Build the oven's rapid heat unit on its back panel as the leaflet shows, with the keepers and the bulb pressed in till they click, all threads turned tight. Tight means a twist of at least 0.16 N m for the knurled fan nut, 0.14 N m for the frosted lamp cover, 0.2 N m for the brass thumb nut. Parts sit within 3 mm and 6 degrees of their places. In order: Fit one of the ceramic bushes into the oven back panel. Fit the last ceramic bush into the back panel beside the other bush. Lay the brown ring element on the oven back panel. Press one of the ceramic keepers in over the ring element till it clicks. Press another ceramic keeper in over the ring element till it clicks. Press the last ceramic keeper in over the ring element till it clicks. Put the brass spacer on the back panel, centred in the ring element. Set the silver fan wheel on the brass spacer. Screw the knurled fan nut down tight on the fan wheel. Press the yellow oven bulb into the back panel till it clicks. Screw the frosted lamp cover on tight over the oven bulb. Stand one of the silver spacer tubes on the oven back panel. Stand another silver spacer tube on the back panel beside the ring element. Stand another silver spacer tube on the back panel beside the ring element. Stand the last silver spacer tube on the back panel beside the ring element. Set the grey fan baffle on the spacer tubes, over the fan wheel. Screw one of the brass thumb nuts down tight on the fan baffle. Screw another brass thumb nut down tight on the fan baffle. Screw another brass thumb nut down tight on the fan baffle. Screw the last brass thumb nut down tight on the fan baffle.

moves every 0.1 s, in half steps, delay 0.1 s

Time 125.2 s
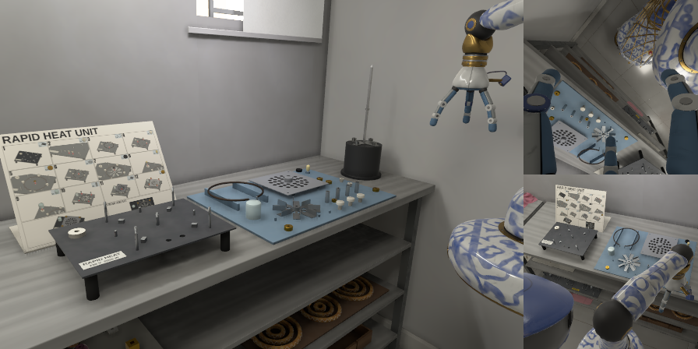C516 R640538513500600499447500415142t500418647i571541647m429541647e667463437

hold
R500494500
R500480500e500482500
R500464500e500464500
R500456500e500456500
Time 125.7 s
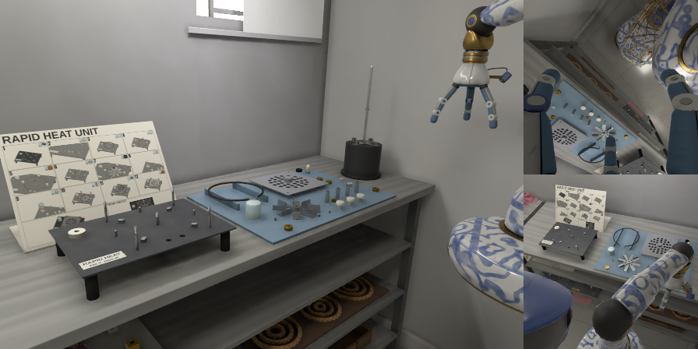C516 R640535513500600499448500415142t500418647i571541647m429541647e667461437

R500454500e500458500
R500458500e500460500
R500470500e499460501
hold
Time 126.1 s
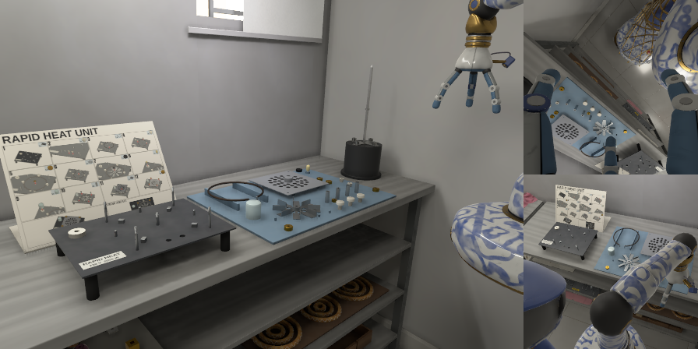C516 R640526513500600499448500415142t500418647i571541647m429541647e667452437

hold
hold
hold
hold
R503512514500506500500t500503500i498499500m502499500
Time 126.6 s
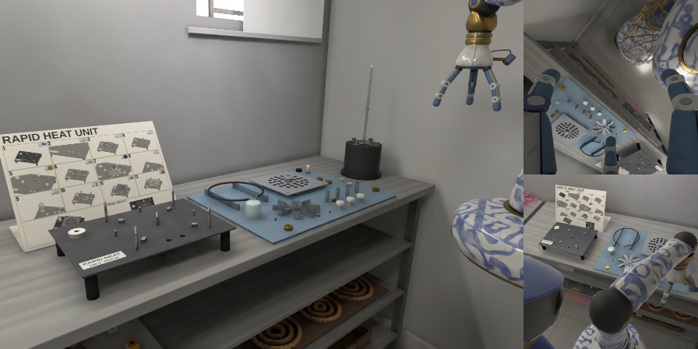C516 R640525512500600499448500415142t500418647i571541647m429541647e667449437

R505530530500512500500t500508500i493496500m507496500
R508548546500520500500t500512500i490494500m510494500
R510562559500526500500t500510500i491495500m509495500
R514574573501532501500t500508500i491495500m509495500
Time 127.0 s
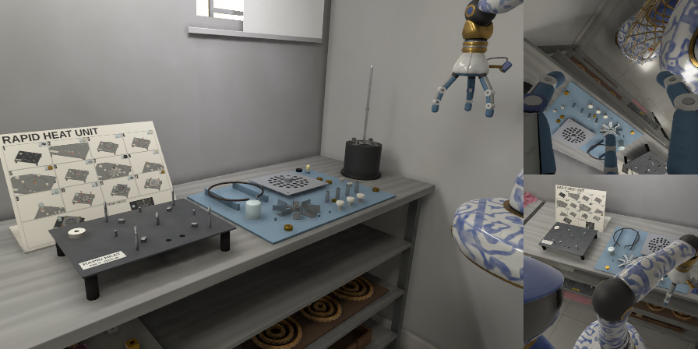C516 R642531518500600499440499420131t500426647i564537647m436537647e661448443

R515584583503536500500t500506500i491495500m509495500
R515588586503538500500t500505500i491495500m509495500
R517588584503538500500t500506500i491495500m509495500
R518588586503538500500t500507500i491495500m509495500
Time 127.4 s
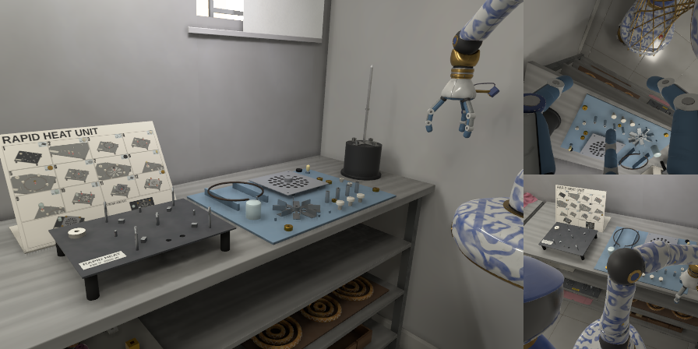C516 R645549536500600498421499438108t500436647i553531647m447531647e641452463

R518590586503538500500t500507500i491494500m509494500
R517588587503538500500t500508500i491494500m509494500
R517586584503536500500t500508500i490494500m510494500
R514578573504532501500t500508500i490494500m510494500
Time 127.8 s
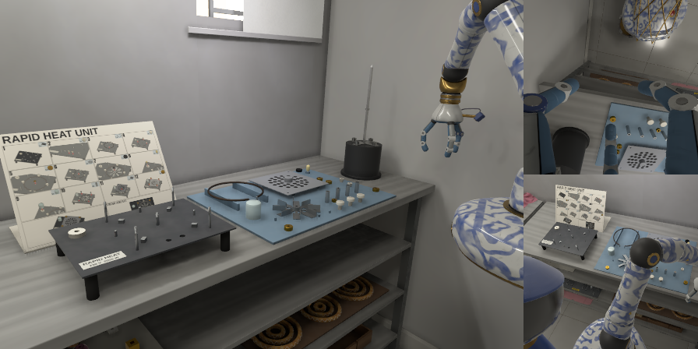C516 R649569555500600498407500463086t500444647i542524647m458524647e631467487

R512564560504528501500t500508500i489494500m511494500
R508546544504520501500t500510500i489494500m511494500
R505530530503514500500t500512499i488494499m512494499
R502516516t500512499i488494499m512494499
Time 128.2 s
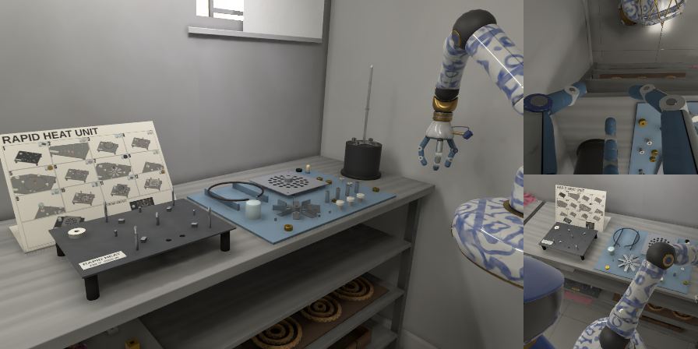C516 R651583568500600499401500483060t500455647i530517647m470517647e630480501

Rt500512500i495497500m505497500
Rt500512500i496497500m504497500
Rt500511500i498498500m502498500
Rt500503499i493496498m507496498
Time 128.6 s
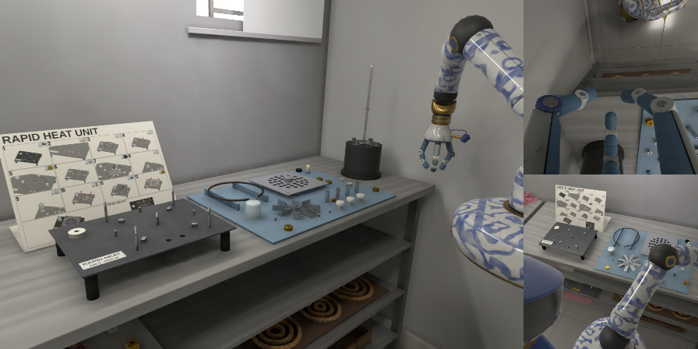C516 R652585570500600499401500486036t500470647i521512647m479512647e630482503

Rt500511495i482490491m518490491
Rt500501500i499500500m501500500 B501501499
Rt500509497i492496496m508496496 B505504498
Rt500496503i509505505m491505505 B510507496
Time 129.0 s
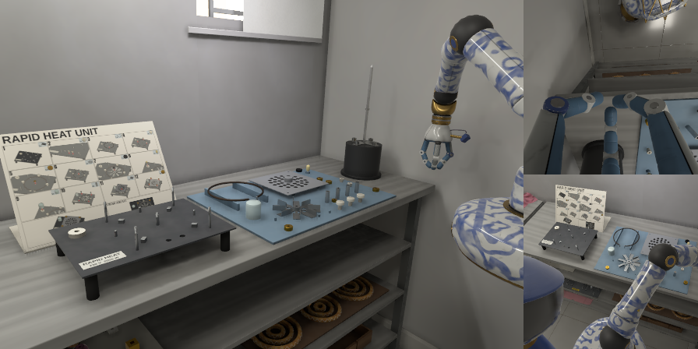C516 R652585570500600500401500486011t500481644i509505642m491505642e630482503

Rt500498502i507504503m493504503 B514511494
B519515491
B524518489
B528521488
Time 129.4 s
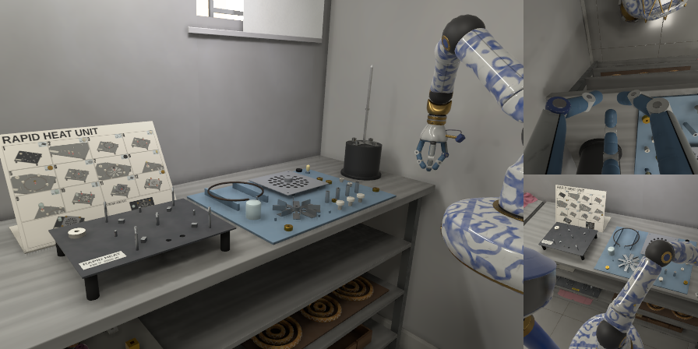C516 R647585569500600500401500488025t500478646i517510646m483510646e623482503

B532525485
B535527484
B539529483
B542531481
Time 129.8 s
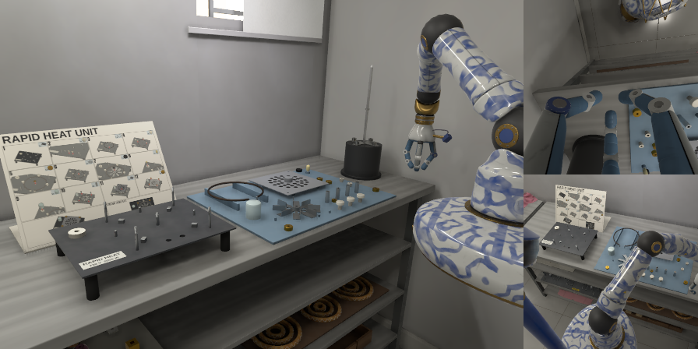C516 R635585569500600500400500492027t500478647i518511646m482511646e609482503

B544533480
B545534480
B546535480
B546535479
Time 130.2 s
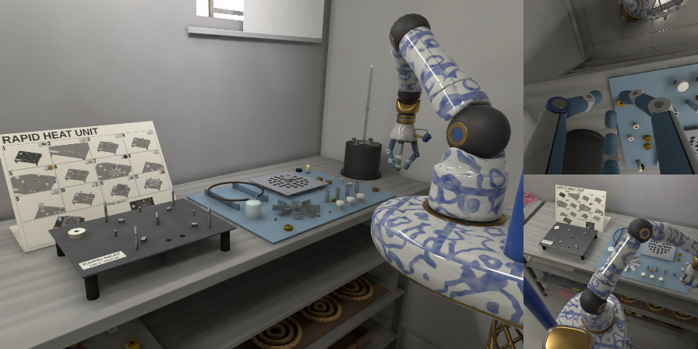C516 R619585569500600500400500498027t500478647i518511646m482511646e589482505

B547535479
B546534480
B545533480
B542532481
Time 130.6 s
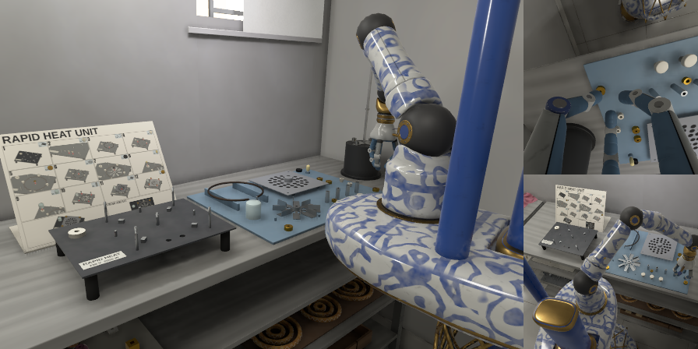C516 R603585569500600500400500505027t500478647i518511646m482511646e569482508

B540531482
B536528484
B533525485
B530522486
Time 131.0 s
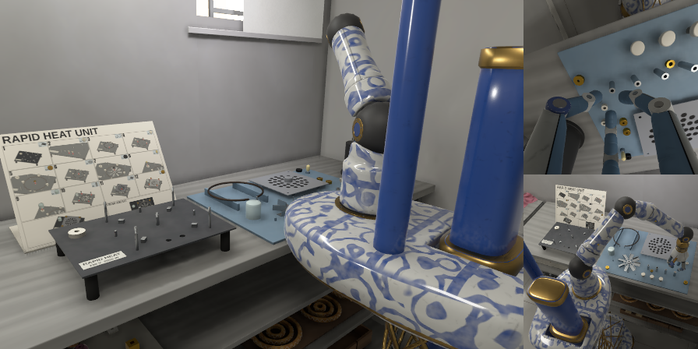C516 R588585571500600500401500510027t500478647i518511646m482511646e551482511

B526520488
B521516491
B516512493
B511509495
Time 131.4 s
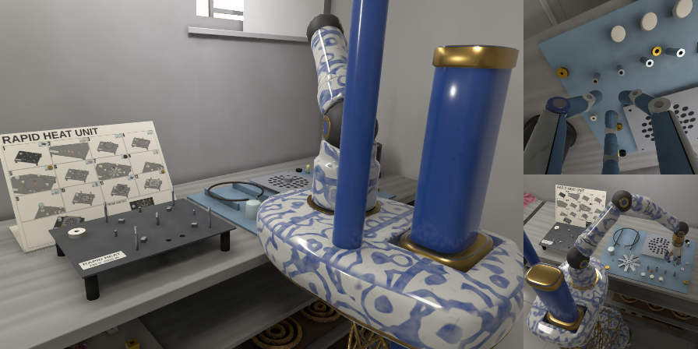C516 R578585572500600500401500514027t500478647i518511646m482511646e539482514

B506505497
hold
hold
hold
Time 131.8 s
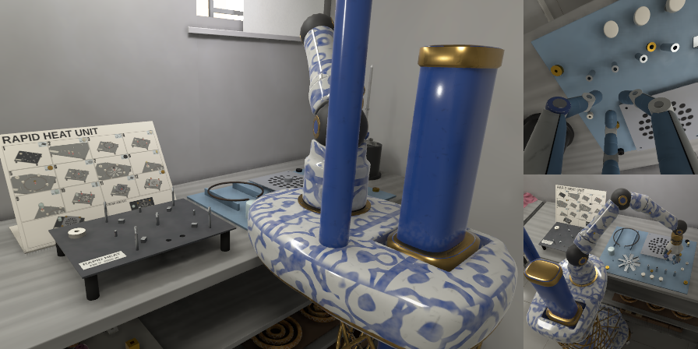C516 R576585573500600500401500515027t500478647i518511646m482511646e536482515

hold
R506494514500506500500
R515490531500514500500
R524488550500522500500
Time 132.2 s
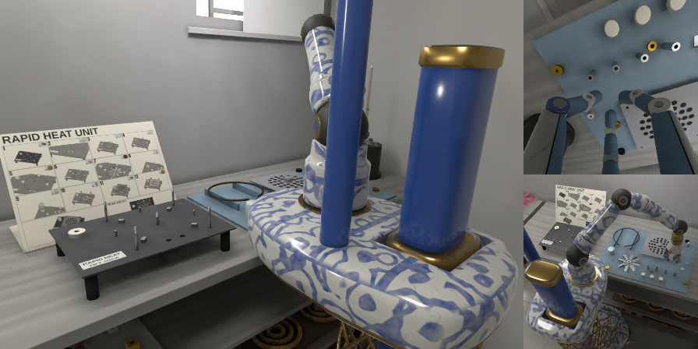C516 R577585574500600500401500517027t500478647i518511646m482511646e537483515

R529490563500528500500
R530494564501530501500
R527500556501526501500
R517510535503518500500
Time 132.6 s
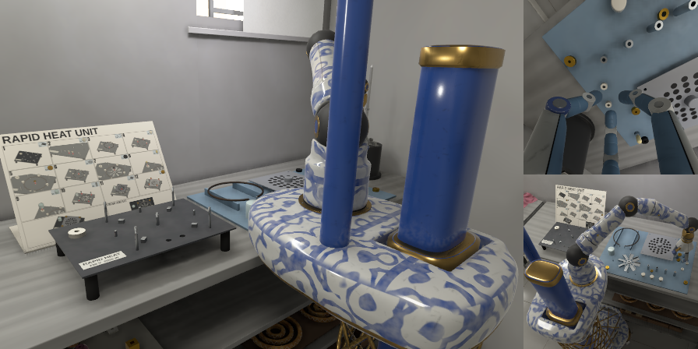C516 R582583587500600499407500536027t500478647i518511646m482511646e542493522

R505518513503508500500
R500512503
hold
hold
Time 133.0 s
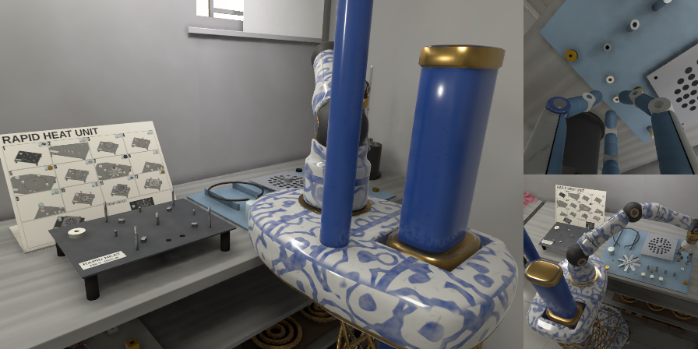C516 R585585591500600500410500543027t500478647i518511646m482511646e545498525

hold
hold
R500518500500502500500
R500538500
R500558500
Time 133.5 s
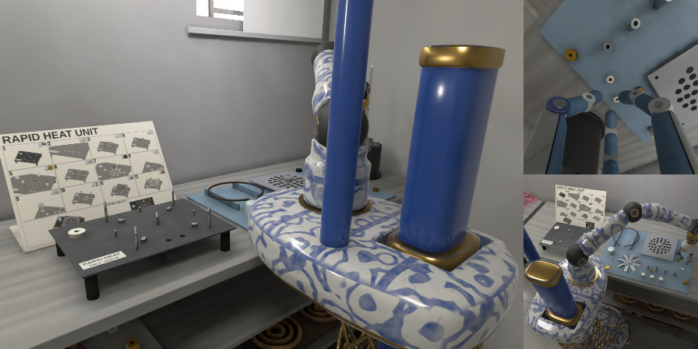C516 R585587591500600500410500544027t500478647i518511646m482511646e545499525

R500566497e496534513
R500556497
R500540500
R500522500
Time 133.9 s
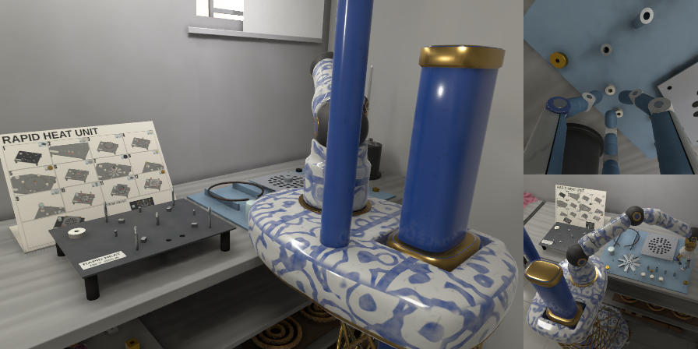C516 R585600591500600500410500544027t500478647i518511646m482511646e545505527

hold
hold
hold
R500510500
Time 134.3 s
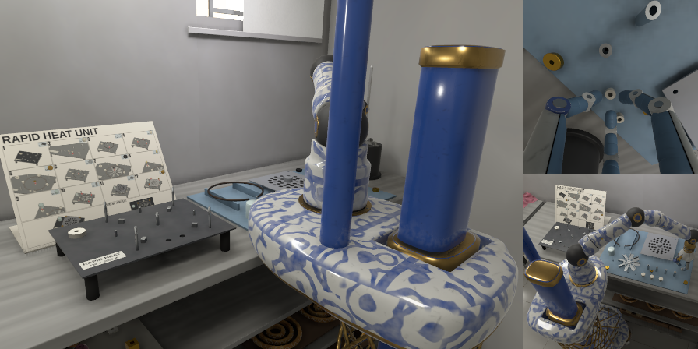C516 R585602591500600500410500544027t500478647i518511646m482511646e545507528

R500522497
R500526497
R500524500
R501516501
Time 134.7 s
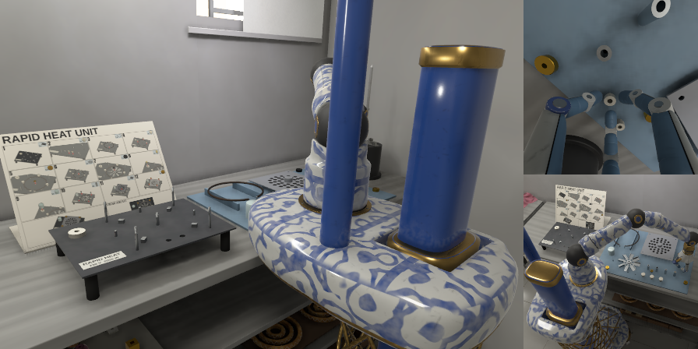C516 R585607591500600500410500544027t500478647i518511646m482511646e546509528

R500508500
R500504500
hold
hold
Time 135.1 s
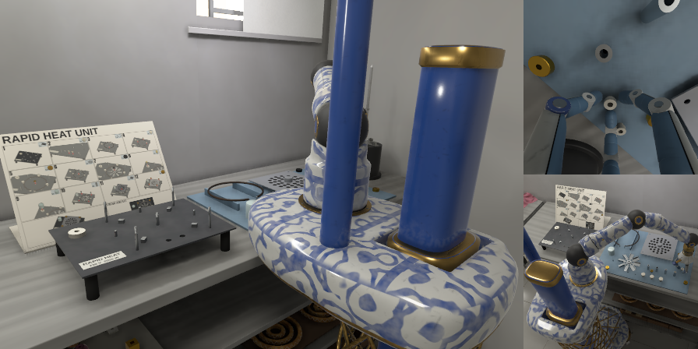C516 R585609591500600500410500544027t500478647i518511646m482511646e546510529

Rt500503500i498499500m502499500
Rt500505500i496498500m504497500
Rt500505500i496497500
Rt500505500i496497500m504497500
Rt500505500i496497500m504498500
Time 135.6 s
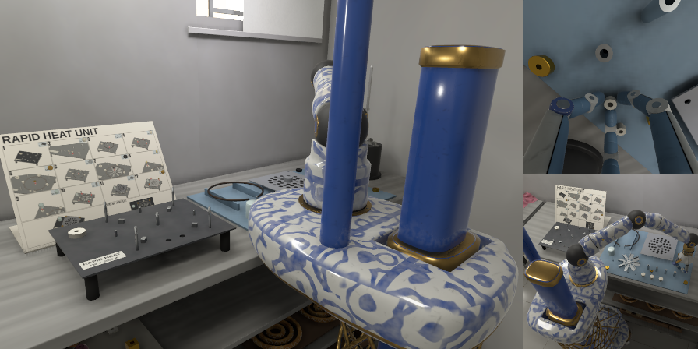C516 R585609591500600500410500544019t500482647i515509647m485509647e546510529

Rt500505500i496498500m504498500
Rt500501499i498499499m502499499
Rt500503498i496498498m504498498
hold
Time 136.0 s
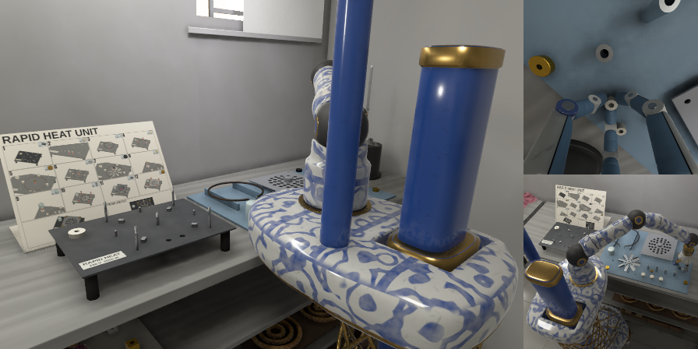C516 R585609591500600500410500544014t500485647i513508647m487508647e546510529

Rm503498498
Rt500502499
hold
hold
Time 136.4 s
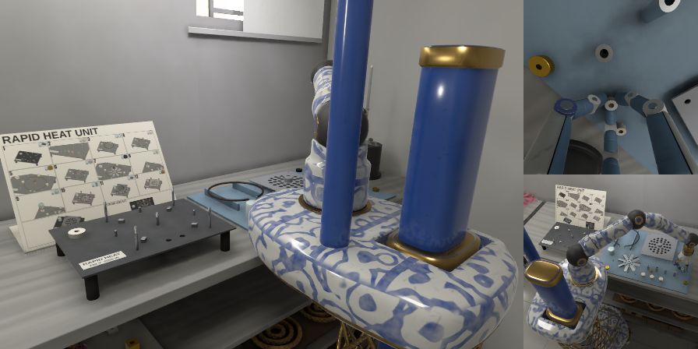C516 R585609591500600500410500544014t500485647i513508647m487507647e546510529

R499480499
R498460496
R488452481500504500500
R475452463500510500500
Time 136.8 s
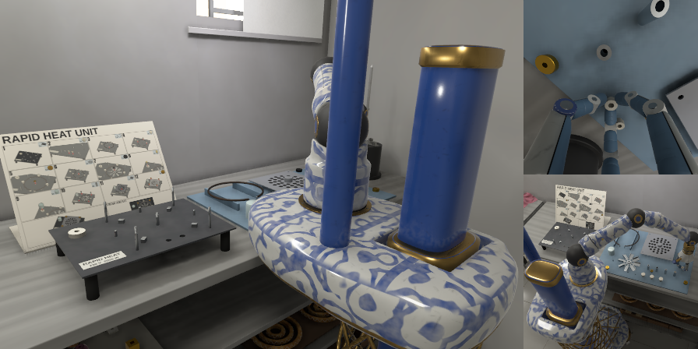C516 R585605591500600500410500544014t500485647i513508647m487507646e545507528

R456452439500516500500
R441456420499520499500e432418455
R429464409497522500500e426422447
R421472406497522500500e433428440
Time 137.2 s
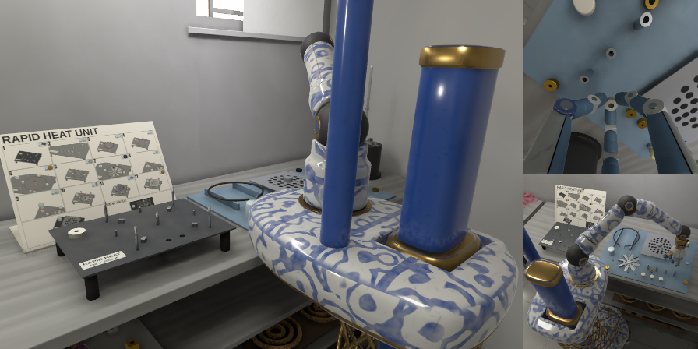C516 R576595578500600501416500554014t500485647i513508647m487507646e535490520

R418478409497522500500e439436437
R412480412497522500500e440444433
R407482415496522502500e443452430
R405484417496522502500e447456425
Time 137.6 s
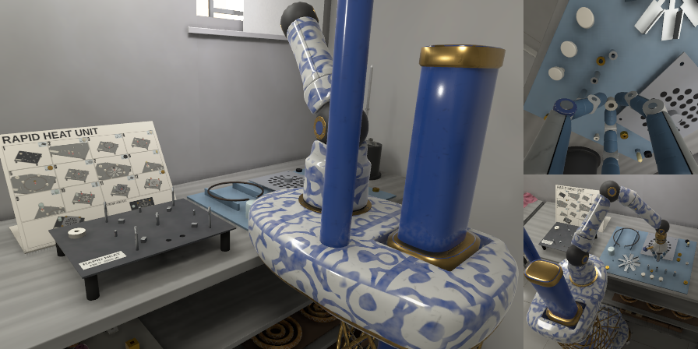C516 R558589558500600502426499567014t500485647i513508647m487507646e521475506

R404486418497522500500e452460422
R404486421497522500500e457466421
R401486424497522500500e461470419
R400488425497522500500e465474418
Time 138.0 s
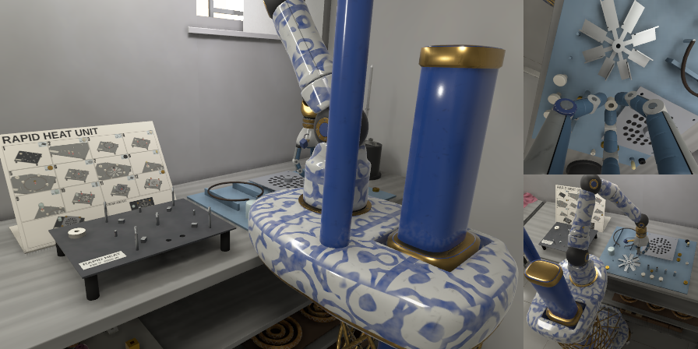C516 R537586540500600501438499579014t500485647i513508647m487507646e510466488

R400488422499522501500e469478416
R400488422499520501500e476482414
R400488422497520500500e482486417
R403488422497522500500i496497498m503499499e485490417
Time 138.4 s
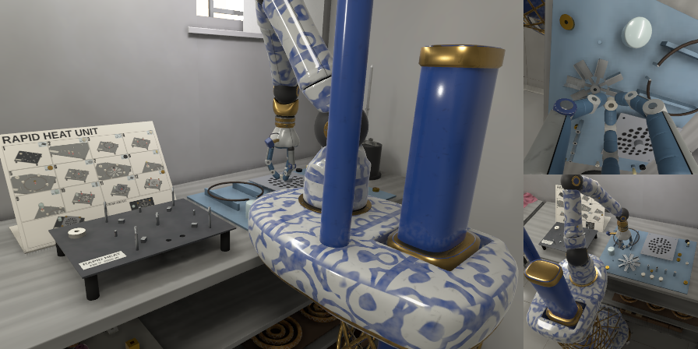C516 R515583523500600501452499588014t500485647i513508647m487507646e504460469

R404488421499522501500e489494418
R406488419499522501500e492498421
R407488418499522501500e495502424
R410490415499522501500e496506422
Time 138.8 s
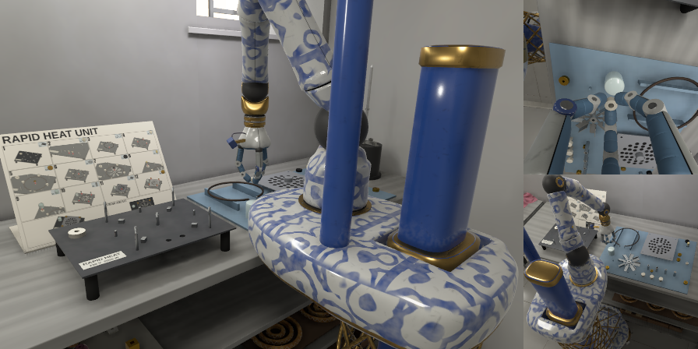C516 R493580506501600501467500595014t500485647i513507647m487507647e501459450

R414490411497520503500e498508424
R414490408497520503500
R418492403499522501500
R423496400499522501500
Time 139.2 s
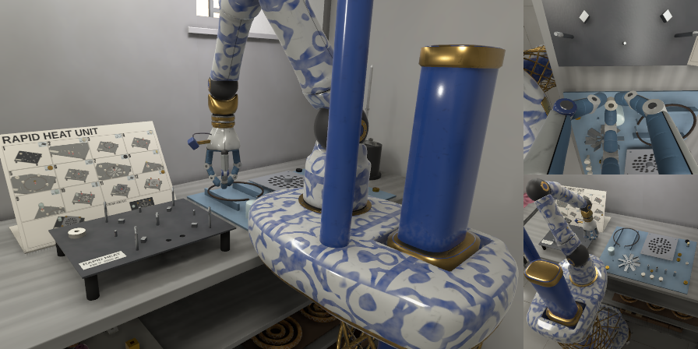C516 R474578487501600501483500599014t500485647i513507647m487507647e500461432

R432506397499522501500e501526429
R436516396499522501500e498532429
R444528396499520501500e495536435
R454540400499520501500e493538441
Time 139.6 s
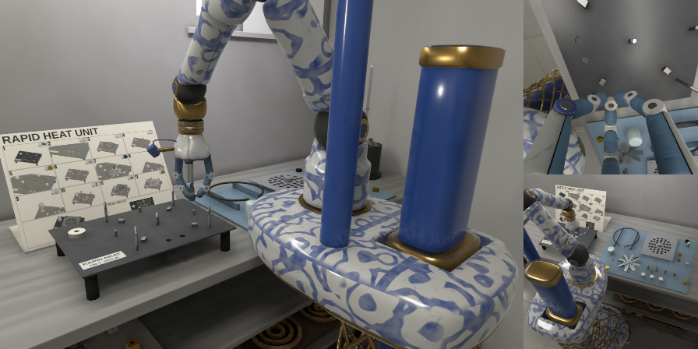C516 R458579464501600501501499600014t500485647i513507647m487507647e500467415

R465542412497518500500e491536451
R472536430496514502500e492532462
R483532462497508503500e489522479
R494528489499504501500e487514496
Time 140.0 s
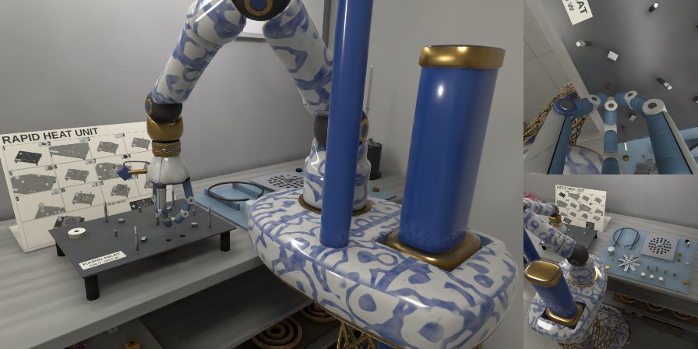C516 R450587445501600501514499599014t500485647i513507647m487507647e499475403

R500516500
hold
hold
hold
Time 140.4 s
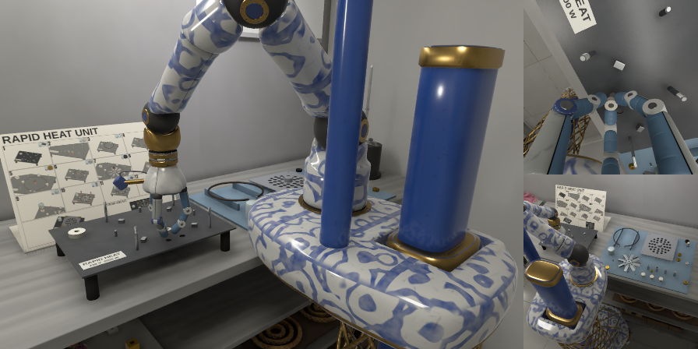C516 R450591443500600500516500599014t500485647i513507647m487507647e497477403

hold
hold
R500508506
R500514508
R500510506i496498498m502498499
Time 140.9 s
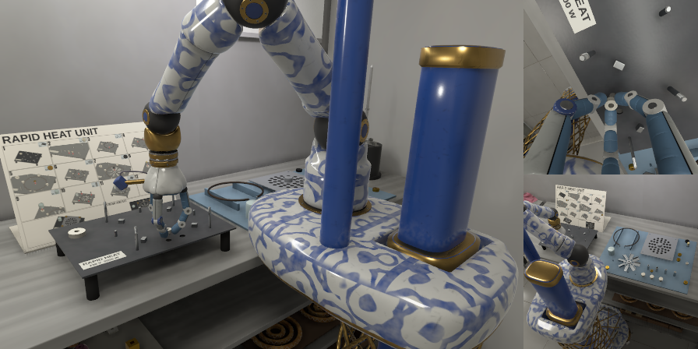C516 R450592444500600500516500599014t500485647i513507647m487507647e497477403

hold
hold
R500502500t500504499i495497497m504497498
R500504500t500507497i491495495m509495496
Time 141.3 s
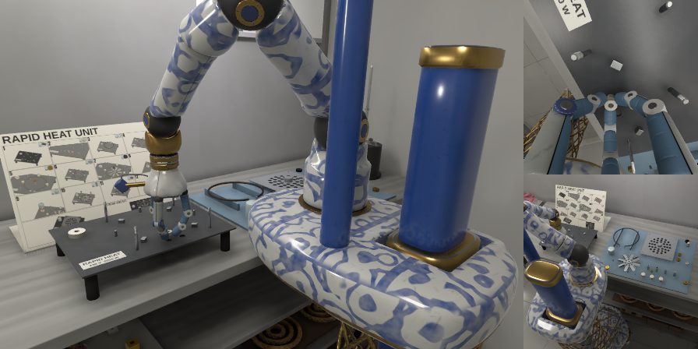C516 R450593444500600500516500599014t500485647i513507647m486507647e495478403

R501506501t500509496i489494494m511494495
R501508501m511494494
R500508500
R500506500
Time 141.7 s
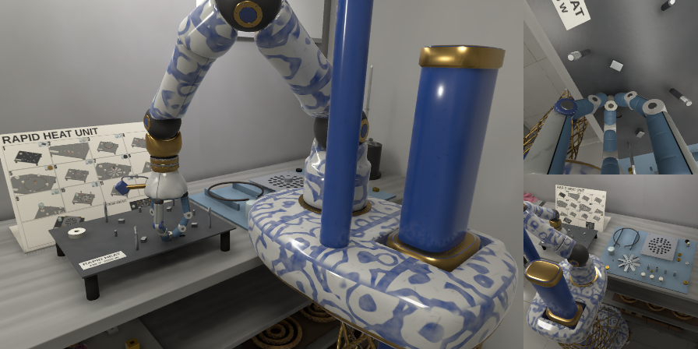C516 R450595444500600500516500599012t500486646i512507646m487506646e495478403

Rm510495495
hold
hold
R501502499
R504502498
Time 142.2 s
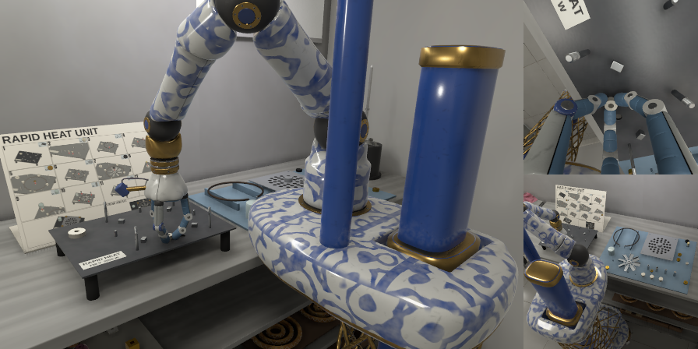C516 R450596444500600500516500599012t500486646i512507646m487506646e494479403

R504502501
R502502504
R500502506
R497502506
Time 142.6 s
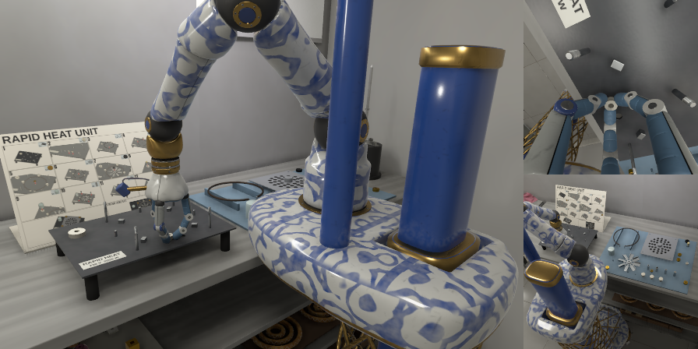C516 R450596445500600500516500599012t500486646i512507646m487506646e494478404

R496502502
R496502499i490493494m511497495
R497502497
R500502494
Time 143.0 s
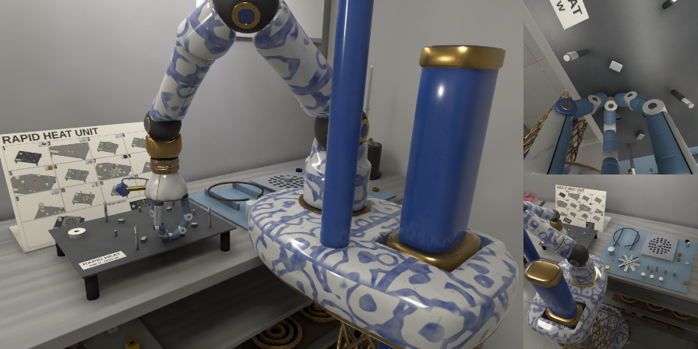C516 R450596445500600500516500599012t500486646i512507646m487506646e494479404

R503502497
R504502498
R501502501
R500502503
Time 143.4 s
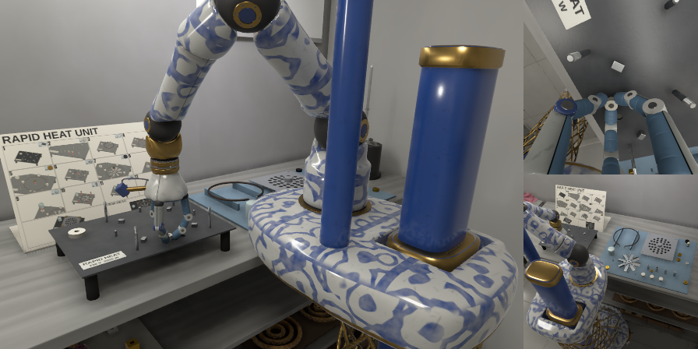C516 R450596444500600500516500599012t500486646i513506646m488508646e494478403

hold
hold
R503502503i488495494m509494495
hold
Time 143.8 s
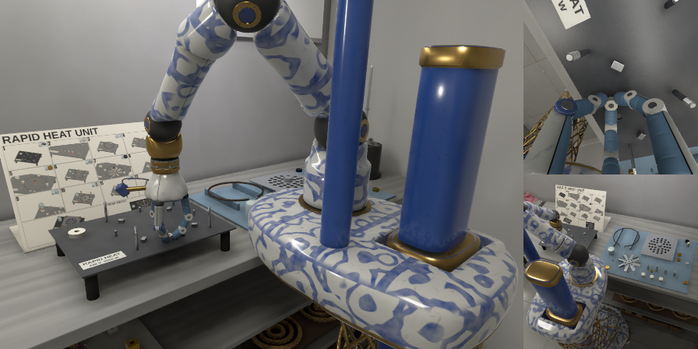C516 R450596444500600500516500599012t500486646i513506646m488507646e494478404

R500502503
R499502504
R496502502
R496502499
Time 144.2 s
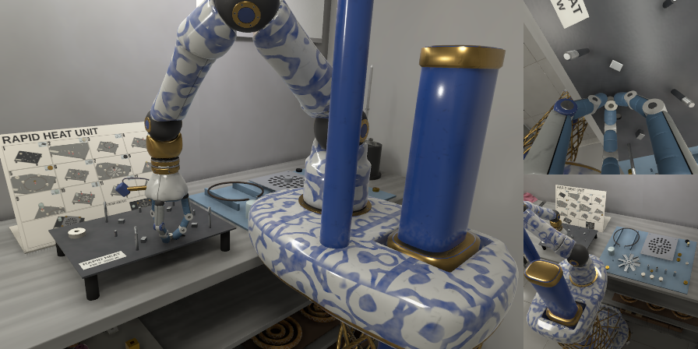C516 R450596445500600500516500599012t500486646i512506646m487506646e494478404

R497502497
R500502494
R504502496
R506502500
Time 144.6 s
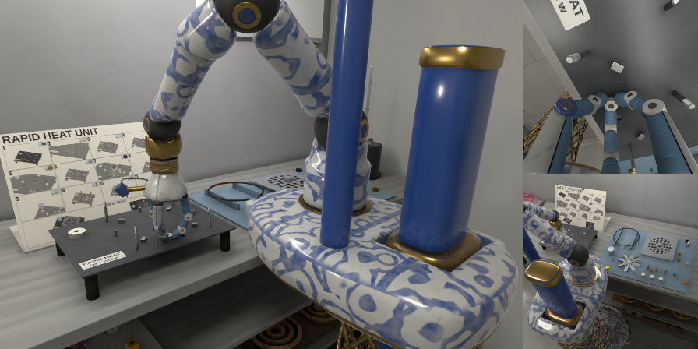C516 R450596444500600500516500599012t500486646i512507646m487507646e494479404

R506502503
R504502504
R500502503
R497502500
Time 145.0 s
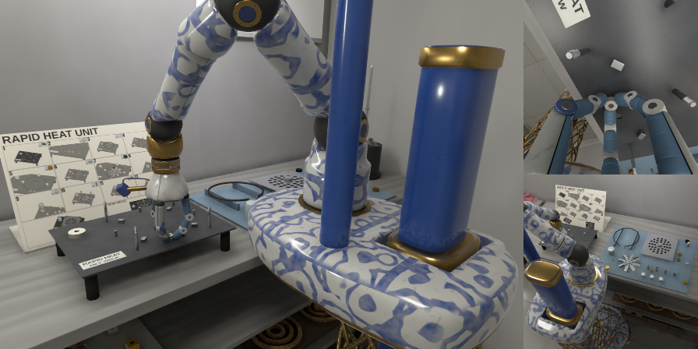C516 R450596444500600500516500599012t500486646i512507646m487506646e494478404

hold
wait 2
Rt500506497i492496496m508496496
R500500500t500502499i497499499m503499499
Rt500499500i501500500m499500500
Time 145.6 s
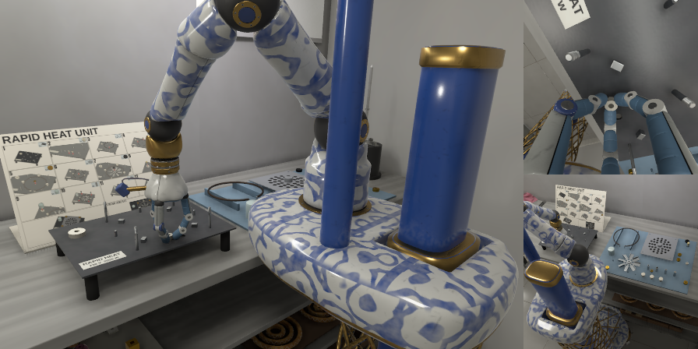C516 R450596444500600500516500599012t500486646i512507646m487506646e494478404

Rt500499500i501500500m499501500
Rt500498500i502501500m498501500
Rt500498500i502501500m498501500
Rt500495500i504503500m496503500
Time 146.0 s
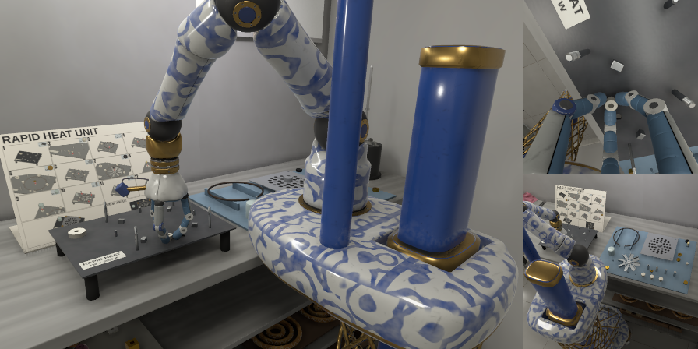C516 R450596444500600500516500599016t500484646i514508646m486507646e494478404

Rt500494500i505503500m495504500
Rt500494500
Rt500496500m498502500
Rt500497500
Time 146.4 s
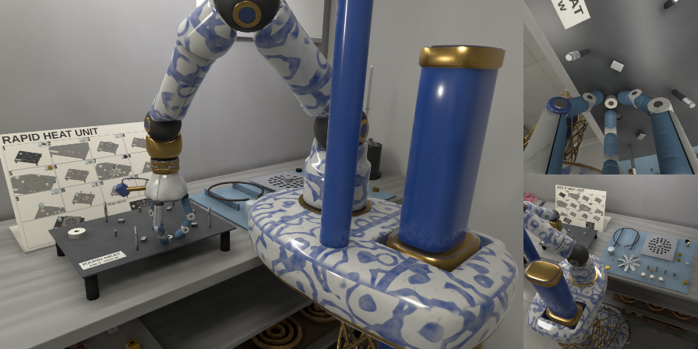C516 R450596444500600500516500599026t500478646i518510646m482511646e494478404

Rt500500501m500500501
Rt500503499i497498499m503498499
Rt500507498i492496497m507496497
Rt500509496i489494495m511494495
R500498500t500499501i503502501m498501501
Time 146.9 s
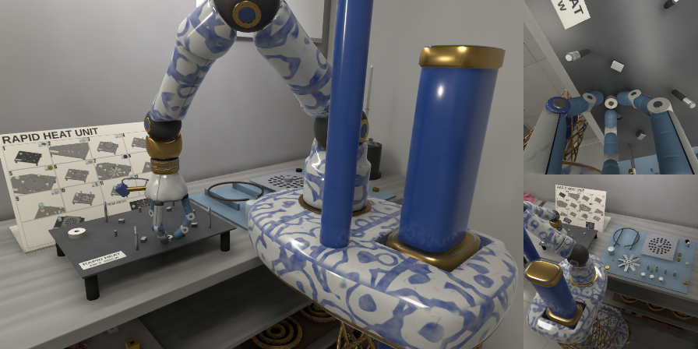C516 R450596444500600500516500599019t500481645i514508644m485509644e494478404

R500480500i506504503m494503503
R502462504500502500500i508505504m493504504e521484495
R511450521500508500500i503502502m497502502
R521446539500512500500i501500500m499501500
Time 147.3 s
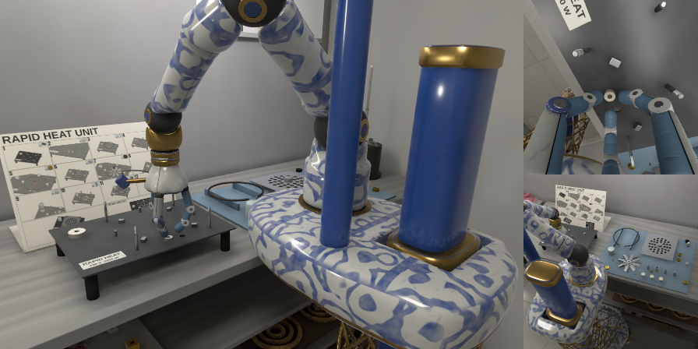C516 R450590445500600500517500599027t500479646i519511647m481511647e497476404

R535442565500514500500
R548442586501518499500
R557456597501520499500e510472539
R561472604501520499500e496480543
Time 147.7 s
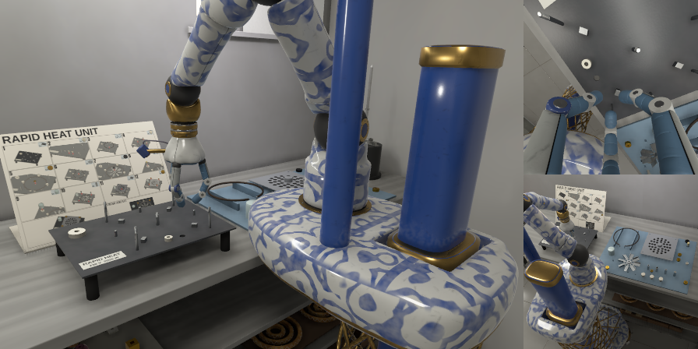C516 R459578461499600500529501596027t500479647i519511646m481511647e502468410

R568488608501520499500e483484553
R571500608501518499500e476490560
R574508605501518499500e471496566
R575512604501520499500
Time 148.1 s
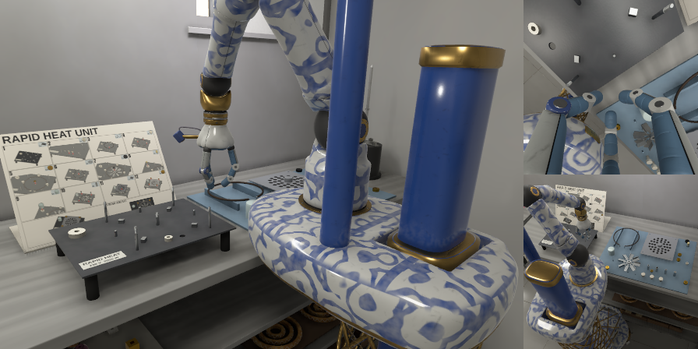C516 R474576484499600499543501590027t500479647i519511646m481511647e500463423

R577512602503520497500
R578512601503518497500
R581514601501518499500
R582516599503520500500e475518597
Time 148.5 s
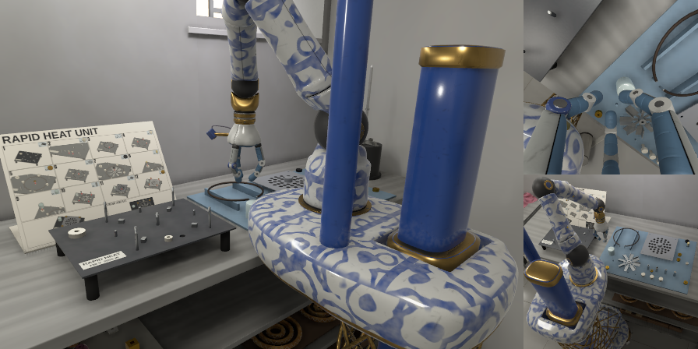C516 R491578506500600499556501583027t500479647i519511646m481511647e494463441

R584516598503520500500e477524597
R582516597501518499500
R582516597501518499500
R586514595503520500500
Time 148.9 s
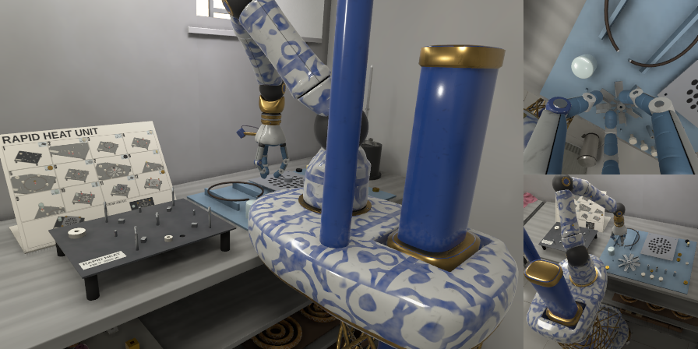C516 R509582527500600499567501574027t500479647i519511646m481511647e490468464

R586514592503520500500e510538600
R588516594501518499500e514546601
R585516594501518499500e526548598
R585516594503520500500e535548594
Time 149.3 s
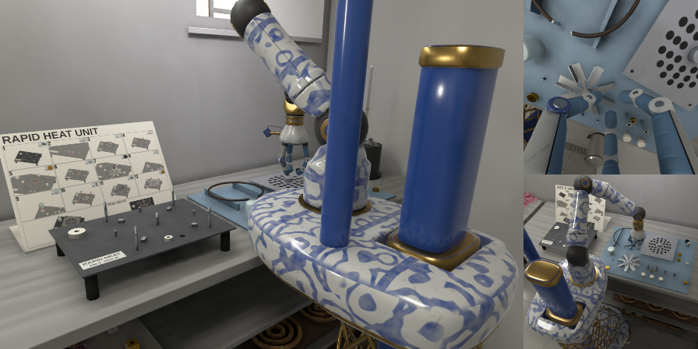C516 R528585547500600499577501564027t500479647i519511646m481511647e492477487

R586518592503520500500e544552591
R586518592503518500500e551556586
R583518592503518500500
R583520592503520500500
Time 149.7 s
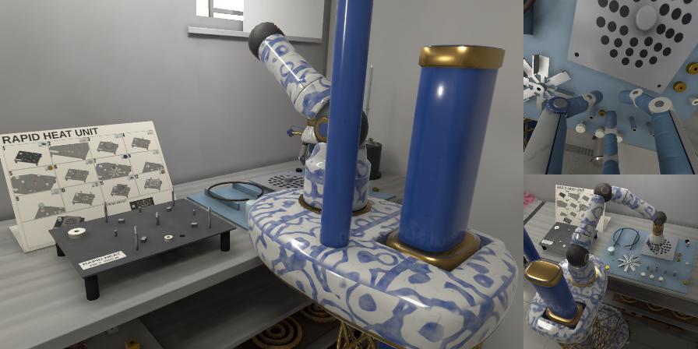C516 R547589568500600499586501552027t500479647i519511646m481511647e502489508

R583524592503520500500
R581526592503518500500
R579526591503518500500e589580557
R576528591504518501500e599586547
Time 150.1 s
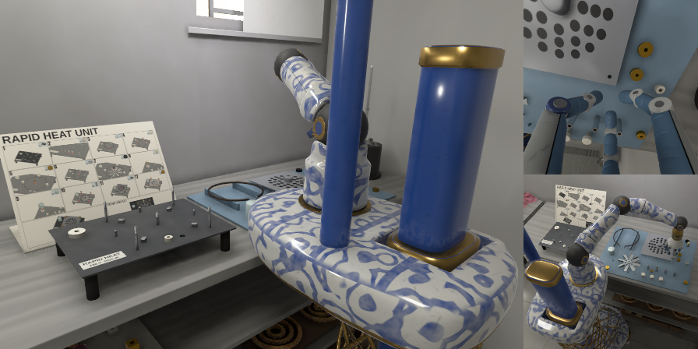C516 R566594588500600498592500538027t500479647i519511646m481511647e519504524

R563528579504516501500
R551526562503512500500
R531524537504508498500
R510522515504504501500
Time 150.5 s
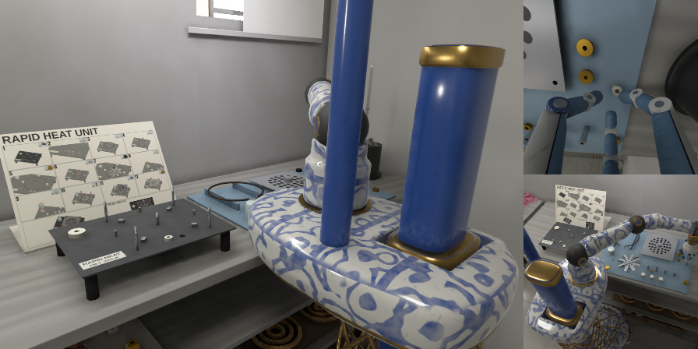C516 R579600603500600498596500528027t500479647i519511646m481511647e543522531

R499514507
hold
hold
hold
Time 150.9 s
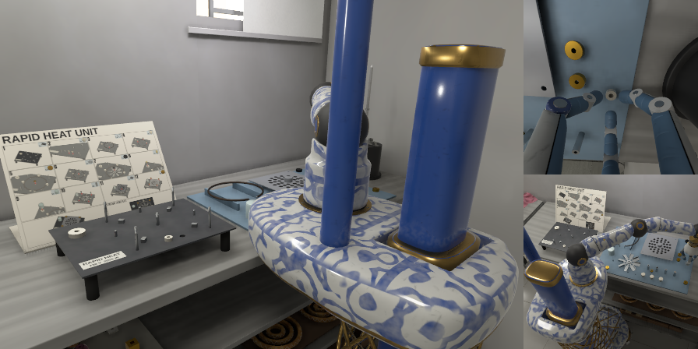C516 R580603604500600500596500527027t500479647i519511646m481511647e546526532

hold
hold
R501510501
R503520500
R503524500
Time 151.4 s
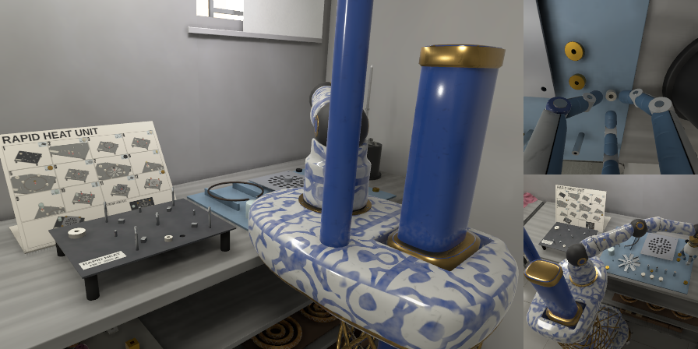C516 R580604604500600500596500527027t500479647i519511646m481511647e547526532

R501522501
R500516500
R500508500
R500502500
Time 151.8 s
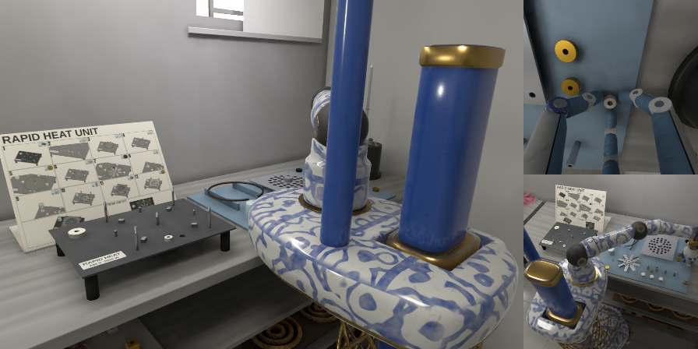C516 R580608604500600500596500527027t500479647i519511646m481511647e547529532

hold
R500500500t500503500i498499500m502498500
Rt500505500i496498500m504497500
Rt500505500i496498500
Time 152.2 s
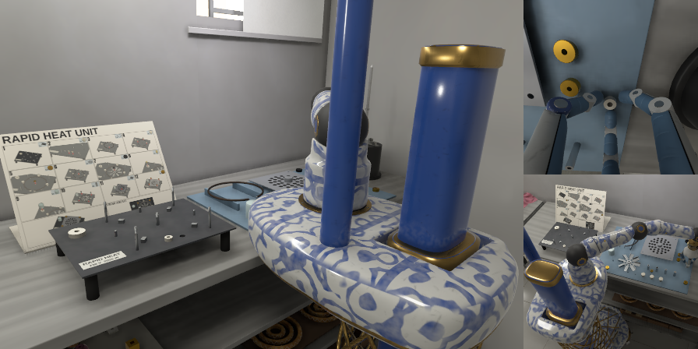C516 R580609604500600500596500527025t500480647i518510646m482510647e548529532

Rt500505500i496498500m505498500
Rt500505500i496498500m505498500
Rt500505500i496498500m505498500
Rt500501499i499499499m501499499
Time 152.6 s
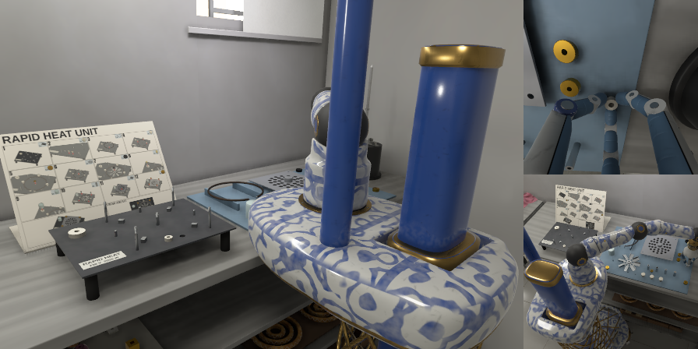C516 R580609604500600500596500527015t500486647i514508647m486508647e548529532

Rt500502498i496498498m504497497
hold
Rt500503499i497498498
Rm503498499
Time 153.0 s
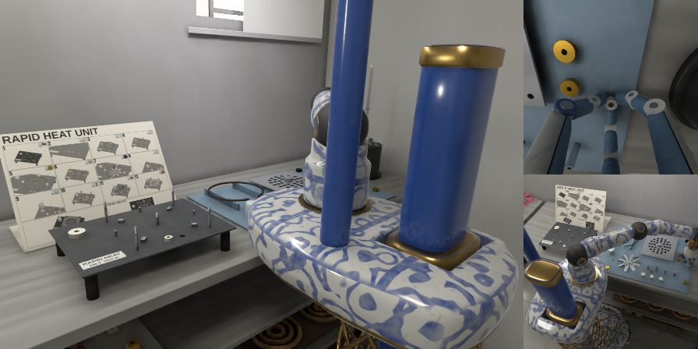C516 R580609604500600500596500527014t500486646i514508647m487508646e548529532

hold
hold
R500478500
R497460497
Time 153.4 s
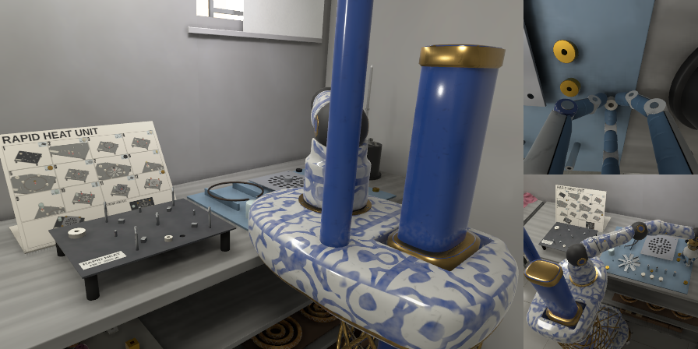C516 R580608604500600500596500527014t500486647i514508646m487508647e548529532

R477460481500504500500
R454468465500506500500
R429470441499508499500e386430478
R411468425499510499500e373426463
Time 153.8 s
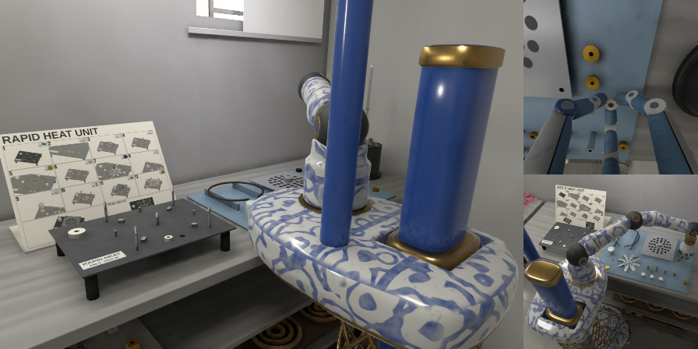C516 R573600599499600501597501524014t500486647i514508646m487508647e537519531

R403468417499510499500e380428450
R404470412497510500500e394434441
R405474411496510499500
R405476411496512499500
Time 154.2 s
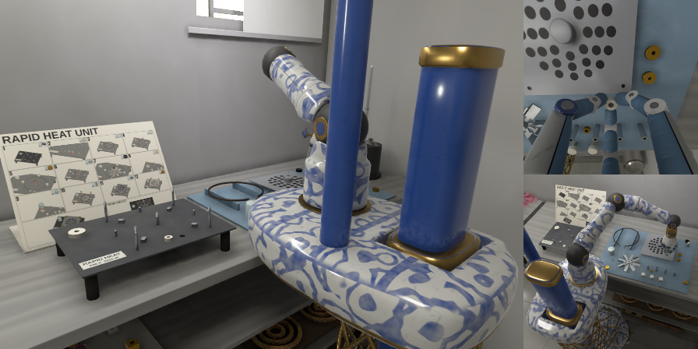C516 R552593581500600502599500516014t500486647i514508646m487508647e511502520

R405478408497512500500
R409480407497510500500e427456415
R412482406496510499500
R409482404496512499500
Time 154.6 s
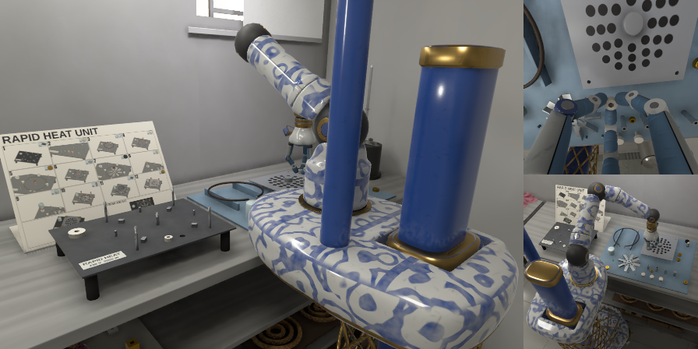C516 R532589561500600502600500508014t500486647i514508646m487508647e494490502

R412482401497512500500e452464397
R418482401497510500500e459468392
R416482399497510500500e467472386
R418482398497512500500e474476382
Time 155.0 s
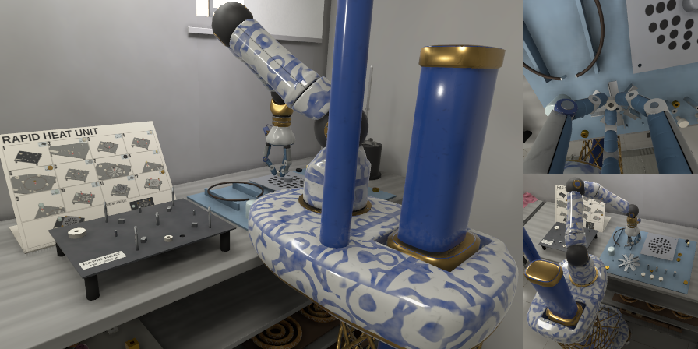C516 R513585539500600501600500500014t500486647i514508646m487508647e483481479

R420484398497512500500e484480380
R422484396497510500500e493484379
R423484392497510500500e503490374
R425484393499512499500e512496374
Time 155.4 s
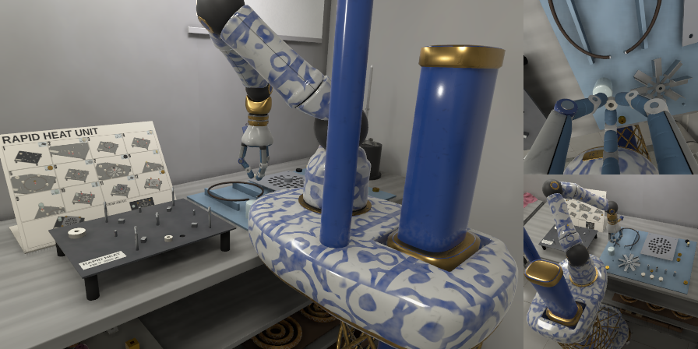C516 R496581516500600501600500491014t500486647i514508646m487508647e479476452

R426484392499512499500i498499499e519502375
R429486389497510500500e529508379
R432488389497510500500e536514386
R433488390497512500500e542518391
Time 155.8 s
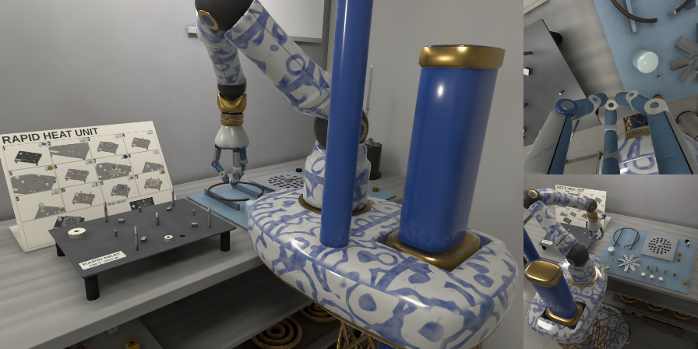C516 R479578492500600501599500483014t500486647i514508646m487508647e483477423

R433492387499512501500e547522401
R436502387499510501500e547526412
R440520389497510500500e537534425
R444538396497510500500e526540440
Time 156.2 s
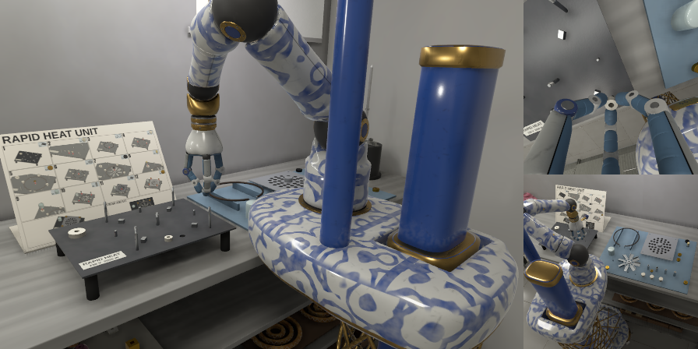C516 R465577468500600501597500475014t500486647i514508646m487508647e493482400

R456554418497510500500e511540456
R470562441499508501500e496538472
R483554468497506503500e490530485
R493542487e486520498
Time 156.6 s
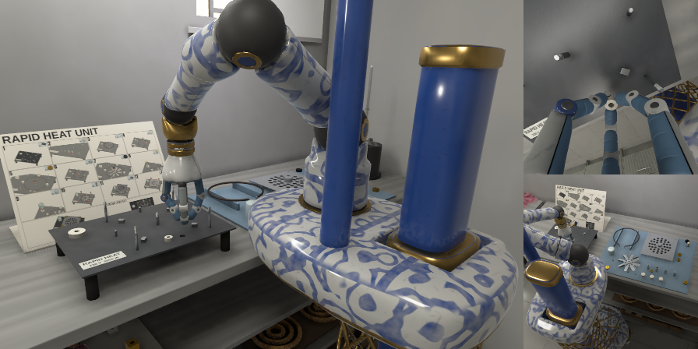C516 R457589451501600501595500468014t500486647i514508646m487508647e497491389

R499522499499502501500
R499506501
hold
hold
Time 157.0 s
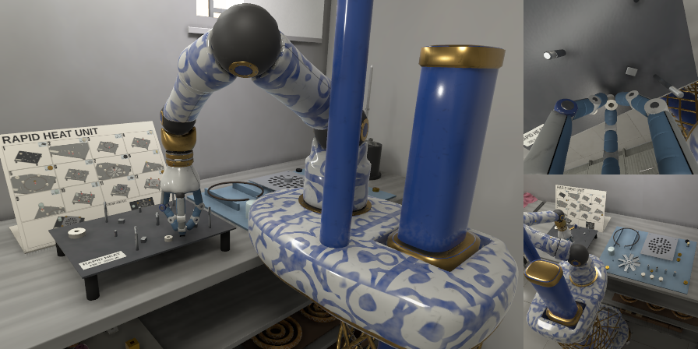C516 R456593451500600500594500467014t500486647i514508646m487508647e495494389

hold
R500502500t500504498i496498499m505497497
R499504499t500508496i492495496m509494495
R499506499t500509495i490494495m511493494
R499508499i490494495
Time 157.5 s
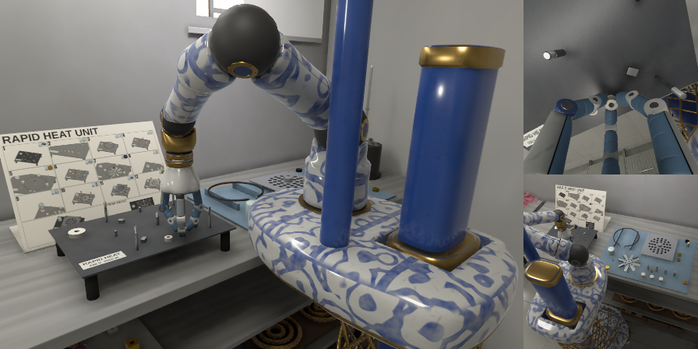C516 R456594450500600500594500467013t500487646i514508646m488507646e494495389

R500506500
R500504500
R500504500
R500504500
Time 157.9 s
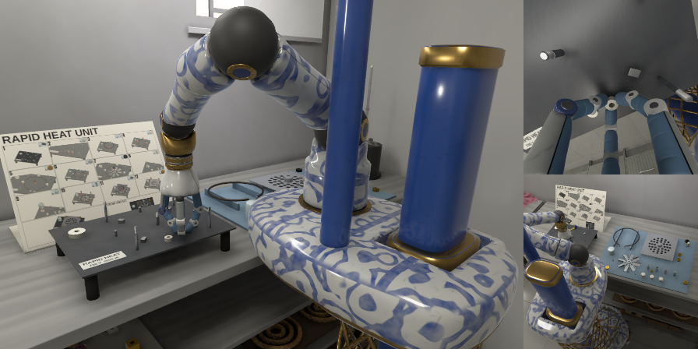C516 R456595450500600500594500467012t500487646i514508646m488507646e494495389

hold
hold
R500502497
R498502496
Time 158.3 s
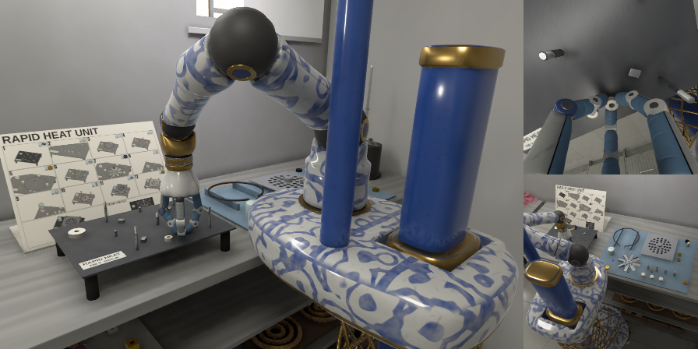C516 R456595450500600500594500467012t500487646i514508646m488507646e494495389

R501502496
R504502498
R504502501
R503502503
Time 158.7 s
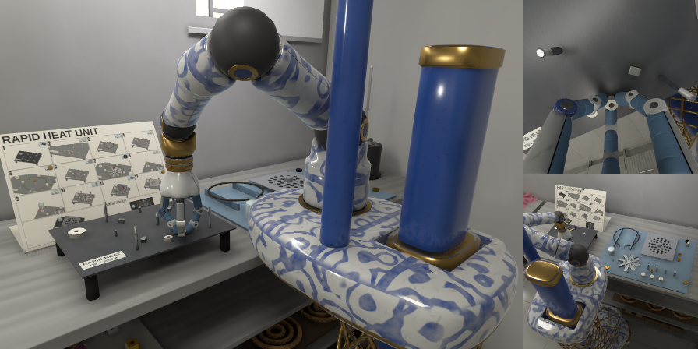C516 R456596450500600500594500467012t500487646i514507646m488507646e494495388

R500502506
R497502506
R494502503
R494502500
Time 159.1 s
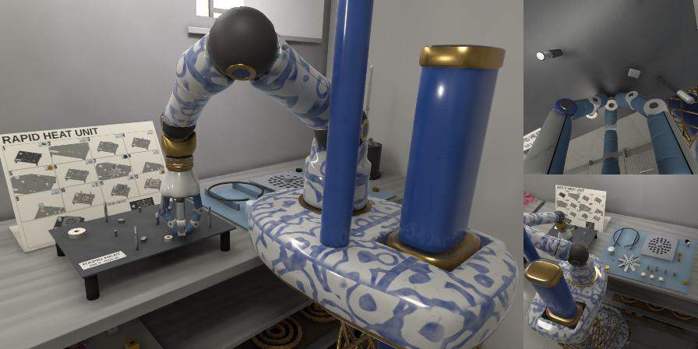C516 R456596450500600500594500467012t500487646i513508646m488507646e494495389

R497502497
R498502496
hold
R501502501
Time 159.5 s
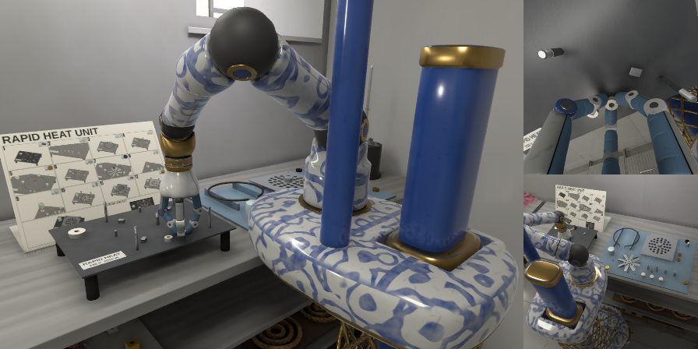C516 R456596450500600500594500467012t500487646i514507646m488507646e494495389

hold
hold
R501500501
Rt500506497i492496496m507495496
R500500500t500502499i497499499m502498499
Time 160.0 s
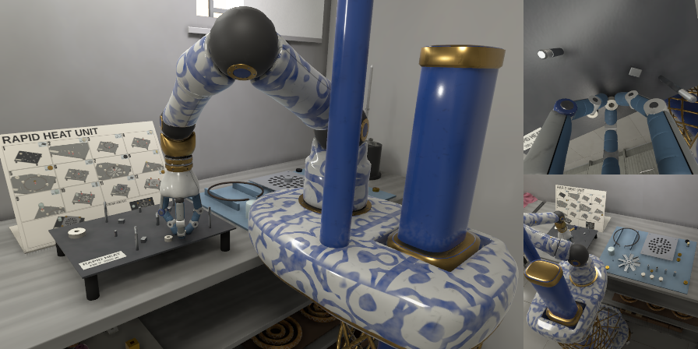C516 R456595450500600500594500467012t500487646i514507646m488507646e494495389

Rt500499500i501500500m499500500
Rt500499500i501501500m499501500
Rt500499500i502501500m498501500
Rt500498500i502501500m498501500
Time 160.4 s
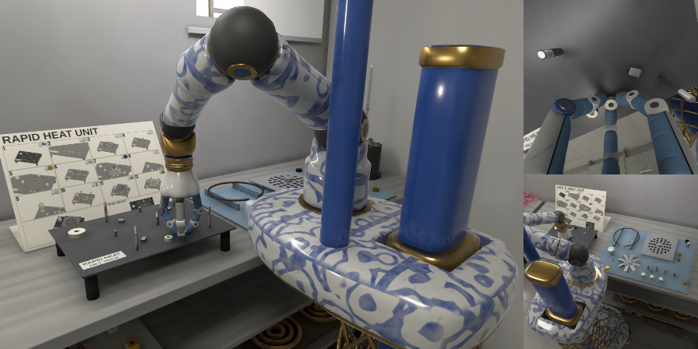C516 R456595450500600500594500467015t500485646i515508646m487508646e494495389

Rt500496500i504502500m496502500
Rt500496500i504502500m496502500
Rm498502500
Rt500498500i501501500m499501500
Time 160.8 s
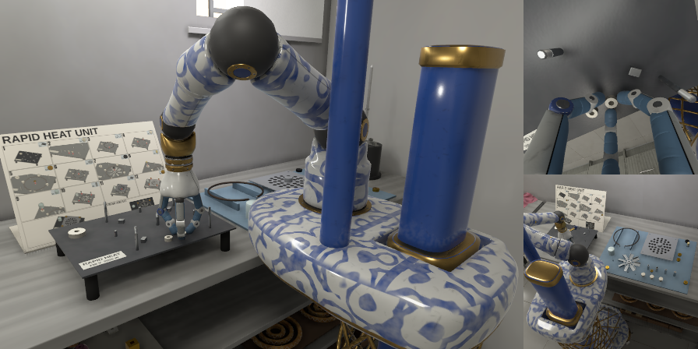C516 R456595450500600500594500467022t500482646i517509646m484509646e494495389

hold
Rt500500499
Rt500501500
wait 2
R500488500
R500476500t500496500i503502500m497502500
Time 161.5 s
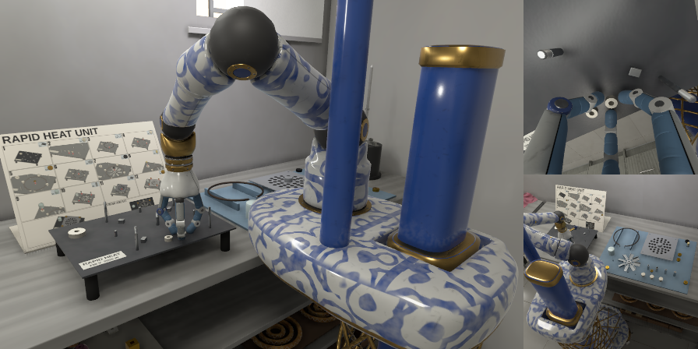C516 R456595450500600500594500467024t500481646i518510646m483510646e494495389

R500466500t500490501i508505501m492505501
R501456501t500485501i512507501m487507501e518484498
R500450503t500482500i515509500m484509500
R502450504t500482500i516510500m483509500
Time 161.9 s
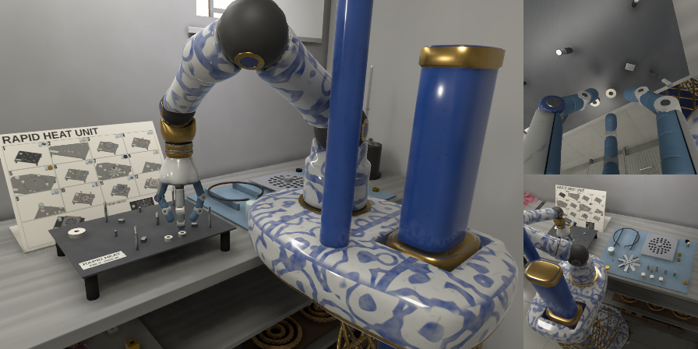C516 R456587450500600500594500467046t500469647i527515647m474515647e497492389

R503458517t500482500i517510500m483509500
R507468531t500482500i517510500m484509500
R509472549t500482500i516509500m484509500
R515474563t500482500i516509500m484510500
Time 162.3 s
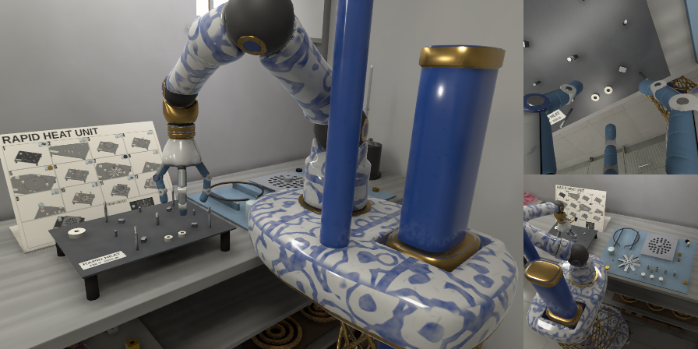C516 R457578455500600500594500467091t500446647i547527647m454526647e499487391

R516480573t500481500i516509500m484510500
R517486579m488507499e462490546
R518490580e459494549
R519494581
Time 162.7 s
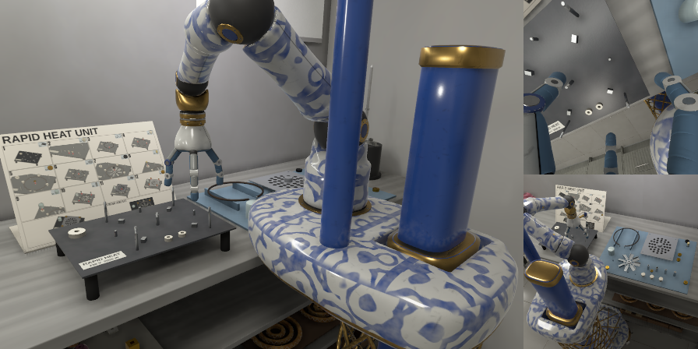C516 R461574472500600499594500467133t500425647i564537647m436537647e492483401

R520500584t500501500
R518506583
R518510580503498500500
R518512580
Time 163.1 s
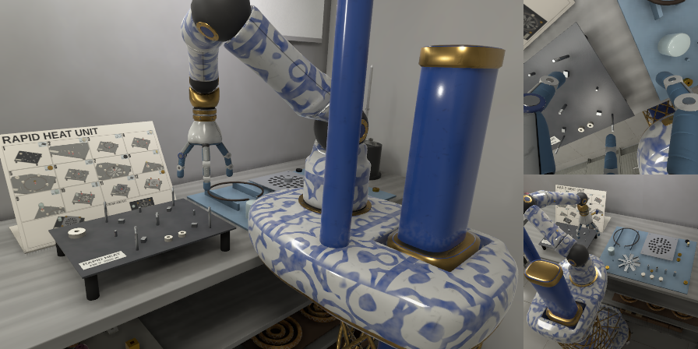C516 R465575490500600499594500467134t500425647i565538647m435538646e483481415

R518516580
R518518580e465514572
R518516580e470518573
R519518581e475518576
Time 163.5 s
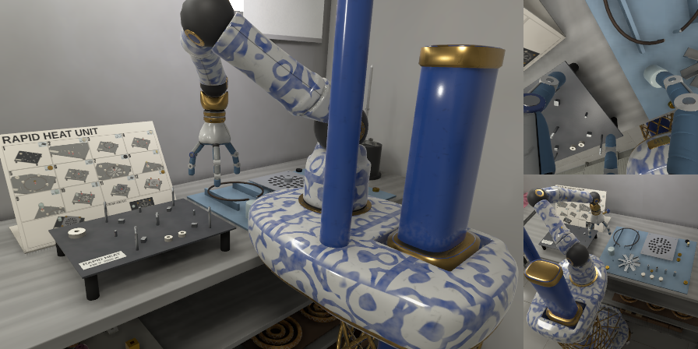C516 R469578508501600500595499468134t500425647i565538647m435538646e475483431

R519520579e478520576
R519520579e484520575
R519522579501500501500e488524577
R519522579e490528575
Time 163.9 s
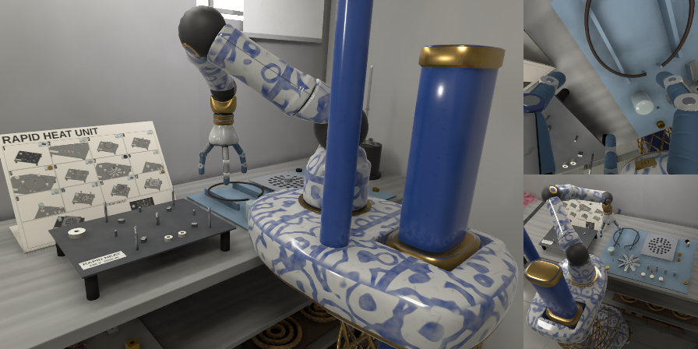C516 R473583526501600500595499468134t500425647i565538647m435538646e470488449

R518526574
R515528572
R513528565
R514526555
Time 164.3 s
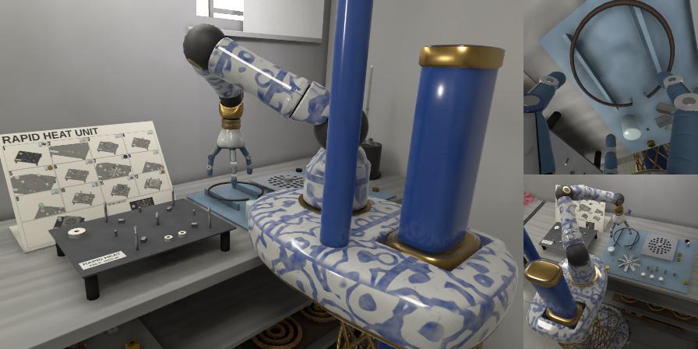C516 R477589542501600499595499468134t500425647i565538647m435538646e469494466

R510522542
R505520530
R503518514
R503516503
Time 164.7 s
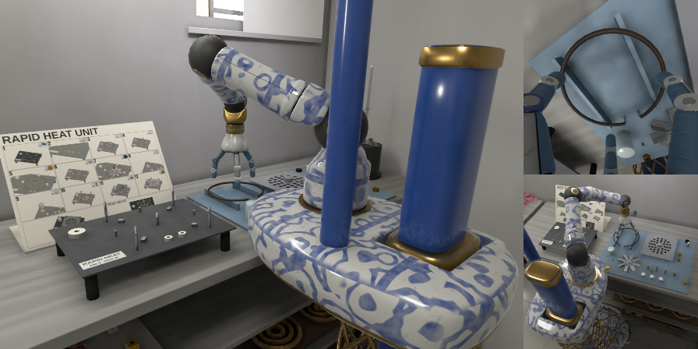C516 R479594550500600500595500468134t500425647i565538647m435538646e469499476

R500508500
R500502500
hold
hold
R503510500
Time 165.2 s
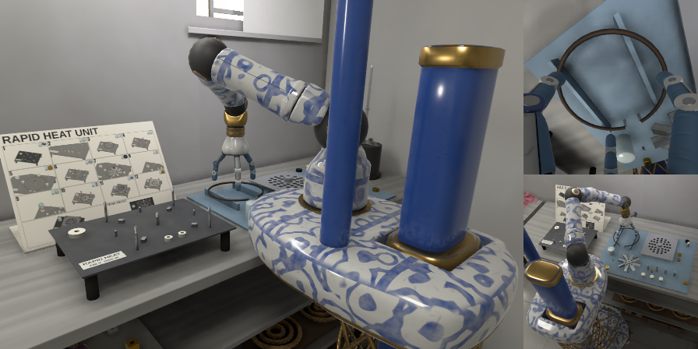C516 R479596551500600500595500468134t500425647i565538647m435538646e469500477

R506522503
R504530501e495520509
R501534499e493524507
R500530500
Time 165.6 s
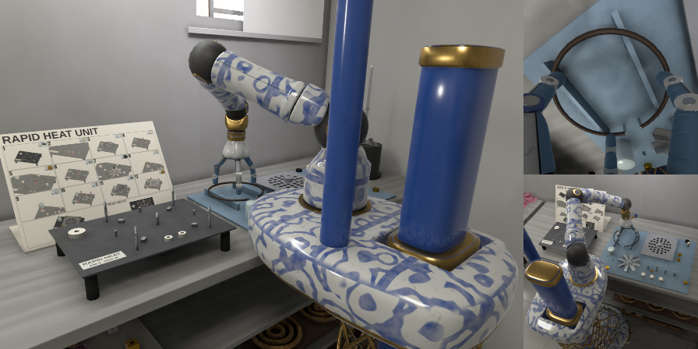C516 R480600551500600500595500468134t500425647i565538647m435538646e469503478

R501524501
R500514500
R499506499t500497499i502501499m497501500
R500502500t500493499i506503499m494503500
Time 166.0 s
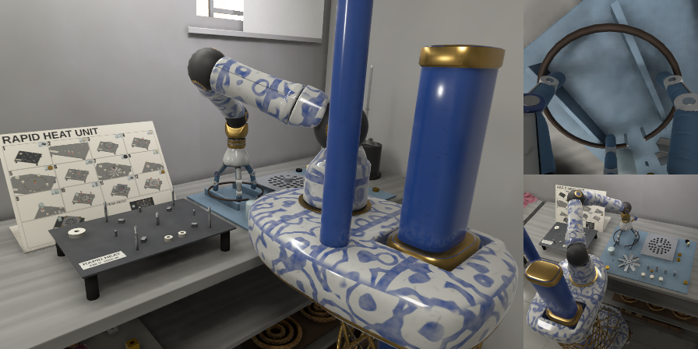C516 R480605551500600500595500468134t500425647i565538647m435538646e468506479

Rt500493500
Ri504502500
Rm499501500
Ri503502500
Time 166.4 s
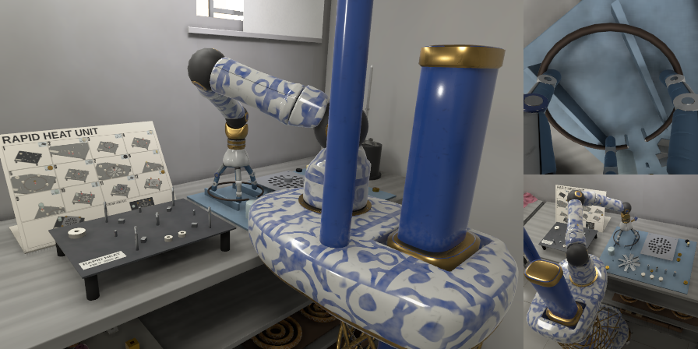C516 R480606551500600500595500468142t500419647i569540647m430540647e468506479

Ri503502499m498502500
Rt500498499
Ri503502498
Rm498502499
Ri504503498
R500498500t500497498m498502498
R501482499
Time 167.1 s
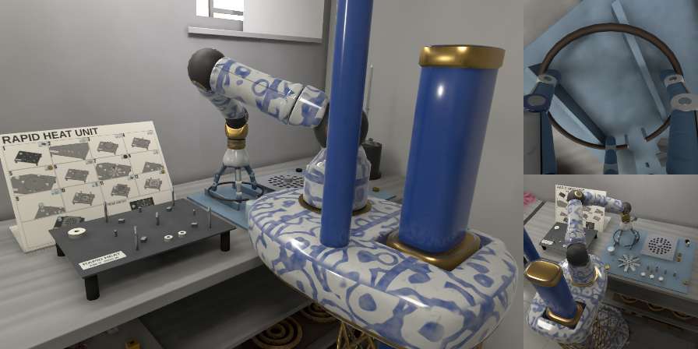C516 R480606551500600500595500468142t500419647i570540647m430541648e468506479

R500462497t500496498i504503498m497502498
R492446485m496502498
R485440469t500495499i504503498e499464458
R474432446m495502498e497458434
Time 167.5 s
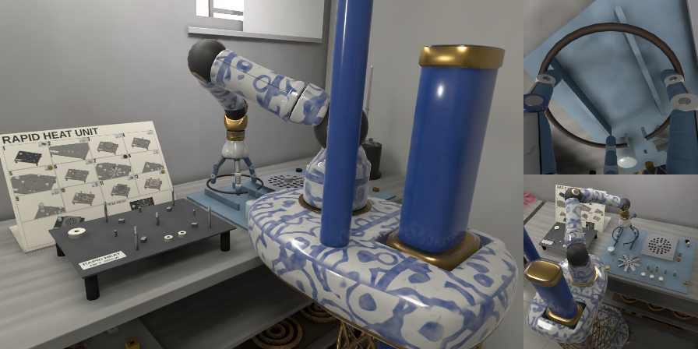C516 R479597549500600501595500468142t500420647i570540647m431540647e469501476

R465428426t500495498i505504497e500452412
R459428412t500495498m495503497e506452404
R455432405m495503497e512456399
R452438402t500494498i506504497e518462399
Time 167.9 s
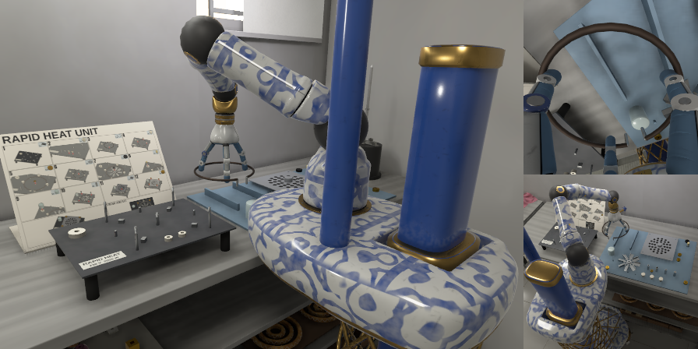C516 R471581532500600501595501468142t500419647i570540647m430540647e469491458

R450446398m494504497e522470400
R449462394i507505496e524480402
R447476390t500494497e524490404
R447488390m493504497e524500410
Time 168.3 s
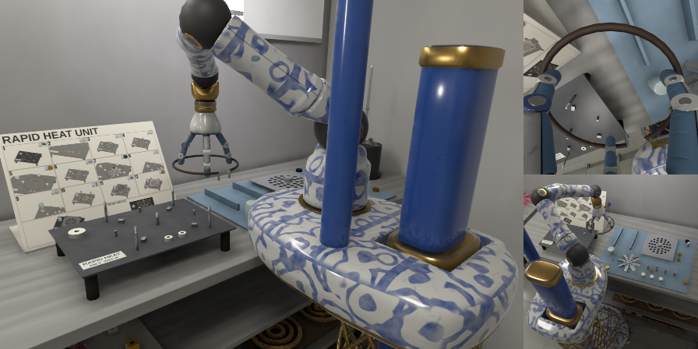C516 R460571509499600501595501467142t500419647i570540647m430540647e474484435

R446498388i508506496m493505497e526506414
R447506387t500493497e527510421
R447512390e526514428
R449526394e521522437
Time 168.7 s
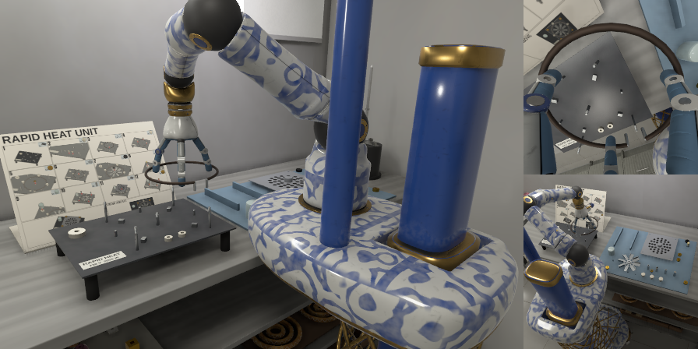C516 R448572484500600501595500467142t500420647i570540647m430540647e480485415

R453540404t500492496i508506495m492505496e514528447
R465550429i509506495e503532465
R479556455
R491550478t500491497
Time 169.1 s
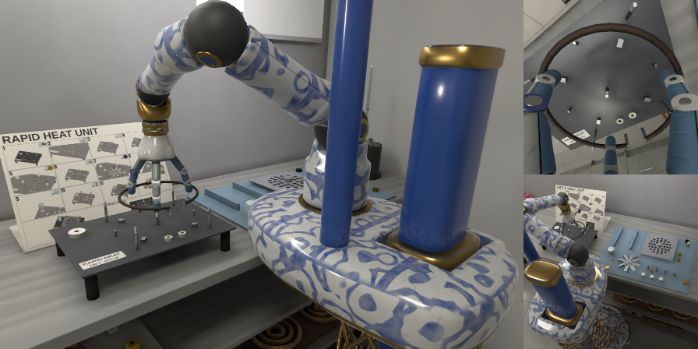C516 R439581466500600501595500468142t500420646i569540647m430540647e483491403

R500536494t500492497i510506495m492505495
R501518501
Rt500493497i510507494m491506495
hold
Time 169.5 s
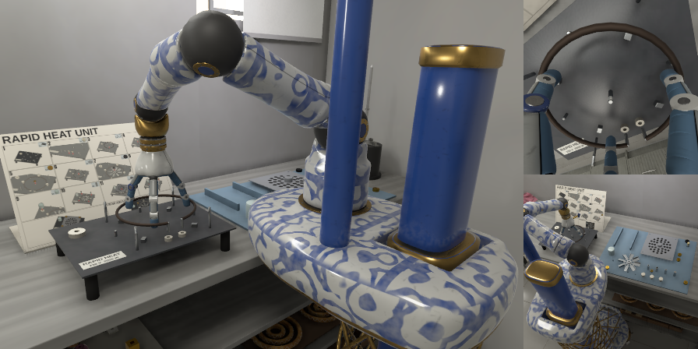C516 R438588464500600501595500468142t500419647i570540647m430540647e481495402

hold
Rt500493498
R500502500499500499500i511507494m490506495
R499504501497500500500
R499508501t500493497m490505494
R500512500
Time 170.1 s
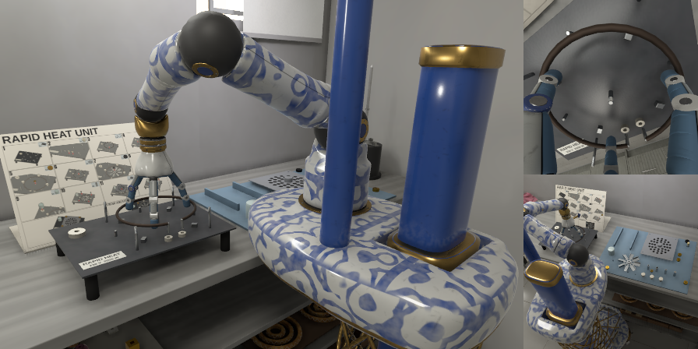C516 R438589464500600500595500468142t500420648i570541647m430541647e481495403

R501512501t500492496i512506494
R501512501m489505494
R500508500i512506493
hold
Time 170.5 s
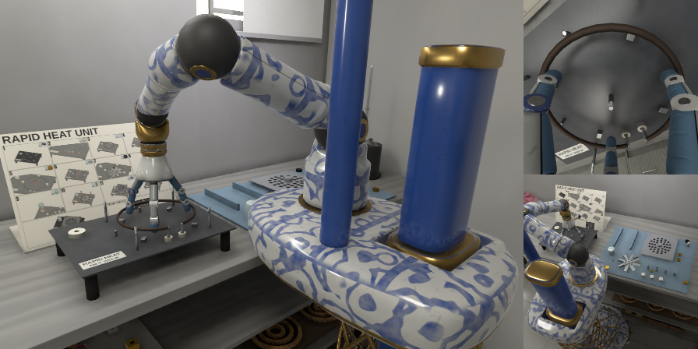C516 R438592465500600499595500468142t500420647i570541647m430541646e479496403

Rm488505495
hold
Rm488505494
R501504499i513506493
R503514500
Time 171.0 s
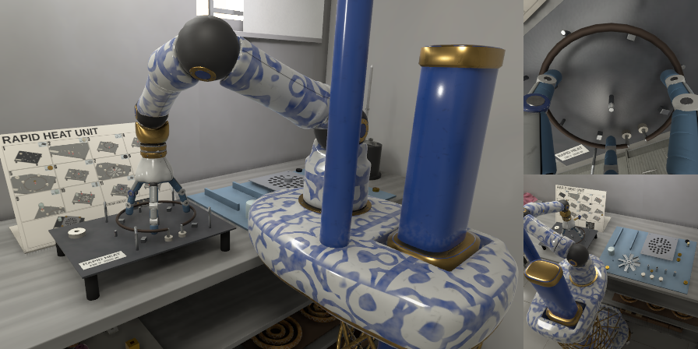C516 R438592464500600499595500468142t500420647i570541647m430541647e479497403

R501516501
R499510501i513507493m487506494
R500506500t500493497i514507493
Rm487506493e499506499
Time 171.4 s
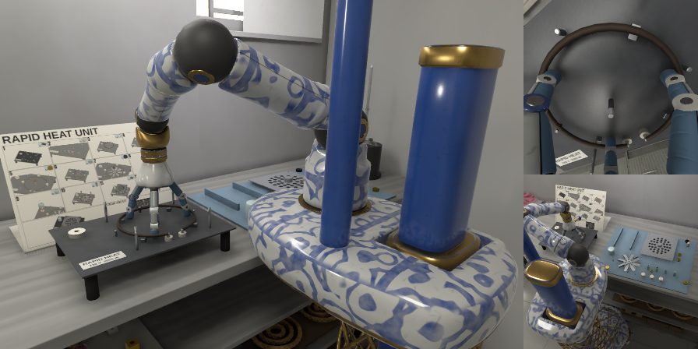C516 R438595465500600499595500468142t500420647i570540647m430541647e478498404

Ri514507492
hold
Rt500503500i500500498m500499498
Rt500504500i497498499m502498499
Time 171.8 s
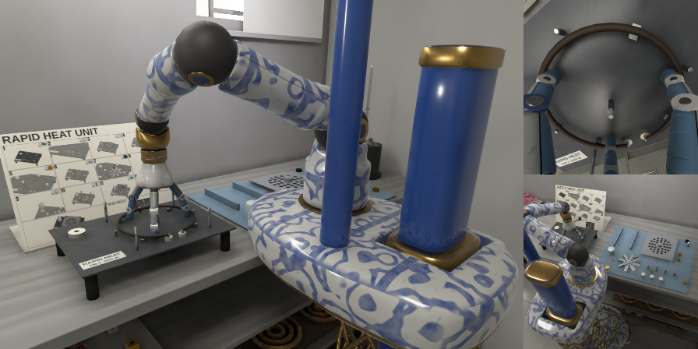C516 R438596464500600499595500468142t500420647i570540647m430541647e478499403

Rt500505500i496498500m503498500
Rt500504500i494497501m505497501
Rt500503500i495497501m505497501
Rt500502500m504498500
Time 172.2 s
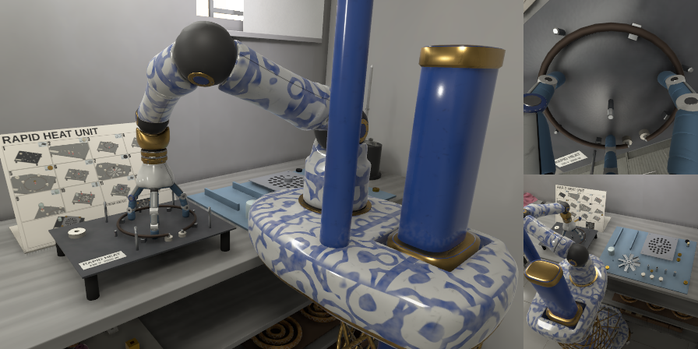C516 R438596464500600499595500468135t500425647i566538646m434538647e478499403

Rt500502500
Rt500510502i483490503m515492503
Rt500525502i465480501m533481501
Rt500532500i456475497m541477497
Rt500520499i471484498m527485497
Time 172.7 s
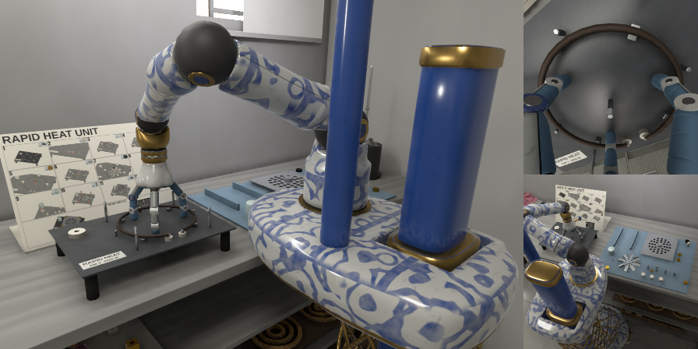C516 R438595465500600500595500468108t500437649i555531648m448530649e478499403

Rt500500499i498499501m501500500
Rt500486498i524513500m476514500
R501504499499500499500t500477498i529516500m472516500
R500504500t500479498i536521497m469518497
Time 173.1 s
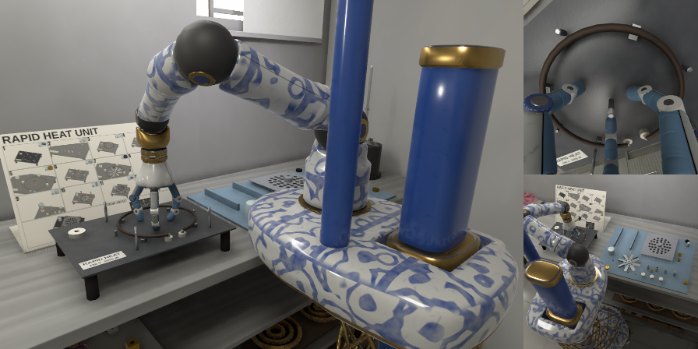C516 R438595464499600500595500468068t500449648i532518647m466520648e479498403

Rt500486500i533519495m478512497
R500500500500500500500i526515494m490506499
R500496500i505503499m498501501
Rt500501500i494497502
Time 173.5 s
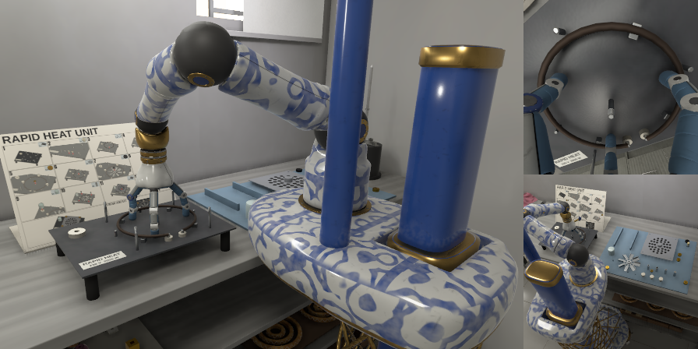C516 R438596464500600500595499468136t500427646i571541644m436537646e478499403

Rt500501500i490495503
Ri493496502m501499500
hold
R500488500
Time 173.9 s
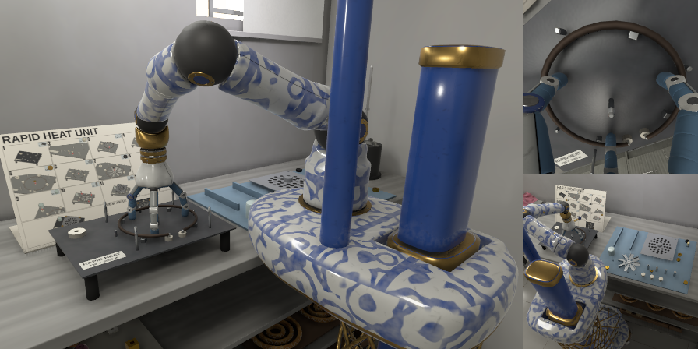C516 R438595464500600500595500468130t500428647i564537646m437537647e478499403

R500472500t500499500i498499501
R504458501500504500500t500504500i493496501m505497500
R509450505500508500500t500510500i489493500m510494500
R527446518500516500500t500511500i490494500m510494500
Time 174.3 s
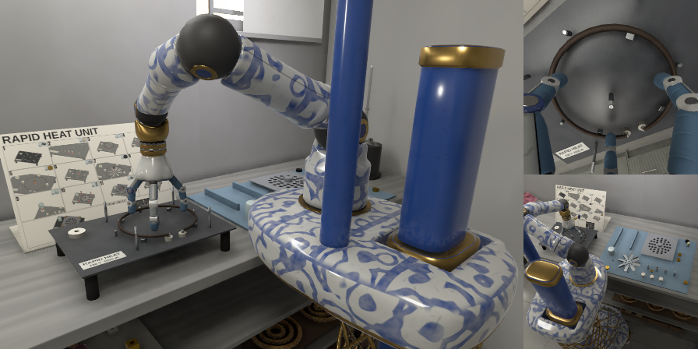C516 R438590464500600500594500467126t500429647i561535647m439535647e480495403

R546444530500524500500t500509500i490494500m510494500e518472501
R565450542499530499500t500505500i489494500m510494500e514474505
R580460556500532497500t500505500i490494500m510494500e509474514
R585472564500532497500t500506500i490494500m510494500e501478523
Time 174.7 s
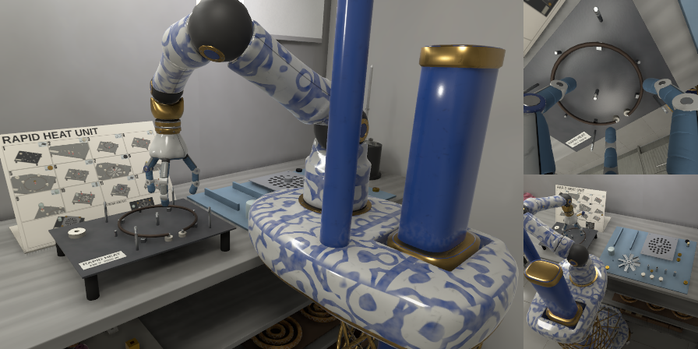C516 R448578470499600499587500451098t500441647i548527647m451528647e485489403

R587484568500532497500t500508500i490494500m510494500
R587496571501532499500t500509500i490494500m510494500
R587504574501532499500t500509500i489494500m511494500
R584508574501532499500t500510500i489494500m511494500
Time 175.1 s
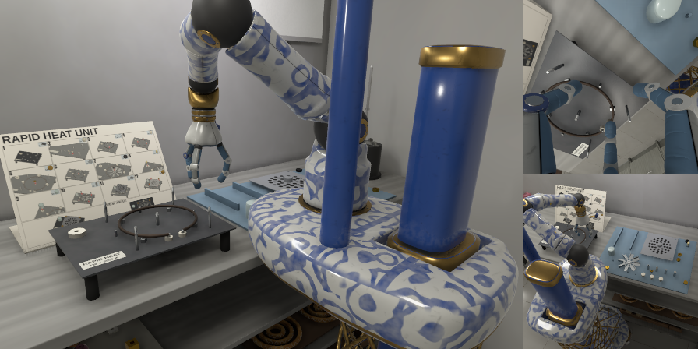C516 R467574485499600499573500431073t500449647i536520647m463521647e484484411

R584512574501532499500t500512500i489494500m511494500e465504569
R584516574501532496500t500512500i495497500m505497500
R586518572501532496500t500512500i496498500m505497500
R587518571501532499500t500509500m502499500
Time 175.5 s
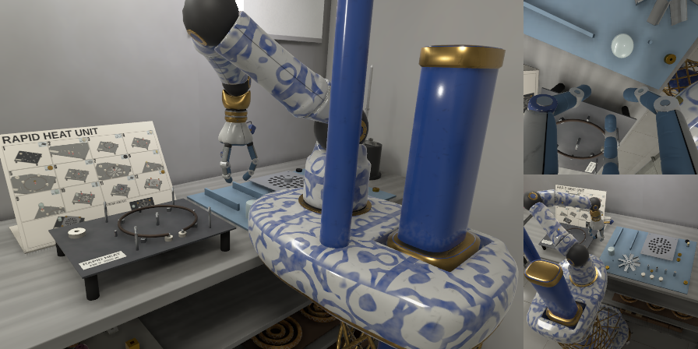C516 R485577500500600499554499416046t500463647i524514647m475514647e477483427

R590516568501534499500t500508497i487492495m514492495
R593516565501532499500t500502500i499499500m501499500
R592518562501532499500t500505499i494497498m506497498e493514606
R595518557501532499500t500514496i487493493m514492493e502518606
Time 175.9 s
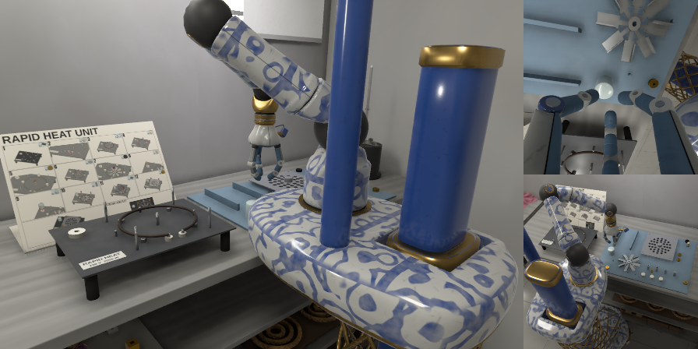C516 R505580515500600499531499405028t500473645i517509645m483510645e473483450

R596518549501532499500t500501501i504502501m496502501e512516604
R599520544501532499500e520516604
R603522539501532499500i511506505e530518605
R603522531503532500500e537520598
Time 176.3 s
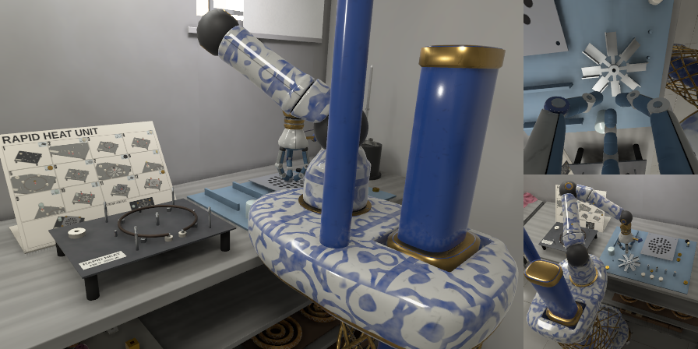C516 R527585527500600499506499400025t500477646i517510645m483510645e476487475

R605524522501532499500
R602528514501530499500
R598530507501530499500
R581528502501526499500
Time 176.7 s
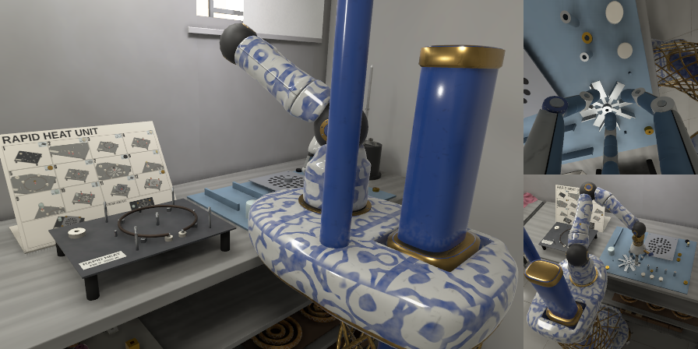C516 R550591532499600499482499402034t500474647i522512647m478512646e487492497

R562524498501520499500
R538522497501512499500
R514522500501506499500
R501516499
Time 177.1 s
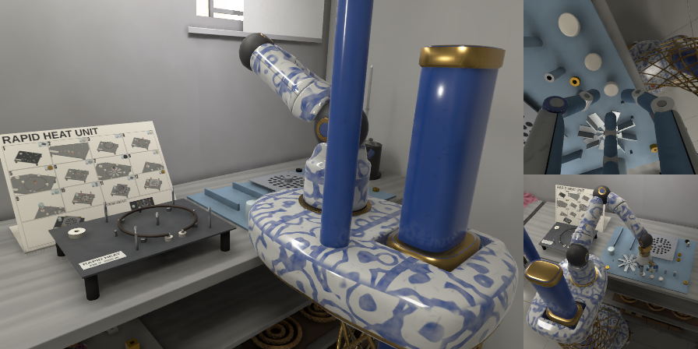C516 R564597532499600500467499406034t500474647i522512647m478512646e496496508

R500506500
hold
hold
R500512500e497512506
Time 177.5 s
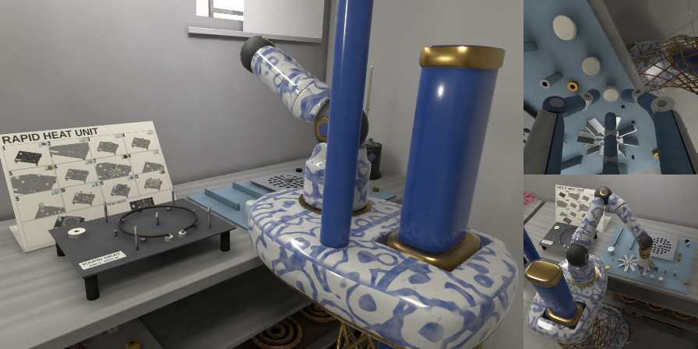C516 R564599532500600500466500406034t500474647i522512647m478512646e497497509

R501524499e500520511
R501526499
R501524499
R499516499
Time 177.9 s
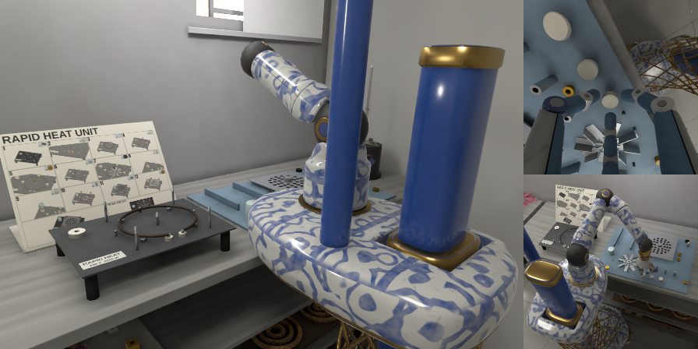C516 R564604531500600500466500406034t500474647i522512647m478512646e497500511

R499508501
R500504500
hold
R500500500
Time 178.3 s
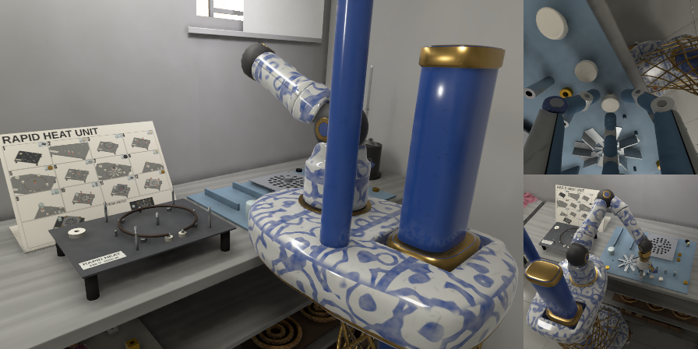C516 R564606531500600500466500406034t500474647i522512647m478512646e497501512

Rt500504500i497499500m502499500
Rt500506500i495498500m504498500
Rt500506500i495497500
Rt500506500i495497500m504498500
Rt500506500i495497500m504498500
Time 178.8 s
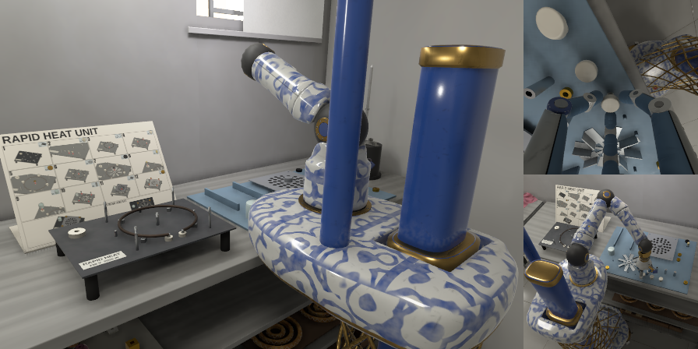C516 R564606532500600500466500406026t500480647i518511647m481511646e497501512

Rt500501499i499499499m504498500
Rt500503498i497498498m502499499
Rt500505498i494496497m504498498
hold
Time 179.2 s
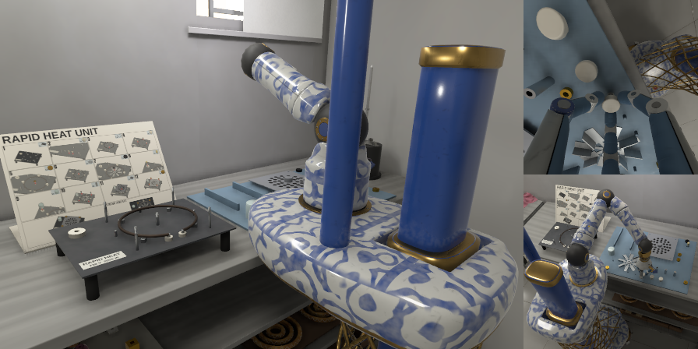C516 R564605532500600500466500406022t500481647i517510647m483510647e497501512

Ri495497498
hold
hold
R500480500
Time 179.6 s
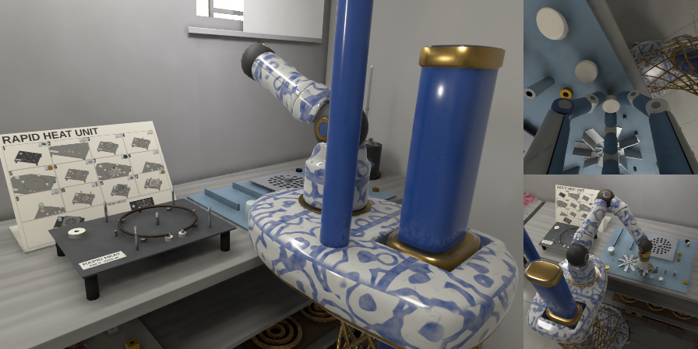C516 R564606532500600500466500406021t500482647i516510647m483510647e497501512

R496460499
R476456496500492500500
R449462496500484500500e460474452
R415464491500474500500e440472427
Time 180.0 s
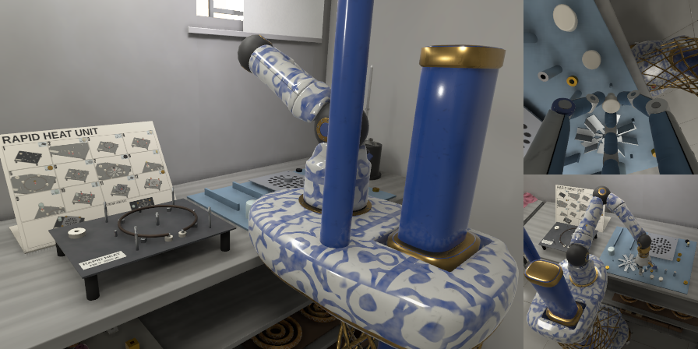C516 R560598531500600500470500405021t500482647i516510647m483510647e495496508

R391464485500468500500e432468403
R382466477500466500500e437468389
R377470470499466501500e445472380
R379474460497464500500e457476377
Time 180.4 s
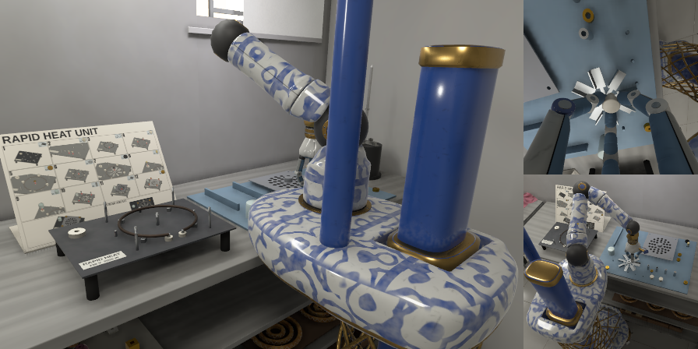C516 R536590527500600501494501400021t500482647i516510647m483510647e481490487

R383476453497464500500e469478375
R385478447499466501500e481482375
R386480440499466501500e490486373
R390482433499464501500e502490375
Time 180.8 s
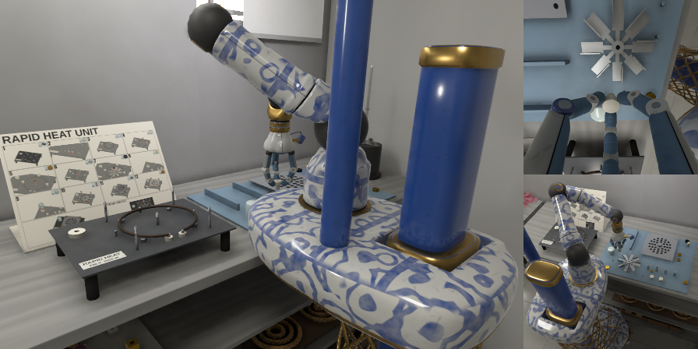C516 R510585516501600501521500402021t500482647i516510647m483510647e473485458

R393484430499464501500e512492382
R394484425499466501500e523494388
R397484422499466501500e531498397
R400486420499466501500e533500407
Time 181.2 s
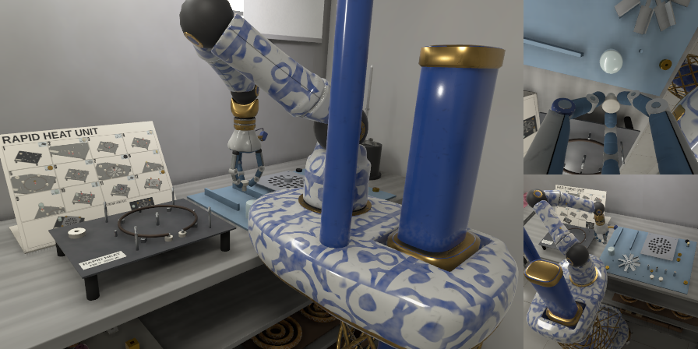C516 R487581501501600501546500411021t500482647i516510647m483510647e475484430

R400486417499466501500e536502418
R401486415497464503500e536504430
R401486415497464503500
R403488417499466501500
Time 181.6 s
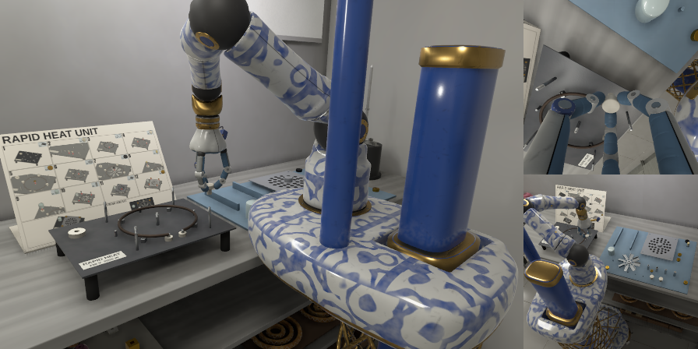C516 R465578482500600501569500427021t500482647i516510647m483510647e483485410

R401490418499466501500
R398496418499464501500e506516473
R399502421499464501500e497524480
R399514424499466501500e486530489
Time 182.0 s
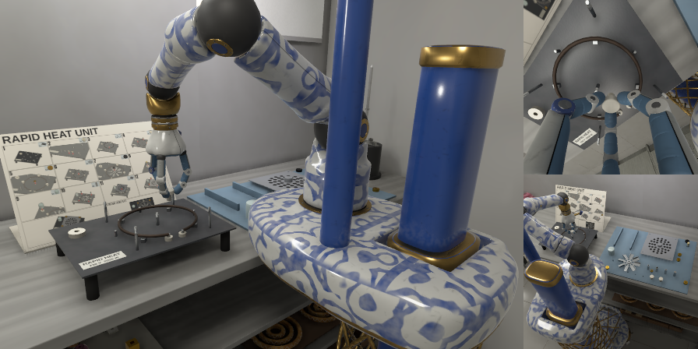C516 R443576464501600501586500448021t500482647i516510647m483510647e487487401

R400524428497468503500e477534498
R412528442497472503500t500504498i496496498m504497497e473532505
R431526457497476503500e475530506
R458526477497484503500
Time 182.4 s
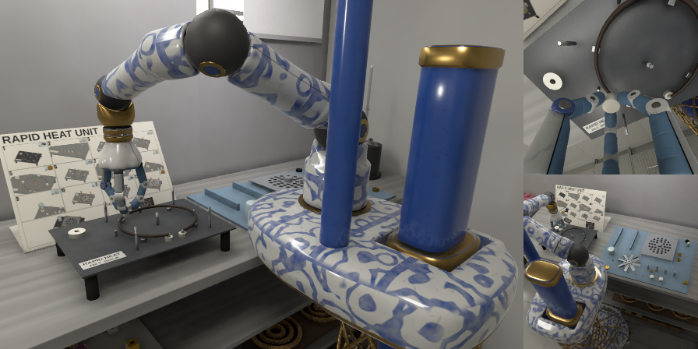C516 R422581449501600501595499470021t500482647i516510647m483510646e483495399

R484526493
R497516503499498501500
hold
hold
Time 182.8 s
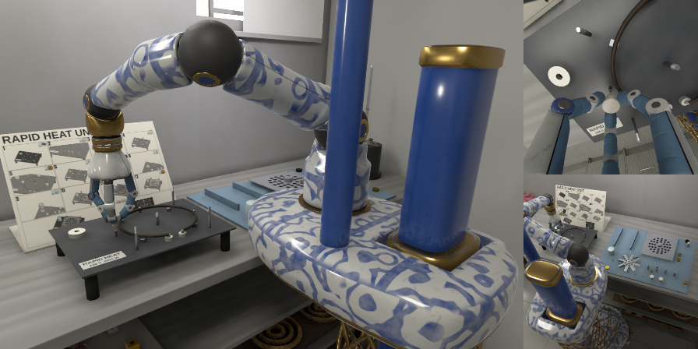C516 R419585447500600500597500475021t500482647i516509647m483510646e481499400

hold
R497504503t500505498i495496498m505497499
R496508504t500507497i493495497m507496498
R499510504i492495496m507496497
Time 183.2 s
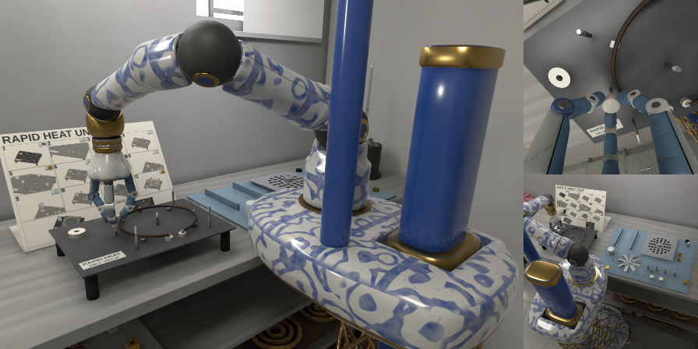C516 R418586447500600500597500475021t500482647i516509647m483510646e480499400

R501512501
R500514500t500507497
R500514500m507496497
R500508500
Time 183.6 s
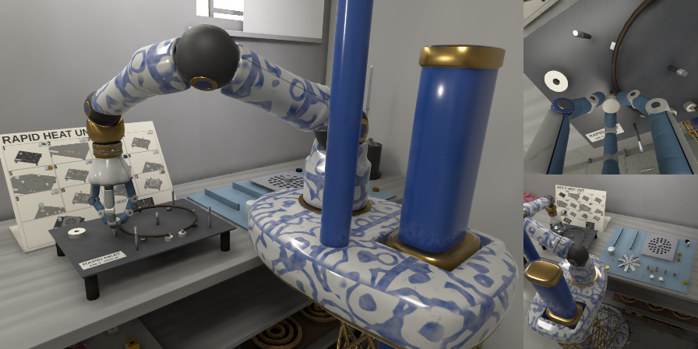C516 R418589448500600500597500475021t500483647i516509647m483510646e479500401

hold
hold
R500508500
R500516500
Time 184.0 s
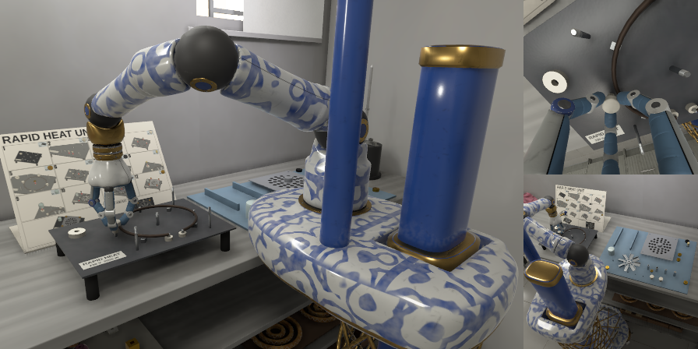C516 R418590448500600500597500475021t500483647i516509647m483510646e479501401

R500518500
R500518500
R500522500t500508496m509495496
R500520500t500509496i492495497m511495495
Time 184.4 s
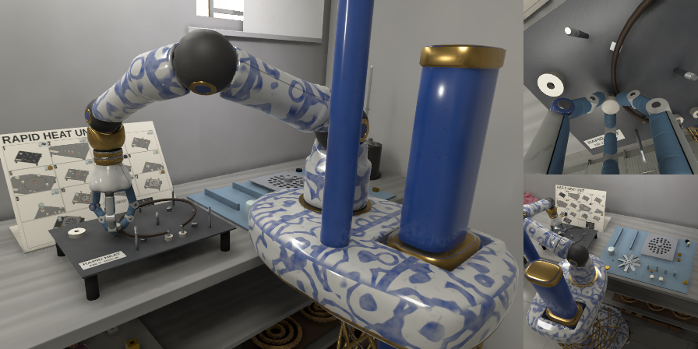C516 R418593448500600500597500475020t500483647i515509645m483509646e478502401

R500520500t500509496i489493495
R500516500
R500506500
R500496500
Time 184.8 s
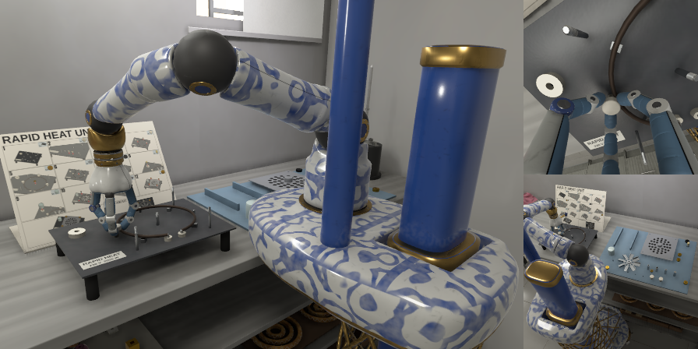C516 R418593448500600500597500475020t500483646i515509645m483510645e478502401

R500492500
R500488500
Rt500508497i490494495m510495496
Rt500509496i488493494m511494495
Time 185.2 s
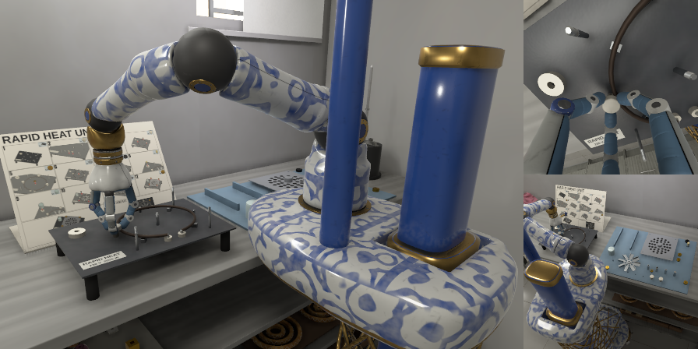C516 R418592448500600500597500475020t500483646i515509646m483510646e479501401

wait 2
R500496500t500505498i494496497m506497497
R500500500t500499500i500500499m500500499
Ri501500500m499500500
Rt500498500i501501500m499501500
Rt500498500i502501500m498501500
R501500501t500497500m498501500
Rt500494500i504502500m496502500
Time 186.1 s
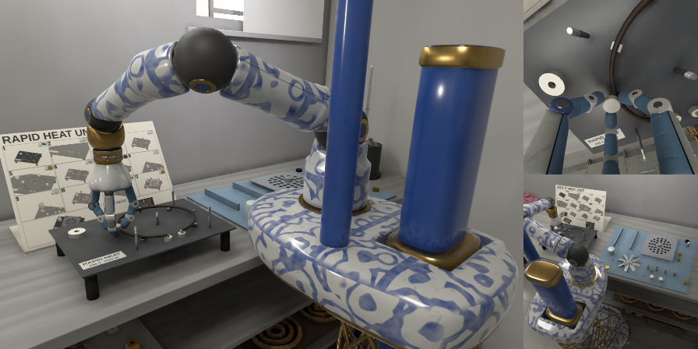C516 R418592448500600500597500475026t500481647i518511647m481511646e479501401

Rm497501500
Ri503501500
R500496500e501506496
R500480500
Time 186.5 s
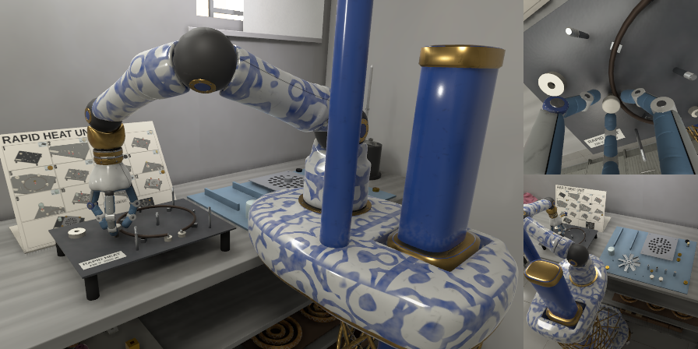C516 R418592448500600500597500475034t500475647i521513647m478513646e479501401

R504464501500498500500
R525462515500494500500
R548466531500492500500
R571470550500488500500e524456504
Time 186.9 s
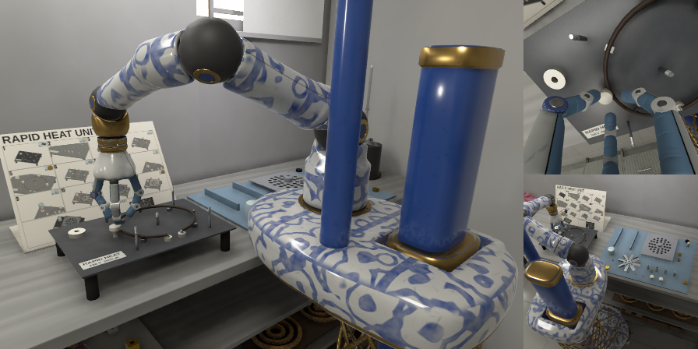C516 R422585450500600500597500478034t500475647i522512647m478512646e481498401

R590472565501484499500e524452509
R598480573501484499500e522452518
R601488576501484499500e516456529
R600494580501484499500e508460538
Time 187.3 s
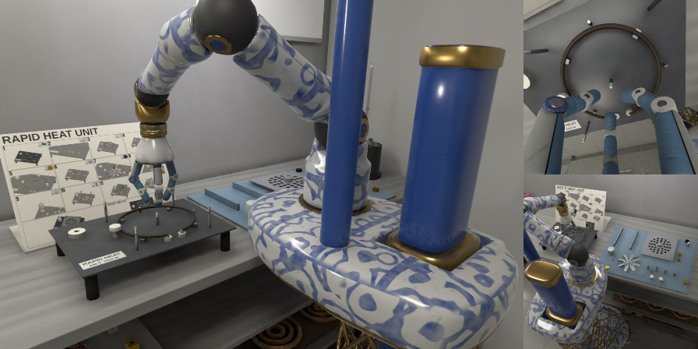C516 R442580464499600500599501489034t500475647i522512647m478512646e486487403

R600500583501482499500e500464547
R599504585500482497500e493468557
R597506586501484499500e489472567
R597508586501484499500
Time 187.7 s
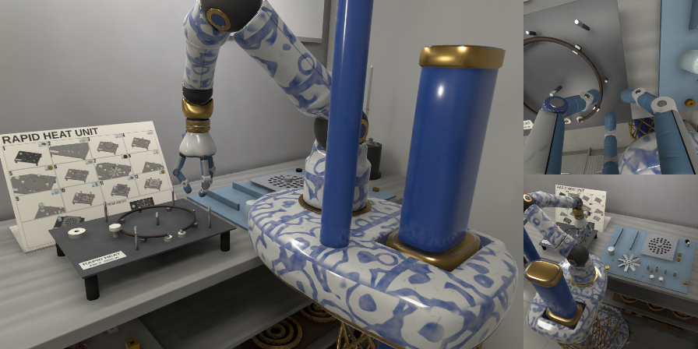C516 R464580482499600499600501502034t500475647i522512647m478512646e487478414

R597510586503484497500
R597510586503484497500
R599510585501484499500
R602510582501484499500e497490599
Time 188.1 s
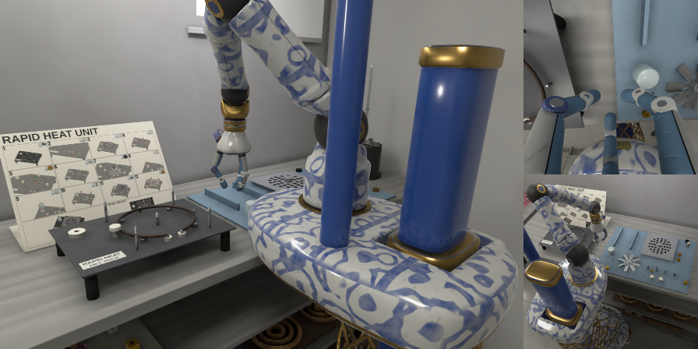C516 R485583500499600499599501514034t500475647i522512647m478512646e485472433

R603510580503482500500e502494600
R604510576503482500500
R608510575503484497500
R610510570503484497500
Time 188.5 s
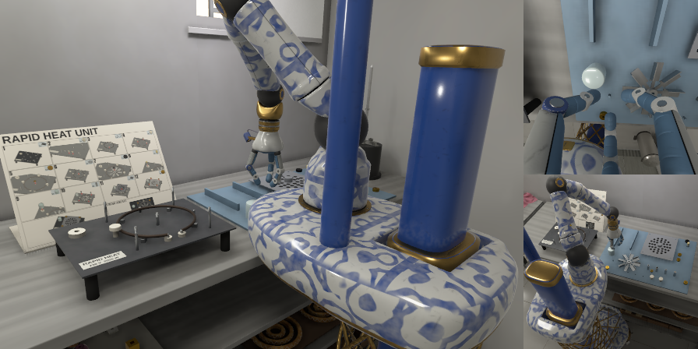C516 R508585517499600500596501527034t500475647i522512647m478512646e487469457

R611512566501484499500
R615514559501484499500e538514602
R618514553501484499500e544518596
R617516547501484499500e554518592
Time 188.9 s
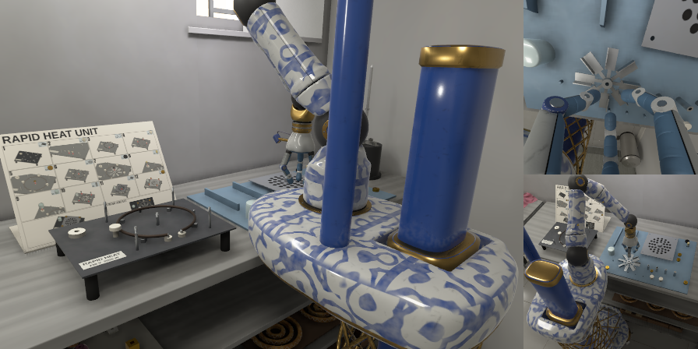C516 R533588531499600499592501539034t500475647i522512647m478512646e494471480

R621518540501484499500e563520587
R621522532501484499500e569524581
R617524525503484500500e572526573
R601522518503486500500
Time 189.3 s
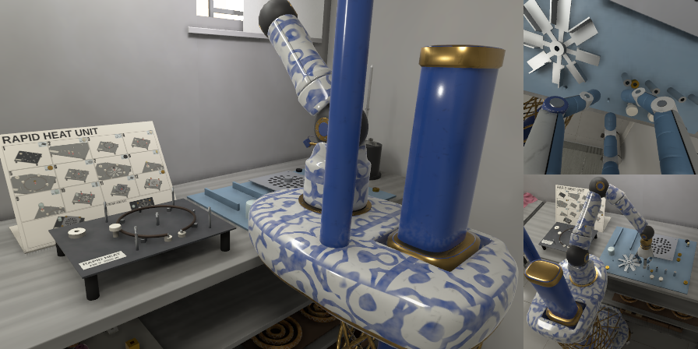C516 R560593539499600499587501550034t500475647i522512647m478512646e508476500

R581520510501490499500
R548522504501494499500
R518522501501496499500
R503514500
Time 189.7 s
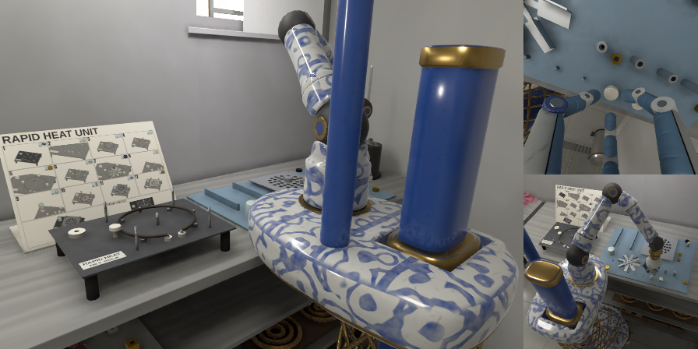C516 R574598541499600500583501556034t500475647i522512647m478512646e521481511

hold
hold
hold
hold
R500510500
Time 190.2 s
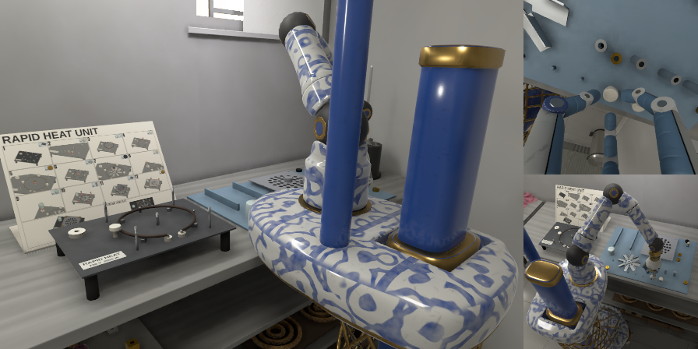C516 R575599541500600500583500556034t500475647i522512647m478512646e522482512

R499522501
R499526501
R500524500
R500516500
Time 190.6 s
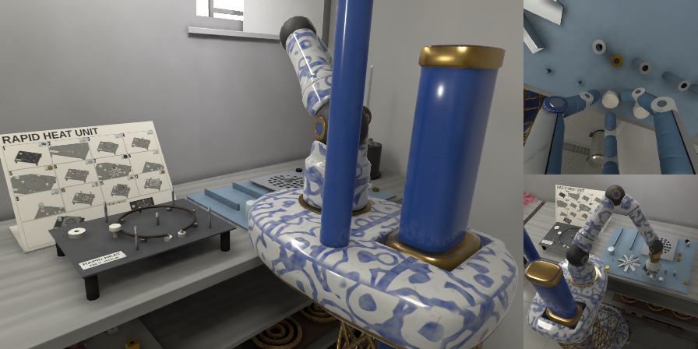C516 R574604541500600500582500557034t500475647i522512647m478512646e522484514

R500508500
R500504500
hold
hold
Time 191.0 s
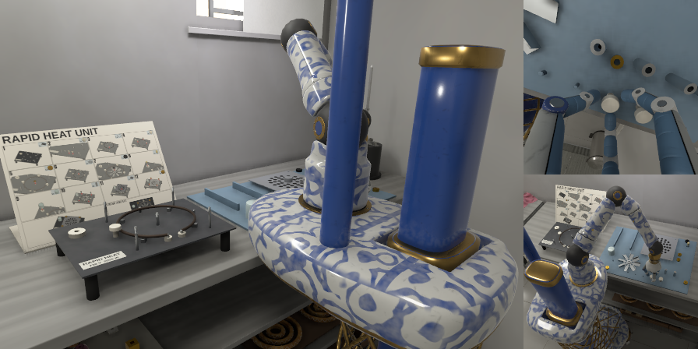C516 R574606541500600500583500556034t500475647i522512647m478512646e523485515

Rt500503500i497498500m502499500
Rt500505500i495497500m504498500
Rt500505500m504498500
Rt500505500i495497500m504498500
Rt500505500i495497500m504498500
Rt500505500i495497500m504498500
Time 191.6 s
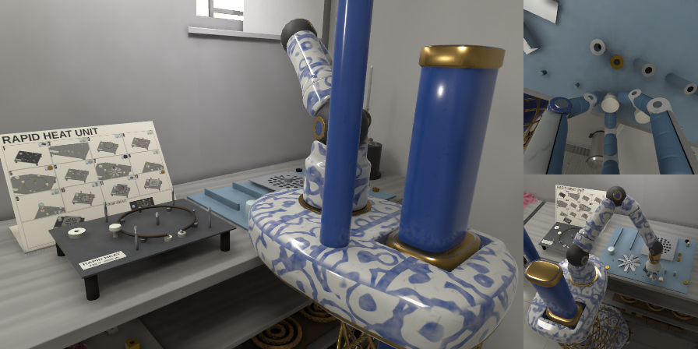C516 R574605541500600500583500556024t500480647i517510647m481511646e523485515

Rt500502499i497498498m503499499
Rt500503498i495497497m504498498
hold
Ri496498498
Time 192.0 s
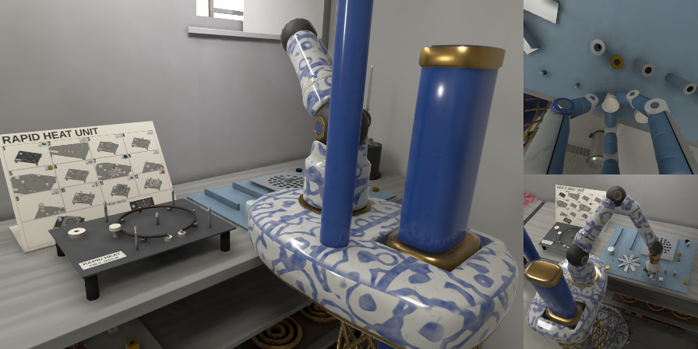C516 R574605541500600500583500556021t500482647i515509647m482510647e523485515

hold
hold
R500480500
R497462500500498500500
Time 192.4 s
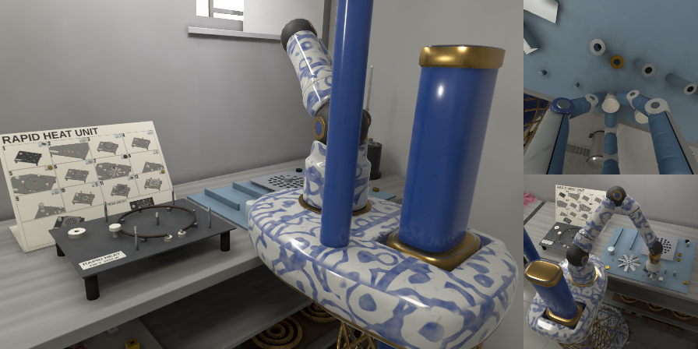C516 R574605541500600500583500556021t500482647i515509647m482510647e523485515

R480456495500488500500
R459458491500476500500
R429458488500462500500e456458445
R403460480499452499500
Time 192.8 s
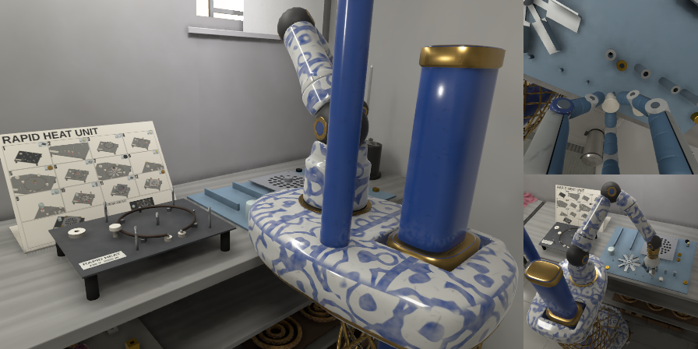C516 R570597540500600501577500564021t500482647i515509647m482510647e520478508

R387466474499446499500
R385474471500444500500
R386478467499444501500
R384482462499446501500e472470424
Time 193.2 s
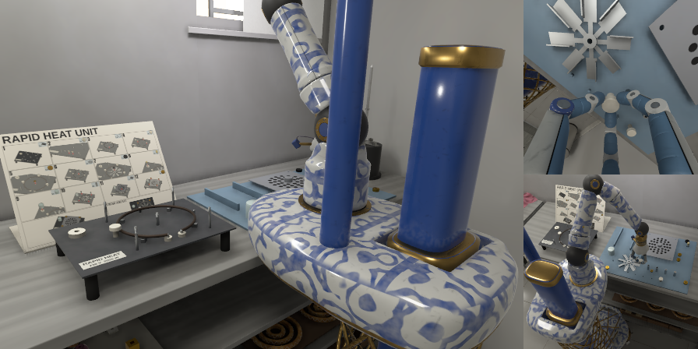C516 R546589535501600501546499589021t500482647i515509647m482510647e510468491

R386484458499446501500e475476424
R385484453497444500500e484476427
R388486450500444500500e492478432
R389486445500444500500
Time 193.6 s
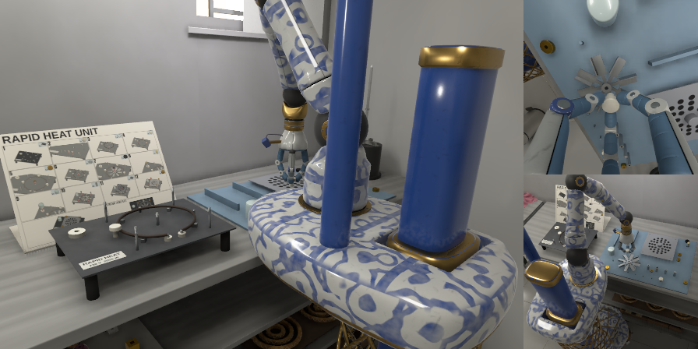C516 R521585526500600500505500600021t500482647i515509647m482510647e505462474

R392486442499446501500
R393488438499446501500
R396488435499446501500
R399488432499446501500
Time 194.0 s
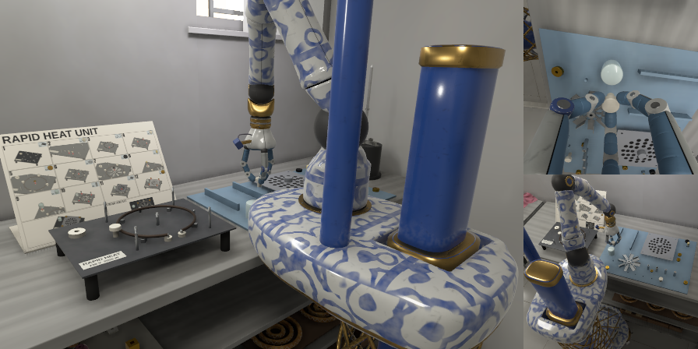C516 R497582513501600501462499593021t500482647i515509647m482510647e504458460

R402490427499444501500m504497498e496498458
R406496425499446501500e490504461
R408500422499446501500e488506466
R416504423499448501500
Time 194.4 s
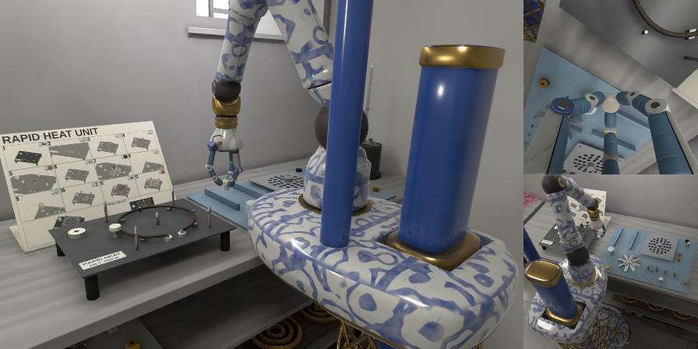C516 R475581497500600501428500569021t500482647i515509647m482510647e503458450

R429508433499456501500
R445510448499466501500
R471516473499480501500
R491522492499490501500
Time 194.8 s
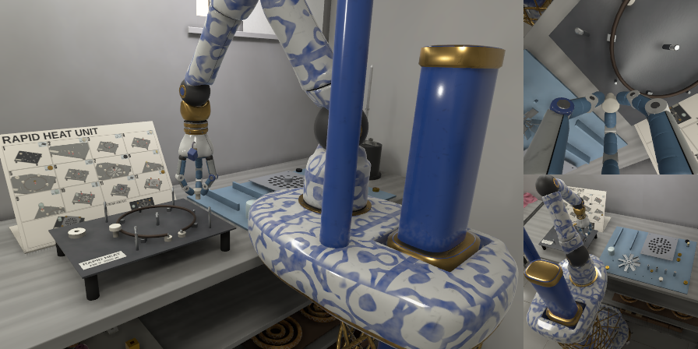C516 R459582482501600501409500541021t500482647i515509647m482510647e499460444

hold
R501504501
hold
hold
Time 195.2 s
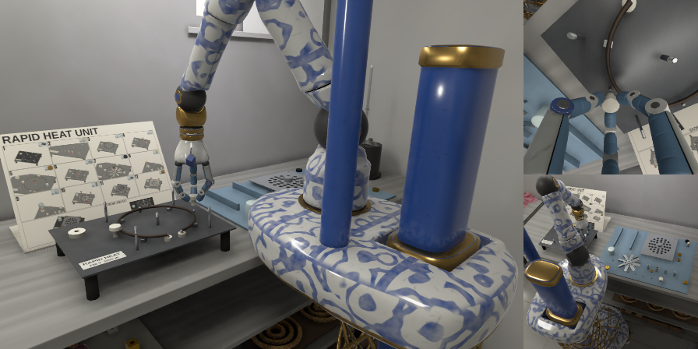C516 R458585481500600500407500536021t500482647i515509647m482510647e497461445

R500502497t500504498i495496497m506497497
R501508493t500508497i491494495m510495495
R501512496t500509496i490493494m511494494
R500514500i490494495
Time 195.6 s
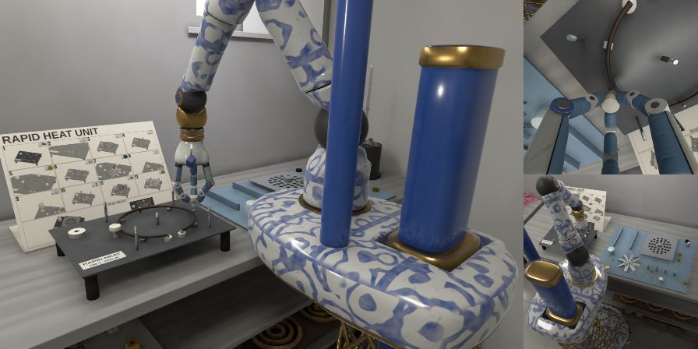C516 R458586481500600500407500536020t500482647i515508646m483509646e497461445

R500516500
R501514499m510494495
hold
R501502501
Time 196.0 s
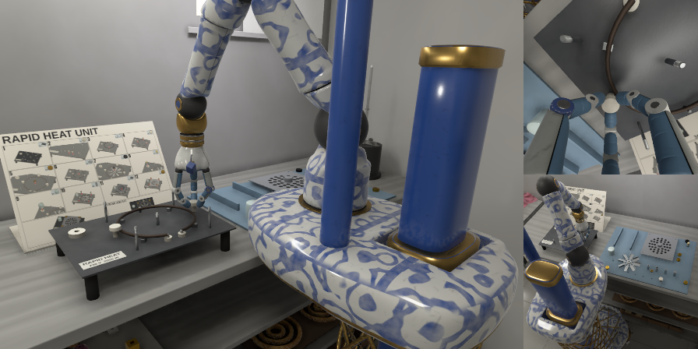C516 R458590481500600500407500536020t500482646i515508646m483509646e494463446

hold
R500500500
hold
R500506500
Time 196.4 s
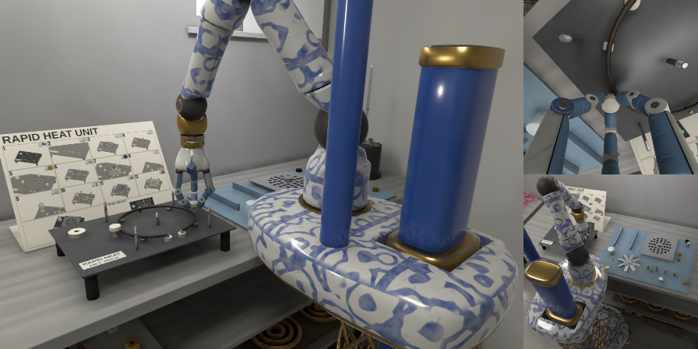C516 R458590481500600500407500536020t500482646i515508646m483509646e494463446

R500516500
R500520500
R500518500
R500518500
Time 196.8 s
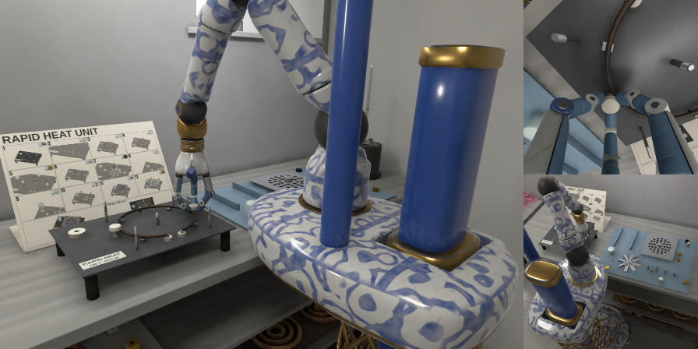C516 R458593481500600500407500537020t500483646i515508646m483509646e492464447

R500520500
R500518500
R500516500
R500506500
R500498500
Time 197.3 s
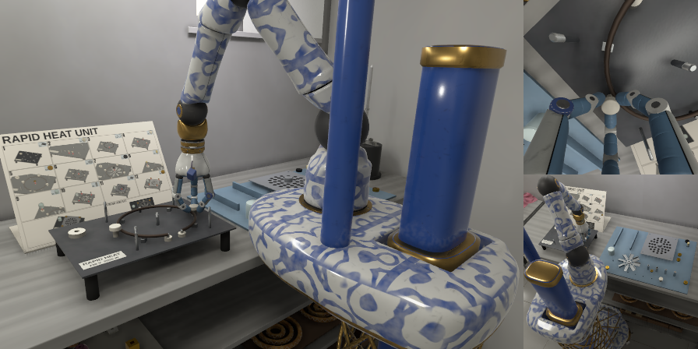C516 R458593481500600500407499536019t500483646i515508645m483509645e492465447

R500492500
R500490500
R500490500i489494495
hold
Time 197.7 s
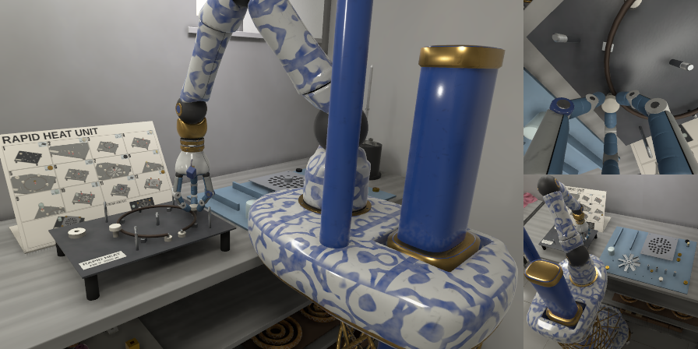C516 R458592481500600500407500537020t500482646i515508646m483510646e493464447

hold
hold
R500498500t500504498i494497497m506497498
R500502500t500501500i500501500m500501500
Rt500499500i501501500m499501500
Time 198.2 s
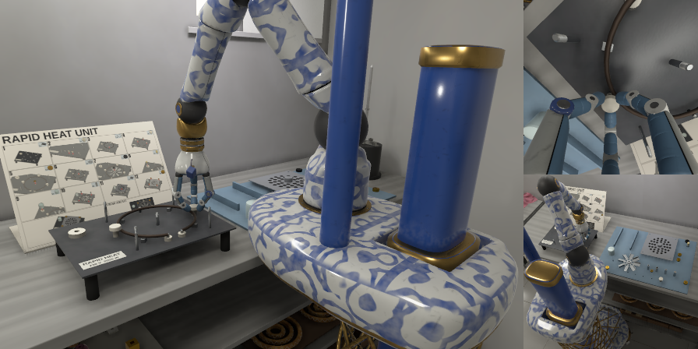C516 R458592481500600500407500536020t500482646i515508647m482510646e493464447

Rt500498500i502501500m499501500
Rt500498500m498501500
Rt500497500i502501500m498501500
Rt500495500i506503500m496503500
Ri505503500m497502500
Rm499501500
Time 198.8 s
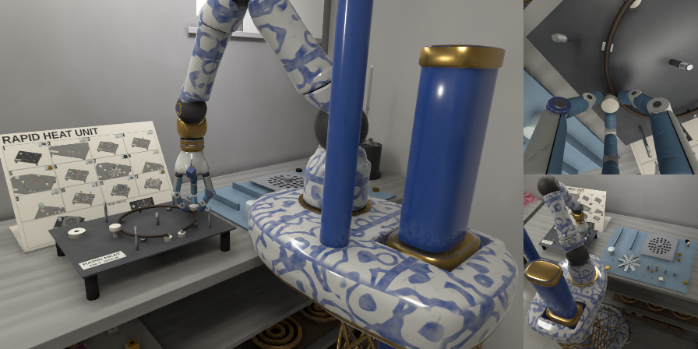C516 R458592481500600500407500536029t500478647i518510647m479512646e493464447

R501496501
R501480501500502500500e511492488
R506464503500504500500
R522466518500510500500
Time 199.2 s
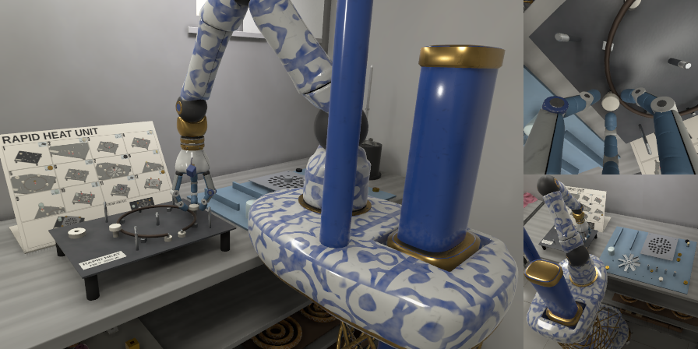C516 R458590481500600500407500537034t500475647i522512647m478513646e494463446

R542474540500518500500
R567478563500526500500
R589482575500532500500
R600490578499532499500
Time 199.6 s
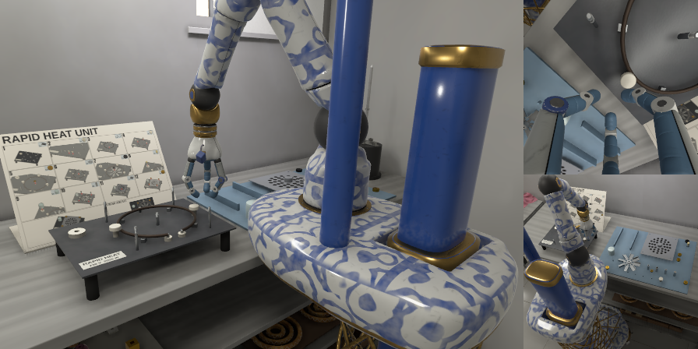C516 R467584489499600500413499549034t500475647i522512647m478513646e501459449

R604498576500534497500e519494535
R607504573501534499500e514498535
R610506567501534499500
R615508564501534499500
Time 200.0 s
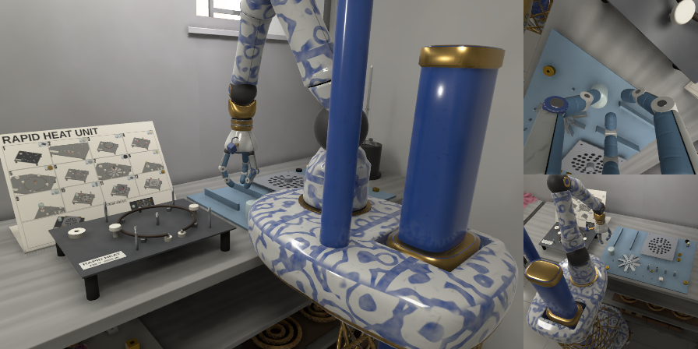C516 R490583505499600500428499570034t500475647i522512647m478513646e507456458

R615510562500534497500
R618510559500534497500
R619510557503534497500
R621510556503534497500e509518563
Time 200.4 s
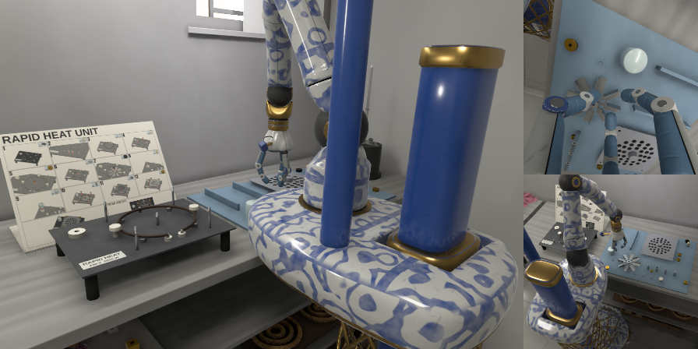C516 R515585518499600499449500586034t500475647i522512647m478513646e511457470

R618512553500534497500e509524569
R618514553500534497500e519528576
R622514551501534499500e528532578
R619514552501534499500e534536578
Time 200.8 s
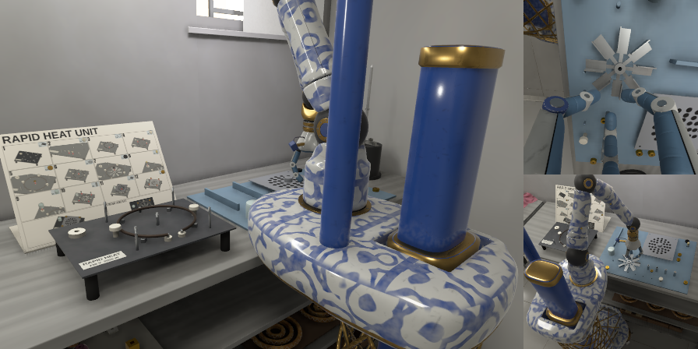C516 R541587530500600499473500596034t500475647i522512647m478513646e515462485

R618516553501534499500e538544579
R615522553501532499500e543550576
R611526552501532499500e549554573
R595526545501528499500e546552562
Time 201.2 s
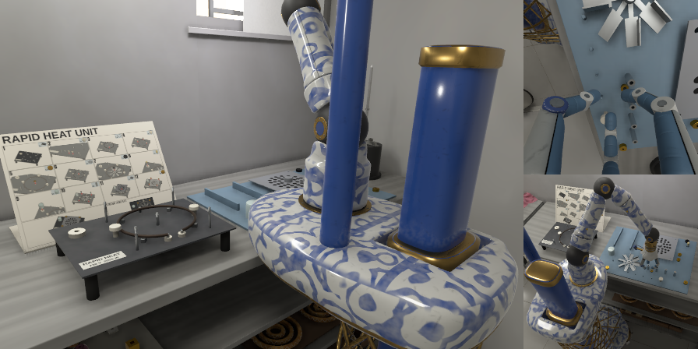C516 R567591542499600499498501600034t500475647i522512647m478513646e524472503

R573524539503522500500e540546548
R543524524503516500500e526532530
R517524511501508499500
R504514504
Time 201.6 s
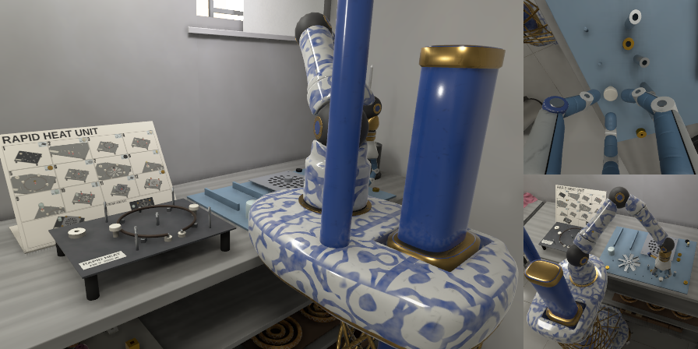C516 R584597549499600499516501599034t500475647i522512647m478513646e533482515

hold
hold
hold
hold
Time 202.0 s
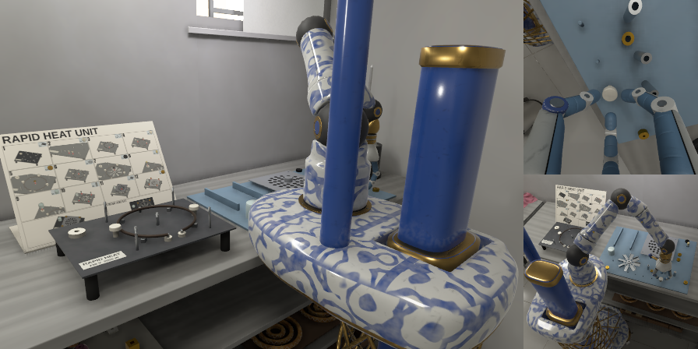C516 R585599550500600500517500599034t500475647i522512647m478513646e533483516

R499512499
R499524499
R500526500
R500524500
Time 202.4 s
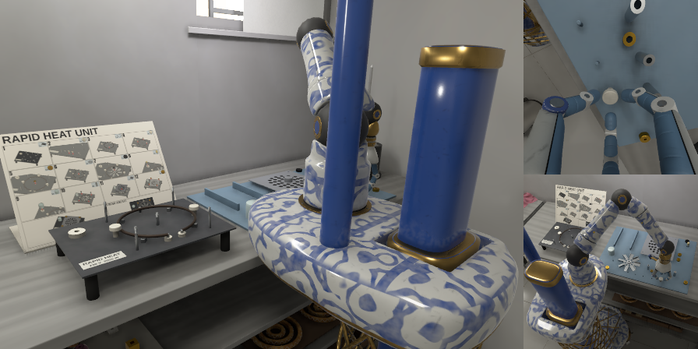C516 R584601550500600500517500599034t500475647i522512647m478513646e534485516

R500518500
R500510500
hold
hold
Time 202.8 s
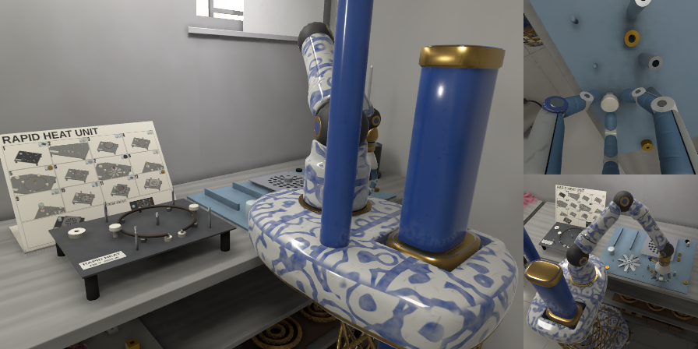C516 R584605550500600500517500599034t500475647i522512647m478513646e535487518

Rt500503500i497499500m502499500
Rt500505500i495498500m504498500
Rt500505500i495497500m504498500
Rt500505500i495497500m504498500
Rt500505500i495497500m504498500
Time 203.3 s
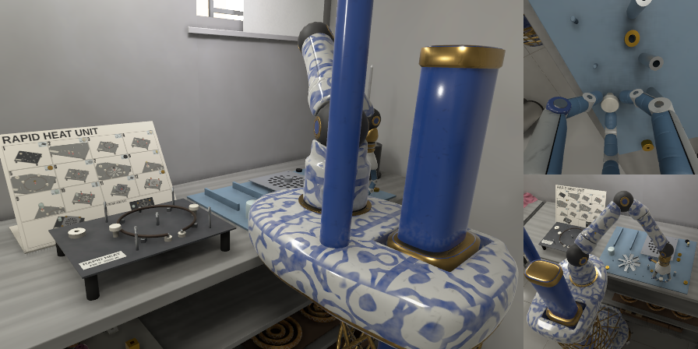C516 R584606550500600500517500599026t500479647i518511647m481511646e535487518

Rt500501500i495497500m504497500
Rt500502499i498499499m502498499
Rt500504498i495497497m504497498
Rt500505498i496498497
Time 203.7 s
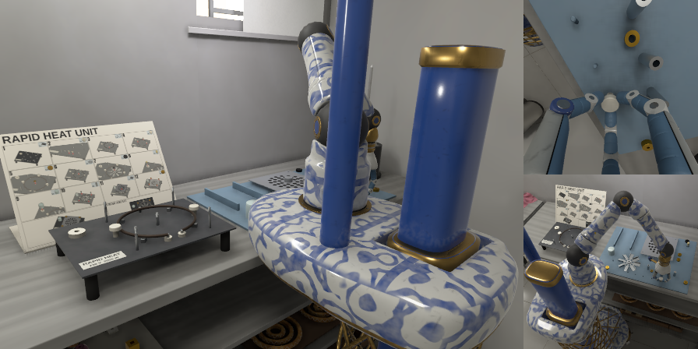C516 R584605550500600500517500599022t500481647i515509648m483510647e535487518

Rm504498498
hold
hold
R500480500
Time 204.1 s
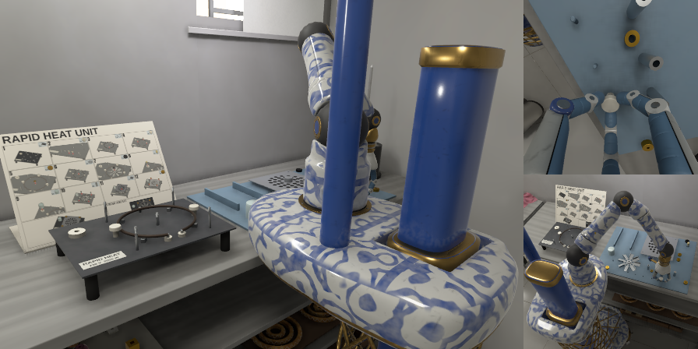C516 R584605550500600500517500599021t500482647i515509647m483510647e535487518

R496460499500498500500
R478456491500486500500
R458460483500472500500
R430458472500458500500
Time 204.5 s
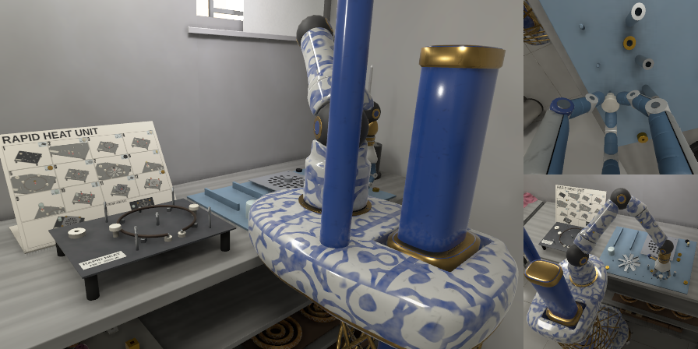C516 R582599549500600500512500599021t500482647i515509646m483510647e533482514

R407456462500446500500e451440432
R394458455499440499500
R387462454499440499500
R387470454497440500500
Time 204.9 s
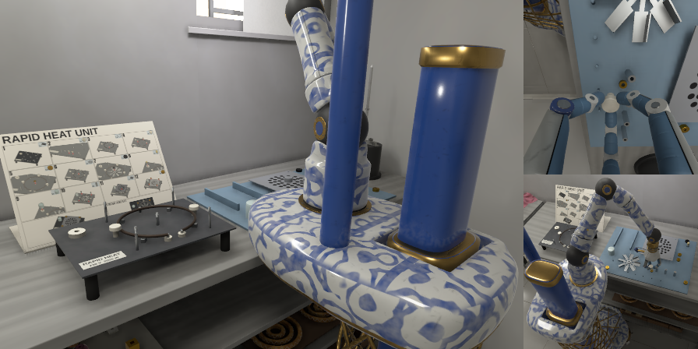C516 R563590541500600501474499597021t500482647i515509646m483510647e524469500

R385474453497440500500
R384478454499440501500
R383480453499440501500
R383480453499440501500e487478432
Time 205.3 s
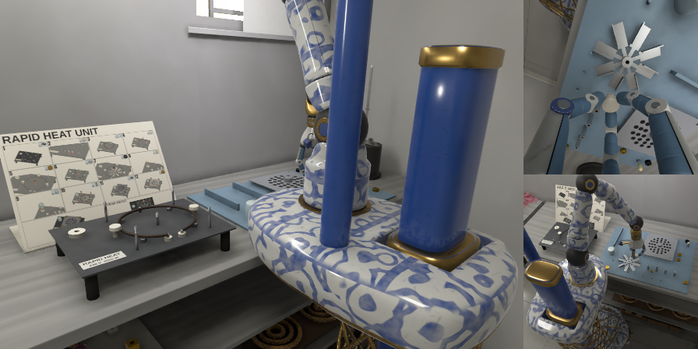C516 R538584531500600501434500575021t500482647i515509646m483510647e519459481

R384482451500440500500e488484442
R384484451499438499500
R385482453497440500500
R385482453499440501500
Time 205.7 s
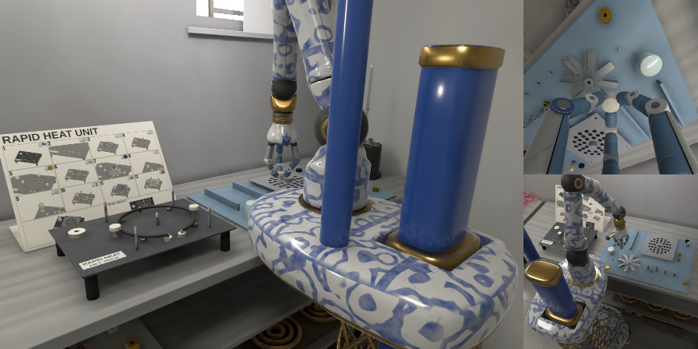C516 R512580520501600501407501537021t500482647i515509646m483510647e517455468

R383482453499440501500
R384482451499440501500i497498499m504496498
R384484451499440501500
R385484453499440501500
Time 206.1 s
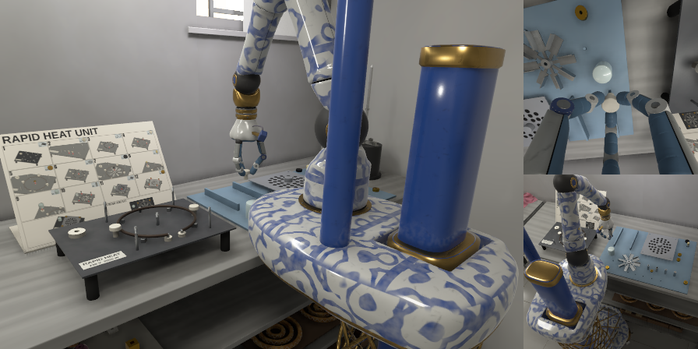C516 R487576510501600501400501491021t500482647i515509647m483510647e514454461

R384484454499440501500e464514483
R384486454497442503500e459518486
R383490453497440503500e456520491
R385498453500440503500
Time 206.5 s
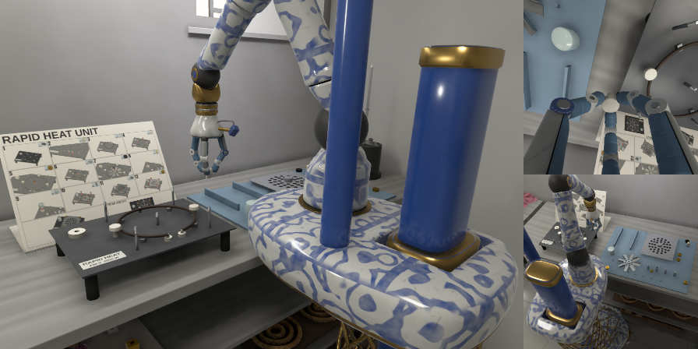C516 R461572500501600500415501447021t500482647i515509647m483510647e506457457

R387508454500440503500
R391524455499440501500
R397540461499444501500
R413546467500452503500
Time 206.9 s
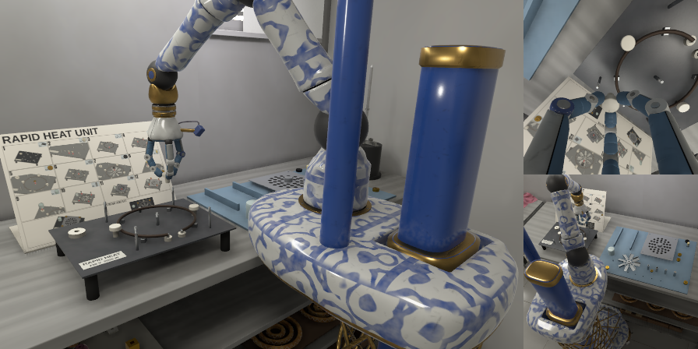C516 R436574489501600500448501415021t500482647i515509647m483510647e493464457

R434544474500460503500
R463538487499474504500m505498498
R487530499499488504500
R500516503
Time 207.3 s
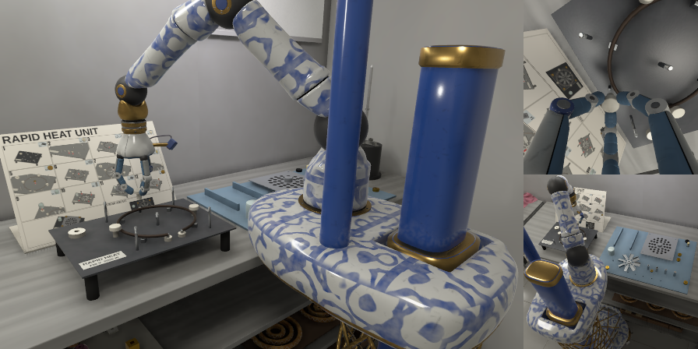C516 R421584483501600500476501403021t500482647i515509647m483510647e483474458

hold
hold
hold
hold
R503504503t500505498i495497498m506495497
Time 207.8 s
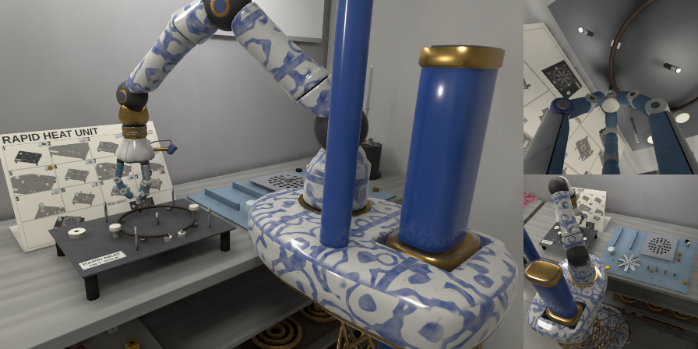C516 R421586483500600500478500403021t500482647i516509647m483511647e482474459

R504508504t500508496i490494495m510493495
R503510503t500509496i489494495m511492494
R501512501e491506495
R501514501
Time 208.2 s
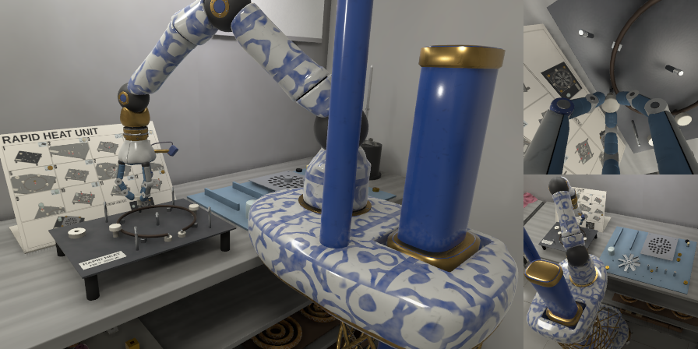C516 R422587484500600500477500403020t500483646i515508647m484510646e482475459

R501514499
R501508499
hold
hold
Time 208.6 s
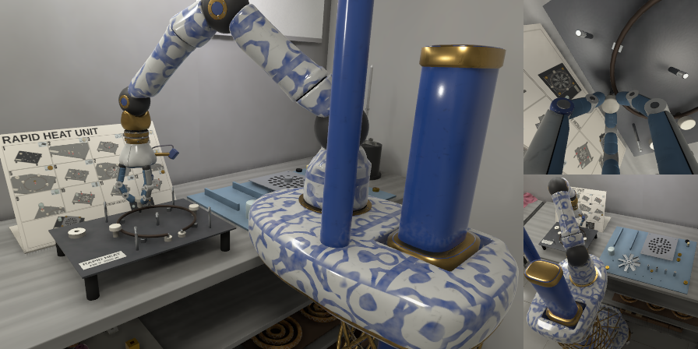C516 R422589484499600500477500403020t500482646i515508646m484510646e481475459

R499494501
R501484501
R500488500
R500498497
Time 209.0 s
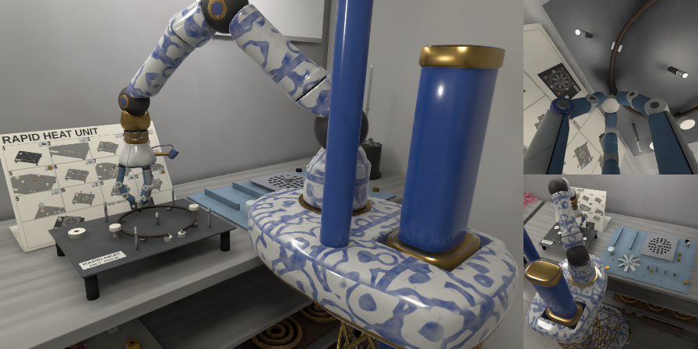C516 R422589484500600500477500403020t500482646i515508647m484510646e481475459

hold
R500504500
hold
R500504500
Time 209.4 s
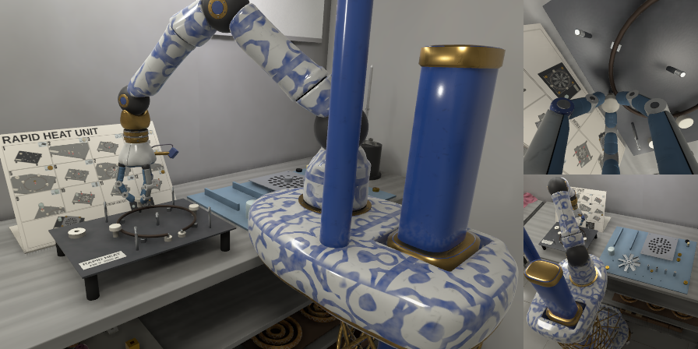C516 R422589483500600500477500403020t500482646i515508647m484510646e481475459

R500506500
R500508500
hold
hold
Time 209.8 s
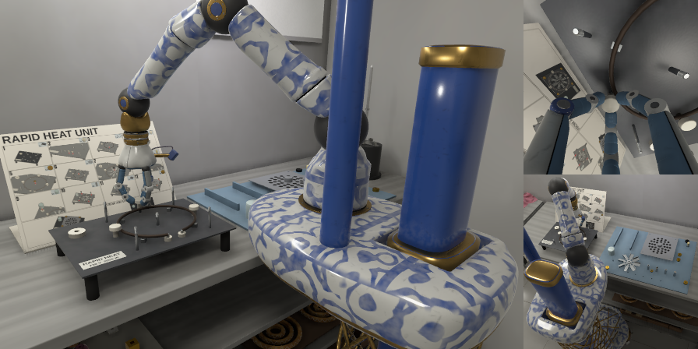C516 R422590483500600500477500403020t500482646i515508647m484510646e480476459

hold
R500508500
R500516500
R500518500
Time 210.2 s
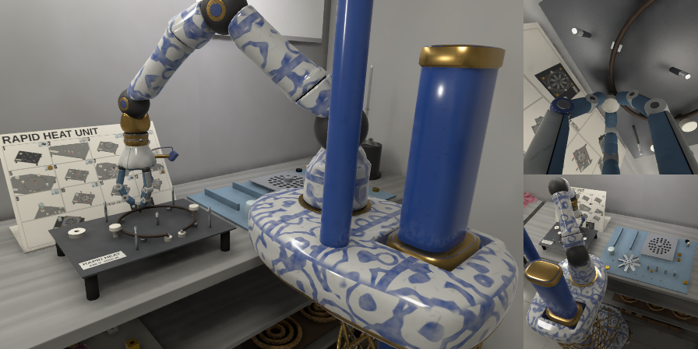C516 R422591483500600500477500403020t500482646i515508647m484510646e480476459

R500518500
R501520501
R500522500
R500520500i489494495m510494496
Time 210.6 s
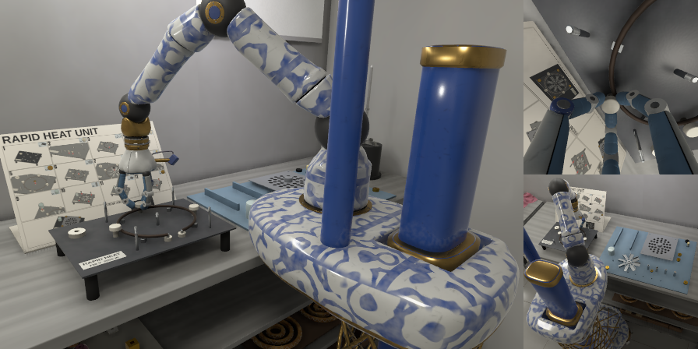C516 R422593484499600500477500403019t500483646i515508646m484510646e479477459

R500518500
R500508500
R500500500
R500494500
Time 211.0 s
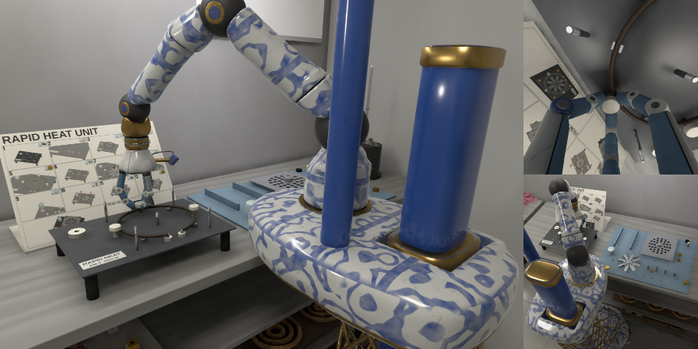C516 R422593484499600500477500403020t500483646i515508646m483510646e479477459

R500490500
Rt500507497i491495495m509494496
Rt500508497i489494495m510494495
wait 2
R500498500t500504498i494497497m505497497
R500502500t500500499i500500499m500499500
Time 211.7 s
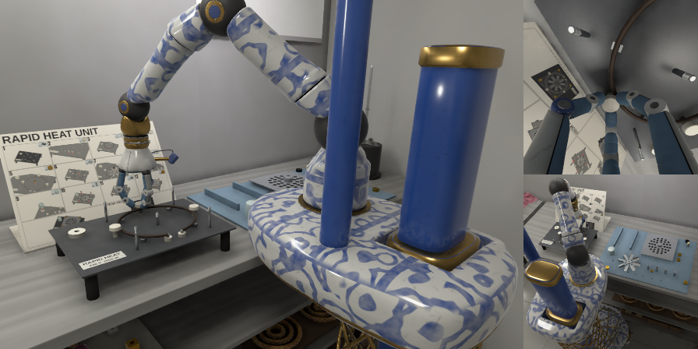C516 R422592484500600500477500403020t500482647i515508647m483510646e479477459

Rt500499500i501500500m499500500
Rt500498500i501501500m498501500
Rt500498500i501501500m498501500
Rt500497500i502502500m497502500
Rt500495500i506504500m496502500
Ri505503500m497501500
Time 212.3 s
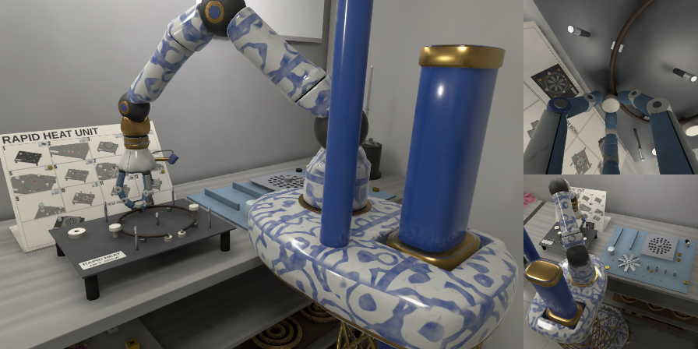C516 R422592484500600500477500403027t500478647i518510647m480512647e479477459

hold
R501498501
R501486501
R500470500
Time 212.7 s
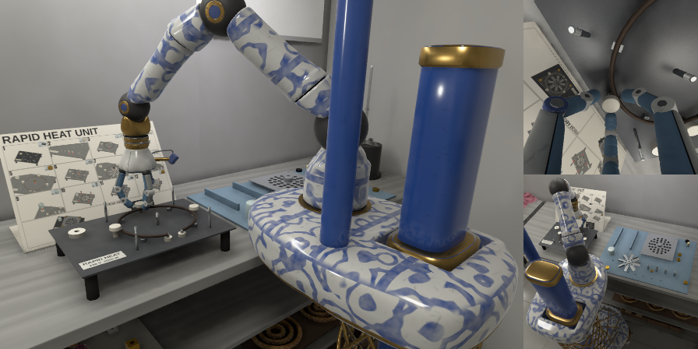C516 R422592484500600500477500403035t500475647i522513647m478513647e479477459

R501456499
R501448499
R500456500
R500468500
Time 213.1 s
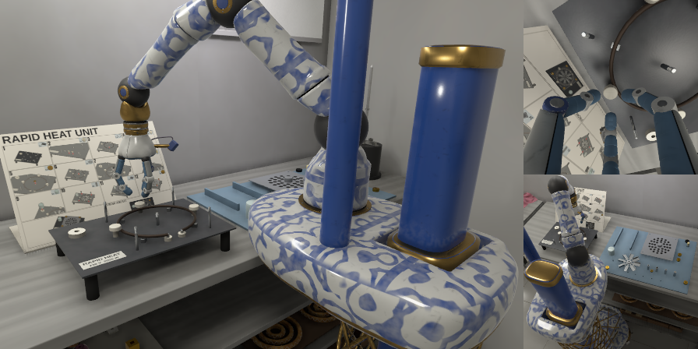C516 R422582483499600500477500403035t500475647i522513647m478513647e483473459

R500484500
R500494500
hold
hold
Rt500499500
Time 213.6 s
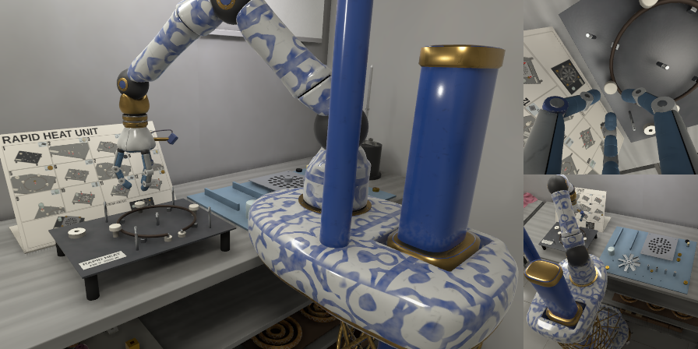C516 R422579483500600500477500403035t500475647i522513647m478513647e485471458

Rt500491502i507504502m493504502
Rt500473505i523513505m477513505
Rt500460503i538522502m462522502
Rt500457498i540523497m459523497
Rt500471496i529516495m471517495
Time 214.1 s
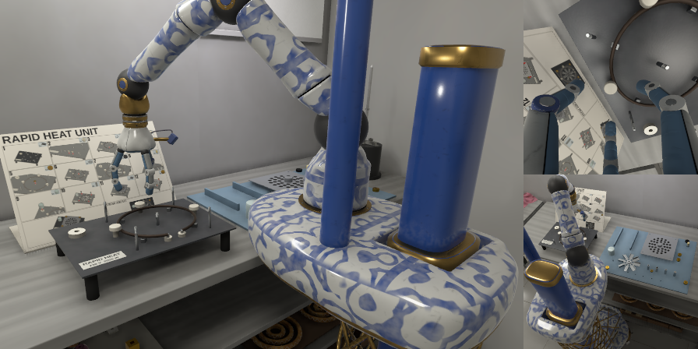C516 R422579483500600500477500403099t500442652i550529652m450529651e485471458

Rt500482496
Rt500491497m495503498
hold
Rt500499500
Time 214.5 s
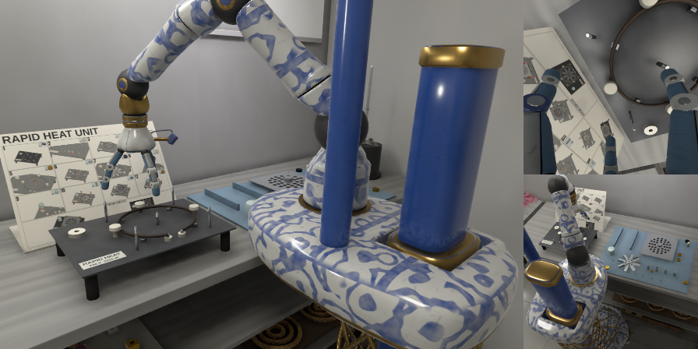C516 R422579483500600500477500403142t500417647i571540647m429541647e485471458

R501500501t500507500i498499499m502499500
R511496505500502500500t500513500i493496499m507496500
R523494511500506500500t500512500i490495500m511494500
R536492517500508500500t500510500i490495500m510494500e518484495
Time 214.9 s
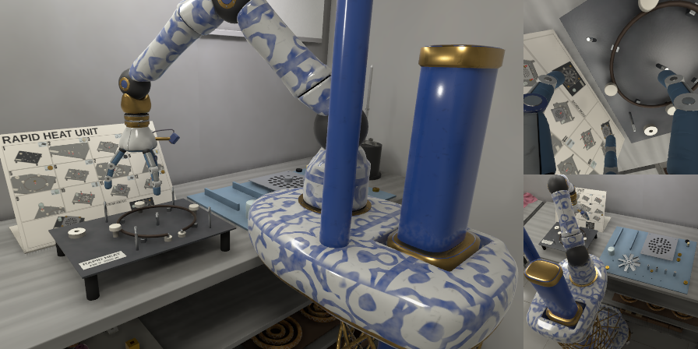C516 R424579484500600500476500403134t500426647i566538647m434538647e486470458

R547488523500512500500t500507500i490495500m510494500
R562486528501514499500t500505500i490494500m510494500
R572486535500516497500t500504500i490494500m510494500
R579488539499518499500t500505500i490494500m510494500
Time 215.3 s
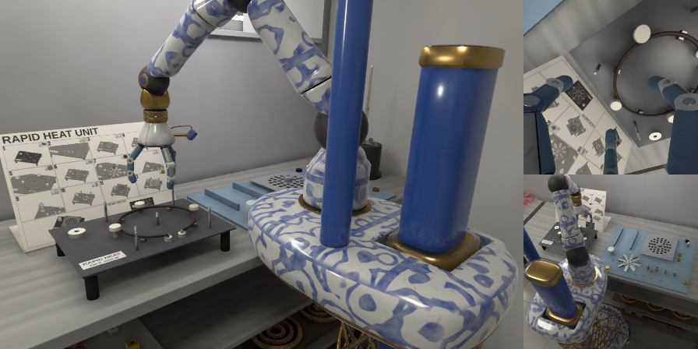C516 R435576490499600501467500406109t500435647i553531647m447530647e492465458

R583490540500520500500t500507500i490494500m510494500
R586492540501520499500t500508500i490494500m510494500
R585496538500520497500t500509500i490494497m510494496
R585500541499520499500t500509500i490494493m510494492
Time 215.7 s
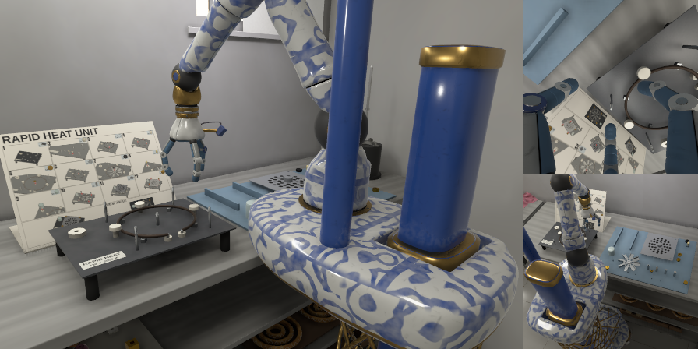C516 R454574498499600500453500412085t500444647i542524647m459523647e502459460

R585502541499520499500t500509500i490494489m510494488
R585506541500520497500t500509499i489494489m510494490
R583508540501520499500t500511493i490495492m510495493
R583512540501520499500t500512489i491495496m509495497e520494508
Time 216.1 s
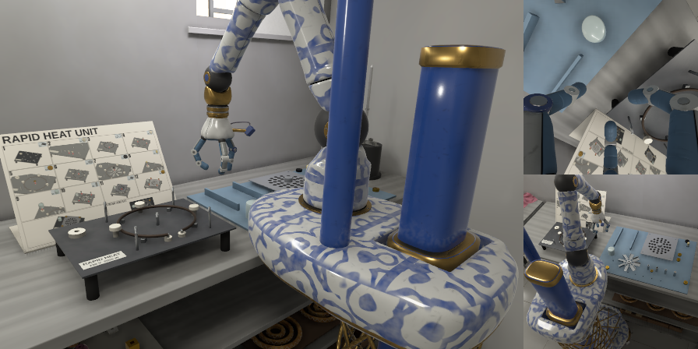C516 R473575507499600500440500420056t500455646i528516635m472516634e511456463

R585514538501520499500t500512488m506497499e514498511
R585514538500520497500t500511492i496497500m504497500
R583514540499520499500t500508496i497498500
R583514540500520500500t500506499
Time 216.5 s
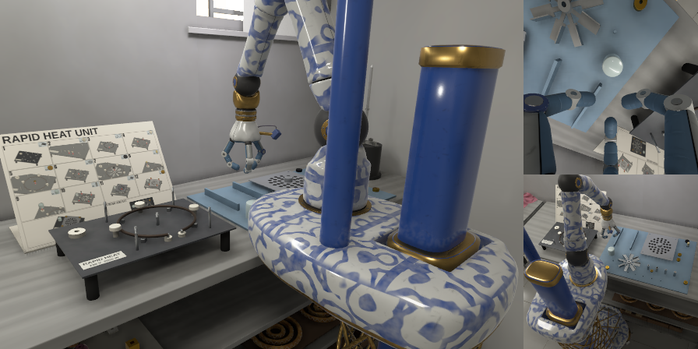C516 R491578516499600500428499430034t500471633i521512633m480511633e515455466

R583514540501520499500t500505500m501500500
R583514540501520499500t500499501
R585514538501520499500t500503500
R585514538501520499500
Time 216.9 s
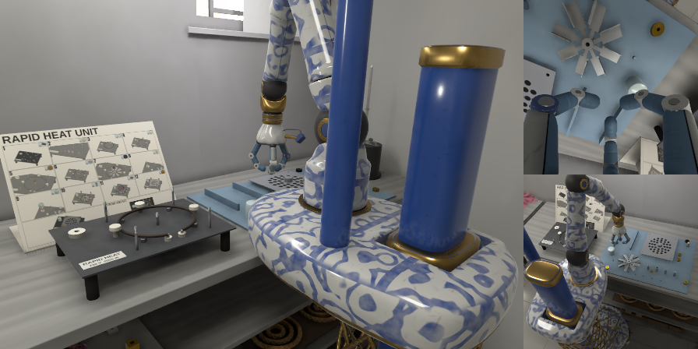C516 R510582524499600500418499442030t500475633i519511632m481511633e519455473

R583516540500520497500
R583516540500520497500e507516542
R583516540501520499500e510518542
R583518540501520499500e517520546
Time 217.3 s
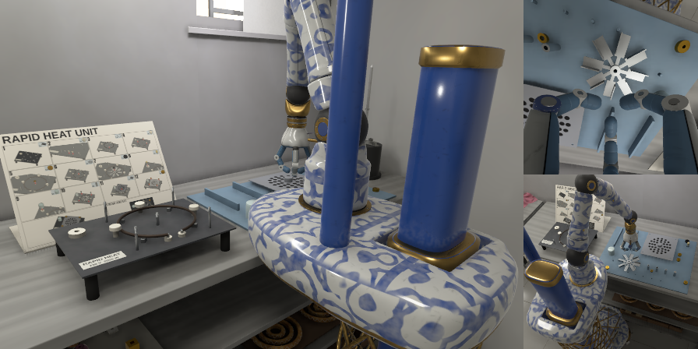C516 R529585533500600499410500456028t500478633i519511632m481511633e522458482

R583520540501520499500e521522550
R582522539500520500500e523524552
R580526537500520500500e526528552
R577530534503520500500e527532550
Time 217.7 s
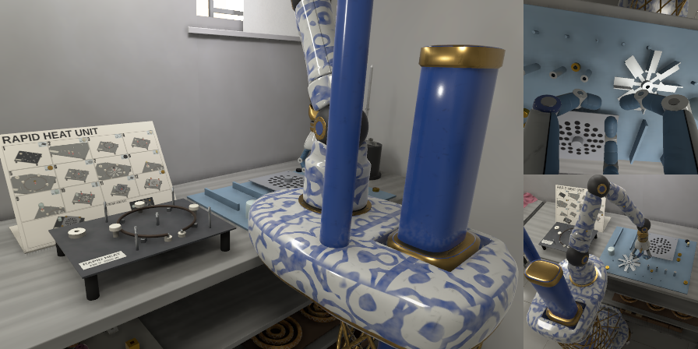C516 R547590541500600499405499470028t500478633i519511632m481511633e527463493

R572532532503520500500e527534550
R557536527501518499500e525532546
R540538519501514499500
R522538509501512499500
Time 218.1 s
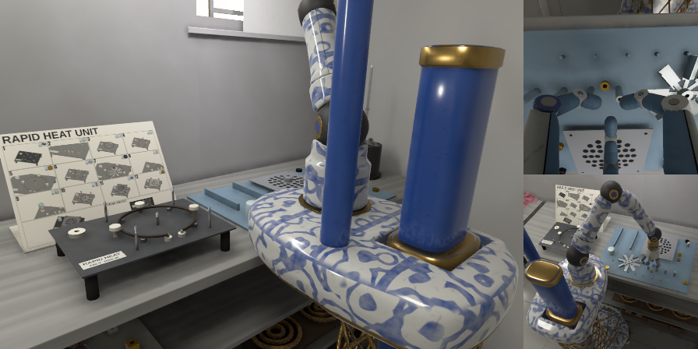C516 R561598548500600500401500484028t500478633i519511632m481511633e533471504

R507538504501508499500
R500532503
R500524500500502500500
R499512499
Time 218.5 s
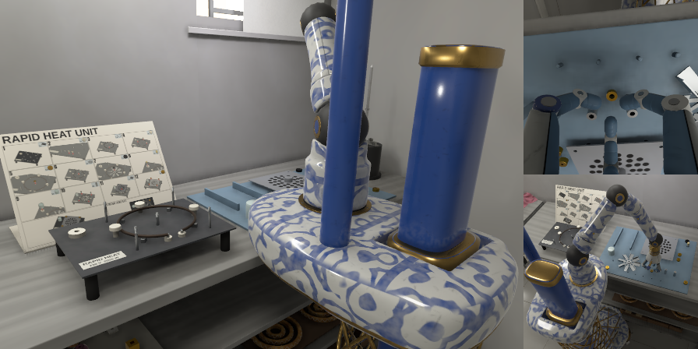C516 R563606549500600500401500489028t500478633i519511632m481511633e535476510

hold
hold
R500500500
R501502499
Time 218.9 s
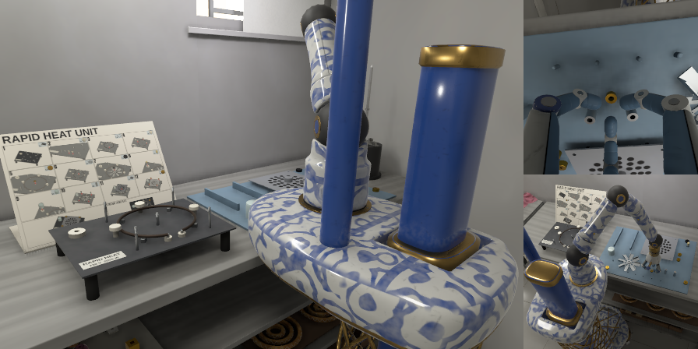C516 R563606549500600500401500489028t500478633i519511632m481511633e535477511

R500512497
R500520497
R499526499
R499524499
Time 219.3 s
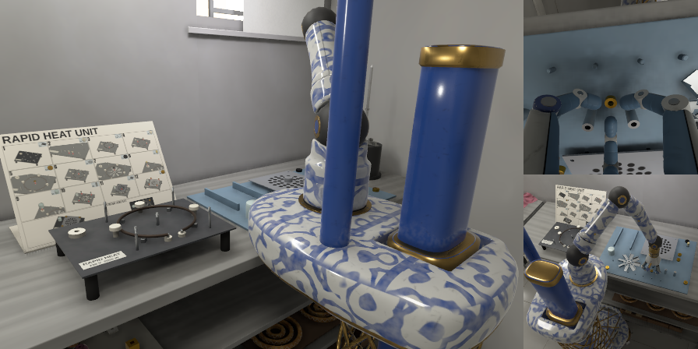C516 R563610548500600500401500489028t500478633i519511632m481511633e536478512

R500516500
R500510500
hold
hold
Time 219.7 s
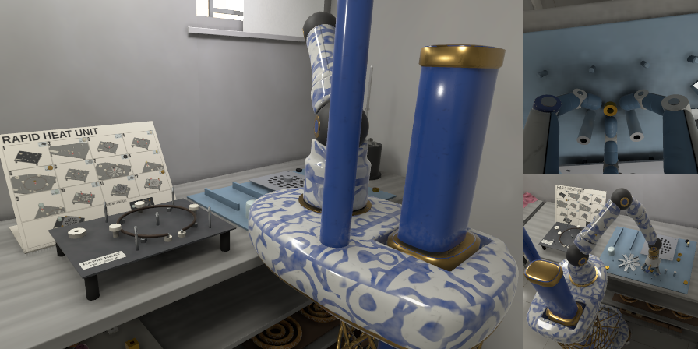C516 R563613548500600500401500489028t500478633i519511632m481511633e537481514

Rt500502500i498499500m502498500
Rt500504500i496498500m504497500
Rt500504500m504497500
Rt500504500i496498500m505498500
Rt500504500i496498500m505498500
Rt500504500i496498500m505498500
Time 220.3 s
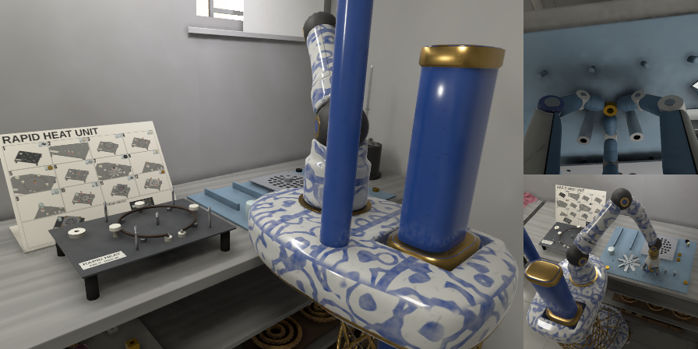C516 R563613548500600500401500489019t500482633i515509632m485508633e537481514

Rt500504500i496497500m505497500
Rt500500499i498499498m502499498
Rt500502497i496497496m504497496
hold
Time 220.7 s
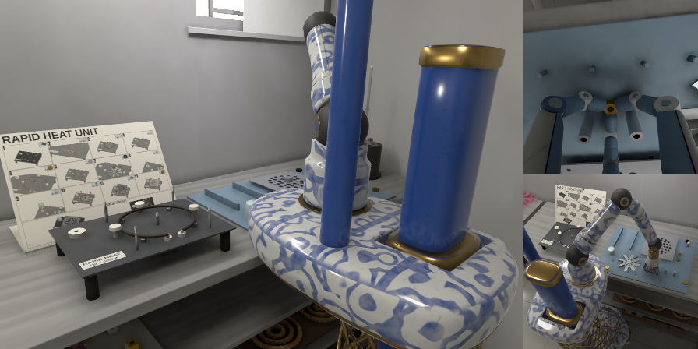C516 R563613548500600500401500489014t500484633i513507633m488507633e537481514

hold
Ri497498498
Rm503498498
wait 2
R500480500
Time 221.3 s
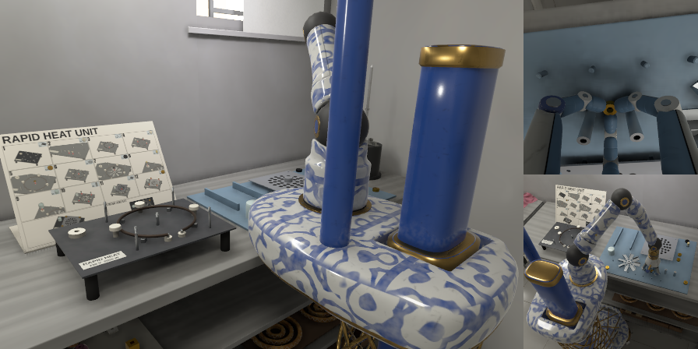C516 R563613548500600500401500489013t500484632i512507632m488507632e537481514

R499458499
R493444493501496501500e479464467
R481440488500494500500e475460460
R455446472499490499500e469456449
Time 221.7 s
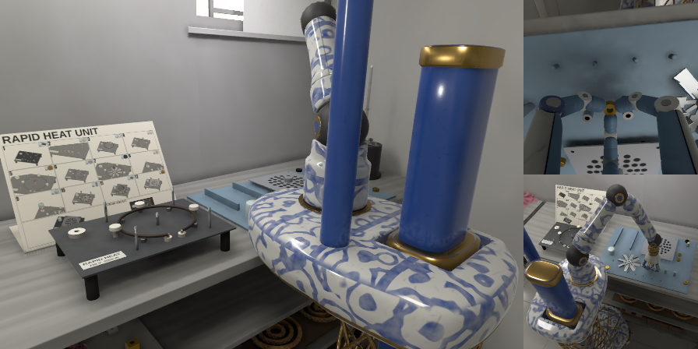C516 R562604547500600501401500488013t500484632i512507632m488507632e535476510

R429454455500486500500e461454439
R408462443500484500500
R395470437497482500500
R391478435497482500500
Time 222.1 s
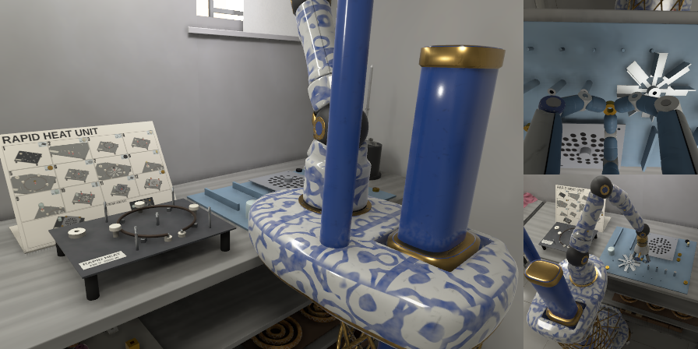C516 R545594537500600501403500477013t500484632i512507632m488507632e527465496

R388482436499484501500
R386484437499484501500
R386486437497482500500
R388486438497482500500e463488440
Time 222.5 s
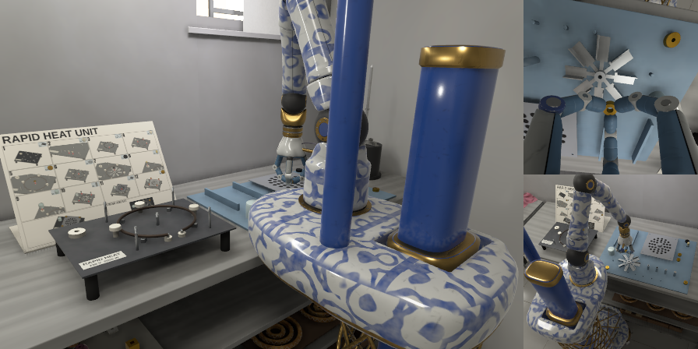C516 R520590523500600501407500464013t500484632i512507632m488507632e519459481

R386488437499482501500
R388488436499482501500
R389488434499484501500
R388488433499484501500
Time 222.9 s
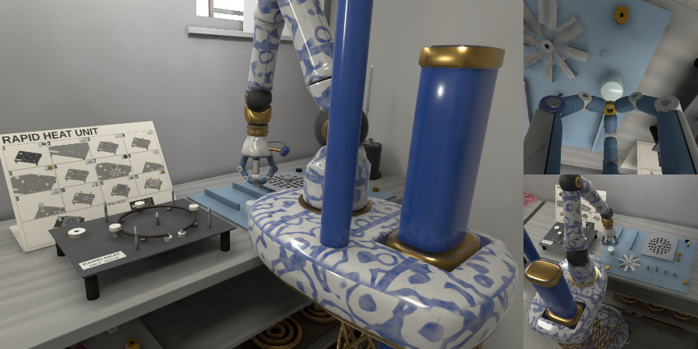C516 R495587509501600500412501452013t500484632i512507632m488507632e512457468

R389488431499482501500
R393490427499482501500e469506457
R394492423499482501500e466510457
R397494420499482501500e468512461
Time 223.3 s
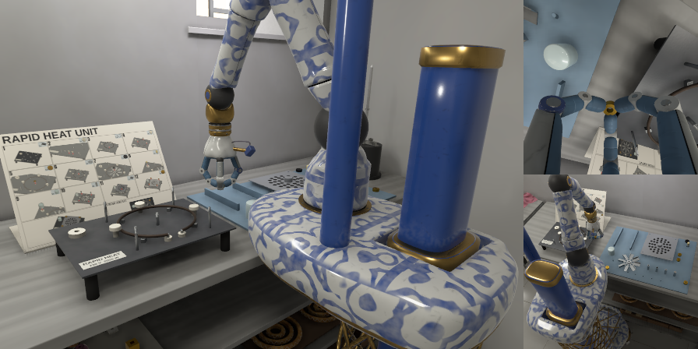C516 R471585493501600501419501441013t500484632i512507632m488507632e505457458

R398496418499482501500e466516463
R405500417497484503500e465518464
R411506414497484503500
R425508422499486501500
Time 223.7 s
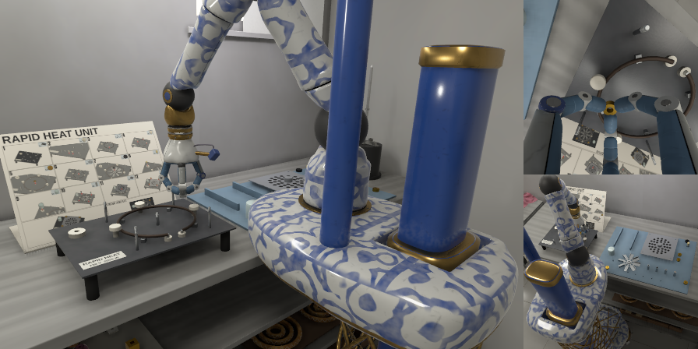C516 R449584475501600500428501431013t500484632i512507632m488507632e497461449

R442512440500488503500
R466518466
R488522489499496501500
R500514500
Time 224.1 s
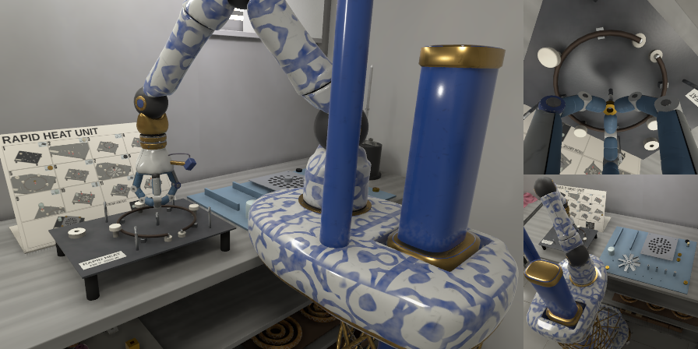C516 R438588464500600501433501426013t500484632i512507632m488507632e491465443

R501504501
hold
hold
R499504501
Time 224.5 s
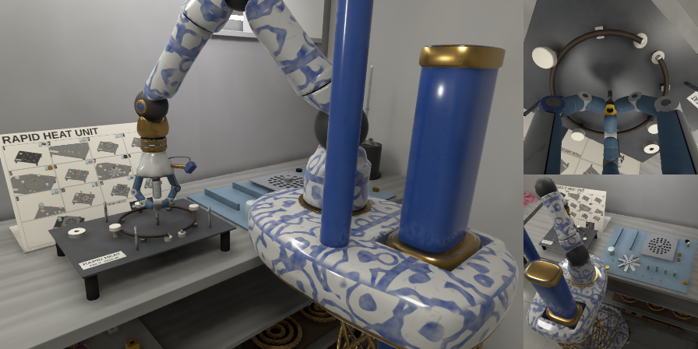C516 R439589464500600500434500425013t500484632i512507632m488507632e490466444

R496508502
R496510502
R500510500
R503512500
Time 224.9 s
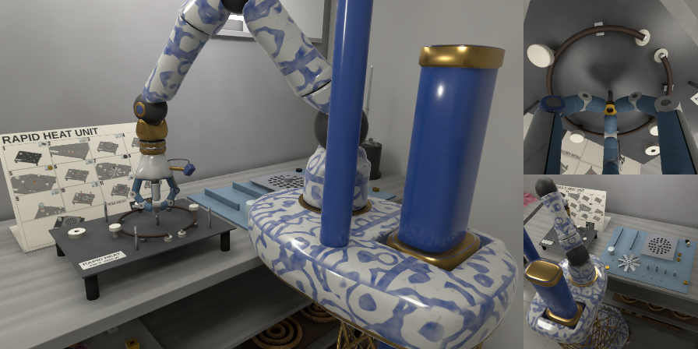C516 R438591464500600500434500425013t500484632i512507632m488507632e488467444

R501512501
R500508500
hold
hold
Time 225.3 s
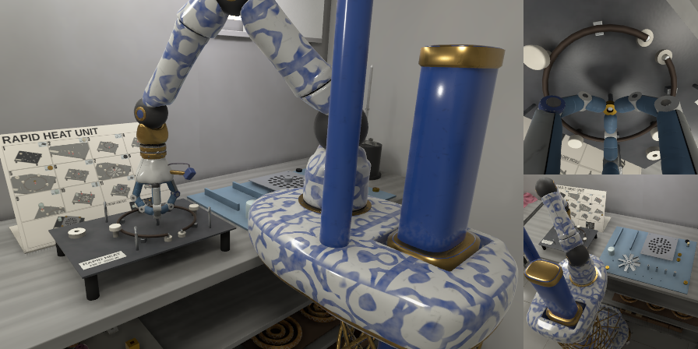C516 R438593464500600500434500425013t500484632i512507632m488507632e487468444

hold
R500512500
R500524500
R500526500
R500524500
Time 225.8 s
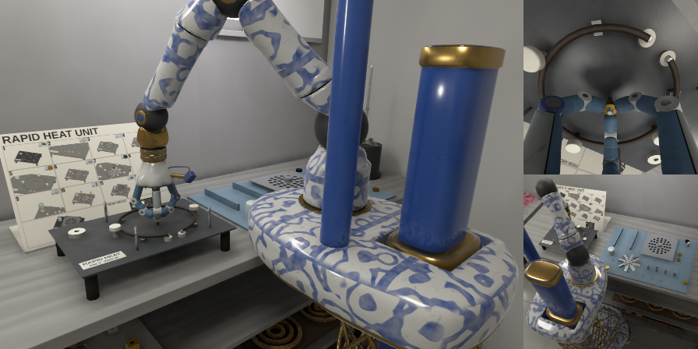C516 R438596464500600500434500425013t500484632i512507632m488507632e486470445

R500518500
R500510500t500502499i498498499m502498499
Rt500501500i499499500m501499500
R501500501t500499500i501500500m499500500
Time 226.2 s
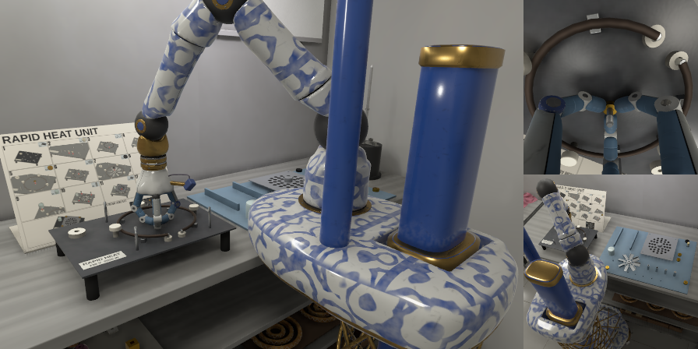C516 R438600464500600500434500425013t500484632i513507632m488507632e483472445

Rt500498500i501501500m499501500
Rt500498500i502501500m498501500
Rt500497500i502501500m498502500
Rt500495500i505503500m494503500
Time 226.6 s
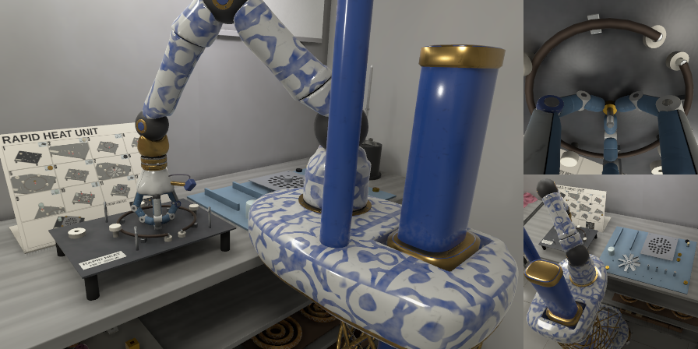C516 R438600464500600500434500425017t500482632i514508632m487507632e483472445

Rt500494500i506504500m493504500
Rt500495501m495503501
Ri502501501m498501501
Rt500498501
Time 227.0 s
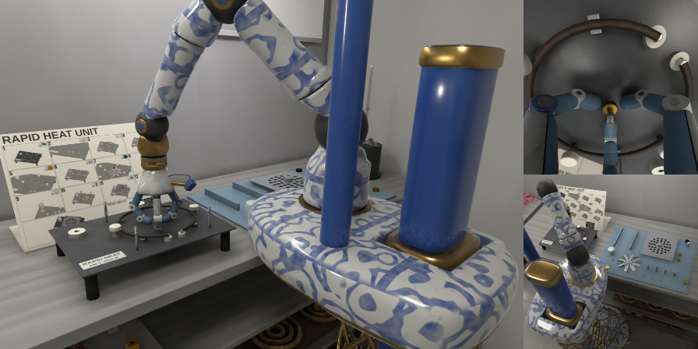C516 R438600464500600500434500425029t500476632i520511632m481511632e483472445

hold
Rt500499501
Rm500501500
Rt500501501
R500498500t500502500i497499499m503499499
R500484500t500504499i495498498m505497498
R500466500t500501500i500501500m499500500
R500448500i502501501m498501501e528476488
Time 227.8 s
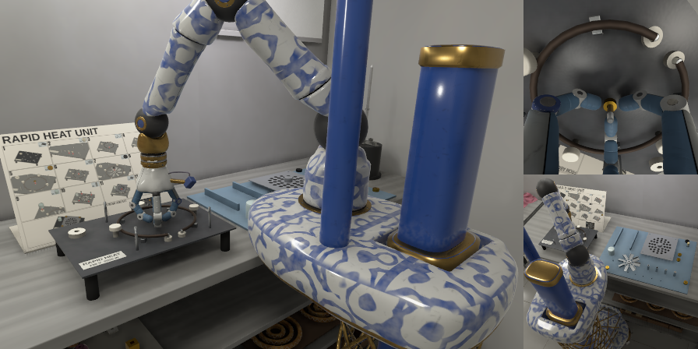C516 R438597464500600500434500425023t500478632i516510631m484510631e484471445

R500440500
R500448500
R500464500
R500482500
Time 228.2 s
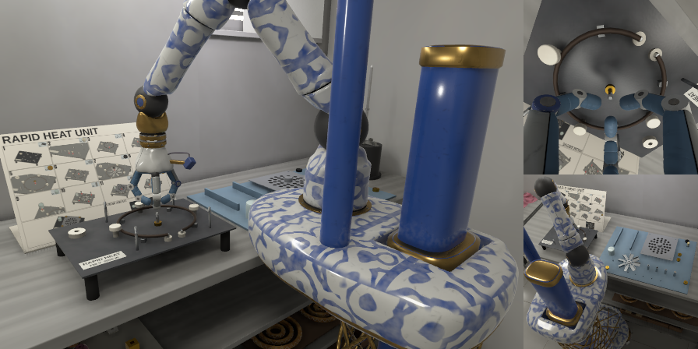C516 R438586464500600500434500425028t500478633i519511632m481511633e491465443

R500494500
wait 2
Rt500498502i502501502m498501502
Rt500487510i513507511m487508511
Rt500464516i532518516m468518516
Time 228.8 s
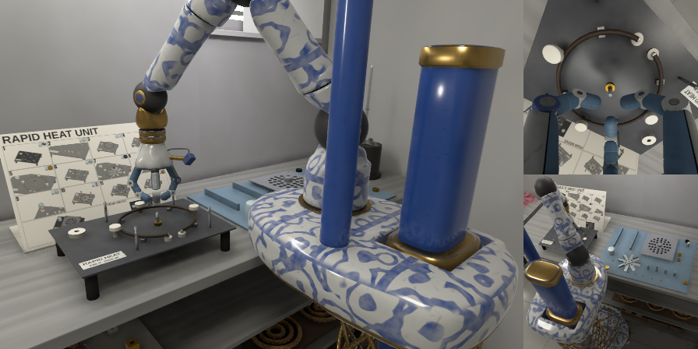C516 R438584464500600500434500425030t500476634i520512634m480511634e492464443

Rt500450512i545526512m455526512
Rt500460504i539523503m461522503
hold
Rt500489497
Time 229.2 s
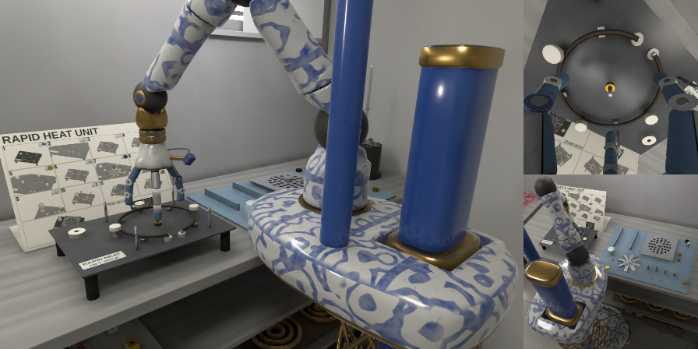C516 R438584464500600500434500425134t500426649i566538649m434538649e492464443

Rm497502499
Rt500495499
Rt500499500
R503496503500502500500t500510500i496497500m505497500
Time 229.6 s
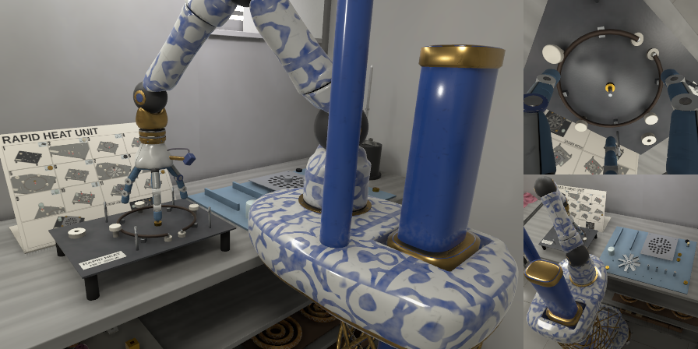C516 R438584464500600500434500425142t500418646i571541647m429541647e492464443

R509492505500504500500t500513500i491494500m510494500
R516486509500508500500t500511500i490494500m510495500
R519482515500512500500t500508499i491495499m509495499
R523478519500514500500t500506500i491495500m509495500
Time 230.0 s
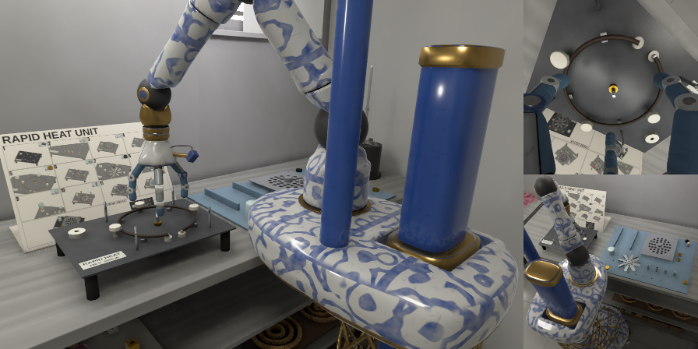C516 R440582466500600500430500428123t500431647i561535647m439535647e494463444

R530478523500516500500t500505500i491495500m509495500
R538476530500518500500t500505500i490494500m510494500
R544476535501522499500t500506500i490495500m509494500
R548480540501524499500t500507500i490495500m510494500
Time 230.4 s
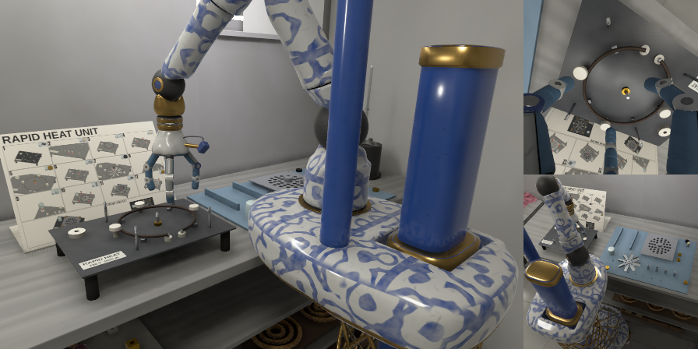C516 R448577471499600500421500438101t500438647i550528647m451529647e501459445

R551486542499524499500t500508500i490494500m510494500
R552490547499526499500t500508500i490494500m510494500
R551494548501526499500t500508500i490494500m510494500
R552500547501524499500t500508500i489494500m511494500e517494508
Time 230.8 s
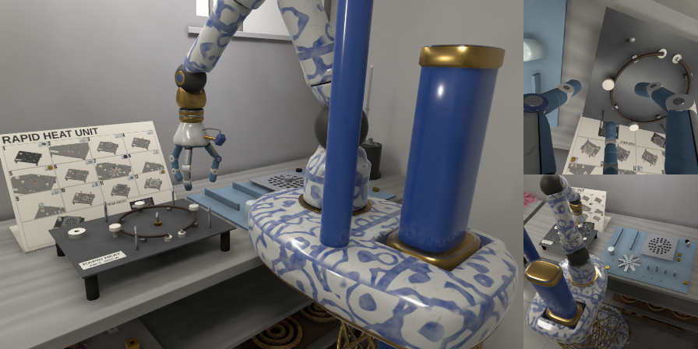C516 R459574481500600500411500455077t500448647i538522647m462522647e508455449

R552504547500526500500t500510500i489494500m511494500e512496508
R551506548500526500500t500512500i489493500m511494500
R551508548501524499500t500512500i489494500m511494500
R552512547501524499500t500512500i495497500m505497500
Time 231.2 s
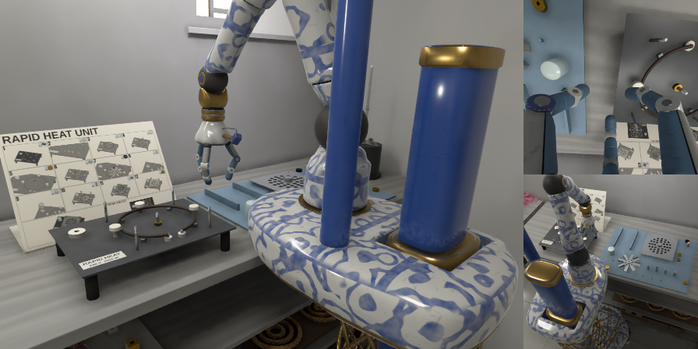C516 R471575491499600500404499473049t500461647i525515647m475515647e511454451

R551512545501524499500t500512500i496498500m504498500
R551512545501526499500t500509500i498499499m502499499
R552514544500526500500t500502499i493496498m507496498
R554514542500524500500t500502500i499499500m501499500
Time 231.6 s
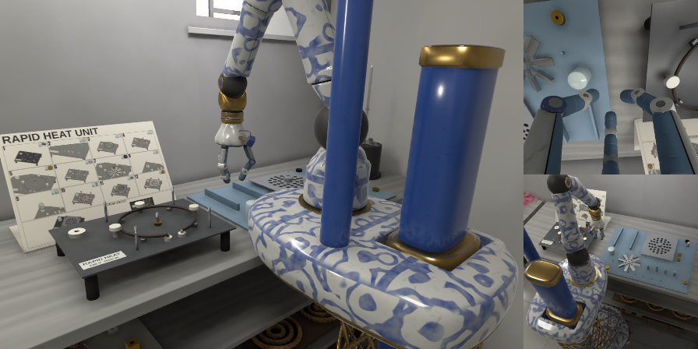C516 R482578501500600500400500492032t500474647i520512647m480512647e512454456

R555514544501524499500i499499500m501499500
R556516542501526499500t500506499i497498498m503498498
R556516539500526500500t500503500i501501500m499501500
R558516538500524500500e489510526
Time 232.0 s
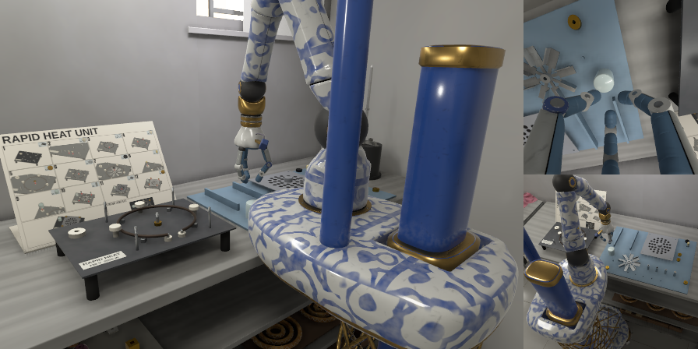C516 R495581511500600500401500512025t500477646i517510645m483509645e512455461

R559516536501524499500e488512527
R558518535501526499500i502501501
R559520531500526500500
R560522529500524500500
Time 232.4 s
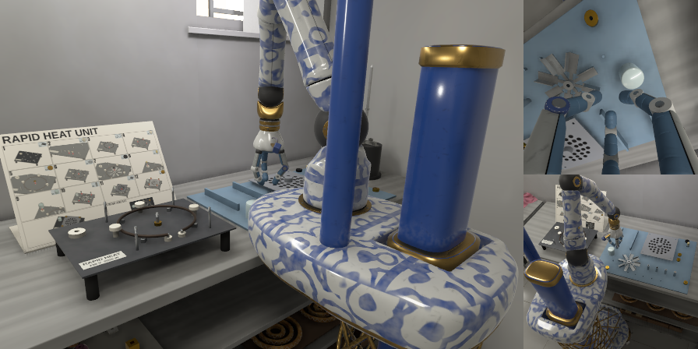C516 R507585518499600500405499531028t500477647i519511646m481511646e510457468

R560524526501524499500
R557526524501524499500
R551530518500524500500
R544530514500522500500
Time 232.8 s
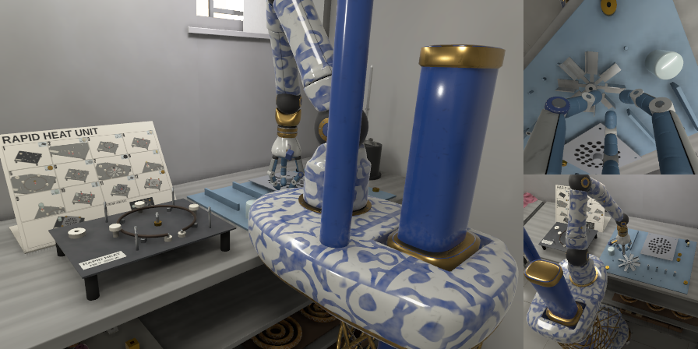C516 R520591524500600500412499548028t500477647i519511647m481511646e511460478

R539530512500518500500
R530528509501514499500
R520524505501512499500
R510520504500508500500
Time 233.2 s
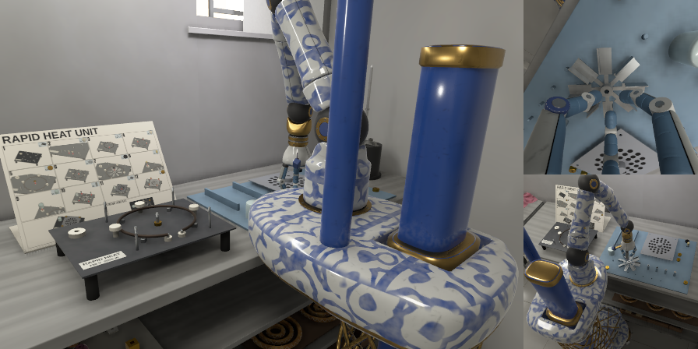C516 R528598526500600500419500559028t500477647i519511647m481511646e512464487

R503518500500504500500
R500512500
hold
hold
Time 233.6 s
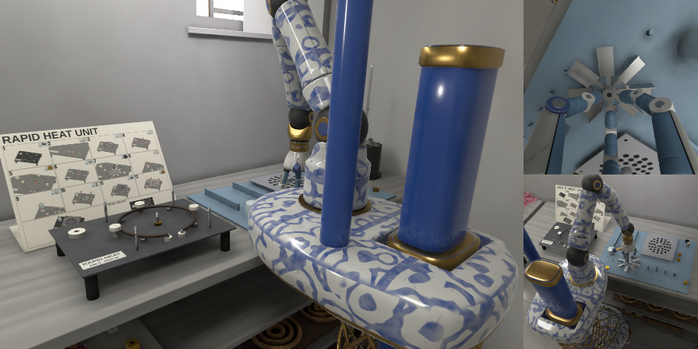C516 R529601526500600500421500561028t500477647i519511647m481511646e513466491

hold
R501512501
R503526503500498500500
R503530503e499520527
R501526501
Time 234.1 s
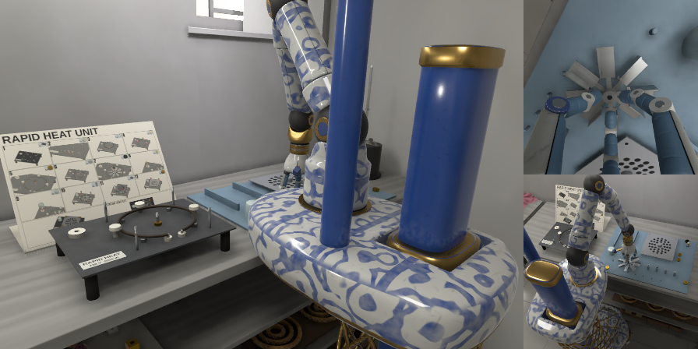C516 R529604526500600500421500561028t500477647i519511647m481511646e513468494

R500518500
R500510500
hold
hold
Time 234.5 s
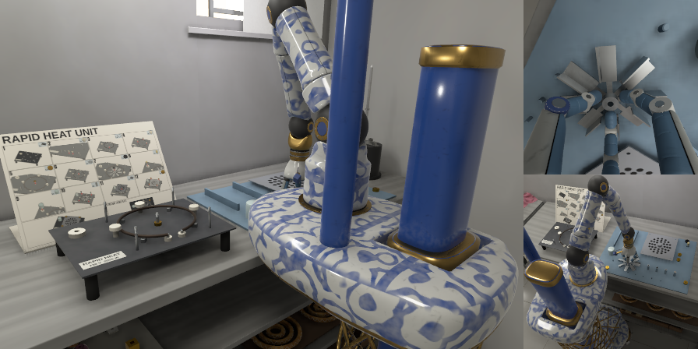C516 R529608527500600500420500561028t500477647i519511647m481511646e513471498

Rt500503500i497499500m502499500
Rt500505500i496498500m504498500
Rt500505500i495497500
Rt500505500i495497500m504498500
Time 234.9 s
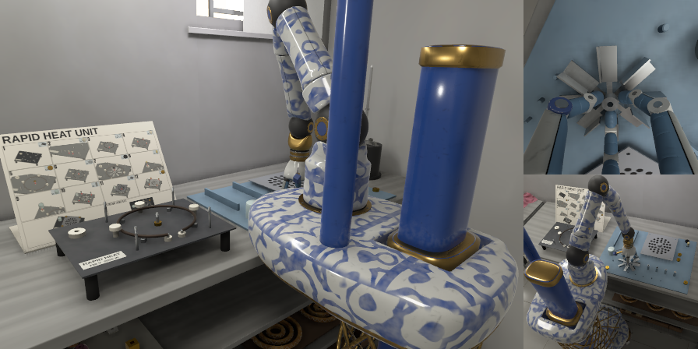C516 R529608527500600500420500561023t500481647i517510647m483510646e514471498

Rt500499500i495497500m499500500
Rt500504498i495497498m504497498
Rt500511494i487492492m514492492
Rt500518491i480488486m522488487
Rt500514494i484491490m517490491
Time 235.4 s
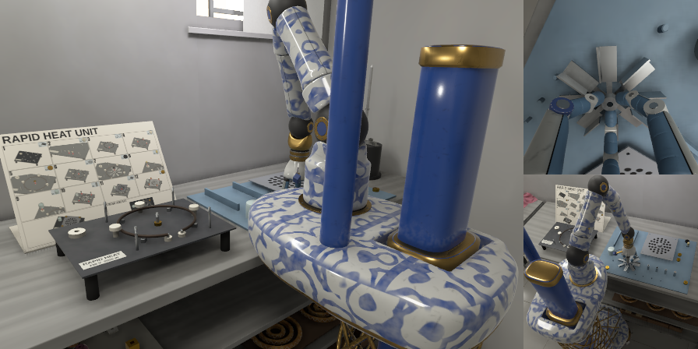C516 R529608527500600500420500561018t500482646i514508647m484509646e514471498

Rt500514494
hold
Ri486490491
hold
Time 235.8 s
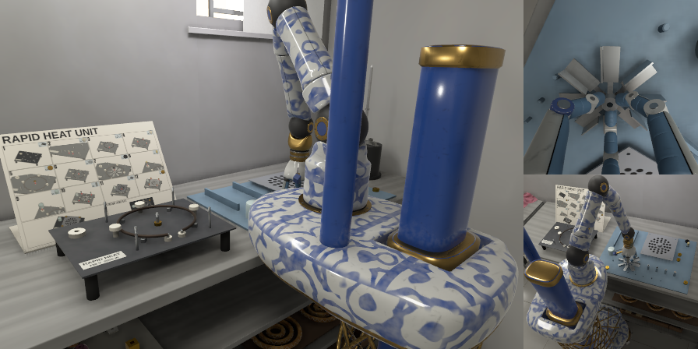C516 R529608527500600500420500561017t500483646i513508646m485509646e514471498

R500496500
R500482500
R499464499500498500500
R486448495500490500500
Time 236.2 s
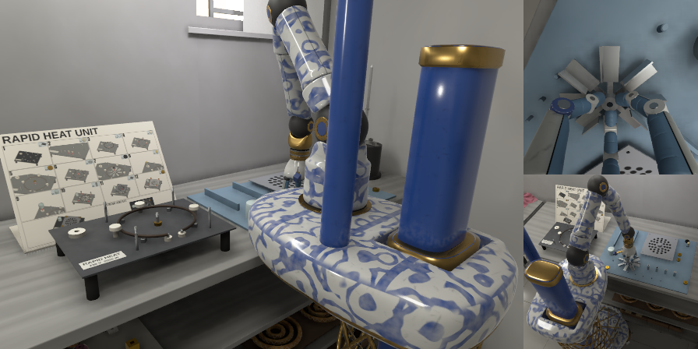C516 R529607527500600500421500561017t500483646i513508646m485509646e513470496

R467438491500480500500t500515493i485489490m517490490
R443432482499468499500t500517491i482488488m519489488
R424430473499460499500t500518490i480487486m521487486
R410440462500458500500t500519490i479486485m522487485
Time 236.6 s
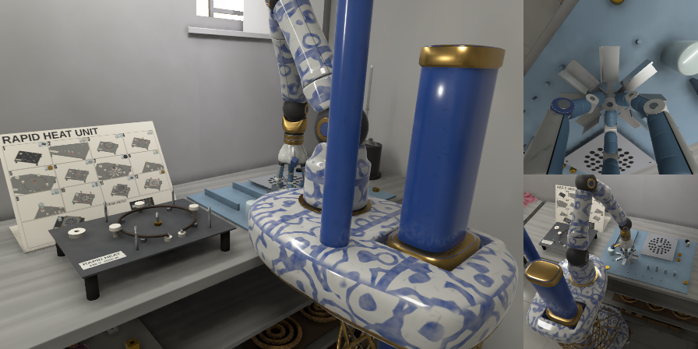C516 R522594525500600500412500548017t500483646i513508646m485509646e511462482

R402456452500458500500
R398464445499456499500e497484434
R399470438499456499500e498488441
R403474434499458501500e504490452
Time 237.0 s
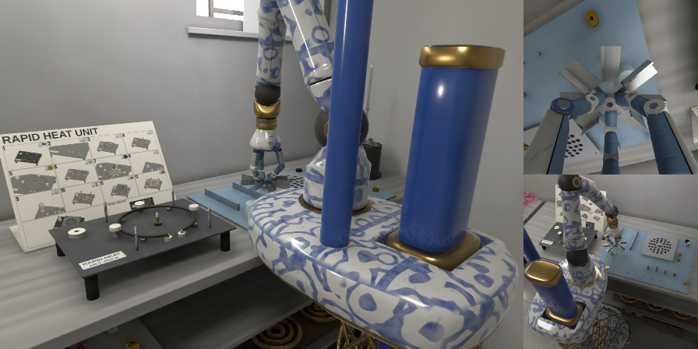C516 R501583515501600501401500517016t500483646i513508646m486509646e511456465

R404474429499458501500
R409476425499458501500
R410476424499458501500
R411478422499458501500
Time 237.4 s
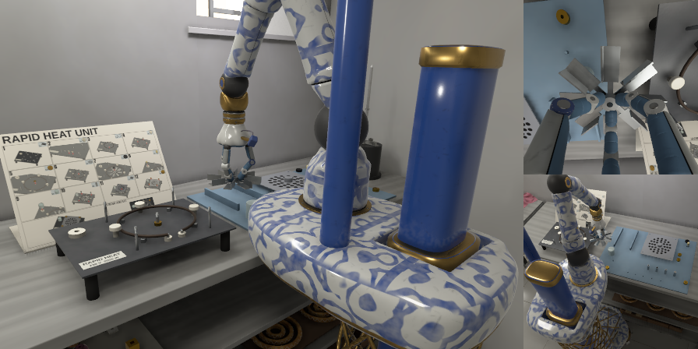C516 R480577499501600501401501484016t500483646i513508646m486509646e512454455

R411482419499456501500
R411490419499456501500i480485486m521486486
R411502422499458501500e461516471
R413516426499458501500
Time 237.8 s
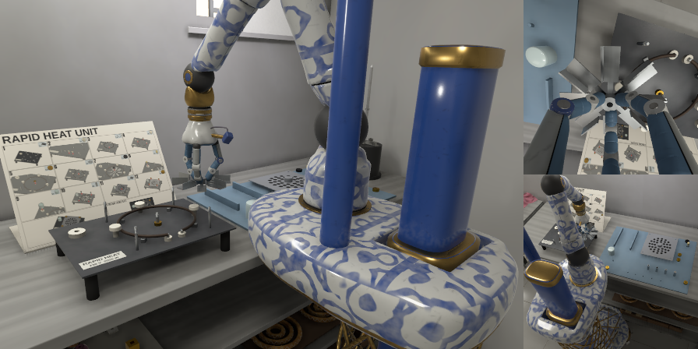C516 R460574482501600501412501453016t500483646i513508646m486509646e509455449

R416526429499460501500
R429530444499466501500
R445530459499474501500
R470530480497484503500
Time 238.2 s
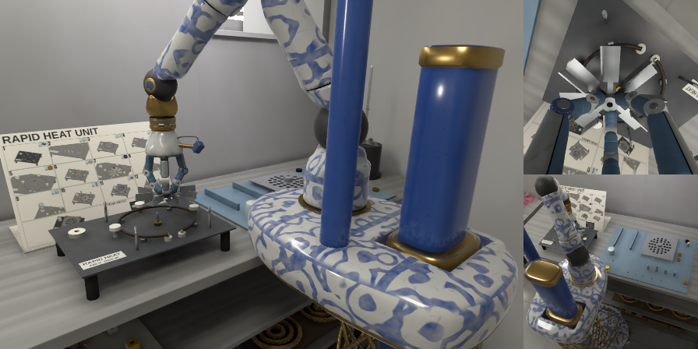C516 R442579467501600501430501429016t500483646i513508646m486509646e497461443

R491526495499492501500
R500514503
hold
R501500501499500501500
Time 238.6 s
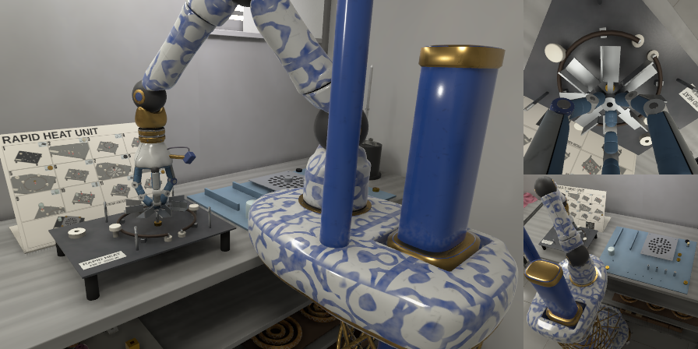C516 R438584464501600501436501423016t500483646i513508646m486509646e492464443

hold
Rm520485487
hold
R501502499504500498500
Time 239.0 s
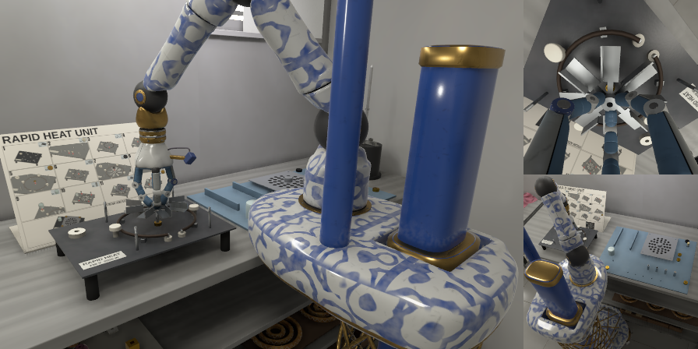C516 R438584464500600500436500423016t500483646i513508646m486508646e493464444

R500506497506500497500
R499510499i481484486m521486486
R500512500
R500514500
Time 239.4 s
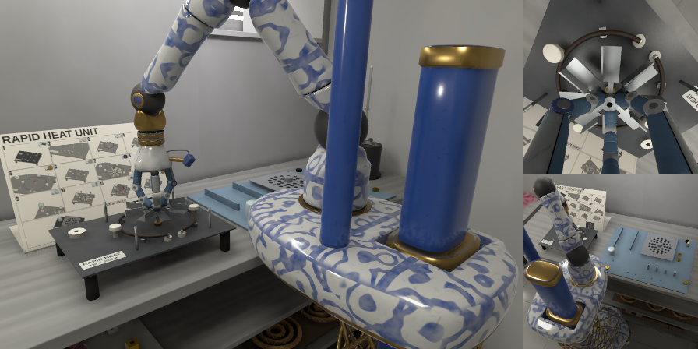C516 R438586464501600502436503423016t500483646i513508646m485508646e491465442

R500514500
R500508500
hold
hold
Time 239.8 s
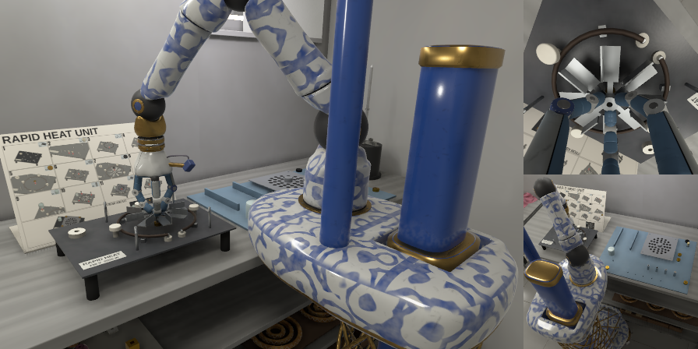C516 R438589464501600502436503423016t500483646i513507646m485508646e490466443

R500506500
R500516500
R500520500
R501518501e487512493
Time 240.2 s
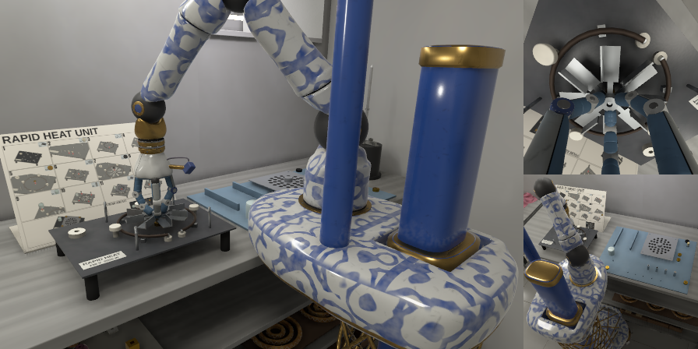C516 R438590464501600502436503423016t500483646i513507646m485508646e489467443

R501512501e491508495
R500506500t500515492i485488490m516489490
R500502500t500505498i495496497m506496497
Rt500499500i501500500m499500500
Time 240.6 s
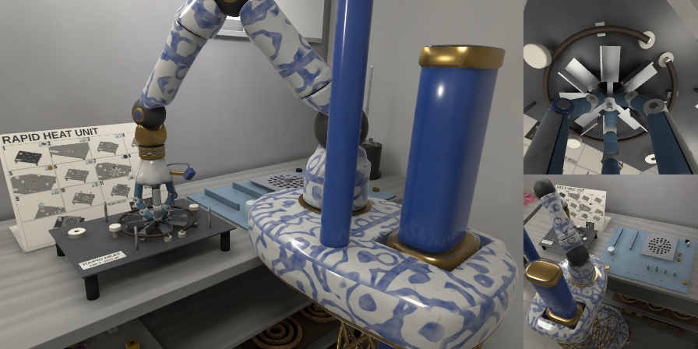C516 R438593464501600502436503423017t500482646i513507646m485508646e487469442

Rt500499500i501501500m499501500
Rt500499500i501501500m499501500
Rt500498500i502501500m498501500
Rt500497500i503501500m498501500
Ri503501500m497501500
Ri503501500
Rt500498500m498501500
hold
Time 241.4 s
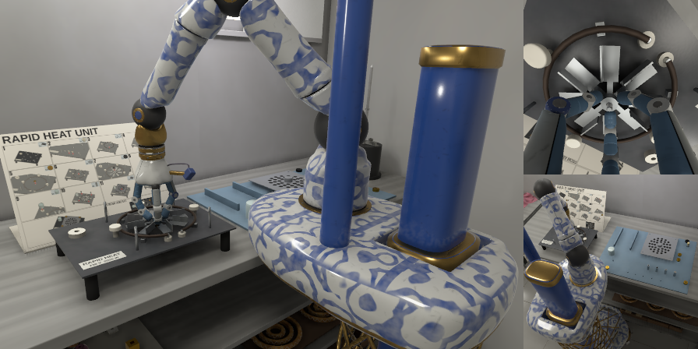C516 R438593464501600502436503423025t500478646i517509646m482510646e487469442

Ri501501501
hold
hold
R500482500t500495500i507504501m495503501
R503462503t500494500i508505501m496503501
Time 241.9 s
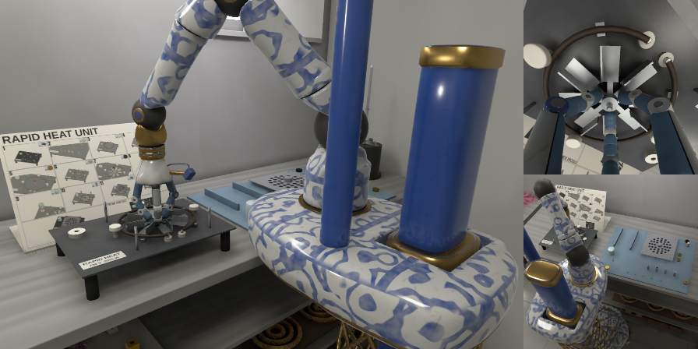C516 R438593464501600502436503423027t500477646i517510646m481510646e487469442

R510452515500504500500t500497500i505503500
R517450535500508500500t500501500i501501500
R527448561500512500500
R539452584500512500500t500501500
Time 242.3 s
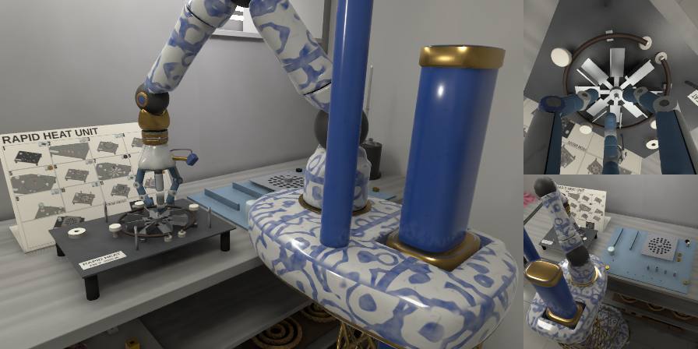C516 R440584468501600502434502425038t500473646i524514647m477513646e493464444

R547462602500514500500
R551478609499514499500e518492536
R553498610500514500500e503502538
R551518609501514499500
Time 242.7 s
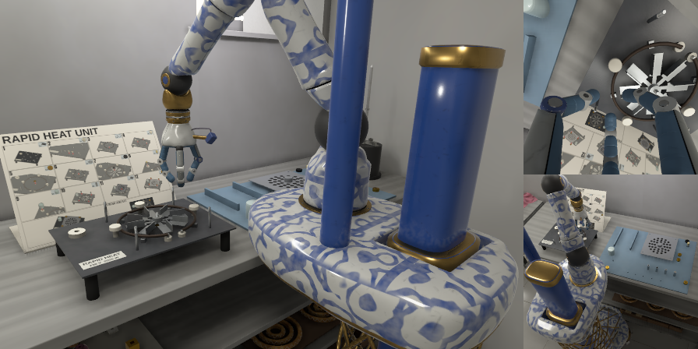C516 R450576489501600501426501433037t500474646i523513647m477513647e500460452

R551534609501514499500
R550546605500514500500
R548552600501516501500
R545554598501514501500
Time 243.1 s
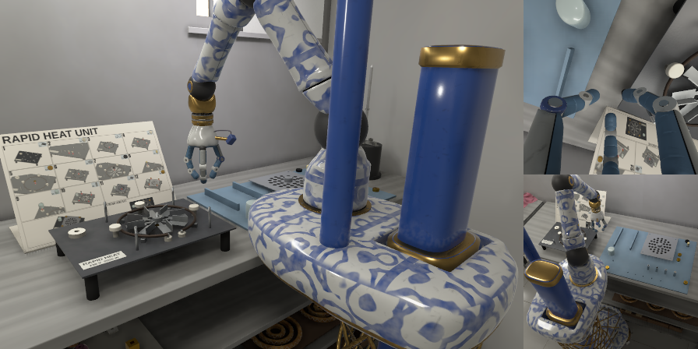C516 R462582512501600501419501441037t500474646i523513647m477513647e496464464

R539552584501512501500
R532548568503510500500
R523536549503508500500e486528536
R514524529e491520522
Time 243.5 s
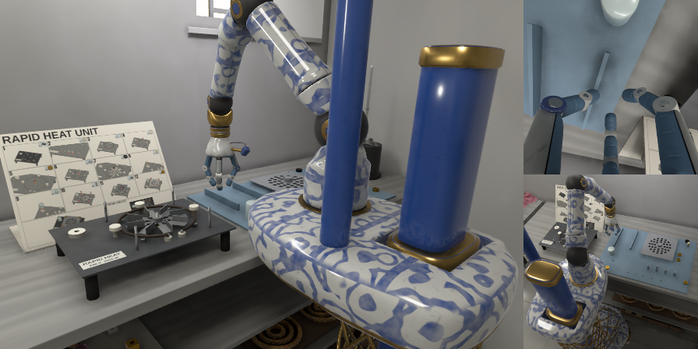C516 R471594531501600501414501449037t500474646i523513647m477513647e493472479

R506512514501502501500
hold
hold
hold
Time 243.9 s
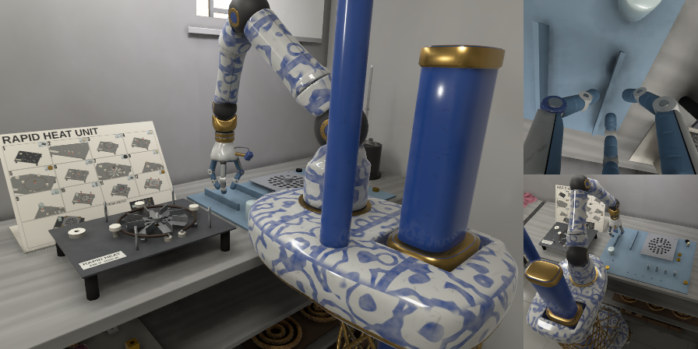C516 R472597535501600501413501451037t500474646i523513647m477513647e492475483

hold
B500493500
B501482500
B501470499
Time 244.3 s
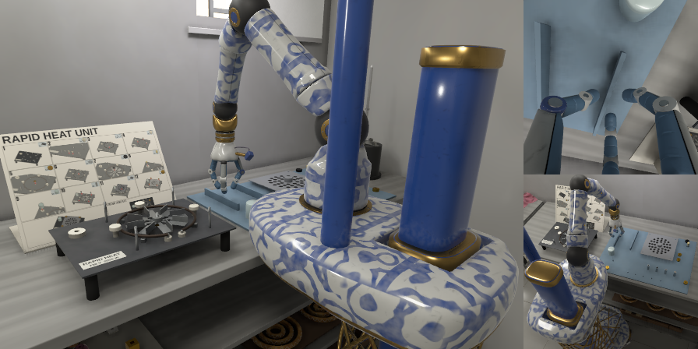C516 R474597536501600502413502451037t500474646i523513647m477513647e492475483

R503500503 B501460498
B502454499
B502449499
B502448498
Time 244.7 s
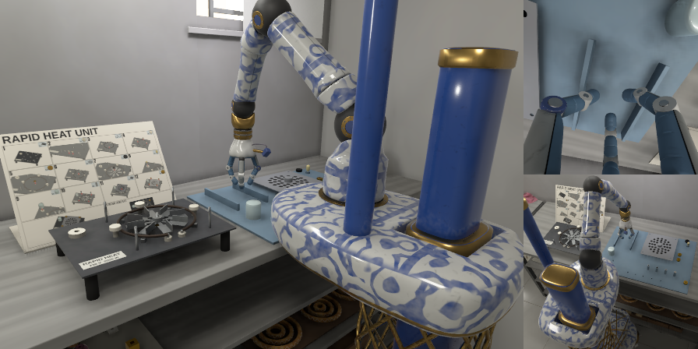C516 R488597549501600501413501451037t500474646i523513647m477513647e505475495

B501451498
B501458499
B501466499
B501477499
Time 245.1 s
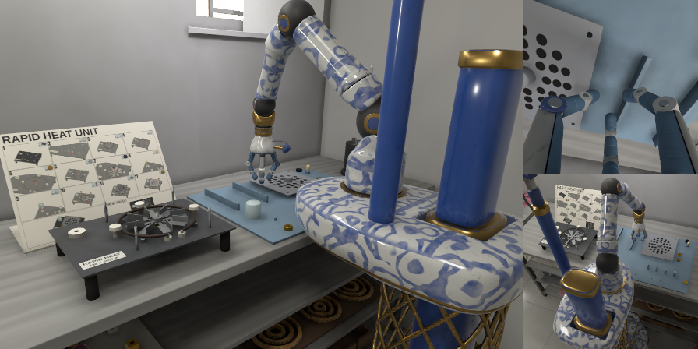C516 R503597564500600501412501452037t500474646i523513647m477513647e520475510

hold
hold
hold
hold
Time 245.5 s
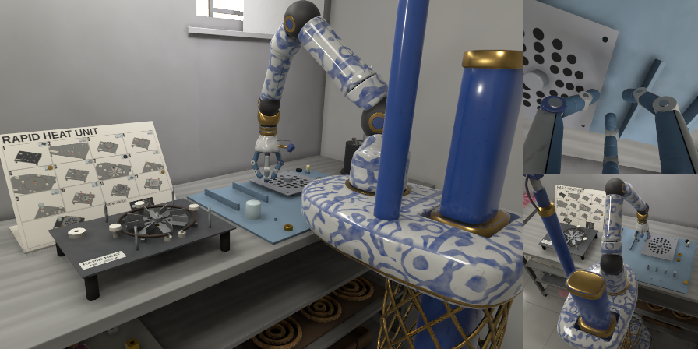C516 R506597566501600501412501452037t500474646i523513647m477513647e525475514

hold
hold
R509492517500502500500
R520486538500506500500
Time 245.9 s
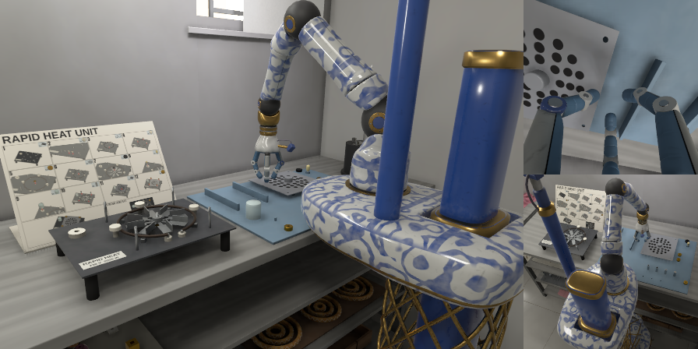C516 R506597567501600501412501452037t500474646i523513647m477513647e525475514

R530482561500508500500
R538482579500510500500
R547484599499514501500
R553490610499516501500e517538563
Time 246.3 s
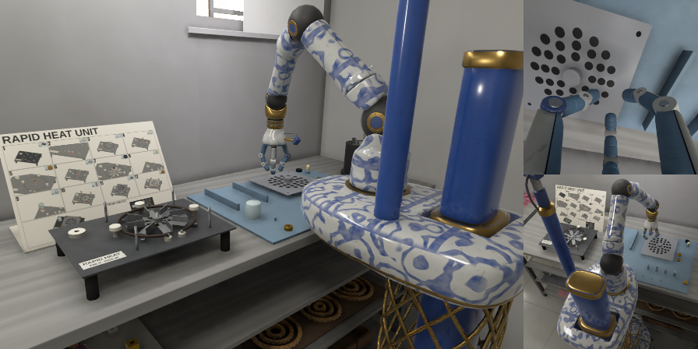C516 R513593582501600501409501458037t500474646i523513647m477513647e528476520

R556494616500516500500e518548566
R556498616501516501500e525554570
R556500616501516501500
R557502617501516501500
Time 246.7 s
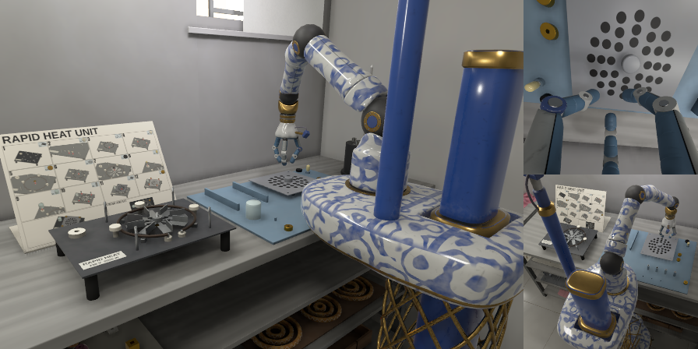C516 R526592607500600500405500470037t500474646i523513647m477513647e532487535

R554510612501514501500
R553520607501514501500
R541528585501514501500
R529534560503512500500
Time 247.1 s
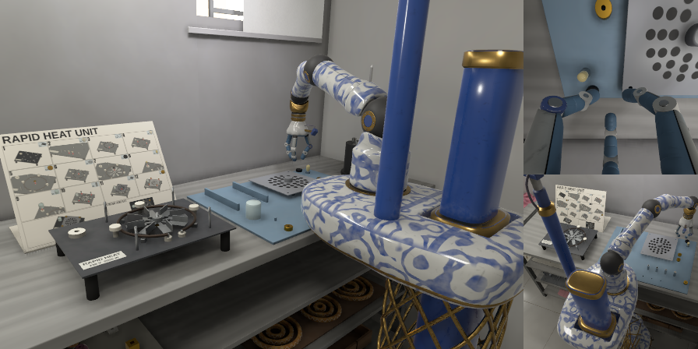C516 R538595631500600499402500481037t500474646i523513647m477513647e543506552

R514536532
R503534511503504503500
R499520501
R499506501
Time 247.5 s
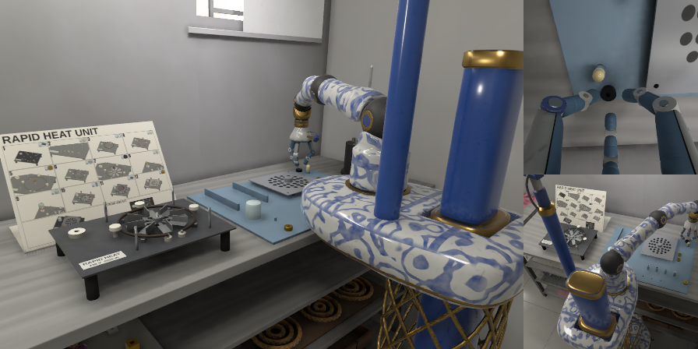C516 R540603637500600499401500485037t500474646i523513647m477513647e550521558

R499500501
hold
R500500500
R503506500
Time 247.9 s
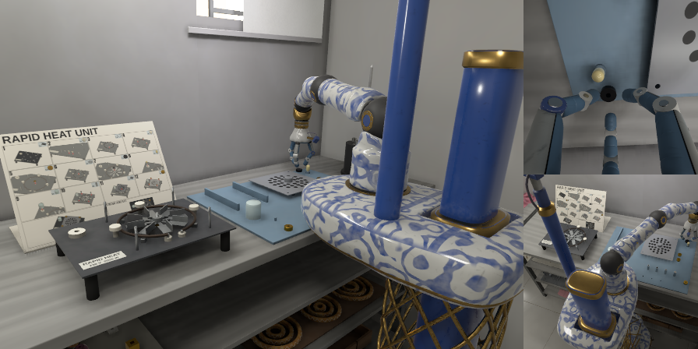C516 R540603637500600500401500486037t500474646i523513647m477513647e550521558

R506514500
R504518501
R501520501
R500518500
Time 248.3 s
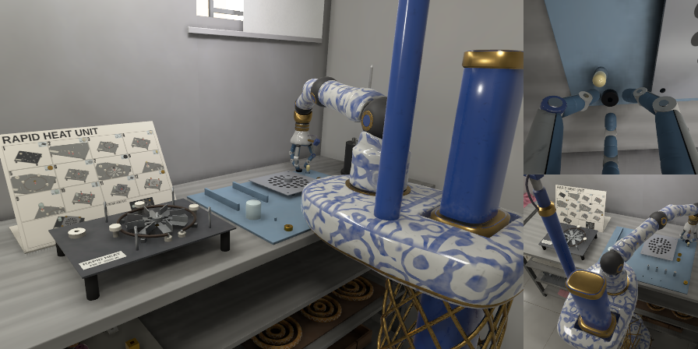C516 R541606637500600500401500486037t500474646i523513647m477513647e550523559

R500514500
R500508500
R500504500
hold
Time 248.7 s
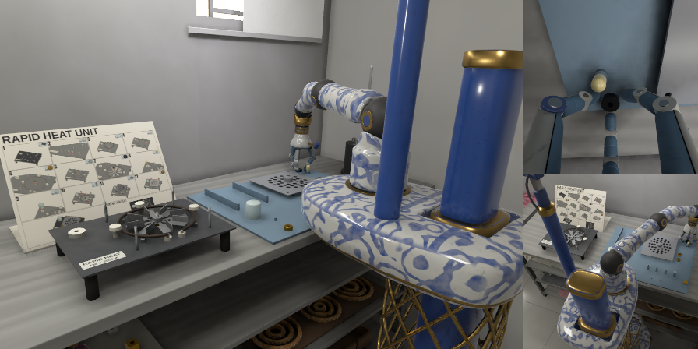C516 R541609637500600500401500486037t500474646i523513647m477513647e550525559

Rt500504500i496497500m504498500
hold
Rt500504500i496497500m504498500
Rt500504500i495498500m505497500
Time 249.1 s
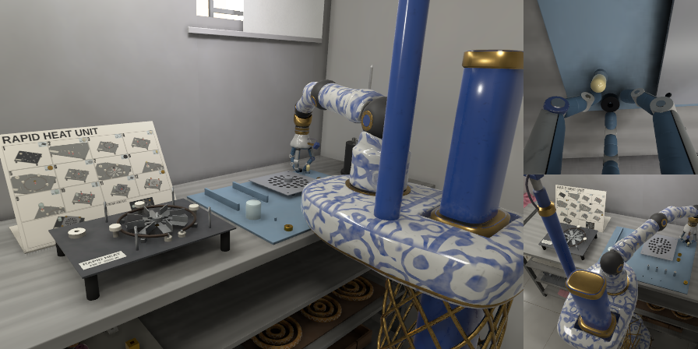C516 R541609637500600500401500485030t500477646i520511647m480512647e550525559

Rt500504500i495498500
Rt500504500i495498500m505497500
Rt500501500i499499499m502499499
Rt500502499i497498498m504497498
hold
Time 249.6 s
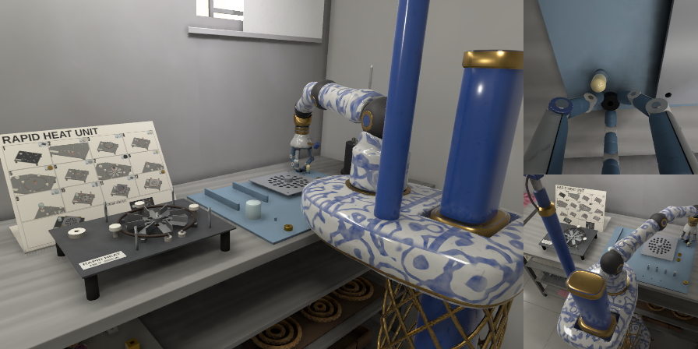C516 R541609637500600500401500485024t500480647i517510647m482510648e550525559

hold
Rm504498498
hold
hold
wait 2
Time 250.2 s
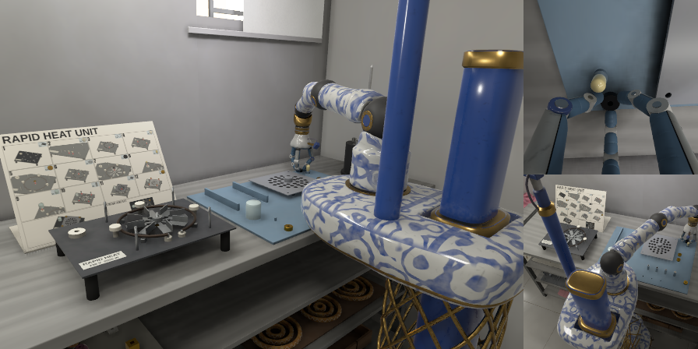C516 R541609637500600500401500485023t500480647i517509647m483510647e550525559

R501480501
R501458499500498500500
R495448490500492500500
R487446479501482499500
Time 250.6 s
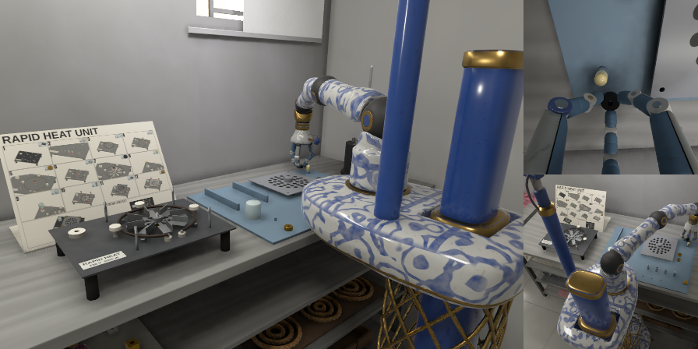C516 R541603637499600500401500484024t500480647i517509647m483510647e550522559

R472450454500472497500e456418465
R455458428499464499500e449404446
R446464408499458499500e450400436
R442470398499456499500e458408431
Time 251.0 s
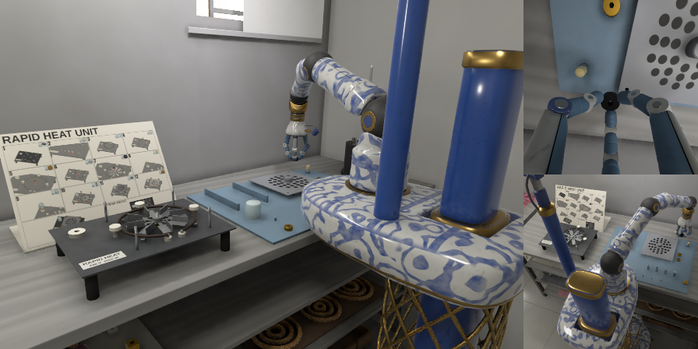C516 R534593625500600501408500462023t500480647i517509647m483510647e542504551

R437476392499454499500m503497499e467416427
R436480390499454499500e472430430
R436482393499454499500e478438433
R434484392499454499500e484446433
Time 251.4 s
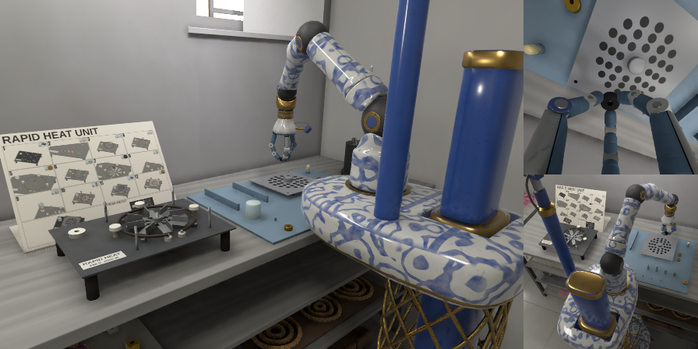C516 R520588602500600501426501432024t500480647i517509646m482510647e534484535

R437484392499454499500e487452435
R437486392499454499500
R434488392499454499500
R434488392497454500500
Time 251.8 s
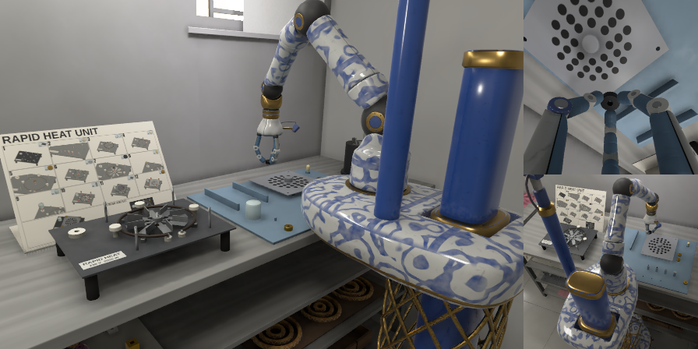C516 R506585578500600501454501411024t500480647i517509646m482510647e532473520

R437488392497456500500
R439488393499456499500
R437488392499456499500e491484445
R436488393500456500500e490488447
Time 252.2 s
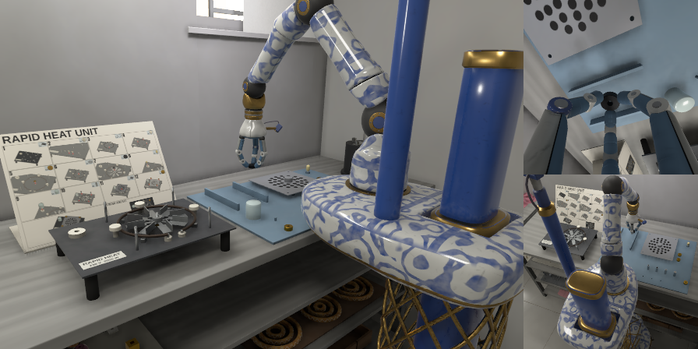C516 R492583553500600501487501401024t500480647i517509646m482510647e531466508

R436488393500454500500e492490454
R437488392497456500500e490492461
R437490392497456500500
R437490392500454500500
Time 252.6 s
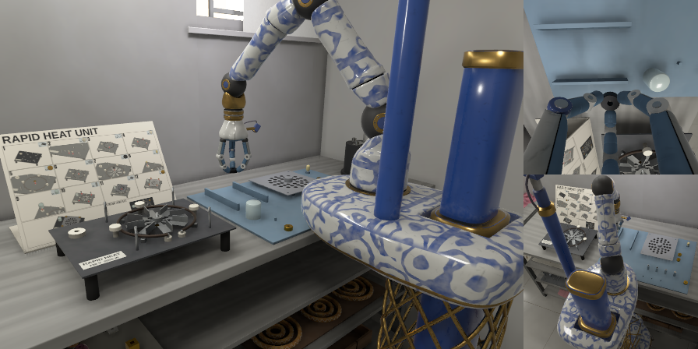C516 R477580530500600500522500402024t500480647i517509646m482510647e529464497

R437490392500454500500
R437490392497456500500
R436494393497456500500
R437496394499456501500e472518463
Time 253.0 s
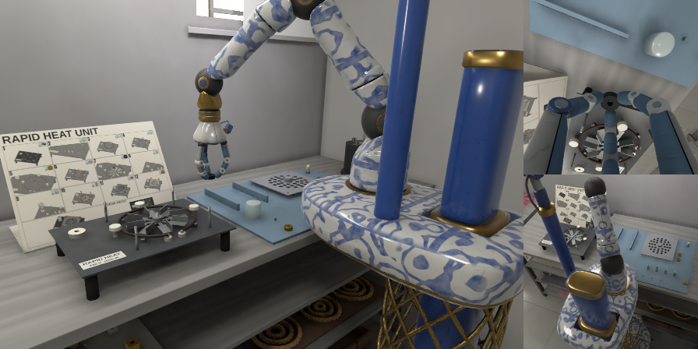C516 R463578505501600500554500416024t500480647i517509646m482510647e525465489

R437498392499456501500
R439502393499456501500
R440510394499456501500
R442514398499458501500
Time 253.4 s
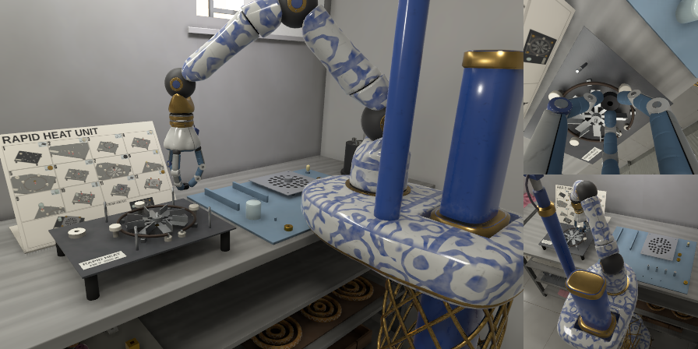C516 R449579482501600500580499439024t500480647i517509646m482510647e518470481

R448514412499462501500
R461514433500470503500
R479518464500484503500
R493520487499492501500
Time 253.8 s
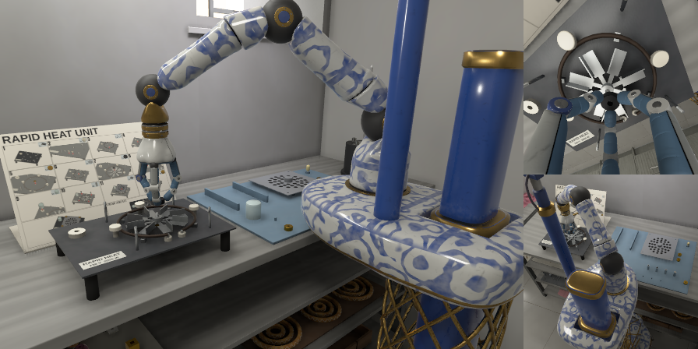C516 R439582464501600501593500462024t500480647i517509646m482510647e510479475

R500514500
hold
hold
hold
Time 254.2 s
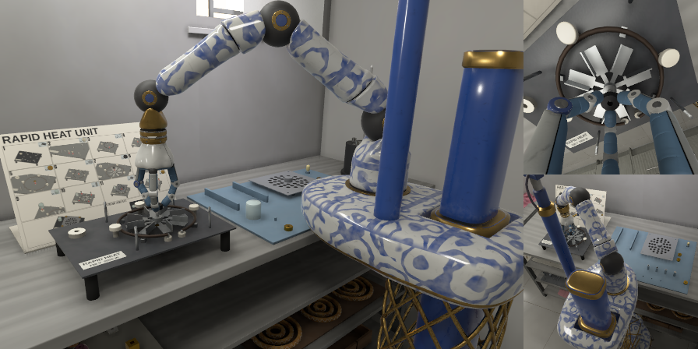C516 R439585464500600500593500464024t500480647i517509646m482510647e508481475

R499502504
R497506506
R497510503
R500510500
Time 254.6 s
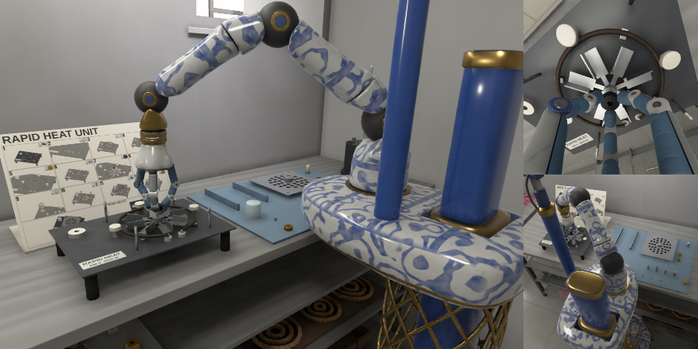C516 R438586464500600500593500464024t500480647i517509646m482510647e508481475

R500510500e498504490
R500512500e497504492
R500508500
hold
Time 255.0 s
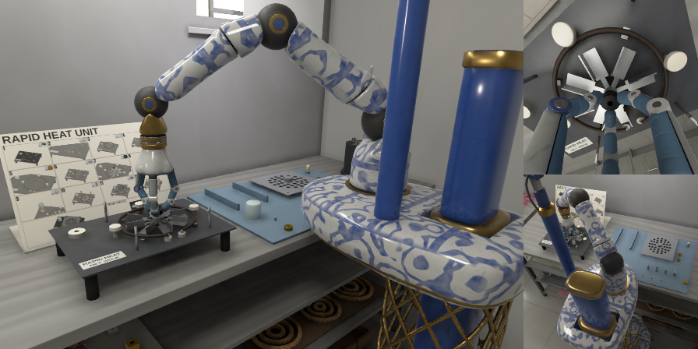C516 R438588464500600500593500464024t500480647i516509646m482510647e507482474

hold
hold
R501506501
R501512501
Rt500503499i498498499m504499498
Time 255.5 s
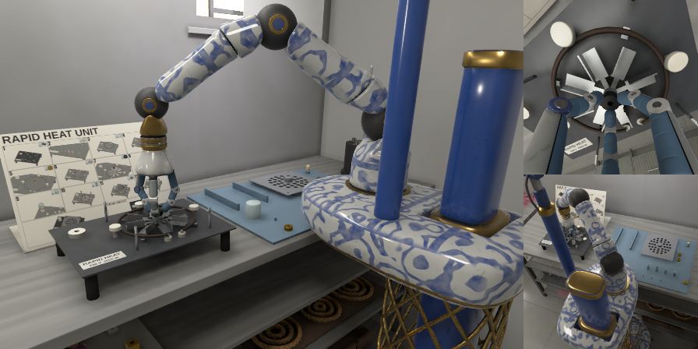C516 R438589464500600500593500464023t500480647i516510646m482510647e507483474

R499506501
hold
hold
R501502501t500503499i497497499m506496498
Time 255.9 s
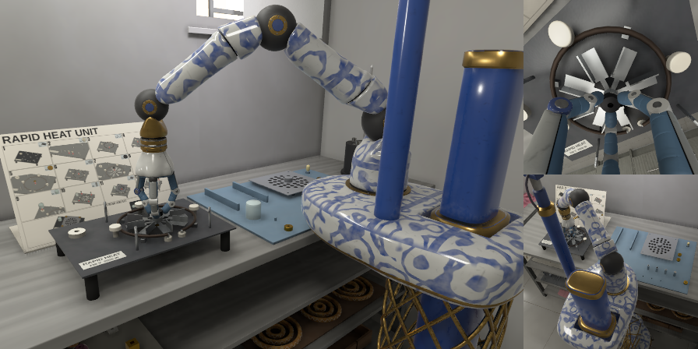C516 R438590464500600500593500464023t500480646i516510646m483510646e506483474

R501500501500508500500t500507497i493494497m510494496
R501502501500548500500t500509496i490493495m512493494
R501502501500588500500
R501502501500606500500m511493495
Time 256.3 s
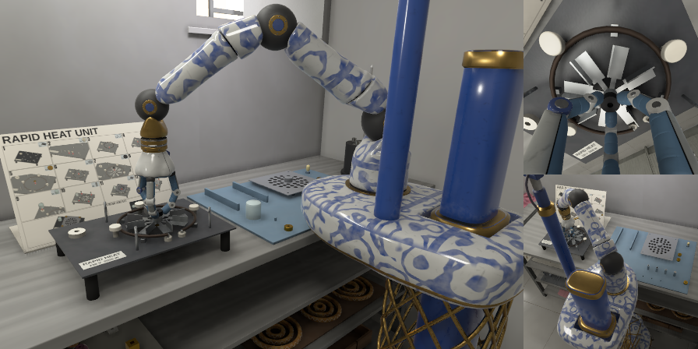C516 R438590464500600500581500442022t500481646i516509646m483510646e507483473

R501502501500610497500e502504466
R501502501500610497500
R501502501500612500500
R501502501500610500500
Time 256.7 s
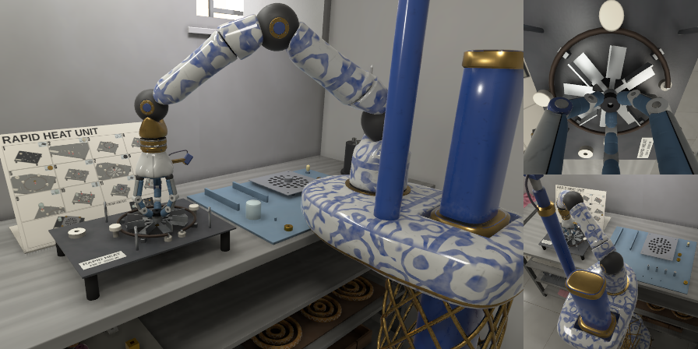C516 R438590464500600500511500401022t500481646i516509646m483510646e507483467

R501502501499610499500e502510466
R501502501499610499500
R501502501500610497500i490494496m510491495
R501502501500610497500
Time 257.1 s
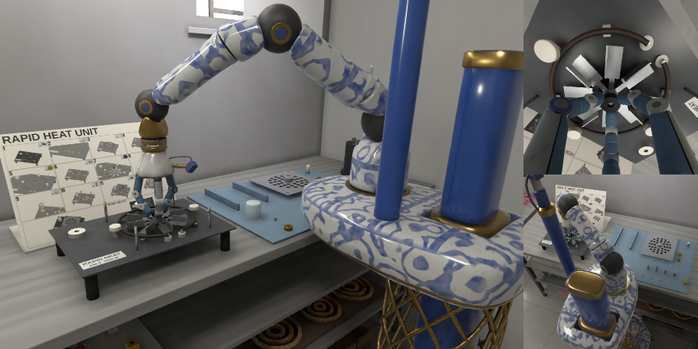C516 R438590464500600500432500426022t500481646i516509646m484511646e508484460

R503504500500610500500e502512466
R503504500500610500500
R503502500499610499500
R503504500499610499500
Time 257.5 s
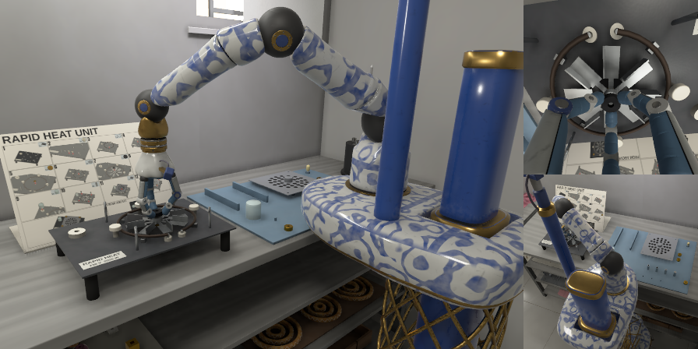C516 R438590464500600500400500502022t500481646i516509647m484510646e508487453

R503504500500610497500e502518466
R503504500500610497500i489495495
R503504500500610500500
R503504500500610500500
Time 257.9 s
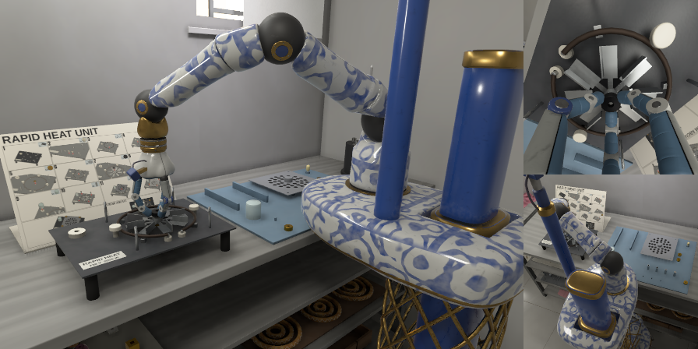C516 R438590465500600500435500576022t500481646i517509647m484510646e509490447

R503504500500612497500e501526470
R501504499500610497500
R501504499500608500500
R503504500500610500500
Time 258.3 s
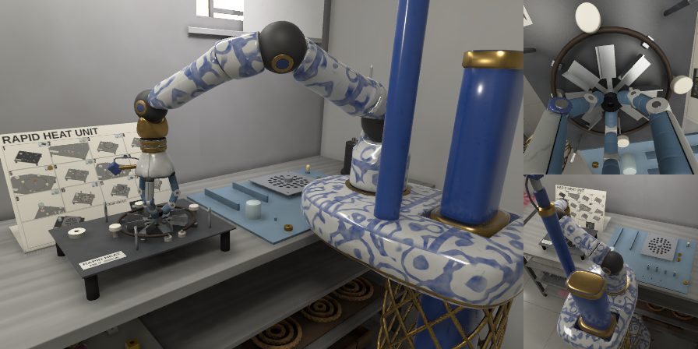C516 R438589465500600500514500599022t500481646i516509646m484510646e509494441

R503506500499610499500t500506497i491497496m507494496e501526476
R501506499499612499500t500502499i497499499m502498499
R501504499501602499500t500500499i501501500m500501500
R500504500501564499500t500499500i501501500m499501500
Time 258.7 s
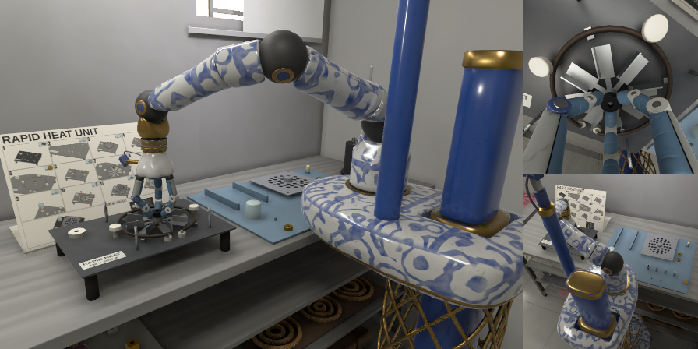C516 R438590464500600500583500556023t500480646i517509646m484510646e509499437

R500504500500522500500t500499500i502501500m498501500
Rt500498500i502501500m498501500
Rt500496500i504503500m495502500
Rt500495500i504503500
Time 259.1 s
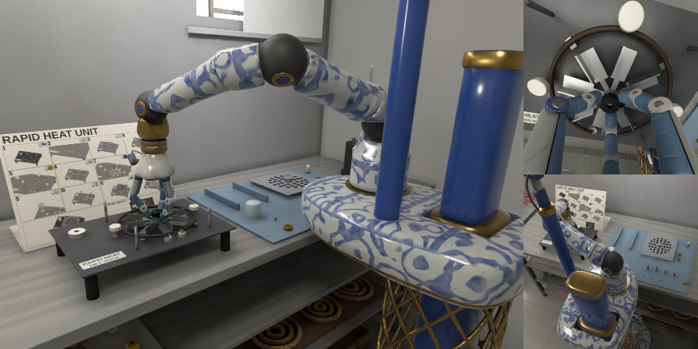C516 R438590464500600500592500540028t500477646i519510646m482511646e509500436

R501500501500492500500t500497500
R501498501500452500500
R500498500500410500500e499486513
R500498500500392500500
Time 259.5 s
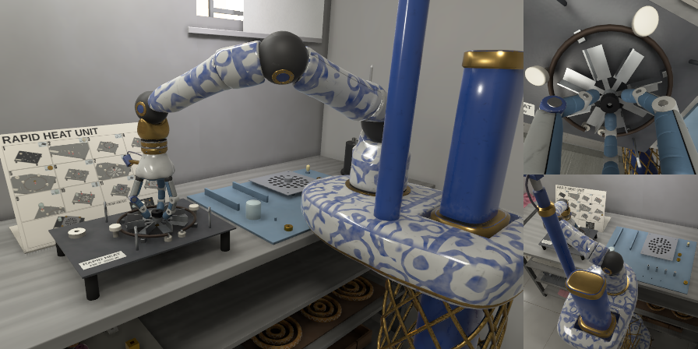C516 R438590465500600500579500562036t500474646i522513646m478513647e509499436

R500498500500388500500t500500501
R500498500500386500500e499480521
R500498500499388501500
R500498500499390501500
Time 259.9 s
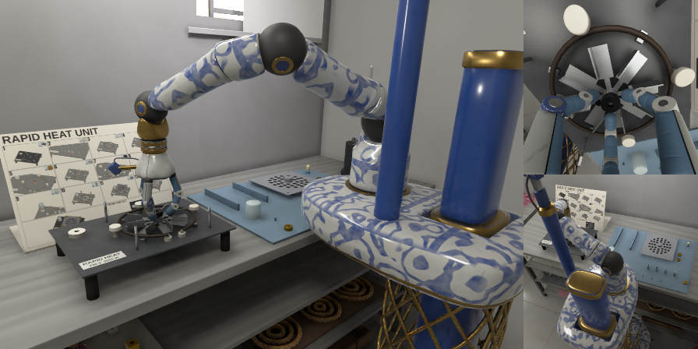C516 R438590465500600500504500600036t500474647i523513646m478513647e509495441

R500498503500388500500e498482523
R500500500500388500500
R499500499500388500500
R500498500501388501500
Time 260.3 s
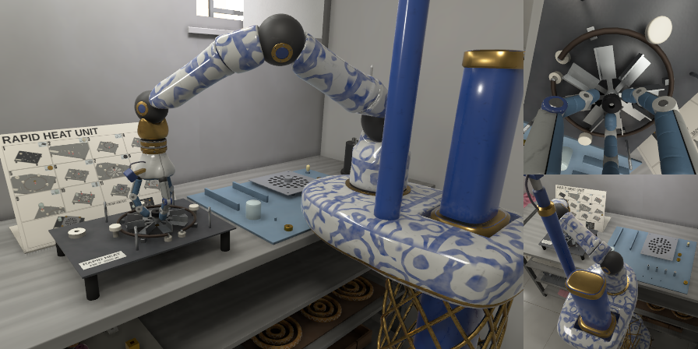C516 R438590464500600500427500568036t500474647i523513646m478513647e509491446

R501498501499390501500e499486524
R500498500500388500500
R500500500500388500500
R500498500500390500500
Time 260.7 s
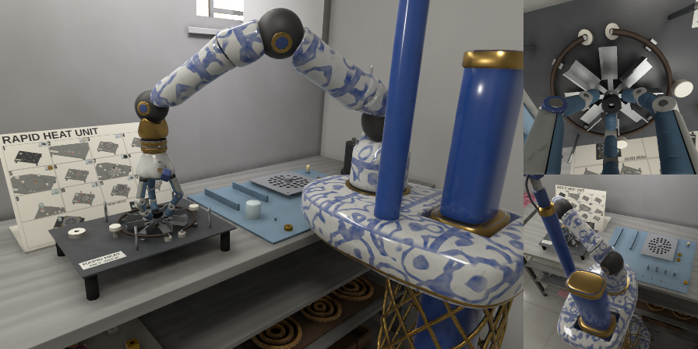C516 R438590464500600500401500488036t500474647i523513646m478513647e508487452

R501498501500390500500
R500498500500388500500
R500500500501388501500e498492526
R500500500501388501500
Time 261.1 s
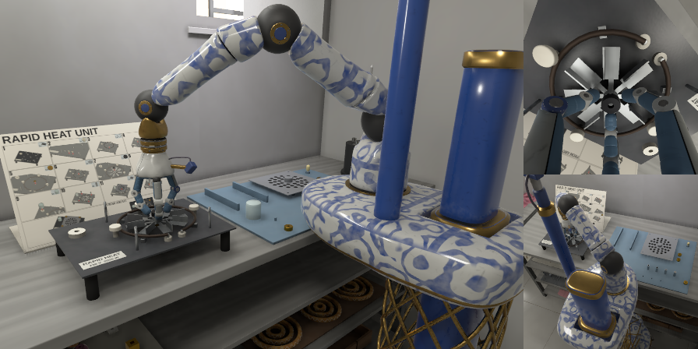C516 R438590464500600500445500417036t500474647i523513646m477513647e508485460

R500498500500390500500
R500498503500388500500e497496530
R501500501500388500500
R501500499500388500500
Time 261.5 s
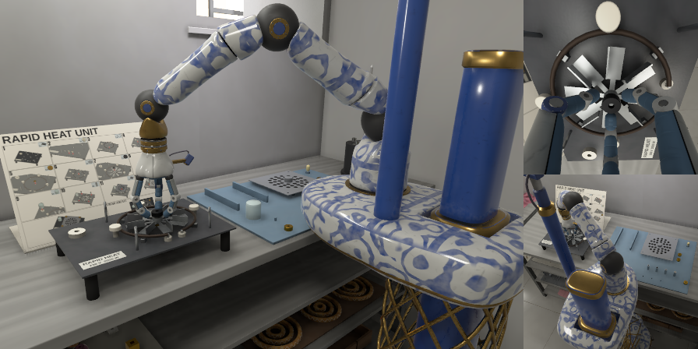C516 R438590465500600500527500404036t500474647i523513646m477513647e507483466

R500498500500388500500t500504500i498499500m502499500
R500498500500390500500t500506500i496498500m504498500e498500528
R500500500499396501500t500506500
R500500500499436501500t500506500i496498500m504498500
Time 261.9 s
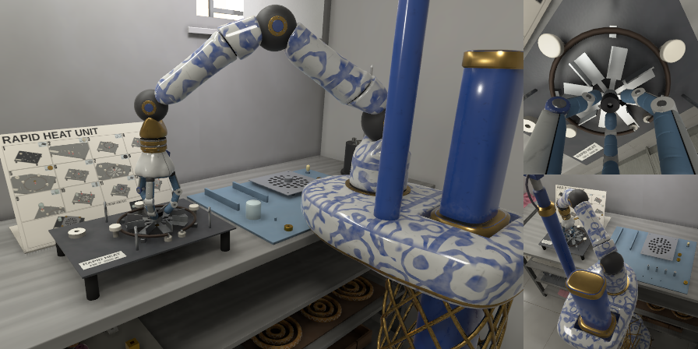C516 R438590464500600500590500457030t500478647i520512646m480512647e506483473

R501500501500478500500t500501499i496498500m504497500
Ri496498500m500499500
R500500500i496498500m500500499
Ri499500500m502500500
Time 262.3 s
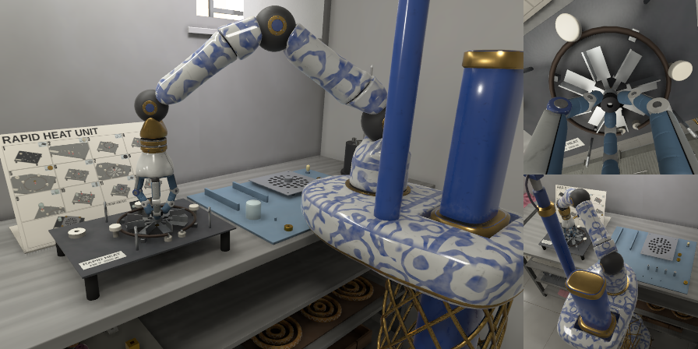C516 R438590464500600500597500475025t500479647i517510647m481510647e506483476

R500500500500508500500t500504499i496498498m507497498
R500500500500550500500t500507498i493495496m510494496
R501500501500594500500e505496469
R501500501500612500500i492496496
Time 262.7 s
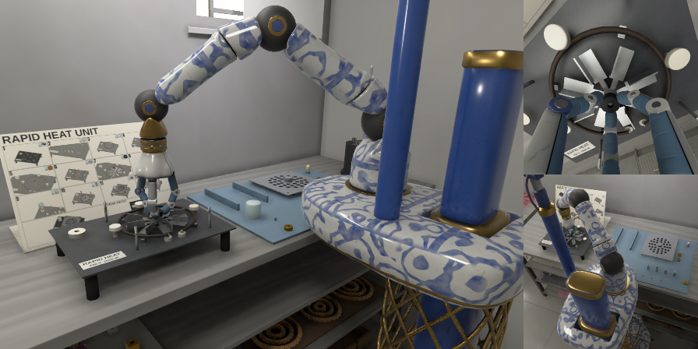C516 R438590464500600500587500450023t500480646i516509646m483511647e506483474

R501500501500614500500t500507497i491496496m510493495
R501500501499614499500t500508497i490495495m511493495
R501500499499616499500t500508496i489495495m511492494e503506465
R501500499501616499500
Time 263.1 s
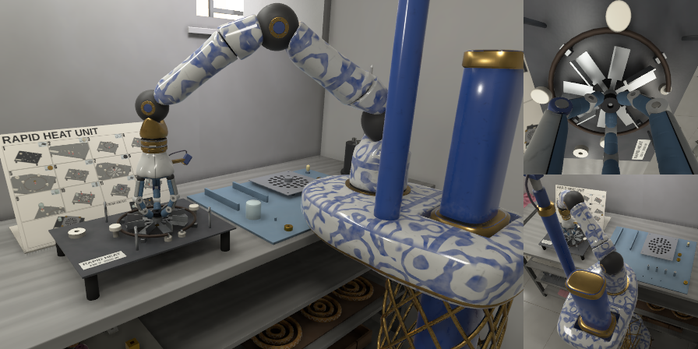C516 R438590464500600500517500401022t500481646i516509646m483511647e507483467

R501500499501614499500
R501500501499614499500i490494495
R501500501499616499500e503508467
R501500501500614500500
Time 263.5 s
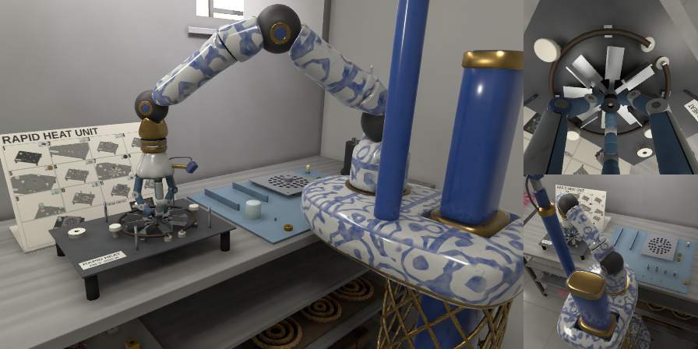C516 R438590464500600500434500425022t500481646i516509646m483510647e508485460

R501500499500616500500
R503500500499616499500
R501500501500614497500e502518466
R501500501501614499500
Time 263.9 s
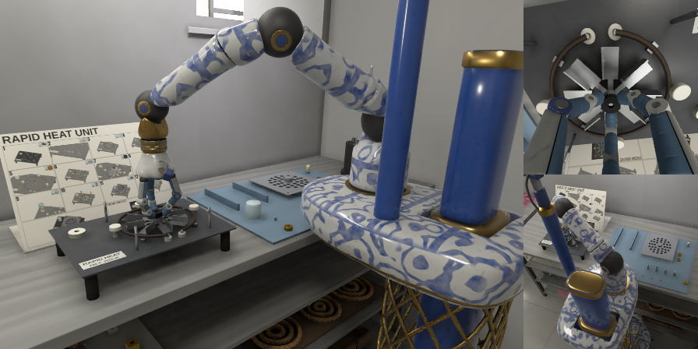C516 R438590464500600500400500505022t500481646i516509646m483511646e508487453

R501500499500616500500
R503502500500616500500
R501502501499616499500e502520469
R501502501499614499500t500507497i489496495
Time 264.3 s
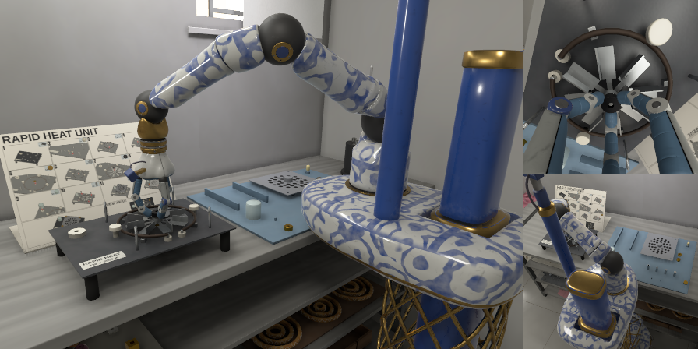C516 R438590464500600500441500581022t500481646i516509646m484510646e509490447

R503502500501614499500
R503502500501616499500
R503502500500614500500e502524474
R501502501500614500500i488496494m509492495
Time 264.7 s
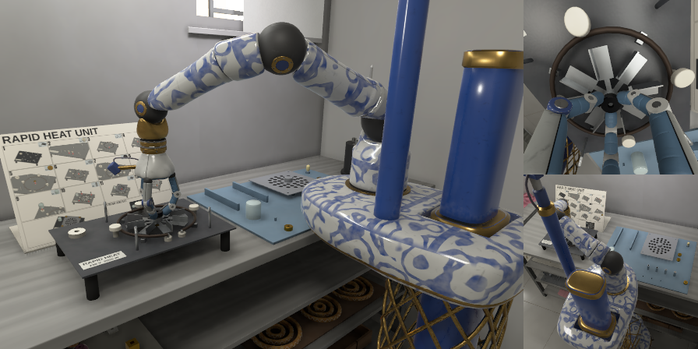C516 R438590464500600500526500597022t500481646i516509646m484510646e509495441

R501502501499614499500t500506498i491497496m507494497
R503502500499616499500t500502499i497499499m503498499e501524479
R503502500501608499500t500500499i501500500m500501500
R503502500501566499500t500499500i502501501m499501500
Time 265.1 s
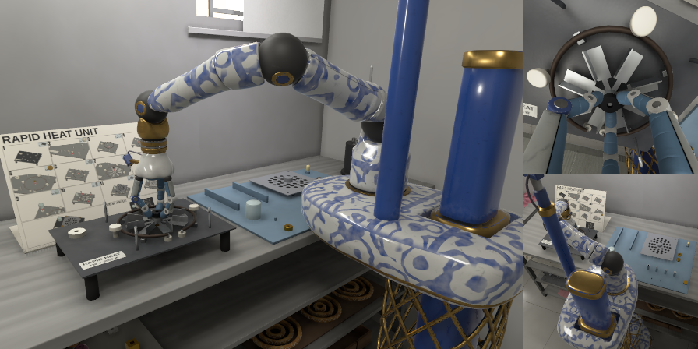C516 R438590465500600500591500542023t500479646i517508646m483510646e509500436

R501502501500522500500t500499500i502502500m498501500
Rt500498500i502502500m498501500
Rt500497500i503502500m497502500
hold
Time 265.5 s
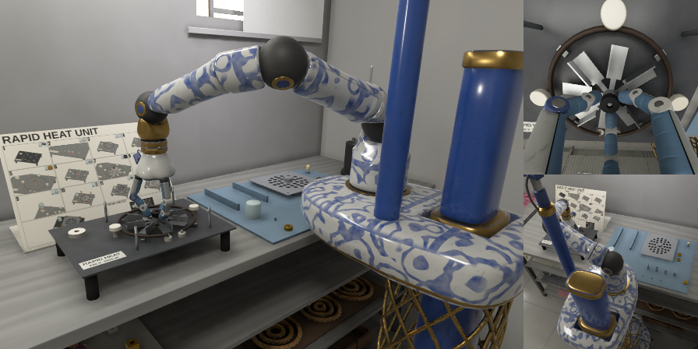C516 R438590465500600500597500524028t500477646i519510646m481511646e509502434

R500500500500492500500
R500500500500450500500i502502500m498501500
R500498500500406500500t500499500
R500498500500388500500e499482516
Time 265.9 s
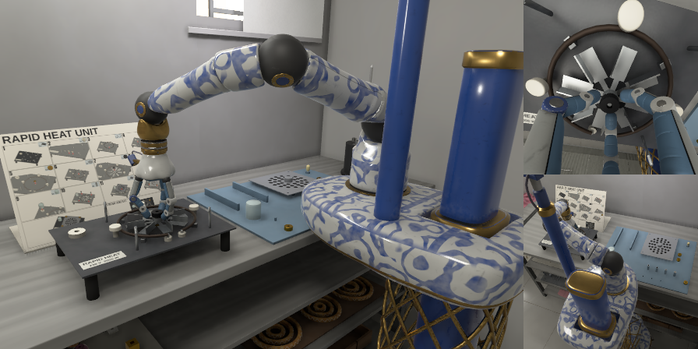C516 R438590465500600500587500548033t500475646i522512647m479513646e509501435

R500498500500384500500m499500500
R500500500499384501500
R500498500499386501500e499480521
R500498500501384501500
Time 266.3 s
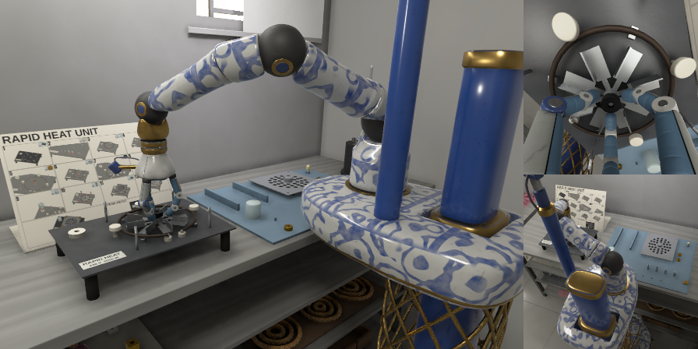C516 R438590465500600500517500598035t500474646i522513647m478513646e509496440

R500498497501386501500
R500498500500384500500
R500498503500384500500e497482527
R500500500500386500500
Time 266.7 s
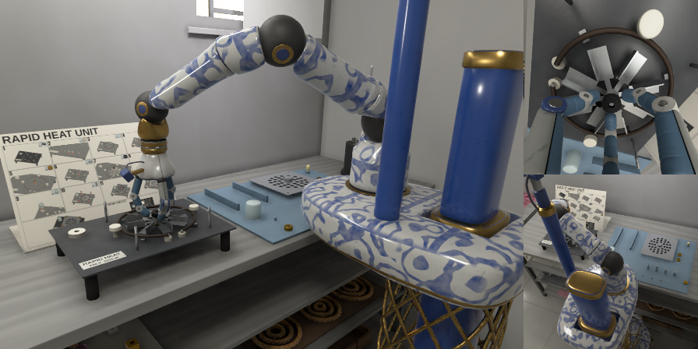C516 R438590464500600500434500575035t500474646i522513647m478513646e509491445

R500500500500386500500
R500498500500386500500e498486528
R500498500500384500500
R500498500500384500500
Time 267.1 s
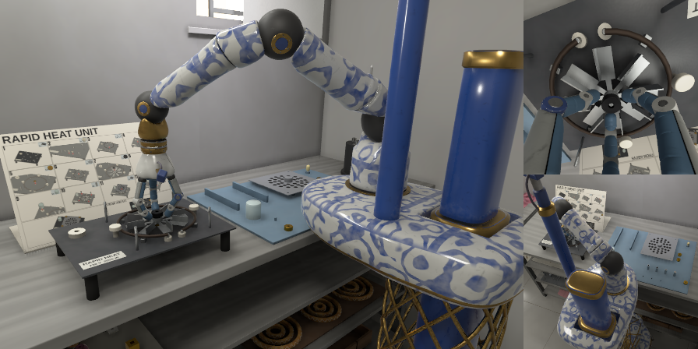C516 R438590464500600500400500497035t500474646i522513647m478513646e508488452

R500498500500384500500e498488528
R501500501500384500500
R500500500500384500500
R499498501500386500500
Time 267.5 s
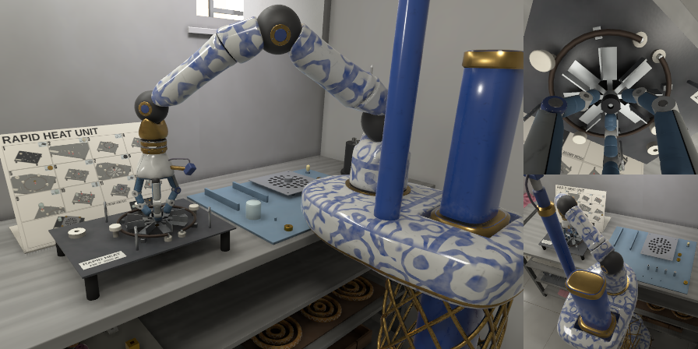C516 R438590464500600500440500420035t500474646i522513647m478513646e508485458

R500498500500386500500e499494527
R500498500500384503500
R500500500500384503500
R501500501500386500500
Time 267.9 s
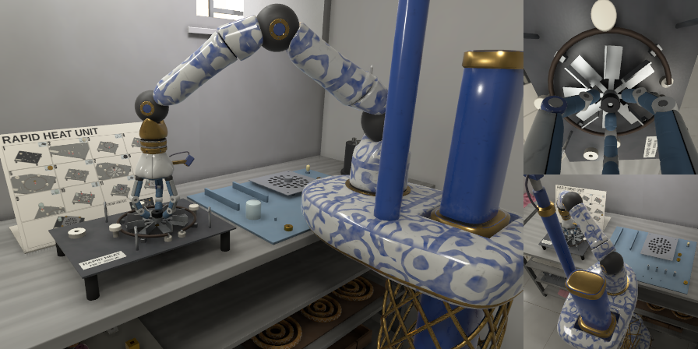C516 R438590464500600500524500403035t500474646i522513647m478513646e507484466

R501500501501386499500t500502500i498499500m502499500e497500527
R500498500501386501500t500504500i496498500m504498500
R501498499499394501500t500504500i496498500
R501500501500434500500t500504500i496498500m504498500
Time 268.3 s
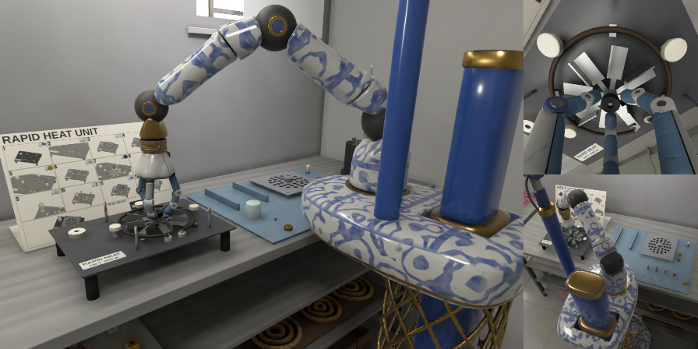C516 R438590464500600500590500456030t500477646i520512647m480512647e506483472

R500500500500476500500t500504500i496497500m504498500
Rt500504500i496497500m504497500
Rt500499500i496497500m500499500
R501500501500510500500t500503499i496498498m504498498
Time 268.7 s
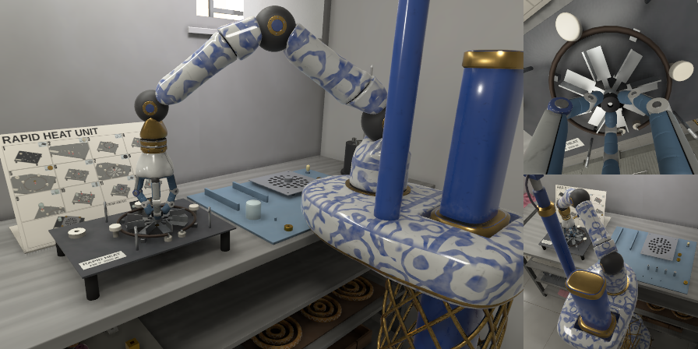C516 R438590464500600500597500475024t500480647i517510647m483510647e506483475

R500500500500550500500t500506497i492496496m508495496
R500500500500594500500t500510496i490494494m512493494e502500469
R500500500500612500500
R500500500500616500500i490495495
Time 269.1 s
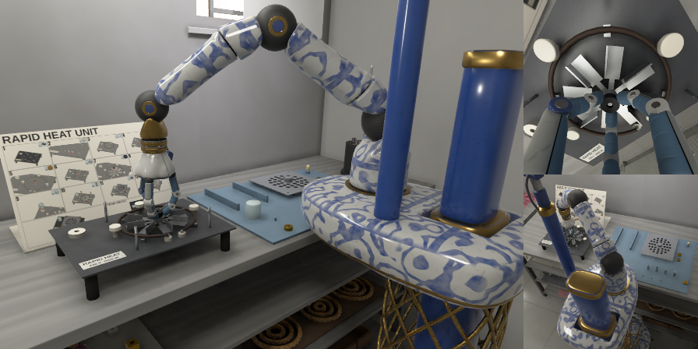C516 R438590464500600500574500433022t500481646i516509646m484511646e506483472

R501500501499614499500t500508497m509492495
R501500501499616499500e503504465
R501500501499616499500
R501500501501616499500
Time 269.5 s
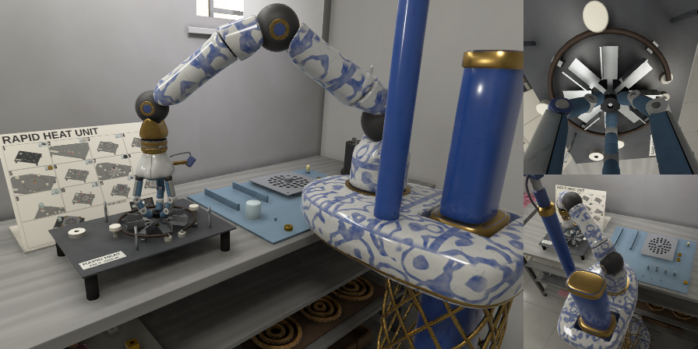C516 R438590464500600500494500400022t500481646i515509646m484511646e507484465

R501500501501614499500
R501500501499616499500e503510465
R501500501499616499500
R503500500500616500500
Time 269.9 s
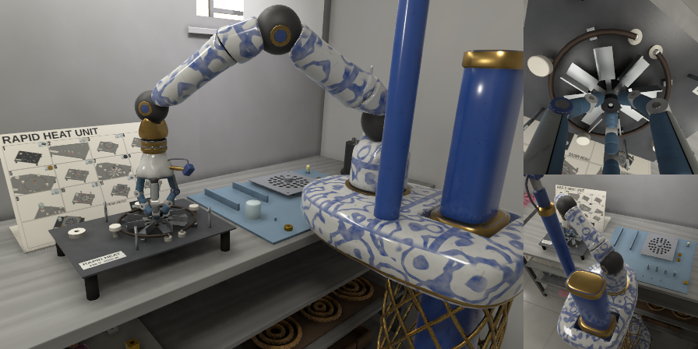C516 R438590464500600500418500442022t500482646i516510646m484511646e508485458

R503502500500614500500t500507497m509490495
R503502500499616499500
R503502500500616497500e502520466
R503502500500616497500
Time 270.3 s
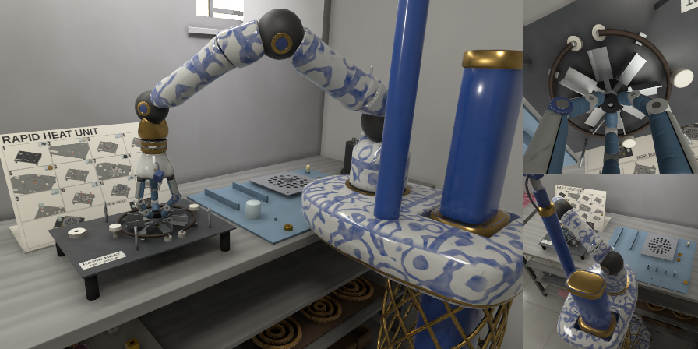C516 R438590464500600500404500527022t500482646i516510646m484511646e508488451

R503502500500616500500
R503502500500614500500e503518470
R503502500499614499500
R503502500499616499500
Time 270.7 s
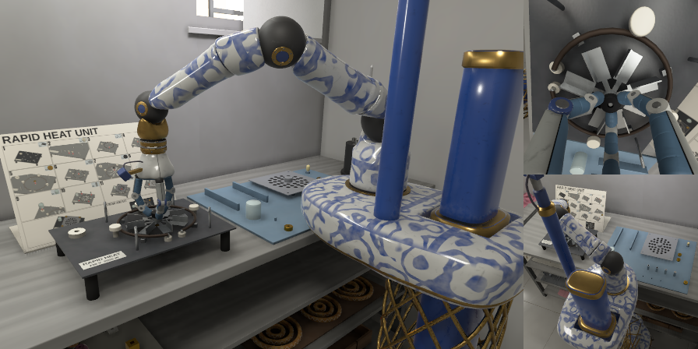C516 R438590464500600500460500591021t500481646i516509646m484511646e509492445

R503502500500616497500e502524472
R504502498500616497500
R503502497500616500500
R503504500500614500500t500506497i492496496m506493496e502524477
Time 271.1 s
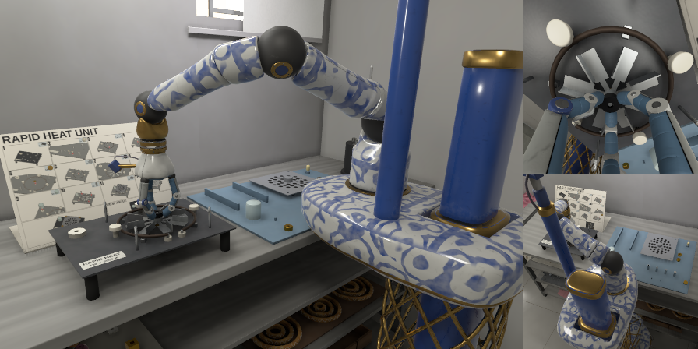C516 R438590465500600500546500589021t500481646i516509646m484510646e509497439

R503504500500616497500t500502499i497499499m502498499
R501502499500606497500t500499500i501500500m500501500
R501502499500566500500t500499500i501501500m499501500
Rt500498500i502501500m498500500
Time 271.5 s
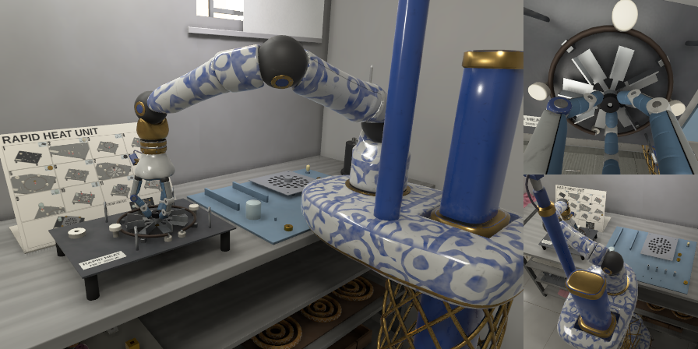C516 R438590464500600500596500528024t500479646i517509647m484511646e509501435

Rt500498500i502502500m497500500
Rt500495500i504503500m495502500
Rt500496500i504503500m496502500
hold
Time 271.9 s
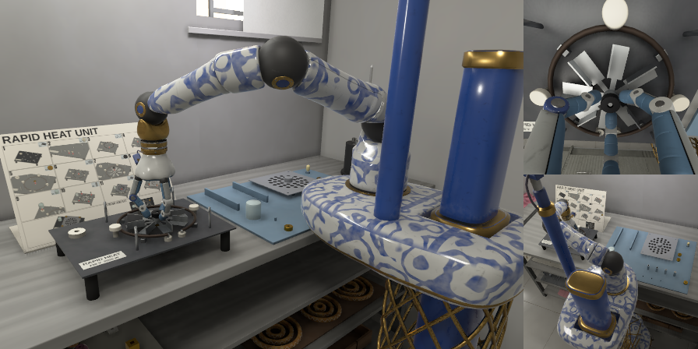C516 R438590464500600500597500524031t500475646i520511647m480512646e509501435

R500500500500482500500
R501500501500438500500m499500500e500494506
R501500501500400500500
R500500500500386500500
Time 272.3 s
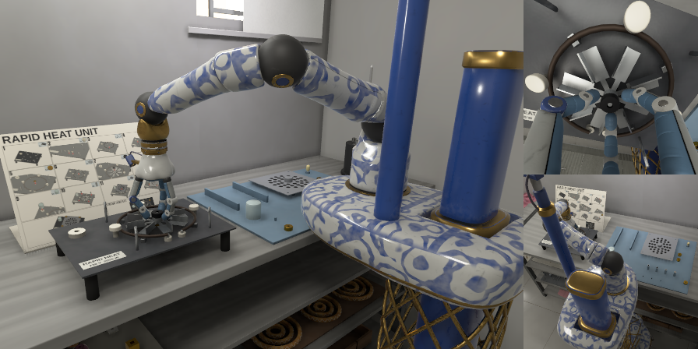C516 R438591464500600500584500554036t500474646i523513647m478513646e509501435

R500498500501384501500
R500498500500384503500e501478517
R500498500500386500500
R500500500500386500500
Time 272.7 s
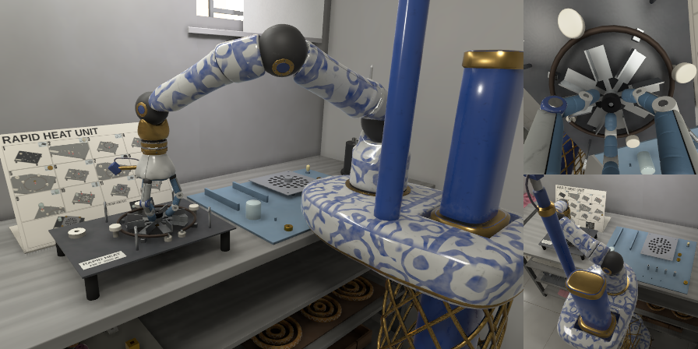C516 R438591464500600500511500599036t500474646i523513647m478513646e509496440

R500498500500384500500
R501498501500384500500e499482524
R500498500500386500500
R500498500500384500500
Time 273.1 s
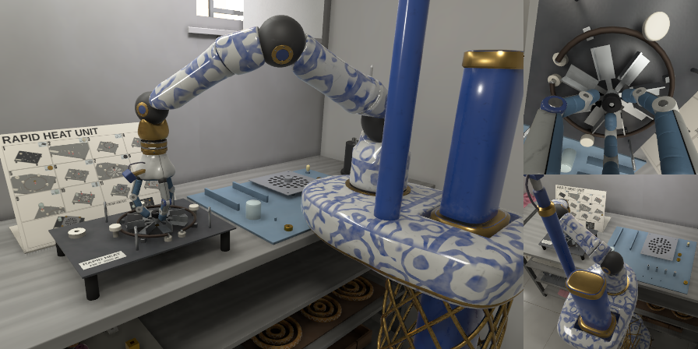C516 R439591464500600500430500571036t500474646i523513647m478513646e509491445

R500498500500384500500e498484528
R500500500499386501500
R500500500500386500500
R499498501500386500500e497490527
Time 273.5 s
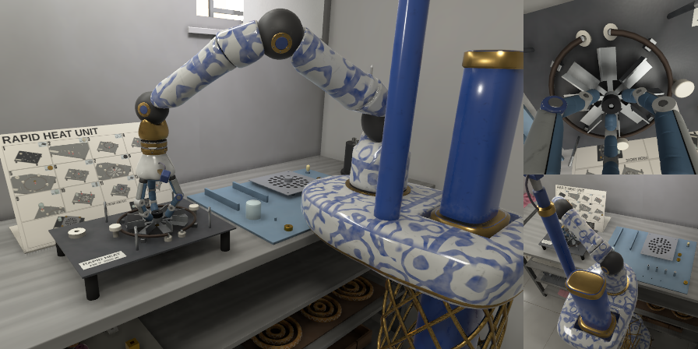C516 R438591464500600500400500490036t500474646i523513647m478513646e508488452

R500498500500384500500
R500500500500384500500
R501498501500386500500
R500498500501384501500e499492527
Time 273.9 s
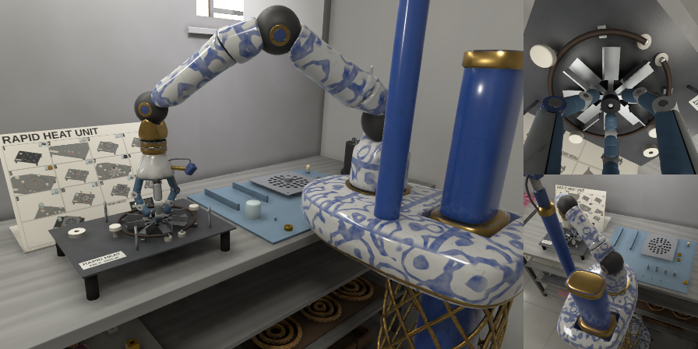C516 R438591464501600500445500417036t500474646i523513647m478513646e507485459

R500498500501384501500
R500500500500386500500
R500500503500386500500t500504500i496498500m503498500
R500498500500386500500m504498500e498496528
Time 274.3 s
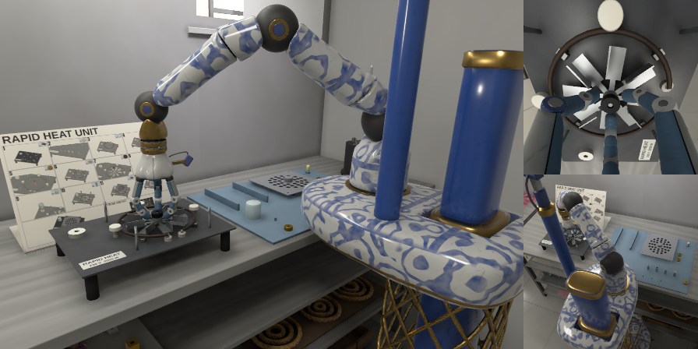C516 R438591464500600500531500405036t500474646i523513647m478513646e507484466

R501498499499404501500t500504500i496498500m504498500
R500500500499450501500t500504500i496497500m504498500
R500500500500486500500t500504500i496497500m504498500
Rt500505500i496497500m504497500
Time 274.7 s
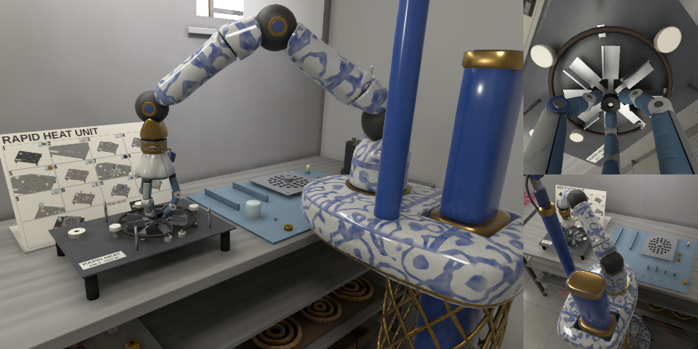C516 R438591464500600500577500436025t500479647i518510647m482511647e506483471

Rt500501500i499500500m501499500
R501500501500520500500t500504498i495498497m505497497
R501500501500564500500t500508496i490495495m509495495
R500500500500602500500t500510496i488494494m511493494e503504467
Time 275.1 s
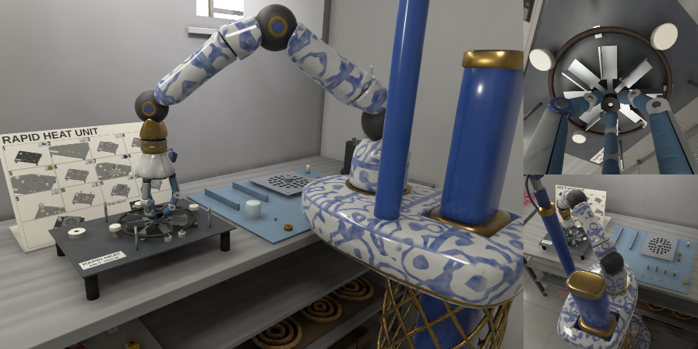C516 R438591464500600500568500427023t500480647i516509646m483511647e506483471

R500500500499616499500t500509496i489495495
R500500500499616499500
R500500500500616500500i489496495m510492495
R501500501500616500500t500507497e503506462
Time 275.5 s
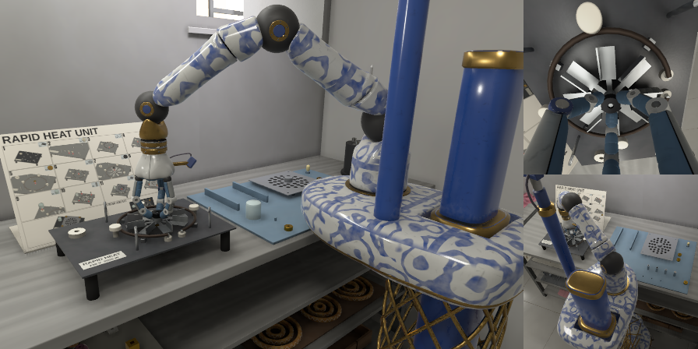C516 R438591464500600500488500401021t500481646i516508646m484511646e507484464

R501500501499614499500
R500500500499614499500
R501500501501616499500i489497495m509491495
R501500501501616499500e503514465
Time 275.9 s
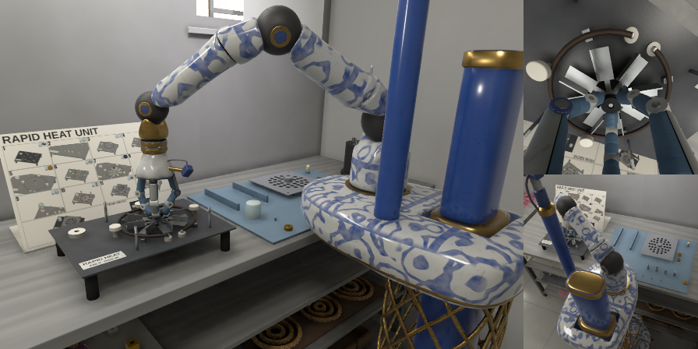C516 R438591464500600500415500447021t500481646i516508646m484511646e508486457

R501500501499614499500
R501500501500614500500
R501502501500614500500e503516467
R503502500500616500500
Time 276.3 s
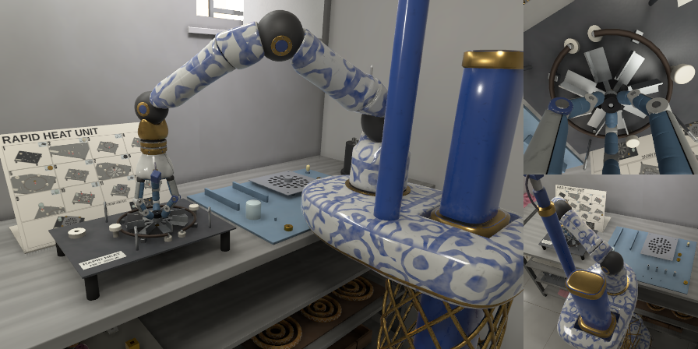C516 R438591464500600500405500532022t500481646i516509646m484511646e508488450

R503502500499616499500
R503502500499616499500
R501502501501616499500e502524469
R503502500501616499500i488497495m508490495
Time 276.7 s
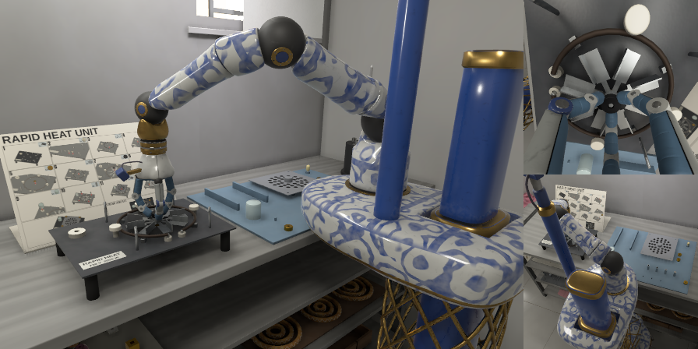C516 R438590464500600500466500594022t500481646i516509646m484511646e509492444

R503502500499614499500
R504502501499614499500e502522477
R503502500501616499500
R503502500501616499500t500505498i493498497m505495497
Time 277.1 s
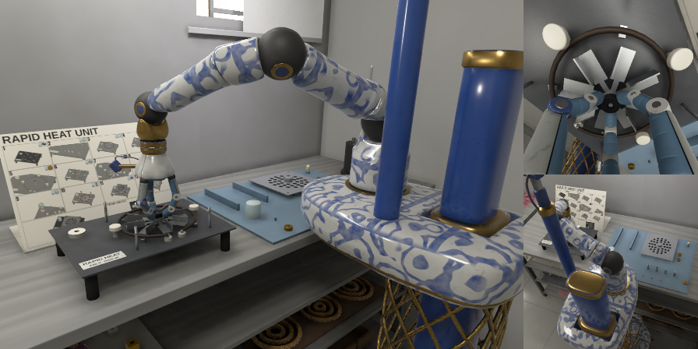C516 R438590464500600500552500586022t500481646i516509646m483509646e509497439

R503504500499614499500t500501500i499500500m501499500e499526480
R503502500499598499500t500499500i501501500m500501500
R501502499500554500500t500499500i501501500m499501500
Rt500498500i501502500m498501500
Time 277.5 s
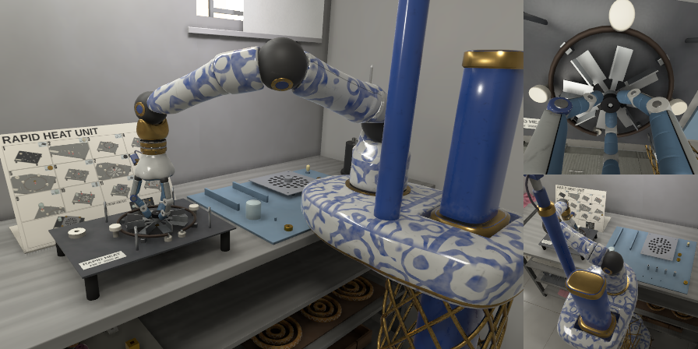C516 R438590464500600500597500526025t500479647i518509647m483511646e509502435

R503502500t500498500i501502500m497501500
Rt500496500i504504500m496502500
Ri504504500
R500500500500494500500m497501500
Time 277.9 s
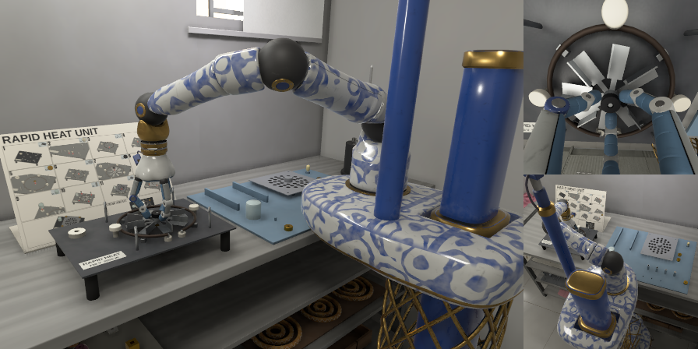C516 R438591464500600500597500524031t500476647i521511647m480512646e509502434

R501498501500456500500t500499500i501501500
R501498501500410500500
R501498501500390500500e499482516
R500498500501386501500
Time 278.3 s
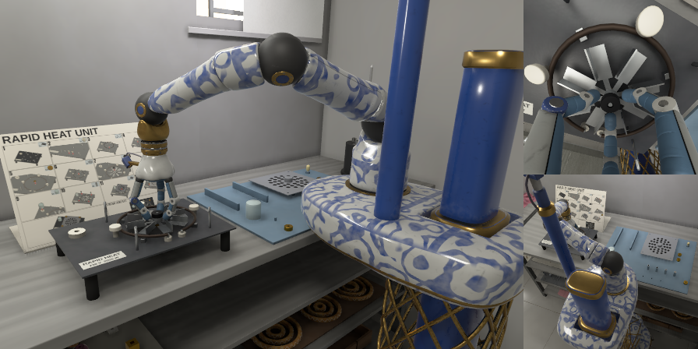C516 R438591464500600500576500564036t500474647i523513647m478513646e509500436

R500498500501384501500
R500498500500386500500
R499498501500386500500e498482523
R500500500500384500500
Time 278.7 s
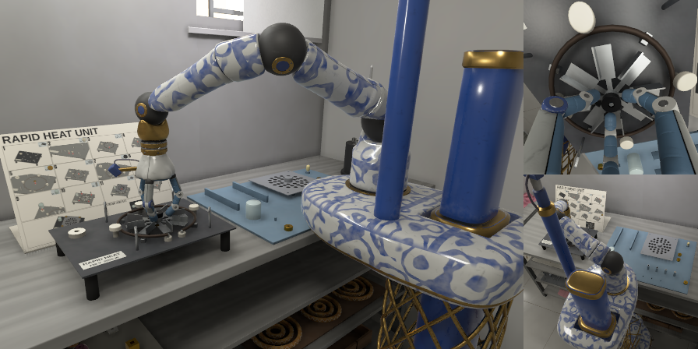C516 R438591464500600500499500600036t500474647i523513647m478513646e509495441

R500500500500384500500
R500498500499384501500e498482526
R500498500500386500500
R500498500500386500500
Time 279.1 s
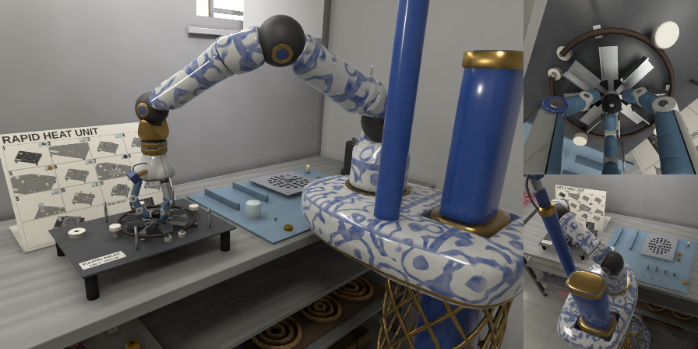C516 R438591464500600500421500562036t500474647i523513647m478513646e509491446

R501498501500386500500
R500498503500386500500e498486528
R500500500500386500500
R499498499500384500500
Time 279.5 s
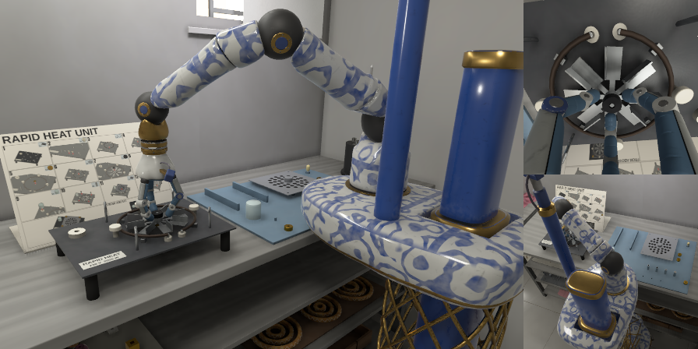C516 R438591465500600500402500479036t500474647i523513647m478513646e508488452

R500498500500384500500
R501498501500386500500e498490526
R500498500499388501500
R500500500499388501500t500502500i498499500m502499500
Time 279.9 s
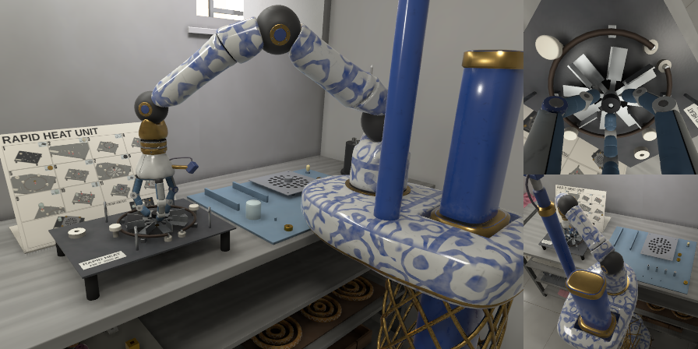C516 R438591464500600500455500411036t500474647i523513647m478513646e507485459

R501500501501386501500t500505500i496497500m504498500
R500500500501390501500t500505500i496497500
R500500500500430500500t500505500i496497500m504498500e498500514
R499500501500476500500t500505500i495498500m504498500
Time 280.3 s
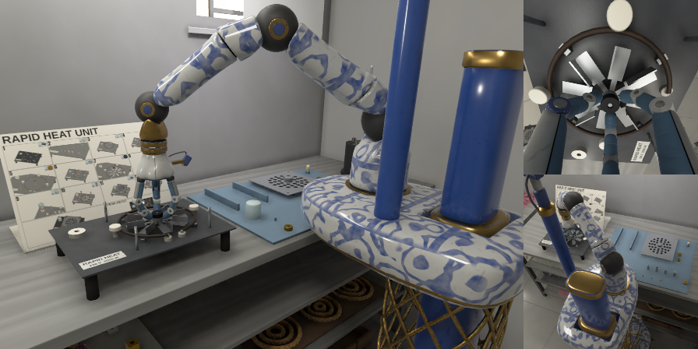C516 R438591464500600500535500406027t500479647i519511647m481511646e507484467

Rt500499500i495498500m504498500
Ri498499500m499500500
R500500500500506500500t500506497i494497497m506497497
R501500501500540500500t500512495i488493493m512493493
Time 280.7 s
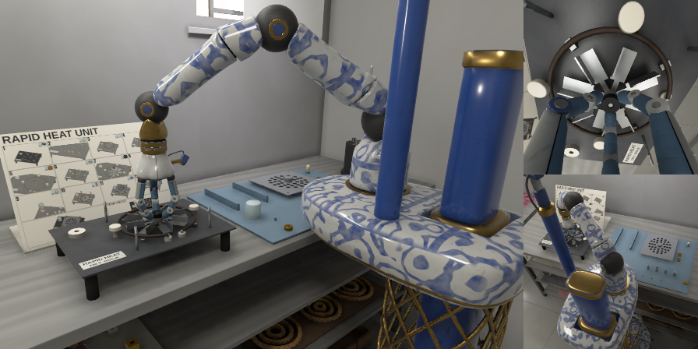C516 R438591464500600500539500408025t500479647i517509647m482510647e507484467

R501500501500580500500m512493494
R501500501500600500500t500510496i487494493m512492494
R501498501499604499500t500511496i486494493m513491493
R501498501499604499500t500512495i484493492m515489492e503508467
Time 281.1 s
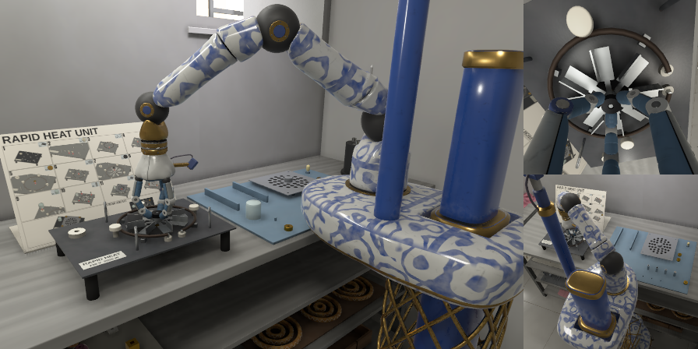C516 R438591465500600500479500402021t500482646i516508646m483511646e507484463

R503500500500604500500i483493491m516489491
R501500499500602500500
R501500499499604499500
R501500499499604499500
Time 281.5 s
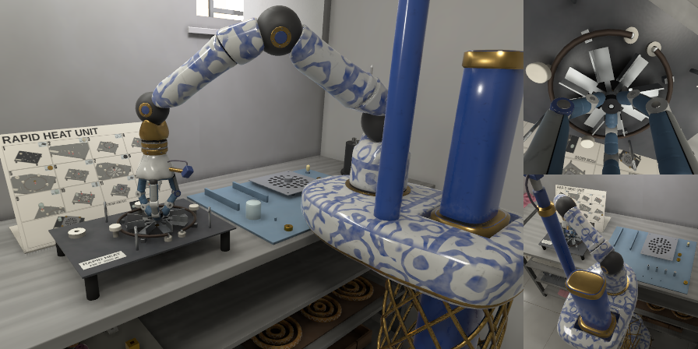C516 R439591464500600500415500447021t500483646i516509646m483511646e508486457

R500500500500604500500e503514467
R501500501501602499500
R501500499500602500500
R500500500499604499500
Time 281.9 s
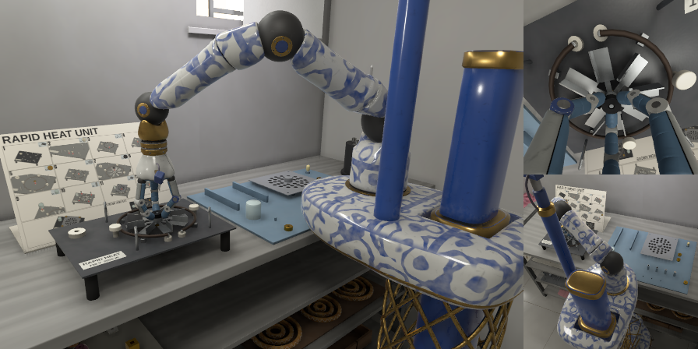C516 R438591464500600500403500524021t500483646i516509646m484511646e508489450

R501500501499604499500i482494491e502518472
R501500501500604500500
R503500500501602499500
R501502501501604499500
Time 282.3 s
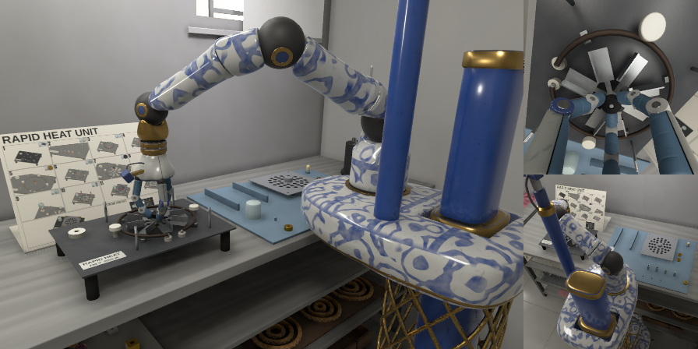C516 R438591464500600500450500587021t500483646i516509646m484511646e509492444

R501502501500602500500
R503500500500588500500i481497491m513487491e501518479
R501500501500574500500i479500491m512484492
R500502500500566500500i478502491m510483492
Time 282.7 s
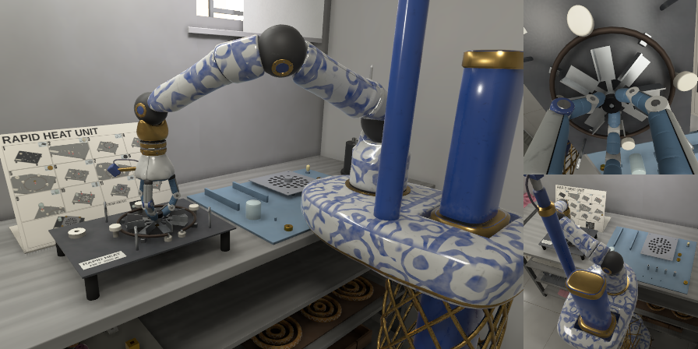C516 R438591464500600500519500598021t500483646i519505646m487514645e509496440

R501500501499564499500i477503491m509482492
R501500501499564499500i477504491m508480492
R501502501501564499500e501518484
R503502500501566499500t501512494i477503491m506477492
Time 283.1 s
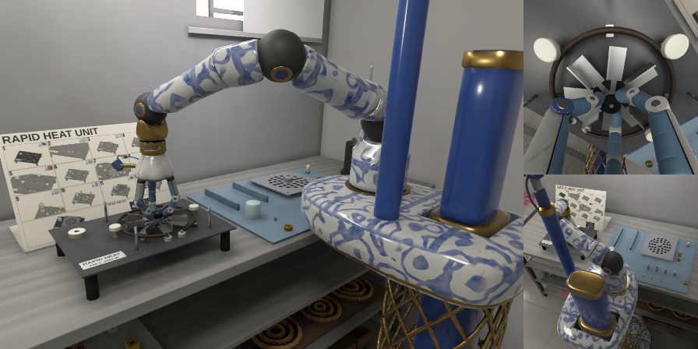C516 R438591464500600500562500578021t500481647i516508646m489515645e509498438

R503500497500562500500t501514493i482501492m505477492
R503500494500540500500
R503500494
Rt501515493i487498494
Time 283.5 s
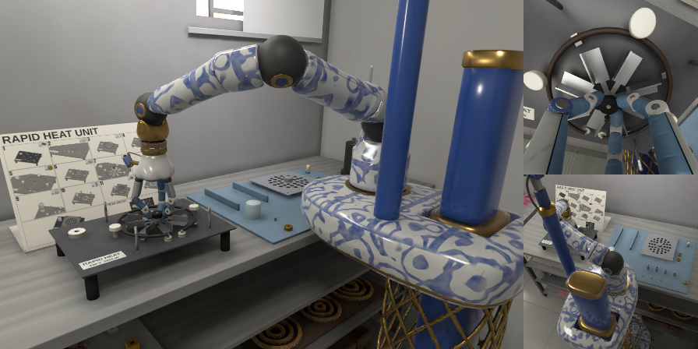C516 R438591465500600501586500551020t500480647i509513644m490516645e509501436

Rt501515493i492493496m503477493
Rt501512495i494494497m503482495
Rt500505498i497498498m502494498
Rt500499500i499501500m499500500
Rt500499500i500501499m498500500
Rt500498500i501501499m497499500
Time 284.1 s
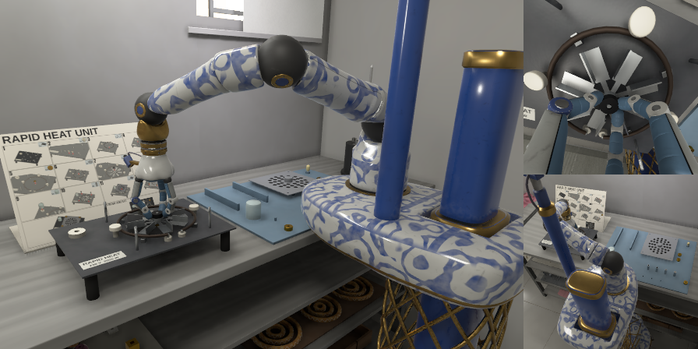C516 R438591465500600501586500551022t500480647i510514645m492517644e509501436

Rt500497500i501501499m497499500
R500500497t500495500i504502500m494500501
Ri508500501m491500501
Ri510500502m491497502
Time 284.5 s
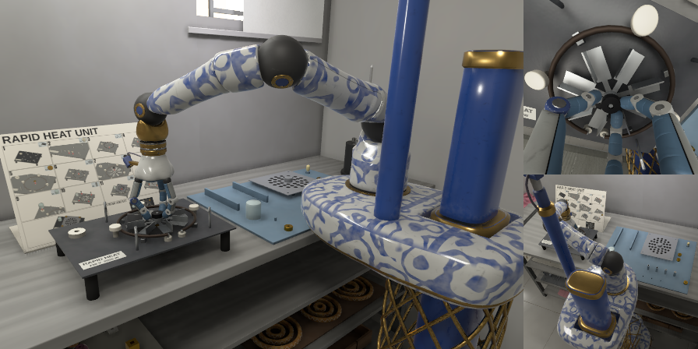C516 R438591464500600500586500551028t500476647i513516645m487517645e509501435

Ri508498502
Ri504498501m496497501
hold
hold
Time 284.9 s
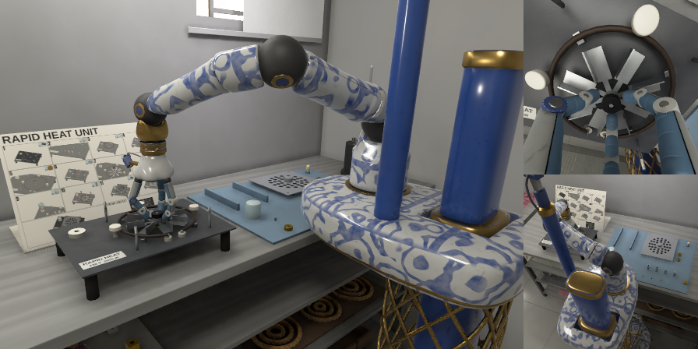C516 R438591464500600500586500551036t500474647i523514647m478514647e509501435

Ri500499500
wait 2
R501480501500502500500t500506500i496497500m505497500
R503462506500504500500
R516460524500508500500i496497500
R531466546500512500500t500504498i495497498m505497498e513472504
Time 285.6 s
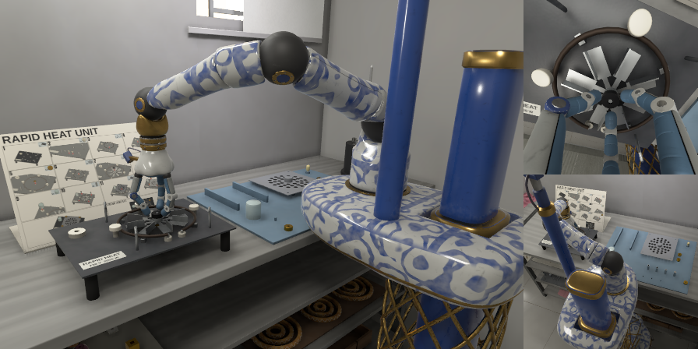C516 R438587465500600500587500550029t500478647i520512647m481512647e510499436

R547468572499518499500t500500499i499499500m500499500e513468510
R561470593499522499500t500499500e512460519
R568476605501522499500i501501501e511460527
R571484608501522499500e505468530
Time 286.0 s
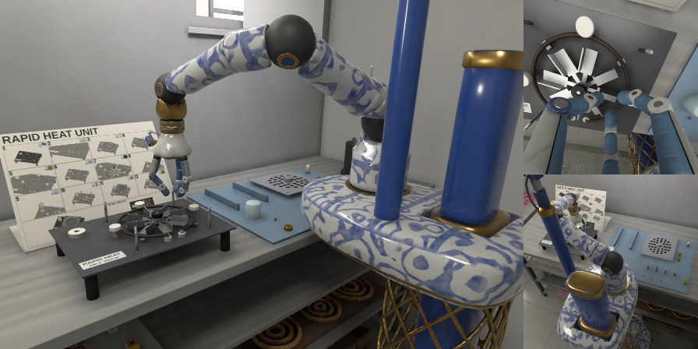C516 R448580479500600499593501538024t500480646i518510646m483510646e513491438

R571494608501524499500e497476535
R570500610501524499500e490484540
R570504610501522499500e487488546
R571506608501522499500e483492550
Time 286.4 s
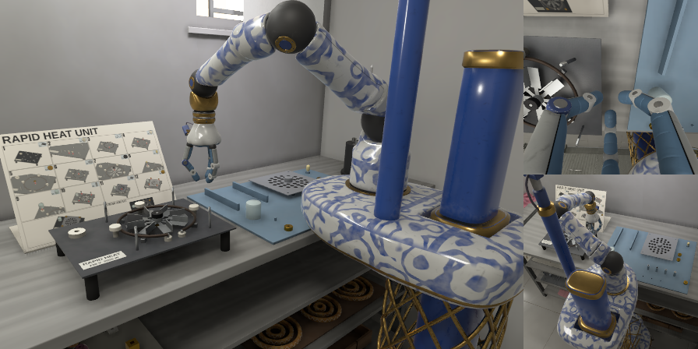C516 R464578503499600500598501521025t500479646i518510647m482510647e513484446

R573506610501524499500e481494559
R571508608501524499500e478498564
R571508608501522499500e478504567
R571508608501522499500e480508574
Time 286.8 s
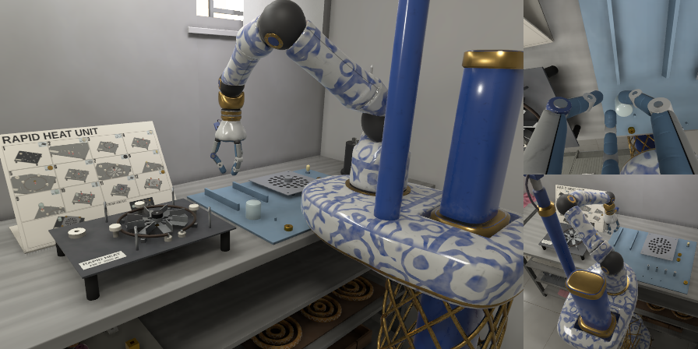C516 R480579527500600499600500503025t500479646i518510647m482510647e509483460

R571508608501522499500e481510581
R571508608501524499500e484514584
R570508607501524501500e489518588
R570510607501522501500
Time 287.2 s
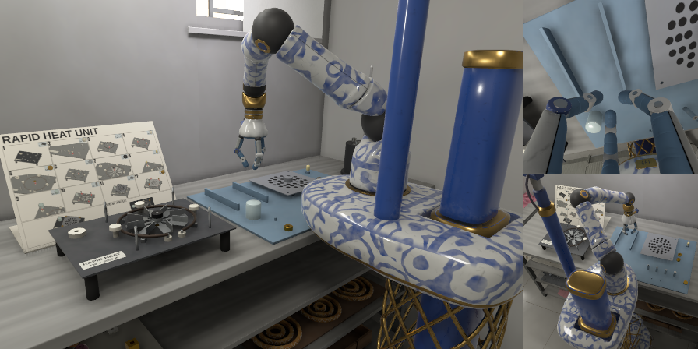C516 R496581551500600499599500486025t500479646i518510647m482510647e505485478

R573510607501522499500
R571510605501522499500
R568508605503522500500e511532596
R571510608503524500500e517538599
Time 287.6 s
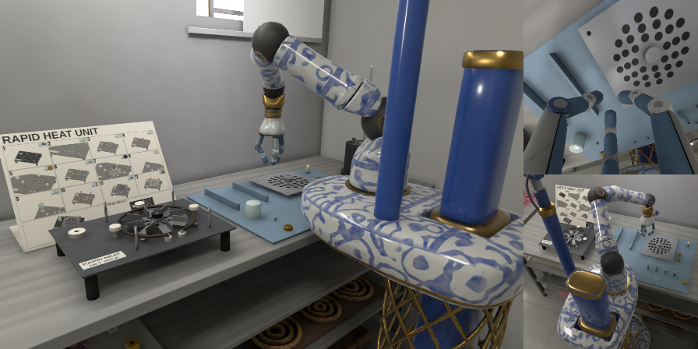C516 R512584575500600499595499469025t500479646i518510647m482510647e505490500

R571512605501524501500e527538600
R571514608501522501500e537542601
R570516607503522500500e545546598
R568518605503524500500e555548593
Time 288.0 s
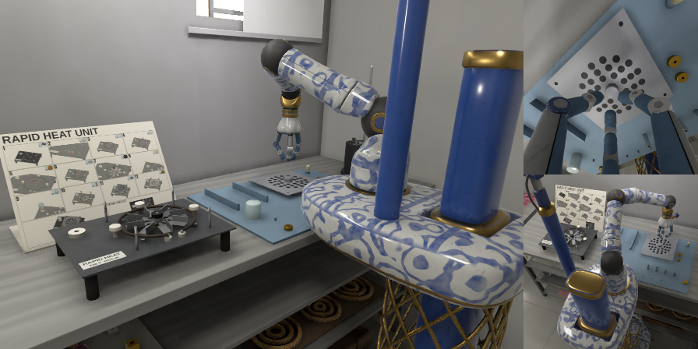C516 R528586599500600499588499453025t500479646i518510647m482510647e511499524

R570520604503522500500e565552591
R565522600503520503500e573556585
R556522589503520503500
R546520571503516500500
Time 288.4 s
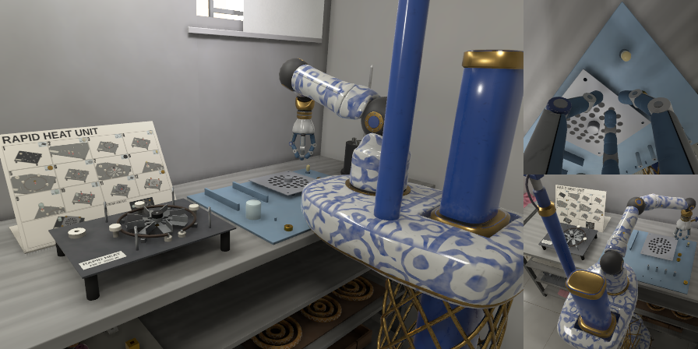C516 R543591621500600499579499438025t500479646i518510647m482510647e526512544

R525520540503510500500
R506520517
R499512504504502501500
R499504501
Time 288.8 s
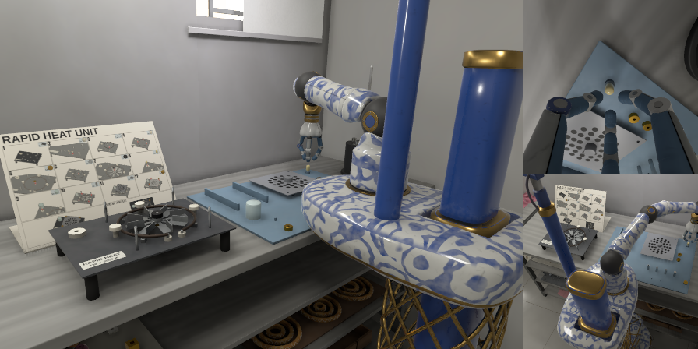C516 R550596631500600499573499432025t500479646i518510647m482510647e537519553

hold
hold
hold
hold
R500508500
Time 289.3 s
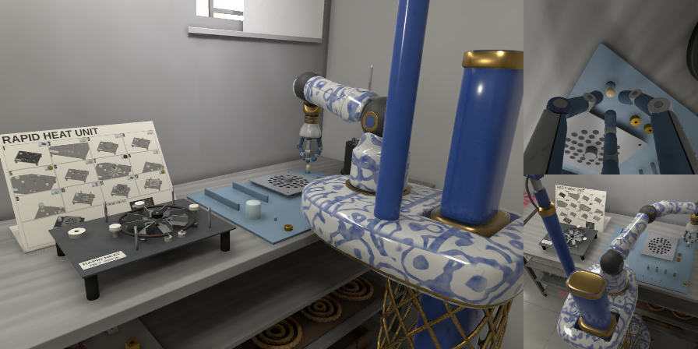C516 R550596632500600500573500432025t500479646i518510647m482510647e536519553

R501520501
R500528503
R500530503
R500524500
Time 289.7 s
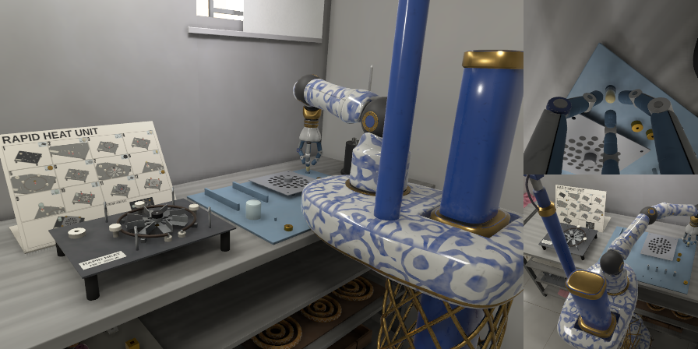C516 R550601632500600500573500432025t500479646i518510647m482510647e537521553

R501520499
R500514500
R500506500
hold
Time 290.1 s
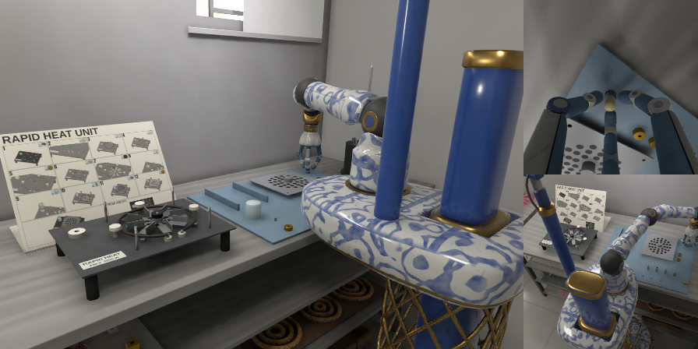C516 R550605632500600500573500432025t500479646i518510647m482510647e537524554

hold
hold
R500500500t500505500i496498500m505498500
hold
Rt500505500i496497500m505497500
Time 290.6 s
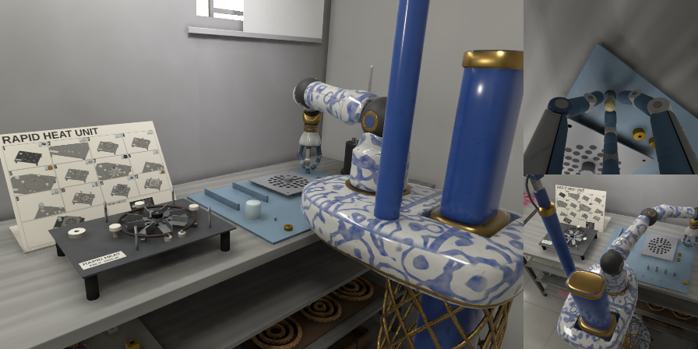C516 R550605632500600501573500432021t500481647i516510647m484509647e537524554

Rt500505500i496497500m505497500
Rt500505500i496497500m505497500
Rt500501500i495498500m501499500
Rt500502499i497498499m504497498
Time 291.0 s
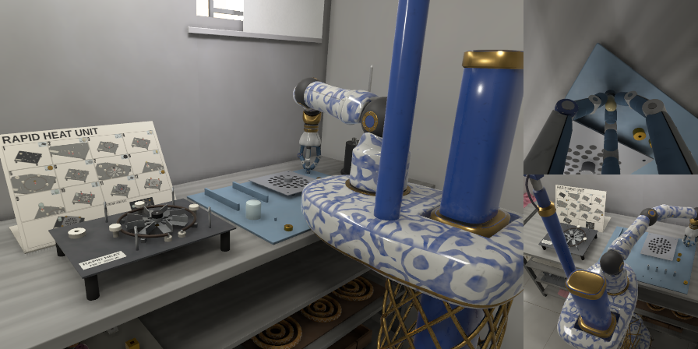C516 R550605632500600501573500432013t500486647i513507647m488507648e537524554

Rt500504498i495498497m506496496
Ri496498497
Rm505497497
hold
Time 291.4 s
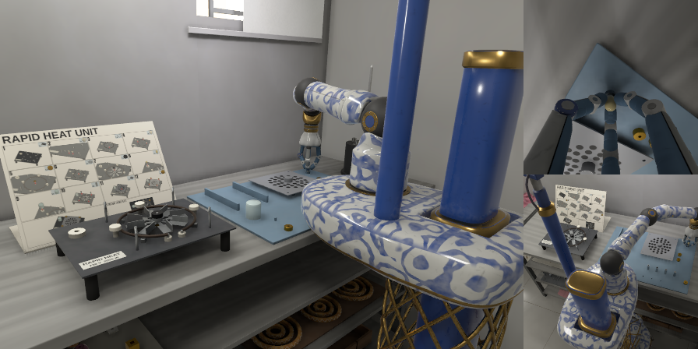C516 R550605632500600500573500432012t500486647i512507647m488507647e537524554

hold
R500478500
R497458497
R482456478500496500500
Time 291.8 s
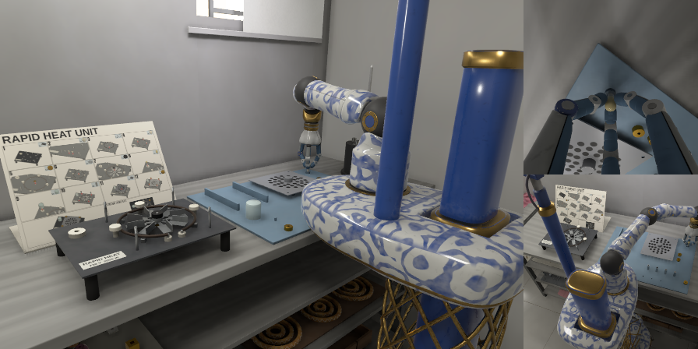C516 R550602632500600501573500432012t500486647i512507647m488507647e537523553

R466462457499490499500e449462463
R444464434499486499500e428458443
R428466413499484499500
R419472399499482499500
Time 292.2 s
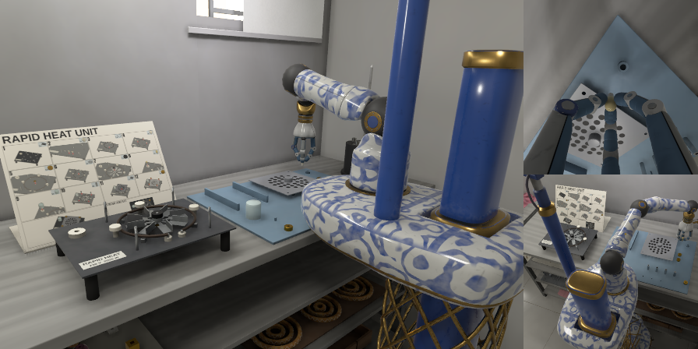C516 R540594621500600501578501438012t500486647i512507647m488507647e526514545

R419478396497482500500
R418484398497482500500e441460406
R418488398499482499500e446468403
R416494396499482499500e456472404
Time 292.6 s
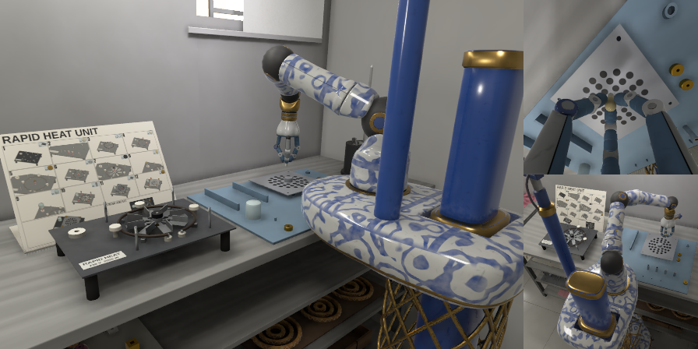C516 R522589599499600501586501449012t500486647i512507647m488507647e511502525

R416498396497482500500e465476406
R418502398499482499500
R418504395499482499500
R418508398497482500500
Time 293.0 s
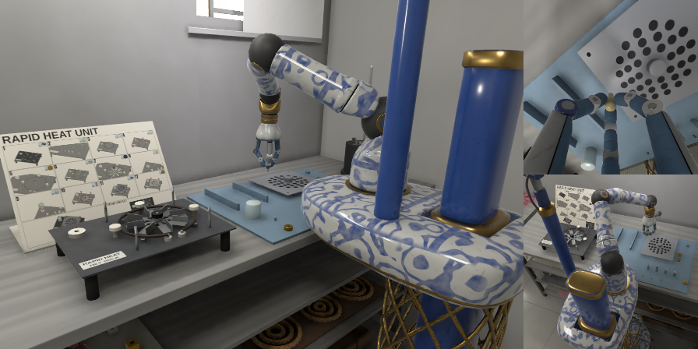C516 R504589576500600501592501461012t500486647i512507647m488507647e502496503

R422512402497482500500e486498418
R431516413499484499500e488506428
R441518425499488499500e491508442
R457516446497490500500t500504498i497497498
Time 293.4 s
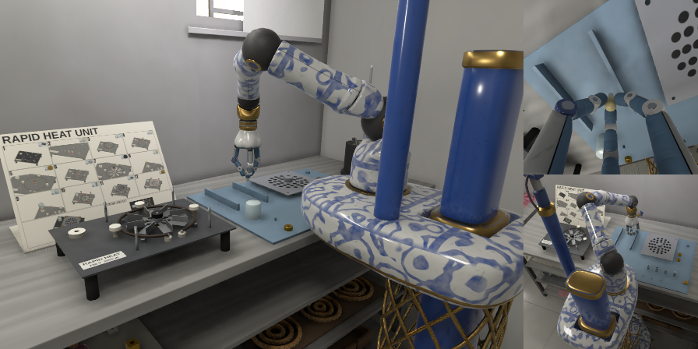C516 R487592555500600501596500473012t500486647i512507647m488507647e500494484

R472514465499494501500
R485508483
R496502496500498500500
hold
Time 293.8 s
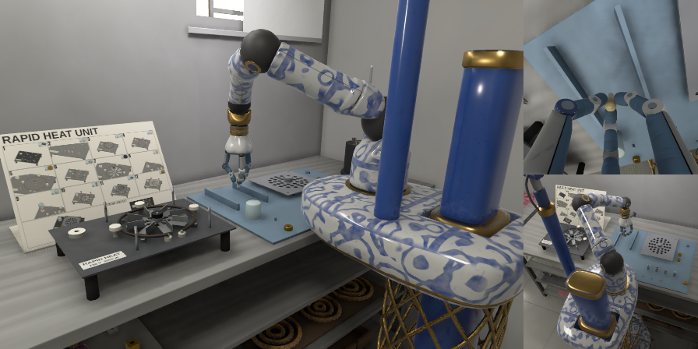C516 R482594549500600500597500477012t500486647i513506647m488507647e499495478

hold
hold
B500506500
B500516500
B500527501
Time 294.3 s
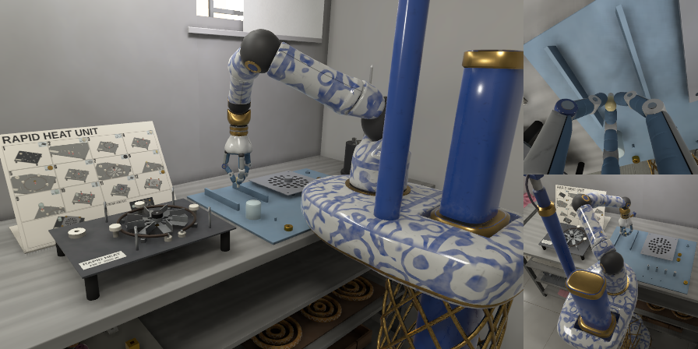C516 R482594548500600500597500478012t500486647i513506647m488507647e498495477

B500534501
B500537500
B500537501
B500532501
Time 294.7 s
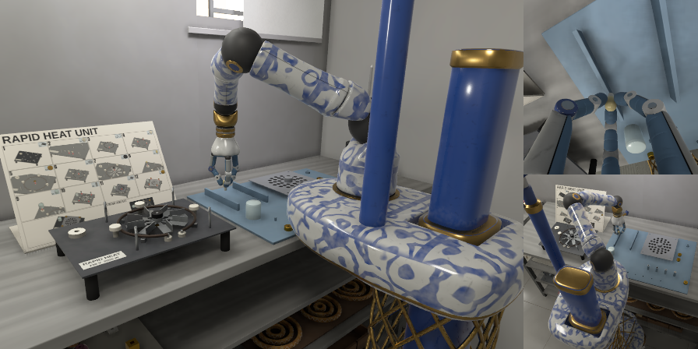C516 R471594539500600500597500478012t500486647i513506647m488507647e487495468

Ri496498498m503497498 B500524500
B500513500
hold
hold
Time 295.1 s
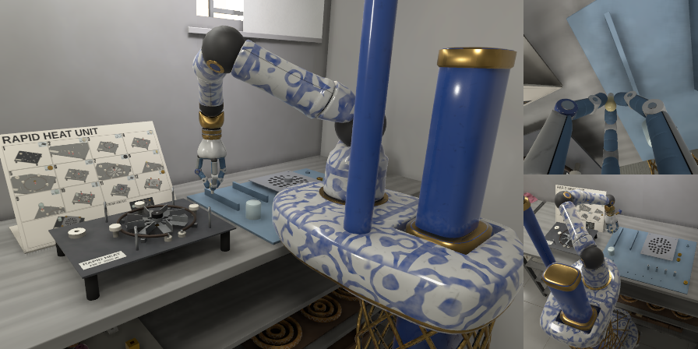C516 R463594532500600500598500478012t500486647i513507646m488507647e480495461

hold
hold
hold
R499498499
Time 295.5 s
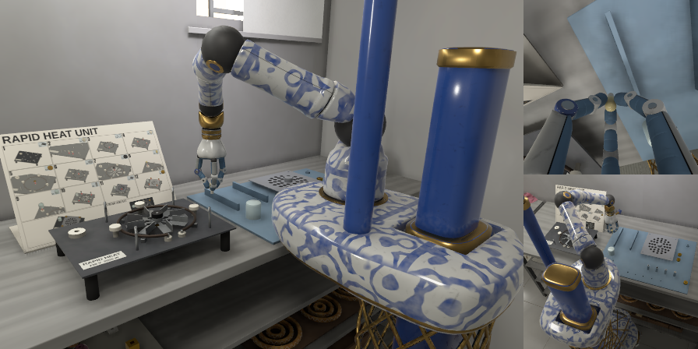C516 R463594532500600500598500478012t500486647i512507646m488507647e479495461

R491488489500498500500
R484474476500494500500
R471460461500492500500
R459450447500490500500
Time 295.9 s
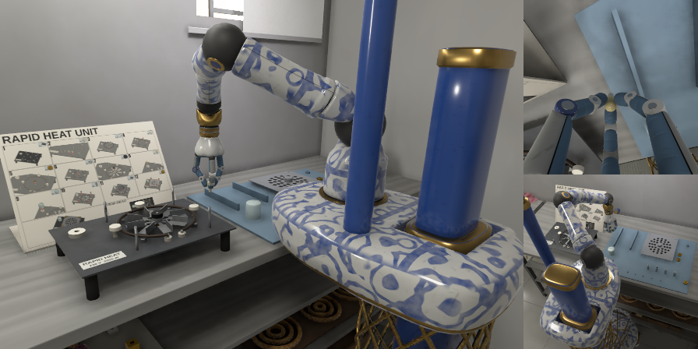C516 R461592529500600500598500480012t500486647i512507646m488507647e480494458

R448440435500488500500
R441436423499486499500e521480446
R437438418499484499500e518488446
R434446416500484500500e517492453
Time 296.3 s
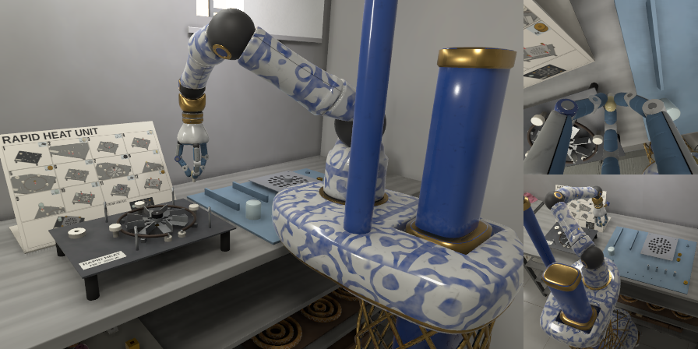C516 R450579515500600500599500489012t500486647i512507646m488507647e485488447

R429460412499484501500e513498460
R428476407497484500500
R426490406499486499500
R425498405500486500500
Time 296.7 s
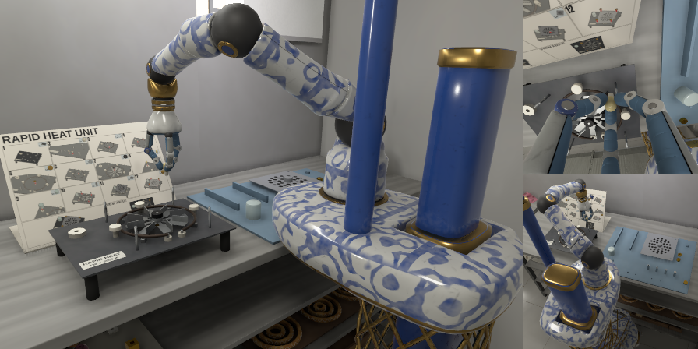C516 R434570495500600500600500501012t500486647i512507646m488507647e488488438

R425500405499484501500
R426502406499484501500e485536483
R426510406499486501500e481544488
R426522406497486503500e477548498
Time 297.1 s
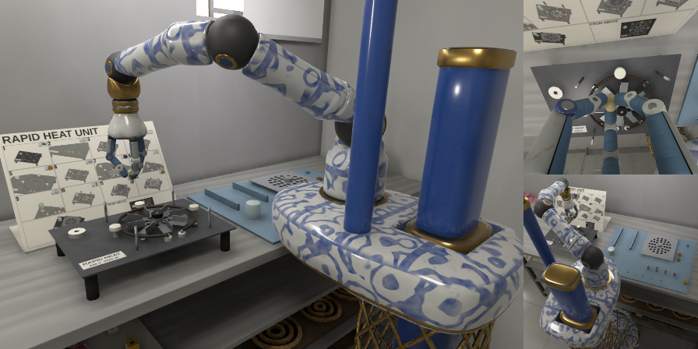C516 R417569474501600501599499513012t500486647i512507646m488507647e486494433

R432538414497484503500e472556504
R438552423499484501500
R449556438499488501500
R460550452497490503500
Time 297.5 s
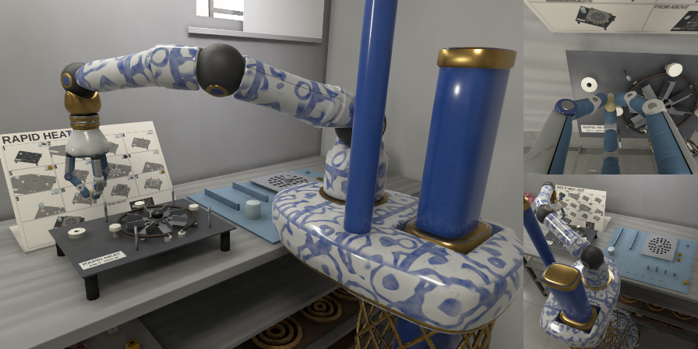C516 R402577455501600501597499524012t500486647i512507646m488507647e480507433

R477540475
R491530495497498503500
R499518501
hold
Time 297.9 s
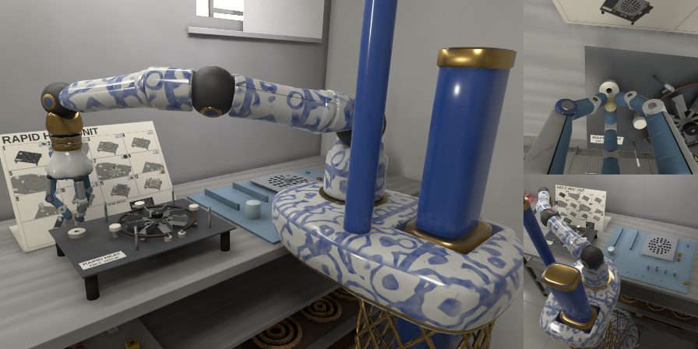C516 R396586448500600500596500529012t500486647i512507646m488507647e476516436

hold
hold
hold
hold
R497498500
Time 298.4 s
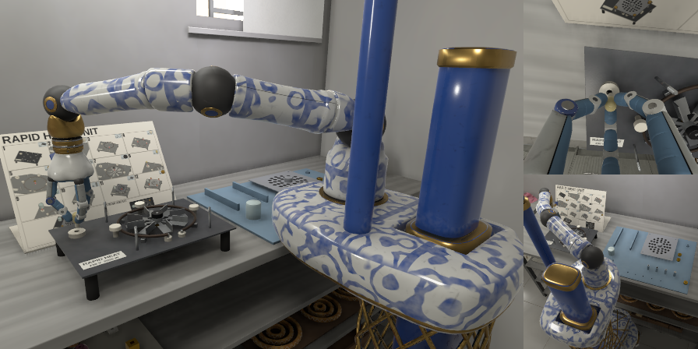C516 R396587448500600500596500529012t500486647i512507646m488507647e477516436

hold
R500500500
hold
hold
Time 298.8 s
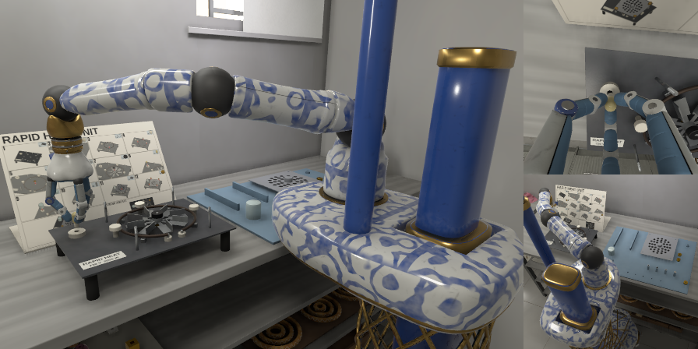C516 R396587448500600500596500529012t500486647i512507646m488507647e476516436

R501504499t500505497i496497498m506497498
R501508496t500507497i494496497m507496497
R500508497t500507497i493496497m508495497
R500508500m507495496
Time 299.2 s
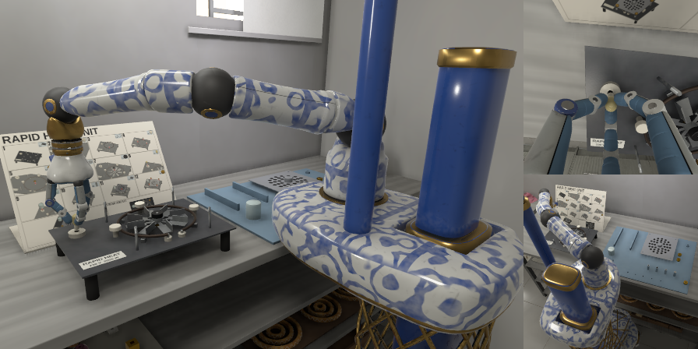C516 R396588447500600500596500529011t500487646i512507646m488507647e476516436

R500510500
R500512500
R500508500
hold
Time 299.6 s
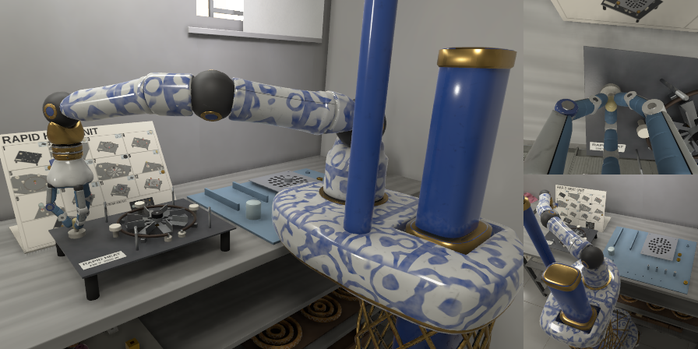C516 R396591447500600500596500529011t500487646i512507647m489507647e476517436

hold
R500504500
R500508500
R500512500
R501514501
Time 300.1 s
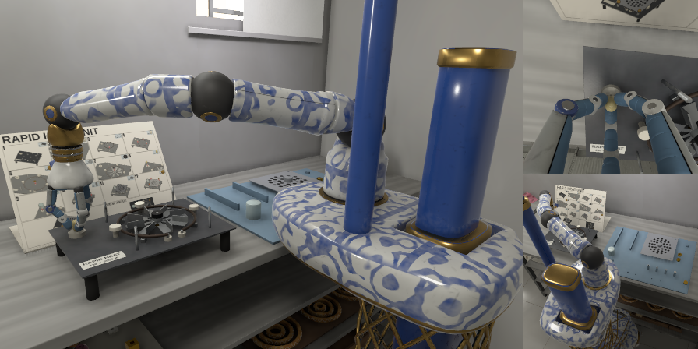C516 R396592447500600500596501529011t500487646i512507647m489507647e476518436

R501518501t500507497i492495496m508494496
R500520500t500508496i491494495m509494495
R500520500t500509496i490494495m510493495
R500516500t500508496i489494494m511493494
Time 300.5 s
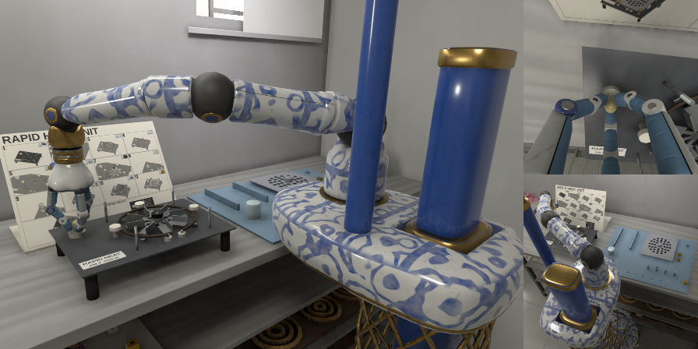C516 R396593447499600500596501529010t500487646i512506646m489506646e476518436

R500508500
R500500500
R500494500
R500490500
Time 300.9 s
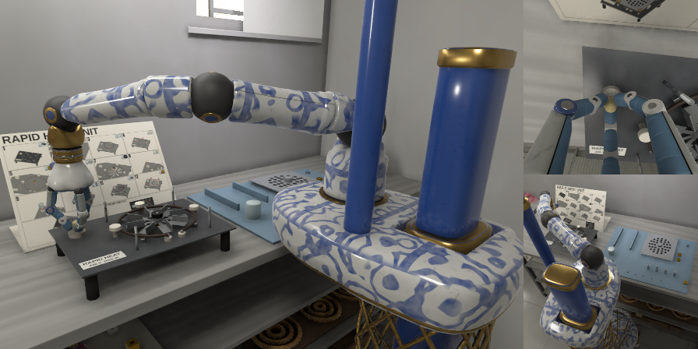C516 R396592447500600500596500529010t500487646i512506646m489506646e476518436

R500490500t500506498i493496497m508495496
Rt500507497i491495496m510494495
Ri490494495m511494494
Rt500509496i489493493m512493493
Rt500507497i491495495m509494495
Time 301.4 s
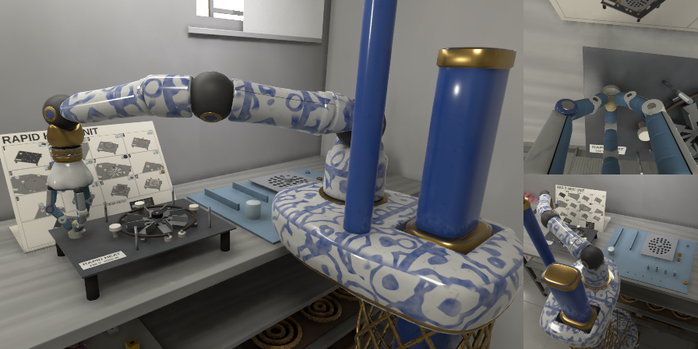C516 R396592447500600500596500529011t500486647i512507647m488507647e476518436

R501496501t500502499i497498498m503498498
R501500501t500499500i501500500m499500500
Rt500498500i501501500m499501500
Rt500498500i502501500m498501500
Rt500498500i502501500
Rt500495500i505503500m495503500
Ri504502500
hold
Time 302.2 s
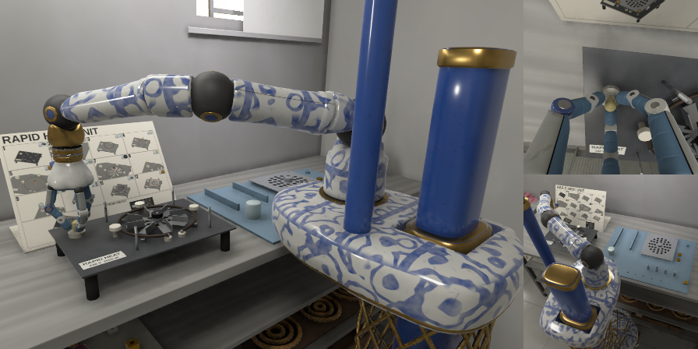C516 R396592448500600500596501529021t500481647i516509647m484509647e476518436

R501498499
R501482499
R503462503t500498500i501501500m499501500
R514450511500496500500t500493500i506504500m494503500
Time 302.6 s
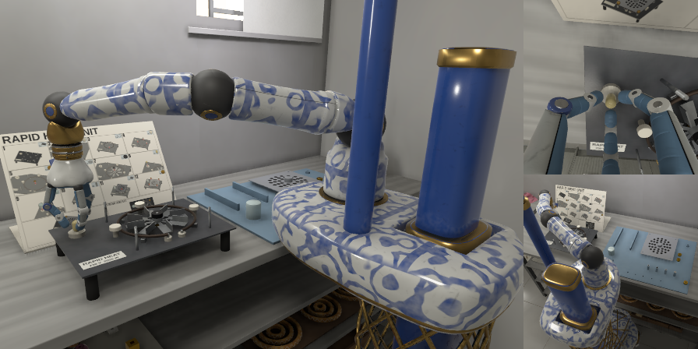C516 R396589447499600500596501529025t500479647i518510647m482511647e476517436

R529444519501490499500t500487500i511507500m489506499e519454480
R553444534501486499500t500488500i511506500m489506500e533438465
R577452550500482500500m492504500e545422460
R594468561500480500500m496502500e550420467
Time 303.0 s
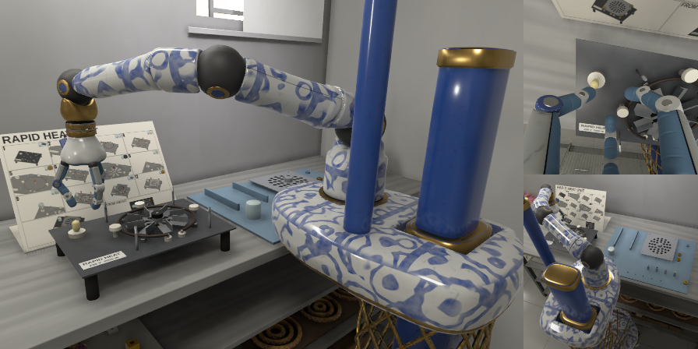C516 R405578453499600500593501537049t500467647i528516647m472516647e481506431

R602482566501480499500e549428477
R607492567503480497500e546436489
R605498569503480497500e541442500
R605504569503480497500e536448509
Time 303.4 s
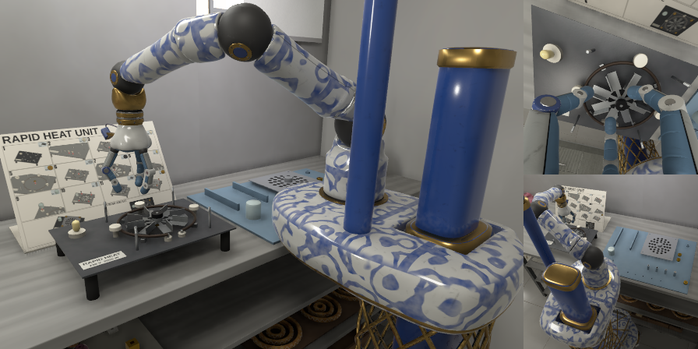C516 R427574467499600499586502551054t500465647i530517647m469517647e492489426

R605508569503480497500e533452515
R605510569501480499500e529456522
R604512570501482499500
R603516569503482497500
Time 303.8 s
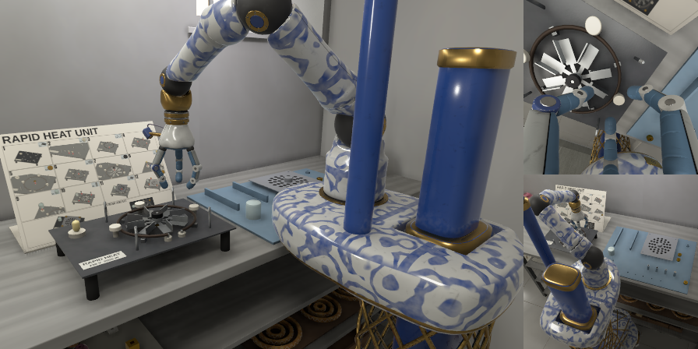C516 R451576482498600499578502563054t500465647i530517647m469517647e500477429

R603520569503480497500
R603524569501480499500
R603528569501480499500e503478555
R598532565503482497500
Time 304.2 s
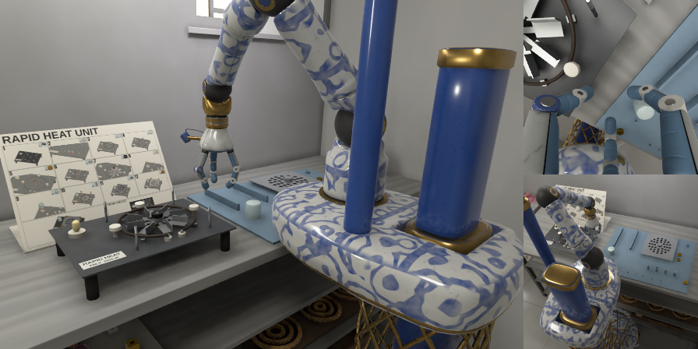C516 R474581497499600499567501574054t500465647i530517647m469517647e505469440

R592536562503482497500
R581536554501484499500
R564532543501488499500
R539528526501492499500
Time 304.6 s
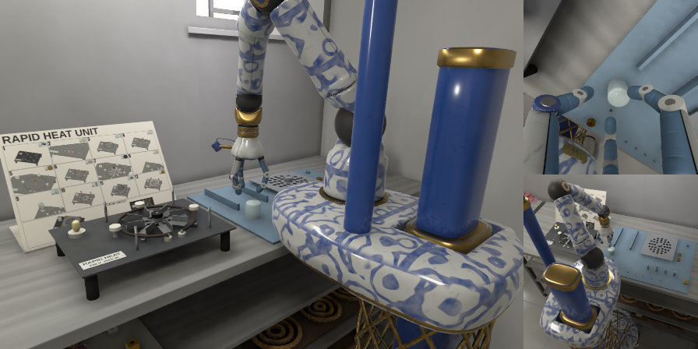C516 R493589510499600500557501582054t500465647i530517647m469517647e504466455

R517524511
R504514504
R500504500500500500500
hold
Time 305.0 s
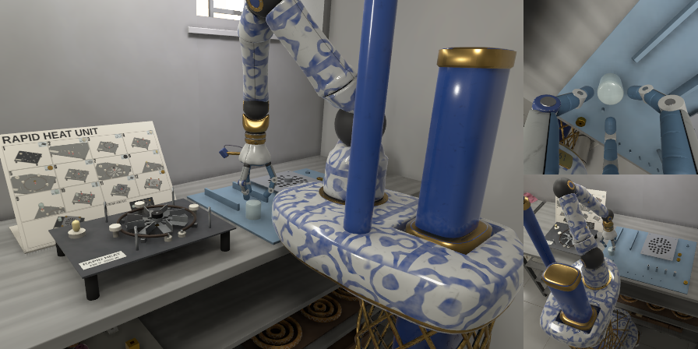C516 R496593512500600500555500583054t500465647i530517647m469517647e502467461

hold
R499510501
R499520501
R500526503
R500530500
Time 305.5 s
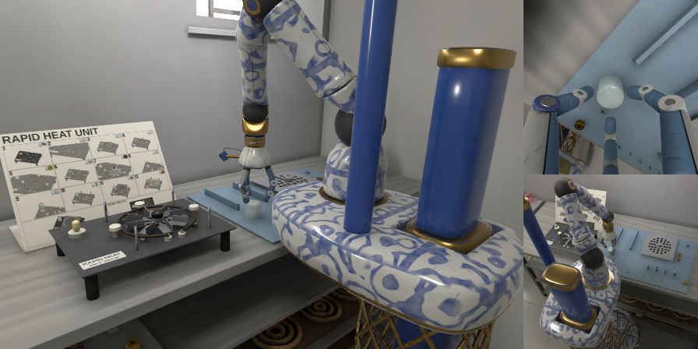C516 R496596512500600500555500583054t500465647i530517647m469517647e501468462

R500526500
R500520500
R500512500
R500506500
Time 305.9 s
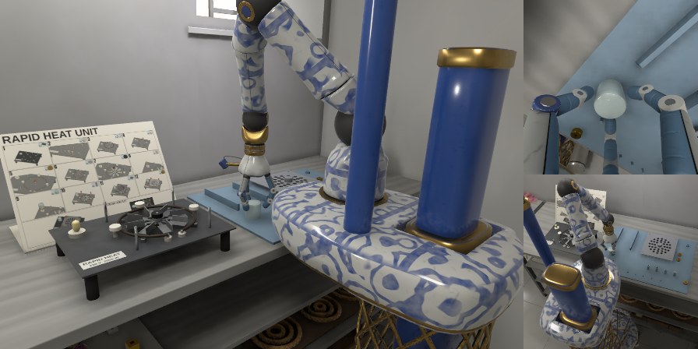C516 R496602512500600500555500583054t500465647i530517647m469517647e497471466

hold
hold
R500500500t500504500i497498500m503499500
Rt500506500i495497500m505497500
Rt500506500i495497500m505497500
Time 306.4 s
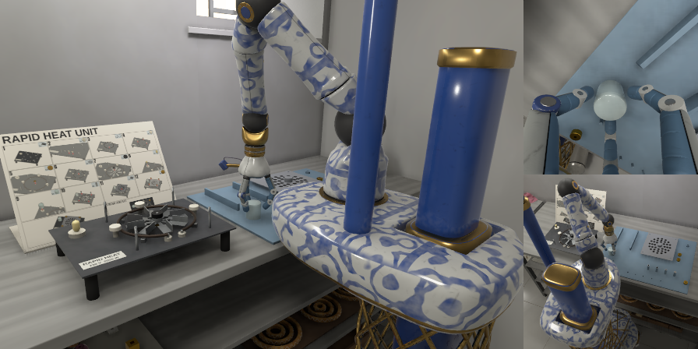C516 R496602512500600500555500583053t500466647i530517647m470517647e497472467

Rt500506500i495497500m505497500
Rt500501500i495497500m505497500
Ri495497500m501500500
Rt500505498i496498498m505498498
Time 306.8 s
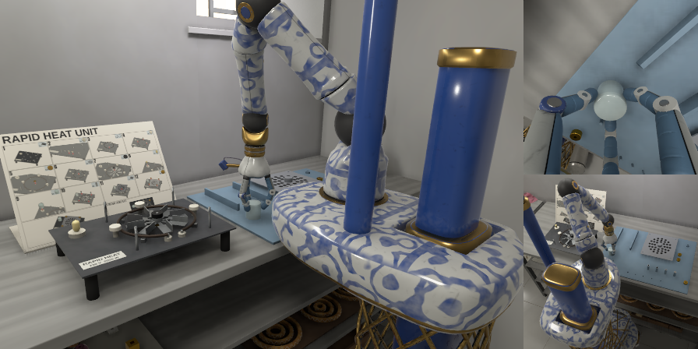C516 R496602512500600500555500583042t500470647i524513648m474515648e497472467

Rt500509497i492496496m509495496
Ri492496496
Rm509494497
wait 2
R500478500e508492483
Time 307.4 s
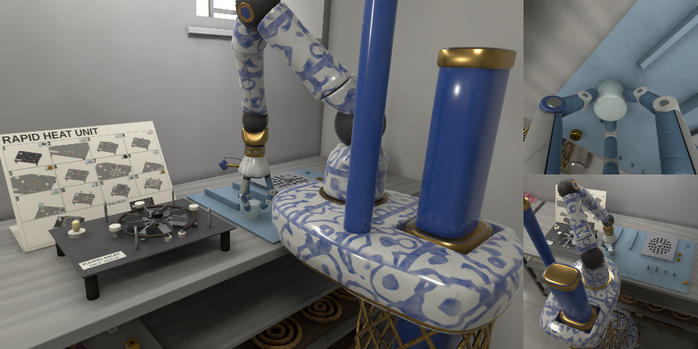C516 R496602512500600500555500583040t500472647i524513647m475514647e497472467

R499458499500494500500
R483452486500466500500
R461452474500436500500t500509497i490494496m510493496
R444450464500412500500t500510497i489494496m511493495
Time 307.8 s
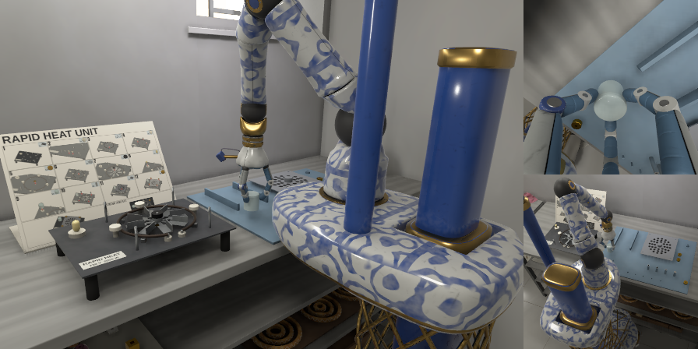C516 R493594510500600500539500592040t500472647i524513647m475514647e501468462

R435448458501400499500i489493496m512492495e537474466
R431448457501396499500e535480472
R428450454500396500500e532482483
R426454453499396501500e524486492
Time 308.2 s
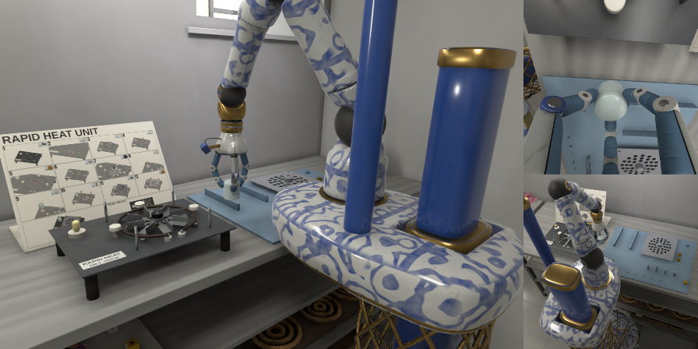C516 R478582501500600501464500593039t500472647i524513647m475514647e510462455

R428460451500396500500
R426466450500396500500
R423474450500396500500
R421482450499398501500
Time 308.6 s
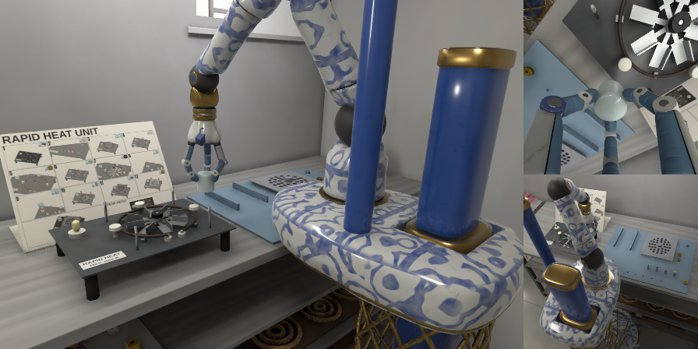C516 R462574490500600501408500539039t500472647i524513647m475514647e514460454

R418488447499396501500e472518498
R419492446500396500500
R419494446500396500500
R421494447499396501500
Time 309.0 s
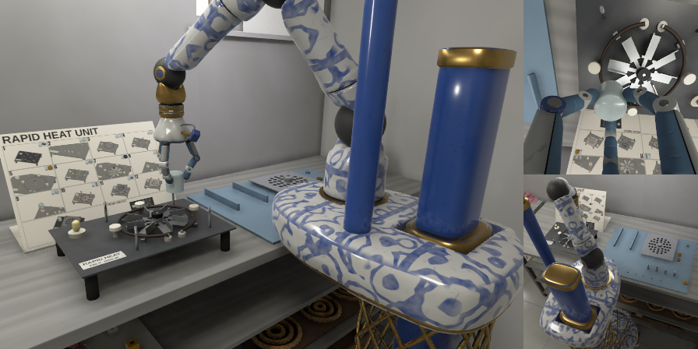C516 R444572478501600501409501460039t500472647i524513647m475514647e508463453

R419496449499396501500
R418496447499396501500e458536501
R418496447499396501500e456542500
R419500446500396503500
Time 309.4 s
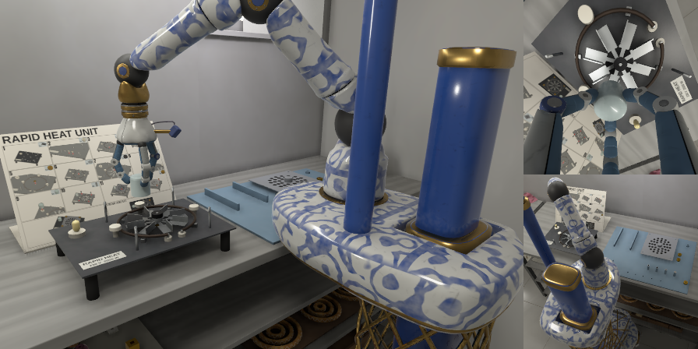C516 R426571467501600500466501406039t500472647i524513647m475514647e498471454

R419502449499396504500
R419506449499396501500
R421510450499398501500
R425514451500404503500
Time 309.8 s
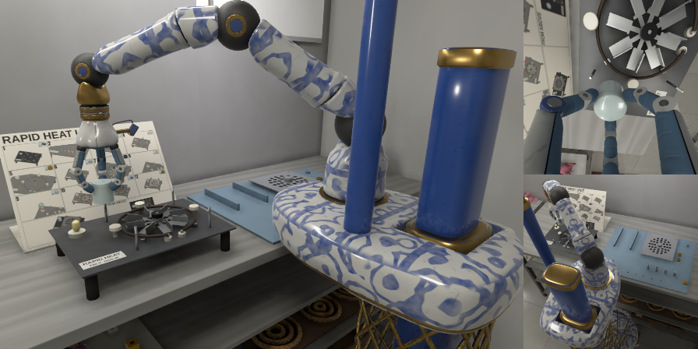C516 R407572455501600500545500411039t500472647i524513647m475514647e487484456

R437516459499416504500
R462522476499444501500
R486526492499474501500
R499516499500492503500
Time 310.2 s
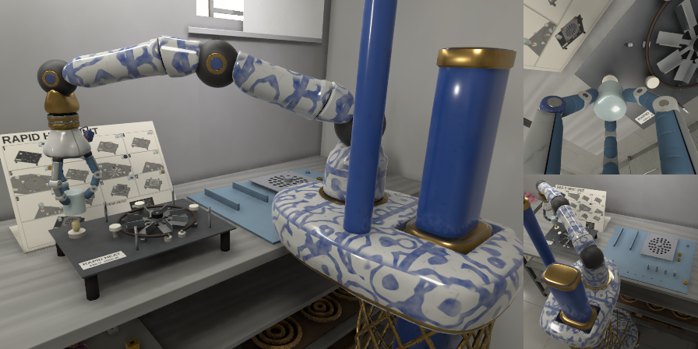C516 R396576448501600500584499446039t500472647i524513647m475514647e477503455

hold
hold
hold
R500504500
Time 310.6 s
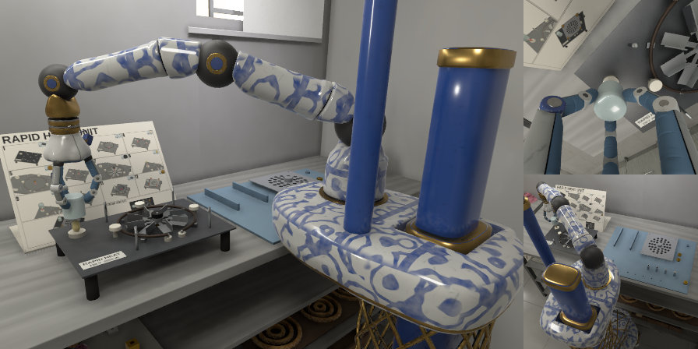C516 R396577448500600500585500447039t500472647i524513647m475514647e477503455

R499510499
R500522500
R501532499
R500532500
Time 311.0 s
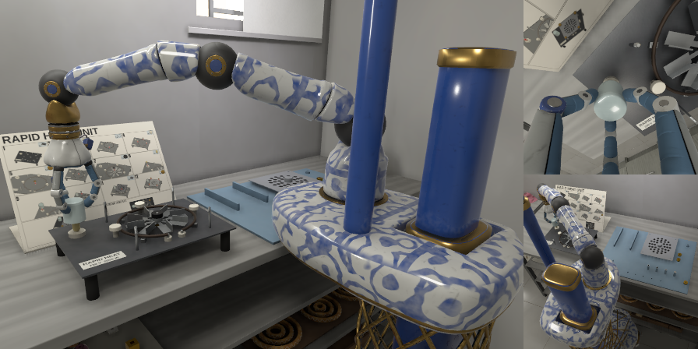C516 R396581448500600500585500447039t500472647i524513647m475514647e476504455

R500526500
R500516500
R501510501
R501510501
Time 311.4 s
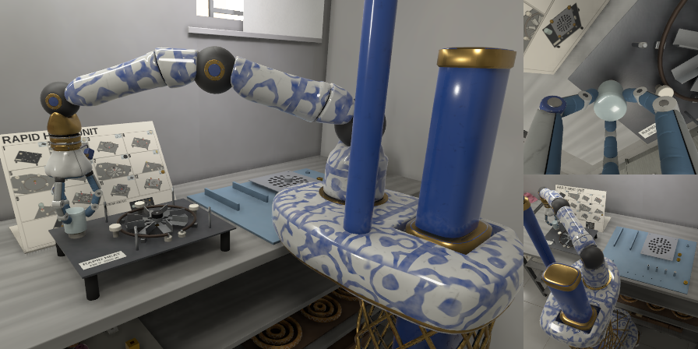C516 R396586448500600500585500447039t500472647i524513647m475514647e475506455

R500512500
hold
hold
R500502500500544500500e500500489
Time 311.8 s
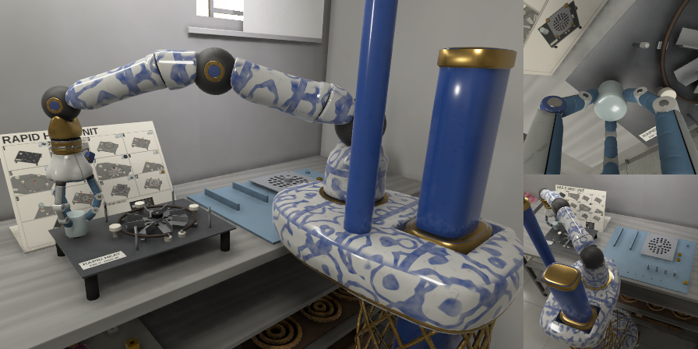C516 R396588448500600500585500447039t500473647i524513647m475514647e475507455

R501502501499590499500
R501502501499606499500
R501502501500608500500
R501502501500608500500
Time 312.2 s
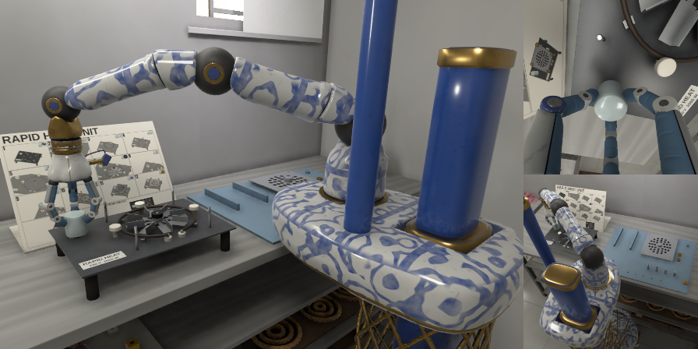C516 R396588448500600500535500407039t500473647i524513647m475515647e475506453

R500502500499606499500
R500502500499606499500
R500502500499606499500i489493495m511491495e502506483
R500502500500608500500
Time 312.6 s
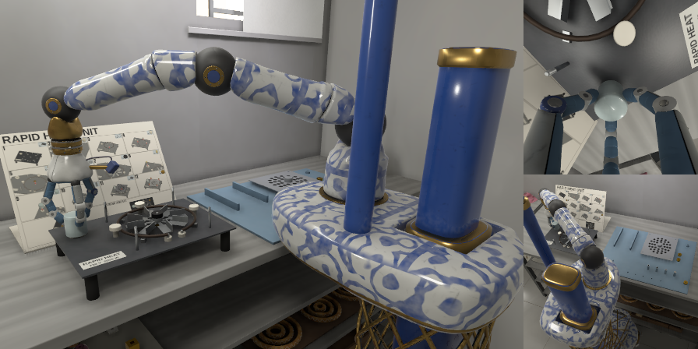C516 R396588447500600500456500410039t500473647i524513647m476515647e476507451

R500502500500608500500
R501502501499606499500
R501502501499606499500
R500502500500608500500
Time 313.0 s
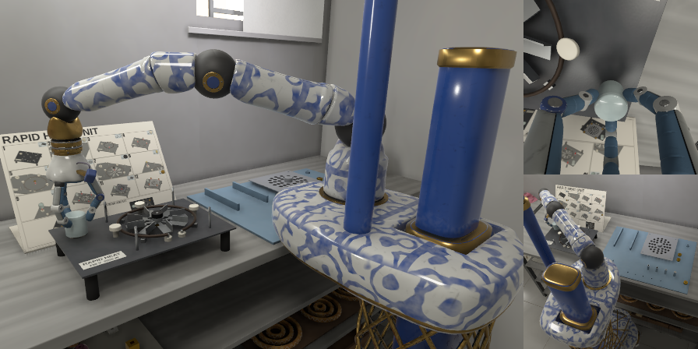C516 R396588447500600500404500472039t500473647i524513647m476515647e476508447

R500502500500608500500
R500502500499606499500
R500504500499606499500
R500502500500606500500e502508483
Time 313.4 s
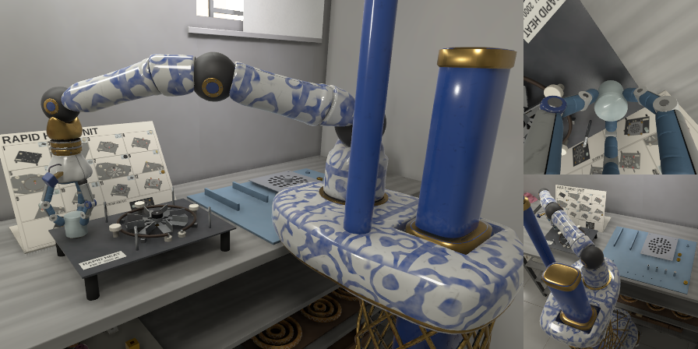C516 R396588447500600500414500551039t500473647i524513646m476515646e476509446

R500502500500608500500m510490496
R500504500500606500500
R501504501500606500500
R501504501500608500500
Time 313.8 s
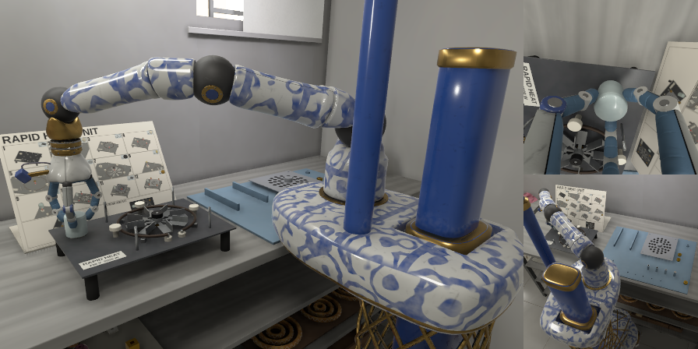C516 R396588447500600500479500598039t500473647i524513646m476514646e476511443

R500504500500608500500
R500504500499606499500i488494496
R500504500499606499500t500507498i491496497m507493497
R501504501501608499500t500502499i497498499m503498499
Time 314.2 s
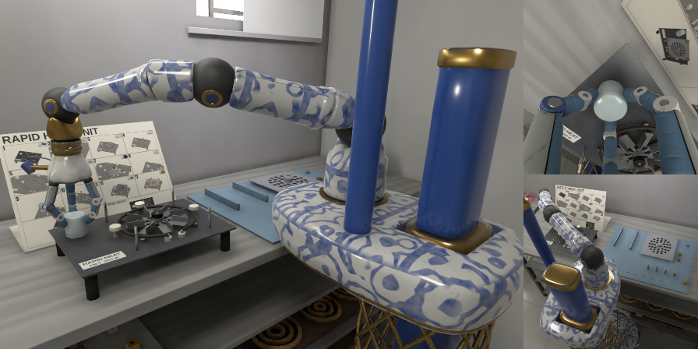C516 R396588448500600500558500582039t500472647i524513646m475514647e476512441

R501504501501600499500t500499500i501500500m500501500e500512486
R500504500500562500500t500499500i502500500m499501500
R500504500500520500500t500499500i502501500m499501500
Rt500498500i502501500m498500500
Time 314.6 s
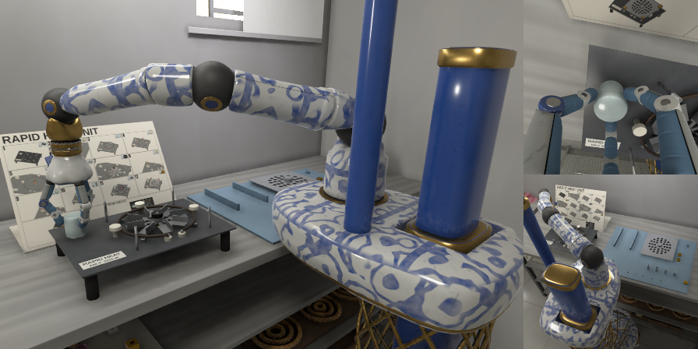C516 R396589448500600500593500536043t500471647i526513647m474515647e476513439

R500500500500500500500t500494500i504503500m495502500
Rt500495500m496502500
Rt500497500i502503500m498501500
R500498500500492500500
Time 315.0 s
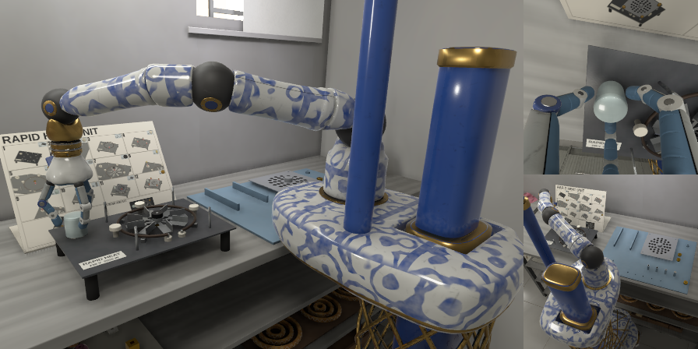C516 R396589448500600500593500536052t500465647i529516647m470517647e476513439

R503498500500450500500
R503498500500406500500
R500496500501388501500
R500498500501386501500
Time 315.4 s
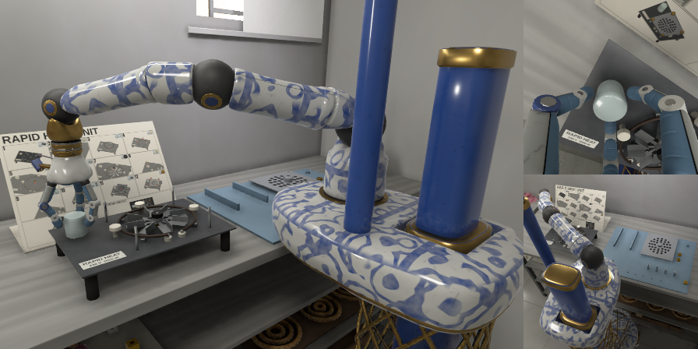C516 R396589448500600500566500575053t500465647i529517647m470517647e476512440

R500500500500384500500
R500498500500384500500
R501498501500386500500
R500498500500386500500e502498507
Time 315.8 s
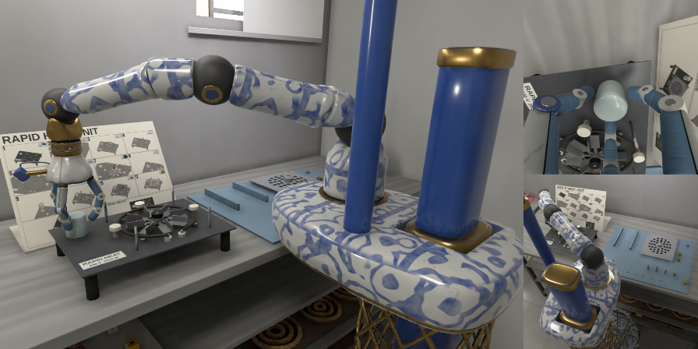C516 R396589447500600500483500599053t500465647i529517647m470517647e476510442

R500500500500384500500
R500500500500384500500
R501498501500386500500
R501498501500386500500
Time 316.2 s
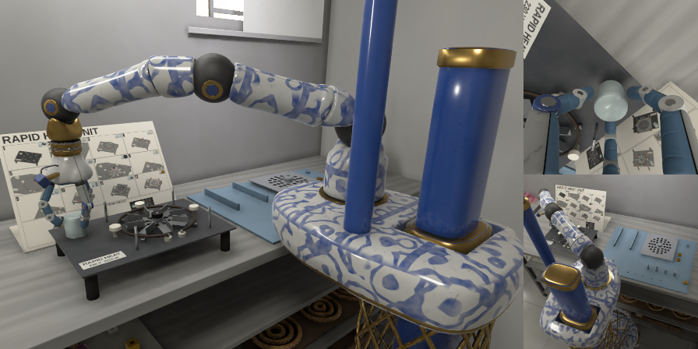C516 R396589447500600500413500549053t500465647i529517647m470517647e476509445

R500500500500384500500
R500500500500384500500
R500500500500384500500
R500498500499386501500e500496506
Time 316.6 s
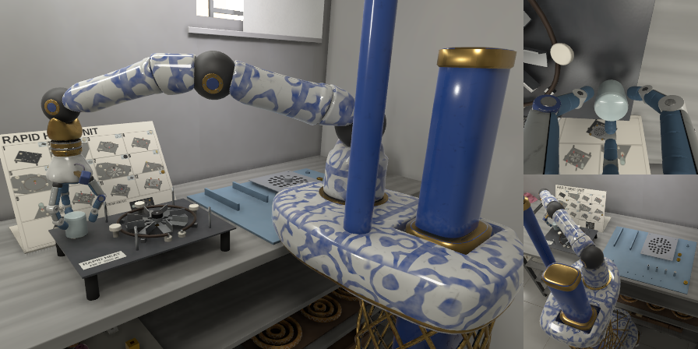C516 R396589448500600500407500462053t500465647i529517647m470517647e476508448

R500498500500386503500
R501500499501384501500t500504500i498499500m503499500
R501498501501384501500t500506500i496497500m505497500
R500498500500392500500t500506500
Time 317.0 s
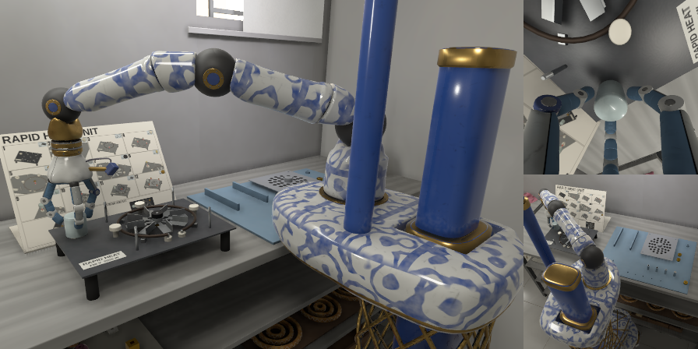C516 R396589447500600500471500404050t500467647i529517647m471516647e476507450

R500498500500434500500t500506500i496497500m505497500
Rt500506500i496498500m505497500
R500500500500498500500t500502499i498499499m503499499
Rt500505497i494497497m507497497
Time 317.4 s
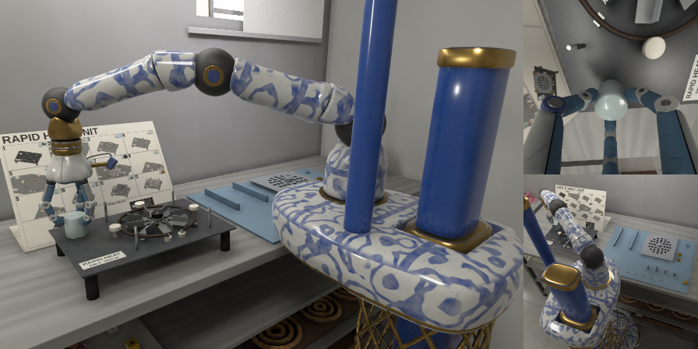C516 R396588448500600500511500401042t500472648i526515647m475514648e475507452

Rt500509496i490494496m511494495
R500500500500508500500t500510497i489493496m512494495
R501500501500548500500
R501500501500592500500t500509497i489494496
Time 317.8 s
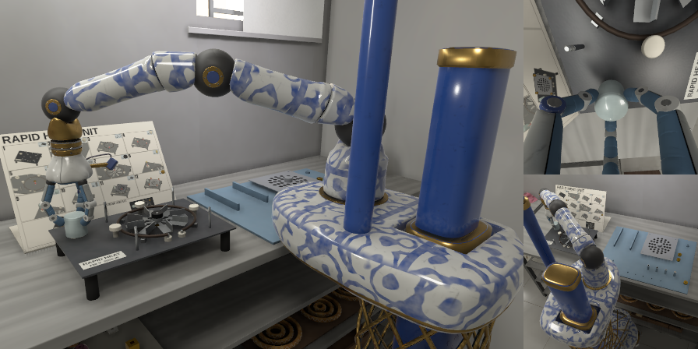C516 R396589448500600500503500400040t500473646i525514646m476514646e475507452

R501500501500612500500m510493496
R501500501499616499500i488494496m510492496
R501500501499616499500
R501500501500614500500
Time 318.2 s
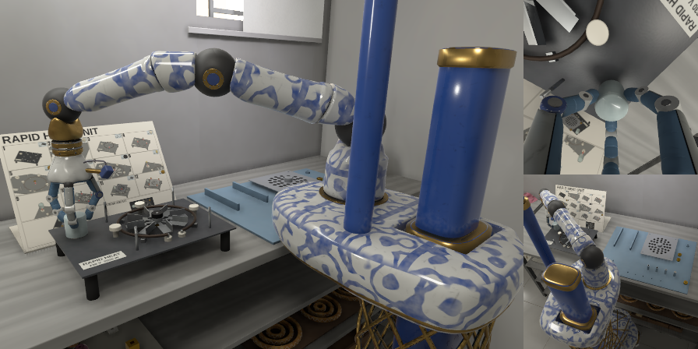C516 R396589448500600500427500432040t500473646i525514646m476515646e476507449

R501500501500616500500e502504480
R503500500499616499500
R503500500499616499500
R503500500499616499500
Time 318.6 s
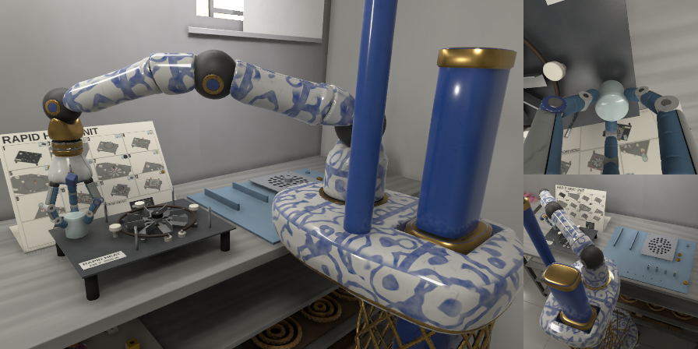C516 R397589448500600500401500514040t500473646i526514646m476515646e476508446

R503502500500614500500
R503502500501614499500
R503500500499616499500
R503502500499616499500i487495496
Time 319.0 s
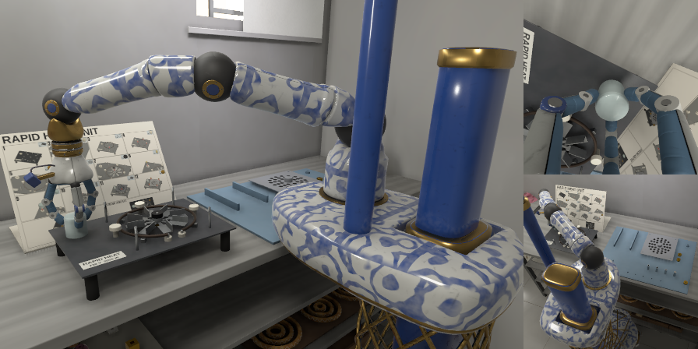C516 R397589447500600500448500586040t500473646i526514646m477515646e476509443

R503502500499616499500e501510484
R501502499499616499500
R501502499500616497500m508492496
R501502499500616497500t500506498i490497497m506494497
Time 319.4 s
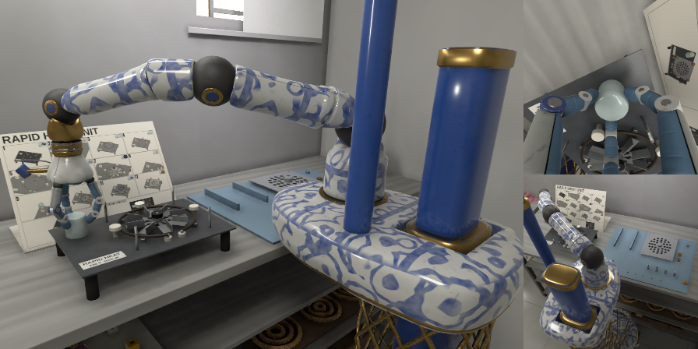C516 R396589447500600500534500594040t500473647i526514646m477514646e476511441

R501502499500616500500t500502499i497499499m502498499
R501502499500606500500t500499500i501500500m500501500
R501502499499566499500i501501500m499501500
Rt500499500i501502500m498501500
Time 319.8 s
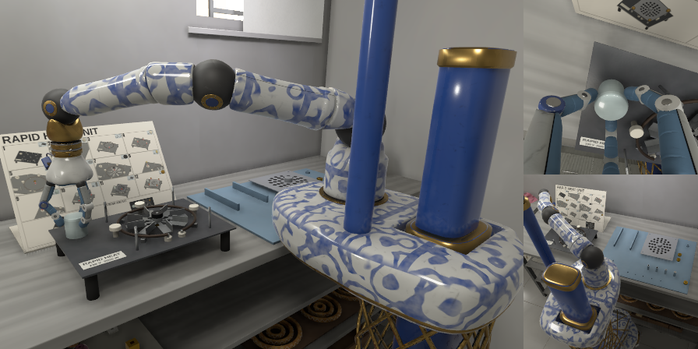C516 R396589447500600500592500540042t500471647i527514646m476515646e476512439

R501500501500504500500t500498500i501502500m498501500
Rt500495500i504503500m496503500
Rt500495500i503502500m496502500
Ri501501500
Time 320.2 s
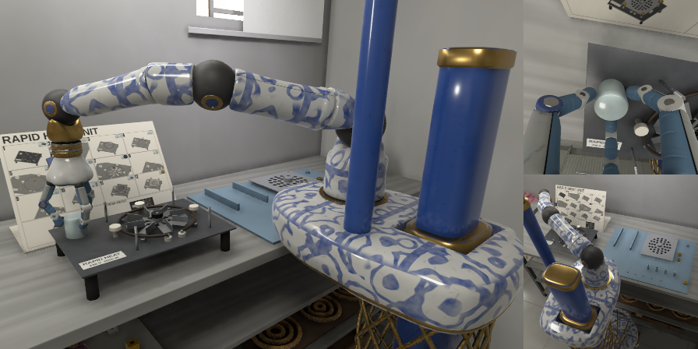C516 R396589447500600500593500536049t500467647i530516647m473517646e476513439

R500498500500492500500t500499500m498500500
R501498501500452500500e500500500
R500500503501412501500
R500500503501396501500
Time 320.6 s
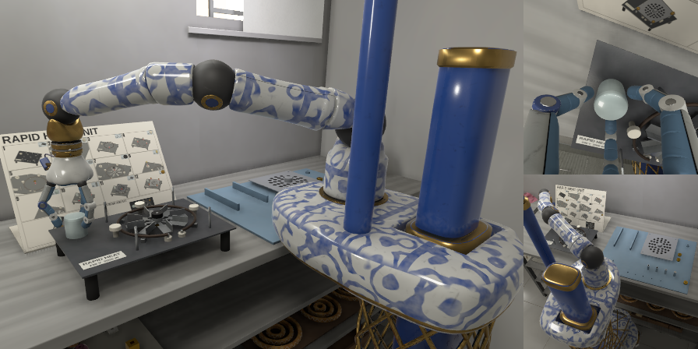C516 R397589447500600500582500558053t500465647i530517647m471517646e476513439

R501498501500392500500
R500500500500392500500
R499500499500390500500
R500498500500392500500
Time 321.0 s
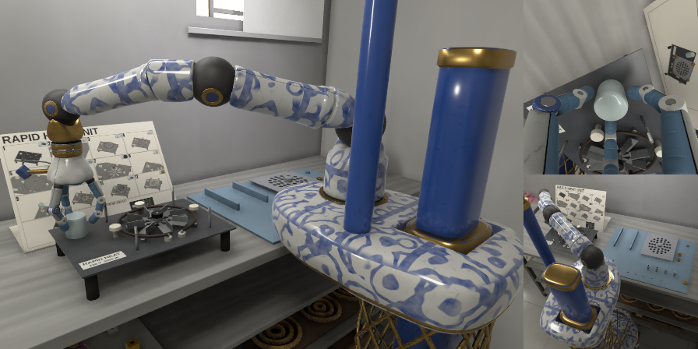C516 R396589447500600500512500599053t500465647i530517647m471517646e476511441

R500498500499392501500e500496503
R501500501499392501500
R501500501501392501500
R500498500501392501500
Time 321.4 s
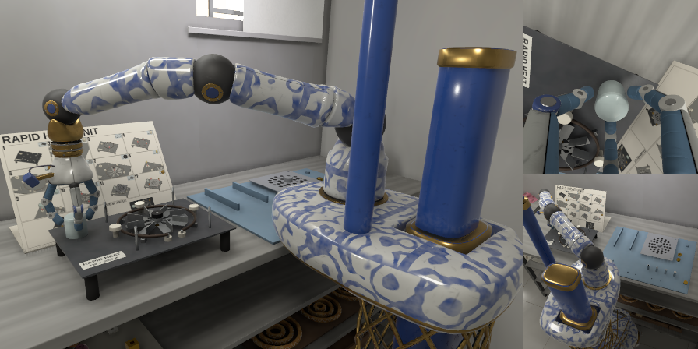C516 R396589447500600500434500575053t500465647i530517647m471517646e476510443

R500498500500392500500
R500498500500392500500
R500500500501392501500
R500500500501392501500
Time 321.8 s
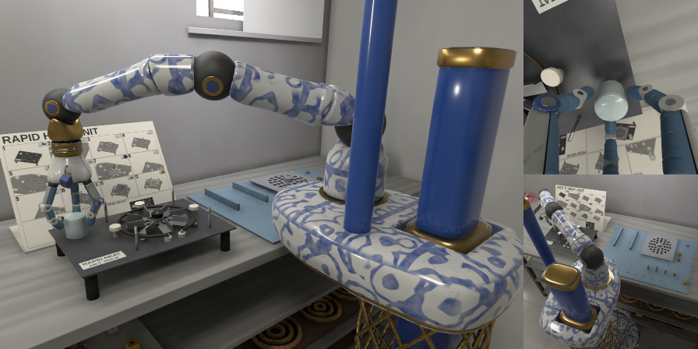C516 R396589448500600500400500503053t500465647i530517647m471517646e476508446

R500498500500390500500
R501498501500392500500
R500500500501394501500t500503500i497499500m502499500
R500498500501392501500t500505500i495498500m504498500e499500507
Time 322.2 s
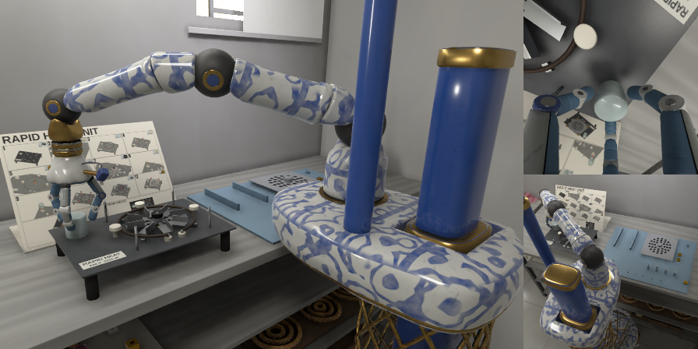C516 R396589447500600500431500428053t500465647i530517647m471517646e476507449

R500498500500400500500t500505500
R500500500500438500500t500505500i496497500m504498500
R501500501500478500500t500506500i496497500m504498500
Rt500501500i496497500m504498500
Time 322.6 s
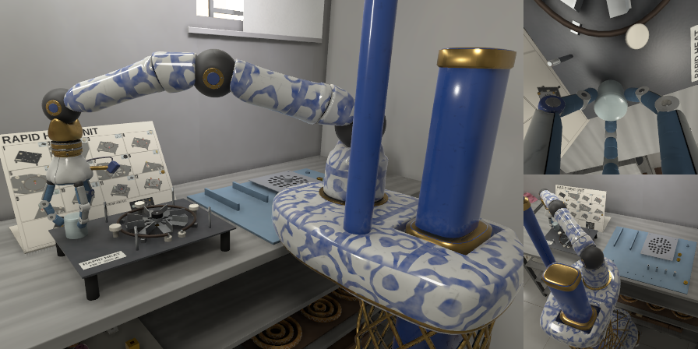C516 R396589447500600500483500401042t500471647i525515647m474515646e475507451

Rt500503499i496498499m504498499
R500500500500508500500t500507497i491495496m509495496
R500500500500544500500t500512496i487492494m514492494
R501500501500584500500t500512496i486492494
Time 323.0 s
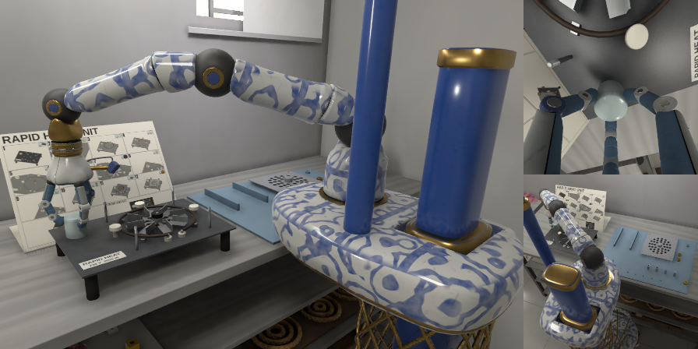C516 R396589447500600500476500403040t500472647i524514647m475515646e476507451

R501500501500600500500t500511496
R501500501499602499500m513491494
R501500501499602499500
R501500501499602499500
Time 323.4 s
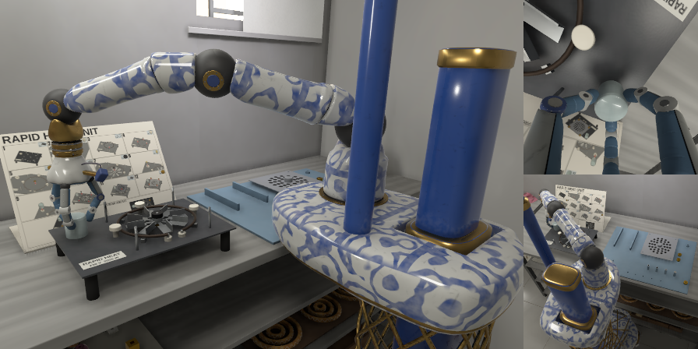C516 R396589447500600500416500445039t500473646i524514646m476515646e476507448

R501500501500604500500e499504483
R501500501500604500500
R503500500499602499500
R503500500499604499500
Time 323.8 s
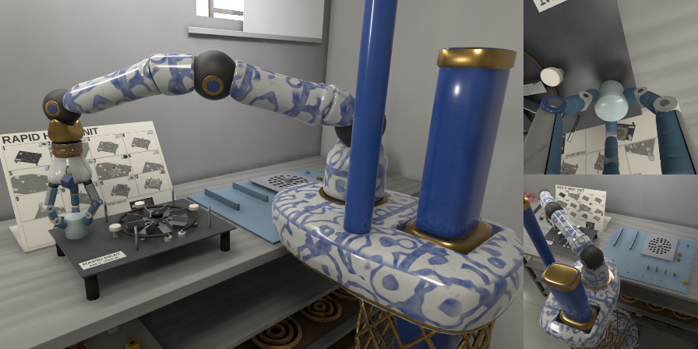C516 R396589447500600500402500521039t500473646i524514647m476515646e476508445

R503500500501602499500
R503500500501602499500
R503500500499602499500i485493494m511490495
R503500500499600499500e502508486
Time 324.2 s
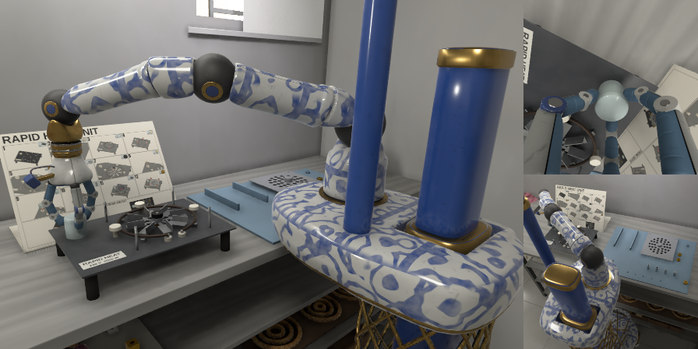C516 R396589447500600500447500584039t500473646i525514647m477515646e476510443

R503500500500586500500
R503500500500572500500
R503500500500566500500i484495494
R501500499499564499500
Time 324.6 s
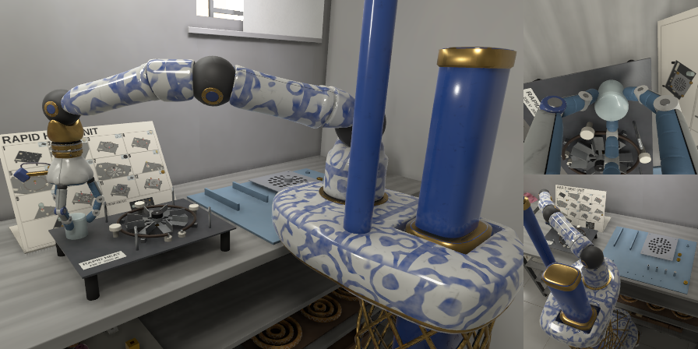C516 R396589447500600500506500600039t500473647i526512647m478516646e476511441

R501500499499564499500i482497494m508488496
R500500500500564500500i481499494m507486496
R501500501500566500500i479502493m505482495
R504500498499560499500i480507494m504479495
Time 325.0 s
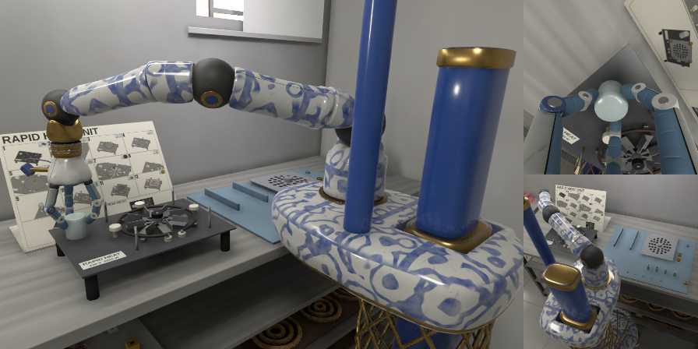C516 R396589447500600500552500586039t500473646i527506646m481521646e476512440

R504500498500538500500
R503500500500516500500
hold
hold
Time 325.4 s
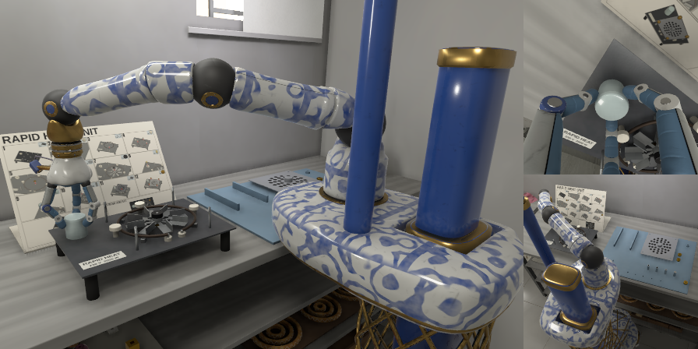C516 R396589447500600500570500572040t500473646i527511646m477515646e476512440

Rt500508497i485498495m508492496
R503498503t500502499i494500499m504502499
Rt500499500i500499500m501506500
Rt500498500i500501500m499504500
Rt500498500i501501500m499504500
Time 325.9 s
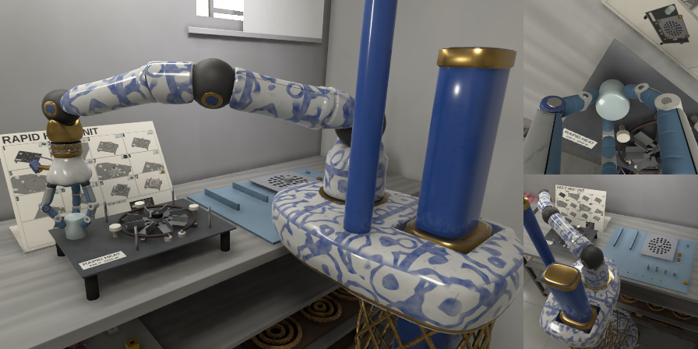C516 R396589447500600500570500571041t500473646i529511647m475510646e476512440

Rt500498500i501502500m499504500
Rt500494500i503504500m497505501
Rt500494500i502504500m496503501
Rt500496500i500504500
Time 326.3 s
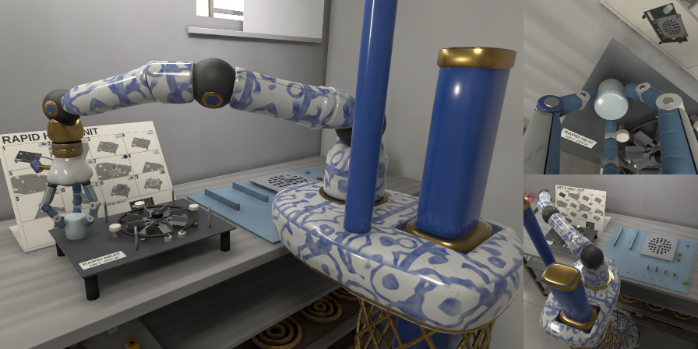C516 R397589447500600500570500571047t500469647i531513647m474516646e476512440

R500496500t500499500
R500480500i499502500
R501464501t500503500i497500500m502498500
R513456507500508500500t500509500i492497500m507496500
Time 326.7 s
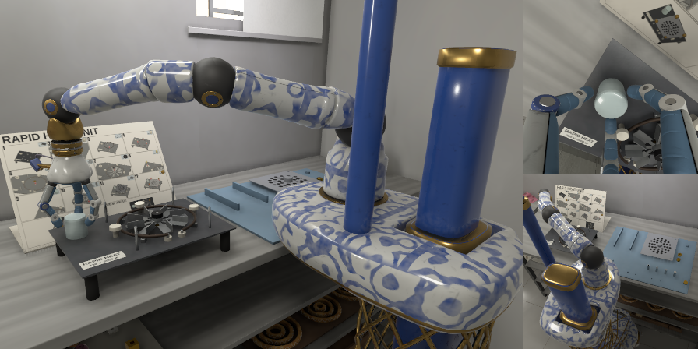C516 R396588447500600500570500571054t500465647i531517647m471517647e477511440

R527456518500516500500t500512500i489494500m510494500
R555462535501526499500t500512500i489494500m510494500e537434469
R579468553501536499500t500503499i496498499m504498499e550422465
R594476564501540499500t500506498i492495497m508495497e553420476
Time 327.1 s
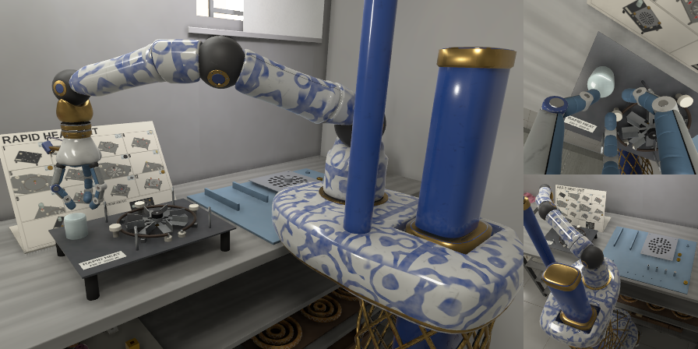C516 R403579452500600500578500562032t500476647i521512647m479512647e482500436

R601484570500540497500t500501500i499500500m501500500e552428486
R603492572500540497500t500504499i495497498m505497498e545440493
R601496573501542499500t500506498i492495497m508496497e542448499
R600498575503542497500t500499500i501500500m499500500e537456505
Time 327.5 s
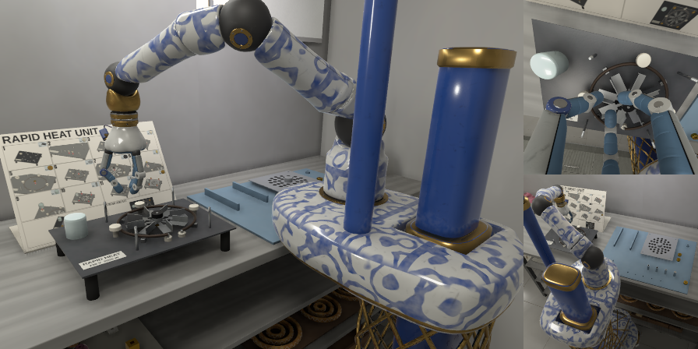C516 R425575466499600499594501535023t500480646i517510646m484509646e493483433

R601500576501540496500t500502500i498499500m502499500e531462510
R601502576500540497500t500497502i504503503m495503503e526468513
R600506575501542499500t500501500i498499500m502499500e522472518
R600508578503542497500t500498501i503501501m497502501e515478522
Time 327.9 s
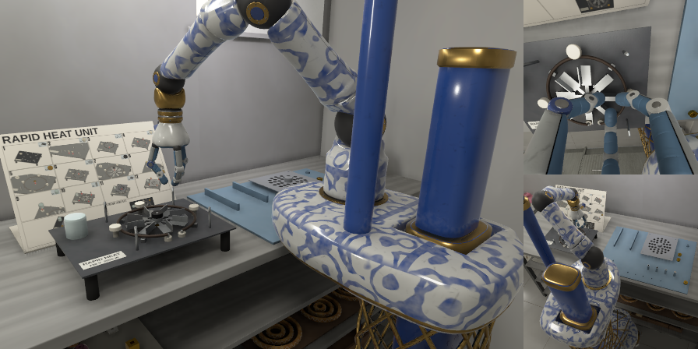C516 R447575482499600499600501505017t500482645i514508645m486508645e501474435

R600510578501540496500i502501501m498501501e509482525
R601512576500542497500t500499501e505486530
R600512575501542499500
R601512573501540499500
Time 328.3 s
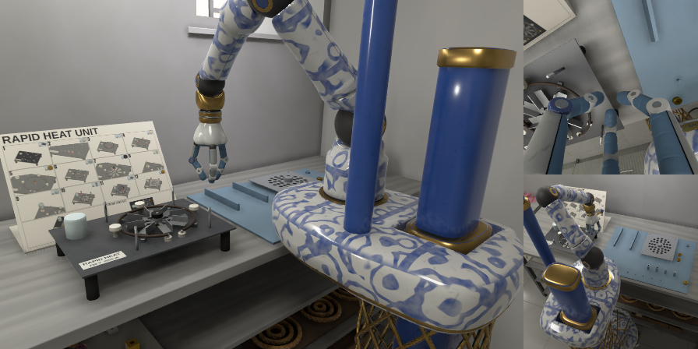C516 R469577499499600499596501473022t500480646i516509646m484509646e504469441

R601512573501540499500
R603512572501540499500
R604514570500540497500
R605514569501542496500
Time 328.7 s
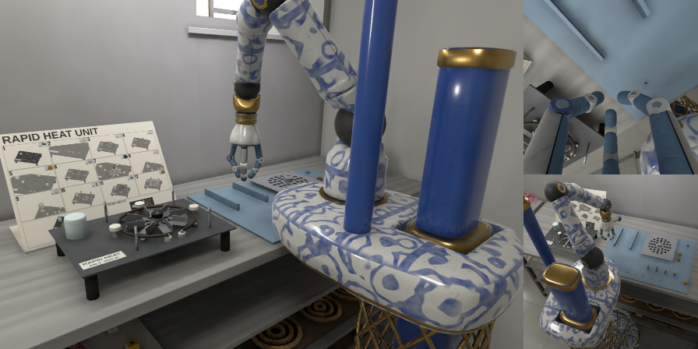C516 R492580514499600499584501445022t500481647i517509647m484509647e504466452

R605514566503542497500
R607516562501540499500
R609518562501540499500e488518585
R609520559501542499500
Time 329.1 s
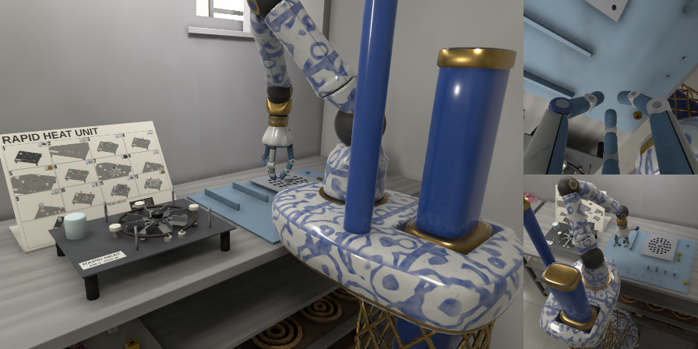C516 R515584528499600499562500422022t500481647i517509647m484509647e503467469

R609522556501542499500
R611524552501540499500
R606526545501538499500
R590524538501532499500
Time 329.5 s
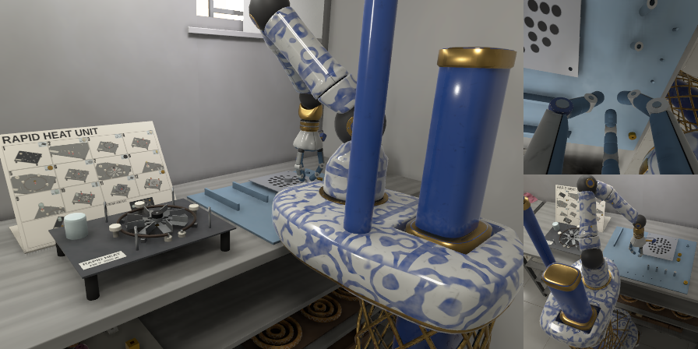C516 R540589540499600499534500406022t500481647i517509647m484509647e504473491

R573522527501526499500
R543522516501518499500
R519520507501510499500
R503512503
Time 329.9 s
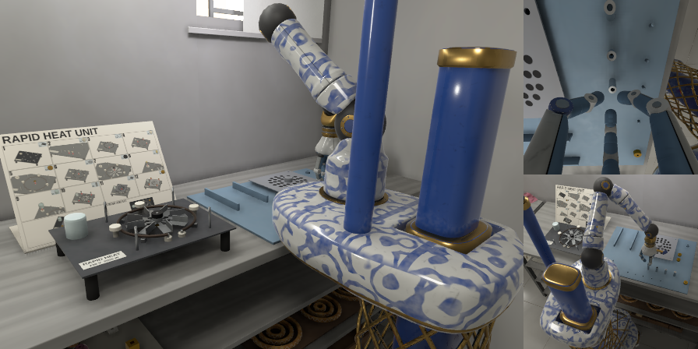C516 R555594546499600499515500401022t500481647i517509647m484509647e509478507

hold
hold
hold
R503510497
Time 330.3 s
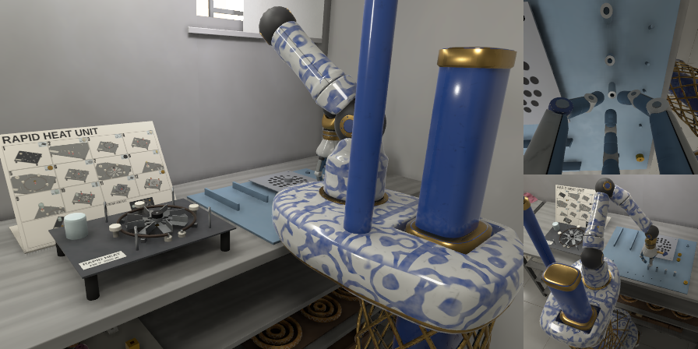C516 R556596547500600500513500401022t500481647i517509647m484509647e509479508

R504524496
R503532497
R500536500
R500532500
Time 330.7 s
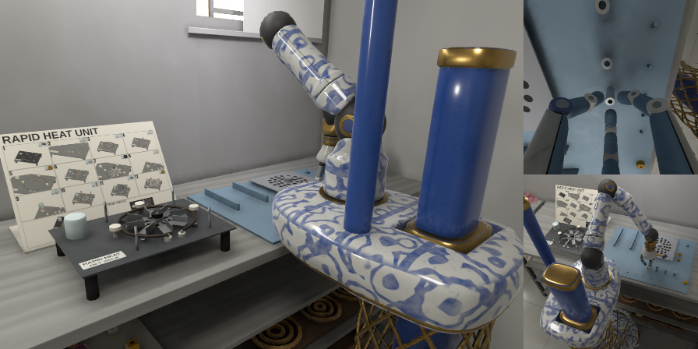C516 R556601546500600500513500401022t500481647i517509647m484509647e509482511

R500524500
R500514500
R500506500
R500502500
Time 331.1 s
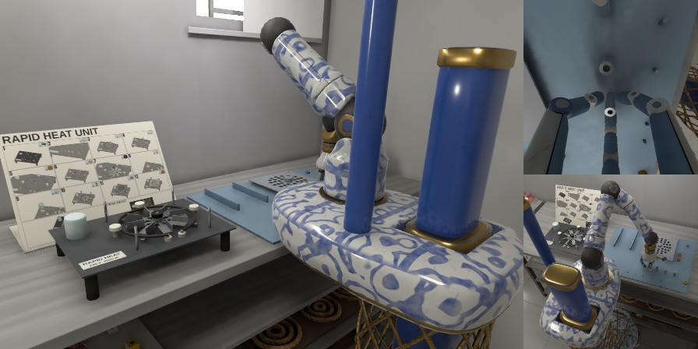C516 R556606546500600500513500401022t500481647i517509647m484509647e509485514

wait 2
Rt500505500i496498500m504498500
hold
Rt500505500i495497500m504497500
Rt500505500i495497500m504497500
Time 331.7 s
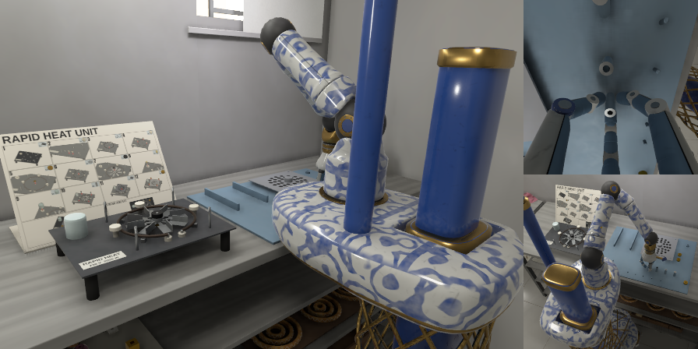C516 R556606546500600500513500401016t500484647i514508647m486508647e510485514

Rt500505500i495497500m504497500
Rt500500499i499500500m505498500
Rt500503498i495497497m504498498
Rt500504498m504498497
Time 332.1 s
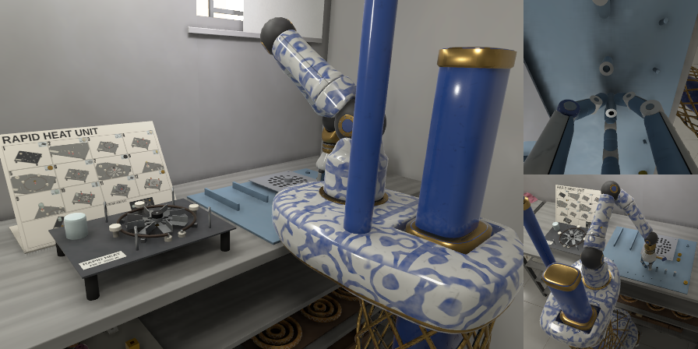C516 R556606546500600500513500401010t500487647i512507648m488506648e510485514

hold
hold
R500480500e494492486
R496458499500498500500e491480472
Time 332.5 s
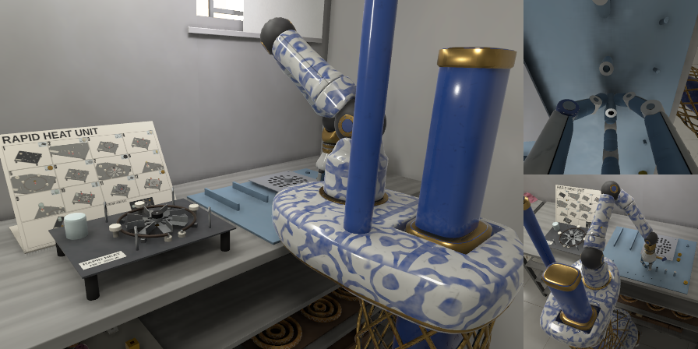C516 R556606546500600500513500401010t500487647i511507647m489506647e510485514

R479452494500484500500
R456456486500470500500
R424460475499458499500
R400462466499448499500
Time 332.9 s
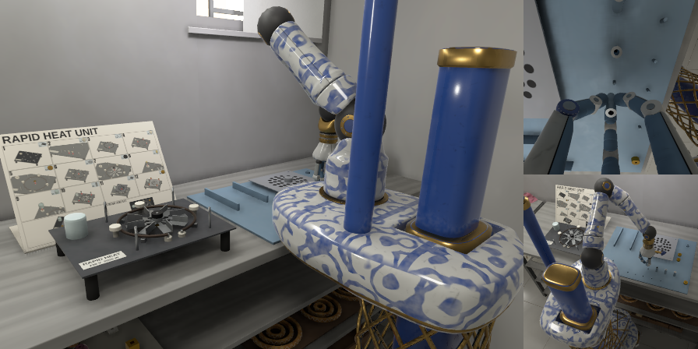C516 R551597545500600501525501403010t500487647i511507647m489506647e507478505

R388466455500444500500
R385468450499442501500
R388472444499442501500e496474400
R389476437500442500500e503478404
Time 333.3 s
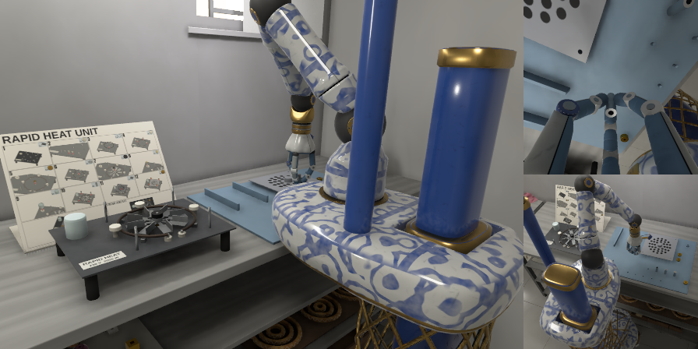C516 R528589536500600500563500422010t500487647i511507647m489506647e503469482

R392478428500442500500e513478410
R399478424499442501500
R401480418497442500500
R403480414497442500500
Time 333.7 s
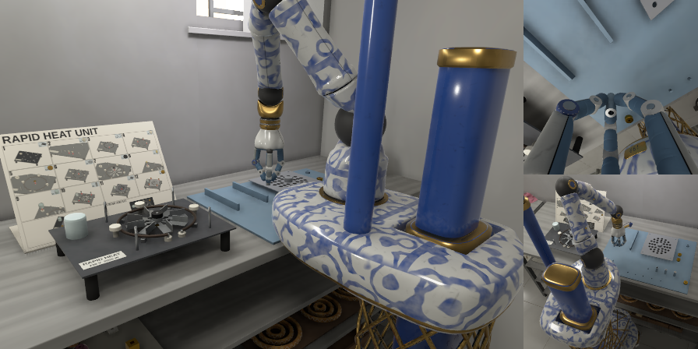C516 R504584520500600501590500457010t500487647i511507647m489506647e506464461

R407480409499442501500
R412482406499444501500
R416482405499444501500
R419482402499442501500
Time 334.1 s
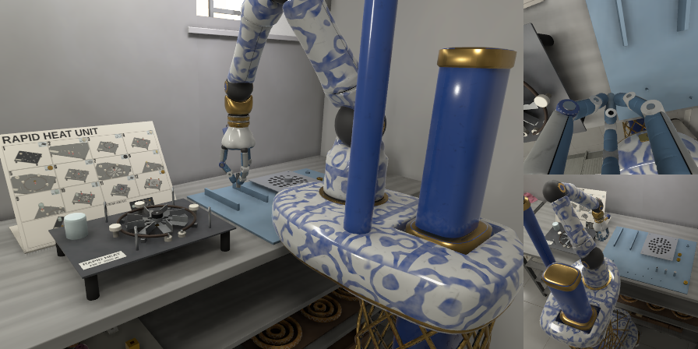C516 R483580500501600501600499501010t500487647i511507647m489506647e511462447

R420482398497442503500
R423482395496442502500e510506463
R426482395497442500500e505510463
R427484393499444501500
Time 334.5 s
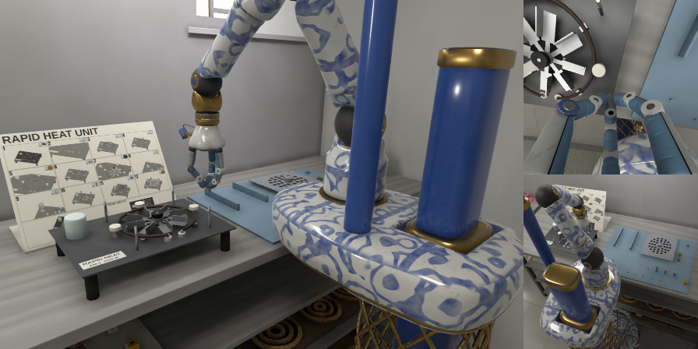C516 R465575478500600500590499544010t500487647i511507647m489506647e515462438

R430488393499442501500
R432490392499442501500
R432494392499444501500
R436498396497446500500i496496497
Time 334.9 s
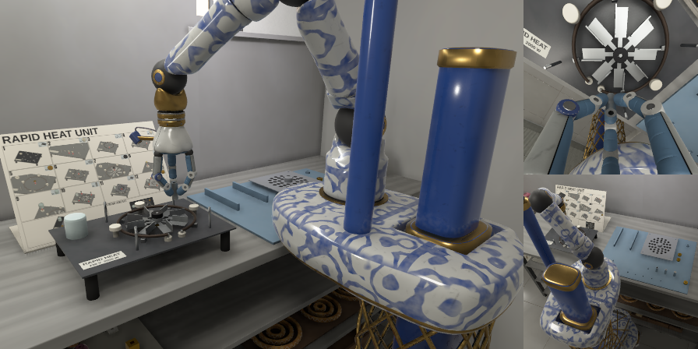C516 R449573454500600501561499579010t500487647i511507647m489506647e514466431

R445502410497452500500
R455506428497462503500
R472516460497476503500
R490522488497490500500
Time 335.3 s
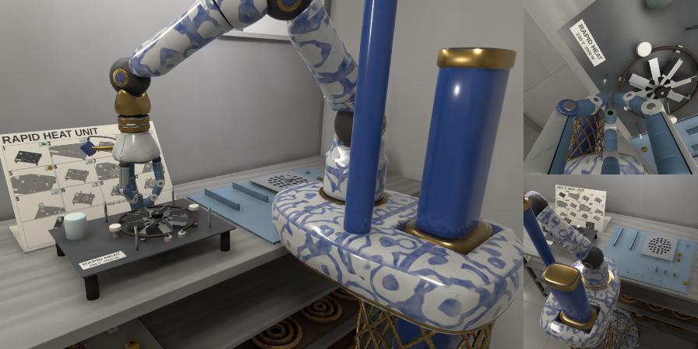C516 R437573434500600501529499596010t500487647i512506647m489506646e509472426

R499514501
R500504503499500501500
hold
hold
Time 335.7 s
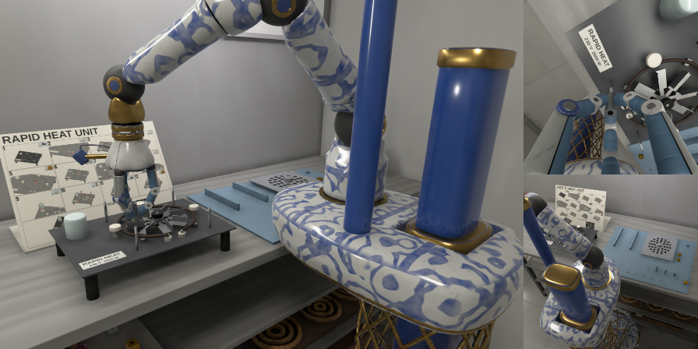C516 R436576432500600500525500597010t500487647i512506647m489506646e507474425

R500504503
R500508503e497506492
R500512503
R500516500
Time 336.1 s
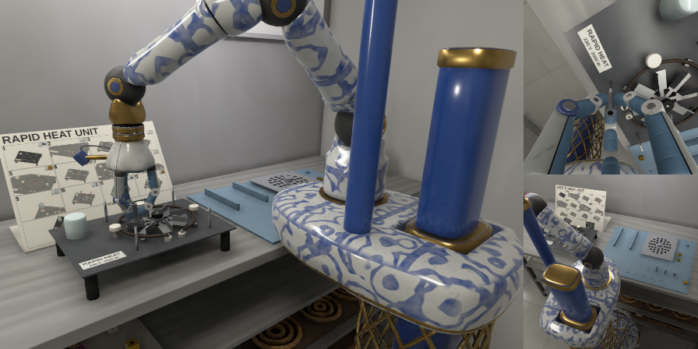C516 R436577432500600500525500597010t500487647i512506647m489506646e506474425

R500518500
R500516500
R501510501
hold
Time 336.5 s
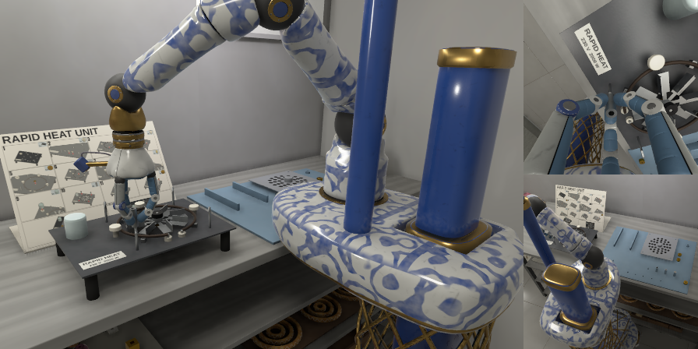C516 R436580432500600500525500597009t500487647i512506646m489506646e505476424

hold
hold
R500510500
R500524500
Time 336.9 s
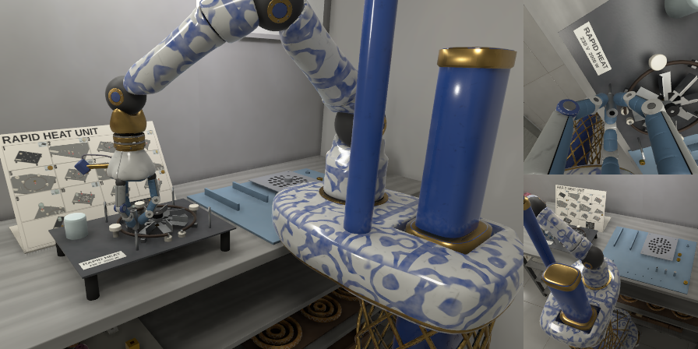C516 R436581432500600500525500597010t500487647i512506646m489506646e505476424

R499532501
R499536501
R499534501t500505498i496498499m503499499
R499530501
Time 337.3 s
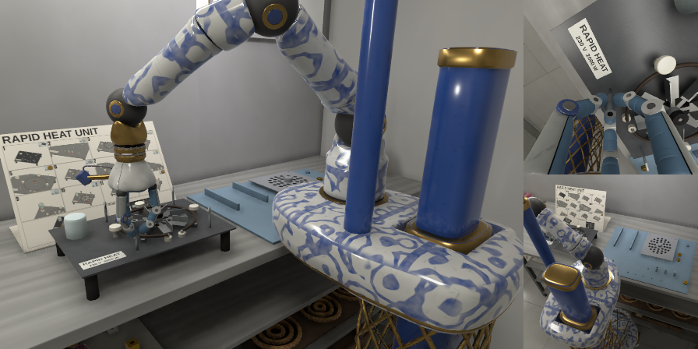C516 R436588432500600500525500597010t500487647i511506646m488505646e502479423

R500522500
R500514500t500503498i497498499
R500508503t500501499i499499499m501500499
Rt500499500i501500500m499500500
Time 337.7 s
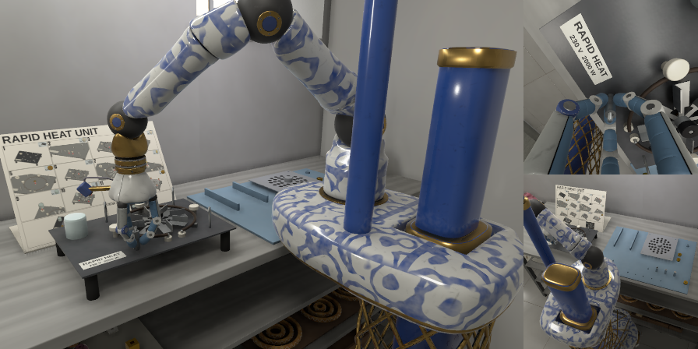C516 R436593432500600500525500597010t500487647i511506647m488506647e500481423

R500500500t500499500m499501500
Rt500498500i502501500m499501500
Rt500498500i503501500m498502500
Rt500495500i505503500m496503500
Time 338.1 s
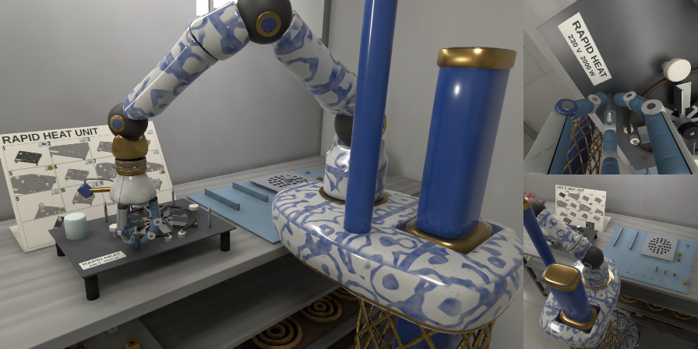C516 R436593432500600500525500597013t500485647i512507647m486506647e500482423

hold
Rm498502500
hold
hold
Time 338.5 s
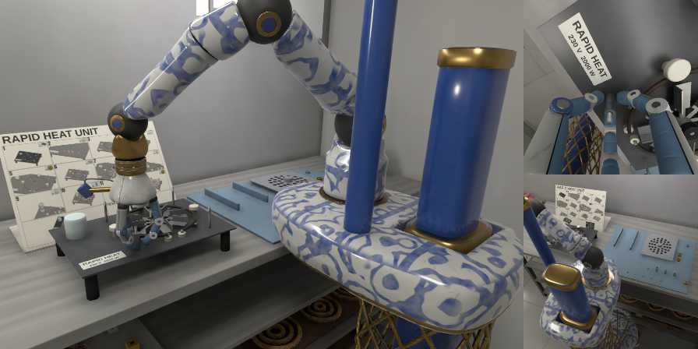C516 R436593432500600500525500597023t500480647i517510647m483509647e500482423

hold
R500480500
R501460501
R503446506
R507442513500502500500
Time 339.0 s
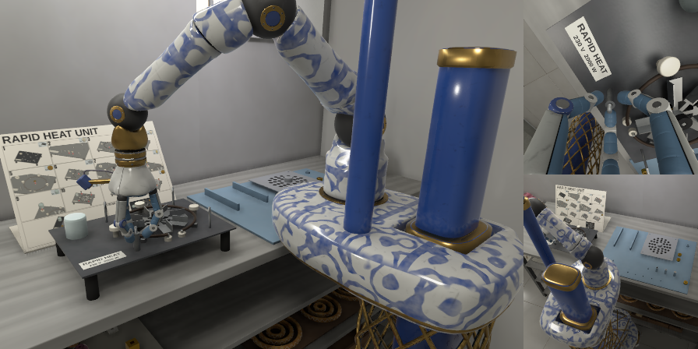C516 R436587432500600500525500597023t500480647i517510647m483509647e502479423

R522450535500504500500
R539460558501506499500
R551472583501508499500e531460532
R562482600501510499500e531460540
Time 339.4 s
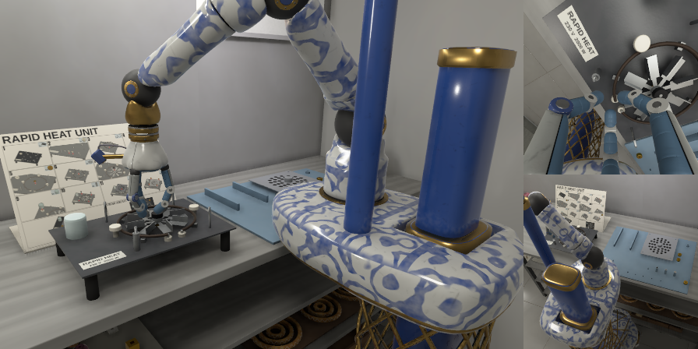C516 R442577442500600500528500596023t500480647i517510647m483509647e508471428

R568490605501510499500e528464546
R568494605501510499500e523468546
R568498605501510499500e520472546
R571502605501510499500e516478548
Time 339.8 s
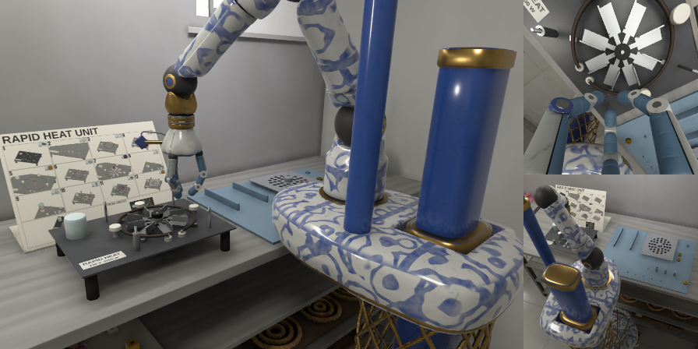C516 R457575465499600500536500593023t500480647i517510647m483509647e515462438

R572506604501510499500e513482548
R574508605501510499500e508486546
R575510604501510499500e506490547
R577512600501510499500e503494547
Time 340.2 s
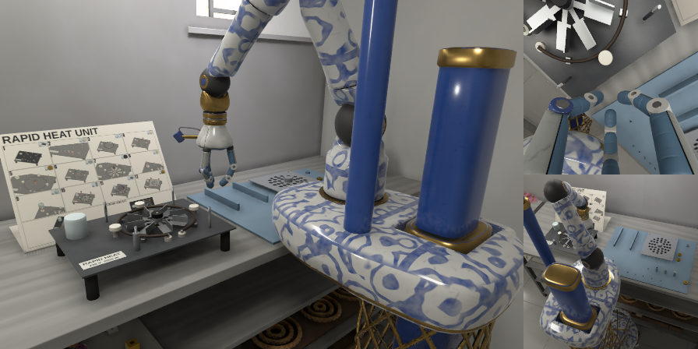C516 R473577488499600499543501590023t500480647i517510647m483509647e518458449

R578512598501508499500e500496547
R582512597501510499500e499498548
R585512594501510499500e497500550
R586510589501510499500
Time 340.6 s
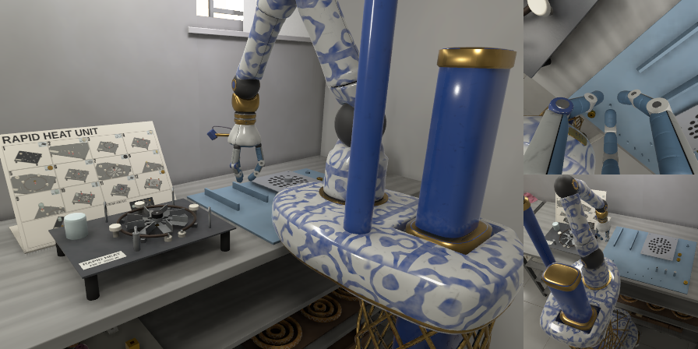C516 R491579509499600499549501587023t500480647i517510647m483509647e519456460

R590512588501510499500
R593512585503510500500
R597512581504508498500
R601514576503508497500
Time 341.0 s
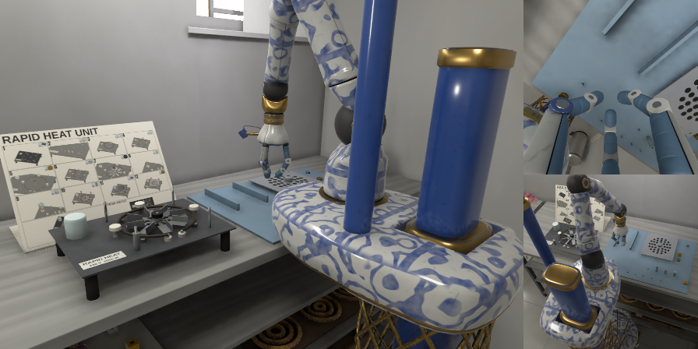C516 R511582527499600499555501583023t500480647i517510647m483509647e519457474

R603516572501510499500
R605516569501510499500
R609518562501510499500e511522573
R611520555501510499500
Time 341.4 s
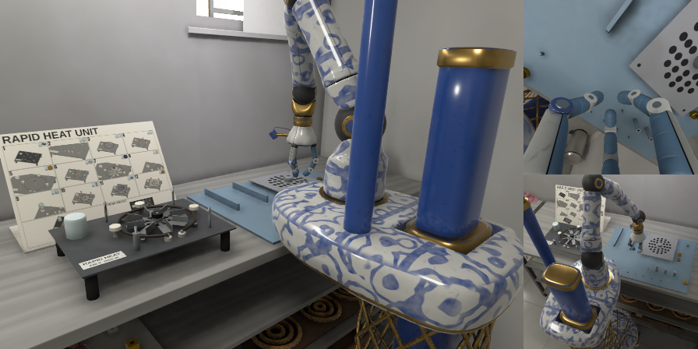C516 R535585543499600500561501579023t500480647i517510647m483509647e522460489

R608522549501510499500
R606526542501508499500
R594524534501508499500
R576522525501506499500
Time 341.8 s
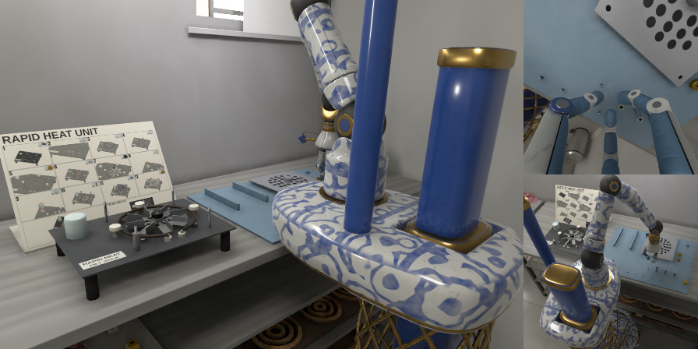C516 R558591553500600499567501575023t500480647i517510647m483509647e528466506

R543522513501504499500
R517522505
R504512501
hold
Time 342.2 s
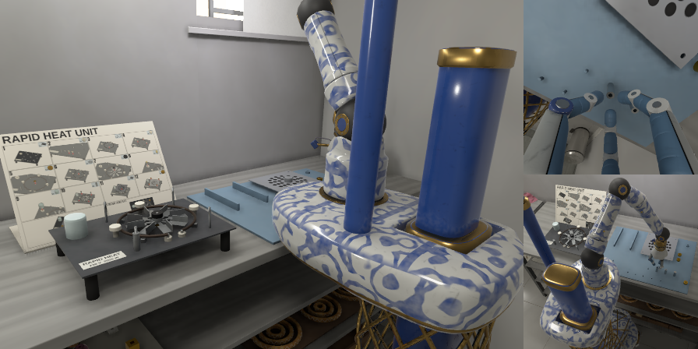C516 R567596555500600500568500573023t500480647i517510647m483509647e533471515

hold
hold
hold
R500512500
R499524499
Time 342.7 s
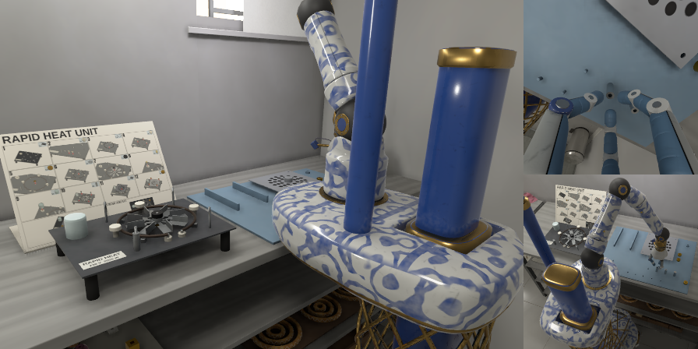C516 R567596555500600500568500573023t500480647i517510647m483509647e533471515

R499532501
R500536500
R500532500
R500524500
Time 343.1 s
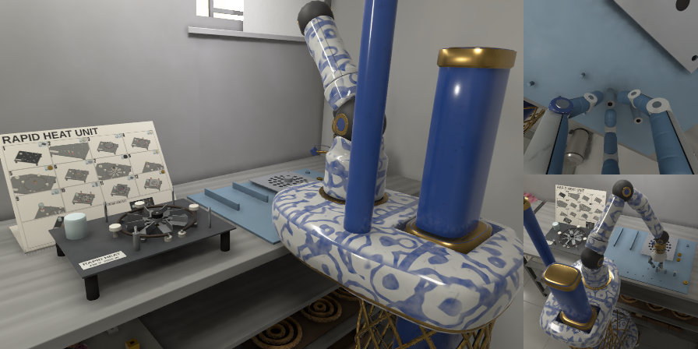C516 R566602555500600500568500573023t500480647i517510647m483509647e534474519

R500514500
R500506500
R500502500
hold
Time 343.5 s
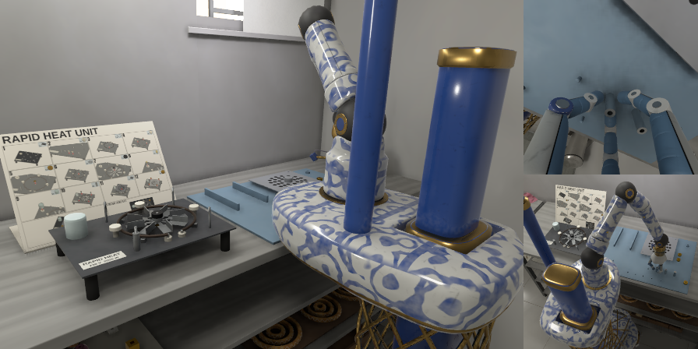C516 R567606555500600500568500573023t500480647i517510647m483509647e535476521

hold
Rt500504500i497498500m503499500
Rt500507500i495497500m505498500
Rm505497500
Rt500507500i495497500m505497500
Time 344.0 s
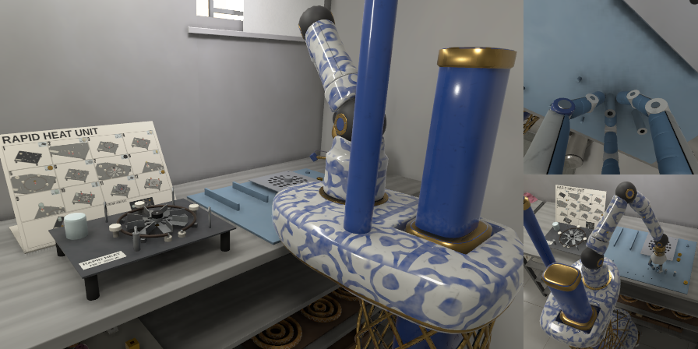C516 R567606555500600500568500573018t500483647i515508647m485509647e535477521

Rt500507499i495497499m505497499
Rt500501499i495497499m501499499
Rt500504498i496498498m505497498
Rt500506497i495497497m506496497
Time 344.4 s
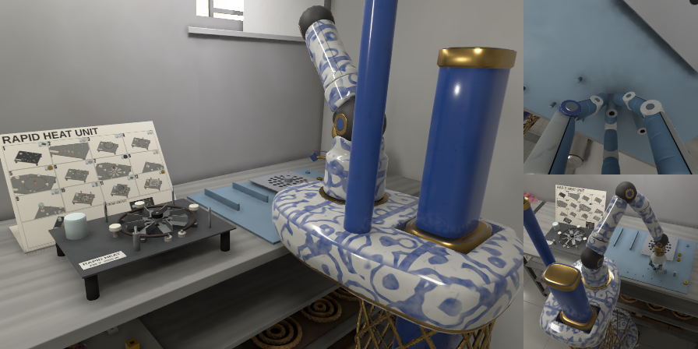C516 R567606555500600500568500573010t500488648i511506647m488507648e535476521

Ri496498497
hold
Rt500505498
hold
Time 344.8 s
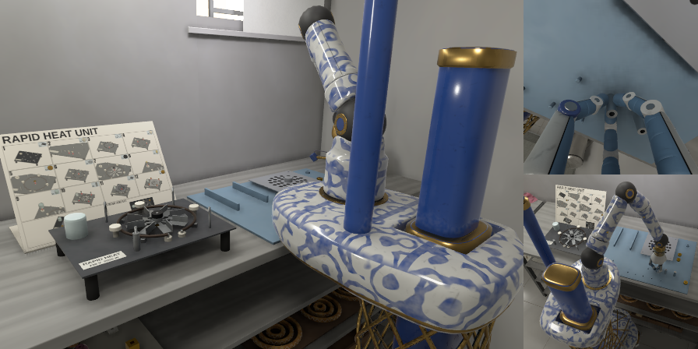C516 R567606555500600500568500573009t500488647i511506647m488507647e535477521

hold
R500480500
R496458499500496500500
R481454491500476500500
R458456480500452500500e486464451
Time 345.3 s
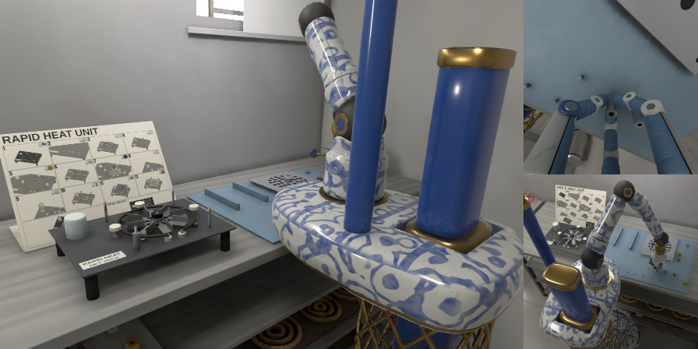C516 R566602555500600500567500574009t500488647i511506647m488507647e534474518

R430456467500428500500
R405458455500412500500
R394462447499404499500
R391466444499402499500
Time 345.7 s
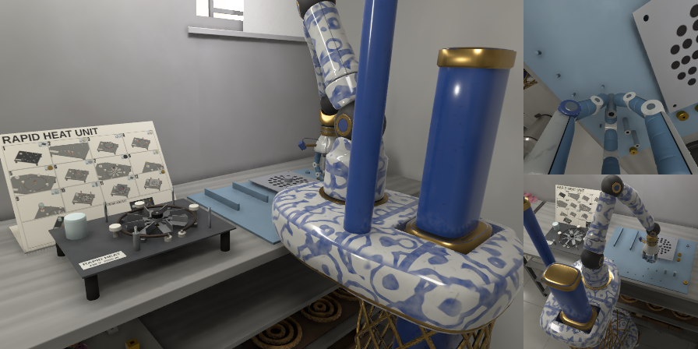C516 R552592548500600501522499597009t500488647i511507647m488507647e532464504

R386468443500400500500
R389472440500402500500
R391474435499400499500
R393476433497402500500
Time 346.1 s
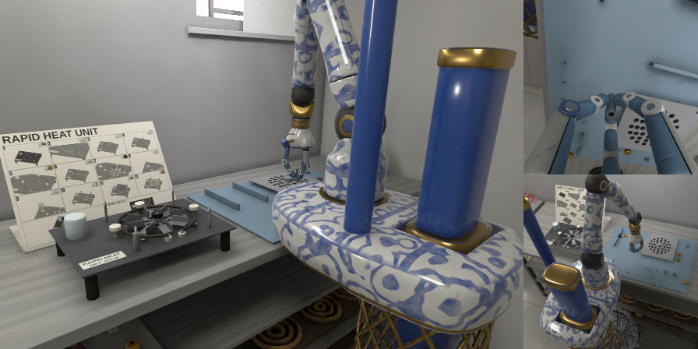C516 R527585536500600501449499586009t500488647i511507647m488507647e531456488

R397476428499402501500
R399476421499400501500
R404476415497402500500
R408478411499402501500
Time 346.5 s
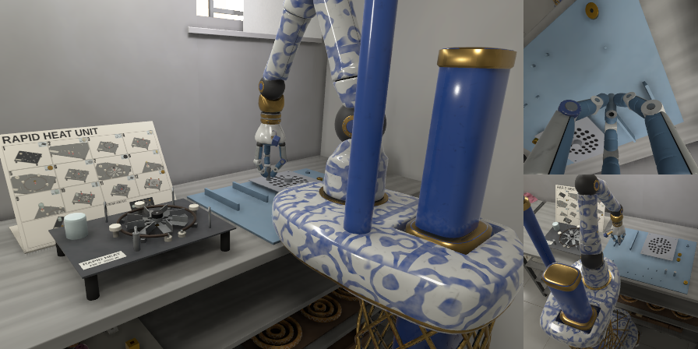C516 R504580520500600501403500526009t500488647i511507646m488507647e532453478

R416478405499400501500
R422478399499400501500
R429482392499402501500
R440486389497404500500
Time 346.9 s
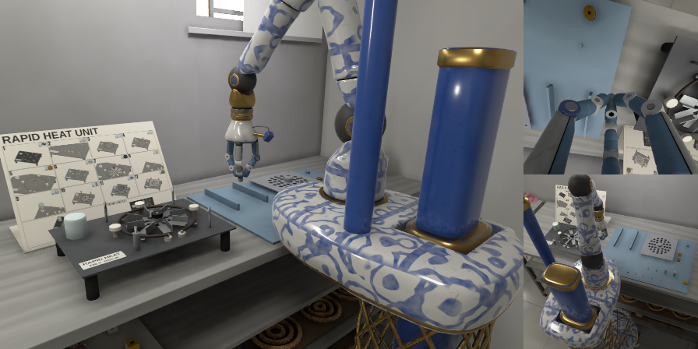C516 R485575499500600501413501451009t500488647i511507646m488507647e533452471

R448490386497402500500
R457494385499406501500e485502472
R469498399499420501500
R479504417497436500500
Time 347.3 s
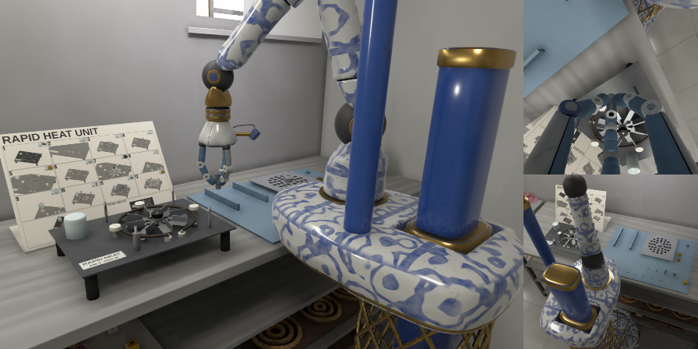C516 R473573474500600501469501405009t500488647i511507646m488507647e530452466

R489514454497460500500
R495522485499482501500
R500516500
hold
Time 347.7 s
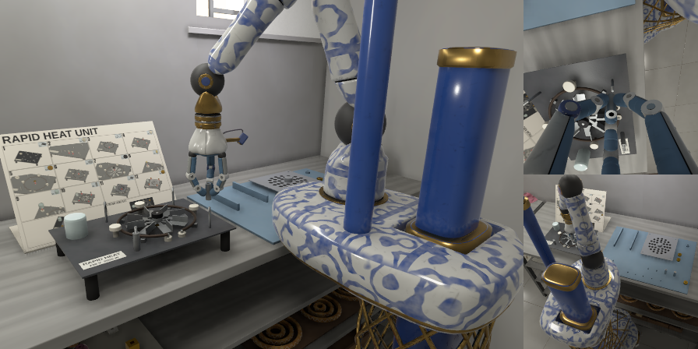C516 R470576463500600501503501400009t500488647i511507646m488507647e526453464

hold
hold
R501504499i496498499m506496497
R504508496
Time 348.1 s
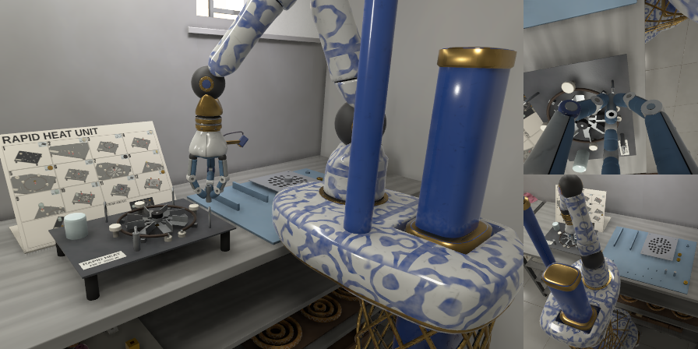C516 R470576463500600500503500400009t500488647i511507646m488507647e526453464

R503512497
R501514499
R500516500
R500516500
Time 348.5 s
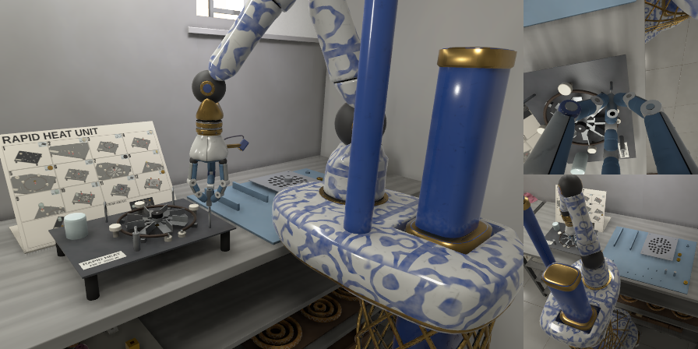C516 R471579462500600500502500400009t500489647i511507647m488507647e524454464

R500510500
hold
hold
hold
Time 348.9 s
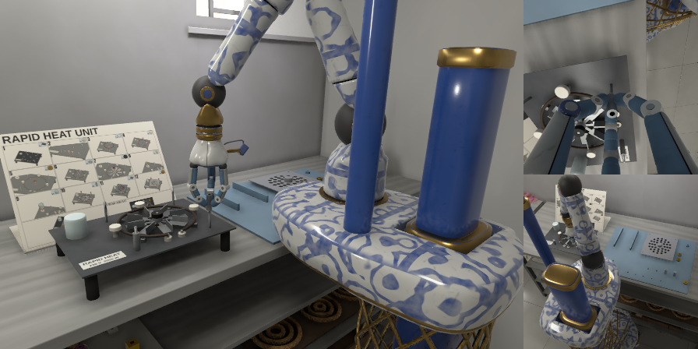C516 R471581462500600500502500400009t500489647i511507647m488507647e522455464

R500512500
R500524500
R500532500
R501534501
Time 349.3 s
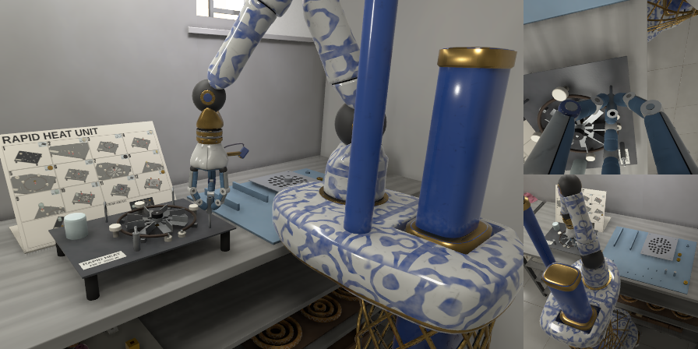C516 R471584462500600500502500400009t500489647i511507647m488507647e520456464

R500534500
R500530500
R500522500
R501514501t500503498i496498498m505497497
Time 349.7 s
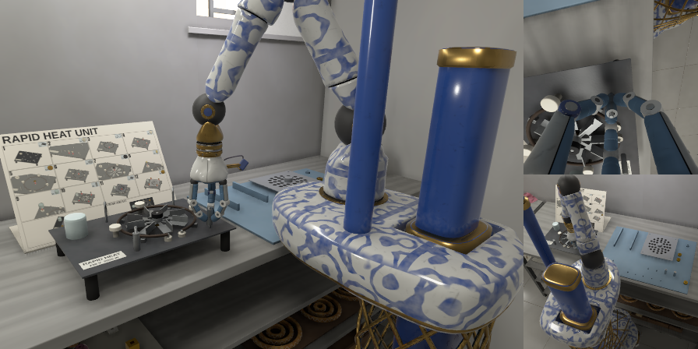C516 R471592462500600500503500400009t500488647i511507647m488507647e514459465

Rt500501499i499499499m502499499
Rt500499500i501500500m499500500
Rt500499500i502501500m499501500
R500502500t500498500m498501500
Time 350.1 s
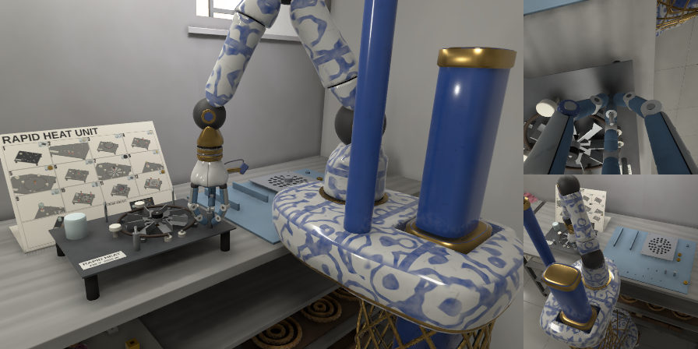C516 R471593462500600500502500400011t500488647i512507647m488508647e512460465

Rt500497500i502502500m498501500
Rt500494500i505503500m495502500
Rt500494500m496502500
hold
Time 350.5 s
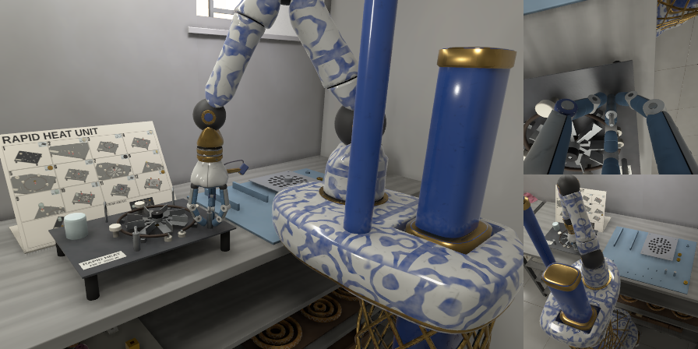C516 R471594462500600500502500400017t500484647i514508647m485509647e512460465

Ri501500500m500500499
Rt500500499
hold
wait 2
R500480500
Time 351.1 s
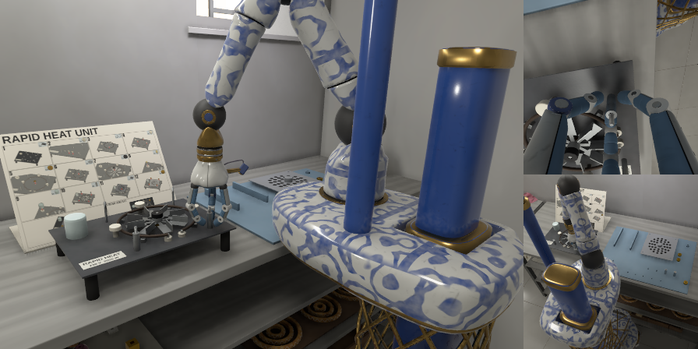C516 R471594462500600500502500400023t500480646i517510647m484510646e512460465

R500460500
R503448503500504500500
R505444513499510499500
R510450536499518499500
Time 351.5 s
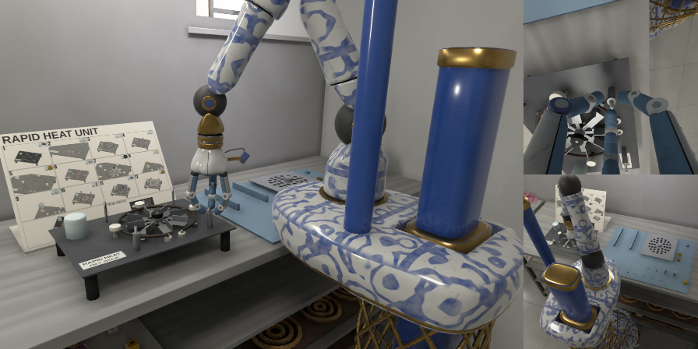C516 R471584463499600500500500400023t500480646i517510647m484510646e518457465

R519462565500528500500
R530476591501536499500
R539488608501540499500
R549496612501540499500
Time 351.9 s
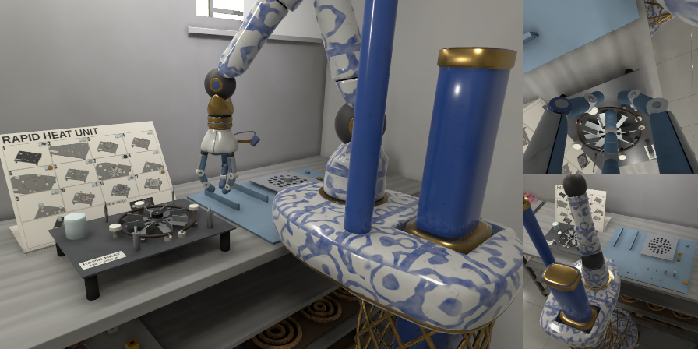C516 R476577479500600500477500403023t500480646i517510647m484510646e528453468

R556500610500542500500
R563504606500542500500
R568508603501540499500
R577510600503540497500
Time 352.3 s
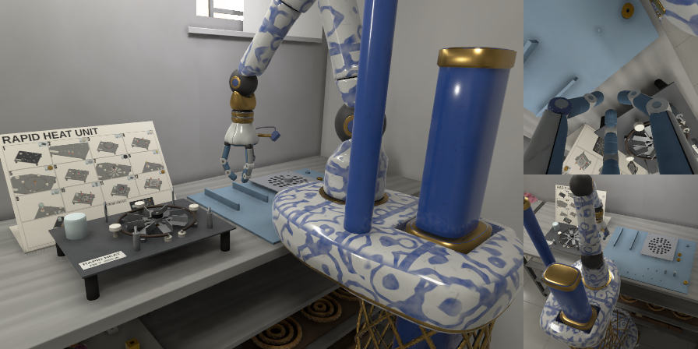C516 R489577503499600499448499415023t500480646i517510647m484510646e533452473

R582512594501540499500
R588512588501542499500e505506527
R590512582501542499500
R593512579501540499500
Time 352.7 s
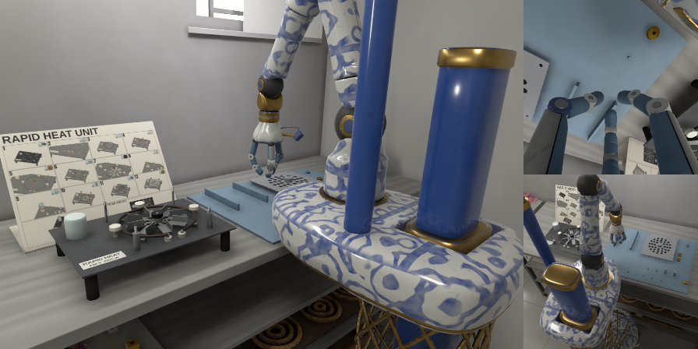C516 R508580523499600499424499435023t500480646i517510647m484510646e535453480

R599512576503540497500
R601512570503540497500
R601514568501540499500
R605516566501540499500
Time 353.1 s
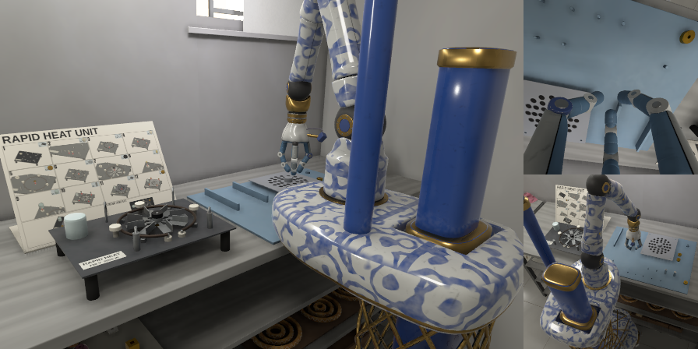C516 R529582538499600499408499462023t500480646i517510647m484510646e538455489

R607516565501540499500
R605518560501540499500
R606520556501542499500e516528559
R605524555501540499500
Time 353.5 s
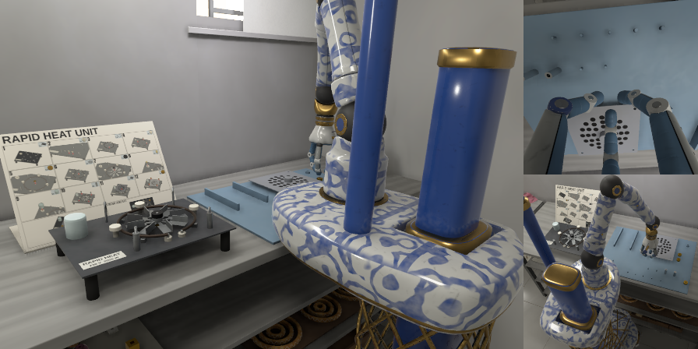C516 R553586552499600499400499493023t500480646i517510647m484510646e542459501

R599526552501538499500
R588526544501534499500
R566524535501526499500
R537522519501516499500
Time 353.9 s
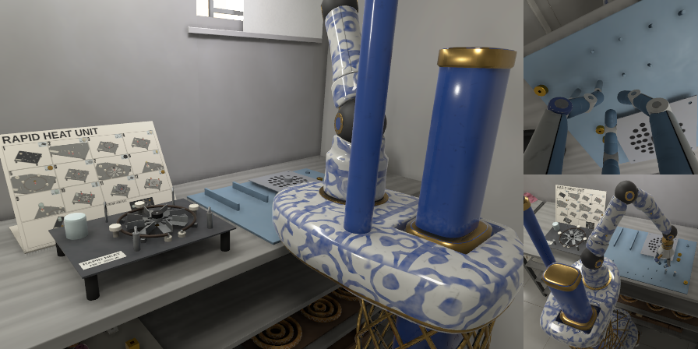C516 R573592563499600499402500520023t500480646i517510647m484510646e548467514

R516522507501508499500
R504514501
hold
hold
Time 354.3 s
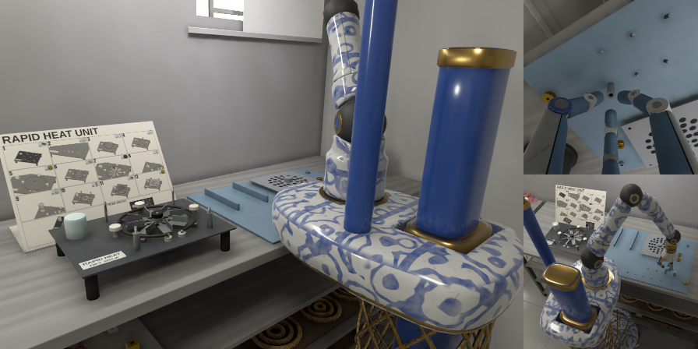C516 R577596564500600500403500525023t500480646i517510647m484510646e551471519

hold
R499510499
R497522497
R499532499
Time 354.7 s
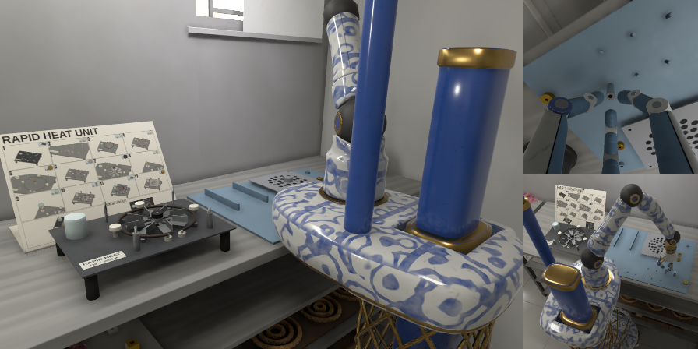C516 R577597564500600500403500525023t500480646i517510647m484510646e551471519

R501536499
R501532499
R499524499
R500514500
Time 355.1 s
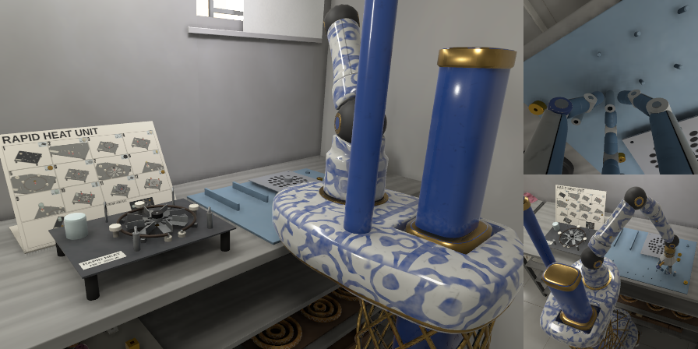C516 R577605564500600500403500525023t500480646i517510647m484510646e552475523

R500506500
R500502500
hold
Rt500502500i497498499m502499500
R500500500t500504500i495497499m504498500
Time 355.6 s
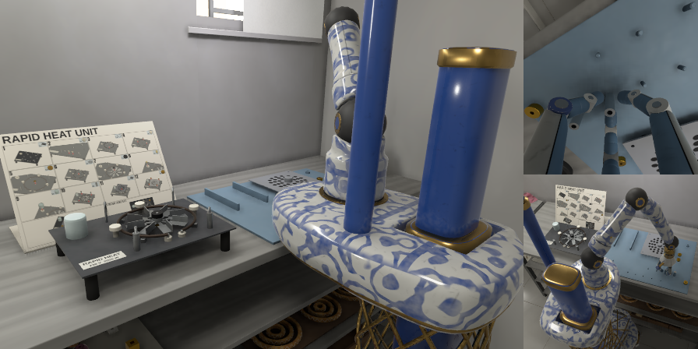C516 R577606564500600500403500525023t500480646i517510647m484510646e553476524

Rt500504500
Rt500504500i496498500m504498500
Rt500504500i496498500m504497500
Rt500504500i496498500m504497500
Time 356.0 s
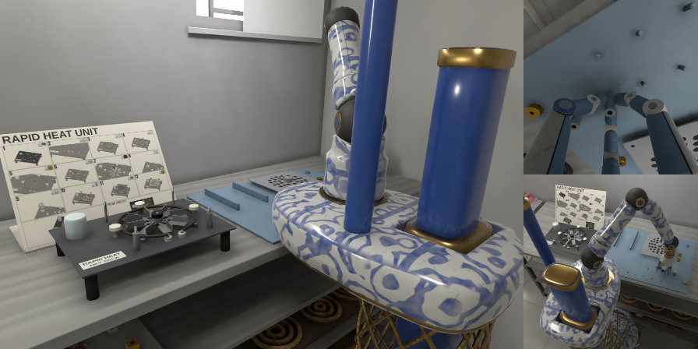C516 R577606564500600500403500525013t500485646i512507646m488508647e553476525

Rt500499500i496498500m500499500
Rt500502499i497498498m504498498
Rt500503498i496498497m505497497
Rt500504498
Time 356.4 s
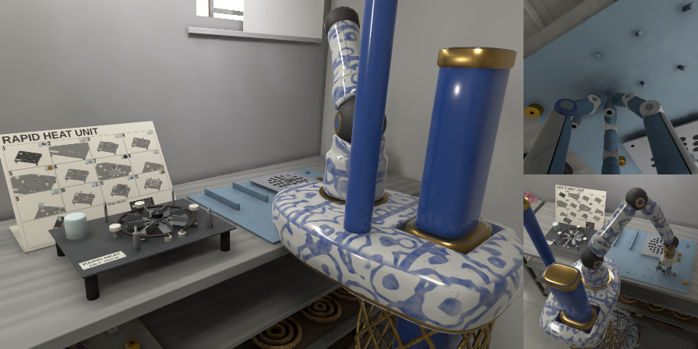C516 R577606564500600500403500525010t500486647i510506647m488507647e552476524

Ri497499498
hold
Rt500503499
R500496500
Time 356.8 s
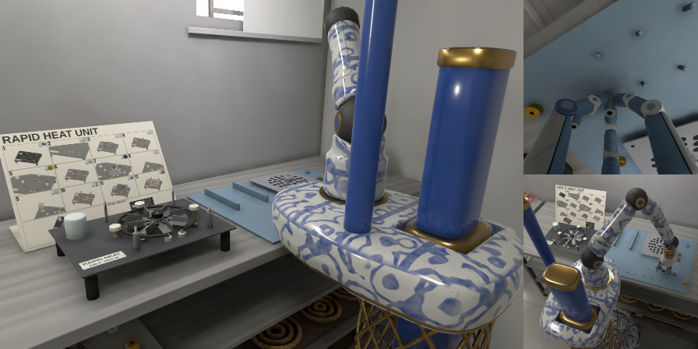C516 R577606564500600500403500525010t500486646i511506646m489507647e553476525

R500480500
R497462497500502500500e484478479
R481456488500506500500e474472470
R460458479500512500500
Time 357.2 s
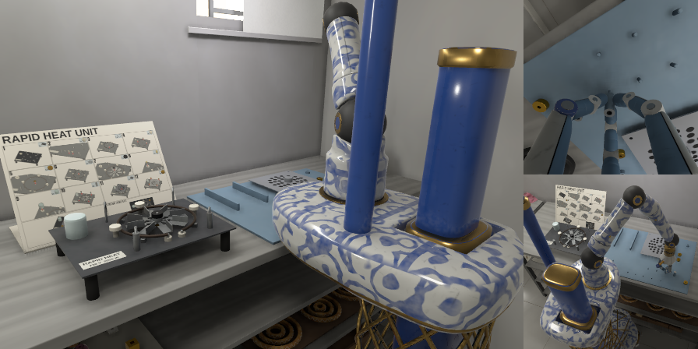C516 R576601563500600500404500526010t500486646i511506646m489507647e551474522

R434462462500518500500
R409464448500520500500
R395468440497522500500
R392472437497524500500
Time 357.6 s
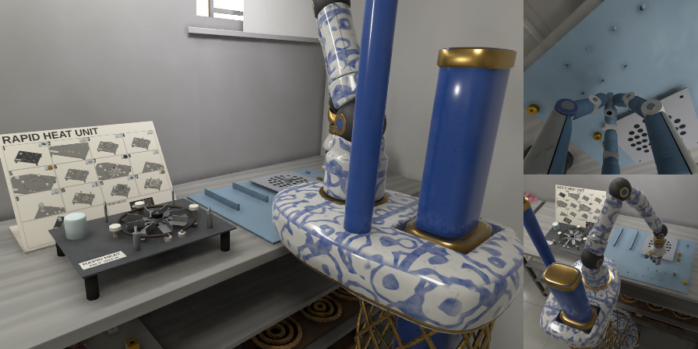C516 R560592554500600501408500539010t500486646i511506646m489507647e542465511

R392476437499524501500
R391476435499524501500e455478428
R389478437499522501500e458482428
R386482437499522501500
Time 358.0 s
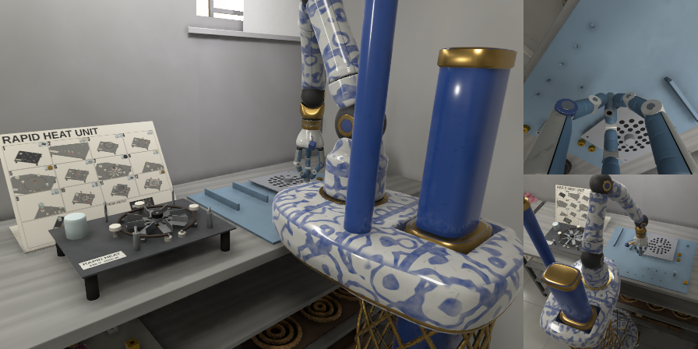C516 R536587540500600501417500556010t500486646i511506646m489507647e531459494

R388482436499524501500
R391482435499524501500
R389484434499524501500
R389484437499524501500
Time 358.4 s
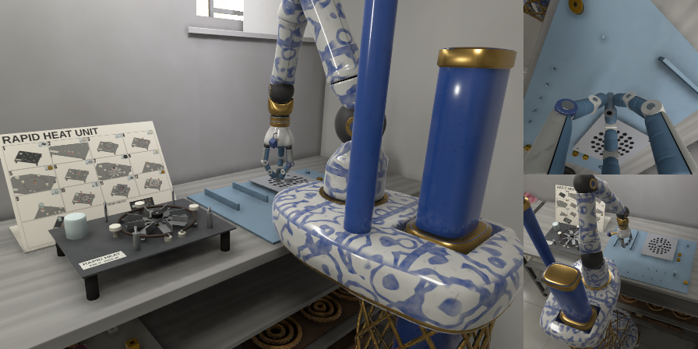C516 R511583526501600501428500570010t500486646i511506646m489507647e525456479

R389484437497524503500
R388482436497522503500e469510451
R388482436499522501500
R388484436499524501500
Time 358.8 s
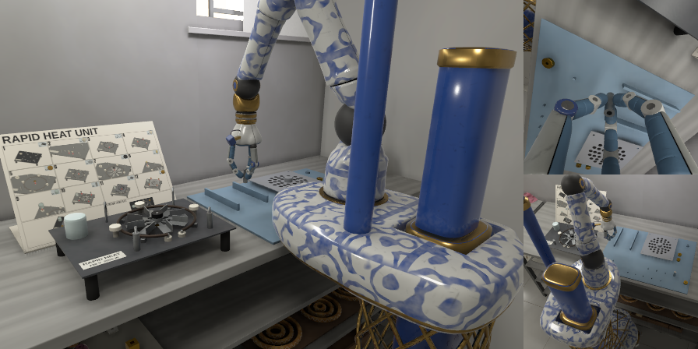C516 R486579512501600501442500581010t500486646i511506646m489507647e519457468

R389486437499524501500
R391486438499522501500
R388486436499524501500
R388486436499524501500e453536456
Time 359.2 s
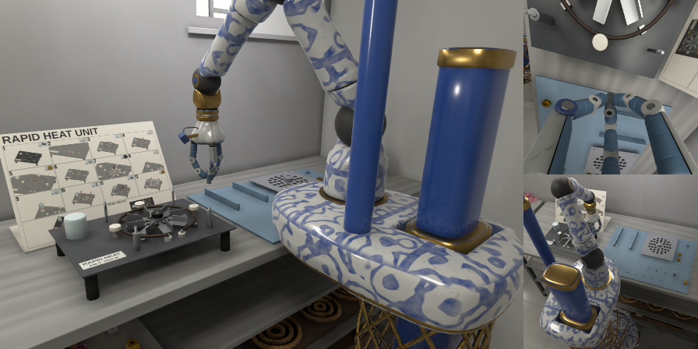C516 R462576498501600501458500591010t500486646i511506646m489507647e511461458

R389486437499524501500e452542458
R389490437500524503500e452546463
R389492437500522503500e451552470
R389494437497522503500e447558475
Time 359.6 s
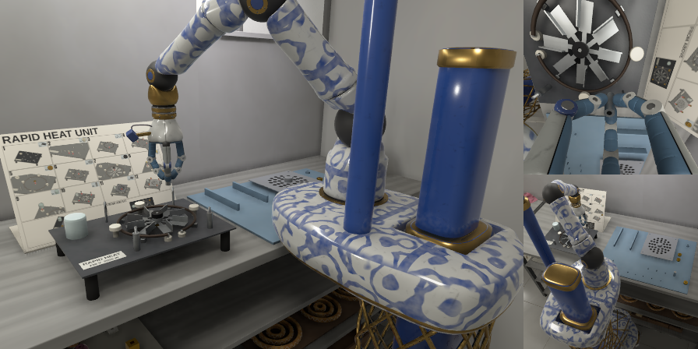C516 R437573484501600501475499597010t500486646i511506646m489507647e500470448

R389498437497524503500
R394502441499522501500
R408504452500518503500
R425506463500516503500
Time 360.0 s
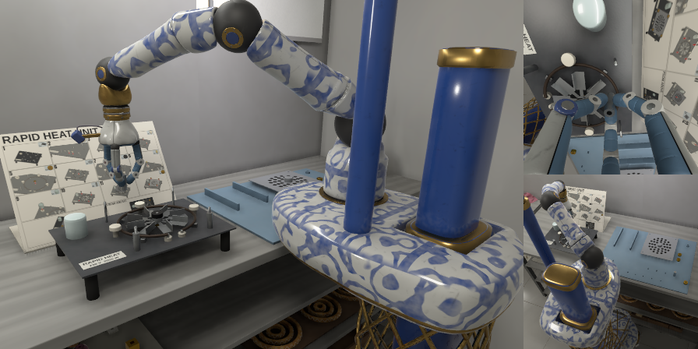C516 R413573470501600501492500600010t500486646i511506646m489507647e488485444

R458514480497510503500
R487522496497504503500
R499514504
hold
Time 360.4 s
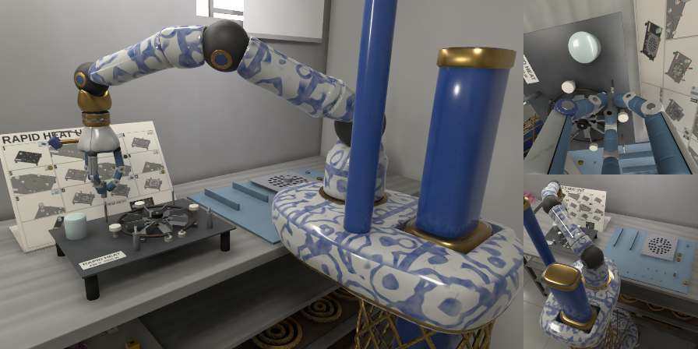C516 R406576466500600500498500600010t500486646i511506646m489507647e482494444

Ri498498499m504496497
R501500501
hold
R500500500
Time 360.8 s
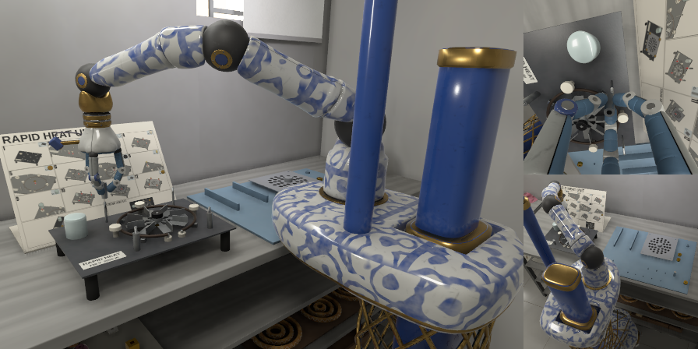C516 R406576466500600500498500600010t500486646i511505646m489506646e482494444

R497504503
R497506506
R497510506
R500512503
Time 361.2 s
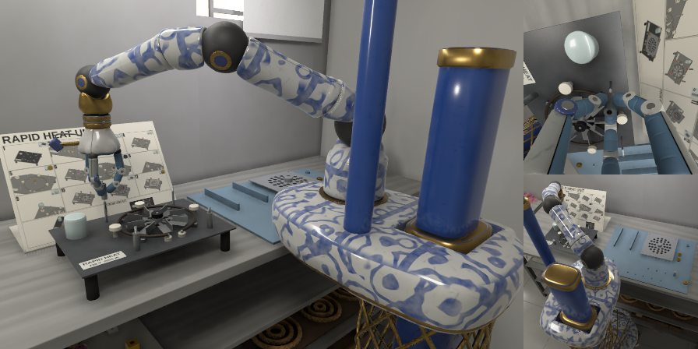C516 R405578467500600500498500600010t500486646i511505646m489506646e482495445

R501514501i497499499m503497498
R500516500
R500510500
hold
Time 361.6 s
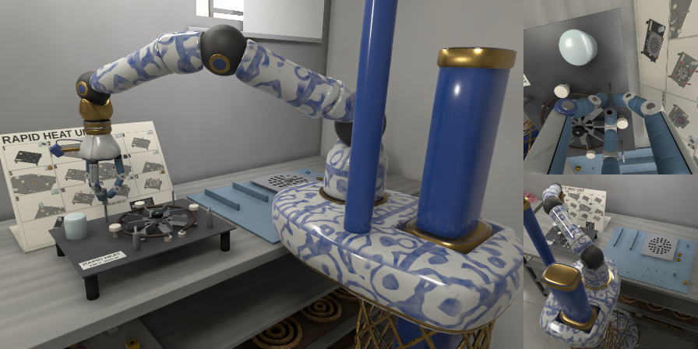C516 R405581467500600500498500600010t500486646i511506646m489506646e481496445

hold
R500510500
R500524500
R500532500
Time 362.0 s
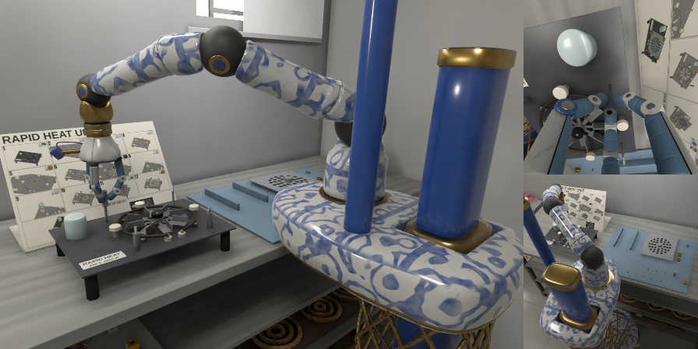C516 R405583467500600500498500600010t500486646i511506646m489506646e481497445

R500536500
R500534500
R501530501
R501522501
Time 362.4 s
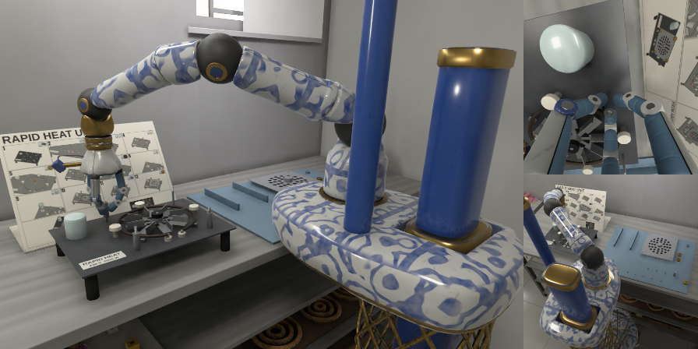C516 R405590467500600500498500600010t500486646i511506646m489506646e479500445

R500514500i498499499m502498499
R500506500t500501500i499500500m501499500
Rt500499500i501500500m499500500
Rt500498500i501501500m499501500
Rt500498500i502501500m498501500
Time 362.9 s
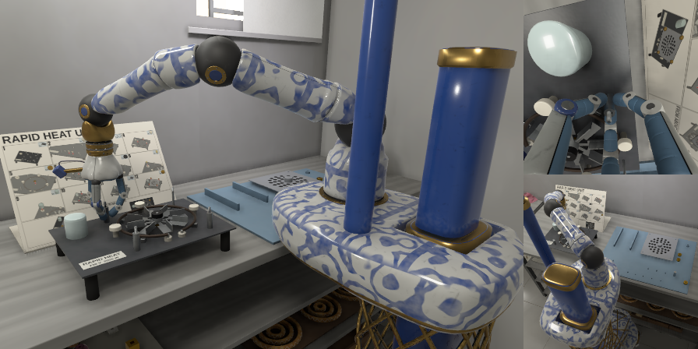C516 R405593467500600500498500600012t500485647i512506647m488507646e478502445

Rt500497500i503502500m498501500
Rt500497500i504503500m497502500
Rt500497500i504503500m497502500
hold
hold
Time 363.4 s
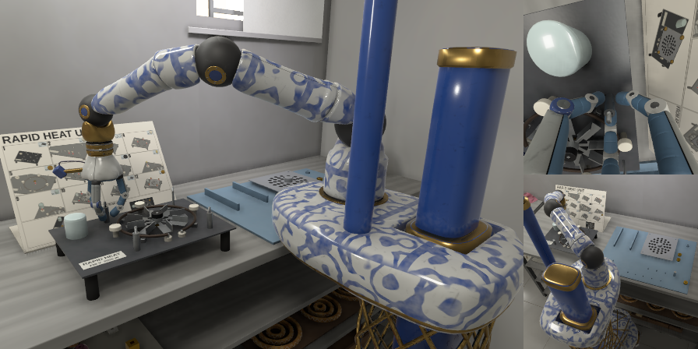C516 R405593467500600500498500600019t500481647i515508646m485509646e478502445

hold
hold
R500480500
R501460501
R506448503500502500500e511478494
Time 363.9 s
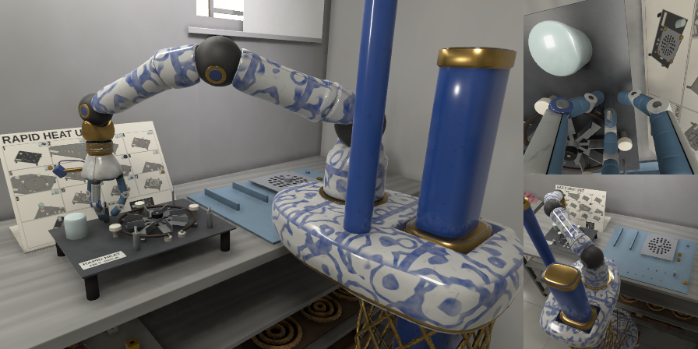C516 R405592467500600500498500600022t500481647i517510647m484509646e479501445

R513444507
R535450519500504500500
R561460538501504499500
R584470551501506499500
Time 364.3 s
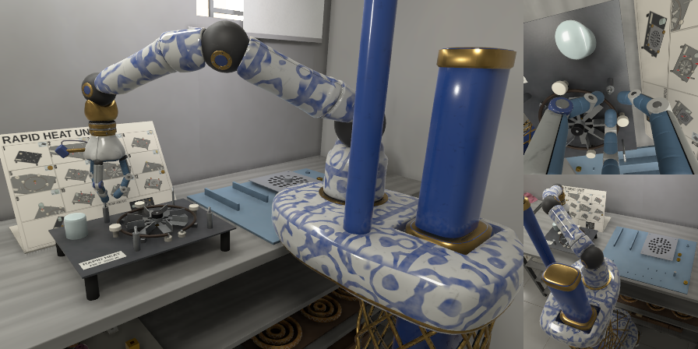C516 R409580469499600500500500600022t500481647i517510647m484509646e483493444

R599480561501506499500
R607486562501506499500
R608490563500506497500e548444513
R607494565500506497500e543452516
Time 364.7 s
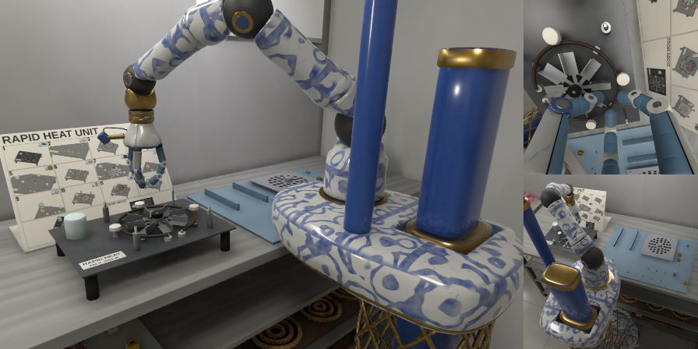C516 R430575481499600500505500600022t500481647i517510647m484509646e494477445

R608498566501508499500e543456521
R607502565501508499500
R607504565500506497500
R608506566500506497500
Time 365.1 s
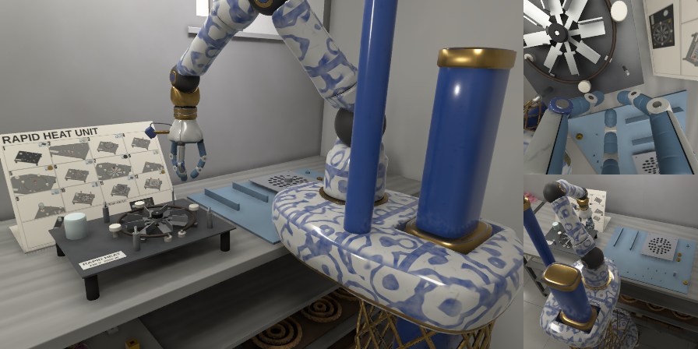C516 R454575495499600500510500599022t500481647i517510647m484509646e505466450

R607510565503506497500
R608510566503508497500
R608510566500508497500e522484538
R607510565500506497500e518490539
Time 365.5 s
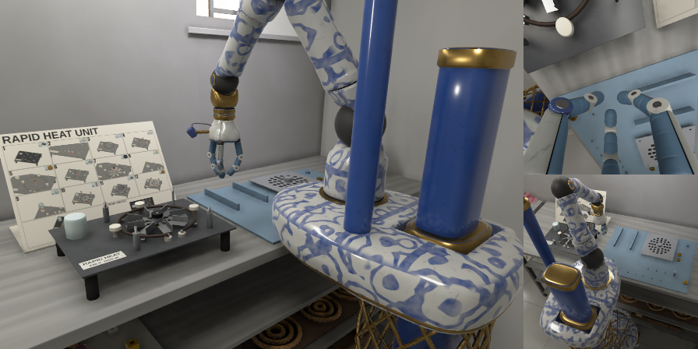C516 R477577509499600500515500599022t500481647i517510647m484509646e513460459

R607510565501506499500e520492543
R608510566501506499500
R608510566501506499500
R608512566501508499500
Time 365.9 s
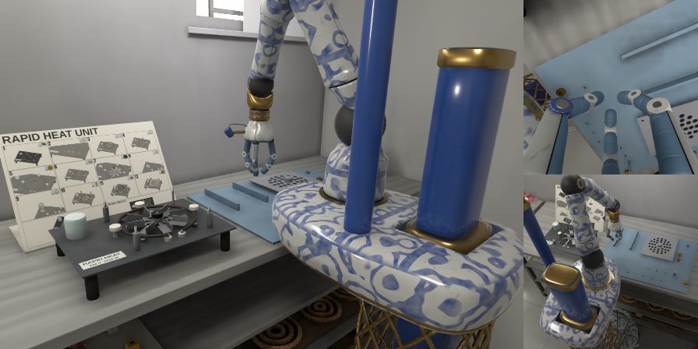C516 R501579523499600500520501598022t500481647i517510647m484509646e518457469

R607512565501508499500
R608512566501506499500
R608512566503506497500
R607512565501508496500
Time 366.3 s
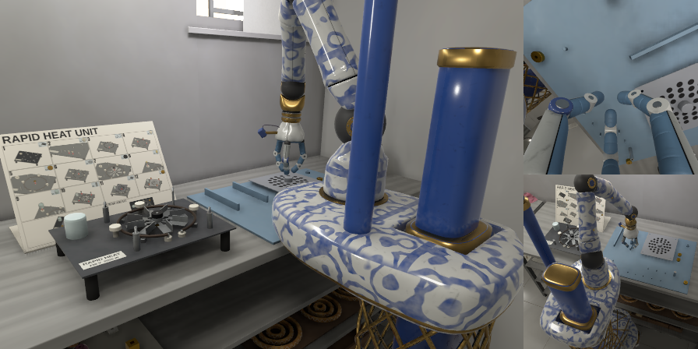C516 R525582537499600500525501597022t500481647i517510647m484509646e522458483

R607512565500506497500e509526575
R607514565501506499500e516530576
R607516565501508499500e528532578
R605518563501508499500e534534578
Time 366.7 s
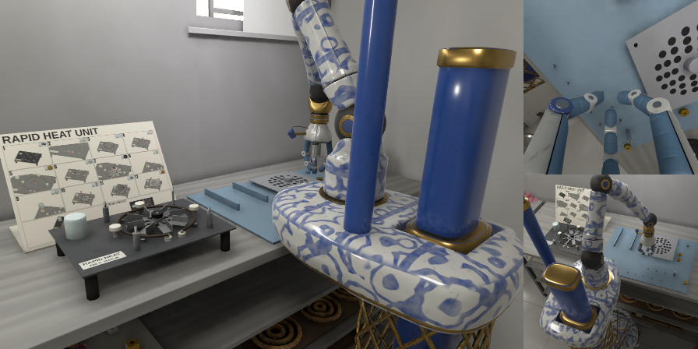C516 R549584551500600499530501595022t500481647i517510647m484509646e525464500

R607520562503506500500e541540577
R604522562503506500500
R598522559501506499500
R585522550501506499500
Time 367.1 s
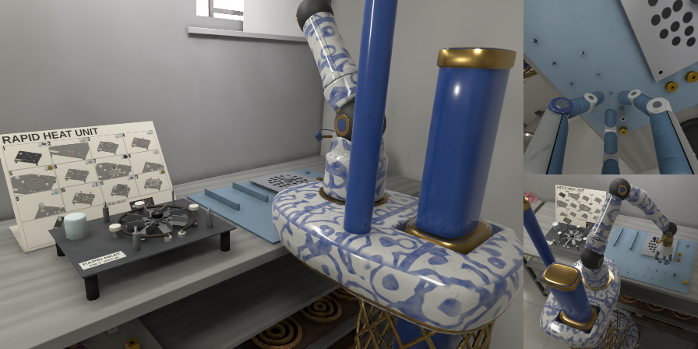C516 R572589565499600499535501594022t500481647i517510647m484509646e534473517

R568520539
R538520524503502500500
R513520510
R503512503
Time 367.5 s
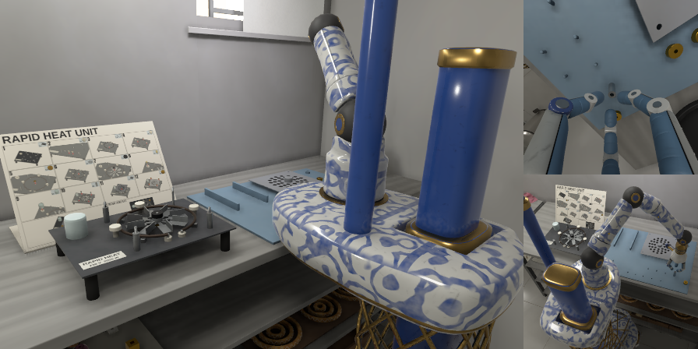C516 R587594573499600499538501593022t500481647i517510647m484509646e543481527

hold
hold
R497500500
hold
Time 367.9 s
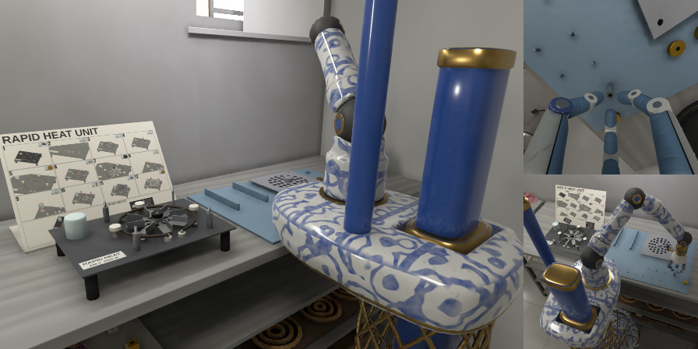C516 R587595574500600500538500593022t500481647i517510647m484509646e543482528

hold
R500510500
R500524500
R500532500
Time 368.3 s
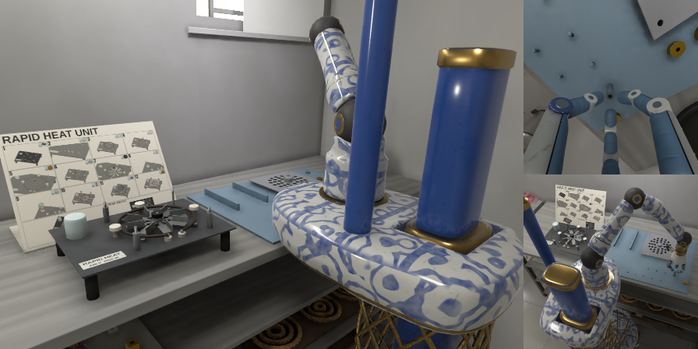C516 R587597573500600500538500593022t500481647i517510647m484509646e543482528

R500534500
R500532500
R500524500
R500516500
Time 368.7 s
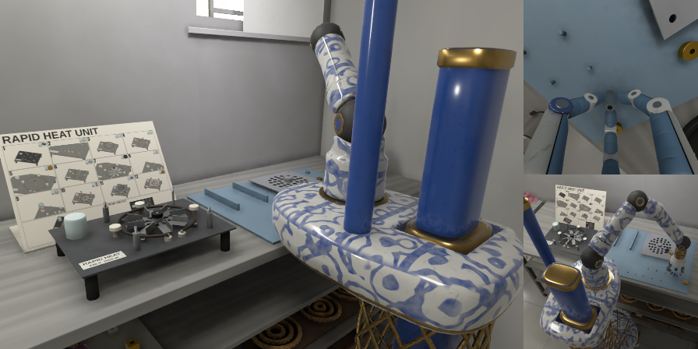C516 R587604574500600500538500593022t500481647i517510647m484509646e545486531

R500508500
hold
hold
Rt500503500i498499500m502499500
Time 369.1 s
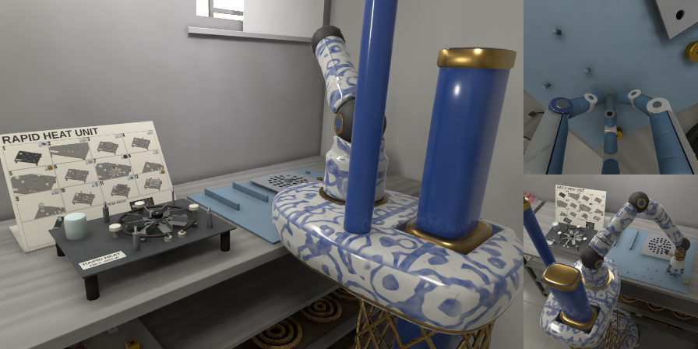C516 R587606574500600500538500593022t500481647i517510647m484509646e545488532

Rt500505500i496498500m504498500
Rt500505500i496498500
Rt500505500i496498500m504498500
Rt500505500i496497500m504498500
Rt500503500i496497500m502499500
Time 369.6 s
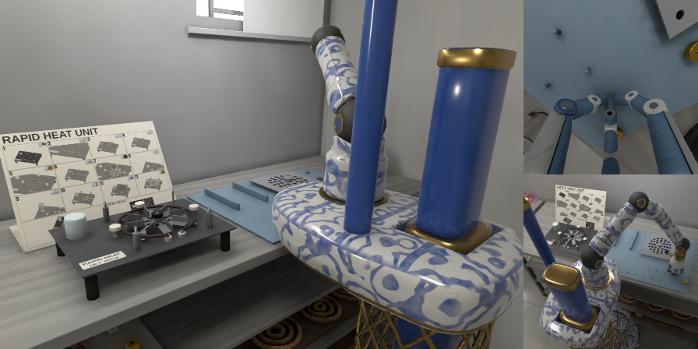C516 R587606574500600500538500593013t500486647i513508647m487508647e545487532

Rt500500499i495497500m499500500
Rt500504498i497499498m503497498
Rt500506497i496498497m506496497
Rt500506498
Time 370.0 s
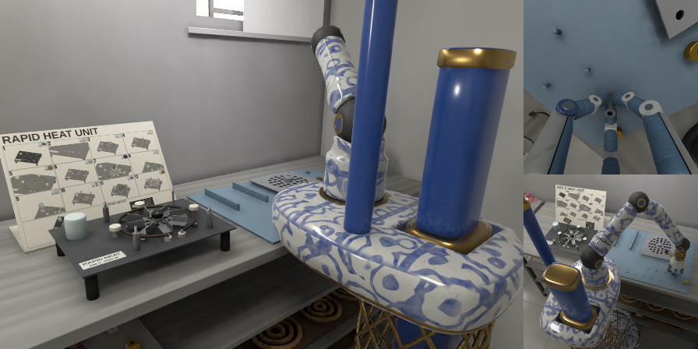C516 R587606574500600500538500593010t500487647i510506647m487507647e545487532

hold
hold
R500480500t500504498
R497460497500498500500
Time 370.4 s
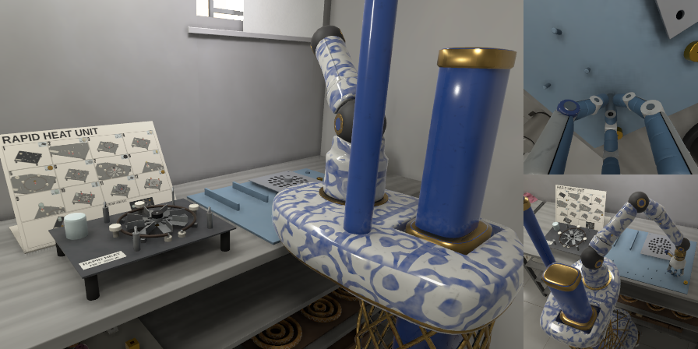C516 R587606574500600500538500593009t500488647i510506646m488507647e545487532

R480456489500486500500e479470475
R460462479500470500500
R430464464499452499500
R407462450499440499500
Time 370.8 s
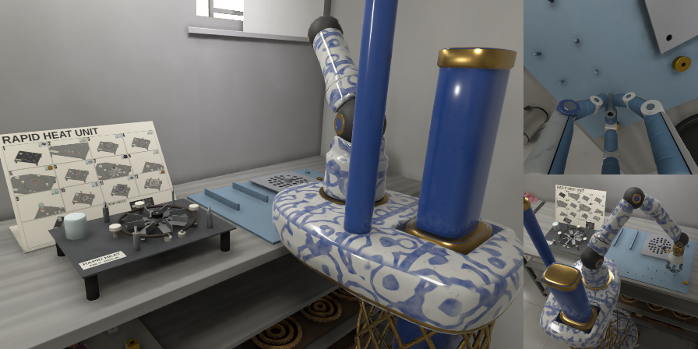C516 R582598571500600501527500596009t500488647i510506646m488507647e541480526

R394464444500434500500
R389468443500430500500
R391472444499430499500
R389474443497432500500
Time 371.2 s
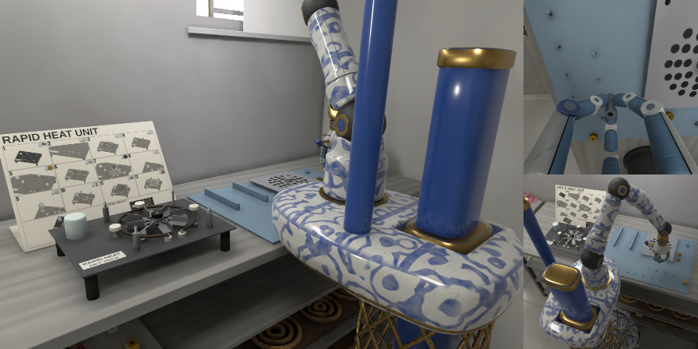C516 R560590560500600501478499598009t500488647i510506646m488507647e535467510

R388476441497432500500e478468433
R388478441499432499500e480472434
R388480441497432500500e487476441
R391480441499432501500
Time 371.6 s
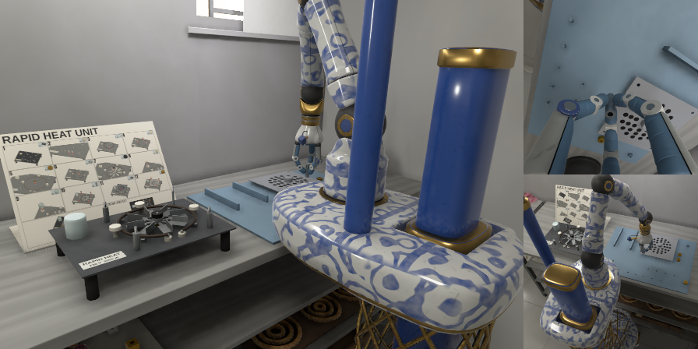C516 R536585547501600501432500573009t500488647i510506646m488507647e530459495

R391480441499432501500
R388480441499434501500
R386478443499434501500
R389480440500432500500
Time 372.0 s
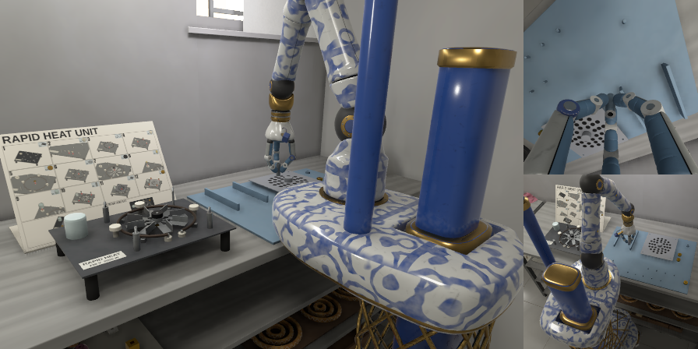C516 R511580534500600501404500529009t500488647i510506646m488507647e529456484

R391480441500432500500
R391482441499432501500
R389482443499432501500
R389484443499434501500e464512486
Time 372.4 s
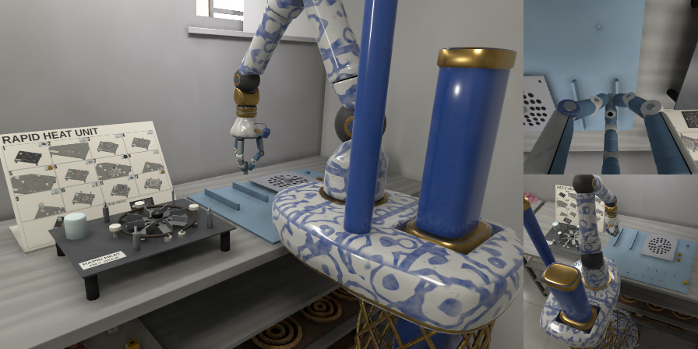C516 R486576521501600501403501477009t500488647i510506646m488507647e525456478

R391488441499434501500e457516487
R389490440499434501500e456520491
R392492442499434501500e452526496
R395496445499436501500
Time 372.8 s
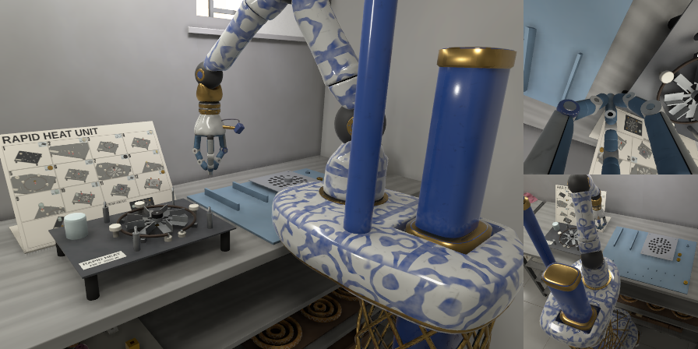C516 R462573508501600501427501432009t500488647i510506646m488507647e516459475

R408502452499446501500
R430506464500458503500
R461514480500474503500
R489520495500488503500
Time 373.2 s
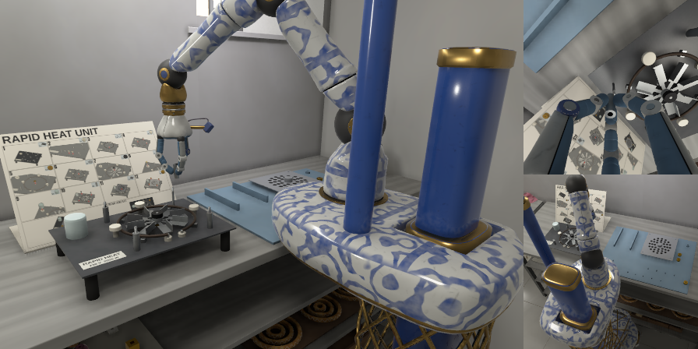C516 R442573498501600500462501408009t500488647i510506646m488507647e505466475

R500514503i498497498
hold
hold
hold
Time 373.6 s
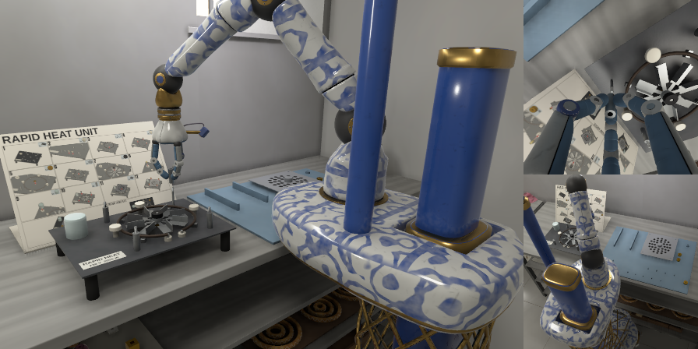C516 R440576497500600500467500406009t500488647i511506646m488507647e504467476

R504502498
R506508497
R503512497
R500514500
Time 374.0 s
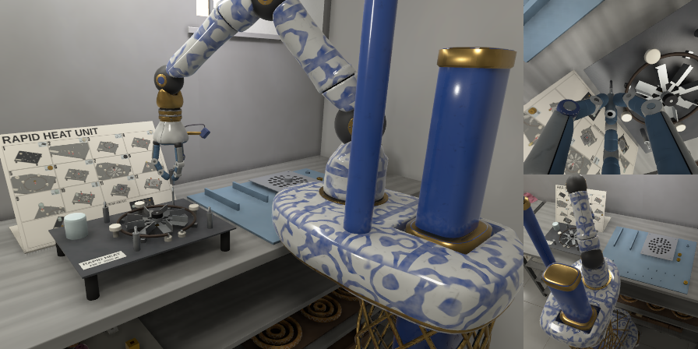C516 R441577497500600500466500406009t500488647i511506646m488507647e504467475

R500516500
R501516501i497499499
R501510501
hold
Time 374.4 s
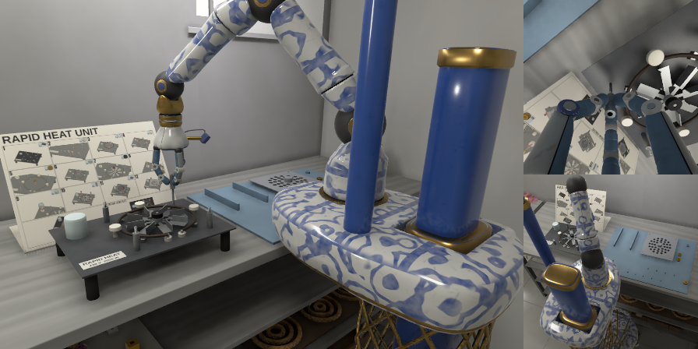C516 R441581497500600500466500406009t500488647i511506646m488507647e502468476

hold
hold
R500512500
R500524500
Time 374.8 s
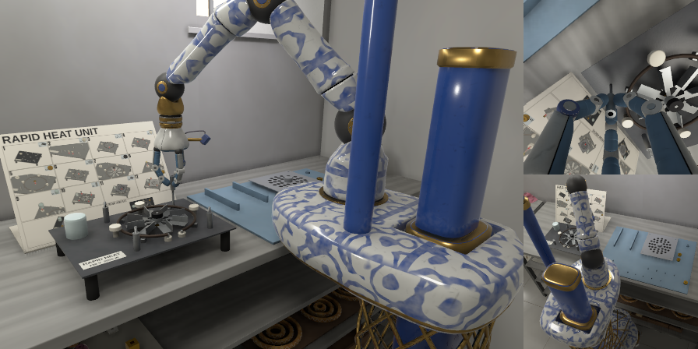C516 R441581497500600500466500406010t500488647i511506646m488508647e502469476

R500532500
R501534499
R500534500
R500530500
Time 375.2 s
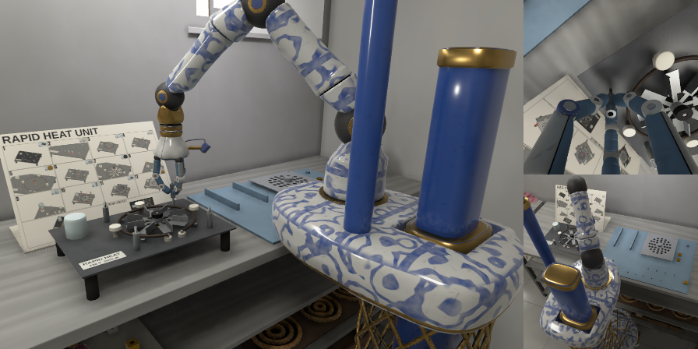C516 R441588496500600500467500406010t500488647i511506646m488508647e499471477

R501522501
R501514501t500503499m504497498
R500506500t500501500i499499500m501499500
Rt500499500i501500500m499500500
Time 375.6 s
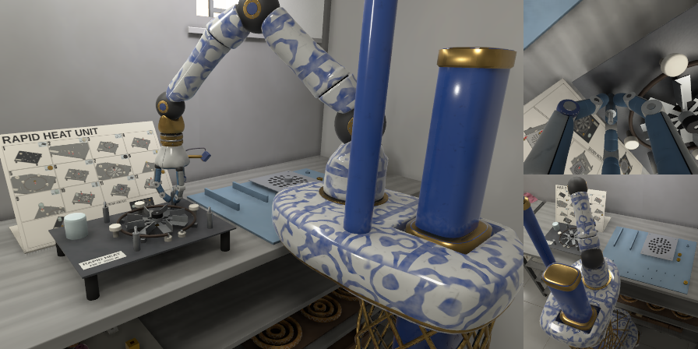C516 R441593497500600500467500406010t500488647i511506646m488508647e497474478

Rt500499500i501501500m499501500
Rt500498500i502501500m498501500
Rt500497500i502502500m498501500
Rt500494500i505503500m496502500
Ri504502500
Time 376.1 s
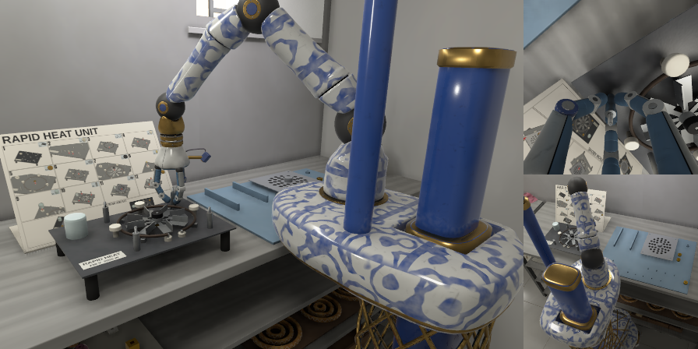C516 R441593496500600500467500406014t500485647i513507647m486509647e497474478

hold
Rm499500500
hold
hold
R500480500
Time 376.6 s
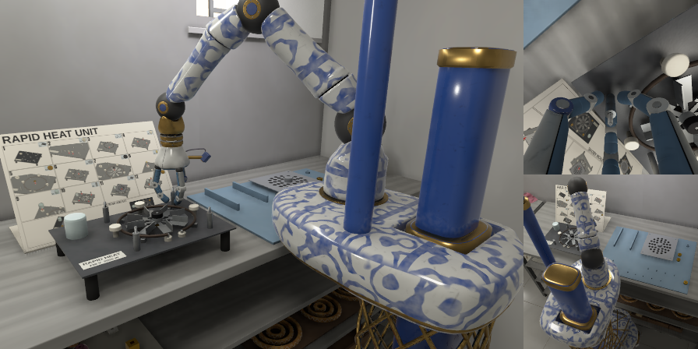C516 R441593496500600500466500406023t500480647i517509647m483510647e497474478

R501460501t500498500i502501500m498501500
R504448504500502500500t500493500i507504500m493504500
R509442508499506499500t500492500i508505500m492504500
R526448527499514499500
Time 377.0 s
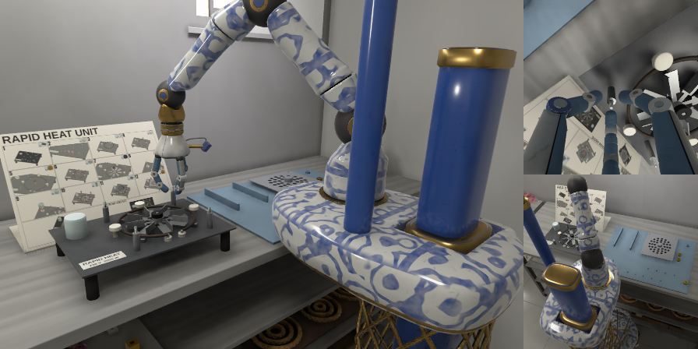C516 R442584497500600500465500406031t500476647i520511647m480512647e500470477

R545460551500520500500i503502500e535474503
R564474572500524500500
R578488584500526500500
R582500591501528499500
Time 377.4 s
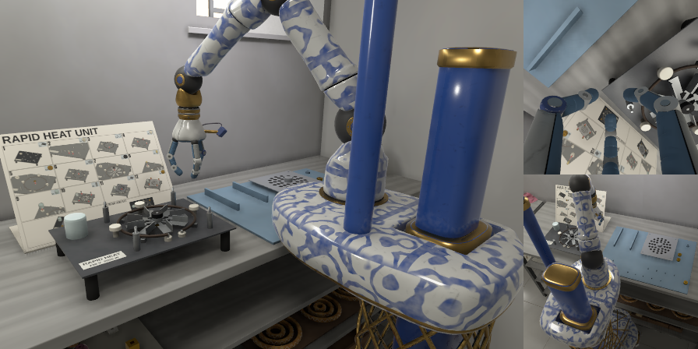C516 R453577509499600500451500413040t500472647i525514647m475514647e509464479

R582506591500526497500
R582510591499526499500
R583514592500528500500
R582516591501528499500
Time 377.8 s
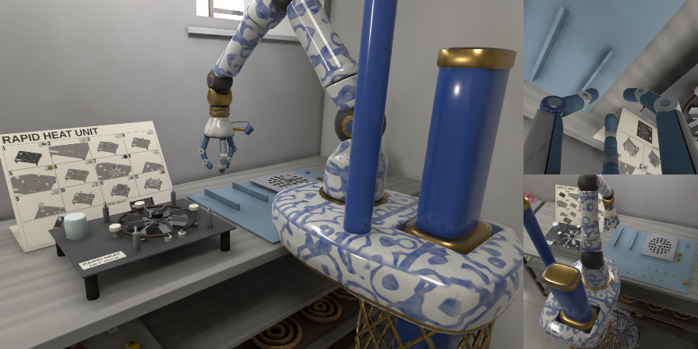C516 R471578530499600499433499425041t500472647i525514647m475514647e516462486

R582516591501528499500e510510536
R582516591501526499500
R583516589501526499500
R582518591500528500500
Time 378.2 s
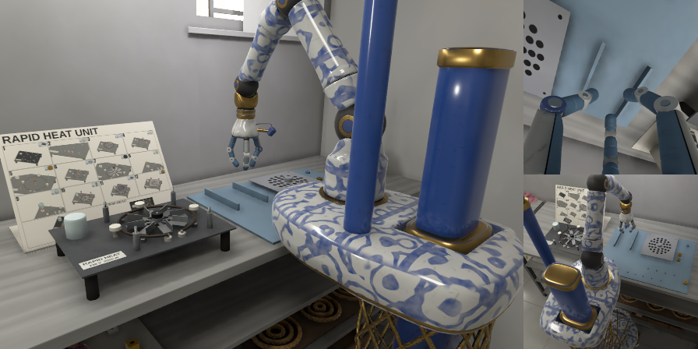C516 R490582550500600500419500441041t500472647i525514647m475514647e519464495

R581520590500528500500
R582522588503526500500
R582524588503526500500
R579528585501526499500
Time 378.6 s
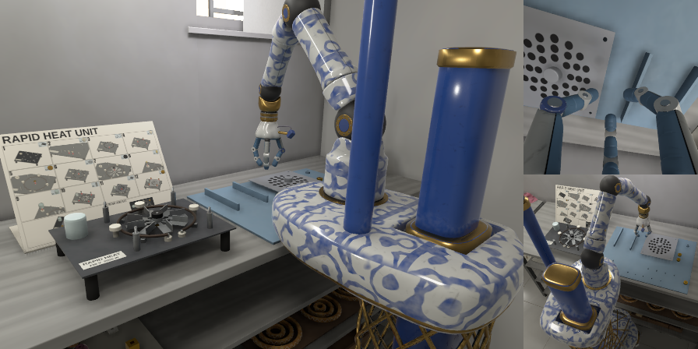C516 R508587570500600500409500459041t500472647i525514647m475514647e523470508

R575532581501526499500e514546558
R564530572501524501500e513544551
R550528555501518501500
R531526532503510500500
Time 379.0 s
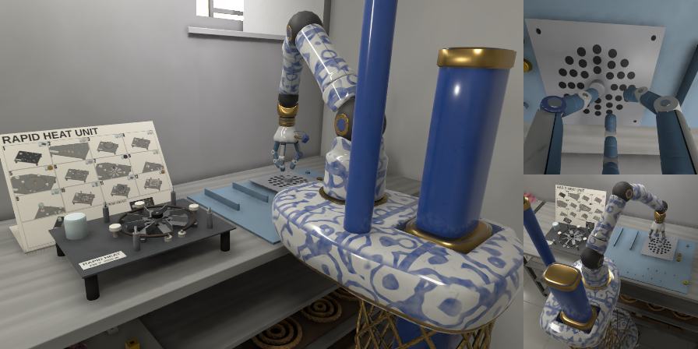C516 R524593586500600499403499477041t500472647i525514647m475514647e527480521

R512522514503506500500
R503514503
hold
hold
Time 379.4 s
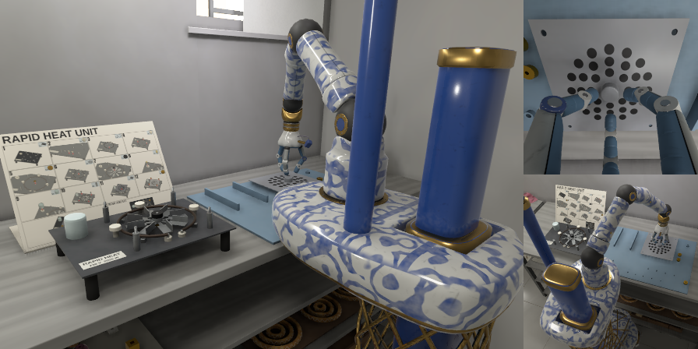C516 R526598589500600500402500481041t500472647i525514647m475514647e529484526

hold
hold
R500512500
R500526503
R500530503
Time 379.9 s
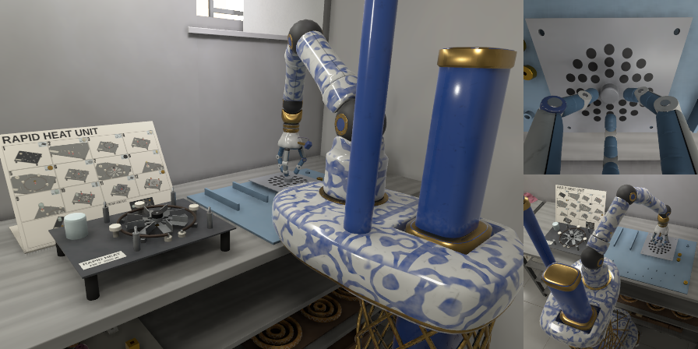C516 R526600589500600500402500481041t500472647i525514647m475514647e528485526

R500526500
R499518499
R500510500
R500504500
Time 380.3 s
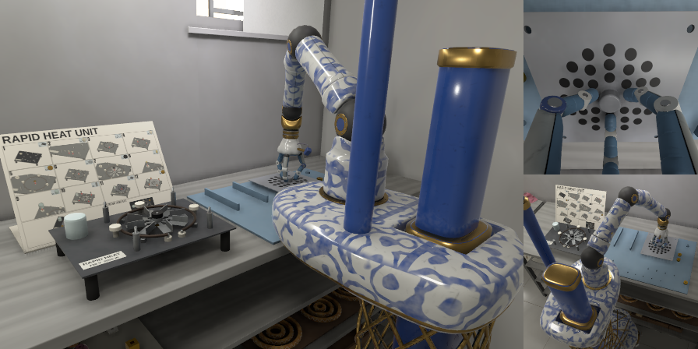C516 R526605590500600500402500481041t500472647i525514647m475514647e528488528

hold
hold
Rt500504500i498499500m503498500
Rt500506500i496497500m505497500
Rt500506500m505497500
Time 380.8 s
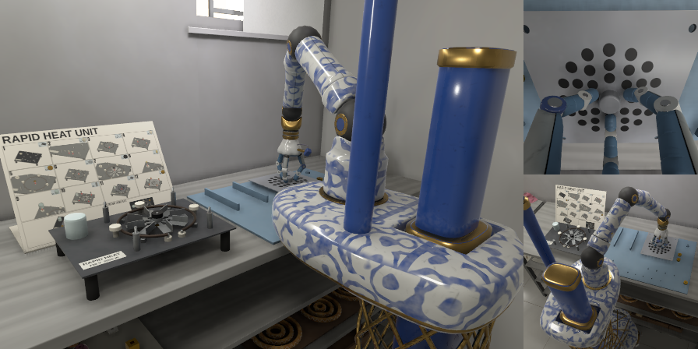C516 R526605590500600500402500481040t500473647i524514647m476514647e528488528

Rt500506500i496498500m505497500
Rt500501499i495498500m505497499
R500500500i495498500m503498499
Ri495497500m501499499
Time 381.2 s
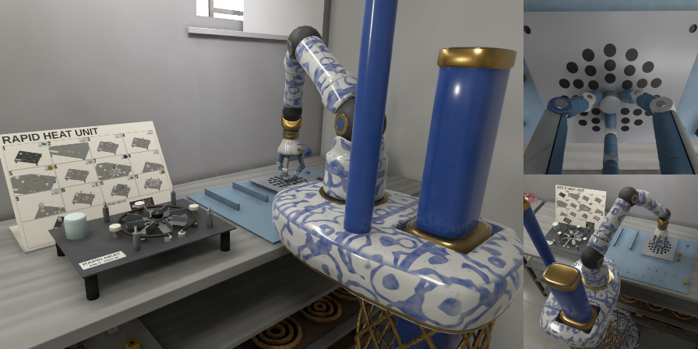C516 R526605590500600500402500481029t500478648i520511647m481511647e528488528

Rt500507498i496498498m506497498
Rt500513496i489493494m514492494
Rt500515494i485491491m518490491
hold
Rm516490491
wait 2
R500478500
R498460496
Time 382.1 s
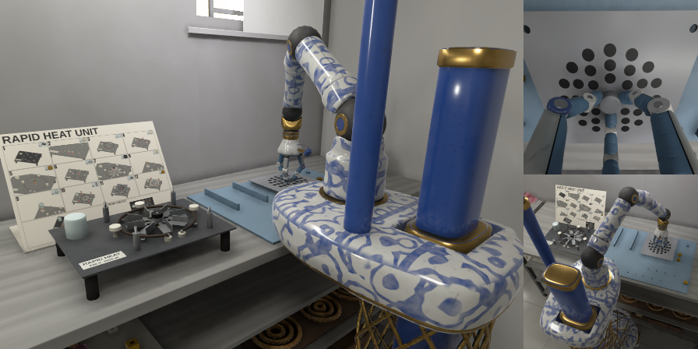C516 R526605590500600500402500481025t500479647i518510646m482511647e528488528

R485456478t500515494i483490491m518489490
R469456454t500517492i481489489m520487488
R450454431t500518492i479488488m522486487
R438452411
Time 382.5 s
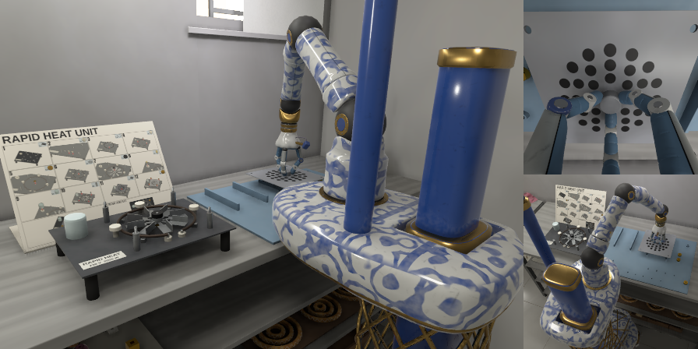C516 R523597585500600501402500481025t500479647i517510646m482511647e527481522

R433454402
R430456399e474452420
R430458399
R429462397
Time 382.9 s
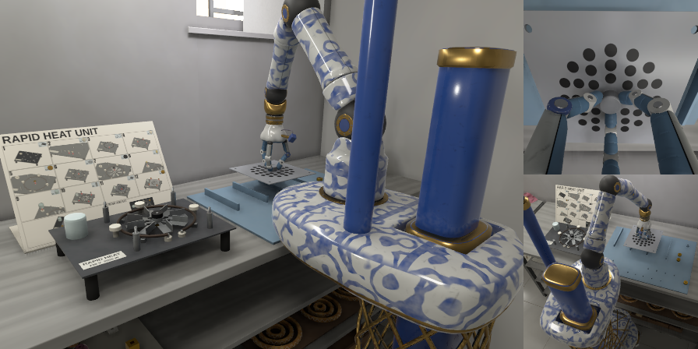C516 R509587564500600501402500481025t500479647i517510646m482510647e522468505

R429464397
R429464397
R428466396
R429468397
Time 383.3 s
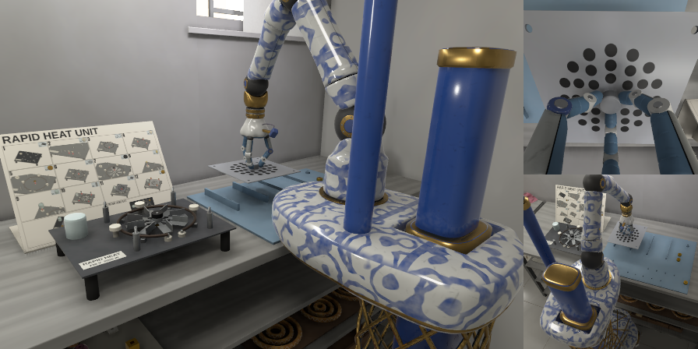C516 R493579542500600501402500481025t500479647i517510646m482510647e521460489

R429470397497500500500
R429472397
R427478393
R429486395e484500455
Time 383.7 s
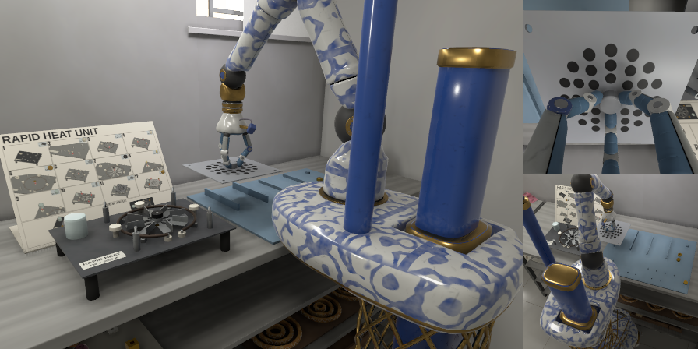C516 R477573519500600501402500481025t500479647i517510646m482510647e522457476

R426492395
R426494395i480487488
R429498395
R429502395
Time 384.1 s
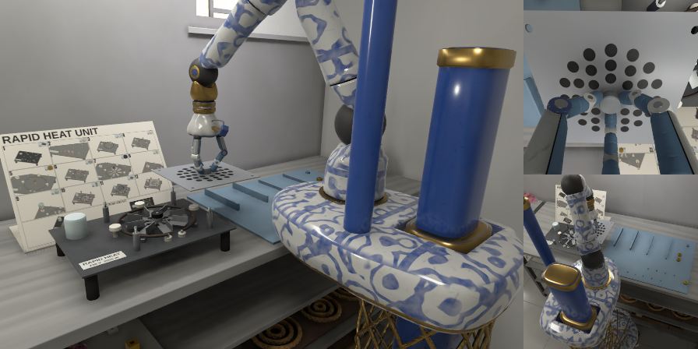C516 R461571496500600501402500481025t500479647i517510646m482510647e517457467

R429506397
R432510400
R442510413
R454512435e468526470
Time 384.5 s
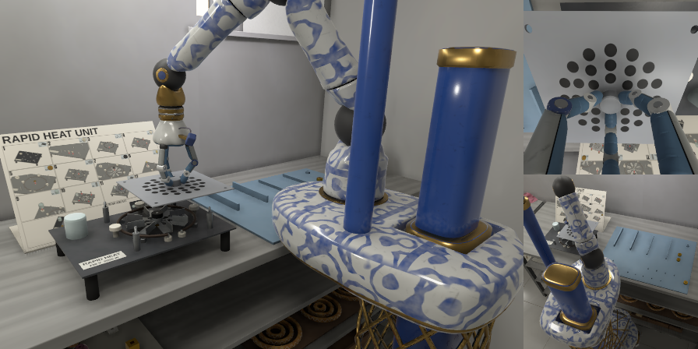C516 R445573473501600501402501481025t500479647i517510646m482510647e509462459

R473518464e477520481
R491520489e486512495
R501512501e493504502
Re499500501
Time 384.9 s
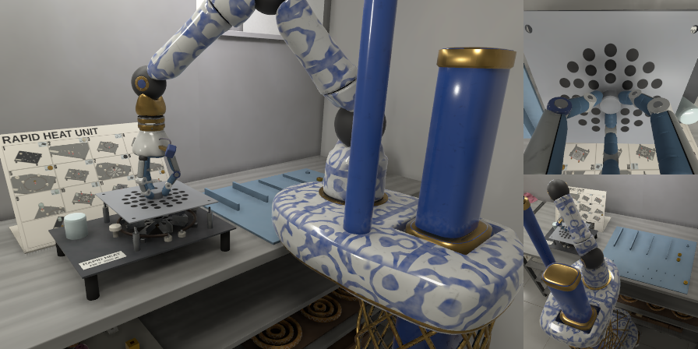C516 R438578464500600501402501481025t500479647i517510646m482510647e503467454

hold
hold
R500500503500498500500
R500504503503498500500
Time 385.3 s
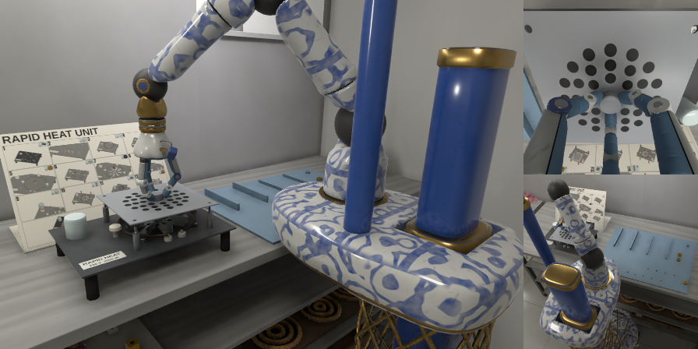C516 R438578464500600501402500480025t500479647i517510646m482510647e503466454

R499508501
R500508500
R501510501
R501510501
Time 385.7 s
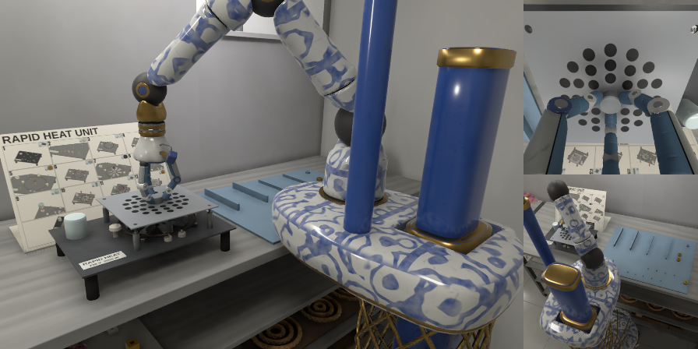C516 R438581464500600502402500480025t500479647i517510646m482510647e502467454

R500506500
hold
Ri480487487m521485487
hold
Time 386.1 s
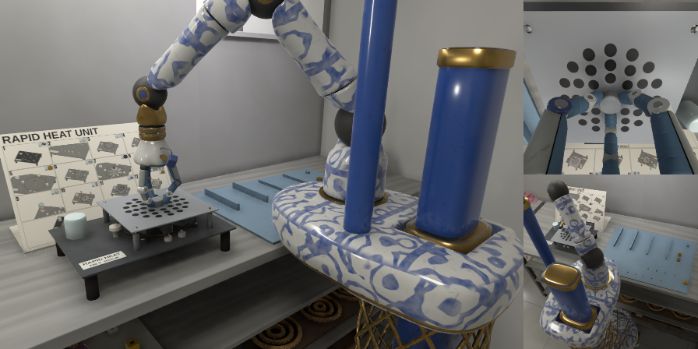C516 R438582464500600502402500480025t500479647i517510646m482510647e501468454

hold
R500504500
R500510500
R500510500
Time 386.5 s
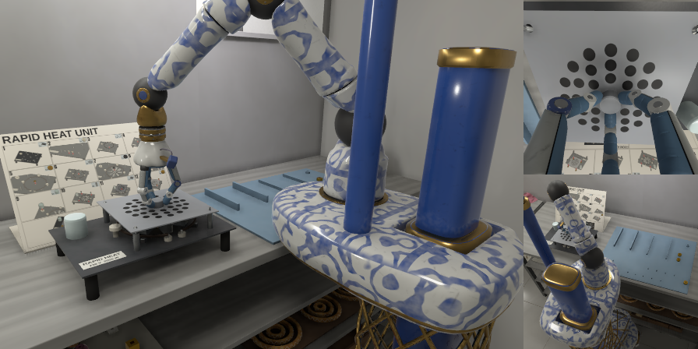C516 R438583464500600502402500480025t500479647i517510646m482510647e501468454

R501508501t500514494i485490491m516489491
Rt500505498i495496497m506496497
Rt500499500i501500500m499500500
Rt500498500i501500500m499500500
Rt500498500i501500500m499500500
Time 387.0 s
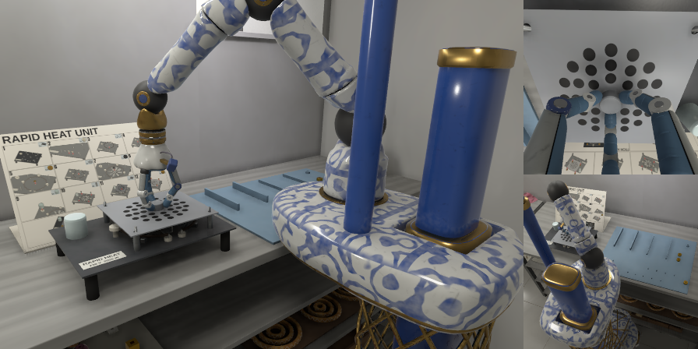C516 R438585464500600502402500480029t500477647i519511646m480511647e500469454

Rt500498500i501501500m498501500
Rt500495500i504502500m495503500
Ri506503500m495503500
Ri505502500
hold
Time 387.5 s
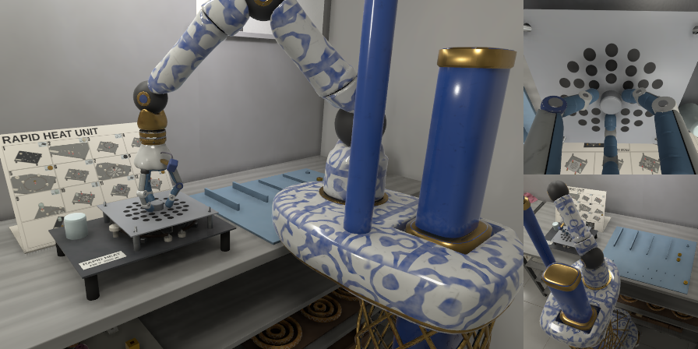C516 R438585464500600502402500480039t500472647i523514647m476513647e500469454

Ri501500500
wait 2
R500478500t500502499i499500500m502499499
R503460503500502500500t500507498i493496498m508496497
R519462518500508500500t500503500i498499500m503499500
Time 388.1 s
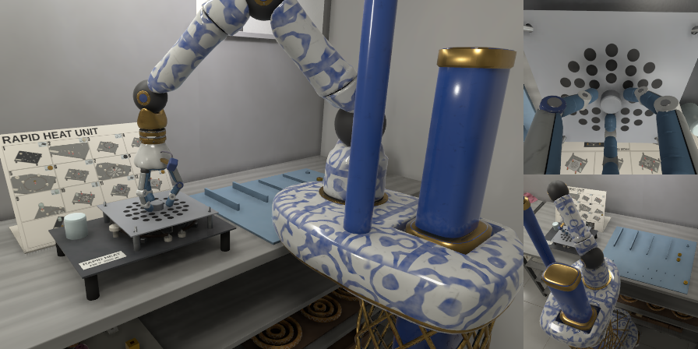C516 R438583464500600502402500480041t500472647i525514647m475514647e501468454

R538472538500514500500t500503499i496498499m504498499
R560480565500522500500t500508497i489494496m511494496
R578486584499526499500t500499501i500500501m499500501
R585494591499526499500
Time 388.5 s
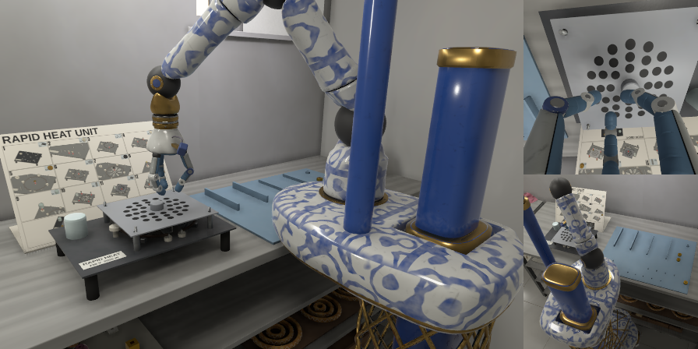C516 R446576473500600502400500491027t500478645i519511645m482510645e509462458

R586502595500528500500t500495502e539478526
R588508594501528499500m497502501
R589510595501528499500t500499500m499501500
R588512594501528499500
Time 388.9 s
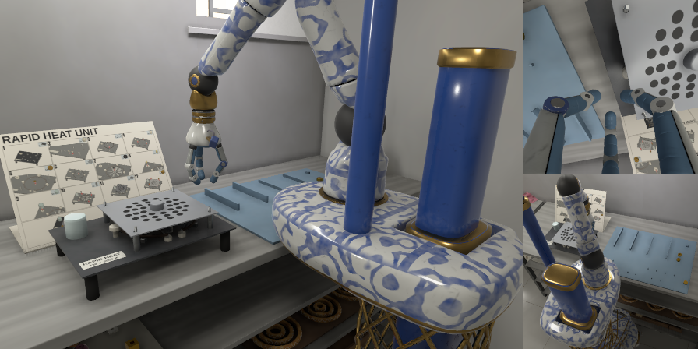C516 R466576493499600501401499512032t500475647i521512647m479512647e518457465

R589514595500528500500
R588516594500528500500
R586516595500528497500
R586518595500528497500
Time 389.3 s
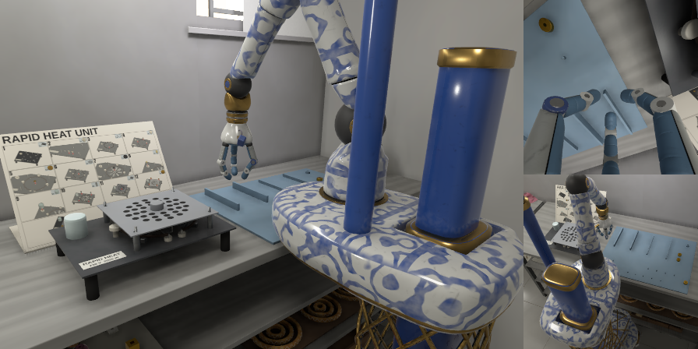C516 R485579513499600501405499533033t500475647i521512647m479512647e523456473

R586518592501528499500
R588516594501528499500
R588516594501528499500e497520555
R588516594501528499500e498524558
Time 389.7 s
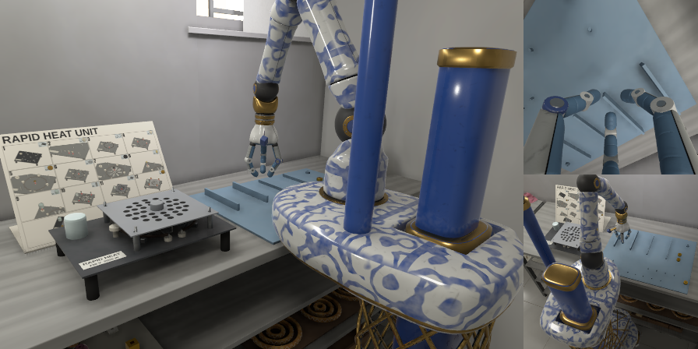C516 R505583534500600500415500552033t500475647i521512647m479512647e523458485

R588516594501528499500e503526566
R589518595503526500500e508530571
R591520593501526501500
R589520592500528500500
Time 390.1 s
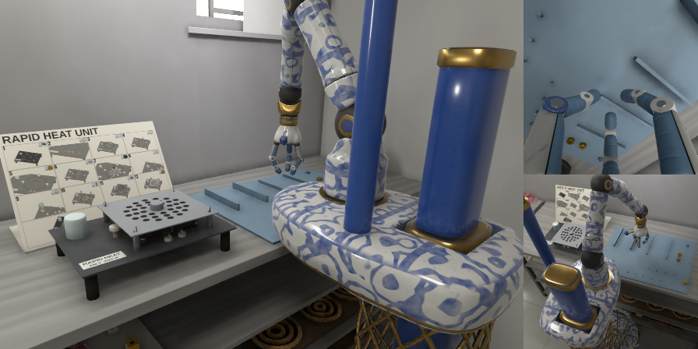C516 R524587555500600500428500569033t500475647i521512647m479512647e524464500

R586520592501528499500
R586522592503528500500
R586526592503528500500
R585528591501528499500
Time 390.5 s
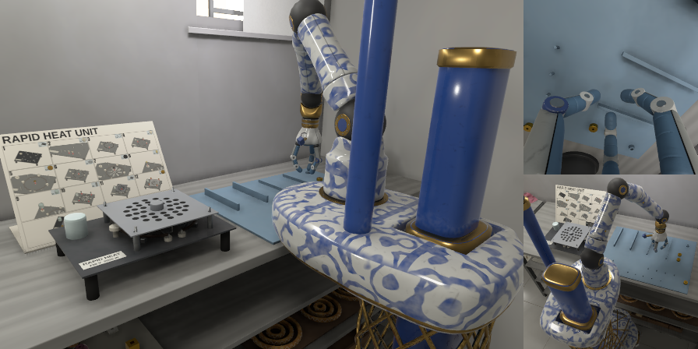C516 R544592575500600499444500583033t500475647i521512647m479512647e529474517

R582530588501528499500e533570567
R570528574503524500500e533566556
R554526559503518500500e531556543
R532526536503512500500e521540528
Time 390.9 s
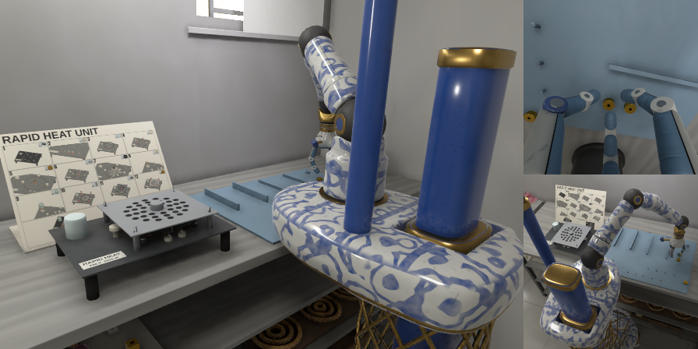C516 R562598594500600499462501592033t500475647i521512647m479512647e537490532

R512524517503506500500e509522514
R500512506503502500500e500508506
hold
hold
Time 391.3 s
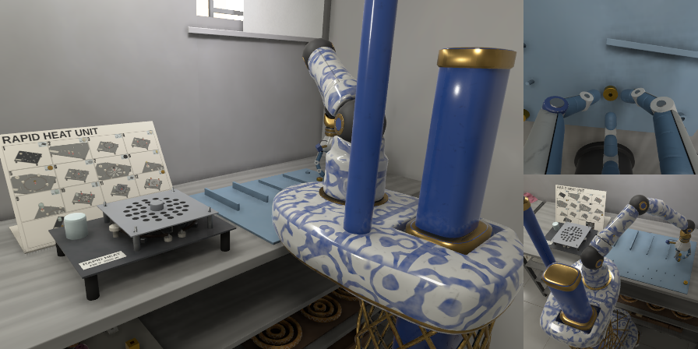C516 R566603599500600500467500595033t500475647i521512647m479512647e540496536

hold
hold
R500500500
R500506500
R500516500
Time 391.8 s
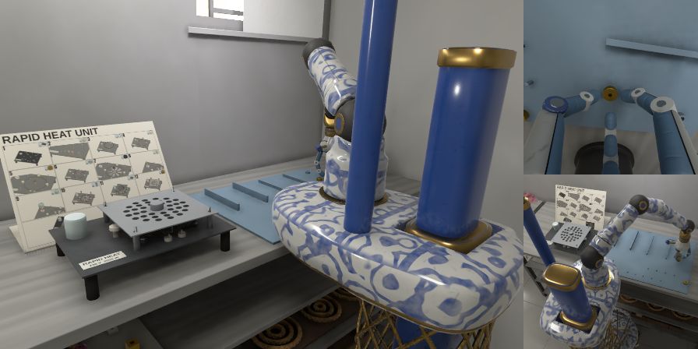C516 R566603599500600500467500595033t500475647i521512647m479512647e540496536

R500522500
R500524500
R499520499
R499512499
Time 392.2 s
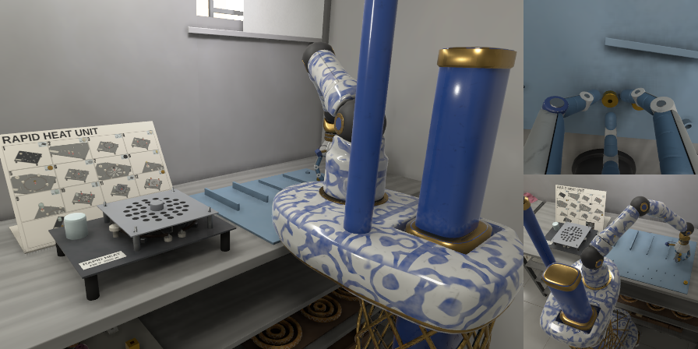C516 R566608599500600500467500595033t500475647i521512647m479512647e540498537

R500506500
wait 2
Rt500503500i497499500m503499500
Rt500505500i495497500m505497500
Rt500506500
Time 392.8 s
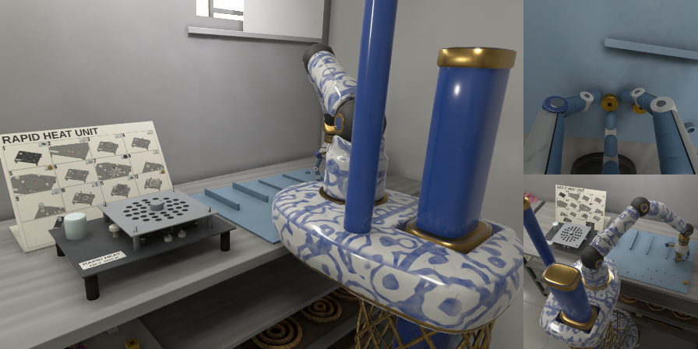C516 R566609599500600500467500595033t500475647i521512647m479512647e540499538

Rt500506500i495497500m505497500
Rt500505500i494497499m505497500
Rt500500499i494497500m501500500
Ri494497499
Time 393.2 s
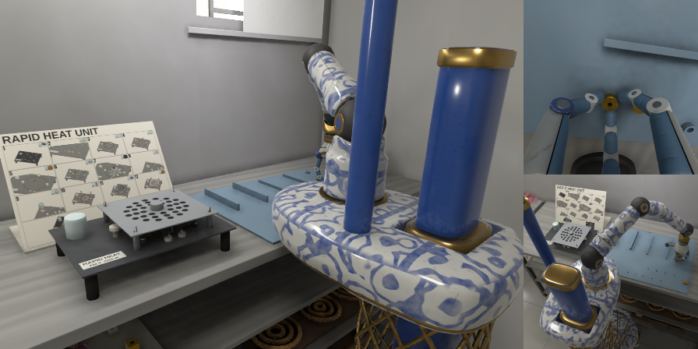C516 R566609599500600500467500595022t500481647i517509647m484510647e540499538

Rt500505498i496498498m504496498
Ri497499498m505496498
hold
Rt500504499i497498498
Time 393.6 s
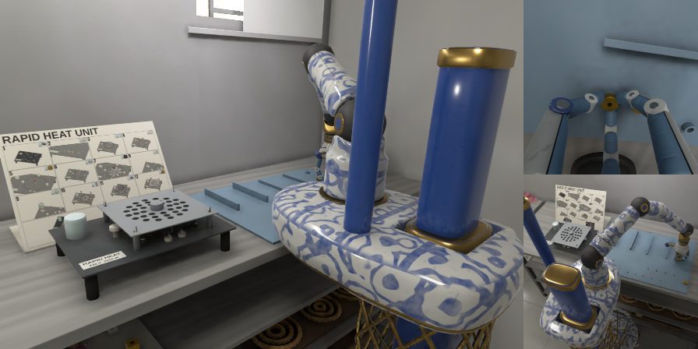C516 R566609599500600500467500595020t500482647i515509647m484510647e540499538

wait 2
R500480500
R498462496500498500500
R484460476500484500500
R465466456500466500500
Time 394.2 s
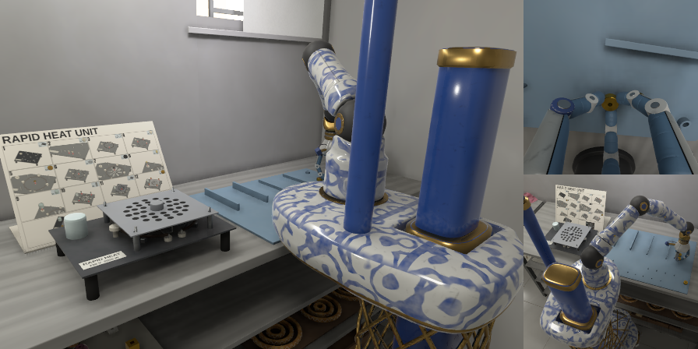C516 R566605598500600500467500594020t500482647i515509647m484510647e540496536

R444468434500448500500
R431466416499436499500
R422466405499430499500e474428431
R418470401497428500500e477434429
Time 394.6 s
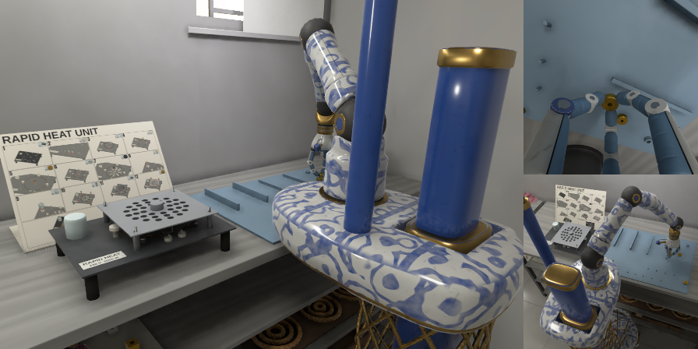C516 R555598585500600501435499576020t500482647i515509647m484510647e536481526

R418474403497428500500
R416474405499428499500
R415476404499428499500
R416478402497428500500
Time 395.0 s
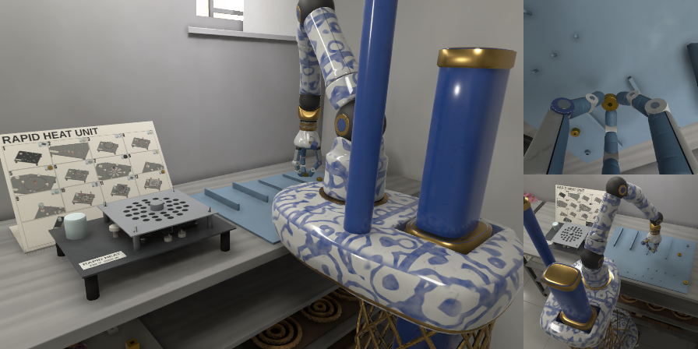C516 R537592563500600501405500531020t500482647i515509647m484510647e532467509

R416480405497428500500
R416480405499428499500
R414480402499428499500
R415482404497430500500
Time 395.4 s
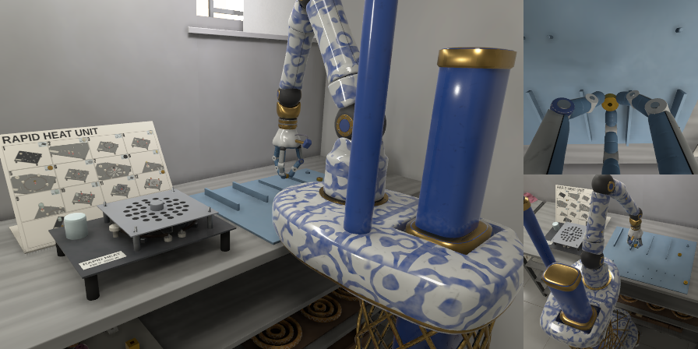C516 R518587542500600501403501476020t500482647i515509647m484510647e531459495

R416482405497430500500i498498499m504496498
R416482405499430501500
R416482402499430501500e492490456
R418482401497428500500
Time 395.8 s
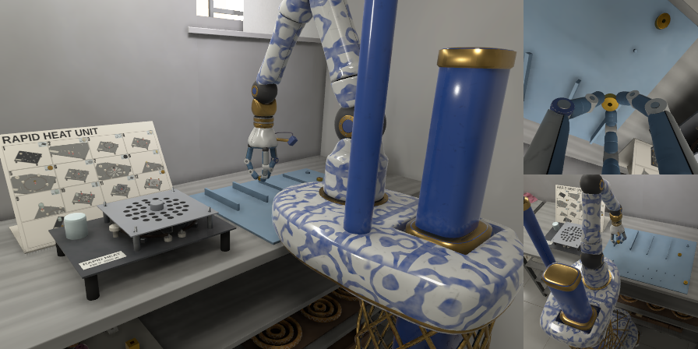C516 R500583521500600501430501429020t500482647i515509647m484510647e531455483

R419482402497430500500
R421482401499430501500
R420482398499430501500
R420482398499428501500
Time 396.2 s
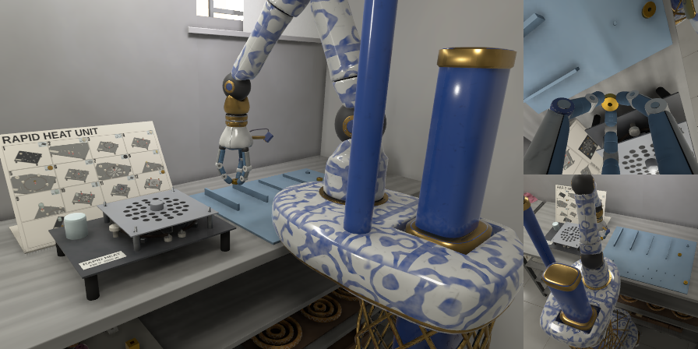C516 R482579499500600501477501403020t500482647i515509647m484510647e528454475

R423484398499428501500
R425484396497430500500
R426484395497430500500
R429488395499430501500e458518480
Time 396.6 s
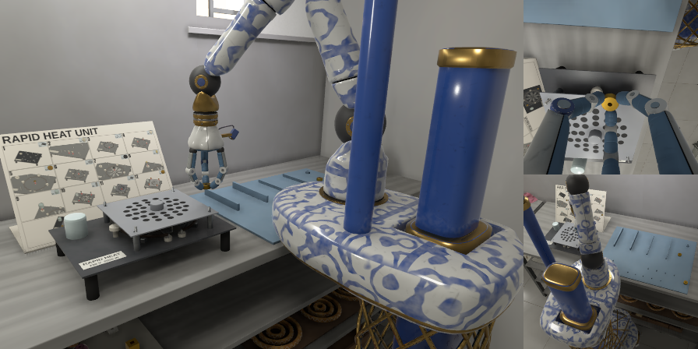C516 R465576476501600501532500405020t500482647i515509647m484510647e522456471

R432490392499430501500e454522476
R434492392499430501500
R437494392499432501500
R442496396499434501500
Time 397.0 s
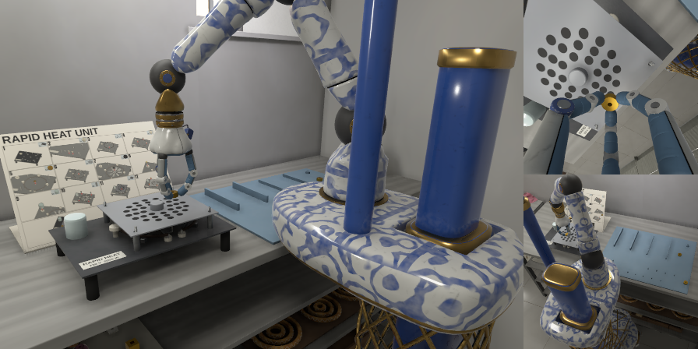C516 R449573452501600501577500436020t500482647i515509647m484510647e512461466

R450500407499442501500
R462504426499454501500
R480512460499472501500
R493520487499488501500
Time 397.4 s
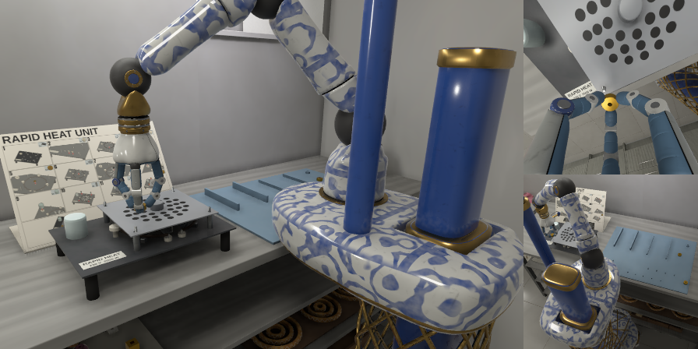C516 R438573432501600501597499475020t500482647i515509647m484510647e501468462

R500514500
R501504501499500501500
hold
hold
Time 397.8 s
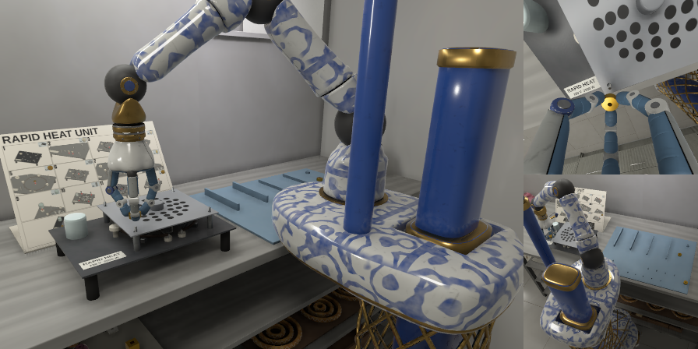C516 R437576430500600500598500481020t500482647i515509647m484510647e499470461

R495506509
R492514517
R493520513
R499522504
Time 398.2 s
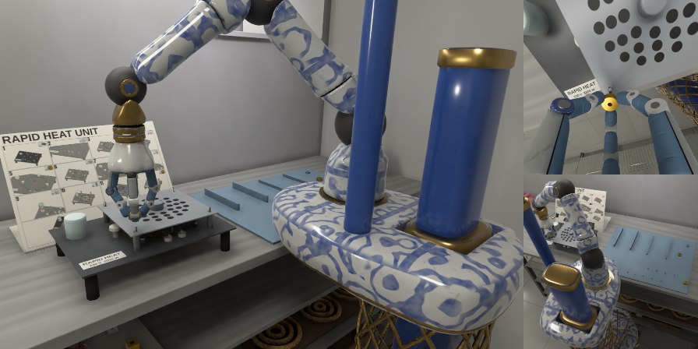C516 R436578432500600500598500481020t500482647i515509647m484510647e498471462

R500516500
R500510500
R500512500
R500514500
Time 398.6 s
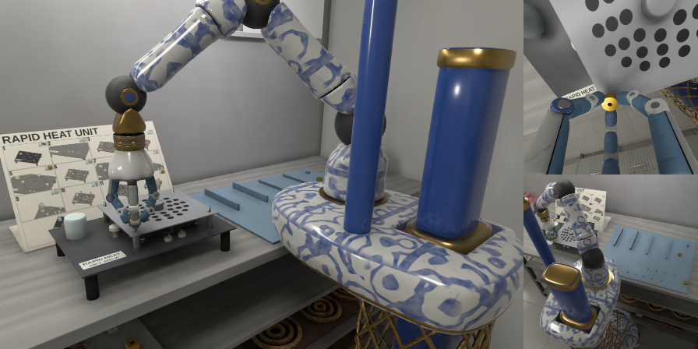C516 R436582432500600500598500481020t500482647i515509647m484510647e496473462

R501510501
hold
hold
R500494500
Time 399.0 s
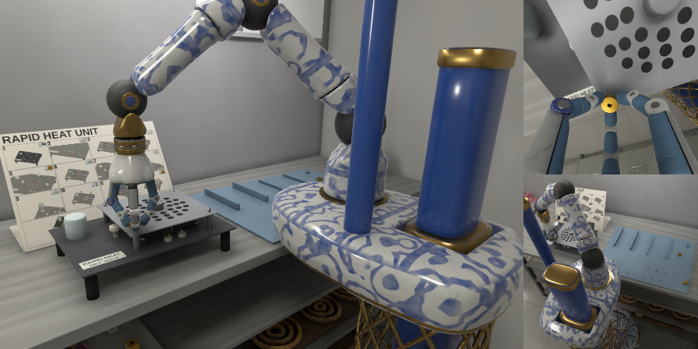C516 R436583432500600500598500481020t500481647i515508647m485509647e495473462

R500488500
R501492499
R503498497
R501502499
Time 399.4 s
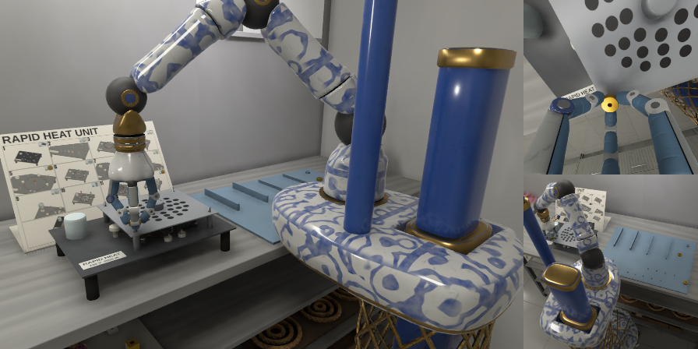C516 R436582432500600500598500481020t500481647i515509647m484509647e496473462

R500504500
R500504500
R500504500
R501506501
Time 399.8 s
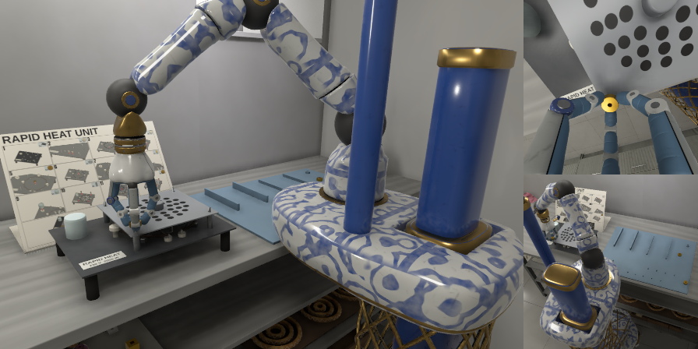C516 R436583432500600500598500481020t500481647i515509647m484509647e496473462

R501508501
R500506500
hold
hold
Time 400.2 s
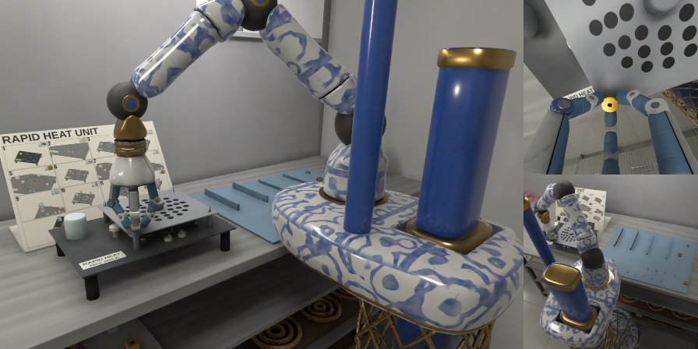C516 R436584432500600500598500481020t500481647i515509647m484509647e495474462

hold
R500502500t500508497i494495497m508494496
R500504503500508500500t500511495i490493495m512491493
R500502503500548500500e505496480
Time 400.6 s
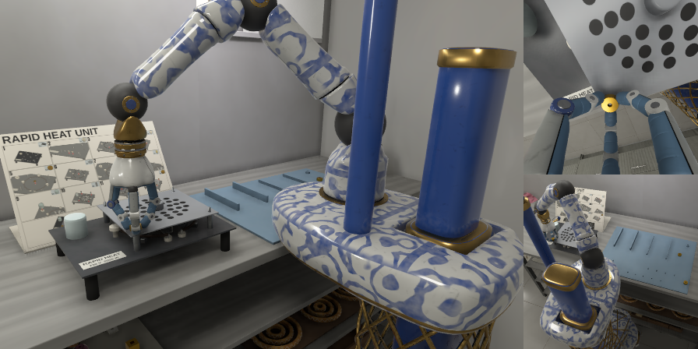C516 R436585432500600500598500480019t500482647i515508647m484509647e495474462

R501500501500592500500i491493495m513491493
R501500501499612499500m512491493
R501500501499616499500
R501500501500616500500
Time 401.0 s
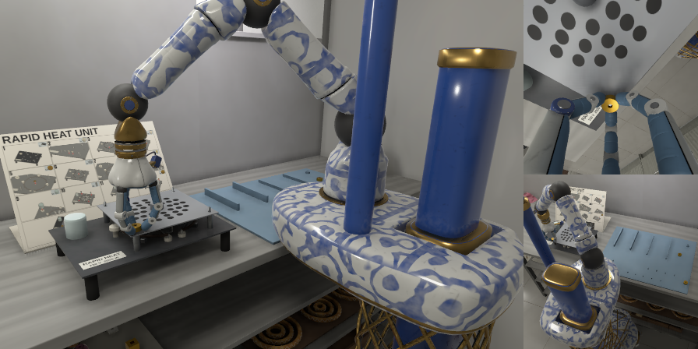C516 R436585432500600500563500422018t500483646i514509646m485510647e496473457

R501500501500614500500
R501500501499614499500e507498463
R501502501499616499500
R503502500499616499500
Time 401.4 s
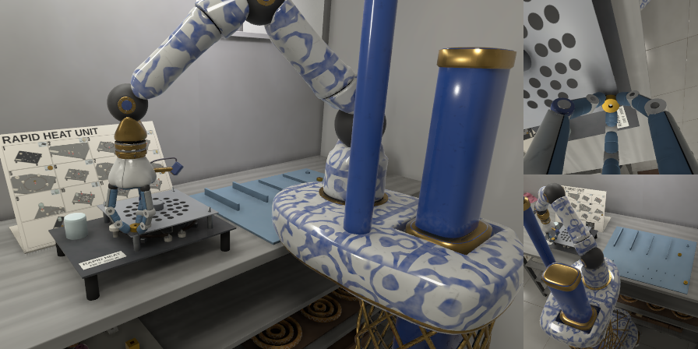C516 R436585432500600500480500402018t500483646i515509646m485510647e498472450

R501500501499614499500
R501502501500614497500
R503502500501616499500
R501502499500616500500e509506462
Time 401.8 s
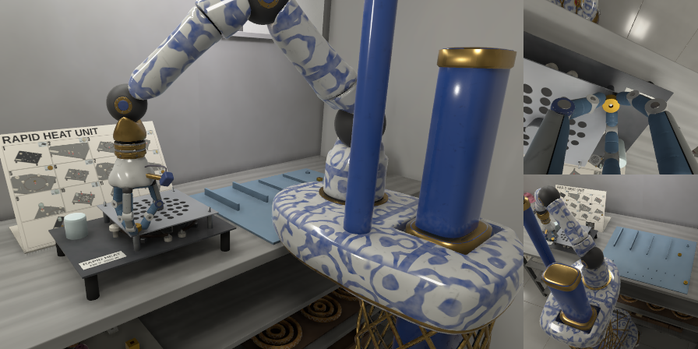C516 R436585432500600500411500454019t500483646i515509647m485511647e500472443

R501502499499614499500
R503502500499614499500i490493495m511489493
R501502501500612500500
R503502500501616499500e507512460
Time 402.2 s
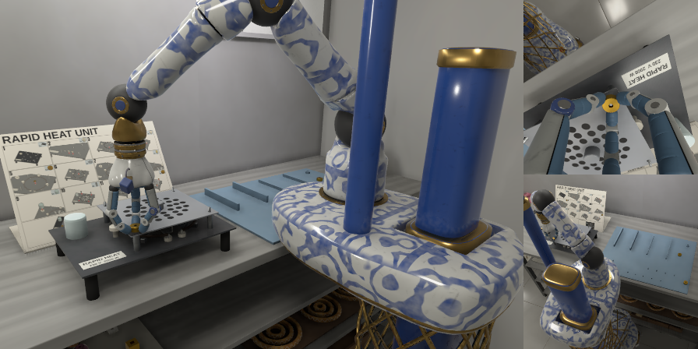C516 R436585432500600499408500539018t500483646i515509647m486510647e501473436

R503502500501616499500
R501502501500614500500
R501502501500614500500
R503502500499614499500e506518462
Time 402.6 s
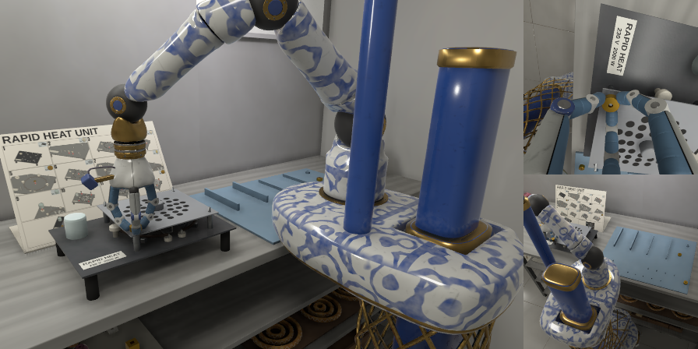C516 R436585432500600500472500596018t500483646i515508647m486510647e503476428

R503504500499616499500t500507497i492496496m508492495
R503504500501616499500t500502499i497498499m503497499
R503502500501606499500t500499500i501500500m499500500
R500504500501564499500t500499500i501501500m499501500
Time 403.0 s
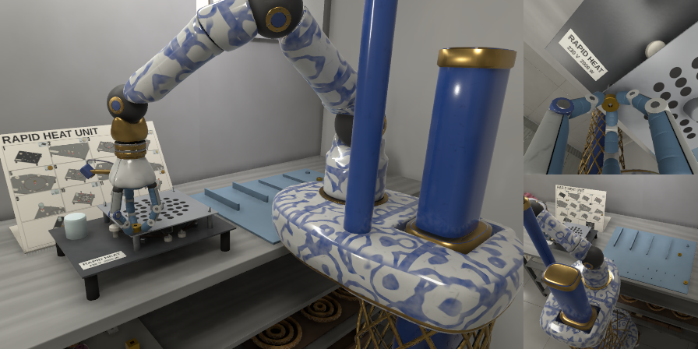C516 R436585432500600500557500582020t500482646i516508647m486510647e504479420

Rt500499500i501502500m498501500
R500502500500502500500t500498500i502502500m497501500
Rt500495500i505504500m494502500
Rt500495500i506504500m493501500
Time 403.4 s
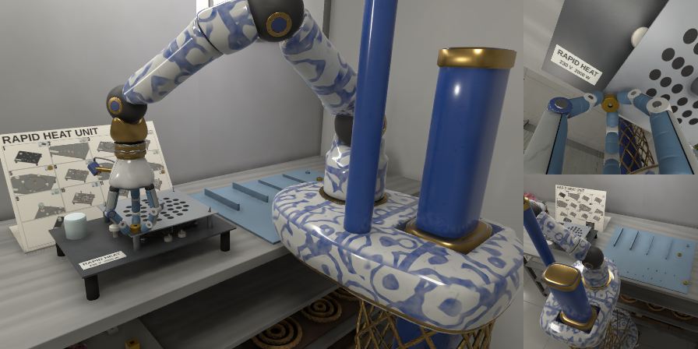C516 R436585432500600500571500570024t500479647i517509646m484512646e505481418

Rt500497500i505504500m493501500
R501500501500474500500i504503501m494501501
R501498501500428500500i503503501m498500500
R501498499500398500500m501500500
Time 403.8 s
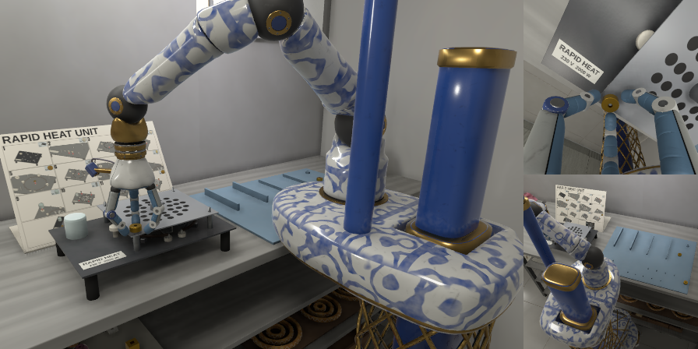C516 R436585432500600500559500581035t500475647i522513646m477513647e505480419

R500498500500388500500i501500501m503500500e495484528
R500498503501388501500i499499500m505502500
R500498500499388501500i498498500m502500500
R500498500499388501500
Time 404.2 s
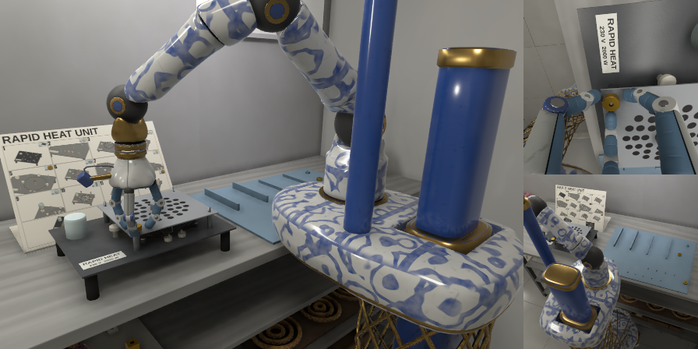C516 R436585432500600500478500597035t500475647i523514647m479513647e504477425

R499500501500388500500
R500498500500388500500
R500498500500388500500e494492527
R500498500500390500500
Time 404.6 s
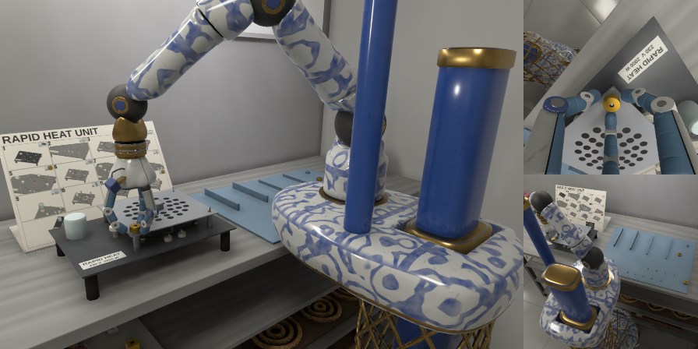C516 R436585432500600500411500546033t500475647i522512647m479512647e502474433

R500500500501388501500
R499500501501388501500
R500500500500390500500
R500498500500390500500
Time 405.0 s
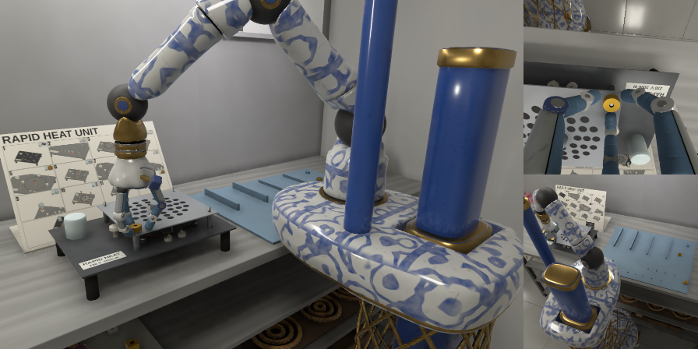C516 R436585432500600500407500462033t500475647i522512647m479512647e500472440

R500498500500388500500e494498527
R500498500500388500500
R500500500500388500500
R501500501500390500500
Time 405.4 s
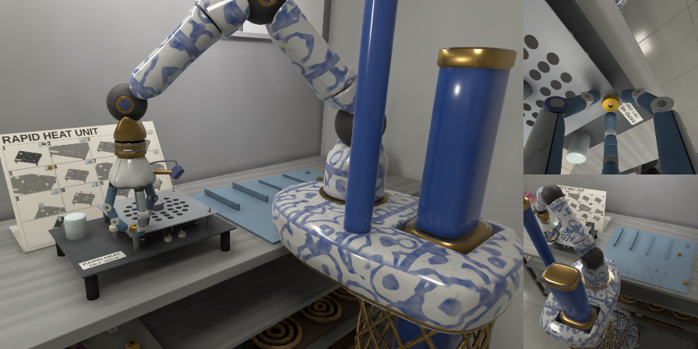C516 R436585432500600500469500405033t500475647i522512647m479512647e499472447

R501500501501388501500
R500498500501388501500
R500498500500388500500e494504527
R499500501500388500500
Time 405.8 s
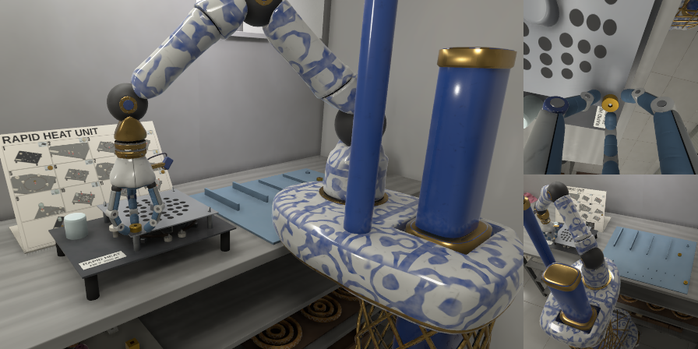C516 R436585432500600500552500414033t500475647i522512647m479512647e497472454

R500500500500388500500
R501500501500388500500
R501500501500390500500
R500502500500414503500
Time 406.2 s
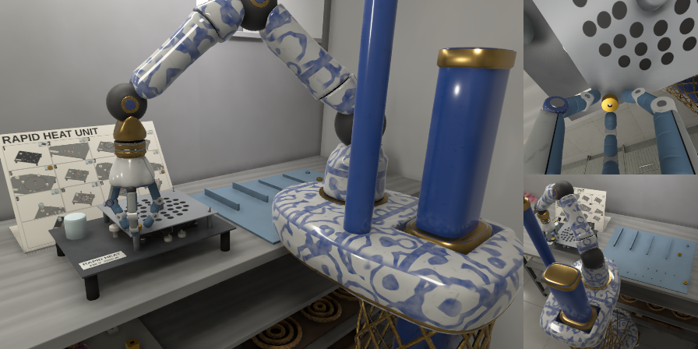C516 R436585432500600500599500483033t500475647i522512647m479512647e495474461

R500506500499458501500
R500506500
R500504500
R500504500500502500500
hold
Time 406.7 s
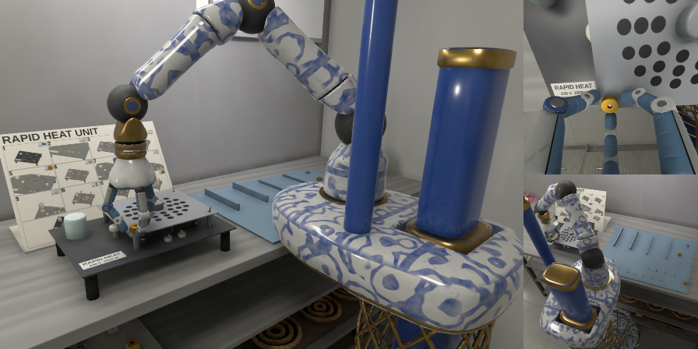C516 R436586432500600500599500513033t500475647i521512646m479512647e494475465

hold
R500498500
R500494500t500503500i498499500m503498500
Rt500505500i496497500m505497500
Rt500505500i496497500
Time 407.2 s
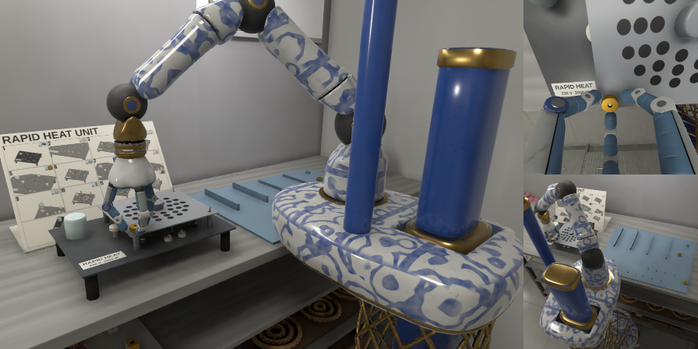C516 R436585432500600500599500513030t500477647i520512647m480512647e494475465

Rt500505500i496497500m505497500
Rt500505500i495498500m505497500
Rt500501500i495498500m500500499
Rt500500499i495498500m500500499
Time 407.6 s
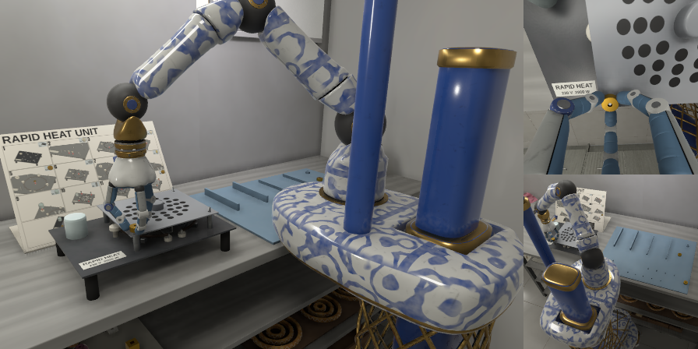C516 R436585432500600500599500512021t500481647i515509647m483510648e494474465

Rt500505498i497498498m506496497
Rt500509497i494496496m511493496
Ri493496496
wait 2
R500500500500550500500
R500500500500598500500i493495496e509490464
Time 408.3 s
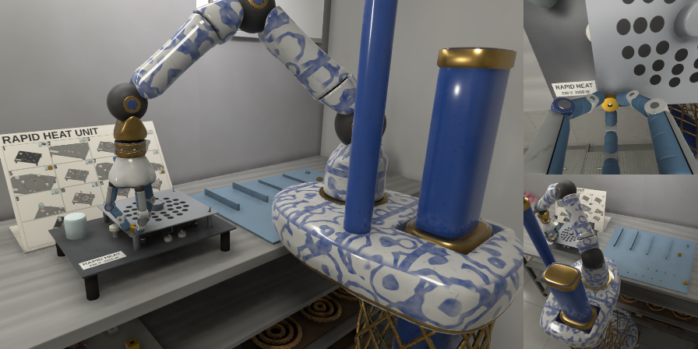C516 R436585432500600500599500512019t500482647i514509647m485510647e494475465

R500500500499614499500
R500500500499616499500t500509496i491495495m510491494
R501500501501616499500i489494495m511491494
R501500501501614499500t500510495i489494494m511490493
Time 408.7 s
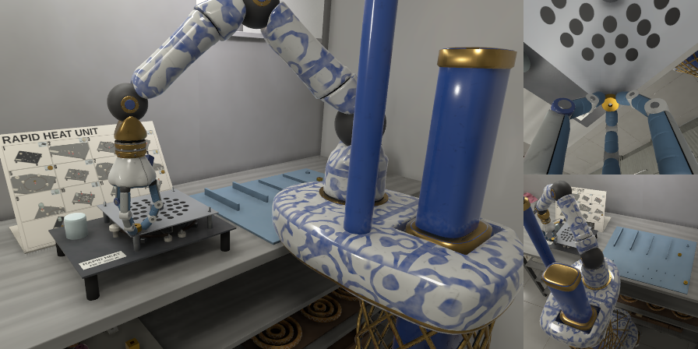C516 R436585432500600499577500436019t500483647i515508647m485510647e496473458

R500500500499616499500
R500500500499616499500e509498462
R500500500500614500500t500509496
R500500500501614499500
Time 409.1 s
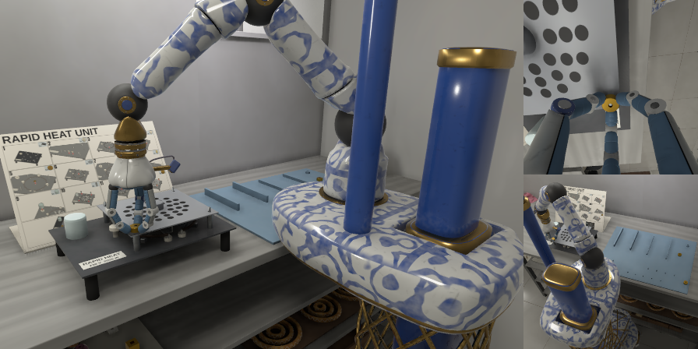C516 R436585432500600499498499400018t500483646i514509646m485510647e498472450

R501500501499616499500
R501500501499616499500
R501500501500614500500
R501500501501614499500
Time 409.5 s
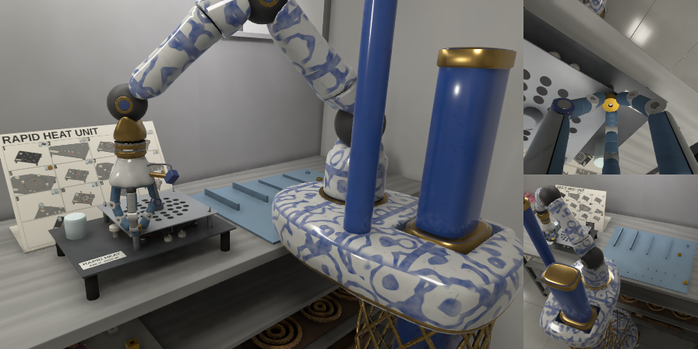C516 R436585432500600500421500438019t500483646i514509646m485510647e500472443

R501500501499614499500e507508463
R501502501499616499500i489493494m510489494
R503502500500616500500
R503500500500614500500
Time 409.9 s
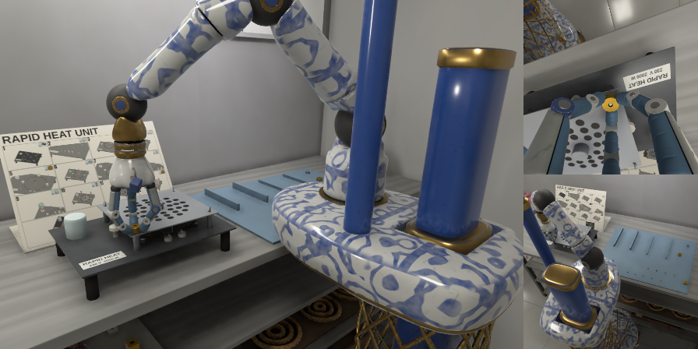C516 R436585432500600500403500522018t500483646i515509646m485510647e501473436

R503500500499614499500
R501502501500616497500
R503502500500616497500e507516460
R503502500500614500500
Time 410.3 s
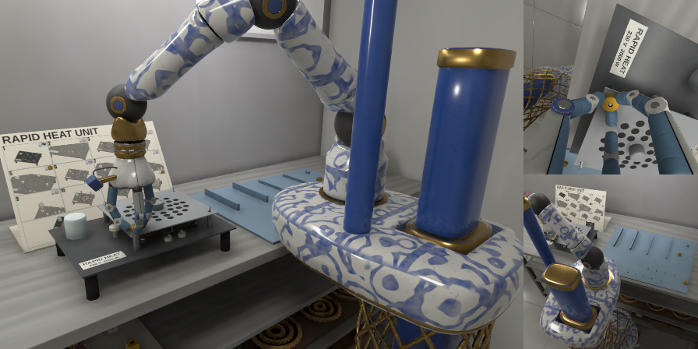C516 R436585432500600500456500590018t500482647i515508646m485509647e503476429

R503502500500616500500
R503502500501616499500t500507497i491495496m507492496
R503502500500614497500t500503499i497498499m502497499
R503502500500606500500t500499500i500501500m500501500e506522464
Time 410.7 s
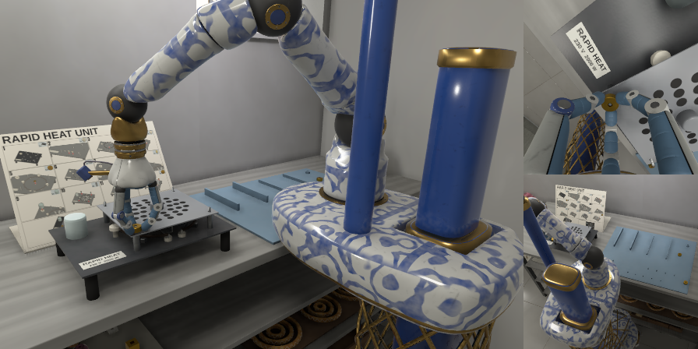C516 R436585432500600500543500590019t500482647i515508646m485509647e504479421

R503502500500566500500i501501500m499501500
Rt500499500i502502500m498501500
Rt500498500m497501500
Rt500495500i504503500m495502500
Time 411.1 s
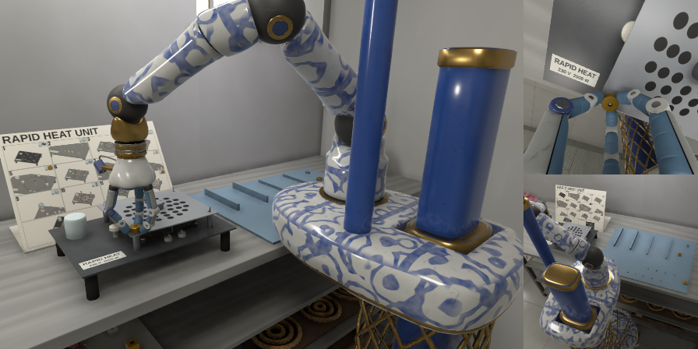C516 R436585432500600500582500558023t500480647i517509647m484511647e505482416

Rt500495499m495502500
R500500500t500497499i504503500
R500500500500482500500i503502500m498500500
R500500500500436500500i503502500
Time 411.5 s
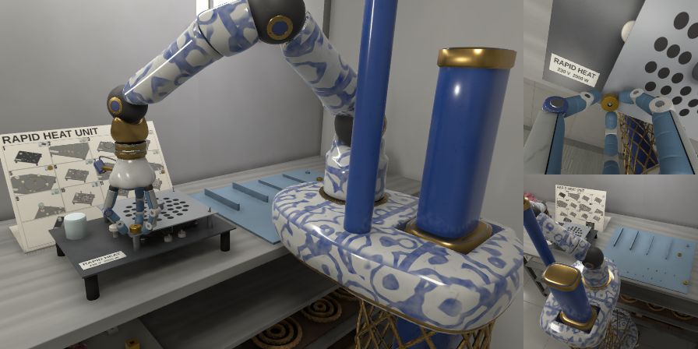C516 R436585432500600500581500558032t500475646i520511646m479513647e505482416

R500498500500400500500
R499498501501388501500
R499498501500384503500i500500501
R499500504499384501500i499499500m504502499e492486531
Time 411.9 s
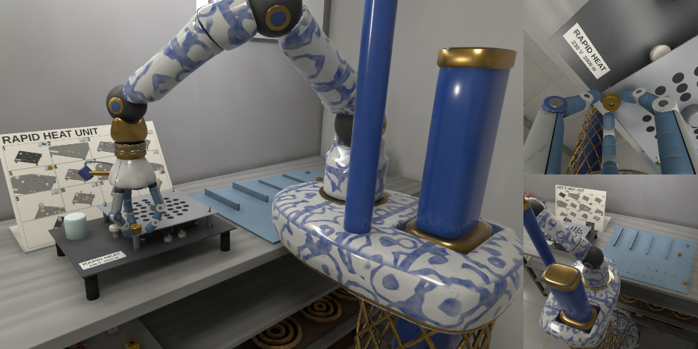C516 R436585432500600500529500596036t500475646i522513646m475509647e504478422

R497500506500384500500m506504499
R496498507501384501500m508509500
R497498503501384501500m505507500
R500498500500384500500m501503500
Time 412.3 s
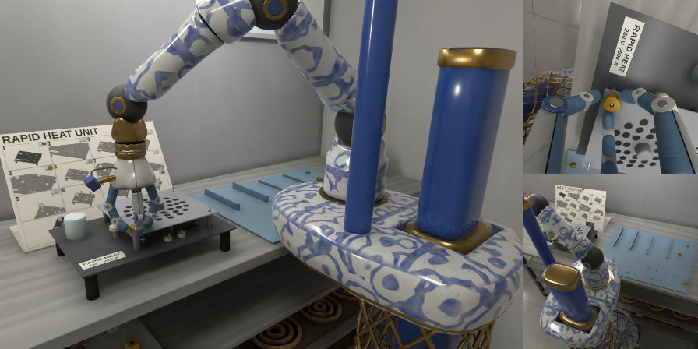C516 R436585432500600500444500583033t500475646i521512646m478510646e503475429

R501500499500384500500m500501500
R500500500500386500500
R500498500500384500500
R500498500500386500500e494496527
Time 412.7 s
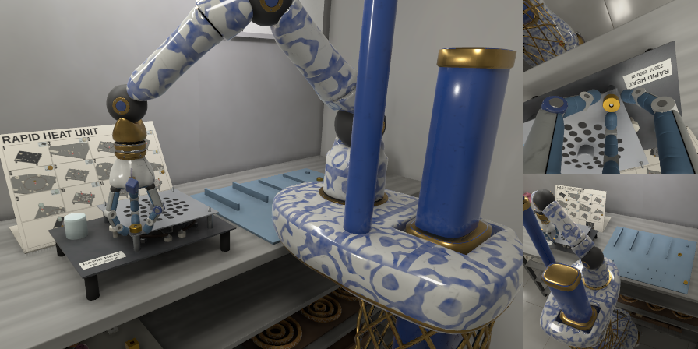C516 R436585432500600500400500508033t500475646i521512646m479513646e501473437

R500500500500386500500
R500500500500386500500
R500498503500384500500
R500498500500384500500
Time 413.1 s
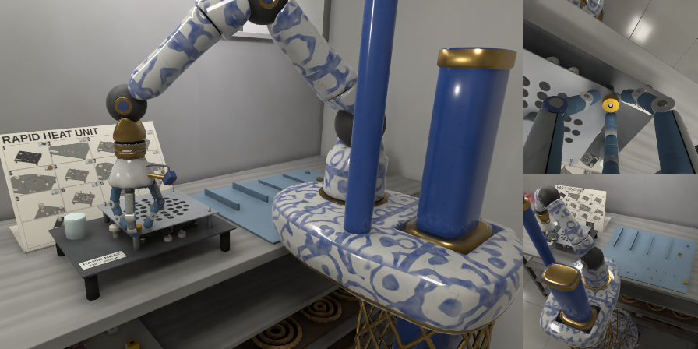C516 R436585432500600500431500428033t500475646i521512646m479513646e499472444

R500500500500386500500
R500500500499386501500e494500527
R501498501499386501500
R501498501501384501500
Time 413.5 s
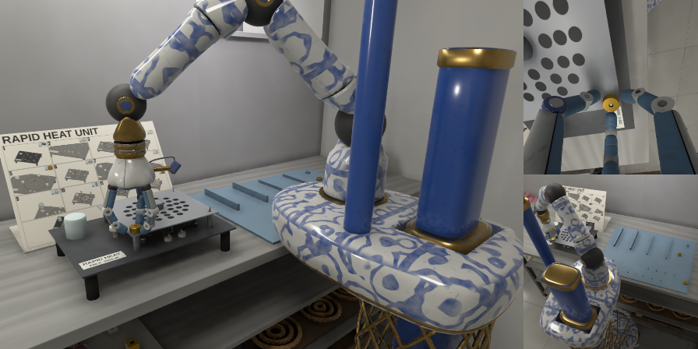C516 R436585432500600500512500401033t500475646i521512646m479513646e497472451

R500500500501384501500
R500500500500384500500
R500500500500386500500t500504500i497498500m503498500
R500500500501386501500i496498500m504497500
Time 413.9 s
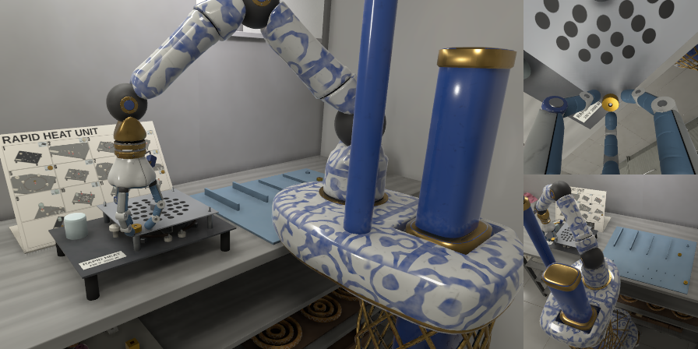C516 R436585432500600500586500448033t500475646i521512646m479513646e496473459

R500500500501402501500t500504500i496498500
R501500501500450500500t500504500i496498500m504497500
Rt500504500i496498500m504498500
Rt500504500i496498500m502499500
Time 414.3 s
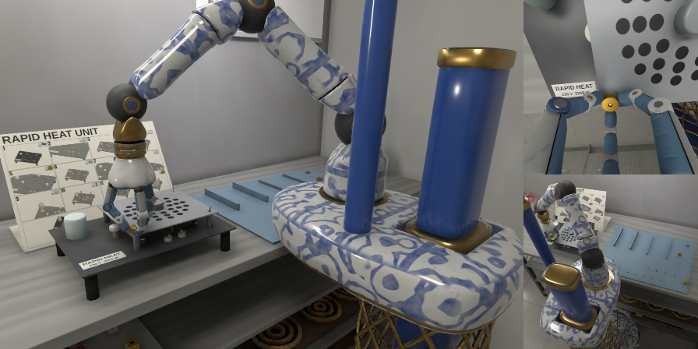C516 R436585432500600501599500512024t500480646i517510646m483510647e494475464

Rt500499500i496498500m500501500
R500500500500518500500t500502499i497498498m505497498e504496490
R500500500499564499500t500506497i493496496m509495495
R500500500499602499500m509494495
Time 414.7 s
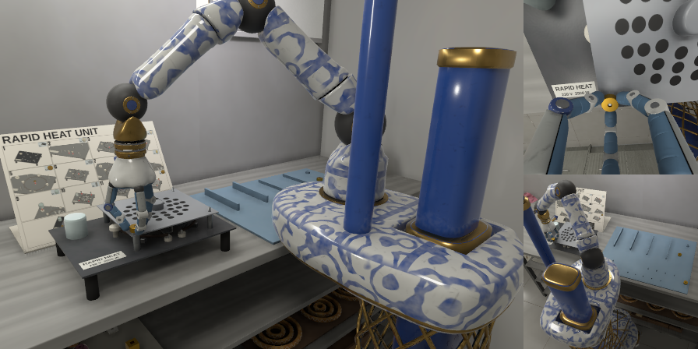C516 R436585432500600500600500507021t500481647i515509647m483510647e494474464

R500500500500614500500t500507497i492497496m509493495
R500500500500614500500t500507497i491496496m509492495e512490461
R499500501500614500500t500508496i490495495m510491494
R499500501500616500500t500508497
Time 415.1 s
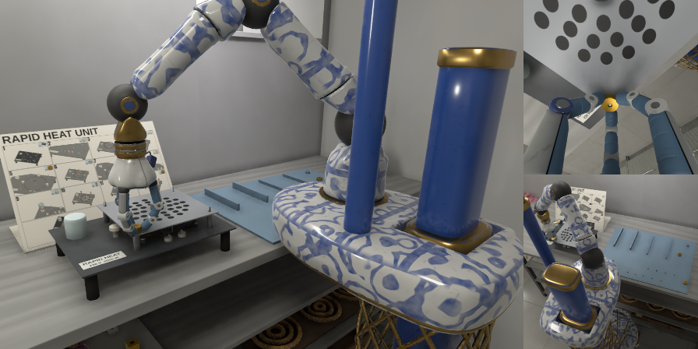C516 R436585432500600500572500431019t500482646i514508646m485510646e496473457

R500500500500616500500
R500500500499614499500t500507497m510490494
R500500503499614499500
R500500503500616500500
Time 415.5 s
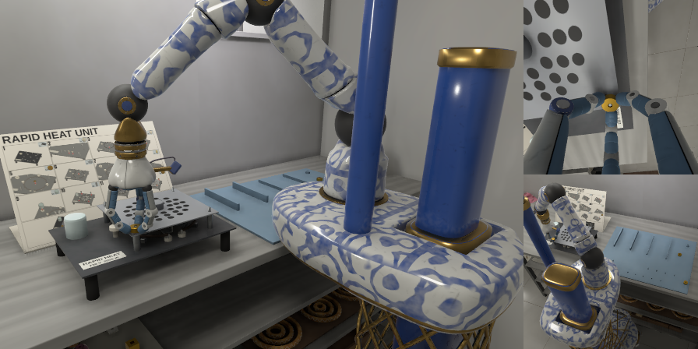C516 R436585432500600500492500400019t500482646i514509646m485510646e498472450

R501500501501614499500e509502462
R501500501499616499500
R501500501499616499500m509490495
R501500501499616499500
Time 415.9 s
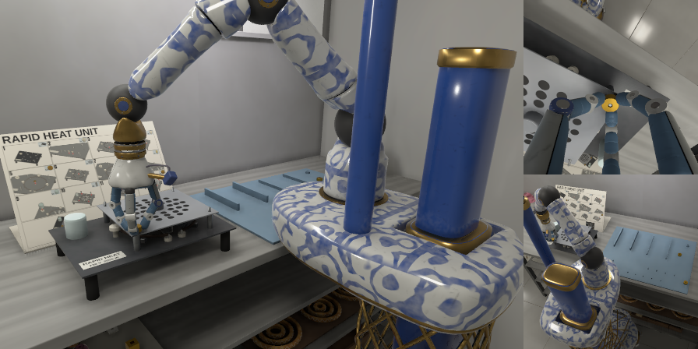C516 R436585432500600500418500443019t500483646i514509646m485510646e500472443

R501500501501614499500e509508462
R503500503501616499500
R503502503499616499500
R504502501499614499500i490495495m508489494
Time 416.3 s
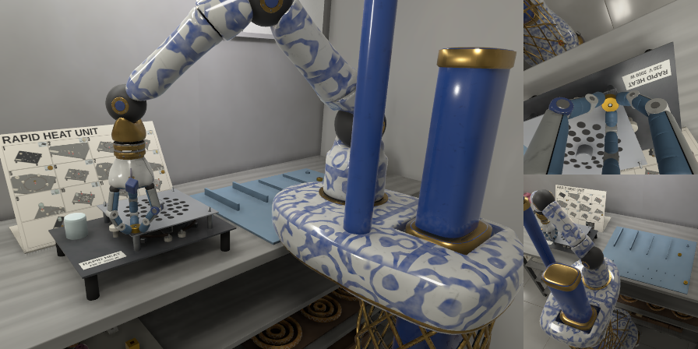C516 R436585432500600500404500529019t500482646i515508646m485510646e501474435

R504502501501616499500e509512462
R503502500501616499500
R503502500499616499500
R506502500499614499500e507516463
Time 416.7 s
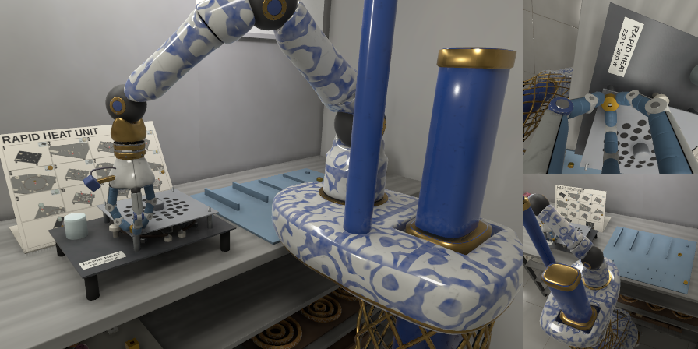C516 R436585432500600500462500593019t500482646i514508646m485509646e503476428

R504502498501614499500
R504502498501616499500t500505498i494497497m505494497
R504502498499614499500t500501500i499500500m501499500
R501502499499596499500t500499500i501500500m499500500
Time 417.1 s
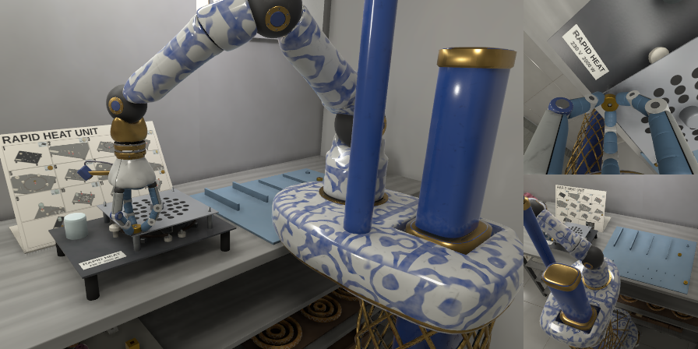C516 R436585432500600500548500588019t500482646i514508646m485508646e504480420

R501502499501552499500t500499500i501501500m498500500
Rt500498500i501501500m498500500
Rt500497500i502502500m497500500
R500502500500500500500t500496500i503503500m496501500
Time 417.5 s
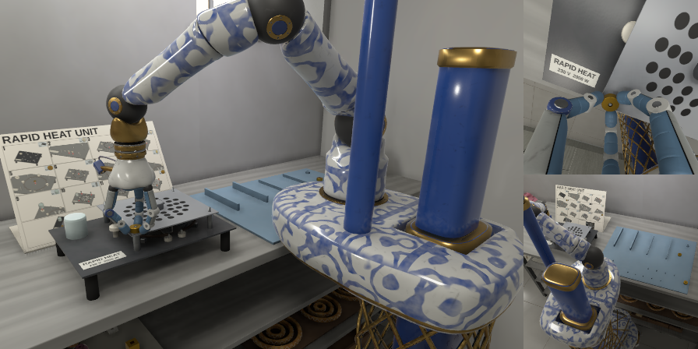C516 R436585432500600500581500558023t500480646i517509646m484510646e505482417

Rt500498500m496502500
Ri503503500m498501500
R501500501500482500500
R501498501500436500500e498490514
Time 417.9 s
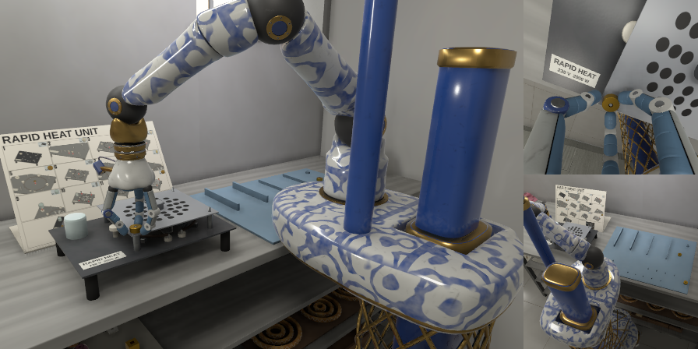C516 R436585432500600500581500558029t500477646i518511645m480511646e505482417

R500496500500398500500i502501501
R500498500499386501500m500501500
R500498503499384501500m501502500
R500498503501384501500
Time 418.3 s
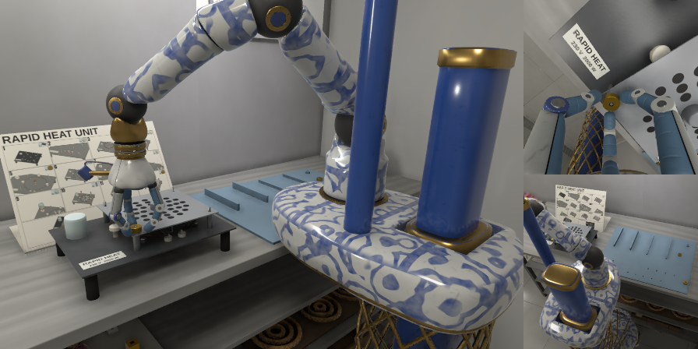C516 R436585432500600500529500596031t500477646i520512646m479511646e504478422

R500498500501384501500t500499500e495488528
R500498500500384500500
R500500500500386500500
R499498501500386500500i501500500
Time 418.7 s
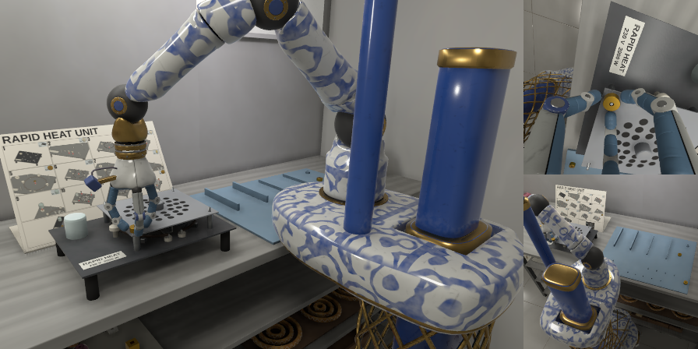C516 R436585432500600500443500582031t500476646i520512646m480512646e503475429

R500498500500384500500
R500500500500384500500m499501500
R500500500500386500500e492494529
R500498500500384500500
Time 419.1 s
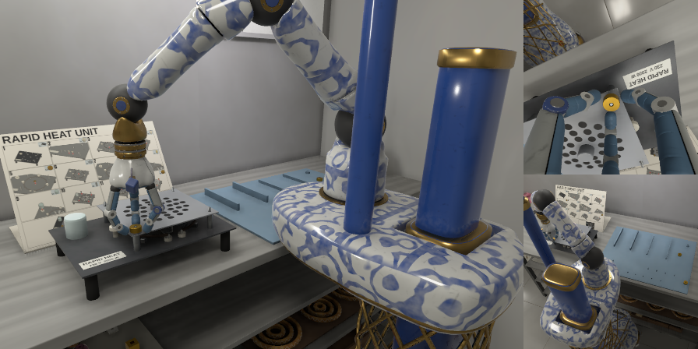C516 R436585432500600500400500508032t500476646i521512646m479512646e501473437

R500498500500384500500
R499500501500384500500
R500500500500386500500
R500498500500386500500e494498527
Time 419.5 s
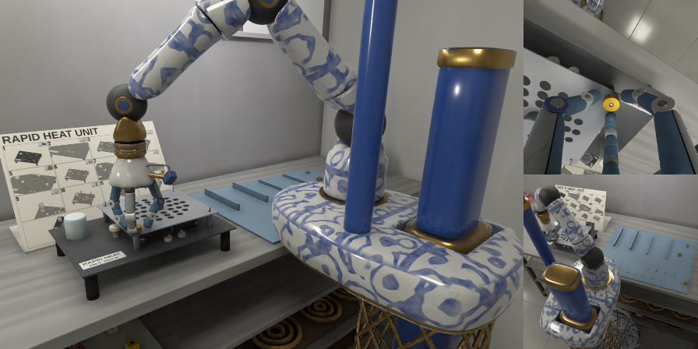C516 R436585432500600500431500427033t500476646i521512646m479512646e499472444

R501498501501386501500
R500500500501384501500
R500500500500384500500
R500500500500384500500
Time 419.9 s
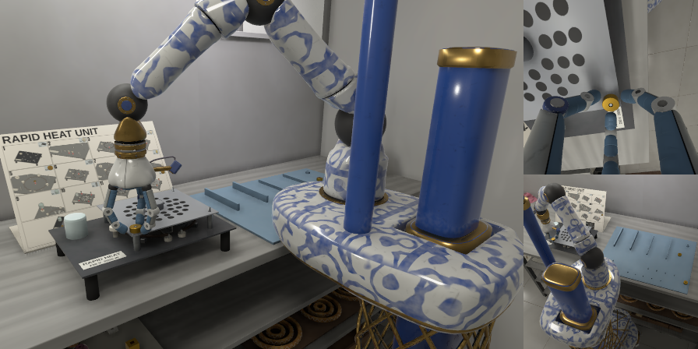C516 R436585432500600501513501401033t500476646i521512646m479513646e498472451

R501498501500386500500
R501500501500384500500e494504530
R499500501500386500500t500504500i497498500m503498500
R500500500500386500500t500505500i496498500m504498500
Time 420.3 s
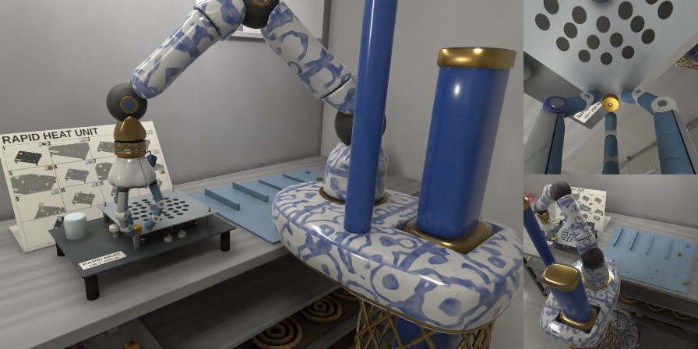C516 R436585432500600500585500448033t500476646i521512646m479513646e496473458

R500500500499404501500m504498500
R501500501499448501500t500505500i496498500m504498500
Rt500505500i496498500m504498500
Rt500499500i496498500m504497500
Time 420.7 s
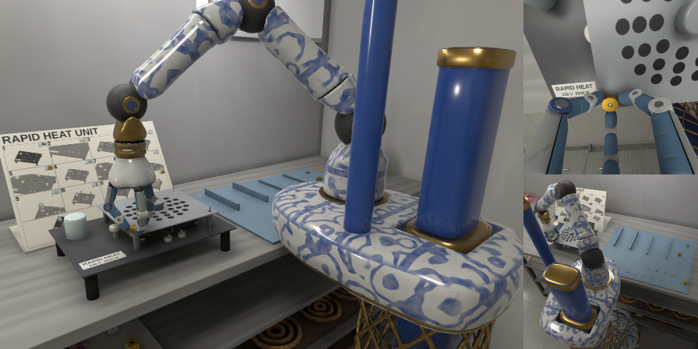C516 R436585432500600500599500512024t500481647i518510646m483510646e494474464

Rt500499500i496498500m499500500
R500500500500520500500t500505498i497498498m504497498
R500500500500564500500t500509497i494496497m508496496
R500500500500600500500i493496496m509495496
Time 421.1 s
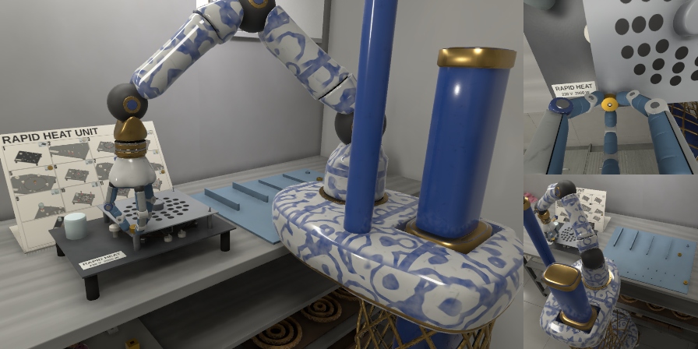C516 R436585432500600500600500506021t500481647i515509647m483510647e494474464

R500500500499614499500i491496496m509493495e509492462
R500500500499616499500t500508497i490496495m509492495
R500500500501616499500t500508496i489495494m510491494
R500500500501614499500
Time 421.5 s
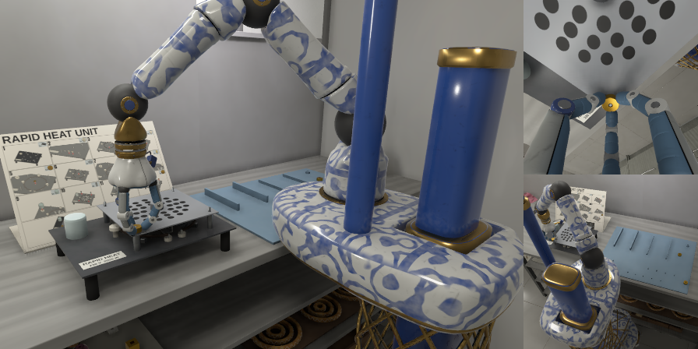C516 R436585432500600499572500431019t500483646i515508646m485511646e496472457

R500500500500616500500
R500500500500614500500i489496495
R500500500499614499500
R500500500499614499500e509500464
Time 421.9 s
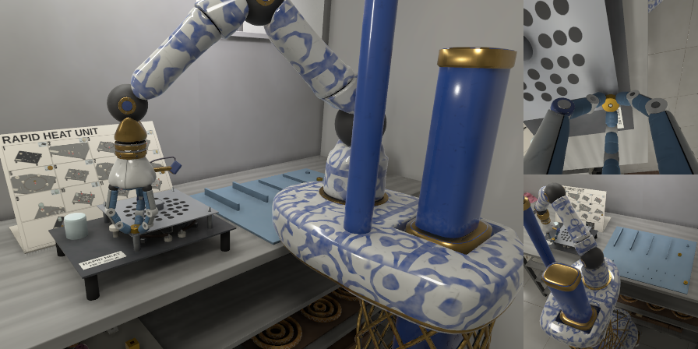C516 R436585432500600500492500400019t500483646i515508646m485511646e498472450

R501500501500616500500
R501500501500616500500
R501500501499614499500
R501500501499616499500
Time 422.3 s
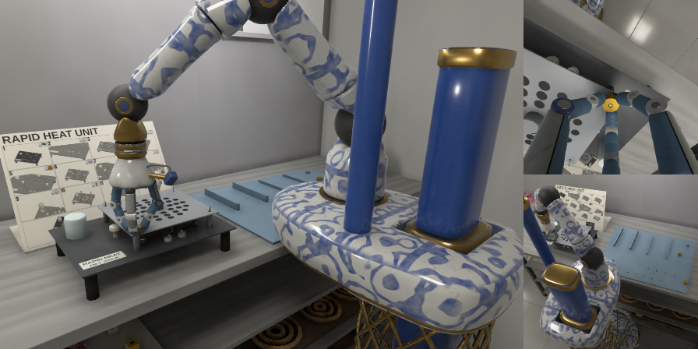C516 R436585432500600500417500444019t500484646i515509646m485510646e500472442

R501500501501614499500
R501502501501616499500e507510460
R501502501499616499500
R501500501499616499500
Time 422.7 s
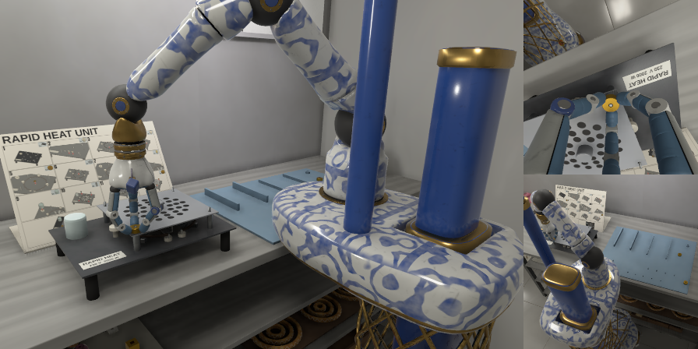C516 R436585432500600500404500529019t500483646i515509646m485510646e501473435

R501502501500614500500
R503502500501616499500i488496495e510516460
R503502500500616497500
R503502500499616499500
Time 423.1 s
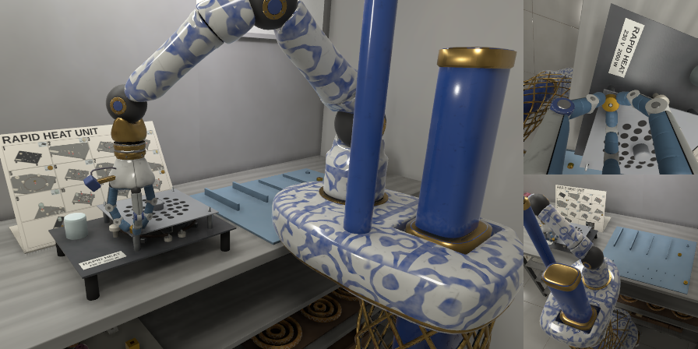C516 R436585432500600500462500592019t500483646i515509646m485510646e503476427

R503502500500616500500
R503502500501614499500t500505498i493498497m506495497e507522460
R503502500500614497500t500501500i499500500m501499500
R503502500499596499500t500499500i501500500m499500500
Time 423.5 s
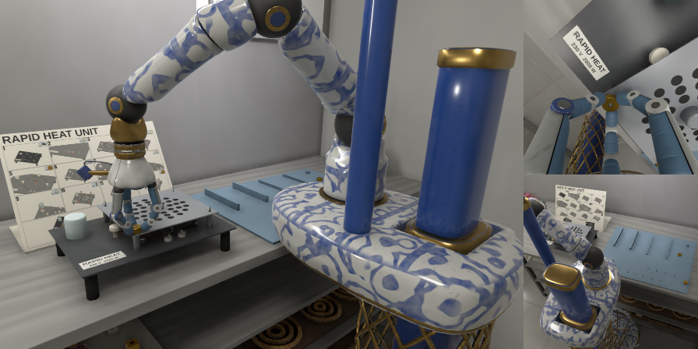C516 R436585432500600500548500587019t500483646i515509646m485510646e504480420

R503502500500552500500t500498500i501501500m498500500
Ri501501500m498500500
Rt500498500i501502500m497501500
Rt500496500i504503500m496502500
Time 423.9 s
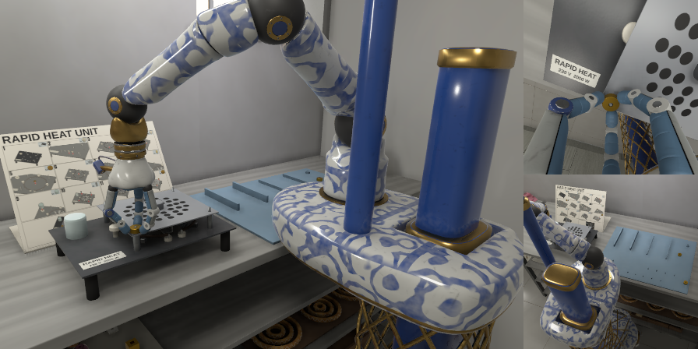C516 R436585432500600500582500558023t500481646i517509646m483511646e505482416

R501502501500500500500t500496500i505504500m496501500
Rt500497500i505504500
R500500500500466500500t500498500i505504501
R500498500500420500500
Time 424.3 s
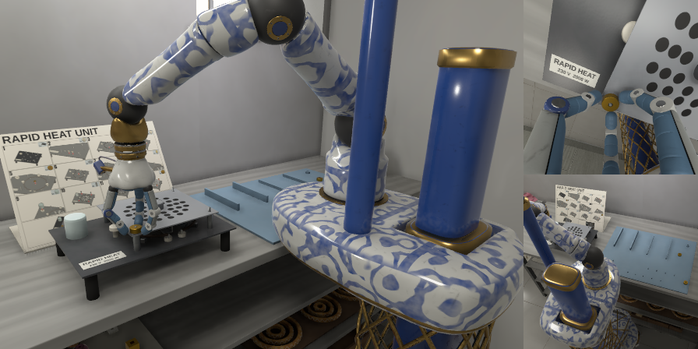C516 R436585432500600500581500558030t500477646i520511645m480512646e505482416

R500498500500396500500i504502501e495482526
R501498501500390500500i502500501
R500498503501388501500i500499501
R499500501499388501500i498498500
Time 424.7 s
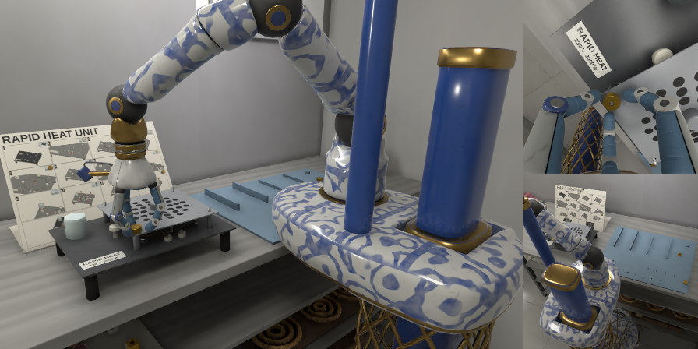C516 R436585432500600500524500597035t500476646i524514647m478512647e504478422

R500500500500388500500
R500498500500390500500i498498500e495490528
R500498500500390500500i499499500
R500498500500388500500
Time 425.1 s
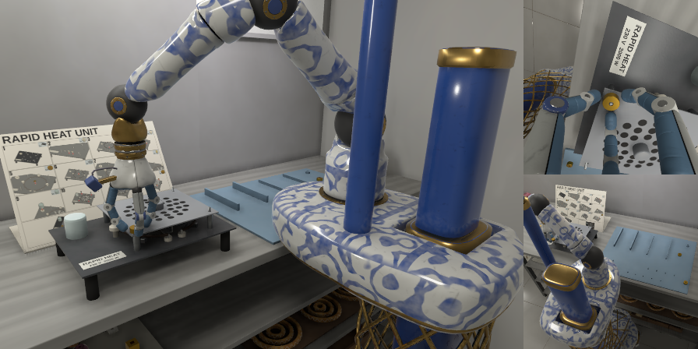C516 R436585432500600500442500581033t500476646i522512647m479513646e503475429

R500500500500390500500
R500500500500390500500
R500498500500390500500
R500498500500390500500e494494527
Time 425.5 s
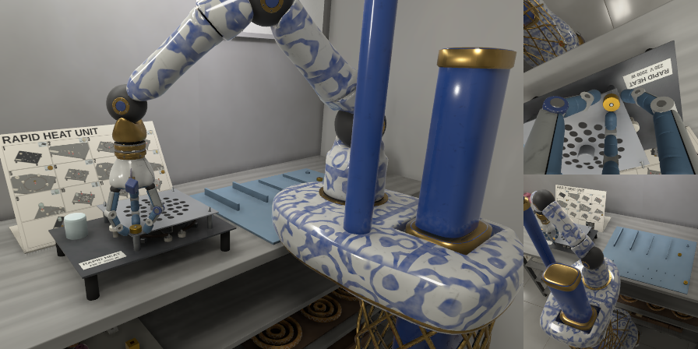C516 R436585432500600500400500509033t500476646i521512647m479512646e501473437

R500500500500392500500
R500500500500390500500
R500498503500390500500
R500498503500390500500
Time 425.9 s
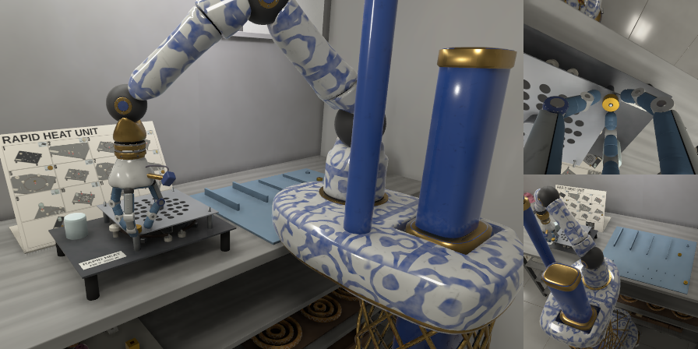C516 R436585432500600500428500431033t500476646i521512647m479513646e499472443

R500500500500390500500
R500500500500390500500e495500526
R500498500499390501500
R500498500499390501500
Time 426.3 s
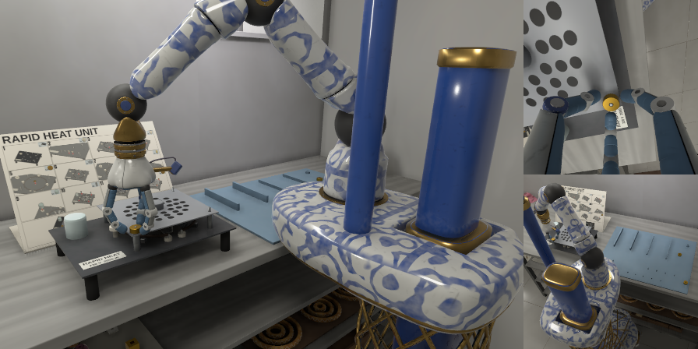C516 R436585432500600500505500400033t500476646i521512647m479512646e498472450

R500500500501390501500
R500500500501388501500t500501500i499500500
R501500501500390500500t500505500i495498500m504498500
R501500501500390500500e492506526
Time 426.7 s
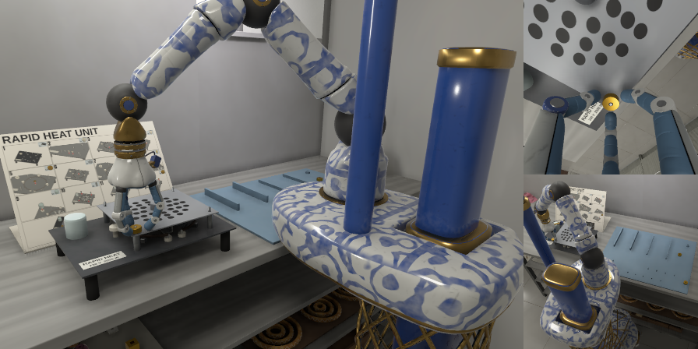C516 R436585432500600500578500438033t500476646i521512647m479513646e496473458

R500500500501424501500t500505500i495497500m504497500
R501500499500470500500t500505500i495497500m504497500
R500500500t500505500i495497500m504497500
Rt500499500i499499500m502499500
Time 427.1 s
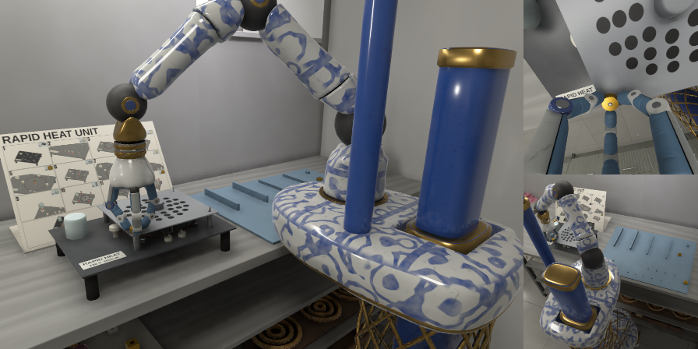C516 R436585432500600500599500489022t500481647i516509647m483510647e495474461

Rt500504498i495496497m505497497
R501502501500534500500t500508496i490493494m510494494
R500502503500578500500t500512494i486491491m514492492
R499500501500602500500i486492492m513492493
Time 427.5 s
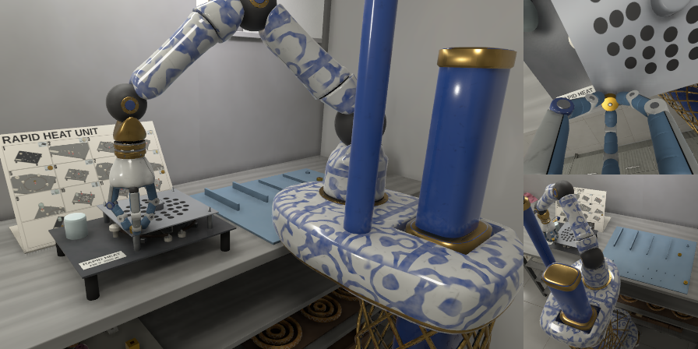C516 R436585432500600500598500479019t500482647i515508647m484510646e495474461

R500500500500608500500t500511495m512491493
R501498501500608500500t500510496i487492493
R501500501500608500500
R500500500499608499500e509498464
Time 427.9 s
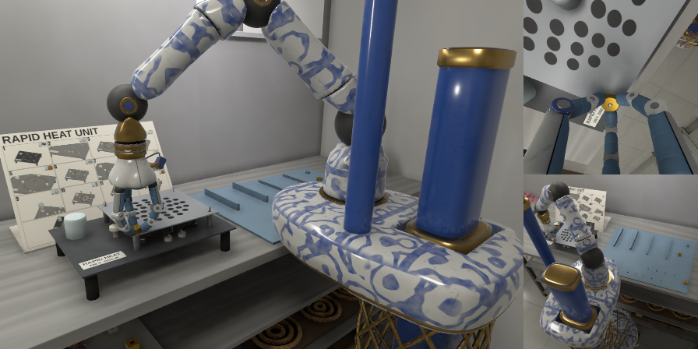C516 R436585432500600500553500415018t500483646i514509646m485510646e497472455

R500500500499606499500
R500500500500608500500
R501500501500608500500
R501500501499608499500
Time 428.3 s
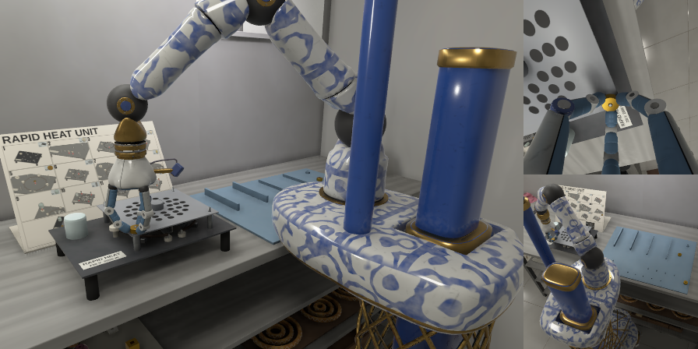C516 R436585432500600500473500404018t500483646i514509646m485510646e499472447

R501500501499606499500
R501500501501606499500
R501500501501608499500
R501500501499608499500m511489493e507506463
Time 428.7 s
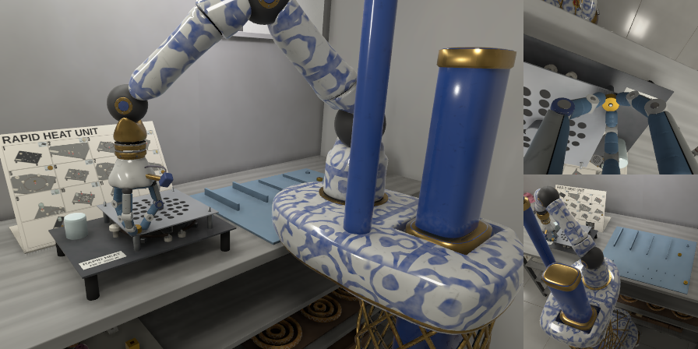C516 R436585432500600500411500455018t500483646i514509646m485510646e500472441

R501500501499606499500
R503502500500606500500
R503502500500608500500
R503500500499608499500
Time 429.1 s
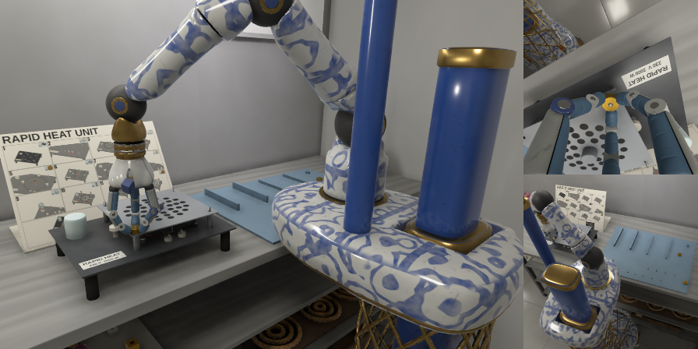C516 R436585432500600500406500535018t500483646i514509646m485510646e501474434

R503502500500604497500
R503502500501576499500
R501500499500532500500i485495492m509487494
hold
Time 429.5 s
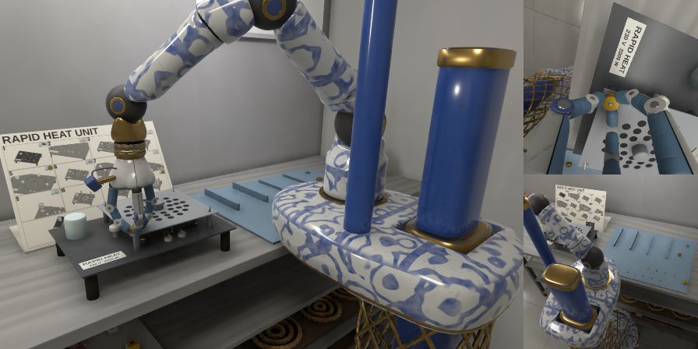C516 R436585432500600500454500589019t500483646i516507647m486511646e503476429

hold
R500502500500522500500t500513494i480494490m511484492
R500502500500546500500t500520489i471489482m520479484
R500500500501552499500t500524485i467487477m524477479e505510477
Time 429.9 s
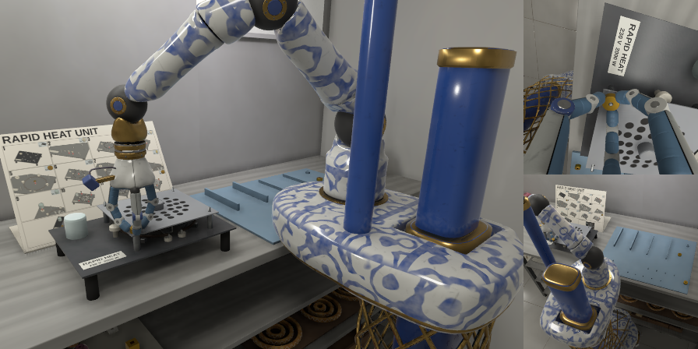C516 R436585432500600500462500593018t500483646i516507646m486511646e503476428

R500500500501554499500
R500500500500554500500i466488476m523479480
R499500501500554500500t500523487i465489477m524481481
R499500501500552500500
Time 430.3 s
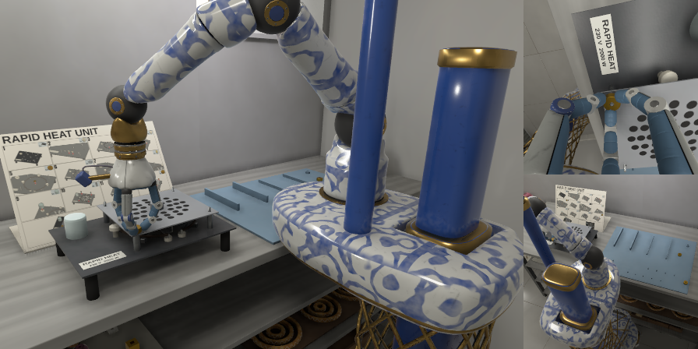C516 R436585432500600500502500600017t500484645i517505646m487508645e504478424

R501500501500552500500i465493478m524478480
R501500501500554500500
R501500501500550500500t501522487i464498478m522474480
R501500501500530500500t501522487i464500478m521472479
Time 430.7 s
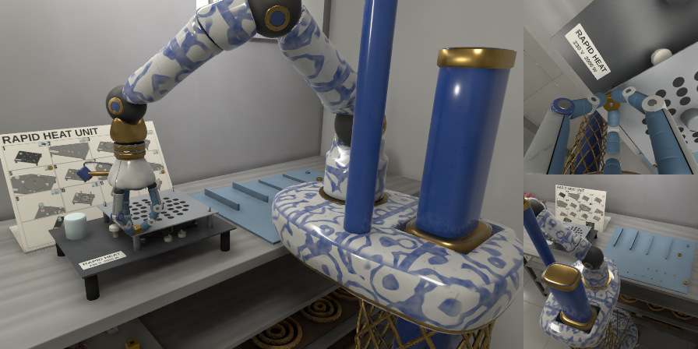C516 R436585432500600500541500591016t500485645i516500645m489513645e504479421

R502500504500512500500t501522487i463501478m519470479
hold
R503500503t501522487i463503479m519469479
Rt501517491i470501484m518476484e503504491
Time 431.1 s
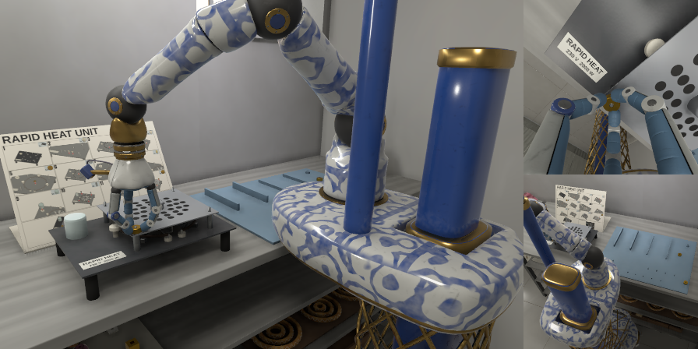C516 R436585432500600500553500585016t500485645i516500645m489513645e504480420

Rt500506497i491499496m506492496
Rt500499500i501500500m500501500
Rt500499500i501501500m499500500
R500500503t500499500i500502500m498501500
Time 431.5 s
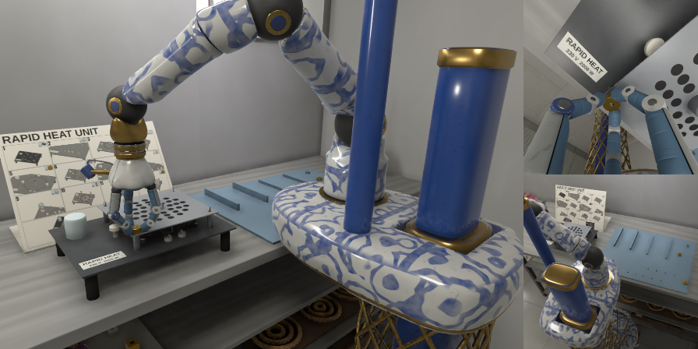C516 R436585432500600500553500585019t500483646i518499645m489514645e504480419

Rt500499500i500503500m497501500
Rt500495499i504507500m494502500
Rt500493500i506508501m493500501
Ri504511501m494498501
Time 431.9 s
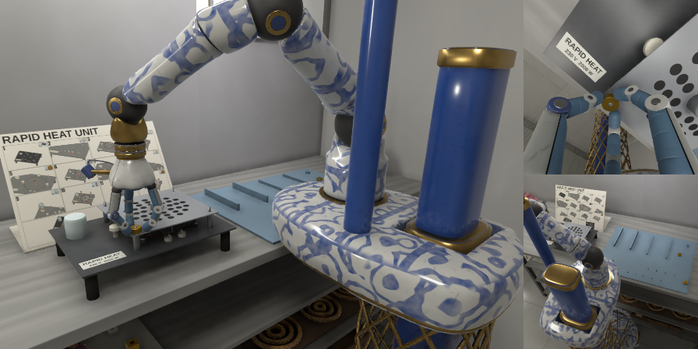C516 R436585432500600500553500585026t500479646i521503645m484515645e504480419

Rt500497501i502505501m496498501
Rt500500501i500505501m497498501
Ri499505501
Ri499506501
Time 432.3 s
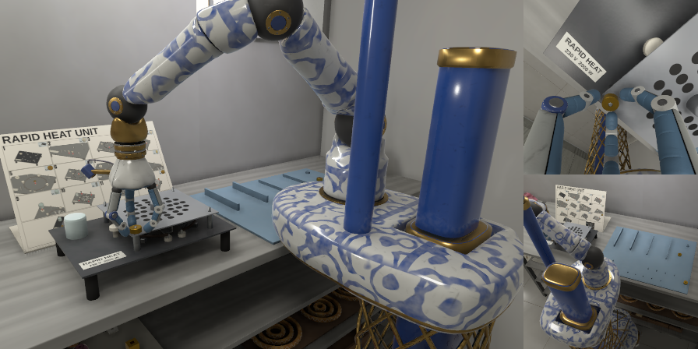C516 R436585432500600500553500585033t500475647i523510646m480513646e504480419

hold
hold
R501482501m498500501
R506466505
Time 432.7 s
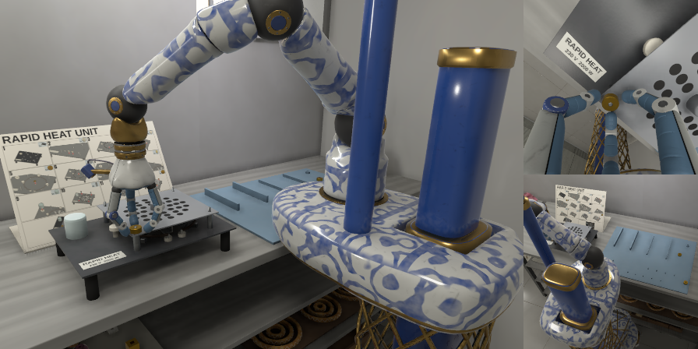C516 R436585432500600500553500585034t500475647i521515647m479513647e504480419

R518466525500502500500i500498500m499500500
R534474548m500500499
R552478576501504499500
R565480597501506499500i500499500
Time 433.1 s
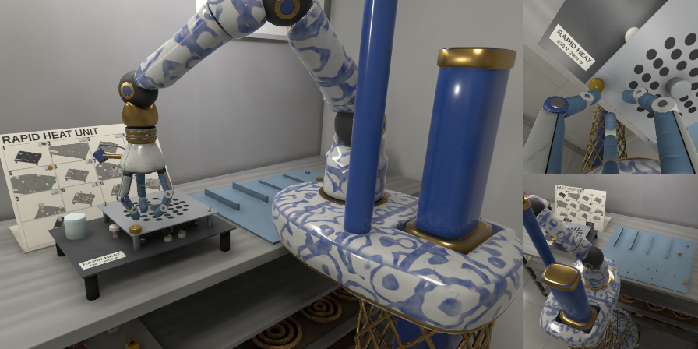C516 R441578440500600500554500584034t500475647i522513647m478512646e509474422

R570484604500506500500
R571490605501506499500
R573494607501508499500e523470543
R573498607501508499500
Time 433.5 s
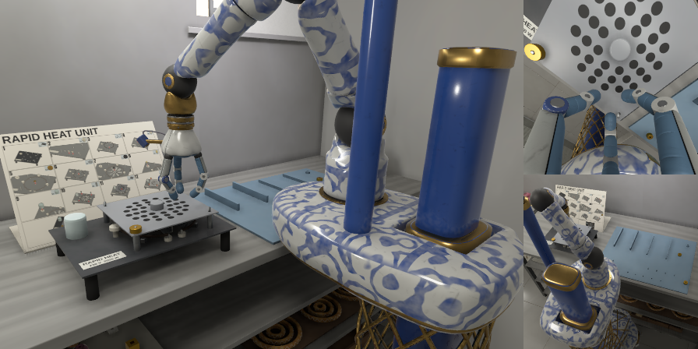C516 R457575463499600499558501581034t500475647i522513647m478512646e515464433

R574504605501506499500
R573508607501506499500
R574512608501506499500
R573514607501506499500
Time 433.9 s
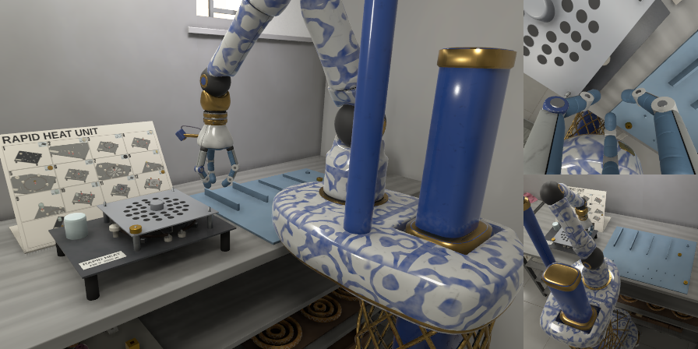C516 R474576486499600499562501578034t500475647i522513647m478512646e519459445

R573516607503506497500
R573516610504506498500
R573516607503506500500
R573516607501506499500e474514563
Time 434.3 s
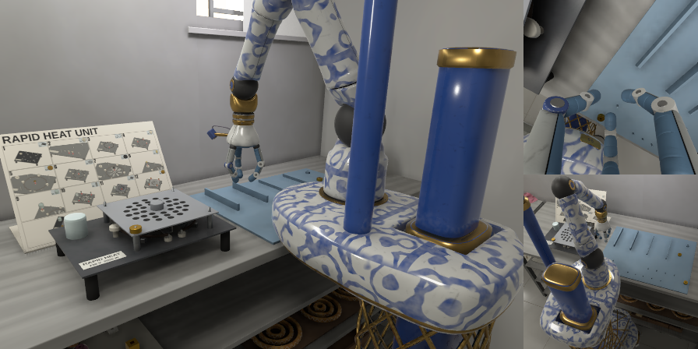C516 R490580509500600499566501575034t500475647i522513647m478512646e517458458

R573516607501508499500e471520566
R571516605501506499500
R574516605503506500500
R574516605503506500500
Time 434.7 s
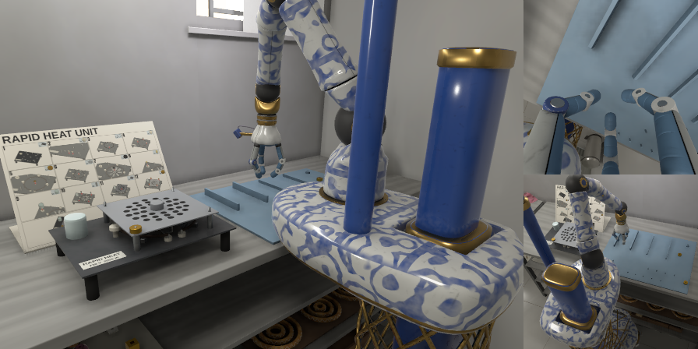C516 R506583532500600499570501572034t500475647i522513647m478512646e512462474

R572516604501506499500
R571518605501506499500
R571518605503506500500
R572518604503508500500
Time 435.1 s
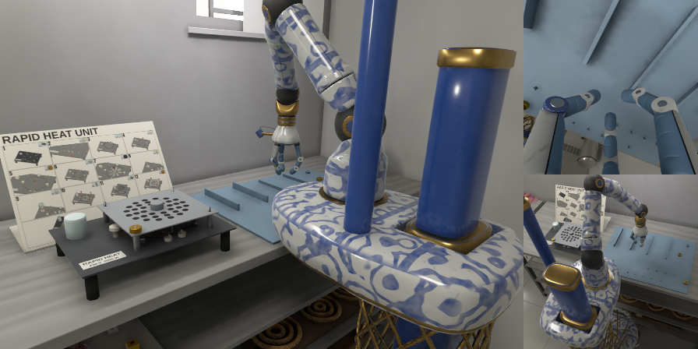C516 R522587555500600499573501569034t500475647i522513647m478512646e511469494

R572518604503508500500e515552586
R571520603503506500500e522556584
R571524603503506500500e531560584
R572526604503506500500e541566582
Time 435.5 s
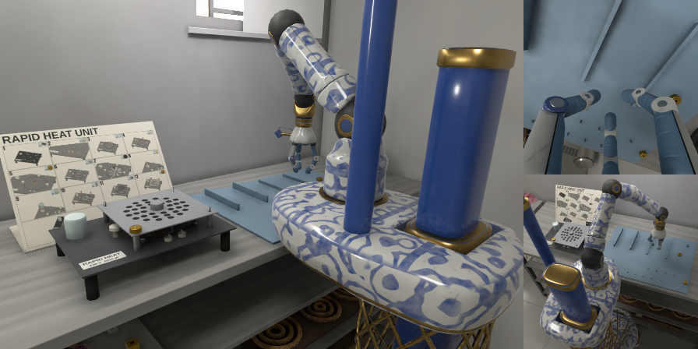C516 R538592578500600499576500565034t500475647i522513647m478512646e515480514

R570528604503506500500e548570578
R565528597503506500500e552572571
R555526585503506500500e553566558
R543524568504504501500e547558544
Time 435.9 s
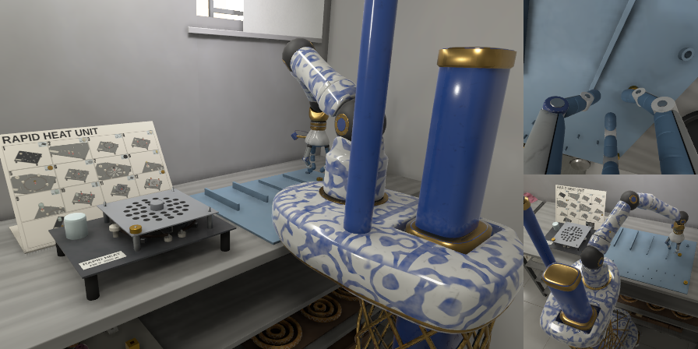C516 R554598600501600499579500561034t500475647i522513647m478512646e525496532

R525522540504502501500
R509522517503502500500
R500514506
hold
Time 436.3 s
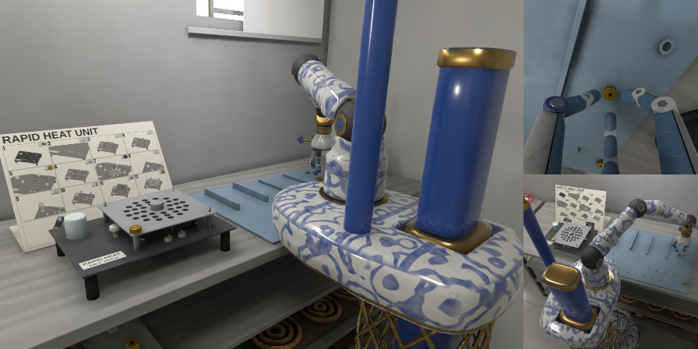C516 R559603607500600499580500560034t500475647i522513647m478512646e533506539

hold
hold
hold
R497508500
R499520499
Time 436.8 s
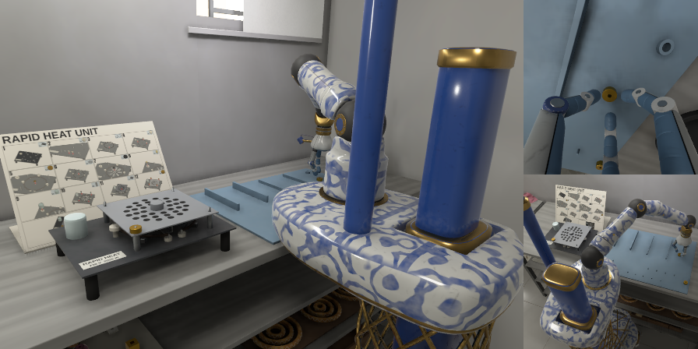C516 R559603608500600500580500560034t500475647i522513647m478512646e532506539

R500524500
R500522500
R500516500
R500508500
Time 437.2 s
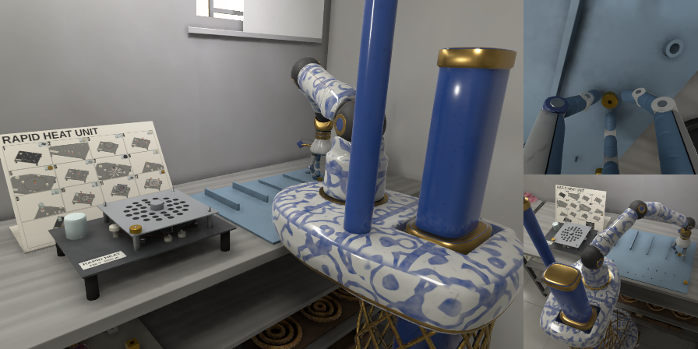C516 R559608608500600500580500560034t500475647i522513647m478512646e533509539

hold
hold
Rt500505500i496497500m504498501
hold
Rt500506500i495497500m504498500
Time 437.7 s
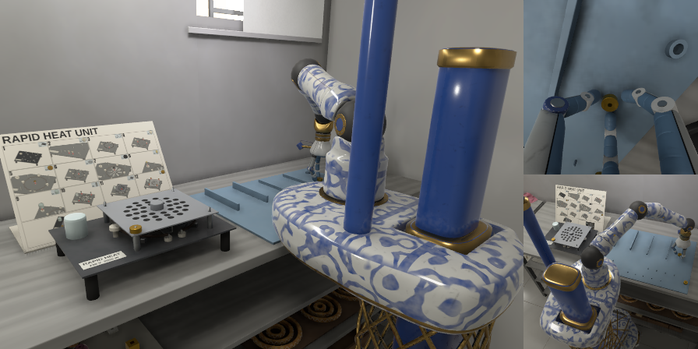C516 R559609608500600500580500560033t500476647i521512647m478512646e533510540

Rt500506500i495497500m506497500
Rt500506500i495497500m506497500
Rt500503500i495497500m505497500
R500502500t500503498i497498498m504498498
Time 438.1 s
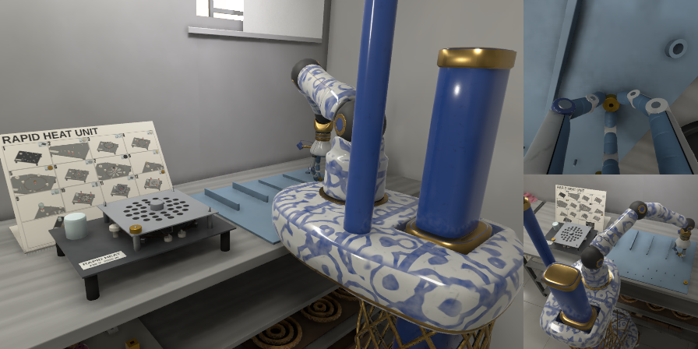C516 R559609608500600500580500560021t500483647i516509647m482510648e533510540

Rt500504498i496498497m505498497
hold
Rm504498498
Rt500503499i497498499
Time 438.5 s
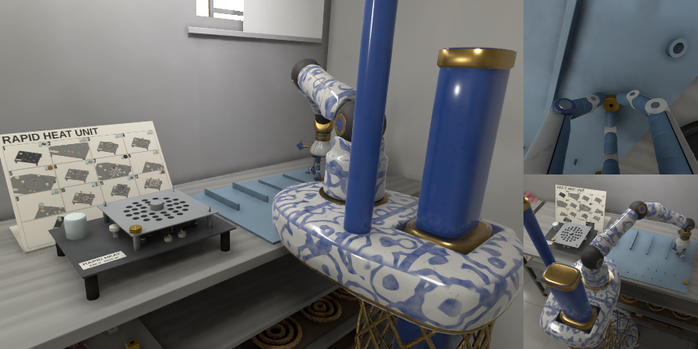C516 R559609607500600500580500560020t500484647i515509647m483510647e533510540

hold
hold
R500482500
R497462497500496500500
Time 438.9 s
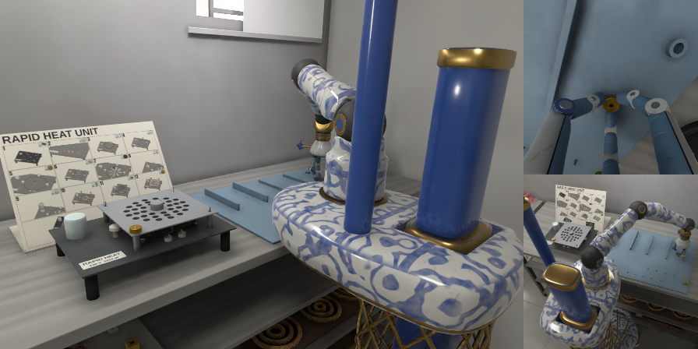C516 R559609607500600500580500560020t500484647i515509647m483510647e533510540

R481458482500480500500
R459464464500460500500
R437466444500440500500
R421464426500424500500e453424442
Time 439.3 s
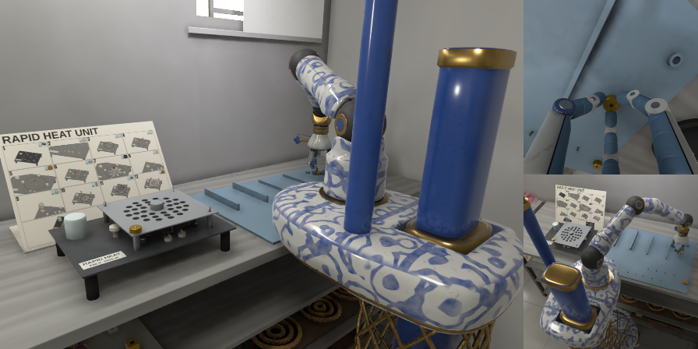C516 R554601604500600501570500571020t500484647i516509647m483510647e529501535

R411466416499416499500
R410468415499416499500
R407470415499414499500
R408472414499414499500
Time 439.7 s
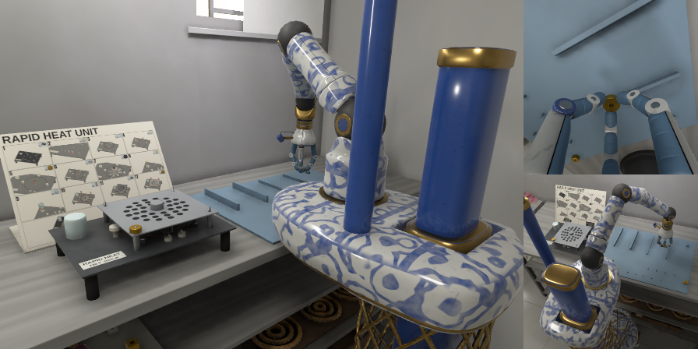C516 R536594586500600501517499599020t500484647i516509647m483510647e521484521

R408474414497416500500
R408476416497416500500
R407478415499414499500
R407478415499414499500
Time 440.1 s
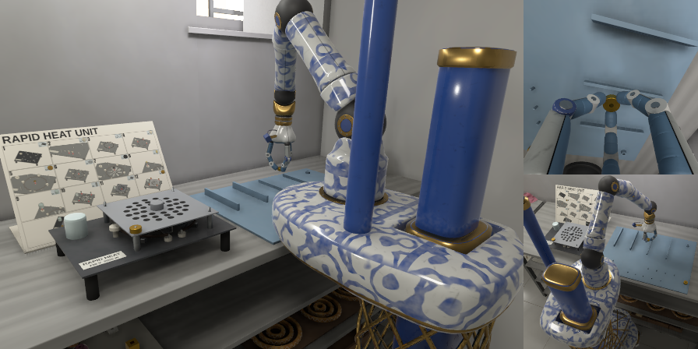C516 R516589568500600501453499588020t500484647i516509647m483510647e518471507

R408478414499416499500
R408480414499416499500i496499498m504496498e493478446
R408480414497416500500e493482452
R408478416499418501500
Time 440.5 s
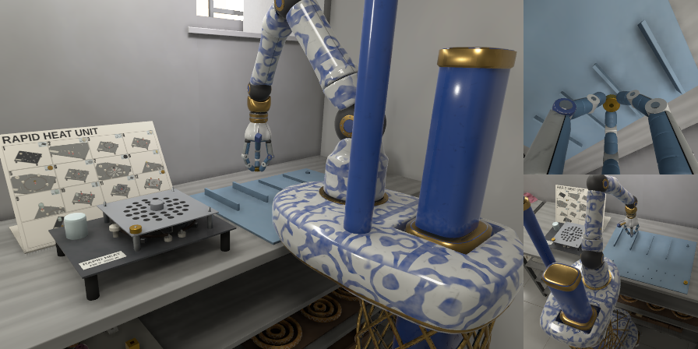C516 R495584548500600501409500540020t500484647i515509647m483510647e517465494

R410480415500416500500
R408480414500416500500
R410480415499418501500
R410480415499418501500
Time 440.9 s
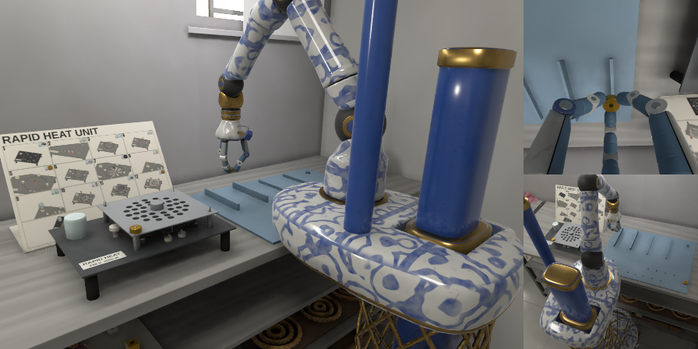C516 R475580530500600501403501477020t500483647i515509646m482509647e516462485

R408480414500416500500
R408480414500416500500
R410482415499418501500e468514481
R408486414499416501500t500503498i498498499m504498498
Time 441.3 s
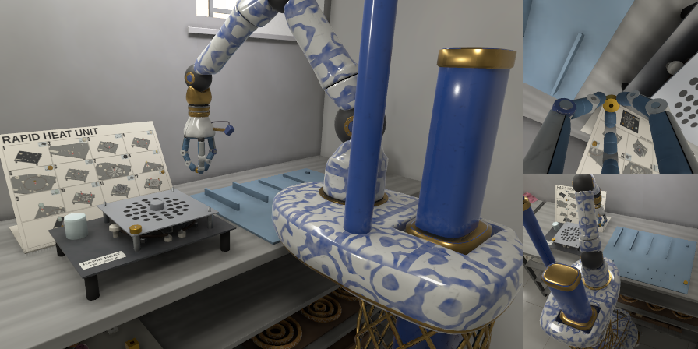C516 R454575511500600501436501423020t500483647i515509646m482509647e512463481

R410488415500416500500
R408490414500416500500
R410494415499418501500
R410496415499418501500
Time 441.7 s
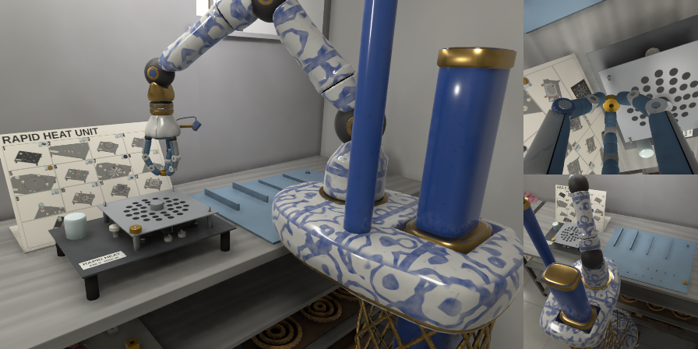C516 R434572492501600501497501400020t500483646i515509646m483510647e502469478

R410500415500418503500
R414504419500420503500
R427504431499432501500
R440508447499446501500
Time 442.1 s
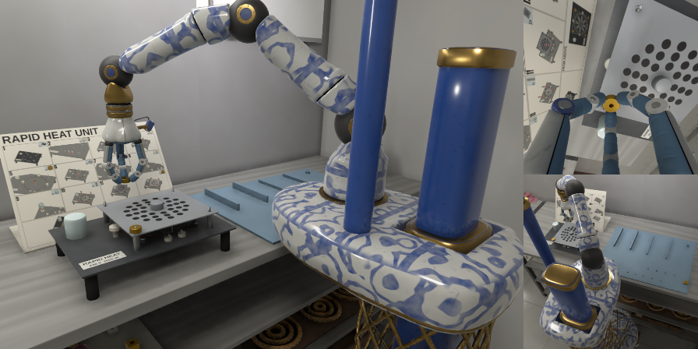C516 R414572473501600500557500418020t500483646i515509646m483510647e490481475

R467516471500466503500
R490520490500486503500
R500512500
R501504501
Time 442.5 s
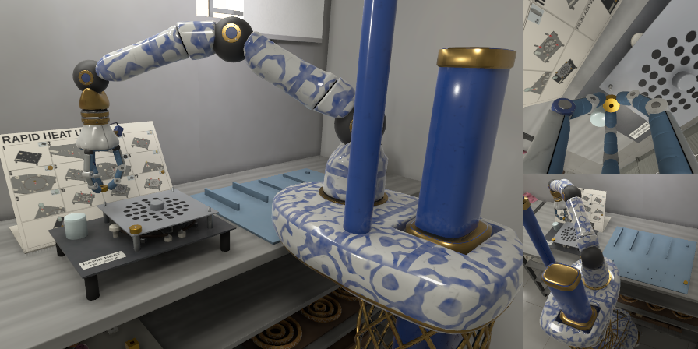C516 R406576465501600500578500437020t500483646i515509646m483510647e483490472

hold
hold
R500508506
R500516511
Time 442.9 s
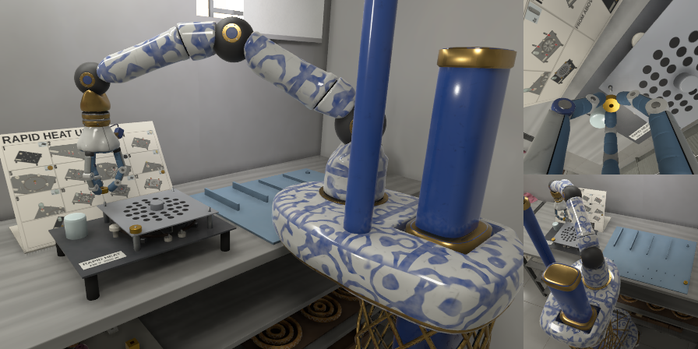C516 R406576466500600500577500437020t500483646i515509646m483510647e483490472

R502520510
R503520503
R500516500
R500512500
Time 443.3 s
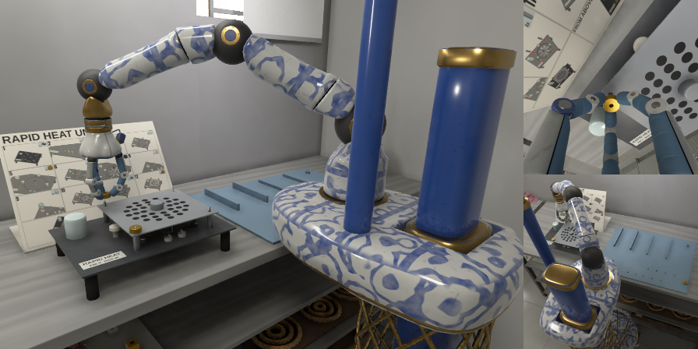C516 R406580467500600500577500437020t500483646i515509646m483510647e483491473

R500512500
R500514500
hold
R500506500
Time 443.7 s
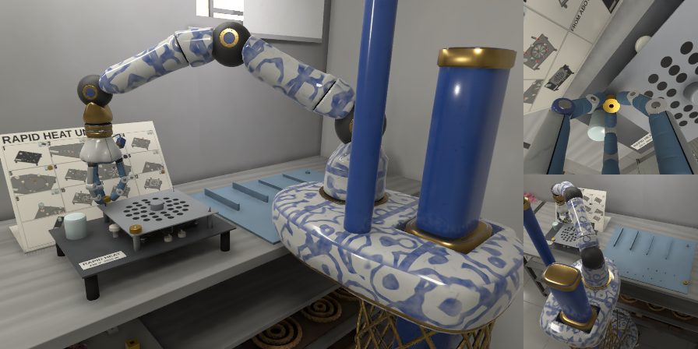C516 R406583467500600500577500437020t500484646i516509646m483510646e482492474

hold
hold
R500494500
R500488500
hold
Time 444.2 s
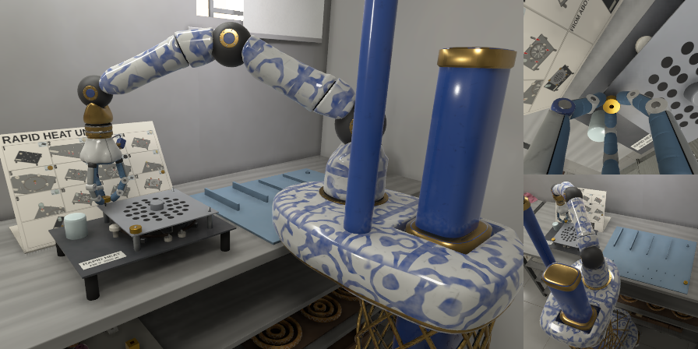C516 R406583467500600500577500437020t500484646i516509646m483510646e482492474

R500500497
R500504497
R500504500i496499499
R500502500
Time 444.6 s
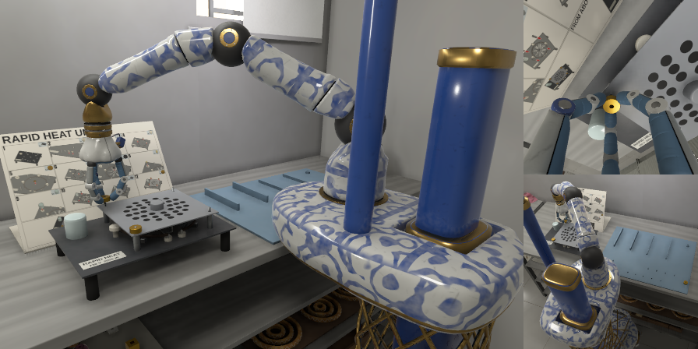C516 R406583467500600500577500437020t500484646i516509646m483510646e482492473

R500504500
R500506500
R500508500
R500506500
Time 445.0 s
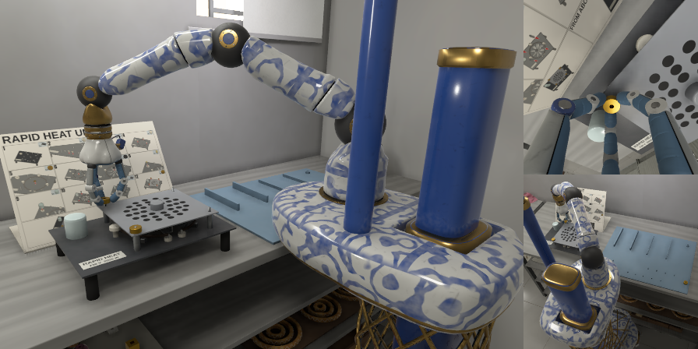C516 R406584467500600500577500437020t500484646i515509647m483510646e482493473

hold
hold
hold
R501502501t500505498i492496496m508496497
R501504501500506500500t500508497i488494494m512493495
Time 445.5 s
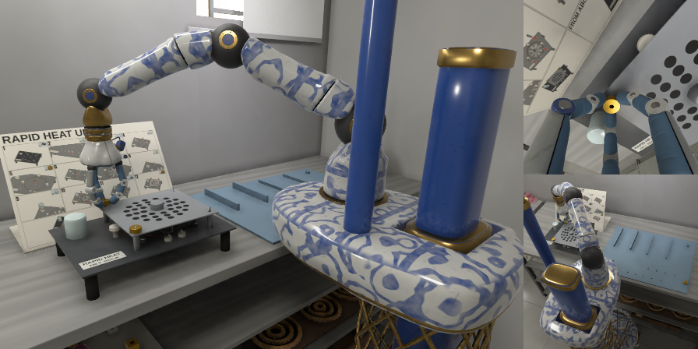C516 R406585467500600500577500437020t500484646i515509647m483510647e482493473

R501504501500548500500t500509497m513493494e501496484
R503502500500592500500t500508497
R503502500499608499500
R503502500499612499500
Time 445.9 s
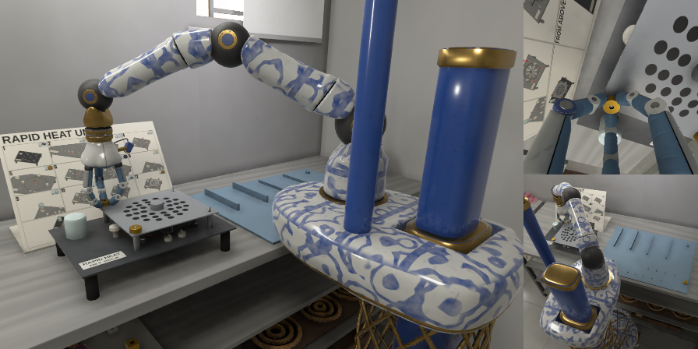C516 R406585467500600500550500413018t500485646i514508646m483510647e482492471

R503502500500612500500
R504502498500614500500
R503502497499612499500
R501502499499612499500
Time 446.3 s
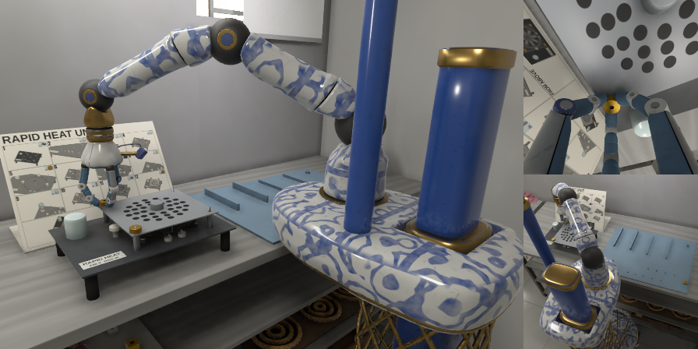C516 R406585467499600500466500406018t500485646i514508646m483510647e482491466

R501502499499614499500e499504469
R501502499499612499500
R500502497499612499500i488496494m511491494
R500504497499614499500
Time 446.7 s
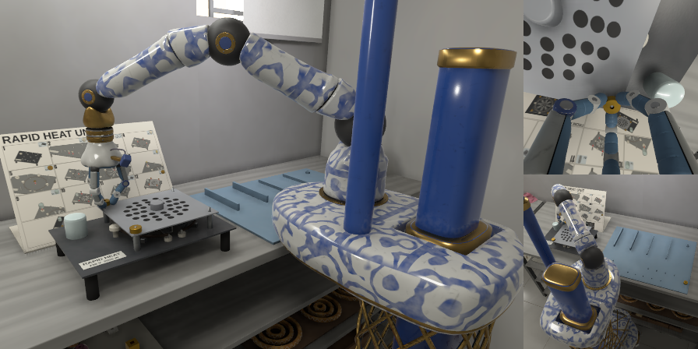C516 R406585466500600500407500465018t500485646i515508646m483511647e482491460

R500504497500612500500
R499502499500612500500
R499502499499612499500
R499504499499612499500
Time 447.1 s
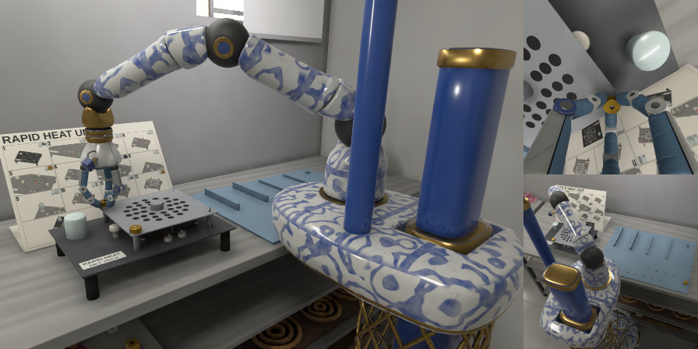C516 R406585466500600500413500549018t500485646i514509646m483510647e481493454

R500504500499612499500
R499504501499612499500e496514472
R499504501501612499500
R500504500501614499500
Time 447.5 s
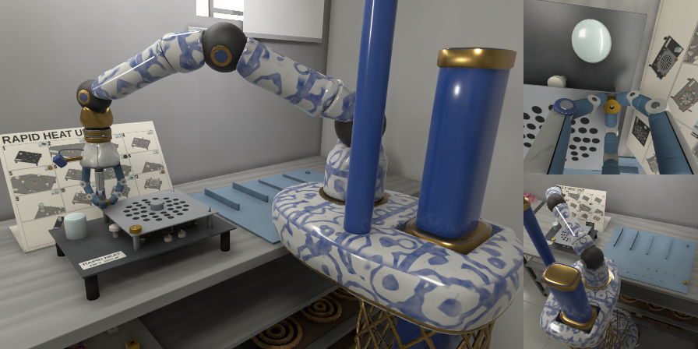C516 R405585466500600499481501598018t500485646i515509646m483510646e481495450

R500504503500612500500
R500504503499614499500t500505498i491497496m509494496
R501504501499612499500t500502499i497499499m503498499
R501504501500604500500t500499500i501500500m500501500
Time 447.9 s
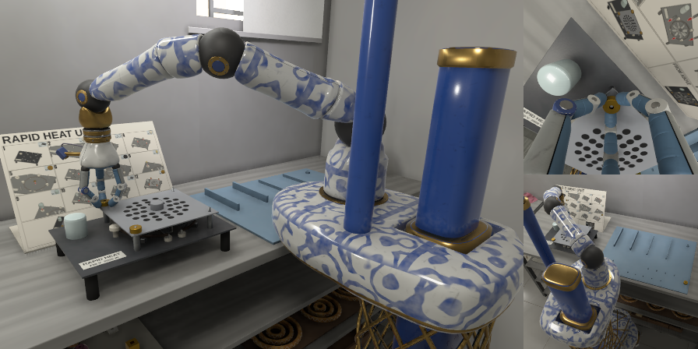C516 R405585466500600500563500578018t500485646i515508646m483510646e480498445

R501504501500564500500t500499500i501501500m499501500
Rt500498500i501502500m498501500
Rt500498500i501502500m497500500
R501502499501500499500t500493500i504504500m494502500
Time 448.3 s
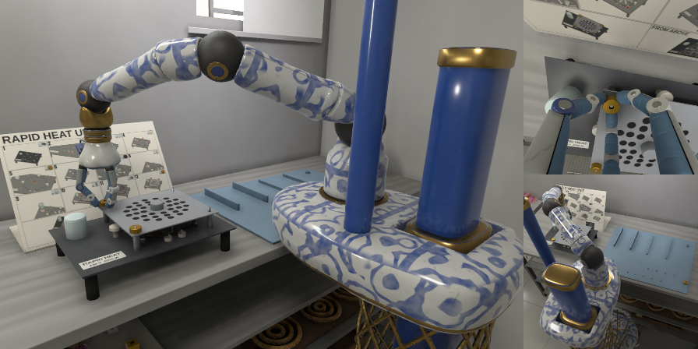C516 R405585467499600500593501538022t500483647i517509646m483512646e480499443

Ri506504500m493502500
Ri506504501m493503501
R501502501500492500500t500498500i505503501m494502501
R503500500500450500500i504503501
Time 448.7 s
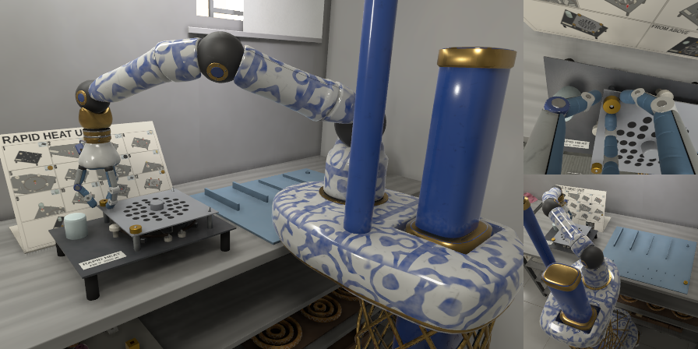C516 R405585466500600501593500537033t500476647i521512646m478513646e480500443

R506498500500408500500i504502501
R504498501499388501500m498502501e505486513
R501498501499386501500i499499500m499502501
R500500500500388500500i497498500m503499500
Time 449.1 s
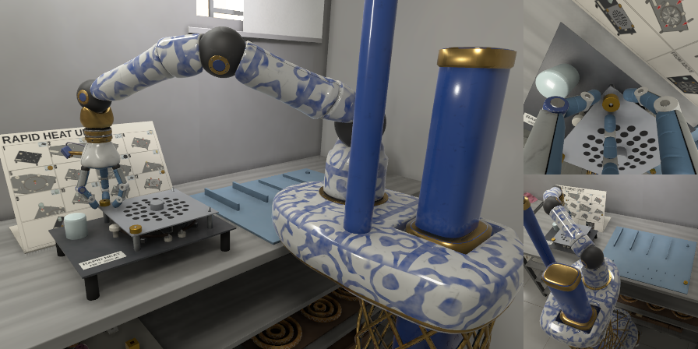C516 R406585466500600500556500583039t500476647i525515647m474514647e480497445

R500500500501388501500m504499500
R500500500501386501500m505499500
R500500500500386500500i499499500
R499498501500388500500m502500500
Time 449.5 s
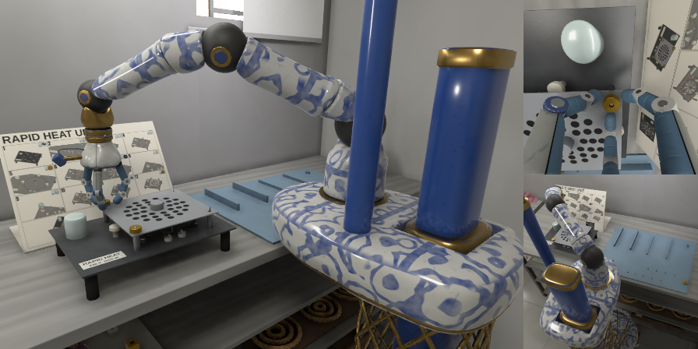C516 R406585466500600500473500596035t500476647i522513647m477513647e481495450

R499498501500388500500
R500500500500386500500m500499500
R500500500500388500500
R500498500500388500500
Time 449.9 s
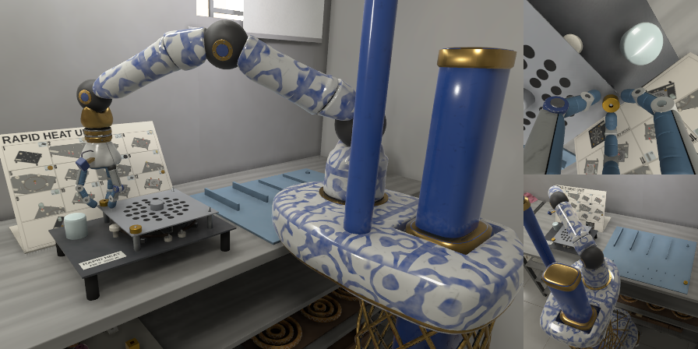C516 R406585466500600500409500541033t500476647i522512647m479513647e481493456

R501498501500388500500e503494517
R501498501500386500500
R501500499500388500500
R500500500501386501500
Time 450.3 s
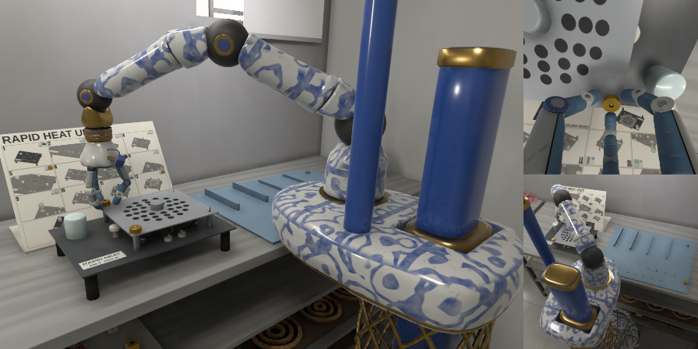C516 R406585466500600500410500456033t500476647i522512647m479512647e481492460

R500500500501386501500
R500500500500386500500
R500500500500386500500
R501498501500388500500
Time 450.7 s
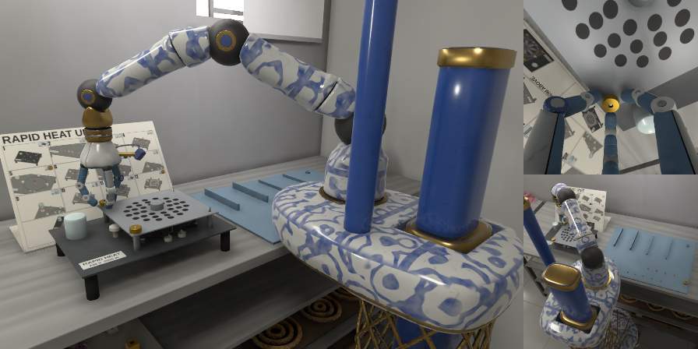C516 R406585466500600500477500403033t500476647i522512647m479512647e481492466

R501498501500388500500
R500500500501388501500
R500500500501388501500e501504517
R500498500500388500500
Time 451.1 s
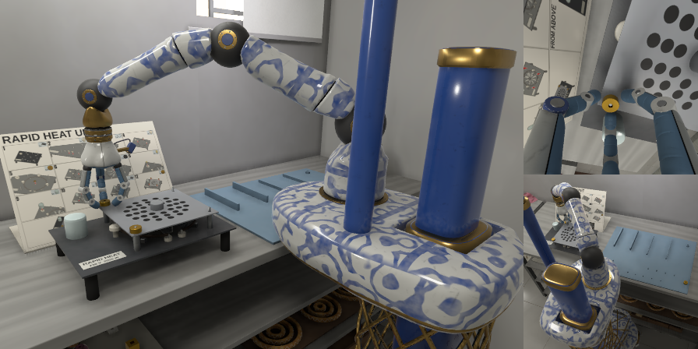C516 R406585466500600500559500419033t500476647i522512647m479512647e482493471

R501500501500394500500
R501504501500434500500
R500508500
R499506499499498501500
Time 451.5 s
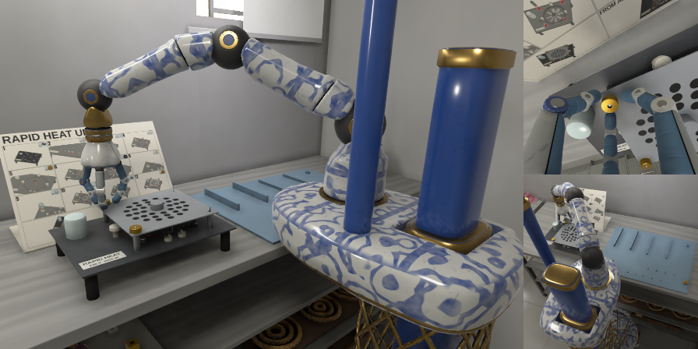C516 R406585466501600500598500478033t500476647i522512647m479512647e482494475

hold
Ri499500500
hold
R500504500
R500500500
R500494500
Rt500503500i498499500m502499500
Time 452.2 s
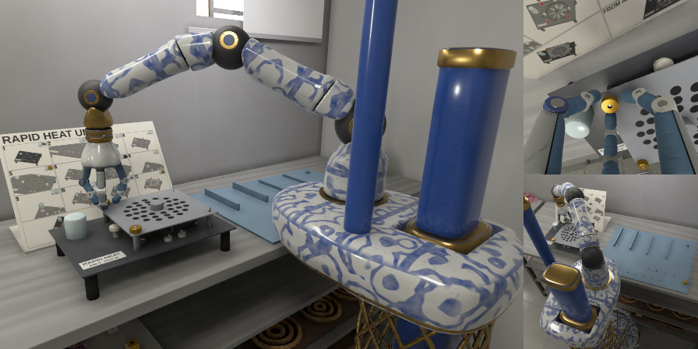C516 R406586466500600500598500479033t500476647i521513646m479512647e482494476

Rt500505500i496497500m504498500
Rt500505500m504498500
Rt500505500i496498500m504497500
Rt500505500i496498500m505497500
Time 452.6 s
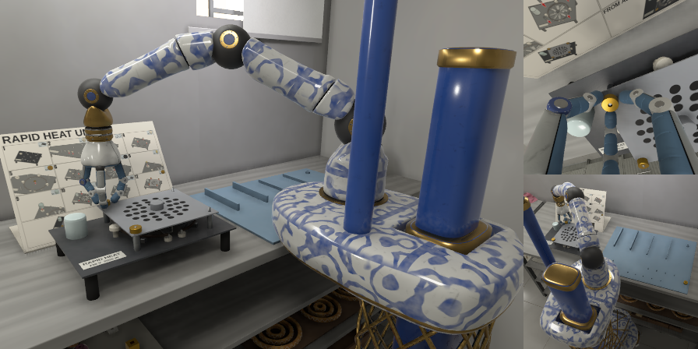C516 R406585466500600500598500479025t500480647i518510646m482511647e482494476

Rt500500499i496498500
Rt500499499i496497500m500500499
Rt500504499i498499499m504498498
Rt500509498i494497497m508496496
Rt500510497i493496496m510495496
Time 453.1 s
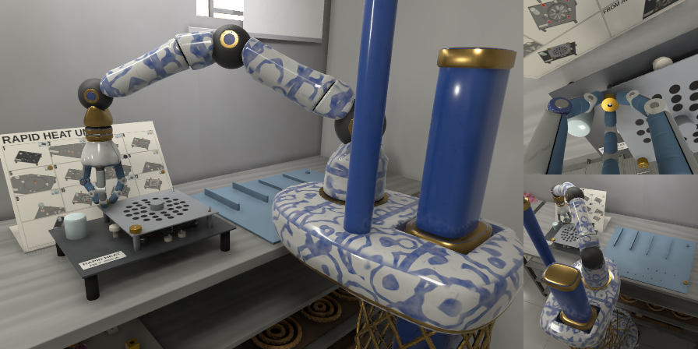C516 R406585466500600500598500479021t500481647i515509647m483509647e482493476

Rt500508497
Rm509494496
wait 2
R500500500500548500500
R500500500500598500500i493496496m510494495
R500500500499614499500t500508496i491496495m510493495
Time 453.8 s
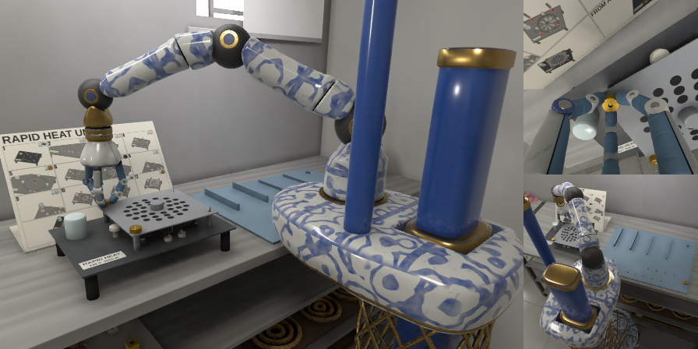C516 R406585466500600500589500455019t500483647i515508646m485510647e482493475

R501500501499616499500t500509496i490496495m510492495
R500500500500616497500t500509496i489495495m511491494
R501500499500614497500e499498469
R501500499500616500500
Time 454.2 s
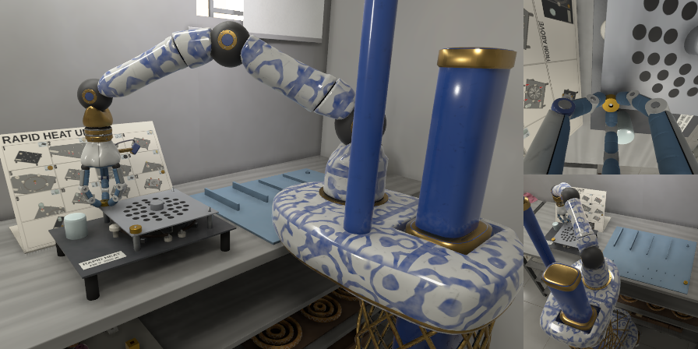C516 R406585466500600500520500402018t500483647i515508646m485510647e482492470

R500500500500614500500
R500500500499614499500
R500500500499614499500
R501500499500616500500i488496494m510490494
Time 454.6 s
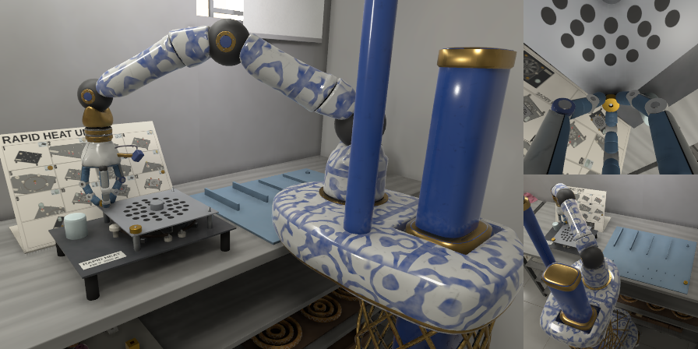C516 R406585466500600500437500422018t500483647i515508646m485510647e481492464

R500500500500616500500
R500500500499614499500e498506470
R500500500499616499500
R500500500500614500500
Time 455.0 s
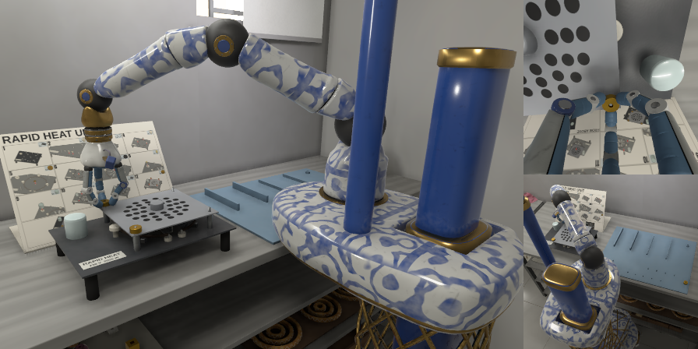C516 R406585466500600500400500500018t500483647i515509646m484509647e481492458

R500500500500616500500
R501500501499616499500
R501502501499616499500
R500502500500616500500
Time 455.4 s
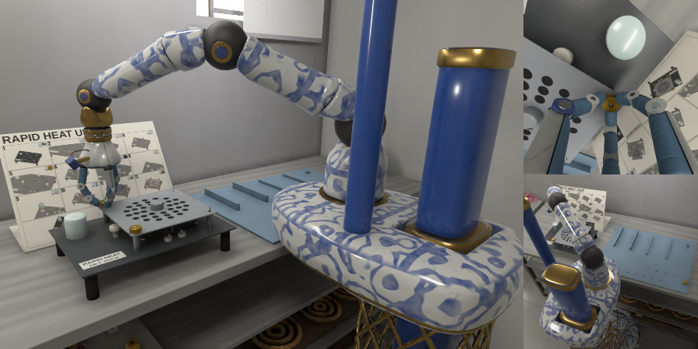C516 R406585466500600500437500578018t500483647i515509646m485509647e481494453

R503500500500616500500
R503502500500614500500
R501502501500614500500e498514473
R503502500499616499500
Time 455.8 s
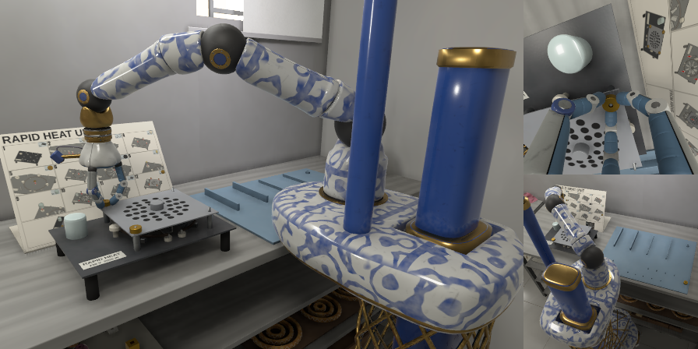C516 R405585466500600500521500598018t500483647i515509646m485509647e481495449

R503502500499616499500t500507497i491497496m508493496
R503502500500616500500t500502499i497499499m503498499
R503502500501608499500t500499500i500501500m499500500
R501502499500566497500t500499500i501501500m499501500
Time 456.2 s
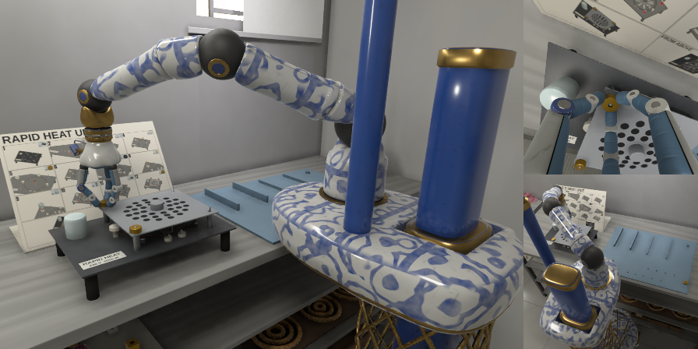C516 R406585466500600500589500546020t500482647i516508646m485510647e480498444

R500502500500522500500t500499500i501502500m498501500
Rt500498500i501502500m497501500
Rt500494500i504503500m495502500
Rt500495500i504503500
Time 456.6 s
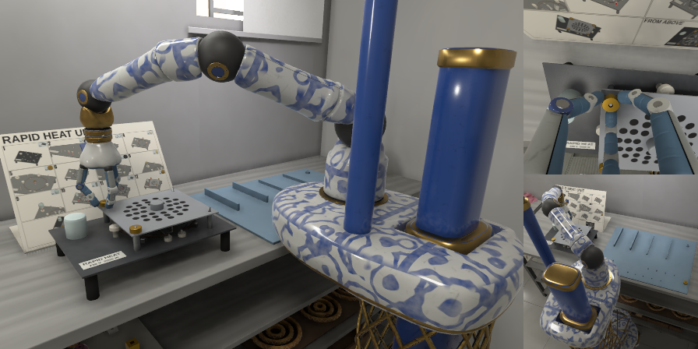C516 R406585466500600500596500528025t500480647i518510646m482511647e480499443

Ri503502500
R501500499500468500500m497501500
R501500499500420500500m498501500
R501498501500392500500e502490513
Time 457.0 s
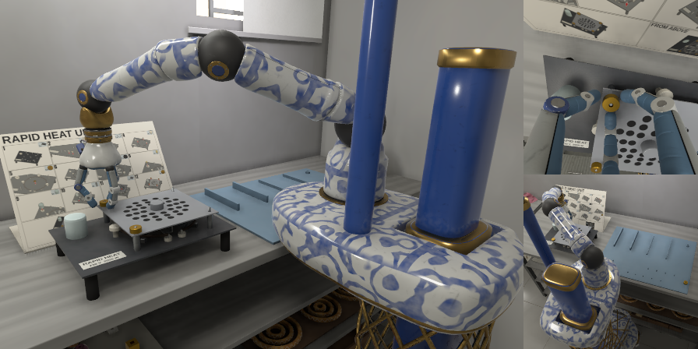C516 R406585466500600500589500545032t500475647i521512646m479512646e480499443

R501498501500386500500
R500500500500386500500
R500500500500384500500m501500500
R500498500500384503500
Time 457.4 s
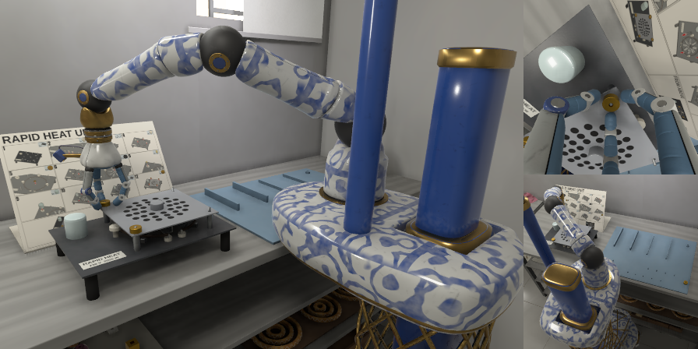C516 R406585466500600500522500597033t500475647i521512646m478513646e480497447

R500498500500384503500
R501498501500386500500
R500498500500384500500
R500500500500384500500
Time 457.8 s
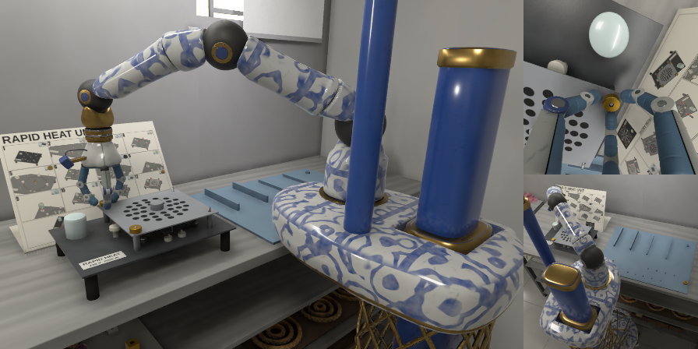C516 R406585466500600500438500578033t500475647i521512646m479513646e481494452

R500500500500386500500e501498517
R499498501501384501500
R500498500501384501500
R501498501500386500500
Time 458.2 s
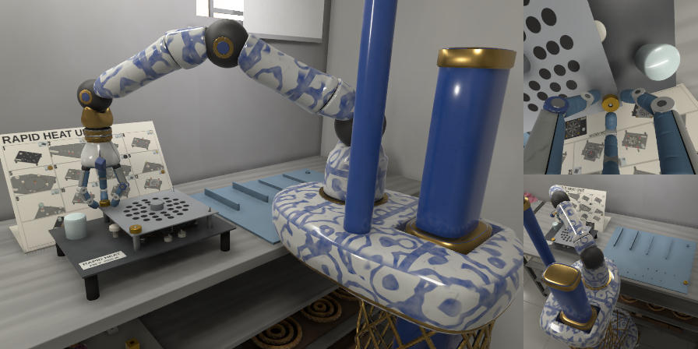C516 R406585466500600500400500501033t500475647i521512646m479513646e481493457

R501500501500386500500
R500500500501386501500
R500500500501384501500
R500498500500384500500
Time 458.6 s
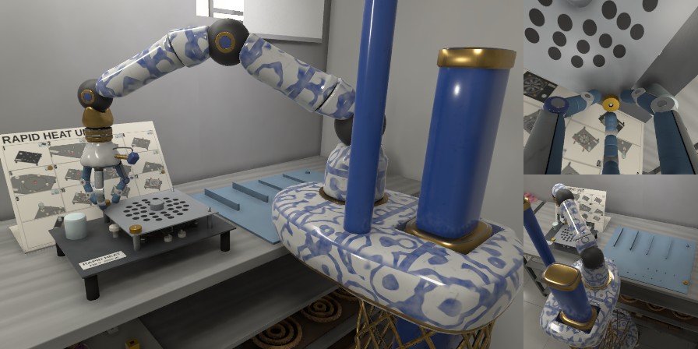C516 R406585466500600500436500423033t500475647i521512646m479513646e481492462

R500498500501384499500
R500500500501386501500
R501500501501386501500e502500518
R501500501500386500500
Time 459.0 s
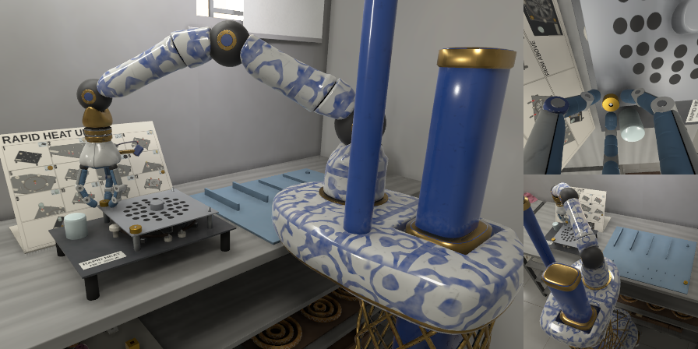C516 R406585466500600500519500402033t500475647i521512646m479513646e482492468

R500500500500384500500t500502499
R500500500501384501500t500506499i496498500m504497500
R500498500501386501500t500506500
R500498500500416500500i496498500m504497500
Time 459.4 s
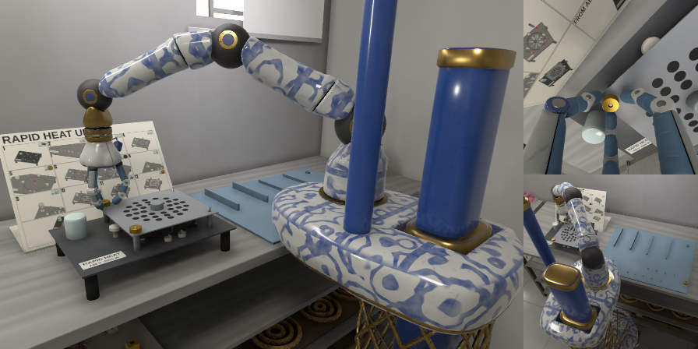C516 R406585466500600500589500454028t500479646i520511646m480511647e482493473

R500500500500464500500t500504500i496498500m504498500
Rt500499500i496498500m504498500
Ri496498500m500501500
R501500501t500502499i499499499m501499499
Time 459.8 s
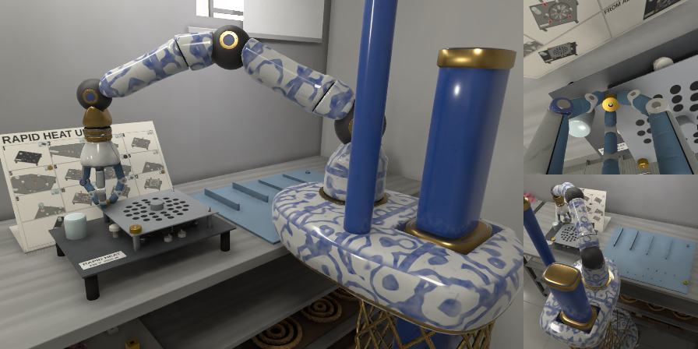C516 R406585466500600500598500479022t500480647i516509647m483509647e482494475

Rt500506498i495497497m506497497
R500500500500512500500t500507498i494497497m508496497
R500500500500554500500t500507498i493496497m509496497
R500500500500596500500t500507497m508495496
R500500500499612499500i492496496m508494496
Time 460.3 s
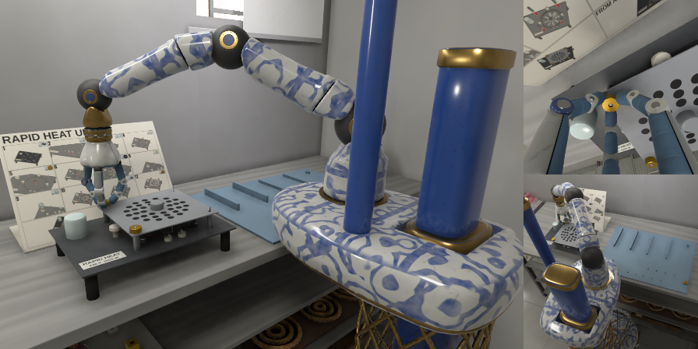C516 R406585466500600500592500462020t500482647i515508646m484510647e482494474

R500500500499614499500t500508496i490496495m509493495e501494470
R500500500500614500500i489496495m510492495
R501500499500616500500t500508497i488496495
R500500500499616499500
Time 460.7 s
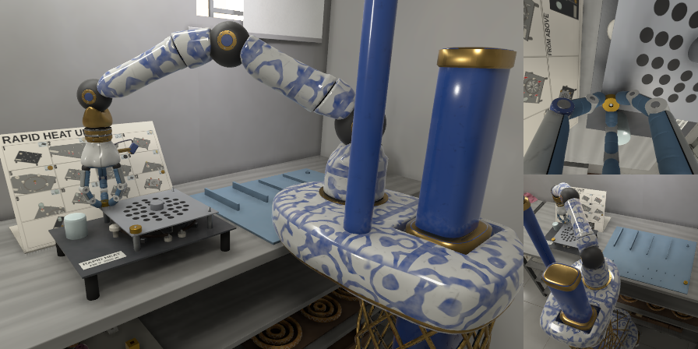C516 R406585466500600500530500404019t500483646i515508646m485510646e481492468

R500500500499616499500
R500500500500614500500
R500500500500614500500
R500500500499616499500
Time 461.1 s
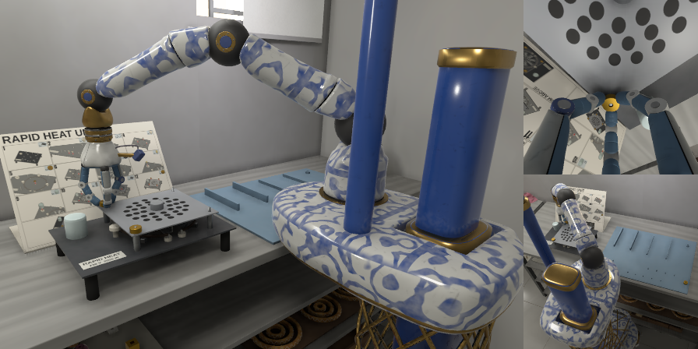C516 R406585466500600500444500417019t500483647i515508646m485510646e481492464

R500500500499616499500
R500500500500614500500t500509496i488497494m510492494
R500502500500616500500e499506469
R500502500499616499500
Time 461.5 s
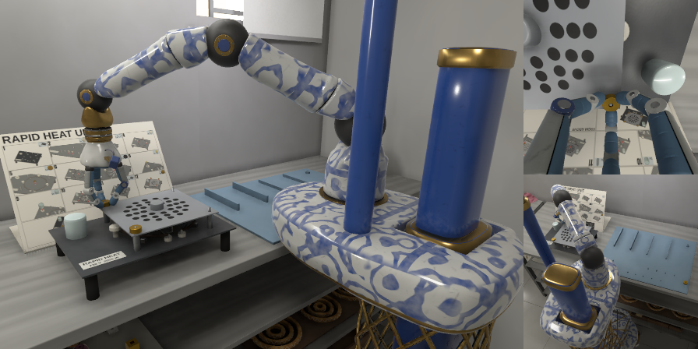C516 R406585466500600500400500491019t500483647i515508646m485510646e481492459

R500500500499614499500i488498495
R501500501500616500500
R501502501500616500500
R501502501500616500500
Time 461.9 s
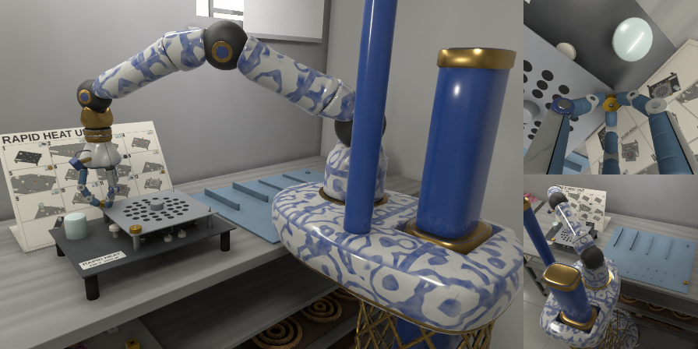C516 R406585466500600500430500572019t500483646i515509646m485510646e481494453

R501502501499616499500
R501502501499616499500
R501502501501614499500e498514470
R503502500501616499500
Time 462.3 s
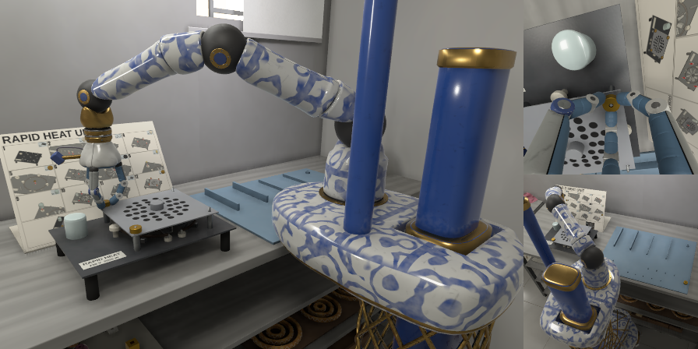C516 R406585466500600500512500599019t500483646i515509646m485509646e481496449

R503502500499614499500t500506498i492498497m507494497
R503502500499614499500t500502499i497499499m502498499
R503502500500606500500t500499500i501500500m499500500
R503502500500562500500t500499500i501501500m499501500
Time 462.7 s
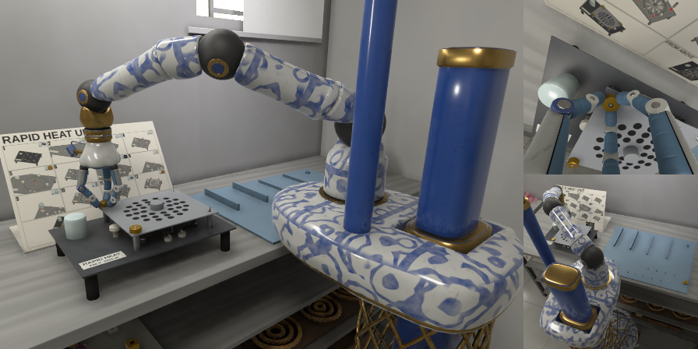C516 R405585466500600500585500553019t500482647i515508646m485509646e480499444

Rt500498500i501502500m498501500
Rt500498500i501502500m498501500
Rt500495499i504504500m495502500
Ri505504500m494503500
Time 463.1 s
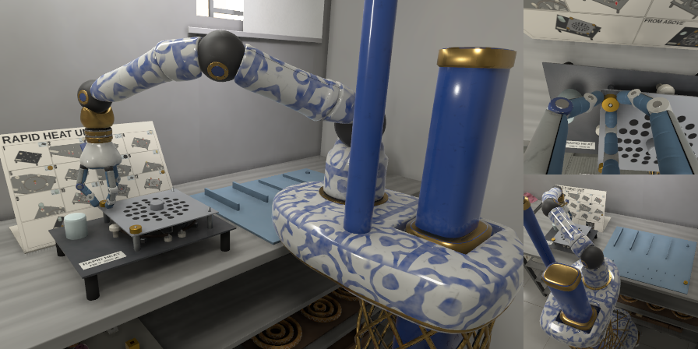C516 R406585466500600500596500528024t500480647i517509646m483510646e480499443

Rt500497500i505504500
R500500500500466500500i504503501
R500498500500416500500m497501501
R500498500501392501500i503501501e502490513
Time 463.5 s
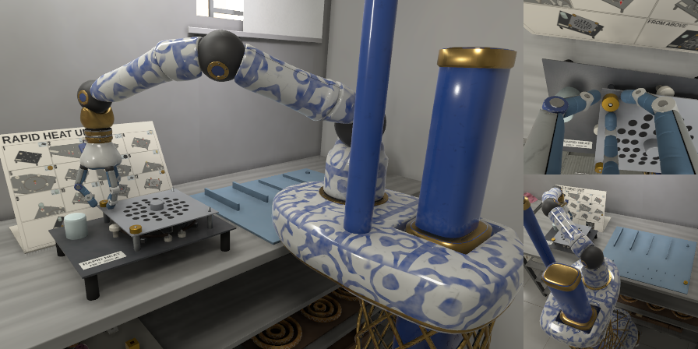C516 R406585466500600500592500539034t500475647i521513646m478513646e480499443

R500498500501386501500m501499501
R500498500500384500500i499499500m502499500
R499500501500382500500
R499500501500384500500m502500500
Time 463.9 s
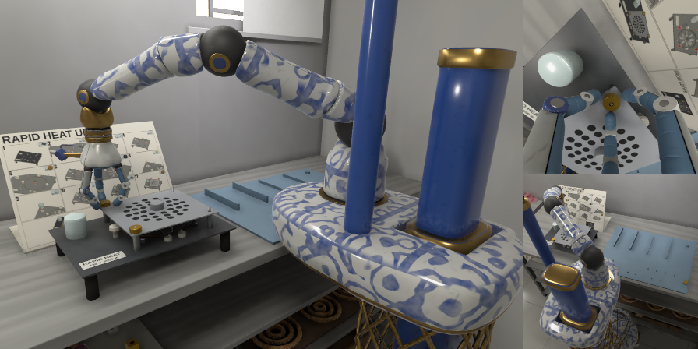C516 R406585466500600500531500595036t500475647i524514647m478512647e480496447

R501498499500384500500i499499500m501500500
R500498500499384501500i499499500e503490517
R501498501499386501500
R500500500501386501500
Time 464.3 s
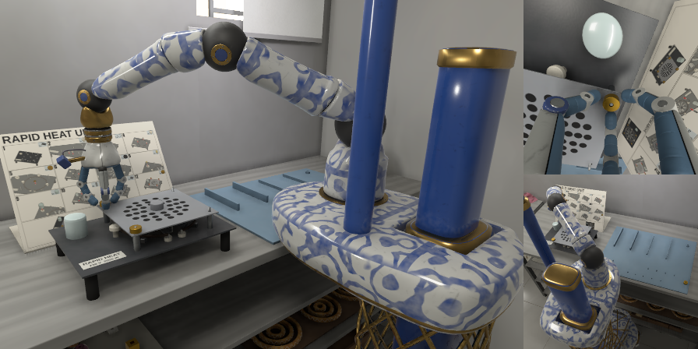C516 R406585466500600500445500584033t500475647i522513647m479512647e481494452

R499500501501386501500
R500498500500384500500
R500498500500386500500
R501498501501386501500
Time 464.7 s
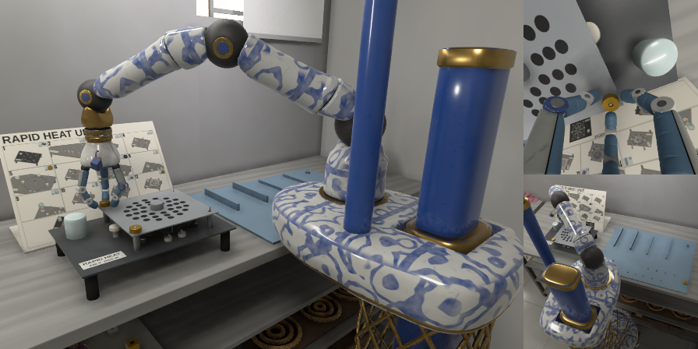C516 R406585466500600500400500510033t500475647i521512647m479512647e481492457

R500500500500384500500
R500500500500384500500
R500500500501386501500
R501498501501386501500e501500517
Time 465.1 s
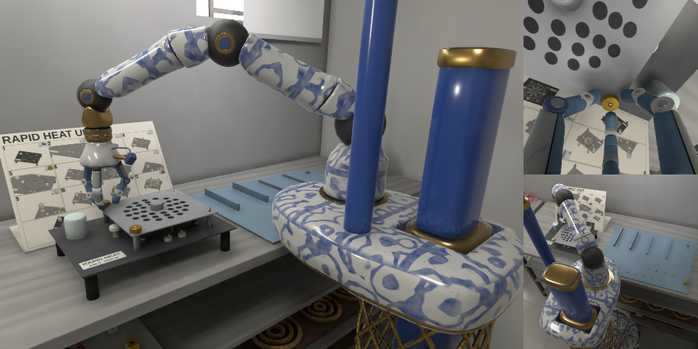C516 R406585466500600500430500429033t500475647i521512647m479512647e481492463

R501498501500384500500
R500500500500384500500
R500500500501386501500
R500500500501386501500
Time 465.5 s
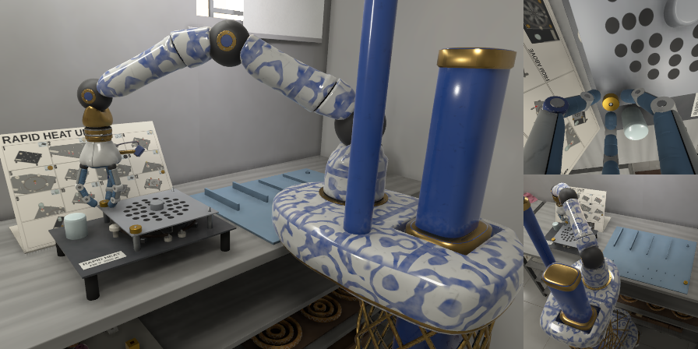C516 R406585466500600500511500401033t500475647i521512647m479512647e482492468

R500500500501384501500t500501500i499500500m501499500
R501500501501384501500t500505500i496498500m505497500
R501498501500386500500t500505500
R500498500500420500500t500505500i496497500m505497500
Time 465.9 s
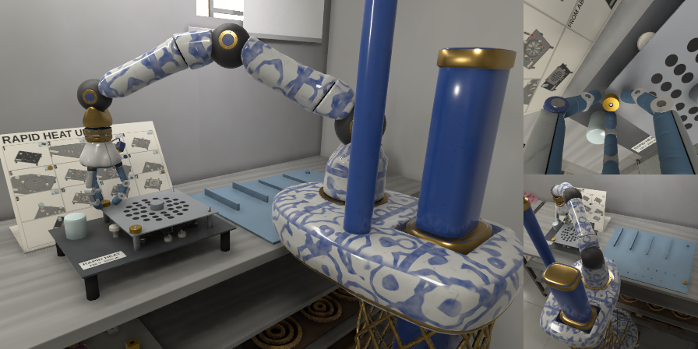C516 R406585466500600500584500446030t500477647i520512647m480511647e482493473

R500500500500468500500t500505500i496497500m505497500
R500500500500494500500t500505500i496497500m501500499
R501500501t500500499i495498500
Rt500503498i497498498m506497497
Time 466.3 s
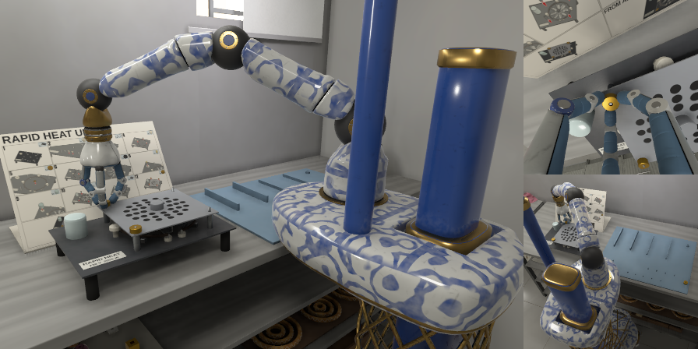C516 R406585466500600500598500479021t500482647i516509647m483509648e482494475

R501500501500502500500t500507497i493496496m511494496
R500500500500536500500t500508497
R499500501500584500500t500508497i493496496
R500500500500610500500t500508497i491496496m511493495e499492472
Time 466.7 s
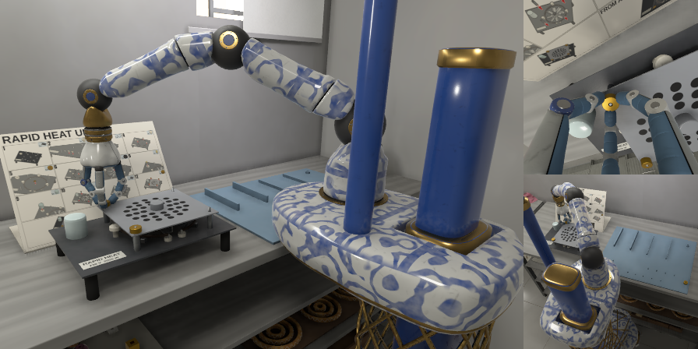C516 R406585466500600500595500469019t500482647i515508646m484509647e482494475

R501500501500614500500t500509496i490495495m512492494
R501500501499614499500i489494494
R501500501499616499500
R501500501500616500500
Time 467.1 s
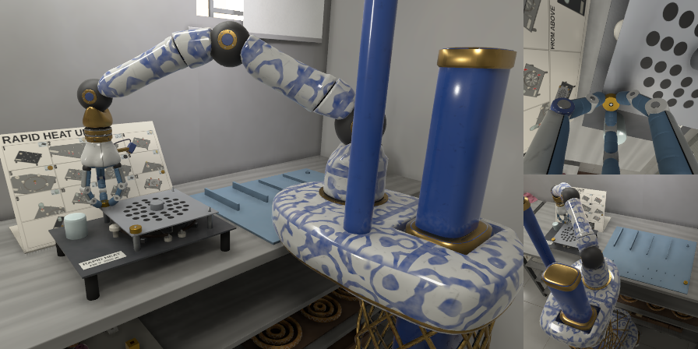C516 R406585466500600500538500407019t500483646i515508646m485509647e482492470

R503500500500616500500i489495494m512491493
R503500500499616499500
R501500499499616499500e498502470
R503500500499616499500
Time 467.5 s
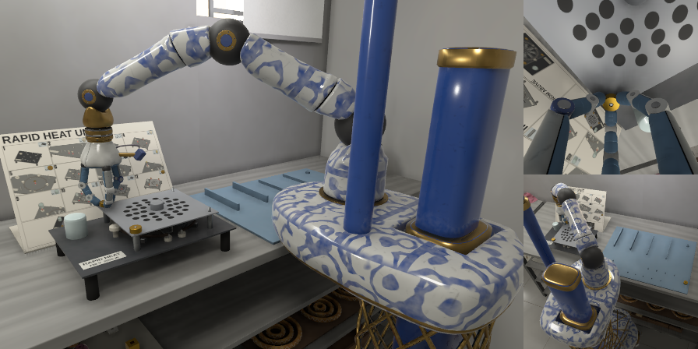C516 R406585466500600500452500412019t500483646i515509646m485509647e482491465

R501500499499614499500
R501500499499614499500
R501500499499616499500
R501500499499616499500
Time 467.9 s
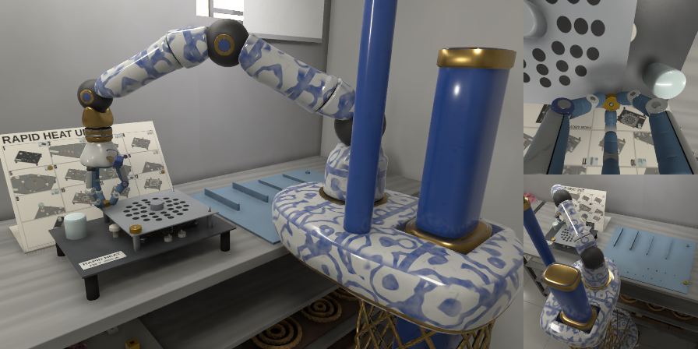C516 R406585466500600500402500482019t500483646i515509646m485509647e481492459

R501502499500614500500
R501502499500616500500e498508468
R501500499499616499500m511492495
R500500497499614499500
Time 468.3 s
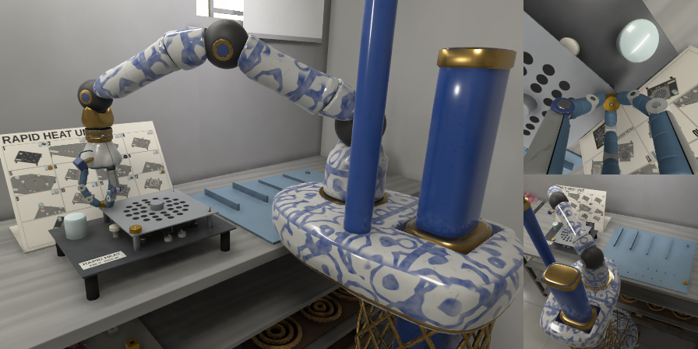C516 R406585466500600500425500566019t500483646i516509646m485509646e481493453

R499502499500614500500
R500502500500616500500
R500502500500616500500
R500502500499614499500
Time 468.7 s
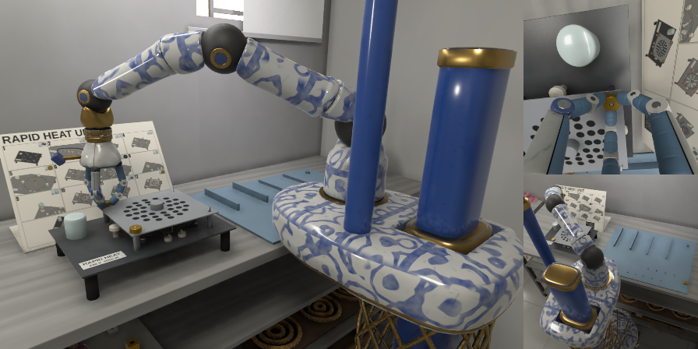C516 R406585466500600500504500600019t500483646i516509646m485509647e481496448

R500502500499614499500t500508497i489495495m509492495
R500502500500616500500t500503499i495498498m504496498e498514476
R500502500501614499500t500499500i500501500m499500500
R500502500500578500500i501501500m499501500
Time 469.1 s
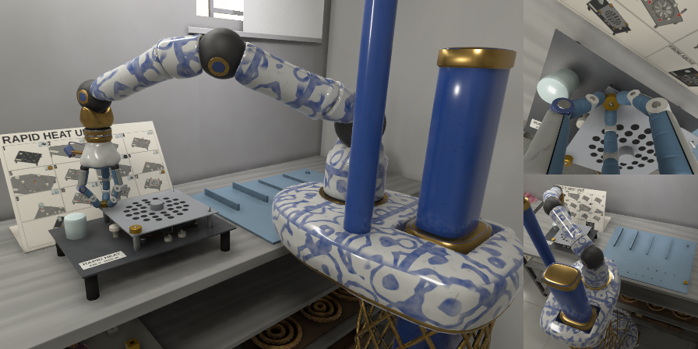C516 R406585466500600500580500560019t500482647i516508646m485508647e480498444

R500502500500532500500t500499500i501501500m498501500
Rt500498500i501501500m498501500
Rt500496499i503502499m496502500
Rt500495499i504504500m493503500
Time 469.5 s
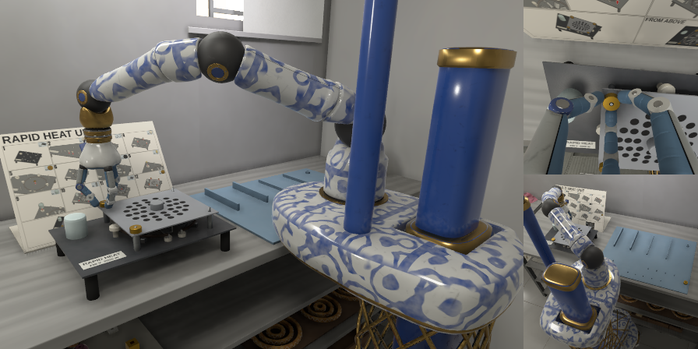C516 R406585466500600500596500528023t500480647i518509646m484510647e480500442

Rt500496500i505504500m493504500
R501500501500482500500i501502501m493503501
R501498501500438500500
R501498501501402501500
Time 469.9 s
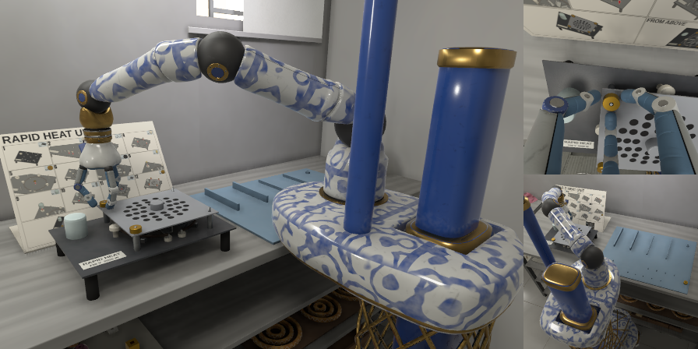C516 R406585466500600500594500534034t500475646i522513646m478513646e480499443

R501498501501390501500m499501500e502488513
R500500500500388500500m500501500
R500500500500386500500m502499500
R500498500499386501500m503499500
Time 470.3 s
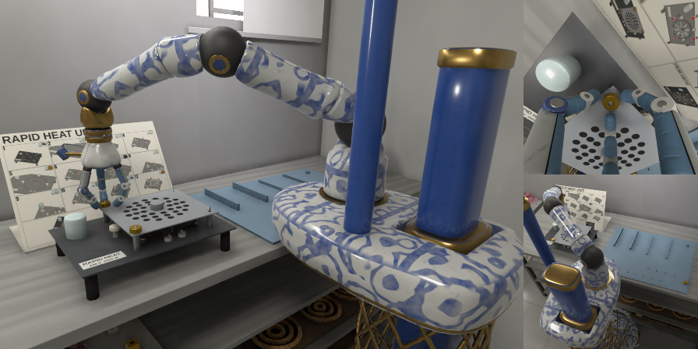C516 R406585466500600500541500591035t500475646i521513647m476513647e480497446

R501498501499388501500
R499500501501388501500
R500498500501388501500
R500498500500388500500e501494517
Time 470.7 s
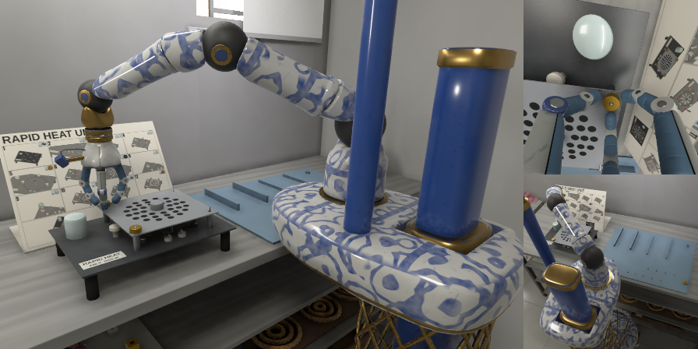C516 R406585466500600500457500590033t500475647i521513647m478512647e481494451

R500500500500388500500
R500500500500388500500
R501498501500388500500
R500498500501388501500
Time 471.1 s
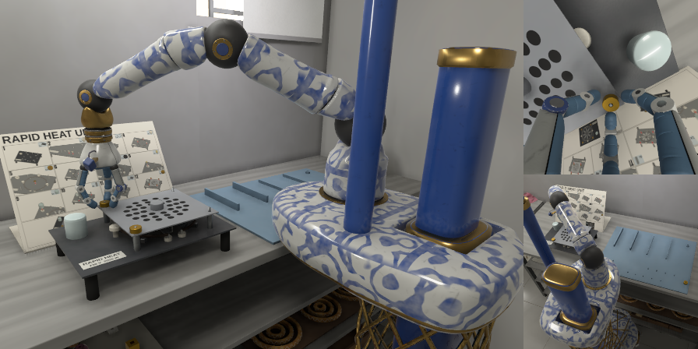C516 R406585466500600500403500525033t500475647i521513647m479512647e481493456

R500500500501388501500
R500500500500388500500
R501498501500388500500
R501498501500388500500
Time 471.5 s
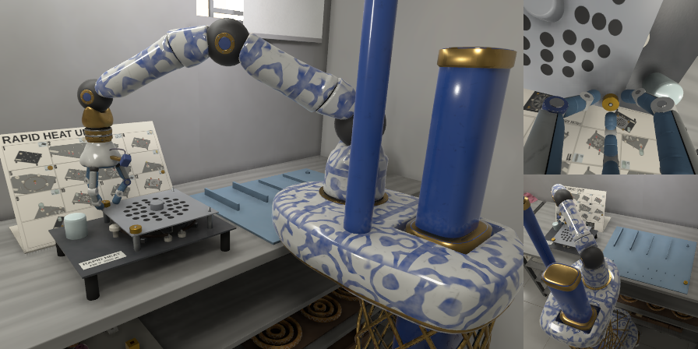C516 R406585466500600500418500442033t500475647i521513647m479512647e481492461

R500500500501388501500e501502517
R500500500501388501500
R500500500501388501500
R500498500500388500500
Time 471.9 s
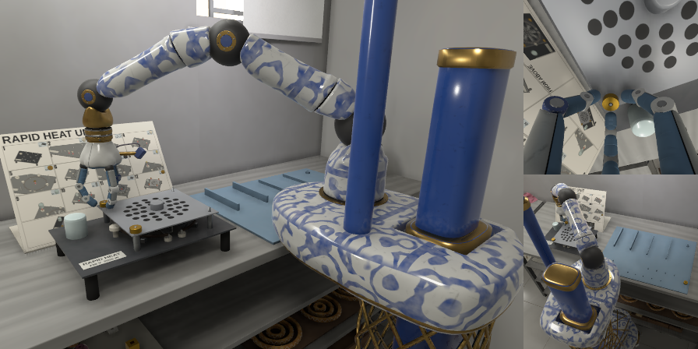C516 R406585466500600500491500400033t500475647i521513647m479512647e482492466

R500500500500388500500
R500500500501388501500t500504500i496497500m504498500
R501500501501388501500t500505500
R501500501500406500500t500505500i495497500m504497500
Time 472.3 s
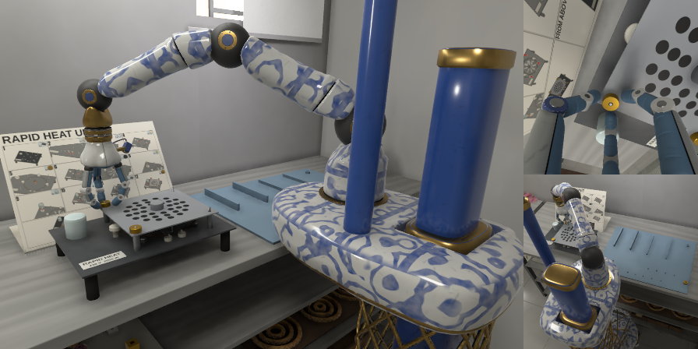C516 R406585466500600500570500429032t500476647i521512647m479512647e482493472

R500500500500450500500t500505500i495497500m504497500
Rt500505500i495497500m504497500
Rt500499500i495497500m501500500
Rt500503499i496497498m505498498
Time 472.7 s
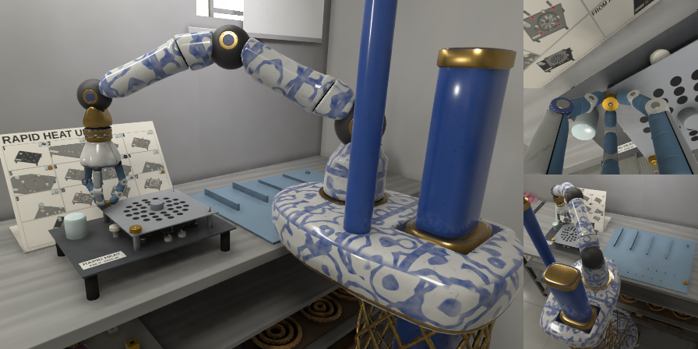C516 R406585466500600500594500466021t500481647i516509647m483509647e482494475

R500500500500518500500t500508496i491495495m510495495
R500500500500562500500t500510496i490495494m511494494
R500500500500596500500e499492475
R500500500500608500500i488495493m510492494
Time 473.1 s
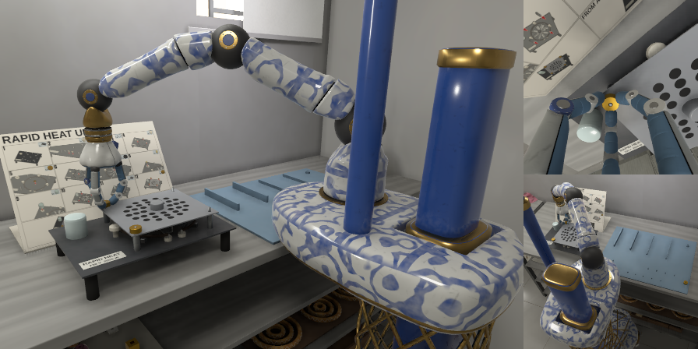C516 R406585466500600500584500446019t500482646i515508647m485510647e482493473

R500500500499610499500t500510496i487494493m511491494
R501498501499610499500t500511495i485494492m512490493
R501498501500608500500
R500500500500610500500t500510495
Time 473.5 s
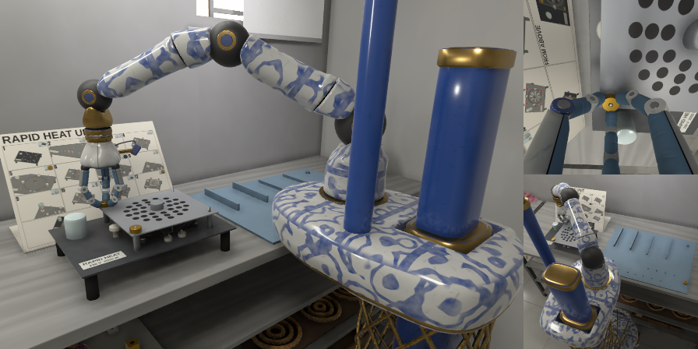C516 R406585466500600500516500401019t500483646i515508646m485510646e481492468

R500500500499610499500
R500500500499610499500
R500500500500612500500e501500470
R500500500500612500500
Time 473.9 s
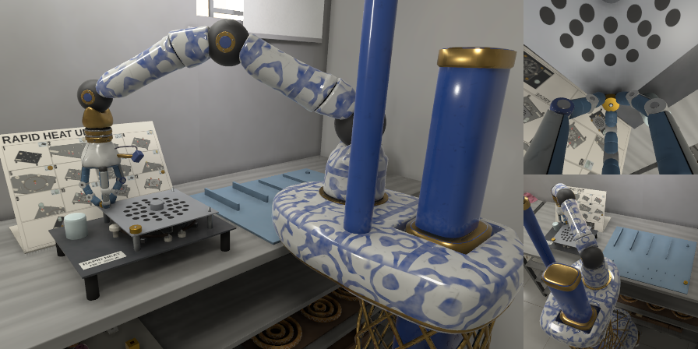C516 R406585466500600500437500422018t500483646i515508646m485509646e481492463

R500500500499610499500
R501500501499608499500
R501500501500608500500
R501500501500610500500
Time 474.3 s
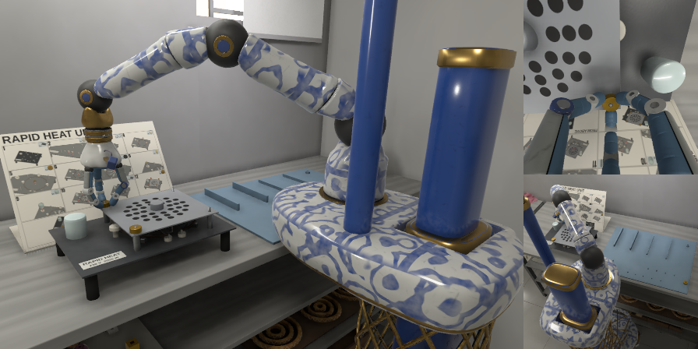C516 R406585466500600500400500496018t500483646i515508646m485509646e481492458

R501500501499610499500
R501500501499612499500e499510472
R503500500500610500500
R503500500500608500500i484495492m511489493
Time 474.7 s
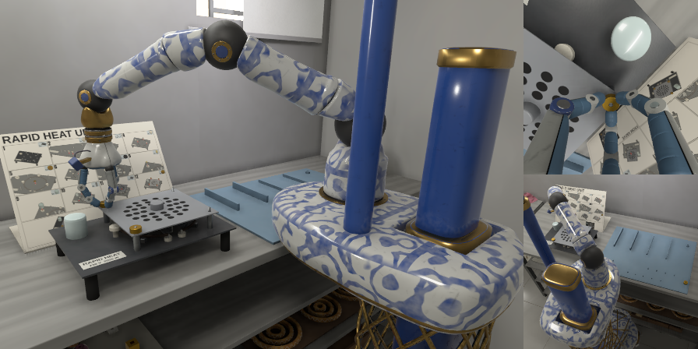C516 R406585466500600500431500573018t500483646i515508646m485510646e481494453

R503500500499592499500
R503500500499550499500
R503500500501514499500i483498492m509487493
hold
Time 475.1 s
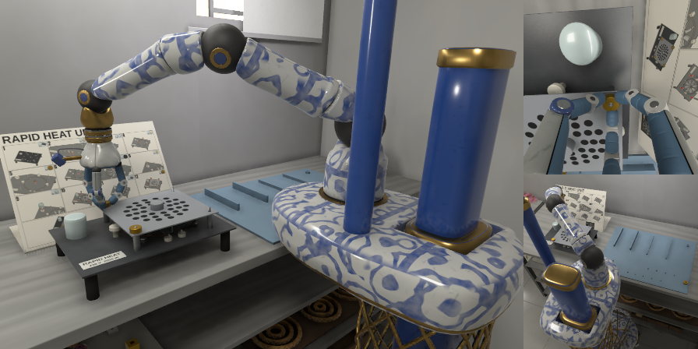C516 R406585466500600500487500599018t500483646i516506646m486511646e481495449

hold
R503500500500522500500t500512494i479497490m512484491
R503500500500544500500t500520489i470492481m521479483
R503500500499552499500t500523487i466490477m525476479
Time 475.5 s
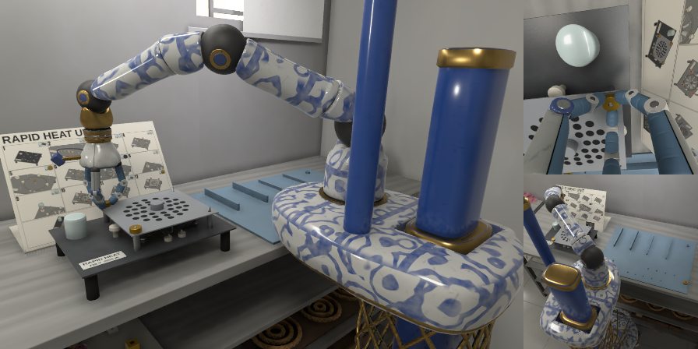C516 R406585466500600500495500600018t500483646i516506646m486511646e481496448

R503500500499552499500
R503500500500552500500i465492477
R503500500500552500500m523474479
R503500500500552500500i464495478m522473479
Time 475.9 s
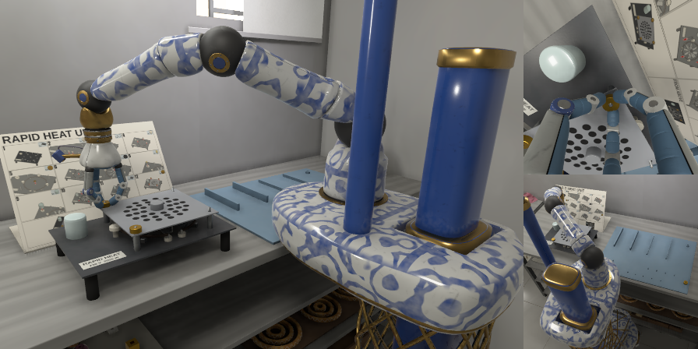C516 R406585466500600500534500594016t500484645i516503645m488512645e480497447

R503500500500554500500
R504500498499554499500t501523487i464498478m521471479
R504500498499550499500t501523487i464499478m520470478
R504500498500530500500
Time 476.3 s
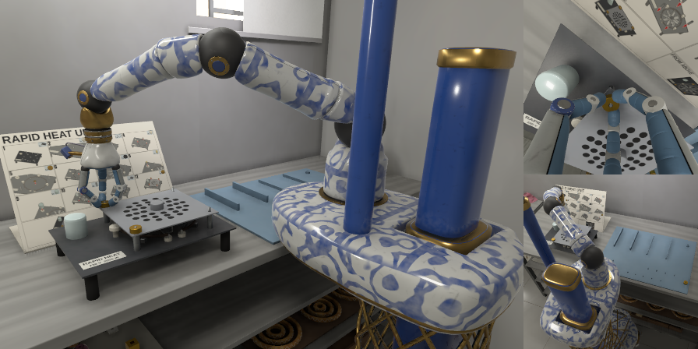C516 R405585466500600500568500573016t500484645i516502645m488512645e480498445

R504500498500510500500t501523487i463500478m520469478
Rt501523487
Rt501523487i463501478m520468478
Rt501518490i470499483m518475483
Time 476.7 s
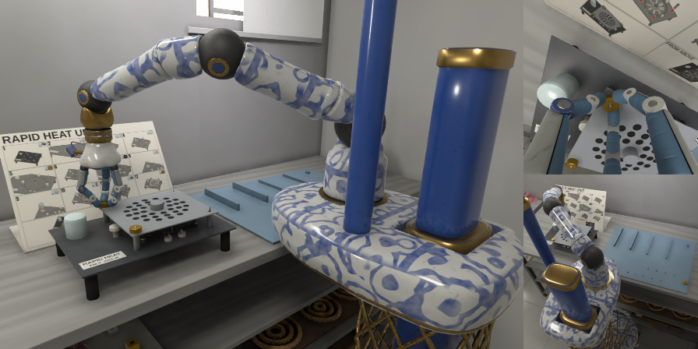C516 R405585467500600500578500563016t500484646i515502645m488512646e480498445

R503498497t500506497i490498496m507492496
Rt500499500i501500500m500501500
Rt500499500m499501500
Rt500499500i501501500m498500500
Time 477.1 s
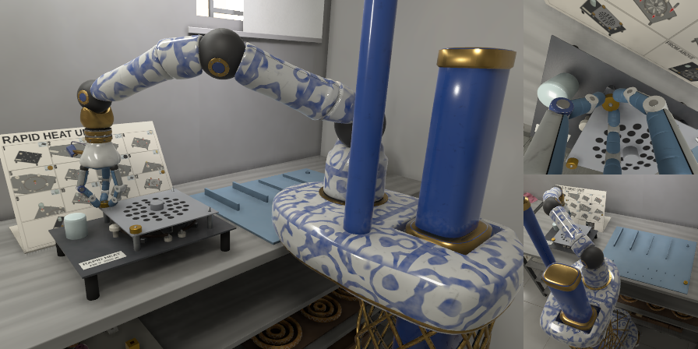C516 R406585466500600500578500563020t500482646i518503646m488513646e480498445

Rt500498500i500502500m498500500
Rt500494500i504505500m494501500
Ri504507500m494500500
Ri504508500m494500501
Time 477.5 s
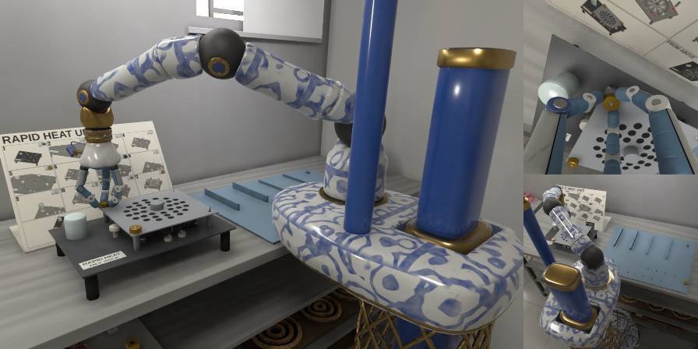C516 R406585466500600500578500563027t500478646i521505646m484514646e480498444

Ri501506500m496499500
Rm498499500
Ri499501500
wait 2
R501482501
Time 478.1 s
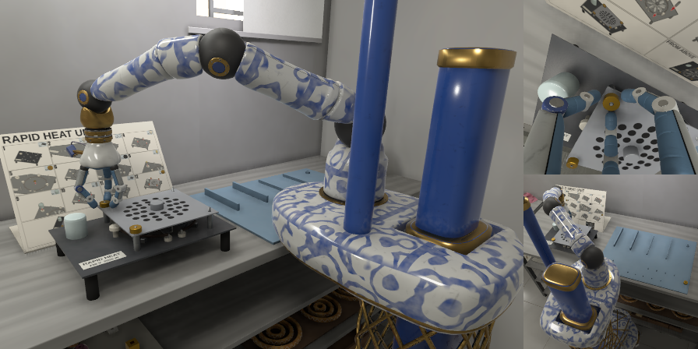C516 R406585466500600500578500563033t500476646i522512646m479513646e480498444

R507464504e508484494
R529466516500496500500
R555474529500492500500
R582478547501490499500
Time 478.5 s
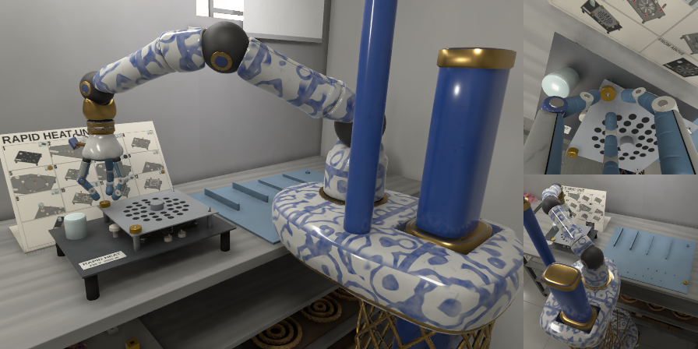C516 R408580468500600500577501564033t500476646i522512646m479513646e483494443

R601482559501488499500
R609484562501486499500
R612488564501486499500
R612492564501486499500
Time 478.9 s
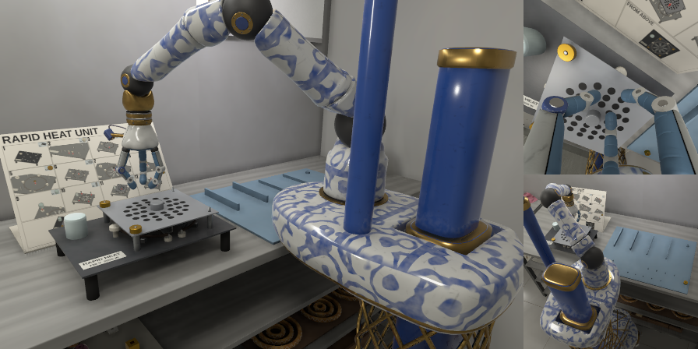C516 R429576479499600500571501571033t500476646i522512646m479513646e494477445

R612494564500486497500e549450527
R614500566500486497500
R614506566503486497500
R611510566503486497500
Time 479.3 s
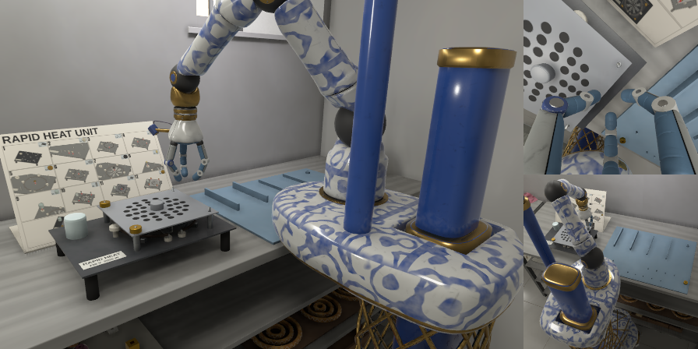C516 R454575493499600499563501578033t500476646i522512646m479513646e506465452

R611512566500486497500
R612514567500488497500
R614514566501488499500
R614514566501486499500
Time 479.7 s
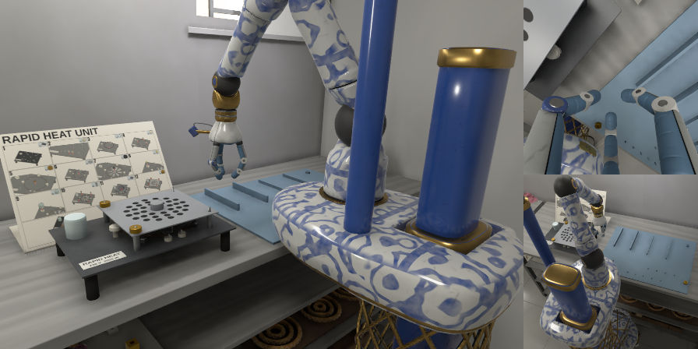C516 R479578507499600499555501584033t500476646i522512646m479513646e515458462

R612514564501486499500
R611516566501486499500
R612516567501486499500
R612514567503488497500
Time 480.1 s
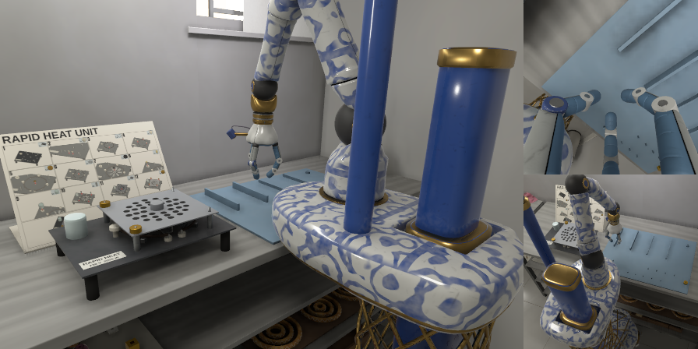C516 R504581521499600499545501589033t500476646i522512646m479512646e523456473

R614514566503488497500e512508555
R614516566501486499500e512514563
R612516567501486499500
R612516567501488499500
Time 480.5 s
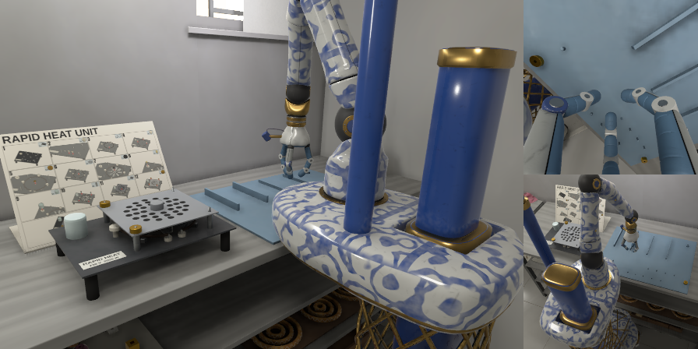C516 R529585535499600500536501593033t500476646i522512646m479513646e527457486

R612516564501488499500
R614518563501486499500
R612518564503486497500
R612518564503486497500
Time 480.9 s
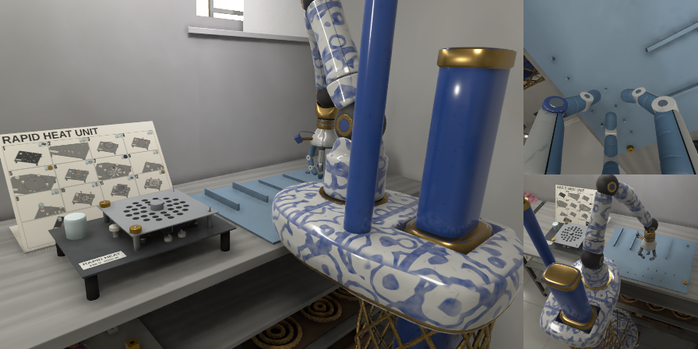C516 R554588549499600499526501597033t500476646i522512646m479512646e534462503

R612520564501486499500
R611522563501488499500
R609524562501488499500
R609526562501486499500
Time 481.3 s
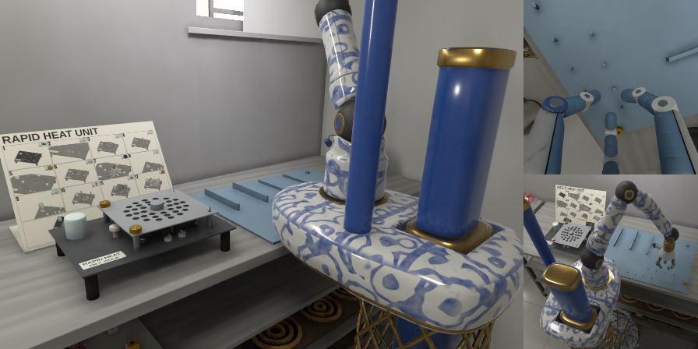C516 R578593563499600499516501599033t500476646i522512646m479513646e546471518

R605526560501488499500e560560553
R591526552503490500500e552556544
R572524543504490498500
R543522527
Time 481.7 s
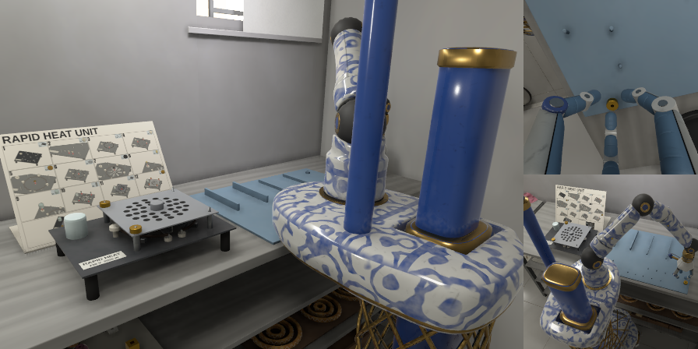C516 R601599576499600499506501600033t500476646i522512646m479513646e560484530

R516522512501498499500
R502512504
hold
hold
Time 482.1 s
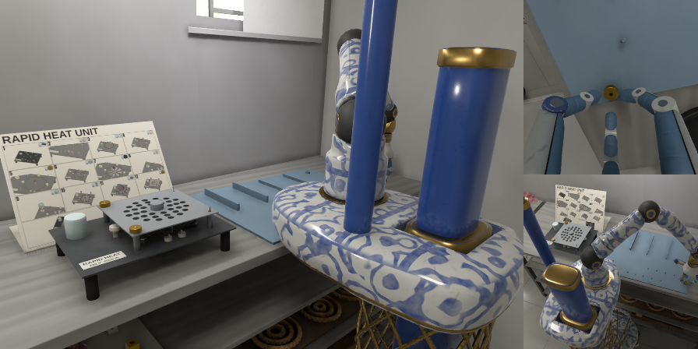C516 R607603579500600499503501600033t500476646i522512646m479513646e564489534

R499500501
hold
R497506500
R496512499
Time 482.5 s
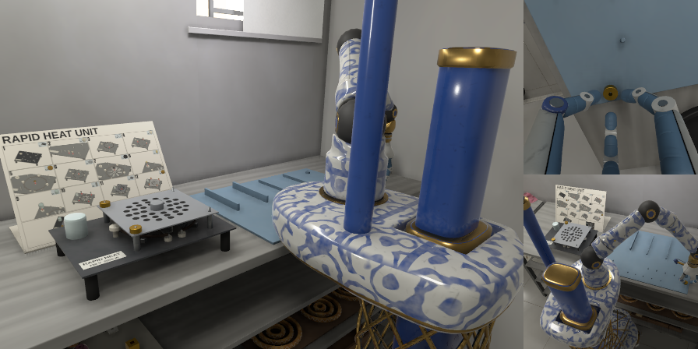C516 R607603579500600500503500600033t500476646i522512646m479513646e564489534

R496518499
R497520500
R500518500
R500514500
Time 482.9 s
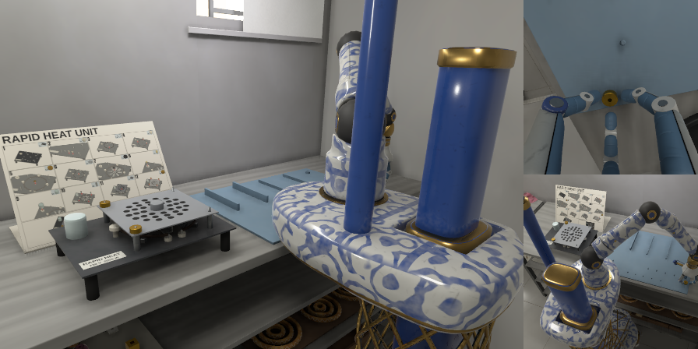C516 R606607579500600500503500600033t500476646i522512646m479513646e564491535

R500508500
R500504500
hold
hold
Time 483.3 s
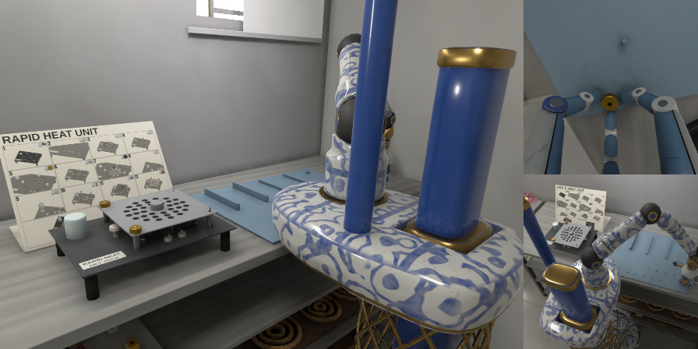C516 R606609579500600500503500600033t500476646i522512646m479513646e565492535

Rt500501500i498499500m501499500
Rt500504500i496498500m503498500
hold
Rt500504500i496498500m503498500
Rt500504500i496498500m504498500
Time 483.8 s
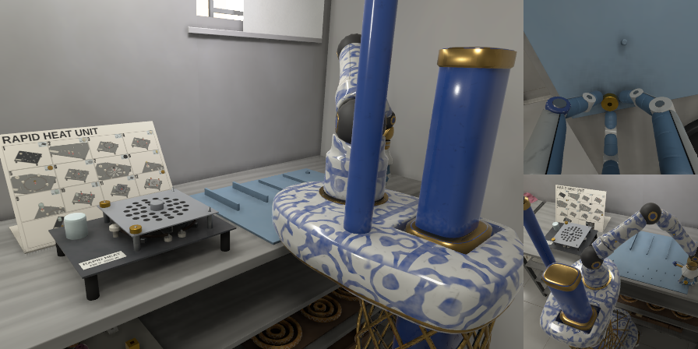C516 R606609579500600500503500600027t500479646i519510646m481511646e565492535

R500500500i496498500
Rt500504500i496498500m504498500
Rt500501500i499499500m501499500
Rt500502499i497499498m502498498
hold
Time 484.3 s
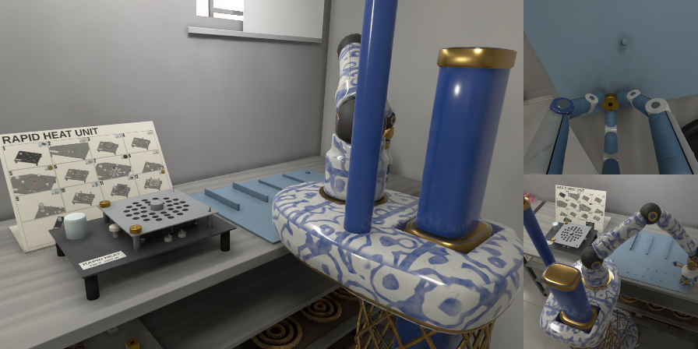C516 R606609579500600500503500600021t500481647i516509647m484510647e565492535

hold
Ri498498499m502499499
hold
R500496500
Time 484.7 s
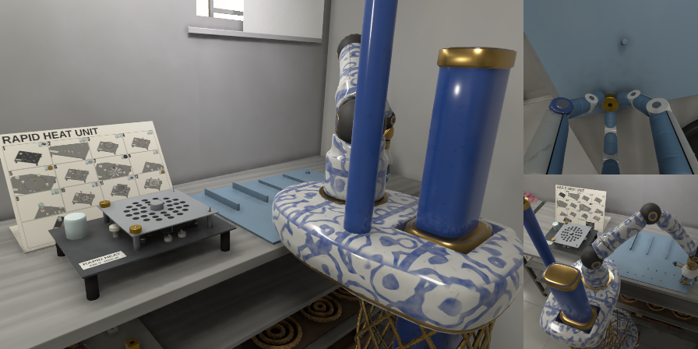C516 R606609579500600500503500600021t500482646i516509646m483509646e565492535

R500480500
R496462499500496500500
R474460487500482500500
R450466475500466500500
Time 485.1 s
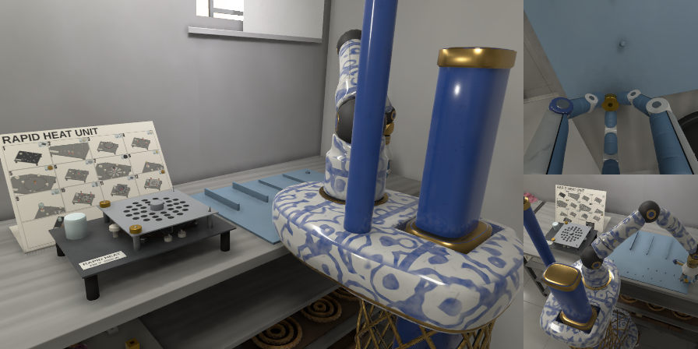C516 R605604579500600500500500600021t500482646i516509646m484510646e564489534

R422466460500450500500
R399462449500438500500
R391464444499432499500
R388468444499430499500
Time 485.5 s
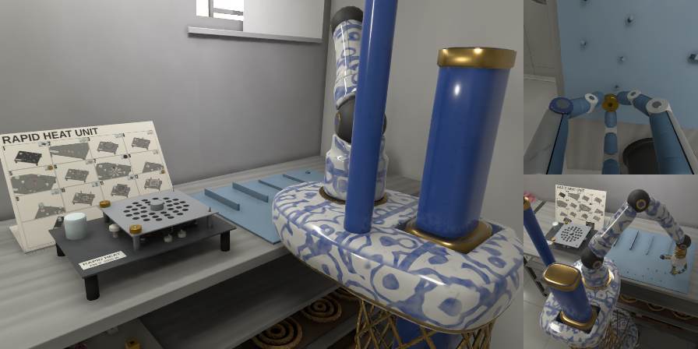C516 R587596570500600501460499592021t500482646i516509646m484510646e557476524

R385472444497428500500
R385472441497428500500
R385474441499430501500
R384476443499430501500
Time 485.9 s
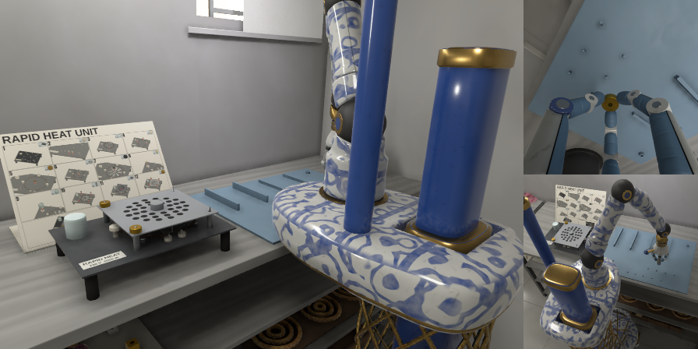C516 R562590557500600501419500558021t500482646i516509646m484510646e549464510

R384478443497428500500
R385478441499430499500e469478446
R385480441500430500500e472482449
R385480441499430501500
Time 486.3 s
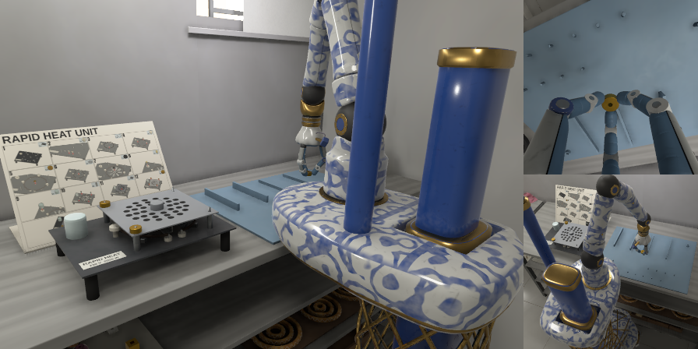C516 R536585544501600501400501507021t500482646i516509646m484510646e542457497

R386478443499430501500
R386478443499432501500
R386480443497432500500
R385480444499430501500
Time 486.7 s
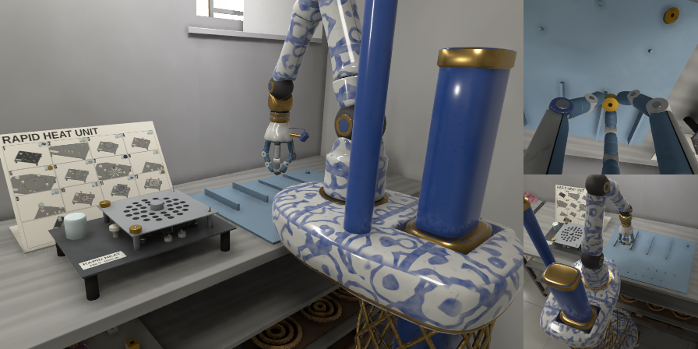C516 R511581531501600501411501455021t500482646i516509646m484510646e538454488

R384480443499430501500
R384480440499430501500
R385482441499430501500
R386484443499430501500
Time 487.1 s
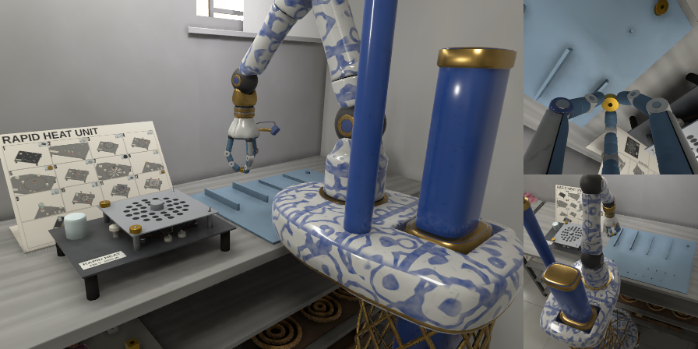C516 R485576518501600501447501415021t500482646i516509646m484510646e532455484

R384486443499430501500
R385490441499432501500
R386492443499432501500e442528503
R391496447500434503500
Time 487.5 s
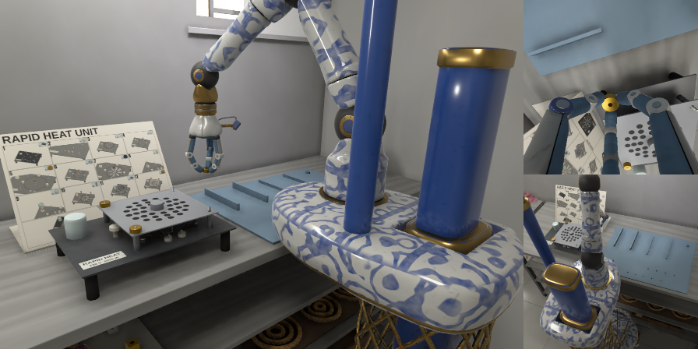C516 R460574506501600500498500400021t500482646i516509646m484510646e521459486

R405500452500444503500
R425502463499456501500
R458512480499472501500
R489520495500488503500
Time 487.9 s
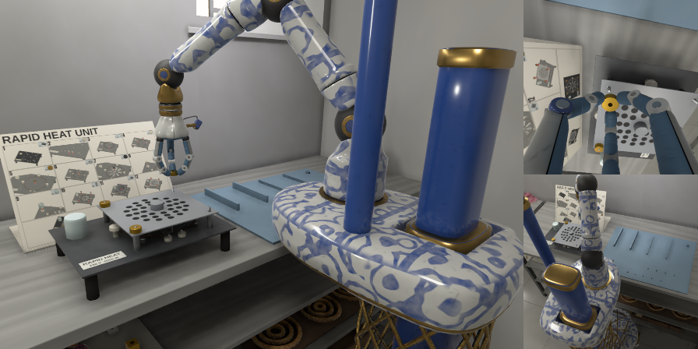C516 R440574496501600500538500407021t500482646i516509646m484510646e509467486

R500514500500496503500
hold
hold
hold
R504508504
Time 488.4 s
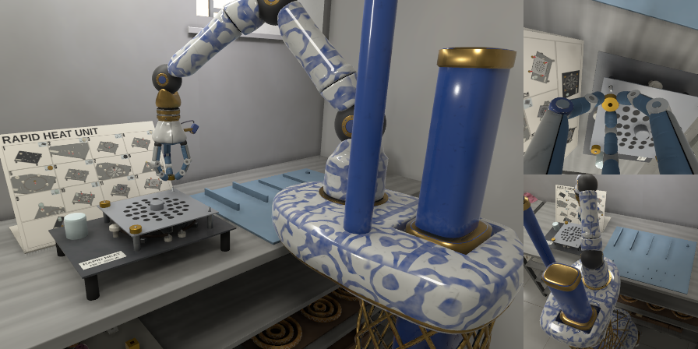C516 R440577496500600500541500409021t500482646i516509646m484510646e507468487

R506516508
R504518507
R503518503
R501514501
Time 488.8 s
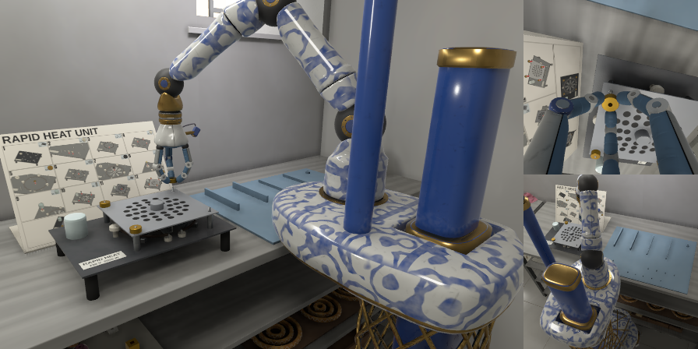C516 R441579497500600500541500409021t500482646i516509646m484510646e506469488

R500510500
R500512500
R500514500
R500510500
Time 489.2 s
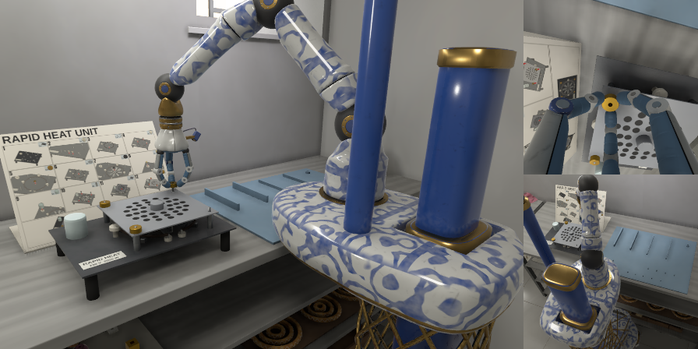C516 R441583497500600500540500409021t500482646i516509646m484510646e505470489

hold
hold
hold
R500504500t500504498i497497499m503497499
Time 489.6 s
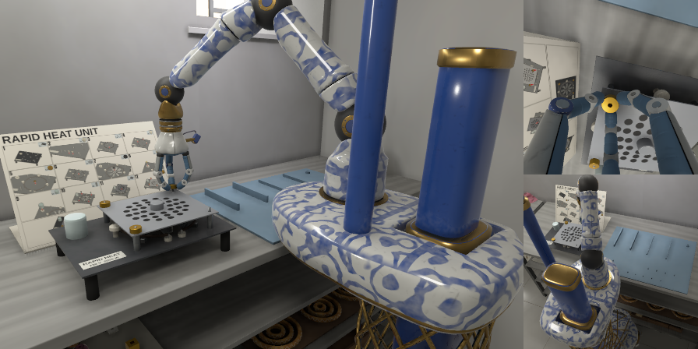C516 R441584497500600500541500409021t500481646i516509646m484510646e505471489

R500508500500506500500t500507497i493495497m507495497
R501506501500546500500t500509496i491493495m509493496
R501502501500586500500t500507497m510493495
R500500500500604500500
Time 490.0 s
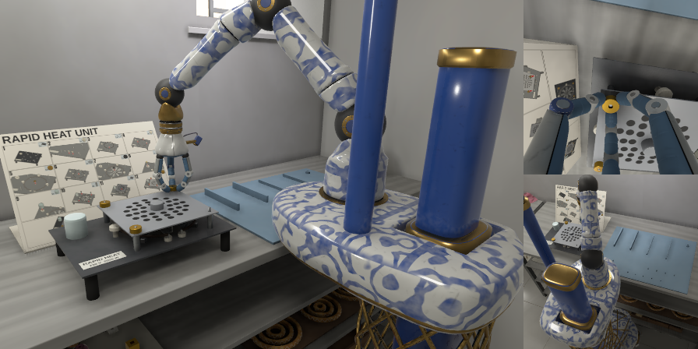C516 R441585497500600500527500404019t500483645i515509646m484511646e504471488

R500500500500608500500m510492495
R501500501500610500500
R501500501497608500500
R501500501497608500500e490500466
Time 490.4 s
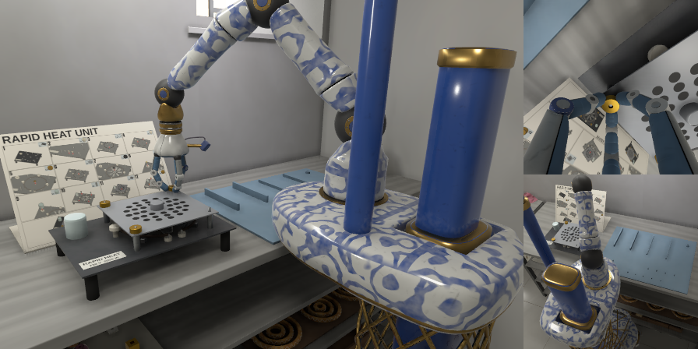C516 R441585496500600501448500414019t500483645i515508646m484511646e502470482

R501500501500606500500
R500500500500606500500i490494496m508490495
R500500500500606500500
R501500501499608499500
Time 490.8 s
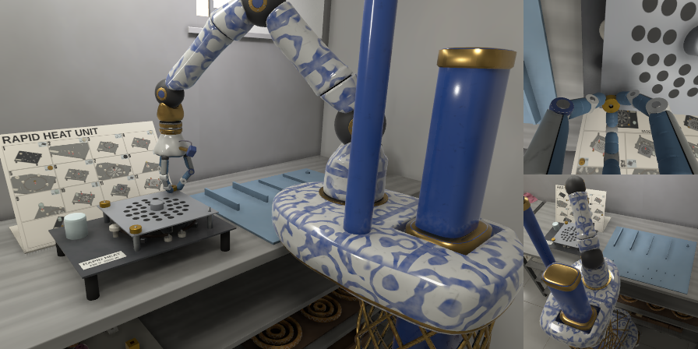C516 R441585496500600500402500480019t500483645i516508646m485511646e500470475

R501500501499608499500
R501500501500606500500
R503502500500606500500i490495495
R503502500500606500500
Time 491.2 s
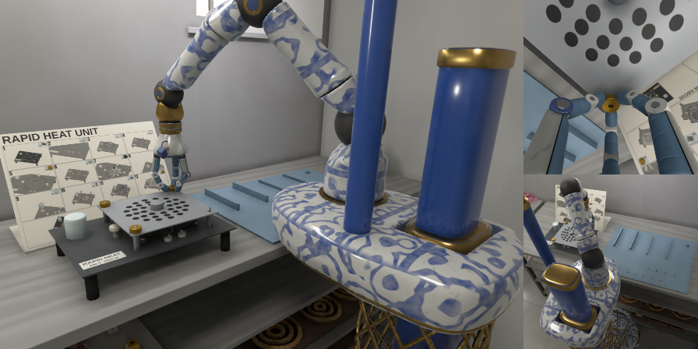C516 R440585496500600500419500559019t500483645i515508646m485510646e498471468

R501502501500606500500e488510464
R503502500499608499500
R503502500499608499500
R503502500500608500500
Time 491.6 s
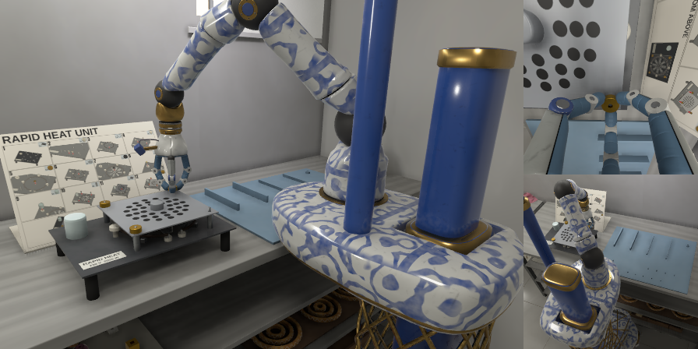C516 R440585497500600500488500599019t500483646i515508646m485509646e495473461

R503502500500606500500
R501502499499606499500
R501502499499606499500t500505498i493497497m506494497
R501502499500608497500t500502499i498499499m502498499e486522462
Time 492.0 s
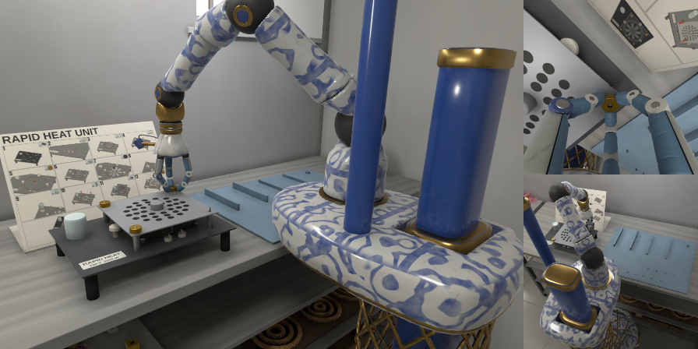C516 R440585497499600500565501576019t500482646i515508646m484509646e493476455

R501502499500600497500t500499500i501500500m500501500
R501502499500562500500t500499500i501501500m499501500
R500502500500522500500t500498500i501501500m498500500
Rt500498500i502501500m497500500
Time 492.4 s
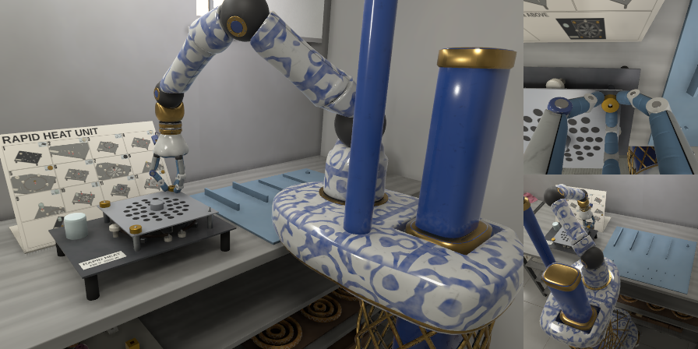C516 R440585497500600500598500519022t500481646i517508646m484511646e491479449

R500502500t500497500i503502500m496501500
Rm495501500
R501500499500492500500t500499500
R501498499500452500500i502501500m496501500
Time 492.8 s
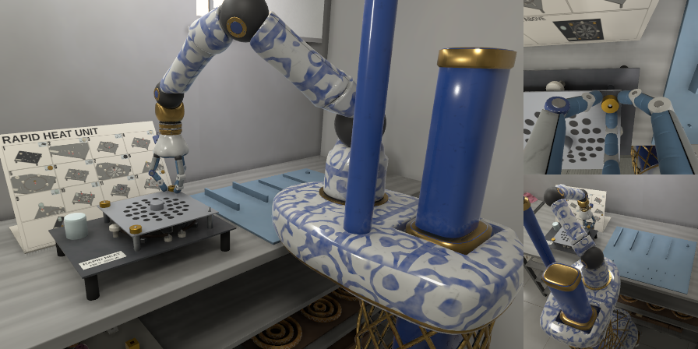C516 R440585497500600500599500517027t500478646i518510646m482511646e491480449

R501498501500408500500
R501498501501390501500i502501500m499500500
R500498500501388501500t500499500e512482528
R500498500500388500500i501501501m501500501
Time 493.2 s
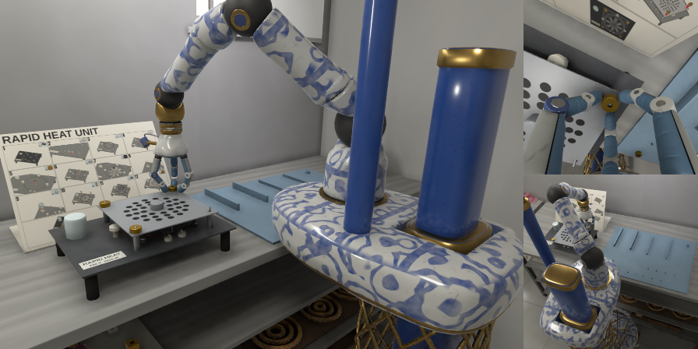C516 R441585497500600500573500569031t500477646i520511646m478512646e493476454

R500498500500388500500t500498501
R499498501500388500500
R500498500500390500500
R500500500500390500500
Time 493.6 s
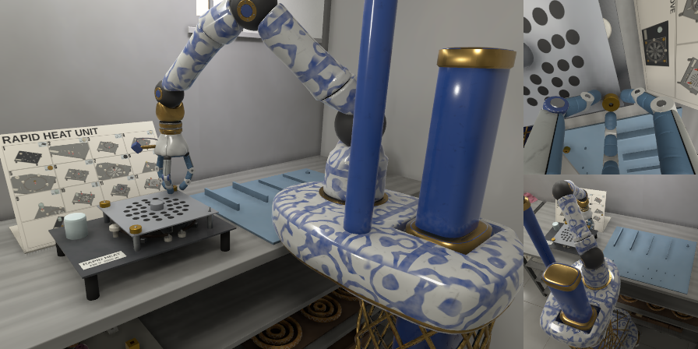C516 R441585497500600500495500600033t500476647i521512647m479512647e495473461

R501500501500388500500e509492528
R501498501500388500500
R500498500500390500500
R500500500500390500500
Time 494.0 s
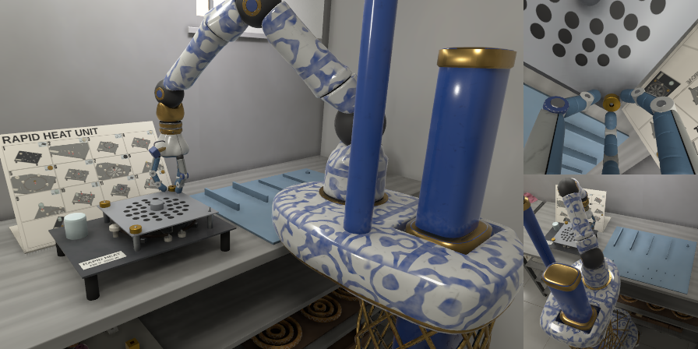C516 R441585497500600500421500561033t500475647i521512647m479512647e498471468

R500500500500388500500
R500498500500388500500
R500498500500388500500
R500500500500390500500
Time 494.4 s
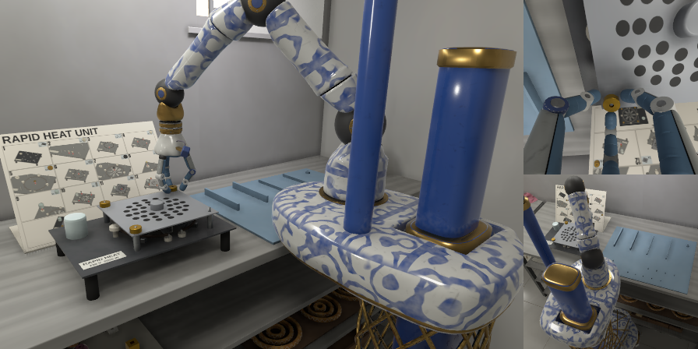C516 R441585497500600500402500479033t500475647i521512647m479512647e500470475

R500500500500390500500e508500524
R501500501501390501500
R500498500501388501500
R500498500500388500500
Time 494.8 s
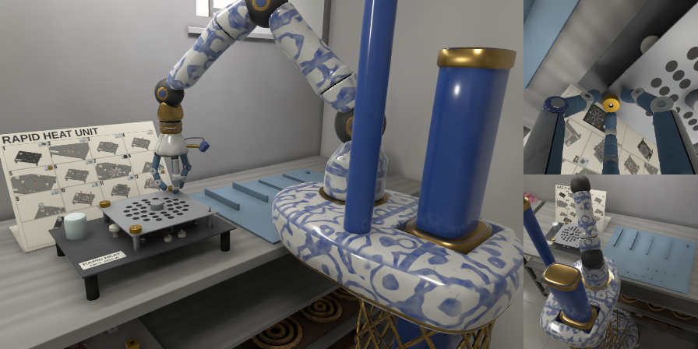C516 R441585497500600500452500412033t500475647i521512647m479512647e502470481

R500500500500388500500
R500500500500388500500
R501500501501388501500
R501500501501390501500
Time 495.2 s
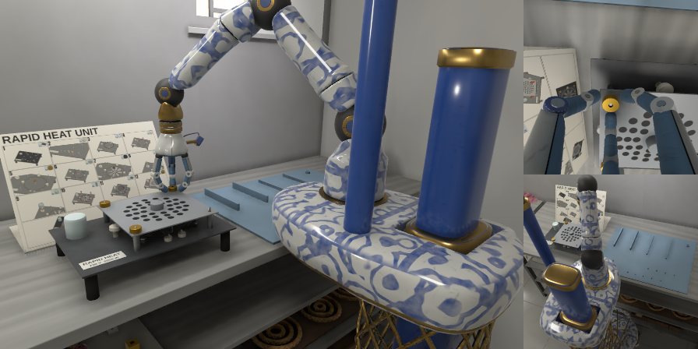C516 R441585497500600500536500407033t500475647i521512647m479512647e504471489

R500500500500396500500
R500504500500436500500e500506511
R500508500
hold
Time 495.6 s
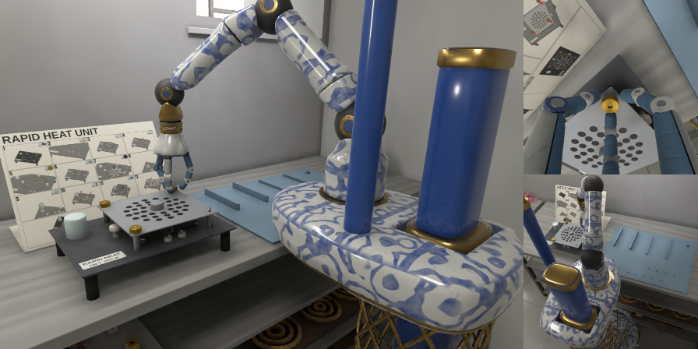C516 R441585497500600500588500452033t500475647i521512647m479512647e505473494

hold
Rm498501501
Rm497501501
R501502501
R501498501
R501494501t500504500i497499500m501499501
Rt500506500i495498500m504498500
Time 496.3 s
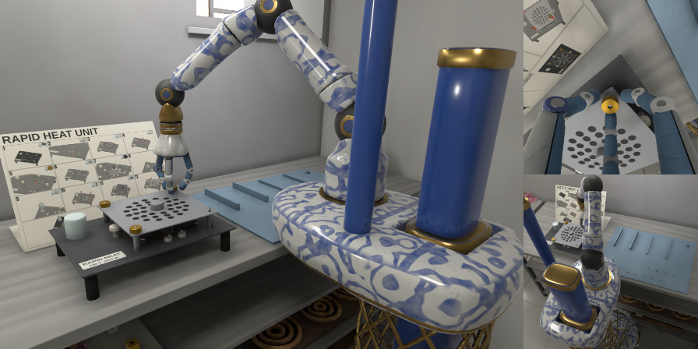C516 R441585497500600500588500453033t500475647i521512647m479512647e505473494

R500498500t500506500i495498500m505497500
Rt500506500i495497500m505497500
Rt500506500i495497500m505497500
Rt500501499i495497499m501500499
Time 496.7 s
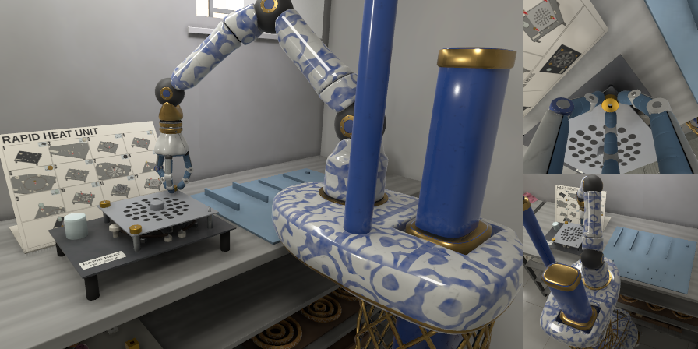C516 R441585497500600500588500453022t500482647i516510647m482510647e506473494

Rt500504498i497498498m504497498
Rt500507496i493496496m509494495
Rt500509496i492495495m510494495
Rt500508497
Ri493496496m509494496
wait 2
R501500501500548500500
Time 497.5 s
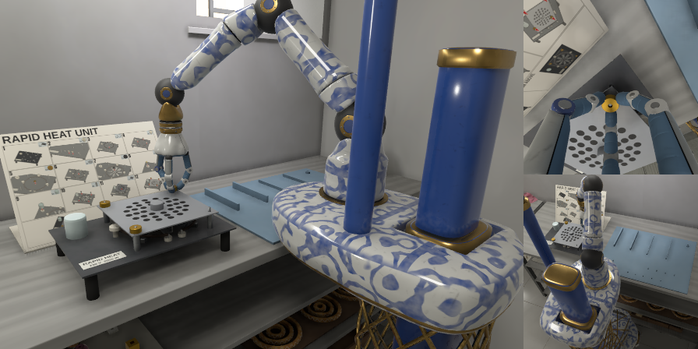C516 R441585497500600500588500453019t500483647i514509646m484510647e506473494

R501500501500598500500
R503500500500614500500
R503500500499616499500t500509496i492494496m510492495
R503500500499616499500i491493495m511491494
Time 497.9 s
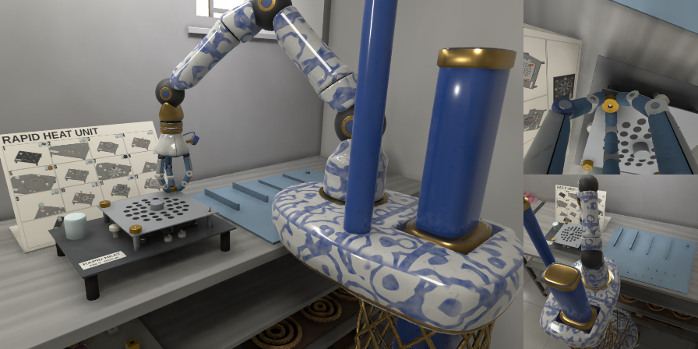C516 R441585497500600500537500407019t500483647i514509646m484510647e504471489

R501500499500614500500t500510496i490493495m512491494
R501500499500616500500
R501500499499616499500
R500500500499616499500
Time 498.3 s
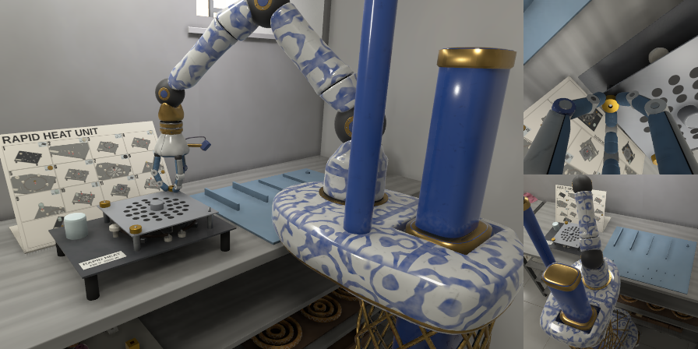C516 R441585496500600500451500413019t500484647i514509646m484510647e503470482

R501500499499616499500e488500464
R501500499500616500500
R501500499500616500500
R501500499500614500500m511489494
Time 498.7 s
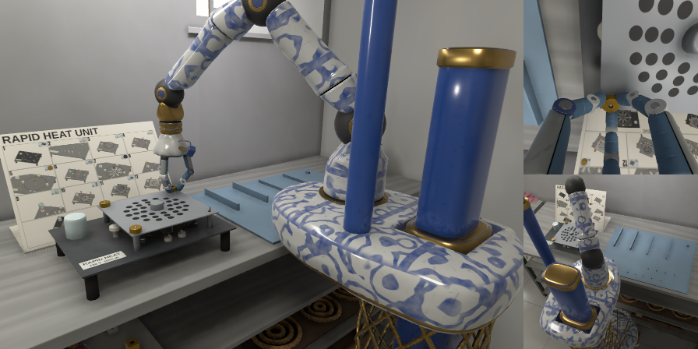C516 R441585496500600500401500483019t500484647i514509646m484511647e500470475

R500500500499616499500
R500502500497614500500
R500502500500614500500
R501500499500616500500e487510461
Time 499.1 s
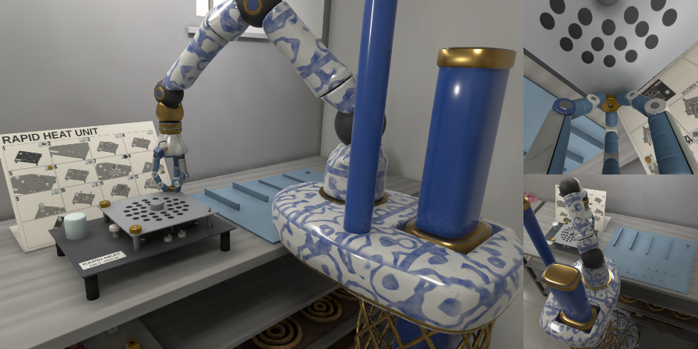C516 R440585496500600500425500566019t500484647i515509647m485510647e498471469

R501502499500614500500
R500502500499614499500
R500502500499616499500
R503502500500616500500
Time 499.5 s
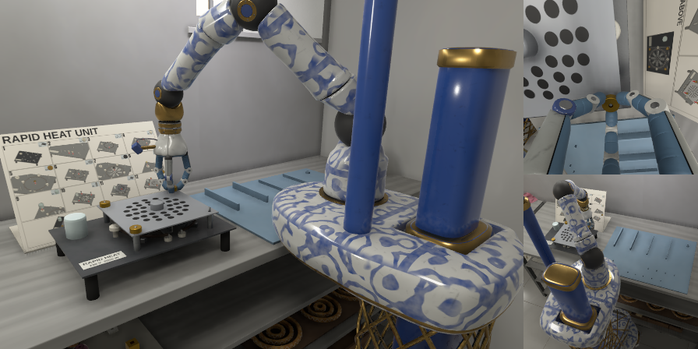C516 R440585497500600500504500600019t500483647i515508647m485510647e495474461

R503502500500614500500
R501502501500614500500i488494494m509489494e486520462
R501502501500616500500t500508497i491496496m507492496
R501502499499616499500t500503499i497499499m503498499
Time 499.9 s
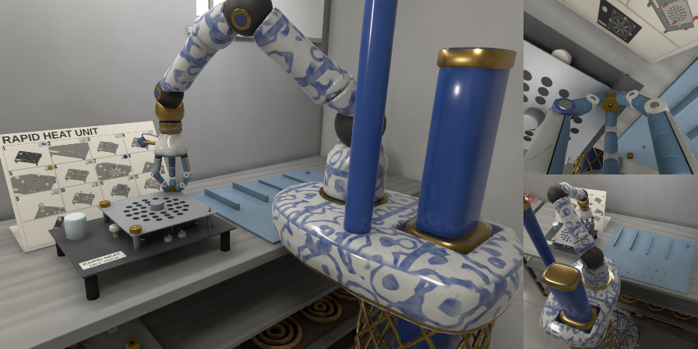C516 R440585497500600500580500560019t500483647i515508647m484509647e493477454

R503502500499606499500t500499500i501500500m500501500
R501504499501566499500i502501500m499501500
Rt500499500i502501500m499501500
R501502501500502500500t500498500i502501500m498501500
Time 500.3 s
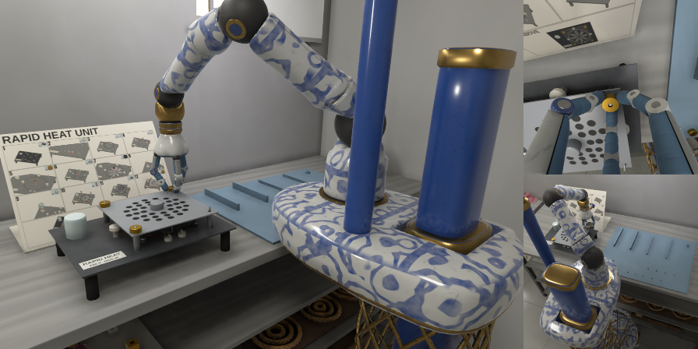C516 R440585497500600500600500501022t500481648i517509647m484511647e490480448

R501502501t500494500i504503500m494502500
Rt500493499i504503500m493502500
Rt500493499m493502500
R500502500500468500500
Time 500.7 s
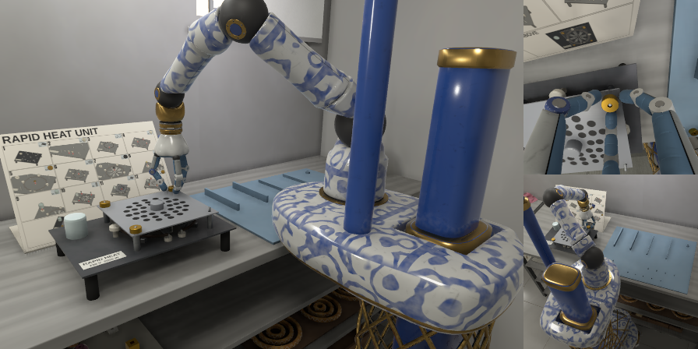C516 R441585497500600500600500501032t500475647i520512647m480512647e490480448

R501500499500422500500t500501500m496501500
R501498499500392500500
R500500500501384501500t500501500i498498499m501501500e511482527
R500500500501384501500t500503498i493495497m507497498
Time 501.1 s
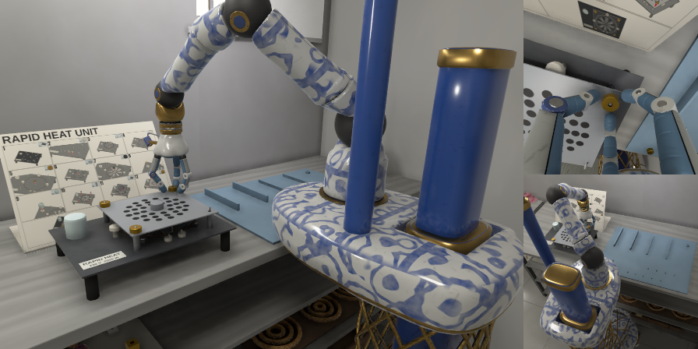C516 R441585497500600500581500559036t500475647i522513647m476513646e492478452

R501498501500384500500t500507497i490494495m512494496
R501498501500384500500t500507497i490495496m512494496
R500498500501386501500t500498502i504502502m497502502
R500498497500386500500t500495503i507503503
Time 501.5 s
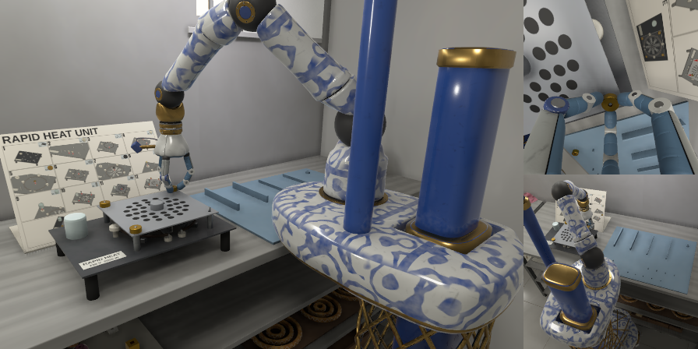C516 R441585497500600500505500600021t500480644i515511645m485508643e494474459

R500498500500386500500i508502502m493505503
R499500501500386500500t500498500i504501500m497502501
R500500500500384500500i501500500
R500498500500384500500i499500500e509494528
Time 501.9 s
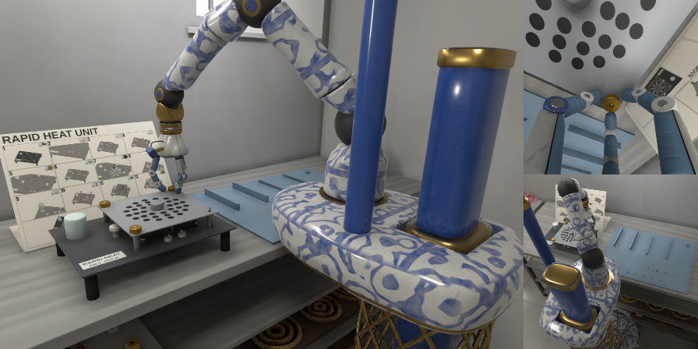C516 R441585496500600500426500567034t500475647i523513647m478512647e497472467

R501498501500384500500
R500500500500384500500
R500500500500384500500
R500500500500386500500t500501500
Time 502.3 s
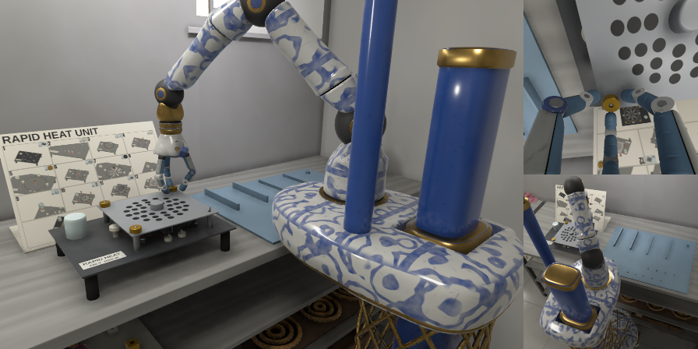C516 R441585496500600500401500484034t500475646i522513647m478512647e499471473

R501498501501386501500
R501498501501384501500
R500500500500384500500e508502527
R500500500500384500500
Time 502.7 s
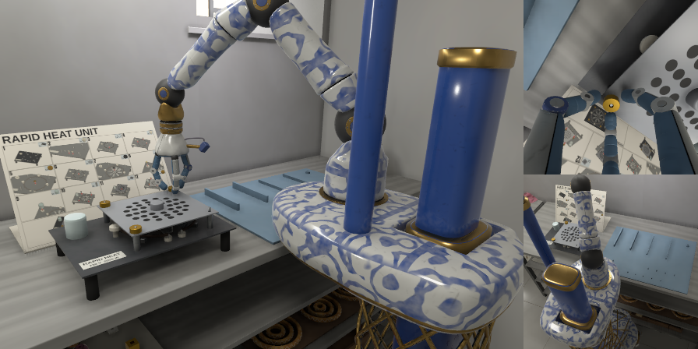C516 R441585497500600500450500413033t500476646i522513647m478512647e502470481

R500500500500386500500
R500500500501386501500
R500500500501386501500i499499500m501500500
R503500500501384499500t500504500i495497500m504497500
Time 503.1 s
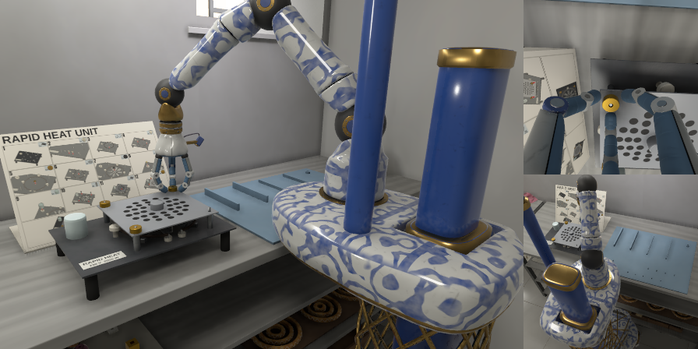C516 R441585497500600500536500407033t500476646i522513647m478512647e504471488

R501498501501386499500
R499500501500416500500t500504501i495497500m504497500
R500500500499464501500t500504501i495497500m505498500
Rt500505500i495497500m505498500
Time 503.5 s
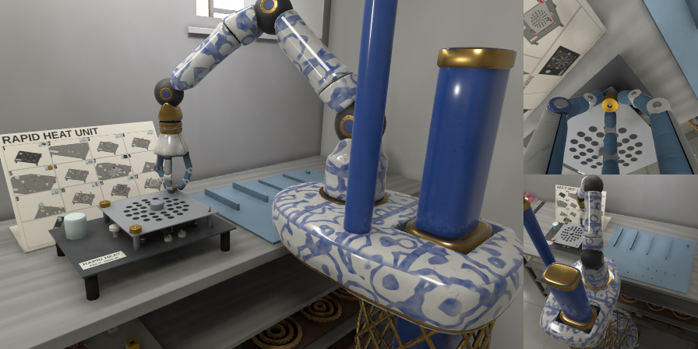C516 R441585497501600500588500453023t500480647i517510647m482510647e505473494

Rt500506500i497498500m501500500
Rt500504498i495497497m505497497
R500500500500532500500t500507496i491495494m509495495
R501502499500580500500t500509495i487493493m513493493
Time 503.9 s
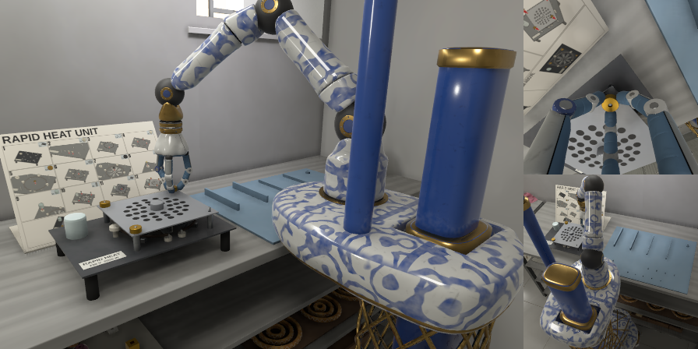C516 R441585497500600500587500451020t500482647i515509647m483510647e506473495

R500500500500608500500i488493494e489490462
R500498500499614499500m511492494
R500498500499616499500i489494494
R501500501500614500500i488494494
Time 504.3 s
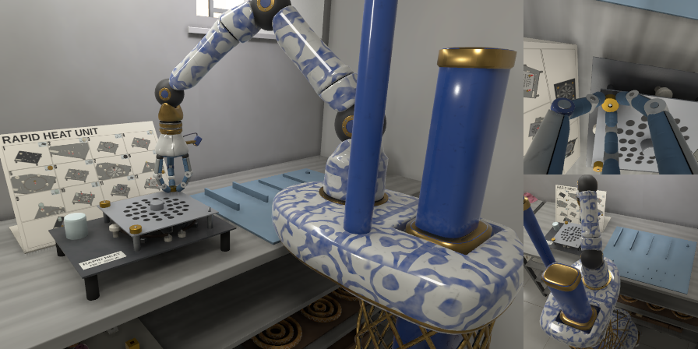C516 R441585496500600500524500403019t500483647i515508647m485510646e504471488

R501500501500614500500
R501500501499616499500
R500500500499614499500
R500500500500616500500e489500462
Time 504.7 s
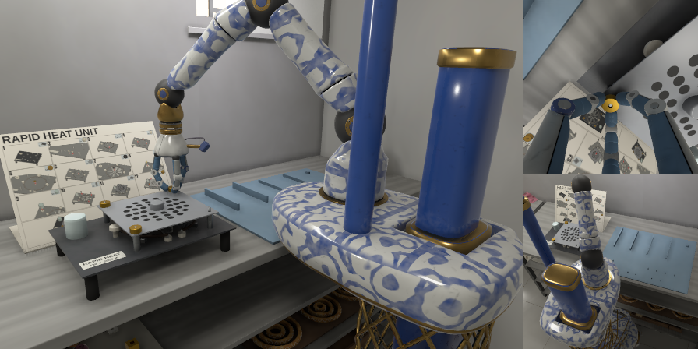C516 R441585496500600500440500420019t500483646i514509647m485510646e502470482

R501500501500616500500
R501500501500616500500
R501500501499616499500m510491495
R501500501499614499500
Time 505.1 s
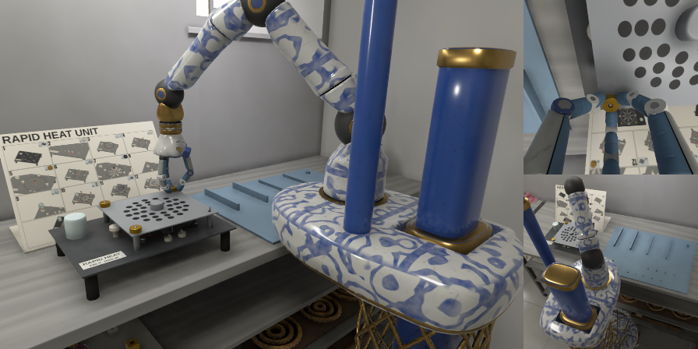C516 R441585496500600500400500497019t500483646i515509647m485510646e500471474

R501500501500614500500
R503500500500616500500e489506462
R503500500499616499500
R503502500499614499500
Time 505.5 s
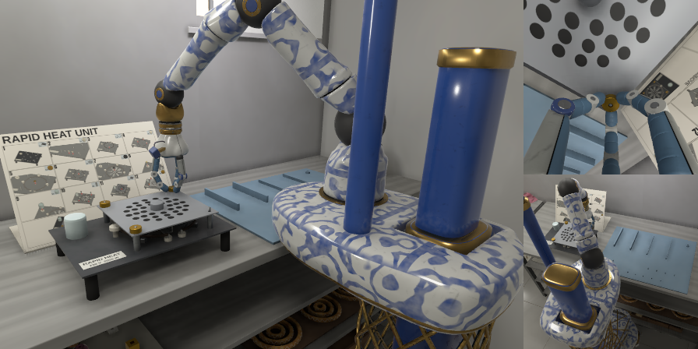C516 R440585496500600500435500576019t500483647i515509647m485510647e497472467

R503502500500614500500m509490494
R503502500500616500500
R503502500499616499500
R503502500499616499500e485518461
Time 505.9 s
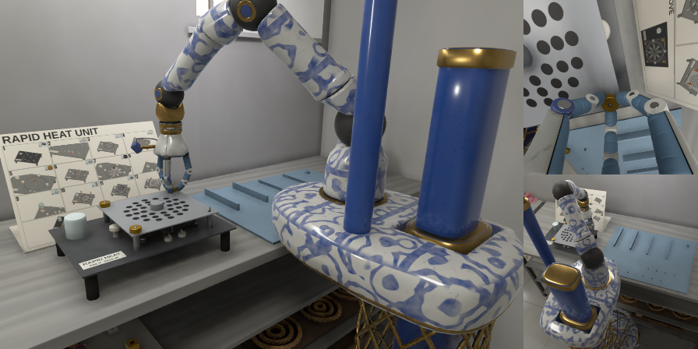C516 R440585497500600500517500598019t500482647i515508647m485509646e495474460

R504502498499616499500
R503502497500614500500i488495494m508492495
R501502499500614497500t500504498i494498498m504496498
R501502499499614499500t500499500i501500500m501500500
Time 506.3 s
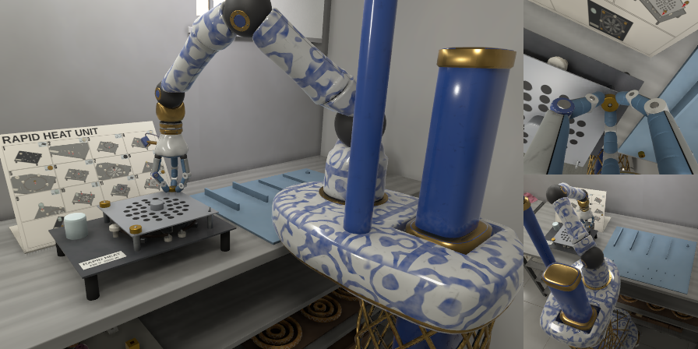C516 R441585497499600500587500549019t500482647i515508647m485509646e492477452

R501502499500586500500m499500500
R501504499500536500500t500498500i501501500m499500500
Rt500498500i501502500m497500500
Rt500497500i502503500m496501500
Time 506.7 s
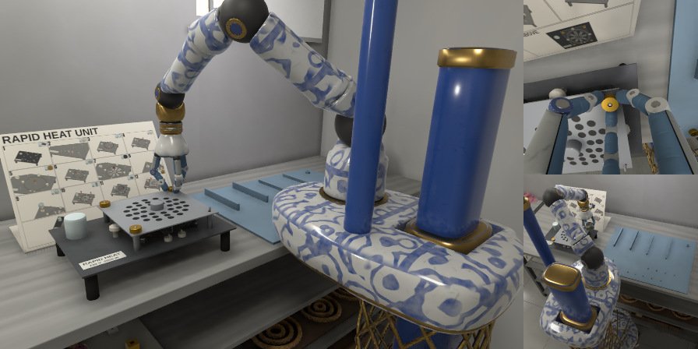C516 R441585497499600500600501501022t500480647i517507647m484510647e491480448

Rt500495500i506506500m493502500
R501502499t500494500i506506500m493503500
R501502499500488500500i506505500m494503500
R500500500501446499500t500496500i501501501m496502501
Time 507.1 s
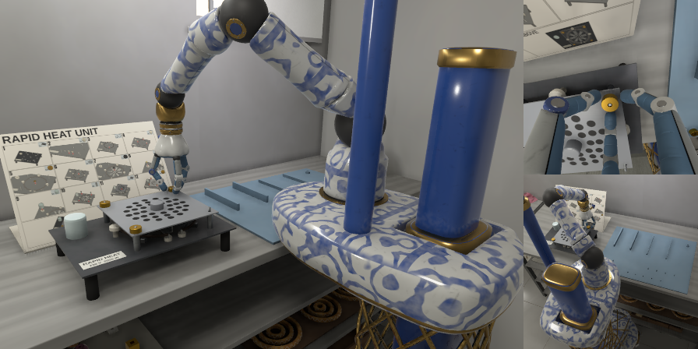C516 R441585497499600500600501502033t500475647i522513646m479512646e491480448

R500500500501404499500i499499500m497502501e506486522
R500500500500386500500t500501500m501500500
R501500501500384500500t500506498i495497497m506498498
R501498501500384500500t500510497i491494496m510495496
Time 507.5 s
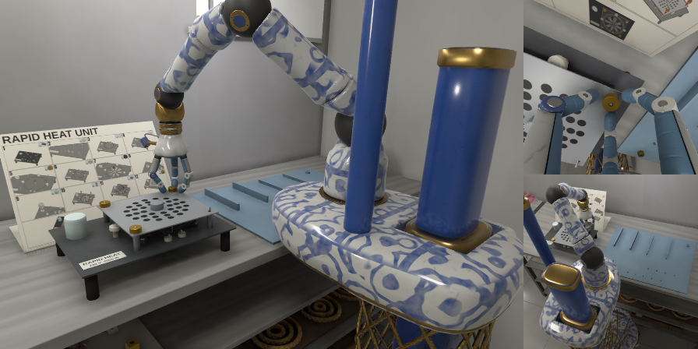C516 R441585496500600500574500567036t500474646i522513647m477513646e492477452

R500498500500386500500t500509497i491494496m510494496
R500498500501384501500t500506498i493496497m507496497
R500498500500384500500t500501500i498498500m500500501
R500498500500386500500t500498501i502500501m498503502e509492528
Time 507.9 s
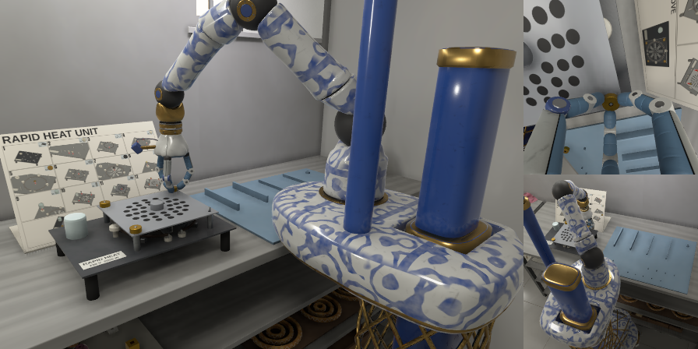C516 R441585497500600501494499600020t500481644i516510644m485507643e495473460

R500498500500384500500i503499501m497504502
R500500500500384500500t500498501i503501501m497503501
R500500500500384500500t500496502i504502502m496502502
R501498501500386500500
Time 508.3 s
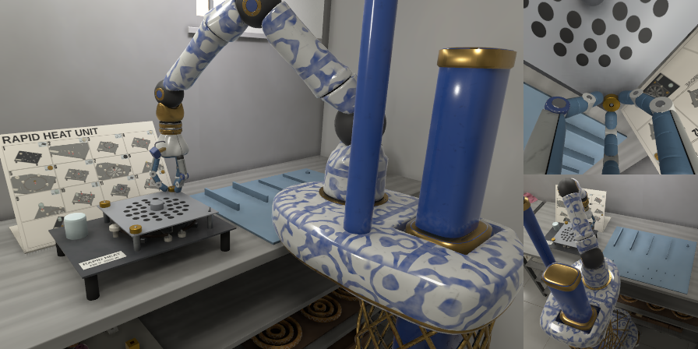C516 R441585497500600500418500558026t500479645i519511645m482511645e497472467

R500498500500386500500t500497501i502501501
R500500500500384500500
R500500500500386500500
R500500500500384500500e508498527
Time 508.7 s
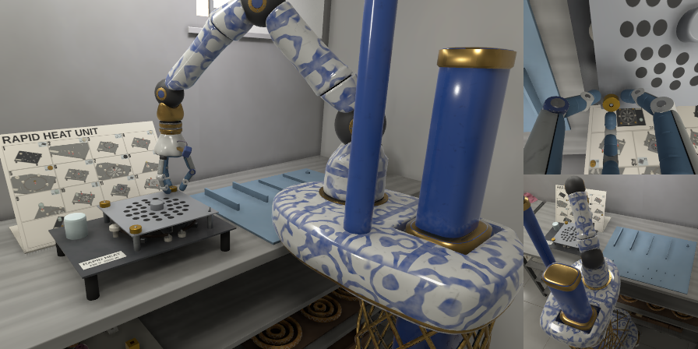C516 R441585496500600500404500473032t500476647i521512647m479512647e500470475

R500498500501384501500
R500498500501386501500
R501500501500386500500
R501500501501386499500
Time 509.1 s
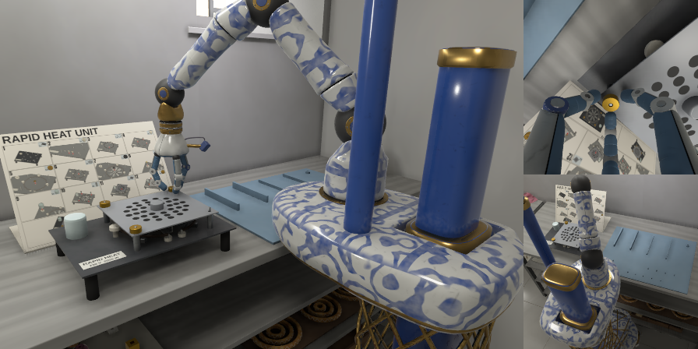C516 R441585496500600500460500409032t500476647i521512647m479512647e502470481

R500500500503384500500
R500500500500386500500
R501500501500384500500t500504500i497498500m503499500
R501500501500384500500t500505500i495497500m504498500e509506528
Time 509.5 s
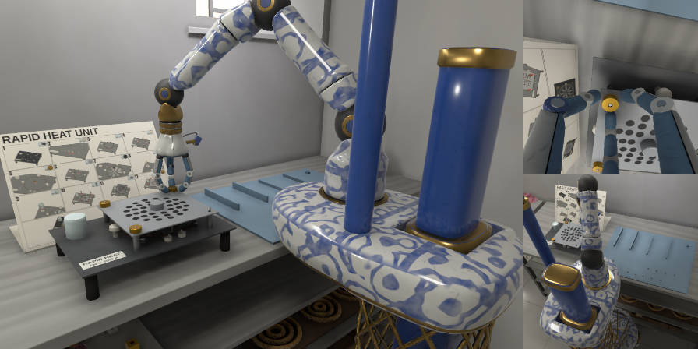C516 R441585497500600500546500411032t500476647i521512647m479512647e504471489

R500500500500398500500t500505500m504498500
R500500500500440500500t500505500i495497500m504497500
R500500500500482500500t500506500i495497500m505497500
Rt500501500i495497500m501500500
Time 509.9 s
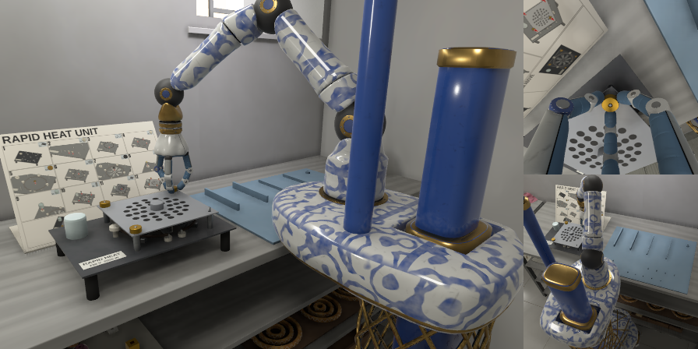C516 R441585497500600500588500453022t500481647i516509647m482510647e505473494

R501500499500500500500t500503499i498499499m503499499
R501500501500512500500t500506497i493497496m507496496
R501500501500554500500t500510495i490495494m512494494
R501500501499596501500t500508496i492496495m510495495
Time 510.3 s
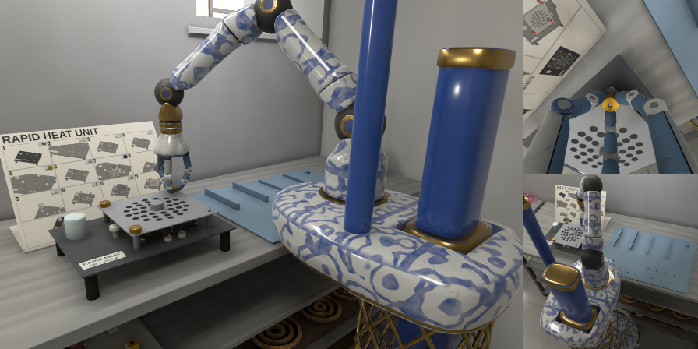C516 R441585497500600500584500445020t500482647i514508647m483510647e505473494

R500500500499614501500i492496496m510494496
R500500500500616500500t500508497i490495495m510493495
R501498499499616499500t500509496i489494494m511492494
R501500499499616499500i488494494
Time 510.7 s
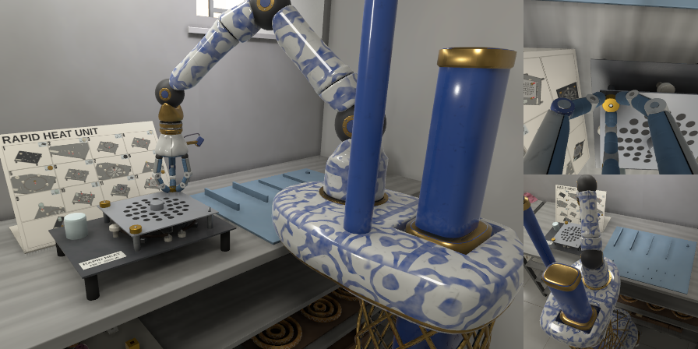C516 R441585497500600500513500401019t500483647i515508646m484510647e504471488

R501500501499616499500
R500500500500616500500m511492494e489498462
R500500500500616500500
R500500500499614499500
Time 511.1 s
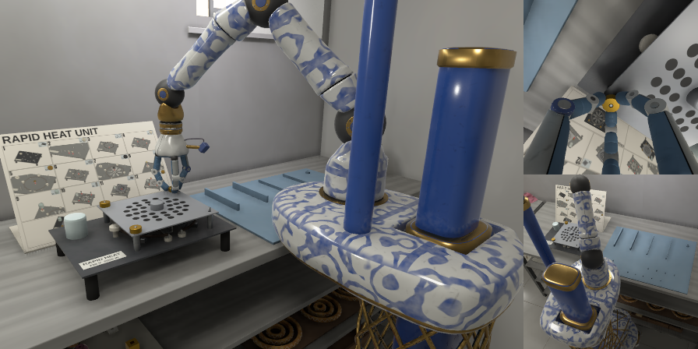C516 R441585496500600500431500428019t500483646i515508646m484510647e501470480

R500500500499614499500
R500500500500616500500
R500500500500616500500
R501500501500614500500e489504462
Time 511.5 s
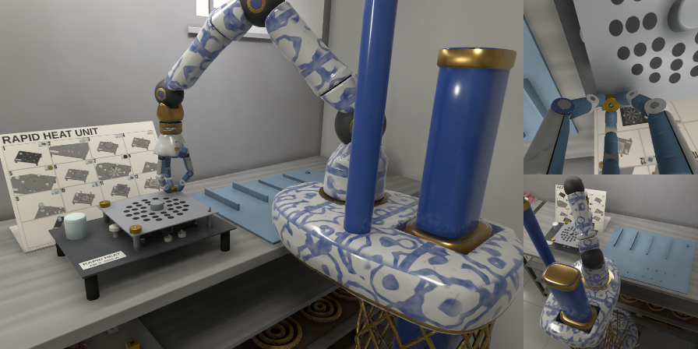C516 R441585496500600500400500508019t500483646i515508647m484510646e499471473

R501500501500616500500
R500500500499616499500i487495494m509491495
R500500500499614499500
R501500501500614500500
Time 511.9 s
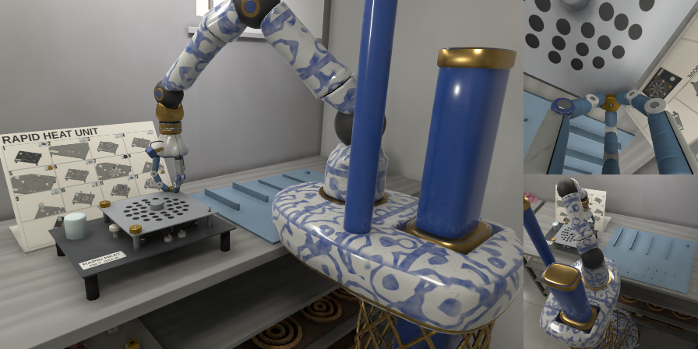C516 R440585496500600500443500582019t500483646i515508647m484509646e497472466

R503502500500616500500
R503502500500616500500e487514461
R503502500500616500500
R503502500500616500500
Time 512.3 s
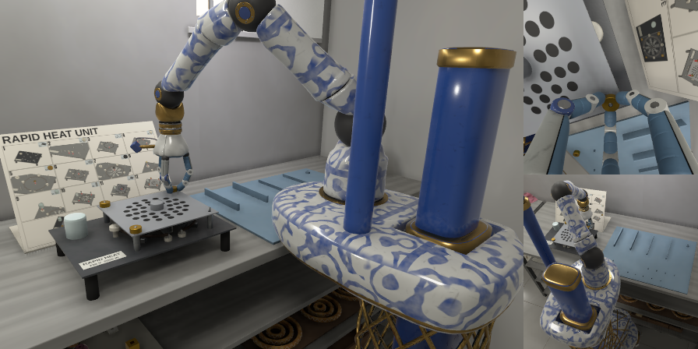C516 R440585497500600500528500596019t500483646i515508647m484509646e494474459

R503502500499616499500
R503502500499614499500t500507497i490497496m507495497
R503502500499614499500t500502499i497499499m502499499
R503502500499604499500t500499500i501501500m500501500e488524466
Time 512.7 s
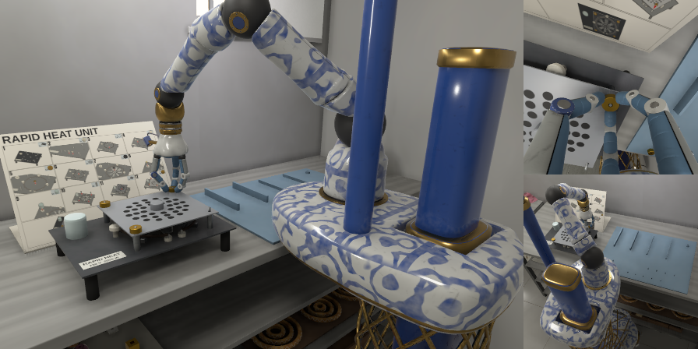C516 R440585497500600500592500539019t500482647i515508646m484509646e492478452

R501504499500562500500i501501500m499501500
Rt500499500i502502500m498500500
Rt500498500i501503500m497500500
Rt500495499i505505500m494502500
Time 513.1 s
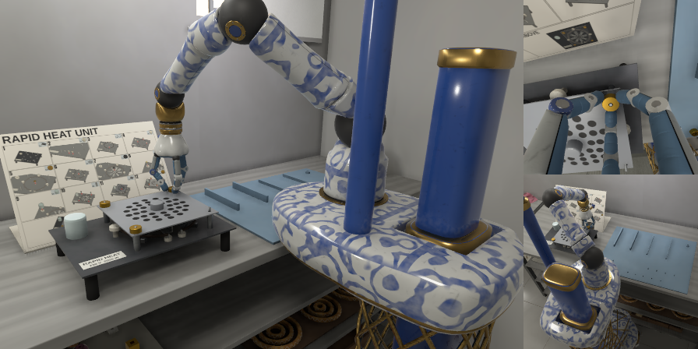C516 R440585497499600500600501501022t500480647i517507646m483510646e490481447

R501502501t500494499i505506500m494503500
R501502501t500494500i505505501m494504501
R501500501501468499500t500498501m495504501
R501500499501422499500t500501500i500500501
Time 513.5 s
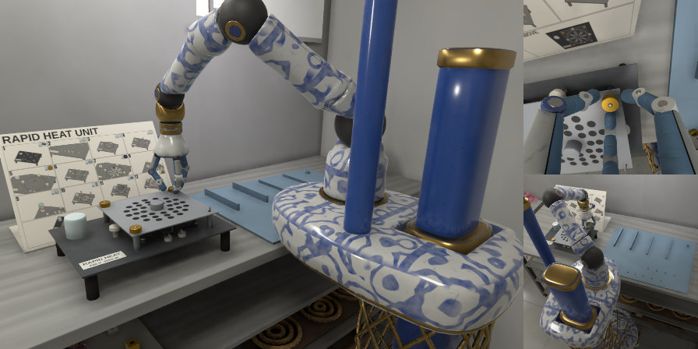C516 R441585497500600500600500505034t500474646i522513647m479511646e490481447

R501500499500394500500t500502500i499499500m499501501
R500500500500384500500t500504499i494496498m506498499
R500500500500382500500t500507497i489493495m512494496
R500500500500384500500t500499501i500499500m501500501
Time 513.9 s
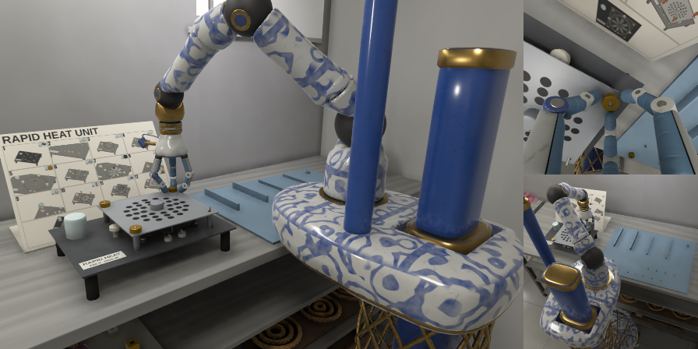C516 R441585497500600500566499575030t500477646i520511646m479512646e492477453

R500498500499386501500t500497501i504502501m497502501
R500498500499384501500i506503502m495503502
R500498500501386501500i503502501e511488527
R500498500501386501500
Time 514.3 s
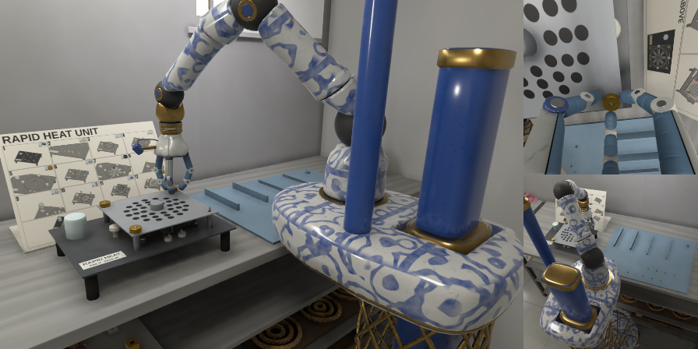C516 R441585497500600500483500598032t500476646i521512646m479512646e495474461

R500498500500386500500
R500500503500386500500
R500500503500384500500
R500498500500384500500
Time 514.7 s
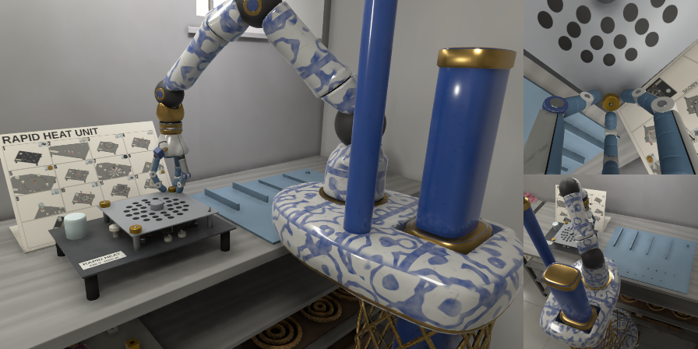C516 R441585497500600500413500549033t500476646i522513647m479512646e498471468

R500498500500384500500
R500500500500386500500
R500500500501386501500e508498524
R500498500501384501500
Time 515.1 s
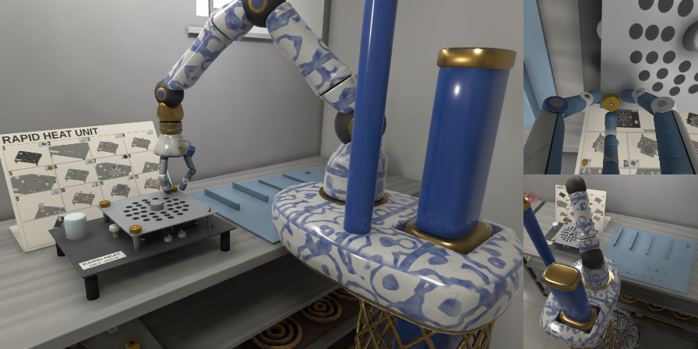C516 R441585497500600500407500463033t500476646i522513647m479512646e500471476

R501498499501386499500
R501500501501386499500
R500500500500384500500
R500500500500386500500
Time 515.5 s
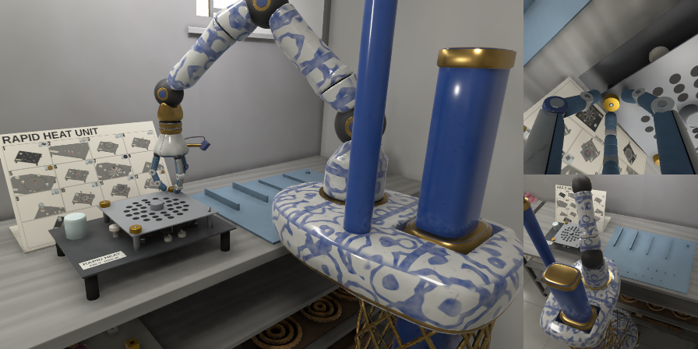C516 R441585497500600500471500404033t500476646i522513647m479512646e502471482

R501500501501386501500
R500500500500386500500i499499500
R500500500500386500500t500504500i495497500m504498500e508506527
R500500500500384500500
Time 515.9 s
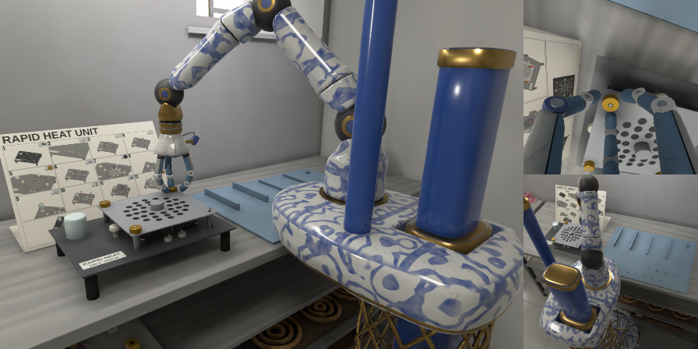C516 R441585497500600500555500417033t500476646i521512647m479512647e504472490

R501500499500414500500t500504500i495497500m504497500
R501500501500464500500t500504500i495497500m504497500
Rt500504500i495497500m504497500
R500500500500500500500t500504501i495497500m501500500
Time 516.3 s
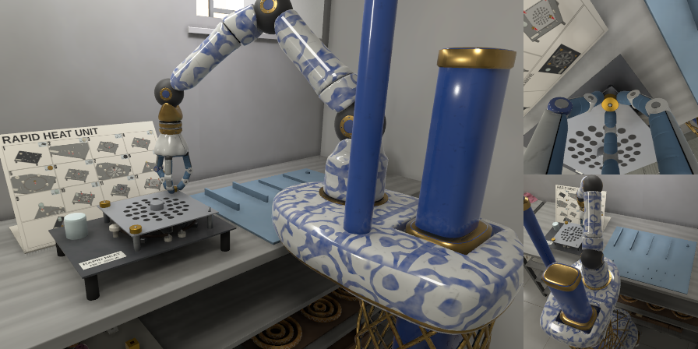C516 R441585497501600500588500453022t500481646i515509647m483510647e505473494

Rt500502499i496498498m505498498
Rt500506497i491495495m510495495
R500500500500528500500t500510494i486492491m515491491
R501500501499572501500t500507496i490494494m511494494
R500500500499600501500t500506497m510493495
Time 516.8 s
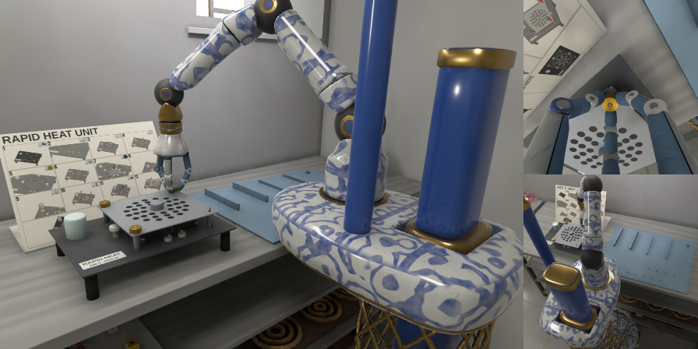C516 R441585497501600500584500446019t500482646i514508647m484510647e505473493

R500498500500606500500t500507497m511492495
R500498500500606500500t500509497i488493494m512492494
R500500500500606500500t500510496i487492493m513491493
R500500503499604499500
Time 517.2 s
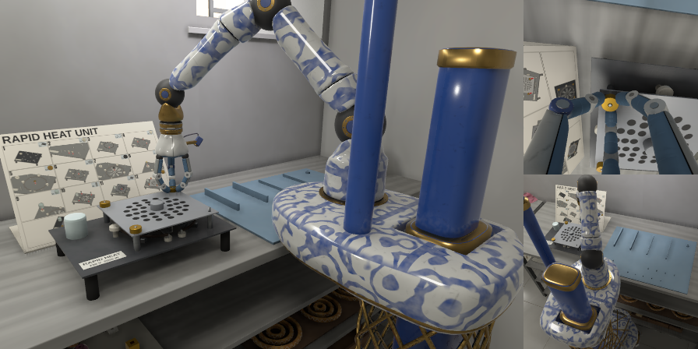C516 R441585496500600500520500402019t500482646i514508646m484510647e504471487

R500500503499604499500
R501500501500606500500i486492492m513490492e489498465
R501500501500606500500
R501500501499606499500
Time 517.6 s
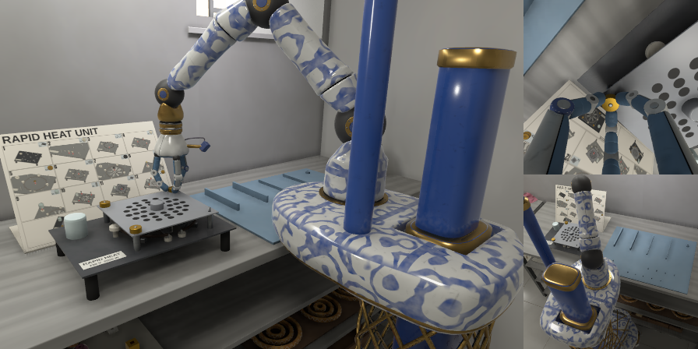C516 R441585496500600500443500418019t500483646i514508647m484510647e502470480

R501500501499606499500
R501500501500608500500
R501500501500606500500
R501500501499606499500
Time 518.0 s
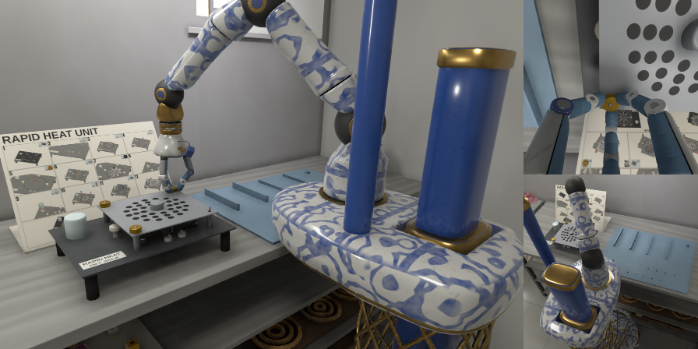C516 R440585496500600500401500486018t500483646i514508647m485510646e500471474

R501500501499606499500m512489493e488506466
R503500500500606500500
R503500500500606500500
R503500500499606499500
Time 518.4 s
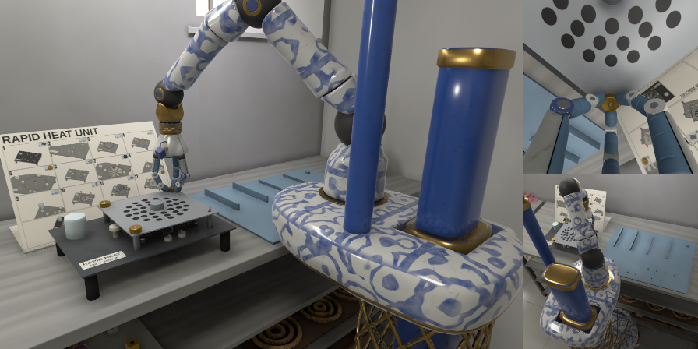C516 R440585496500600500422500562018t500483646i514508647m485509646e497472467

R503502500499606499500
R503502500500606500500
R503502500500606500500
R503502500499578499500e489512471
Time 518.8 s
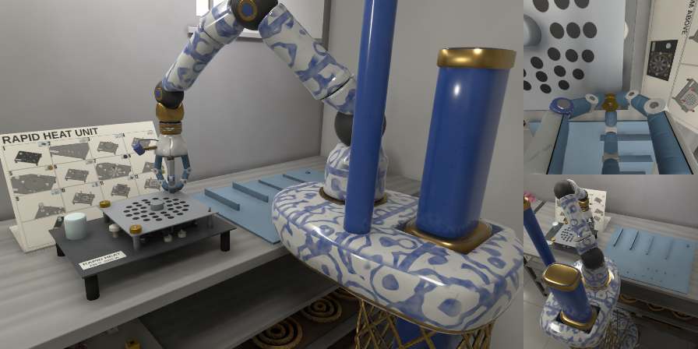C516 R440585497500600500491500600018t500482646i515507646m485509646e495473461

R501502499500532500500t500510495i485495492m511490493
R501502499501508499500
hold
Rm510489494
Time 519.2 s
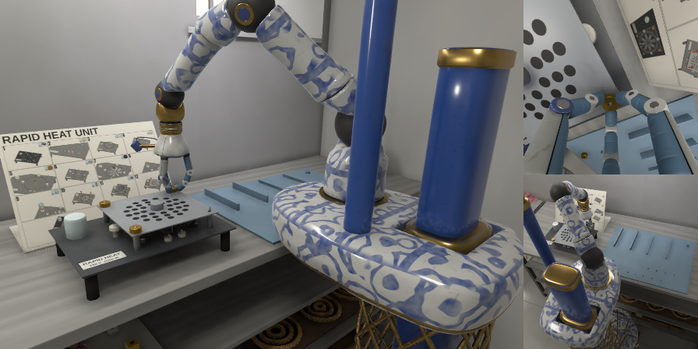C516 R440585497500600500527500596019t500482646i515507646m485509646e494475457

R501500499500514500500t500519490i474489484m521483486
R501500499500536500500t500524486i468486477m527480479
R501500499500548500500m526480479
R500500500499552501500
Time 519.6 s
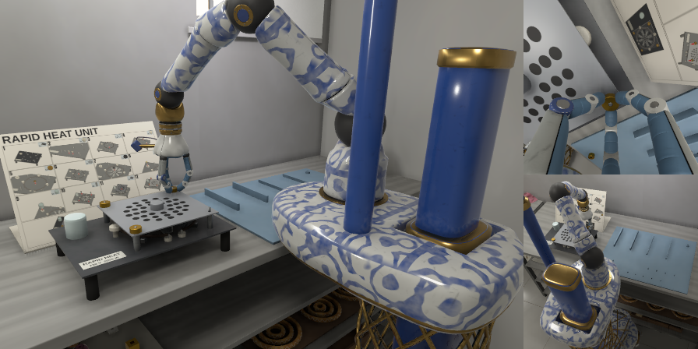C516 R441585497500600500539500592018t500483646i515507646m486509646e493476456

R501500501499552499500
R501500501499554499500i467487477m525481480
R500500500500552500500
R501500501500552500500
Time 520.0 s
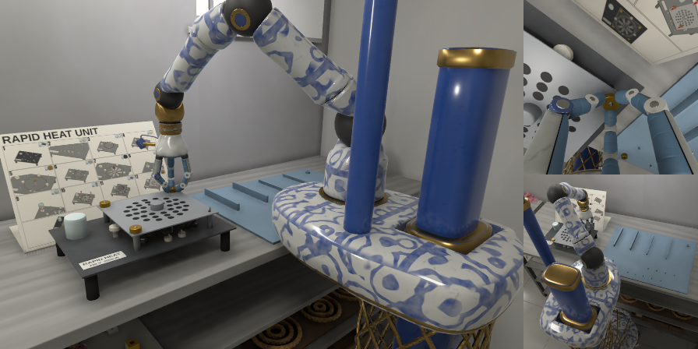C516 R441585496500600500572500570017t500483645i516506646m486508645e492477453

R501502501500554500500
R501502501500554500500i465490477m524481481
R501500501499538499500
R503500500499516499500t501523486i466495478m523478480
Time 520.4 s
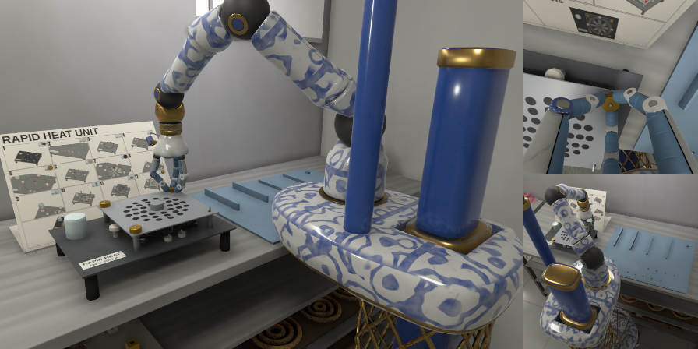C516 R440585497500600500594500535016t500483645i516502645m487510645e491479450

R503500500500504500500
Ri465497478m522475480
hold
R503500500500516500500t501523487i464498478m522474480
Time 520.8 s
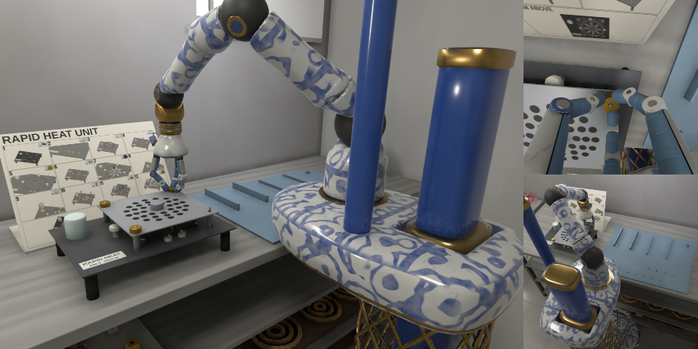C516 R440585497500600500596500528016t500484645i515502645m488511645e491479450

R503500500500542500500
R503500500500542500500t501523487i464499478m521473480
R503500500500522500500
Rt501523487i463501478m520471479
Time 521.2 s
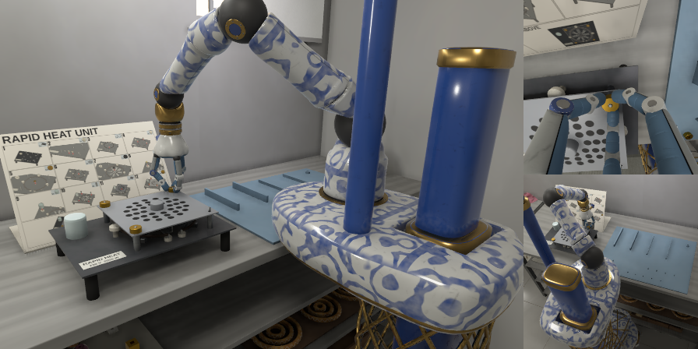C516 R440585497500600500600500506016t500484645i515501645m488511645e490481448

Rt501523487i463502478
Rt501522487i464501479m521472479
Rt501511495i482497491m512486492
R503500497t500499500i501500500m501500500
Ri501501500m499500500
Rt500499500i500502500m498500500
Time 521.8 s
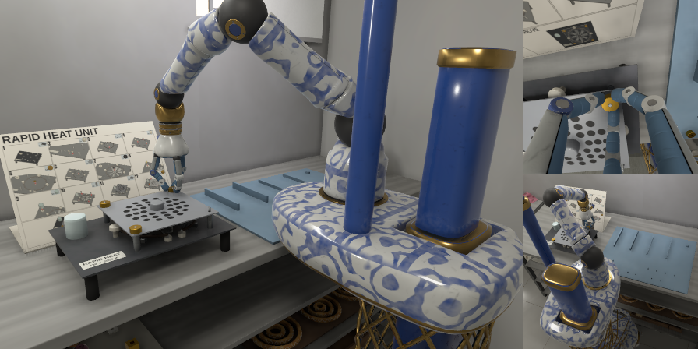C516 R440585497500600500600500504019t500482646i517500645m488512646e490481448

Rt500499500i500503500m497500500
Rt500498500i501504500m496501500
Rt500494500i506508501m492501501
Rt500493500i505511501
Rt500494501i506510501m494500501
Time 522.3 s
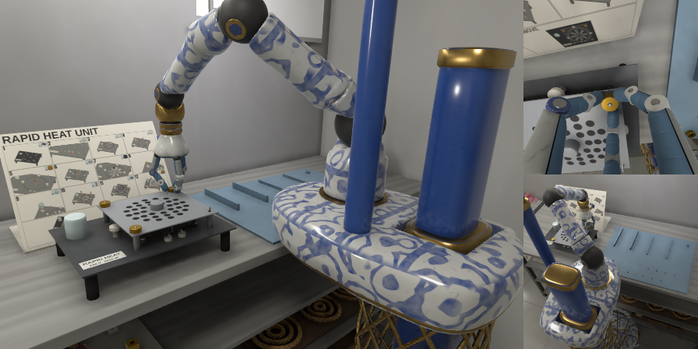C516 R441585497500600500600500504025t500479646i519503645m484513646e490481448

Rt500499501i502507501m495500501
Ri499502500m495500501
Rt500504499i492497498m504496499
Rt500509496i486492494m513492495
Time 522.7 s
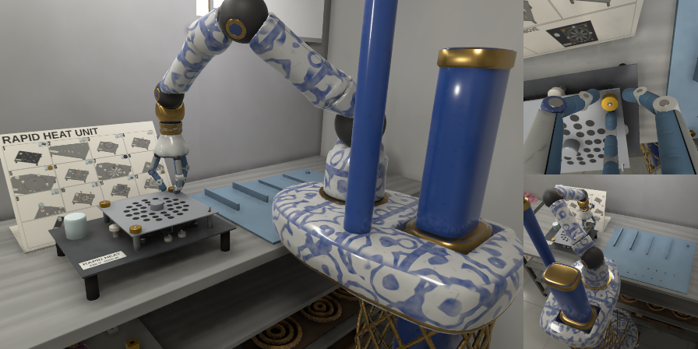C516 R441585497500600500600500504036t500474647i524513647m479513646e490480448

Rt500512495i483490492m517491492
Rt500497501i505503502m495503501
Rt500494503i508505504m492505503
Rt500493503i509505504m491506503
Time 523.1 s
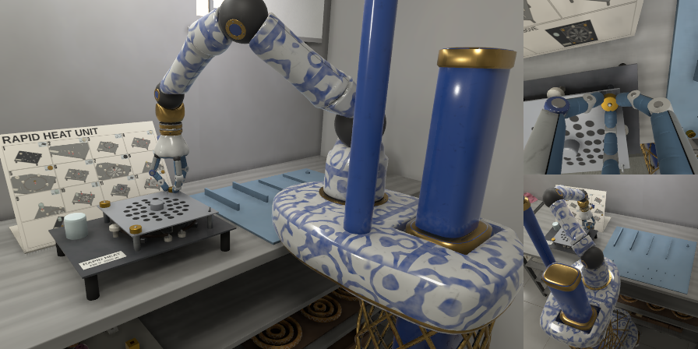C516 R441585497500600500600500504020t500480644i515509644m485509644e490481448

R500488500500496500500t500496502i504502502m495503502
R500472500500490500500i501500500
R510468490500472500500t500501500i499499499m500499500e520478494
R525476474500446500500
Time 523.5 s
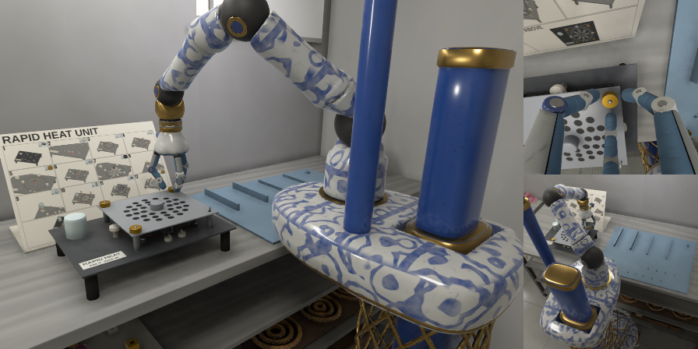C516 R441582497500600500600500508037t500474647i523513647m477514647e492479448

R536486459500428500500m502499500
R542492452500418500500
R541496456500426500500m501500500
R532500466501446499500
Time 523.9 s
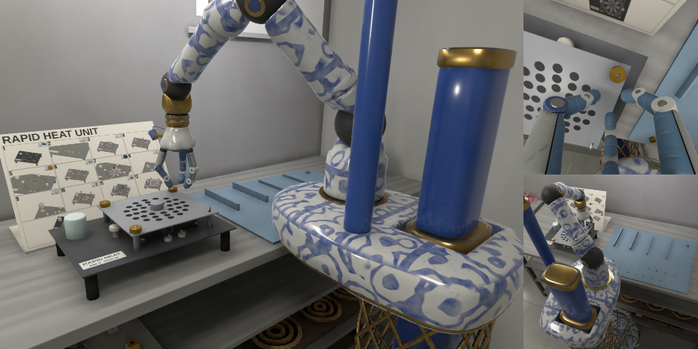C516 R448579489499600500583500556034t500475647i522512646m478513647e501470447

R516502480500468497500
R505502491499486499500
hold
hold
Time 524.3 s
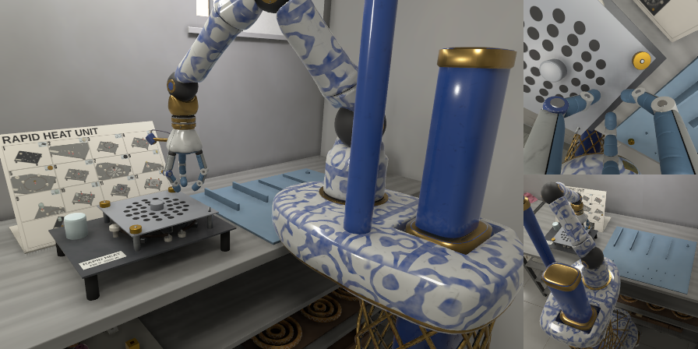C516 R452579483500600500564500577034t500475647i522512646m478513647e505466447

hold
B500498500
B500490500
R501498501 B500479500
B500470500
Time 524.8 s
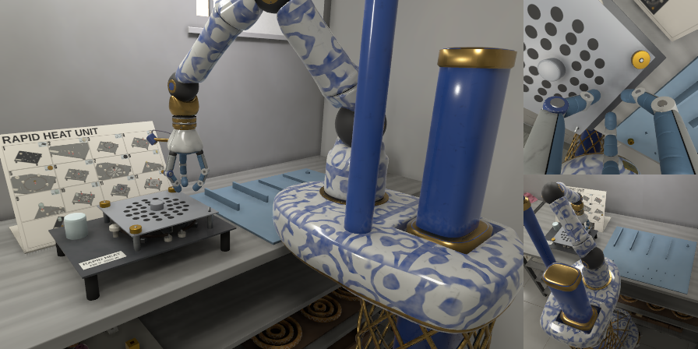C516 R453579484500600500564500577034t500475647i522512646m478512647e506466448

B500462500
B500454500
B500448500
B500444500
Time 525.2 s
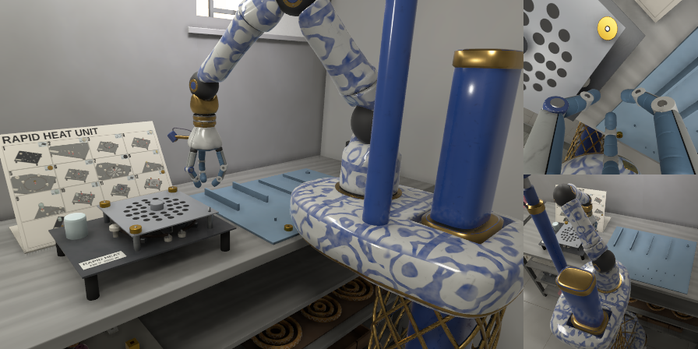C516 R466579495500600500564500577034t500475647i522512646m478512647e519466459

B500443500
B500442500
B500443499
B500446500
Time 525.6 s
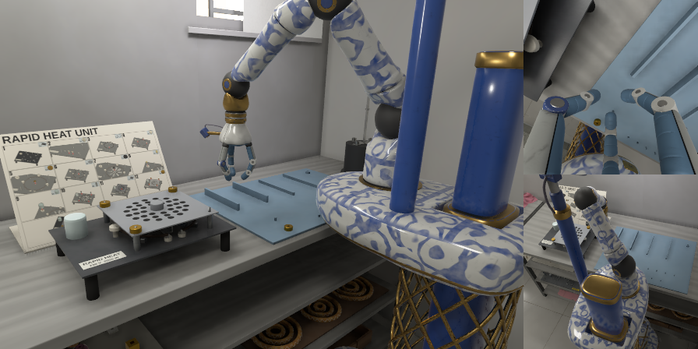C516 R485579512500600500564500577034t500475647i522512646m478512647e538466476

B500452500
B500459500
B500467500
B500476500
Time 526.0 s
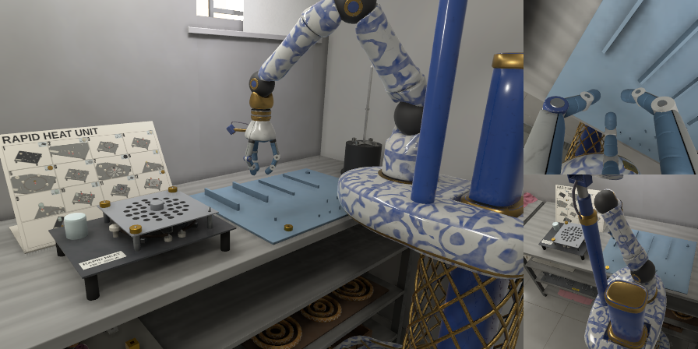C516 R501579527500600500564500577034t500475647i522512646m478512647e554466490

B500486500
hold
hold
hold
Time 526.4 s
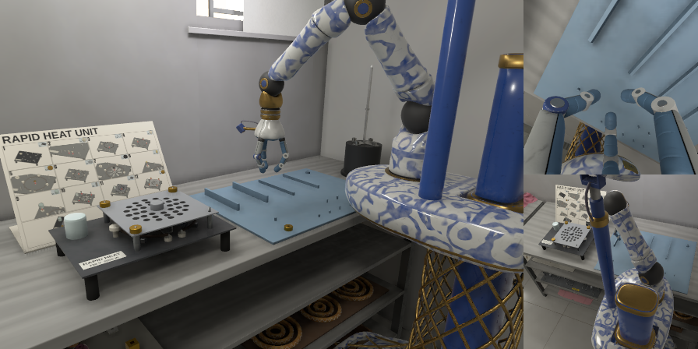C516 R506579531500600500564500577034t500475647i522512646m478512647e559466495

hold
hold
hold
R507504484500492500500
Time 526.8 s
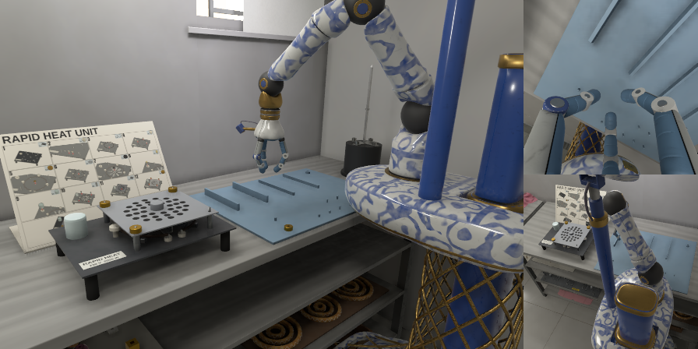C516 R506579531500600500564500577034t500475647i522512646m478512647e559466495

R513508466500482500500
R520516447500470500500
R526528431500462500500
R531540417500454500500
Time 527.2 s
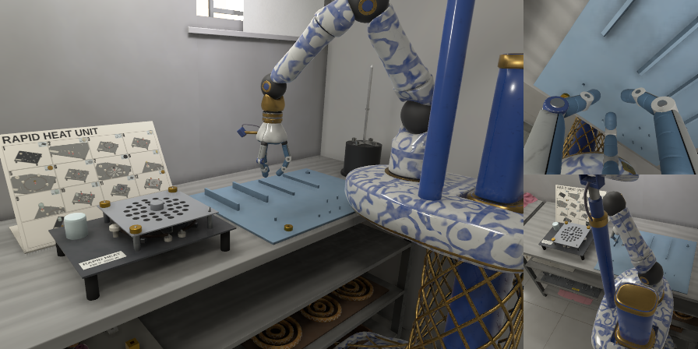C516 R509581524500600500553500585034t500475647i522512646m478512647e561465493

R535546407500448500500
R537552405500446500500
R534552411500448500500
R527548427499454501500
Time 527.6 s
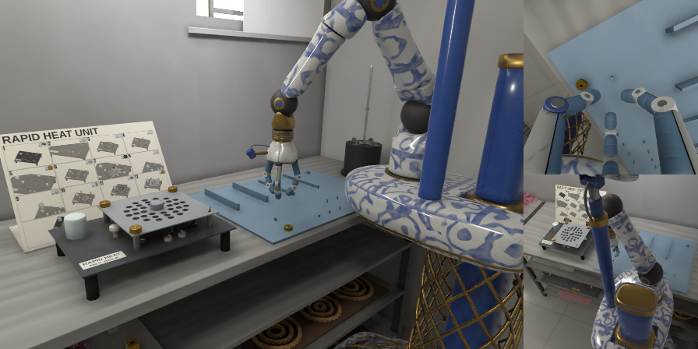C516 R516592504500600501518499598034t500475647i522512646m478513647e564465488

R524544443497462500500
R513534466497476500500
R505528486500488500500
R503516497
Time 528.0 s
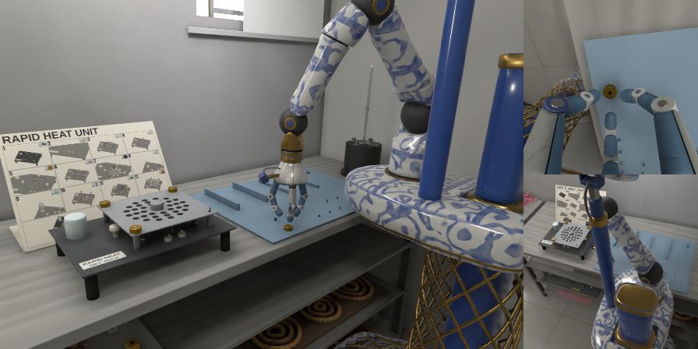C516 R521601492500600500489500599034t500475647i522512646m478513647e561468484

hold
hold
hold
R499510504
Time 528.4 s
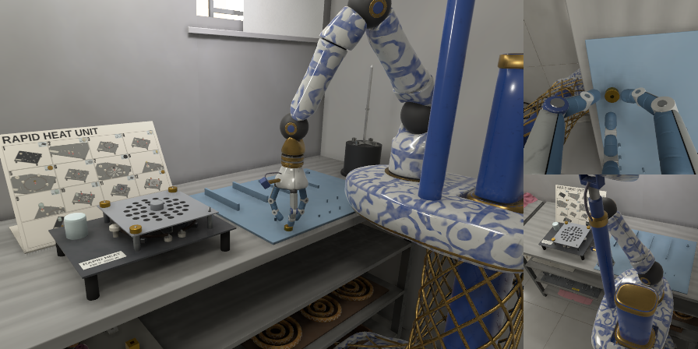C516 R521603491500600500487500599034t500475647i522512646m478513647e559469484

R499520507
R499524504499498501500
R500522500
R500514500500500500500
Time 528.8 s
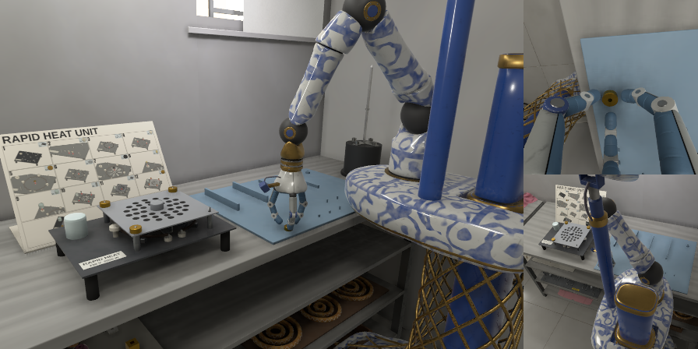C516 R521607492500600500487500599034t500475647i522512646m478513647e556471485

R500508500
hold
hold
Rt500504499i498499500m502499500
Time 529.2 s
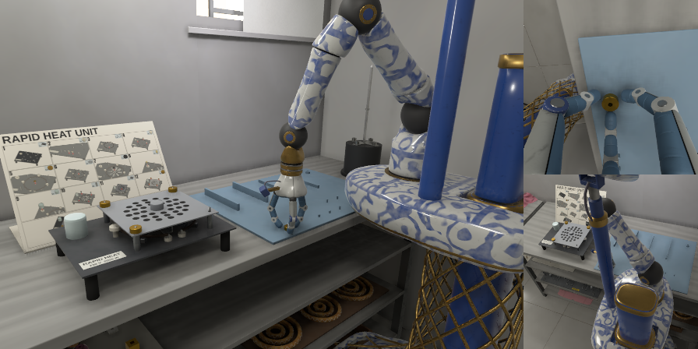C516 R521609492500600500487500599034t500475647i522512646m479512647e555473485

Rt500506500i496498500m504497500
hold
Rt500505500i496498500m505497500
Rt500506499i496498500m505497499
Rt500506499i496498500m506497499
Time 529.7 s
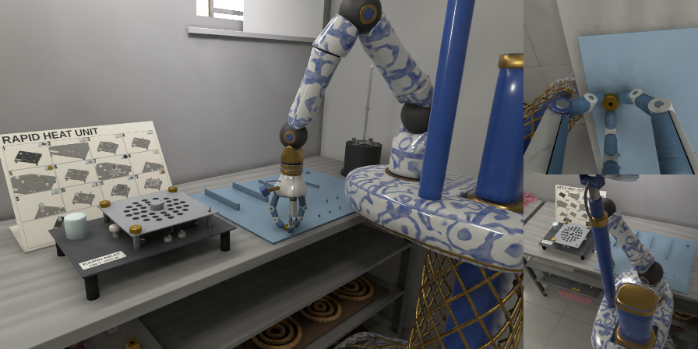C516 R521609492500600500487500599026t500481647i518510646m480511647e555472485

Rt500500499i500500499m506497499
Rt500501499i497498498m504498498
Rt500502499
hold
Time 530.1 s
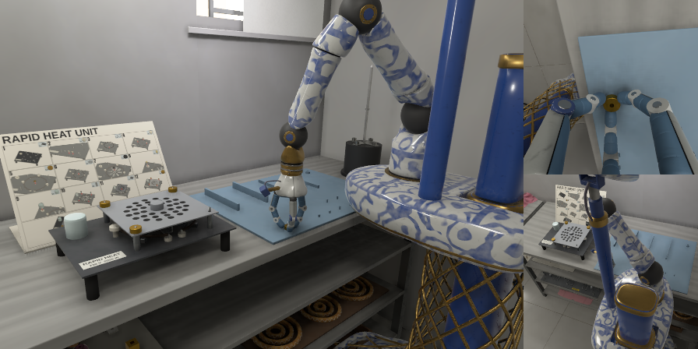C516 R521609492500600500487500599021t500483646i517509646m482510647e555473485

Rm503498499
hold
hold
R500482500
R499464499500494500500
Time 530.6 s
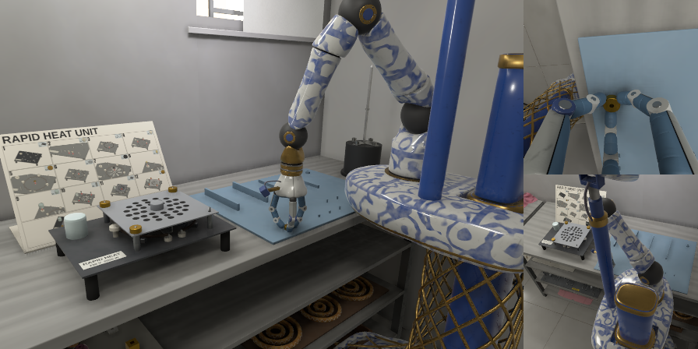C516 R521609492500600500487500599020t500484646i516509646m482510646e555473485

R490458493500466500500
R478462488500436500500
R468464481500416500500
R464466477500406500500
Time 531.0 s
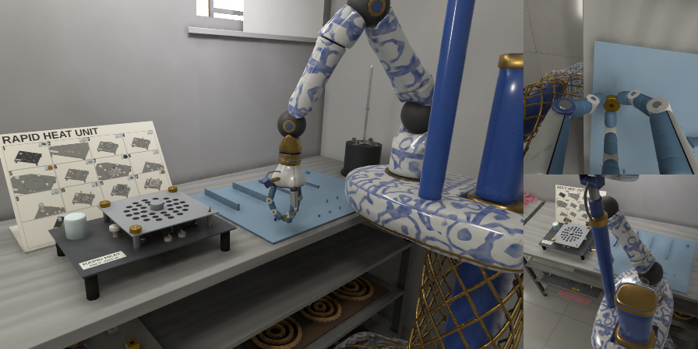C516 R519601490500600500462500592020t500484646i516509646m482510647e560468486

R462468476501400501500
R460468476501400501500e498498511
R460470476500402500500e493500513
R458472474500402500500
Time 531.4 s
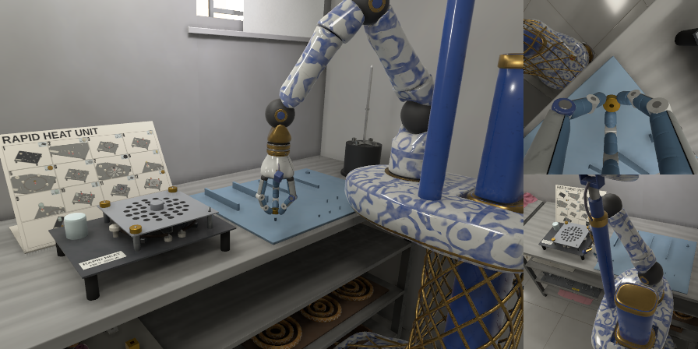C516 R510594485500600500409500542020t500484646i516509646m482510647e560467490

R460472476500402500500
R458472474499402501500
R458474474499402501500
R458474474501402501500
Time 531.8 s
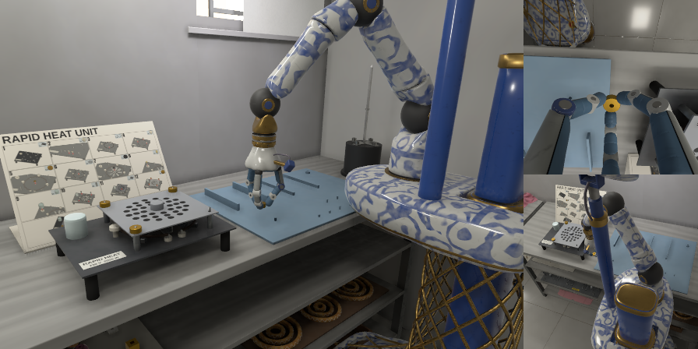C516 R501588479500600500406500467020t500484646i516509646m482510647e557468494

R458474474501402501500
R460476473500400500500
R458476474500400500500i498499500
R458476474499402501500
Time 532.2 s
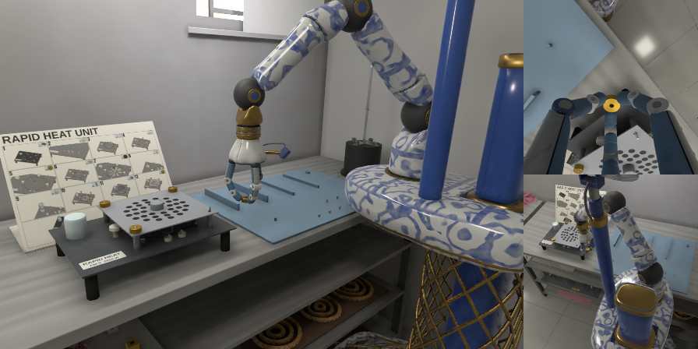C516 R492582474500600500456500410020t500484646i516509646m482510647e552471498

R457476473499402501500e476524508
R457478473500402503500
R458480472500402503500
R457482473501402501500
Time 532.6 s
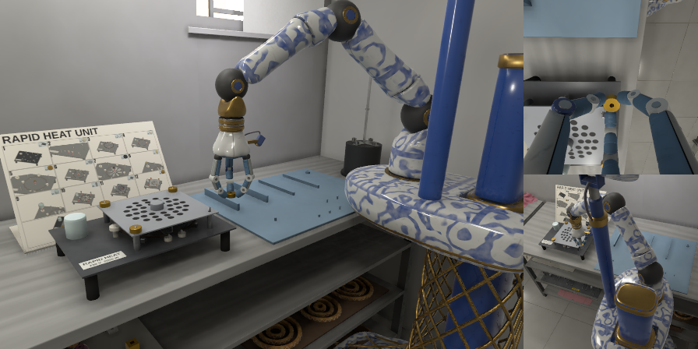C516 R482577468500600500530500405021t500484646i516509647m482510647e546477500

R455486474500402500500
R460492476499410501500
R475506485500438503500
R494516495500468503500
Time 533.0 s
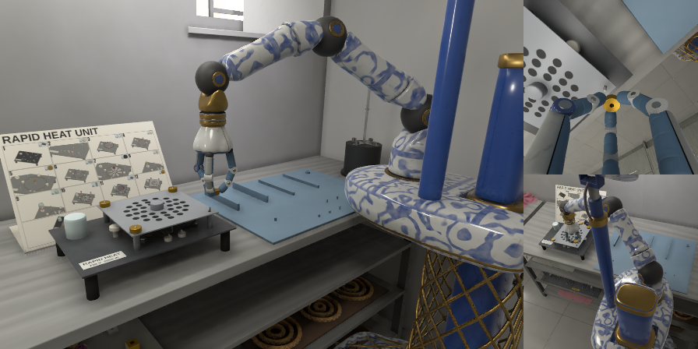C516 R472574462501600500586499449021t500484646i516509647m482510647e539486501

R501512499499488501500
R501504501
hold
hold
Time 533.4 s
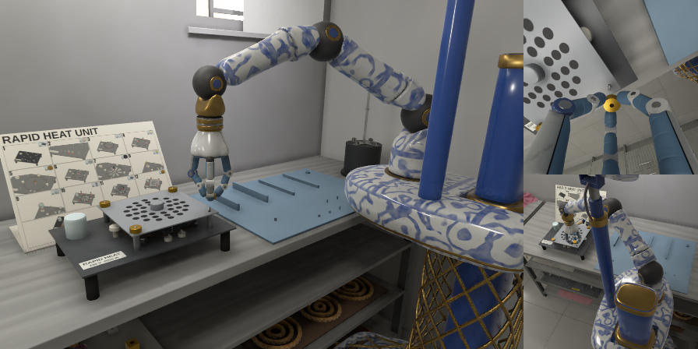C516 R471577461500600500593500463021t500484646i516509647m482510647e538488501

R495506509
R490514513
R493520510i497499499
R497520503
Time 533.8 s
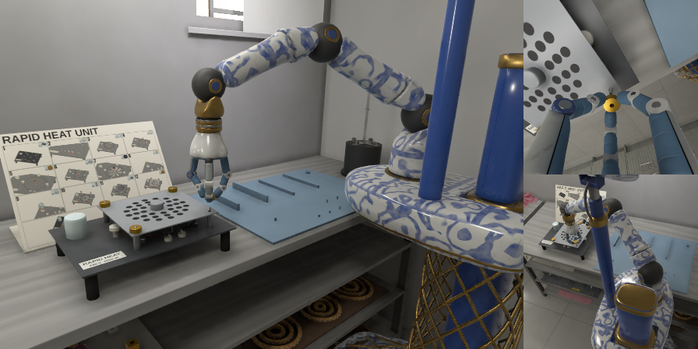C516 R470578462500600500593500462021t500484646i516509647m482510647e537489502

R500516500
R500512500
R501512501
R501514501
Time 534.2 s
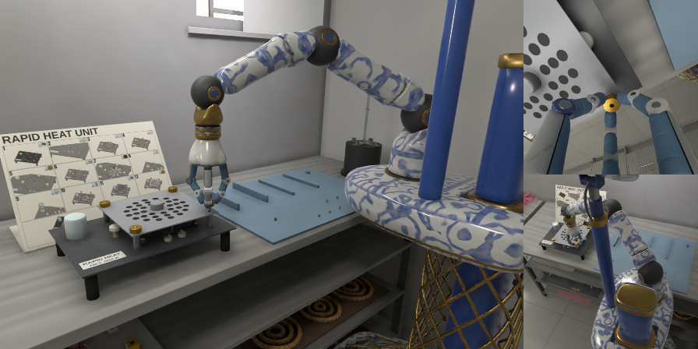C516 R470582463500600500593500462020t500484646i516509647m482510647e536491502

hold
R500502500
hold
hold
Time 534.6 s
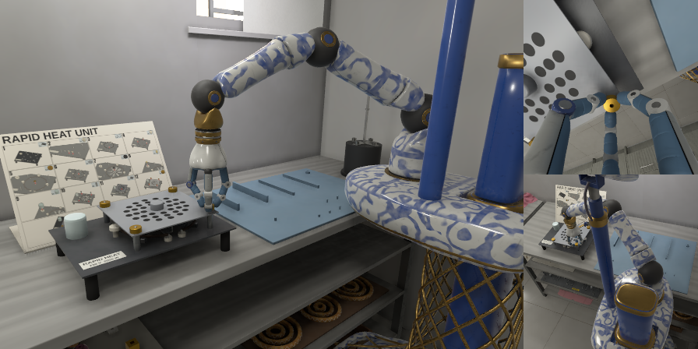C516 R470584463500600500593500462020t500484646i516509647m482510647e536491502

R500502500t500505498i494496497m507496497
R501504501500508500500t500508496i490494494m511493494
R501504501500546500500i489494494
R501500501500588500500
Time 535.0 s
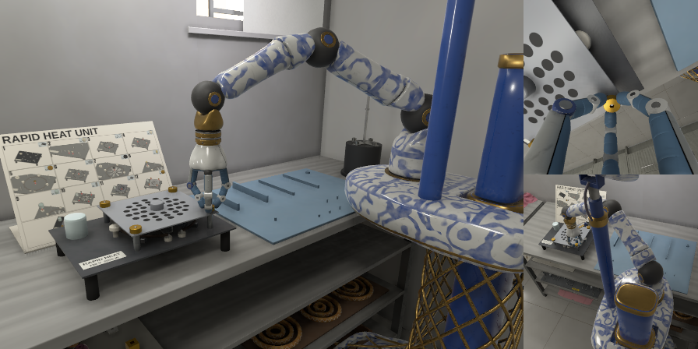C516 R470585463500600500592500460019t500485646i515509646m482510647e536492501

R503500503499604499500m511493495
R503500503499608499500
R503500500500610497500
R503500500500610497500
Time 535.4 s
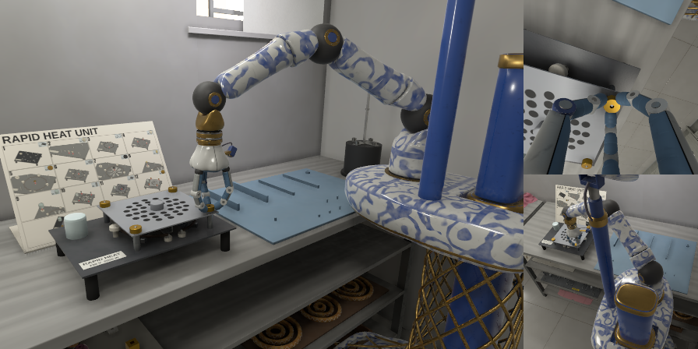C516 R471585463500600499540500409018t500486645i515508646m483510646e537489498

R503500500500608500500
R504500498500610500500
R503500497499610499500
R501500499499610499500e509498467
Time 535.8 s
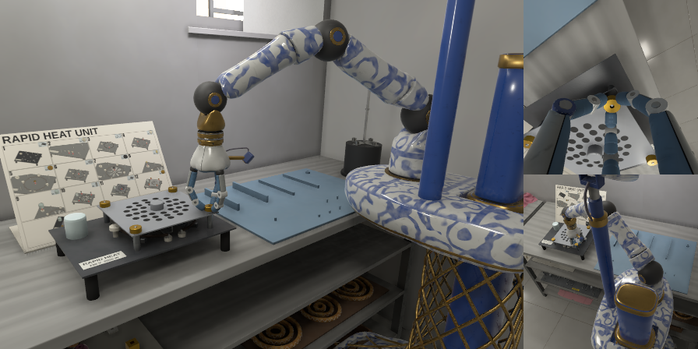C516 R471585463499600500459500409018t500486645i515508646m483510646e540488492

R501500499500610497500
R501502499500608497500
R500502497500608500500
R500500497500608500500i489496496m510492495
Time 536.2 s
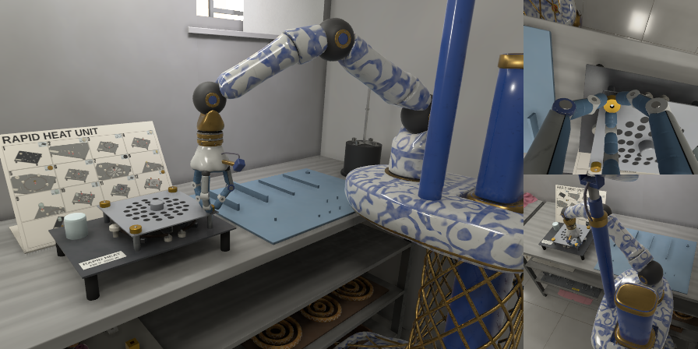C516 R471585462500600500404500471018t500486645i515508646m483510646e541488486

R500500497499610499500
R500502497499608499500
R499502499500610500500
R499502499500610500500
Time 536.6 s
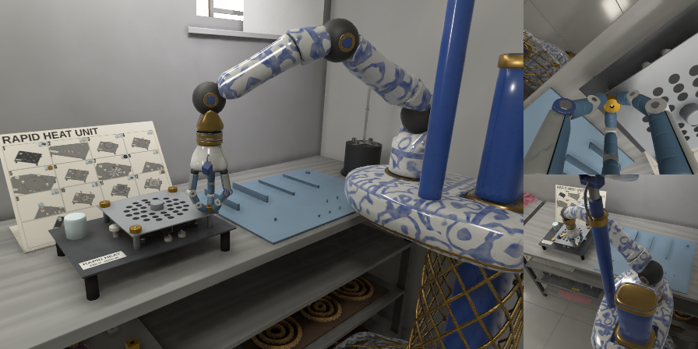C516 R471585462500600500414500551018t500486645i515508646m483510646e543488480

R500502500499608499500
R500502500499608499500
R500502500499610499500
R499502501500610497500t500505498i491497496m508494496
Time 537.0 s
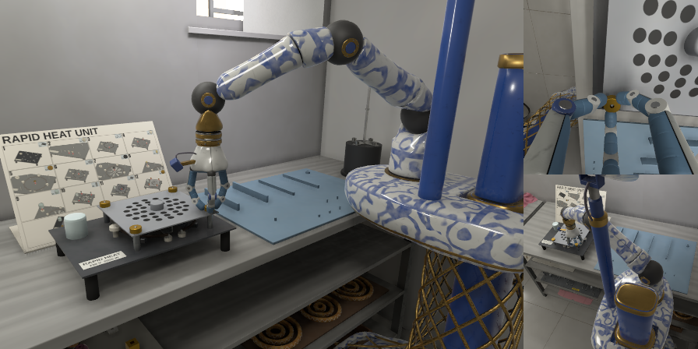C516 R470585462500600500481500598018t500486645i515508646m483510646e544490476

R499502501501610499500t500502500i497499499m503498499e506516470
R500504500500600500500t500499500i501500500m499500500
R500504500500562500500i501501500m499501500
Rt500498500i501501500m498500500
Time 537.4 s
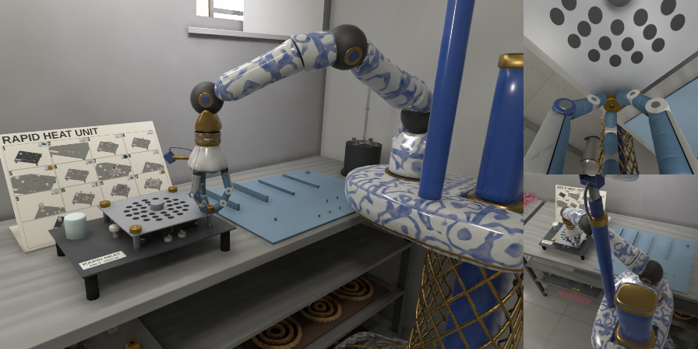C516 R470585462500600500559500581020t500485646i516508646m483511647e545492470

Rt500497500i501502500m498501500
R503500500500500500500t500494500i504503500m496502500
Rt500494500i504504500
Rm498500500
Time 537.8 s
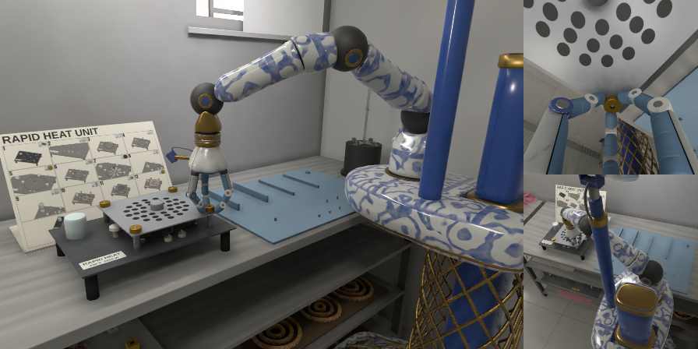C516 R470585462500600500566500575026t500481646i519510647m480512647e546493470

R500498500500492500500t500497501i501501500m500499500
R503500503500452500500
R504500504500410500500m501500500
R503500503500390500500
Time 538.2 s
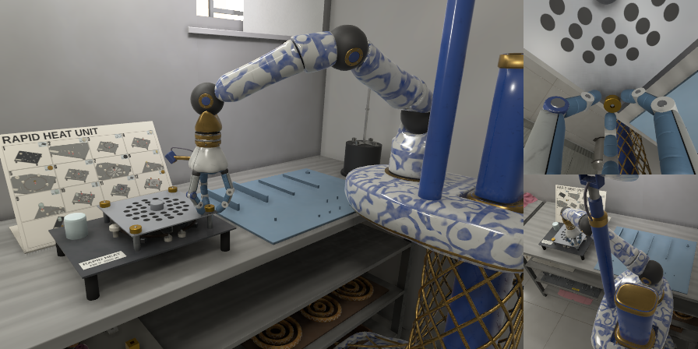C516 R470585462500600500554500584033t500476647i522512647m478512647e545492471

R500498500500386503500
R500498500500388503500
R501498501500388500500
R500500500500388500500
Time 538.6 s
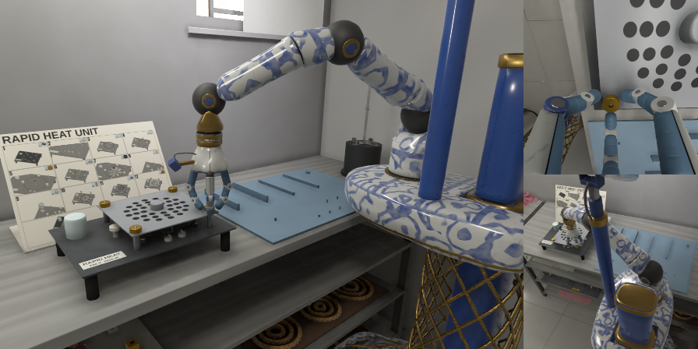C516 R471585462499600500472500596033t500476647i521512646m479512647e544490476

R500500500500388500500
R501498501501388501500
R500498500501388501500e493498519
R500500500500388500500
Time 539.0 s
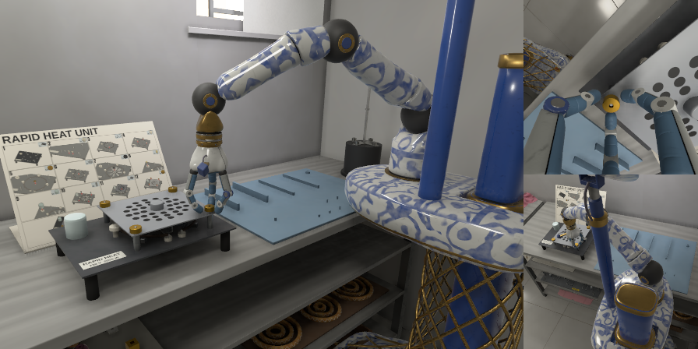C516 R471585462500600500409500541033t500476647i521512646m479512647e542488482

R500500500500388500500
R500498503500390500500
R500498500500388500500
R500500500500388500500
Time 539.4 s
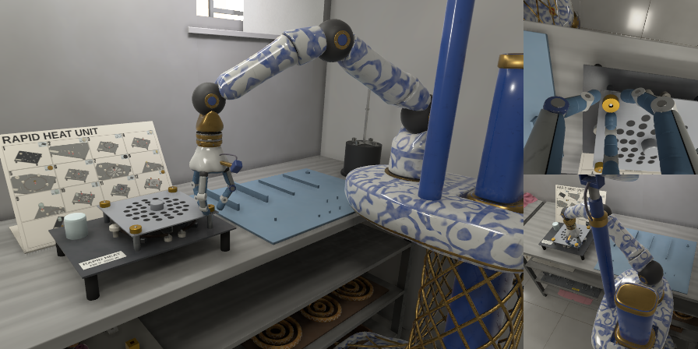C516 R471585462500600500410500457033t500476647i521512646m479512647e541488487

R500500500501390501500
R501500501501388501500
R501500501500388500500
R500500500500388500500
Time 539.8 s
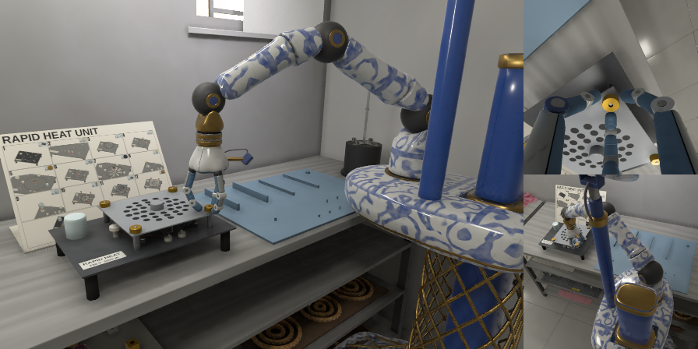C516 R471585462500600500474500403033t500476647i521512646m479512647e539489493

R500498500501388501500
R500498500501390501500e495504517
R500500500500390500500
R500500500500388500500
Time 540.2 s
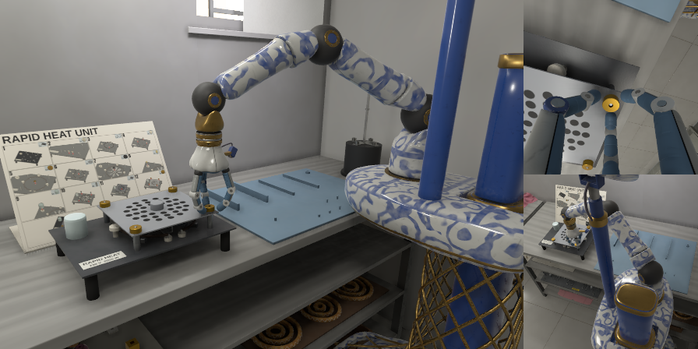C516 R471585462500600500557500418033t500476647i521512646m479512647e537490498

R500500503499386501500
R501500501500390503500
R500500500501398501500
R500504500500436500500
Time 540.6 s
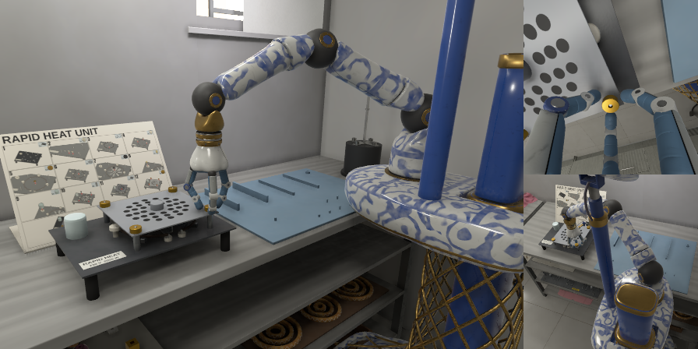C516 R471585462500600500599500490033t500476647i521512646m479512647e535492503

R500508500
hold
R501504499500500500500
Rt500499500
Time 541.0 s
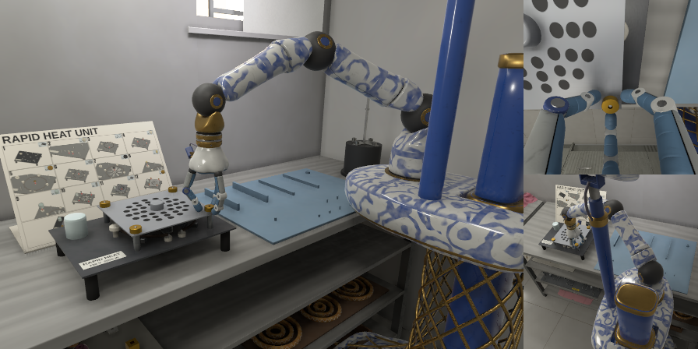C516 R471586462500600500598501518033t500476647i521512646m479512647e534494505

hold
hold
R501498499
R503494500t500501501i498499500m503498500
R500494500t500504500i496498500m504497500
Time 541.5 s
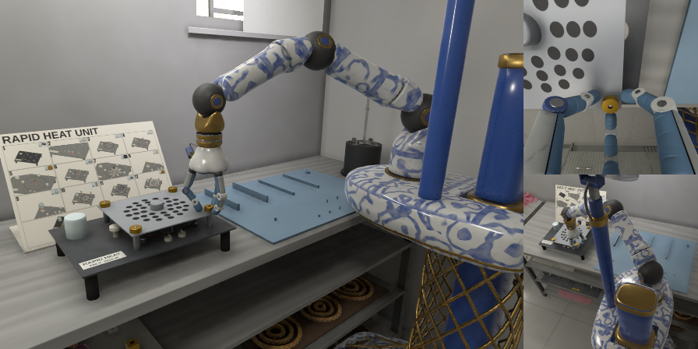C516 R471586462500600500598501519033t500476646i521512646m479512647e534494505

Rt500505500i496498500m504497500
Rt500505500i496498500m505497500
Rt500505500i496498500m505498500
Rt500505500i496498500m501500500
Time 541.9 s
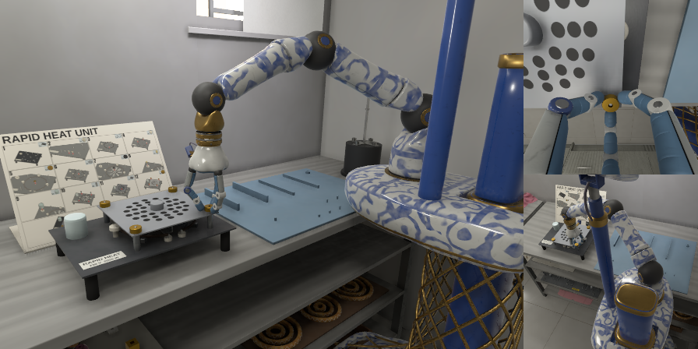C516 R471585462500600500598500519022t500481647i517510647m483509647e534493505

Rt500501500i499500500m502499499
Rt500504498i495497498m506496497
Rt500506497i492495496m511494495
hold
Rt500506497m509495496
hold
hold
Ri493497496
hold
R501498501
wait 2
R501498501500550500500
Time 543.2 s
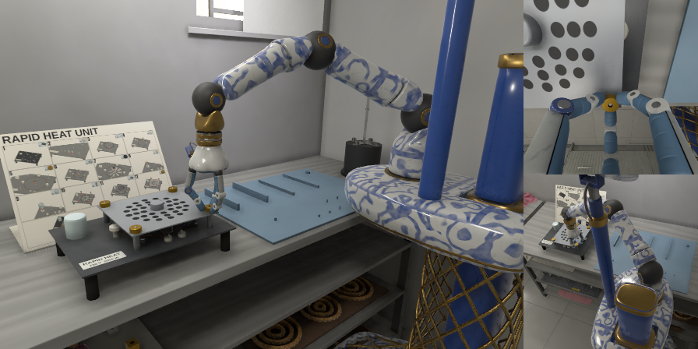C516 R471585462500600500598500518019t500482646i515509646m484509647e534493505

R501500501499600499500
R501500501499614499500m509494495
R501498501500614497500t500507497i491496496m510493495
R501498501501616499500t500508497i490496496m511492494
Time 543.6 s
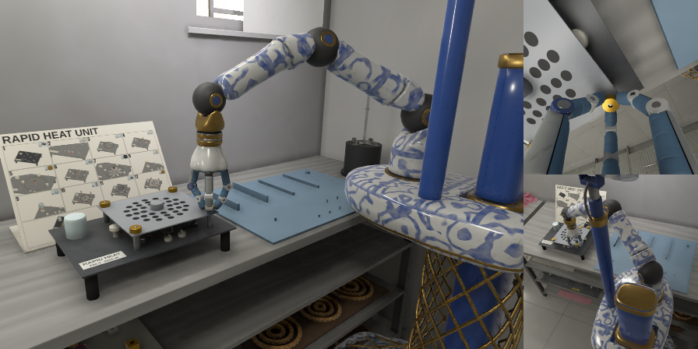C516 R471585462500600499587500450019t500483646i515508646m485509647e536491502

R501500501501614499500t500509496i489495495
R501498501499616499500t500508496m512492494
R501498501499616499500i490495495
R501500501499614499500e510494469
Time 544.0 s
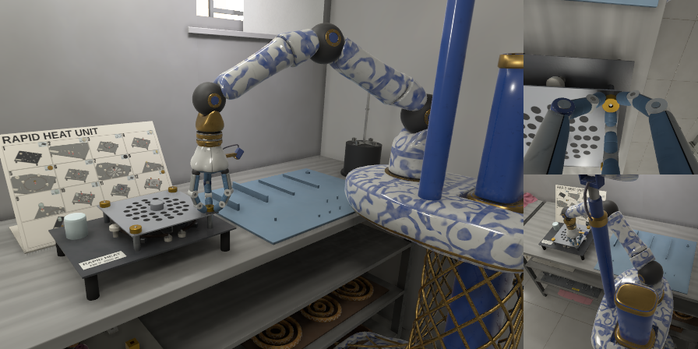C516 R471585462500600500516500401019t500483646i515509646m484509647e538489496

R501500501499616499500
R503498500501616499500
R503500500500614497500
R503500500499616499500
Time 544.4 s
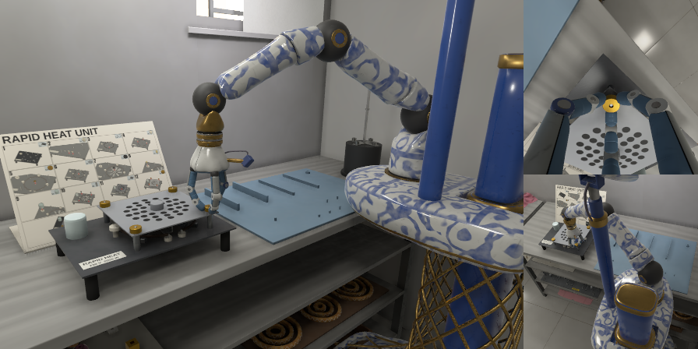C516 R471585462500600500433500426019t500484646i515509646m485510647e540488490

R501500501500616500500
R501500501500616497500
R503500500499616499500
R503500500500614500500t500507497i488495494m511490493
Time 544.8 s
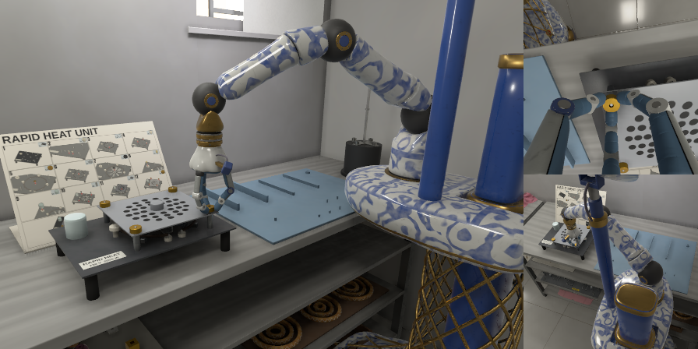C516 R471585462500600500400500505019t500484646i516509646m485510647e542488484

R503500500500614497500
R501500499499616499500
R503500500499616499500
R503500500499614499500
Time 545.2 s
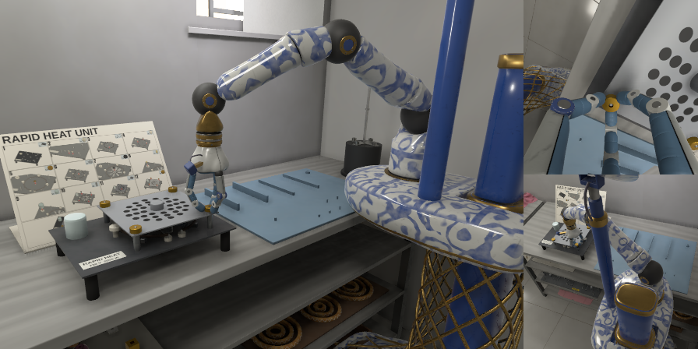C516 R471585462500600500442500581019t500483646i516509646m485509646e543489479

R503502500501614499500i487496495m510491494
R503500500501616499500e509512467
R503500500499614499500t500506498i490497496m507493496
R503502500499614499500t500502499i497499499m503498499
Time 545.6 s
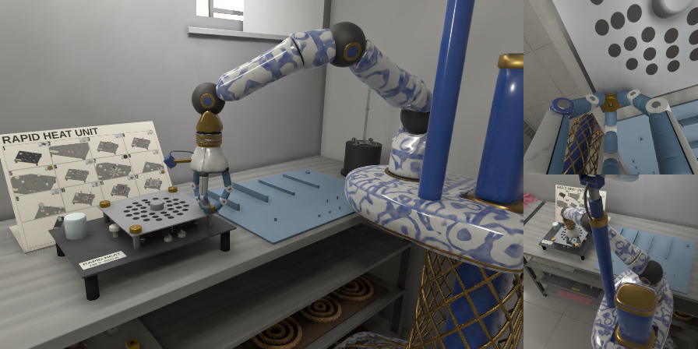C516 R470585462500600500526500597019t500483646i516509646m485509646e545491473

R503502500500608497500t500499500i501500500m500501500
R501502499501566499500i501501500m499501500
R501502499500522500500t500499500i501502500m498501500
Rt500498500i501502500m497501500
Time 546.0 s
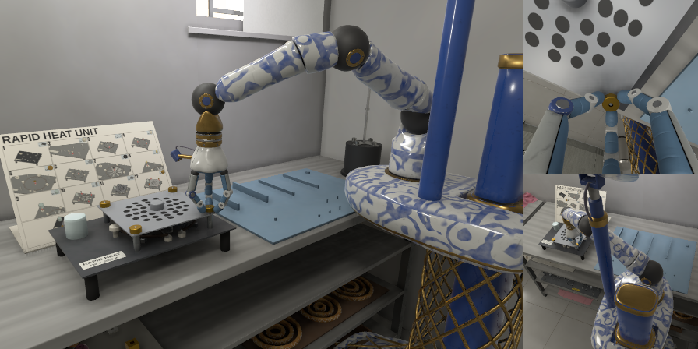C516 R471585462500600500578500563022t500481647i518509647m485510647e546493469

Rt500495500i504503500m495502500
Ri504504500
Ri505504500
Ri504504500
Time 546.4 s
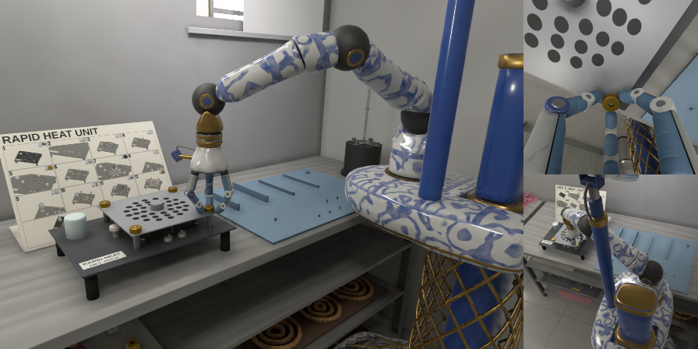C516 R471585462500600499578500563031t500477647i521511646m480512647e546493469

R501500501501474501500m499500500
R501498501501426501500
R501498501500394500500t500499500
R499498501500384500500i499499501
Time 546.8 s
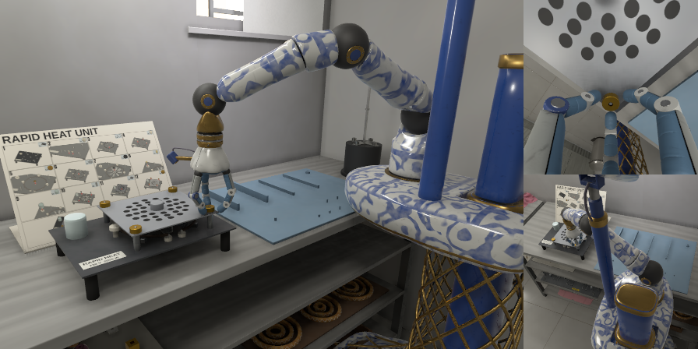C516 R471585462500600500550500587034t500476647i524515646m479512647e546492470

R500500500500384500500i498498501
R500498500499386501500e493492519
R500498500500384503500i498498500
R500500500501386501500
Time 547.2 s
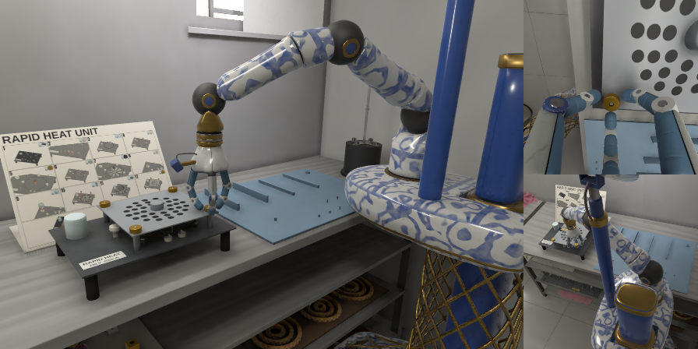C516 R471585462500600500463500593034t500475647i522513647m479512647e544490476

R500500500500386500500
R499498501500384500500
R500498500501384501500
R500500500500384500500
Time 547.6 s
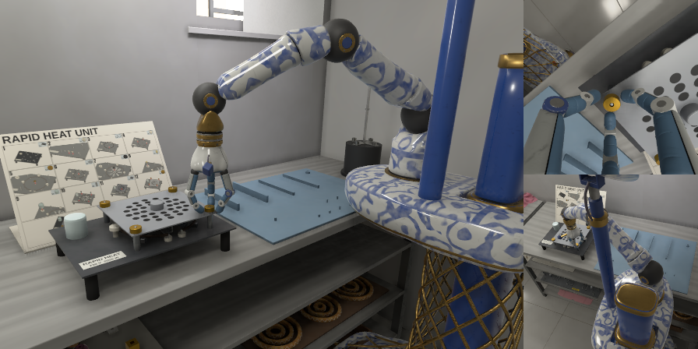C516 R471585462500600500405500531033t500475647i521512647m478512647e543488481

R500500500500384500500
R499498501500386500500
R500498500500386500500
R501500501501386501500
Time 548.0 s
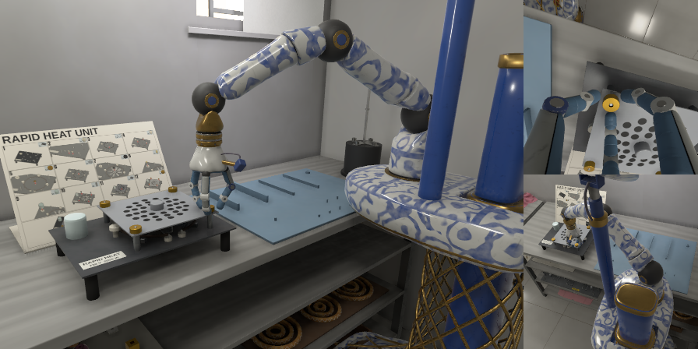C516 R471585462500600500417500445033t500475647i521512647m479512647e541488487

R501500501501386501500
R500498500500384500500
R500500500500384500500
R501500501500384500500
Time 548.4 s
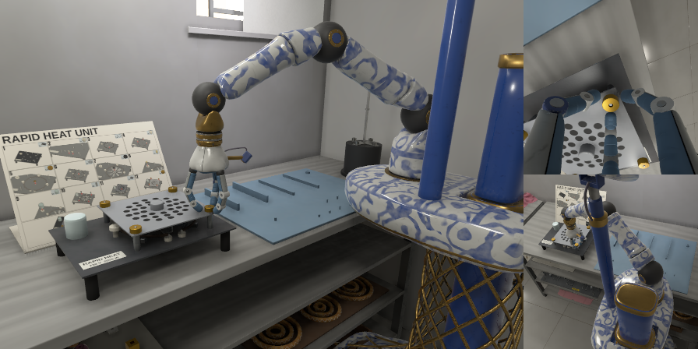C516 R471585462500600500490500400033t500475647i521512647m479512647e539489493

R501500501501386501500
R500500500500386503500
R500500500500386500500
R500498500500386500500e493508519
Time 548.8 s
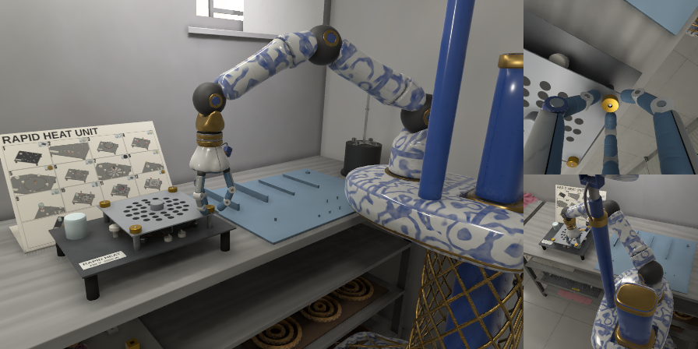C516 R471585462500600500571500430033t500475647i521512647m479512647e537490499

R500500500501384501500t500505500i495497500m505497500
R501500501501384501500
R500500503500410500500t500505500m505497500
R500500500499458501500t500505500i495497500m505497500
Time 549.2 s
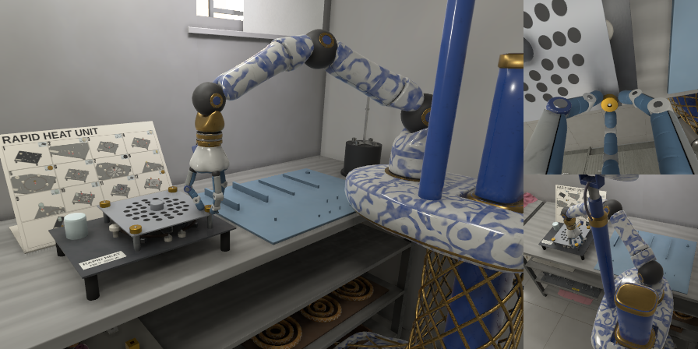C516 R471585462500600500600500508024t500479647i517510647m482510647e535493503

Rt500505500i495497500m501500500
R500498500500500500500t500499500i495497500
R500500500t500503498i496498497m505497497
Rt500507496i493496495m511494495
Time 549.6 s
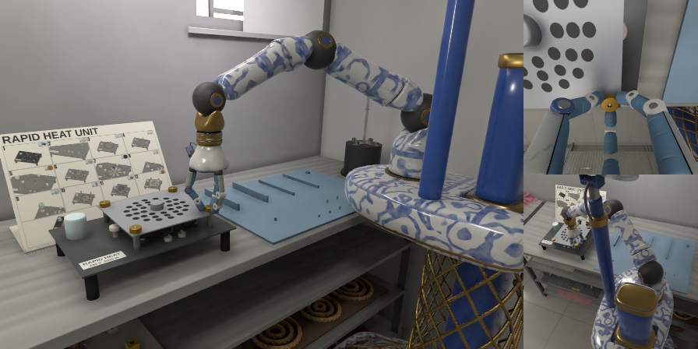C516 R471585463500600500598500518021t500481647i514508648m483510647e535493504

Rt500508497
Ri493496496
R501498499m509495496
hold
Rm508494496
Ri491496496m509494496
Rt500508497
R501500499500508500500t500509496i489495494m511493494
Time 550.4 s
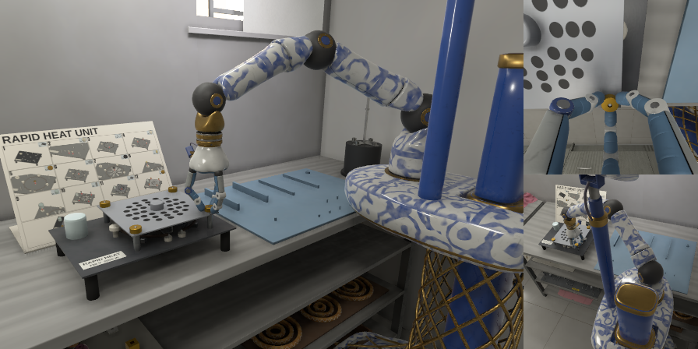C516 R471585462500600500598500518019t500482647i515508646m485509647e535493504

R501500499500548500500
R501500499499592499500m511492494
R501498499499612499500
R500498500499616499500
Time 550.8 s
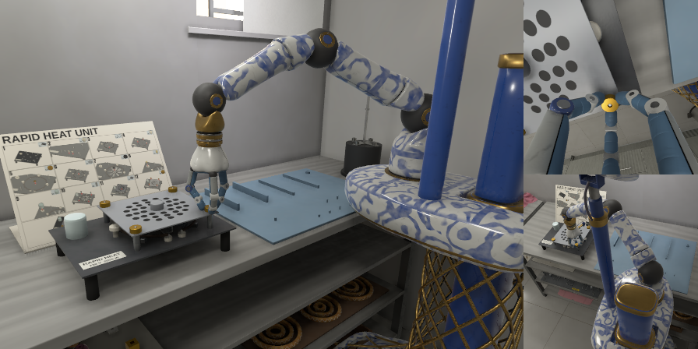C516 R471585462500600500596500471018t500482646i515507646m485509646e535492502

R500500500499616499500
R501500499500616497500
R501498499501616499500
R501498499500616500500
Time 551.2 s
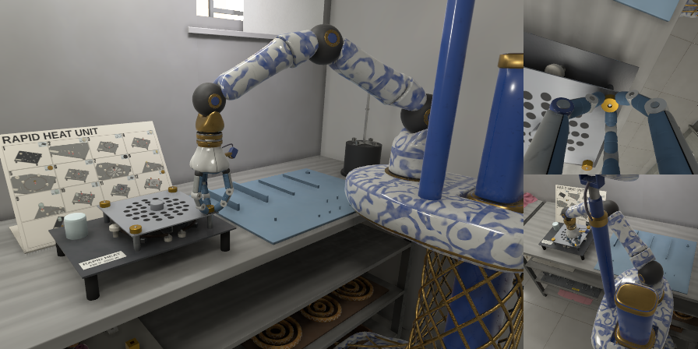C516 R471585462500600500538500407018t500482646i515507646m485509647e537490497

R500500500499616499500
R501500501499614499500i488497495m510491494
R503500500499614499500
R501500499499616499500
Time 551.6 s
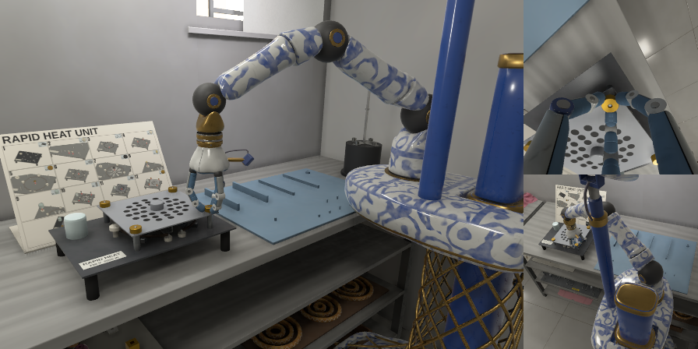C516 R471585462500600500452500412018t500483646i514508646m484509647e539488492

R500500500500616497500e512502464
R500500500500616497500
R501500501500616500500
R501500501500616500500
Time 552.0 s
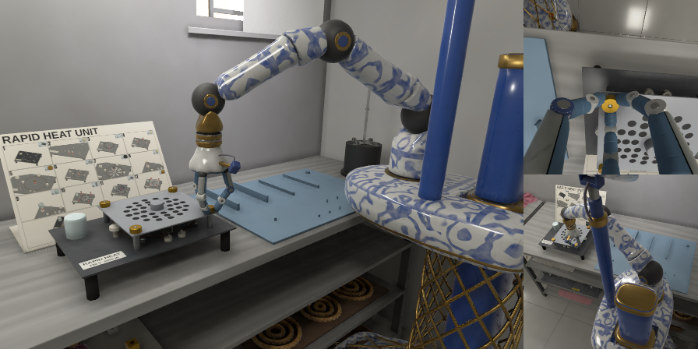C516 R471585462500600500401500483018t500483646i514509646m484509647e541489485

R501500501499616499500
R503500500499616499500
R503500500499614499500
R503502500499614499500
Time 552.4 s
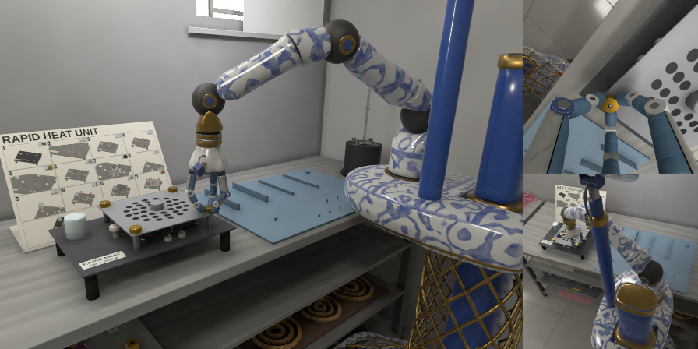C516 R470585462500600500425500566019t500483646i514509646m484510647e543489480

R504502501501614499500
R504502501501614499500
R503502500499616499500
R506502500499616499500t500506498i491496496m508492496
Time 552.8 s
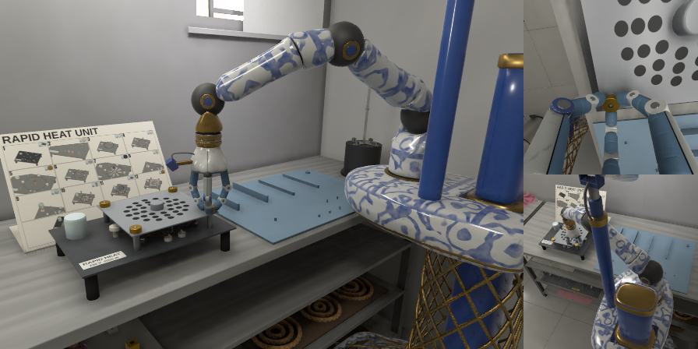C516 R470585462500600500504500600019t500483646i515509647m485510646e544491474

R506502500499614499500t500502499i497499499m503497499
R504502498500608497500t500500499i500501500m499500500
R504502498501566499500t500499500i500502500m498501500
Rt500499500i500502500
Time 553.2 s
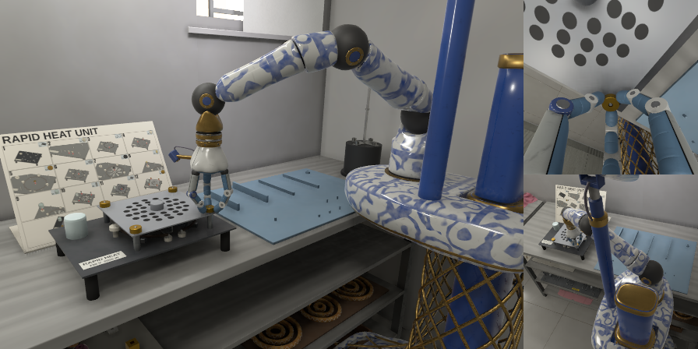C516 R470585462500600500575500566021t500481646i517508647m485510647e546492470

R503502500500502500500t500498500i501503500m497501500
Rt500495500i503505500m496502500
Ri504505500m496502500
Ri504505500
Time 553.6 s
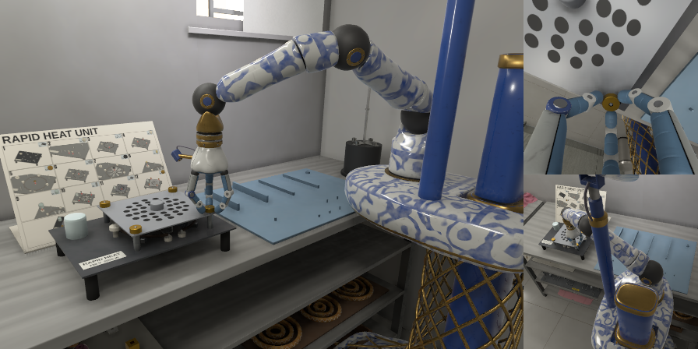C516 R471585462500600500578500563028t500478646i519510646m481512647e546492469

R500502500500474500500i504504500
R500500500500426500500m499500500e497496509
R501498499500394500500t500499500
R500498500500384500500
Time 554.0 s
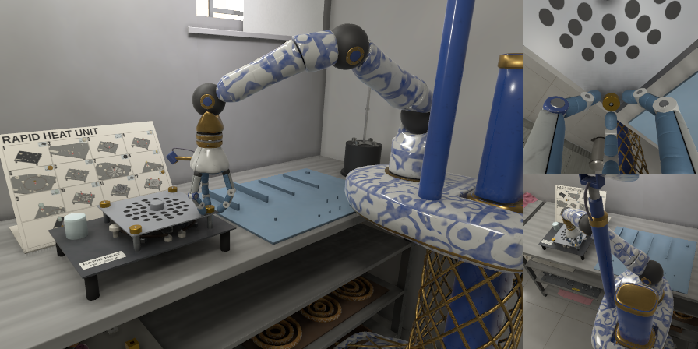C516 R471585462500600500549500587034t500476646i522514646m479512647e546492470

R500498503501386501500i500499501
R499500501500386503500i499498500
R500498500500384500500i498498500
R500498500500384500500
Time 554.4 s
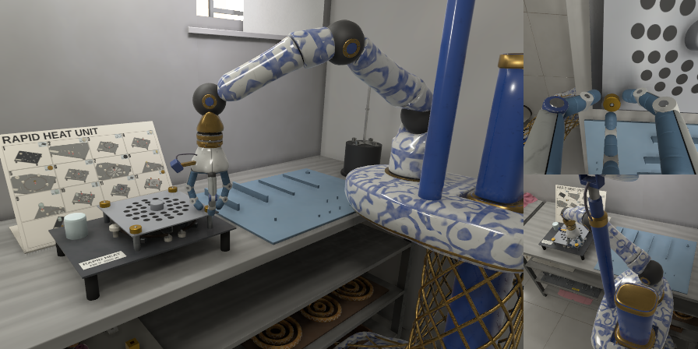C516 R471585462500600500464500593034t500475646i522514647m479512647e544490475

R500500500500384500500i499499500
R501500501500384500500
R501498501500386500500
R500498500500386500500
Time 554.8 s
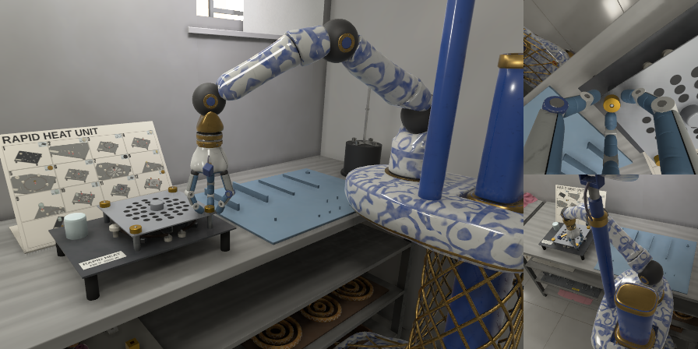C516 R471585462500600500405500530033t500475646i521512646m479512647e542489481

R500498500500384500500
R500500500500386500500
R499500501500386503500
R500500500500384503500e495500520
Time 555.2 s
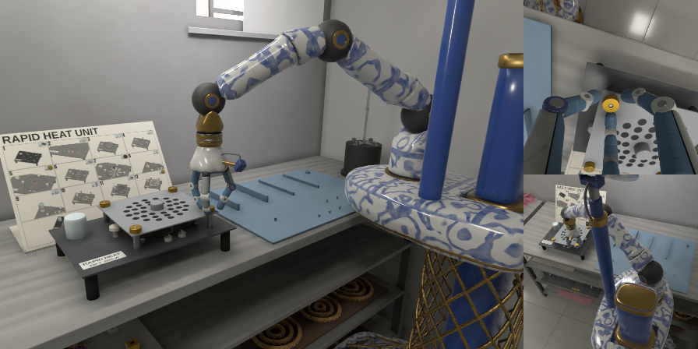C516 R471585462500600500417500445033t500475646i521512646m479512647e540488487

R501498501500386500500
R500498500500386500500
R499500501501384501500
R501500501501384501500
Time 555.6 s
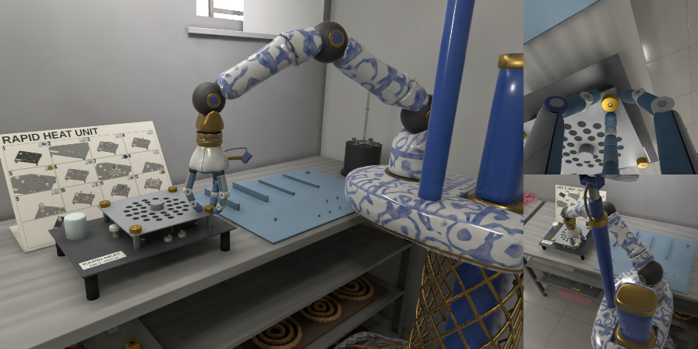C516 R471585462500600500490500400033t500475646i521512646m479512647e539489493

R501500499501386501500
R500500500500386500500
R500500500500384500500
R501498501501384501500
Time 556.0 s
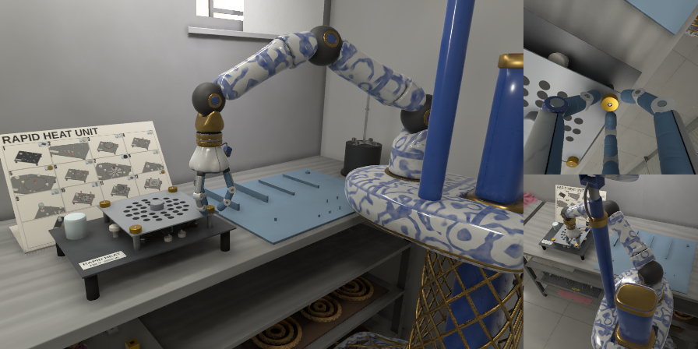C516 R471585462500600500571500430033t500475646i521512646m479512647e537491498

R501500501500384503500t500505500i496498500m504497500
R500500500500384500500
R499500501500412500500i496498500m504497500
R499500501500458500500t500505500i496497500m505498500
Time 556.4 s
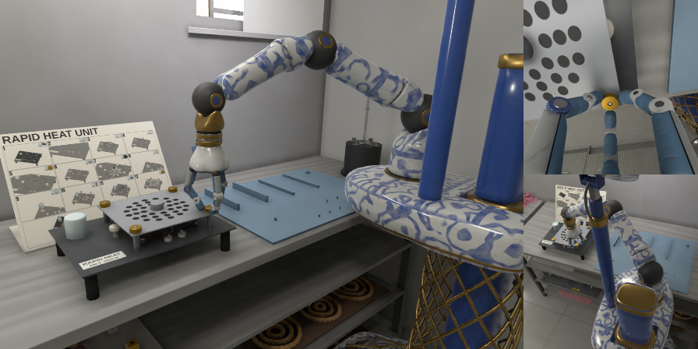C516 R471585462500600500600500509026t500479646i518511646m482510647e535493503

Ri496497500m505498500
Rt500499500i496497500m501500500
Rt500502499i499500499m502499499
R501500499499528501500t500506498i495498498m506496497
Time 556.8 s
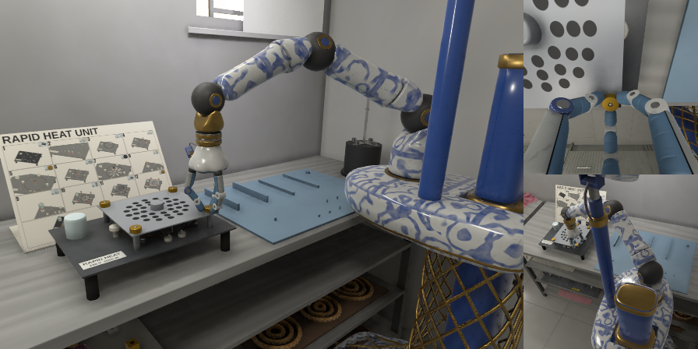C516 R471585462500600500598500519022t500480647i516509647m484509647e534494504

R501500499500574500500t500510497i492496496m511494495
R500500500500604500500t500508497i491496496m509494495
R500500500499614499500t500508496i490496495m509493495
R503500500499616499500t500508496i488495494m510492494
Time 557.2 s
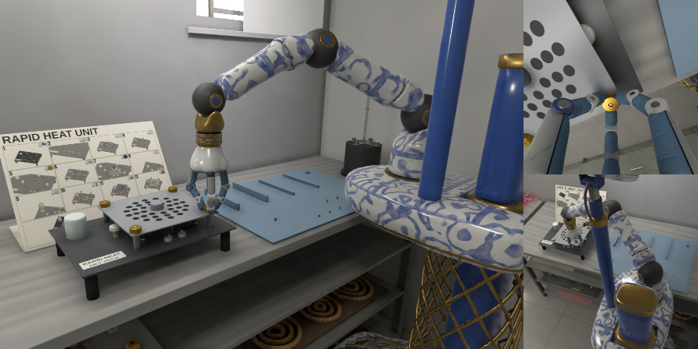C516 R471585462500600500592500460019t500482647i516508646m485509647e535492502

R500500500499616499500t500509496e510488469
R500500500500616497500
R500498500501616499500i489496495m511492494
R500500500500614500500
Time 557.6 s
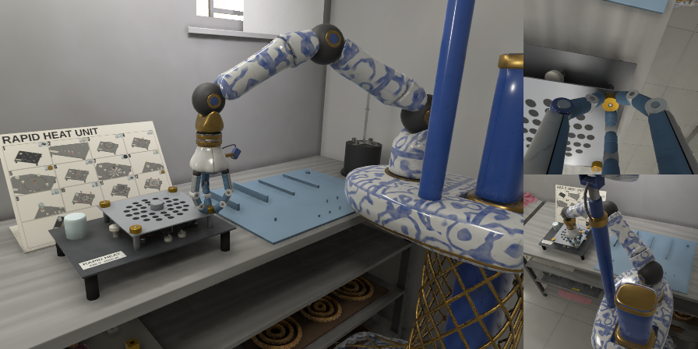C516 R471585462500600500526500403019t500482646i515508646m485509647e537490496

R503500500499614499500
R503500500499616499500
R501500499499616499500
R503500500499614499500
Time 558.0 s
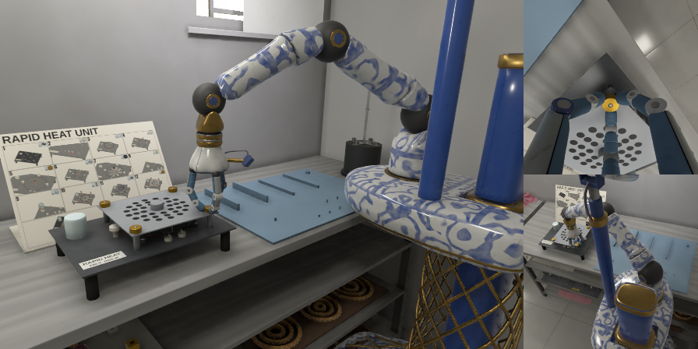C516 R471585462500600500442500419018t500483646i515508646m485509647e540488491

R503500500500616497500
R501500499500614497500
R501500499500616500500
R503500500500616500500i488496495m510490494
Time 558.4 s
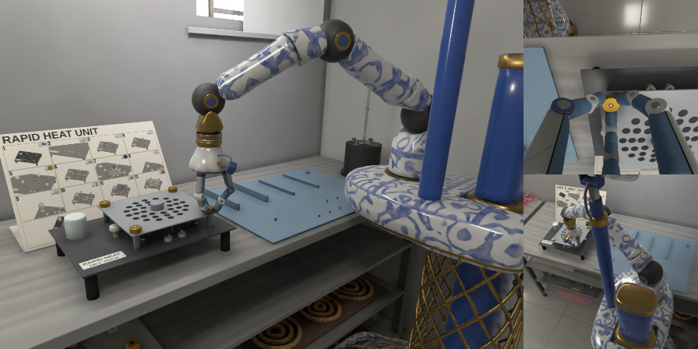C516 R471585462500600500400500494018t500483646i515508646m485510647e541489485

R503500500499614499500
R503500500499616499500
R503502500499616499500
R503502500500616497500e509510467
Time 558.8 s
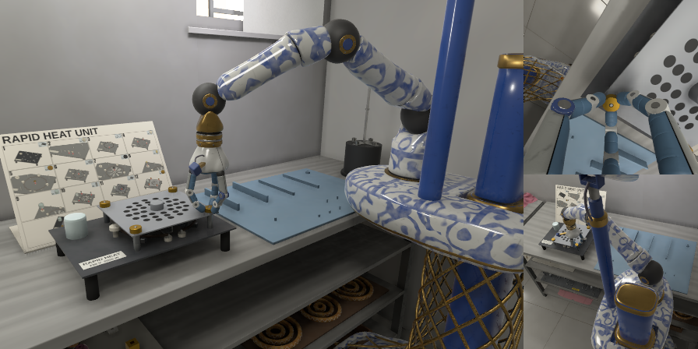C516 R471585462500600500433500574019t500483646i515509647m485510647e543489480

R503502500500614497500
R503502500500614500500
R504502498500616500500
R504502498500616497500t500504498i494498497m505495497
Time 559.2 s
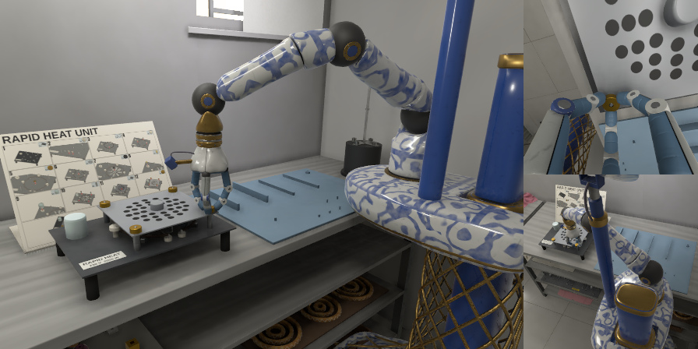C516 R470585462499600500515500599019t500483646i515509647m485509646e545491474

R504502498500614497500t500501500i499500500m500501500
R504502498500588500500t500499500i500501500m499501500
R504502498500542500500t500499500i500502500m498500500
Rt500498500i500503500m497500500
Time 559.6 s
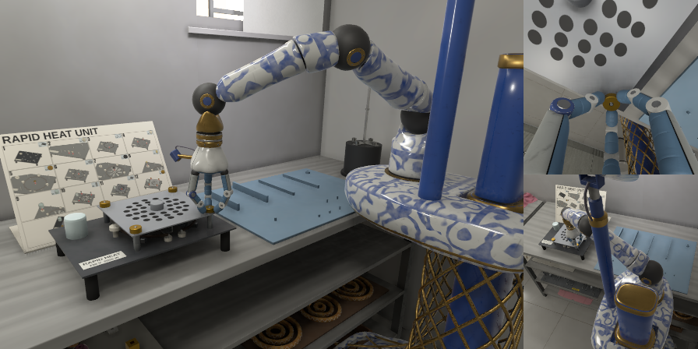C516 R470585462499600500577501564022t500481647i518508647m485511647e546492469

Rt500497500i500503500m497501500
Rt500495500i503505500m495502500
Ri503506500
R501502501500488500500
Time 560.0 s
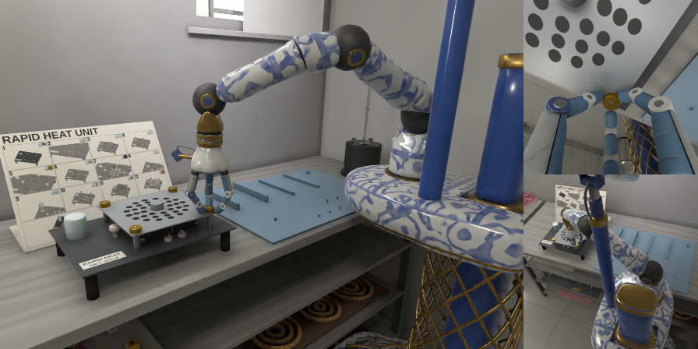C516 R471585462499600500578500563029t500477647i520510646m481511647e547493469

R500500503500446500500i502504500
R500498503500404500500t500499500i502503500
R499498501500386500500t500499500
R500498500501384501500i500499500
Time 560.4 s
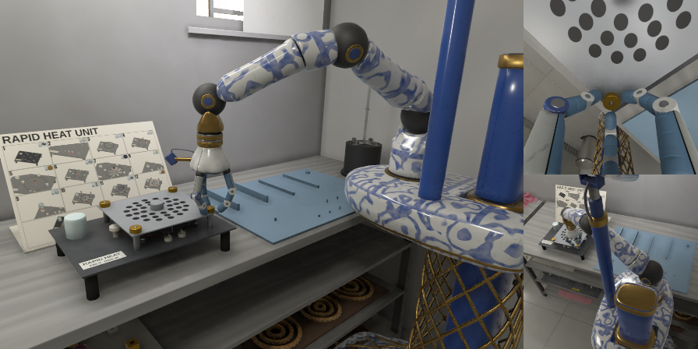C516 R471585462500600500537500593034t500476647i522515646m479512647e546491471

R500500500501386501500i499498500
R500498500500384500500e492494520
R499498501500384500500
R500500500500386500500i500499500
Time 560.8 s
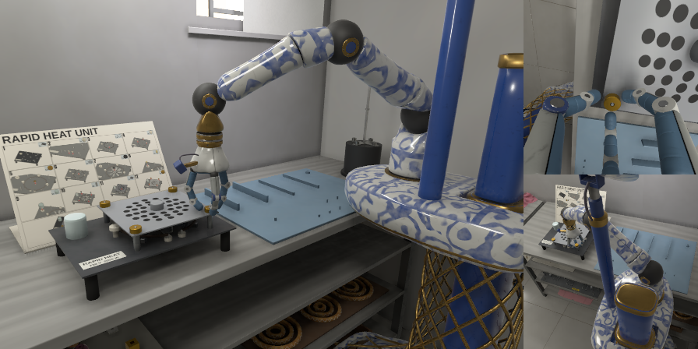C516 R471585462500600500451500587033t500475647i521513646m479512647e544490476

R500500500500386500500
R500498500499384501500
R500498500500384500500
R500498500501386501500
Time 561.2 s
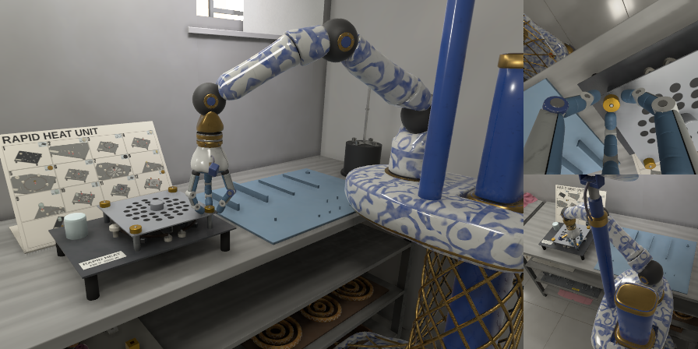C516 R471585462500600500402500517033t500475647i522512646m479512647e542488482

R500500500500384500500
R500500503500384500500
R500500503500384500500
R500498500501386501500
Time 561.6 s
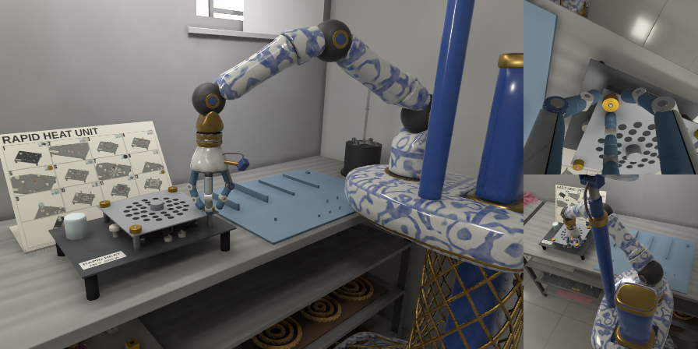C516 R471585462500600500425500434033t500475647i522512646m479512647e540488488

R500498500501386501500
R501500501500386500500
R501500501500384500500e495504520
R500500500500384500500
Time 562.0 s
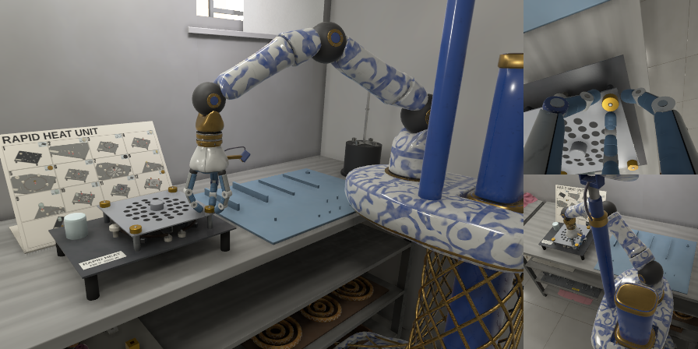C516 R471585462500600500503500400033t500475647i522512646m479512647e538489494

R500500500501384501500
R500500500500386503500
R500498500500386500500
R501498501501384501500t500503500i498499500m503499500
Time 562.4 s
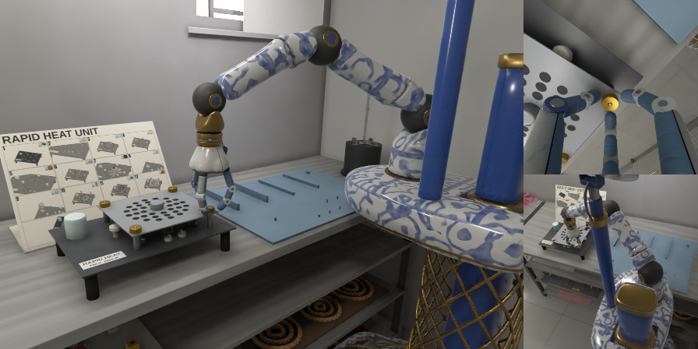C516 R471585462500600500580500440033t500475647i522512646m479512647e537491499

R500502500500384503500t500505500i497498500m504498500
R500500500500396500500t500505500i497498500m504498500
R500500500500440500500t500505500i497498500m504497500
R500500500500480500500t500503500i497498501m504497500
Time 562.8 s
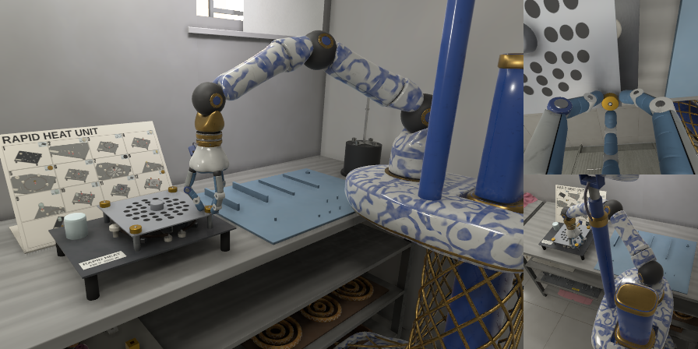C516 R471585462500600500599500515026t500480647i519511646m482510647e535493504

Rt500499500i496498501m504497500
Rt500499499i496498500m501500499
R501500501500512500500i495497499m500500499
R500500500500554500500t500504499i496498498m505498498
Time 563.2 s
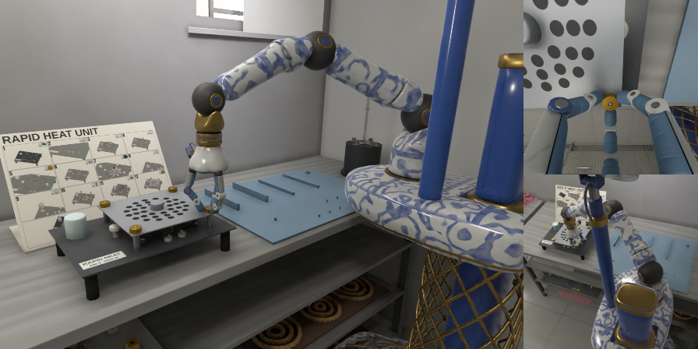C516 R471585462500600500598500517022t500479647i516509647m484509647e534494504

R500500497500596500500t500508498i492496496m510495496
R500500497499612499500t500510496i489495494m513492494
R500500500499614499500t500509496i486494493m512491494
R500500500500614500500t500510495i485495492m513491493
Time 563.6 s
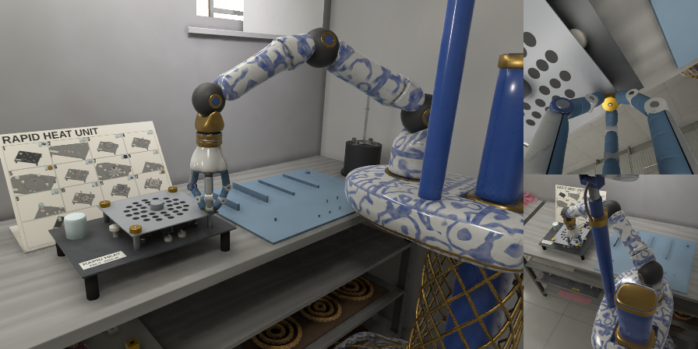C516 R471586462500600500586500449019t500482646i516506646m486510646e536492501

R500498500500614500500i484495492m513490492
R500498500499614499500
R500500500499614499500t500510496
R500500500499614499500
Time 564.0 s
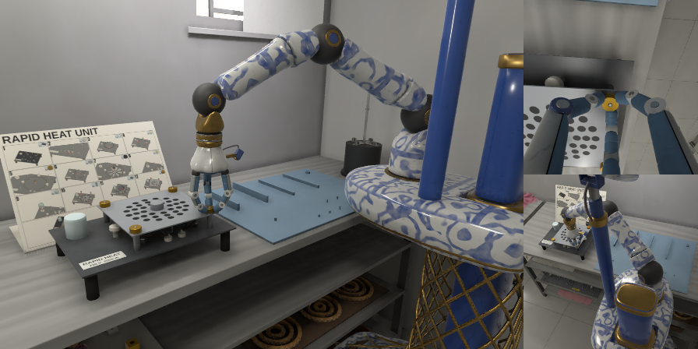C516 R471586462500600500516500401018t500482646i515507646m486509646e538490496

R500498500500614497500
R501500501500614497500
R501500501500614500500e513494468
R501500501500616500500
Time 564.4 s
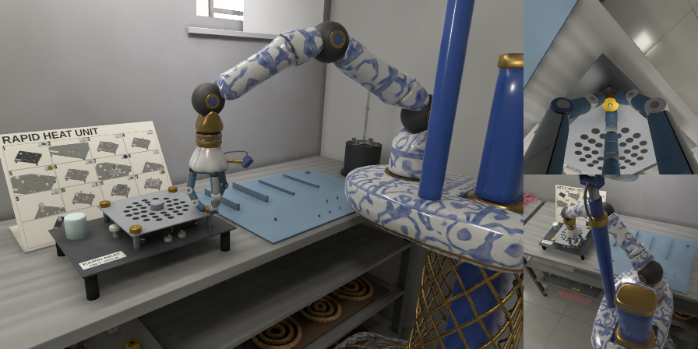C516 R471586462500600500434500425018t500483646i515507646m486510646e539489491

R501500501499614499500
R501500501499614499500
R501500501499614499500
R503500500500614497500i485496493m514489492
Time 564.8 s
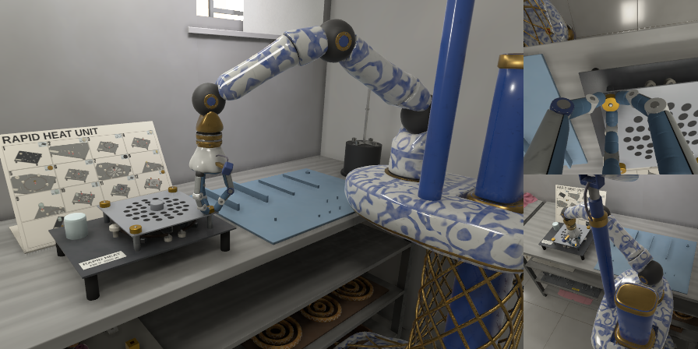C516 R471585462500600500400500503018t500483646i515507646m486510646e541488484

R504500501500614497500
R504500501500614500500
R504500498500602500500
R503500500500560500500
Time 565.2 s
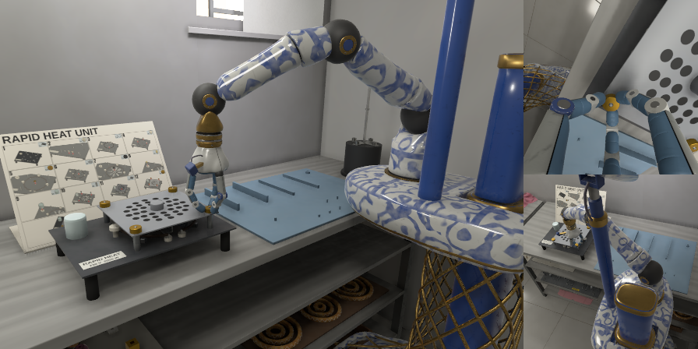C516 R471585462500600500438500579018t500483646i516507647m487511646e543489479

R503500500i483498492m512487492
R503500500500502500500
hold
R503500500499504499500t501512494i477495488m516484489
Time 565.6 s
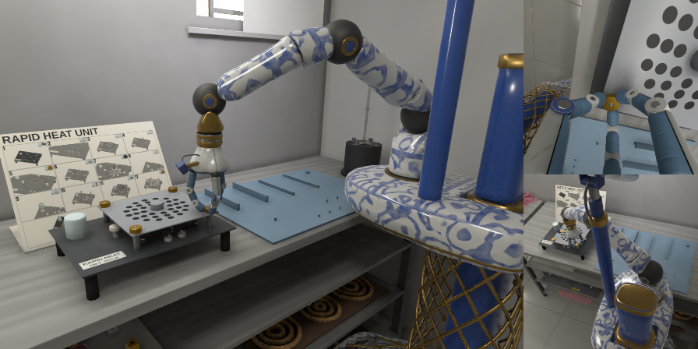C516 R471585462499600500453500588018t500483646i516507646m487511646e544489477

R503500500499526499500t501519489i469489480m525479481
R503500500501548499500t501522487i466488476m528477477
R504500498501558499500t501522487i466488476
R504500498499554499500t501522487i465490476
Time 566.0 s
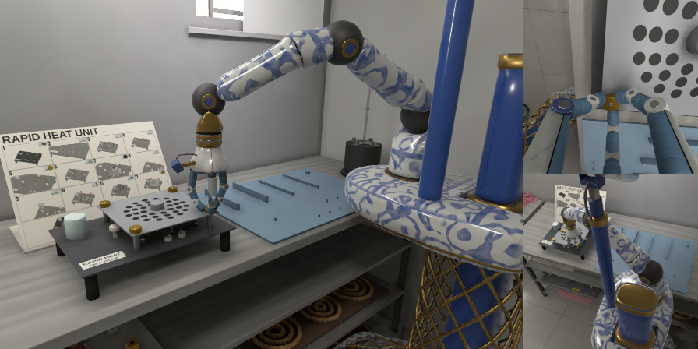C516 R471585462500600500476500597017t500484645i516505646m488512646e544490476

R504500498499532499500t501521488i465492478m526475477
Rt501521488
Rt501521488i464494478m524474478
R503500500500500500500
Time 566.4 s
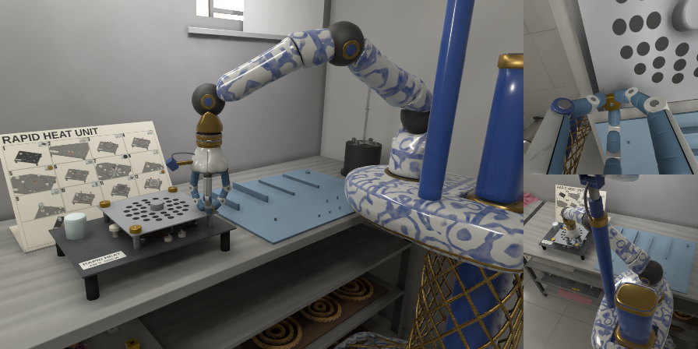C516 R471585462500600500496500600017t500484645i517504646m489512646e544490475

Rt501521487i463495477m524473477
R503500500500504500500t501521487
R504500498500520500500t501521487i463496477e504502487
R504500498500534500500t501521488m523472477
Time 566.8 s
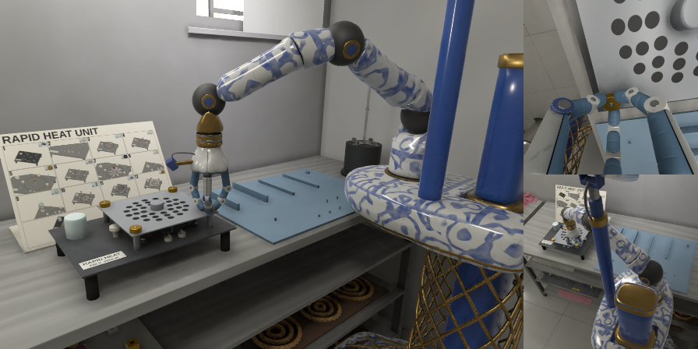C516 R471585462500600500500500600017t500484645i517504646m489512646e545490475

R503500500499524499500t502521488i462497477
Rt502521488
Rt502521488m523471477
R504500498t502521488i462497477
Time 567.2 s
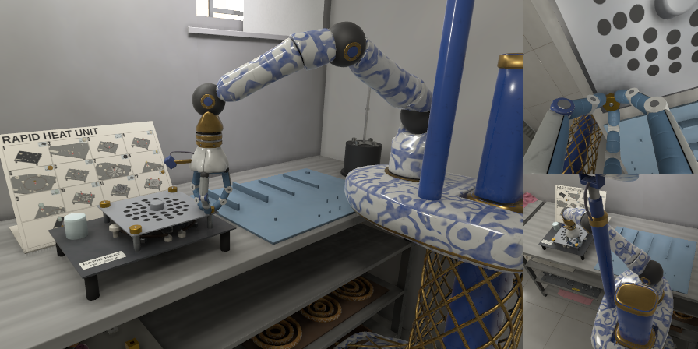C516 R471585462500600500513500599017t500484645i517505646m489512646e545491473

Rt501515492i471494484m517478485
Rt500505498i491499497m505493497
R504498498t500499500i500501500m500501500
Rt500499500i501501500m499501500
Rt500498500i500501500m498500500
Rt500498500i500501500m497500500
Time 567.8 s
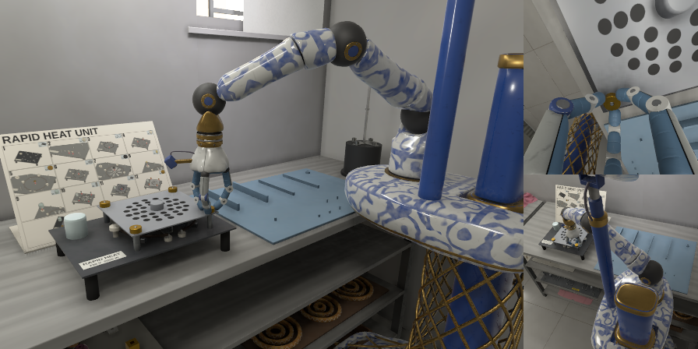C516 R471585462500600500513501599022t500482646i520506647m488514646e545491473

Rt500495500i502504499m493501500
Rt500495500i502506499m493500500
Ri502507499m494499500
Rt500497500i501505500
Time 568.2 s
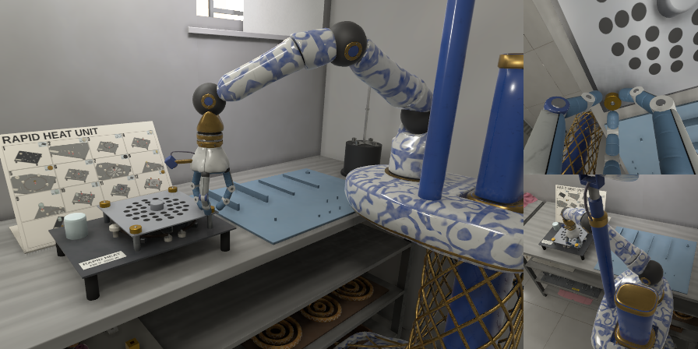C516 R471585462500600499513501599030t500477646i522510646m482514646e545490473

Rt500498501i500502501
Ri499500501m499500501
R500500503m499500500
hold
hold
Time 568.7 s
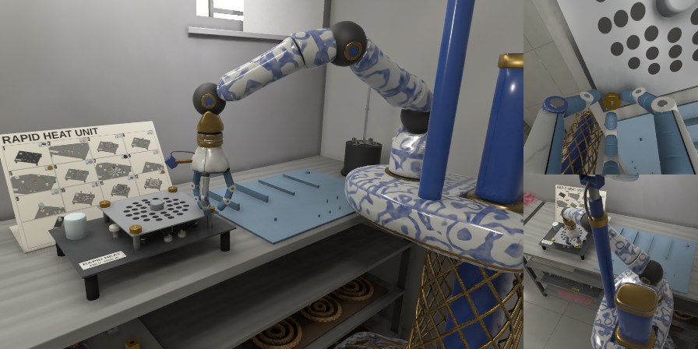C516 R471585462500600499513501599034t500475647i522512647m479513647e545490473

R500496500m499500500
R500482500t500494500i506504500m494503500
R503464500t500489500i510506500m490505500
R514448505t500488500i510506500m490506500
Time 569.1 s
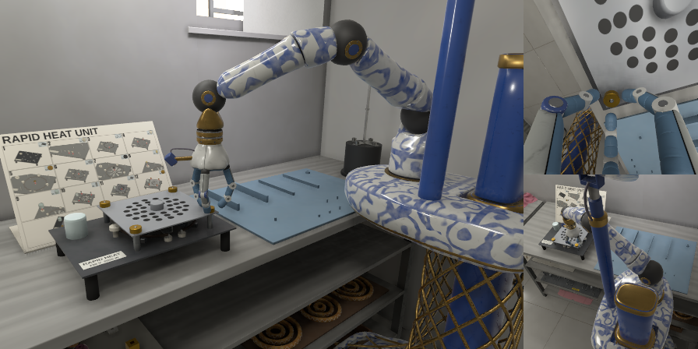C516 R471583462500600499513501599040t500472647i524514647m476514646e546490473

R530434512m493504500
R543420516
R550412517501500499500
R549420515
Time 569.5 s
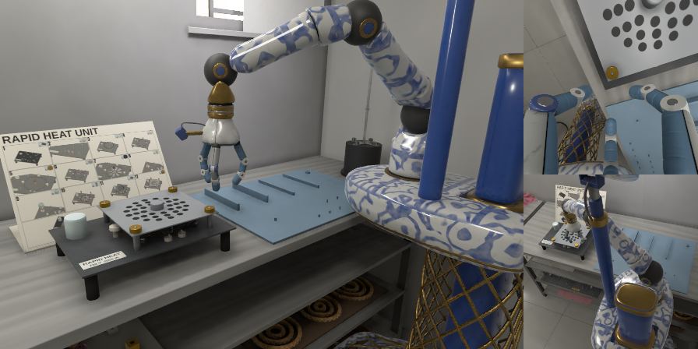C516 R478567465499600499513501599059t500462647i532519647m468519646e553479475

R543432516
R533452512501500499500
R523468508
R511484502
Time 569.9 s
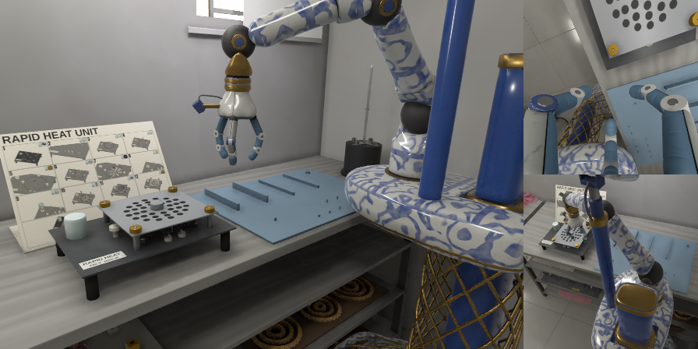C516 R487554468499600499513501599060t500462647i533519647m467519646e564468479

hold
hold
hold
R501500501
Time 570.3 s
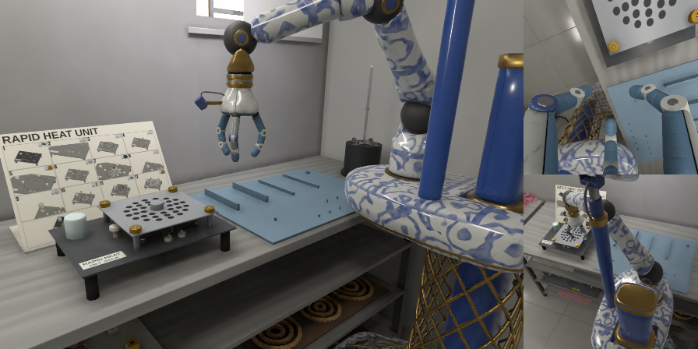C516 R487553468500600500513500599060t500462647i533519647m467519646e565467480

hold
hold
hold
hold
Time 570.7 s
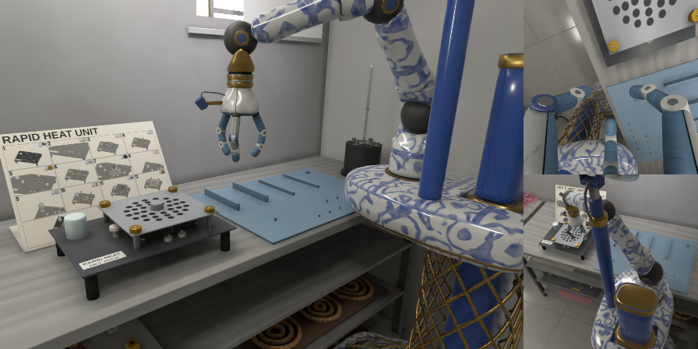C516 R488553468500600500513500599060t500462647i533519647m467519646e565467480

hold
hold
hold
hold
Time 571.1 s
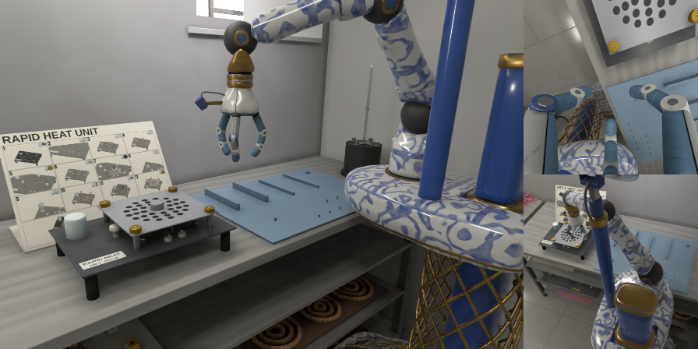C516 R488553468500600500513500599060t500462647i533519647m467519646e565467480

done
